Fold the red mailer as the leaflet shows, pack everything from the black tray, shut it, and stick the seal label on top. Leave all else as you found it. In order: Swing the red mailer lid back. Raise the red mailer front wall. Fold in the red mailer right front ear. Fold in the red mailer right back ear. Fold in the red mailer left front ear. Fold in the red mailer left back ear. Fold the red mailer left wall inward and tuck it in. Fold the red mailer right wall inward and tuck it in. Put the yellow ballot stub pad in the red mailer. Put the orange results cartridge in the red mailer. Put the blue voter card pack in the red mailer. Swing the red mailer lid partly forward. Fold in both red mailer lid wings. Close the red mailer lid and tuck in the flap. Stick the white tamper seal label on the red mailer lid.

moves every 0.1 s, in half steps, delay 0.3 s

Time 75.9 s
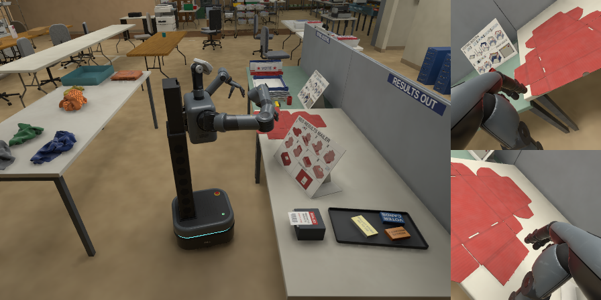C533 R569710669499600500597501523096t517487622i529606624m506607625r482607621e552668574 L519705768501600500402501478096t517513622i529394623m506393625r482393621e435720751

hold
R500496500 L500496500
R500486500e500486500 L500486500e500486500
R500474500e500472500 L500474500e498472499
R498462499e500462500 L498462499e498462499
R498452499e500456500 L498452499e503456503
R500446500e500452500 L500446500e506452505
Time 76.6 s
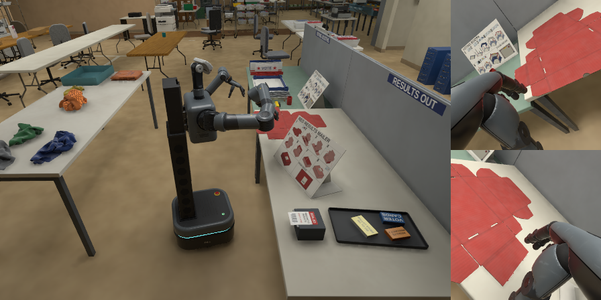C533 R569707669499600500597501523096t517487622i529606624m506607625r482607621e552665574 L520702768501600500402501478096t517513622i529394623m506393625r482393621e435717751

R500450500e500454500 L500450500e503454503
R500454500e500456500 L500454500e502456501
R500460500e500458500 L500460500e498458499
R500458500e500458500 L500458500e500458500
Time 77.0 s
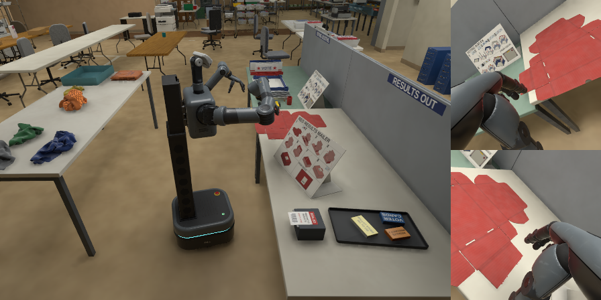C533 R569696669499600500597501523096t517487622i529606624m506607625r482607621e552655574 L519691768501600500402501478096t517513622i529394623m506393625r482393621e435708751

R500458500e500458500 L500458500e500458500
R500458500e500458500 L500458500e500458500
R500460500e500460500 L500460500e498458499
R498458499e500458500 L498456499e500458500
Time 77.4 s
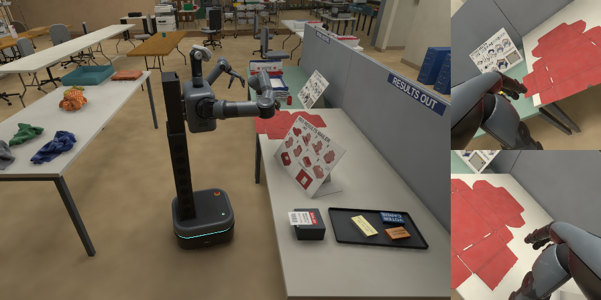C533 R569686669499600500597501523096t517487622i529606624m506607625r482607621e552646574 L519681768501600500402501478096t517513622i529394623m506393625r482393621e435698752

R498458499e500458500 L498458499e500458500
R500458500e500458500 L500460500e500460500
R500462500e500460500 L500462500e498460499
R500470500e500464500 L500470500e495464493
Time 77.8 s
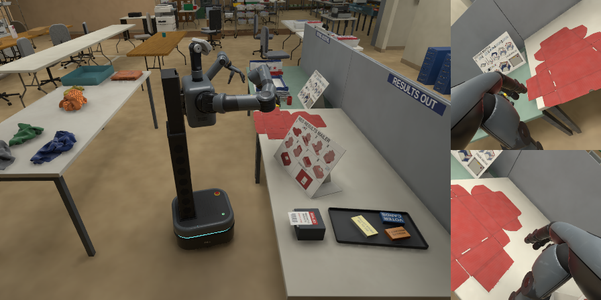C533 R569678669499600500597501523096t517487622i529606624m506607625r482607621e552637574 L519673768501600500402501478096t517513622i529394623m506393625r482393621e435689751

R500482500e500476500 L500482500e495476493
hold
hold
hold
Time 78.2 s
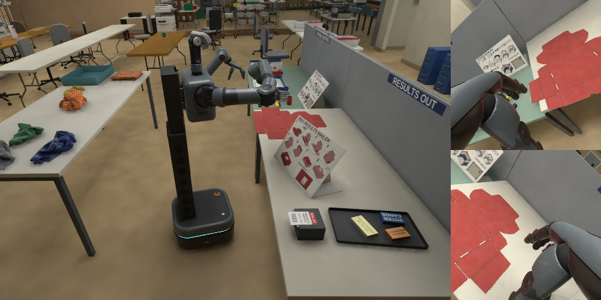C533 R569672669499600500597501523096t517487622i529606623m506607625r482607621e552630574 L519666768501600500402501478096t517513622i529394623m506393625r482393621e435682750

hold
hold
B500500502
B500500507
R500500500 B500500515
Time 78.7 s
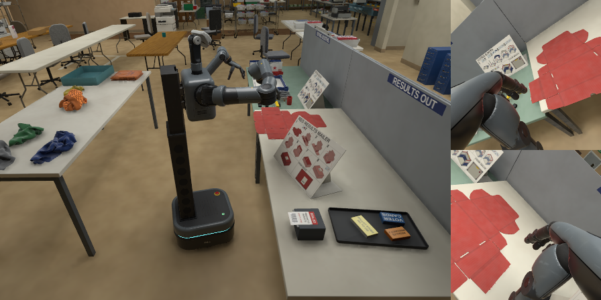C533 R569672669499600500597501523096t517487622i529606623m506607625r482607621e552630574 L519666768501600500402501478096t517513622i529394623m506393625r482393621e435682751

L500500500 B500500525
L499500502 B500500534
R497500503 L496500502 B500500542
B500500549
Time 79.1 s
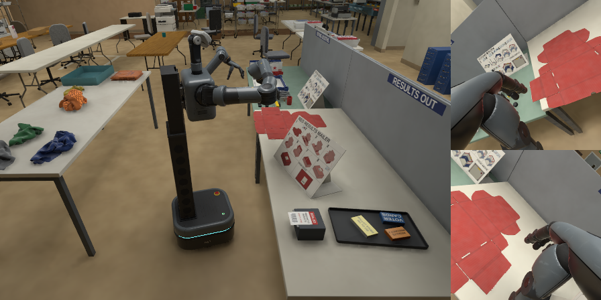C533 R568672673499600500596501526096t517487622i529606623m506607625r482607621e555630578 L514666771501600500403501474096t517513622i529394623m506393625r482393621e430682750

B500500556
B500500562
R499498502 B500500568
B500500572
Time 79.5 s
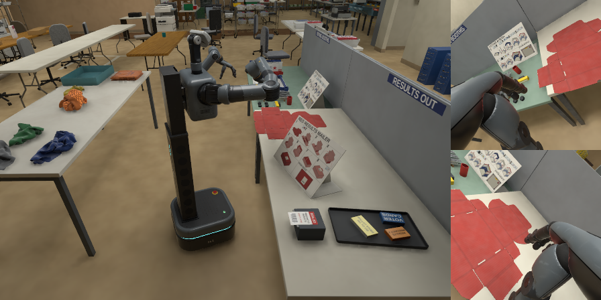C533 R561672690499600500592501540096t517487622i529606623m506607625r482607621e562630594 L494666779501600500408501461096t517513622i529394623m506393625r482393621e414682746

L497500500 B500500576
B500500580
B500500583
B500500584
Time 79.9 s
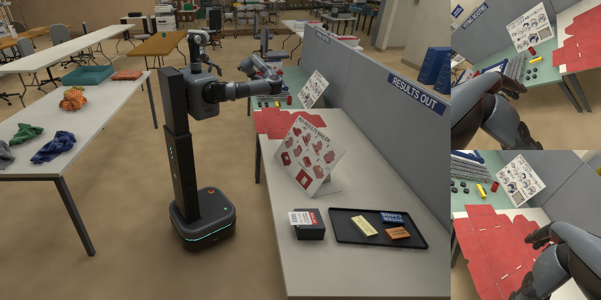C533 R549672710499600499583501556096t517487622i529606623m506607625r482607621e568630619 L468667785501600500417501445096t517513622i529394623m506393625r482393621e392682737

B500500585
L498498499 B500500584
B500500583
B500500581
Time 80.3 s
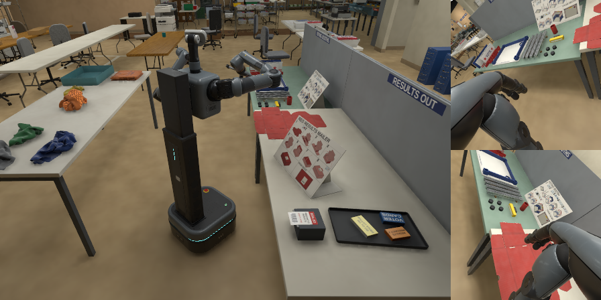C533 R528672733500600499567501574096t517487622i529606623m506607625r482607621e569630649 L431667786501600500433501426096t517513622i529394623m506393625r482393621e369682720

B500500577
B500500573
B500500568
L502500501 B500500562
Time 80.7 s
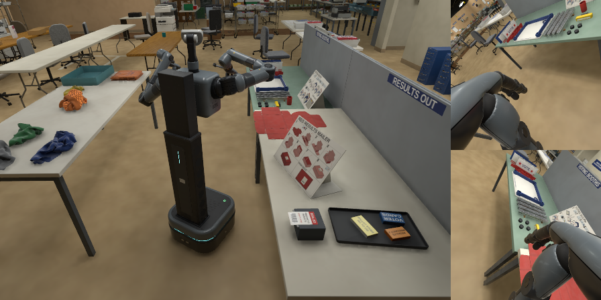C533 R499672751500600499545501589096t517487622i529606623m506607625r482607621e562630678 L391666776501600501455501411096t517513622i529394623m506393625r482393621e351682699

B500500556
L503498500 B500500549
R503500500 B500500542
B500500534
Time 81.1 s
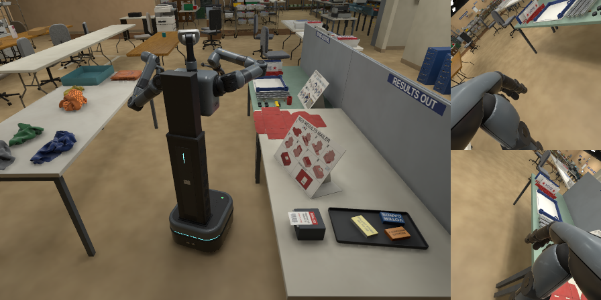C533 R476672759500600499527501596096t517487622i529606623m506607625r482607621e552630699 L365667763501600501473501404096t517513622i529394623m506393625r482393621e341682680

L502500501 B500500525
B500500516
R504500498 L504500501 B500500508
B503500501
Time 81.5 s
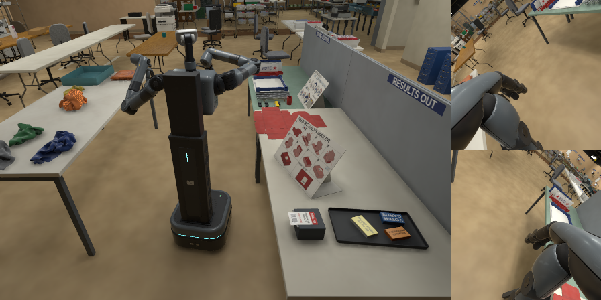C533 R464672761500600499517501598096t517487622i529606623m506607625r482607621e545630710 L353666754501600501482501402096t517513622i529394623m506393625r482393621e337682668

B510500498
B520500496
B530500496
B539500495
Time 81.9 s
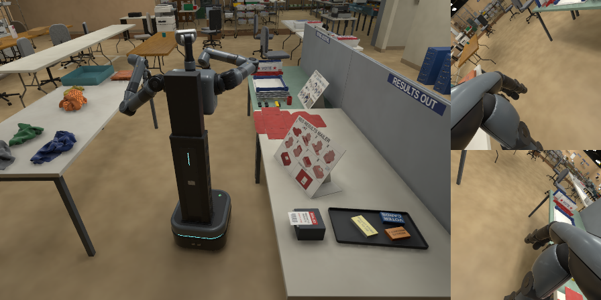C533 R462672762500600500515500599096t517487622i529606623m506607625r482607621e545630712 L351666753501600501484501401096t517513622i529394623m506393625r482393621e337682669

B547500494
B554500492
B560499491
L500500503 B565499491
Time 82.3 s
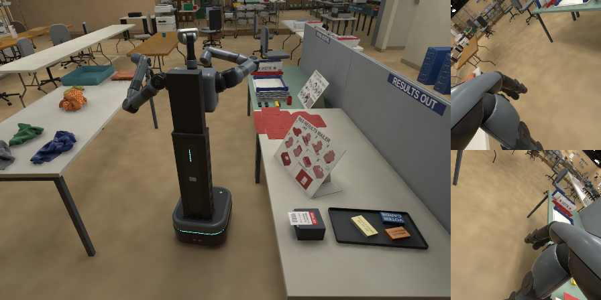C533 R466672778500600499517501599096t517487622i529606623m506607625r482607621e548630727 L356666771501600501483501401096t517513622i529394623m506393625r482393621e340682686

B568499492
B569500494
B569500493
B568499492
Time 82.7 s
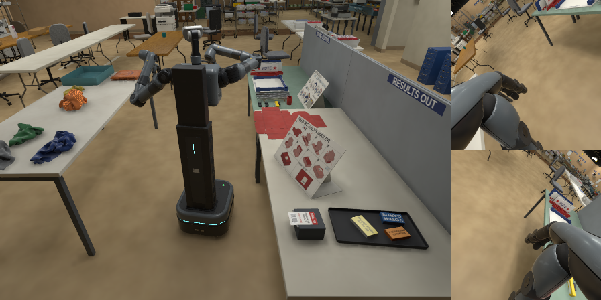C533 R474672801500600499519501598096t517487622i529606623m506607625r482607621e555630751 L363666796501600501481501402096t517513622i529394623m506393625r482393621e345682716

R500498497 B566499490
B562499492
B558500495
B551500495
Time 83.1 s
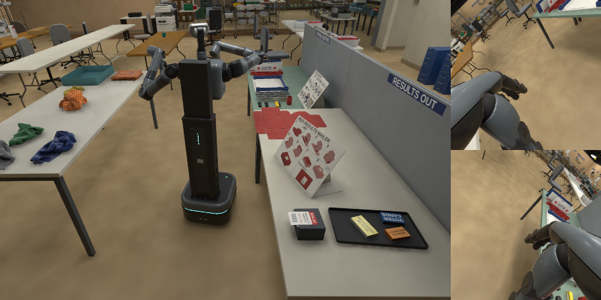C533 R483672830500600499521501598096t517487622i529606623m506607625r482607621e563630777 L372667828501600501478501402096t517513622i529394623m506393625r482393621e352682747

B543500495
B534500495
B526500497
B516500498
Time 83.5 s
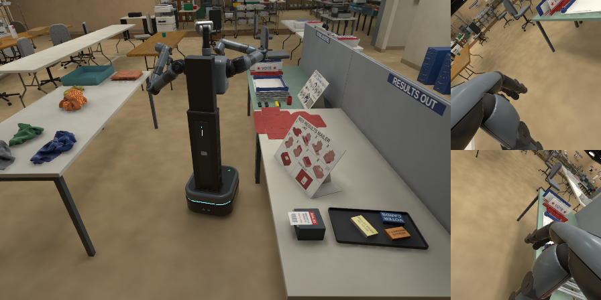C533 R490672853500600499523501597096t517487622i529606623m506607625r482607621e569630797 L379667853501600500477500403096t517513622i529394623m506393625r482393621e358682771

hold
B500500496
B498500489
B498500480
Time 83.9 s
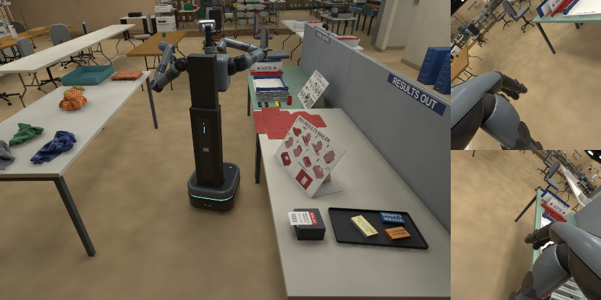C533 R494672863500600499524501597096t517487622i529606623m506607625r482607621e571630804 L383667863501600500476500403096t517513622i529394623m506393625r482393621e360682779

B497500471
L505500504 B496500464
R503500500 L504498501 B494500457
B493500451
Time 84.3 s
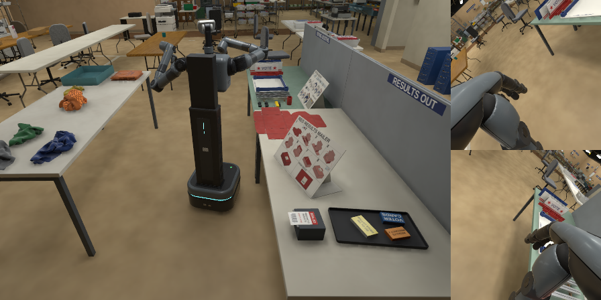C533 R498672860500600499528501596096t517487622i529606623m506607625r482607621e574630798 L387666865501600501472501404096t517513622i529394623m506393625r482393621e362682783

R501498496 B493500444
L501500498 B492500438
B492500433
B491500428
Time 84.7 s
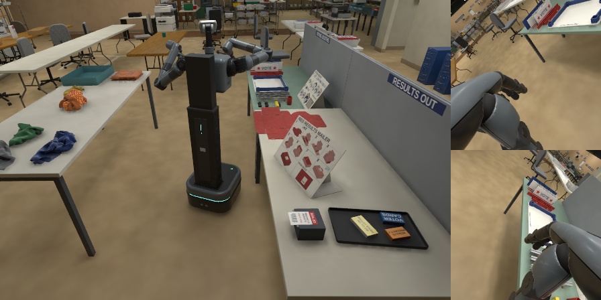C533 R513672853500600499540501592096t517487622i529606623m506607625r482607621e581630779 L404666872501600501460501409096t517513622i529394623m506393625r482393621e369682796

B491501423
L501498498 B490501420
B489501418
R501500498 B489501416
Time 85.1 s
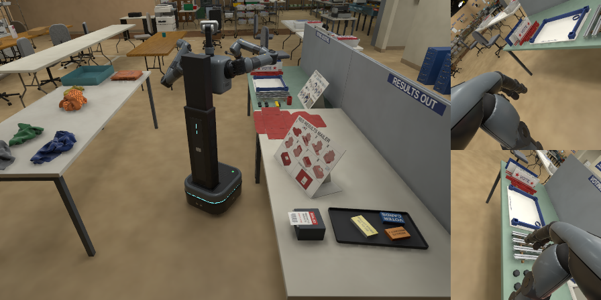C533 R535672838500600499558501582096t517487622i529606623m506607625r482607621e586630751 L432667879501600500442501419096t517513622i529394623m506393625r482393621e382682811

B490501415
B489501414
B489501414
B490501416
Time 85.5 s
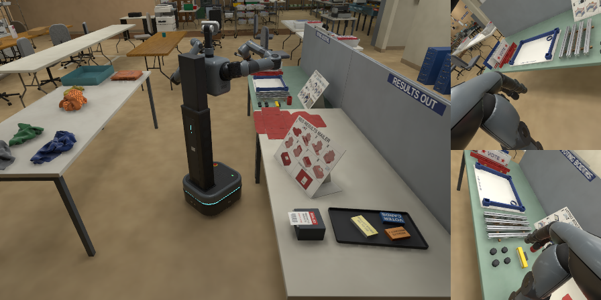C533 R555672814500600499576501565096t517487622i529606623m506607625r482607621e584630718 L465666880501600500424501435096t517513622i529394623m506393625r482393621e401682826

B490501418
B490501421
B490501425
B491501429
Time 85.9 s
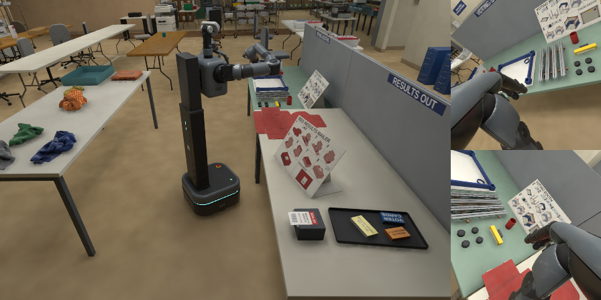C533 R570672786499600500590501544096t517487622i529606623m506607625r482607621e573630686 L499666871501600500410501456096t517513622i529394623m506393625r482393621e423682836

B492501435
L499500502 B493501440
R500500503 B493500446
B494500452
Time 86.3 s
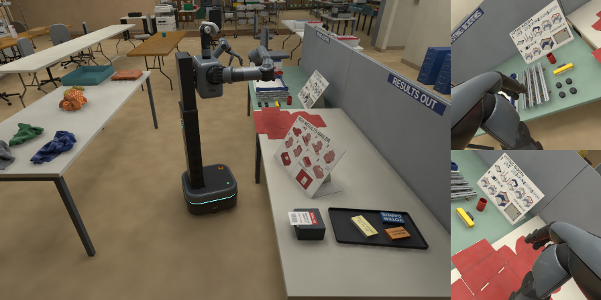C533 R576672758499600500597501524096t517487622i529606623m506607625r482607621e558630660 L526666857501600500403501477096t517513622i529394623m506393625r482393621e443682840

L497500500 B495500460
B496500467
L499500502 B496500474
B498500482
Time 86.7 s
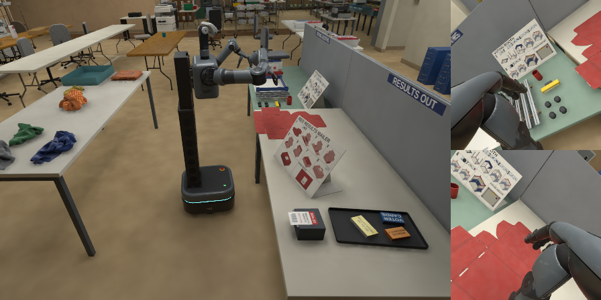C533 R577672739499600500600501508096t517487622i529606623m506607625r482607621e545630646 L543666844501600500400501492096t517513622i529394623m506393625r482393621e458682840

R499500504 L497500503 B499500491
hold
hold
hold
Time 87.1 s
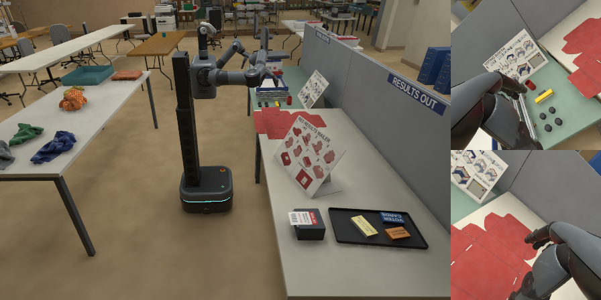C533 R576672730499600500600501501096t517487622i529606623m506607625r482607621e540630641 L550666838501600500400501499096t517513622i529394623m506393625r482393621e463682839

hold
hold
hold
R496504505503500503500
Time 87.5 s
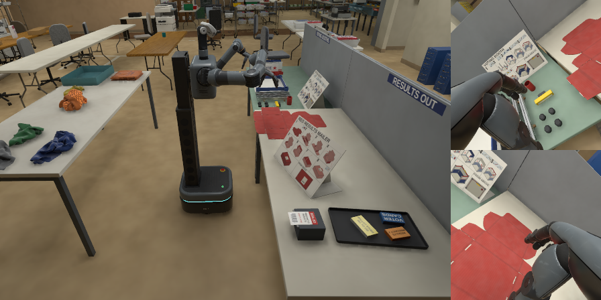C533 R576672730499600500600501501096t517487622i529606623m506607625r482607621e540630641 L550666838501600500400501499096t517513622i529394623m506393625r482393621e463682839

R490508515512502508500
R482514527521504512500e500508500
R475518539530506520500e500510500
R469516549538510527500e500520497
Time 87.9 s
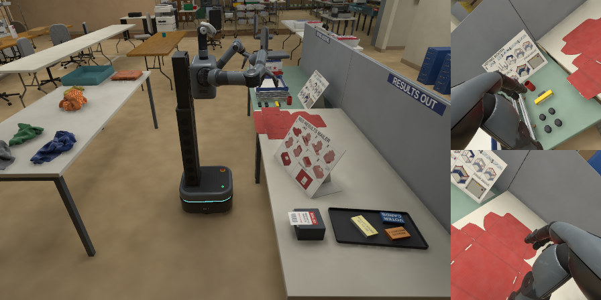C533 R576672731498600502600502501096t517487622i529606623m506607625r482607621e540631641 L549666838501600500400501499096t517513622i529394623m506393625r482393621e463682839

R461514559547516534500e501526496
R456508568556522542500e498526493
R454498573561526552500e496534492
R455482578568534562500e495538493
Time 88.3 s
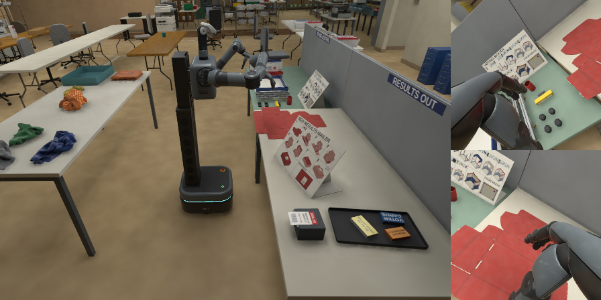C533 R569676742482595526598519497096t517487622i529606623m506607625r482607621e540634641 L550666838501600500400501499096t517513622i529394623m506393625r482393621e463682839

R464466577571542571500e494542495
R478452570574550583500e491546489
R498436561576558596500e490550494
R528430547574562604500e488548492
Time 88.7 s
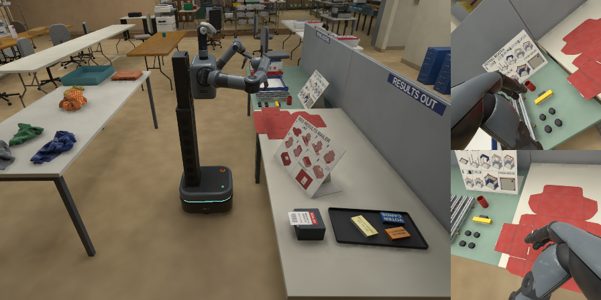C533 R559673759461560570581559494096t517487622i529606623m506607625r482607621e539642640 L550666838501600500400501499096t517513622i529394623m506393625r482393621e463682839

R559430529575566613500e485552493
R589438507574570623500e482554493
R615450485576572630500e483552496
R636466466577570633500e485550503
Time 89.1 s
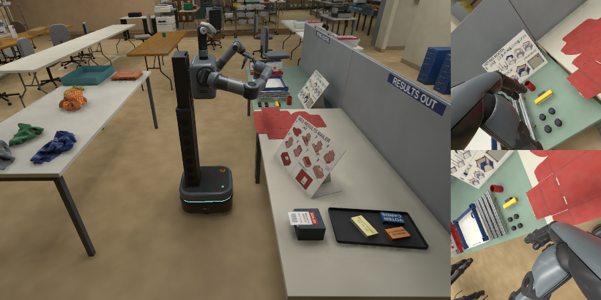C533 R564654773490481598513597520096t517487622i529606623m506607625r482607621e537652639 L549666838501600500400501499096t517513622i529394623m506393625r482393621e463682839

R646486451578570634500e488542508
R647512438579568632500e492534512
R637542427576568627500e496528515
R623572423576568624500e496528517
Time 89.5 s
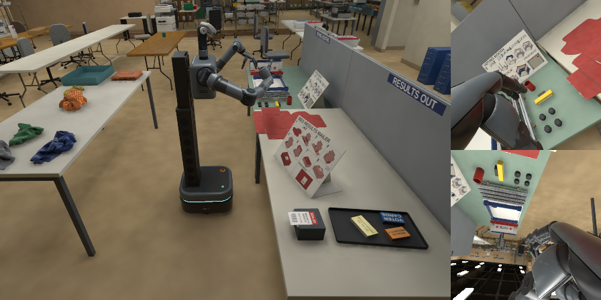C533 R590646768560461570460561569096t517487622i529606623m506607625r482607621e534661640 L549666838501600500400501499096t517513622i529394623m506393625r482393621e463682839

R602606419573570622500e496526517
R577622418569572613500e496526517
R554630415561574604500e494524516
R533628408552576594500e491522511
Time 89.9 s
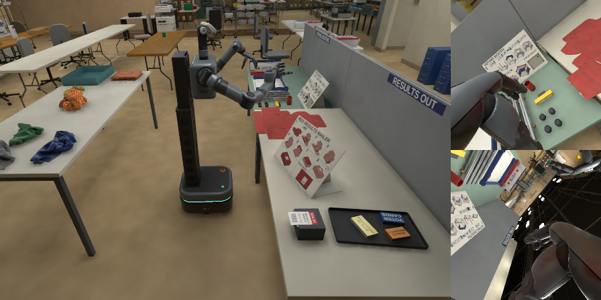C533 R620659751597518518486479597096t517487622i529606623m506607625r482607621e533666643 L549666838501600500400501499096t517513622i529394623m506393625r482393621e463682839

R518612398539574578500e490518502
R509598387529570569500e490518499
R501584381519566561500
R490572384513558553500
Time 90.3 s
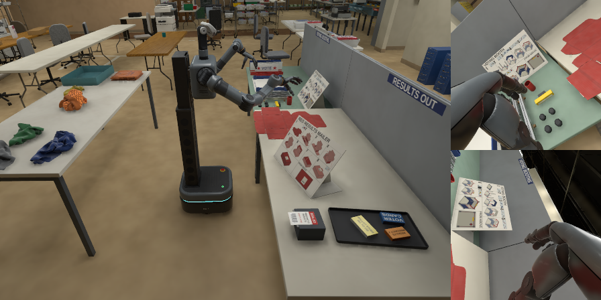C533 R629688731562578494560458568096t517487622i529606623m506607625r482607621e532671645 L550666838501600500400501499096t517513622i529394623m506393625r482393621e463682839

R483558396507550545500
R477550407503542539500e490512494
R475540424503534534500e490512497
R475532440504528529500
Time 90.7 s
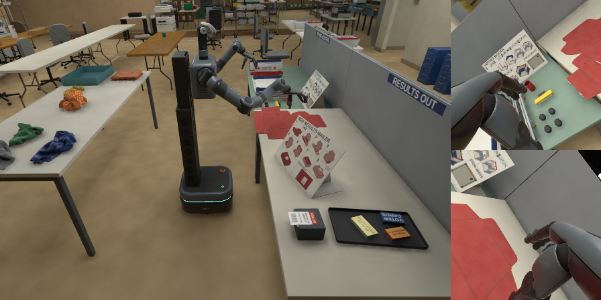C533 R627706707519597487595485527096t517487622i529606623m506607625r482607621e529674643 L550666838501600500400501499096t517513622i529394623m506393625r482393621e463682839

R478522455502522523500
R483516467500514516500
R491508482501508508500
R497502495
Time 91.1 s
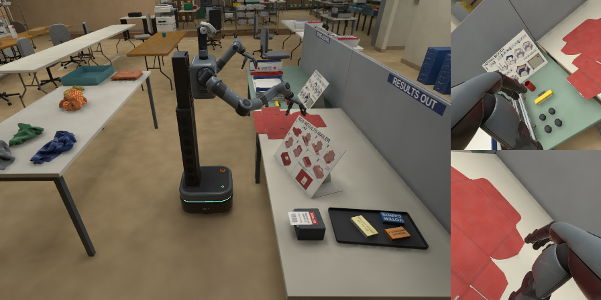C533 R620715691490599489599510502096t517487622i529606623m506607625r482607621e527676642 L550666838501600500400501499096t517513622i529394623m506393625r482393621e463682839

hold
hold
R500498500
hold
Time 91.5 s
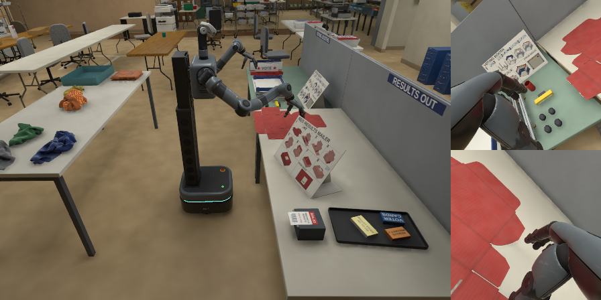C533 R618716689486599490599514499096t517487622i529606623m506607625r482607621e527676642 L549666838501600500400501499096t517513622i529394623m506393625r482393621e463682839

hold
hold
R500498497
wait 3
L529520475502500501500t500495501i499505501m500506500r501506500e491476516
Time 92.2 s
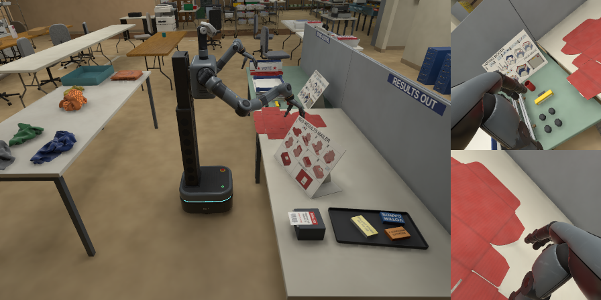C533 R618716688486599490599514499096t517487622i529606623m506607625r482607621e527676641 L549666838501600500400501499096t517513622i529394623m506393625r482393621e463682839

L559542448503500503500t500489502i499511501m500511500r501511500e501464524
L573554436503500505500i499511501m500512500r501512500
L575554435505502504500t500493500i500505500m500505500r500505500
L574552437505502504500t500496500i500504500m500505500r500505500
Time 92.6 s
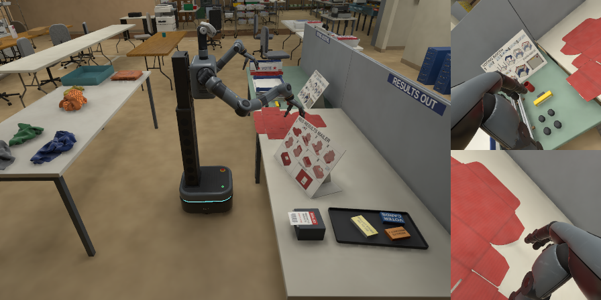C533 R618716689486599490599513499096t517487622i529606623m506607625r482607621e527676641 L555670833499600501400499499092t517508623i528400625m506399625r483399621e462678842

L571550437503500503500t500496500m500504500r500504500e564502496
L573550436503500503500t500493501i500505500m500503500e570508488
L574552434503500503500t500498500i500501500m500502500
L574552437504500501500t500493500i500504500m500502500
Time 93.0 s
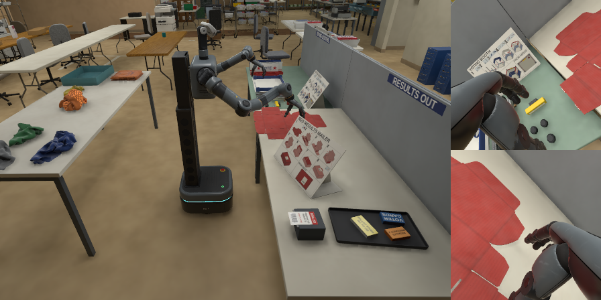C533 R618716688486599490599513499096t517487622i529606623m506607625r482607621e527676641 L571681819495600503400495500076t517500624i528407625m506407625r483407621e474675844

L573552436504502501500t500502499i500499500m500501500
L573550436503502503500
L573550436503502503500
L573550436503502503500
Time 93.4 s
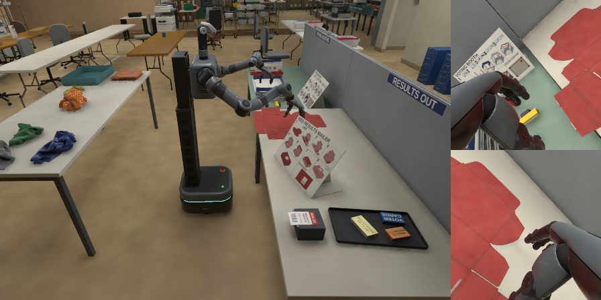C533 R618716688486599490599513499096t517487622i529606623m506607625r482607621e527676641 L587692806492600506400492500067t517494624i527411625m506409625r483409621e490676840

L574550434503500503500
L574550434504500501500
L573550436504502501500
L573550436503502503500
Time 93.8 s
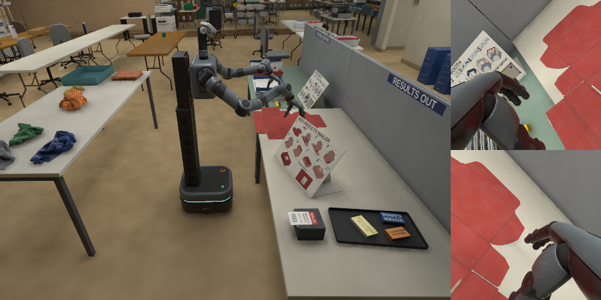C533 R618716688486599490599513499096t517487622i529606623m506607625r482607621e527676641 L602703792488599508401488501072t517498623i528409625m506409625r483409621e506678829

L569546440
L544528461503500500500
L516510484
hold
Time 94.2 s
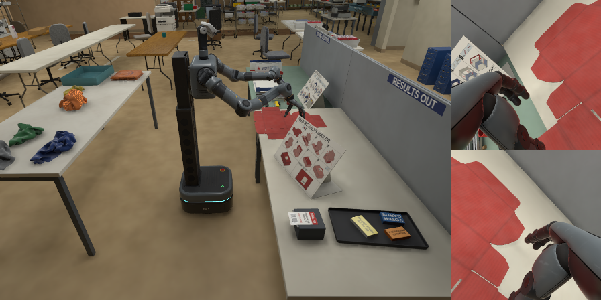C533 R619716688486599490599513499096t517487622i529606623m506607625r482607621e527676641 L617714779486598510401485501072t517498623i528409625m506409625r483409621e520678815

hold
R507524501t500502501i500498501m500497500r500497500 L507522498
R514550499t500508502i499492501m500492500r501492500 L515548494
R517560499499500502500t500511501i499489501m500488500r501488500 L518560494
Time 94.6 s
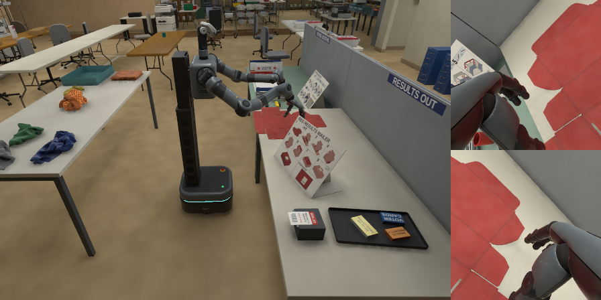C533 R618716688486599490599513499096t517487622i529606623m506607625r482607621e527676641 L619715777486598511401486501072t517498623i528409625m506409625r483409621e522678813

R517558499t500508501i499488500m500488500r501488500 L518556497
R516554500t500505500i500495500m500495500r500495500 L515552497
R511554499t500503500i500499500m500499500r500496500 L514550496
R508546499t500509501i500496501m500498500 L510544498
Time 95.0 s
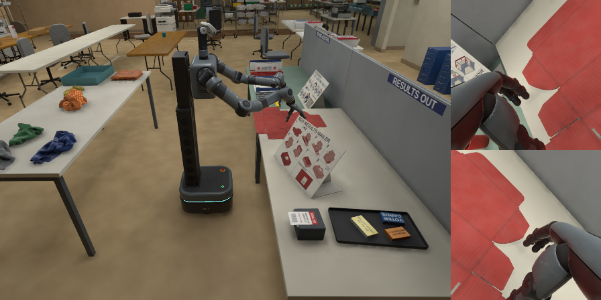C533 R622727688485598489599515499081t517497624i528594625m506596625r483595621e527678645 L623726776486598511401485501072t517498623i528409625m506409625r483409621e523680809

R506538500t500502500i500498500 L504538498
R501532498t500505500i500497500m500498500 L500534500
R498528499t500513500i500493500m500496500 L500528500
R499518502t500499500i500501500m500499500 L498516499
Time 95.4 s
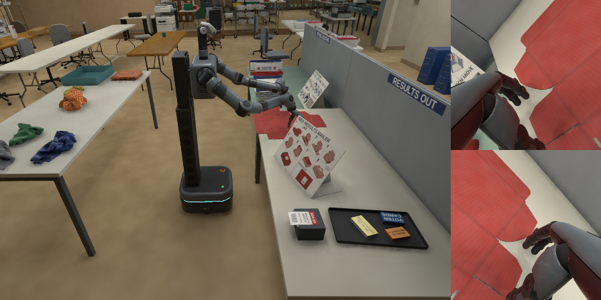C533 R624737688486598489599514499071t517503624i528590625m506593625r483591621e527680649 L625736775485598511401485501072t517498623i528409625m506409625r483409621e524681804

R500506500
L499504502500502500500
Rm500501500
hold
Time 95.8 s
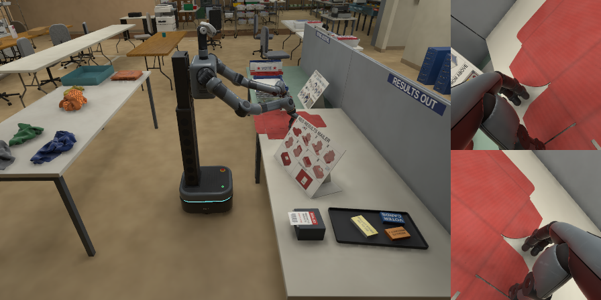C533 R624741688486598489599514499070t517504624i528590625m506591625r483591621e527681650 L625740775486599511401486501072t517498623i528409625m506409625r483409621e524682803

hold
R500502500
hold
R500504500
R497504500 L497504500
R487504500 L487504500
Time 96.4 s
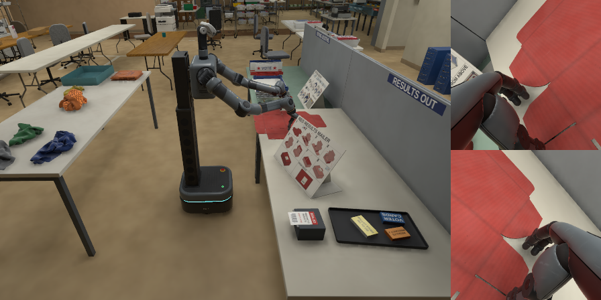C533 R624741688486598489599514499072t517502624i528591625m506591625r483591621e527681650 L625740775487599511401487502072t517498623i528409625m506409625r483409621e523682804

R476504498 L474504499
R461502493 L458504494
R449502489 L448502487
R446500486 L443502486i500502500
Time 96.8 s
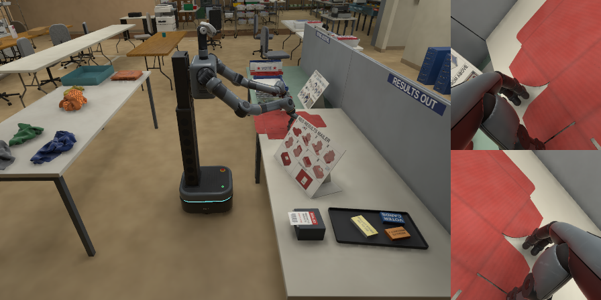C533 R622742688486599489599514499073t517502624i528592625m506591625r483591621e525682648 L624740775487599511401487502073t517498623i528407625m506409625r483409621e522683805

R448498485i500498500 L445500485i500503500
R449498486 L446500486
R451498487 L449500486
R455500488 L452500486
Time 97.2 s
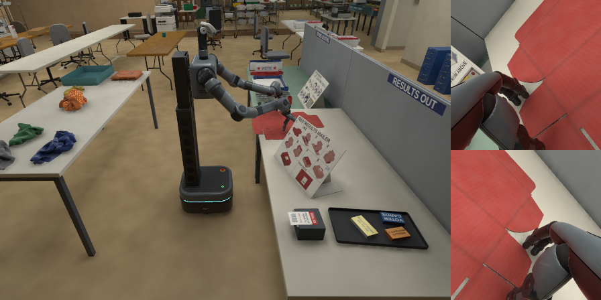C533 R612742686487599490599513499073t517502624i528592625m506591625r483591621e517686640 L614739773487599511401487501073t517498623i528407624m506409625r483409621e514688811

R458498488 L455502488
R459498489i500501500 L458504488
R462500489 L462502489
R465502492 L465502489i500501501
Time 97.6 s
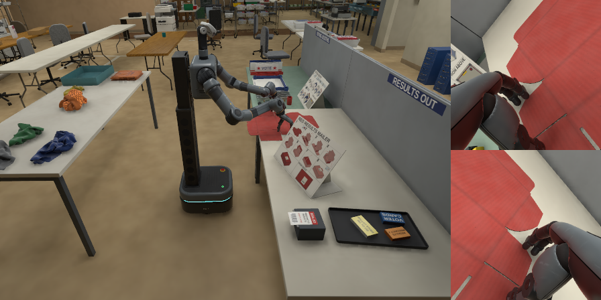C533 R602741683486599490599514499072t517502624i528591625m506591625r483591621e510688633 L603739770487599511401487501072t517498623i528409624m506409625r483409621e507691814

R472500492 L468502491
R483500496i500499500 L481502495i500502501
hold
L500504500i500502500
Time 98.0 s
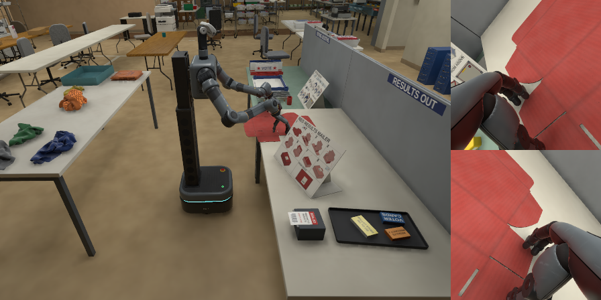C533 R594741681486599490599514499073t517502624i528592625m506591625r483591621e504689629 L595739768487599511401487501073t517498623i528408625m506409625r483409621e502693816

hold
R502494501 L499498502t500502500i500499500m500497500r500498500
R510462506500498500500 L488474508497504500500t500505500i500495500m500494500r500495500
R522428514503496497500 L477450518496510499500i501494500
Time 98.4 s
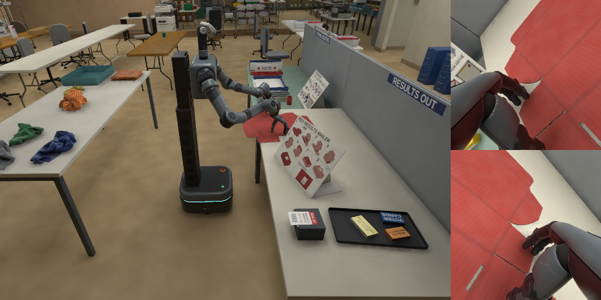C533 R592741680486598490599514499072t517502624i528591625m506591625r483591621e504689629 L594739768487599511401487501072t517498623i528409625m506409625r483409621e502693816

R538420529504494493500 L454458529494518495500i500496500
R549432544505492488500 L432484540491524492500
R559442555506492487500 L422500546488528492500
R562448557506492487500 L423504545488528492500
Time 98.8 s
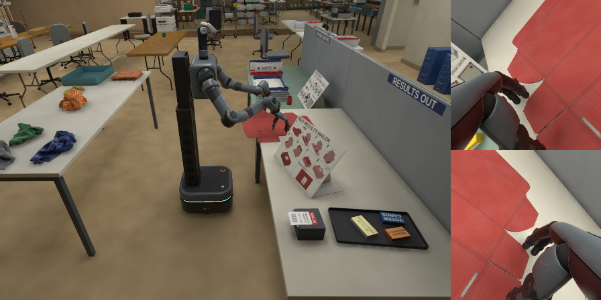C533 R596731682488599490599512501072t517502624i528591625m506591625r483591621e508687630 L590732770489599509401488507082t517503623i528404625m506404625r483404621e496692822

R563450556507490485500 L429508537490524494500
R563452556507490485500 L436512530491520495500
R561452554507492485500e543476536 L449520520495514496500
R561452554507492485500 L464526512497508497500
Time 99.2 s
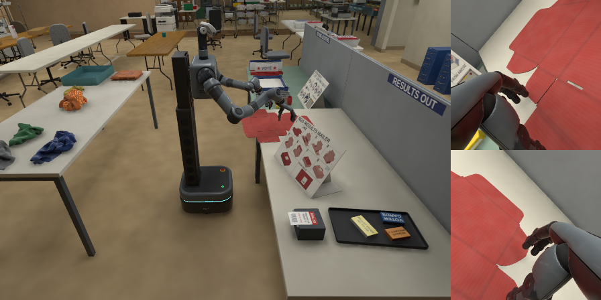C533 R609719694497600494600503507072t517502624i528591625m506591625r483591621e518684638 L574732779497600503404496527083t517503623i528403625m506403625r483404621e475686836

R561452554507492485500 L474528506
R558456552507492485500 L477528502
R537472534503494490500 L487520500
hold
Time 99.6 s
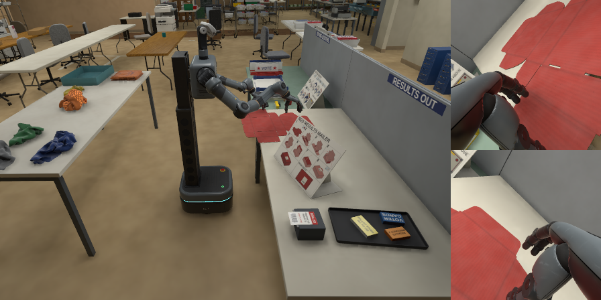C533 R623708706508600499599492514072t517502624i528591625m506591625r483591621e528678647 L565736783500600500406500535083t517503623i528403625m506403625r483404621e465682839

R500500500501500498500
hold
hold
hold
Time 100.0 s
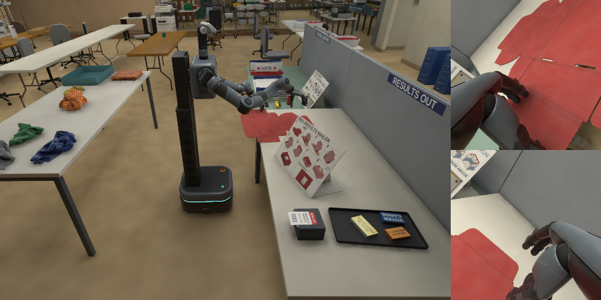C533 R629704712513599502598487517072t517502624i528591625m506591625r483591621e530676650 L562740783500600500406500535083t517503623i528403625m506403625r483404621e463683838

hold
R500502500
hold
hold
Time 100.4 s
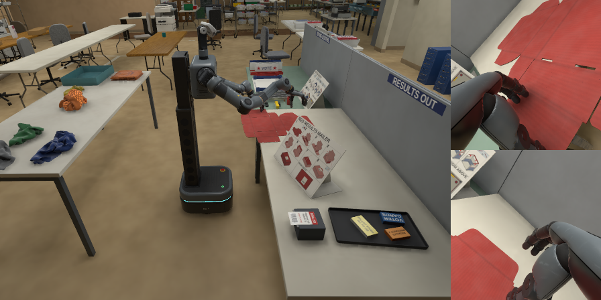C533 R629704712513599502598486517072t517502624i528591625m506591625r483591621e530676650 L562740783500600500406500535083t517503623i528403625m506403625r483404621e463683838

hold
R478526473496502507500
R456552447494504513500
R446564434493506515500
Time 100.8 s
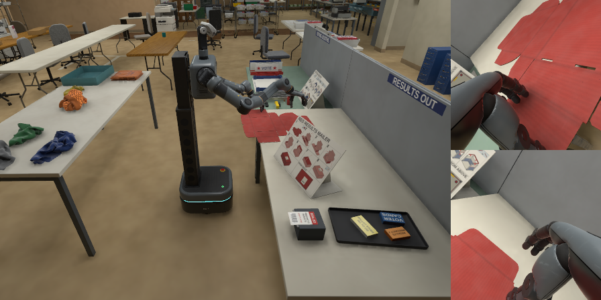C533 R629704712513599502598486517072t517502624i528591625m506591625r483591621e530677650 L562740783500600500406500535083t517503623i528403625m506403625r483404621e463683838

R448564435491506516500 L498498499
R449564436491506516500
R449564439491506516500e464512459
R449562439491506516500
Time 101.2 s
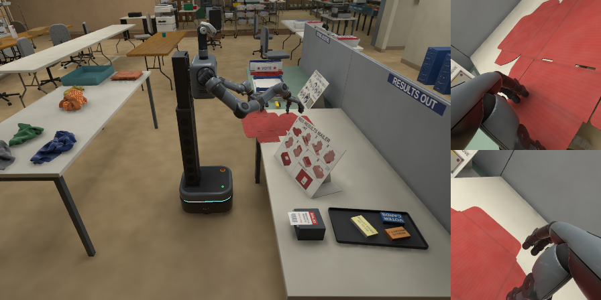C533 R617718698502600496599499513072t517502624i528591625m506591625r483591621e523682642 L562739783500600500406500535083t517503623i528403625m506403625r483404621e463683838

R451564437491506516500
R459562450494504513500
R470560464495504509500
R484552481498502506500
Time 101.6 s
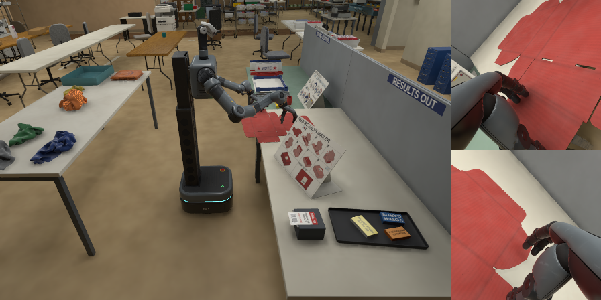C533 R607730686491599491599509509072t517502624i528591625m506591625r483591621e515684634 L562740783500600500406500535083t517503623i528403625m506403625r483404621e463683838

R495544493
R498526499
R500508500
hold
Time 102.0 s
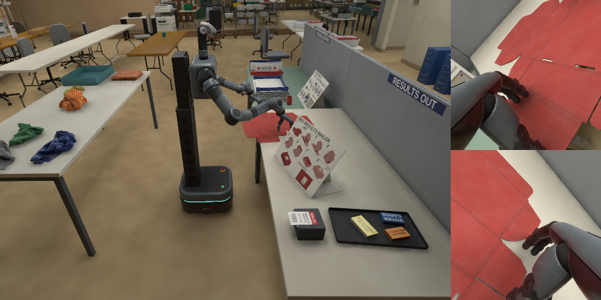C533 R603741681486598489599514507072t517502624i528591625m506591625r483591621e511687633 L562739783500600500406500535083t517503623i528403625m506403625r483404621e463683838

hold
R498504499499500502500i500501500
R493504499
R487504500
R486502498
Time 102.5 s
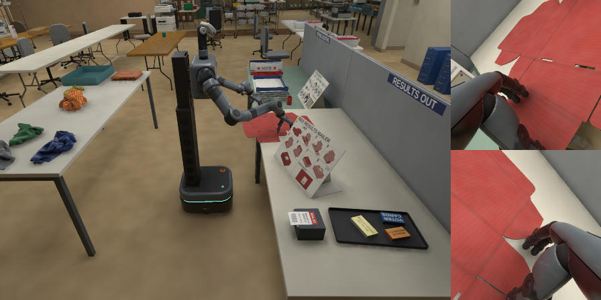C533 R603742681487599489599514507072t517502624i528591625m506591625r483591621e510687633 L562739783500600500406500535083t517503623i528403625m506403625r483404621e463683838

R484502500
R481502497499504502500i500497501
R477502496499506502500
R473500495500506503500
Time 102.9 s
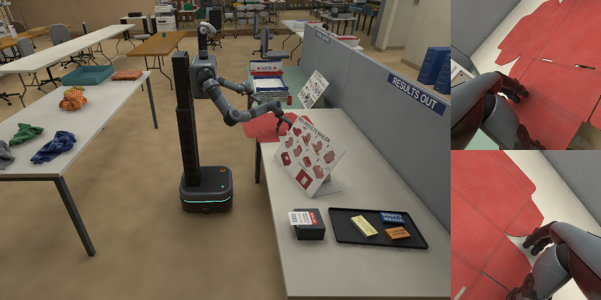C533 R601742681487599489599514507074t517502624i528593624m506591625r483591621e509688632 L562740783500600500406500535083t517503623i528403625m506403625r483404621e463683838

R473500495500508503500i500496500
R476500498499508502500
R480500499500506500500
R487500500
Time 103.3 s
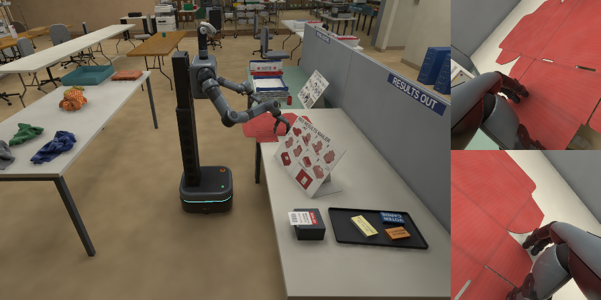C533 R595742680486598489599514501072t517502624i528591625m506591625r483591621e505689630 L562739783500600500406500535083t517503623i528403625m506403625r483404621e463683838

hold
hold
hold
R512462502
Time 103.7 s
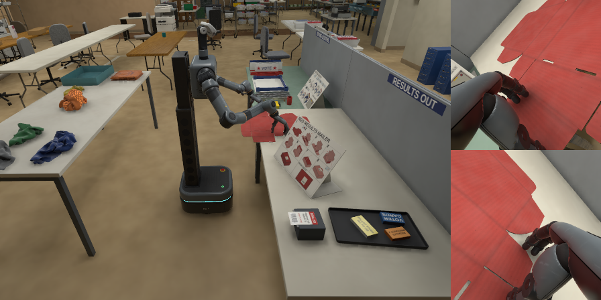C533 R593742680486599490599514499072t517502624i528590625m506591625r483591621e503690629 L562739783500600500406500535083t517503623i528403625m506403625r483404621e463683838

R526426509501498498500i500501500 L500502500
R543418526502494494500 L501502498
R552436544503492490500
R560444553506492487500 L503500500
R563448556507492485500
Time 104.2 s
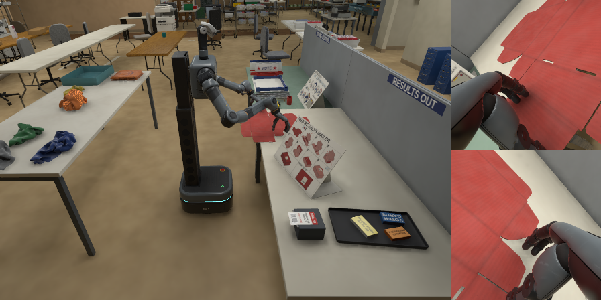C533 R598730683488599491599512501072t517502624i528590625m506591625r483591621e508687630 L562740783500600500406500535083t517503623i528403625m506403625r483404621e463683838

R562450557507490485500 L502502501
R560452556507490485500
R563450556507492485500 L500502500
R563452556507492485500 L501502498
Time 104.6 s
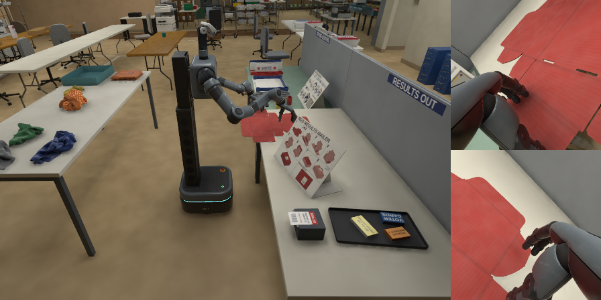C533 R610720693497600494600503507072t517502624i528591625m506591625r483591621e518684638 L563740783500600500406500535083t517503623i528403625m506403625r483404621e463683838

R562452557507490485500e542472538
R557454553507492485500
R535472532503496490500 L500502500
R512490510501498496500
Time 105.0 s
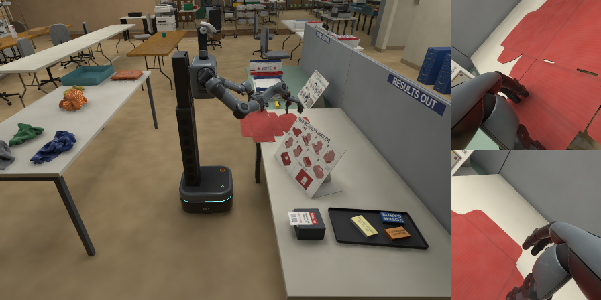C533 R625708707509600500599491515072t517502624i528591625m506591625r483591621e527679647 L563740783500600500406500535083t517503623i528403625m506404624r483404621e464683838

L500502500502498501500
R500500497
hold
Ri500501500 Lm500499500
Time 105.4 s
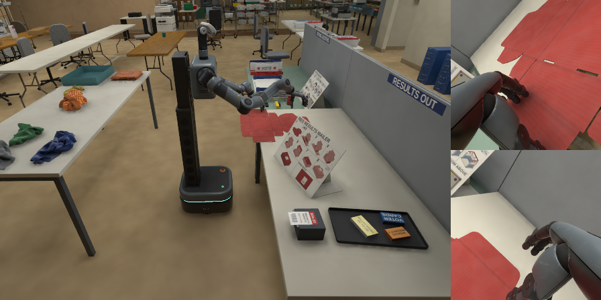C533 R630704711513599502598487517072t517502624i528591625m506591625r483591621e530677650 L563740783500600500406500535083t517503623i528403625m506404624r483404621e464684838

Rt516508501i501509498m500504500r500501500
Rt543531495i503524493m500516500r499510499 Lm500498501
Rt556557479i504540481m500539494r498524497
Rt539575461i504540476m500548484r496540485
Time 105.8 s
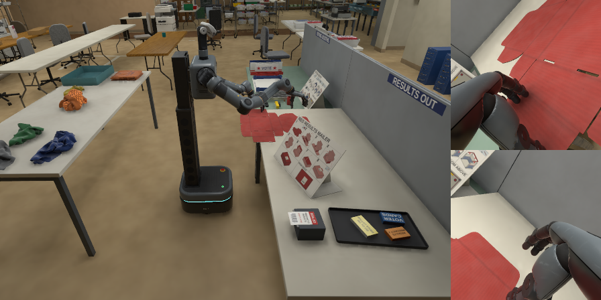C533 R630704711513599502598487517072t517502624i528591625m506591625r483591621e530677650 L563740783500600500406500534083t517503623i528403625m506404624r483404621e464684838

Rt499575454m500542478r496536483
Rm500520486
Rt484521487i501505495m500509493r499512490
Rt494504498i499495504m500499501 Lm500497500
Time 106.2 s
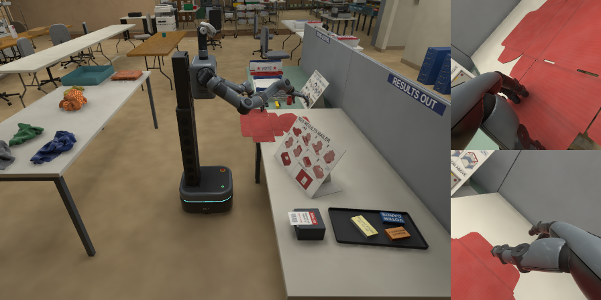C533 R630704711513599502598487517052t579567597i532634605m506636616r480623613e530677650 L563740783500600500406500534083t517503623i528403625m506404625r483404621e464684838

Rt502498502i497472513m500481511r501494503
Rt504496503i495452511m500455514r503469513
Rt505495504i495452502m500446504r505451508
Ri497468493m500457495r504451499 Lm500497499
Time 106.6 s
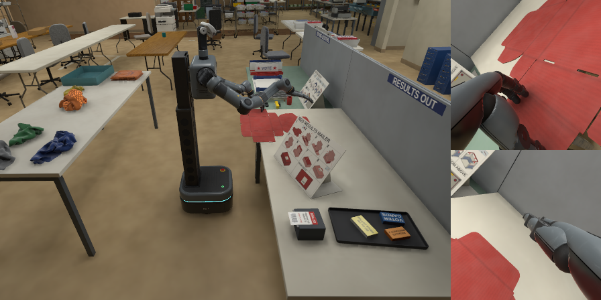C533 R630704711513599502598487517026t562601575i533638601m506648607r479641601e530677650 L563740783500600500406500534083t517503623i528403625m506404625r483404621e464684838

hold
Rm500492496
Rt500499500r500495498
R506504502
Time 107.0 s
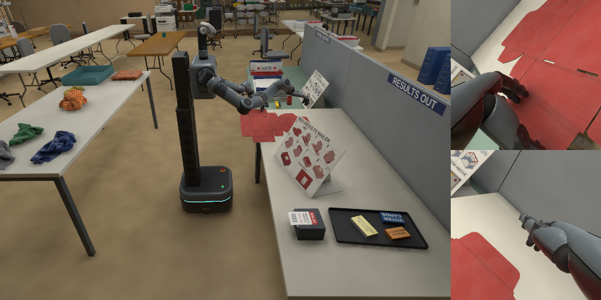C533 R630705711513599502598487517000t566596579i527584606m506590613r484587609e530677650 L563740783500600500406500534083t517503623i528403625m506403624r483404621e464684838

R529518512501500496500 Lm500499501
R557532522502500491500 L502504501m500500501
R572538527502500488500 L502506501
R571542528502500488500 Lm500500501
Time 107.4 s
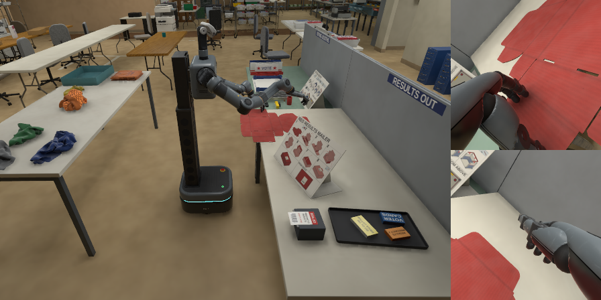C533 R631705712513599502598486517000t566595579i527581605m506585611r484579606e531677652 L563740783500600500406500534084t517503623i528403625m506402624r483404621e464684838

R569550527502500488500 L500508500
R563554522502500488500 Lm500500501
R544550513 L499510502
R526548506
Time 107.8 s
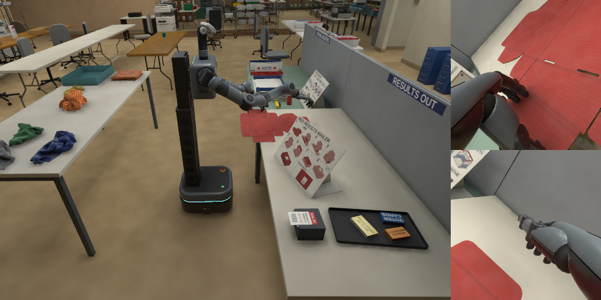C533 R646714717520598504596480517000t567595579i527581605m506585611r484579606e536673667 L563740783501600500406501534083t517503623i528403625m506403625r483404621e464684837

R511558509500498500500e504474564 L499510502
R510546503500500500500e501466577 L499510502500500503500
R515512494501502496500e499474554 L496510502500502494500
L492508501500502484500m500499500
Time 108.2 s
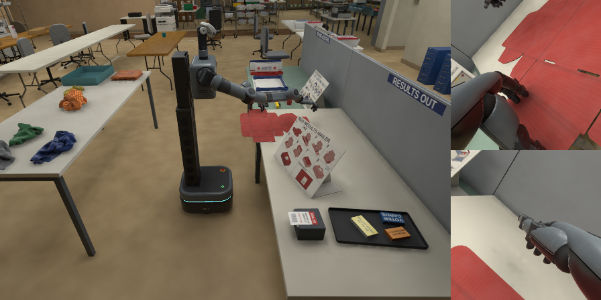C533 R654725720523597504596476517000t567595579i527581605m506585611r484579606e537667682 L563740783502600500406501534083t517503623i528403625m506403625r483404621e463684837

L490506499501500480500
L491508498500500479500
L491508498500502479500
L491508498499502476500
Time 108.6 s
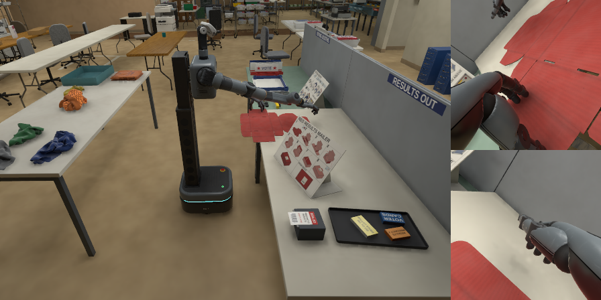C533 R655728720525597505595475516000t567595579i527581605m506585611r484579606e537664689 L563740783510600500407509535083t517503623i528403625m506403625r483404621e457685836

L491508498499500476500t501500501
R496506505499500502500 L491508498500500479500t501500501
R484514513499498504500e495524475 L494508498500500487500
R486500501500500500500e490544450 Lt502501500m500501500
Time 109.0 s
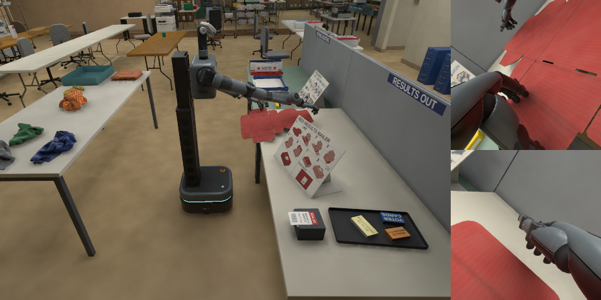C533 R655728720525597505595475516000t567595579i527581605m506585611r484579606e537664689 L562739783526596500410525535083t516503623i528403625m506403624r483404621e447689830

R494482485e488546446 L500508500498500499500t502498500
R488484487500502497500e487538453 Lt502492501i500503500m500503500
R474494497 Lt502486502i500506501m500504501
R472494500 L502508501499500502500t502488502
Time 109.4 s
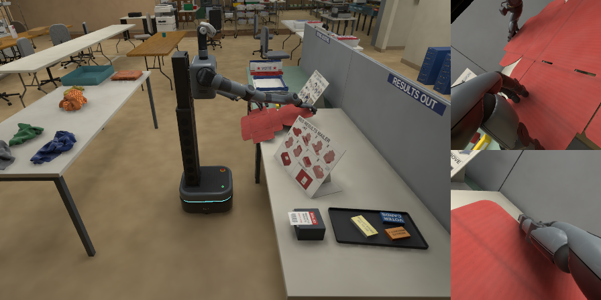C533 R653728721524597504595475516000t567595579i527581605m506585611r484579606e536671681 L562739783534594501412531535083t515503624i528403625m506402624r483404621e444690827

R479496500 L506508502499500510500t502491501i500503500m500503500
R489496501 L509510502499498520500t501495500i500501500
R492498504 L512510505501498524500
R492498506i500498500 L510510506501498524500t502498500
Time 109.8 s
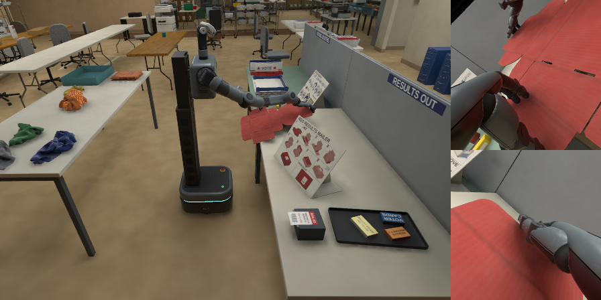C533 R647726719525597504595474516000t567595579i527582605m506585611r484579606e532678673 L561739783533595500411531535076t516498625i528407626m506404625r483404621e445689829

R489498507 L510512506501498524500t502499500i500499500m500499500
R489498507i500497500 L510512506501498524500t501500500i500498499
R489498507 L508512506501498524500t501501500
R490500505i500496500 L508512506500498521500m500499500
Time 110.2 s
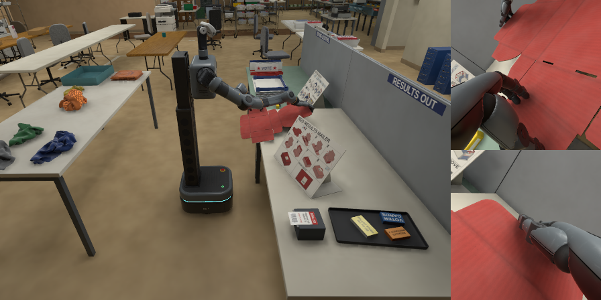C533 R645725719525597504596475515000t567595579i527583605m506585611r484579606e531680670 L563740782514599500407513535076t516499624i528408626m506406624r483404621e456685835

L503510505501498514500t500501500i500498500
Li500498500
R499500504 Lt500502500i500497500m500497501
Li500497500
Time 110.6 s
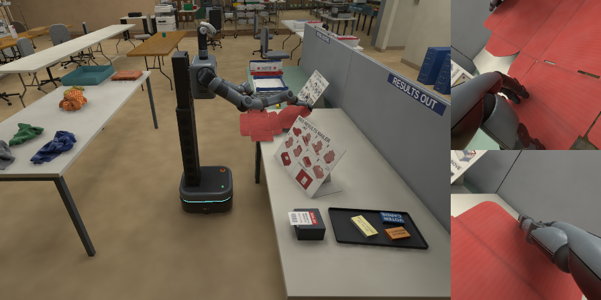C533 R644724719525597504596475515000t567595579i527581605m506585611r484579606e530681669 L564740782501600499406501535078t517501624i528407625m506406624r483404621e464683838

Ri500498499 L500510503i500497500
L500512503i500499500m500497501
L499516502
L497520503i500501500m500496501
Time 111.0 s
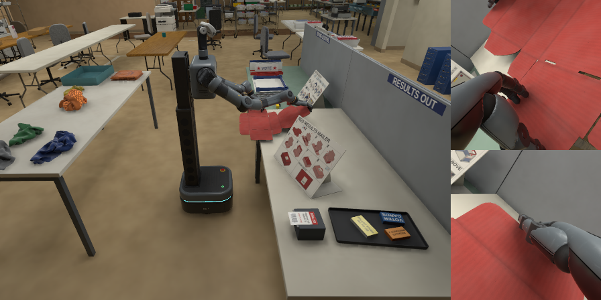C533 R643724719525597504596475516000t567595579i527580605m506585611r484579606e530681669 L564740783501600500406501535082t517503624i528403625m506405624r483404621e464683838

Ri500499500 Lm500495502
L497520503m500494502
hold
Ri500499500 L497522503m500493502
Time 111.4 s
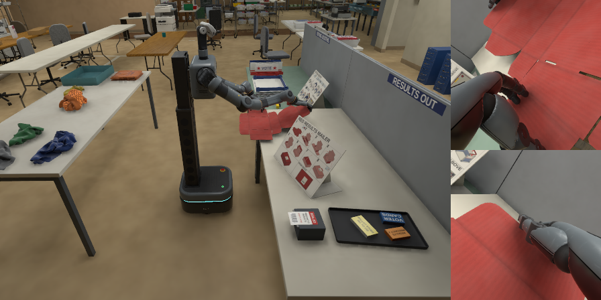C533 R643724719525597504596475516000t567595579i527580604m506585611r484579606e530681669 L564740782502600500406502535082t516503624i528404625m506406624r483404621e464684838

R502504504
Lm500492501
Ri500499500 Lt501500499m500491501
R502502504 Lm500490501
R482480500499504502500
R453446494499510502500i500499500 Lm500489501
R434426494499512504500i500499500
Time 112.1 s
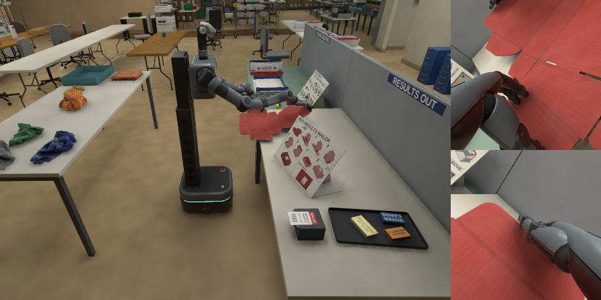C533 R643724719525597504596475516000t567595579i527581605m506585611r484579606e530681669 L564740782503600500406503535082t517503623i528404625m506406624r483404621e463684837

R432420497498510506500 Lt501499501m500488501
R432422503498504509500
R431422510499498510500e497500476 Lm500489501
R428426510498496512500
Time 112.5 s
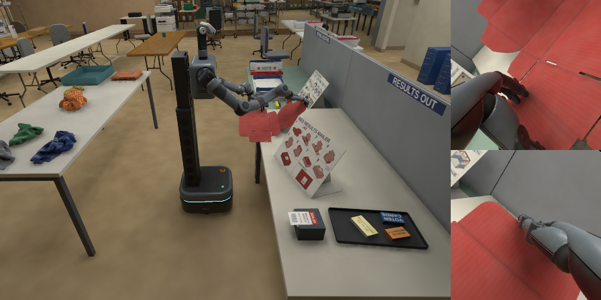C533 R631709717523597502597477508000t567595579i527581605m506585611r484579606e526686661 L563740782503600500406503535083t517503623i528404625m506404624r483404621e463684837

R424430509497494513500
R419436510497490513500 Lm500488501
R413444510498488514500
R409456509497484516500
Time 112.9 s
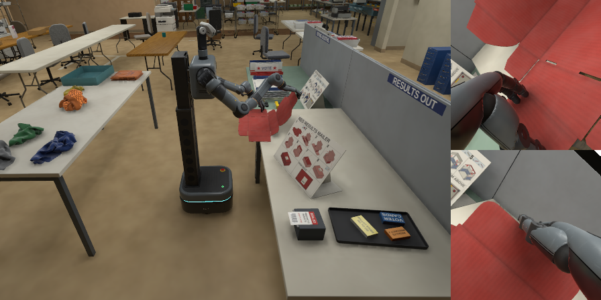C533 R614692718517599502598483510000t567595579i527581605m506585611r484579606e524687657 L563740782503600499406503535082t517503624i528404625m506404624r483404621e463684838

R405466507497478516500 Lm500488500
R403476507496472515500 Lt501501500
R403488507496466515500i500499499
R414500503500464516500 Lm500487500
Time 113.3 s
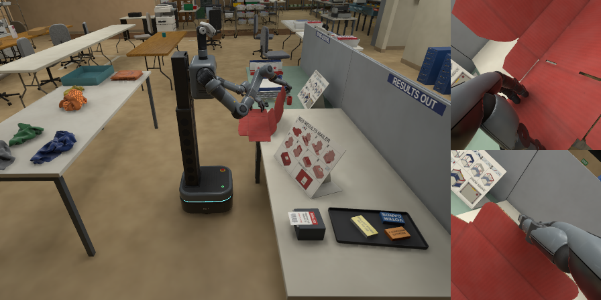C533 R593682719508600502597492521000t567595579i527581605m506585611r484579606e522689655 L563740782503600499406503535082t517503624i528404625m506404625r483404621e463684838

R429512500506464515500e468520479
R446522499508464515500
R456530497511464515500
R464536496513466516500i500501501
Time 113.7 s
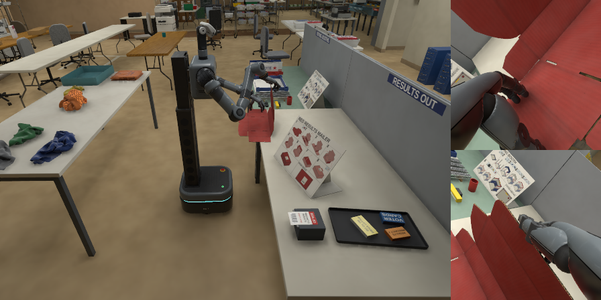C533 R574680719499600503590500544000t567595579i527580604m506585611r484579606e516693651 L563740782503600499406503535083t517503624i528404625m506403625r483404621e463684838

R470536495513466516500 Lt501501500
R473536495512466513500
R473538495512468513500
R473540495511468515500t501500500 Lm500489500
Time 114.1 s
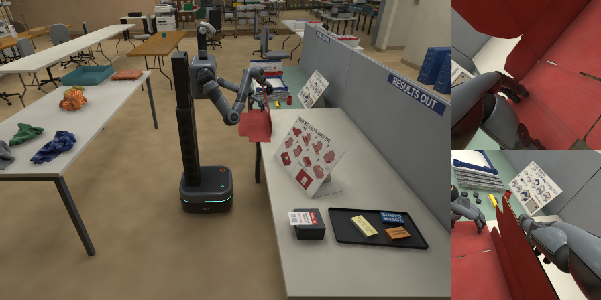C533 R564686718487599511575503566000t566595579i527581605m506585611r484579606e507698648 L563740782503600500406503535083t517503624i528404625m506403625r483404621e463684838

R475542495511466515500 Lt500502500
R481548495510466513500
R485552496510466513500
R491560495508466512500e489506504
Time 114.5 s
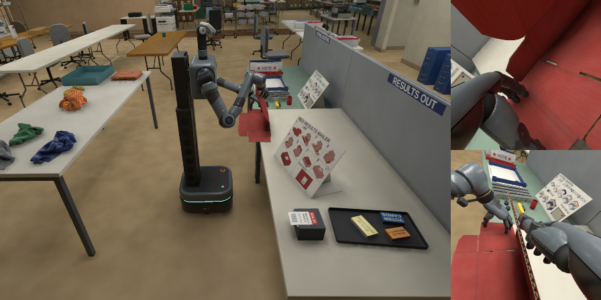C533 R557694717475596515556502583000t567595579i527581605m506585611r484579606e500701646 L563740782503600500406503535083t517503624i528404625m506403624r483404621e463684838

R498566496505464510500e498504506
R500578497502464507500 Lt500500499
R500588497500464506500 Lm500490500
R497592497498470493500
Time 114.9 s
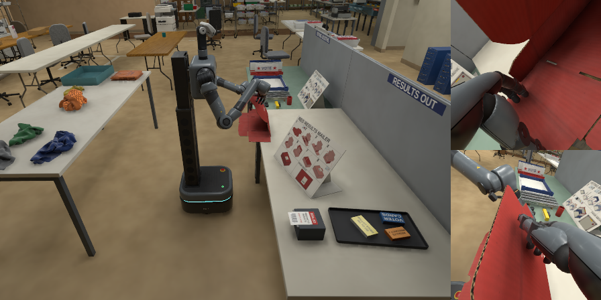C533 R553706715463592512532500595000t567595579i527581605m506585611r484579606e497702646 L563740782503600500406503535084t517504624i528404625m506402624r483404621e463684838

R493588499497480479500
R489578501495490469500 Lm500491501
R487564502496496465500 Lt500499501
R490544502496500473500 Lt500499501
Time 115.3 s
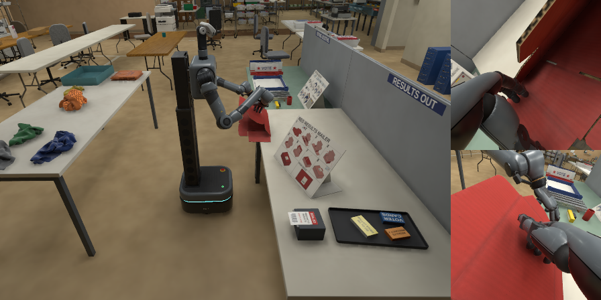C533 R552725715466594504511500599000t567595579i527581605m506585610r484579606e495703645 L563740782503600499406503535085t517505623i528404625m506402624r483404621e463684838

R497522500 Lt500499501m500492501
R506484484499502510500m500501502
R514444462502504525500 Lt501499500
R520420449503506531500m500500502 Lm500493501
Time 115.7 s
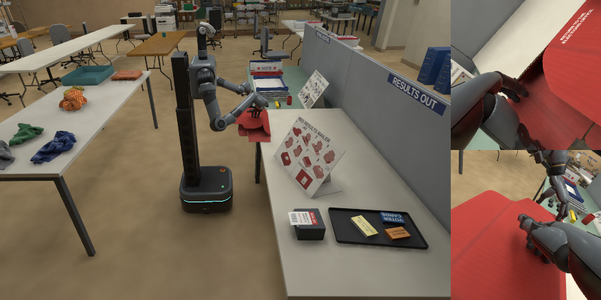C533 R550733715485599502510499600000t567595579i527581605m506584609r484579606e487704642 L563740782503600500406503535084t517504624i528404625m506402625r483404621e463684837

R522412443502508528500e545472475 Lt501498500
R528414442502510520500e540460455
R532414441501514511500m500499500e536450442
R539422439499516504500e528454451 Lt500498500
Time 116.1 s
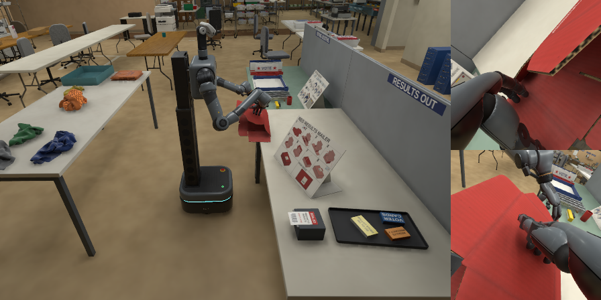C533 R552719705467594505513499599000t567595579i527581605m506585612r484579606e493700638 L563740782503600499406503535084t517504623i528404625m506402625r483404621e463684838

R547432435499516502500m500500499e524450453 Lm500493501
R555444431497516497500m500500499e522450456 Lt500498500
R563458428498516493500e516460466 Lm500494500
R557472420496518489500e502474473
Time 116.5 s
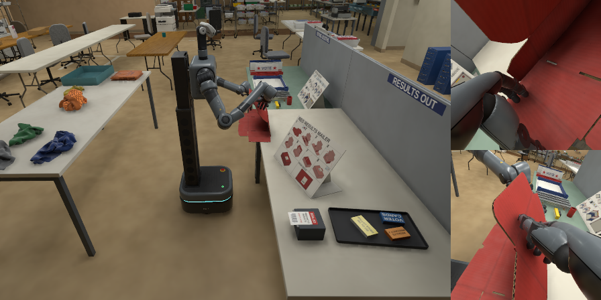C533 R559702692464593509524500597000t567595579i527581605m506585612r484579606e500690627 L563740782503600499406503535084t517504623i528404625m506402625r483404621e463684837

R546482411493520484500 Lt500497501
R521498410494518476500 L499522504
R496510415498518472500 Lm500495501
R476524430503516471500
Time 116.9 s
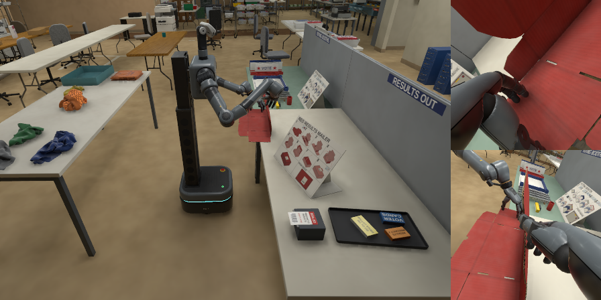C533 R570695674474596510537500593000t567595579i527581605m506585611r484579606e500684620 L564740782503600499406503535084t517504623i528404625m506402624r483404621e463684838

R466532445509514471500 Lm500495502
R462536455512512471500
R460538461515512470500 Lm500496502
R472528474511508481500
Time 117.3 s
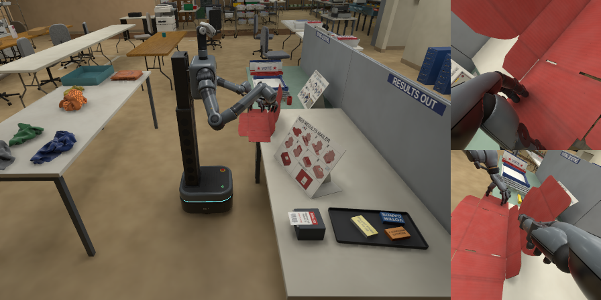C533 R567699658497599515547488587000t567595579i527581605m506585611r484579606e480688616 L564740782502600500406502535084t517503624i528404625m506402624r483404621e464684838

R491514489504502493500
hold
Lt500498500m500497501
hold
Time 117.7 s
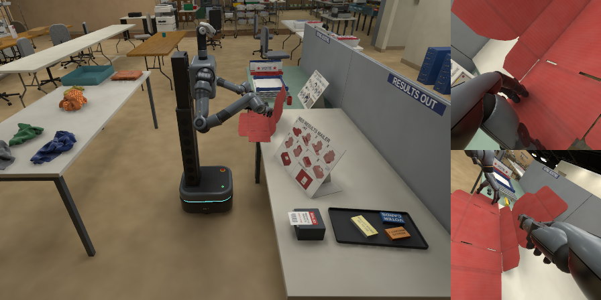C533 R560704652513597522549474583000t567595579i527581605m506585611r484579606e463693620 L563740782503600500406503535083t517503624i528404625m506402625r483404621e463684838

hold
R506502502 Lm500497501
R507502504
R507502504
Lm500498501
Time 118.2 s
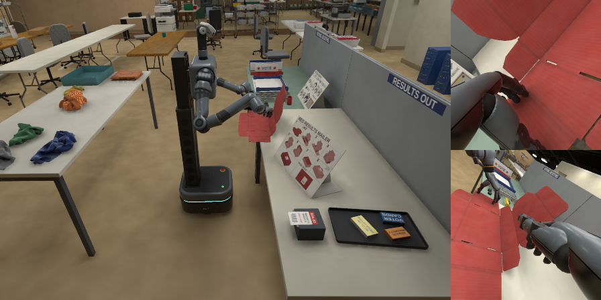C533 R561704653513597522549474583000t567595579i527581605m506585611r484579606e463693620 L563740782503600499406503535083t517503623i528404625m506402625r483404621e463684838

hold
hold
L503506518502506507500t500502501i500497500m500495501r500496500
L510488529501514508500t500504500i500497501m500491501r499493500
L522472524502520507500t500506499m500492500
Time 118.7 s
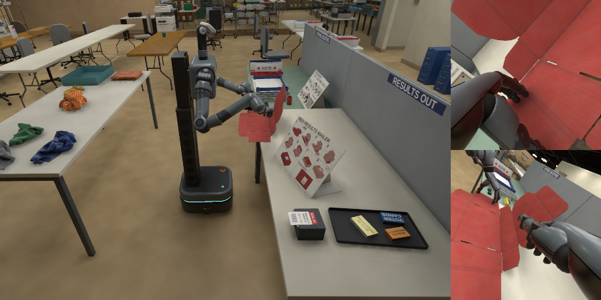C533 R561704653513597522549474583000t567595579i527581605m506585611r484579606e463693620 L564740782503600499406503535083t517503623i528404625m506402624r483404621e463684838

L529458509502526504500i500497500m500497500
L533454492500532503500m500502499
R500500497 L538458483499534502500
L542462478499534502500
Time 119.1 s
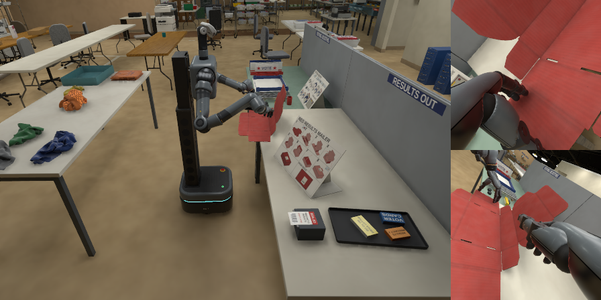C533 R562704653512597522549475583000t567595579i527581605m506585611r484579606e463693620 L566737786499600500411499546094t517507623i528400625m506394625r482397621e470675844

L542464478499534502500m500501500
L539464475499534502500
L538462474497534500500
L538462474497534500500
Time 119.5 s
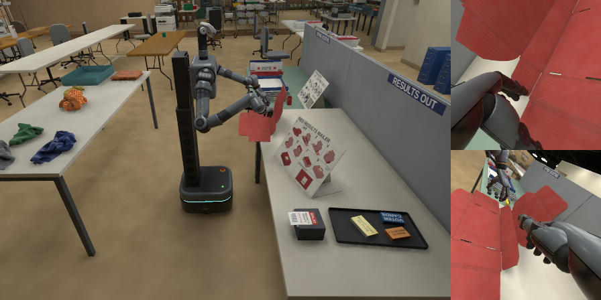C533 R562704653512597522549475583000t567595579i527581605m506585611r484579606e464693620 L574728782499600501426498567094t517509623i529399625m506397624r482397621e483669845

L536466478500532500500
L524478487500520500500
hold
hold
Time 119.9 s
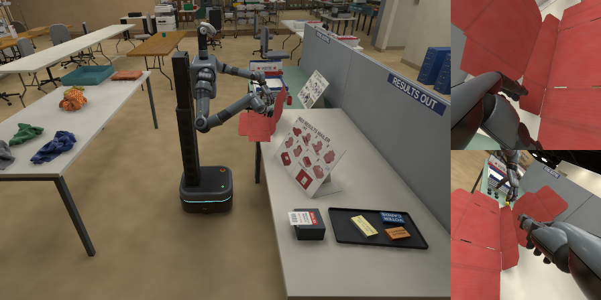C533 R562704653512597522549475583000t567595579i527581605m506585611r484579606e464693620 L582720777499600500446499584094t517509623i529399625m506397625r482397621e495668842

L497500500500500500500
hold
Rt507491505i500502506m500501501
Rt511464524i501510515m500504504r500504504
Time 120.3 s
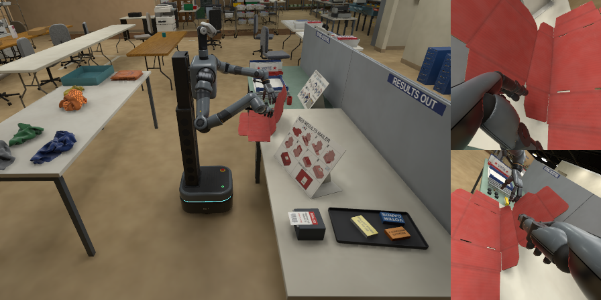C533 R562704653512597522549475583000t567595579i527581605m506585611r484579606e464693620 L584718776499600500451499587094t517509623i529399625m506397625r482397621e497668841

Rt495433540i501521517m500514511r499513511
Rt458412539i501519512m500516511r498521514
Rt445425522i501513504m500515508r498519510
Rt456458506m500508503r499515504
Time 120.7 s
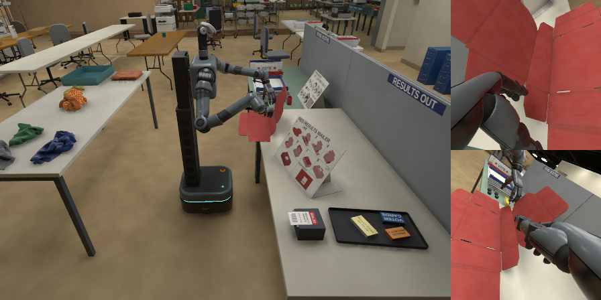C533 R562704653512597522549475583000t577576593i528589616m506588614r484581608e464693620 L584718776499600500451499587094t517509623i529399625m506397625r482397621e497668841

Rt480478497m500505502
Rt489491497
Rm500501500
B495500500
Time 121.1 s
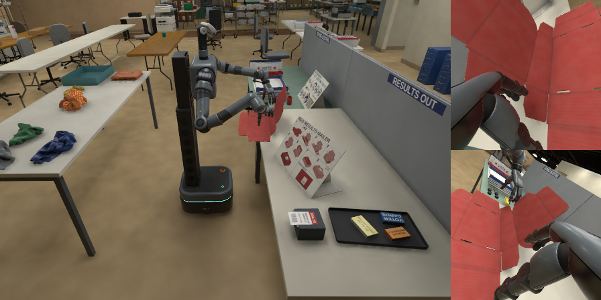C533 R562704653512597522549475583096t524492624i529604624m506606624r482606621e464693620 L584718776499600500451499587094t517509623i529399625m506397625r482397621e497668841

B482500500
B466500499
B455500499
B452500500
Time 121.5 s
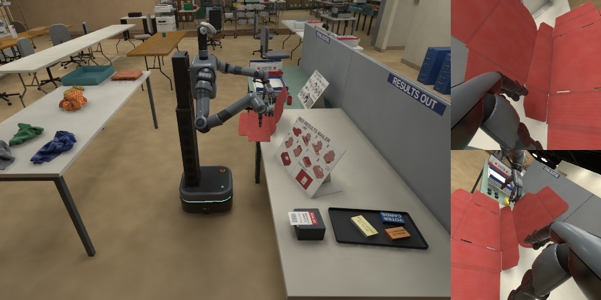C533 R561704653512597522549475583096t517487622i529604624m506607625r482607621e461693620 L583719776498600500451499587094t517509623i529399625m506397625r482397621e494668841

B456500500
B467500500
B484500500
hold
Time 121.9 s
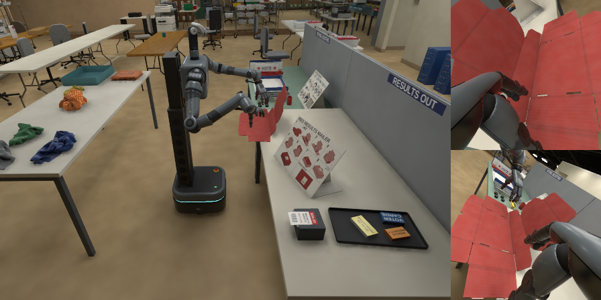C533 R538703653513597522549474583096t517487622i529604624m506607624r482607621e441693620 L561718776499600500451499587094t517509623i529399625m506397625r482397621e475668841

hold
hold
hold
hold
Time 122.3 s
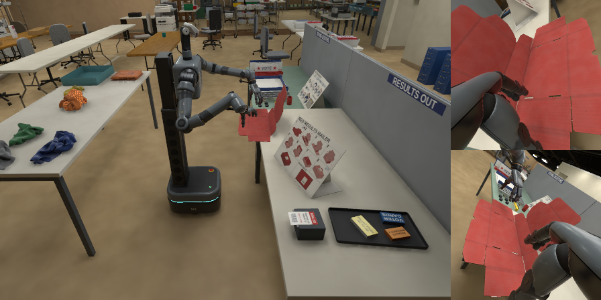C533 R535704653513597522549475583096t517487622i529604624m506607624r482607621e437693620 L557718776499600500451499587094t517509623i529399625m506397625r482397621e471668841

hold
hold
hold
Re492478478
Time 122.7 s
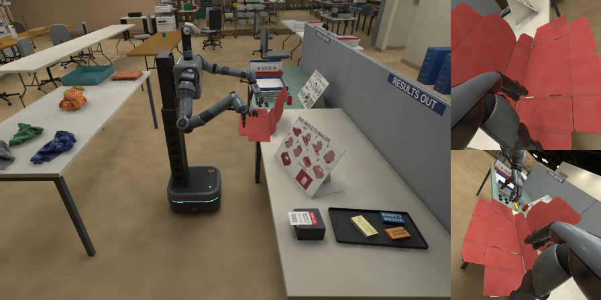C533 R535704653513597522549475583096t517487622i529604624m506607624r482607621e437693620 L557718776499600500451499587094t517509623i529399625m506397625r482397621e471668841

Re486452454
Re484436445
Re485428446
R502500501e490424450
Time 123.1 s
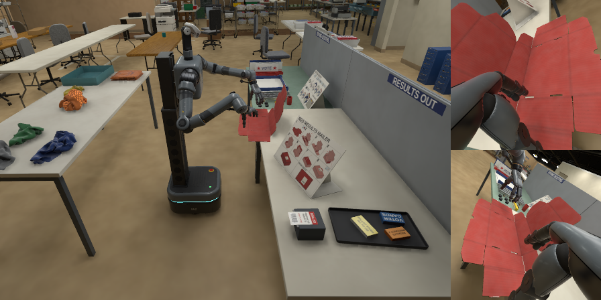C533 R535704653512597522549475583096t517487622i529604624m506607624r482607621e436688615 L558718776499600500451499587094t517509623i529399625m506397625r482397621e471668841

R500500503e495424456
Re498422462
Re501420467
Re506418471
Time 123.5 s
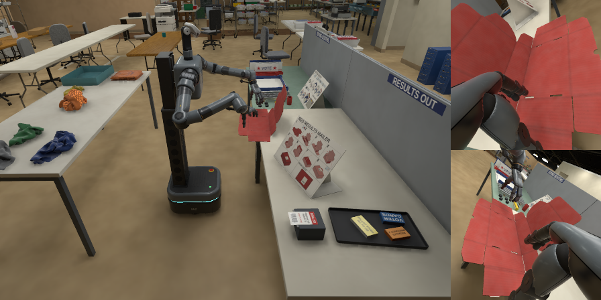C533 R535704653512597522549475583096t517487622i529604624m506607624r482607621e434672604 L558719776499600500451499587094t517509623i529399625m506397625r482397621e471668841

Re509420476
R492506506e503444487 L504498485500506500500
R475520521503504497500 L513496451500520500500
R460534532505506497500 L520496417500532500500
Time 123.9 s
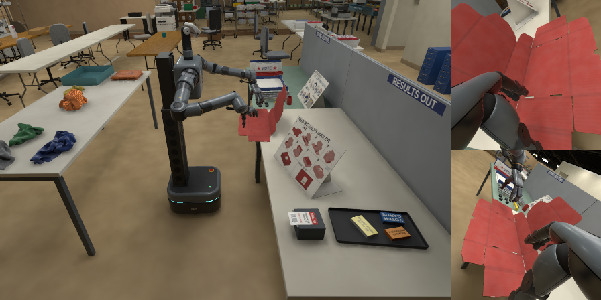C533 R535704653512597522550475583096t517487622i529604624m506607624r482607621e435655598 L558719776499600500451499587094t517509623i529399625m506397625r482397621e471668841

R455540535507508495500 L523494404500538500500
R455542535507508495500 L524492403498538499500
R455540535505508497500 L523494407498536499500
R453538537505508497500 L522498409498536499500
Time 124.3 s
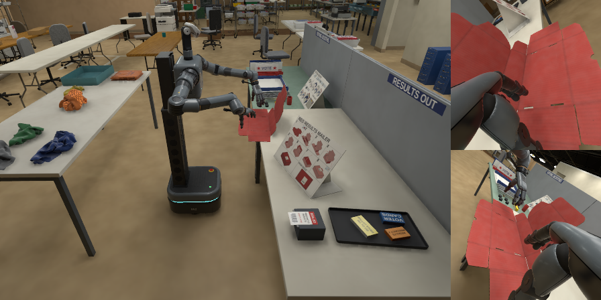C533 R530709658515596524552472581096t517487622i529604624m506607624r482607621e428653599 L561718764499600501466499594094t517509623i529399625m506397625r482397621e482671833

R452540538504508495500e467496508 L522508409498538499500
R455540535504508495500e469496508 L518528423500532500500
R455542535507508495500e470504511 L509558450500520500500
R455540535507508495500 L502578476501510498500
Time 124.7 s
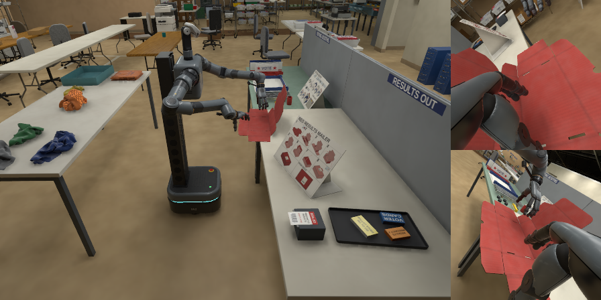C533 R520718665519595526556467576096t517487622i529604624m506607624r482607621e420654601 L566717743499600500494500600094t517509623i529399625m506397625r482397621e497672817

R455540538504510495500e490488499 L498584490500504497500
R455538538504508495500e490494502 L498572496498502499500
R452538538507506495500e455530525 L498556499500502500500
R455538535507508495500e437550544 L500538497
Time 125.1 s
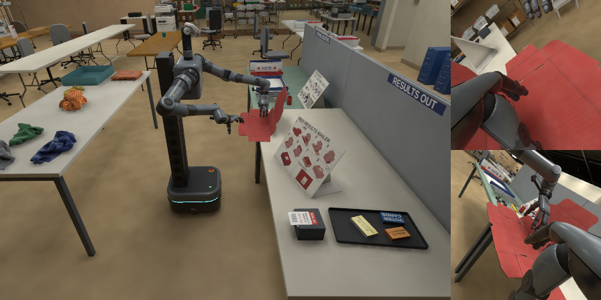C533 R510726673524593528560462571096t517487622i529604624m506607624r482607621e415654602 L567730733499600501508499600094t517509623i529399625m506397625r482397621e500676807

R452540535505508497500e440544546 L497532500
R461534530503508497500e454532539 L497530503
R483520517501504498500e475516521 L499530504
Re493504505 Li500498499
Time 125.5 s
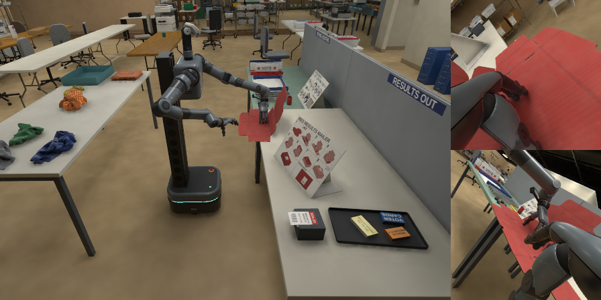C533 R500735681529591531562458566096t517487622i529604624m506607624r482607621e404661610 L567740732500600499509501600093t517509623i529399625m506398624r482397621e500679804

R507502498502500501500 Lm500499502
R504502498 Li500497499m500498502
Lm500498503
R505514510501502498500 Lm500497503
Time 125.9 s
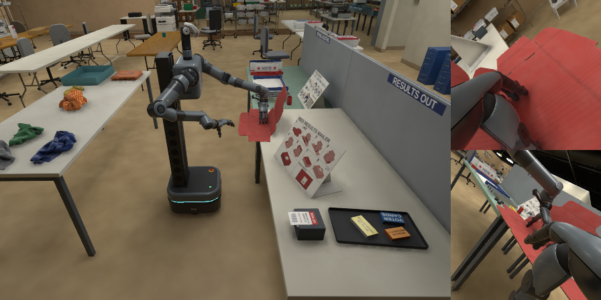C533 R496738684531590531563456564096t517487622i529604624m506607624r482607621e401664613 L567741732501600496509504600094t517509623i528400625m506398623r482397621e499679804

R507544535505506494500 Li500496499
R509572557511510491500 Li500498499
R509582567512512489500
R511580567509512489500 Li500501501m500496502
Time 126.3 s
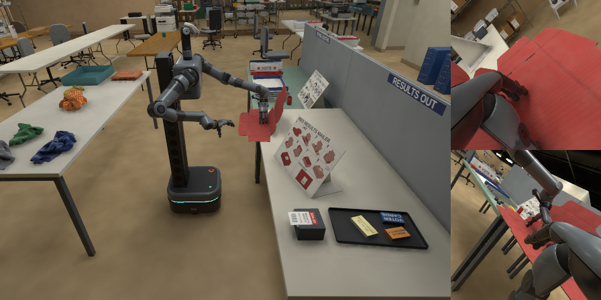C533 R496740686533589531564455562096t517487622i529604624m506607624r482607621e399669616 L567741732501600496509504600094t517509623i529398625m506398624r482397621e499679804

R517574564509510489500
R529564553508508491500
R549544528 Lt500500499m500495501
R556514511502502501500
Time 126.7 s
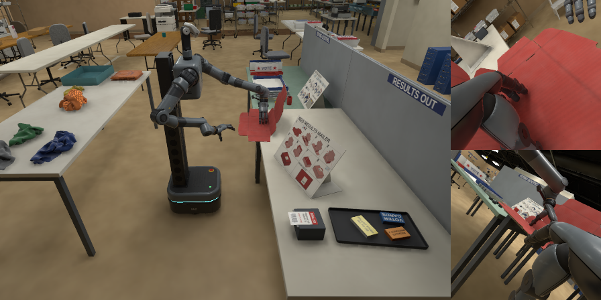C533 R498757701543583535564445553096t517487622i529604624m506607624r482607621e401686629 L567740732501600496509504599095t517509623i529396624m506398625r482397621e499679804

R538476501500500503500 Lt500499499
R518448497498498506500 Lt500497501
R514432493491494511500 Lt500495501
R519426490487488515500e463502550
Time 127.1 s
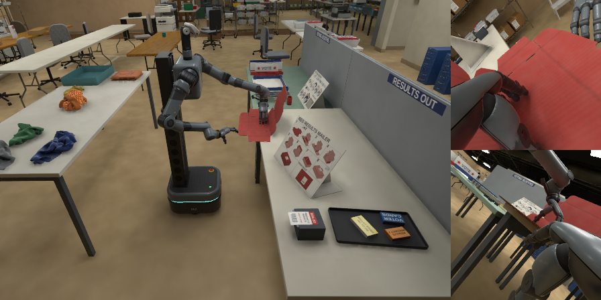C533 R507763707546581536564441550096t517487622i529604624m506607624r482607621e406693635 L568741733501600495509505599094t517509622i529399625m506398625r482397621e499679805

R529426485483484520500r500505499e494512535 Lt500495501
R538430483479482522500r499506498e529524512 L497528500m500496501
R548440480478482520500r499507498e562534489
R554450480476480522500r499507497e587538474
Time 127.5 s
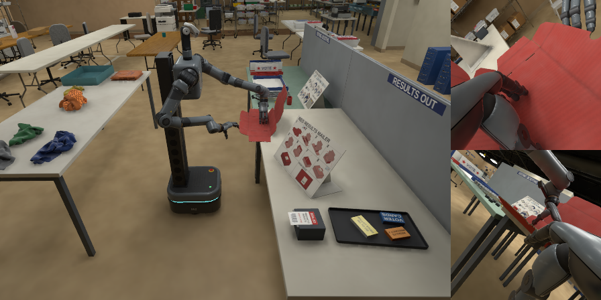C533 R509749706536587533565451558096t517487622i529604624m506607624r482602623e400694643 L568741733501600496509504600092t517507622i529399625m506397625r482397621e499679804

R560458482476480522500r499508497 Lt501497501
R564464483475480521500
R570476483475480518500r499507497
R572490483477482518500 Lm500497501
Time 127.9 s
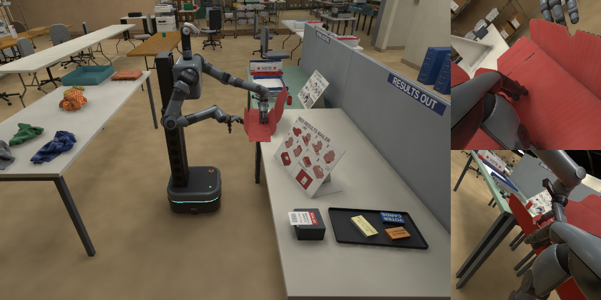C533 R517738701518596521562472573096t517487622i529604624m506607624r482605622e416701639 L568740733501600496509504600092t517506623i529399625m506396624r482397621e499679804

R577508484480484514500 Lt500498500
R570516486484488510500 Lt500499500
R542512491
R505506494500502500500 Lm500498501
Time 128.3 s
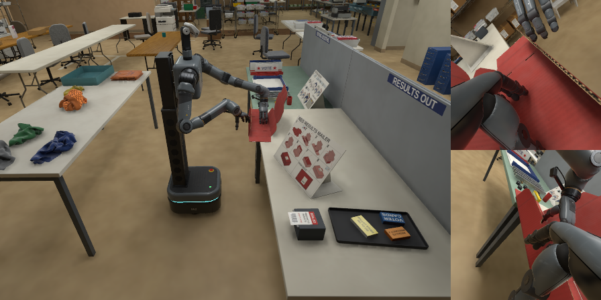C533 R529734698503600505552494585096t517487622i529604624m506607624r482606621e443703634 L568740733501600496509504600091t517505623i529399625m506396624r482397621e499679804

R468500494507512495500r499507499e439504504
R441496487511518493500e397500502 Li500498499
R428502473514520493500e376488498 Li500497499m500499502
R434510455511518493500r500499501e381474492
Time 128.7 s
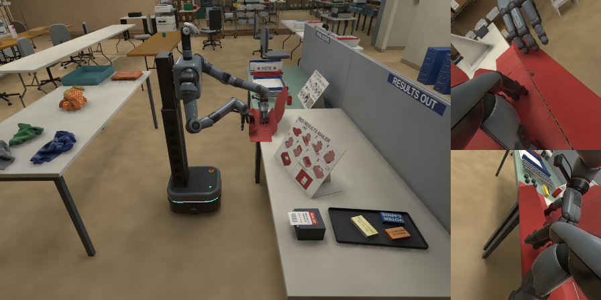C533 R533735697502600502549497587096t517487622i529604624m506607624r482609620e443703633 L568741732502600496508504600091t518505623i529399625m506396624r482397621e499679804

R442516435505514497500r500497501e395462485
R450514423503510500500r500496501e412452481
R453512419502506501500r500496501e424448478 Li500499500
R463508429500504500500r500497501 Lm500500502
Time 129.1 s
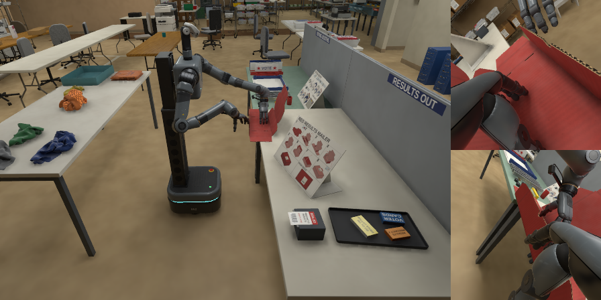C533 R519735690508599510560487579096t517487622i529604624m506607624r481612620e418698632 L568741732501600496508504600092t518506623i529398625m506396624r482397621e499679804

R481506460
hold
Lt499499500
Lm500500501
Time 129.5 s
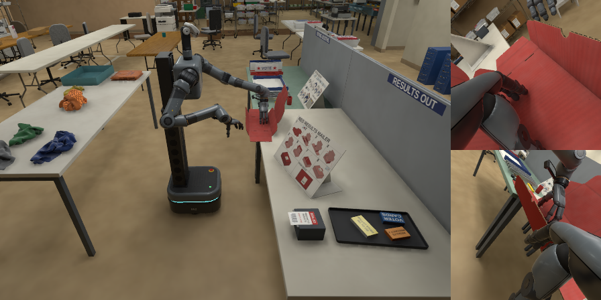C533 R509737675510599511564486576096t517487622i529604624m506607624r482608621e406689628 L568740732502600496508504600092t518506623i529398625m506396625r482397621e499679804

hold
hold
hold
hold
hold
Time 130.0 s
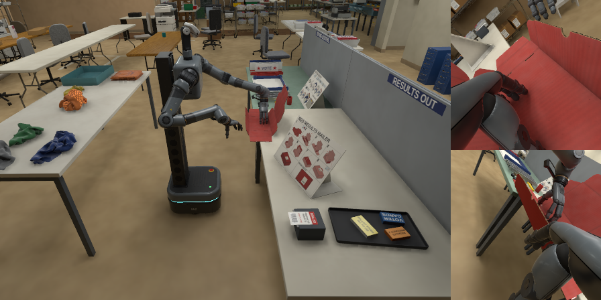C533 R509737674509599510564486576096t517487622i529604624m506607624r482607621e406689628 L568741732501600496508504600092t517506623i529397625m506396624r482397621e499679804

Lm500501502
hold
hold
hold
hold
hold
Lm500502502
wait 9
Lm500503502
hold
R527504499502498501500
R558506502502494501500
R575504501499488502500 Lm500503503
R578496495499486502500
R576492494499482502500
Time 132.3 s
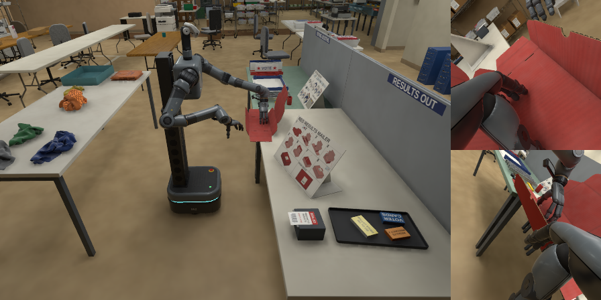C533 R514738675509599511562486577096t517487622i529604624m506607624r482607621e412691627 L568741732502600496508504600092t517506623i529397625m506397624r482397621e499679804

R576492496499478502500e599510484
R577494502496472505500e607506491 Lt499499500m500502502
R577496508495468506500
R575498511496468507500 Lt500499500m500502501
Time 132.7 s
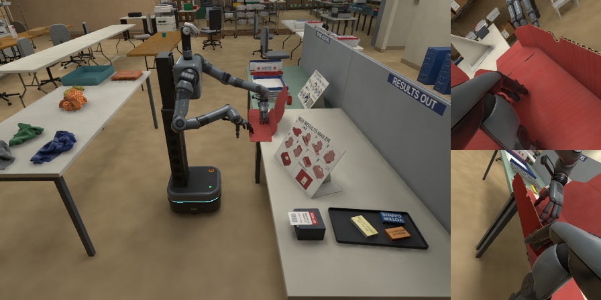C533 R530737674506599511551488585096t517487622i529604624m506607624r482607621e433694622 L568740732502600496508504600091t517505623i529397625m506397625r482397621e499679804

R571498515498468509500
R562500523497468510500
R554502530497468510500m500502500
R540506539495468509500
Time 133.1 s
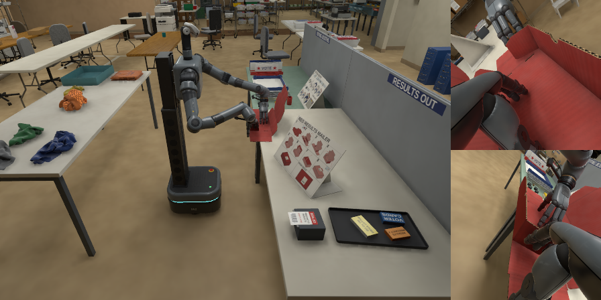C533 R547736677497600508526493596096t517487622i529604624m506606625r482607621e458693622 L568740732502600496508504600091t517505623i529397625m506397625r482397621e499679804

R528506547492468509500 Lt501499500
R505510554494472508500i500503499 Lm500502502
R484516557495478503500m500499500
R481516541496486502500i500504499 Lt501499501
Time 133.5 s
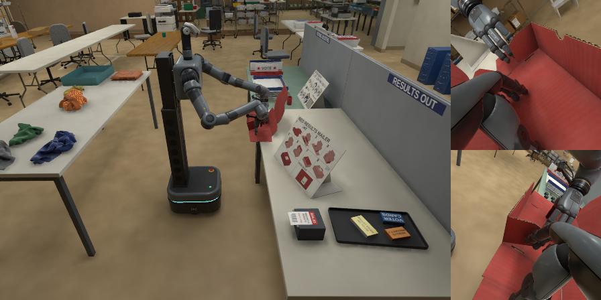C533 R553736684490599503505497600096t517487622i529604624m506608625r482607621e477690629 L568741732502600496508504600091t517505623i529397625m506397624r482397621e499679804

Lm500502502
R507494477501510496500
R516480440503526490500 Lt501499500
R505476420503532487500
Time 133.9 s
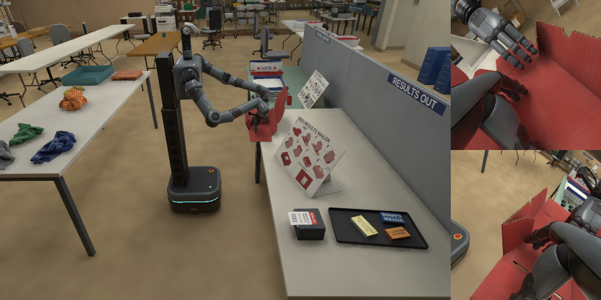C533 R550738692488599499494500600096t517487622i529606624m506607625r482607621e481690633 L568740732502600496508504600091t517505623i529397625m506397624r482397621e499679804

R487484419506534487500
R486492420508534491500i500501500
R500496422508534494500 Lm500501502
R532500425505536497500
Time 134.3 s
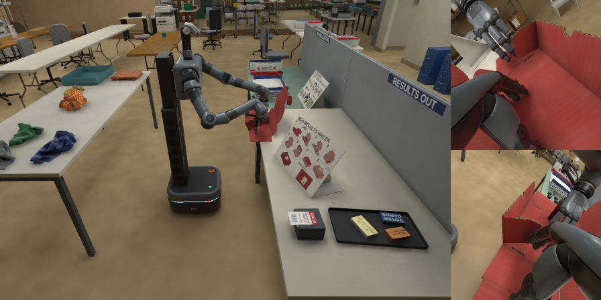C533 R550734678497600504515497599096t517487622i529606624m506607625r482607621e468690624 L568740732501600496508504600091t517505623i529397625m506397624r482397621e499679804

R563502428504536501500 Lt502499500
R585504433503536505500
R595508444503532505500
R599512460503526505500
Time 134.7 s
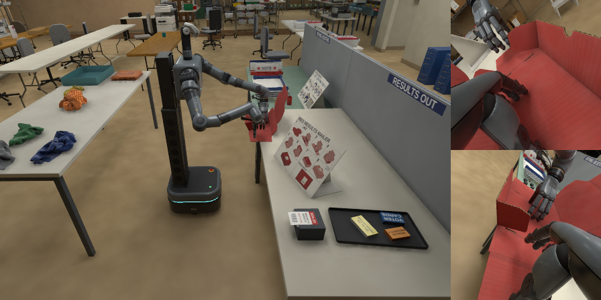C533 R558733660501600509544492590096t517487622i529606623m506607625r482607621e462690620 L568740732502600496508504600091t517505623i529397625m506397625r482397621e499679804

R606516480502520504500
R600518503499514504500
R587518527499512504500
R548516543500508503500
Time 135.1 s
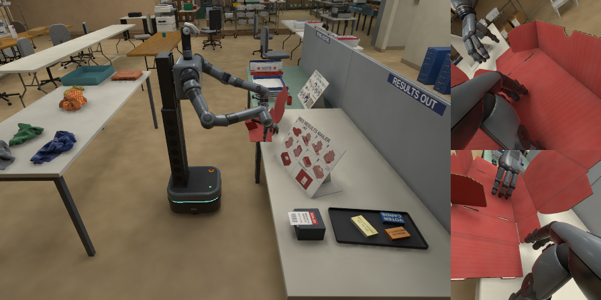C533 R576735653499599511558492581096t517487622i529606623m506607625r482607621e477687626 L568740732502600496508504600091t518505623i529397625m506397625r482397621e499679804

R500510552500504500500
R463500544500500497500
R443486528498498496500
R435480521500496494500 Lt500499500
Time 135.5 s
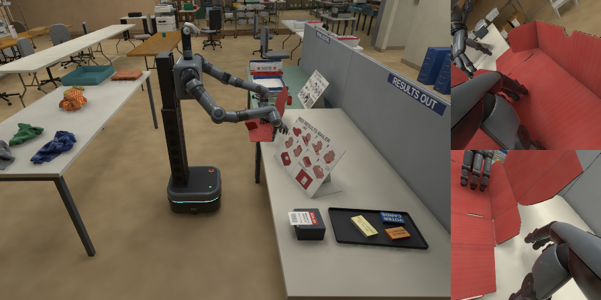C533 R586738661497599511563493577096t517487622i529606623m506607625r482607621e486686633 L568740732501600496509504600091t518505623i529397625m506397625r482397621e499679804

R437482528501492496500
R450486547498488496500
R467488561494486495500 Lt500499500m500501501
R475494570491486495500
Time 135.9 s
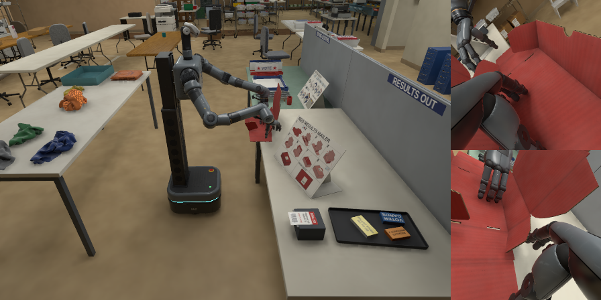C533 R571733668502599511560490579096t517487622i529606623m506607625r482607621e472691627 L568740732501600496508504600091t518505623i529397625m506397625r482397621e499679804

R476500572492488501500
R478508573492488504500
R483514572490488505500 Lm500501502
R503524568493492505500m500501500
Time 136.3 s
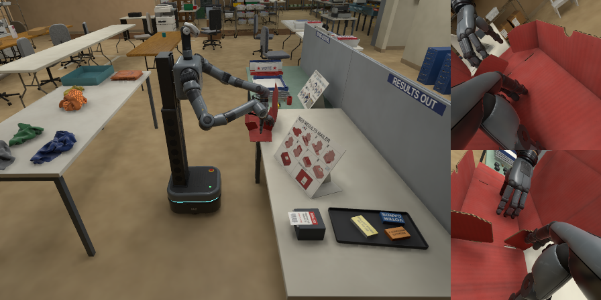C533 R565731682503600505552494585096t517487622i529606624m506607625r482607621e470693628 L568741732501600497508503600091t518505623i529397625m506397624r482397621e499679804

R525530560496496505500
R527524539
R517512514
R502494473503502497500
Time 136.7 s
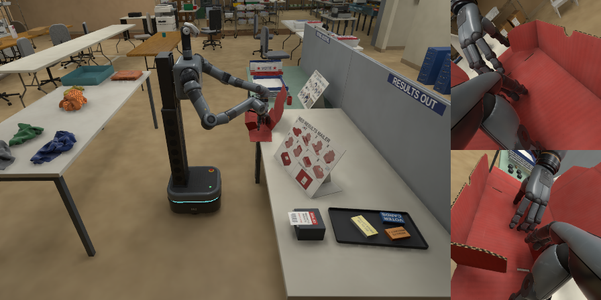C533 R565735695500600500548500588096t517487622i529606623m506607625r482606621e476694634 L568741732502600496508503600091t518505623i529397625m506397624r482397621e499679804

R496476431507506495500
R503472406510506495500e464494459 Lm500502502
R516480401508504496500
R510476417504496498500
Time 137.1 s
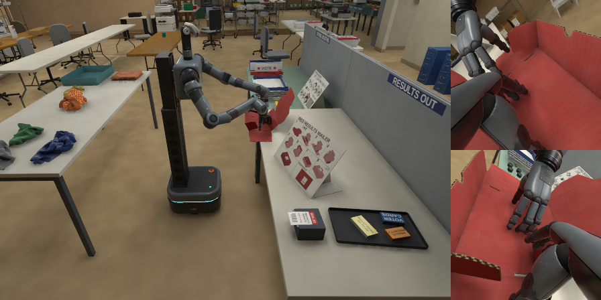C533 R566734690502600502550497587096t517487622i529606623m506607625r482607621e474694632 L568740732501600497508503600091t518504623i529397625m506396624r482397621e499679804

R495460438502486501500
R475446468499474502500
R460438495496468502500
R467454514495474503500 L493516505
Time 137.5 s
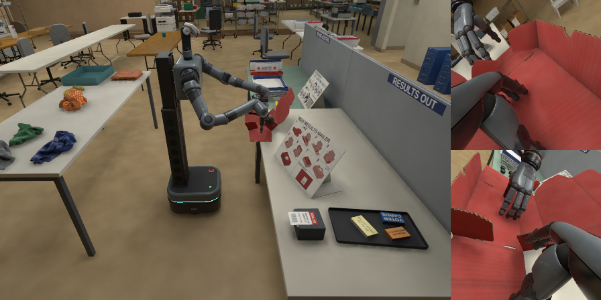C533 R566727673504600507547492588096t517487622i529606623m506607625r482607621e471690625 L568740732501600496508504600091t518505623i529397625m506397624r482397621e499679804

R489480522496486505500 L495496503
R503498524497492503500 L496462502t500503501
R506500524499494502500 L500424503t499504500
R502498525499494502500 L495402509503498500500t499504500m500500499
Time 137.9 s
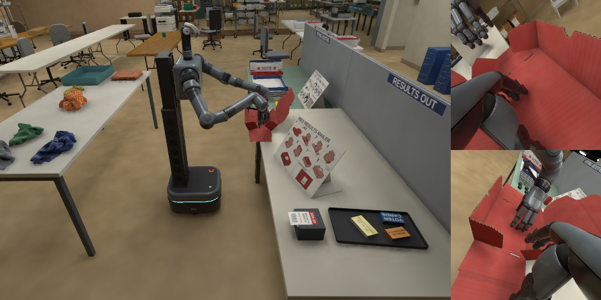C533 R560718674502600504531495595096t517487622i529606623m506607625r482607621e472686621 L568740732500600498508502600090t518504623i529397625m506396625r482397621e499679805

R501496524499494502500 L486402517500496500500m500499499e498466543
R503498524498494499500 L469424534497490500500m500499499
R505500525498494499500 L451452552496484502500
R505500525499494502500 L435478565494478500500
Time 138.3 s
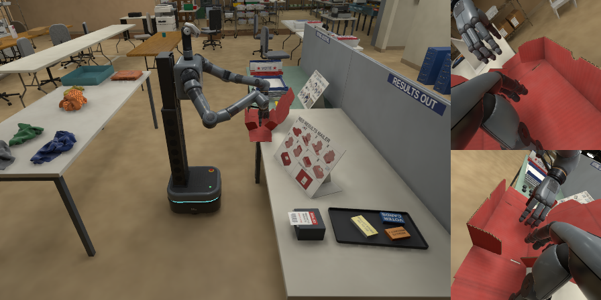C533 R561717679500600503527497596096t517487622i529606623m506607625r482607621e476686624 L566722735500600500507500600094t517509623i529397625m506398625r482397621e500673812

R502498525499494502500 L429488571494476500500
R502498523498494499500 L425494573494476500500
R502498523498494499500 L427496572494476500500
R503500524499494502500 L428496570494478500500
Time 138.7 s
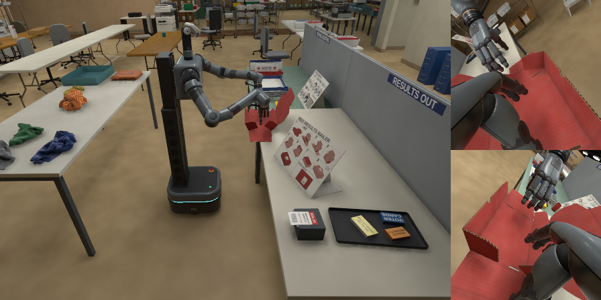C533 R562717685500600502521498598096t517487622i529606623m506607625r482607621e479686626 L552715750501600496490504599095t517509623i529397625m506397625r482397621e485672829

R505498522499494502500 L429496571494478500500
R505498522497496500500 L429496571494476500500
R503500524498496499500 L427496572494476500500
R505502546500494500500 L439504556497480500500
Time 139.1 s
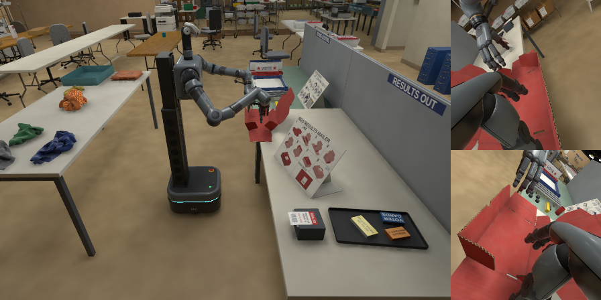C533 R563717689500600501517499598096t517487622i529606623m506607625r482607621e483685628 L538713763503600492475508597095t517509623i529397625m506397625r482397621e463666845

R509504579500492500500 L459518536497486500500
R514514595500492500500 L474528528497488500500
R514528593500494500500 L478530526498488499500
R507548569500494500500 L477530525498488499500
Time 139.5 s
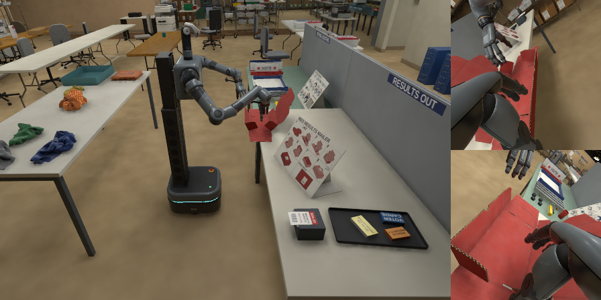C533 R564717699500600500513500599096t517487622i529606623m506607625r482607621e488685634 L526714774505599490461511591095t517509623i529397625m506397625r482397621e444653851

R502570538500494497500 L475530521498488499500
R500580516501496498500 L477532518500490500500
R501582508501496498500 L481536513500492500500
R500558506 L489528509
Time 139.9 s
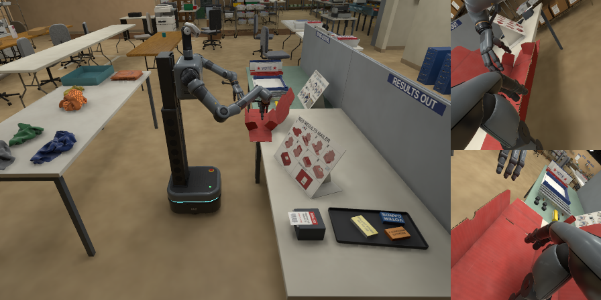C533 R565729715500600500508501600096t517487622i529606623m506607625r482607621e492687644 L520722780507599488452514587095t517509623i529397625m506397625r482397621e436650852

R500524503 L496514505500498500500
hold
hold
hold
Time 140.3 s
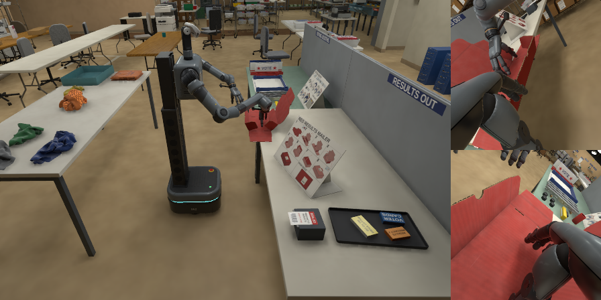C533 R566739716500600500506500600096t517487622i529606623m506607625r482607621e491689647 L519726782507599488449514585095t517509623i529397625m506397625r482397621e433651852

R500500500
hold
R497498500
R496498499
hold
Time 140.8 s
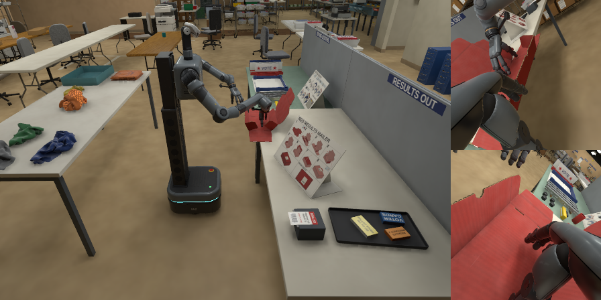C533 R566739716500600500506500600096t517487622i529606623m506607625r482607621e491690646 L519726781507599488449514585095t517509623i529397625m506397625r482397621e433651852

hold
hold
R500514500 L499518502
R500528500 L496536502
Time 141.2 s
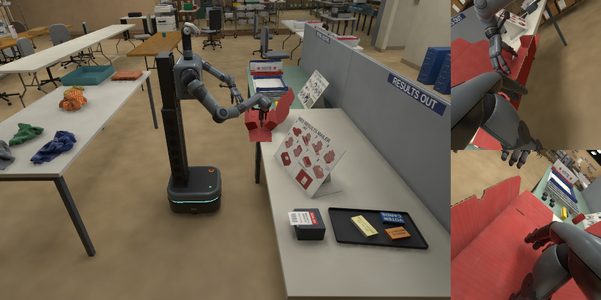C533 R565738716500600500506500600096t517487622i529606623m506607625r482607621e491690646 L519726781507599488449514585095t517509623i529397625m506397625r482397621e433651852

R499534502 L496544502
R500530500 L497540500
R500520500 L500526500
hold
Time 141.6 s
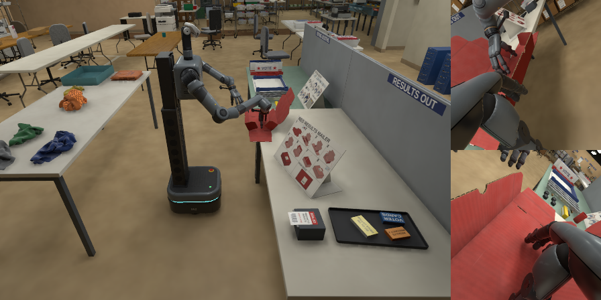C533 R565743716500600500506500600096t517487622i529606623m506607625r482607621e490690647 L518732782507599488449514585095t517509623i529397625m506397625r482397621e433655851

hold
hold
hold
hold
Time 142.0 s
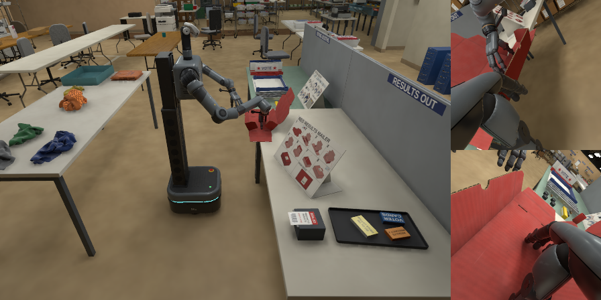C533 R565743716501600502506497600096t517487622i529606623m506607624r482607621e490691647 L518735781507599488449514585095t517509623i529397625m506397625r482397621e433658850

L503502503
L505502504
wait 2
Rt500501500m500501502
hold
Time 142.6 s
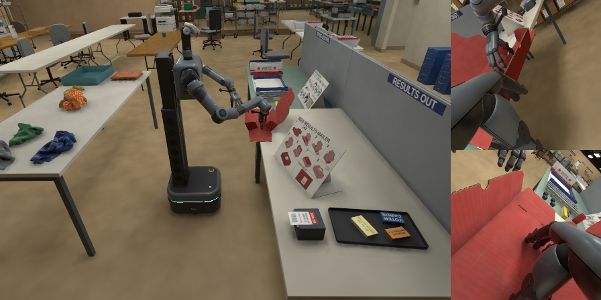C533 R565743716501600502506497600096t517487622i529606623m506607624r482607621e490691647 L518735782507599488449514585095t517509623i529397625m506397625r482397621e433657850

hold
R500518500
R500518500t500502500
Rm500502501
Rt500502500
Rt500502500
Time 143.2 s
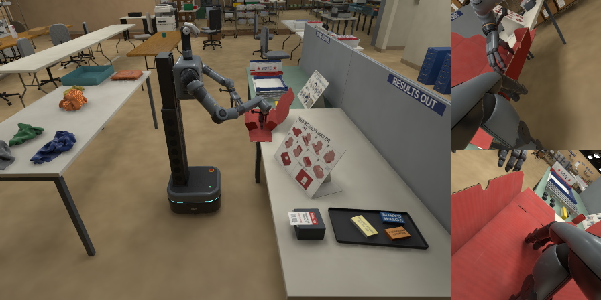C533 R565743716501600503506497600096t517488621i529606623m506607625r482607621e490691647 L518735782507599488449514585095t517509623i529397625m506397625r482397621e433657850

Rt500503501
Rt500504501m500501500
hold
hold
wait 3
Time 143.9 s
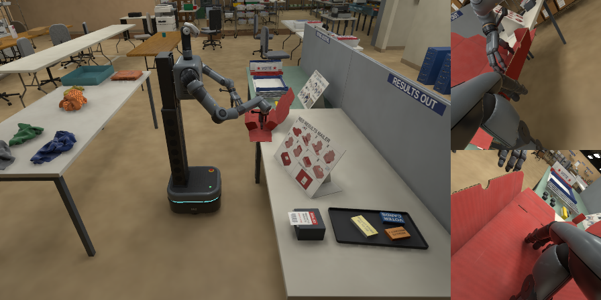C533 R565743716501600502506498600096t517490622i529606623m506608624r482607621e490691647 L518735782507599488449514585095t517509623i529397625m506397625r482397621e433657850

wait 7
Rm500500501
hold
L506502500
L525506489
L548508480500502500500
L565500485500508500500
L573492494502514501500
L576488496502520501500
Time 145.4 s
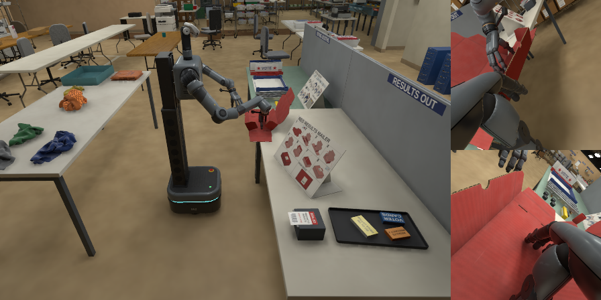C533 R565743716501600502506498600096t517490622i529606623m506607624r482607621e490691647 L521736780507599488449514585095t517509623i529397625m506397625r482397621e437662849

L575490492503524503500
L573492485503528505500
L572494483505530507500
L569496480504530508500
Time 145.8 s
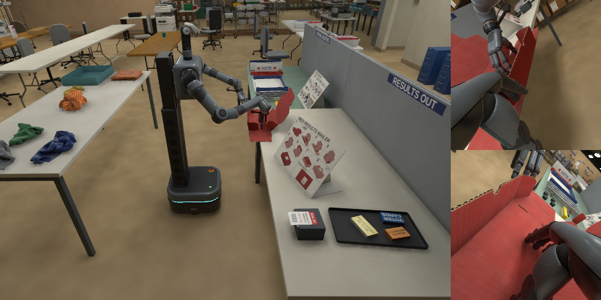C533 R565743716501600502506498600096t517490622i529606623m506607625r482607621e490691647 L536734778505599489460513591095t517509623i529397625m506397625r482398621e452669846

L563498475505532510500
Rt501502500 L554500470505532510500m500498499
L544502464505532510500
L532504456507530511500
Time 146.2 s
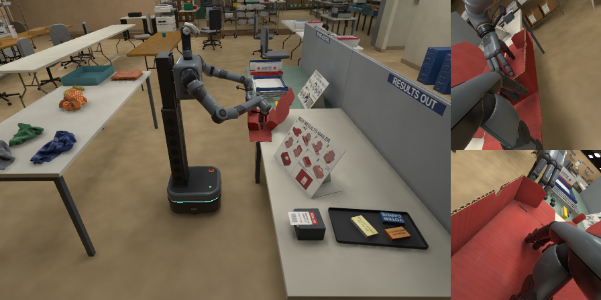C533 R565743716501600502506498600096t517490622i529606623m506607625r482607621e490691647 L551733774497600492485507599094t517509623i529397625m506398625r482397621e472674837

L517508449508530509500
L495514446509526505500
L477518449506520502500
Rm500500501 L479516466503512500500
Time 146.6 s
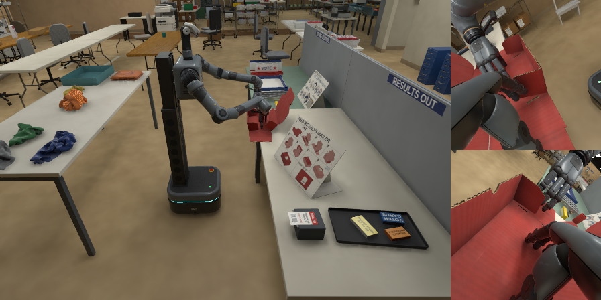C533 R565743716501600502506498600096t517490621i529606623m506607624r482607621e490691647 L557733766489599497506503600095t517509623i529399625m506397624r482397621e489675824

L494506492500502500500
L511490530498486496500i500498499m500501500
L521476568496472489500
L509476586493466486500
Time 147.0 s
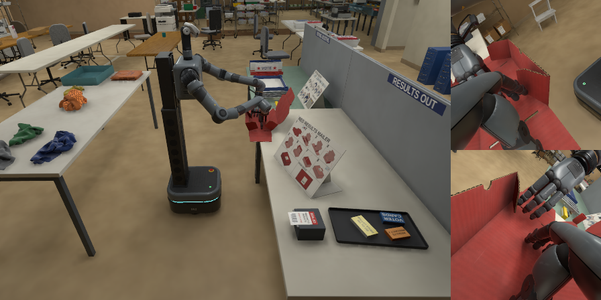C533 R565743716501600502506498600096t518491621i529606623m506607624r482607621e490691647 L554736757488599502518500598095t517509623i529398625m506397624r482397621e490676821

L493484589492464488500
L501494582492464491500i500501501
L523500575492464494500e460486532
Rm500500501 L555504568493464499500
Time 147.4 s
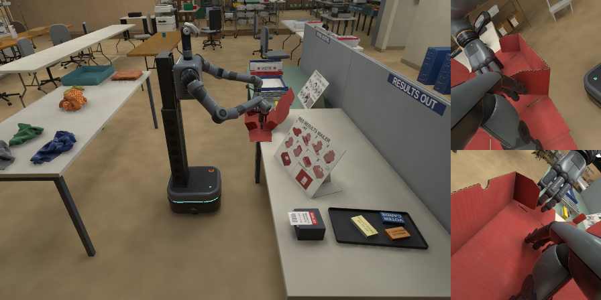C533 R565743716501600502506498600096t518491621i529606623m506607625r482607621e490691647 L555731773497600496495503600095t517509623i529397624m506397624r482397621e478674834

L582506564496464505500
Rt500501501 L600508553498466506500
L604514541499470504500
L607520522499476504500
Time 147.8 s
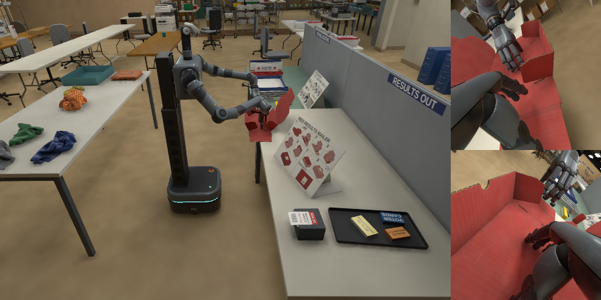C533 R565743716501600502506498600096t518491621i529606623m506607625r482607621e490691647 L563731787500600491471508595095t517509623i529398625m506397624r482397621e476672836

L607526504500484503500
Rm500501500 L588526485502490504500
Rt500501500 L566524475503492503500
L553520471502494501500
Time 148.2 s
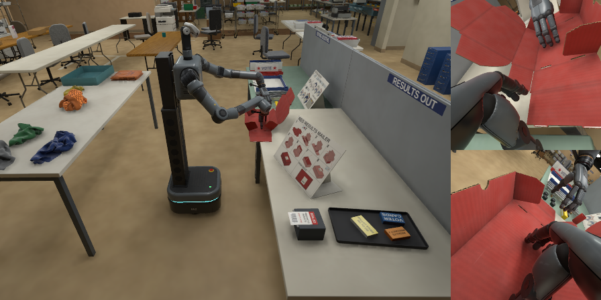C533 R565743716501600502506498600096t518491622i529606623m506606625r482607621e490691647 L584734794498599489452509587095t517509623i529398625m506397624r482397621e493672822

L527514465503496500500
L493508455
L466502463501498498500
L450482479498500496500e433526582
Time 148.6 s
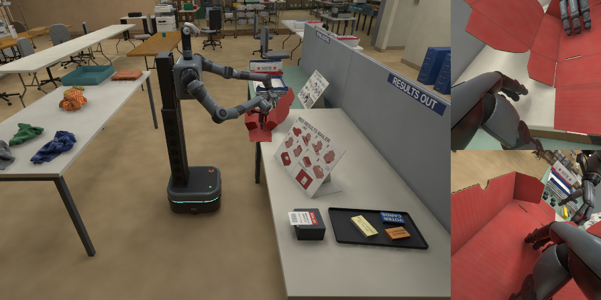C533 R565743716501600502506498600096t517491622i529606623m506607624r482607621e490691647 L598738788496599488447508585095t517509623i529398625m506397624r482397621e506668806

L441468489498504496500
Rm500501501 L436466483497508497500
L443468465498510496500
L457474445504512493500i500499500
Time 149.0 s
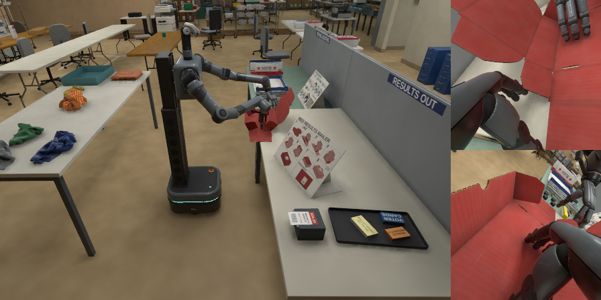C533 R565743716501600502506498600096t518491622i529606623m506607624r482607621e490691647 L589735782498599490447508584095t517509623i529398625m506397624r482397621e492674822

L465484433505514494500
L466494429507514498500
L464504431509514502500
Rm500502501 L468514429510512503500i500497499
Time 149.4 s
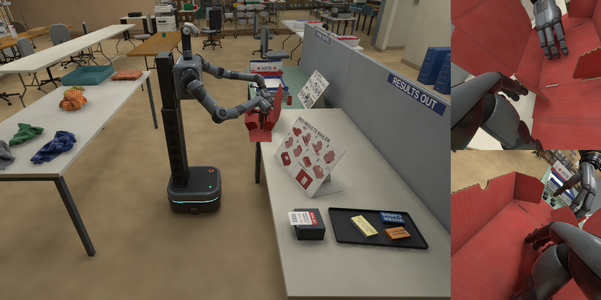C533 R565743716501600502506498600096t517491622i529606623m506607624r482607621e490691647 L577728772503600492454509589094t517509623i529398625m506397624r482397621e484674829

L484524432509510505500i500498499m500499500
L506534437
Rt500501500m500502501 L518534450503502503500i500499500
L513522475
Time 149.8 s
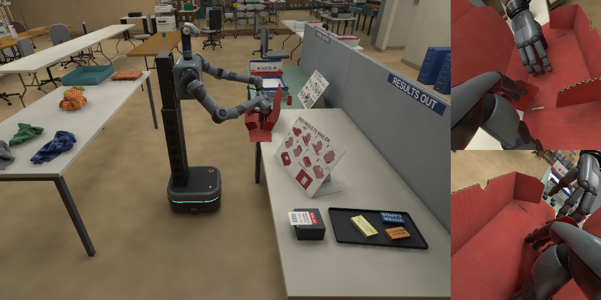C533 R565743716501600502506498600096t517491622i529606623m506607624r482607621e490691647 L570730759501600498461502592094t517509623i529398625m506398624r482397621e486676826

L508498512498500499500
L508474559493496496500
L518464591490492497500
L531474600490494497500
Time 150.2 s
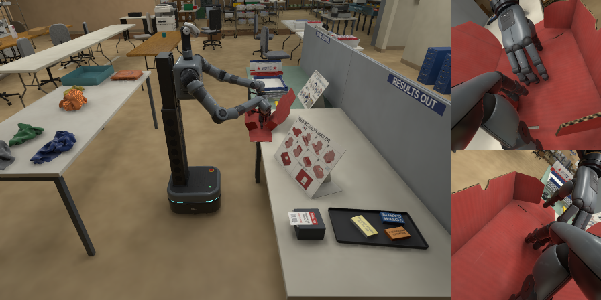C533 R565743716501600502506498600096t517491622i529606623m506607625r482607621e490691647 L572734752500600500463500593095t517509623i529398625m506397624r482398621e489678821

L524488596490494497500e481480531
L495498590487492494500
L457502582484490491500
L426506566482490490500
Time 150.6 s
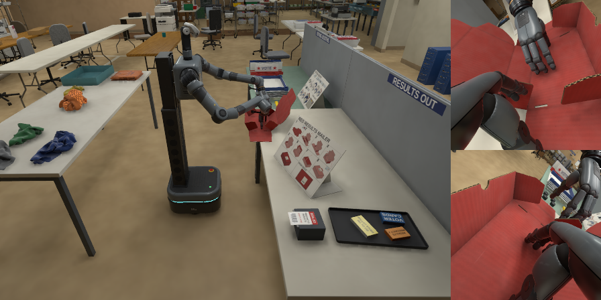C533 R565743716501600502506498600096t517491622i529606623m506607625r482607621e490691647 L576728769503600493459508591095t517509623i529398625m506397624r482397621e484674829

L410508557481488489500
L405508553478488489500
L405512551478488489500
Rm500501500 L408524548476488488500
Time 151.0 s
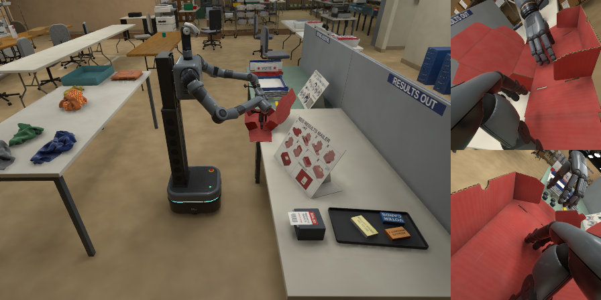C533 R565743716501600502506498600096t517491622i529606623m506607625r482607621e490691647 L565728785511598482454521586095t517509623i529397625m506397624r482397621e463673841

L413542544475488487500
L424564538472488484500
L436580532471488481500
L446590527471488481500
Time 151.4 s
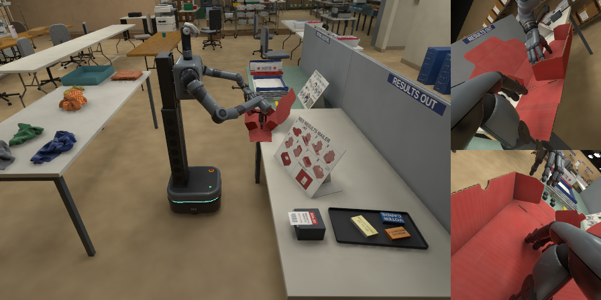C533 R565743716501600502506498600096t517491622i529606623m506607625r482607621e490691647 L545730795523592468449540576095t517509623i529397625m506397624r482397621e437674844

L460576519476490485500
L479544509
hold
Rm500502500
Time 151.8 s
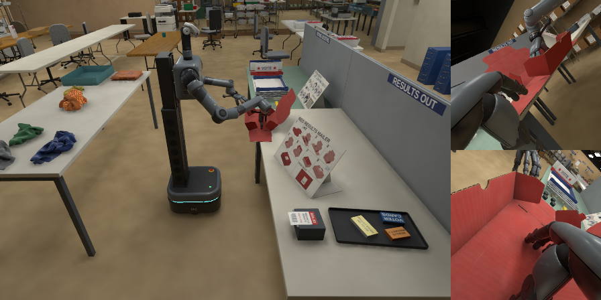C533 R565743716501600502506498600096t517491622i529606623m506607624r482607621e490691647 L532746802540579453450562561095t517509623i529397625m506397624r482397621e424690830

hold
hold
hold
Rm500501501 L504502498
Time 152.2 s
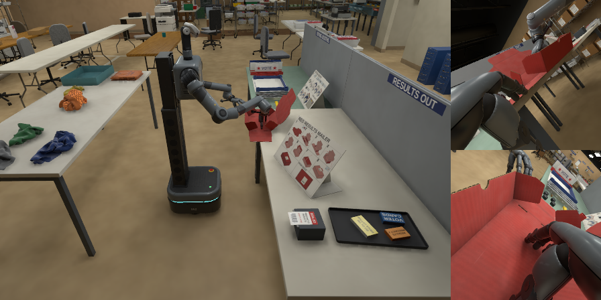C533 R565743716501600502506498600096t517491622i529606623m506607624r482607621e490691647 L531749803542577451450564558095t517509623i529397625m506397624r482397621e424690829

hold
hold
hold
hold
hold
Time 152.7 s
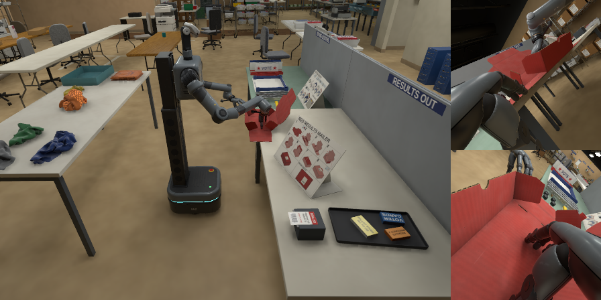C533 R565743716501600502506498600096t517491622i529606623m506607625r482607621e490691647 L531749802542577451450564558095t517509623i529397625m506397624r482397621e424690829

hold
hold
Rm500501501
hold
hold
hold
hold
hold
hold
hold
hold
Rm500502501
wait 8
L506544492494498495500
L513584482489498491500e540548455
Rt501501500 L520580467490498494500
L529550462494498495500
L532526462
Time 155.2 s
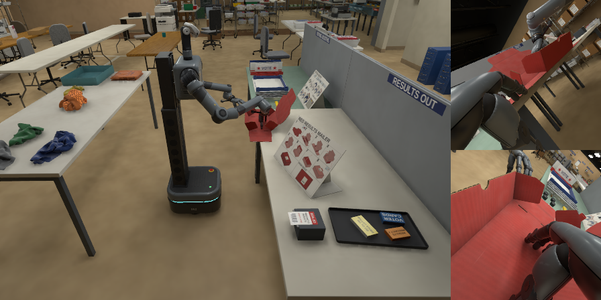C533 R565743716501600502506498600096t517491622i529606623m506607625r482607621e490691647 L532755801544574449451567556095t517509623i529397625m506397624r482397621e428696824

L534508463
L527476478502500501500
Rm500501500 L518446494503502503500
L512426505506506505500e483464548
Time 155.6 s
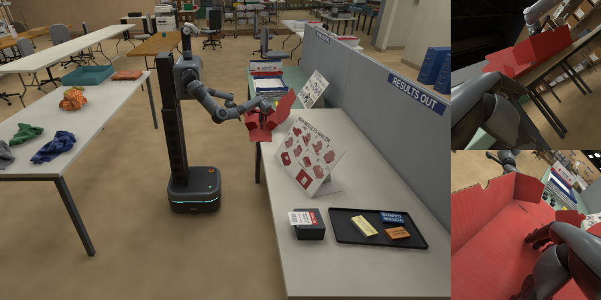C533 R565743716501600502506498600096t518491622i529606623m506607625r482607621e490691647 L538764793547570447453571553095t517509623i529397625m506397624r482397621e435701818

L514416509511510509500
L520416507517516514500
L530422502521520515500m500499500
Rt499501500m500500501 L538428495521522515500
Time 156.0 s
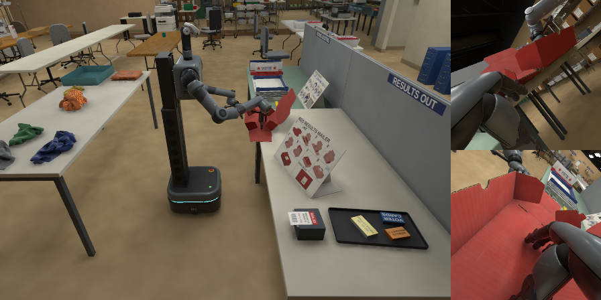C533 R565743716501600502506498600096t518491622i529606623m506608624r482607621e490691647 L541749792542575449453566558094t517509623i529397625m506398625r482397621e432694827

L540434489521522515500
Rm500498501 L540438484522524514500m500498500e571446537
L536442478522524511500
Rm500497501 L535448474524524509500
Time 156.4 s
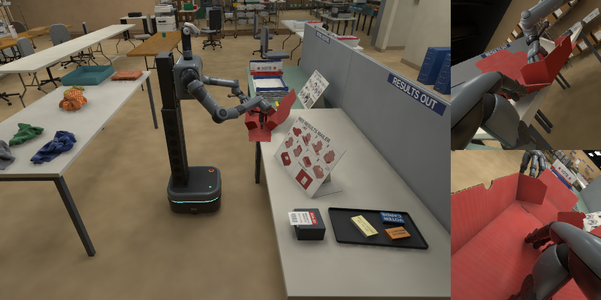C533 R566743716501600502507498600096t518491622i529606623m506609624r482607621e490691647 L546736792528585455456553573094t517509623i529397625m506398625r482397621e442682839

L530452470524526509500
Rm500496501 L527454465524526509500
Rm500496502 L524460463523526507500
Rm500495502 L522462461523526507500
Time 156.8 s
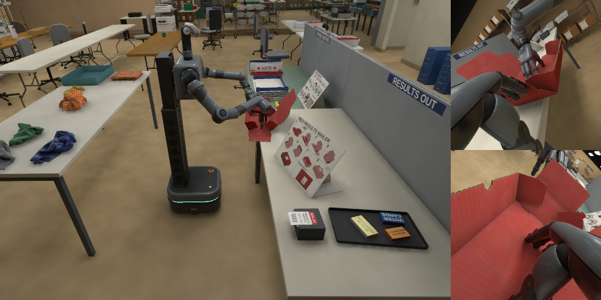C533 R566743716501600501507498600096t518492622i529606623m506609624r482607621e490691647 L552724787513593467468536588095t517509623i529397625m506397625r482397621e458673842

Rt499501500 L521466463522524505500
L515478476513514503500
Rm500494502 L505496497
Rt498501501 L497516529496494499500m500500499
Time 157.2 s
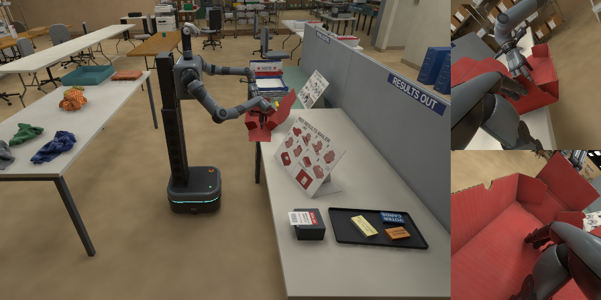C533 R566743716501600502507498600096t518491622i529606623m506609624r482607621e490691647 L556716779503598482485518597095t517509623i529398625m506397625r482397621e472669840

Rm500493502 L492532556491486498500
L489544566488484498500
Rt498501500m500493501 L491550563488486498500e461508512
L493556555488486498500
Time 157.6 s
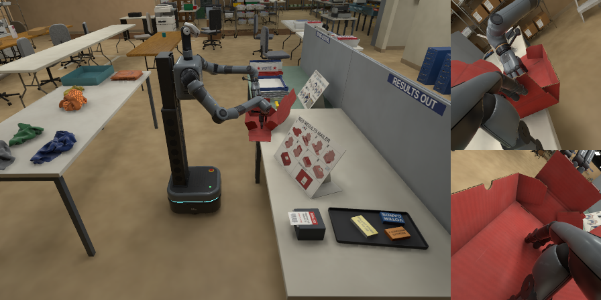C533 R566743716501600502507498600096t518491622i529606623m506609625r482607621e490691647 L556716782503599484486516598095t517509623i529398625m506397624r482397621e470669841

Rm500493501 L494562550488486498500
L493566546490488497500
L492564543491490498500
L495540525494494498500m500500501
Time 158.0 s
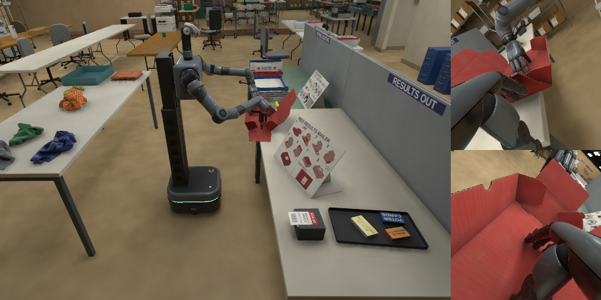C533 R566743717501600502507498600096t517491622i529606623m506608624r482607621e490691647 L554727794506597476475525593095t517509623i529398625m506397624r482397621e462673842

Rm500492502
hold
L503500500502500501500
hold
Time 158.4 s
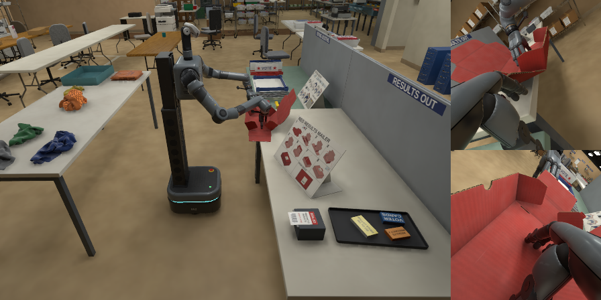C533 R566743717501600502507498600096t517491622i529606623m506608624r482607621e490691647 L553737801510595470470532590095t517509623i529398625m506397624r482397621e460677840

R497516495t499510503i499493501r500497500 L502496501
R497508495t499516502i499487501m500489500r501491500 L499468507502494501500
R497496495t499518502i499485501m500487501r501489500 L497438516503490503500
R498482496i499487500m500487500r501489500 L496422520504488501500e474450531
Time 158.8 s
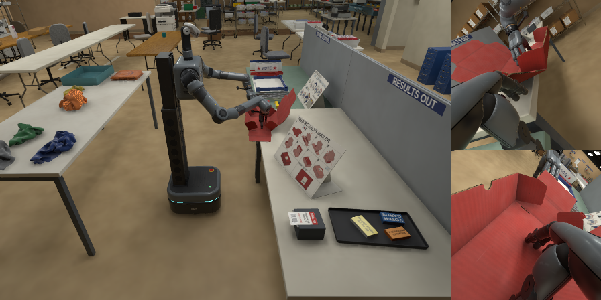C533 R566743717501600502507498600096t517491622i529606623m506608624r482607621e490691647 L553737801510595471470531590095t517509623i529398625m506397625r482397621e460676840

R500468500t501511500i499487500m500488500r501489500 L496418517504488501500
R500452500t501509500i499488500m500488500r501489500 L494420508504488501500
R498444496t500509499i499488500m500488500r501489500 L489426491502488501500
R500440494t500509500i499490500m500488500r501489500 L488438464502488501500
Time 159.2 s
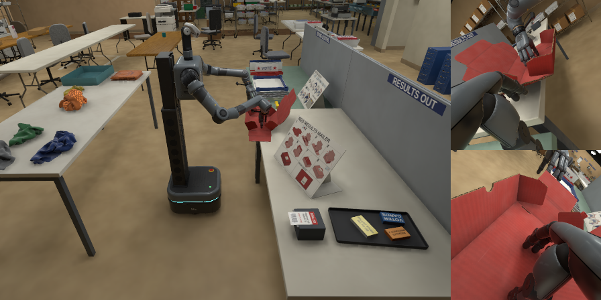C533 R565741716500600500507500600067t516508624i527588625m506595624r483594621e491690646 L553724805511596474463528589095t517509623i529398625m506397625r482397621e454667846

R500440494t500508500i500495500m500488500r501488500 L487454442500488500500
R503440490500500503500t500502500i500496500m500490500r501490500 L487466429500490500500e491464511
R509446484t500502500m500495500r500495500 L488474424500492500500
R515452473502498504500t500503499i500496499m500499499r500497500 L488476422498492499500
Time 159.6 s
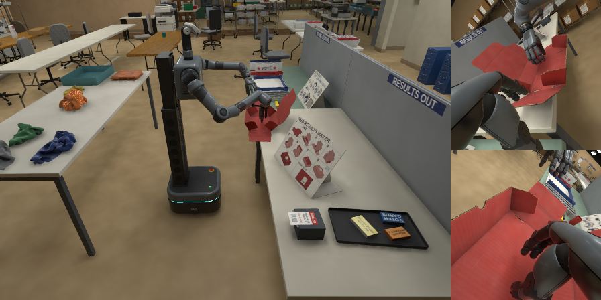C533 R565728715500600500506500600042t517518624i526574625m506580625r484580621e492687644 L550709801512597477455526585095t517509623i529398625m506397625r482397621e449658850

R519460461502496507500t501516497i499491498m500497499 L486476420498490499500
R523470454504496508500t500501500i500499500m500499500 L486478423500490500500
R526476451504496508500t500507499i500497500m500497500 L486478423500492500500
R527482449504498508500t499493501i500505501m500501501 L488476422498492499500
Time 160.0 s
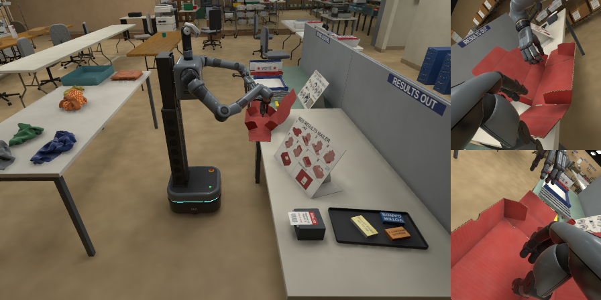C533 R567717711498600501506499600033t517522623i526570624m506573624r485573621e495683642 L547703784513597478449526582095t517509623i529398625m506397625r482397621e450652851

R530482449502498507500 L486476420498492499500
R527484449502496507500t500494501 L485478422500492500500
R526484451502496507500 L487478426500492500500
R516490472502498504500i500501500 L492486454498494499500
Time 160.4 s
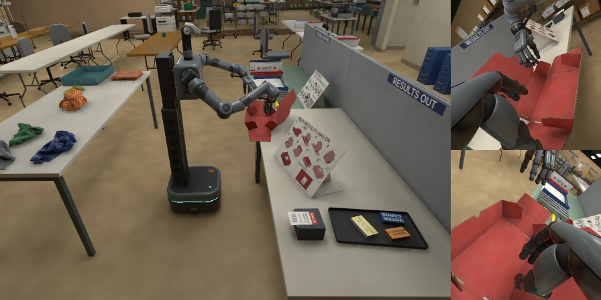C533 R573712700492600503503497600027t517526623i526569624m506571624r485572621e499678641 L544698768515597479444525578095t517509623i529398625m506397625r482397621e454653851

hold
R500500500
hold
hold
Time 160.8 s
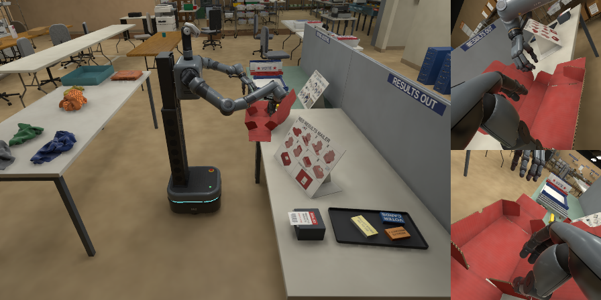C533 R577710692488599505501495600033t517522624i526571624m506572625r485572621e502674641 L542694755516597480440526576095t517509623i529398625m506397625r482397621e458659848

hold
L498500499
R498500499
R498500499
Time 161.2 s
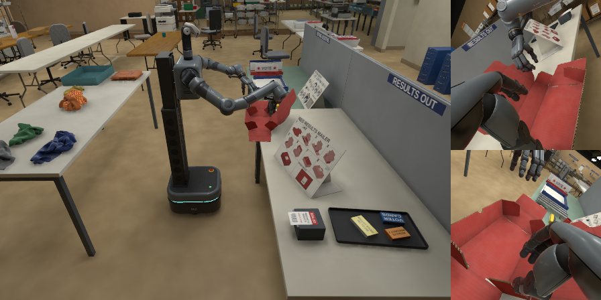C533 R577710692488599505501496600034t517522624i526572624m506572625r485572621e502674641 L542694756516597479440526575095t517509623i529398625m506397625r482397621e458659849

hold
hold
R497532497503500500500t500505500i500496500m500495500r501494500
R494564498506500500500
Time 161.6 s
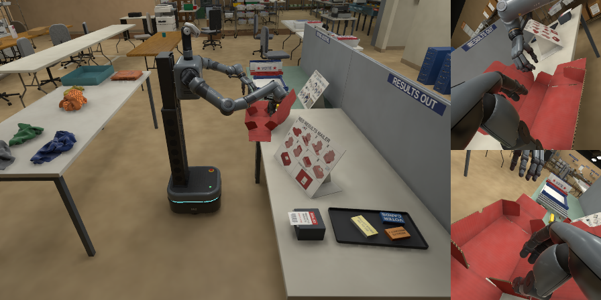C533 R577710692488599505501496600034t517522624i526572624m506572625r485572621e502674641 L542694756516597479440526575095t517509623i529398625m506397625r482397621e458659849

R491570498506500500500t500505500i500496500m500495500r501494500
R493554499504500501500t500504500i500496500m500495500r501494500
R494544500t500504500i500496500m500495500r501494500
R496538502t500504500i500496500m500495500r501494500
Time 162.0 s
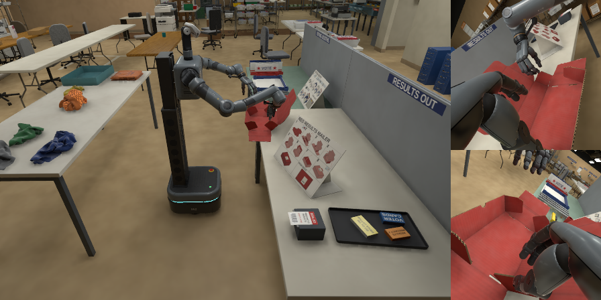C533 R576721692488599508501492600024t517527624i525567624m506567625r486566621e500678642 L542694756516597479440526576095t517509623i529398625m506397625r482397621e458659849

R496536502t500504500i500496500m500494500r501494499
R497532500t500504500i500496500m500495500r501494499
R498518499t500504500i500496500m500494500r501494500
Rt500505500i500496500m500494500
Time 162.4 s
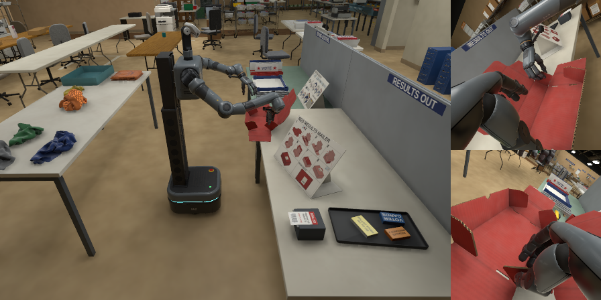C533 R575729692487599509501492600015t517531624i525563624m506561625r486559621e499680643 L542694756516597479440526576095t517509623i529398625m506397625r482397621e458659849

R500500500t500505500i500495500m500494500r500496500
Rt500505500i500495500m500495500
Rt500499500i500495500r500499499
R497502500500502497500i500495500m500499499
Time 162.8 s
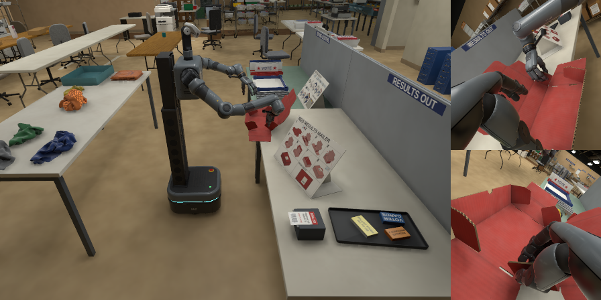C533 R575731692488599508501492600004t517535624i525558625m506554625r487554621e498681644 L542694756516597479440526576095t517509623i529398625m506397625r482397621e458659849

R489506507492508491500t500508498i500498499m500497498r500498499
R478512513486516483500t502521493i499493496m500495497
R473514516484520479500t504530487i499488493m500492496r500497499 L498498499
R471518515485522477500t504530486i499487493m500490495r500496498
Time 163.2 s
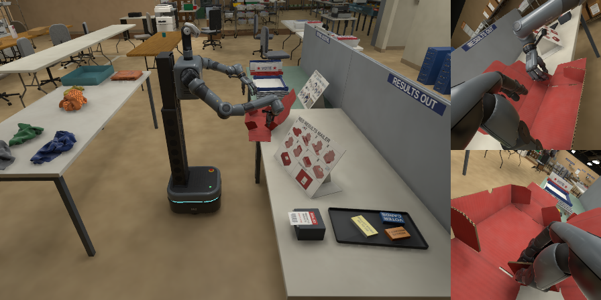C533 R574732693493600505505495600000t517536624i524552624m506552625r487553621e496682642 L542695756516597479440526575095t517509623i529398625m506397625r482397621e458659849

R476522516491522477500t504528487i499486493
R477526515492524478500
R481528513495524478500r500498499
R481530513500524479500
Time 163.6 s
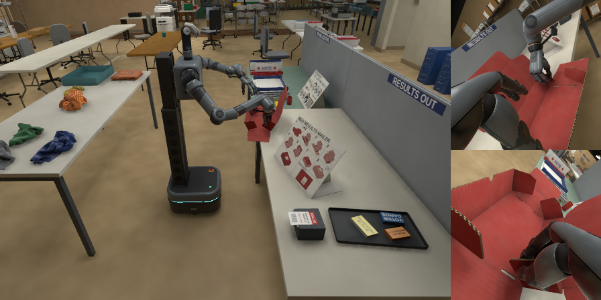C533 R569735696510599496521502598000t517539623i524553623m506552624r487551620e484690636 L541694755516597479440526576095t517509623i529398625m506397625r482397621e458659849

R488532508500514487500
R495532503
R501532498
R501534496i499484493r500499500
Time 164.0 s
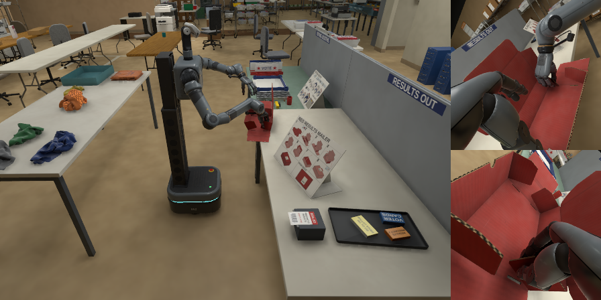C533 R567739698522597492533500594000t516539623i524554624m506552624r487551620e474696635 L541694755516597479440526576095t517509623i529398625m506397625r482397621e458659848

R501528496
Rt504527487i499485494
hold
hold
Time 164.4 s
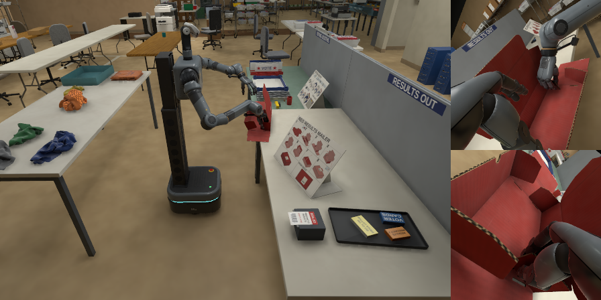C533 R566741699524597492534499594000t517540623i524554624m506552624r487551620e473696635 L541694756516597479440526576095t517509623i529398625m506397625r482397621e458659848

R501528493
L506502490
L514508452500500500500
L523514414498500499500
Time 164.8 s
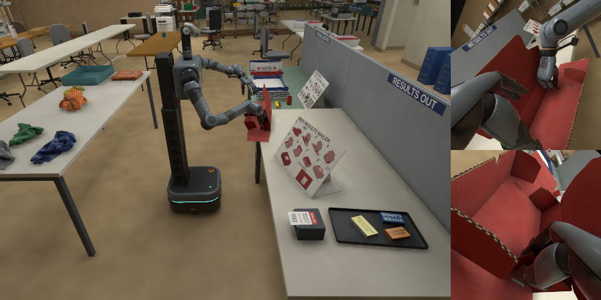C533 R566741699524597492534499594000t517540623i524554624m506552624r487551620e473696635 L541694756516597479440526575095t517509623i529398625m506397625r482397621e458659848

L528514395497502497500
L527514394497502497500
L527514394497500497500
L528514398497500497500
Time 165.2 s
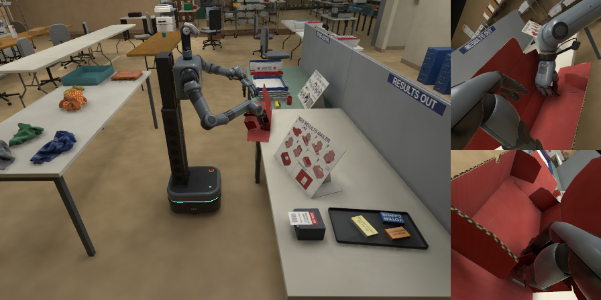C533 R566741699524597493534499594000t517540623i524555624m506552624r487551620e473696635 L544696741517596478440528575095t517509623i529398625m506397625r482397621e468671840

L540512416497500497500
L554512436495500496500
L569514462494500495500
L578512479494500495500
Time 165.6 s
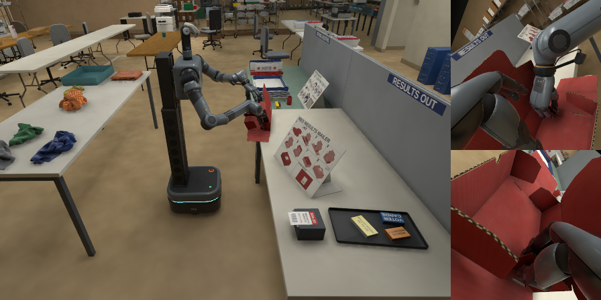C533 R566741699524597493534499594000t517540623i524554624m506552624r487551620e473696635 L550698720518595476441530575095t517509623i529398625m506397625r482397621e482682824

L581512487495500496500
L583512489495500496500
L583512489495500496500
L584512487494498495500
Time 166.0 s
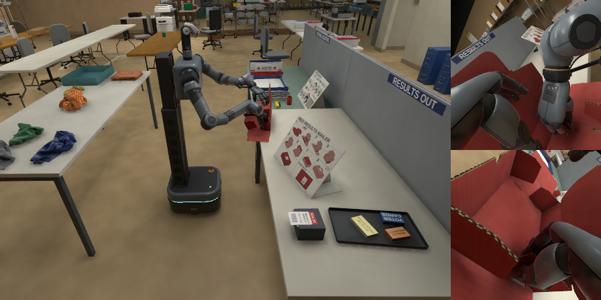C533 R566741699524597492534499594000t517540623i524554624m506552624r487551620e473696635 L565700714521594473442535574095t517509623i529398625m506397625r482397621e490682816

L583510489494498495500
L574510489495498496500
L548508493r500497499
L514504502500500500500
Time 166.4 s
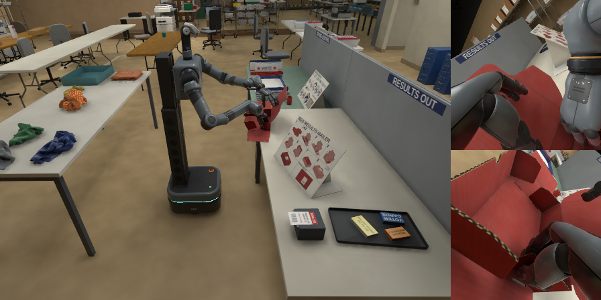C533 R566741699524597492534499594000t517540623i524554624m506552624r487551620e473696635 L583701711525592468444540572095t517509623i529398625m506397625r483399621e497679809

L477494525503502503500r500497499
L450486547506502505500
L439484556506502508500r500499500
L437482556506502508500e462480570
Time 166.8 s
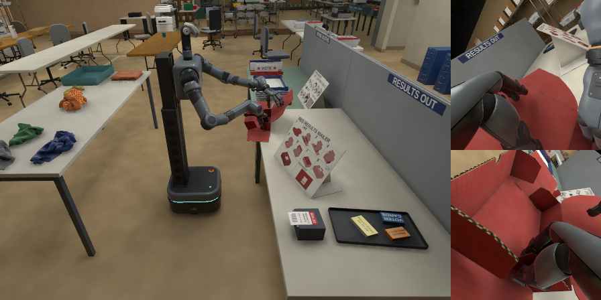C533 R566741699524597493534499594000t517540623i524554624m506552624r487551620e473696635 L584701712525592469444540573095t517509623i529398625m506397625r482396621e498678809

L437482559506502508500
L442482566506504508500r500501501
L454490579505508507500r500502501
L468496594505510504500
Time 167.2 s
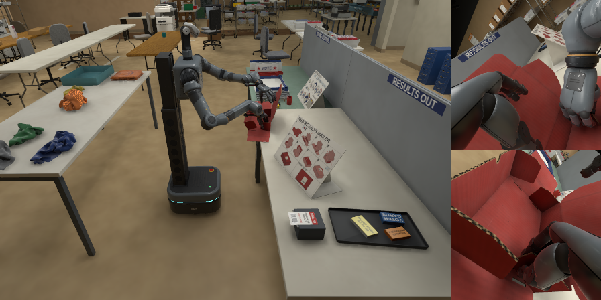C533 R566741699524597493534499594000t517540623i524555624m506552624r487551620e473696635 L570696725521594473444535575095t517509623i529398625m506397625r482395620e489675824

L480504604505512504500r500501500
L489508609503512505500
L494510610503512505500
L494510613503512505500
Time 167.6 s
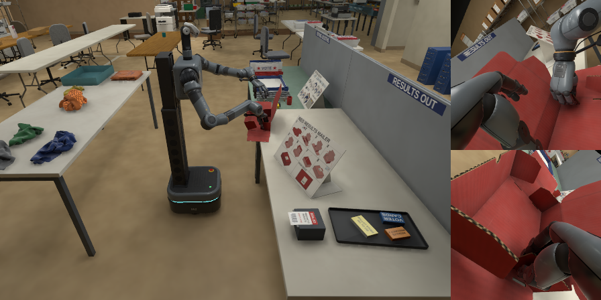C533 R566741699524597493534499594000t517540623i524554624m506552624r487551620e473696635 L561695744518595475448531580095t517509623i529398625m506397625r482397621e478665838

L494510610502512504500
L494510610503514503500
L494510610503514503500
L494510610503512505500
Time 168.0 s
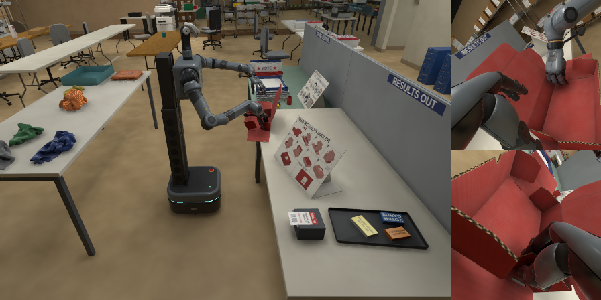C533 R566741699524597493534499594000t517540623i524554624m506552624r487551620e473696635 L559697768514596475455528585095t517509623i529398625m506397625r482397621e468656846

L494512610503512505500
L493512607503514503500
L492510609503514503500
L493510599503512505500
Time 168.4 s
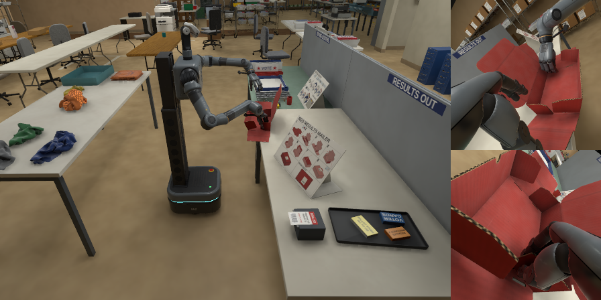C533 R566741699524597493534499594000t517540623i524554624m506552624r487551620e473696635 L557699794511596476464526590095t517509623i529398625m506397625r482397621e461653849

L498508558
L503504518
hold
L504502498
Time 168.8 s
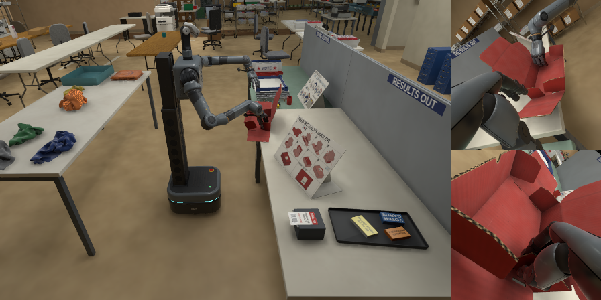C533 R567741699524597492534499594000t517540623i524555624m506552624r487551620e473696635 L555700811508597476470525592095t517509623i529398625m506397625r482397621e460654849

hold
hold
L507504501
L508504499
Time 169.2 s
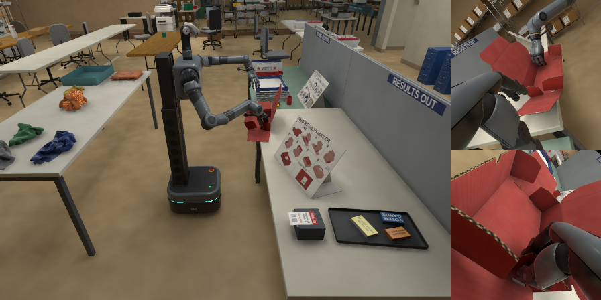C533 R566741699524597493534499594000t517540623i524554624m506552624r487551620e473696635 L555700810507597477470524592095t517509623i529398625m506397625r482397621e460654849

hold
L507504498
hold
hold
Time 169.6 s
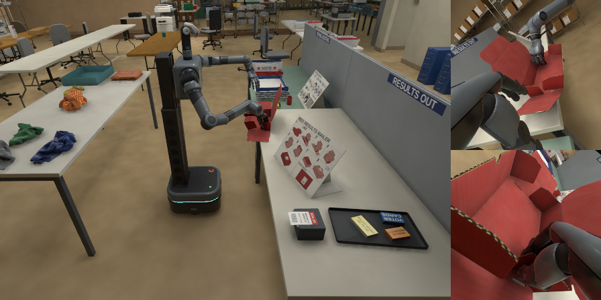C533 R566741699524597493534499594000t517540623i524554624m506552624r487551620e473696635 L555701811507597477470524592095t517509623i529398625m506397625r482397621e461654849

L497508461504506501500t500495500i500504500m500504499r500504500
L491514421507512501500t500489500i499510500m500509499r501510500
L494516398510516501500t500494500i499510500m500511500r501511500e518504494
L502516392510516501500t500496500i500503500m500506501r500504500e533510489
L506518390509516502500t500496500i500501500m500502500r500503500e544516482
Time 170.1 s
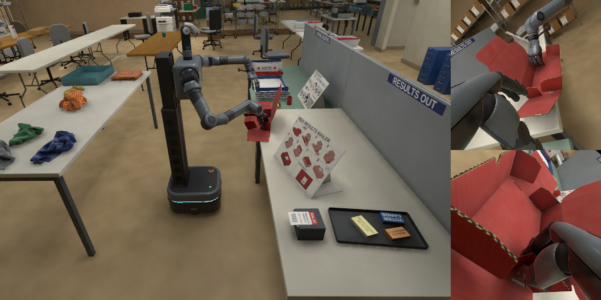C533 R566741699524597492534499594000t517540623i524555624m506552624r487551620e473696635 L554702803506598479473522594085t517504624i528403625m506401624r483401621e461655849

L506518390509516502500t500488501i500504501m500502500e549522476
L508516391510514501500t500498500i500500499m500501500
L508518389510514501500i500501500
L506518390510516501500
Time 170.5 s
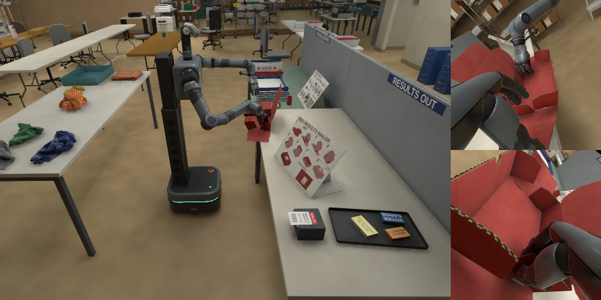C533 R566741699524597493534499594000t517540623i524555624m506552624r487551620e473696635 L553705780503599486485514598072t517496624i528408625m506408624r483408621e470658845

L506518390509516502500
L507518393509516502500
L506522397510514501500t500501500
L503534413508512499500
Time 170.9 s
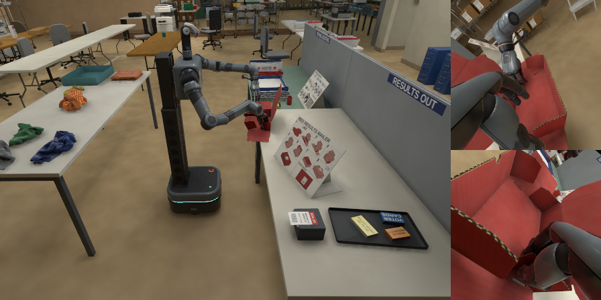C533 R566741699524597493534499594000t517540623i524554624m506552624r487551620e473696635 L553708757501600493496507600072t517497624i528409625m506408625r483409621e483664836

L501550433506510500500
L499564460504506501500
L499570483e500520484
L497570497
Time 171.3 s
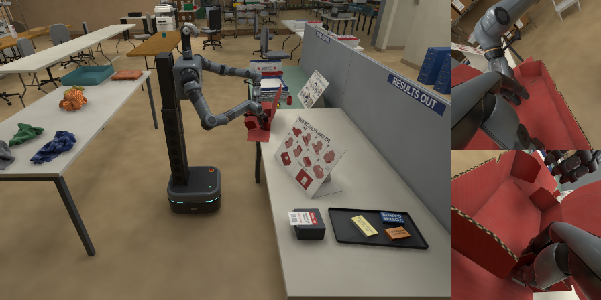C533 R566741699524597493534499594000t517540623i524554624m506552624r487551620e473696635 L553715739500600499506501600072t517498624i528409625m506408625r483409621e494669824

L499570502
L497570503
L494566500
L487544502
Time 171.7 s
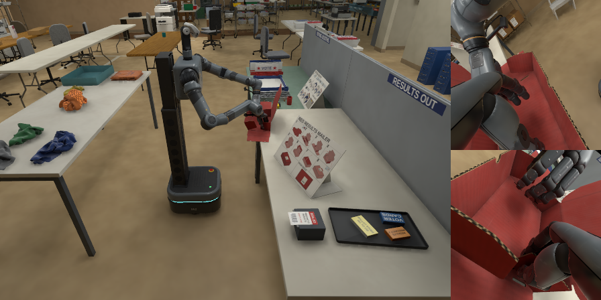C533 R566741699524597493534499594000t517540623i524554624m506552624r487551620e473696635 L552729737500600500506500600072t517498624i528409625m506408625r483409621e493674821

L482522503
L482508500500496500500
L487504494500492500500
L489502491500490500500
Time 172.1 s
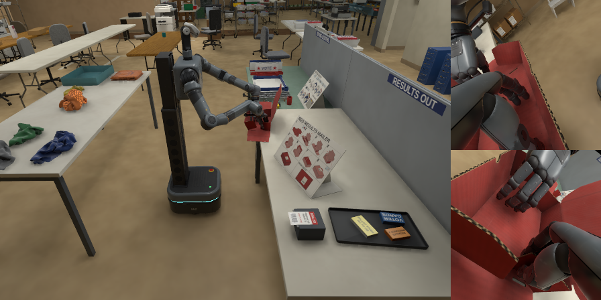C533 R566741699524597493534499594000t517540623i524555624m506552624r487551620e473696635 L549739737500600500506500600072t517498624i528409625m506408625r483409621e490677821

L485504490499490502500
L485504490500490503500i500499499
L485504490502488501500t502499500
L486504488500488500500
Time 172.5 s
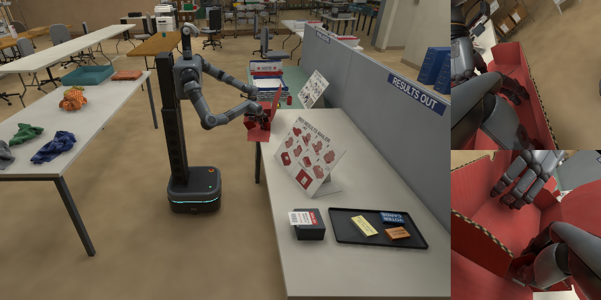C533 R567741699524597493533499594000t517540623i524554624m506552624r487551620e473696635 L546738736501600500500500600073t515499623i528409625m506408625r483409621e487678823

R501528493 L491500489499490502500t503499500
R501528493499502504500 L509476492
L528444495t504499501
L530416499500498500500t501500501
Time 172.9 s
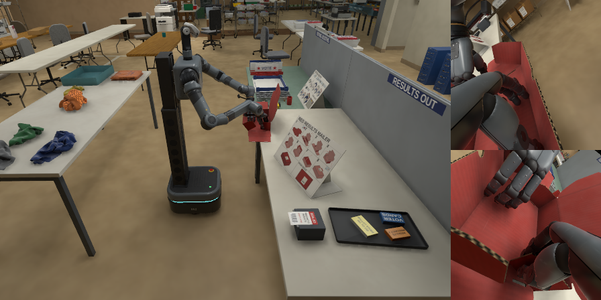C533 R566741699524597493533499594000t516540623i524554624m506552624r487552620e473696635 L542738734500600500492500600073t515498623i528408624m506408625r483409621e485679824

L519404503t499500500
L508404522497496500500
L501420548494492500500e480456549
L496448576493488499500
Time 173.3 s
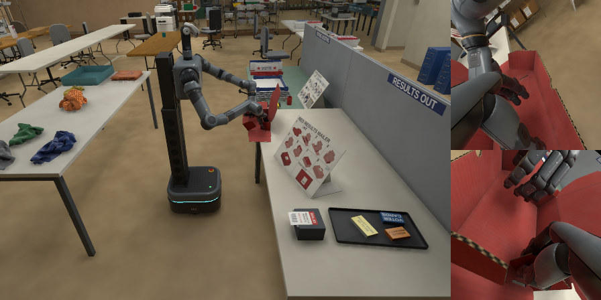C533 R566741699524597493534499594000t516540623i524554624m506552624r487552620e473696635 L546722734501600500490500600073t518498624i528408624m506408625r483409621e488674826

L492470596493486499500
L489484606490484499500
L489488606490484499500
L489490606491486498500
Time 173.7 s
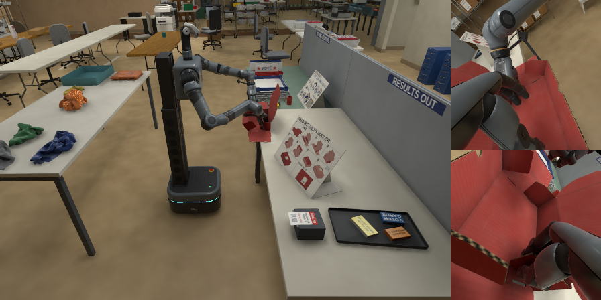C533 R566741699524597493534499594000t516540623i524554624m506552624r487552620e473697635 L545709749502600495483505598073t517498624i528408624m506408625r483409621e479665838

L489488606491486498500
L488488605491484498500
L489488606491484498500
L489488606492484501500
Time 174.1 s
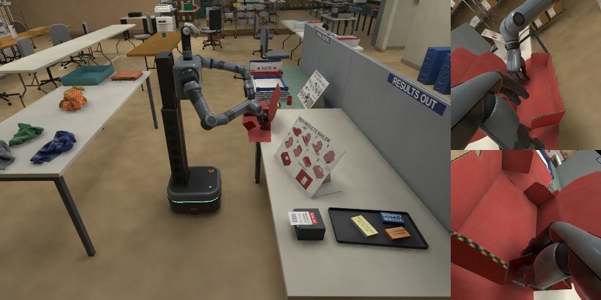C533 R566741699524597493534499594000t516540623i524554624m506552624r487552620e473697635 L541705774506599487471514594073t517498624i528408624m506408625r483409621e461654849

L489488606492486501500
L489490603491486498500e438476505
L488490597491486498500
L494496563494490500500
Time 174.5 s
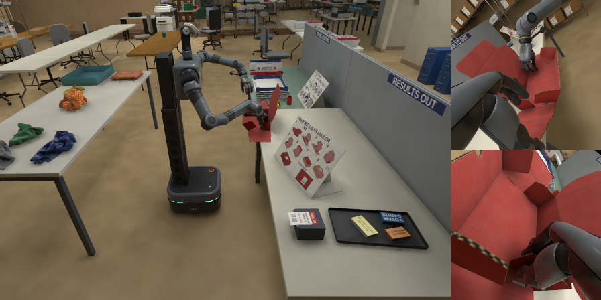C533 R566741699524597493534499594000t516540623i524554624m506553624r487552620e473697635 L538702794509598482461520590073t517498624i528408624m506408625r483409621e446642853

hold
hold
hold
hold
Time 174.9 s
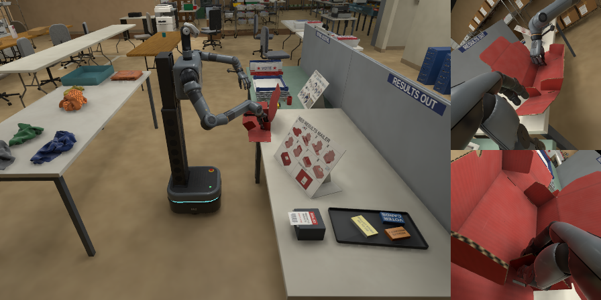C533 R566741699524597493534499594000t516540623i524554624m506552624r487552620e473697635 L536701808512597478455525586073t517498624i528408624m506408625r483409621e438642853

hold
L494542498490496494500
L484580494478490486500
L478598495472486484500e446598478
L478598495473486482500e449598467
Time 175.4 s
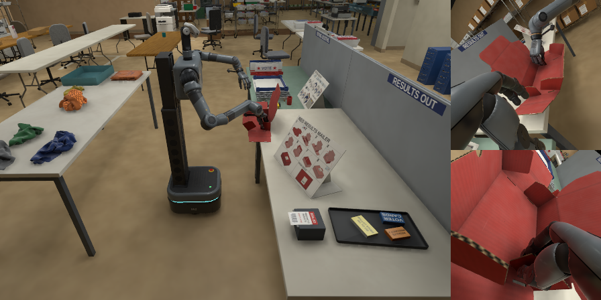C533 R566741699524597493534499594000t516540623i524554624m506553624r487552620e473697635 L536701807513597478455526586073t517498624i528408624m506408625r483409621e436645852

L478600492473488482500e452600457
L481598489473488482500e461602446
L483600486474488484500e472600437
L488602480478488486500e489592436
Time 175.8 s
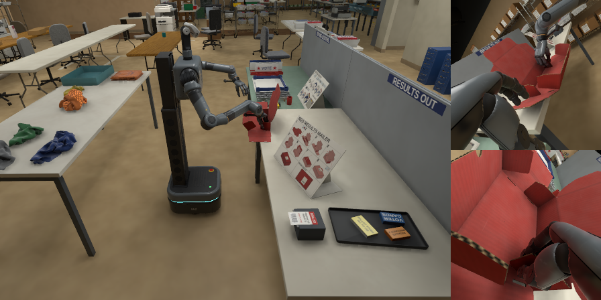C533 R566741699524597493534499594000t516540623i524554624m506553624r487552620e473696635 L531723806530586458453551572073t517498624i528408624m506408625r483409621e425667846

L506596468484492491500e512576445
L522584458e532558459
L540556455500500500500e542538475
L550522459e542520491
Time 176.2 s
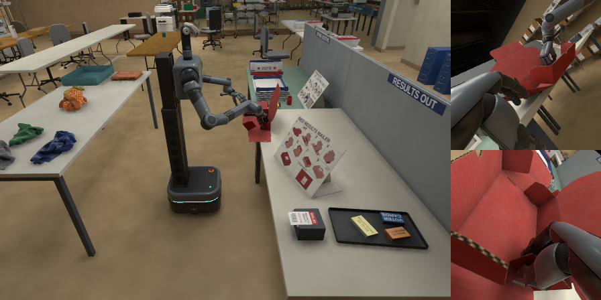C533 R566741699524597493534499594000t516540623i524554624m506552624r487552620e473696635 L529741803542575448453566558073t517498624i528408624m506408625r483409621e423687833

L549486470509506505500
L545460481515512510500
L540438489520516514500
L538430493521520515500
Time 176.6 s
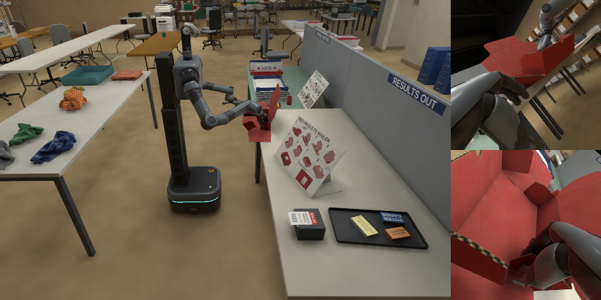C533 R566741699524597493534499594000t516540623i524554624m506553624r487552620e473697635 L537750794542574447454567558073t517498624i528408624m506408625r483409621e432691830

L537430490522522514500
L540434484524524512500e568440537
L538442477522524511500e570446525
L538446474522526511500
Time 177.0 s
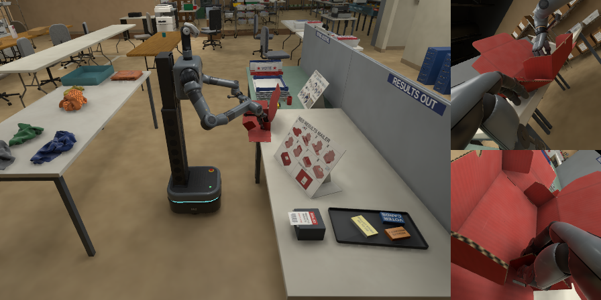C533 R566741699524597493534499594000t516540623i524554624m506553624r487552620e473697635 L545735791526586455458551575073t517498624i528408624m506408625r483409621e443680841

L534454472524526509500
L534456469523526507500
L531462466520526507500
L530464465520528507500m500500499
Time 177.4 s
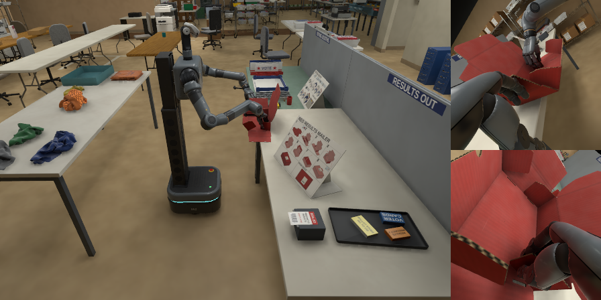C533 R566741699524597493534499594000t516540623i524554624m506553624r487552620e473696635 L550725787513593466469537588073t517498624i528408624m506409625r483409621e458670844

L528466464522528505500
L528468466520526504500
L519482477513516503500m500499500
hold
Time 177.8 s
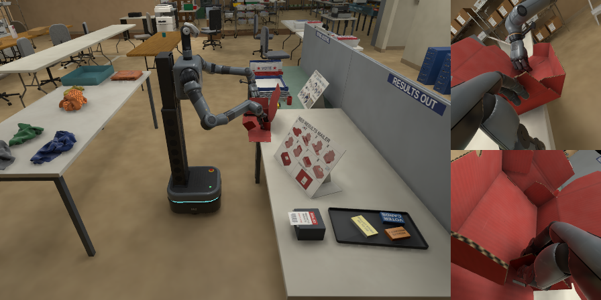C533 R566741699524597493534499594000t516540623i524554624m506552624r487552620e473696635 L556717780503598480487520597072t517498624i528408624m506409624r483409621e473667840

hold
Lm500499500
hold
hold
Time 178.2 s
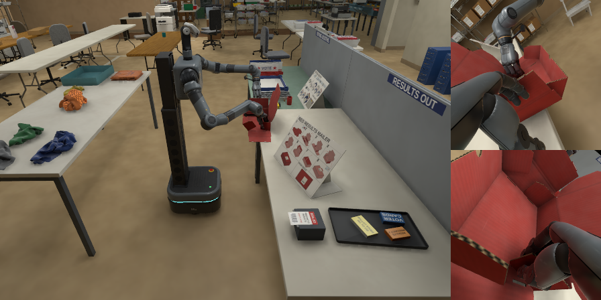C533 R566741699524597493534499594000t516540623i524554624m506553624r487552620e473696635 L558713777500599488497512599072t517498624i528408624m506409624r483409621e478666838

L504502495m500498501
hold
hold
hold
L502494486507488501500
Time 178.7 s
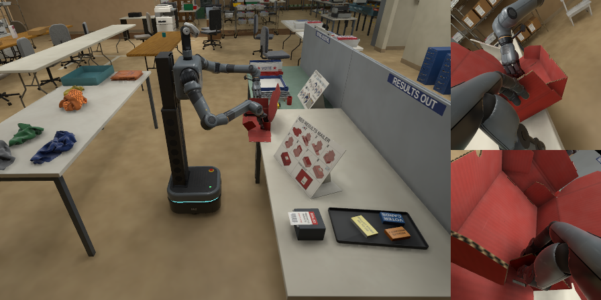C533 R566741699524597493534499594000t516540623i524554624m506553624r487552620e473696635 L558713777501599487496513599073t517498624i528408624m506408625r483409621e478666838

L500486472514474502500m500500499
L496486465516468503500
L492490467513468500500
L486494470510466498500
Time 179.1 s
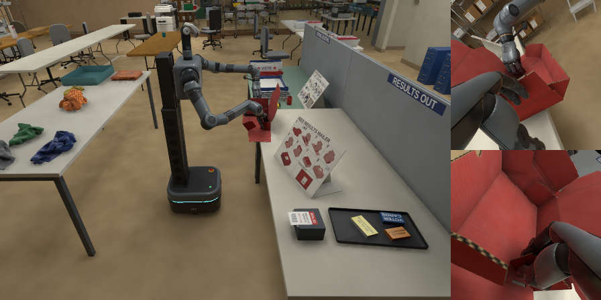C533 R567741699524597493534499594000t516540623i524554624m506552624r487552620e473696635 L557712774501600493487507599073t517498624i528408624m506408625r483409621e477664839

L484498473508466496500e477484518
L479504475505466497500m500501500
L478506473504466495500
L475506474504466493500i500500501
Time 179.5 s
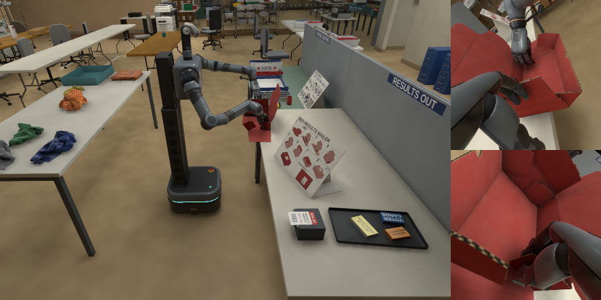C533 R566741699524597493534499594000t516540623i524554624m506553624r487552620e473696635 L553710768503600502460499592073t517498624i528409624m506408624r483409621e474661842

L475508474504466493500
L476510472502466494500
L478512473502466494500
L479514472502466491500
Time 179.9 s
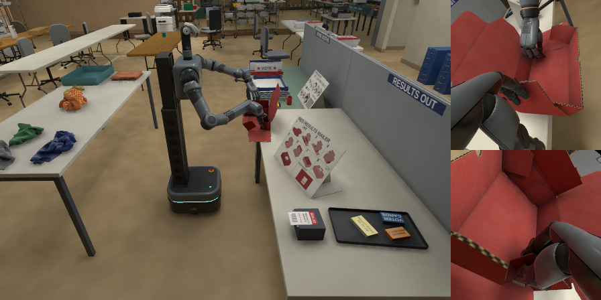C533 R566741699524597493534499594000t516540623i524554624m506552624r487552620e473696635 L547711763507600505437500578072t517498624i527410625m506409624r483409621e468663844

L479516472502466491500i500497499
L479516472502468491500
L482518475502468491500i500496499
L484520473500470487500
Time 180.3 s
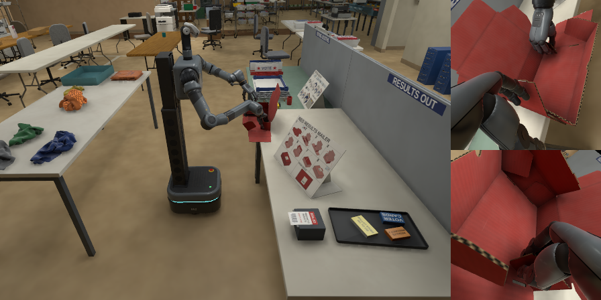C533 R567741699524597493534499594000t516540623i524554624m506553624r487552620e473696635 L543712759511599508421504561071t517498624i527411625m506409624r483409621e465672841

L485522474500472484500i500497500
L488524477498476480500
L493526481498478475500e468540476
L494528485496484471500e461534481
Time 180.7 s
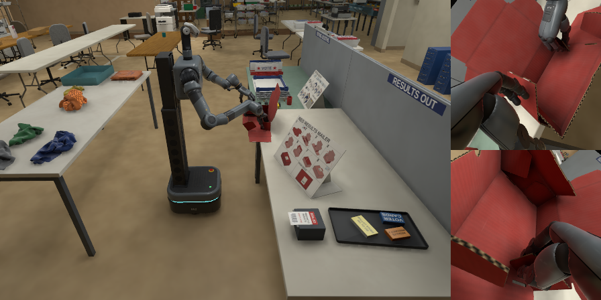C533 R567741699524597493534499594000t516540623i524554624m506553624r487552620e473696635 L539714754519598510410513541072t517498624i528408625m506409624r483409621e461683835

L496530486495488469500e456532481
L498532487495490469500e456528481
L502532488495492469500
L502534488496492468500i500501500
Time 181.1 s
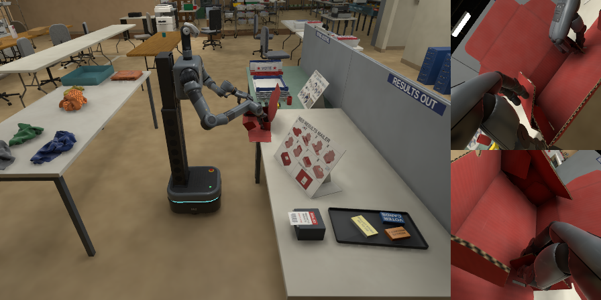C533 R566741699524597493534499594000t516540623i524554624m506553624r487552620e473697635 L538718751538592510410534526073t517498624i528407625m506409624r483409621e453691831

L503532490496492471500
L516524490499496483500i500502500
L532516493
L542510496503500503500i500502500
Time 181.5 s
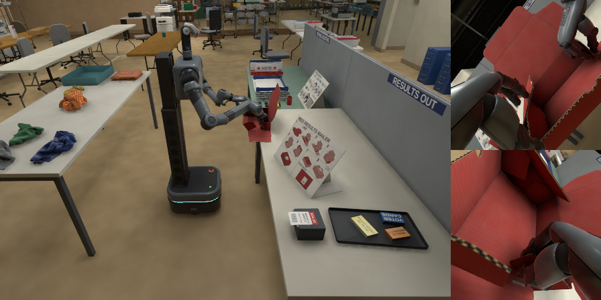C533 R566741699524597493534499594000t516540623i524554624m506553624r487552620e473697635 L539722749559580510419557517073t517498624i528407625m506409624r483409621e445696826

L541508498i500502500
L541506498503498503500
L542504496503498505500
L542502496505498507500e536502488
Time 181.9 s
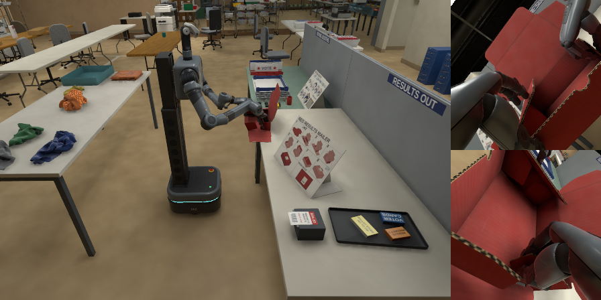C533 R566741699524597493534499594000t516540623i524554624m506553624r487552620e473697635 L545723748560579510421558517073t517499623i528408624m506409624r483409621e448697824

L541500495505498510500
L541500495505500512500
L539498494504500511500t501497501i500501501
L527500496502500507500t501496501
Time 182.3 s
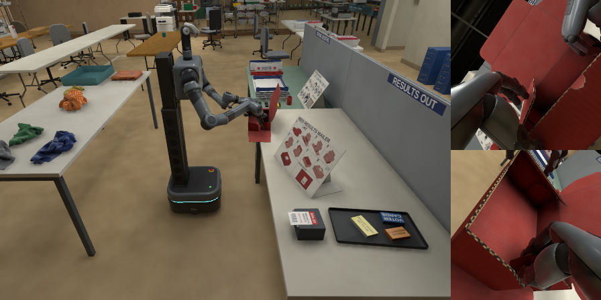C533 R567741699524597492534499594000t516540623i524554624m506552624r487552620e473696635 L553723748556582513417553518074t516500623i528409624m506409624r483409621e455698821

Lt501495501
Lt501496501r500502500
Lt501492501i500503500m500502500r501506500
L507504498503500503500
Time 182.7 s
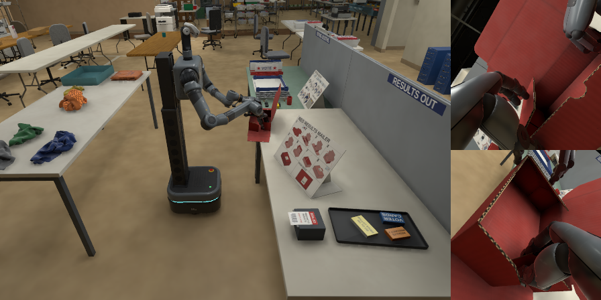C533 R567741698524597492534499594000t516540623i524554624m506552624r487551620e473696635 L557722747552584514415550519076t516501623i528409625m506409624r483409621e459698819

L520508498507502511500
L534512500510506519500r500501500
L537516500515506526500
L530518499518504528500t502493500i500503500m500501500
L520520498521500528500r500501500e551488480
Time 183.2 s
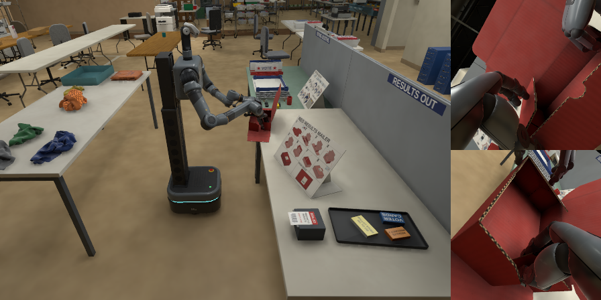C533 R567741698524597492534499594000t516540623i524554624m506552624r487551620e473696635 L558723747548586516413545521073t515500624i528410625m506411624r484414621e463698818

L510520498521498528500
L506510502515502531500t502493500i500503500m500502500
L506500505510508535500t501496500i500503500m500501500r500501500
L506492508507512535500t501496500i500503500m500503500r500503500
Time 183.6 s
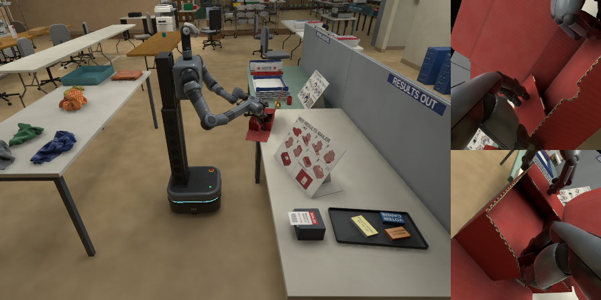C533 R567740698524597492535499594000t516540623i524555624m506552624r487551620e473696635 L562726747532591527407525528070t515497623i527411625m506411624r484415621e473695814

L506490508507512535500t500498500
L507490511506514534500r500503500
L507492511504518529500i500502500m500503500r500502500
L507494514502522525500t500502500i500499500m500497500r499493500
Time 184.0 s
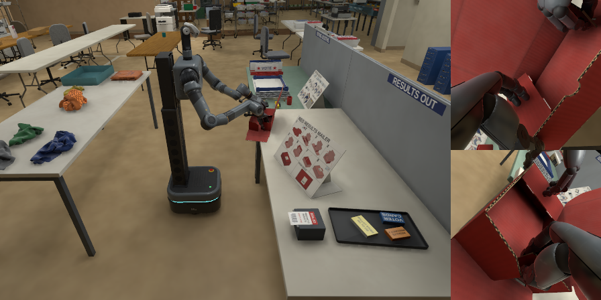C533 R567740698524597492535499594000t516540623i524555624m506552624r487551620e473696635 L562725748513594532407500537066t517494623i527412625m506411624r484417621e481692813

L507496514499526523500t500505500i500496500m500494501r499490500
L507498511497522516500i500495500
L506502505499512507500t500503500m500494501
L506506502m500494501
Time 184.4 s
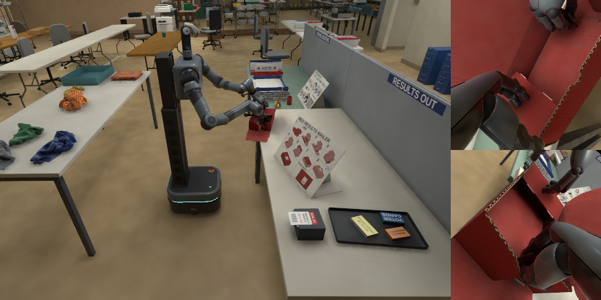C533 R567740698524597492535499594000t516540623i524555624m506552624r487551620e473696635 L562722750499594534417480553067t517495623i527411625m506413624r484413621e485688814

Li500501500m500494500
R504504501500500500500 L506504500500500500500m500493500
hold
R504506501 Lm500494500
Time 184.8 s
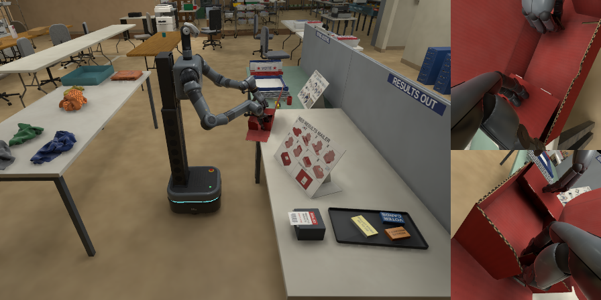C533 R567740698524597492535499594000t516540623i524555624m506552624r487551620e473696635 L562721751498594533421478558072t517498623i528408625m506411624r483409621e486687815

Lm500496501
hold
L502504501
L500504503500502503500
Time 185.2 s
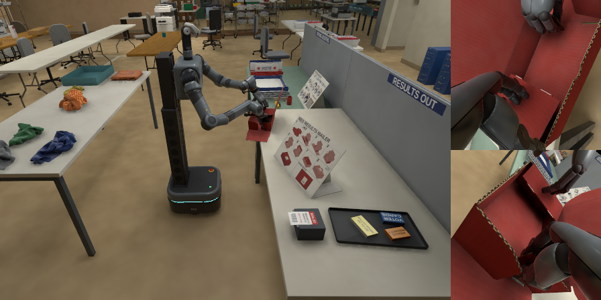C533 R567740698524597492535499594000t517540623i524555624m506552625r487551620e473696635 L562721751499594533421478558074t517498623i528409625m506407624r483409621e486687815

L501506508498510506500m500498500
L501508511495518509500
L501508514495526509500m500500501
L503508515494530508500m500501501
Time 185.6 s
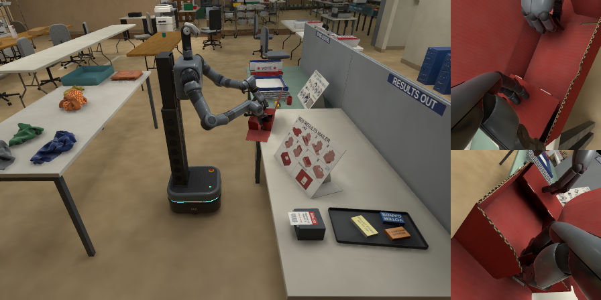C533 R567740698524597492535499594000t517540623i524555624m506552625r487551620e473696635 L562721751498594533424478561074t517498623i528409625m506406625r483409621e486686816

L504510517491532508500
L503510515491532508500m500502500
L503510515494532508500m500502500
L504508514494528508500m500503500
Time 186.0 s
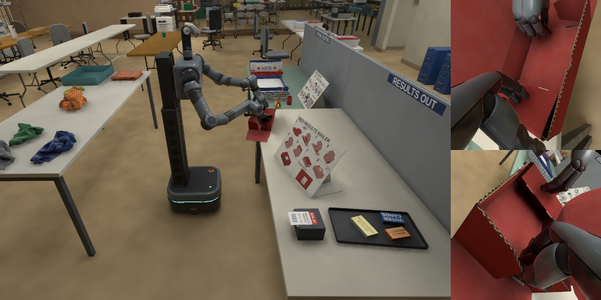C533 R567740698524597492535498594000t517540623i524555624m506552625r487551620e473696635 L563721753501596529438478575074t517498623i528409625m506406625r483409621e485683820

Lm500503500
L500506506500504503500m500504500
hold
Lm500504501
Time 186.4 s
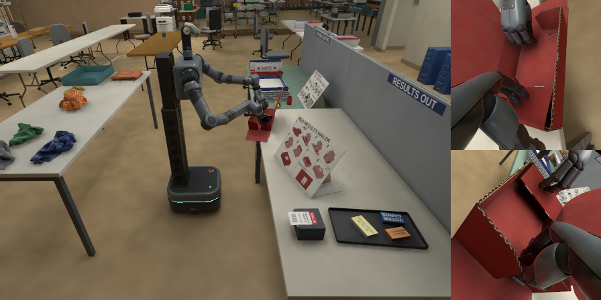C533 R567740698524597493535498594000t517540623i524555624m506552625r487551620e473696635 L563722756503597523457480588074t517498623i528409625m506406624r483409621e485681822

L502506501m500504501
hold
L502508501499502502500t500495500i500505500m500505500r500504500
L503510503493508502500t500494500i499510500m500510500r501509500
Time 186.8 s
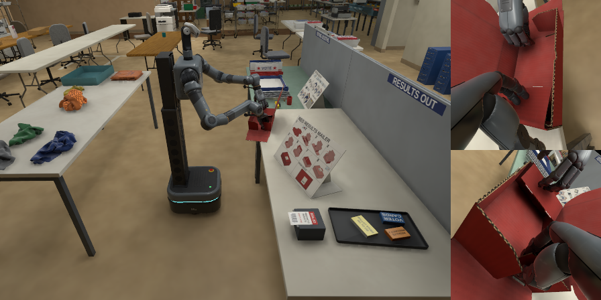C533 R567740698524597493535498594000t517540623i524555624m506552625r487551620e473696635 L563722756503597523457480588073t517498623i528409625m506408625r483409621e485681822

L505512504487514502500i500505500m500505500r501509500
L503514505486518504500t500495500i500505500m500505500r500505500
L503514505486518504500t500495500i500503500m500505500r500503500
L503514503486518504500t500499500i500501500m500501500
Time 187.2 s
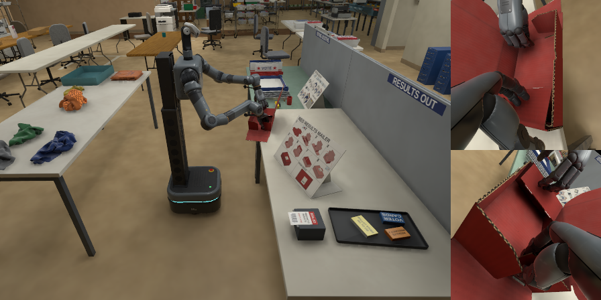C533 R567740698524597493535498594000t517540623i524555624m506552625r487551620e473696635 L564723755503598517463485592062t517493623i527416625m506413625r484416621e485681822

L503514503486518504500t500494500i500504500m500502500
L502514501486516504500t501484498i499509499m500505499
Rt503527488m500490495r500498499 L503514500486516504500t501476497i499514499m500508499
L503514500486518504500t500503500i500498500m500502500
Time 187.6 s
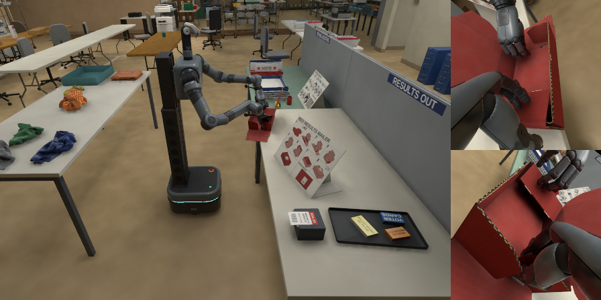C533 R567740698525597492535498594000t517540623i524555624m506552625r487551620e473696635 L564724755504600507475494597056t517490623i527418625m506416625r484419621e484681823

L503512500485518503500t499511501
L503512497485518503500t499514501m500499501
L503510497486518504500t500506500
L503510497486518504500t500501500
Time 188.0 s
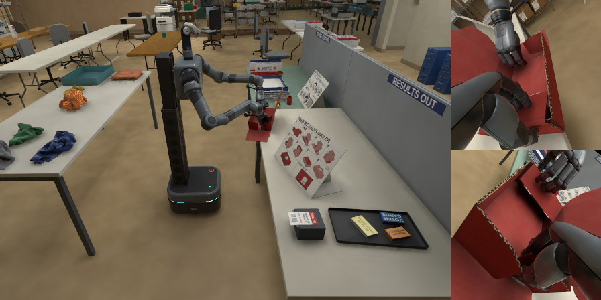C533 R567740698525597492535499594000t517540623i524555625m506552625r487550620e473696635 L565726755503600496489505599040t517480623i526425624m506420624r484419621e485682821

L503510497486518504500
L501508496485518503500
L501506496485518503500t500499500
L500506497485518503500
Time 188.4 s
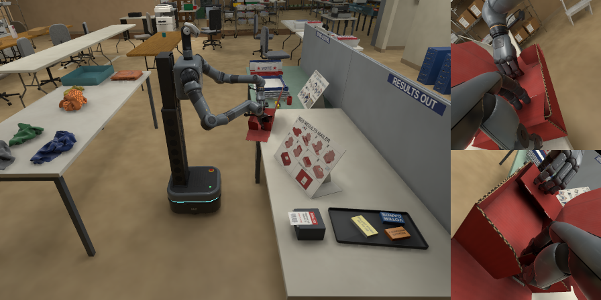C533 R567740698524597492535498594000t517540623i524555625m506552625r487550620e473696635 L565727754500599484502516599053t517489623i527420625m506419625r484419621e488682818

L501506498485518503500
L501508498487518502500
L500506500487516502500
Rm500489494r500499500
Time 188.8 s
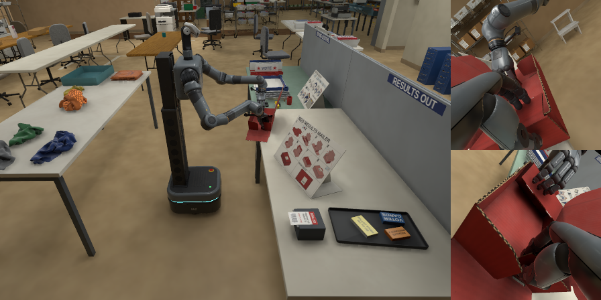C533 R567740698524597492535499594000t517540623i524555625m506552625r487550620e473696635 L565728753495596472516528595052t517488623i527420625m506418625r484419621e491682814

R501506498
L501502498t500498500
hold
L504508498506500500500t500499500i500504500r500505500
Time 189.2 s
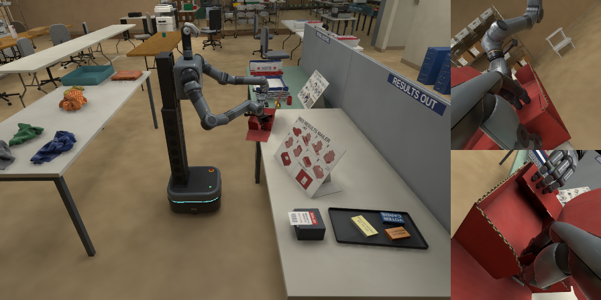C533 R567740698524597492535499594000t517540623i524555625m506552625r487550620e473696635 L565728753491594466524535591053t517489623i527420625m506418625r484419621e494681811

L505520497517500496500i500505500
L508528496524502494500i500500501r500505500
L506524500521502494500t500492500i500502500m500502499
L503520503517500496500
L502516504517498496500t500493499i500504499m500503499
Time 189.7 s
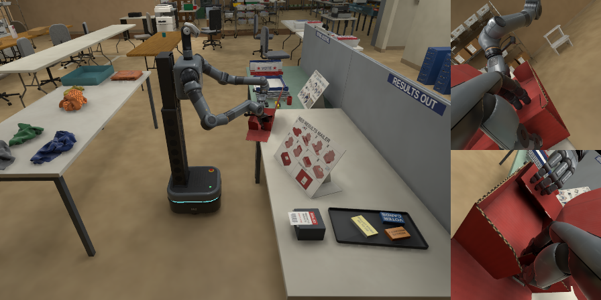C533 R567740698524597492535499594000t517540623i524555625m506552625r487551620e473696635 L565731752493596474525527593051t517489623i526422625m506419625r485423621e495681810

L502514504517500496500t501495500i500504500m500503500r500502500
L502512504517500496500i500504500m500503500
L502512504517500496500t500497500i500504500m500503500r500503499
L503508505514500496500t500496499i500504499m500503500r500501500
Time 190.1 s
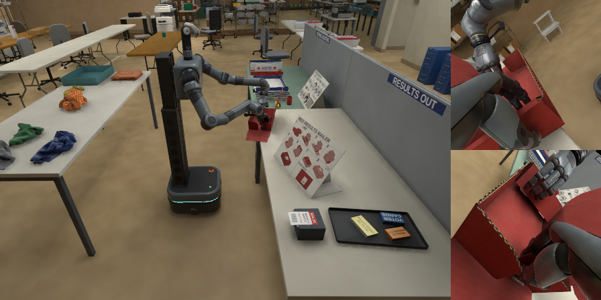C533 R567740698524597492535499594000t517540623i524555625m506552625r487551620e473696635 L566734753497599486525514596043t517482623i526423624m506421624r485424621e495681811

L503504505513500498500t500496499i500504499m500503500r500501500
L504502508i500504500
L504500508504500498500t500498500m500502500
Lt500498500i500504500m500502500r500501500
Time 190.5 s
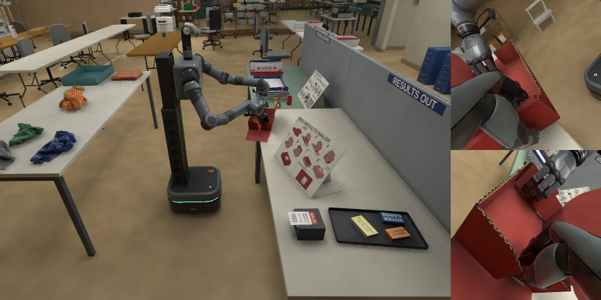C533 R567740698524597493535498594000t517540623i524555625m506552625r487551620e473696635 L566736754499600497526503597036t517478623i526426624m506425624r485426621e495680811

Lt500498500m500503500
R500500500500500500500t502527487i499485493 L500500500t500498500i500504499
Li500505500r500501500
Lt500497500m500502500
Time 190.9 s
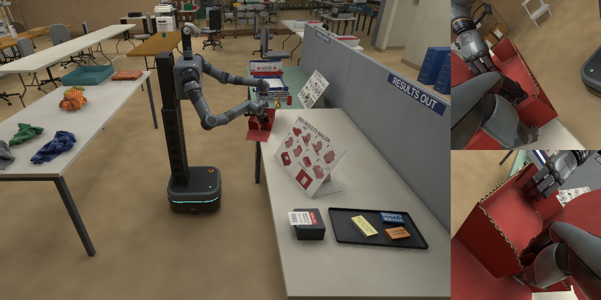C533 R567740698524597493535498594000t517540623i524555625m506552625r487551620e473696635 L567736755500600500526500597031t517475622i526427625m506426624r485427621e495680811

Lt500496500i500505500m500503500r500501500
Lt500494499i500506499m500503500r500501500
Lt501492498i499506498m500504499r500501500
L500500503t501491498i499507498m500504499r500501500
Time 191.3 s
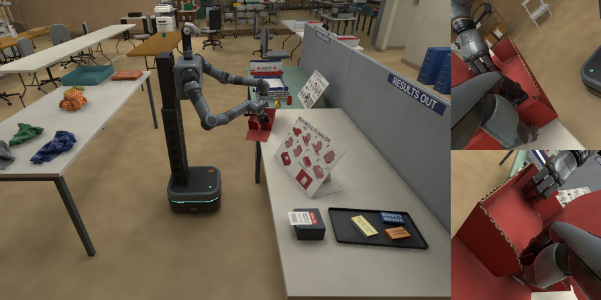C533 R567740699525597493535498594000t516540623i524555624m506552625r487551620e473696635 L567736755500600500526500597029t517474623i526429625m506428624r485428621e495680811

L500500506t501491498r500502500
L502500507t501491498i500506499
L502498507t501491498i500506499m500503499
L502498504t501492498i499507499m500504499r500502500
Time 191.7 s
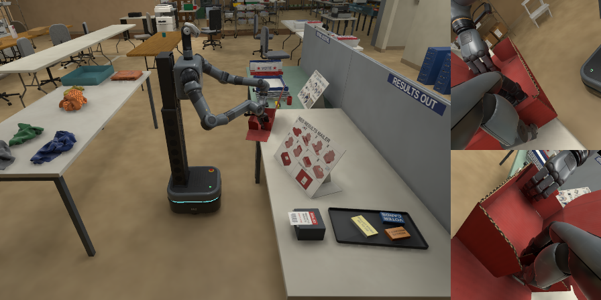C533 R567740699525597493535498594000t516540623i524555624m506552625r487551620e473696635 L567736756500600500526500597022t517471622i525433624m506431624r485429621e495680812

Lt500492498i499508498m500504499
L502500501t501492498i499509498m500505500r500502500
Lt501490497i499509497m500505499r500502500
Lt501488497i499510498m500505499r500502499
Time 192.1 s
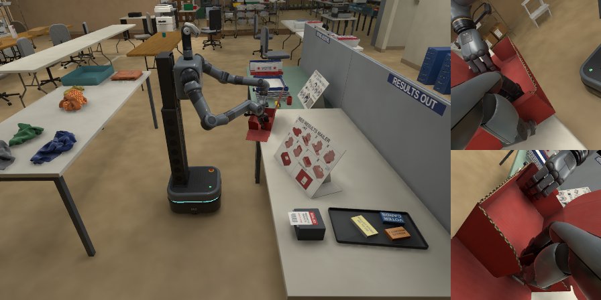C533 R567740699525597493535498594000t516540623i524555624m506552625r487551620e473696635 L567736757500600500526500597015t517466621i525435624m506434623r485431621e495679812

Lt502487496i499511497m500505498r500502499
Lt502486495i499511497m500506498r500502500
Lt502485494i499512496m500506498r500501500
Lt502484494i499512496r500501500
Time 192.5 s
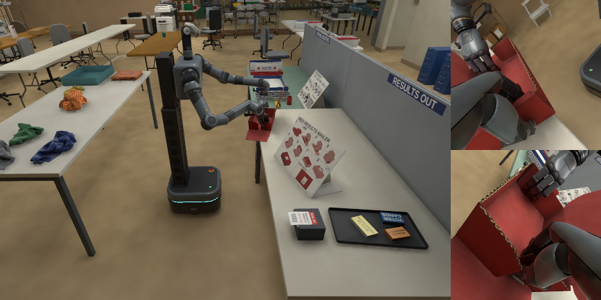C533 R567740699525597493535498594000t516540623i524555624m506552625r487551620e473696635 L567736757500600500526500597013t517465622i525436624m506435624r486434620e495679812

Lt502484494m500505498r500502500
Lt502484494i499511496m500505499
Lt502484494i499511496m500505499r500502500
Lt502483493i499512496r500502500
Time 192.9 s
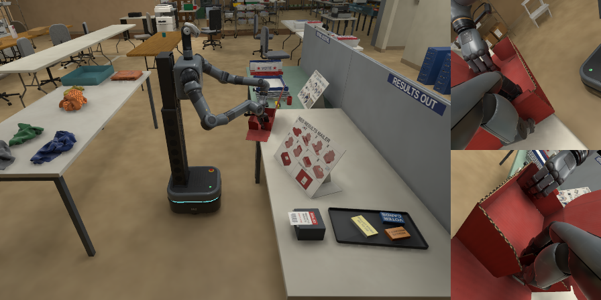C533 R567740698525597492535498594000t516540623i524555624m506552625r487551620e473696635 L567736757500600500526500597005t517461621i525440623m506439623r486436620e495679812

Lt502481492i499513495m500505498r500502500
Lt503480492i499514495m500506498r500502500
Lr500502499
Lt503479491m500507498r500503499
Li499514495
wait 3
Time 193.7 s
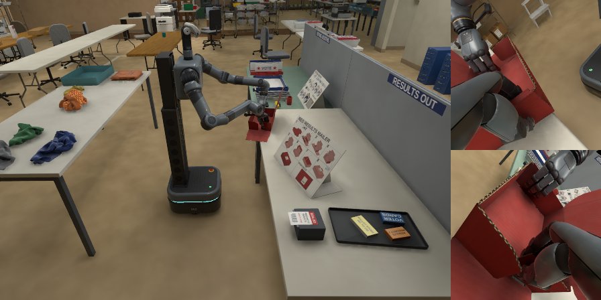C533 R567740698525597493535498594000t516540623i524555624m506552625r487551620e473696635 L567736757500600500526500597004t517461621i525441624m506441624r486440620e495679812

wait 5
Rt502519492i499490496m500492496
Rt501506498i500497499m500498499r500499500
Rt500499500i500501500m500501500r500501500
R500500500t500499500i500501500m500501500r500502500
Rt500499500i500502500m500502500r500503500
Rt500498500i500502500m500503500r500503500
Rt500494500i501506500m500508500r499508500
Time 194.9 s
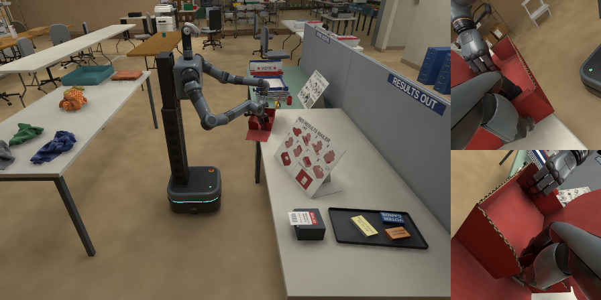C533 R567740699524597493535498594001t516538623i524556625m506554625r487551620e473696635 L567736757500600500526500597004t517461621i525441624m506441624r486440620e495679812

Rt500487500i501511500m500511500r499514500
Rt500484500i501516500m500516500r498518501
Rt501483500i502518500m500518500r498519501
Rt501486500i501514500m500516500r499514501
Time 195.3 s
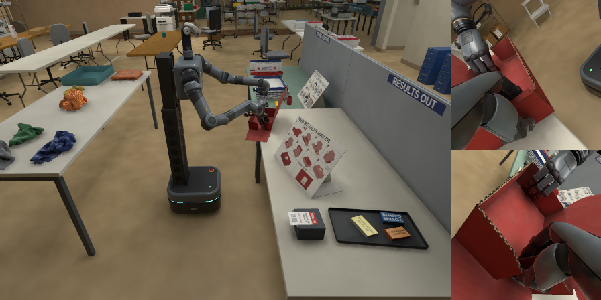C533 R567740698524597493535498594018t516529624i525565625m506563625r486563620e473696635 L567736757500600500526500597004t517461621i525441624m506440624r486440620e495679812

Ri501507500r499509500
hold
hold
hold
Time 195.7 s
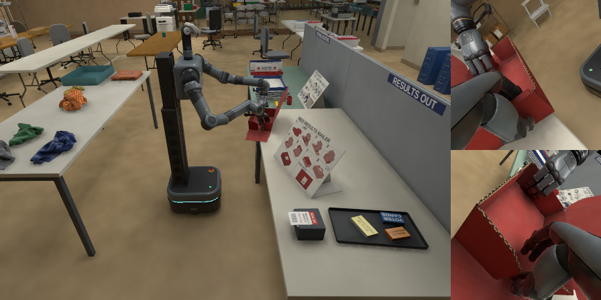C533 R567740698524597493535498594050t517514624i527580625m506580625r485579621e473696635 L567736757500600500526500597004t517461621i525441624m506440624r486440620e495679812

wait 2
R500498500
R500492500
R497478500
R494462500
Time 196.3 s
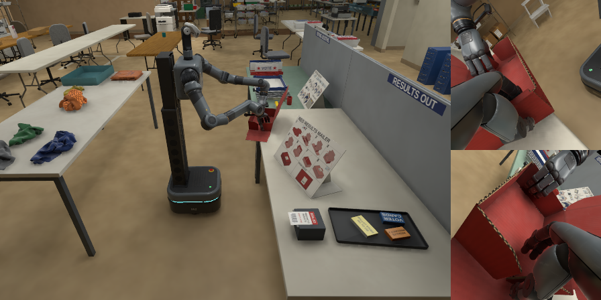C533 R567740698524597493535498594052t517512624i527580625m506581625r484581621e473696635 L567736757500600500526500597004t517461621i525441624m506440624r486440620e495679812

R490444499
R487428500
R489418509505500504500
R496420523511500509500
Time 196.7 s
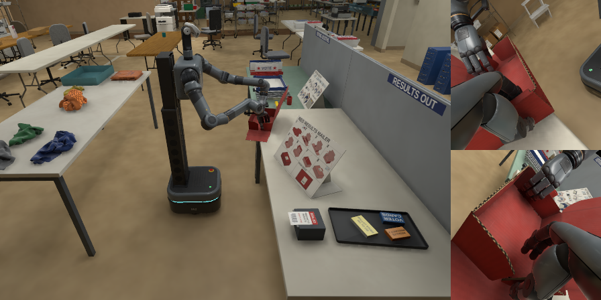C533 R566732698525597492535499594052t517512624i527580625m506581625r484581621e473695633 L567736757500600500526500597004t517461621i525441624m506440624r486440620e495679812

R514432546518498515500
R529448569523498519500
R537464583523498517500
R536478593522498511500 Lt503480492
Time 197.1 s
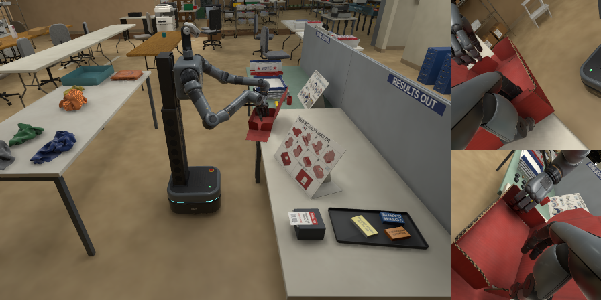C533 R565717702521598498535495594052t517512624i527580625m506581625r484581621e479692634 L567736757500600500526500597004t517461621i525441624m506440624r486440620e495679812

R534494596516500503500
R532506595508502496500
R530516591504502493500
R530524583504500493500
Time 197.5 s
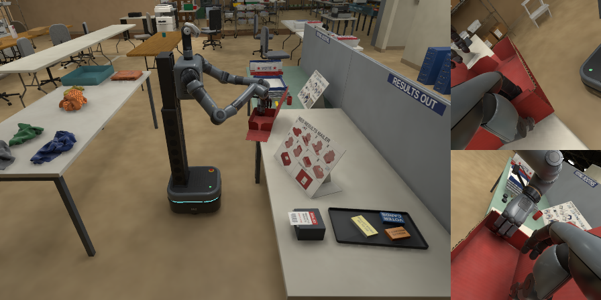C533 R573711724510598515534483592052t517512624i527580625m506581625r484581621e491690647 L567736757500600500526500597004t517461622i525441624m506440624r486440620e495679812

R527532567502500494500
R522536548
R512530526
R504520508
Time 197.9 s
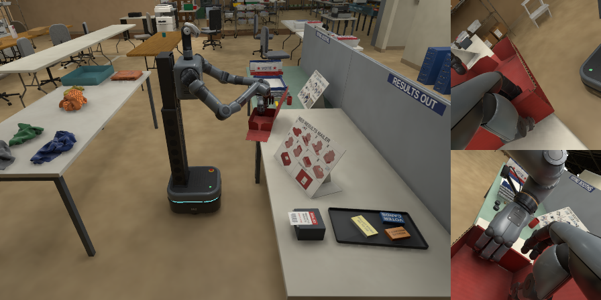C533 R579715740513598517534480592052t517512624i527580625m506581625r484581621e497688659 L567736757500600500526500597004t517461622i525441624m506440624r486440620e495679812

R498516499
R500514497
hold
hold
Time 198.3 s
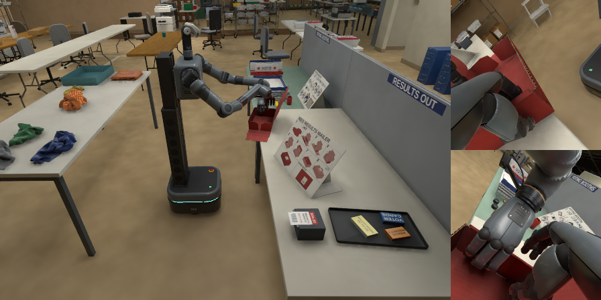C533 R581720745514598517534480592052t517512624i527580625m506581625r484581621e497688662 L567736757500600500526500597004t517461622i525441624m506440624r486440620e495679812

R499500502
hold
hold
hold
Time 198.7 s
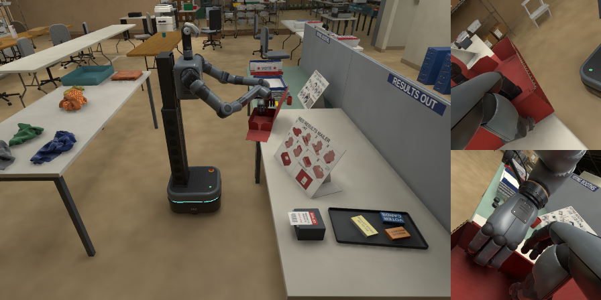C533 R581722745514598517534479592052t517512624i527580625m506581625r484581621e497689662 L567736757500600500526500597004t517461622i525441624m506440624r486440620e495679812

hold
R500498500
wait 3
R498504499500500503500
R498508499499500504500
R498512499
R500514500499500502500
R500516500
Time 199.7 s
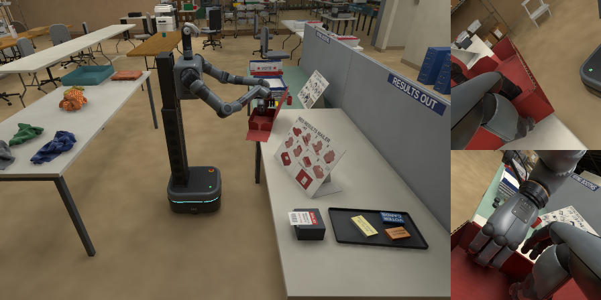C533 R581722745513598516534480592052t517512624i527580625m506581625r484581621e497689663 L567736757500600500526500597004t517461622i525441624m506440624r486440620e495679812

R500514500
hold
R498506499i500501500 Lt504478491i499516494m500509496
hold
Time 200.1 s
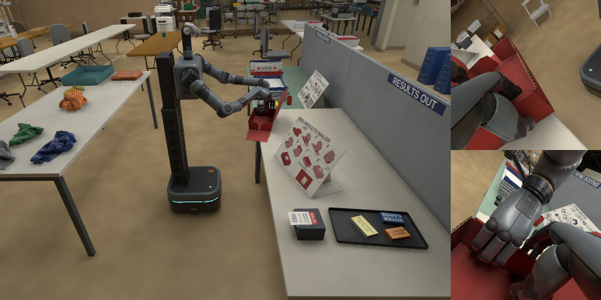C533 R581725745512598516534481592052t517512624i527580625m506581625r484581621e497689663 L567736757500600500526500597004t517461622i525441624m506440624r486440620e495679812

L500498500
Lt503481493i499514495m500507497r500501500
R501508498 Lt502487496i500510497m500505498r499500500
R500514497 Lt502492497i500508497m500504498
R500518494 Lt502494499i500506498m500504499
R500522494 Lt501496499i500505498m500503499r500499500
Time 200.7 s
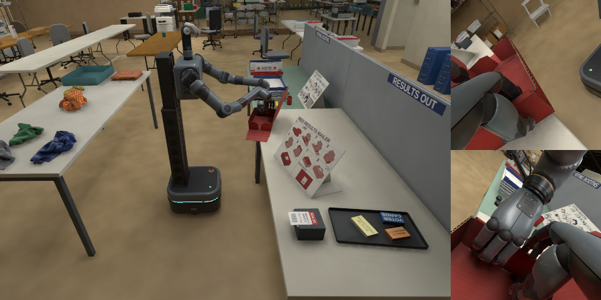C533 R581725745512598517534480592052t517512623i527581624m506581625r484581621e497689663 L567736757500600500526500597004t517462623i525441625m506441624r486439620e495679812

R498522493 Lt501497499i500504498m500502499
R498522490 Lt501497499i500503499m500501499
R499522489i500497501 Lt501497499i500502499r500499501
R498522487 Lt501498500m500501500
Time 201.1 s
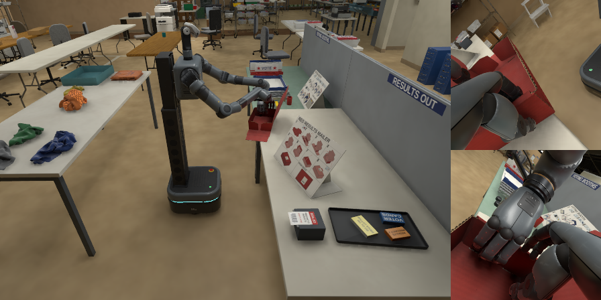C533 R581726744513598518534479591053t517512623i527583624m506581625r484581621e496690662 L567736757501600500526500597006t517464623i525442624m506441624r486439620e495679812

R498520490i499494501 Lt501498499
Ri499491500
Ri499489500 Lr500501500
Ri499488500 Lt500498500i500502500
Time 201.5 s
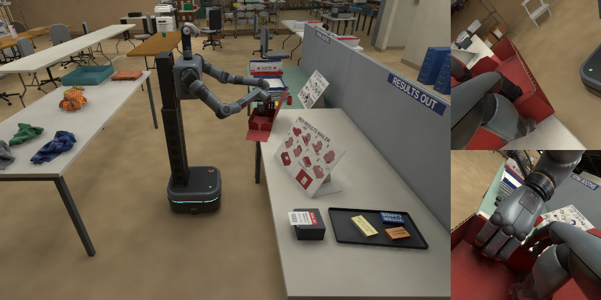C533 R580726743513597519534478591056t517512623i527588625m506581625r484581621e495690661 L567736757501600500526500597007t517464623i525441624m506440625r486438621e495679812

Ri499487500
R500518494t500496500i499491500m500504500r500505500 Lt500499500i500502500m500501500
R501506498t500490500i500502500m500510500r499510500 Li500501500
R502480507t500485500i502518500m500515500r499515500 Lt500500499i500499499m500499500r500499500
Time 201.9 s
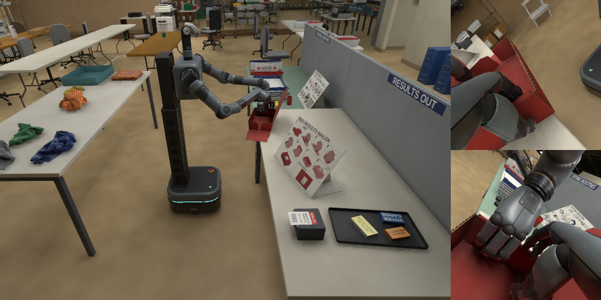C533 R580727742513597518534478591054t517512623i527584625m506581625r484581621e495690661 L567736757501600500526500597007t517464623i525441625m506440625r486438621e495679812

R501474508t500486501i502522500m500517500r499516500 Lt500501500i500498500m500498500r500498500
R501476508t500484498i502520498m500517499r499513500 Lt500502500i500497500m500497500r500497500
R504476508t500489498i501514497r499508500 L500500497t500502500i500497500m500497500r500496500
R499474502i501506498r499507500 L500498497t500506500i501494500m500494500r499494500
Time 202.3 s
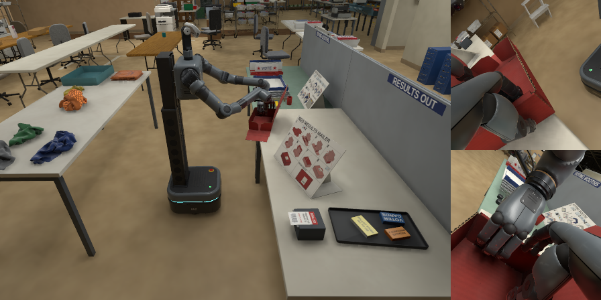C533 R580726743512598516535481592079t517498624i528593626m506596625r483596621e496689662 L567736757500600500526500597009t517466623i525440624m506439625r486438621e495679812

R485468471 L498486499t500512500i501489500m500489500r499490500
R468462436 L500472500t500517500i501485500m500487500r499486500
R460464417 L498466499t500519500i502483500m500486500r499485500
R460468411500502503500e459516437 L500464497t500520500i502482500m500484500r498483500
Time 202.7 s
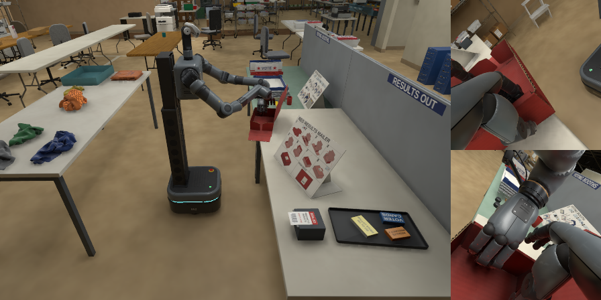C533 R580720742512598516534481592096t517488622i529606623m506607624r482607621e496689660 L567735757500600500526500597022t517471623i525433625m506433625r485431621e495679812

R461480410499504504500e457514443 L501466498t500519500i502482500m500482500r499484500
R461490410498504506500 L502468501t500515500i501487500m500484500r499487500
R461496407496506507500 L500468500
R461498407496506507500 L498466499i500497500
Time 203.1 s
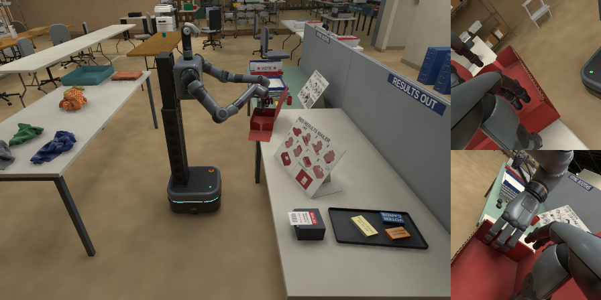C533 R571713723512598516536481591096t517487622i529606623m506607624r482607621e488692646 L567728757501600500526500597066t517495624i527411625m506413625r484411621e495677814

R461498407496506507500 L500464500
R460498408498506506500 L502468494
R449504412500510503500 L509476468498500499500
R435512419502516501500 L515486439497498495500
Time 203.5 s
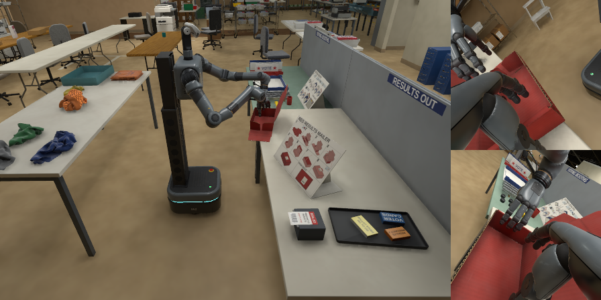C533 R563712704508599513541484590096t517487622i529606623m506607624r482607621e477693634 L567720757501600500526500597083t517504623i528404625m506403625r483404621e496675815

R428516421503518500500e391512465 L518492423499498492500
R430514422504518498500 L518496423499498492500
R430516422504518498500 L516512432498498493500
R430518425504518498500 L512530445498500493500
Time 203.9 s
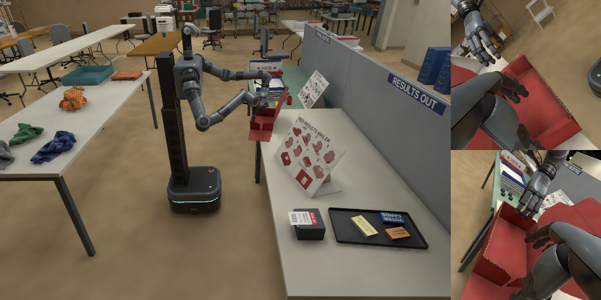C533 R551714686509599514550483585096t517487622i529606623m506607624r482607621e458694624 L570717746504600499525500597084t517504623i528403625m506403625r483403621e500675810

R430526431507520495500 L506548465
R434534439509524492500 L500560482498502496500
R445544459513526488500 L496564492500504497500
R457552477516526484500 L495564496
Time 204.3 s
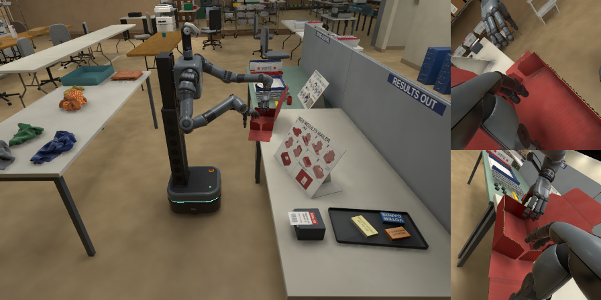C533 R536718670514598517561478576096t517487622i529606623m506607624r482607621e432693621 L573722734507600498524500597084t517504623i528403625m506403625r483403621e502677802

R462560486517524483500 L497554497500502500500
R461566491517522480500e416496568 L498542499
R455574491518518476500e426490563 L500530497
R450580491519516474500e439486556 L500524500
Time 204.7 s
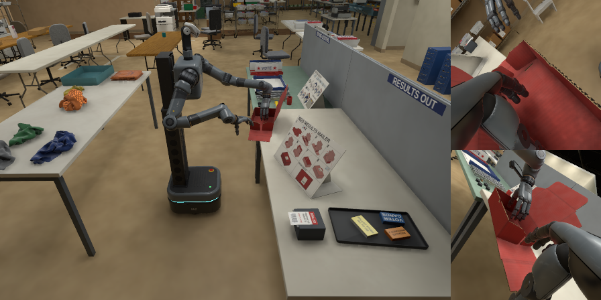C533 R526728664529593524571463560096t517487622i529606623m506607624r482607621e408693632 L572736733508600498526500596084t517504623i528403625m506403625r483403621e501680798

R447586489518514476500e457496563 L499522502
R449582489515512476500 L499524502
R471552494510508482500 L499526502
hold
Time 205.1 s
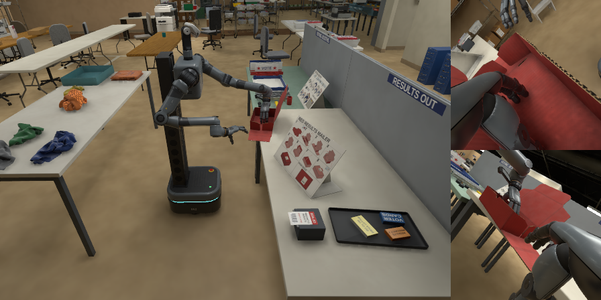C533 R516744662548582531569443544096t517487622i529606623m506607624r482607621e395691646 L572740732508600497526501596084t517504623i528403625m506403625r483403621e501681797

hold
Li500501500
R501500498 L498522499
Lt500499500
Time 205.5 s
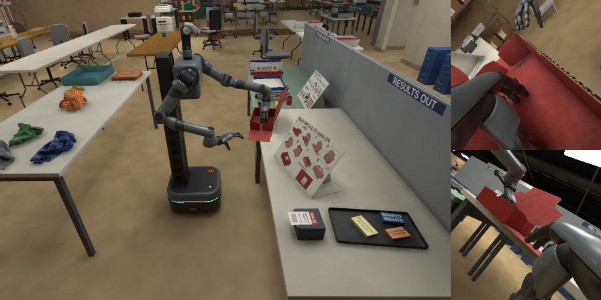C533 R512750662556576532566435539096t517487622i529606623m506607624r482607621e394693653 L572740732508600495526503596084t517504623i528403625m506403625r483403621e501681796

hold
hold
hold
Lt500498501m500499500
hold
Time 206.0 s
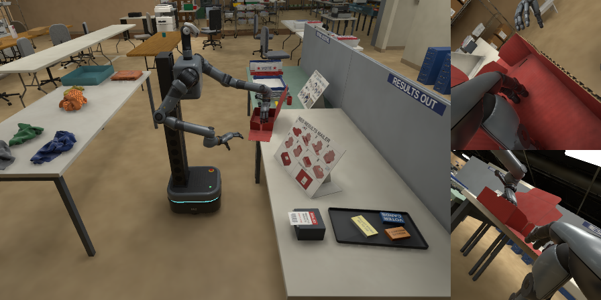C533 R512750661556576532566435539096t517487622i529606623m506607624r482607621e394693653 L572740732508600495527503596083t517504624i528404624m506404625r483403621e501681796

hold
Li500501501
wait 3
L500524500507500498500t500498500m500501500
Lt500494501i500503500m500502500
Lt500489501i500506501m500504500
hold
Lt500492501i500505501m500501500
L499524502t501496500i500503500
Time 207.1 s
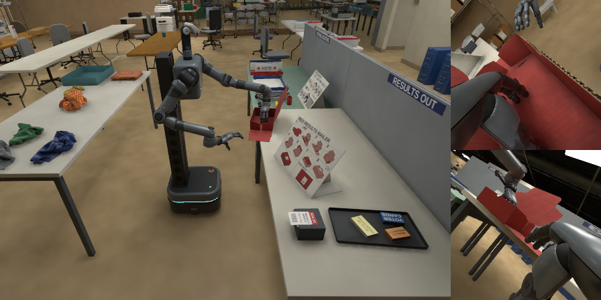C533 R512750661556576532566435539096t517487622i529606623m506607624r482607621e394693653 L572740732508600495527503596082t517503624i528404625m506404625r483403621e501681796

Lt501499500i500502500m500498500
Lt501500500
Lt501501500i500501500
Lm500499500
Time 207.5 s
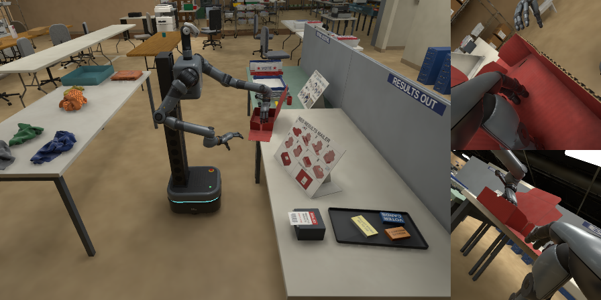C533 R512750661556576532566435539096t517487622i529606623m506607624r482607621e394693653 L572740732508600495527502596077t516499624i528404625m506406625r483403621e501681796

Lt501502500
Li500500501
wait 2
Lt500501500
hold
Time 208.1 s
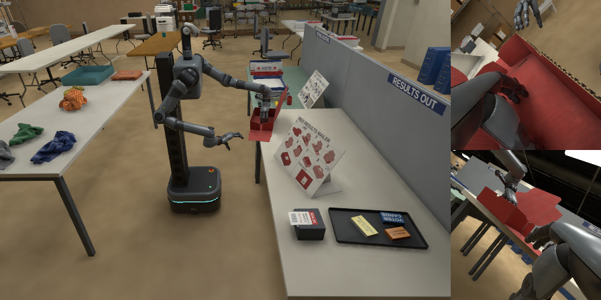C533 R512750661556576532566435539096t517487622i529606623m506607624r482607621e394693653 L572740732508600495527503596079t517501624i528404625m506404625r483403621e501681796

hold
Lt500499500i500501500
hold
Lt500498500i500502500
Lt500499500i500501500
hold
Lt501500500
Lt500501500
hold
hold
Li500500501
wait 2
Li500501500
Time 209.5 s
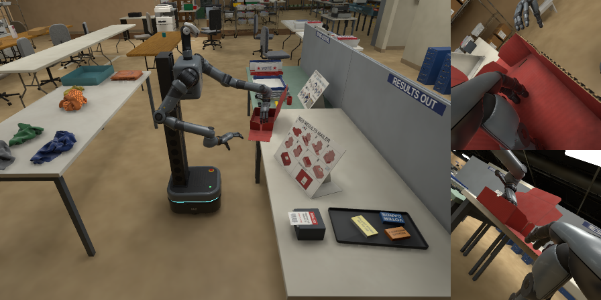C533 R512750661556576532566435539096t517487622i529606623m506607624r482607621e394693653 L572740732508600495527503596080t516501624i528404625m506404625r483403621e501681796

Lt500497500i500502500
Lt500496500i500503500m500501500
Lt500497500i500502500
R506504500 Lt501499500m500500499
R517536501503498497500 Li500501500m500499500
R534572503508496491500 Lt501500500
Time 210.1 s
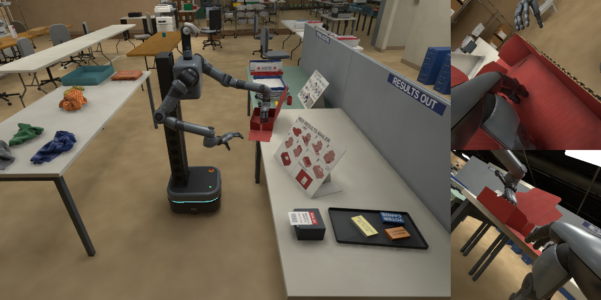C533 R512750661556576532566435539096t517487622i529606623m506607624r482607621e394693653 L572740732508600495527503596080t516501624i528404625m506405625r483403621e501681796

R548576512508496491500e568546500
R551558517504498493500e561532486
R549536520501500496500e547522490
R545514525
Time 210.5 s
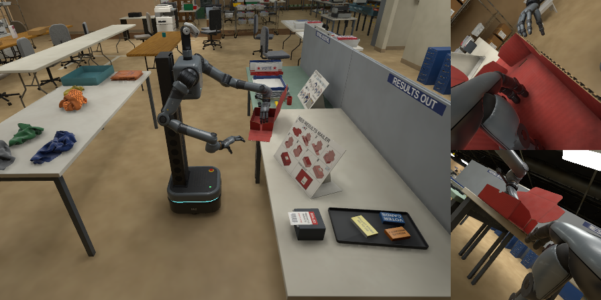C533 R518761663559572537561430538096t517487622i529606623m506607624r482607621e404700654 L572740732508600495527503596081t516502624i528404624m506404624r483403621e501681796

R536484520 Lt500501500
R524454509499498502500e492496494
R513432500498494506500
R511420493494492510500
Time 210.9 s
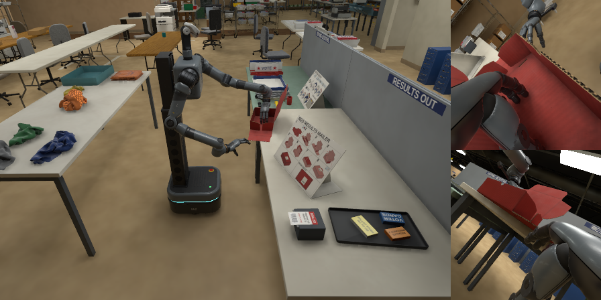C533 R528763668560570537560429537096t517487622i529606623m506607624r482607621e411704653 L572740732508600495527503596081t517502624i528404624m506404624r483403621e501681796

R516416490489486517500
R524420494486482520500
R533426499483478520500m500501500
R540432502482476521500
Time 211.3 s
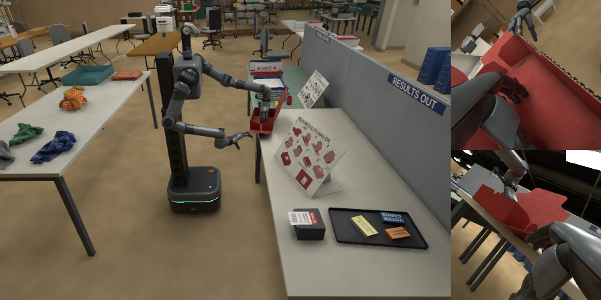C533 R529748667553576537562436545096t517487622i529606623m506606624r482607621e408698642 L572740732508600495527503596081t516502624i528404624m506404625r483403621e501681796

R540438508482476521500
R542440512482476519500i500499501
R540448518481476516500
R540452521481474516500i500502500
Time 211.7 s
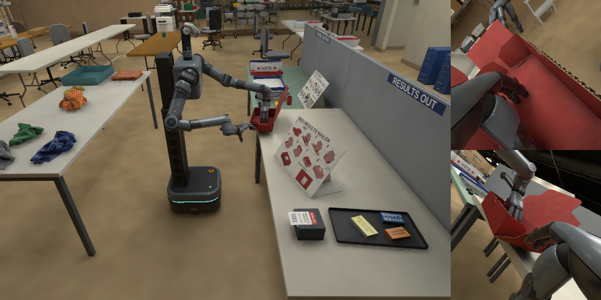C533 R535733667534588534561452563096t517487622i529605623m506607625r482607621e420691623 L572740732508600495527503596082t516502624i528404624m506404625r483403621e501681796

R538456527480474517500
R534460528480476514500
R532464530478476513500i500503499
R532466530480474512500
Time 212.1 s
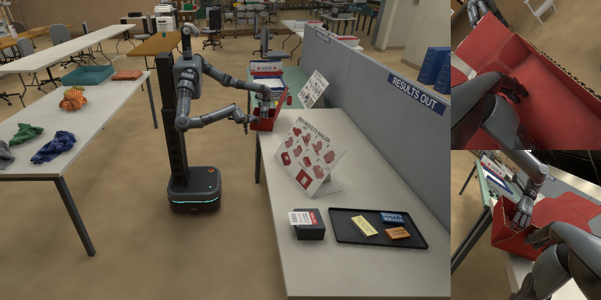C533 R543723671517595525552470580096t517487622i529604624m506607625r482607621e440687614 L572740732508600495527503596082t516502624i528404624m506404625r483403621e501681796

R524476521488482508500i500502499
R511492509495494503500
hold
hold
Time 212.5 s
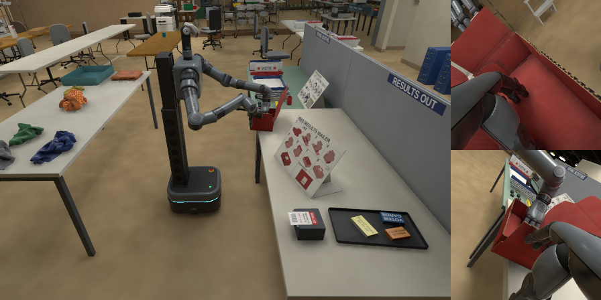C533 R548716676506599513539485591096t517487622i529606623m506607625r482607621e458682612 L572740732508600495527503596082t516502624i528404624m506404625r483403621e501681796

hold
hold
R506504500
R507506501
hold
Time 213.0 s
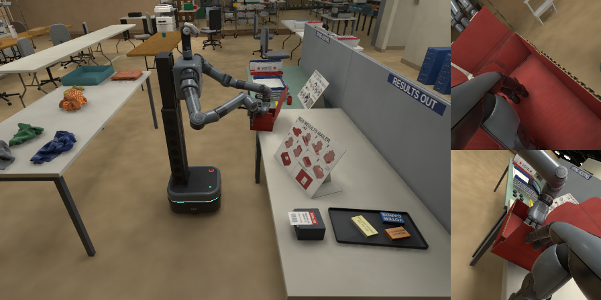C533 R548716677506599513539486591096t517487622i529607623m506607625r482607621e458682612 L572740732508600495527503596082t516502624i528404624m506404625r483403621e501681796

Rm500501500
hold
Rm500502500
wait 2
R507498511500492500500t500508502i499493502m500498500r500498500
R509494521500484500500t500514502i499487502m500492500r501492500
R509492526502482501500t500517501i498484501m500488499r501488499
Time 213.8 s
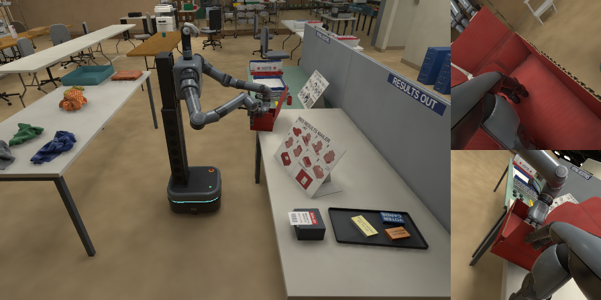C533 R548716677506599513539486591096t517487622i529607623m506608625r482607621e458683613 L572740732508600495527503596082t516502624i528404624m506404625r483403621e501681796

R506494526502484501500t500513500i499488500m500489500r501490499
R506498526502486501500t500510500i499489500m500489500r501489500
R508498528503490500500i500495500m500488500r501488500
R510502529506494500500t500506500i500495500m500489500r501488500
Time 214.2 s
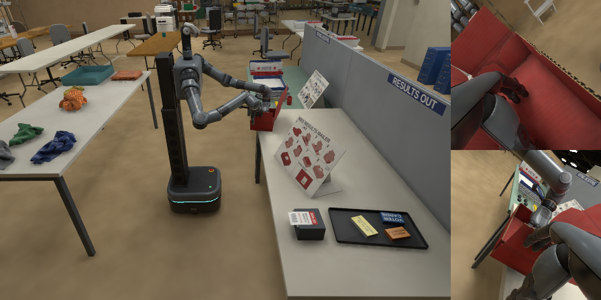C533 R549715681505599514529486595075t517502624i528592625m506597624r483597621e464682614 L572740732508600495527503596082t516502624i528404624m506404625r483403621e501681796

R510504529507498498500i500496500m500495500r500495500
R511506530507498498500t500502500i500499500m500500499r500496500
R511510530508500499500t500511499i500493499m500498499r500498500
R512512529510500498500t501520497i499489499m500495499
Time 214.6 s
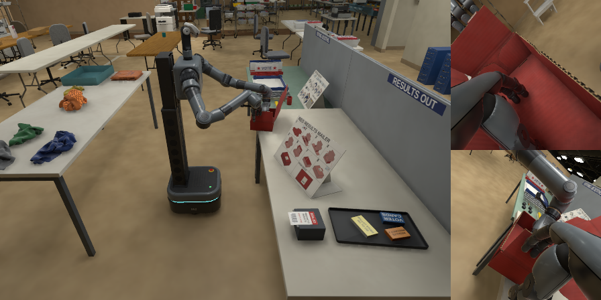C533 R550714687504598517523483596056t517511624i527584625m506583625r484583621e467684617 L572740732508600495527503596082t516502624i528404624m506404625r483403621e501681796

R511514527508500496500t501521497i499488499m500495500
R509516526507500498500t500492501i500504501m500503502
R511520525508500499500i501508501m500506502
R511522525508500499500m500508502
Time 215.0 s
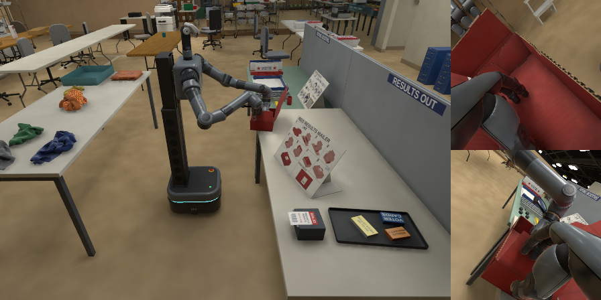C533 R552715694506597523522476595035t517525622i526575624m506577623r484581621e469687620 L572740732508600495527503596082t516502624i528404624m506404625r483403621e501681796

R509522523508500499500i501505500
R508524522507500498500i500505500m500505500
R507526519507500498500i500504500
R508528515
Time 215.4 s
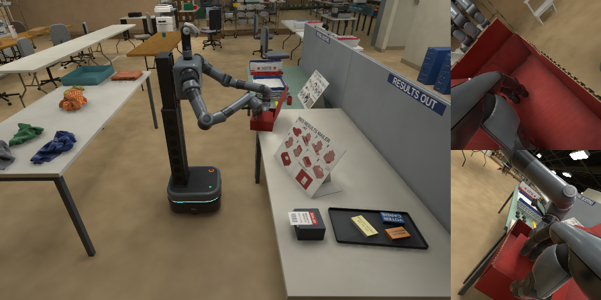C533 R553719699507596529522470593049t517514624i526578625m506580625r484581621e469690623 L572740732508600495527503596082t516502624i528404624m506404625r483403621e501681796

R507528511503500500500i500502500m500502500
R506526508i500499500m500501500
R505528507
R505528504t500504500i500498500r500496500
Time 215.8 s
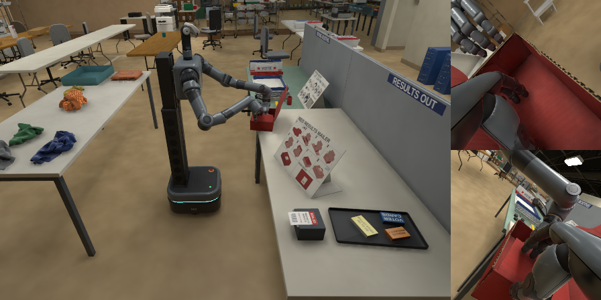C533 R554724703508594533521466592054t517513624i527582625m506583625r484581621e469692626 L572740732508600495527503596082t516502624i528404624m506404625r483403621e501681796

R505528504t500511499i500496500m500498500
R503520503t501518498i499492500m500495500
Rt501521497i499491499
R505508504t501514499i500495500m500497500
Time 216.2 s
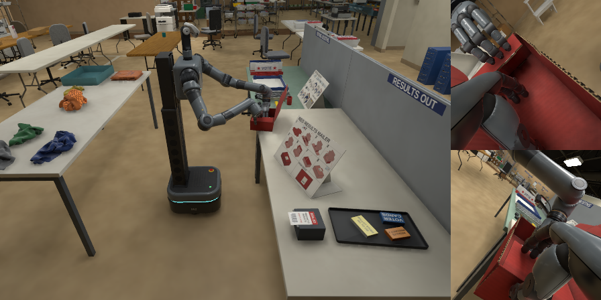C533 R554729704508594533521466592054t517511624i527581625m506583624r485578621e468693628 L572740732508600495527503596082t516502624i528404624m506404625r483403621e501681796

Rt501506500i500501500m500501500
Rt501504500m500502500 Li500499500
Rt501504500i500502500m500502500
Rt500503500i500502500m500502500
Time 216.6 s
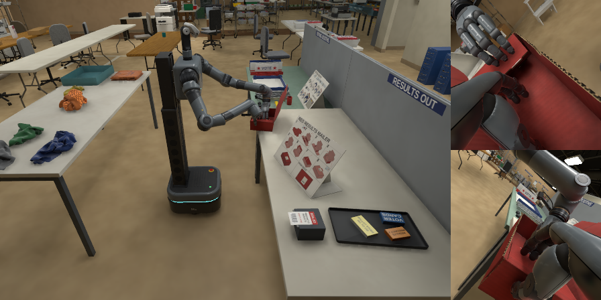C533 R554730703508594533522466592046t516516623i526577625m506579624r485577621e468693627 L572740732508600495527503596082t516503624i528405624m506404625r483403621e501681796

Rt500502500i500502500
Rt500502500i500502500
R506514505495500503500t501507500i500499500
R507530504482500506500i500499500
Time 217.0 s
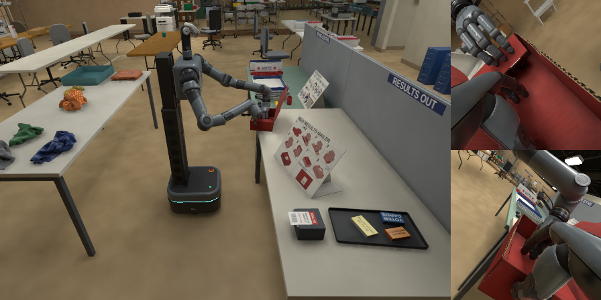C533 R554730704508594533521466592051t517513624i526579625m506582624r485577621e468693628 L572740732508600495527503596082t516502624i528404624m506404625r483403621e501681796

R507534501478500505500m500499500
R506528500481500504500
R503522500483500504500
R503520500485500506500t500506499i500496500m500498500r500499500
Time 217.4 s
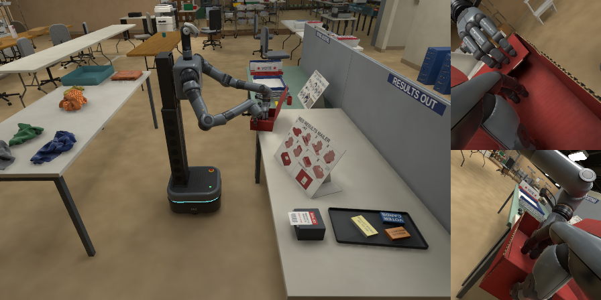C533 R554733704506597525522474594051t517513624i527579625m506582624r485577621e471693628 L572740732508600495527503596082t516502624i528404624m506403625r483403621e501681796

R504516498485500506500t500506499m500497500r500497500
R503514497483500504500i500496500
R503512497483500504500t500507500i500496500m500497500r500497500
R504510495483502504500t500507500i500495500m500497500r500497500
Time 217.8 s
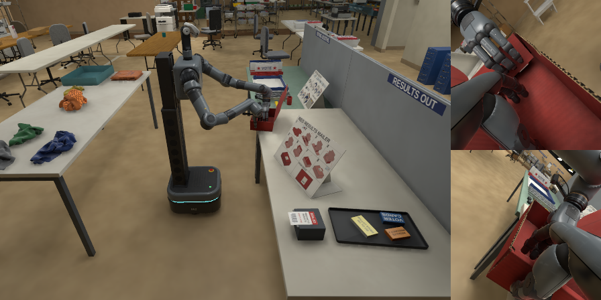C533 R554737703503599513522486597046t517517623i526578625m506581624r485577621e474691629 L572740732508600495527503596082t516502624i528404624m506403625r483403621e501681796

R504508493487502502500t500508499i500495499
R502506491493500502500t500509498i500494499m500496499r500496500
R502504488t500509498i500493499m500496499r500496500
R502502488t501508499i500492499m500496499r500497499
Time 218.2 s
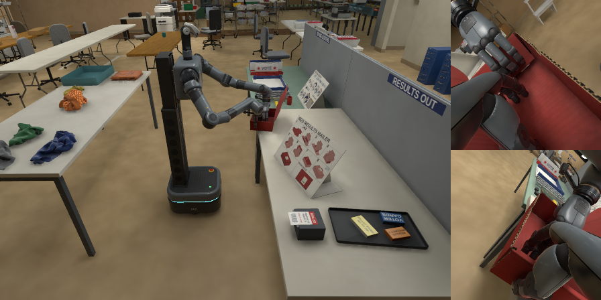C533 R554738702501600502523498597038t517521623i526575625m506577624r485573621e477690629 L572740732508600495527503596082t516502624i528404624m506403624r483403621e501681796

R501500490t501507499i500492499m500497500r500496499
R502500491t500507499i500492499m500497500r500496499
R502500494t500507499i500491499m500496500
Rt500508499i499490498m500496500r500497500
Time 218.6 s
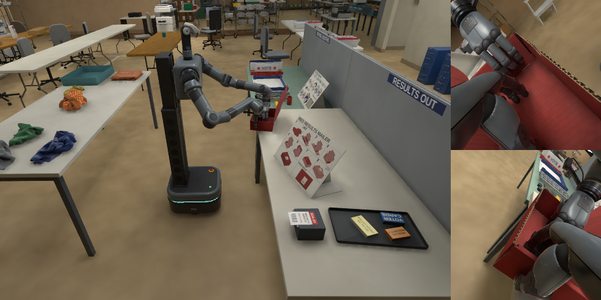C533 R554738700500600500523500597027t517529622i526571624m506573623r485570621e476690628 L572740732508600495527503596082t516502624i528404624m506403624r483403621e501681796

Rt501509498i499489497m500495499r500496499
Rt501511497i499488497m500495499
R503502497t501513496i499488497m500495499r500496499
Rt501514496i499487497m500495499
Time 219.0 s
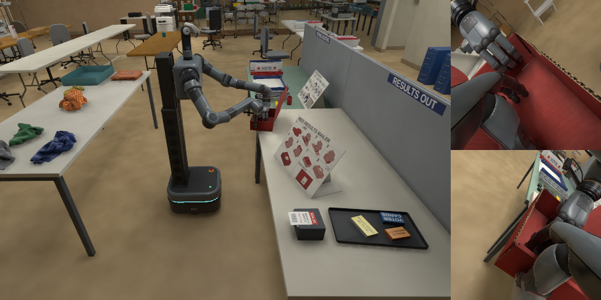C533 R553738700500600500523500597021t517531622i525568624m506570624r486568621e476690628 L572740732508600495527503596082t516502624i528404624m506403624r483403621e501681796

Rt501515495i499487496m500494498
Rt502516495i499486496
Rt502517494i499485495m500493498r500496499
Rt502518494
hold
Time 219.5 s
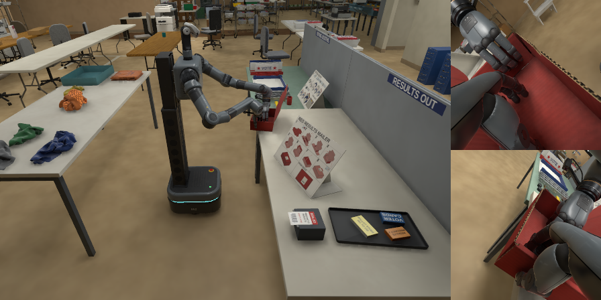C533 R553738700500600500523500597019t516532622i525567624m506568624r486567620e476690628 L572740732508600495527503596082t517502624i528404624m506403624r483403621e501681796

Rt502520493i499484495m500493498r500496499
Rt502521493i499483495m500492498
Rt503522492
hold
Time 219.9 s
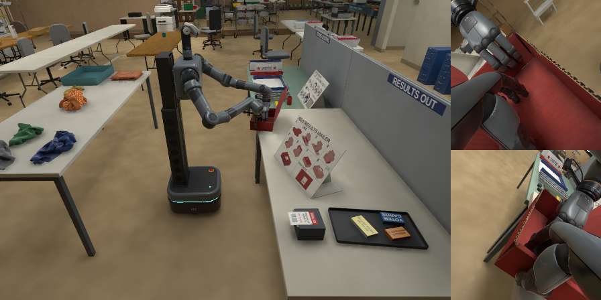C533 R553738700500600500523500597018t516532622i525567624m506568624r486567620e476690628 L572740732508600495527503596082t517502624i528404624m506403624r483403621e501681796

Rt503523491i499482494m500492497r500496499
hold
hold
hold
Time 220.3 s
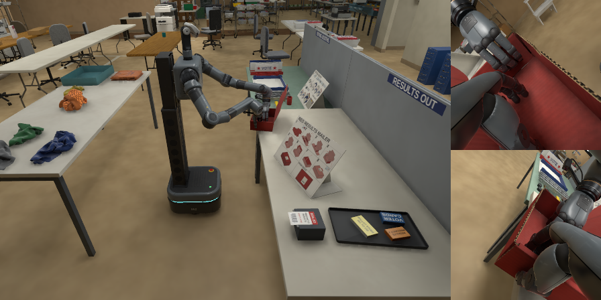C533 R553738699500600500523500597016t516533622i525565624m506566624r486566620e476690628 L572740732508600495527503596082t517502624i528404624m506403624r483403621e501681796

Rt503521492m500494498r500497500
hold
hold
R504500501t503521492m500495498r500497500
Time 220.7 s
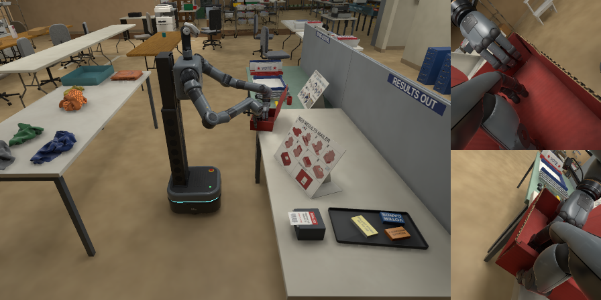C533 R553738699500600500523500597010t516536622i525562623m506563623r486563620e476690628 L572740732508600495527503596082t517502624i528404624m506403624r483403621e501681796

Ri499487496m500495499
Rt503520492m500495499
Ri499488496m500495499r500498500
Rt503521492i499487495m500495498
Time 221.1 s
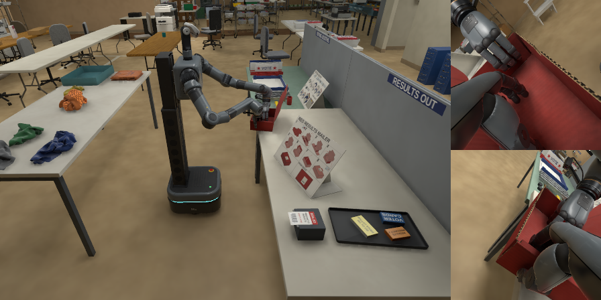C533 R553738698500600500523500597005t517538621i525559623m506560622r486561620e476690628 L572740732508600495527503596082t517503624i528404624m506403624r483403621e501681796

hold
Rt503522491m500495498r500498499
Rr500497499
L500518503t500496501i500503501m500503500r501508500
L500500503t501486501i499509501m500506500
L500474503t501474500i499515501m500510500
L502434501t501469498i499518501m500510500
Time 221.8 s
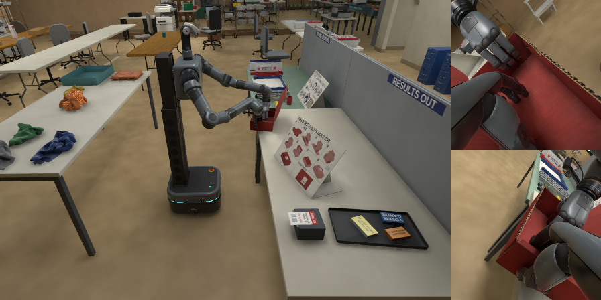C533 R553738699500600500523500597004t516538622i525558623m506559623r486559620e476690628 L572740732508600495527503596082t517502624i528404624m506403624r483404621e501681796

L501404498501500498500t501474496i499516499m500511499r500505500e511472527
L501418493497498500500t499508499i500499499m500501500r500501500
L502464494499498502500i500496499m500503500r500504500
Lt499515501i500496500m500503500r501507500
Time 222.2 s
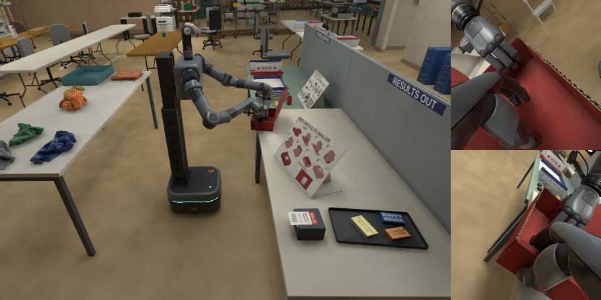C533 R554738699500600500523500597004t516538622i525558623m506559623r486559620e476690628 L572731732508600497527500596041t517475624i527420626m506414624r484411621e502678801

L500502500t500507500i500499500m500503500r500505500
hold
hold
R500500500t502521492r500497499 L501470490497498500500
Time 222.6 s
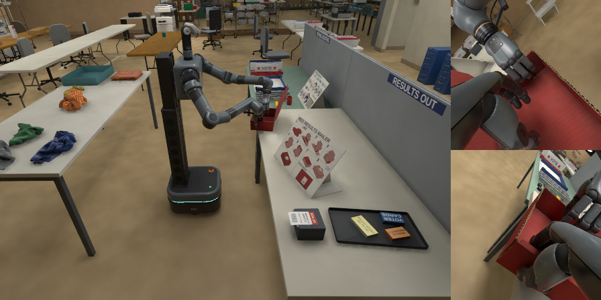C533 R554738699500600500523500597004t516538622i525558623m506559623r486559620e476690628 L572724732508600497526501597049t516485623i527420625m506419624r484418621e502677801

L502446473493496502500
L503456440486490504500
L504484412481486507500
R500500500 L505504405481486507500
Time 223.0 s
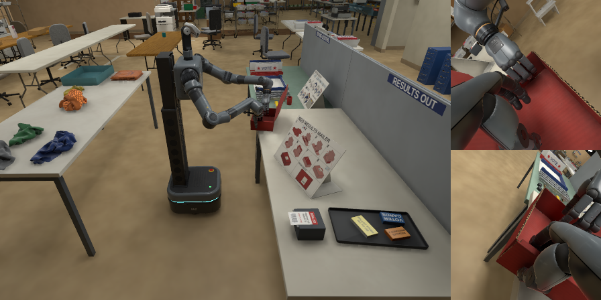C533 R554738699500600500523500597004t516538622i525558623m506559623r486559620e476690628 L572718729508600495525503597051t517487623i527419625m506419624r484419621e503676801

L504514412485490506500
L498528428490494502500
Ri499488495r500496498 L495534444
L496530468
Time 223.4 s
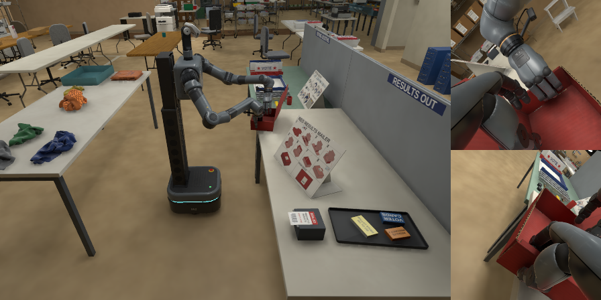C533 R554738699500600500523500597004t516538622i525558623m506559623r486560620e476690628 L573716712503599484516516597051t517487623i527419625m506419624r484419621e505677790

L499520489
L499518502
L499516502
L499516502m500500501
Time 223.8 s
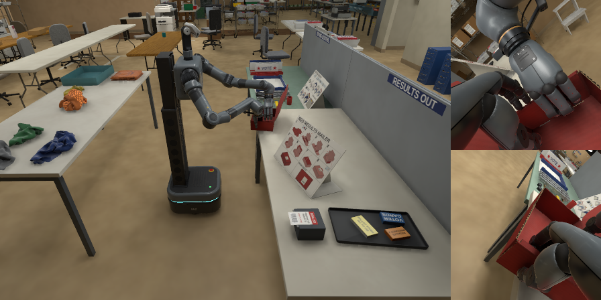C533 R554738699500600500523500597004t516539622i525559623m506559623r486560620e476690628 L573722702503598481514519597051t517487623i527419625m506419624r484419621e505679785

hold
L500514503503500503500
Lm500500502
hold
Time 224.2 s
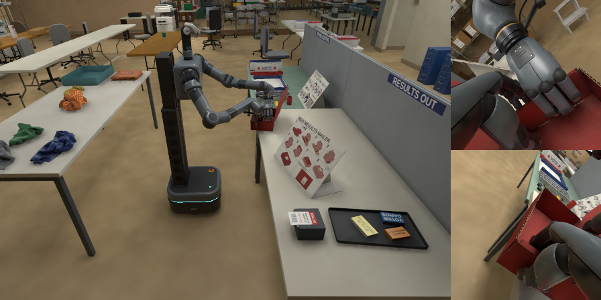C533 R554738699500600500523500597004t516539622i525559623m506559623r486560620e476690628 L573723702504598479514520597051t517487623i527419625m506419623r484419621e505679785

Rt502517493i500491497
Rt501511496i500495498m500497498r500497499 L500518506m500499502
Rt501507498i500496499m500498499r500498499 L499520507
Rt501504499i500498500m500499500r500499499 L501522508m500499502
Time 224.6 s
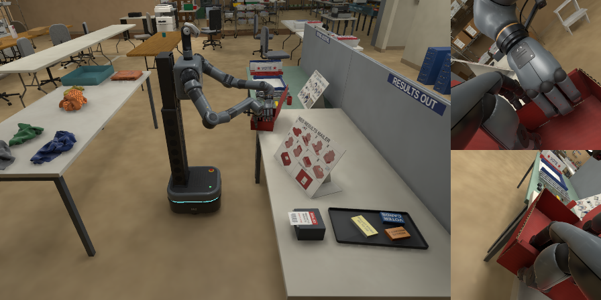C533 R554738699500600500523500597004t516539622i525559623m506559623r486560620e476690628 L573723702503598479514520597051t517487623i527419625m506419624r484419621e505679784

Rt501502500r500499500 L501524508m500499502
Rt501502499i500498499m500499500r500501500 L501524511m500500503
Ri500496499 L501524514
Rt502503499 L503524515i500502500
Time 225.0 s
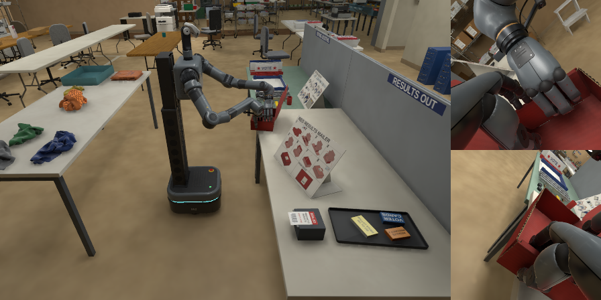C533 R554738699500600500523500597006t516537623i525560624m506560623r486560620e476690628 L573723702503598478514521597052t517487623i527418625m506418624r484419621e505679785

Rt501502500i500497499m500499500r500501501 L501524514i500503500
L502524513i500504500m500504501
hold
Li500505500m500507500
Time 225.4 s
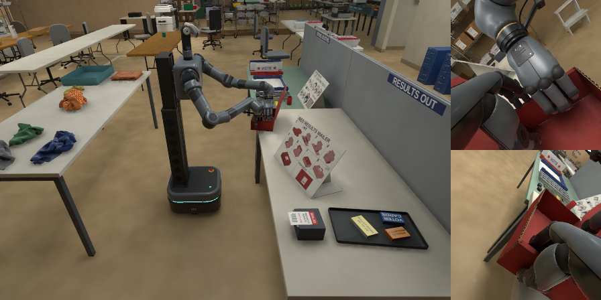C533 R554738699500600500523500597007t516537623i525559624m506560624r486561620e476690628 L573723703503597478514522597055t517487623i527417625m506415626r484419621e504679785

Rr500499500 Lm500508500
Rt501501500i500498500m500499500 L502522507i499506500m500509500
Rt500501500i500499500m500499500r500500499 L500514506
Rt500499500i500501500m500501500r500501500 L500508503m500510499
R501502498m500502500r500502500 L500500500i500505500m500510499
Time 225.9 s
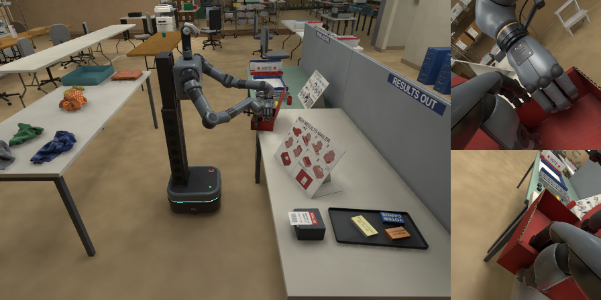C533 R553738699500600500523500597007t516537623i525560624m506561624r486562621e476690628 L573723704503597477514522597055t517487623i527417625m506414626r484419621e504679785

Rt500498500i500502500m500503500r500503501 L500492497m500505499
Rt500497500i500503500m500503500r500504500 L500486494m500497499
R500496500t500492500i501506500m500506500r499506500 L498480499i500498500m500495500
R498484499t500487500i501511500m500511500r499510500 L499470533500500500500i500496500
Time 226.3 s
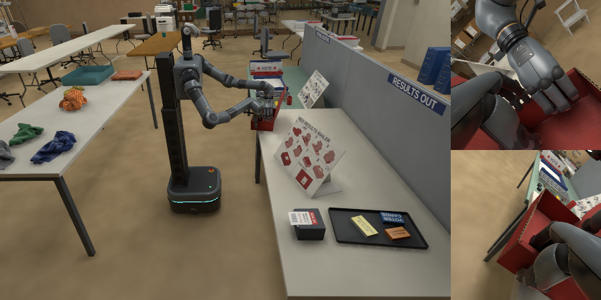C533 R554738699500600500523500597010t516535623i525561624m506562624r486563621e476690628 L573722703502598480514520597047t517487623i526422625m506424625r484419621e505679785

R500472500t501483500i501515500m500514500r499511500 L503462571
R500468503t501481500i502518500m500515500r499512500 L505462590502498501500m500499500
R500466503t501481500i502518500m500517500r499514501 L507468595504496501500e492488562
R500466500t500485500i501514500m500514500r499514500 L508476596509494502500
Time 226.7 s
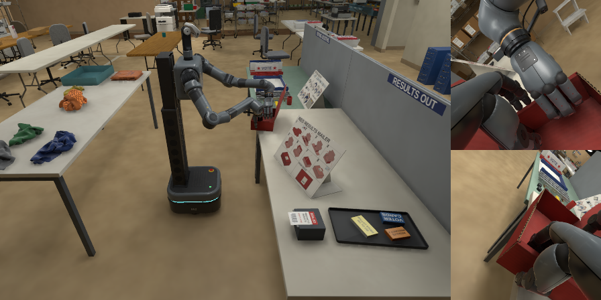C533 R554736699500600500523500597028t516526623i526570624m506571624r485571621e476689627 L573717707503598480514519597050t517487623i527420625m506420625r484419621e504678791

R498468499i501507500r499511500 L509484594513494503500
R498468499m500503500 L509488594515492504500
R500466500t500498500 L510492597516490506500
R500464500 L510494597517490504500
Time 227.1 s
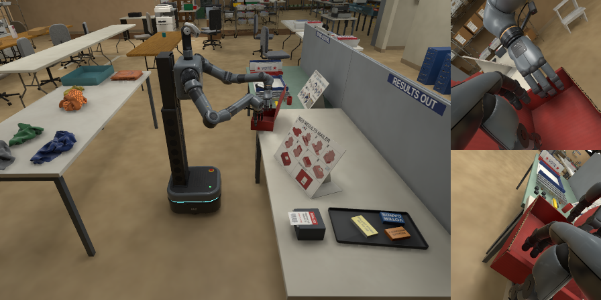C533 R554729699500600500523500597068t517505624i528590625m506590624r484588622e477687626 L574711728503599485510514598051t517487623i527419625m506419625r484419621e502676803

R502466504500498500500 L509488591516490503500
R512474520500488500500 L503468565509484502500
R519480540500478497500 L497444537500478500500
R499490557500478497500 L495434525496474499500
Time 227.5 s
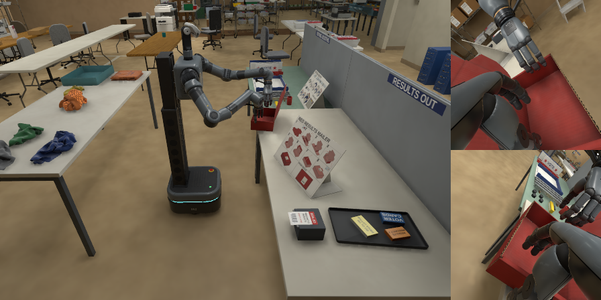C533 R554721699500600500523500597073t517502623i528591625m506591624r483592621e479685625 L576709749501600497503503600051t517487623i527419625m506419625r484419621e500672812

R473498566500482494500 L495434525496474499500
R455504569501484493500 L495436522496474499500
R451504571501484493500 L497438519496474499500
R452504569500484494500 L500444516496474499500
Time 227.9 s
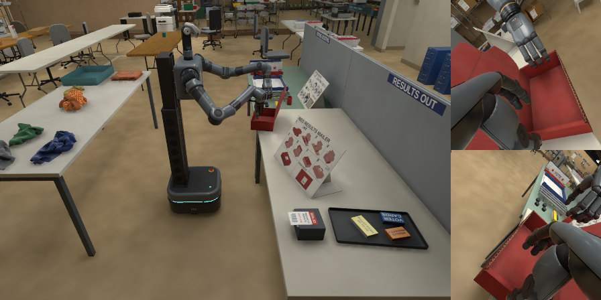C533 R555718708502600500509500600073t517502623i528591625m506591624r483592621e486684630 L576698758501600498486503599051t517487623i527419625m506419625r484419621e496670820

R455504569500486494500 L503452515496474499500
R455504569501486493500 L505454512497474500500
R457512563501486493500 L507456511498474499500e497482516
R472546539 L508458506497474497500
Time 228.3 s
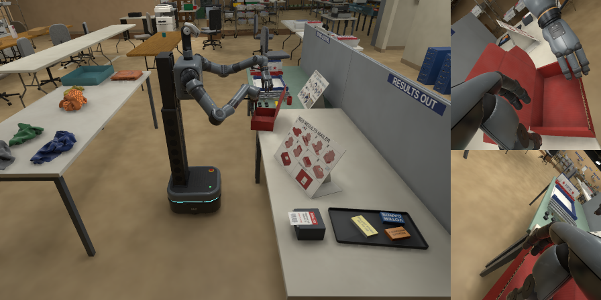C533 R543719725507600500496500600073t517502623i528591625m506591624r483592621e487687635 L576684762503600495465506593051t517487623i527419625m506419625r484419621e493668824

R497578510 L508462506497474497500
R521576494 L509464505498474499500
R537556490 L512466505498474499500
R546526489 L512468505498474499500
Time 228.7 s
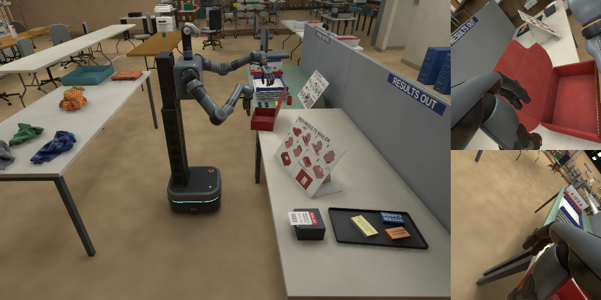C533 R538728734510599501490500599073t517502623i528591625m506591624r483592621e486691640 L577675764505600493448508585051t517487623i527419625m506419625r484419621e493666827

R549508489 L512466505500474497500
R549500489 L512466502500474497500
R547500487 L512470502498474499500
R550500487 L512472502498474499500
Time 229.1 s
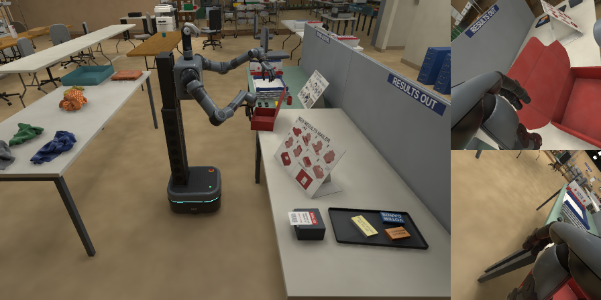C533 R546735732510599501490500599073t517502623i528591625m506591624r483592621e488690642 L580669765507600493434509574051t517487623i527419625m506419625r484419621e493663828

R550500487r500500499 L513472500500474497500
R550500487 L513472500500474497500
R543496489 L512470502498474499500
R507484498 L512470502498476499500
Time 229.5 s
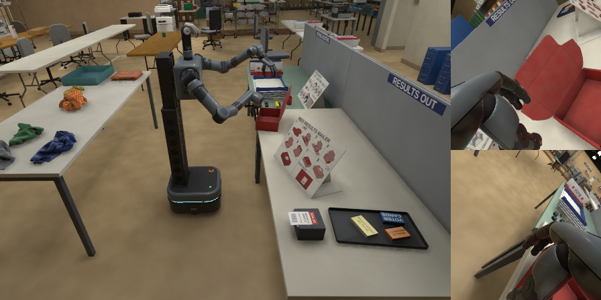C533 R557736729510599501490500599073t517502624i528591625m506591624r483592621e493687645 L583661766509599494419511558051t517487623i527419625m506419625r484419621e495661827

R469464508 L513472500500476497500
R462434507 L511470499500474497500
R474410499 L510468501500474497500
R487402484502500501500 L512468502500474497500
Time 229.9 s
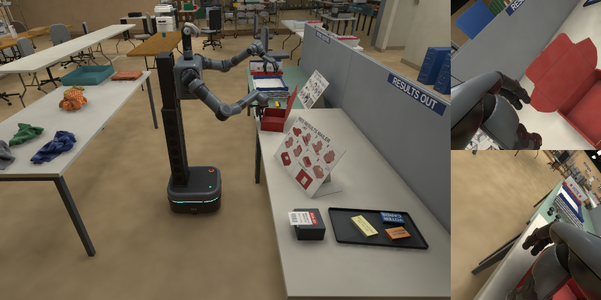C533 R561733729510599501490500599073t517502624i528591625m506591624r483592621e495686645 L585656766511599495411512544051t517487623i527419625m506419625r484419621e498658826

R490408468506502502500 L513474503498476499500
R493418447509504505500 L510484501498484499500
R495426428510506506500
R496432418510506506500
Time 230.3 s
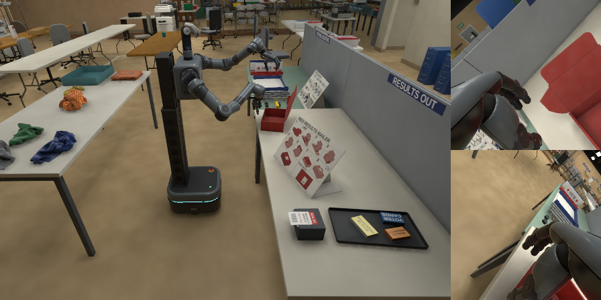C533 R556715727511599502490499600073t517502624i528591625m506591624r483592620e495682639 L588649767513599497404514525051t517487623i527419625m506419625r484419621e501655823

R496436418510506506500
R497436419512506505500
R497438419512506505500
R497436417510506506500
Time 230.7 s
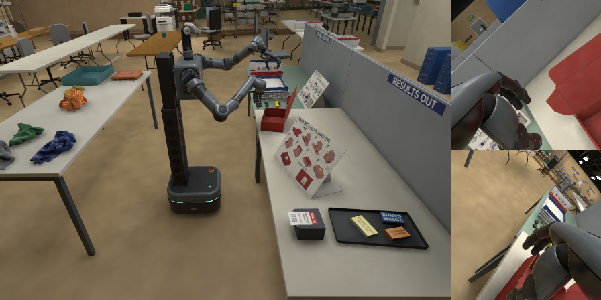C533 R555699712507599510495491599073t517502624i528591625m506591624r483592620e490678628 L589648767514599497403514520051t517487623i527419625m506419625r484419621e501655823

R497436417510506506500
R497436417510506506500
R497436417510506506500
R499436418512506505500
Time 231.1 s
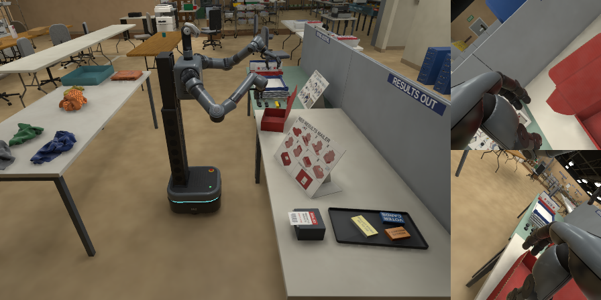C533 R554685695505598518500482598073t517502624i528591625m506591624r483592620e484675620 L589648767514599497403514520051t517487623i527419625m506419625r484419621e501655823

R498442425512506505500
R499464452
R500486482
hold
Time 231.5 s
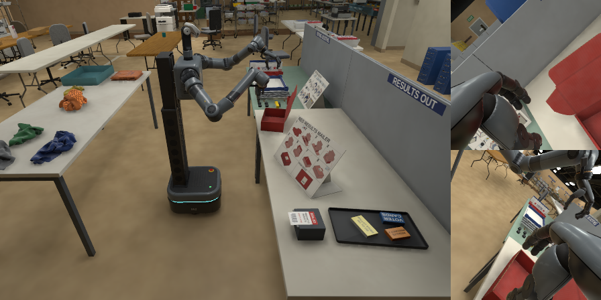C533 R554671678503597526505474596073t517502624i528591625m506591624r483592620e480671614 L589648767514599497403514521051t517487623i527419625m506419625r484419621e501655823

hold
hold
hold
R498500499 L497498500
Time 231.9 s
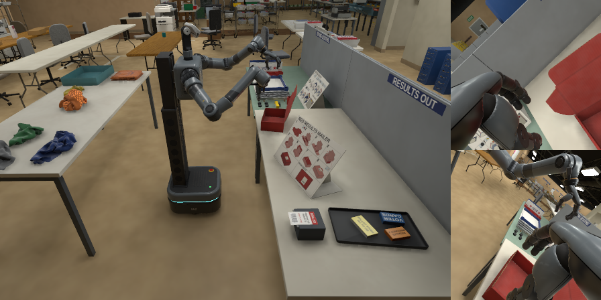C533 R554668674502596528506472596073t517502624i528591625m506591624r483592620e480670614 L589648767514599497403514521051t517487623i527419625m506419625r484419621e501655823

R496498499 L494498500
L496498502
hold
hold
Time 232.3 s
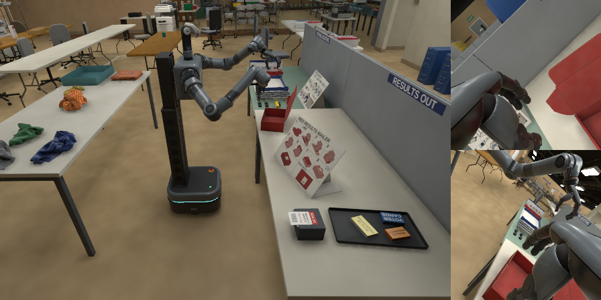C533 R554668674502596527506473596073t517502624i528591625m506591624r483592620e480670614 L588648767514599497403514521051t517487623i527419625m506419625r484419621e501655823

hold
B500500498
B500500493
B500500483
B500500472
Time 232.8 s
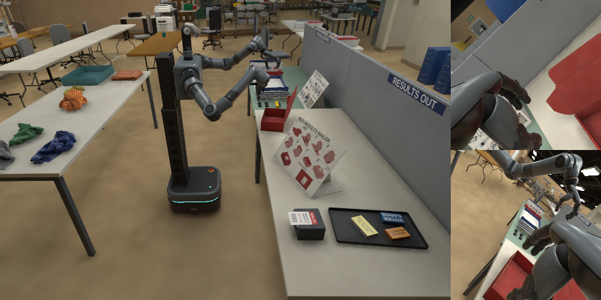C533 R553668674502596527506473596073t517502624i528591625m506591624r483592620e480670614 L588648767514599497403514521051t517487623i527419625m506419625r484419621e501655823

R498500496502502501500 B500500462
L500498494 B500500455
B500500447
B500500441
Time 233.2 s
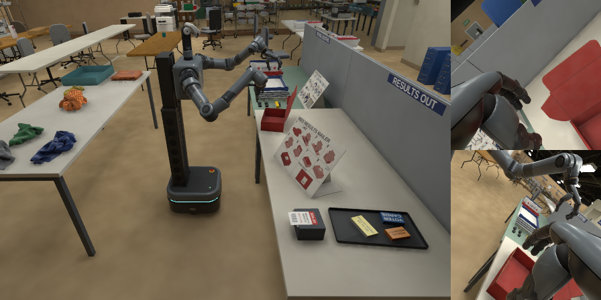C533 R549668665504596527514472595073t517502624i528591625m506591624r483592620e472670610 L591648755513599496405514527051t517487623i527419625m506419625r484419621e508655817

R498500499 L498500499 B500500434
B500500430
B500500425
B500500421
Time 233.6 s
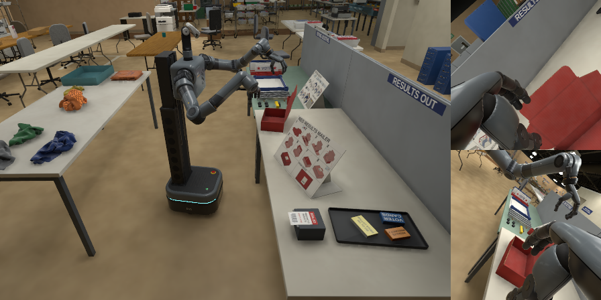C533 R537668644508596527530472591073t517502624i528591625m506591624r483592620e451670603 L593648726513599494411514543051t517487623i527419625m506419625r484419621e523655801

L498500499 B500500417
R498498499 B500500416
B500500417
B500500418
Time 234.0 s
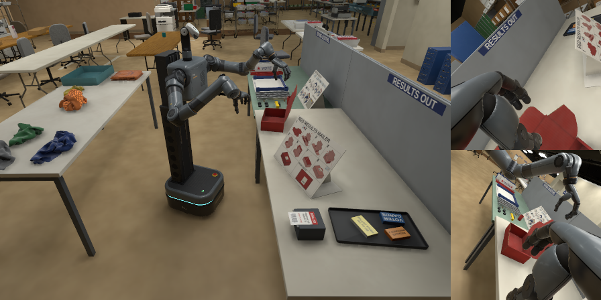C533 R515668620514596524550472582073t517502624i528591625m506591624r483592620e422670600 L589648686511599491423514563051t517487623i527419625m506419625r484419621e538655776

B500500420
B500500424
B500500428
B500500434
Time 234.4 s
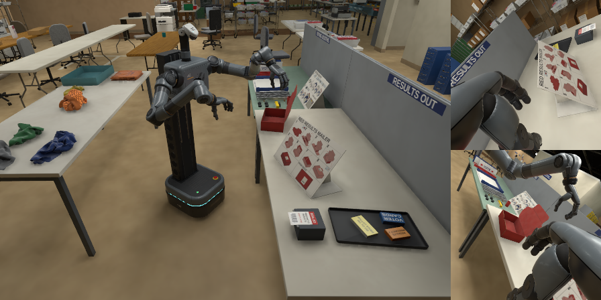C533 R483668599520596519571472565073t517502624i528591625m506591624r483592620e392670604 L572648643508599488443514581051t517487623i527419625m506419625r484419621e547655747

R500500503 B500500441
B500500448
R503500503 L503500503 B500500455
L503500503 B500500463
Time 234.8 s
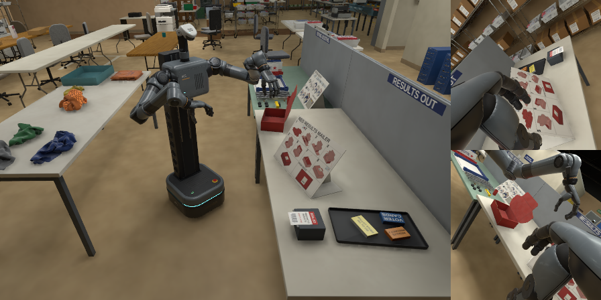C533 R461668590523596515581472552073t517502624i528591625m506591624r483592620e369670613 L556648619506599487458514590051t517487623i527419625m506419625r484419621e549655722

L503500503 B500500472
B500500482
R503498500 L502500504 B500500492
R504498501 B502500497
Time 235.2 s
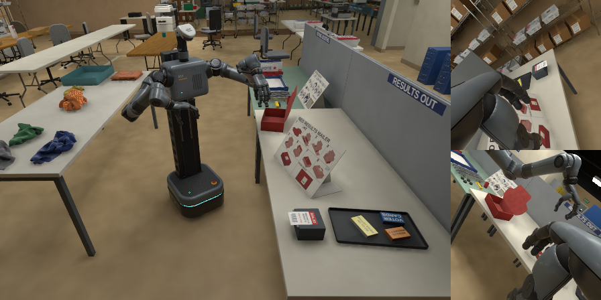C533 R444668587525596512586472542073t517502624i528591625m506591624r483592620e356670620 L542648603504599487469514594051t517487623i527419625m506419625r484419621e548655708

L503500503 B507500498
B513500495
B519500492
B524500489
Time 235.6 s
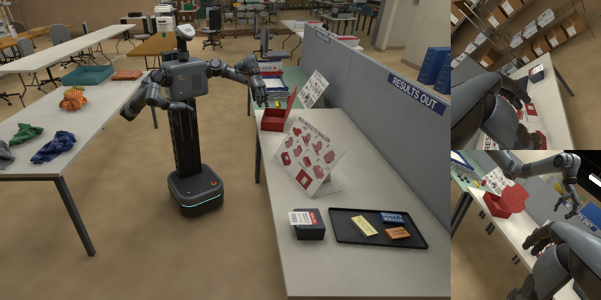C533 R444668586525596512587472541073t517502624i528591625m506591624r483592620e355670620 L542648602504599486470514594051t517487623i527419625m506419625r484419621e548655705

B530500487
B535500484
B541499482
B546499480
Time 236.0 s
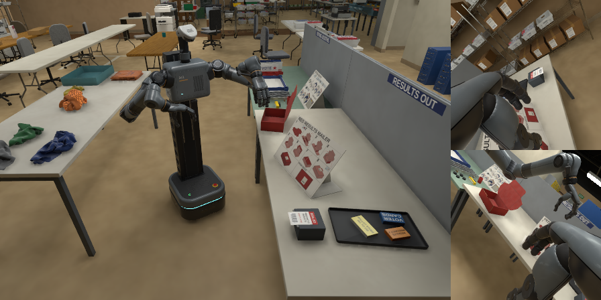C533 R445668575526596511588472538073t517502624i528591625m506591624r483592620e358670614 L544648588504599486473514595051t517487623i527419625m506419625r484419621e553655693

R498502496 B551499479
B555499478
B557499476
B561499475
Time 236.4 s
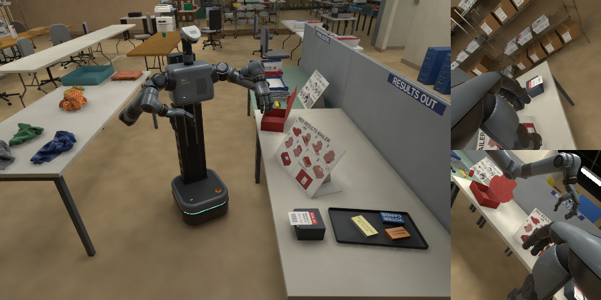C533 R445668556526596510590472533073t517502624i528591625m506591624r483592620e360670601 L545648562503599486479514597051t517487623i527419625m506419625r484419621e560655668

B565498473
B567498472
L498502496 B569498472
B571498472
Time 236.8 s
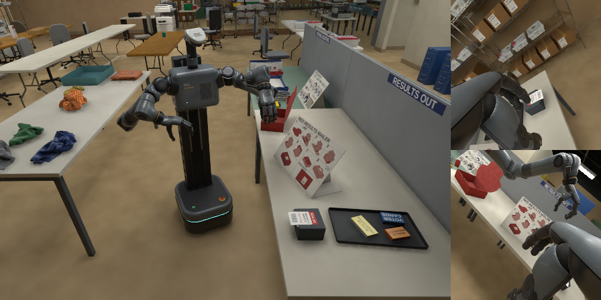C533 R445668535527596508592472526073t517502624i528591625m506591624r483592620e363670583 L545648535502599486486514598051t517487623i527419625m506419625r484419621e567655635

B570498471
B571498471
B571498471
B571498471
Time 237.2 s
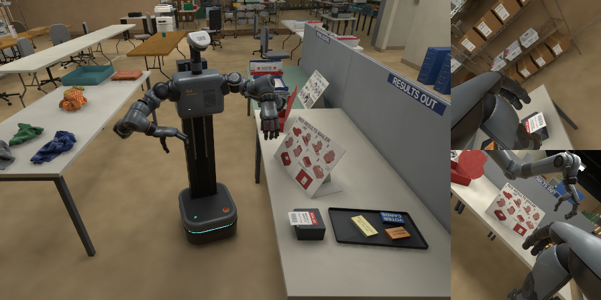C533 R442668507527596506594472518073t517502624i528591625m506591624r483592620e365670562 L541648497501599486494514599051t517487623i527419625m506419625r484419621e573655596

B569498471
B568498472
B566498473
B563498475
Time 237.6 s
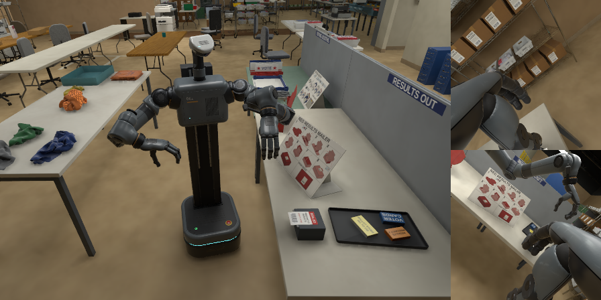C533 R437668479528596503596472510073t517502624i528591625m506591624r483592620e365670541 L535648461499599486503514599051t517487623i527419625m506419625r484419621e575655557

B560498476
B556499478
B552499480
B548499481
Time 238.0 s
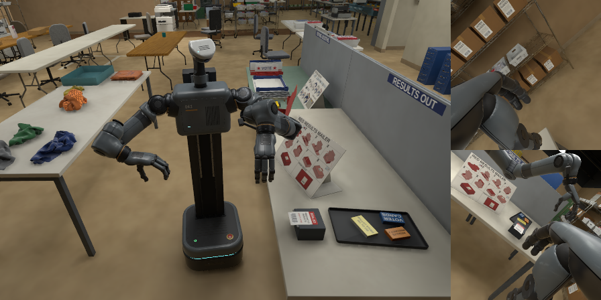C533 R429668452528596501596472501073t517502624i528591625m506591624r483592620e363670522 L525648425498599486512514598051t517487623i527419625m506419625r484419621e574655521

B542499482
R500498503 L502496504 B537499485
L502496504 B532499487
R502498504 B527499490
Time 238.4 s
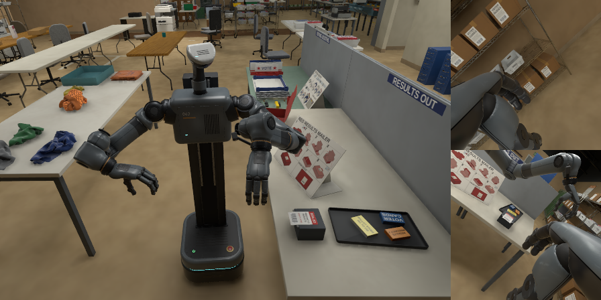C533 R424668436528596499596472496073t517502624i528591625m506591624r483592620e361670507 L518648404497599486517514598051t517487623i527419625m506419625r484419621e571655494

B521499493
B515500495
B509500496
hold
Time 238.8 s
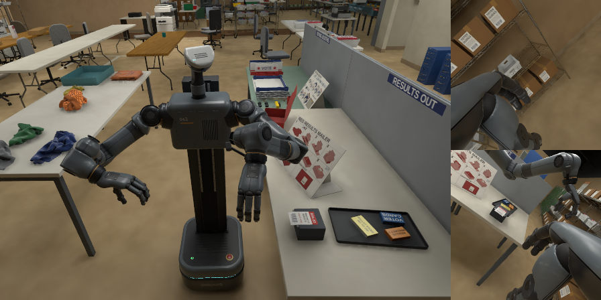C533 R420668425528596499596472493073t517502624i528591625m506591624r483592620e360670499 L513648391497599486520514597051t517487623i527419625m506419625r484419621e569655478

hold
hold
hold
hold
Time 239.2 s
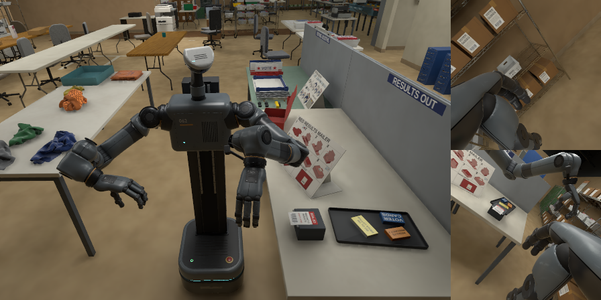C533 R419668424528596498596472493073t517502624i528591625m506591624r483592620e359670497 L512648389497599486521514597051t517487623i527419625m506419625r484419621e569655476

hold
hold
hold
L539512519502486501500t500503501i500497500m500497500r500497500
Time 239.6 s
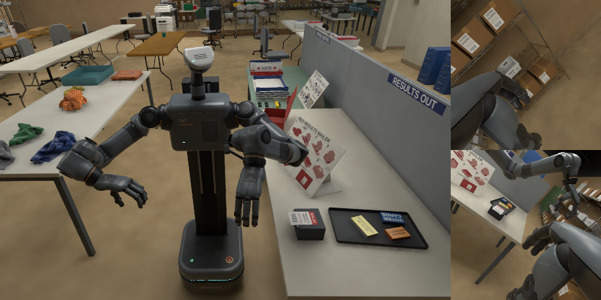C533 R419668424528596498596472492073t517502624i528591625m506591624r483592620e359670498 L512648389497599486521514597051t517487623i527419625m506419625r484419621e568655475

L576528538502470501500t500509501i501492500m500491500r499492500
L592534543502464501500t500514500i501487500m500486500r499487500
L593532545502464501500t500516500i501487500m500484500r499484500
L590532545503464503500i501490500
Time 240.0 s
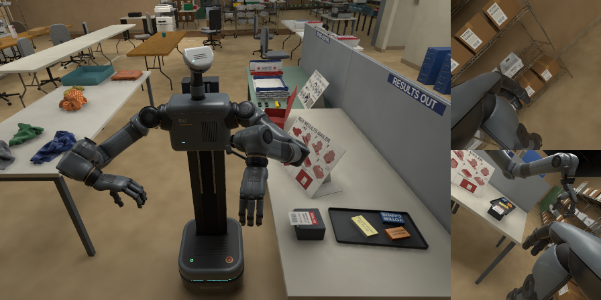C533 R419668424528596498596472492073t517502624i528591625m506591624r483592620e359670498 L522652394498599487507514599062t517493624i527414625m506414625r484414621e573657480

L588532545503462503500i501494500
L589532544504464501500
L592532543503464500500
L593532545502464501500
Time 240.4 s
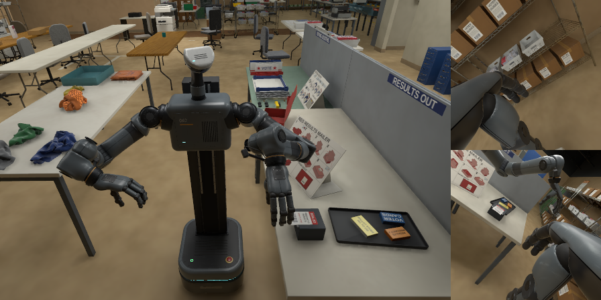C533 R419668424528596498596472492073t517502624i528591625m506591624r483592620e359670498 L542659403499599488480512597089t516507624i528401625m506400625r483400621e582662494

L590532545503464503500
L589534544504464501500
L589534544503464500500
L592534543503462500500
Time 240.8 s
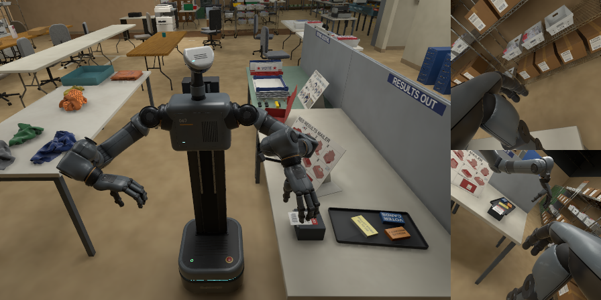C533 R419668424528596498596472492073t517502624i528591625m506591624r483592620e359670498 L561666412500599489455510589090t516507624i528401625m506400625r483400621e589665507

L592532543504462501500
L590532542503464503500
L590534542502464501500
L590534545503464500500
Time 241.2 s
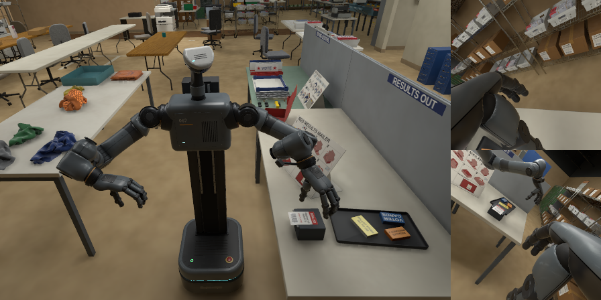C533 R419668424528596498596472492073t517502624i528591625m506591624r483592620e359670498 L579672421502600492434508575089t517506624i528401625m506400625r483400621e591668519

L589532544503464500500e502506538
L590532542504464501500e501504533
L592534543503464503500e500506528
L592534543502464501500
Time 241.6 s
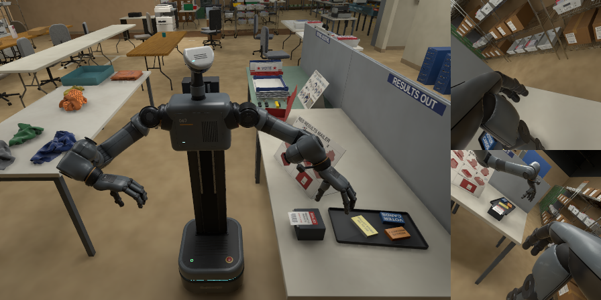C533 R419668424528596498596472492073t517502624i528591625m506591624r483592620e359670498 L598679430502600493417506555089t517506624i528401625m506400625r483400621e591671528

L590532545503464500500
L590532545503462500500
L590532542503464500500
L590534542503464500500e502496507
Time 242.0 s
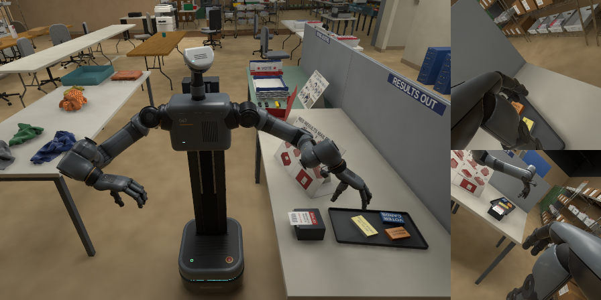C533 R419668424528596498596472492073t517502624i528591625m506591624r483592620e359670498 L618686439502600496405503531089t517506624i528401625m506400625r483400621e591672534

L589534541502464501500
L589538544502464501500
L584544543503466500500
L576556538503470500500
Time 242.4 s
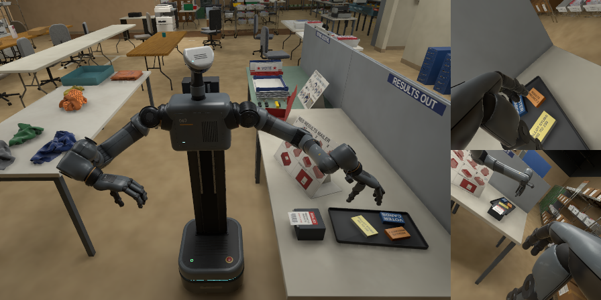C533 R419668424528596498596472492073t517502624i528591625m506591624r483592620e359670498 L637694448501600498400501504089t517507624i528401625m506400625r483400621e591672535

L564570530500474500500
L537588518501484498500e491516495
L513594506e488520498
L502562501
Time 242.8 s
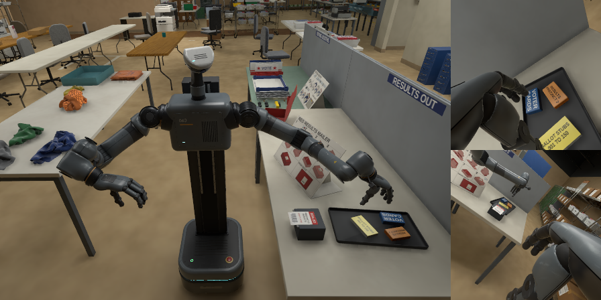C533 R419668424528596498596472492073t517502624i528591625m506591624r483592620e359670498 L655708457499600500402499479089t517506624i528401625m506400625r483400621e590673532

hold
hold
hold
L490524497500496500500t500498500i500502500m500502500r500502500
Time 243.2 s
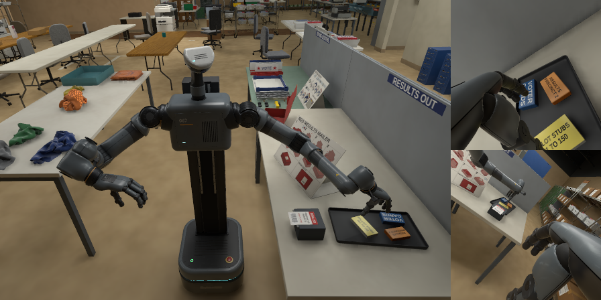C533 R419668424528596498596472492073t517502624i528591625m506591624r483592620e359670498 L656719457500600500402500478089t517506624i528401625m506400625r483400621e588676532

L478550495500492500500t500492500i499508500m500508500r501507500
L473562495500490500500t500489500i499511500m500511500r501511500
L475558495500490500500t500490500i499511500m500511500r501511500
L484558497t500491500i499511500m500512500r501511500
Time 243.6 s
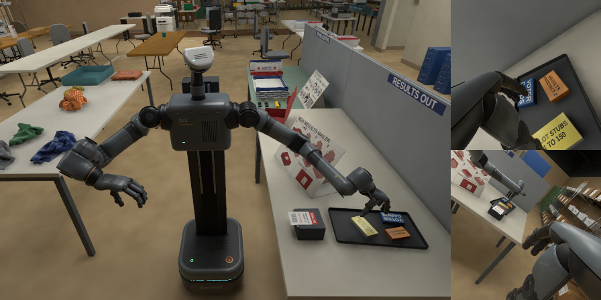C533 R419668424528596498596472492073t517502624i528591625m506591624r483592620e359670498 L654724457500600500403500476084t517504624i528404625m506403625r483402621e587679531

L493556499500498500500t500490500i499511500m500512500r501511500
L499544502t500491500i499511500m500512500r501511500
L500530500t500491500i500505500m500505500r500505500
Lt500502500m500501500r500506500
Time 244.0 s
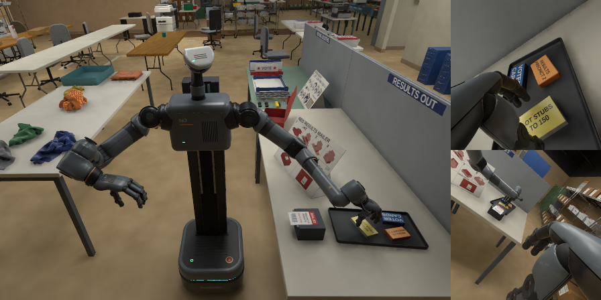C533 R419668424528596498596472492073t517502624i528591625m506591624r483592620e359670498 L650736456500600500404500471056t517491624i527418625m506418625r484417621e584683529

L497516500499500502500t500498499i500504499m500502500r501506499
Lt500497499
Lt501494499i500506499m500504500r500501500
Lr500503500
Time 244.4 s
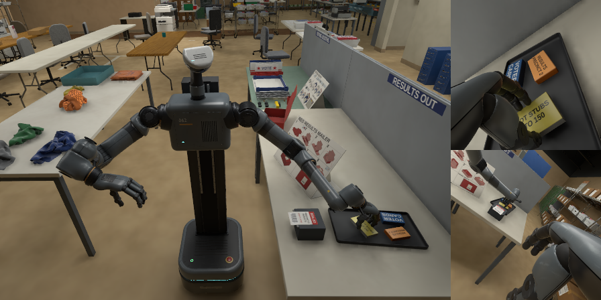C533 R418668424528596498596472493073t517502624i528591625m506591624r483592620e359670498 L650738456502600500404502471048t517487624i526423625m506422624r485425621e583684529

Lm500504500r500503500
Lt500495500m500505500r500504500
Li500504500
hold
hold
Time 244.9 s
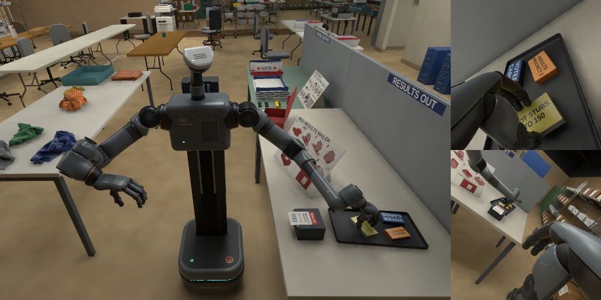C533 R419668424528596498596472493073t517502624i528591625m506591624r483592620e359670498 L650738456502600500404502471044t517485623i526426624m506423624r485430621e583684529

hold
L497514500t500495500i500505500m500506500r500501500
L497512500
hold
Lt501494499i500506499r500501500
Lt501493499m500506499
Lt501492499i499507499m500507499
Lt501492499
Lt501492499i500506499
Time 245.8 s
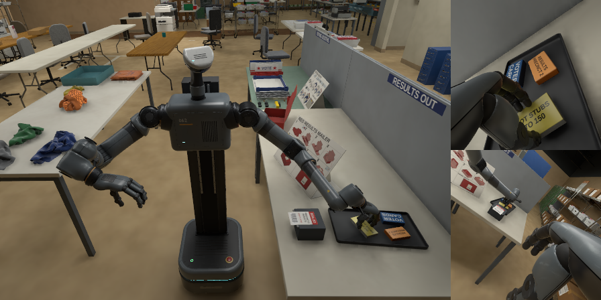C533 R419668424528596498596472492073t517502624i528591625m506591624r483592620e359670498 L650738456502600500404501471041t517483623i526427625m506424625r486433621e583684529

hold
Lt501490499i499507499m500506499
L498512499
L498502499t500498501i500499501m500499500r499492501
L497492500t500512502i501486501m500485501r498481502
L500490500t500521501i502477500m500476500r498475501
L500492500t500526499i502475499m500478499r498481500
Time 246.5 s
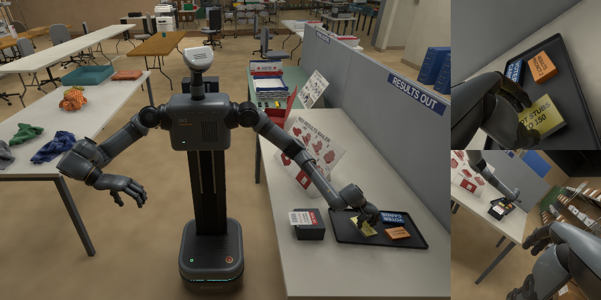C533 R419668424528596498596472492073t517502624i528591625m506591624r483592620e359670498 L650738456501600500404501470038t517481623i526428625m506425625r486433621e583684529

L500486500t500516499r499485498e507490504
L500478500r499491498
L500474500
L500474500
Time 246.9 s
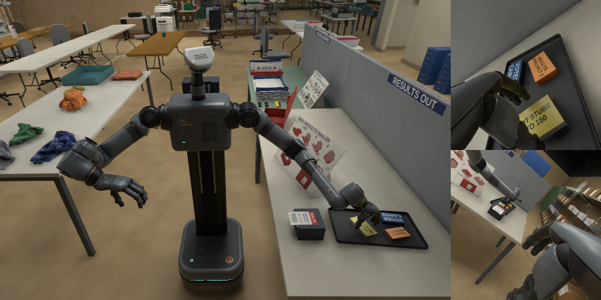C533 R419668424528596498596472492073t517502624i528591625m506591624r483592620e359670498 L650736456500600500404500471083t517503624i528404625m506402625r483408622e584683529

L500472500r500499500
L500472500
L500472500
L498476499
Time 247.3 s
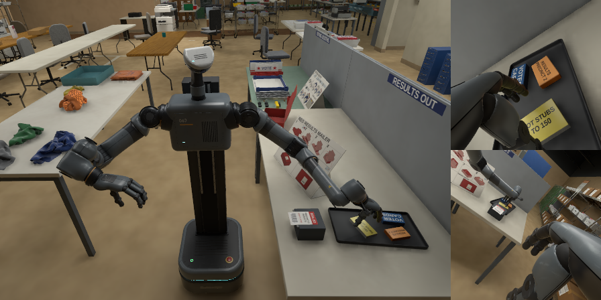C533 R419668424528596498596472492073t517502624i528591625m506591624r483592620e359670498 L650730456500600500404500471089t517506624i528401625m506400624r483400621e585681530

L500484500
L500494500
hold
hold
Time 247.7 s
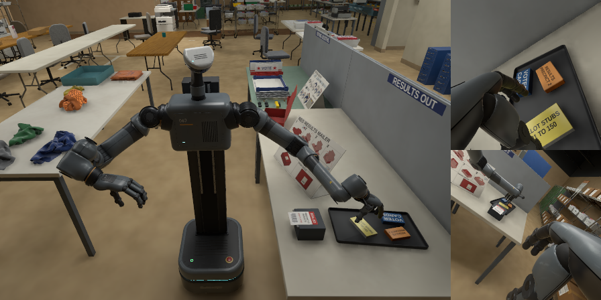C533 R419668424528596498596472492073t517502624i528591625m506591624r483592620e359670498 L650725456500600500404500471089t517506624i528401625m506400624r483400621e586680531

hold
L496524499t500498500i500503500m500504500r500504500
L493548499t500492500i499508500m500509500r501509500
L494560500t500489500i499512500m500513500r501513500
L497556500t500490500i499511500m500513501r501513500
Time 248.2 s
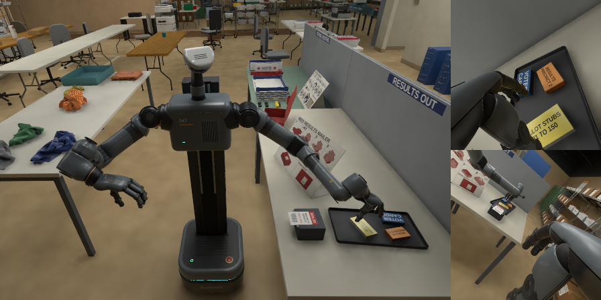C533 R419668424528596498596472492073t517502624i528591625m506591624r483592620e359670498 L650725456500600500404500471089t517506624i528401625m506400624r483400621e585681531

L499544502t500490500i499511500m500512501r501512500
L499530502t500490500i499512500m500512500r501512500
L500512500t500490500i499511500m500503500r500505500
L500504500t500502500i500505500m500497500r500505500
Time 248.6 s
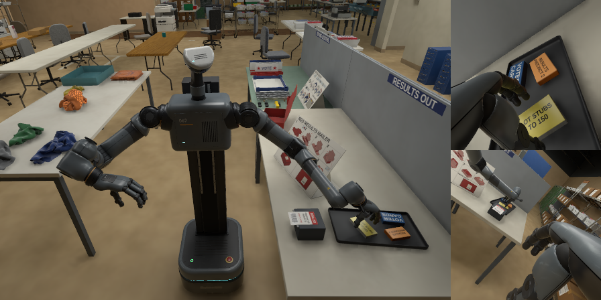C533 R419668424528596498596472492073t517502624i528591625m506591624r483592620e359670498 L649737456500600500404500471064t517495624i527414625m506414625r484414621e583684529

Lt500498500i500501500m500502500r500501500
Lt501489499i500505499m500505499
Lt501480498i499509499m500508499r500502500
Lt502480498
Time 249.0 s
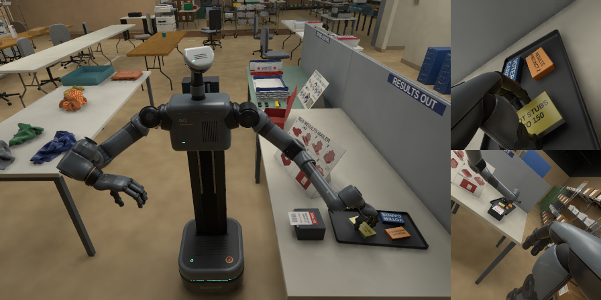C533 R419668424528596498596472492073t517502624i528591625m506591624r483592620e359670498 L649740456500600500404500471055t516491624i526421625m506418625r485422621e583685529

Lt502479497i499512498m500508498
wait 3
L500470500e510488506
L500436500
L500410500
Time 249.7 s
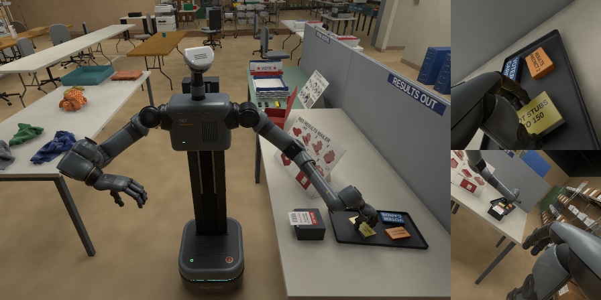C533 R419668424528596498596472492073t517502624i528591625m506591624r483592620e359670498 L649740456500600500404500471051t517489624i526422625m506422625r485422621e583685529

L497400497
L493392489500506500500
L486394480500514500500e520468501
L475400468500522497500e520468501
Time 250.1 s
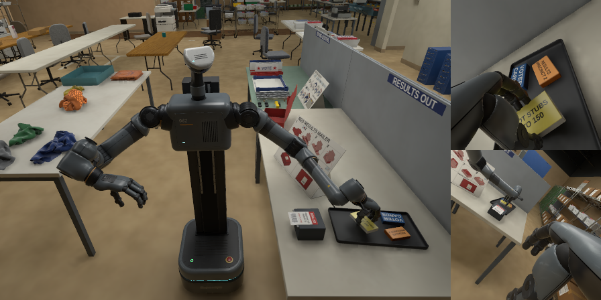C533 R419668424528596498596472492073t517502624i528591625m506591624r483592620e359670498 L649726456500600500404500471050t517489624i526422625m506422625r485422621e586680531

L464408459498530496500
L458418454498534496500
L456422450498536496500
L457426448498536493500
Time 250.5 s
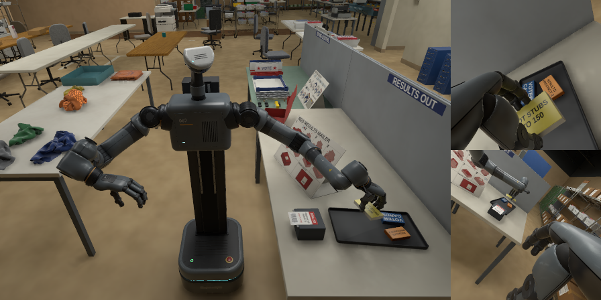C533 R419668424528596498596472492073t517502624i528591625m506591624r483592620e359670498 L645704451502600499401502483050t517489624i526422625m506422625r485422621e590674531

L456426447497536495500
L456426450498536496500e511470483
L456424450498538496500
L456426450497538495500
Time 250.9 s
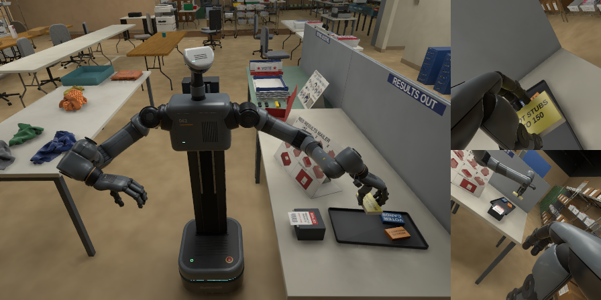C533 R419668424528596498596472492073t517502624i528591625m506591624r483592620e359670498 L634686439507600496401507513050t517489624i526422625m506422625r485422621e591670528

L456426447497538495500
L457426448497536495500
L456426450497536495500
L456426450497536495500e506460471
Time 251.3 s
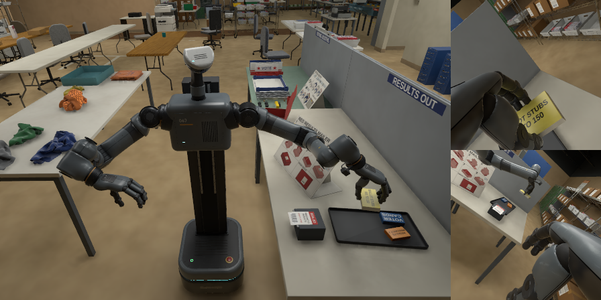C533 R419668424528596498596472492073t517502624i528591625m506591624r483592620e359670498 L626672429509599493408511537050t517489624i526422625m506422625r485422621e593664524

L458426451497538495500e504458467
L459426452498536496500
L458426451497536495500
L457426448497536495500
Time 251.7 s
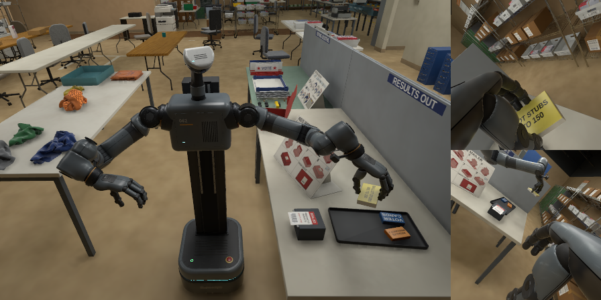C533 R419668424528596498596472492073t517502624i528591625m506591624r483592620e359670498 L617656418511599488422516560050t517489624i526422625m506422625r485422621e594656517

L461430454497534495500
L475454471497522497500
hold
hold
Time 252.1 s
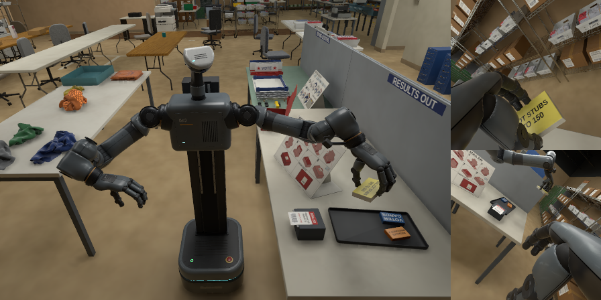C533 R419668424528596498596472492073t517502624i528591625m506591624r483592620e359670498 L607640407512598484442520579050t517489624i526422625m506422625r485422621e593648508

hold
hold
hold
B498500501
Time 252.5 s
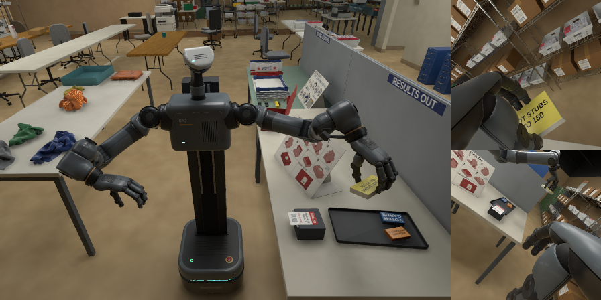C533 R419668424528596498596472492073t517502624i528591625m506591624r483592620e359670498 L605637404511598482447521582050t517489624i526422625m506422625r485423621e593647507

B493500505
L500498503 B485500510
B477500516
B469499521
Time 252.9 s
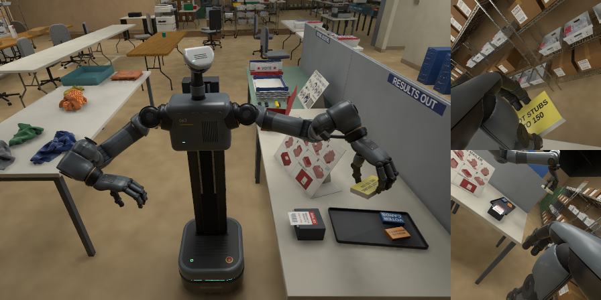C533 R419668424528596498596472493073t517502624i528591625m506591624r483592620e359670498 L605637405511598482447521582050t517489624i526422625m506422625r485422621e593648508

R502496507 L502494510 B461499526
B454499530
B448498532
B443498537
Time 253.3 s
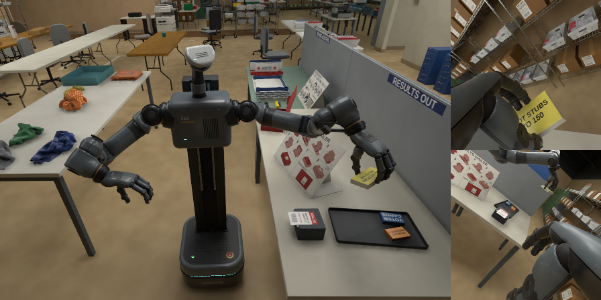C533 R425668432528596500596472497073t517502624i528591625m506591624r483592620e362670505 L613637423512598483443521579050t517489624i526422625m506422625r485423621e595647529

B439498539
L499498504 B434498540
B432497543
B429497545
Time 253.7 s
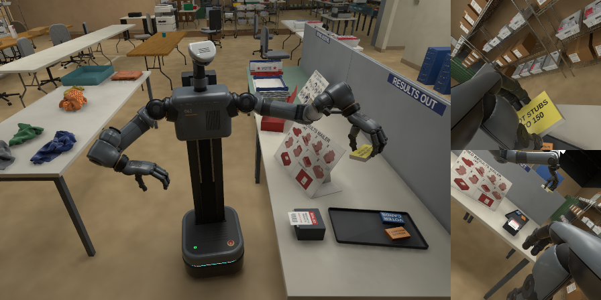C533 R437668452528596503596472507073t517502624i528591625m506591624r483592620e367670517 L624637461514598484435521573050t517489624i526422625m506422625r485423621e596647566

B429497545
R500500500 L500500500 B428497544
B428497546
B431497544
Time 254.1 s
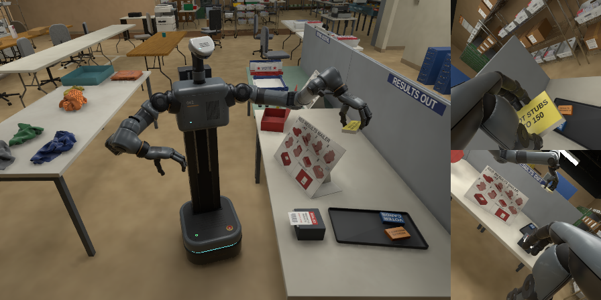C533 R449668478527596506594472520073t517502624i528591625m506591624r483592620e371670534 L633637512516598486426521564050t517489624i526422625m506422625r485423621e591648613

B433497542
B437497539
B441498536
Lt501479497m500507499r500503499 B447498532
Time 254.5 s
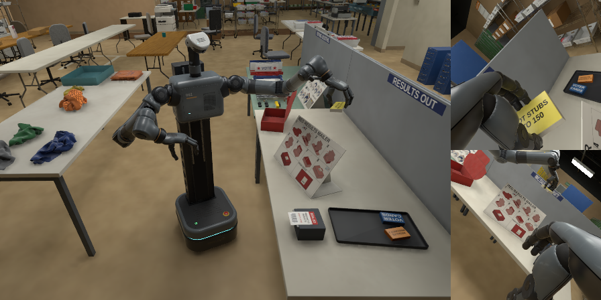C533 R457668507526596510590472532073t517502624i528591625m506591624r483592620e372670551 L635637566518598488418521553050t517489624i526422625m506422625r485423621e580648659

R498502496 L497500495 B452498529
B459498526
L501500496 B466499520
B473499515
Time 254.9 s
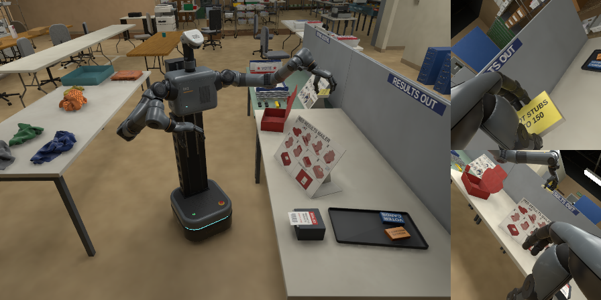C533 R461668530525596512586472542073t517502624i528591625m506591624r483592620e372670564 L631637608519598490413521544050t517489624i526422625m506422625r485423621e567648693

R500502494 L499502492 B481499510
R498502496 L500500494 B490499506
hold
hold
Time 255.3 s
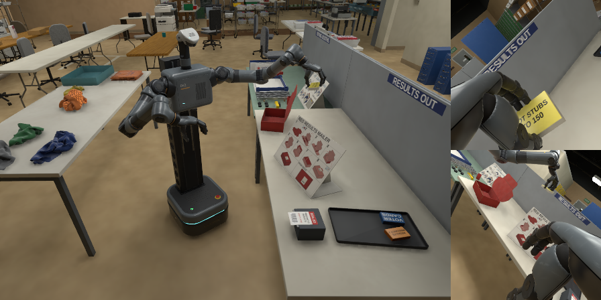C533 R462668543524596514584472547073t517502624i528591625m506591624r483592620e371670571 L627636632519598491410521538050t516489624i526422625m506422625r485424620e559648710

hold
hold
hold
hold
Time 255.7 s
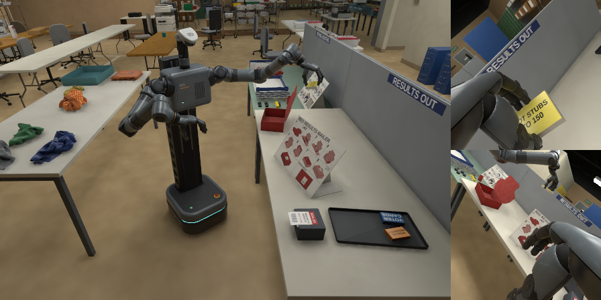C533 R461668544524596514584472547073t517502624i528591625m506591624r483592620e370670572 L626637632519598492410521538050t516489624i526422625m506422625r485424620e558648710

hold
hold
hold
hold
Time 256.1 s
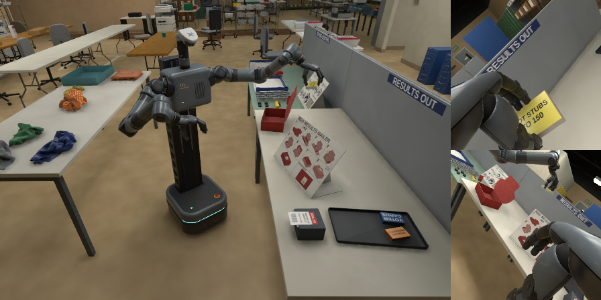C533 R461668545524596514583472548073t517502624i528591625m506591624r483592620e370670572 L626637633519598492410521538050t516489624i526422625m506422625r485424620e558648711

L484514528502516501500 B500500500
L469530555505530504500
L463536568505536504500
L463534568505538504500
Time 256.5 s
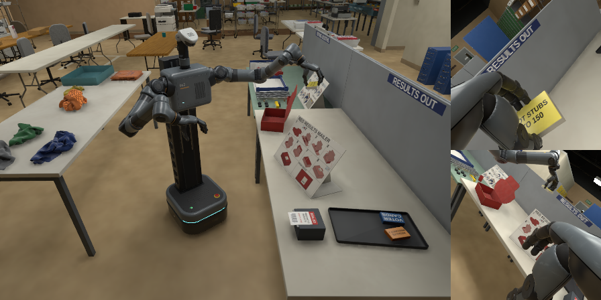C533 R461668544524596514583472548073t517502624i528591625m506591624r483592620e370670572 L626637634519598491410521539050t516489624i526422625m506422625r485424620e558649713

L465534567507538504500
L465536567507536504500
L463534566505536504500
L463536568506538505500
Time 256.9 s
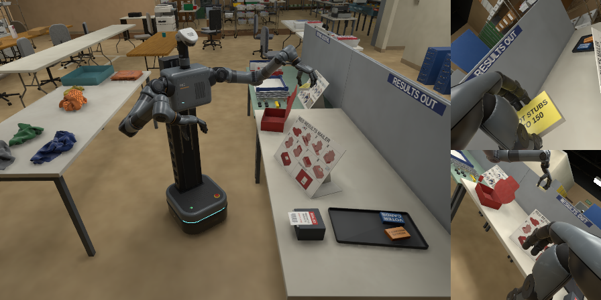C533 R461668545524596514583472548073t517502624i528591625m506591624r483592620e370670572 L618644648515598490423518562050t516489624i526422625m506422625r485424620e551659725

L463534568506536505500
L465536567506536505500
L465536567507538504500
L465536567507538504500
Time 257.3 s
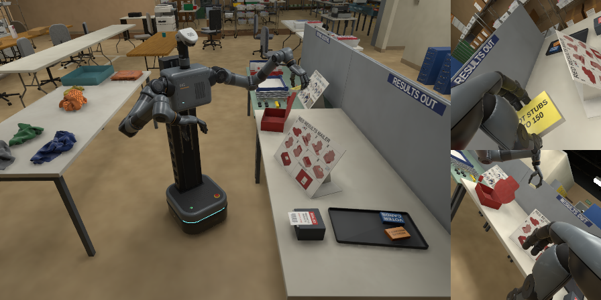C533 R461668544524596514583472548073t517502624i528591625m506591624r483592620e370670572 L610653664511599491445514582050t516489624i526422625m506422625r485424620e543669731

L465542567506536505500e466516531
L465548567506536505500e461504546
L463558568505536504500e452496557
L466566565505536504500e449492557
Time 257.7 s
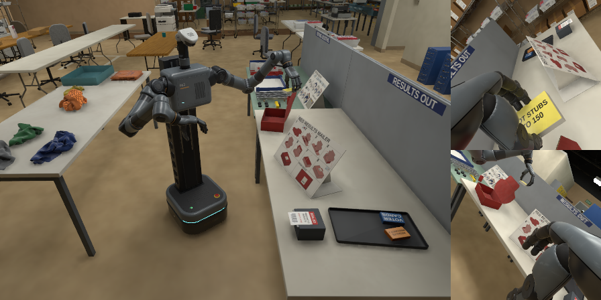C533 R461668544524596514583472548073t517502624i528591625m506591624r483592620e370670572 L603660677508599493465510593050t516489624i526422625m506422625r485424620e537675736

L467576561505534504500e450494550
L469584555505530504500e454508532
L476588547505524504500e456506528
L478592544505522504500e459496530
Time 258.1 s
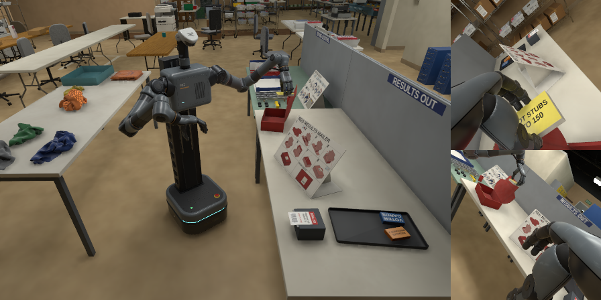C533 R461668544524596514583472548073t517502624i528591625m506591624r483592620e370670572 L596673691504600495491505599050t516489624i526422625m506422625r485424620e526674748

L478594542504522501500e464504522
L476594540504522501500t503479497i500511498m500508498r499501500e468514510
L478594539503522503500
L480586536503520503500
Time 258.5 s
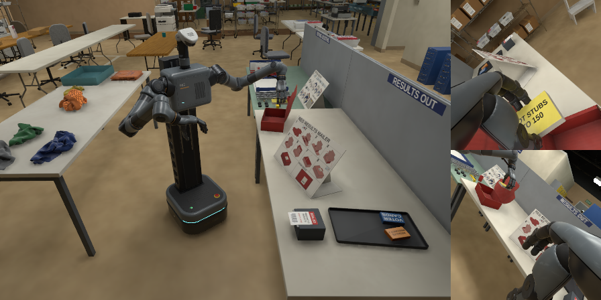C533 R461668544524596514583472548073t517502624i528591625m506591624r483592620e370670572 L590692701501600498509502600050t516489624i526422625m506422625r485424620e517675753

L486554522
L495516509503504500500
hold
hold
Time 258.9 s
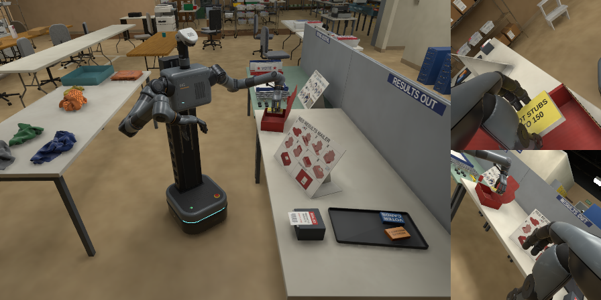C533 R461668544524596514583472548073t517502624i528591625m506591624r483592620e370670572 L586711709500600499524501597050t517489624i526422624m506422625r485424620e512678754

hold
hold
hold
L501498498
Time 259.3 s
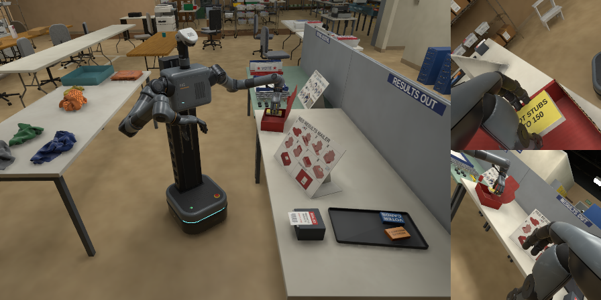C533 R461668544524596514583472548073t517502624i528591625m506591624r483592620e370670572 L586712709500600500525500597050t517489624i526422624m506422625r485424620e512678754

Lt501479497i500512498r499501500
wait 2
L502542504
L504584508
L503594505
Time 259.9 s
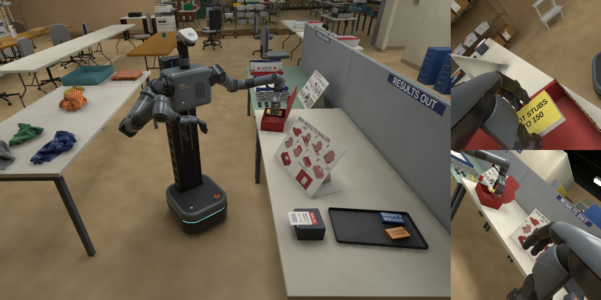C533 R461668544524596514583472548073t517502624i528591625m506591624r483592620e370670572 L586712709500600500525500597050t517489624i526422624m506422625r485424620e512678754

L503582503
L499570502
L497554500
L497542500
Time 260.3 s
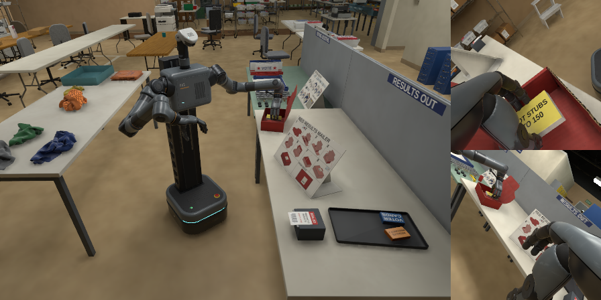C533 R461668544524596514583472548073t517502624i528591625m506591624r483592620e370670572 L587728710499600500525500597050t517489623i526422624m506422625r485424620e511682751

L499534502
L500520500
Lt501479498i500511499r499502500
L502508501
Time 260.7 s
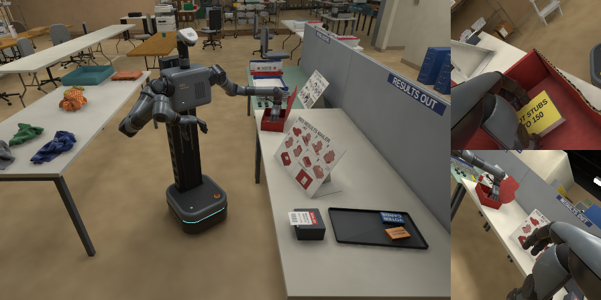C533 R461668544524596514583472548073t517502624i528591625m506591624r483592620e370670572 L587739710500600500525500597050t517489623i526422624m506422625r485423620e511685749

hold
L503502500500500500500
hold
hold
hold
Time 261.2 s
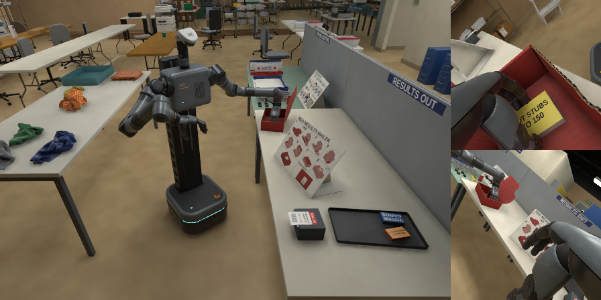C533 R461668544524596514583472548073t517502624i528591625m506591624r483592620e370670572 L587740710500600499525501597051t517490624i526423625m506423624r485422620e511685749

L500500500
hold
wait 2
L500500500
hold
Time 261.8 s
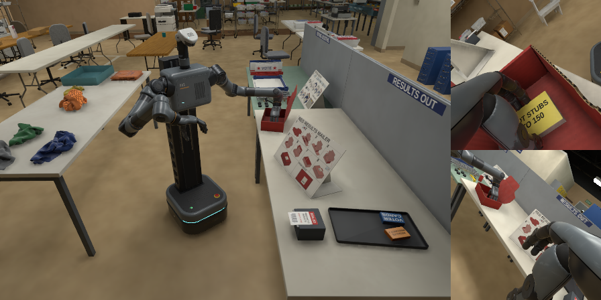C533 R461668544524596514583472548073t517502624i528591625m506591624r483592620e370670572 L587740710500600499525501597051t517490624i526423625m506422624r485422620e511685749

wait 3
Lt500488499i500506499m500504499r499501500
Lt500499500i500501500m500501500r500501500
Lt500501500i500499500m500499500r500499500
Lt500501500i500498500m500498500r500498500
Lt500501500i500498500m500497500r500497500
Lt500502500i500497500m500497500r500497500
Lt500507500i501491500m500491500r499491500
Lt500511500i501486500m500486500r499486500
Lt500513500i501484500m500483500r499483500
Li501490500r499488500
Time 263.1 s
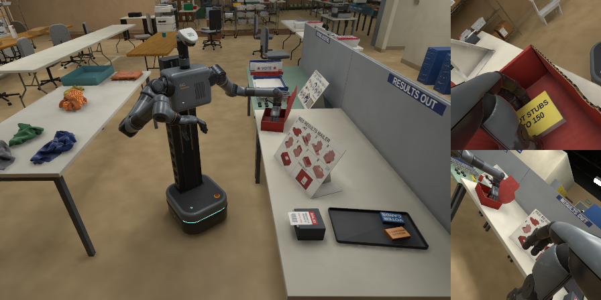C533 R461668544524596514583472548073t517502624i528591625m506591624r483592620e370670572 L587740710500600499525500597064t517496624i527415625m506415625r484415621e511685749

Lt500504500i501493500
Li500497500m500497500
Lt500499500
hold
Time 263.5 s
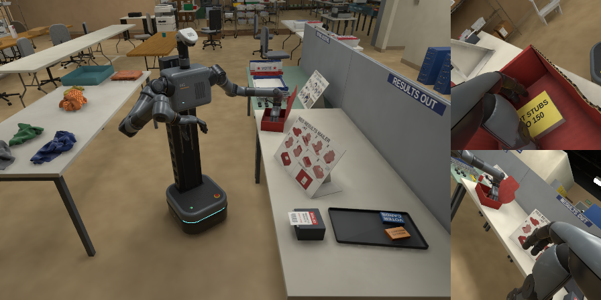C533 R461668544524596514583472548073t517502624i528591625m506591624r483592620e370670572 L587740710500600499525500597090t516507624i528401625m506401625r483401621e511685749

L500488500
L500468500m500499499
L500442500502498501500
L500418500
L503404497500498500500
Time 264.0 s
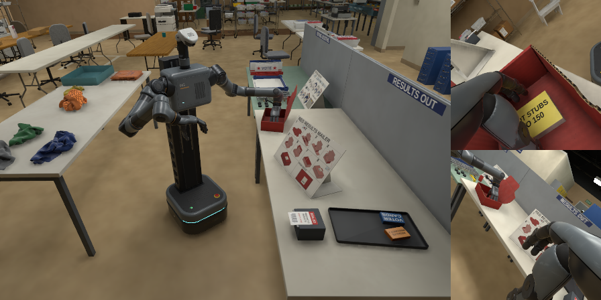C533 R461668544524596514583472548073t517502624i528591625m506591624r483592620e370670572 L587738710500600499525501597090t517506624i528400625m506400625r483401621e511684750

L507400495500496500500m500501500
L511402491502490501500
L518402481502480501500
L525406477502474501500
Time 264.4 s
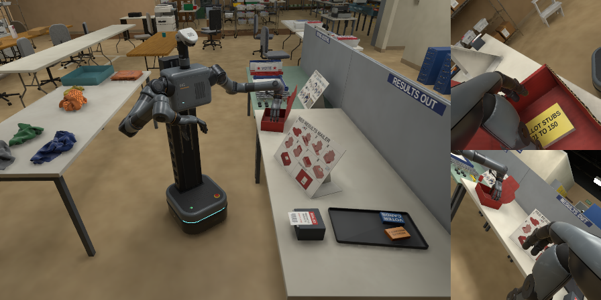C533 R461668544524596514583472548073t517502624i528591625m506591624r483592620e370670572 L587720710500600500523500597090t517506624i528400625m506399624r483400621e512680753

L529408472504470501500
L531408469504468501500
L531408469504468501500
L531408469504468501500
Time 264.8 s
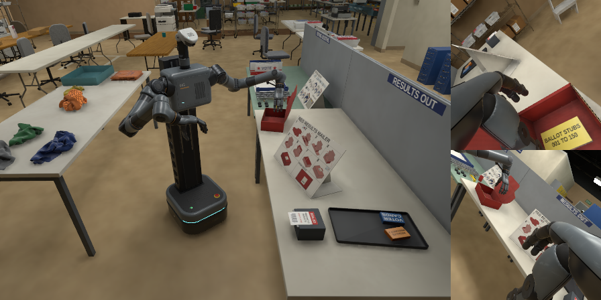C533 R461668544524596514583472548073t517502624i528591625m506591624r483592620e370670572 L592697705499600503505497600090t517506624i528400625m506400624r483400621e518675753

L531406469504466501500e541454495
L531408469503466500500
L530408470504468498500
L530408470506468500500
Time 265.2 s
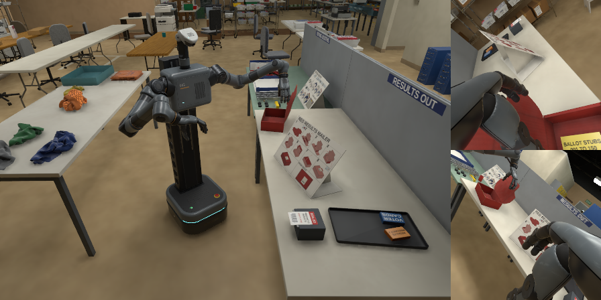C533 R461668544524596514583472548073t517502624i528591625m506591624r483592620e370670572 L599677699497600506480494598090t517506624i528400625m506400624r483400621e527667752

L531408469504466501500
L531408469504466501500
L530408470506468500500
L525424477504474498500
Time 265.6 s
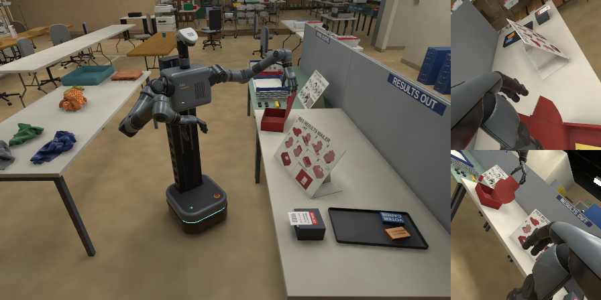C533 R461668544524596514583472548073t517502624i528591625m506591624r483592620e370670572 L604659693495600508460490591090t517506624i528400625m506400624r483400621e536655748

L512462489501486498500
hold
hold
hold
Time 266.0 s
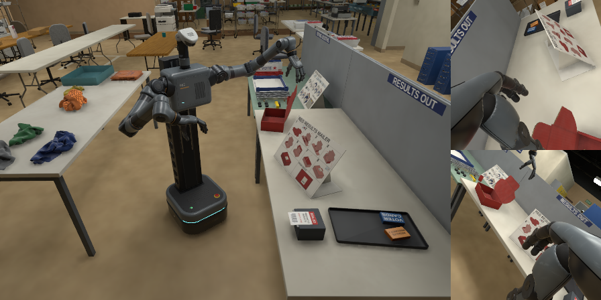C533 R461668544524596514583472548073t517502624i528591625m506591624r483592620e370670572 L610642687493599510442488580090t517506624i528400625m506400624r483400621e542643744

L500500500
hold
B503500499
B508500497
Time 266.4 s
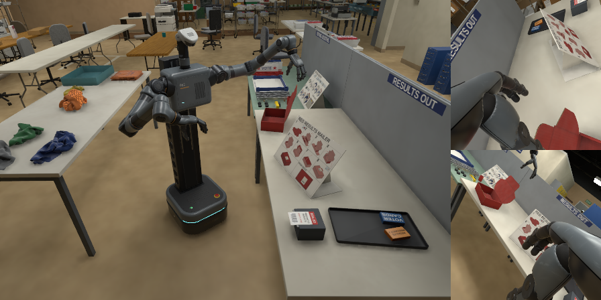C533 R461668544524596514583472548073t517502624i528591625m506591624r483592620e370670572 L610642688493599510441488580090t517506624i528400625m506400624r483400621e542643744

B514500494
B520500490
B526500488
B532500486
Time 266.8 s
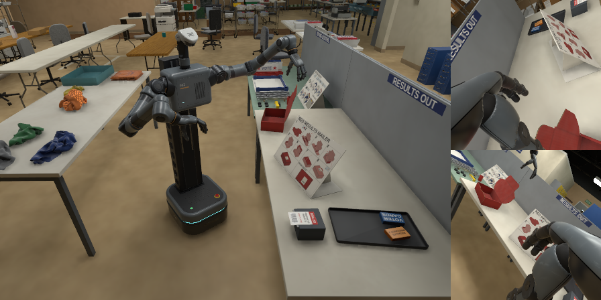C533 R462668543524596514584472547073t517502624i528591625m506591624r483592620e371670570 L611642686493599509442488580090t517506624i528400625m506400624r483400621e544643741

B537499484
B542499481
B548499479
L500500494 B553499479
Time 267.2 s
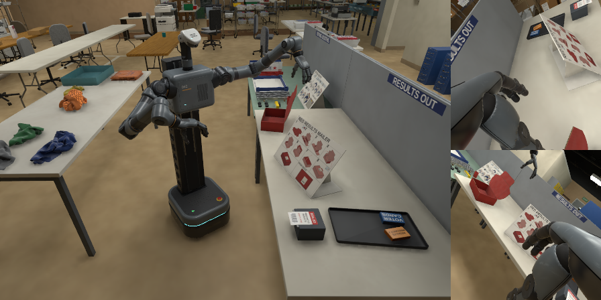C533 R463668530525596513586472544073t517502624i528591625m506591624r483592620e374670561 L619642666493599510445488583090t517506624i528400625m506400624r483400621e554643725

B557499476
R500502497 B560499474
B563498472
B566498470
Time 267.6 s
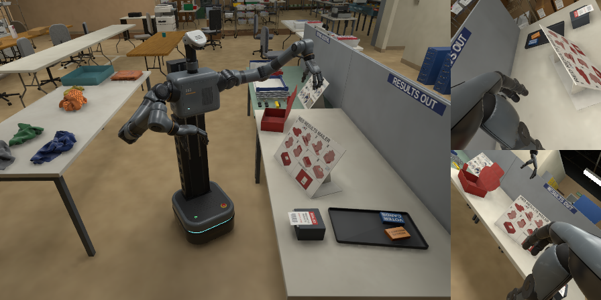C533 R465668512525596511588472539073t517502624i528591625m506591624r483592620e378670546 L628642639494599510450488586090t517506624i528400625m506400624r483400621e569643698

B570498470
B571498471
B574498469
L501500498 B574498468
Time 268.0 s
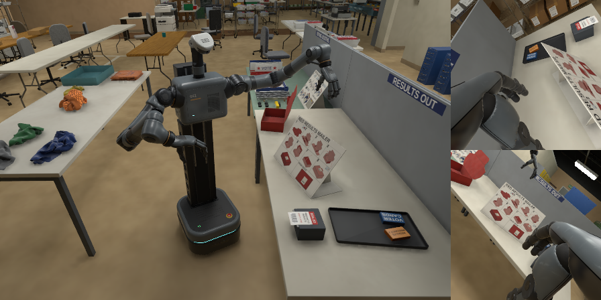C533 R465668486526596509591472531073t517502624i528591625m506591624r483592620e382670528 L639642598495599511458488590090t517506624i528400625m506400624r483400621e585643662

B573498469
B575497467
B574497468
B574498469
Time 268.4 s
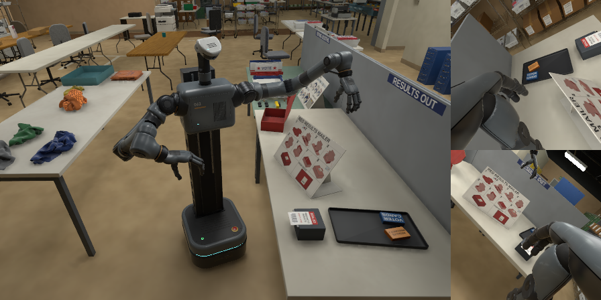C533 R464668457527596507593472522073t517502624i528591625m506591624r483592620e384670506 L647642552496599511466488593090t517506624i528400625m506400624r483400621e599643620

B571498472
B569498471
B566498471
B563498473
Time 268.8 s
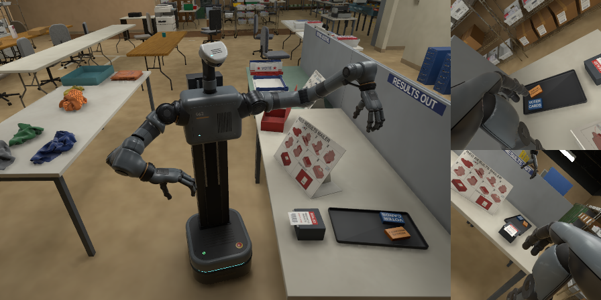C533 R458668424528596504595472512073t517502624i528591625m506591624r483592620e384670484 L650642499497599512477488596090t517506624i528400625m506400624r483400621e609643577

B560498474
B557498476
B553499479
B549499481
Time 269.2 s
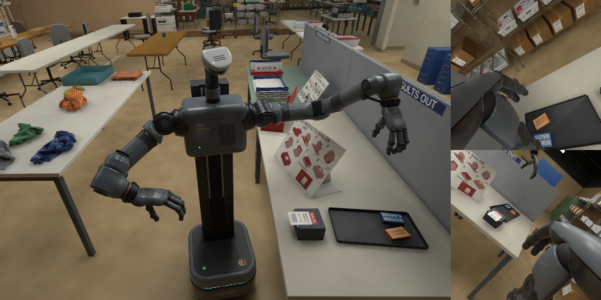C533 R452668402528596502596472505073t517502624i528591625m506591624r483592620e383670466 L649642462498599512484488598090t517506624i528400625m506400624r483400621e615643539

B543499482
L499498507 B538499483
R500498503 B532499486
B527499489
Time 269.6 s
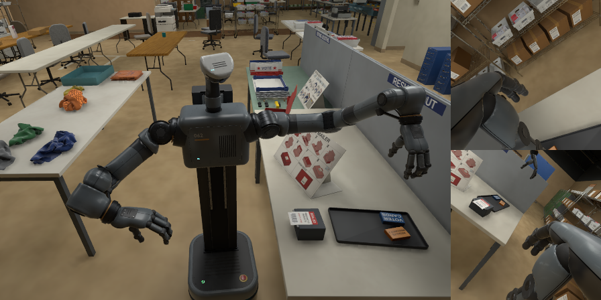C533 R445668382528596500596472499073t517502624i528591625m506591624r483592620e380670451 L646642429499599512491488599090t517506624i528400625m506400624r483400621e617643510

B521499492
B515499495
B509500497
hold
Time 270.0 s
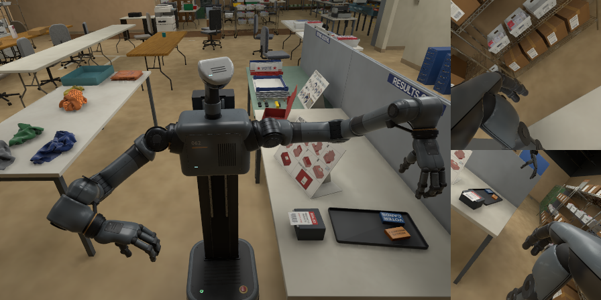C533 R440668371528596499596472494073t517502624i528591625m506591624r483592620e379670443 L643642410499599512495488599090t517506624i528400625m506400624r483400621e617643493

hold
hold
hold
hold
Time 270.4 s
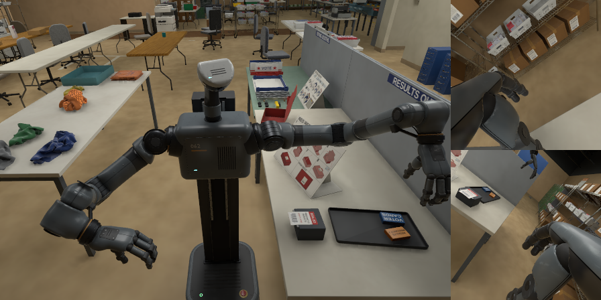C533 R440668368528596499596472494073t517502624i528591625m506591624r483592620e379670441 L643642406499599512495488599090t517506624i528400625m506400624r483400621e617643491

hold
L500500500
hold
hold
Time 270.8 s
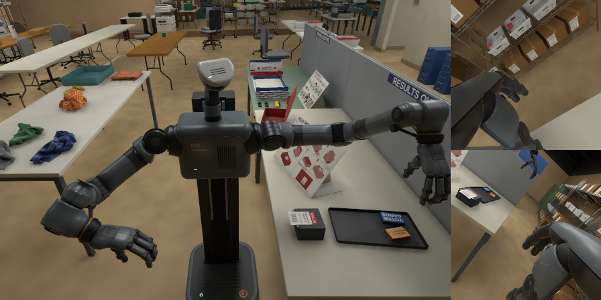C533 R440668368528596499596472494073t517502624i528591625m506591624r483592620e379670441 L642642406499599512495488599090t517506624i528400625m506400624r483400621e617643490

hold
L524524528497498500500
L547550556496496499500
L558562570494494500500
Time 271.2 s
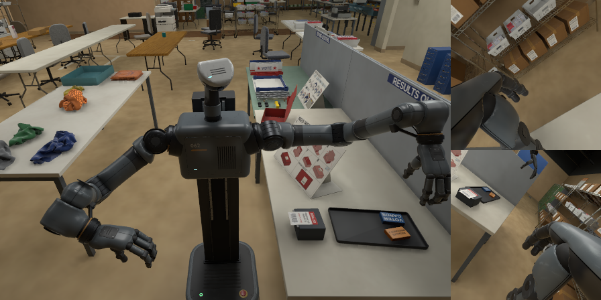C533 R439668368528596498596472494073t517502624i528591625m506591624r483592620e378670441 L642642406499599512496488599090t517506624i528400625m506400624r483400621e617643490

L560560569494494500500
L557560566496494499500
L552560562497494497500
L551566561496496499500
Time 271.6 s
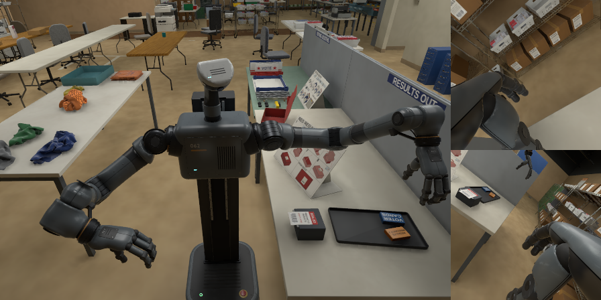C533 R440668369528596498596472494073t517502624i528591625m506591624r483592620e378670441 L654654419499600507491492599090t517506624i528400625m506400624r483400621e614656498

L549572560496496499500e479532534
L546580554497496500500
L541584548497496500500
L533590538498496499500
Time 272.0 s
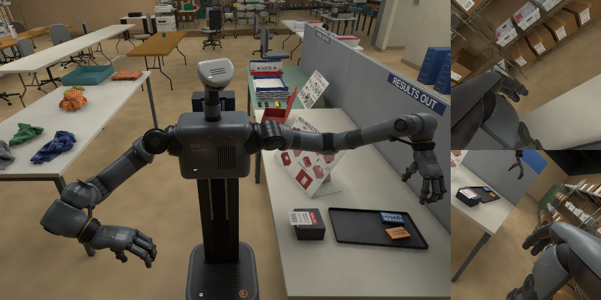C533 R439668368528596499596472494073t517502624i528591625m506591624r483592620e379670441 L663666430499600504488496599090t517506624i528400625m506400624r483400621e609664505

L527594533498496499500
L522596529
L521600528498498499500
L521600525498498499500
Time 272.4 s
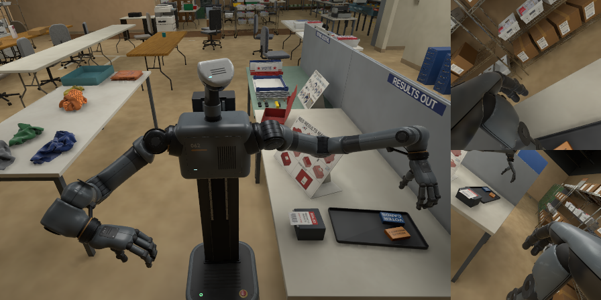C533 R439668368528596499596472494073t517502624i528591625m506591624r483592620e379670441 L672687440499600502485498599090t517506624i528400625m506400624r483400621e604671509

L516600521498498499500
L510602513
L505594507
L502558504
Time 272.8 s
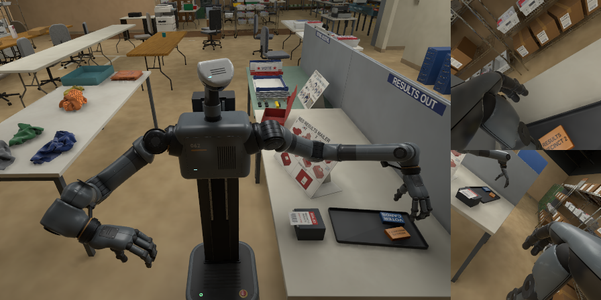C533 R439668368528596498596472494073t517502624i528591625m506591624r483592620e379670441 L677706445500600501483499599090t517506624i528400625m506400624r483400621e600678510

L500520500
L500500500
hold
hold
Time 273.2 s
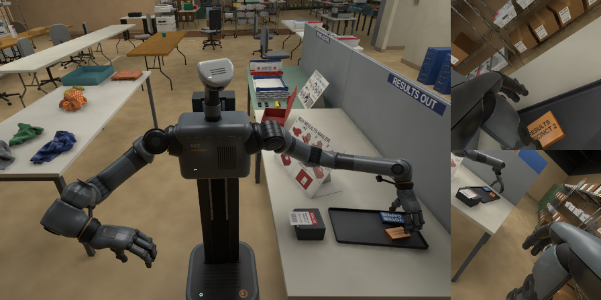C533 R440668368528596499596472494073t517502624i528591625m506591624r483592620e379670441 L678722446500600500483500599090t517506624i528400625m506400624r483400621e598682509

hold
L504518501t500494500i500505500m500506501r501506500
L507536504t500490500i499511500
L507542504t500496500r501506500
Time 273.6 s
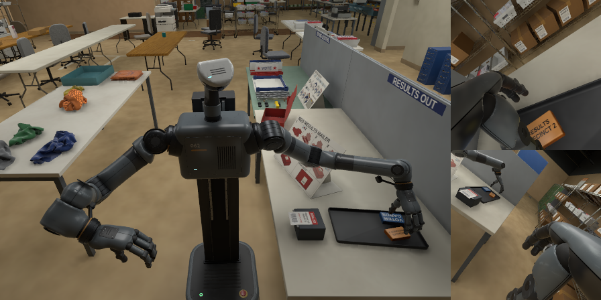C533 R439668368528596498596472494073t517502624i528591625m506591624r483592620e379670441 L678722446500600500483500599090t517506624i528400625m506400624r483400621e598682509

L506542502t500496500i500504500m500505500r501505500
L504538501t500497500i500501500
L502534501t501500500m500499500
L500530500t500495500i500504500m500500499
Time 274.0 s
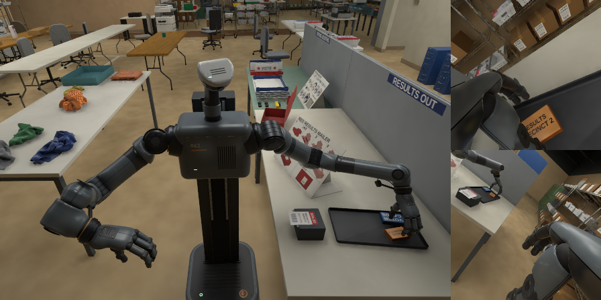C533 R439668368528596498596472494073t517502624i528591625m506591624r483592620e379670441 L679730447500600500483500599074t517499624i527410625m506406625r483408621e598683506

L500530500t500499500i500501500m500502500
L500528500t500494500i500502500m500503500
L499524502t500501500i500498500
L499514502
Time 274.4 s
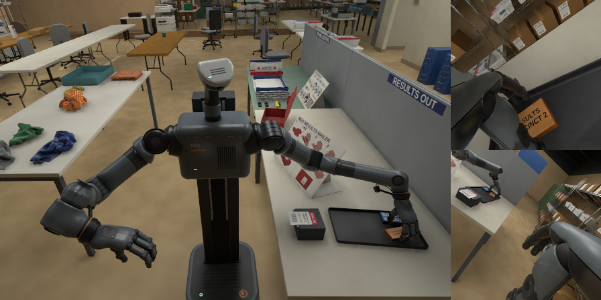C533 R439668368528596498596472494073t517502624i528591625m506591624r483592620e379670441 L680737447500600500483500599068t517495624i527412625m506408624r484410621e597684504

hold
L498500499
hold
hold
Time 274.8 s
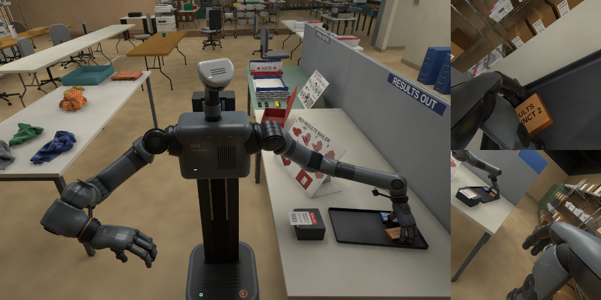C533 R439668368528596498596472494073t517502624i528591625m506591624r483592620e379670441 L679740447500600500483500599069t517496624i527411625m506410625r484410621e597685504

hold
Lt500496500i500505500m500505500r501506500
Lt500490500i499510500m500511500r501512500
Lt500489500i499511500m500512500r501512500
Lt500490500i499511500m500512500r501511500
Lt500501500i500505500m500505500r500505500
Lt500495499i500502499m500500499r500501500
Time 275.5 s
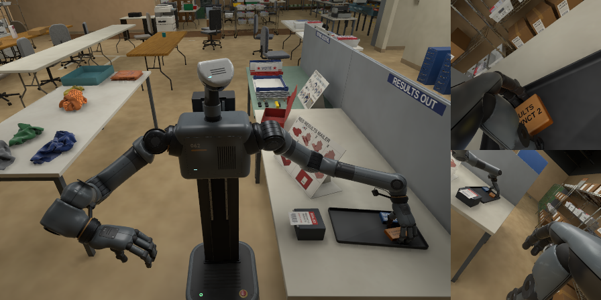C533 R439668368528596499596472494073t517502624i528591625m506591624r483592620e379670441 L679740447500600500483500599053t517488624i527419625m506419625r484420621e597685504

Lt501485498i500504499m500501499r500501500
Lt501477497i500507499m500502499
Lt501480497i499509499m500504499
Lt501479497i499513498m500508499
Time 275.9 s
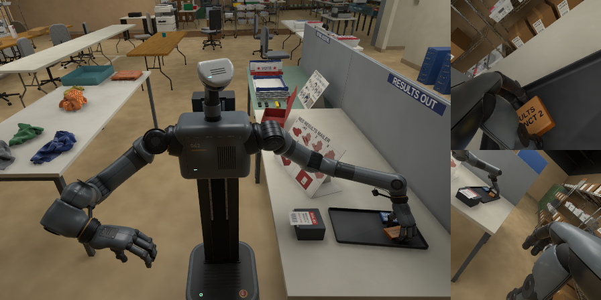C533 R439668368528596498596472494073t517502624i528591625m506591624r483592620e379670441 L679740447500600500483500599050t517488624i526421625m506421625r485422621e597685504

hold
hold
Lr500503499
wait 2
L500470500
L501440498
L503416500
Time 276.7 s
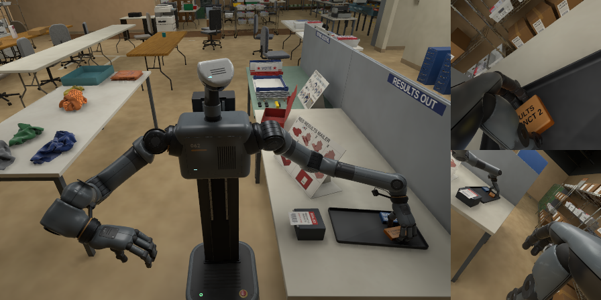C533 R439668368528596499596472494073t517502624i528591625m506591624r483592620e379670441 L679740447500600500483500599048t517487624i526422625m506422625r485422621e597685504

L500406500
L496400492
L494400482500502500500
L489404470502506501500
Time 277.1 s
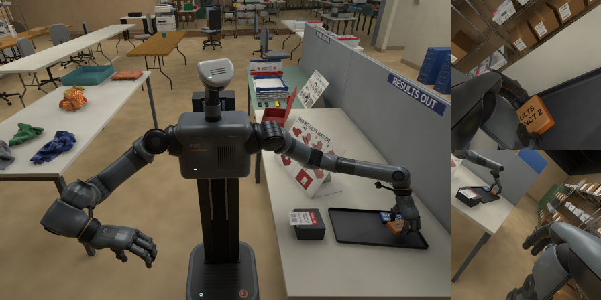C533 R439668368528596499596472494073t517502624i528591625m506591624r483592620e379670441 L680724447500600500483500599048t517487624i526422625m506422625r485423620e598681507

L484410457502508501500
L479414448503510500500
L477418441504512501500
L473420438504512501500
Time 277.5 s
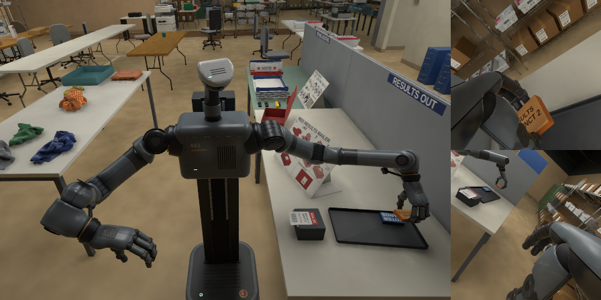C533 R439668368528596498596472494073t517502624i528591625m506591624r483592620e379670441 L677704441500600501487499599048t517487624i526422624m506421625r485424620e602676507

L473420438503512500500e530458470
L475422440503512500500
L475422440503512500500
L473420438503512503500
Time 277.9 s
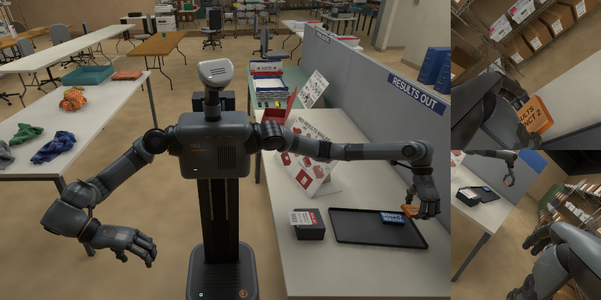C533 R439668368528596499596472494073t517502624i528591625m506591624r483592620e378670441 L672687428501600504496496600048t517487624i526422624m506421625r485424620e608668501

L475420440504512501500
L475422440503512500500
L473420438503512500500
L475420440503510500500
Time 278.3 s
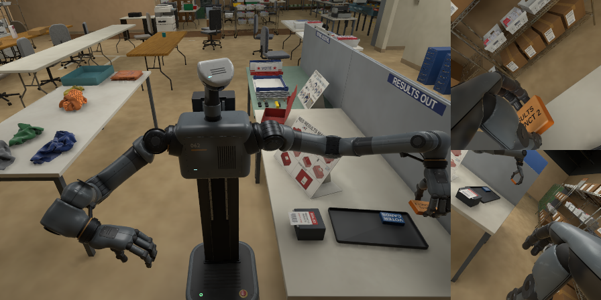C533 R439668368528596498596472494073t517502624i528591625m506591624r483592620e378670441 L666670415500600507505493600048t517487624i526422624m506421625r485424620e614658492

L477424444501510498500
L486454464500506500500
L495482488
hold
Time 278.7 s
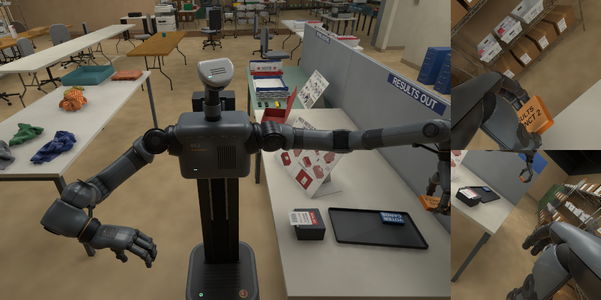C533 R439668368528596498596472494073t517502624i528591625m506591624r483592620e378670441 L661653402502600510513490599048t517487624i526422624m506421625r485424620e617644481

hold
hold
hold
L497500500
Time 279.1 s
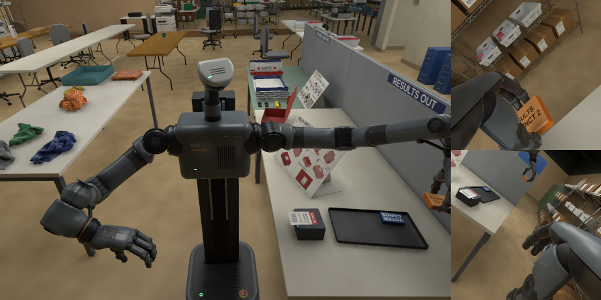C533 R440668368528596498596472494073t517502624i528591625m506591624r483592620e379670441 L660651401501600510514490598048t517487624i526422624m506421625r485424620e617642480

hold
hold
L500500500
hold
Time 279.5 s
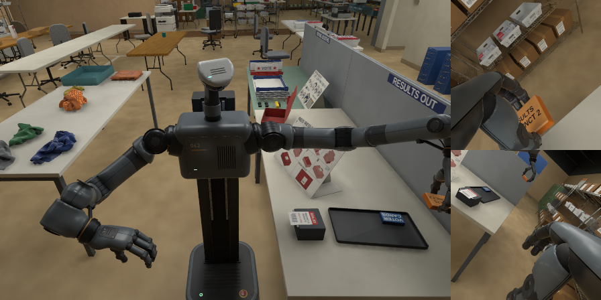C533 R439668368528596499596472494073t517502624i528591625m506591624r483592620e379670441 L660651401501600509514490599048t517487624i526422624m506421625r485424620e617643480

hold
B499500500
B495500502
B490500504
B484500507
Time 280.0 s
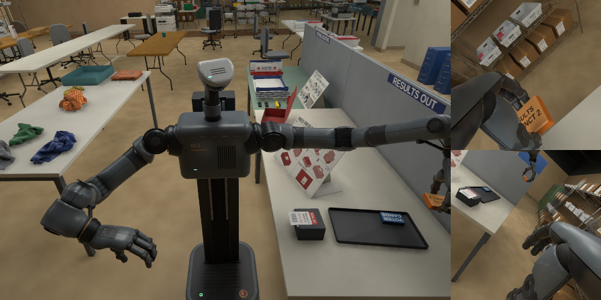C533 R439668368528596499596472494073t517502624i528591625m506591624r483592620e379670441 L660652401501600510514490599048t517487624i526422624m506421625r485424620e617643480

B479500510
B474500512
B468500514
B463499516
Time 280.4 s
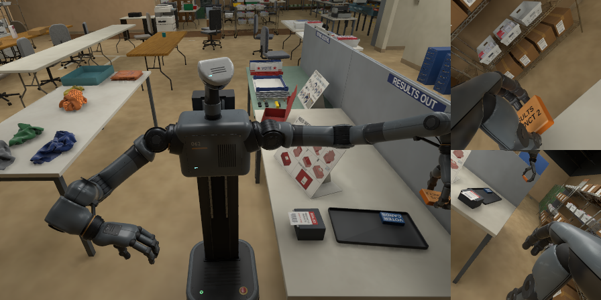C533 R441668374528596499596472495073t517502624i528591625m506591624r483592620e379670446 L661652410501600510513490599048t517487624i526422624m506421625r485424620e617643489

B458499518
B454499519
B450499519
L497498503 B446499522
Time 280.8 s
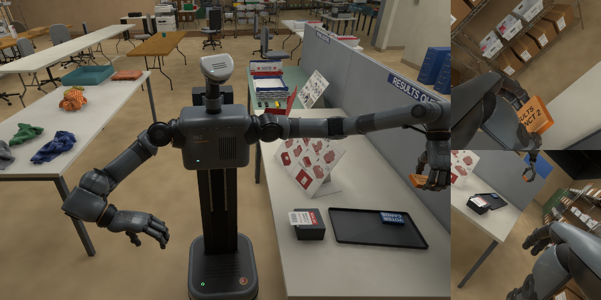C533 R447668387528596501596472500073t517502624i528591625m506591624r483592620e382670456 L665652433501600510508490599048t517487624i526422624m506421625r485424620e617643511

L499498504 B443499524
R500498503 B439499525
B436498527
B433498528
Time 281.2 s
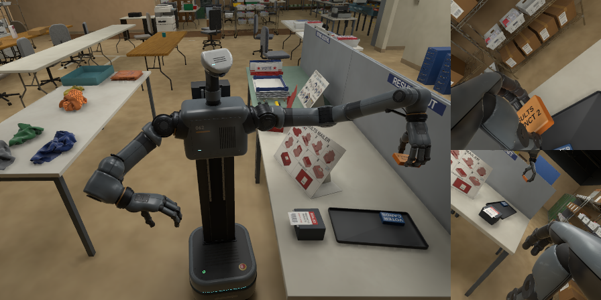C533 R453668407528596502596472506073t517502624i528591625m506591624r483592620e383670472 L667652468500600510502490600048t517487624i526422624m506421625r485424620e615643541

B431498528
B428498528
B428498530
Li499512499m500508497r500502500 B427498530
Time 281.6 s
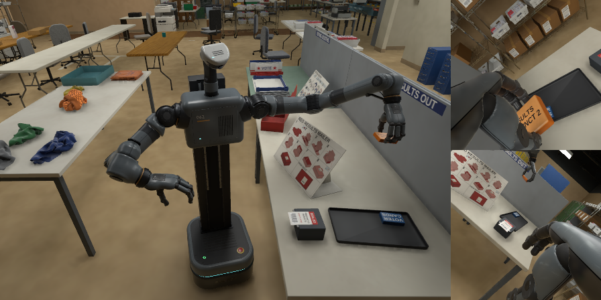C533 R460668437527596505595472515073t517502624i528591625m506591624r483592620e384670492 L668652518499600510492490599048t517487624i526422624m506421625r485424620e609643581

B425498530
B424498531
B425498532
B425498531
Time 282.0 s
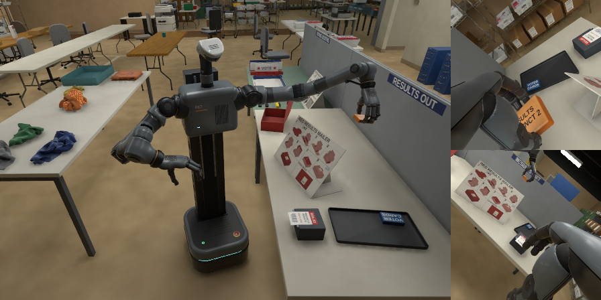C533 R464668462527596507593472523073t517502624i528591625m506591624r483592620e383670514 L664652559498600510484490598048t517487624i526422625m506422625r485425620e599643623

B426498531
B428498530
B429498529
B431498528
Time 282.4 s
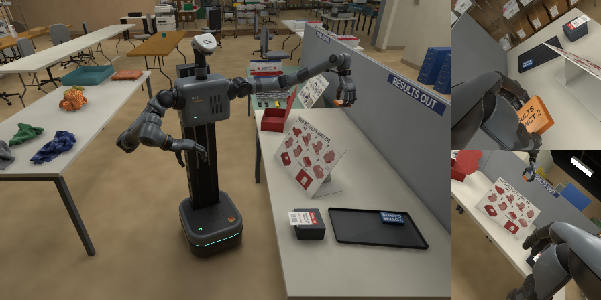C533 R465668493526596509591472531073t517502624i528591625m506591624r483592620e380670537 L655652609497600509475490596048t517487624i526422625m506422624r485425620e585643665

B433498527
B435498526
B439498524
B442498523
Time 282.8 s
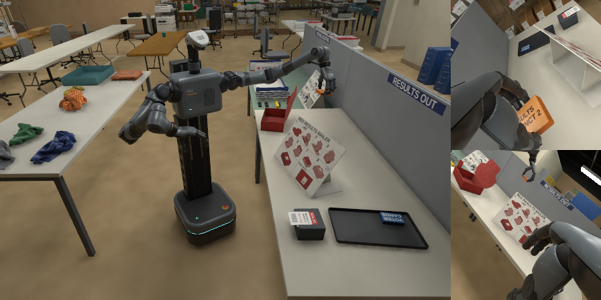C533 R464668524525596512587472540073t517502624i528591625m506591624r483592620e376670557 L642652658497600509466490593048t517487624i526422625m506422624r485425620e568643703

B446498522
B450499519
B454499517
L500500494 B458499516
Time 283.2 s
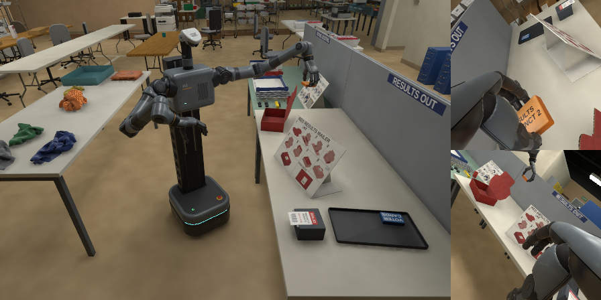C533 R461668547524596514584472546073t517502624i528591625m506591624r483592620e371670573 L629651693496600509459491591048t517487624i526422625m506422624r485425620e552643733

B463499516
R500502497 B468499513
B474499510
B479499507
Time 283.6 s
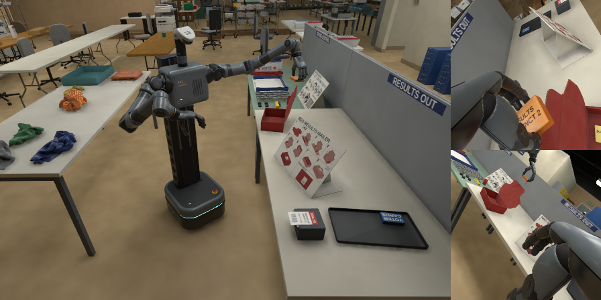C533 R458668561524596515582472550073t517502624i528591625m506591624r483592620e366670586 L619652714496600508455490589048t517487624i526422625m506422624r485425620e539643755

B484499505
B489499504
Lt503479497m500508498
hold
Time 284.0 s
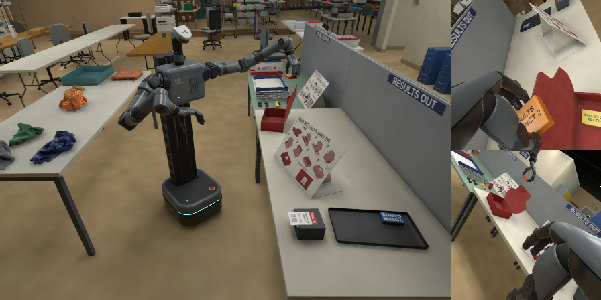C533 R455668570523596515581472552073t517502624i528591625m506591624r483592620e363670592 L613651727495600508453491588048t517487624i526422625m506422624r485425620e532643765

L503500497
hold
hold
hold
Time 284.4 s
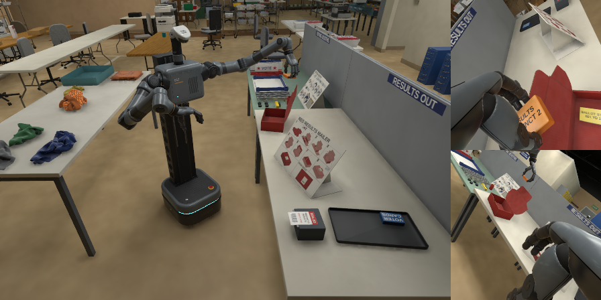C533 R455668570523596515581472552073t517502624i528591625m506591624r483592620e362670593 L613652727495600508453490588048t517487624i526422625m506422625r485425620e531643766

hold
hold
hold
hold
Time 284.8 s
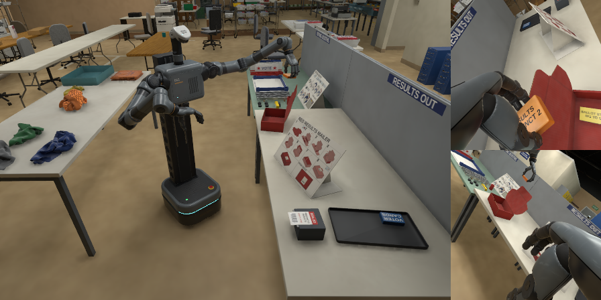C533 R455668571523596515581472552073t517502624i528591625m506591624r483592620e363670593 L612651728495600508452490587048t517487624i526422625m506422625r485425620e531643766

L485522503497514500500 B500500500
L471544504496530499500
L465556504496536499500
L465556504496536502500
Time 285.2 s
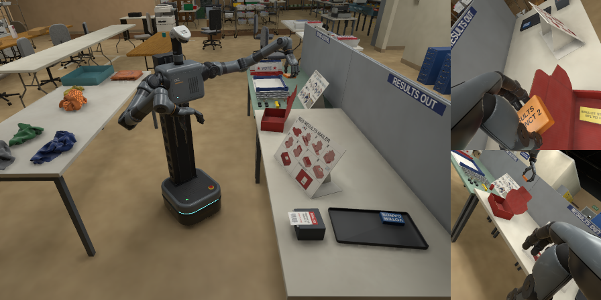C533 R455668570523596516580472552073t517502624i528591625m506591624r483592620e363670592 L611653728496600508456491589048t517487624i526422625m506422625r485425620e530644767

L463558503496536502500
L463560503494536500500
L465572504494536500500e476536513
L466582506497534500500e472520524
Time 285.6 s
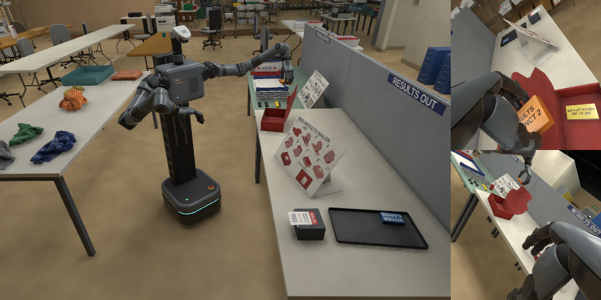C533 R455668571523596515580472552073t517502624i528591625m506591624r483592620e363670592 L604665729498600505481494598048t517487624i526422625m506422625r485425620e527655769

L469592505497530500500t501479497e472522521
L475596505497526500500e477532509
L479600503497520500500e480538502
L482602503497518500500e480536499
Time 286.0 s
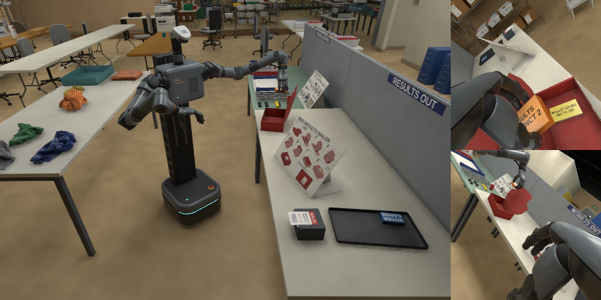C533 R455668571523596515580472552073t517502624i528591625m506591624r483592620e363670592 L597683730500600503506497600048t517487624i526422625m506422625r485425620e521661773

L483602504497516500500
L485596503497514500500
L490558502500508500500
L497520500
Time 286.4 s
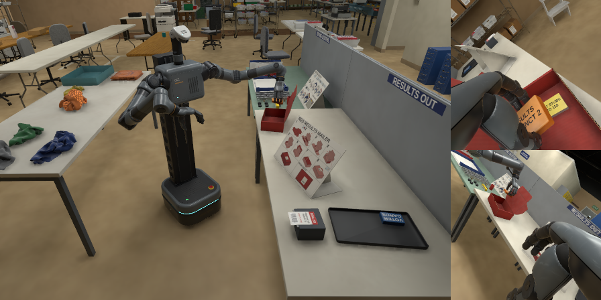C533 R455668570523596515581472552073t517502624i528591625m506591624r483592620e363670593 L592707731500600500521500598048t517487624i526422625m506422625r485425620e517669773

hold
hold
hold
hold
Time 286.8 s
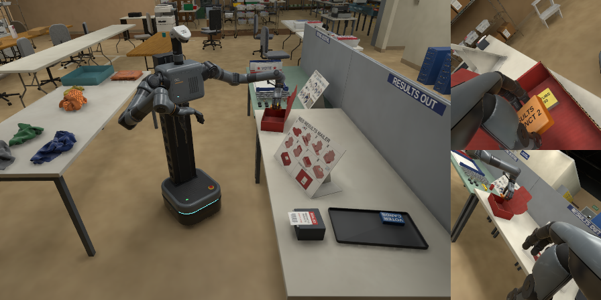C533 R455668570523596515581472552073t517502624i528591625m506591624r483592620e363670593 L592712731500600500524500597048t517487624i526422625m506422625r485425620e516671772

hold
L500498503
hold
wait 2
L500542500
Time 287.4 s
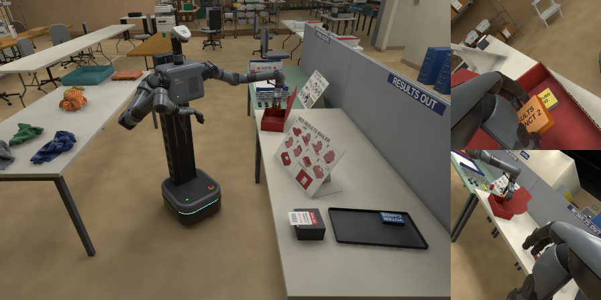C533 R455668570523596515581472552073t517502624i528591625m506591624r483592620e363670593 L592712731500600500524500597048t517487624i526422625m506422625r485425620e516671772

L500582500
L500594500500502500500
L500582500
L500568500
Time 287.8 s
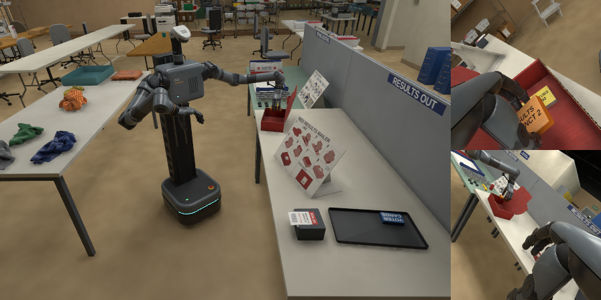C533 R455668570523596515580472552073t517502624i528591625m506591624r483592620e363670593 L592721731500600500524500597048t517487624i526422625m506422625r485425620e516674771

L497552500
L499540502
L499532502
L500520500
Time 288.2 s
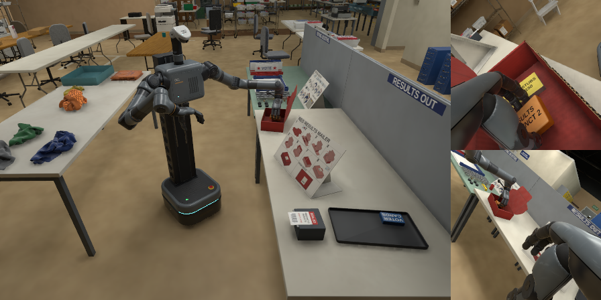C533 R455668570523596515581472552073t517502624i528591625m506591624r483592620e363670593 L592736731500600500524500597048t517487624i526422625m506422625r485425620e516678767

L499516502
hold
hold
L502510504t500484498i500508499m500505499r500500501
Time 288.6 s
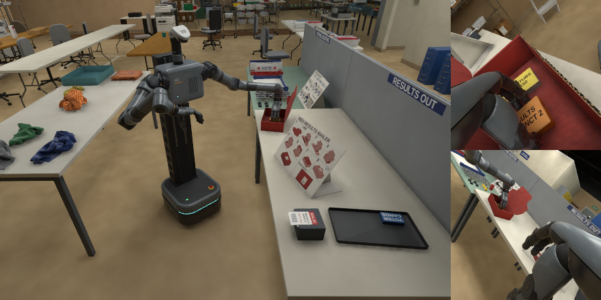C533 R454668570523596515580472552073t517502624i528591625m506591624r483592620e363670593 L592739731502600499524500597048t518487624i526422625m506422624r485426619e515679766

L504506508t500495500i500503500m500502500
L502492510t500501500i500499500m500499500r500499500
L502472510t501501500i500499500m500499500
L503440505t501502500i500498500m500498500r500498500
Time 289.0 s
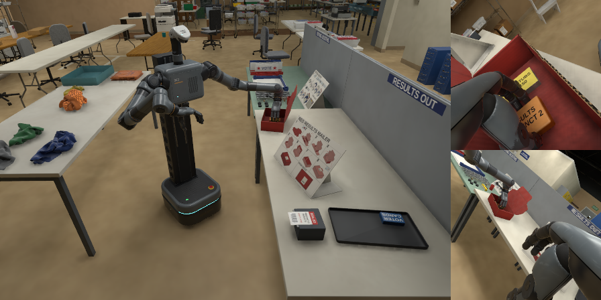C533 R455668570523596516580472552073t517502624i528591625m506591624r483592620e363670593 L592739731502600499525501597050t517488624i526422625m506422625r485425619e515679766

L502410501t500502500i500498500m500498500r500497500
L497396497502496501500t500505500i501493500m500495500r499493501
L495390496502492501500t500509500i501489500m500489500r499487501e497466529
L494392495502482501500t500509500i501489500m500489500r499486501
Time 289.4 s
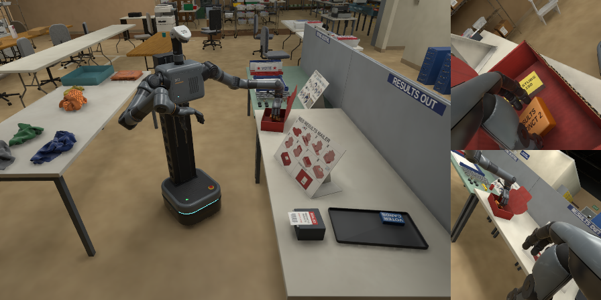C533 R455668571523596515581472552073t517502624i528591625m506591624r483592620e363670593 L593728733501600500524500597054t518490624i527420625m506420625r485423619e516676769

L492394494502474501500m500492500r499490501
L489400491502468501500t499502500
L488406490502464501500i500499499
L488410490502462501500m500499500
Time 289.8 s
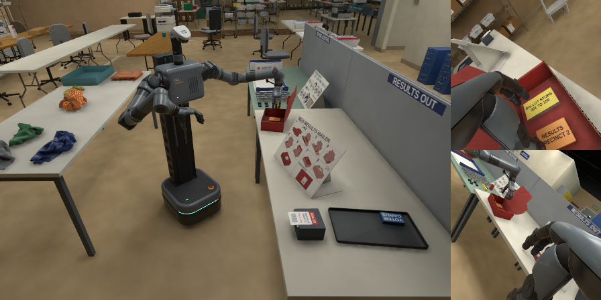C533 R455668570523596516581472552073t517502624i528591625m506591624r483592620e363670593 L591704732500600502512498599074t517499624i528408625m506408625r483409621e514670775

L488408490502462501500
L488410490503462503500
L488410490504462501500
L488408490503462500500e504470511
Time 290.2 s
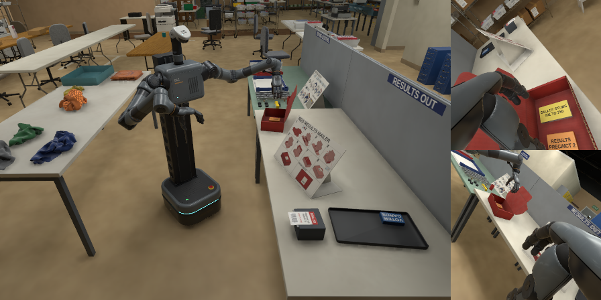C533 R455668570523596516580472552073t517502624i528591625m506591624r483592620e363670593 L588684730499600503485496599076t517500624i528407624m506407625r483407621e511667779

L486408491503462500500
L486408491503464503500
L488416492503466503500
L492448494502478501500
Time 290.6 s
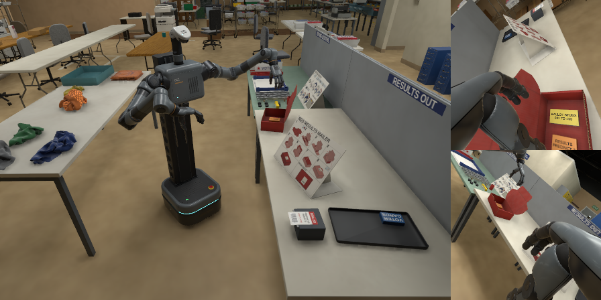C533 R455668570523596515580472552073t517502624i528591625m506591624r483592620e363670593 L585664728497600506457494590076t516500624i528407624m506407625r483407621e511661781

L498482496
hold
hold
hold
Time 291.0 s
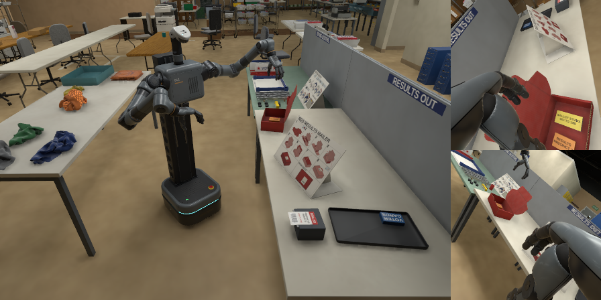C533 R455668570523596515580472552073t517502624i528591625m506591624r483592620e363670593 L583653727495600506443492582076t516500624i528407624m506407625r483407621e514657781

hold
B503500498
B511500490
L501500498 B523500479
B536499469
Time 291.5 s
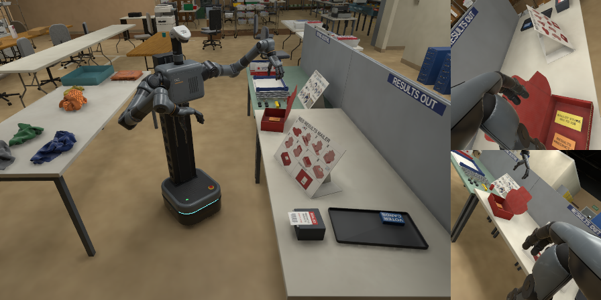C533 R455668570523596515581472552073t517502624i528591625m506591624r483592620e363670592 L584653727495600506443492582076t516500624i528407624m506407625r483407621e514657780

R502506488 B546498461
L503502487 B555498454
B561497450
L500500497501500498500 B564497447
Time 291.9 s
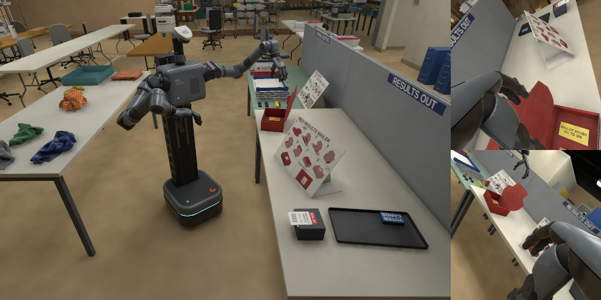C533 R452668560524596513584472547073t517502624i528591625m506591624r483592620e361670586 L591653706496600506449493586076t516500624i528407624m506407625r483407621e529657760

B565497445
B563497447
L497498500 B559497450
B551498455
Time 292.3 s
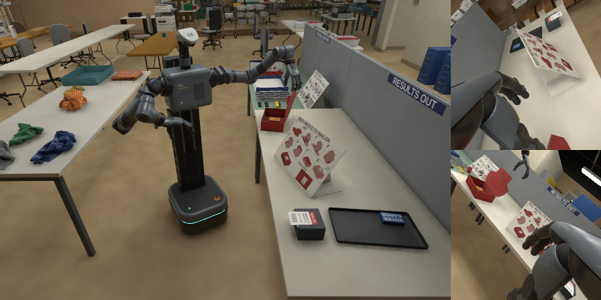C533 R443668533526596510590472533073t517502624i528591625m506591624r483592620e358670574 L604653656497600507463492593076t516500624i528407624m506407625r483407621e551657719

B542498465
B532499474
L499498510 B520499484
R502496507 L501498511
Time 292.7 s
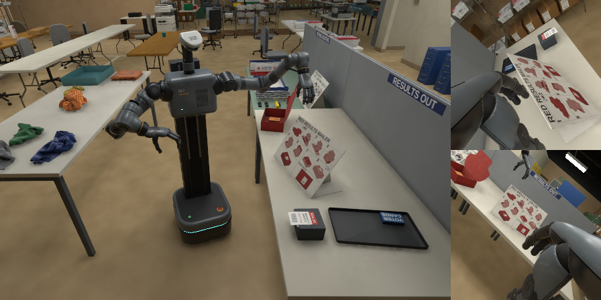C533 R432669510527596506594472519073t517502624i528591625m506591624r483592620e353670564 L609653609498600508477492597076t516500624i528407624m506407625r483407621e565656682

B505500500
B509500500
B517500498
B524500498
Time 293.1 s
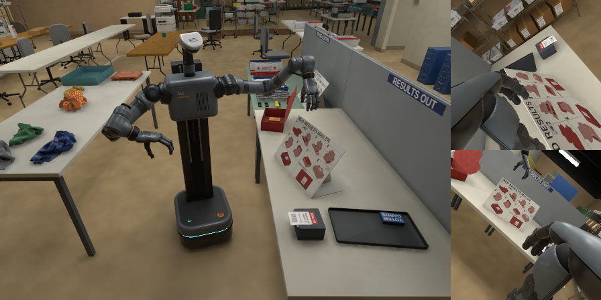C533 R429669504527596505595472516073t517502624i528591625m506591624r483592620e353670561 L609653596499600508481492598076t516500624i528407624m506407625r483407621e567657674

B531500499
B537500501
B543500501
B548500501
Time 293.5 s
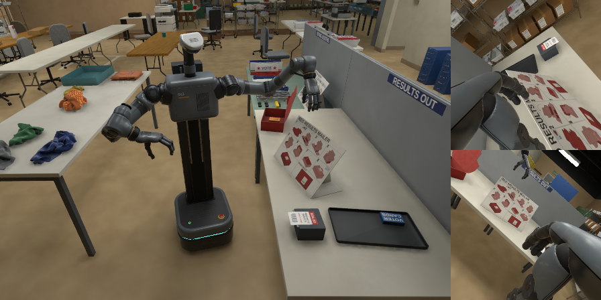C533 R430668497527596505595472515073t517502624i528591625m506591624r483592620e355670552 L611653588499600508481492598076t516500624i528407624m506407625r483407621e569657664

B553500501
B558500500
B562500500
B566500500
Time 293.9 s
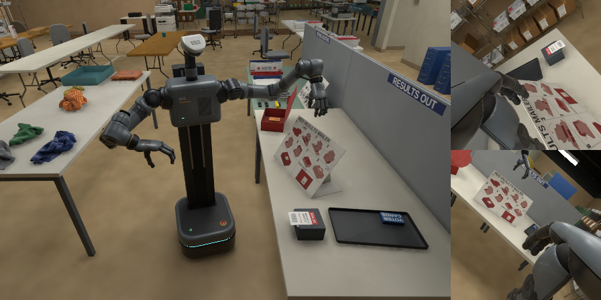C533 R435668476527596505595472515073t517502624i528591625m506591624r483592620e360670533 L616653567499600508481492598076t516500624i528407624m506407625r483407621e574657644

B569500500
B570500499
B573500499
B573500499
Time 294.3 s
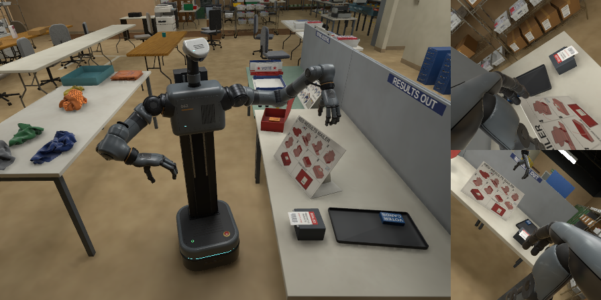C533 R442668448527596505595472515073t517502624i528591625m506591624r483592620e366670506 L623653539499600508481492598076t516500624i528407624m506407625r483407621e581657617

B573500499
B574500499
B573500499
B570500500
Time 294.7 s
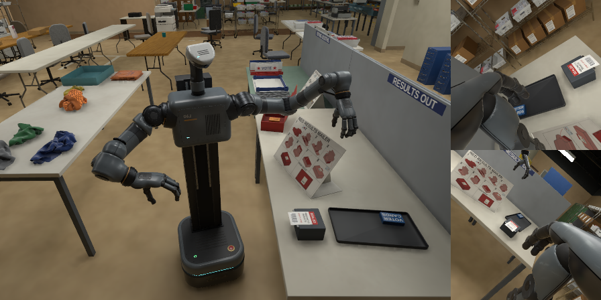C533 R449668417527596505595472515073t517502624i528591625m506591624r483592620e373670475 L630653508499600508481492598076t516500624i528407624m506407625r483407621e588657586

B568500500
B565500500
B562500499
B558500499
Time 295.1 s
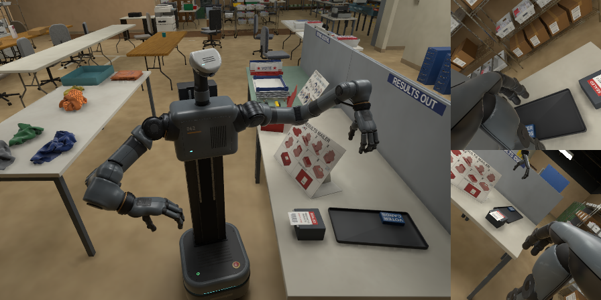C533 R455668391527596505595472515073t517502624i528591625m506591624r483592620e381670446 L636653482499600508481492598076t516500624i528407624m506407625r483407621e596657556

B554500499
B548500500
B542500500
B536500500
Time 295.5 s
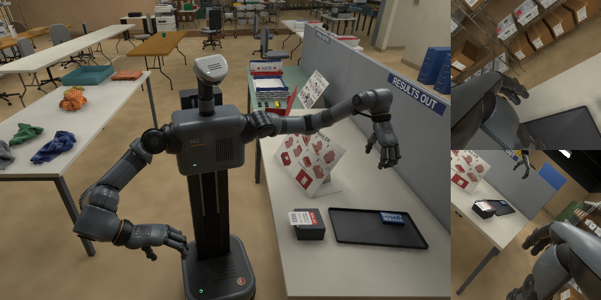C533 R461668366527596505595472515073t517502624i528591625m506591624r483592620e386670421 L642653456499600508482492598076t516500624i528407624m506407625r483407621e602657531

L498498506 B531500500
B524500500
B517500500
B509500499
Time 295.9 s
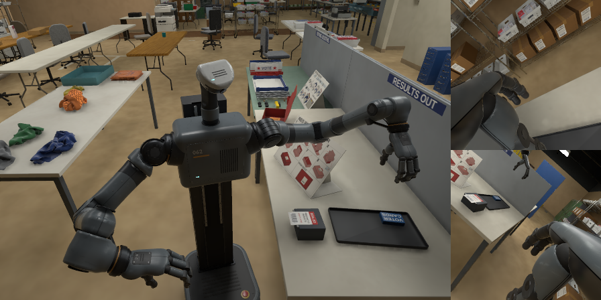C533 R465668349527596505595472515073t517502624i528591625m506591624r483592620e390670406 L647653439499600508482492598076t516500624i528407624m506407625r483407621e605657516

hold
hold
hold
hold
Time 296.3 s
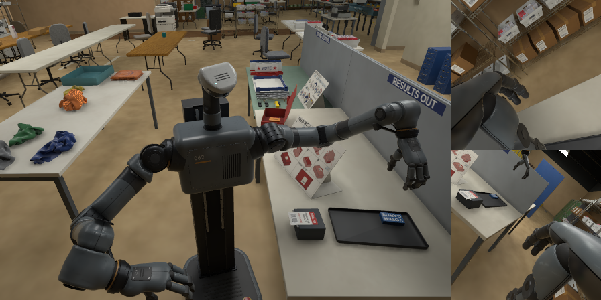C533 R467668342527596505595472515073t517502624i528591625m506591624r483592620e391670401 L648653433499600508482492598076t516500624i528407624m506407625r483407621e606657511

hold
hold
hold
hold
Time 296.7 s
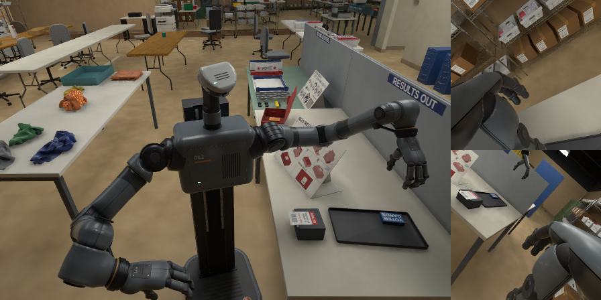C533 R467668343527596505595472515073t517502624i528591625m506591624r483592620e391670401 L648653433499600508482492598076t516500624i528407624m506407625r483407621e606657511

hold
hold
L528524526497508500500t500502500i500498500m500498500r500498500
L554548554497514500500
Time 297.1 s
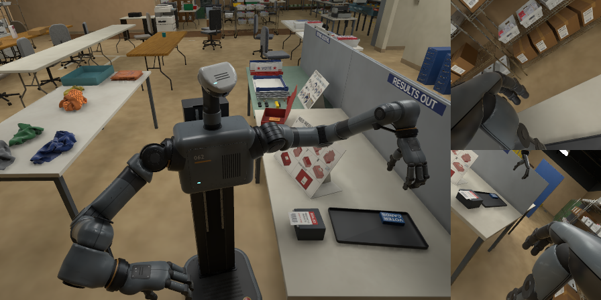C533 R466668343528596505595472515073t517502624i528591625m506591624r483592620e391670401 L648653433499600508482492598076t516500624i528407624m506407625r483407621e606657511

L567560567497518500500r500498500
L565558565497518500500
L564560564497518500500
L561562562497516500500
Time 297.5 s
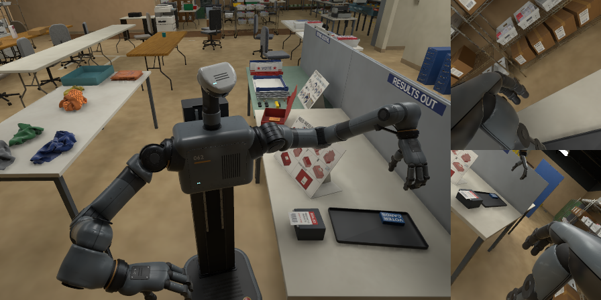C533 R466668343528596505595472515073t517502624i528591625m506591624r483592620e391670401 L657661442499600506490494599080t516501624i528405624m506405625r483406621e604661512

L556568555496516499500
L553576552497514497500
L547582547498512499500
L540588542500512500500
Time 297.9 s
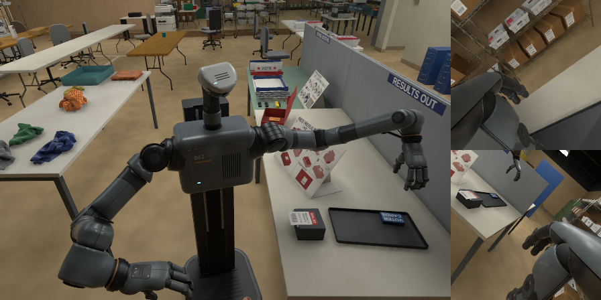C533 R466668343528596505595472515073t517502624i528591625m506591624r483592620e391670401 L669672453499600503502497600080t516502624i528405624m506405625r483405621e603663512

L534592534498510499500
L528596529498508499500
L523598525498506499500
L522600524500506497500
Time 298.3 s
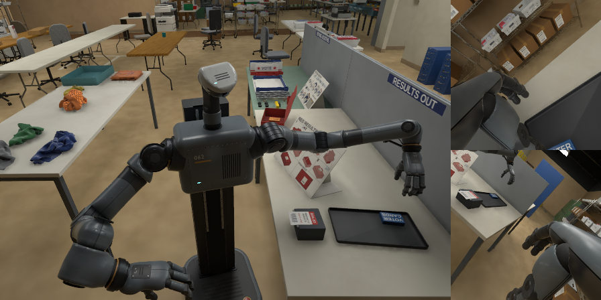C533 R466668343528596505595472515073t517502624i528591625m506591624r483592620e391670401 L678691463499600501511499599080t516502624i528405624m506405625r483405621e604665510

L516600519501504498500
L508594509
L502558504
L500520503
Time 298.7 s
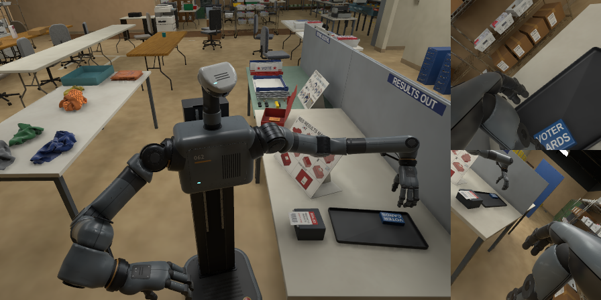C533 R466668343528596505595472515073t517502624i528591625m506591624r483592620e391670401 L684713468500600500516500599080t516502624i528405624m506405625r483405621e605668504

hold
hold
hold
hold
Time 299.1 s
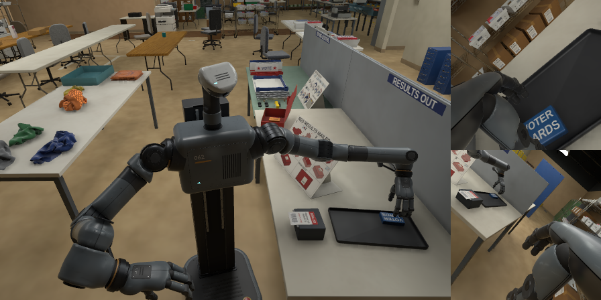C533 R466668343527596505595472515073t517502624i528591625m506591624r483592620e391670401 L684723469500600500516500599080t516502624i528405624m506405625r483405621e605670502

L500516484500502500500
L499534473500504500500
L498542480500504500500
L500540494
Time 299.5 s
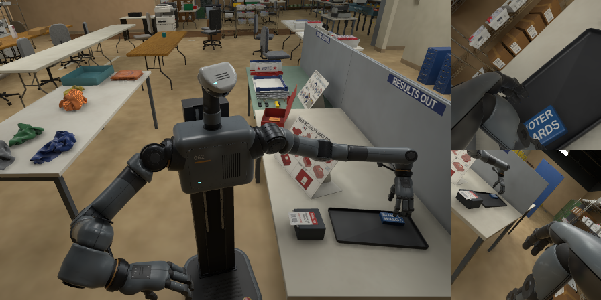C533 R466668343527596505595472515073t517502624i528591625m506591624r483592620e391670401 L684723468500600500516500599080t516502624i528405624m506405625r483405621e606670501

L500534500
L499528502
L499524502
L500520500
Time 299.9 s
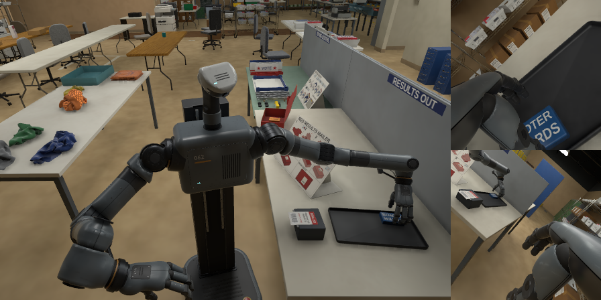C533 R466668343527596505595472515073t517502624i528591625m506591624r483592620e391670401 L684732465500600500519500598080t516502624i528405624m506405625r483405621e607671496

L501514498
L500514497
L500512497
L497514497
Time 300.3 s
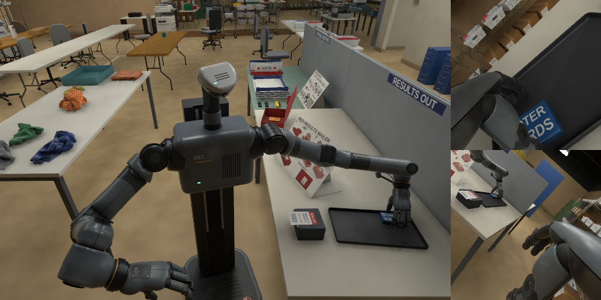C533 R466668343527596505595472515073t517502624i528591625m506591624r483592620e391670401 L684737465500600500518500598080t516502624i528405624m506405625r483405621e607672494

L498516496t500498500
L498518496
Lt500495500
Lt500493501
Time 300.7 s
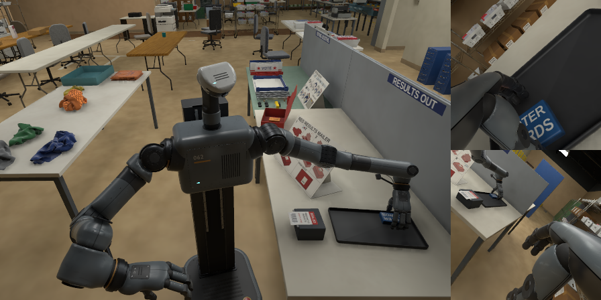C533 R466668343528596505595472515073t517502624i528591625m506591624r483592620e391670401 L684738464500600501519499598083t516505623i528405624m506405625r483405621e607672493

Lt500491501
Lt500491501
L499512502t500490501
L497504500t500490501
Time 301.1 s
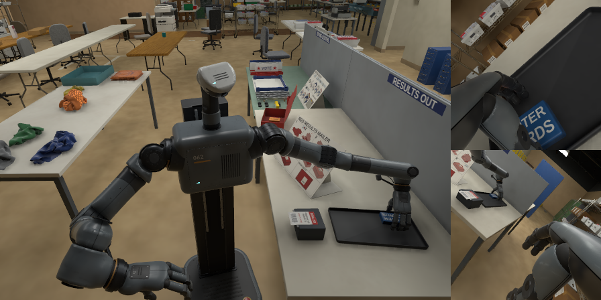C533 R466668343528596505595472515073t517502624i528591625m506591624r483592620e391670401 L684738463501600502518498598084t517506623i528405624m506405625r483405621e607672493

L498496499t500491501
L500488494t500501500
L496492492t500504500
L496498492t500505500
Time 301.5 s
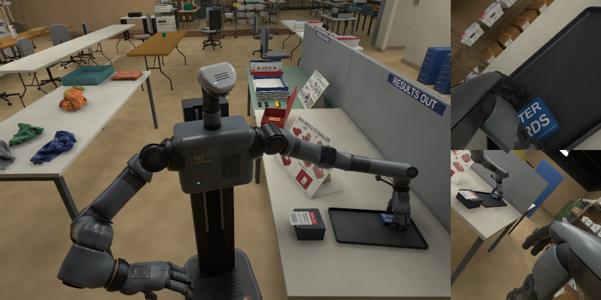C533 R467668343527596505595472515073t517502624i528591625m506591624r483592620e391670401 L684739463500600501518499598075t517497624i528405624m506405625r483405621e607672494

L499502492
L500508494
L500512497
L498510499
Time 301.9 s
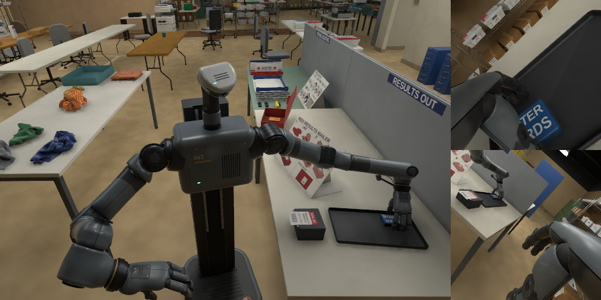C533 R466668343528596505595472515073t517502624i528591625m506591624r483592620e391670401 L684738461500600500518500598080t517502624i528405624m506405625r483405621e607673493

L498506499
L500504500
Lt500499500
hold
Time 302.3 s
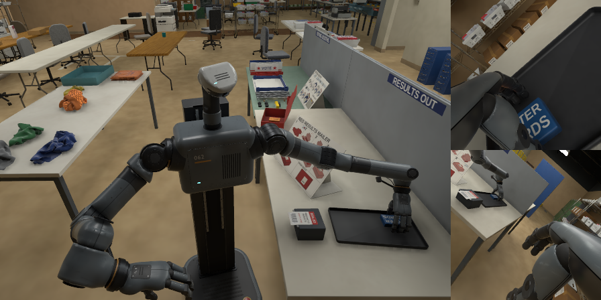C533 R466668343528596505595472515073t517502624i528591625m506591624r483592620e391670401 L683740461500600500518500598080t517502624i528405624m506405625r483405621e607673492

hold
Lt500497500i500504500m500503500r500503500
Lt500492500i499510500m500508500r501508500
Lt500488500i499513500m500512500r501512500
Lt500488500i499513500m500512500r501512500
Lt500489500i499511500m500512500r501512500
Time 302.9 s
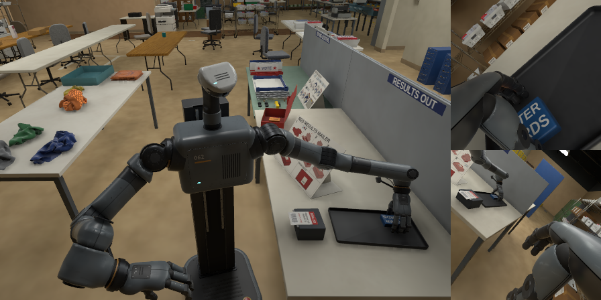C533 R466668343527596505595472515073t517502624i528591625m506591624r483592620e391670401 L684740461500600500518500598077t517500624i528407624m506407625r483407621e607673492

Lt500501500i500500501m500505500r500505500
Lt500502500i500499500r500505500
Lt501493500i500504500
Lt501483499i499509499m500503499
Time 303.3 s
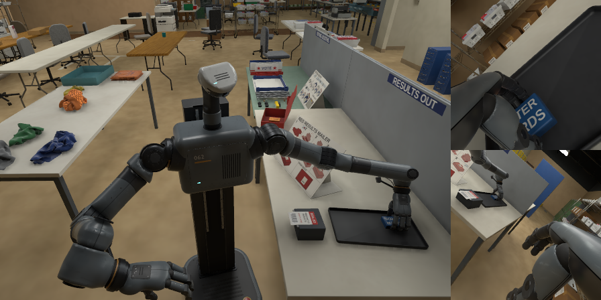C533 R466668343527596505595472515073t517502624i528591625m506591624r483592620e391670401 L684740461500600500518500598055t516491624i527419625m506420625r485422621e607673492

Lt501477498i499512499m500504499r500503500
Lt501479498m500505499
Lt501479497i499513498m500506499
Lr500504499
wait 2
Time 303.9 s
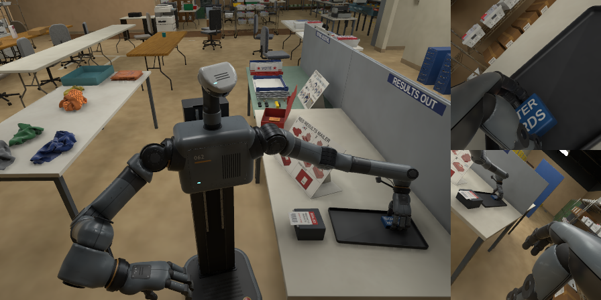C533 R466668343527596505595472515073t517502624i528591625m506591624r483592620e391670401 L684740461500600500518500598053t516490623i527420625m506421625r485424621e607673492

hold
L498470499e496494523
L500438497
L498412499
L494402495
L476406479500502500500
L456418463503506500500
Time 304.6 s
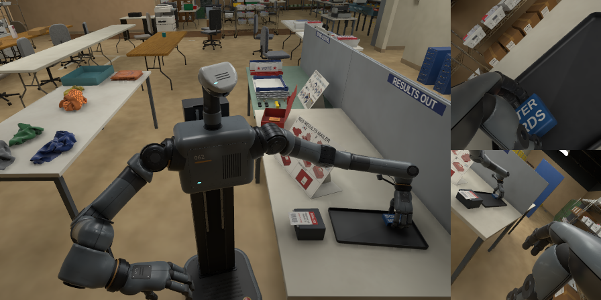C533 R467668343527596505595472515073t517502624i528591625m506591624r483592620e391670401 L684732461500600500518500598053t516490623i527420625m506421625r485424621e606671498

L438436453504506498500
L427450444504506498500
L421458439506508500500
L421460439504510501500
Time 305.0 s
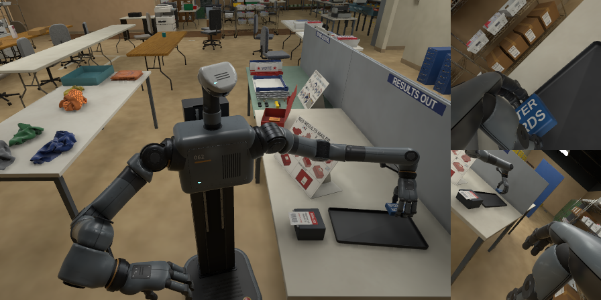C533 R466668343527596505595472515073t517502624i528591625m506591624r483592620e391669401 L675711454502600502521497598053t516490623i527420625m506421625r485424621e602672507

L421462439503508500500e491504514
L421460439504508498500
L419460437506508500500
L421458439506508500500
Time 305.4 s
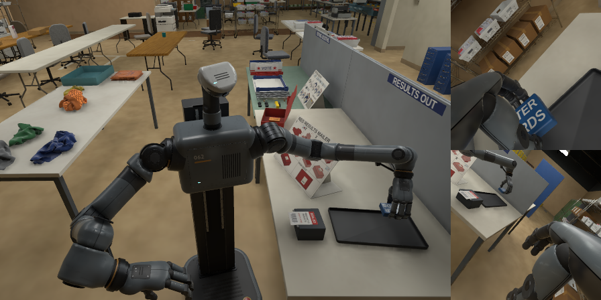C533 R466668343527596505595472515073t517502624i528591625m506591624r483592620e391670401 L660704444503600506526494596053t516490623i527420625m506421625r485424621e598674511

L422460437504508498500
L422460437503508500500
L421460439504508501500
L421458441506508500500
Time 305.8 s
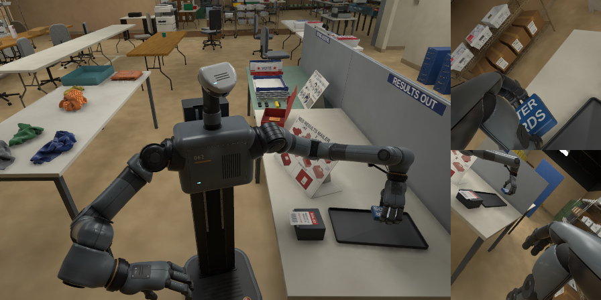C533 R466668343527596505595472515073t517502624i528591625m506591624r483592620e391670401 L643695431505599510532489594053t516490623i527420625m506421625r485424621e599673511

L421458441504508498500
L423460440504508498500
L421460439504508498500
L423460440504508498500e533460455
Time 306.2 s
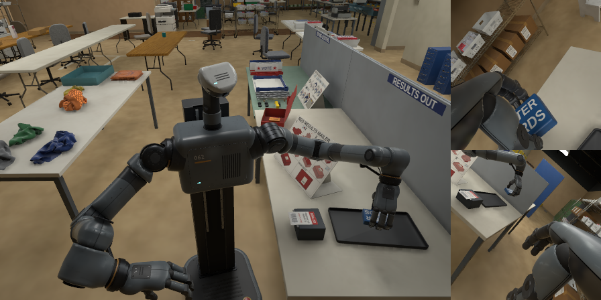C533 R466668343527596505595472515073t517502624i528591625m506591624r483592620e391670401 L626686418507599514537485592053t516490623i527420625m506421625r485424621e604670505

L423458440504508498500e534452450
L421458441504508498500
L421458439504508498500
L419458437503506500500
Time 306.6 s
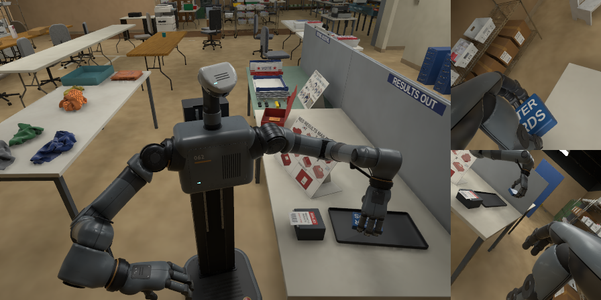C533 R466668343527596505595472515073t517502624i528591625m506591624r483592620e391670401 L610678405510598517542480588053t516490623i527420625m506421625r485424621e611662495

L421458439503506500500
L423460440503508500500
L424458438503508500500
L428462442503506500500
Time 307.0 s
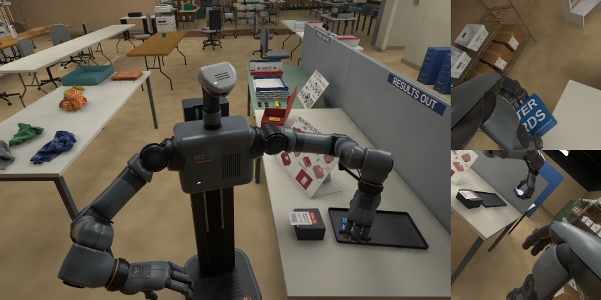C533 R466668343527596505595472515073t517502624i528591625m506591624r483592620e391670401 L592670392512597521547476585053t516490623i527420625m506421625r485424621e617648480

L453474463
L482490487
hold
hold
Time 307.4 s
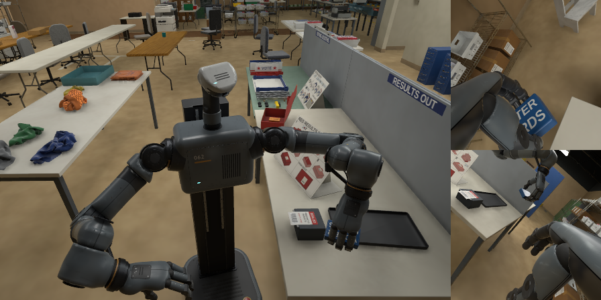C533 R466668343527596505595472515073t517502624i528591625m506591624r483592620e391670401 L577662380515596524551472581053t516490623i527420625m506421625r485424621e617643463

hold
hold
L498500496t502478498i499511499
hold
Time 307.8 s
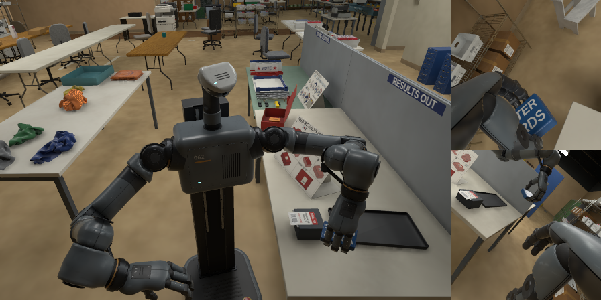C533 R467668343527596504595472515073t517502624i528591625m506591624r483592620e391670401 L576661380514596523551473582053t516490623i527420625m506421625r485424621e617643463

hold
hold
B499500500
B495500499
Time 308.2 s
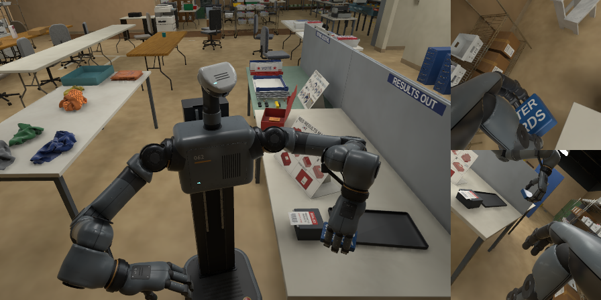C533 R466668343528596505595472515073t517502624i528591625m506591624r483592620e391670401 L576661380514596523551473582053t517490624i527420625m506421625r485424621e617643462

B490500497
B484500495
B479500493
B473500492
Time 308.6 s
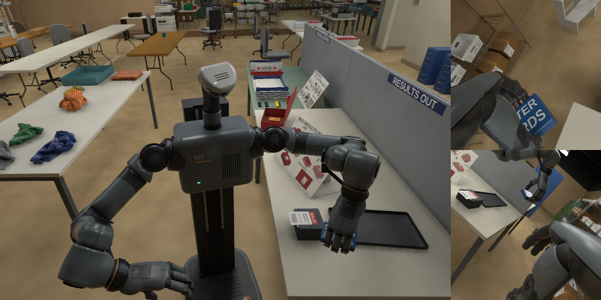C533 R466668344527596505595472515073t517502624i528591625m506591624r483592620e390670403 L576662380514596523551473581053t517490624i527420625m506421625r485424621e616643464

B468500491
B463500490
B459501488
B454501486
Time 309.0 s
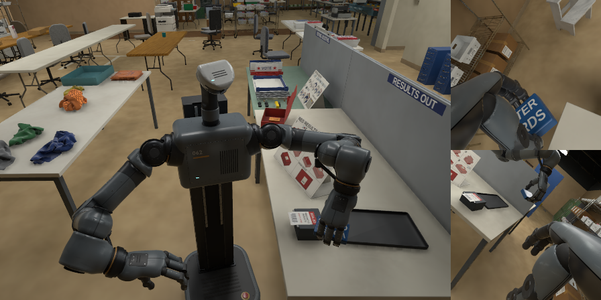C533 R460668356528596504595472513073t517502624i528591625m506591624r483592620e386670416 L571661390515596523553473580053t517490624i527420625m506421625r485424621e613643472

B449501486
B446501488
B442501486
B439501484
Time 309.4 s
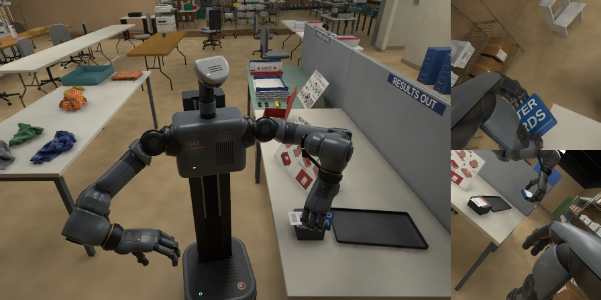C533 R452668373528596503596472509073t517502624i528591625m506591624r483592620e380670439 L564661403515596522556473578053t517490624i527420625m506421625r485424621e609643486

B436501483
B432501482
B431501482
B428501481
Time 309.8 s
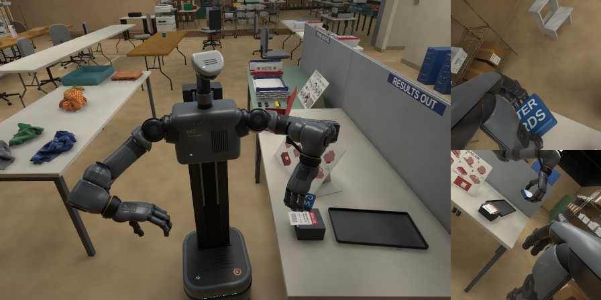C533 R442668400528596502596472505073t517502624i528591625m506591624r483592620e372670470 L555661425516596521559473576053t517490624i527420625m506421625r485424621e604643506

B427501480
L499498502 B427501480
B425502480
B424502479
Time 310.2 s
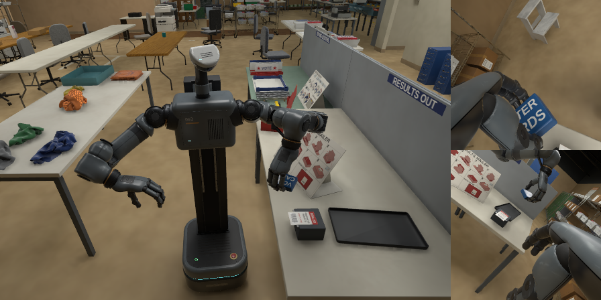C533 R432668432528596500596472500073t517502624i528591625m506591624r483592620e366670506 L546661451518596520563473572053t517490624i527420625m506421625r485424621e599643529

B424502480
B425501482
B426501482
L504500498 B427501481
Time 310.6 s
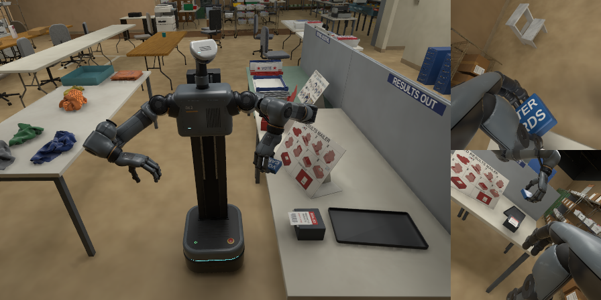C533 R421668471528596498596472493073t517502624i528591625m506591624r483592620e361670545 L536661482519596519568473568053t517490624i527420625m506421625r485424621e594643553

R500500500 L501500498 B429501480
B431501481
R500500500 B433501482
B437501483
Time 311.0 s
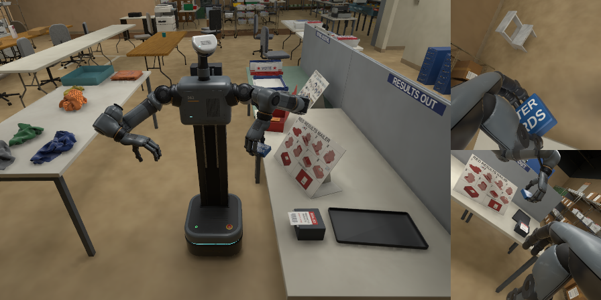C533 R415668502528596497595472488073t517502624i528591625m506591624r483592620e359670583 L531661507520596518572473564053t517490624i527420625m506421625r485424621e592643578

B440501484
B442501485
L501500498 B446501486
B452501487
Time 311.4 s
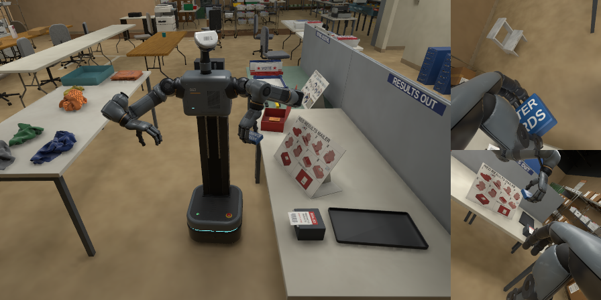C533 R411668534528596495595472483073t517502624i528591625m506591624r483592620e358670617 L526661532521596517575473561053t517490624i527420625m506421625r485424621e591643599

B455501488
B459501490
B464501492
L500500500 B469501493
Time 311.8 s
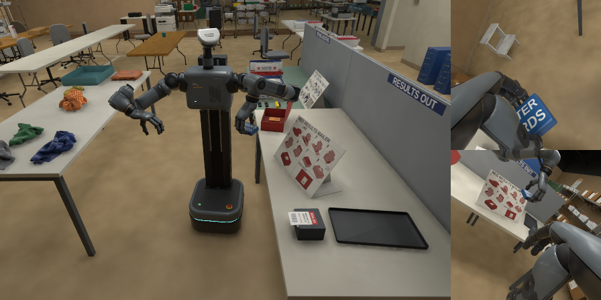C533 R408668559527596494594472479073t517502624i528591625m506591624r483592620e359670643 L523661553522596516578473557053t517490624i527420625m506421625r485424621e591643616

B475500494
B480500496
B485500497
B490500497
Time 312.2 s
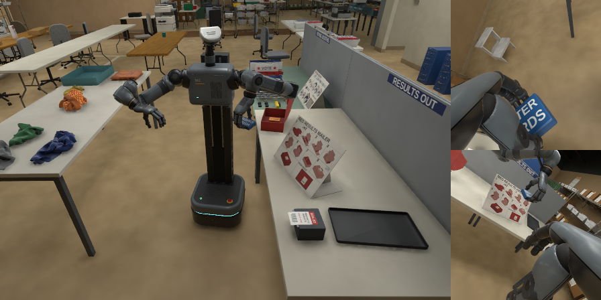C533 R407668576527596493593472476073t517502624i528591625m506591624r483592620e361670660 L522661566522596515579473555053t517490624i527420625m506421625r485424621e592643627

hold
B499500502
B497500508
B494500517
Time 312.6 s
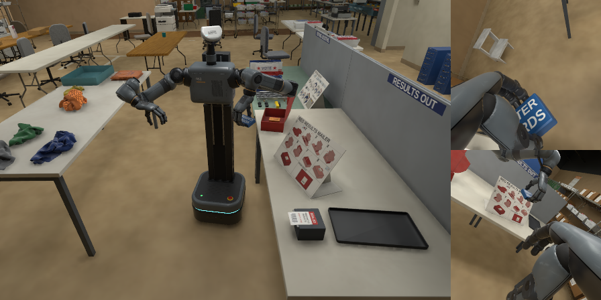C533 R407668582527596493593472476073t517502624i528591625m506591624r483592620e361670665 L522661572522596515579473555053t517490624i527420625m506421625r485424621e593643631

B492500526
R505496504 B490500534
L503498503 B487500541
L503500500 B485500548
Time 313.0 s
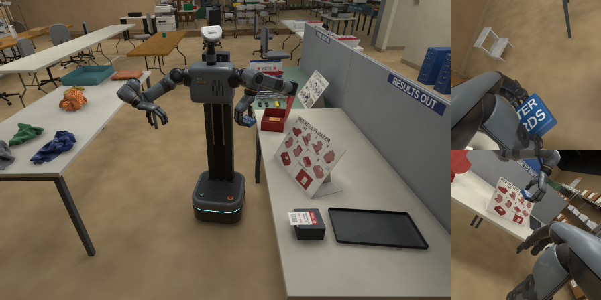C533 R411668580527596494594472478073t517502624i528591625m506591624r483592620e363670662 L526662574522596516578473557053t517490624i527420625m506421625r485424621e596643638

B483499554
B482499560
L502498504 B480499565
R502500501 B477499570
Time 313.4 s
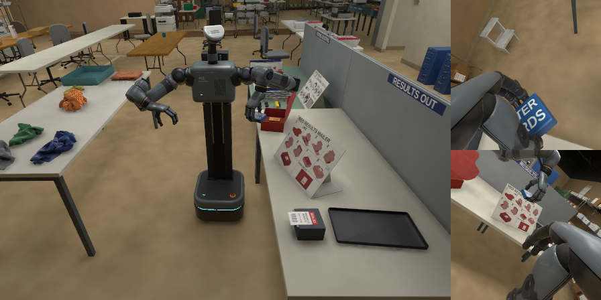C533 R427668578528596498596472490073t517502624i528591625m506591624r483592620e370670652 L542662586519596519570473566053t517490624i527420625m506421625r485424621e604643660

R502500501 B476498576
B475498581
L500496503 B474498583
B473498583
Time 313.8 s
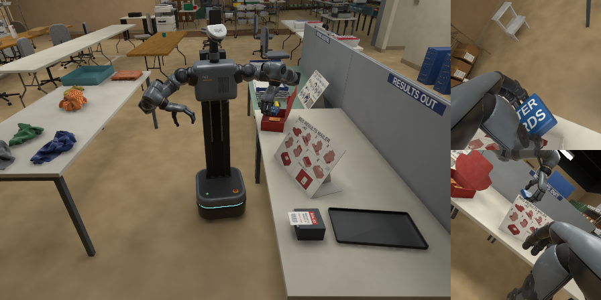C533 R452668579528596503596472509073t517502624i528591625m506591624r483592620e382670641 L563662609515596522556473578053t517490624i527420625m506421625r485424621e610643695

L499498502 B473498586
B473498587
B472497587
B473497586
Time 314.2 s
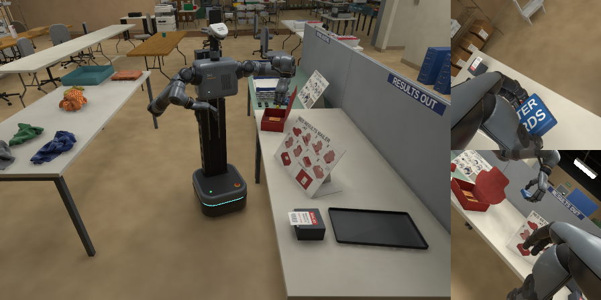C533 R483668588526596510591472532073t517502624i528591625m506591624r483592620e400670630 L584661644510596525536473589053t517490624i527420625m506421625r485424621e608643738

B473497585
B474497581
R498500499 B474498579
B475498574
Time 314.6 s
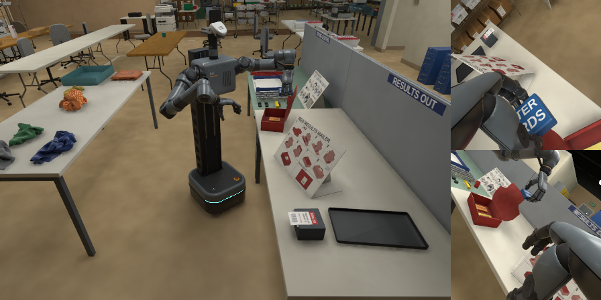C533 R512668604523596516580472554073t517502624i528591625m506591624r483592620e421670624 L595661684503596527512473596053t517490624i527420625m506421625r485424621e594643781

B476498570
B478498568
L498498499 B480498561
R500500497 B482498556
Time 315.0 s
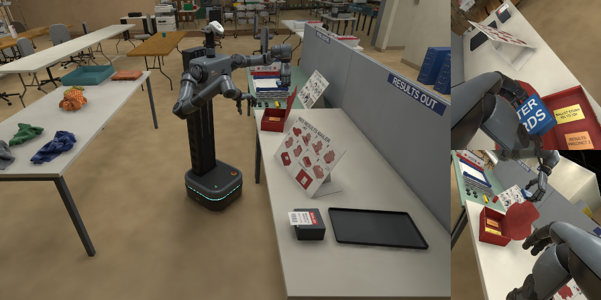C533 R534668625518596521565472571073t517502624i528591625m506591624r483592620e441670623 L596661722497596527489473596053t517490624i527420625m506421625r485424621e573643816

B484498549
Lt500479498r500503500 B486499544
R498500499 L500500497 B488499537
B490499531
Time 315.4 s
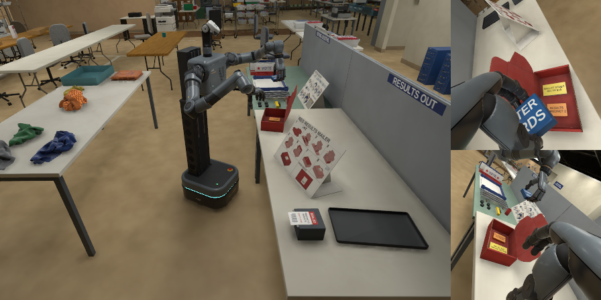C533 R547668644514596524551472581073t517502624i528591625m506591624r483592620e456670625 L591661751492596525472473592053t517490624i527420625m506421625r485424621e552643838

B492499525
R500500497 L500498497 B495499516
R498500496 L501498496 B497499508
Lt502479497
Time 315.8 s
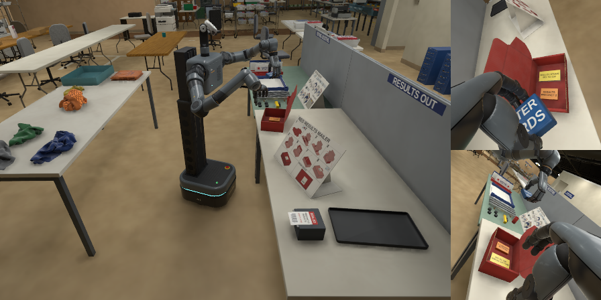C533 R553668657512596525542472586073t517502624i528591625m506591624r483592620e463670628 L585661767489596525462473589053t516490624i527420625m506421625r485423621e539643849

L500500497
hold
hold
R499500502
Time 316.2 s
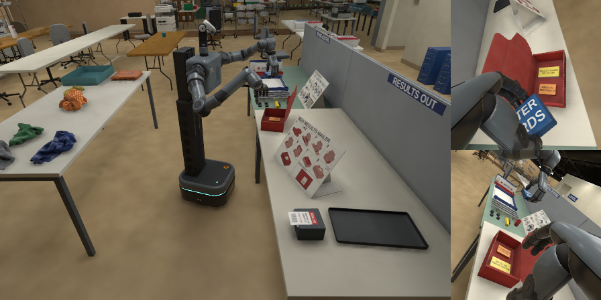C533 R554668659511596525540472587073t517502624i528591625m506591624r483592620e464670628 L584661770489596524460473588053t516490624i527420625m506421625r485423621e538643850

hold
hold
L501518459496514499500 B500500500
L503538419490526499500
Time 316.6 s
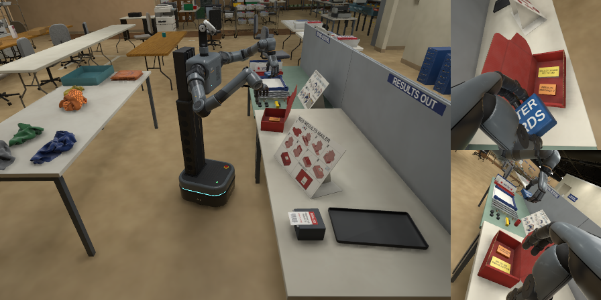C533 R554668659511596525540472587073t517502624i528591625m506591624r483592620e464670628 L584661770489596524460473588053t516490623i527420625m506421625r485423621e537643850

L506546400487530500500t503479498r500504499
L506544400486532498500
L503546400487532497500
L500548403487532497500
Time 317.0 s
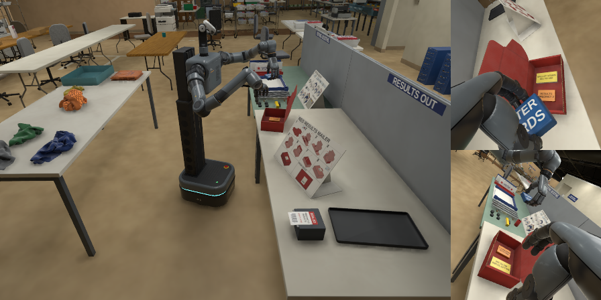C533 R554668659511596525540472587073t517502624i528591625m506591624r483592620e464670628 L584666759491597521471477593053t516490623i527420625m506421625r485423621e544650842

L502554408486530498500
L504560412486528498500
L504570417487526497500
L502578426490524497500
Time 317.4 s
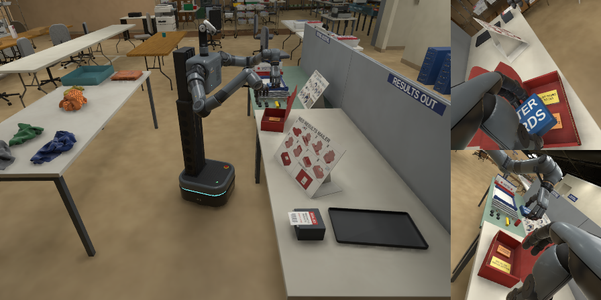C533 R554668659511596525540472587073t517502624i528591625m506591624r483592620e464670628 L585676738496599513494487599053t517490624i527420625m506421625r485424621e551658828

L502588439491520498500
L503592447491518498500
L502598452491516498500
L502592457494514498500
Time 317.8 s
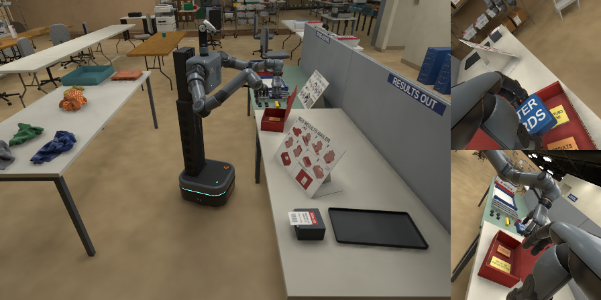C533 R554668659511596525540472587073t517502624i528591625m506591624r483592620e464670628 L586692721499600506513495599053t517490624i527420625m506421625r485424621e553667817

L501558474496510499500
hold
hold
hold
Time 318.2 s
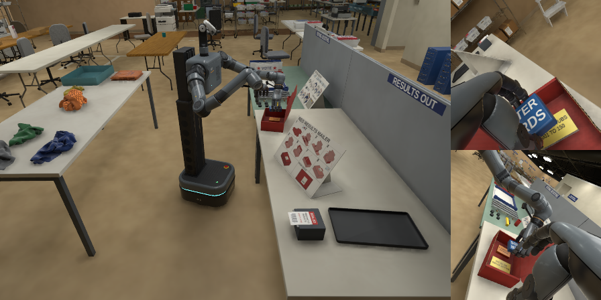C533 R554668659511596525540472587073t517502624i528591625m506591624r483592620e464670628 L587711710499600501524499597053t517490624i527420625m506421625r485424621e551673809

hold
L500500500
Lt500479498i500512499r500503500
L499500502
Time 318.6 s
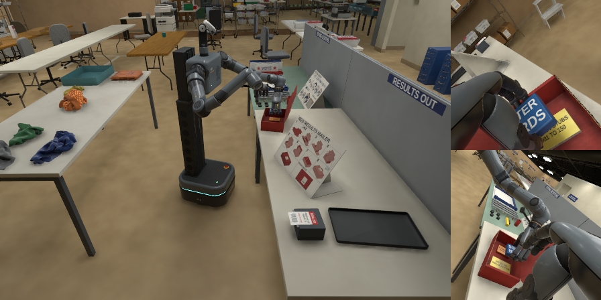C533 R554668659511596525540472587073t517502624i528591625m506591624r483592620e464670628 L586712710500600500524500597053t517490624i527420625m506421625r485424621e551673809

hold
hold
hold
L496534499500512500500
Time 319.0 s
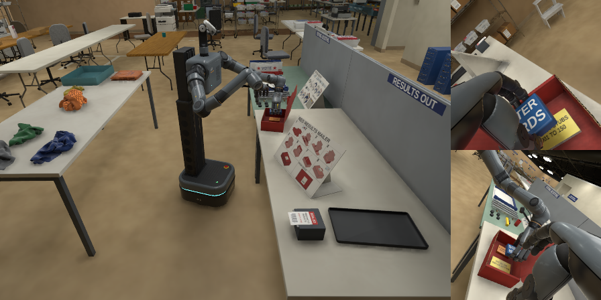C533 R554668659511596525540472587073t517502624i528591625m506591624r483592620e464670628 L586712710500600500524500597053t516490624i527420625m506421625r485423621e551673809

L490566499500522500500
L490578499500518500500
L497570500
L499556502
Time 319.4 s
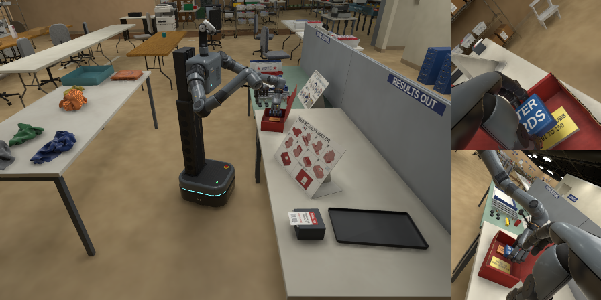C533 R554668659511596525540472587073t517502624i528591625m506591624r483592620e464670628 L585719710500600500532500595053t516490624i527420625m506421625r485423621e550675808

L499542502501502498500t502479497i500511498r500504499
L497532500
L500528500
L502518501
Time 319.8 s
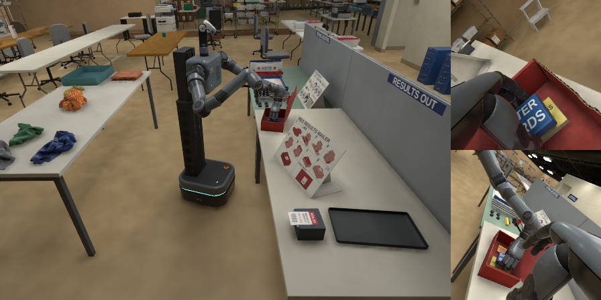C533 R554668659511596525540472587073t517502624i528591625m506591624r483592620e464670628 L585733710500600500536500593053t516490624i527420625m506421625r485423621e548679805

hold
hold
hold
L500500500500500500500
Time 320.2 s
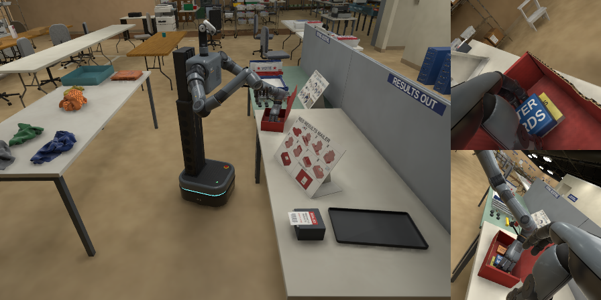C533 R554668659511596525540472587073t517502624i528591625m506591624r483592620e464670628 L585735710500600500536500593053t516490623i527420624m506422624r485424621e547680805

hold
hold
hold
L500500500
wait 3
R502500501500502500500t500501500i500499500m500499500r500498501 Lt502479498i500511499r500502500
R514498509497508503500t500507500i499494500m500494500r501493501 Lt501490500i500505500m500503500r500501500
R526498516496516507500t500512500i499488500m500488500r501488500 Lt500501500i500499500m500499500r500500499
R533498520496520507500t500512500i499488500m500488500r501489500 Lr500499500
R534498521496522507500t500511500i499490500m500489500r501490500 L500496500t500501500i500498500m500498500r500498500
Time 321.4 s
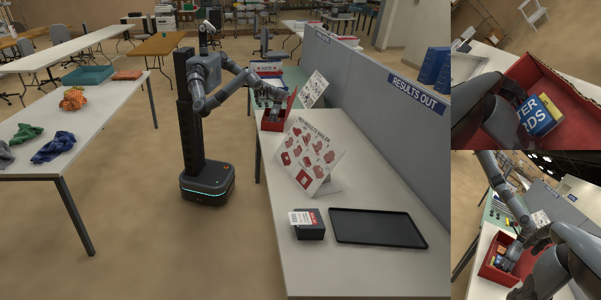C533 R555668659511596524543473586069t517503624i527589625m506590624r484590621e464669628 L585735710500600500536500593053t517491623i527420625m506421625r485423621e547680805

R533496520496522507500t500506500i500497500m500499500 L500472500t500502500i500498500m500498500r500497500
R530498520496522507500t500499500i500498500m500499500r500498500 L500442500500498500500t500503500i500497500m500497500r500496500
R532498521496522507500t500502500i500498500m500498500r500499500 L499414502t500508500i501492500m500490500r499488500
R532498521496520507500t501508499i500494499m500496499 L500402506499496502500t500506500i501491500m500489500r499487500
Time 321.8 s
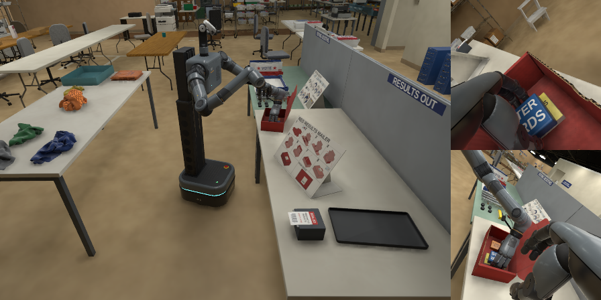C533 R561668663508597521555478580044t517516624i526577625m506577625r485577621e468667628 L585735710500600500536500593057t516493623i527418625m506420625r485422621e548680805

R533496520496520507500t500501500i500499500m500498500 L503408524499484504500
R533498520496522507500t500505500i500497500m500498500 L505428544500470506500
R533498520496522507500t499498500i500502500m500500501 L505450556499464507500t501500500r500499500
R532496521496520507500i500501500 L504466561498464506500
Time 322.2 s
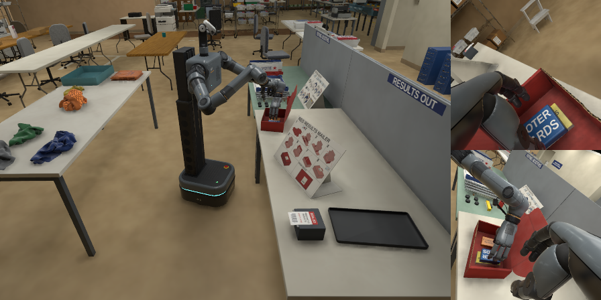C533 R568667667505598517568484571037t517521623i526573624m506575624r485576621e474665629 L585716711500600499533500594073t516499624i528410625m506410625r484410621e550675810

R533496520495520509500 L505474559498462506500
R533498520495522509500 L503480558498462506500t500499500
R531500519496522507500 L503482558499464507500
R531498519495520506500 L503480558500464506500
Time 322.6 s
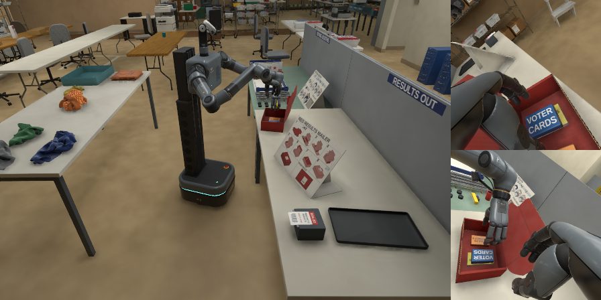C533 R575667671501599513580491560038t517520623i526574624m506575625r485576621e481662630 L586706723496600498507502600075t517500624i528408625m506408625r483407621e546673824

R533498520495520506500 L505478559499464504500
R533498520496522507500 L505478559498464506500
R533498520496522507500 L503480558499462507500
R534496518496520507500 L503480558499462507500
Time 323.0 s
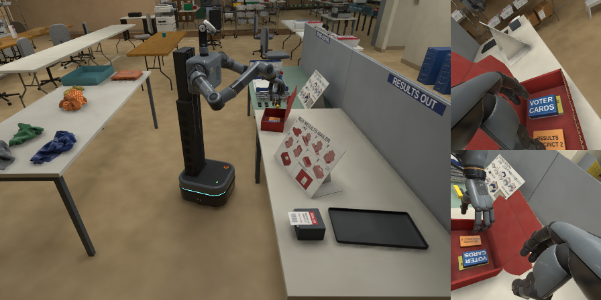C533 R582667675496599510588499547039t517519623i526574624m506575625r485576621e488659633 L587702736493600496479503598074t517499624i528408625m506408625r483407621e539672837

R533498520496520507500 L505480556499464504500
R533498520496522507500 L506478558499464504500
R531498519495522509500 L510478556498464509500
R533498520495520509500 L517480551497464510500
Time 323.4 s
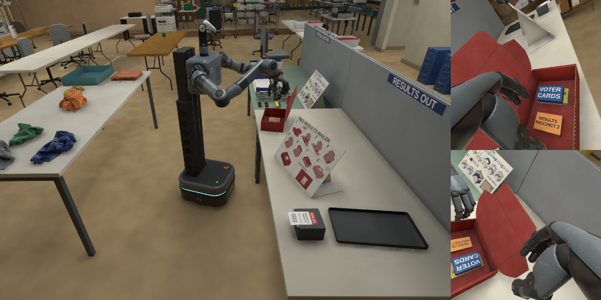C533 R589666679491599508595506532039t517519623i526574624m506575625r485576621e496656638 L588697748490599492453503588074t517499624i528408625m506408625r483407621e531668847

R533498520496520507500 L528480542494464510500
R534498518496522507500 L538478532492466512500
R533500517495522509500 L546478523490466515500
R534498518495520506500 L554480517487468515500
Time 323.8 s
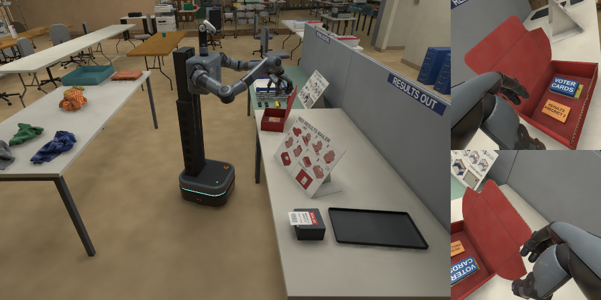C533 R597666684485599507598514515039t517519623i526574624m506575625r485576621e504652644 L592692760486598485428501570074t517499624i528408625m506408625r483407621e525666853

R534498518495520506500 L558480512486470517500
R533498520496520507500 L559480511486470517500
R533498520496520507500 L559480511486470517500
R531498519495522509500 L559480511486470514500
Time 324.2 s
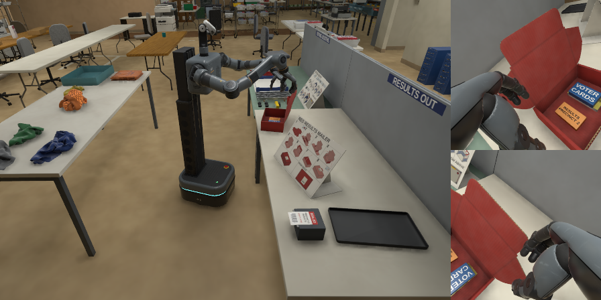C533 R604666688480598506598520498039t517519623i526574624m506575625r485576621e512647652 L603687764479594472414496551074t517499624i528408625m506408625r483407621e528666850

R533498520495522509500 L559480511486468514500
R531498519496520507500 L555482510487470515500
R519500511 L535488506492482509500
L514494502496494502500
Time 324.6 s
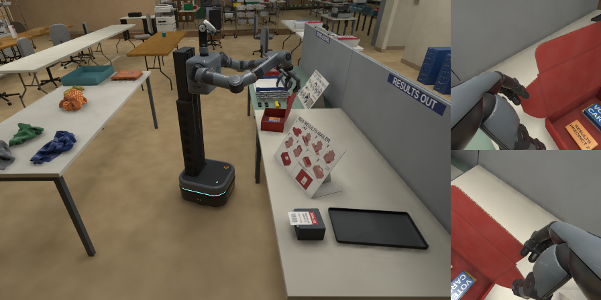C533 R610665692475597506595526484039t517519623i526574624m506575625r485576621e519641663 L614683765476588459406490534074t517499624i528408625m506408625r483407621e534666846

hold
hold
hold
hold
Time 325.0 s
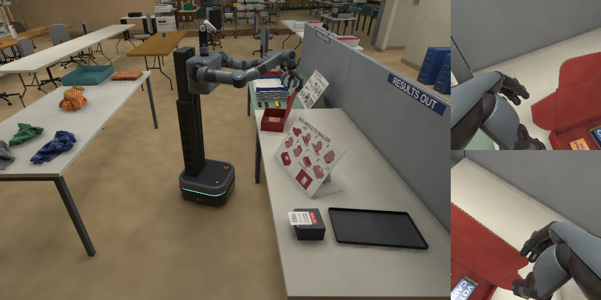C533 R613665694473596507593528477039t517519623i526574624m506575625r485576621e521639667 L620681766475584451404486524074t517499624i528408625m506408625r483407621e536666844

R502500501
hold
hold
L497500500
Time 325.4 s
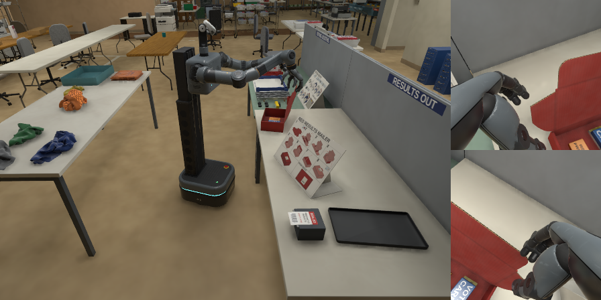C533 R613665694473596507593528477039t517519623i526574624m506575625r485576621e521639667 L620681766476584451404486524074t517499624i528408625m506408625r483407621e536666844

R496500502 L493500502 B502500500
R488500505 L489500504 B506500500
R482500506 L485500506 B509500500
R482502506 L482502506 B511500500
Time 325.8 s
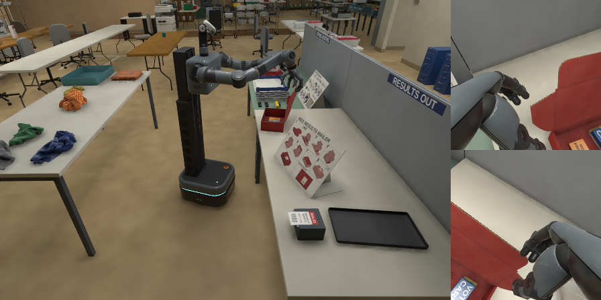C533 R613665694473596507593528477039t517519623i526574624m506575625r485576621e521639667 L620681766476584451404486524074t517499624i528408625m506408625r483407621e536666844

R482502506 L479500506 B511500500
R482500506 L482498506 B510500500
R488498505 L487500502 B507500501
L493500502
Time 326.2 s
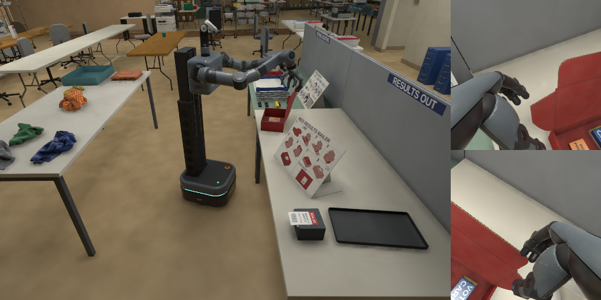C533 R613665694473596507593528477039t517519623i526574624m506575625r485575621e523641662 L620681766476584451404487524074t517499624i528408625m506408625r483407621e537666845

hold
hold
hold
hold
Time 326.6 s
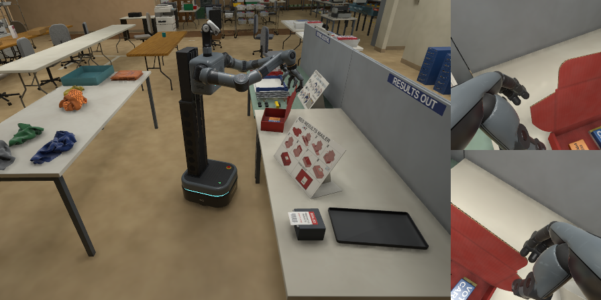C533 R614665694473596507593528477039t517519623i526574624m506575625r485575621e525642661 L620682766476584451404486524074t517499624i528408625m506408625r483407621e537666846

R505502504 Lt500499500i500501500m500501500r500501500
R524504531 Lt500493500i499507500m500506500r501507500
R545506559 Lt500488500i499512500m500512500r501512500
R556506573 L502500501t500488500i499512500m500512500r501512500
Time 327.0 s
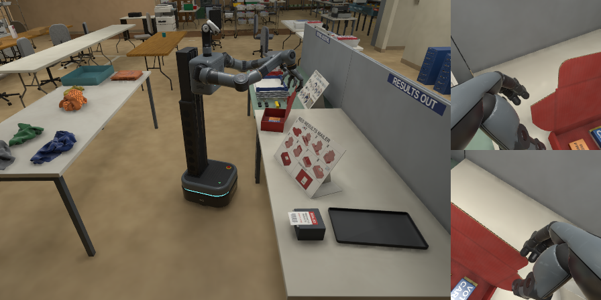C533 R614665694473596507593528477039t517519623i526574624m506575625r485575621e525642661 L620681766476584451404486524074t517499624i528408625m506408625r483407621e537666846

R556506573 L503500500t500489500i499511500m500512500r501511500
R534502547 Lt500497500i500505500m500505500r500505500
R511500517500502497500 Lt500498500i500504500m500504500r500504500
Lt500498500
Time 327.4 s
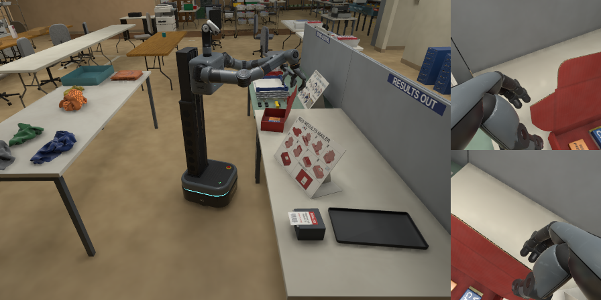C533 R623667706472596507593529478039t516519623i526574624m506575625r485575621e531635680 L620681766476584451404486524051t517488624i527420625m506419625r484419621e537666845

Lt500501500i500501500m500501500
R501500498500500500500 Lt500495500i500503500m500502500
Lt500498500i500501500m500501500
L502502504t500495500i500502500m500502500
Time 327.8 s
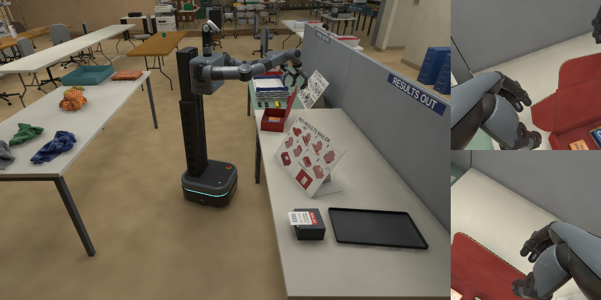C533 R626667710473596507593528477039t516519623i526574624m506575625r485575621e531634684 L620681766476584451404486524042t517484624i526425625m506425625r485424621e538666845

L500500503t500499500i500499500m500499500
Lm500499500
Lt500501500
L499500502i500499500
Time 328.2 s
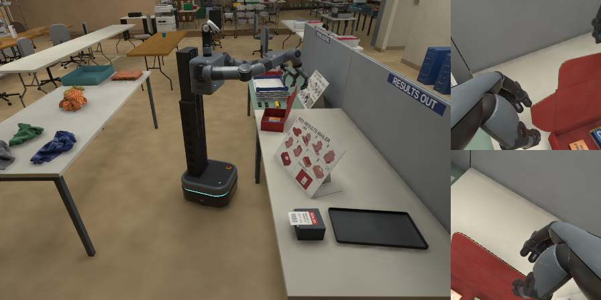C533 R626667710473596507593528477039t516519623i526574624m506575625r485575621e531634684 L621682766476584451404486524037t517481624i526427625m506426625r485425621e538666845

hold
R497506500t500504500i500496500m500494499r500495500
R493520499
R492532501t500504500i500496500r500495500
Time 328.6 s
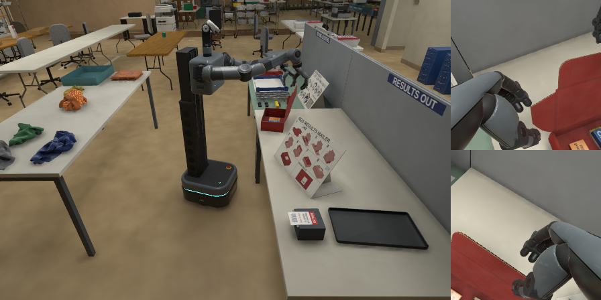C533 R626667710473596507593528477039t516519623i526574624m506575625r485575621e531634684 L620682766476584451404486524039t517481624i526426625m506425625r485425621e537666846

R492536501t500504500i500496500m500495500r500494500
R492534501i500496500r500494500
R490534502t500503500i500496500m500496500r501494500
R493526502t500503500i500496500m500495500r501494500
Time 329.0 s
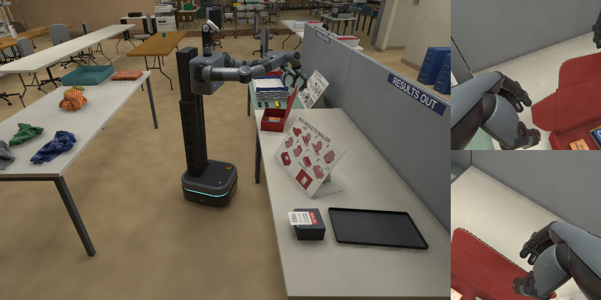C533 R625672710473596507593528477030t517523623i526570624m506569624r485570621e531639681 L620681766476584451404486524039t517481624i526425625m506425625r485425621e537666846

R496514499t500504500i500496500r501494500
Rt500504500i500496500m500496500r501494500
Rt500504500i500495500m500495500r501494500
Rt500504500i500495500r501494500
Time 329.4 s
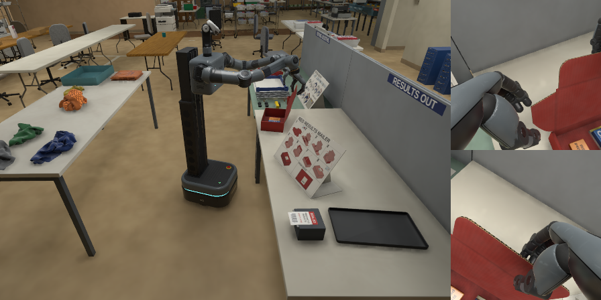C533 R623678710473596507593528477021t517526623i525565625m506563624r486563621e530643679 L620681766476584451404486524039t517481624i526425625m506425625r485425621e537666846

Rt500504500i500495500m500495500r501494500
R493498502498500493500t500504500i500495500m500495500
R479494506494500479500t500504500i500495500m500495500e482530443
R465492507492500469500t500504500i500495500m500495500e472542424
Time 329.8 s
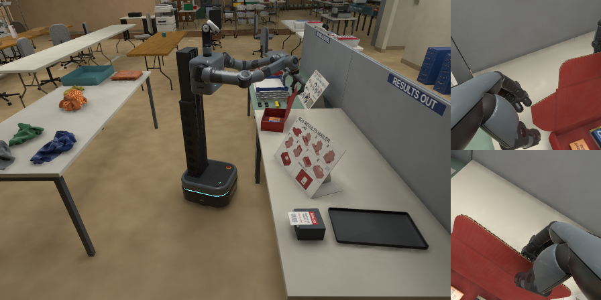C533 R623678710473596507593528477010t517532623i525559625m506558624r487554622e530643679 L620681766476584451404486524039t517481624i526425625m506425625r485425621e537666846

R459494508492500467500t500504500i500495500e469544432
R459494508492500467500t500501500i500499500m500500499r500498499e468538442
R460496511492500467500t501511496i500495497m500497498r500497499
R458500512492500467500t502521491i499489494m500494496r500495498
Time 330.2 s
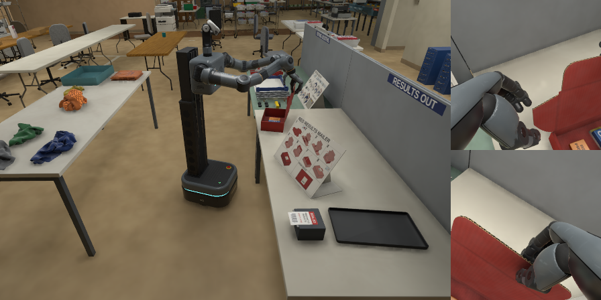C533 R619677711489599502596511476002t517535624i524554625m506553625r487553622e525651665 L621682766476584451404486524039t517481624i526425625m506425625r485425621e537666846

R457500511491500464500t504528487i499485493m500492496r500494497
R457500511491500464500t504526488i499486494m500492496
R460502511492500467500
R470502511492500467500i499486493m500492496
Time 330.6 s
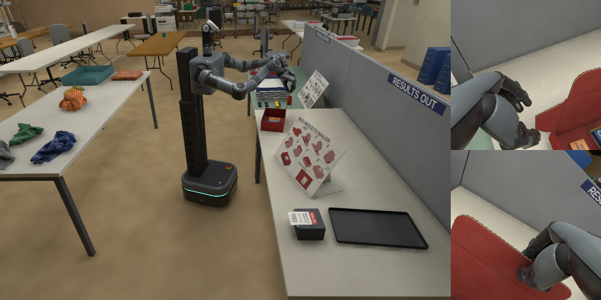C533 R611676713515599496596484476000t516538623i524552624m506552624r487553622e518658655 L621682766476584451404486524039t517481624i526425625m506425625r485425621e537666846

R482504506492502467500i499485493
R493506502492502467500e483512486
R497506500490500465500
R498508499491500464500
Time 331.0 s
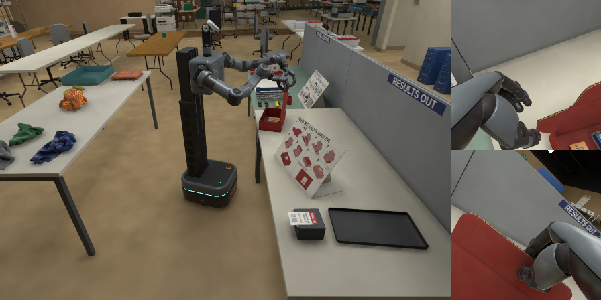C533 R604676715541591490588458478000t517539622i524553624m506552624r487552621e513664651 L620681766476584451404486524039t517481624i526425625m506425625r485425621e537666846

R500510500491500464500
R501512498491500464500
R503514497491500464500e493512499
R503518497491502464500
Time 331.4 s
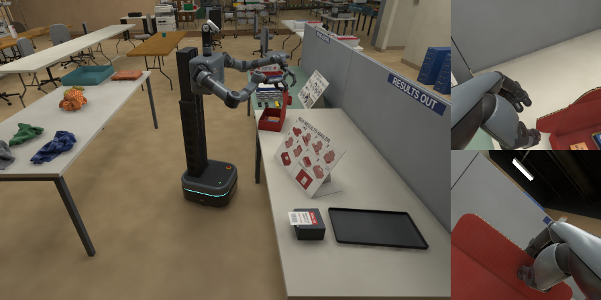C533 R604677715562577485574436481000t517539622i524553624m506552624r487552621e510667649 L620681766476584451404486524039t517481624i526425625m506425625r485425621e537666846

R503520497491502464500
R501522498491500464500
R498524499491500464500
R496528499491500464500e501514514
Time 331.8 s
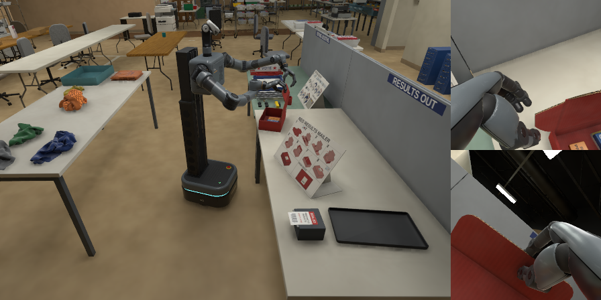C533 R604678715580557480555418486000t516539622i524553624m506552624r487552621e508670649 L620681766476584451404486524039t517481624i526425625m506425625r485425621e537666846

R494532500491500464500e506512518
R496534499493500465500t504523490i499484492m500491495
R496536499493500465500
R498530499494502474500
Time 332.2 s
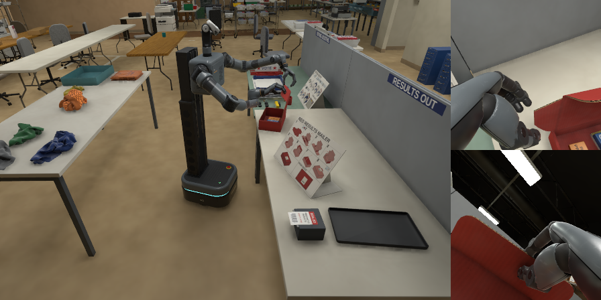C533 R603682716593529477528404493000t516539622i524553624m506553624r487553621e508673652 L620681766476584451404486524039t517481624i526425625m506425625r485425621e537666846

R501518498
R503510497500500497500
hold
hold
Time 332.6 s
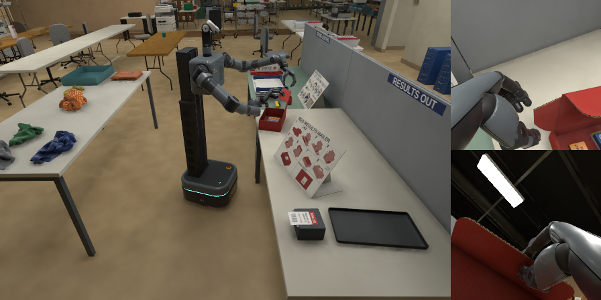C533 R602685716596510476510401498000t516539622i524552624m506553624r487553621e509676656 L620681766476584451404486524039t517481624i526425625m506425625r485425621e537666846

R501500498500500500500
hold
hold
hold
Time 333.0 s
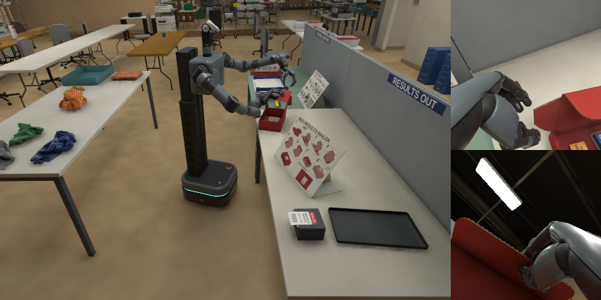C533 R601686716597509476509400499000t516539622i524552624m506552624r487552621e509676656 L620681766476584451404486524039t517481624i526425625m506425625r485425621e537666846

R500500500500500500500
hold
hold
hold
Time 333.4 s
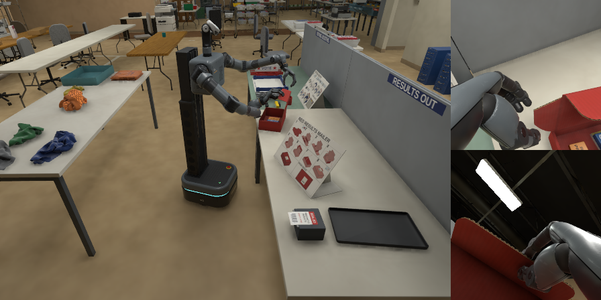C533 R601685716597509477509400499000t516539622i524552624m506552624r487552621e509676656 L620681766476584451404486524039t517481624i526425625m506425625r485425621e537666846

Rt504522491i499487494m500492497r500495498
Rt502510497i500494498m500496499r500498499
Rt500499500i500501500m500501500r500501500
hold
Rt500498499i500501499m500502499r500501500
Rt500498500i500501500r500502500
Rt500496500i500503500m500503500r500504500
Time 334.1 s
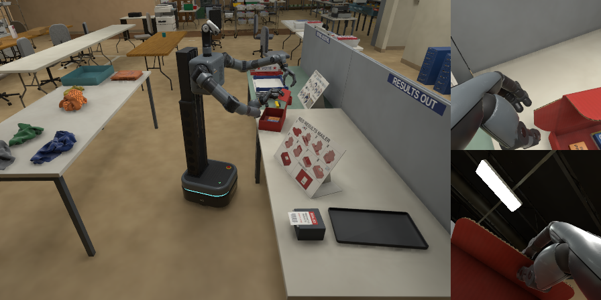C533 R601685716597509477508400499001t516537623i524555624m506554624r487554621e509676656 L620681766476584451404486524039t517481624i526425625m506425625r485425621e537666846

Rt500490501i501511500m500509500r499509500
Rt500485501i502517499m500517500r499515499
Rt500481501i502523498m500523499r498521499
Rt500487501i502521498m500518499r498517498
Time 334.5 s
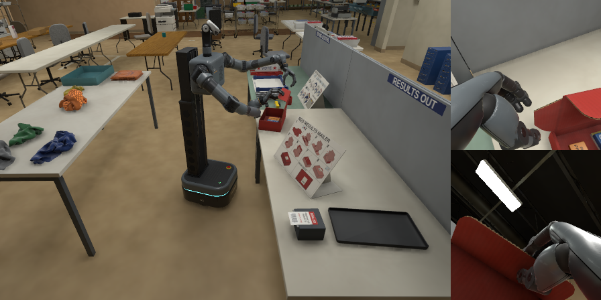C533 R601685716597508477508400499010t516533623i525560625m506560624r486559622e509676656 L620681766476584451404486524039t517481624i526425625m506425625r485425621e537666846

Ri501515498m500508500r499511499
Ri501508499m500500501r500502500
Ri500501501m500497501r500498501
Ri499493502
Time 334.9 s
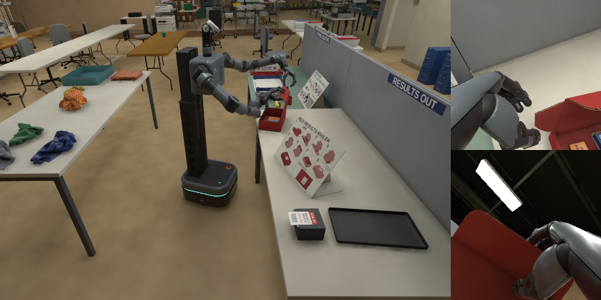C533 R601686716597509477509400499052t516515624i527587622m506581624r484581620e509676656 L620681766476584451404486524039t517481624i526425625m506425625r485425621e537666846

Rt501500500i499491502
Ri499492501r500498500
R501496498505502512500i499493501 L501500498
R503490497510502529500i499494501 L503502497
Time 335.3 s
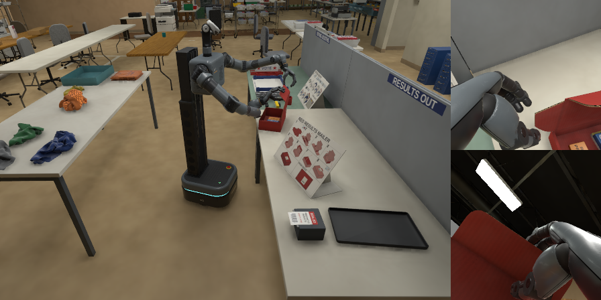C533 R601685716597509477509400499049t517515624i527583624m506579624r485579621e509676656 L620681766476584451404486524039t517481624i526425625m506425625r485425621e537666846

R495480496509500536500 L501504496
R487472497509500536500i500496500 L501504496
R480468499510500535500e488488474 L501502496
R477468499509500536500i500501500e491486477 L501502496
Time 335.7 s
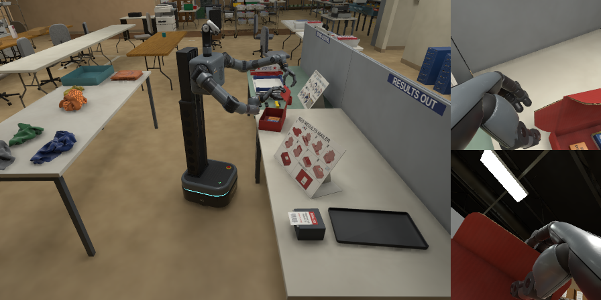C533 R601683716593530477529405493046t517515624i526577625m506579624r485578621e507675652 L621682766476584451404486524039t517481624i526425625m506425625r485425621e538667845

R474470497509500536500i500502500e491486479 L503504497
R470472493507500538500e490488478 L503504497
R465474489506498536500i500501500e488486477 L501504496501500498500
R462478486506498536500e488486477 L501502496
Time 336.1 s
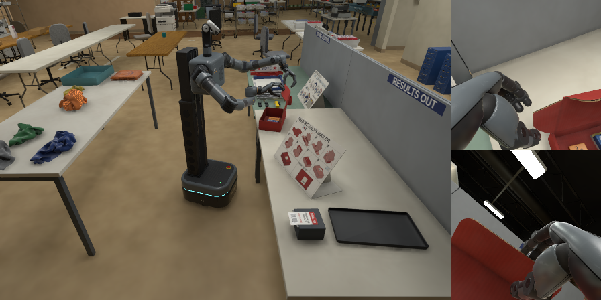C533 R596678715583552480551415487046t517515624i526577625m506579624r485578621e504672647 L621682765476584451404486524039t517481624i526425625m506425625r485425621e538667845

R460480482506498536500 L502502494
R458484478503496537500 L501502496498500499500
R463488476504494535500 L501502496
R466488472506492536500 L503502497
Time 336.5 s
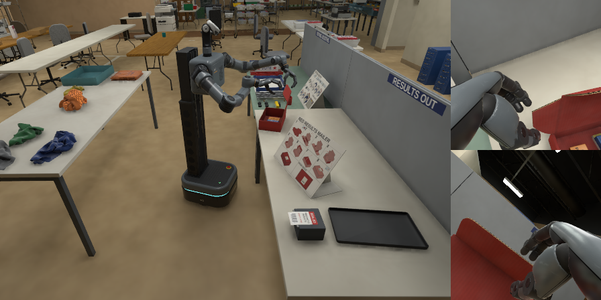C533 R587674712563576485575435485046t517515624i526578625m506579624r485578621e502669642 L622683764476584452404487524039t517481624i526425625m506425625r485425621e539667844

R473490470506490536500 L504504495
R480492465507486535500e473470467 L502504494
R488494461508484533500 L501504496
R496494458510482532500 L501502496
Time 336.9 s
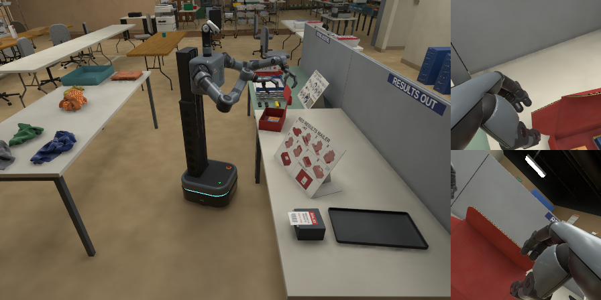C533 R580673707544589490589455488047t517515624i526578625m506579624r485578621e497666636 L622684763477584451404487524039t517481624i526425625m506425625r485425621e539668843

R505498454512480529500 L501502496500500497500
R510502451515482529500 L504502495
R518506442521488525500 L503504497
R526510438528496523500 L503504497
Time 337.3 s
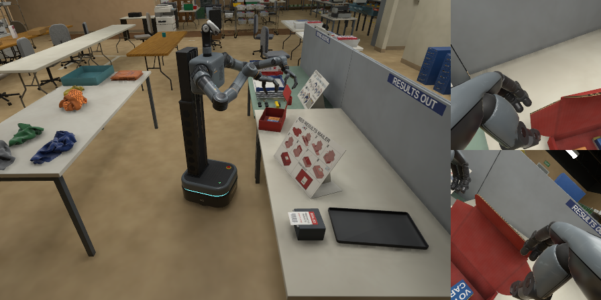C533 R578672699522597502597478498047t517515624i526578625m506579624r485578621e490660629 L623684762477584451404488524039t517481624i526425625m506425625r485425621e539668843

R530516436530504517500 L501504496
R533520439531514513500 L502502494
R535522443531520510500 L501504496
R535522446529522509500 L503504497
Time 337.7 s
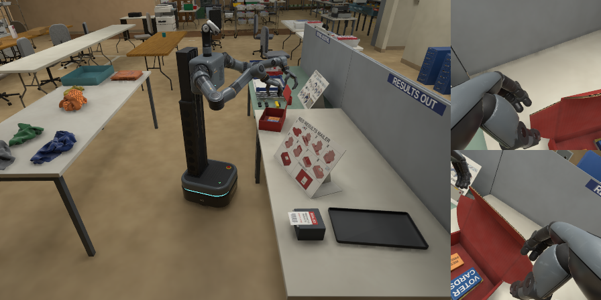C533 R583675685504597524600496499047t517515624i526578625m506579624r485578621e485658626 L623685761478584451404489524039t517481624i526425625m506425625r485425621e540669842

R537526447529522509500 L503504497
R541528451530520507500 L503502497
R556536468525518505500 L501502496500500497500
R570544491517514504500 L501502496
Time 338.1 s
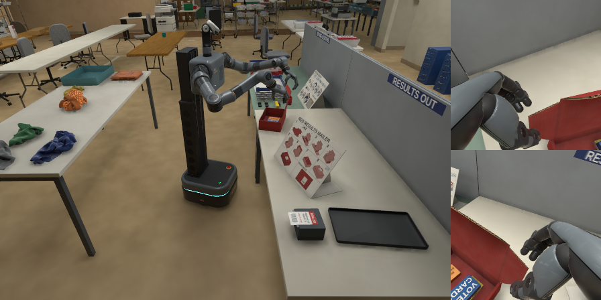C533 R591680674502590544598505483047t517515624i526578625m506579624r485578621e483661626 L624686760478584451404488524039t517481624i526425625m506425625r485425621e540669842

R556536505509508502500 L503504497
hold
R503502503
L496496499
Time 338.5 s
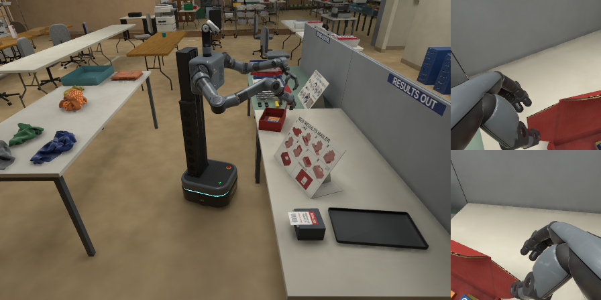C533 R603687672504584554597511477047t517515624i526578625m506579624r485578621e490665631 L624687760479585451403490524039t517481624i526425625m506425625r485425621e540670841

hold
hold
hold
L501500498
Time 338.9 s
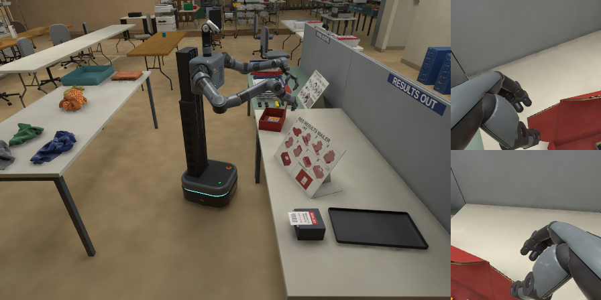C533 R603687672504584554597510476047t517515624i526578625m506579624r485578621e491665632 L624686759479584451403490524039t517481624i526425625m506425625r485425621e540670841

hold
hold
hold
hold
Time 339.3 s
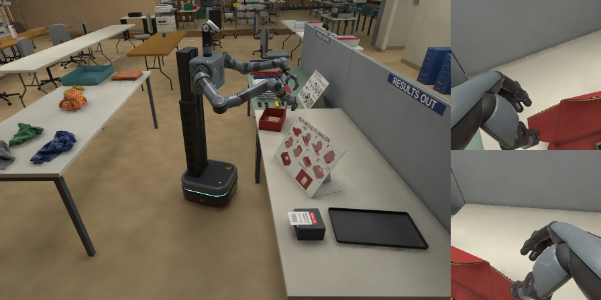C533 R603687672504584554597510476047t517515624i526578625m506579624r485578621e490666632 L624687759479584451403490524039t517481624i526425625m506425625r485425621e540670841

R484500500500510506500e488492490 L514502493502508507500
R469502500502516510500e478496486 L523502488502516510500
R477502499504512508500 L517500489502512507500
R493502499
hold
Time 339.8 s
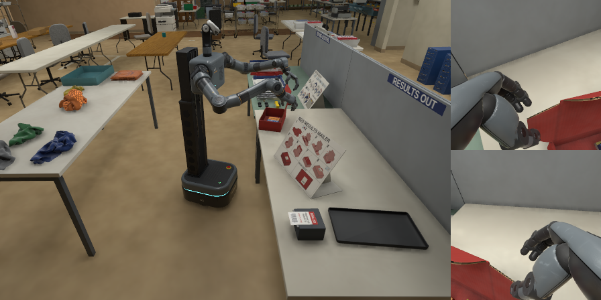C533 R601687672505584553595513472047t517515624i526578625m506579624r485578621e488665630 L626687759474584452405487528039t517481624i526425625m506425625r485425621e544668838

L500498503500500500500
L500498503
hold
hold
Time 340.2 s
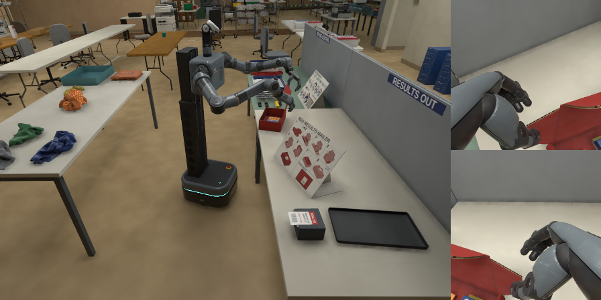C533 R599688672504584555594516469047t517515624i526578625m506579624r485578621e488665630 L627687757471584454406485531039t517481624i526425625m506425625r485425621e546668836

hold
hold
L498498499
hold
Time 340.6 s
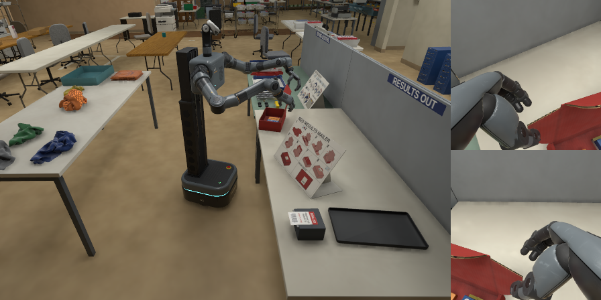C533 R599688672504584555594516469047t517515624i526578625m506579624r485578621e488665630 L627687758471584454406484531039t517481624i526425625m506425625r485425621e546668836

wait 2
R499514510t500505500i499494500m500495500r500495500 L494514495t500495500i500505500m500505500r500505500
R499528517 L490530487
R500530518t500505500i499494500m500495500r500495500 L489532485t500495500i500505500m500505500r500505500
R501524514t500505499i499493499m500495500r500495500 L490524487t500496500i500505500m500505500r500505500
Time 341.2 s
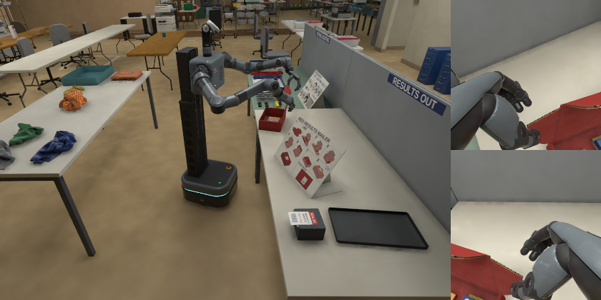C533 R599688672504584554594515469046t517515624i526578625m506578624r485578621e488666630 L627687757471584454406485531039t517481624i526425625m506425625r485425621e545668836

R501522514t500505499i499493499m500495500r500495500 L492522488t500496500i500505500m500505500r500505500
R501520514t500504500i499494500m500495500r500495500 L492520488t500496500i500505500m500505500r500505500
R501520514t500503500i500496500m500495500r500495500 L491520489t500496500i500505500m500505500r500505500
R501520511t500503500i500496500m500495500r500495500 L492518491t500496500i500505500m500505500r500505500
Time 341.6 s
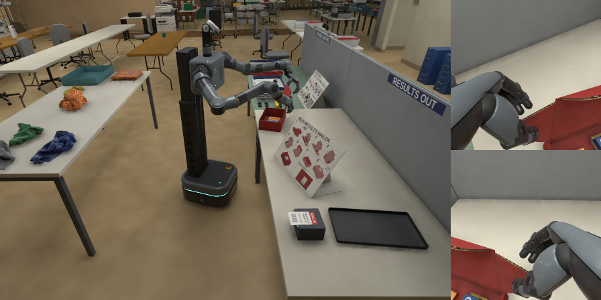C533 R599694676504584555594516469032t517522624i526569625m506572625r485571621e488668632 L625693754471584454406484531027t517475624i525432625m506432625r485432621e544671836

R499512507t500504500i500495500m500495500r500495500 L495512493t500495500i500505500m500505500r500505500
Rt500504500i500495500m500495500r500495500 Lt500495500i499505500m500505500r500505500
Rt500504500i500495500m500495500r500495500 L500500500t500495500i499505500m500506500r500505500
Rt500504500i500495500m500495500r500495500 Lt500495500i499506500m500506500r500505500
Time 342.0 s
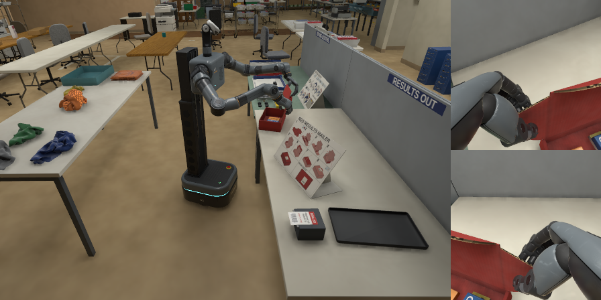C533 R599698679504584554594516469022t517526623i525563625m506565625r486565621e488670633 L624697752471584454406484531016t517471624i525438625m506438625r486438621e543673835

Rt500504500i500495500m500495500r500495500 Lt500495500i499506500m500506500r500505500
R500500500500502500500t500504500i499495500m500495500r500495500 L500500500500498500500t500495500i500505500m500505500r500505500
R495500503497516500500t500504500i500495500m500495500r500495500 L494500500503486500500t500495500m500501500r500504500
R489498507496530502500t499504500m500495500r500495500 L486498501504472498500t500493497i500504498m500502498r501507500
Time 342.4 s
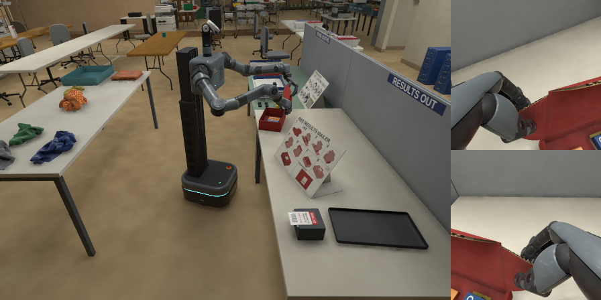C533 R599698679504584554594516469010t517531623i524556625m506559625r486558621e488670633 L624697752471584454406484531002t517464624i524445625m506445625r487444621e543673835

R485496508496534502500t499505500i500499499m500495500r500496500 L483498501505466497500t502482493i499510496m500505497r500503499
R487498510496536502500t500505500m500497500r500499500 L482498500505464497500t504472487i499515493m500509495r500506497
R489498509496536502500t501506499i500495499m500498499r500498499 L486498498506464500500t504470486i499515493r501507497
R489498509495536503500t503516494i499489497m500496497r500496498e509508511 L485498496506464500500t505470486i499515493m500509496r501506497
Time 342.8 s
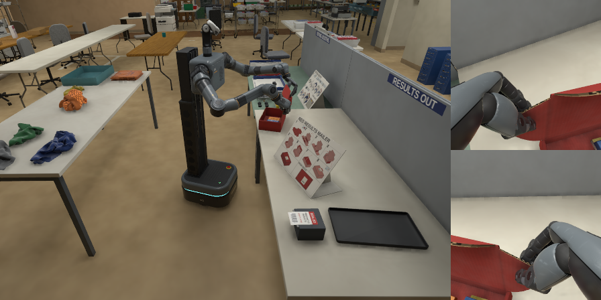C533 R598698679511585552588515455002t517535624i524552625m506554625r487554621e487672633 L622697752478585452403485518000t517464624i524448625m506447625r487447622e540674838

R490500512495536503500t504526488i499483493m500492495r501493497e515506513 L485498496505464497500
R490498515494536500500t504528487i499483492m500491495 L484498494505462497500r501507497
R490498515494536500500t505529487i499483492m500490495 L484498494504464498500r500506497
R491498516495538503500 L484498491504464498500e509510484
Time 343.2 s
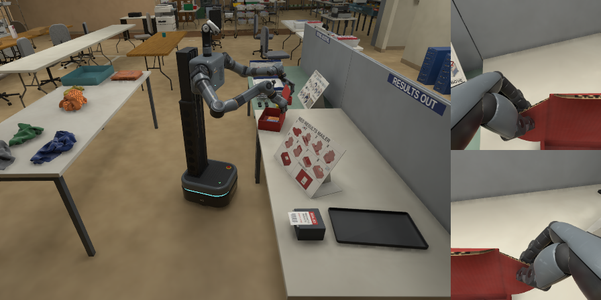C533 R596697681524587542570514430000t516537623i524550625m506553625r487554622e488675636 L620697752494588452402486487000t516462623i524449624m506448625r487447621e538676838

R494498516495538503500 L484498491505464497500
R494500516496536502500 L485498490507464498500
R494500516496536502500 L485498490506464500500
R494500516496534502500 L488498490504466498500
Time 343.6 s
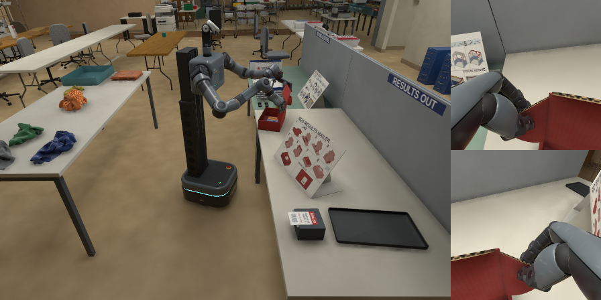C533 R594697683533589530549511413000t516537623i524550625m506552624r487553621e493677641 L617696752508589456409489461000t516462623i524448625m506448624r487448621e539679835

R497500510497522503500 L491498492503478500500
Re510494506
R500502503
R499502502500500500500 L500500497500500500500
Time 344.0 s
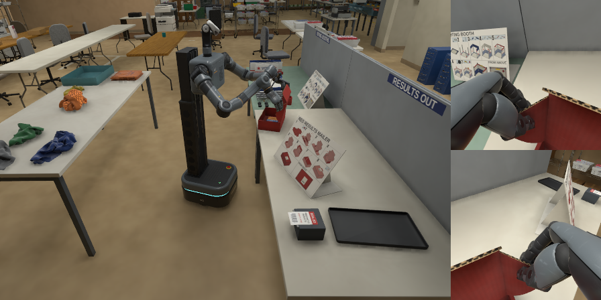C533 R593697685538590520529509405000t516537623i524550625m506552624r487553621e499679647 L615696751518590461419491442000t517461623i524448625m506448624r487449621e542681828

hold
R502502501
R499502502t504522491i499486494m500494497r500497499 L496500499t504478491i499513494m500506497r500503499
R486508507500498500500t501508498i500495498m500498499r500499500 L485506503499502502500t501492497i500504498m500502499r500501500
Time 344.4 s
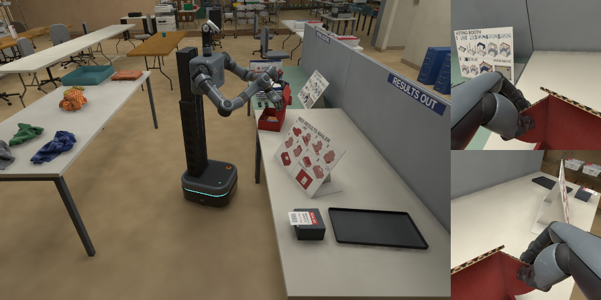C533 R593697685538590519528509404000t516537623i524550625m506552624r487553621e499678647 L615696751519591462420491440000t517462623i524448625m506448624r487449621e542681828

R474512512500496500500t500499500i500501500m500501500r500501500 L472510505499504502500t500501500i500499500m500499500r500499500
R476512522502494501500t500499500i500501500m500501500r500501500 L466510497499508502500t500501500i500499500m500499500r500499500
R488508529503492500500t500498500i500502500m500502500r500502499 L472506484499510502500t500502500i500499500m500498500r500498499
R497504531503488500500t500498500i500502500m500502500r500502500 L479504475499512502500t500503500i500499500m500498500r500497500
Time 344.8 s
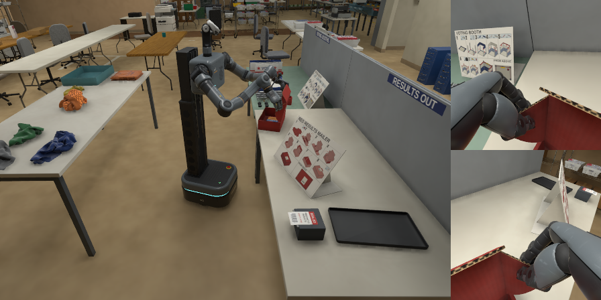C533 R591697686538590519529508405000t516536624i524551625m506552625r487553621e497679646 L613696751518590461420491441000t517462623i524447625m506447625r487448621e540682830

R500502531503486500500t500495500i500505499m500507500r499507500 L481502473499514502500t500506500i501494500m500493500r499492500
R503502531503484500500t500490500i501511499m500512500r499511500 L484502473497518503500t500511500i501491498m500488500r499489500e502496504
R505502531503482500500t501485500i502517498m500514500r499515500 L485504471497520503500t500517499i501486498m500489499r499485500
R510502529503480500500t501482500i502517496m500516500r498517500 L489506470496520502500t499523499i502484497m500487500r498483500
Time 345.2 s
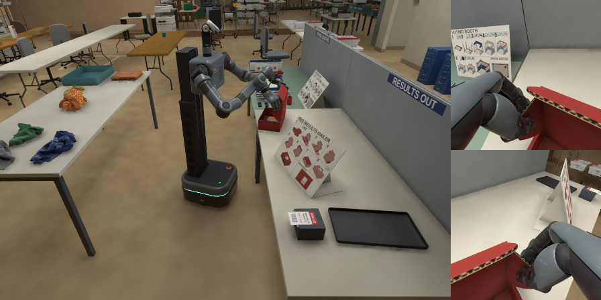C533 R588698691537590523535509407005t516534624i524557626m506555625r487556621e497680647 L608697749516590460416491446006t517465624i525440626m506445625r487445621e539683831

R506498524503478500500t500482500i502522495m500514500e499492492 L491500477496522502500t500521499i502483496m500483500r498482500
R483476504506472500500t500484500i502520495m500515500r499515500e477486468 L486478504495530503500t500515500i502484496m500485501r499487501
R462448483507464498500t500491500i501514497m500513500r499512500 L482450534495536503500t500505501m500486500r499488500
R462436471504462498500i501507500 L491438545496538502500
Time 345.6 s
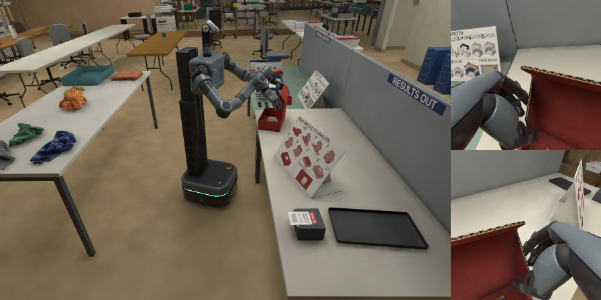C533 R589698697534589529546511412043t517518624i527581623m506572625r485573621e497680646 L605697744510589456410489458045t517485623i527416624m506430624r485427621e539682832

R479440466501462496500i500503501 L506442539497538500500i500500501
R501462467498464496500i499493504 L521462525498536499500i500503502
R515482470495464496500i499489504 L527480515498536496500i499507503
R518490476494464495500i499489503 L529490509501536493500i499508503
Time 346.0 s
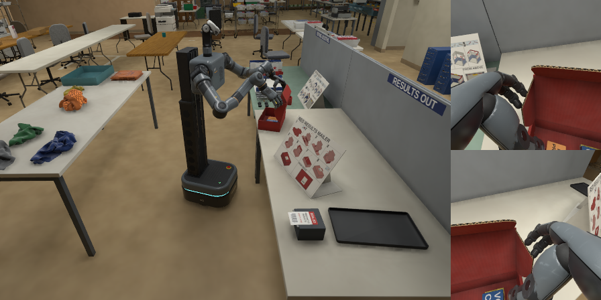C533 R583687693527588540567513427071t517506624i528599620m506587625r484587621e488675636 L602687750497588453402488482069t517494624i528404621m506414625r484413621e535676842

R517492480494464495500 L528492508502534491500
R518496481494464495500 L525494505501534490500
R518498481492464494500 L526498503501536490500
R521500481494466492500 L528500500502536491500
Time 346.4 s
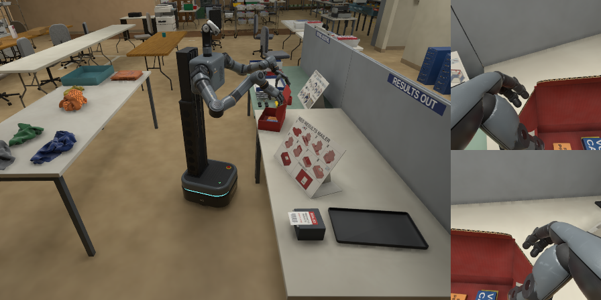C533 R585683688518588543585508447066t517506624i527589624m506587625r484587621e484671632 L607682753488589455401492509065t517494624i527411624m506413625r484412621e535672844

R523500482492466494500 L528500500502534491500
R521500484492464494500e505478491 L526500501502534491500
R520498483492464494500 L526500501502536491500
R520500483492466494500 L526500501502536491500
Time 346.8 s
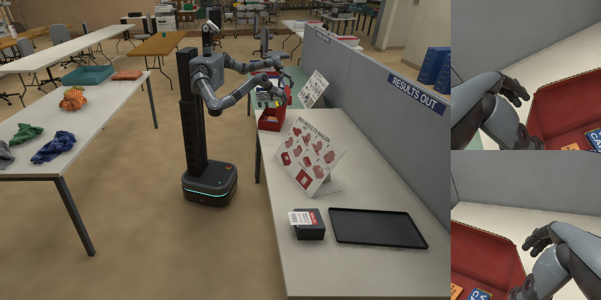C533 R589683684511590542596502471065t517506624i527588624m506587625r484587621e484668630 L613682754483590460406498535064t517494624i527413625m506413625r484412621e538670843

R521500484492466494500 L527500502501536490500
R521500484492466494500 L527500502502534491500
R521500484492464494500 L526500501502534491500
R520500483492464494500 L526500501502536491500
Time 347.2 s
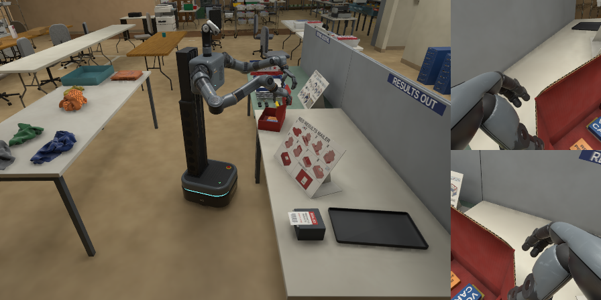C533 R594683680504592539600497498065t517506624i527588624m506587625r484587621e486664629 L618682754479592466419503559064t517494624i527413625m506413625r484412621e543668839

R520500483492466494500 L526500501502536491500
R521500484492464494500 L526500501502536491500
R520500486492466494500 L523500501502532491500
R511500491495480496500 L514500499501520493500
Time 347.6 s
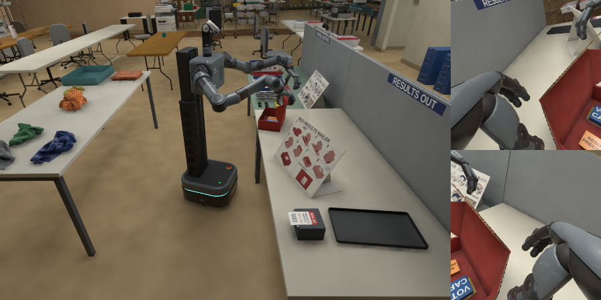C533 R598683677498594534597493524065t517506624i527588624m506587625r484587621e492661630 L624682754478594473438507578064t517494624i527413625m506413625r484412621e550666832

hold
hold
hold
R500500500
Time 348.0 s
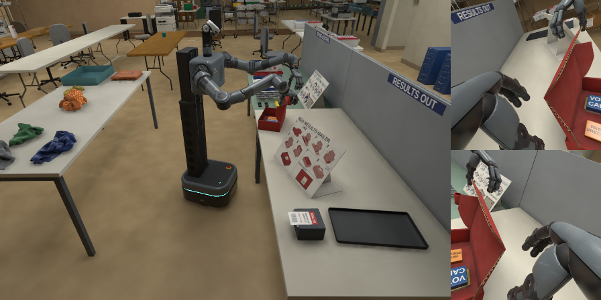C533 R601684674495595530590491543065t517506624i527588624m506587625r484587621e496660633 L628683754478595478455510589064t517494624i527413625m506413625r484412621e554664827

hold
L502502501
hold
hold
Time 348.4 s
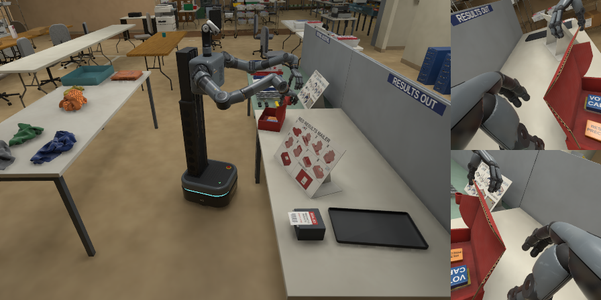C533 R601684674496595530590491543065t517506624i527588624m506587625r484587621e496660633 L628683754478595478454510588064t517494624i527413625m506413625r484412621e554664828

L500500500
hold
hold
R504524514 L494524485
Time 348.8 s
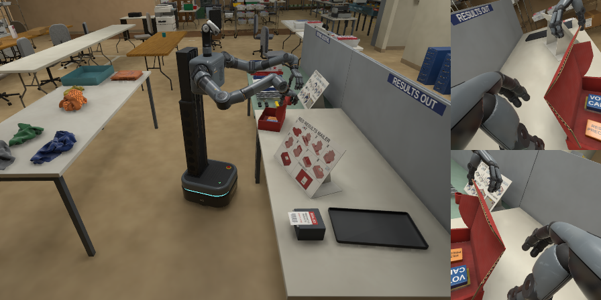C533 R601683674496595530590491543065t517506624i527588624m506587625r484587621e496660633 L628683755478595478454510588064t517494624i527413625m506413625r484412621e554664828

R506550526 L490550471500502500500
R507562532500502500500 L488562464
R508558533 L488558464500502500500
R502548544 L477548459
R497534550 L467534459
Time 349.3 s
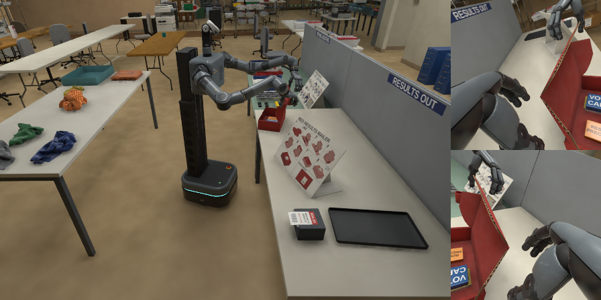C533 R602690678496595530590491542065t517506624i527588624m506587625r484587621e497663635 L627690751478595479455510589064t517494624i527413625m506413625r484412621e553668826

R494516535 L475516477
R497504513 L489506491
hold
Rt500501500
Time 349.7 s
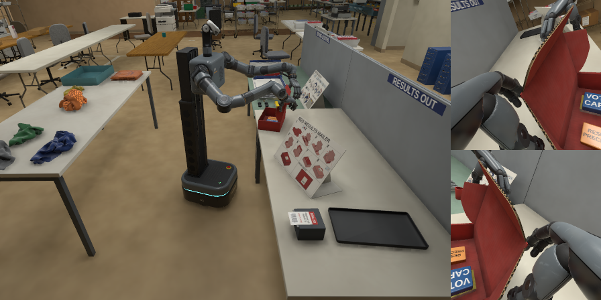C533 R602700687496595530590491542065t517506624i527588624m506587625r484587621e497668637 L622699742478595479455510589064t517494624i527413625m506413625r484412621e551673824

hold
hold
L499498502
R498498499 L499496502
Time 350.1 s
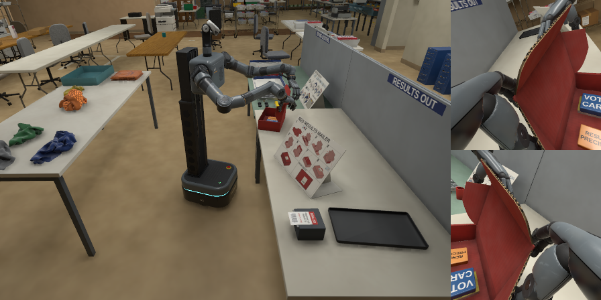C533 R602700688496595530590491542065t517506624i527588624m506587625r484587621e497668637 L621699742478595478455510589064t517494624i527413625m506413625r484412621e551673824

hold
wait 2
R490498512503506500500t500505500i499493500m500494500r500495500 L485498496500496503500t500496500i500505500m500506500r501506500
R481498523504512501500t500511500i499488500m500489500r501489500e482504490 L475498492499492504500t500491500i499511500m500511500r501511500
R482498527506514502500t501512500i499487500m500488500r501488500 L474498491497488503500t501490500i499512500m500512500r501512500
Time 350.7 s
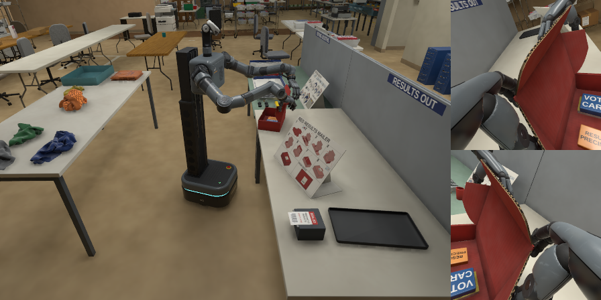C533 R602699687496595530590491542065t517506624i527588624m506587625r484587621e497668637 L621699742478595478455510589064t517494624i527413625m506413625r484412621e551673825

R489498522506514502500t501511500i499488500m500488500r501488500 L481498489497486503500t501490500i499512500m500512500r501512500
R496500517504514501500t501510500i499488500m500488500r501488500 L488500490497484503500t502502500i499512500m500512500r501512500
R500500513502514501500t501510500i500502500m500489500r501489500 L492500491497484503500t502501500i500504500m500502500r501506500
R501500511502516501500t502504499i500499499m500500499r500496500 L494500492497484503500t502493499i500501499m500498499
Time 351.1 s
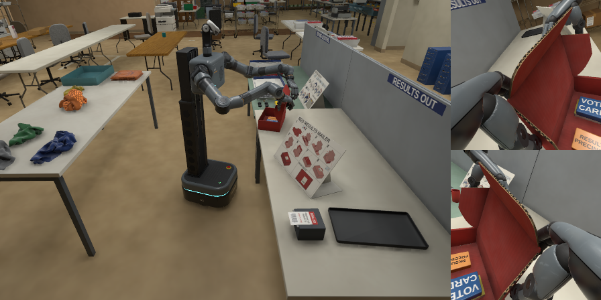C533 R599699692498594533594490534046t515514624i526576624m506576625r485576621e494669636 L617698741477594476449509586047t515488624i526424625m506424625r485423621e548674827

R501500511504516501500t503514497i500494498m500501498 L494500492497484503500t503480498i500504498m500499499
R499500510506516500500t504524494i499485497m500499498 L495500490497484503500t504469495i499511497m500504498
R501500508506516500500t504526493i499486497m500496498 L496500492497484503500t505472494i499511497m500506498e494502508
R501502508506516500500t503526493i499483496m500491499r500499500 L498500493497484503500t504473493i499515496m500511498r500502500
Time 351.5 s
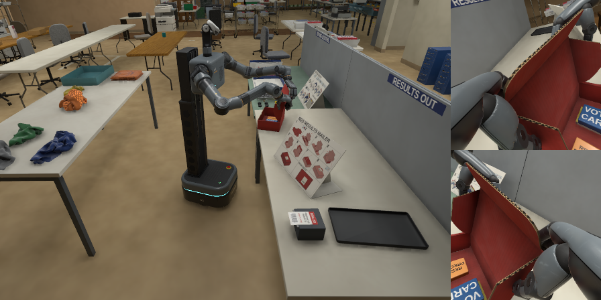C533 R599699694501594535597491523035t515519624i526572624m506567624r486566621e493671636 L616698739478593472439509579042t514488623i526431624m506429624r485431621e546676829

R502502507506514500500i499484496m500491499r501494500 L498500493496484502500t502481494i499515495m500510498r501507500
R503500505504514501500i499484496m500492499r501493500 L498500493496486502500t501487496i499515496m500509499r501510500
R503500505504514501500t502515495i499486496m500494499r501492500 L500502494496486502500t501488496i499515495m500506499r501509500
R503500505506512500500t501514495m500496500r501494500 L500502494496486502500t501487496i499516495m500505500r501507500
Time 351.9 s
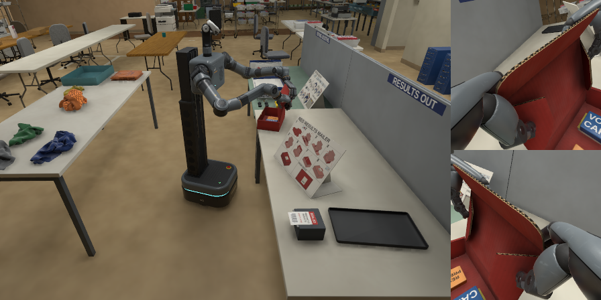C533 R600699695505592538599490511011t517535621i525562623m506562622r486566621e491674637 L615698738479592468430509571009t517464620i525440622m506438622r486432621e544677831

R503502505504512498500t501512497i499490498r500495500 L500502494497488503500i499514495r500505500
R503502505503508500500t501507498i500493498m500500501r500496500 L498502493497492503500t501491498i499510498m500501501r500504500
R502502507502504501500t501503500i500496499m500502501 L498504493t501496500i500506499m500499502
R502504507t501500500i500498499 Lt501500501i500504499m500497502
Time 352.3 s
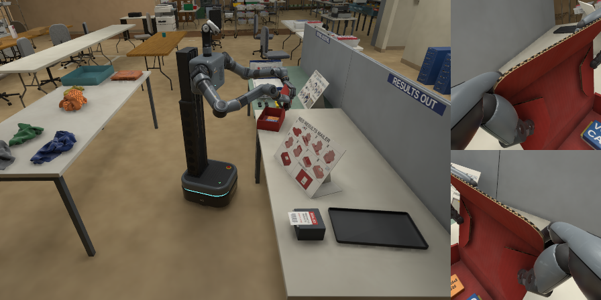C533 R600699695509591541600491500004t515536621i524558623m506555622r487557621e491676639 L615699737482591463423510563004t515465621i524443623m506446621r487443621e542679831

Rt501498501i500499500m500503502 L498506493500500500500t501502501i500502499
Rt501497501i500500501 L498504496t500503501i500501500m500497501
Ri500501501m500502501 Lt500503500i500499500
Rt501498500i500501500
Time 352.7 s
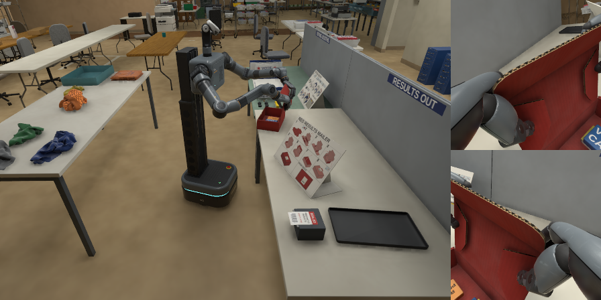C533 R601700696510591541600491496007t515533622i524557623m506556623r487554621e491677639 L615698737482591462421509560007t515468622i524444624m506445623r487446621e542679831

Rm500501500 Lt501501500i500499500m500499500
L500502500500502500500
R498500499498496499500t500502500m500499500 L500502500500506500500t500499500i500501500
R498500499498492499500t500501500m500501500r500501500 L499500502501508498500t500499500i500501500r500499500
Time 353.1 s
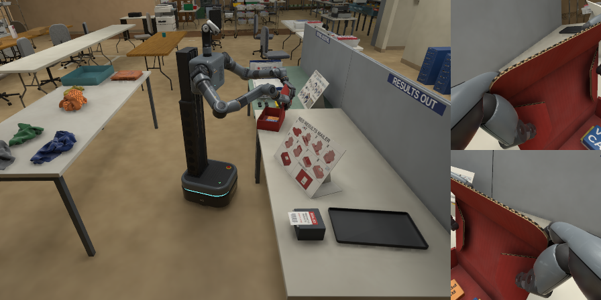C533 R601700696510591541600491497014t516528623i525559624m506558624r487554621e491677639 L615699736482591462421509560014t515472623i525442624m506442624r487446621e542679831

R498498499496488499500t499500500i500501500r500502500 L499498504503512497500t499500500i500499500m500499500r500498500
R497498497496486499500t500499500i500501500m500503500r500503500 L499498504503514497500t500501500i500499500m500498500r500497500
R498498496496484499500t500498500i500502500m500503500r500503500 L500498503503514497500t500502499i500498499m500497500r500497500
R498498496494484500500t500494500i501509500m500510500r499510500 L502498504504514495500t500506500i501492500m500489501r499490500
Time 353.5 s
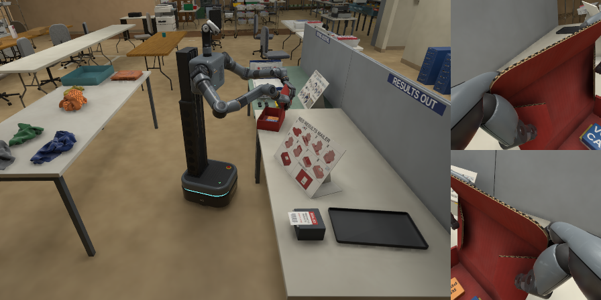C533 R600700696509591541600490501016t516527623i525560624m506558624r487555621e491676638 L615699736481591463424509564016t515474623i525440624m506442624r487446621e543678831

R498498496494484500500t501488499i501515499m500513500r499515500 L500498506504516495500t501512500i501484500m500484501r499484500
R497498495496484499500t501482499i502519498m500517500r498519500 L500496506503516497500t502518499i502479499m500486500r498481500
R497496495496484499500t502477499i502519500m500518501r498521500 L502498507503516497500t502522499i502480499m500485500r498479500
R498498493496486499500t501480499i502516500m500519500r499516500 L503498505503516497500t502525498i502483500m500483501r499484501
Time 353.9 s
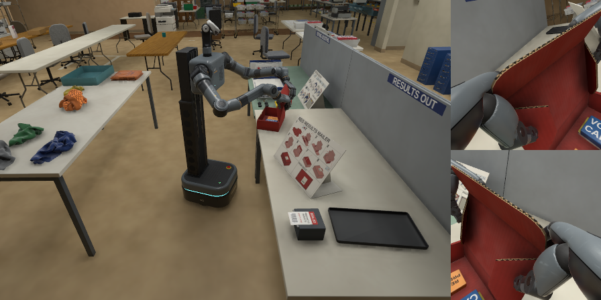C533 R600699695503593538599491514033t516520623i526570625m506568624r486565621e492673637 L615698738479593468432510573034t515481623i526431625m506432625r486435621e544676830

R499500492496486499500t500487500i501512501m500518500r498519500e506482492 L503498505504516498500t501515500i501489501m500480501r498481500
R499500492497484500500t500496501i501508501 L505500507503514500500t500512499i501488501m500478500r498482499
R501498490497484500500t500501501i500504500r499509499 L508498506501514498500t499505500i501490500m500482499r498484499
R498494477496486499500 L513494519501514498500m500489499
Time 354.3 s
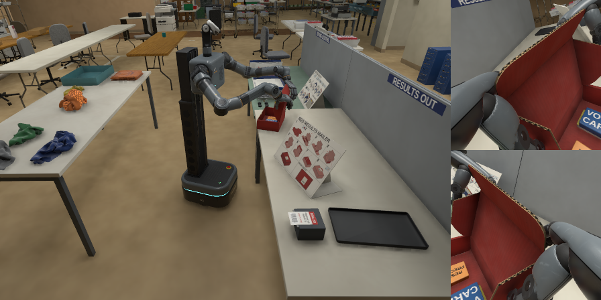C533 R599699694501594535597490524075t517497623i528590624m506588625r484585622e493670636 L615698739478594472441510580078t517506622i528409624m506414625r484415622e547675829

R491480448497488497500 L527480546501514496500i501495498r499494500
R485460435497490497500 L531476563501512496500r500496500
R480430459 L517488554501510496500
R482410487497500503500 L505502538501510496500
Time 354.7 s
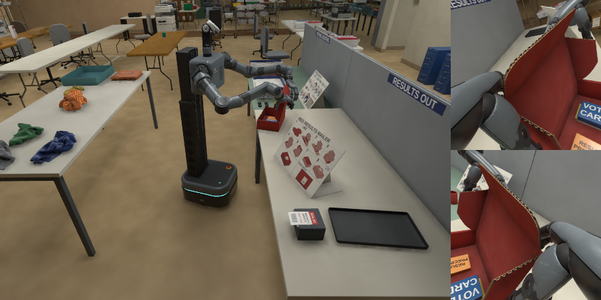C533 R599698690497594533593490535083t517497624i528596625m506597624r483596621e493667634 L618697742477594476450509586096t517513622i529397625m506393625r482397621e549672829

R492408506495508509500 L500510534500510494500
R503424515491516514500 L500512534500510494500
R515448523489524517500 L501512533501510496500
R523468525487526518500 L503510531501510496500
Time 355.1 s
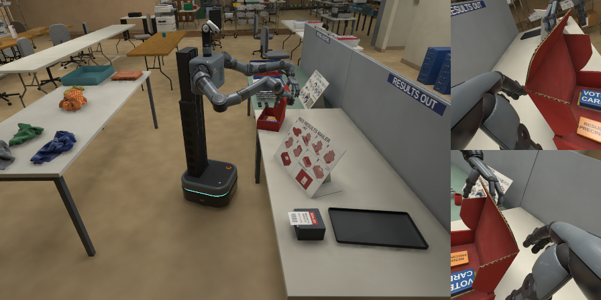C533 R595683682496595531593492537083t517497624i528596624m506597624r483597621e493659630 L621696753479595478458511590096t517513622i529398625m506393625r482393621e548670831

R526478525487526518500 L500510531500508494500
R528486526487526518500 L499510533500508494500
R528490526487528518500 L499510533500510494500
R528490526487528518500 L500510531498510496500
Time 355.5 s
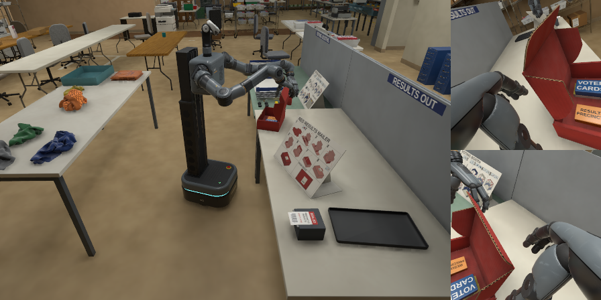C533 R599672687488597523598508518083t517497624i528596624m506597624r483597621e503651634 L622698761482596479465513593096t517513622i529398625m506393625r482393621e546671834

R528490526487526518500 L500510531498510496500
R529492527487526518500 L501508533501510496500
R530492530487526518500 L501510533501510496500
R532496537487526518500 L500510531500508494500
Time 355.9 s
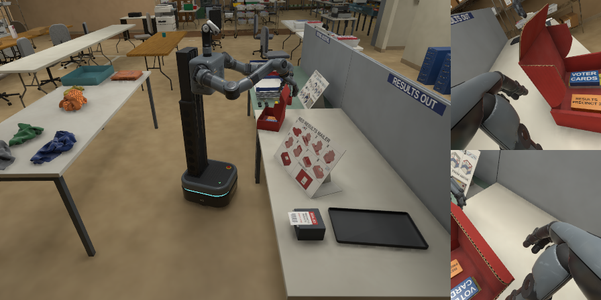C533 R604670692480596518598521499083t517497624i528596624m506597624r483597621e514644644 L622700767484597480472515595096t517513622i529398625m506393625r482393621e545671835

R535500548488526521500 L500510531500508494500
R536508562490522518500 L499510533500510494500
R536522578494512513500 L500510534500510494500
R529528571 L500508528500508497500
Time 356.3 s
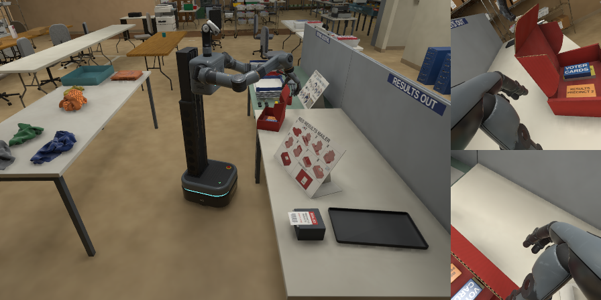C533 R611669700467593514590536475083t517497624i528596624m506597624r483597621e525637660 L622703774487597481480516597096t517513622i529398625m506393625r482393621e544671837

R515516541499500502500
hold
R498500496501500498500 L498498496
hold
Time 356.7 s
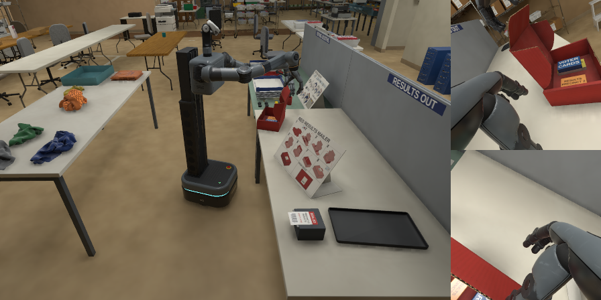C533 R617673714461591513586541469083t517497624i528596624m506597624r483597621e531634680 L622705780488597481485518597096t517513622i529398625m506393625r482393621e543670838

hold
hold
hold
R502500501 L500500500
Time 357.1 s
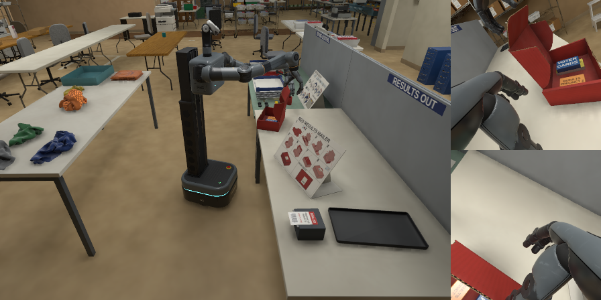C533 R617673713462591514586541469083t517497624i528596624m506597624r483597621e531634679 L622704779488598481485517597096t517513622i529398625m506393625r482393621e543670838

L500500500
hold
hold
hold
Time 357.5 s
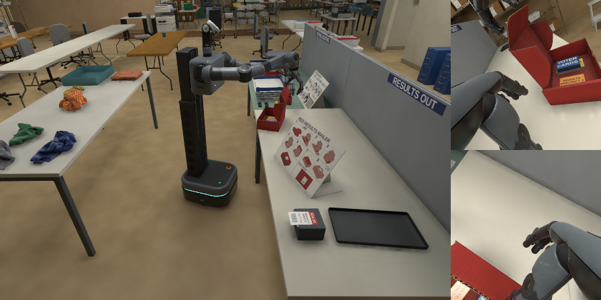C533 R617673714462591514586541469083t517497624i528596624m506597624r483597621e531634680 L622705780488597481485517597096t517513622i529398625m506393625r482393621e543670838

R500500500
hold
hold
hold
hold
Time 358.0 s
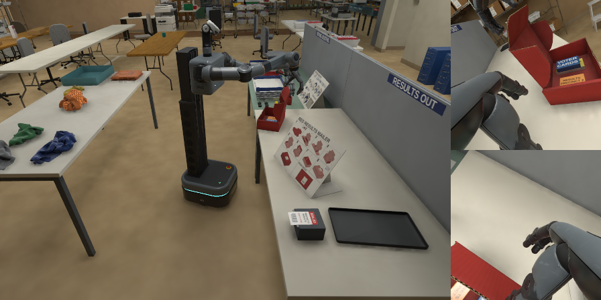C533 R617673714462591514586541469083t517497624i528596624m506597624r483597621e531634680 L622705780488597481485517597096t517513622i529398625m506393625r482393621e543670838

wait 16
R481520507500502497500e494516466
R463536516498504496500e487530444
R445536519498504496500e482538438
R435524524498502493500e481536442
R433518527496500492500e477526444
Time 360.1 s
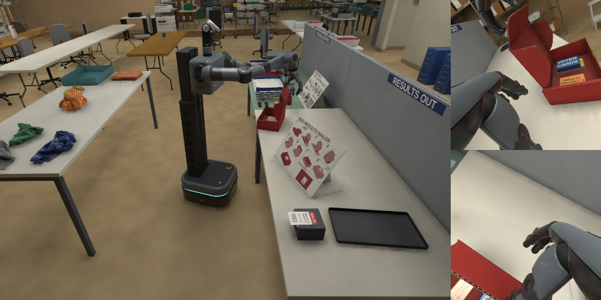C533 R614677716464592513586539468084t517496623i528596624m506597624r483597621e530637674 L622705780488597481485517597096t517513622i529398625m506393625r482393621e543670838

R430518527498500493500e479524454
R431522526498500493500t500502500e481528463
R437524525496500492500
R438534524495500490500 L500500500
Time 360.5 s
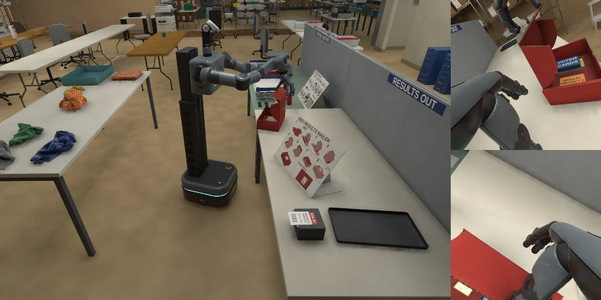C533 R599682721469594512588533466084t517496623i528596624m506597624r483597621e525644662 L622705780488597481485517597096t517513622i529398625m506393625r482393621e543670838

R442542522495500488500
R442546522494500485500
R448544521493498486500t500500501 L501502493500502500500
R464534514495500490500 L502514460500508500500
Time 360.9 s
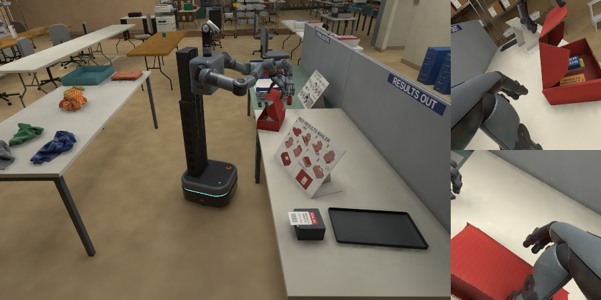C533 R587689726477597509591524465082t517498623i528596624m506597624r483597621e521650656 L622705780488597481485517597096t517513622i529397625m506393625r482393621e543670838

R481526507498500493500 L506528424500514500500
R492520504498500496500t501499500 L508536404500518500500e538508440
R494520500498500496500 L509536403501518498500
R493518502498500496500 L509536403501518498500
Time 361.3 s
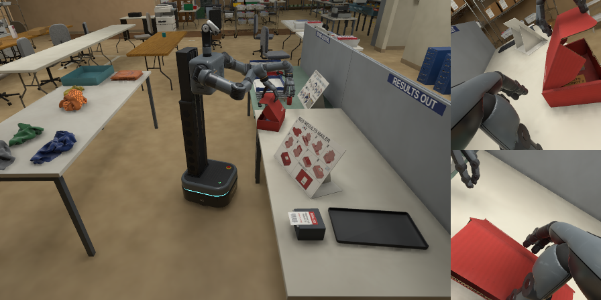C533 R579696729486599506592515465082t516497624i528596624m506597624r483597621e519655654 L623708772487597481491518598096t517513622i529397625m506393625r482393621e547672832

R489516504498500496500 L506536403500518500500
R489516504498500493500 L500534403498518499500
R492518504498500493500t500501500 L493532405500518497500
R492518504498500496500t500502500 L479528407501518498500
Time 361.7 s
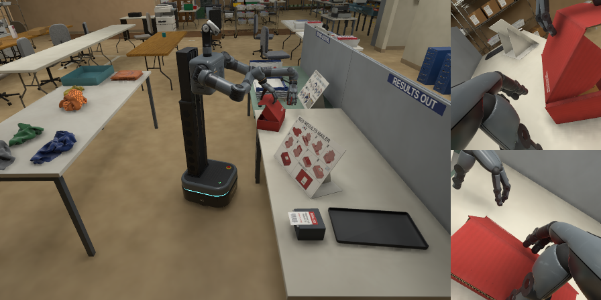C533 R577700729489599504593512465084t517496624i528596624m506597624r483597621e518656654 L624716751484597484504517598096t517513622i529397625m506393625r482393621e555672816

R492516504498500496500 L467526409501518498500
R490518502497500495500 L458526410500518500500
R492518504498500493500e498502499 L458524420500516500500
R495512503 L473514448
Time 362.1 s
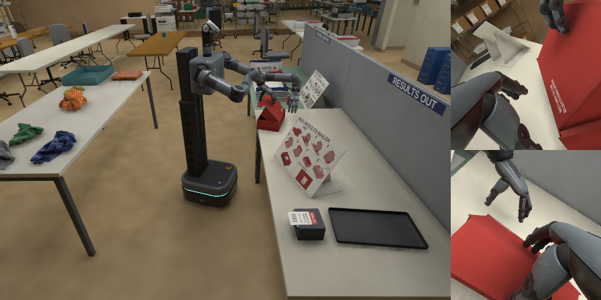C533 R575703730492600503593508465084t517496623i528596624m506597624r483597621e517658654 L620722731483598486518517597096t517513622i529397625m506393625r482393621e558673801

Rt500503500 L490506481498502499500
R500502500 L500500500
hold
hold
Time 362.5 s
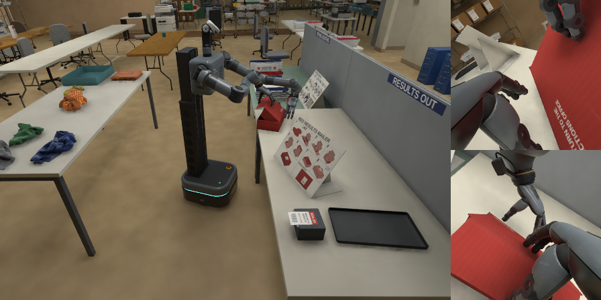C533 R574705730496600502593505465084t517496623i528596624m506597624r483597621e517659654 L614725719482598487525517595096t517513622i529397624m506393625r482393621e558674794

Ri500500501
hold
L501500498
Rt500503501
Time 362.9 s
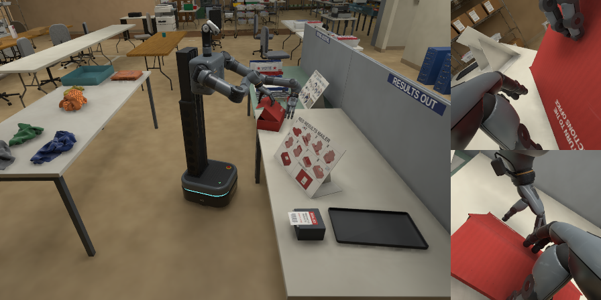C533 R574705730496600502593505465084t517497623i528597625m506597624r483597621e517659653 L614725719482598487525517595096t517513622i529397624m506393625r482393621e558675794

Ri500499500m500499501
hold
hold
hold
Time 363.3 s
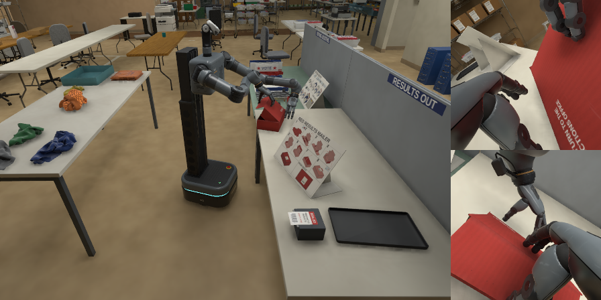C533 R574705730496600502593505465083t517497624i528597625m506597625r483597621e517659653 L614725719482598487525517595096t517513622i529397624m506393625r482393621e558674794

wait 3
Ri500499499m500500499
hold
hold
Rt500502501
hold
Ri500500501
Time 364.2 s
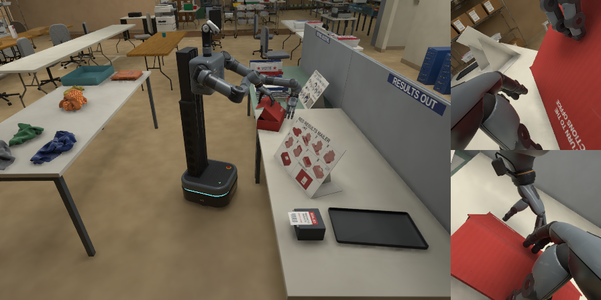C533 R574706730495600502593505465083t517497624i528596624m506597624r483597621e517659653 L614725719482598487525517595096t517513622i529396624m506393625r482393621e558674794

hold
Rt501502500
hold
Rt500502500i500498500m500498500r500495500
Rt500505501i500496500m500497500r501494500
hold
Rt500506501i500496501m500497501r500497500
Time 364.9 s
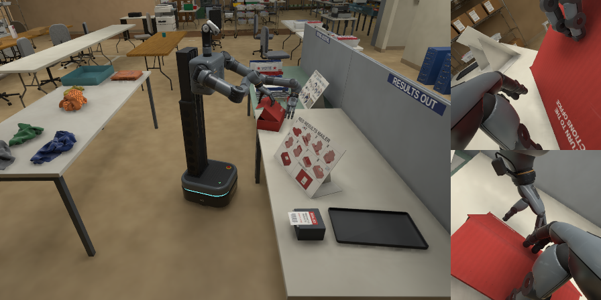C533 R574706730495600502593505465083t517497624i528596625m506597624r483596621e517659653 L614725719482598487525517595096t517513622i529396624m506393625r482393621e558674794

Rt500504500r500498500
Rt500502500i500499500
Rt500499500m500499500
Rr500499500
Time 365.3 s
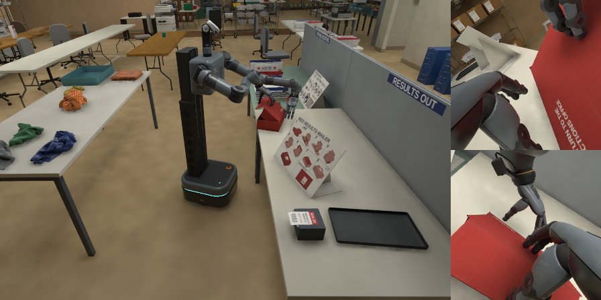C533 R574706730495600502593505465077t517500624i528593625m506594625r484590621e517659653 L614725719482598487525517595096t517513622i529396624m506393625r482393621e558674794

hold
Ri500503500m500503500r499507500 L497502500
R500500500t500500499 L492506504
Rt500499499i500503500m500503500 L485512506
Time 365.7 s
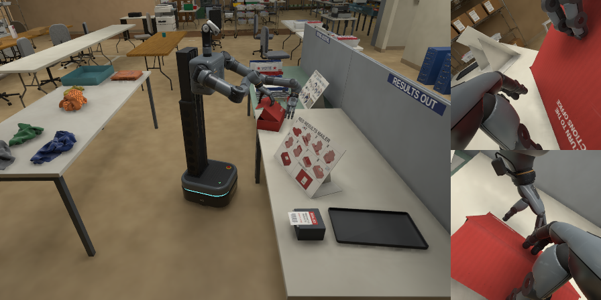C533 R574706730495600502593505465079t517498624i528593625m506593625r484589621e517659653 L614725719482598487525517595096t517513622i529396624m506393625r482393621e558674794

L484514507
R500502500498500499500t500499500 L484512507
R508514496496500492500 L489508504
R515526494494500485500
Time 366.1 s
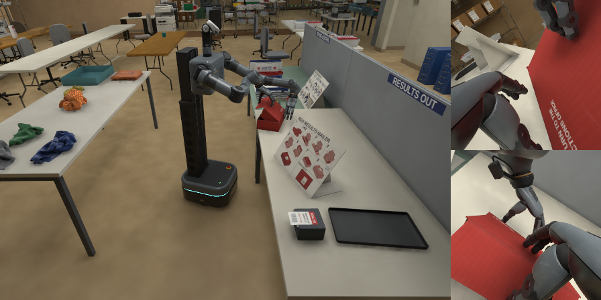C533 R574706730495600502593505465083t517497623i528596625m506596625r483596621e517659653 L612727720482598487525517595096t517513622i529396624m506393625r482393621e556677797

R519532493494500485500
R522532490495500488500t501504501
R526530488t501505501
R527526489t501507502 Lt501500500
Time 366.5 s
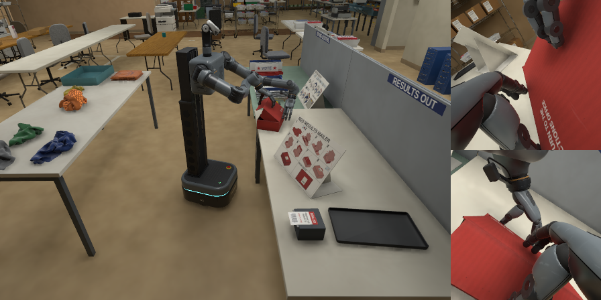C533 R577710730503600499594497465087t516493623i528596625m506596625r483596621e517660654 L610728721482598487525517595096t516513622i529396624m506393625r482393621e555678798

R519518493500500500500t501508502 Li500498499
Rt501509502 Lt502500500i500497499
R501502498t501510502
Rt501510501 Li500496499
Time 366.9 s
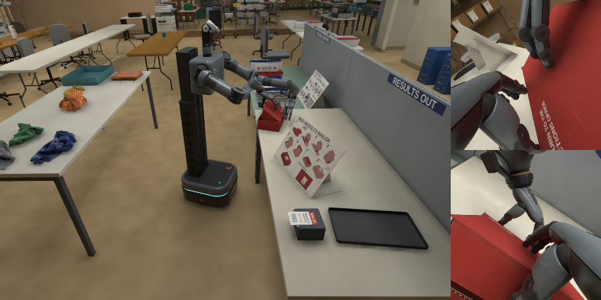C533 R582715728505600498593495465088t517492623i528596625m506596625r483596621e517661655 L611728721482598487525517595096t516513621i529396624m506393625r482393621e555678798

hold
Rt500509501 Lt502499500
hold
hold
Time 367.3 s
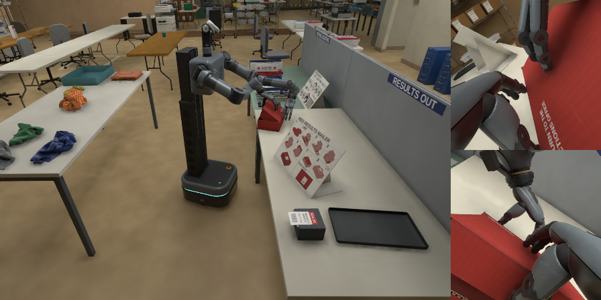C533 R582715728505600498594495465083t517497623i528596625m506596625r483596621e516661654 L611728721482598487525517595096t516513621i529394623m506393625r482393621e555678798

Lt503498501
Rt501505501 Lt503498501
Lt503497501
Lt503496501i500498499
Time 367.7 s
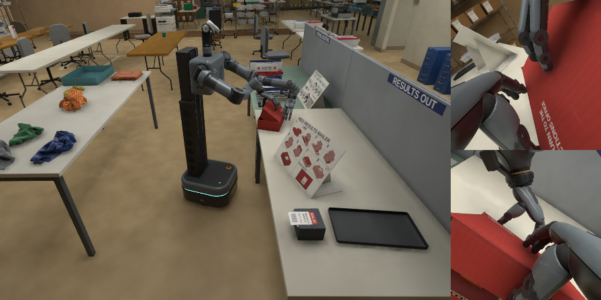C533 R582715728505600498593495465082t517498624i528596625m506596625r483596621e516661654 L611728721482598487525517595096t517512622i529394623m506393625r482393621e555678798

Li500499500
Rt501504501
Li500499500
hold
Rt500504500
hold
R497508500498500493500
R490522502493500481500
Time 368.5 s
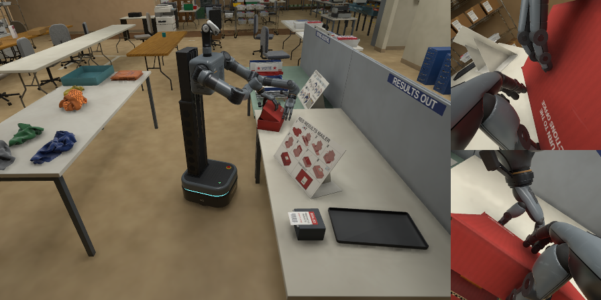C533 R582715728505600498593494465082t517498624i528596625m506596625r483596621e516661654 L611728721482598487525517595096t517509622i529395624m506393625r482393621e556678798

R485532506492498478500t501504501e496512505
R484534507
R486526504t500503501
R492518504500500500500
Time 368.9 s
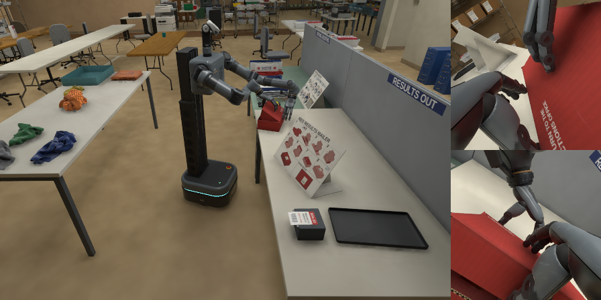C533 R580718728515599494593484466083t517497623i528597625m506597625r483596621e516663655 L611728721482598487525517595096t517509622i529395624m506393625r482393621e556678798

Ri500497500
Rm500496500
Rt500506500m500495500 L498500499
Rt500507501i500496501
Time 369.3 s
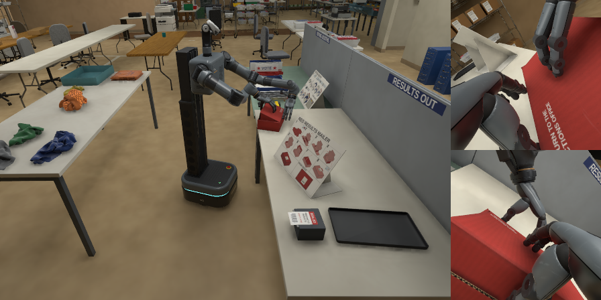C533 R579721729518598493592481466087t517495623i528599624m506600624r483596621e515665656 L611728721482598487525517595096t517509622i529395624m506393625r482393621e555678798

Rm500494501
hold
Rt500508501i500495501m500493501
hold
Rm500493501
Ri499495501m500492501
hold
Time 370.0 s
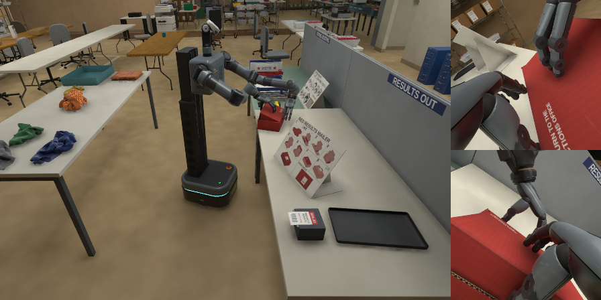C533 R579721729518598493592480466086t517496623i528598624m506599624r483596621e515665656 L611728721482598487525517595096t517509622i529395624m506393625r482393621e555678798

Rt500508501i499494501m500492501
Rm500491501
hold
Rm500491501
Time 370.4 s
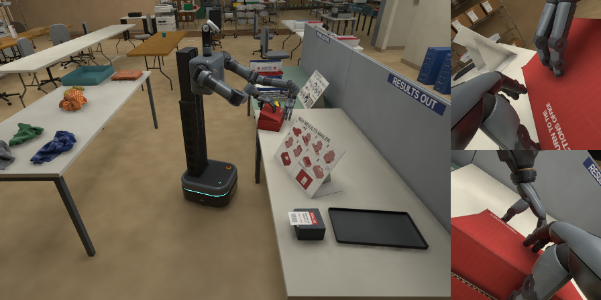C533 R579721729518598493592480466085t517496623i528597625m506599624r483596621e515665656 L611728721482598487525517595096t517509622i529395624m506393625r482393621e555678798

hold
hold
Rm500491500
Rm500490500
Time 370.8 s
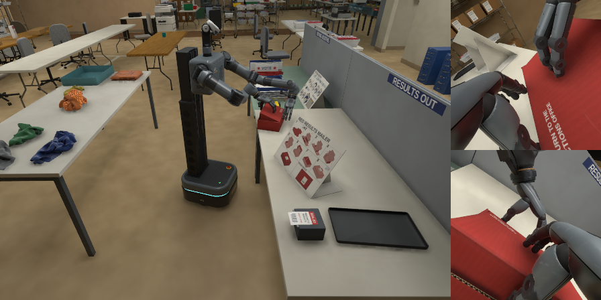C533 R579721729519598493592480466084t517497623i528596625m506598625r483596621e515665656 L611728721482598487525517595096t517509622i529395624m506393625r482393621e555678798

hold
hold
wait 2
Rt501508502i500496500m500490500
hold
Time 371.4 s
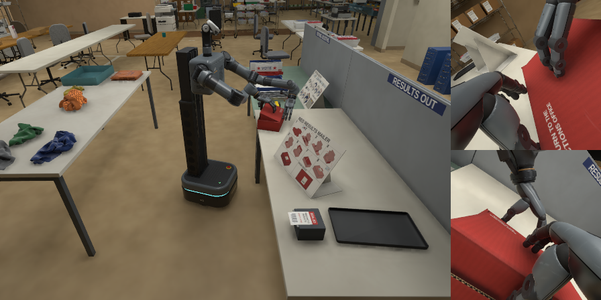C533 R579721729519598493592480466083t517497623i528596625m506597625r483596621e515665656 L611728721482598487525517595096t518509622i529395624m506393625r482393621e555678798

R496506502t501504502i500501501m500495501r500505500
R494504508502500507500t501497500i501507500m500501501r499509500
R491504511504500508500t501495499i501508499m500503501r499507500
R491506514505500510500t501495498i501507498m500504501r500505500
R491506514504500511500t500494498i500505499m500504501r500503500
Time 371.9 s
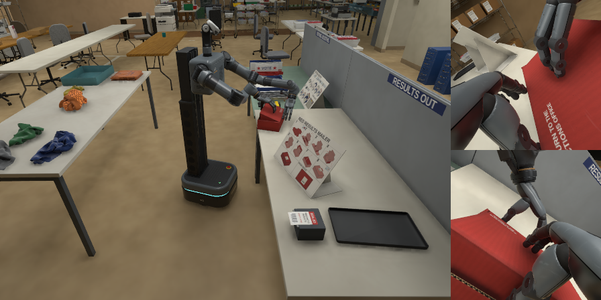C533 R578721729517598493592481466087t517495624i528598625m506599625r483601621e516665656 L610728721482598487525517595096t518509622i529395624m506393625r482393621e555678798

R490506515504498511500t499495499m500502501
R487508515504498511500
R481514516505498512500m500498500
R481518513507500511500 Lt500501500
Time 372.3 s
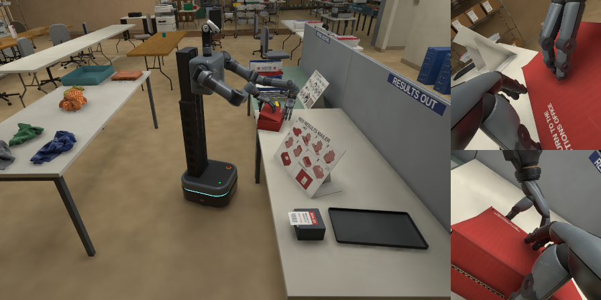C533 R577721731512599495593487465096t517489622i529606623m506608625r482607621e516665657 L610728721482598487525517595096t518509622i529395624m506393625r482393621e555678798

R482522509505500510500 Lt498504500
R485520506504500508500m500494501
Lt498503500
R496506502t500499500m500494501
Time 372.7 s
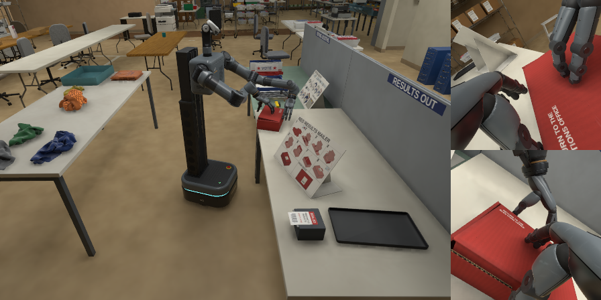C533 R574724734506600498593494465096t517488622i529606623m506610624r482607621e515667658 L610728721482598487525517595096t519510622i529395624m506393625r482393621e555678798

hold
Rm500493501
R499496502 L506486502
R501474498m500492501e506482492 L519454503
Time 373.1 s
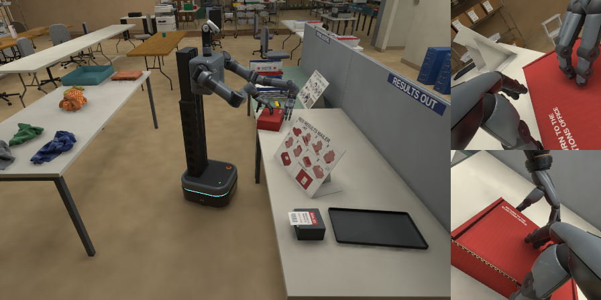C533 R573725734505600498594495465096t517487622i529606623m506609624r482607621e515668658 L610728721482598487525517595096t517513622i529395624m506393625r482393621e555678798

R504452493m500495501 L525430513500498500500e521468512
R496442486m500502500 L523428541
R487444481m500505500 L517438564
R483446480 L511448577
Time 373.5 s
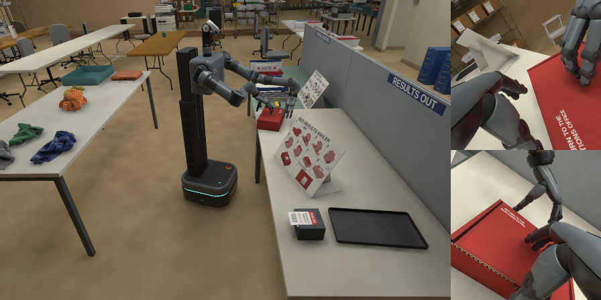C533 R573720733504600499594496465096t517487622i529606623m506602625r482607621e516665657 L614720722482598487525517595096t517513622i529395624m506393625r482393621e558674799

R480450478 L508454580
R478452476 L508454580
R477452475e491476474 L508454580
R477450475 L508454580
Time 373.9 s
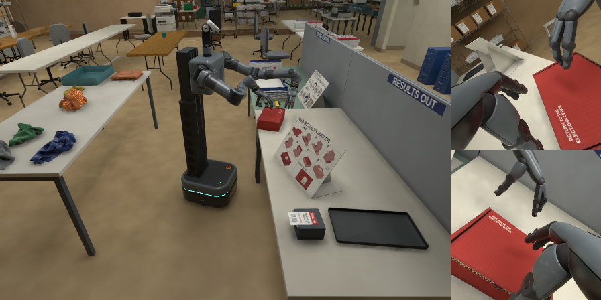C533 R570709729504600499594496465096t517487622i529606623m506607625r482607621e514661651 L617708738483598487524517595096t517513622i529395624m506393625r482393621e558671810

R481458482 L506460568
R491478489 L505478538500500503500
hold
L501502498
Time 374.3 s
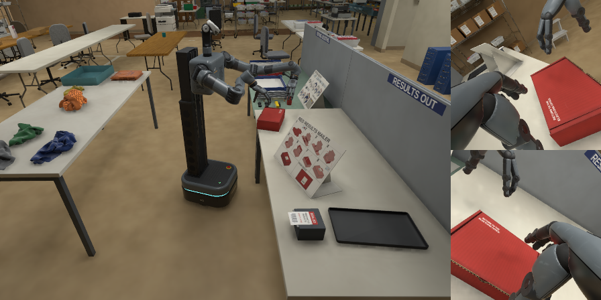C533 R565699724504600499594496465096t517487622i529606623m506607625r482607621e512657646 L618699754483598487524517595096t517513622i529395624m506393625r482393621e556667819

hold
hold
hold
R497498500
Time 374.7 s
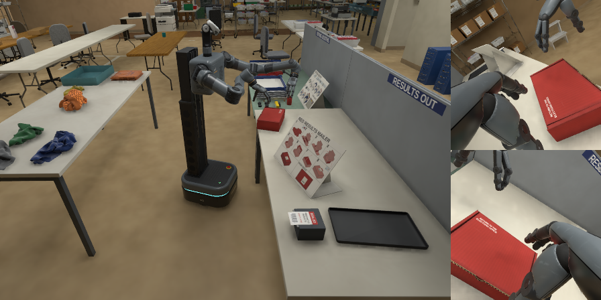C533 R565698723503600499594497465096t517487622i529606623m506607625r482607621e512657645 L619698755482597487524517595096t517513622i529395624m506393625r482393621e557667819

L497500500
hold
hold
hold
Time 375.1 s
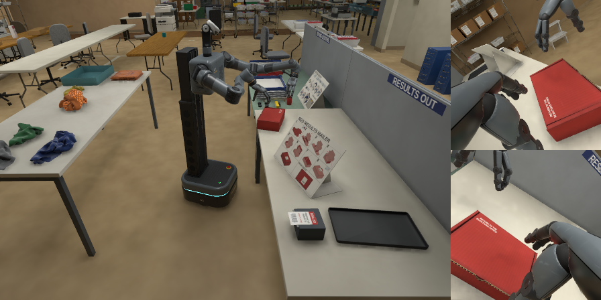C533 R565698724503600499594496465096t517487622i529606623m506607625r482607621e512657645 L618698755482597487524517595096t517513622i529395624m506393625r482393621e557667819

L502492486494486495500t500492502i500505501m500504500r500504500
L502486470489472491500t500487502i499510501m500510500r501510500
L500482463488468490500t500486502i499511501m500512500r501512500
L498482465486468488500i499508499m500512500r501512500
L500482463486468488500t500495500i499507499m500512500r501512500
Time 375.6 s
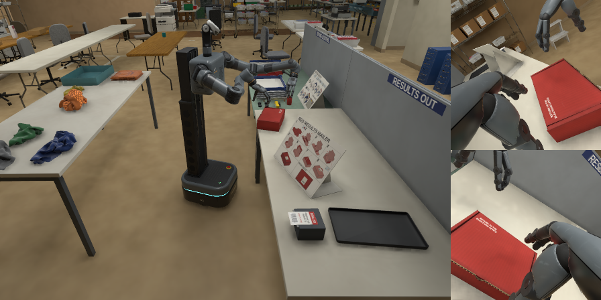C533 R565698723503600499594497465096t517487622i529606623m506607625r482607621e512657645 L619697753485597483518519596096t517509623i529399625m506395625r482396621e554669822

L498484462486468491500i499507499m500505500r500505500
L500484463486468491500t500513498i500504500m500505500r500505500
L500484463486466488500t500503500m500502500e472520521
L498484462486468488500t500492500i500504500m500505499
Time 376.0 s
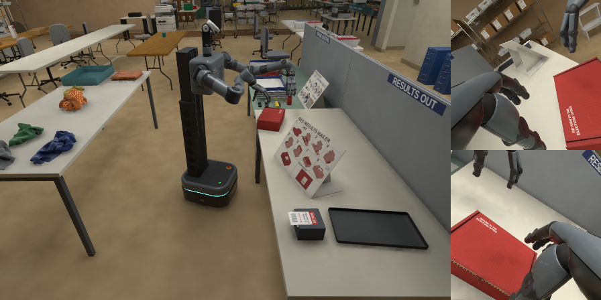C533 R564698724503600499594497465096t517487622i529606623m506607625r482607621e512657645 L619693745498596472496528596069t517496625i527411625m506411625r484411621e548674827

L495484462486468488500t500493500i500501500m500502500
L498484462486468488500t500492499r500501500
L498486462488468490500t500497500i500503500m500502500
L497486461488468490500t499500500i500499500m500500501
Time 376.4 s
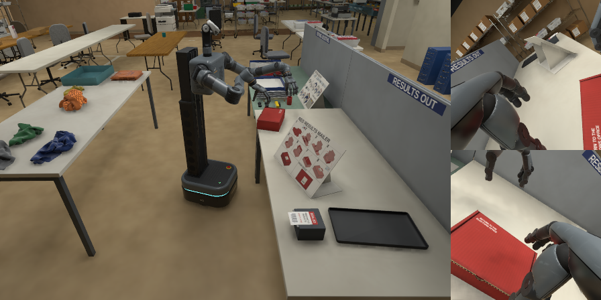C533 R564698724503600499594497465096t517487622i529606623m506607625r482607621e512657645 L619689737512592464475538589065t517497624i527415625m506415624r484414621e543679830

L496484458486468488500t500498500i500501500m500501500
L496482458486468488500t500499500i500498500m500499500
L496486458486468488500
L496484458488468490500
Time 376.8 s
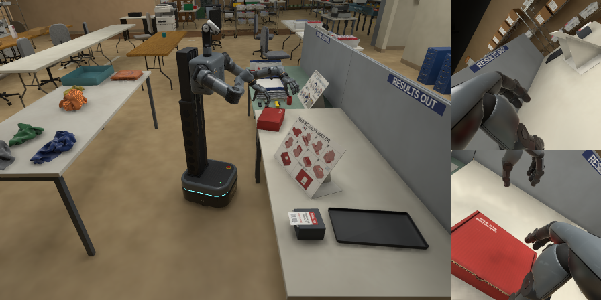C533 R565698724503600499594497465096t517487622i529606623m506607625r482607621e512657645 L620685728530587460456550575061t517493624i527416625m506415625r484415621e538687826

L496486458488468490500
L496486458489468488500
L496486458489468488500
L497488469492476491500
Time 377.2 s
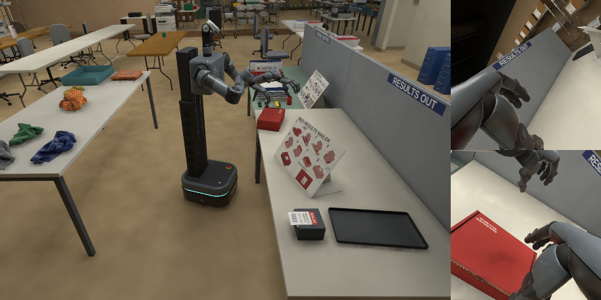C533 R565698724503600499594497465096t517487622i529606623m506607625r482607621e512657645 L620681720543581460445559559060t517492624i527415625m506415625r484415621e532698812

L499494486
L500500497
L502502501500498500500
hold
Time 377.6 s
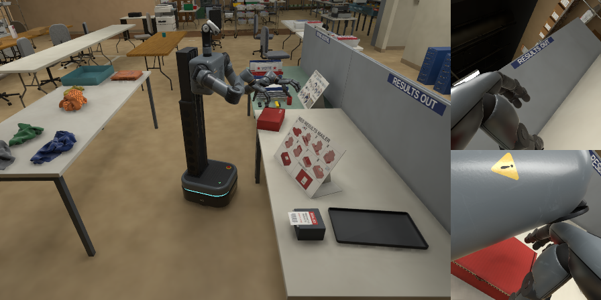C533 R564698723503600499594497465096t517487622i529606623m506607625r482607621e512657645 L620678714556575464439567543060t517492624i527415625m506415625r484415621e526704798

L500500500500500500500
hold
L500500500
hold
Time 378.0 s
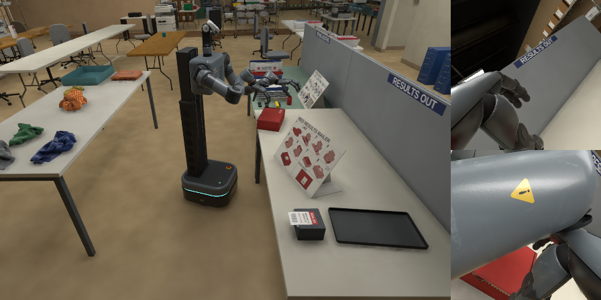C533 R565698724503600499594496465096t517487622i529606623m506607625r482607621e512657645 L620678714556575464438567542060t517492624i527415625m506415625r484415621e525704797

hold
hold
hold
hold
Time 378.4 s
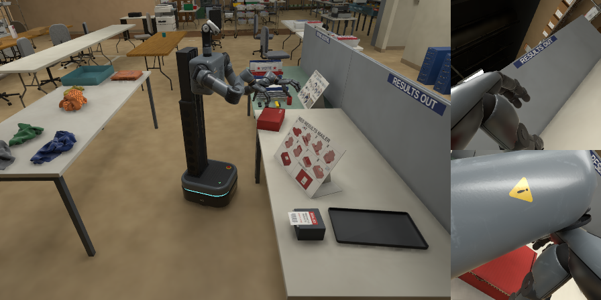C533 R564698723503600499594496465096t517487622i529606623m506607625r482607621e512657645 L620678714556575464439567542060t517492624i527415625m506415625r484415621e525704797

R502496457500484500500
R504494414499470502500
R504494393500466500500e403456407
R504494393500466500500
R507492396500466500500
R506492400500466500500
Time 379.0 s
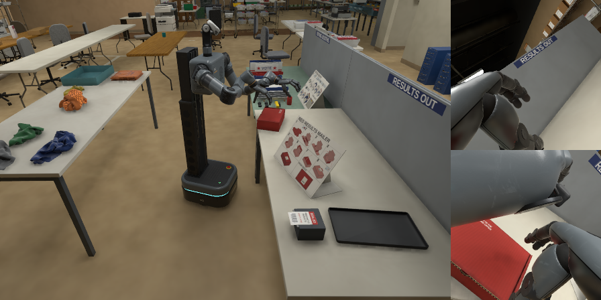C533 R565697709503600499598497482096t517487622i529606623m506607625r482607621e499652632 L620678714556575464439567542060t517492624i527415625m506415625r484415621e525704797

R506492397500466500500 L502500501
R507494396499466502500
R506494397499466502500
R507492399500466500500
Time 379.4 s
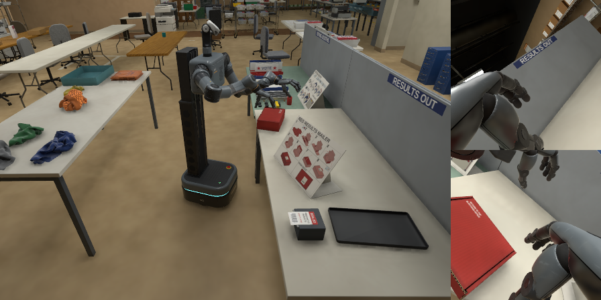C533 R567696684503600500599497511096t517487622i529606623m506607625r482607621e476641620 L620678714556575464439567542060t517492624i527415625m506415625r484415621e525704797

R508492397500466500500
R507492396499466502500
R506494397499466502500
R506494403500468500500
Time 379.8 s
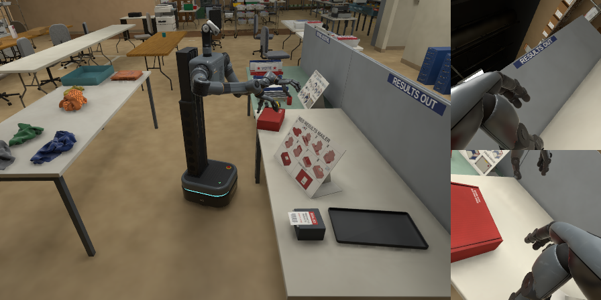C533 R568695665502600501594498533096t517487622i529606623m506607625r482607621e464631618 L620678714556575464439567542060t517492624i527415625m506415625r484415621e525704797

R505494441500480500500e504492501
R501498480
R499500502499498502500
hold
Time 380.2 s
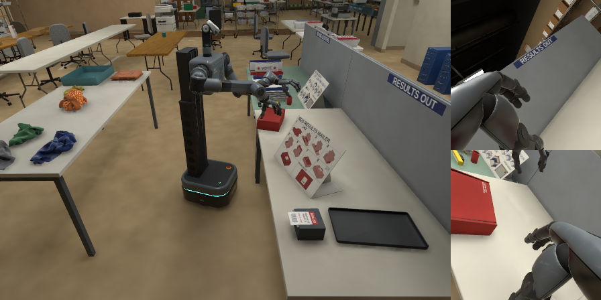C533 R570693646502600501586498552096t517487622i529606623m506607625r482607621e462628618 L620678713556575464439567542060t517492624i527415625m506415625r484415621e525704797

hold
hold
hold
hold
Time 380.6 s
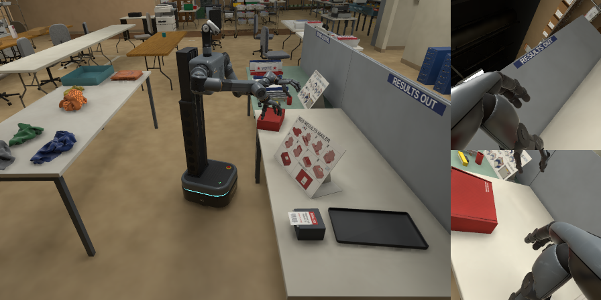C533 R569693646501600501585498552096t517487622i529606623m506607625r482607621e463628618 L620678714556575464439567542060t517492624i527415625m506415625r484415621e525704797

R500500500
hold
hold
hold
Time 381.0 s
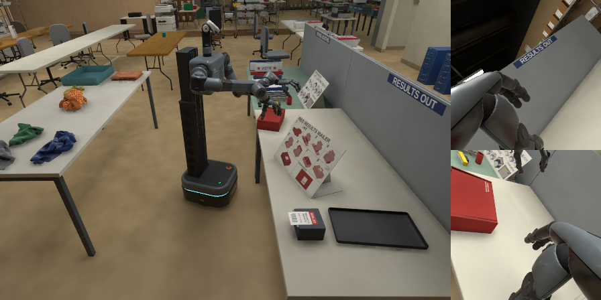C533 R569693646501600501585498552096t517487622i529606623m506607625r482607621e463628618 L620678714556575464439567542060t517492624i527415625m506415625r484415621e525704797

B500500498
B500500491
B500500481
B500500470
R497500497 L498500496 B500500460
R497500497 B500500451
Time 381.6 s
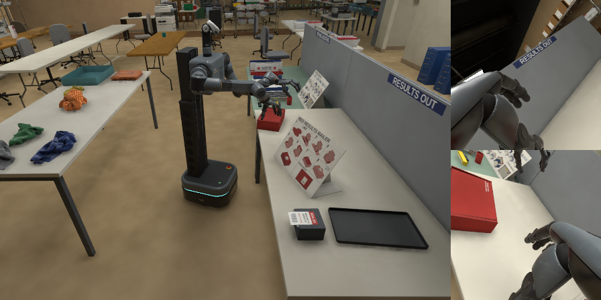C533 R568693645501600501586499551096t517487622i529606623m506607625r482607621e460628618 L620678711556575463439567543060t517492624i527415625m506415625r484415621e527704795

L497498497 B500500443
R498500499 B500500438
B500500432
L498500499 B500500427
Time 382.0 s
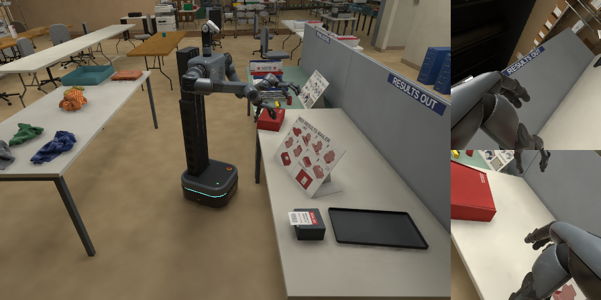C533 R554693631501600501592499540096t517487622i529606623m506607625r482607621e441628619 L614678691551575457445567551060t517492624i527415625m506415625r484415621e532704785

R497498500 B500500422
B500500419
B500500417
B500500418
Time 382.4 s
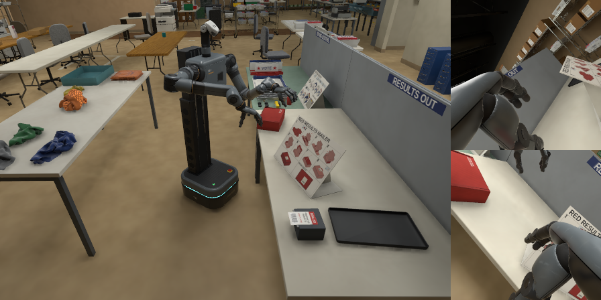C533 R528693614501600500598499520096t517487622i529606623m506607625r482607621e414627625 L598678660541575447457567561060t517492624i527415625m506415625r484415621e538704768

R500500500 B500500418
B500500421
B500500425
B500500429
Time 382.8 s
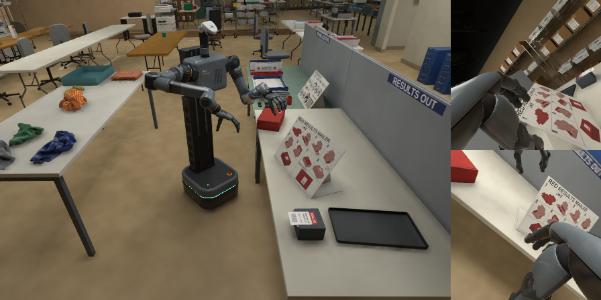C533 R492693600502600500600498496096t517487622i529606623m506607625r482607621e385627639 L572678628527575439473567569060t517492624i527415625m506415625r484415621e540704747

B500500436
R502500501 B500500443
B500500450
L503500500 B500500459
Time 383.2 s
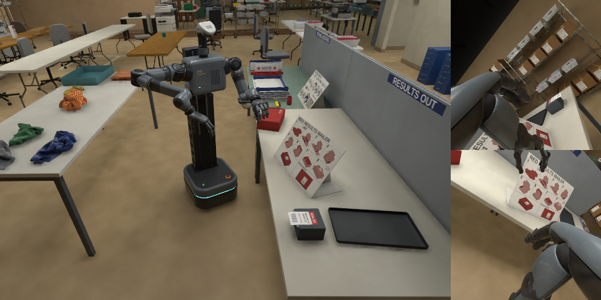C533 R459693596502600500597498474096t517487622i529606623m506607625r482607621e363627656 L542678605513575435489567574060t517492624i527415625m506415625r484415621e538704730

R503500500 L504500501 B500500468
B500500478
R504498501 B500500488
R504498501 L504500501 B501500496
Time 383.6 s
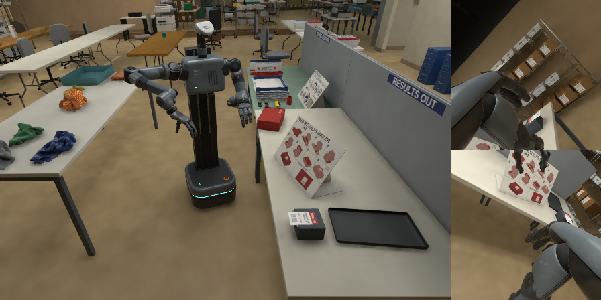C533 R437693597502600500592498461096t517487622i529606623m506607625r482607621e352628669 L521678595504575434499567575060t517492624i527415625m506415625r484415621e535704719

B506500498
B514500496
L500502497 B523500492
B531500488
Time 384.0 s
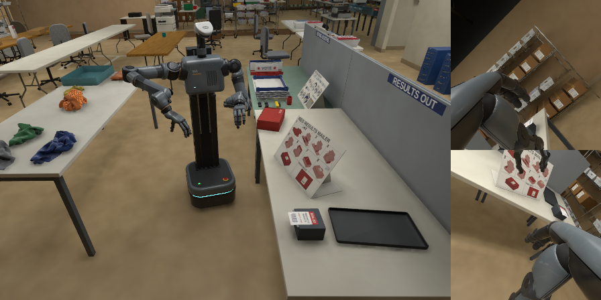C533 R433693598502600499591498458096t517487622i529606623m506607625r482607621e351628671 L517678593501575433502567575060t517492624i527415625m506415625r484415621e535704717

B538499485
B545499483
B551499482
B556499481
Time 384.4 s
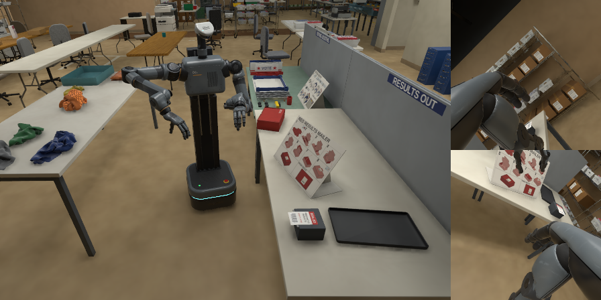C533 R431693586501600499589498455096t517487622i529606623m506607625r482607621e351628662 L515678578499574433504567574060t517492624i527415625m506415625r484415621e536704702

R500502497 L500502497 B561499477
B565499476
B568498475
B569498474
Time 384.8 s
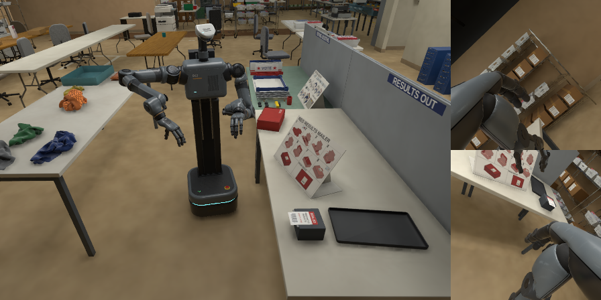C533 R426693565501600499586498450096t517487622i529606623m506607625r482607621e351628645 L509678552495574433508567574060t517492624i527415625m506415625r484415621e538704675

B572498474
L498500499 B572498475
B570498475
B569498475
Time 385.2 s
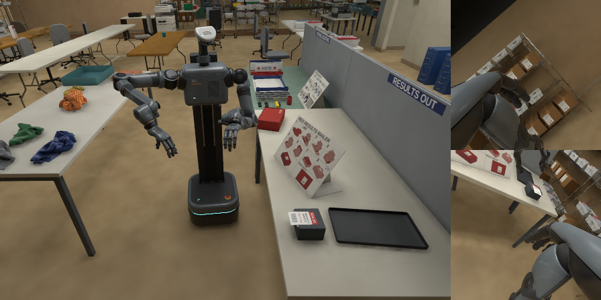C533 R418693542501600499583498444096t517487622i529606623m506607625r482607621e349628624 L501678523491574434514567573060t517492624i527415625m506415625r484415621e538704639

B566498477
L500498503 B563499478
B558499480
B553499481
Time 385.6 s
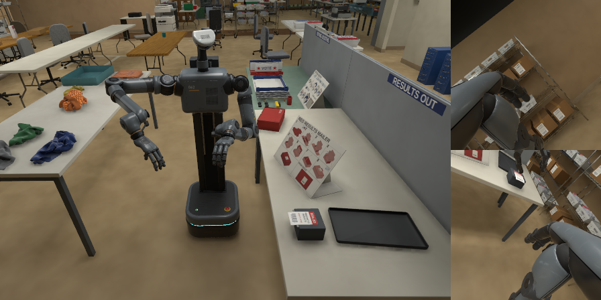C533 R408693515501600499578499438096t517487622i529606623m506607625r482607621e345628604 L489678490485575435519567572060t517492624i527415625m506415625r484415621e535704604

B546499482
B540499486
B534499488
L503498503 B526500491
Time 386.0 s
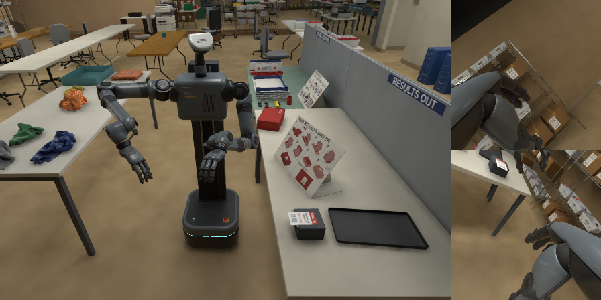C533 R399694495501600499574499433096t517487622i529606623m506607625r482607621e342628588 L478679465482575436524566571060t517492624i527415625m506415625r484415621e531704577

R502498501 B517500495
B509500498
hold
hold
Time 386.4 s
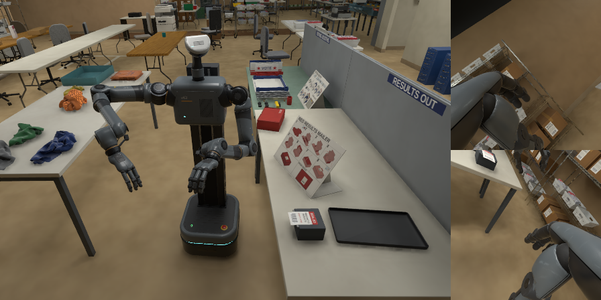C533 R393694484501600499572499431096t517487622i529606623m506607625r482607621e340628580 L471679451480575437526566570060t517492624i527415625m506415625r484415621e529704564

hold
hold
hold
L500500500
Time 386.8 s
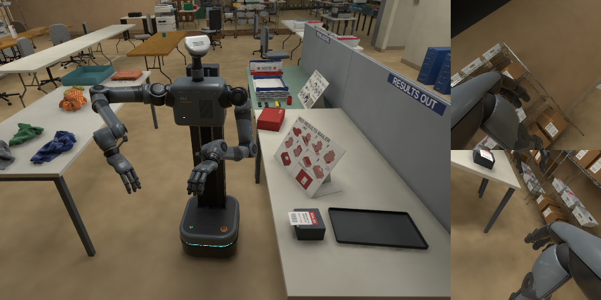C533 R393693483501600499572498430096t517487622i529606623m506607625r482607621e339628579 L471678451479574437526567570060t517492624i527415625m506415625r484415621e529704563

hold
hold
hold
hold
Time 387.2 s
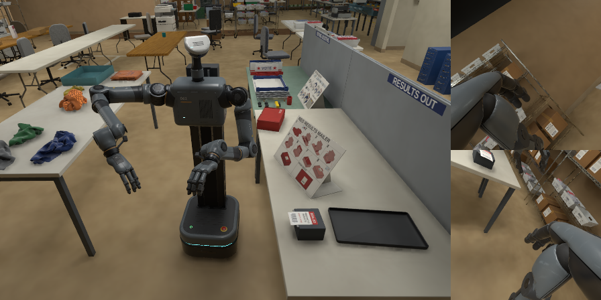C533 R393693483501600499572498430096t517487622i529606623m506607625r482607621e339628579 L471678451479575437526567570060t517492624i527415625m506415625r484415621e528704563

L521506502502486501500
L543512505502470501500e485512524
L552516507502464501500e495510522
L552516507502464501500e503506515
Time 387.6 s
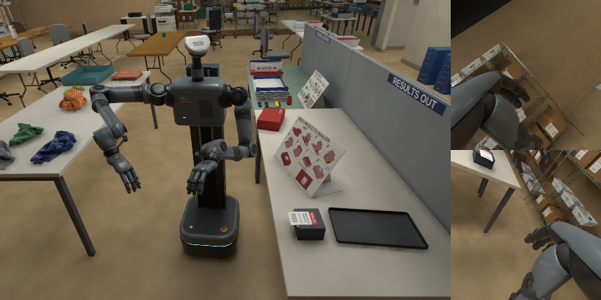C533 R393693483501600499572498430096t517487622i529606623m506607625r482607621e339628580 L471678450480575436525567570060t517492624i527415625m506415625r484415621e527705564

L551516504503464503500e505502510
L551516504503464503500e510500503
L551516504502464501500e511498499
L551514504502462501500
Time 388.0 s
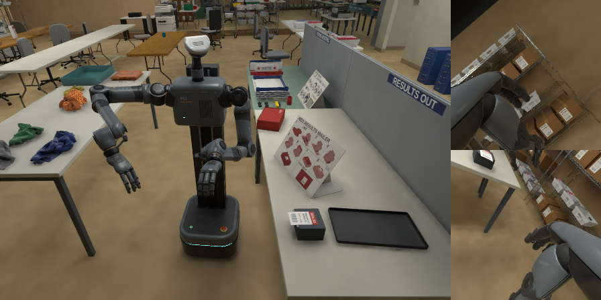C533 R393693483501600499572498430096t517487622i529606623m506607625r482607621e339628580 L483682452495576435505565576060t517492624i527415625m506415625r484415621e527706568

L551514504502462501500e489502501
L549516504503464503500e500498494
L550516503503464503500e509494486
L553514503503464500500e500494487
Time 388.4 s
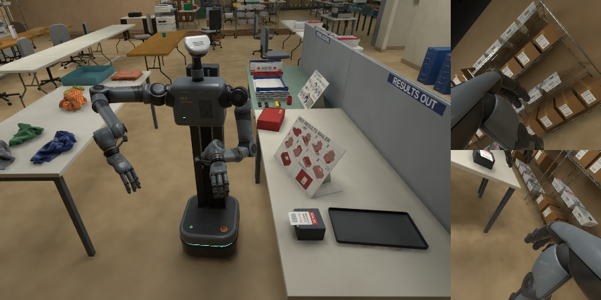C533 R393693483501600499572498430096t517487622i529606623m506607625r482607621e339628579 L495685453511577437482564575060t517492624i527415625m506415625r484415621e527706568

L553514503503464500500e489498491
L553514503503464503500e486498488
L553514503503464503500e497494482
L553514503502464501500e508488475
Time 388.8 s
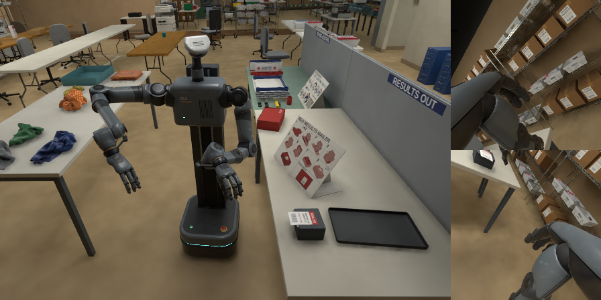C533 R393693483501600499572498430096t517487622i529606623m506607625r482607621e339628579 L506689454526579444462562569060t517492624i527415625m506415625r484415621e527705566

L554514501502464501500e504488477
L554514501503464503500
L553514503504464501500
L553514503504464501500
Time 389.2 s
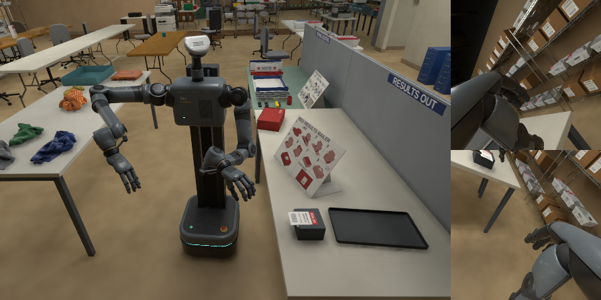C533 R393693483501600499572498430096t517487622i529606623m506607625r482607621e339628580 L518693455538580454444559557060t517492624i527415625m506415625r484415621e528704562

L553516503502464501500
L554514501502464501500
L556514502503464503500
L556514502503464503500
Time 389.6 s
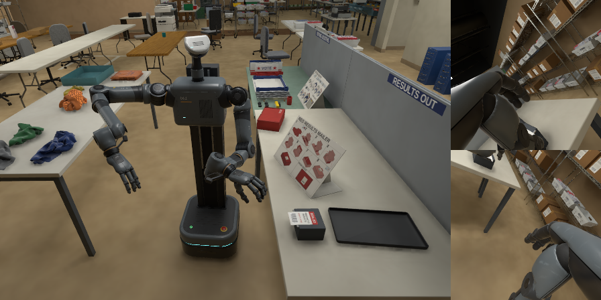C533 R393693483501600499572498430096t517487622i529606623m506607625r482607621e339628580 L530696456547582468429557542060t517492624i527415625m506415625r484415621e525702558

L554514501503464503500
L554514501502464501500
L556516502502464501500
L553514503503466503500
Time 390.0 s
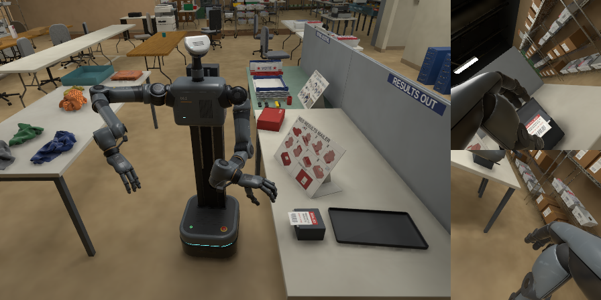C533 R393693483501600499572498430096t517487622i529606623m506607625r482607621e339628580 L542700457552584483419555522060t517492624i527415625m506415625r484415621e523698551

L533508501502478501500
hold
hold
hold
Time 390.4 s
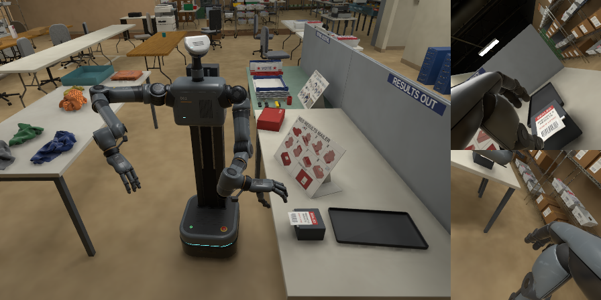C533 R393693483501600499572498430096t517487622i529606623m506607625r482607621e339628580 L553703458553585499415553502060t517492624i527415625m506415625r484415621e522693545

hold
L514540502501500493500t500498500i500503500m500503500r500503500
L527578502500500484500t500496500i500505500m500505500r500505500
L533596504500500482500m500505500
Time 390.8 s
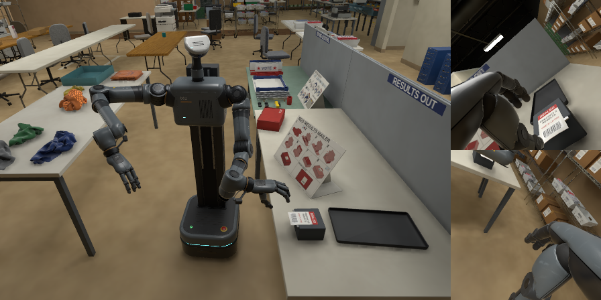C533 R393693483501600499572498430096t517487622i529606623m506607625r482607621e339628580 L553703458553585499415553501060t517492624i527415625m506415625r484415621e522693545

L536590504499500483500t500496500i500505500m500505500r500505500
L539568504499500489500t500496500i500505500m500505500r500505500
L543538502500500494500i500505500m500505500r500505500
L544520501500500497500t500496500i500505500m500505500r500505500
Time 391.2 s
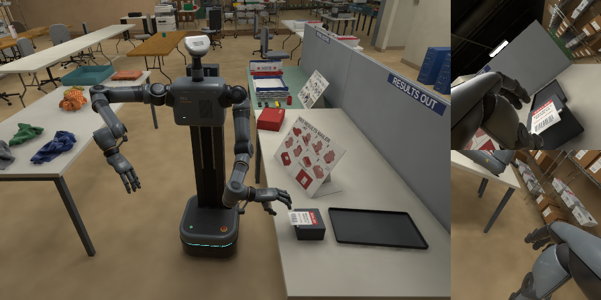C533 R393693483501600499572498430096t517487622i529606623m506607625r482607621e339628580 L559719458562579500421562501053t517489624i527419625m506420625r484419621e523695547

L538510501t500496500i500505500m500505500r500505500
L523502501t500496500i499505500m500505500r500505500
Lt500495500i500505500m500505500r500505500
L500500500t500495500i499505500m500505500r500505500
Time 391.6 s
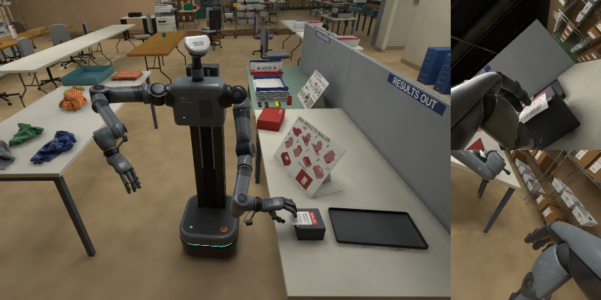C533 R393693483501600499572498430096t517487622i529606623m506607625r482607621e339628579 L568727458566575500425566500042t517485624i526426625m506426625r485425621e526695547

L500500500t500495500i499505500m500505500r500505500
Lt500495500i499506500m500505500r500505500
Lt500495500i499506500m500505500r500505500
Lt500494500i499506500m500505500r500505500
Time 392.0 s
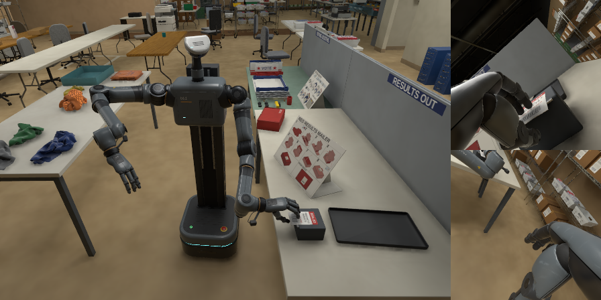C533 R393693483501600499572498430096t517487622i529606623m506607625r482607621e339628579 L569727458566576500424566500031t517479624i525432625m506432625r485431621e527695547

Lt500494500i499506500m500505500r500505500
Lt500494500i499506500m500500499r500505500
Lt500494499i500501499m500500499r500505500
Lt500494499i500500499r500506500
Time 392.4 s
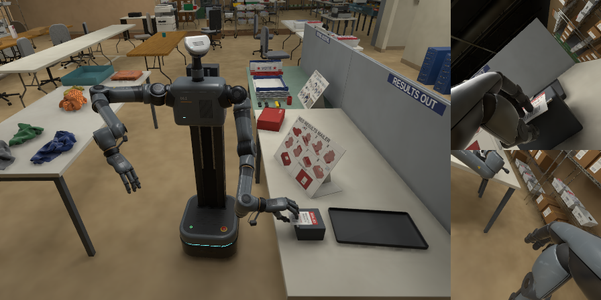C533 R393693483501600499572498430096t517487622i529606623m506607625r482607621e339628579 L570727458566575500425566500019t517473624i525438625m506437625r486438621e527695547

Lt500495500r500506500
Lr500506500
Lt500497500r500501499
Lt500495500
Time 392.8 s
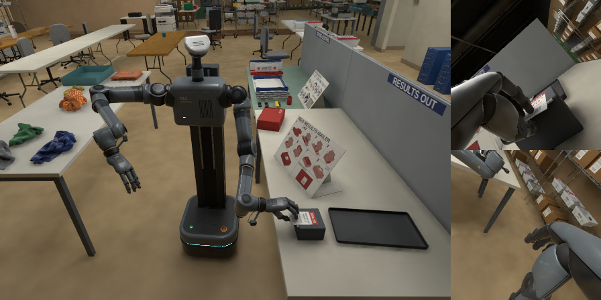C533 R393693483501600499572498430096t517487622i529606623m506607625r482607621e339628579 L570727458566575500425566500011t517466623i525439625m506438624r487443621e527695547

hold
Lt499496500
Lt500499499i500501500
L500500500t500495498i500504499m500501500
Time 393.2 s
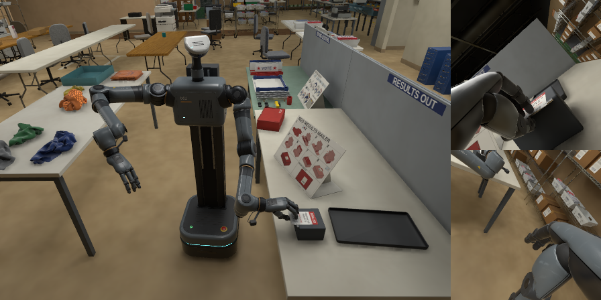C533 R393693483501600499572498430096t517487622i529606623m506607625r482607621e339628579 L570727458566575500425566500005t517461624i525440625m506438624r487443621e527695547

L497496500
L494490500m500502500
hold
Lt500497499i500504499r500501500
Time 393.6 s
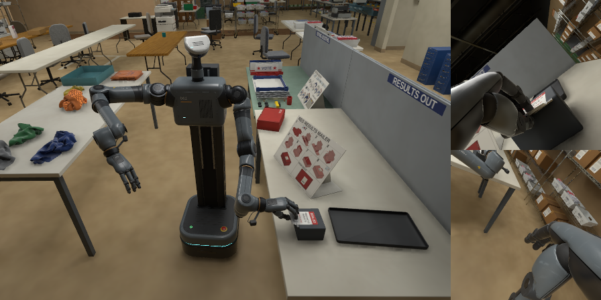C533 R393693483501600499572498430096t517487622i529606623m506607625r482607621e339628579 L569727458566576500425566500001t517457622i525441624m506438624r487444621e527695547

Lt501495498m500501499
Lt501494498i500505498m500501499
Li500506498m500502499r500501499
Lt501493498i499507498r500502499
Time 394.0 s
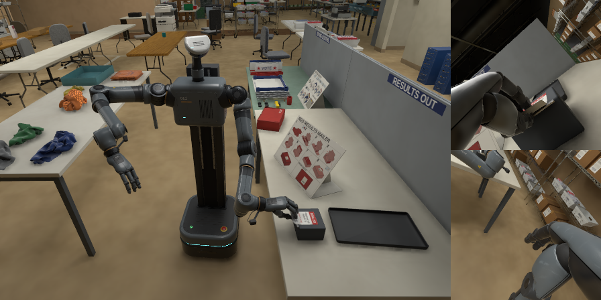C533 R393693483501600499572498430096t517487622i529606623m506607625r482607621e339628579 L569726458565576500424565500000t517456622i525441624m506440624r487445621e527695547

Lt501493497
Lr500501500
Lt501493497i499508497m500502499
L500496500
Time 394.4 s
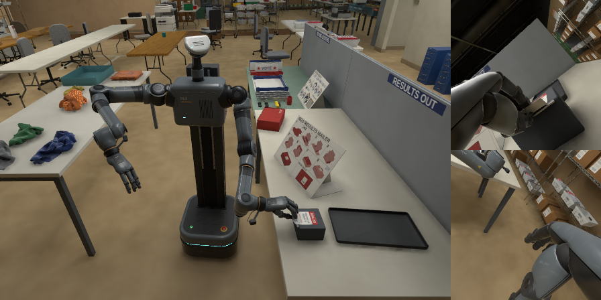C533 R393693483501600499572498430096t517487622i529606623m506607625r482607621e339628579 L569726458565576500424565500000t517455622i525441625m506440624r487446620e527695547

L503496500
L504494498
L506492500m500502500
L510478501
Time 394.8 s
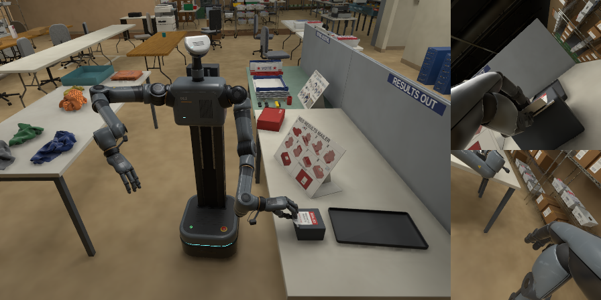C533 R393693483501600499572498430096t517487622i529606623m506607625r482607621e339628579 L569725458565576500424565500000t517454622i525442624m506440623r487446620e527695547

L516464500
L518452500
L520446498
L520440498
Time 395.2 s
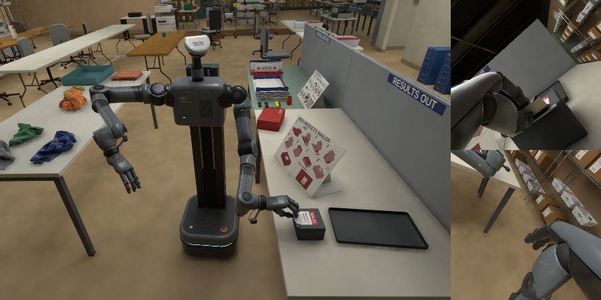C533 R393693483501600499572498430096t517487622i529606623m506607625r482607621e339628580 L571722458565576499424565500000t517454622i524442624m506441624r487446620e529695548

L521436500502500501500
L521434500i500506498
L524434499
L524436499499500502500
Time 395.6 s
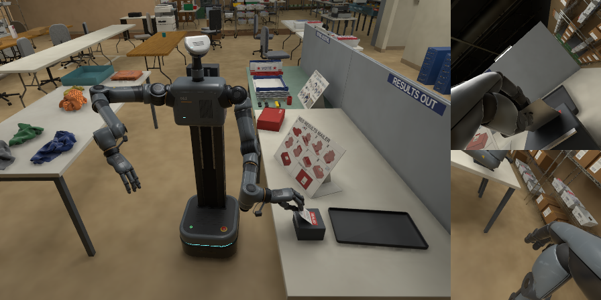C533 R393693483501600499572498430096t517487622i529606623m506607625r482607621e339628579 L576710458565576500424565500000t517455622i524443624m506440624r487446620e532694548

L521440500e522486492
L513462500
L504488501
hold
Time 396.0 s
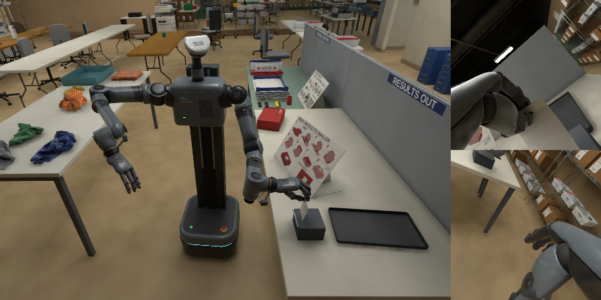C533 R393693483501600499572498430096t517487622i529606623m506607625r482607621e339628579 L580696458564577499423564501000t517455622i524443624m506440624r487446620e537692547

hold
L479464500502514501500t501491496i499507497m500503498r500501500
L460428501502528504500t502488495i499509497m500504498
L451410503502534504500t502487495m500505498
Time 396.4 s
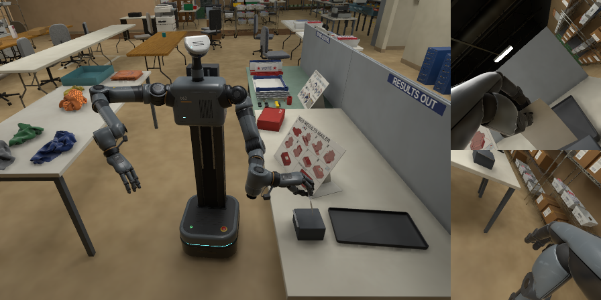C533 R393693483501600499572498430096t517487622i529606623m506607625r482607621e339628579 L581693458564577499423564501000t517455622i524443624m506440624r487446620e537691546

L451410503502534504500r500501500
L452412501502534504500
L453414500502534504500i499510497
L453414500502534504500e505490488
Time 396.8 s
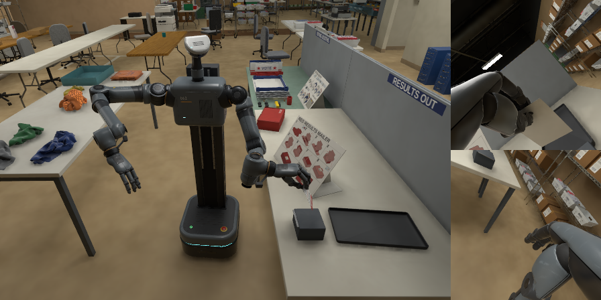C533 R393693483501600499572498430096t517487622i529606623m506607625r482607621e339628579 L573678458561578487424562517000t517454622i524443624m506441624r487447620e539693549

L453412500502534504500e505484481
L455412501502534504500
L457416501502532504500
L473448501500520503500
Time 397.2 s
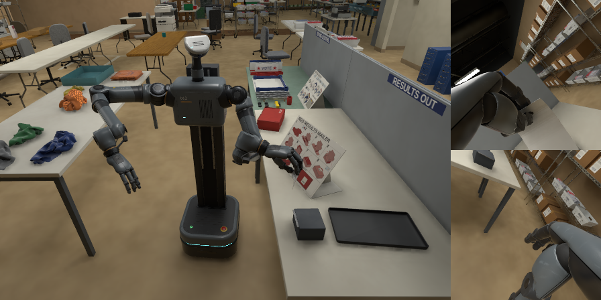C533 R393693483501600499572499430096t517487622i529606623m506607625r482607621e339628579 L563660458554580473429560537000t517454622i524443625m506441624r487448620e539691547

hold
L500500500
L501502498500500500500
hold
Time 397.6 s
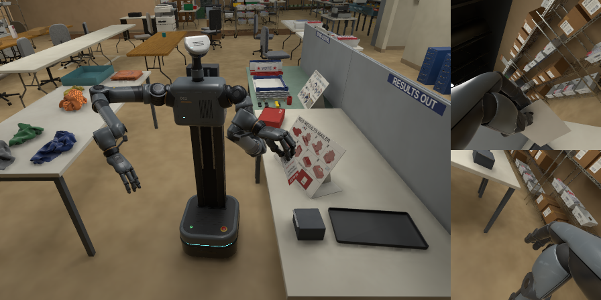C533 R393693483501600499572498430096t517487622i529606623m506607625r482607621e339628580 L555646458546581464436559550000t517454622i524443625m506441624r487448620e538688543

B496500504
B489500511
B480500521
L505496510 B472499529
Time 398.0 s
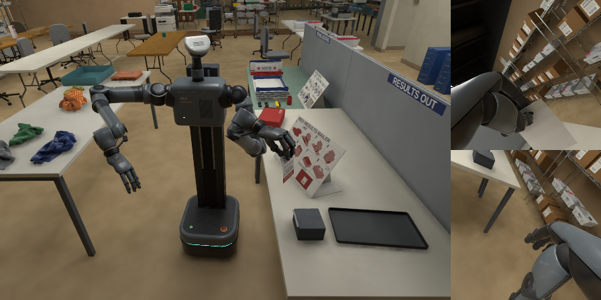C533 R393693483501600499572498430096t517487622i529606623m506607625r482607621e340628580 L556646457546581464436558550000t517454622i524443625m506441624r487448620e538688544

R505494507 B465499537
R505496504 L505498507 B458498543
B451498549
B445497554
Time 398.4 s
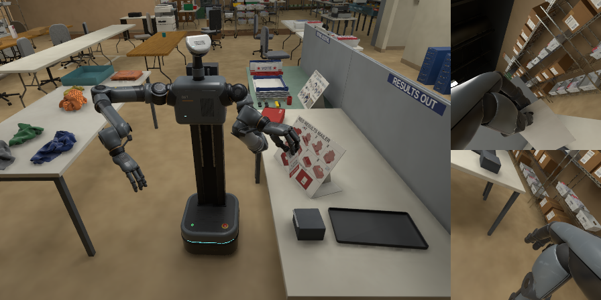C533 R403694488501600499576498435096t517487622i529606623m506607625r482607621e344628581 L567646473549581468433559545000t517454622i524443625m506441624r487448620e545688561

B441497558
R500498503 L500496506 B436496563
B433496567
B430495570
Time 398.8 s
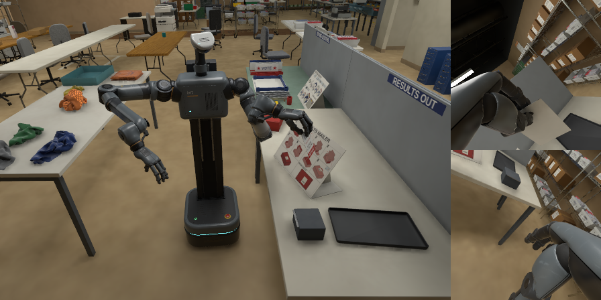C533 R424693501501600500585499448096t517487622i529606623m506607625r482607621e352628585 L589646512553581475427558535000t517454622i524443625m506441624r487448620e554688598

R499498502 L497498503 B428495571
Li499510496m500506498r500501500 B428495570
B429495569
B430495569
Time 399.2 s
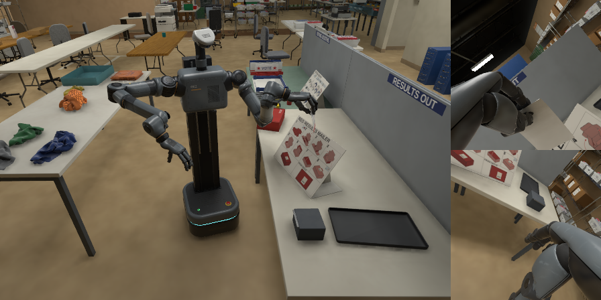C533 R450693525501600500594499466096t517487622i529606623m506607625r482607621e362628592 L608646569557581487421558519000t517454622i524443625m506441624r487448620e556688646

B434496565
B436496562
B439496559
B445497555
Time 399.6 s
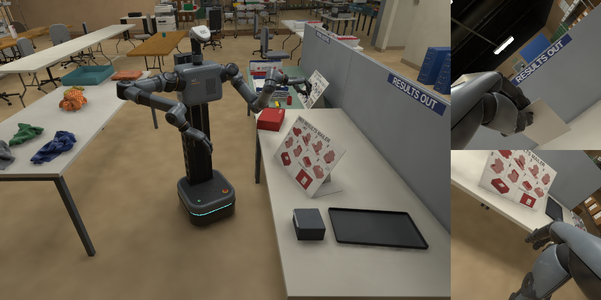C533 R469693555501600500599499487096t517487622i529606623m506607625r482607621e369628601 L615646632558581499419558502000t517454622i524443625m506441624r487449620e548688695

B452497546
L501502493 B457498541
R500504494 B465498534
Lt503486494 B473499526
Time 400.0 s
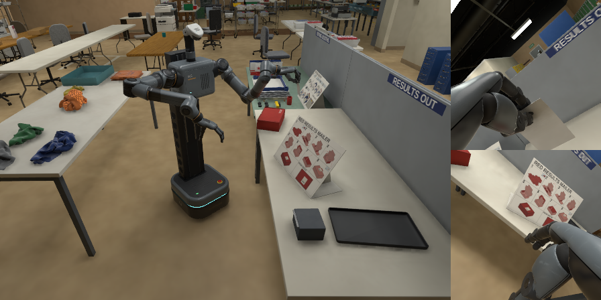C533 R480693582502600500600498504096t517487622i529606623m506607625r482607621e374628609 L610646683558581509420559488000t517454622i524443625m506441624r487449620e535688732

R500502497 L501500496 B480499518
L502502494 B488499511
R498502496 L501502493
hold
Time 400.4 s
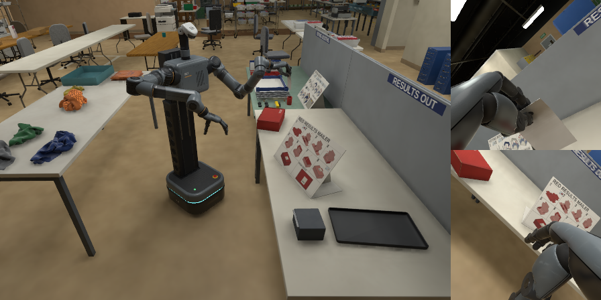C533 R484693597502600500599498514096t517487622i529606623m506607625r482607621e375628614 L604646710557581514421559480000t517454622i524443625m506441624r487449620e525688750

hold
hold
L499498504
hold
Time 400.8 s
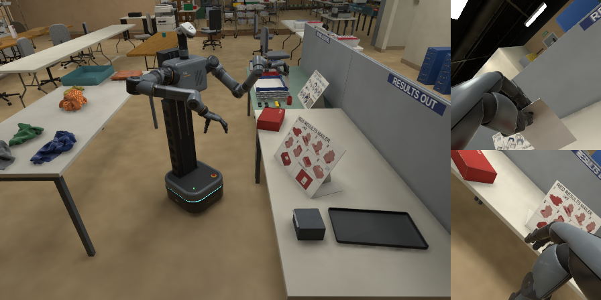C533 R484693598502600500599498515096t517487622i529606623m506607625r482607621e375628615 L603646712557581515422559479000t517454622i524443625m506441624r487449620e524688750

hold
hold
hold
hold
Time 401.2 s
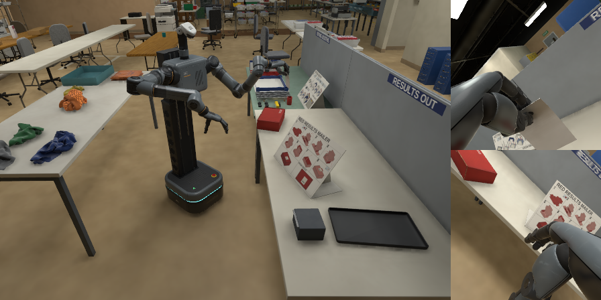C533 R484693599502600500599498515096t517487622i529606623m506607625r482607621e375628614 L603646713557581515422559479000t517454622i524443625m506441624r487449620e524688751

L488538505500514494500
L477576509499526492500
L473592514501532490500
L474590515499534489500
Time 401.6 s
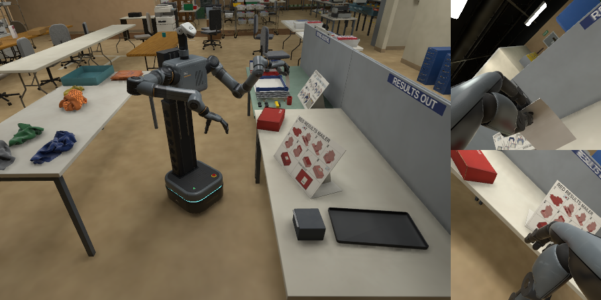C533 R485693599501600500599498515096t517487622i529606623m506607625r482607621e375628614 L603646713557581515422559480000t517454622i524443625m506441624r487449620e522691754

L474594512499534489500
L473592511498532490500e416528602
L473594511498532490500
L474592512499532489500
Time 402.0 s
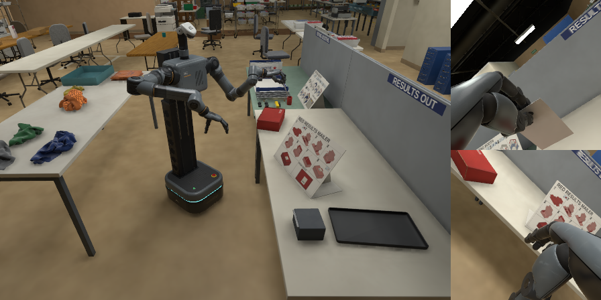C533 R485693599502600500599498515096t517487622i529606623m506607625r482607621e375628614 L598665716566575500425566498000t517454622i524443625m506441624r487449620e505703774

L476592513499532489500
L478586513499530492500
L486554507500520494500
L496522502
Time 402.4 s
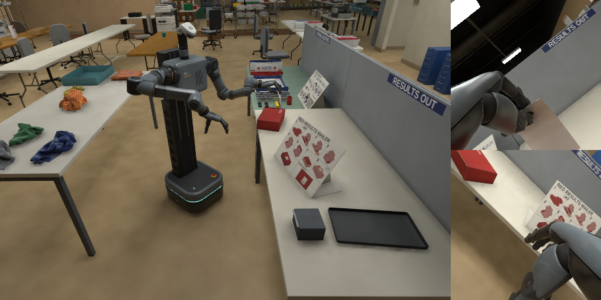C533 R485693599502600500599498515096t517487622i529606623m506607625r482607621e375628614 L592684717570569484432572514000t517454622i524443625m506441624r487449620e487705793

hold
L500500500
L502500501499498502500
L510514501495494503500
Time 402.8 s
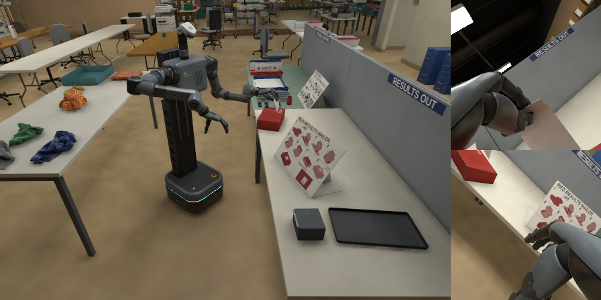C533 R484693599502600500599498515096t517487622i529606623m506607625r482607621e375628614 L590694718571567476437575522000t517454622i524443625m506441624r487449620e481705796

L518530497492488504500
L517536496493488502500t503487495m500506497e484518460
L507536498496492502500e482510475
L489530504498496506500e481504495
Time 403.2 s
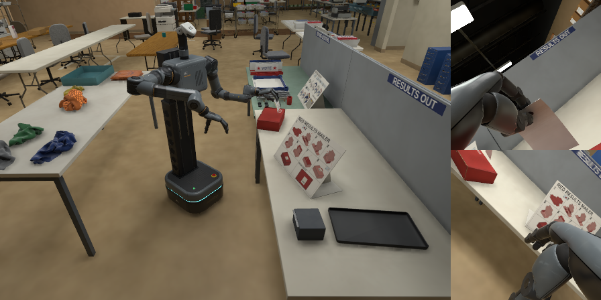C533 R484693599502600500599498515096t517487622i529606623m506607625r482607621e375628614 L591696718570567476435574518000t517454622i524443625m506441624r487449620e480707792

L474524509502500510500
L466520513504500514500
L466518513506500521500
L466520513509498526500
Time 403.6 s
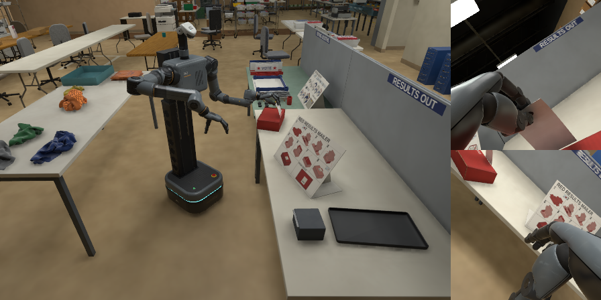C533 R485693599501600500599498515096t517487622i529606623m506607625r482607621e375628614 L591703718569569478432572512000t517454622i524443625m506441624r487449620e476708790

L470522511510498529500
L474524509510500532500
L478524508511500530500e529488519
L488514505507500519500e522492511
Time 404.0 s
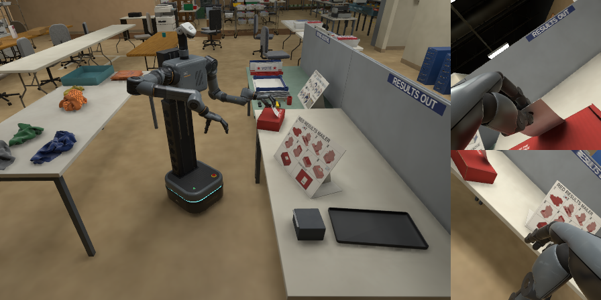C533 R484693599502600500599498515096t517487622i529606623m506607625r482607621e375628614 L583708721557580482421560516000t517454622i524443625m506441624r487449620e476706796

L496504502504500508500
hold
hold
L497508503502500513500
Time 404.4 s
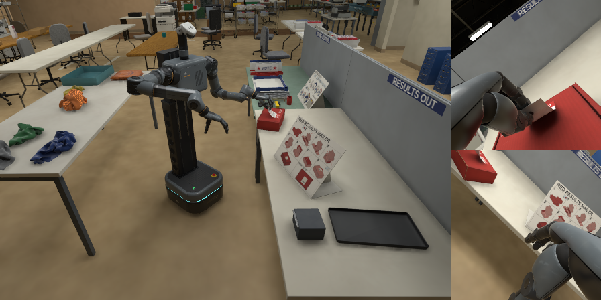C533 R485693599502600500599498515096t517487622i529606623m506607625r482607621e375628614 L579712722542590487412544519000t517454622i524443625m506441624r487449620e480704798

L496516505508498525500
L495520503511498530500
L495520503510500532500
L496518505510500532500
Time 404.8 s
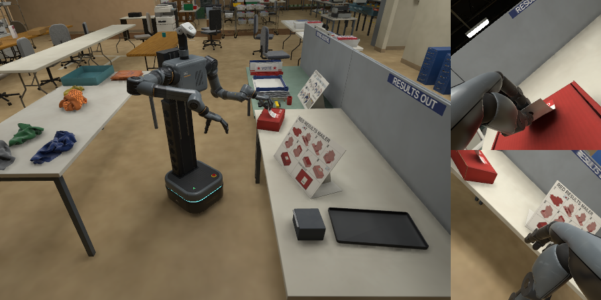C533 R484693599502600500599498515096t517487622i529606623m506607625r482607621e375628614 L578714723534594489409535520000t517454622i524443625m506441624r487449620e483704798

L497516503511498530500
L499516502511498533500
L502516501511500533500
L504518501510500532500
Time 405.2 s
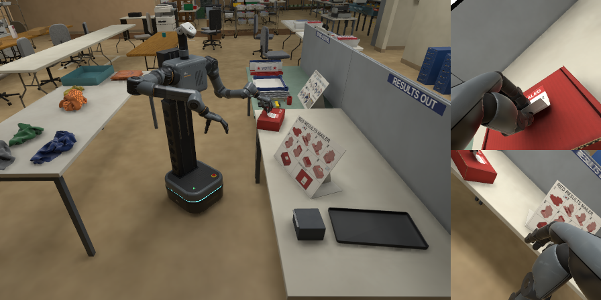C533 R484693599502600500599498515096t517487622i529606623m506607625r482607621e375628614 L576718723514599495403515522000t517454622i524443625m506441624r487449620e490704794

L504522501510498529500
L502520501507500519500t503483493r500501500
hold
Lt504479491i500506498
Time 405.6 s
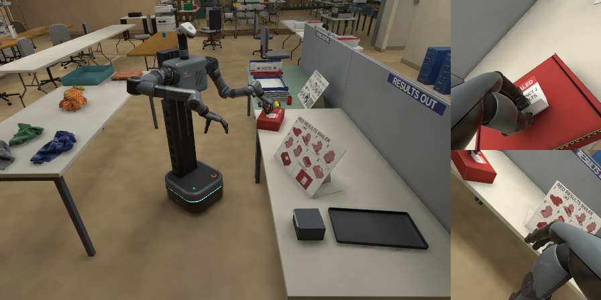C533 R484693599502600500599498515096t517487622i529606623m506607625r482607621e375628614 L576721723491600502403491522000t517457623i524445624m506443623r487449620e499703788

L497510503
Lt503484494i500504499m500502499
Lt501495499i500502500m500501500
L497508503t500501500i500500499m500499500r500499500
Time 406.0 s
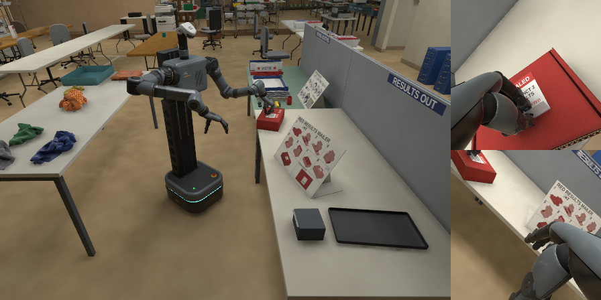C533 R484693599502600500599498515096t517487622i529606623m506607625r482607621e375628614 L576722723486599504404485522000t517458624i524446623m506444623r487450620e500703787

L495508503t500502500i500499500r500498500
L492508504t500503500i500498500m500498500r500497500
L492506504t500503500i500497500m500497500r500497500
L492504504t500508500i501492501m500494500r499492500e498498509
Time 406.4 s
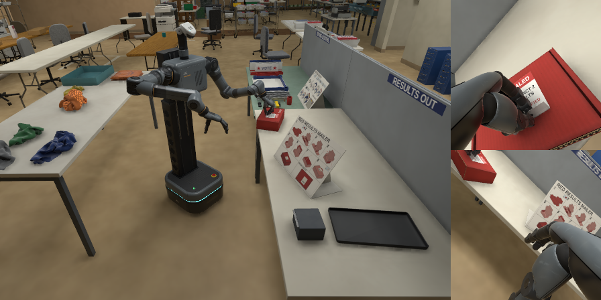C533 R484693599502600500599498515096t517487622i529606623m506607625r482607621e375628614 L576722723485599504404485522000t517458624i524445623m506443623r487449620e500703787

L493504502t499518500i501484502m500488501r499487500
L493502502t499525499i502480502m500486501r498482501
L492502501t499533498i503469502m500479502r498481501
L490504502t499529497i503467502m500478502
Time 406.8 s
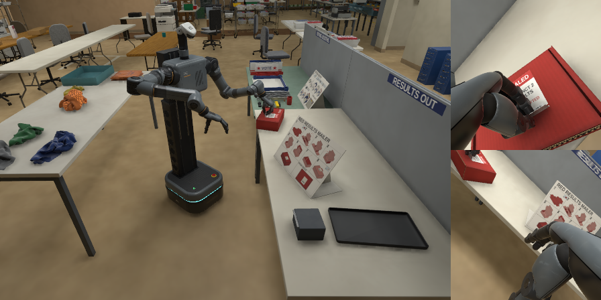C533 R484693599502600500599498515096t517487622i529606623m506607625r482607621e375628614 L574723724485599505404485522003t518461623i524445622m506439623r487443620e499702788

L490508502t500522497i503469499m500483501
L492510504t500511499i502484501m500494501r500497500
L496512502t500492502i500499502m500503501
L497512500t500493503i499507501m500503500
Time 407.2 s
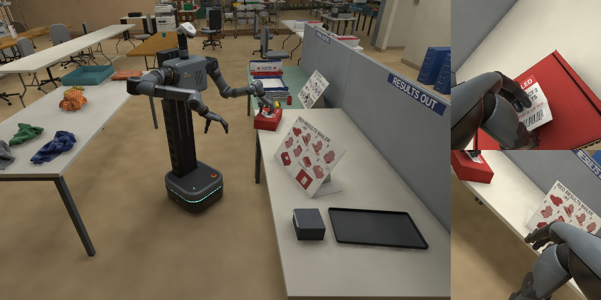C533 R484693599502600500599498515096t517487622i529606623m506607625r482607621e375628614 L572721724486599504404486522060t517496621i527420623m506418624r485423621e498703789

L494512500t500487503i499511501m500504500
L490514502t501483500i499516499m500505499
L490512502t501483498i499515499m500506499
L490510502t501485497m500507499
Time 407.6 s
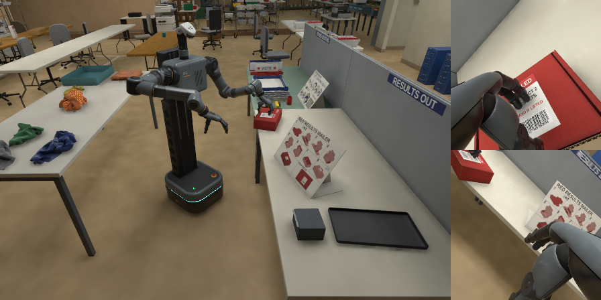C533 R484693599502600500599498515096t517487622i529606623m506607625r482607621e375628614 L572721724487599504403486522057t517491623i527417624m506419624r485421621e497703790

Lt499507500i501492501m500499501
Li501488502m500496502
Li501485502
Li501486501m500496501
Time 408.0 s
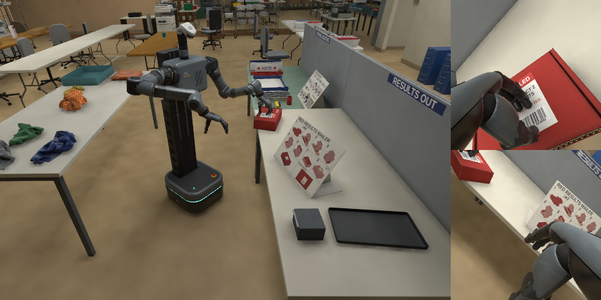C533 R484693599502600500599498515096t517487622i529606623m506607625r482607621e375628614 L570722725486599504404485522029t518474622i525432623m506426623r485421621e497703790

Lt500500501i501488501r500501500
L498498506498506496500t500505500i502483500m500492500r500496500
L488484514495516490500t500510500i502476499m500486500r499490500
L505482507493516486500t500515500i503473497m500484500r499485500
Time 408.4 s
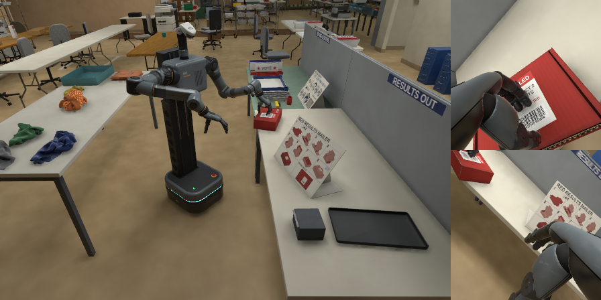C533 R484693599502600500599498515096t517487622i529606623m506607625r482607621e375628614 L570721725486599504404485522044t517485623i526425624m506422625r485421621e497703790

L536488491494510485500t500515500i501489499m500488500r499486500
L551502483496506486500i500501501
L545514483496502489500i499507502
L526522491496502492500
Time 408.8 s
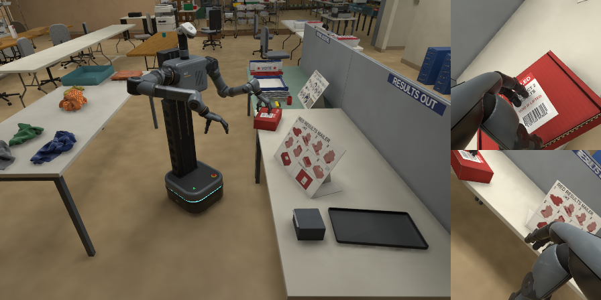C533 R484693599502600500599498515096t517487622i529606623m506607625r482607621e375628614 L571719726494600502405493531077t516496624i529398623m506407625r484410621e495702794

L510526498498500493500
L499520502i500501500
L497514503498500499500
hold
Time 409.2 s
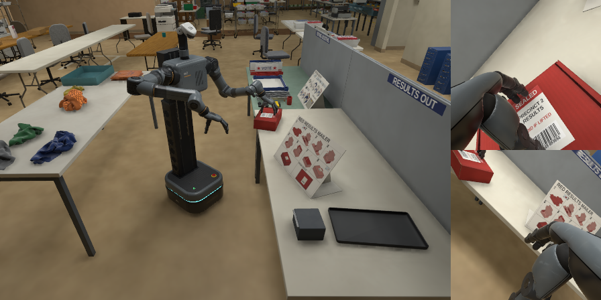C533 R485693599501600500599499515096t517487622i529606623m506607625r482607621e375628614 L579722723501600500406501533084t516503624i528403625m506403625r483404621e496702793

hold
Lt500499500i500502500m500502501
Lt500493500i499507500m500507501r501506500
Lt500488500i499512500m500513501r501511500
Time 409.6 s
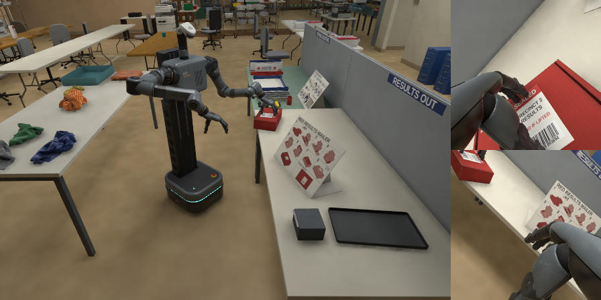C533 R484693599502600500599498515096t517487622i529606623m506607625r482607621e375628614 L579722723504600498406504533084t516504624i528404625m506403624r483404621e495702793

Lt500488500i499512500r501511500
Lt501488500i499512500m500512500r501511500
L499512502t501488500i499512500m500512500r501512500
Lt501488500i500505500m500512500r501511500
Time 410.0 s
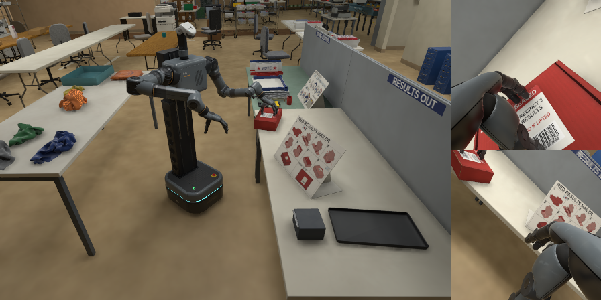C533 R484693599502600500599498515096t517487622i529606623m506607625r482607621e375628614 L579722723504600498406504533071t516498623i527413625m506408625r484412621e495702793

Lt501488500i500505500m500510500r500505500
Lt500489500i500505500m500505500r500503500
Lt500495500m500503500
Lt501495500i500501500
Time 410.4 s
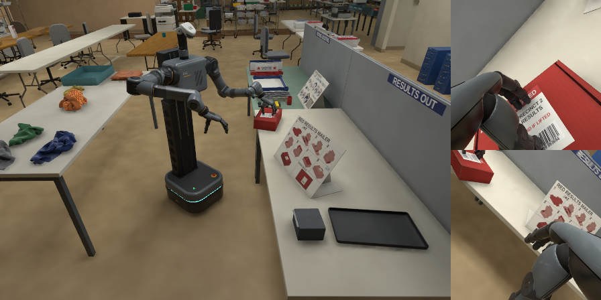C533 R484693599502600500599498515096t517487622i529606623m506607625r482607621e375628614 L579722723503600498406504533052t516490623i527420625m506422625r485425621e495702793

Lt501495500i500499500
hold
Lt501494500
Lt501494500
hold
Li500503500m500501500
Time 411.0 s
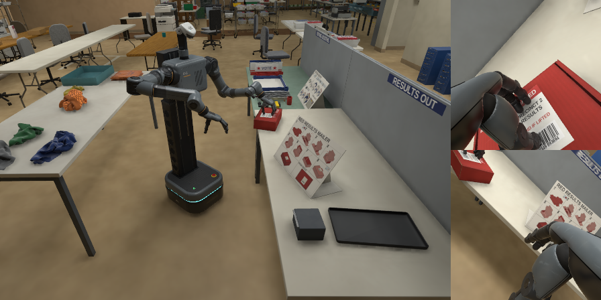C533 R484693599502600500599498515096t517487622i529606623m506607625r482607621e375628614 L579722723503600498406503533046t516486624i527420625m506427625r485427621e495702793

Lt501486498i499507499m500503499
Lt502479496i499511498m500505498
Lt502478496i499512499m500505499
Lt502483497i499508499
Lt499510502i500498501m500496501
hold
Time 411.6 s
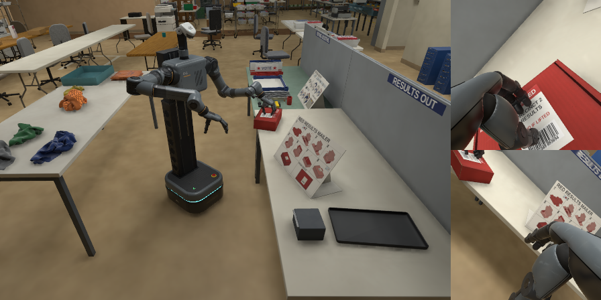C533 R484693599502600500599498515096t517487622i529606623m506607625r482607621e375628614 L579722723503600498406503533023t518470621i526429623m506431623r485427621e495702793

Lt499514503i500495502m500495501
Lt499509502i500495502
Lt500508502
L503502500500500500500t500508501i500494501 B500500500
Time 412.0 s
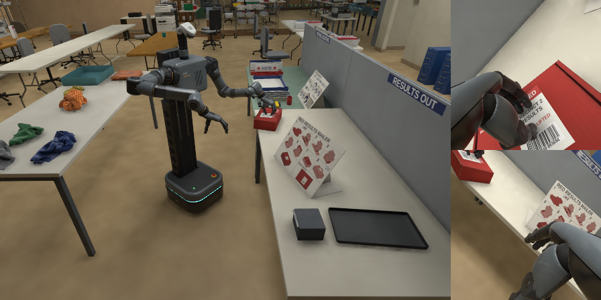C533 R484693599502600500599498515096t517487622i529606623m506607625r482607621e375628614 L579722723503600498406504533029t517474622i526429624m506428624r485427621e495702793

Lt500508501
hold
hold
hold
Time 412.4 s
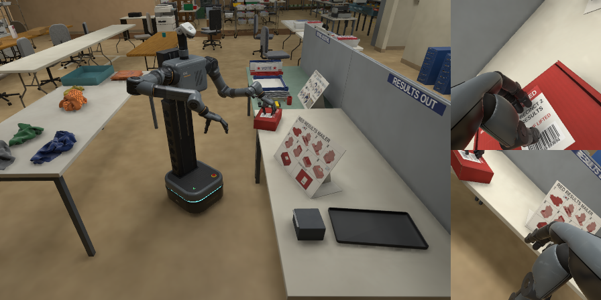C533 R484693599502600500599498515096t517487622i529606623m506607625r482607621e375628614 L579722723504600498406504533038t517481624i526425625m506427624r485427621e495703793

L497510500503500503500i500500499
L496514502
L496516502503498503500t499502500i500502500
hold
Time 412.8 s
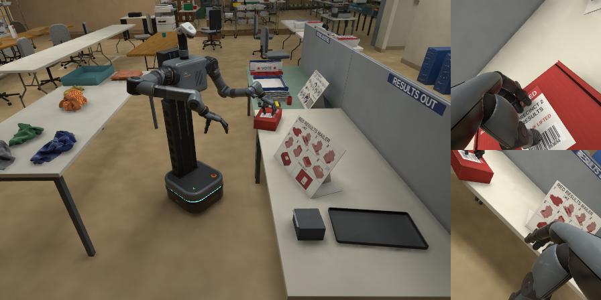C533 R484693599502600500599498515096t517487622i529606623m506607625r482607621e375628614 L579722723503600499406503533040t517482624i526424625m506427624r485427621e495702793

Lt500502500i500503500
Lt500501500i500503500
Li500504500
hold
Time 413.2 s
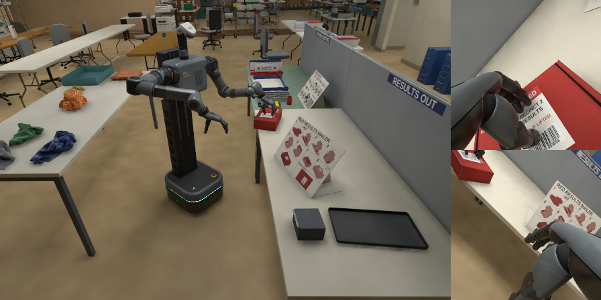C533 R484693599502600500599498515096t517487622i529606623m506607625r482607621e375628614 L579722722503600499405503532039t516482624i526424625m506427624r485427621e495702793

Lt500500501i500505500
Lt500499500
Li499505499
Li500505499
L499512502t501502500i500502499m500497500r500497500
L499488502502500504500t501509500i501494500m500491500r499491500
L499460502502502504500t501516500i501486500m500486500r499488500
L497432503500506500500t500516500i502482500m500485500r499486500
L490418502498510496500t500510500i501488500r499490500
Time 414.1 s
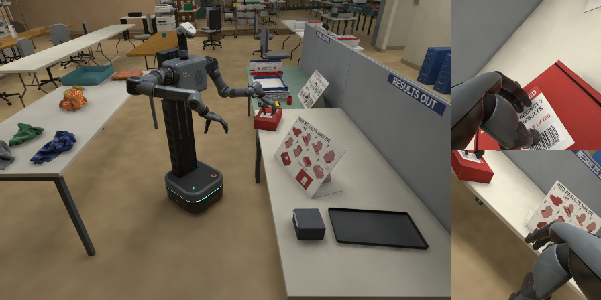C533 R484693599502600500599498515096t517487622i529606623m506607625r482607621e375628614 L579721723502600500405502532042t517483624i526426624m506424625r485423621e496702792

L486410504495514493500t500504500
L485408506495516490500
L485406506495516488500
L485412506495516490500t500499500
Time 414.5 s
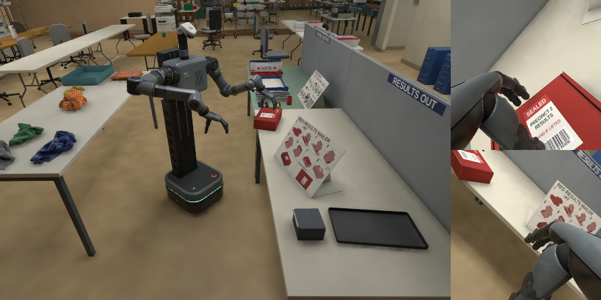C533 R484693599502600500599498515096t517487622i529606623m506607625r482607621e375628614 L577705723504600498408505539073t517498624i528409625m506409625r484410622e500700793

L490446502497510495500
hold
L500498500
hold
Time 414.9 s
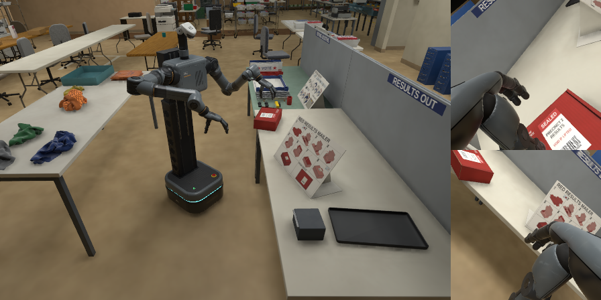C533 R484693599502600500599498515096t517487622i529606623m506607625r482607621e375628614 L574688724511599494413513548073t517498624i528409625m506409625r483409621e503698794

hold
L500502500
hold
hold
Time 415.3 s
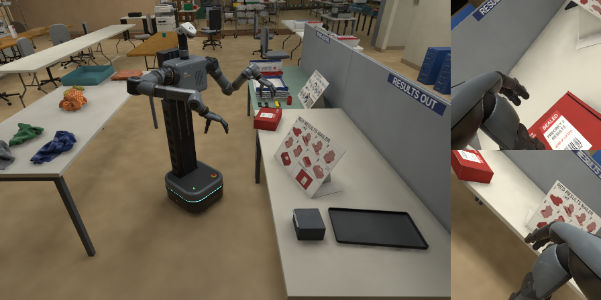C533 R484693599501600500599498515096t517487622i529606623m506607625r482607621e375628614 L574688724511599494413513548072t517498624i528409625m506409625r483409621e503698794

hold
hold
hold
hold
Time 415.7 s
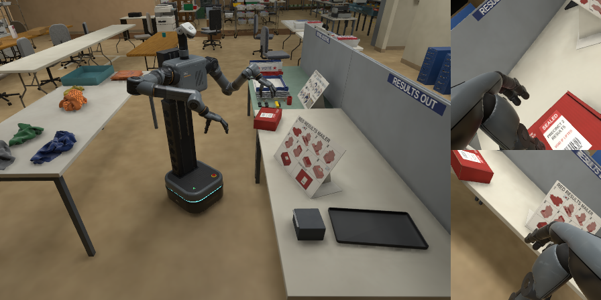C533 R484693599502600500599498515096t517487622i529606623m506607625r482607621e375628614 L574688724511599494413513548072t517498624i528409625m506409625r483409621e503698794

hold
hold
hold
hold
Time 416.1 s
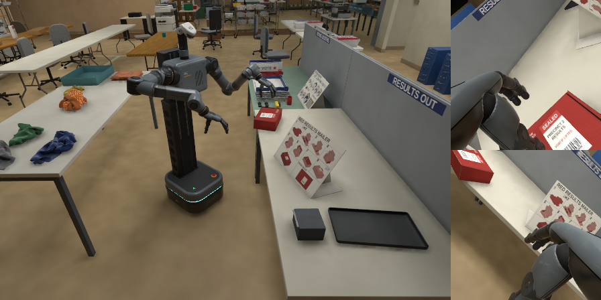C533 R484693599502600500599498515096t517487622i529606623m506607625r482607621e375628614 L574688724511599494413513548072t517498624i528409625m506409625r483409621e503698794

done
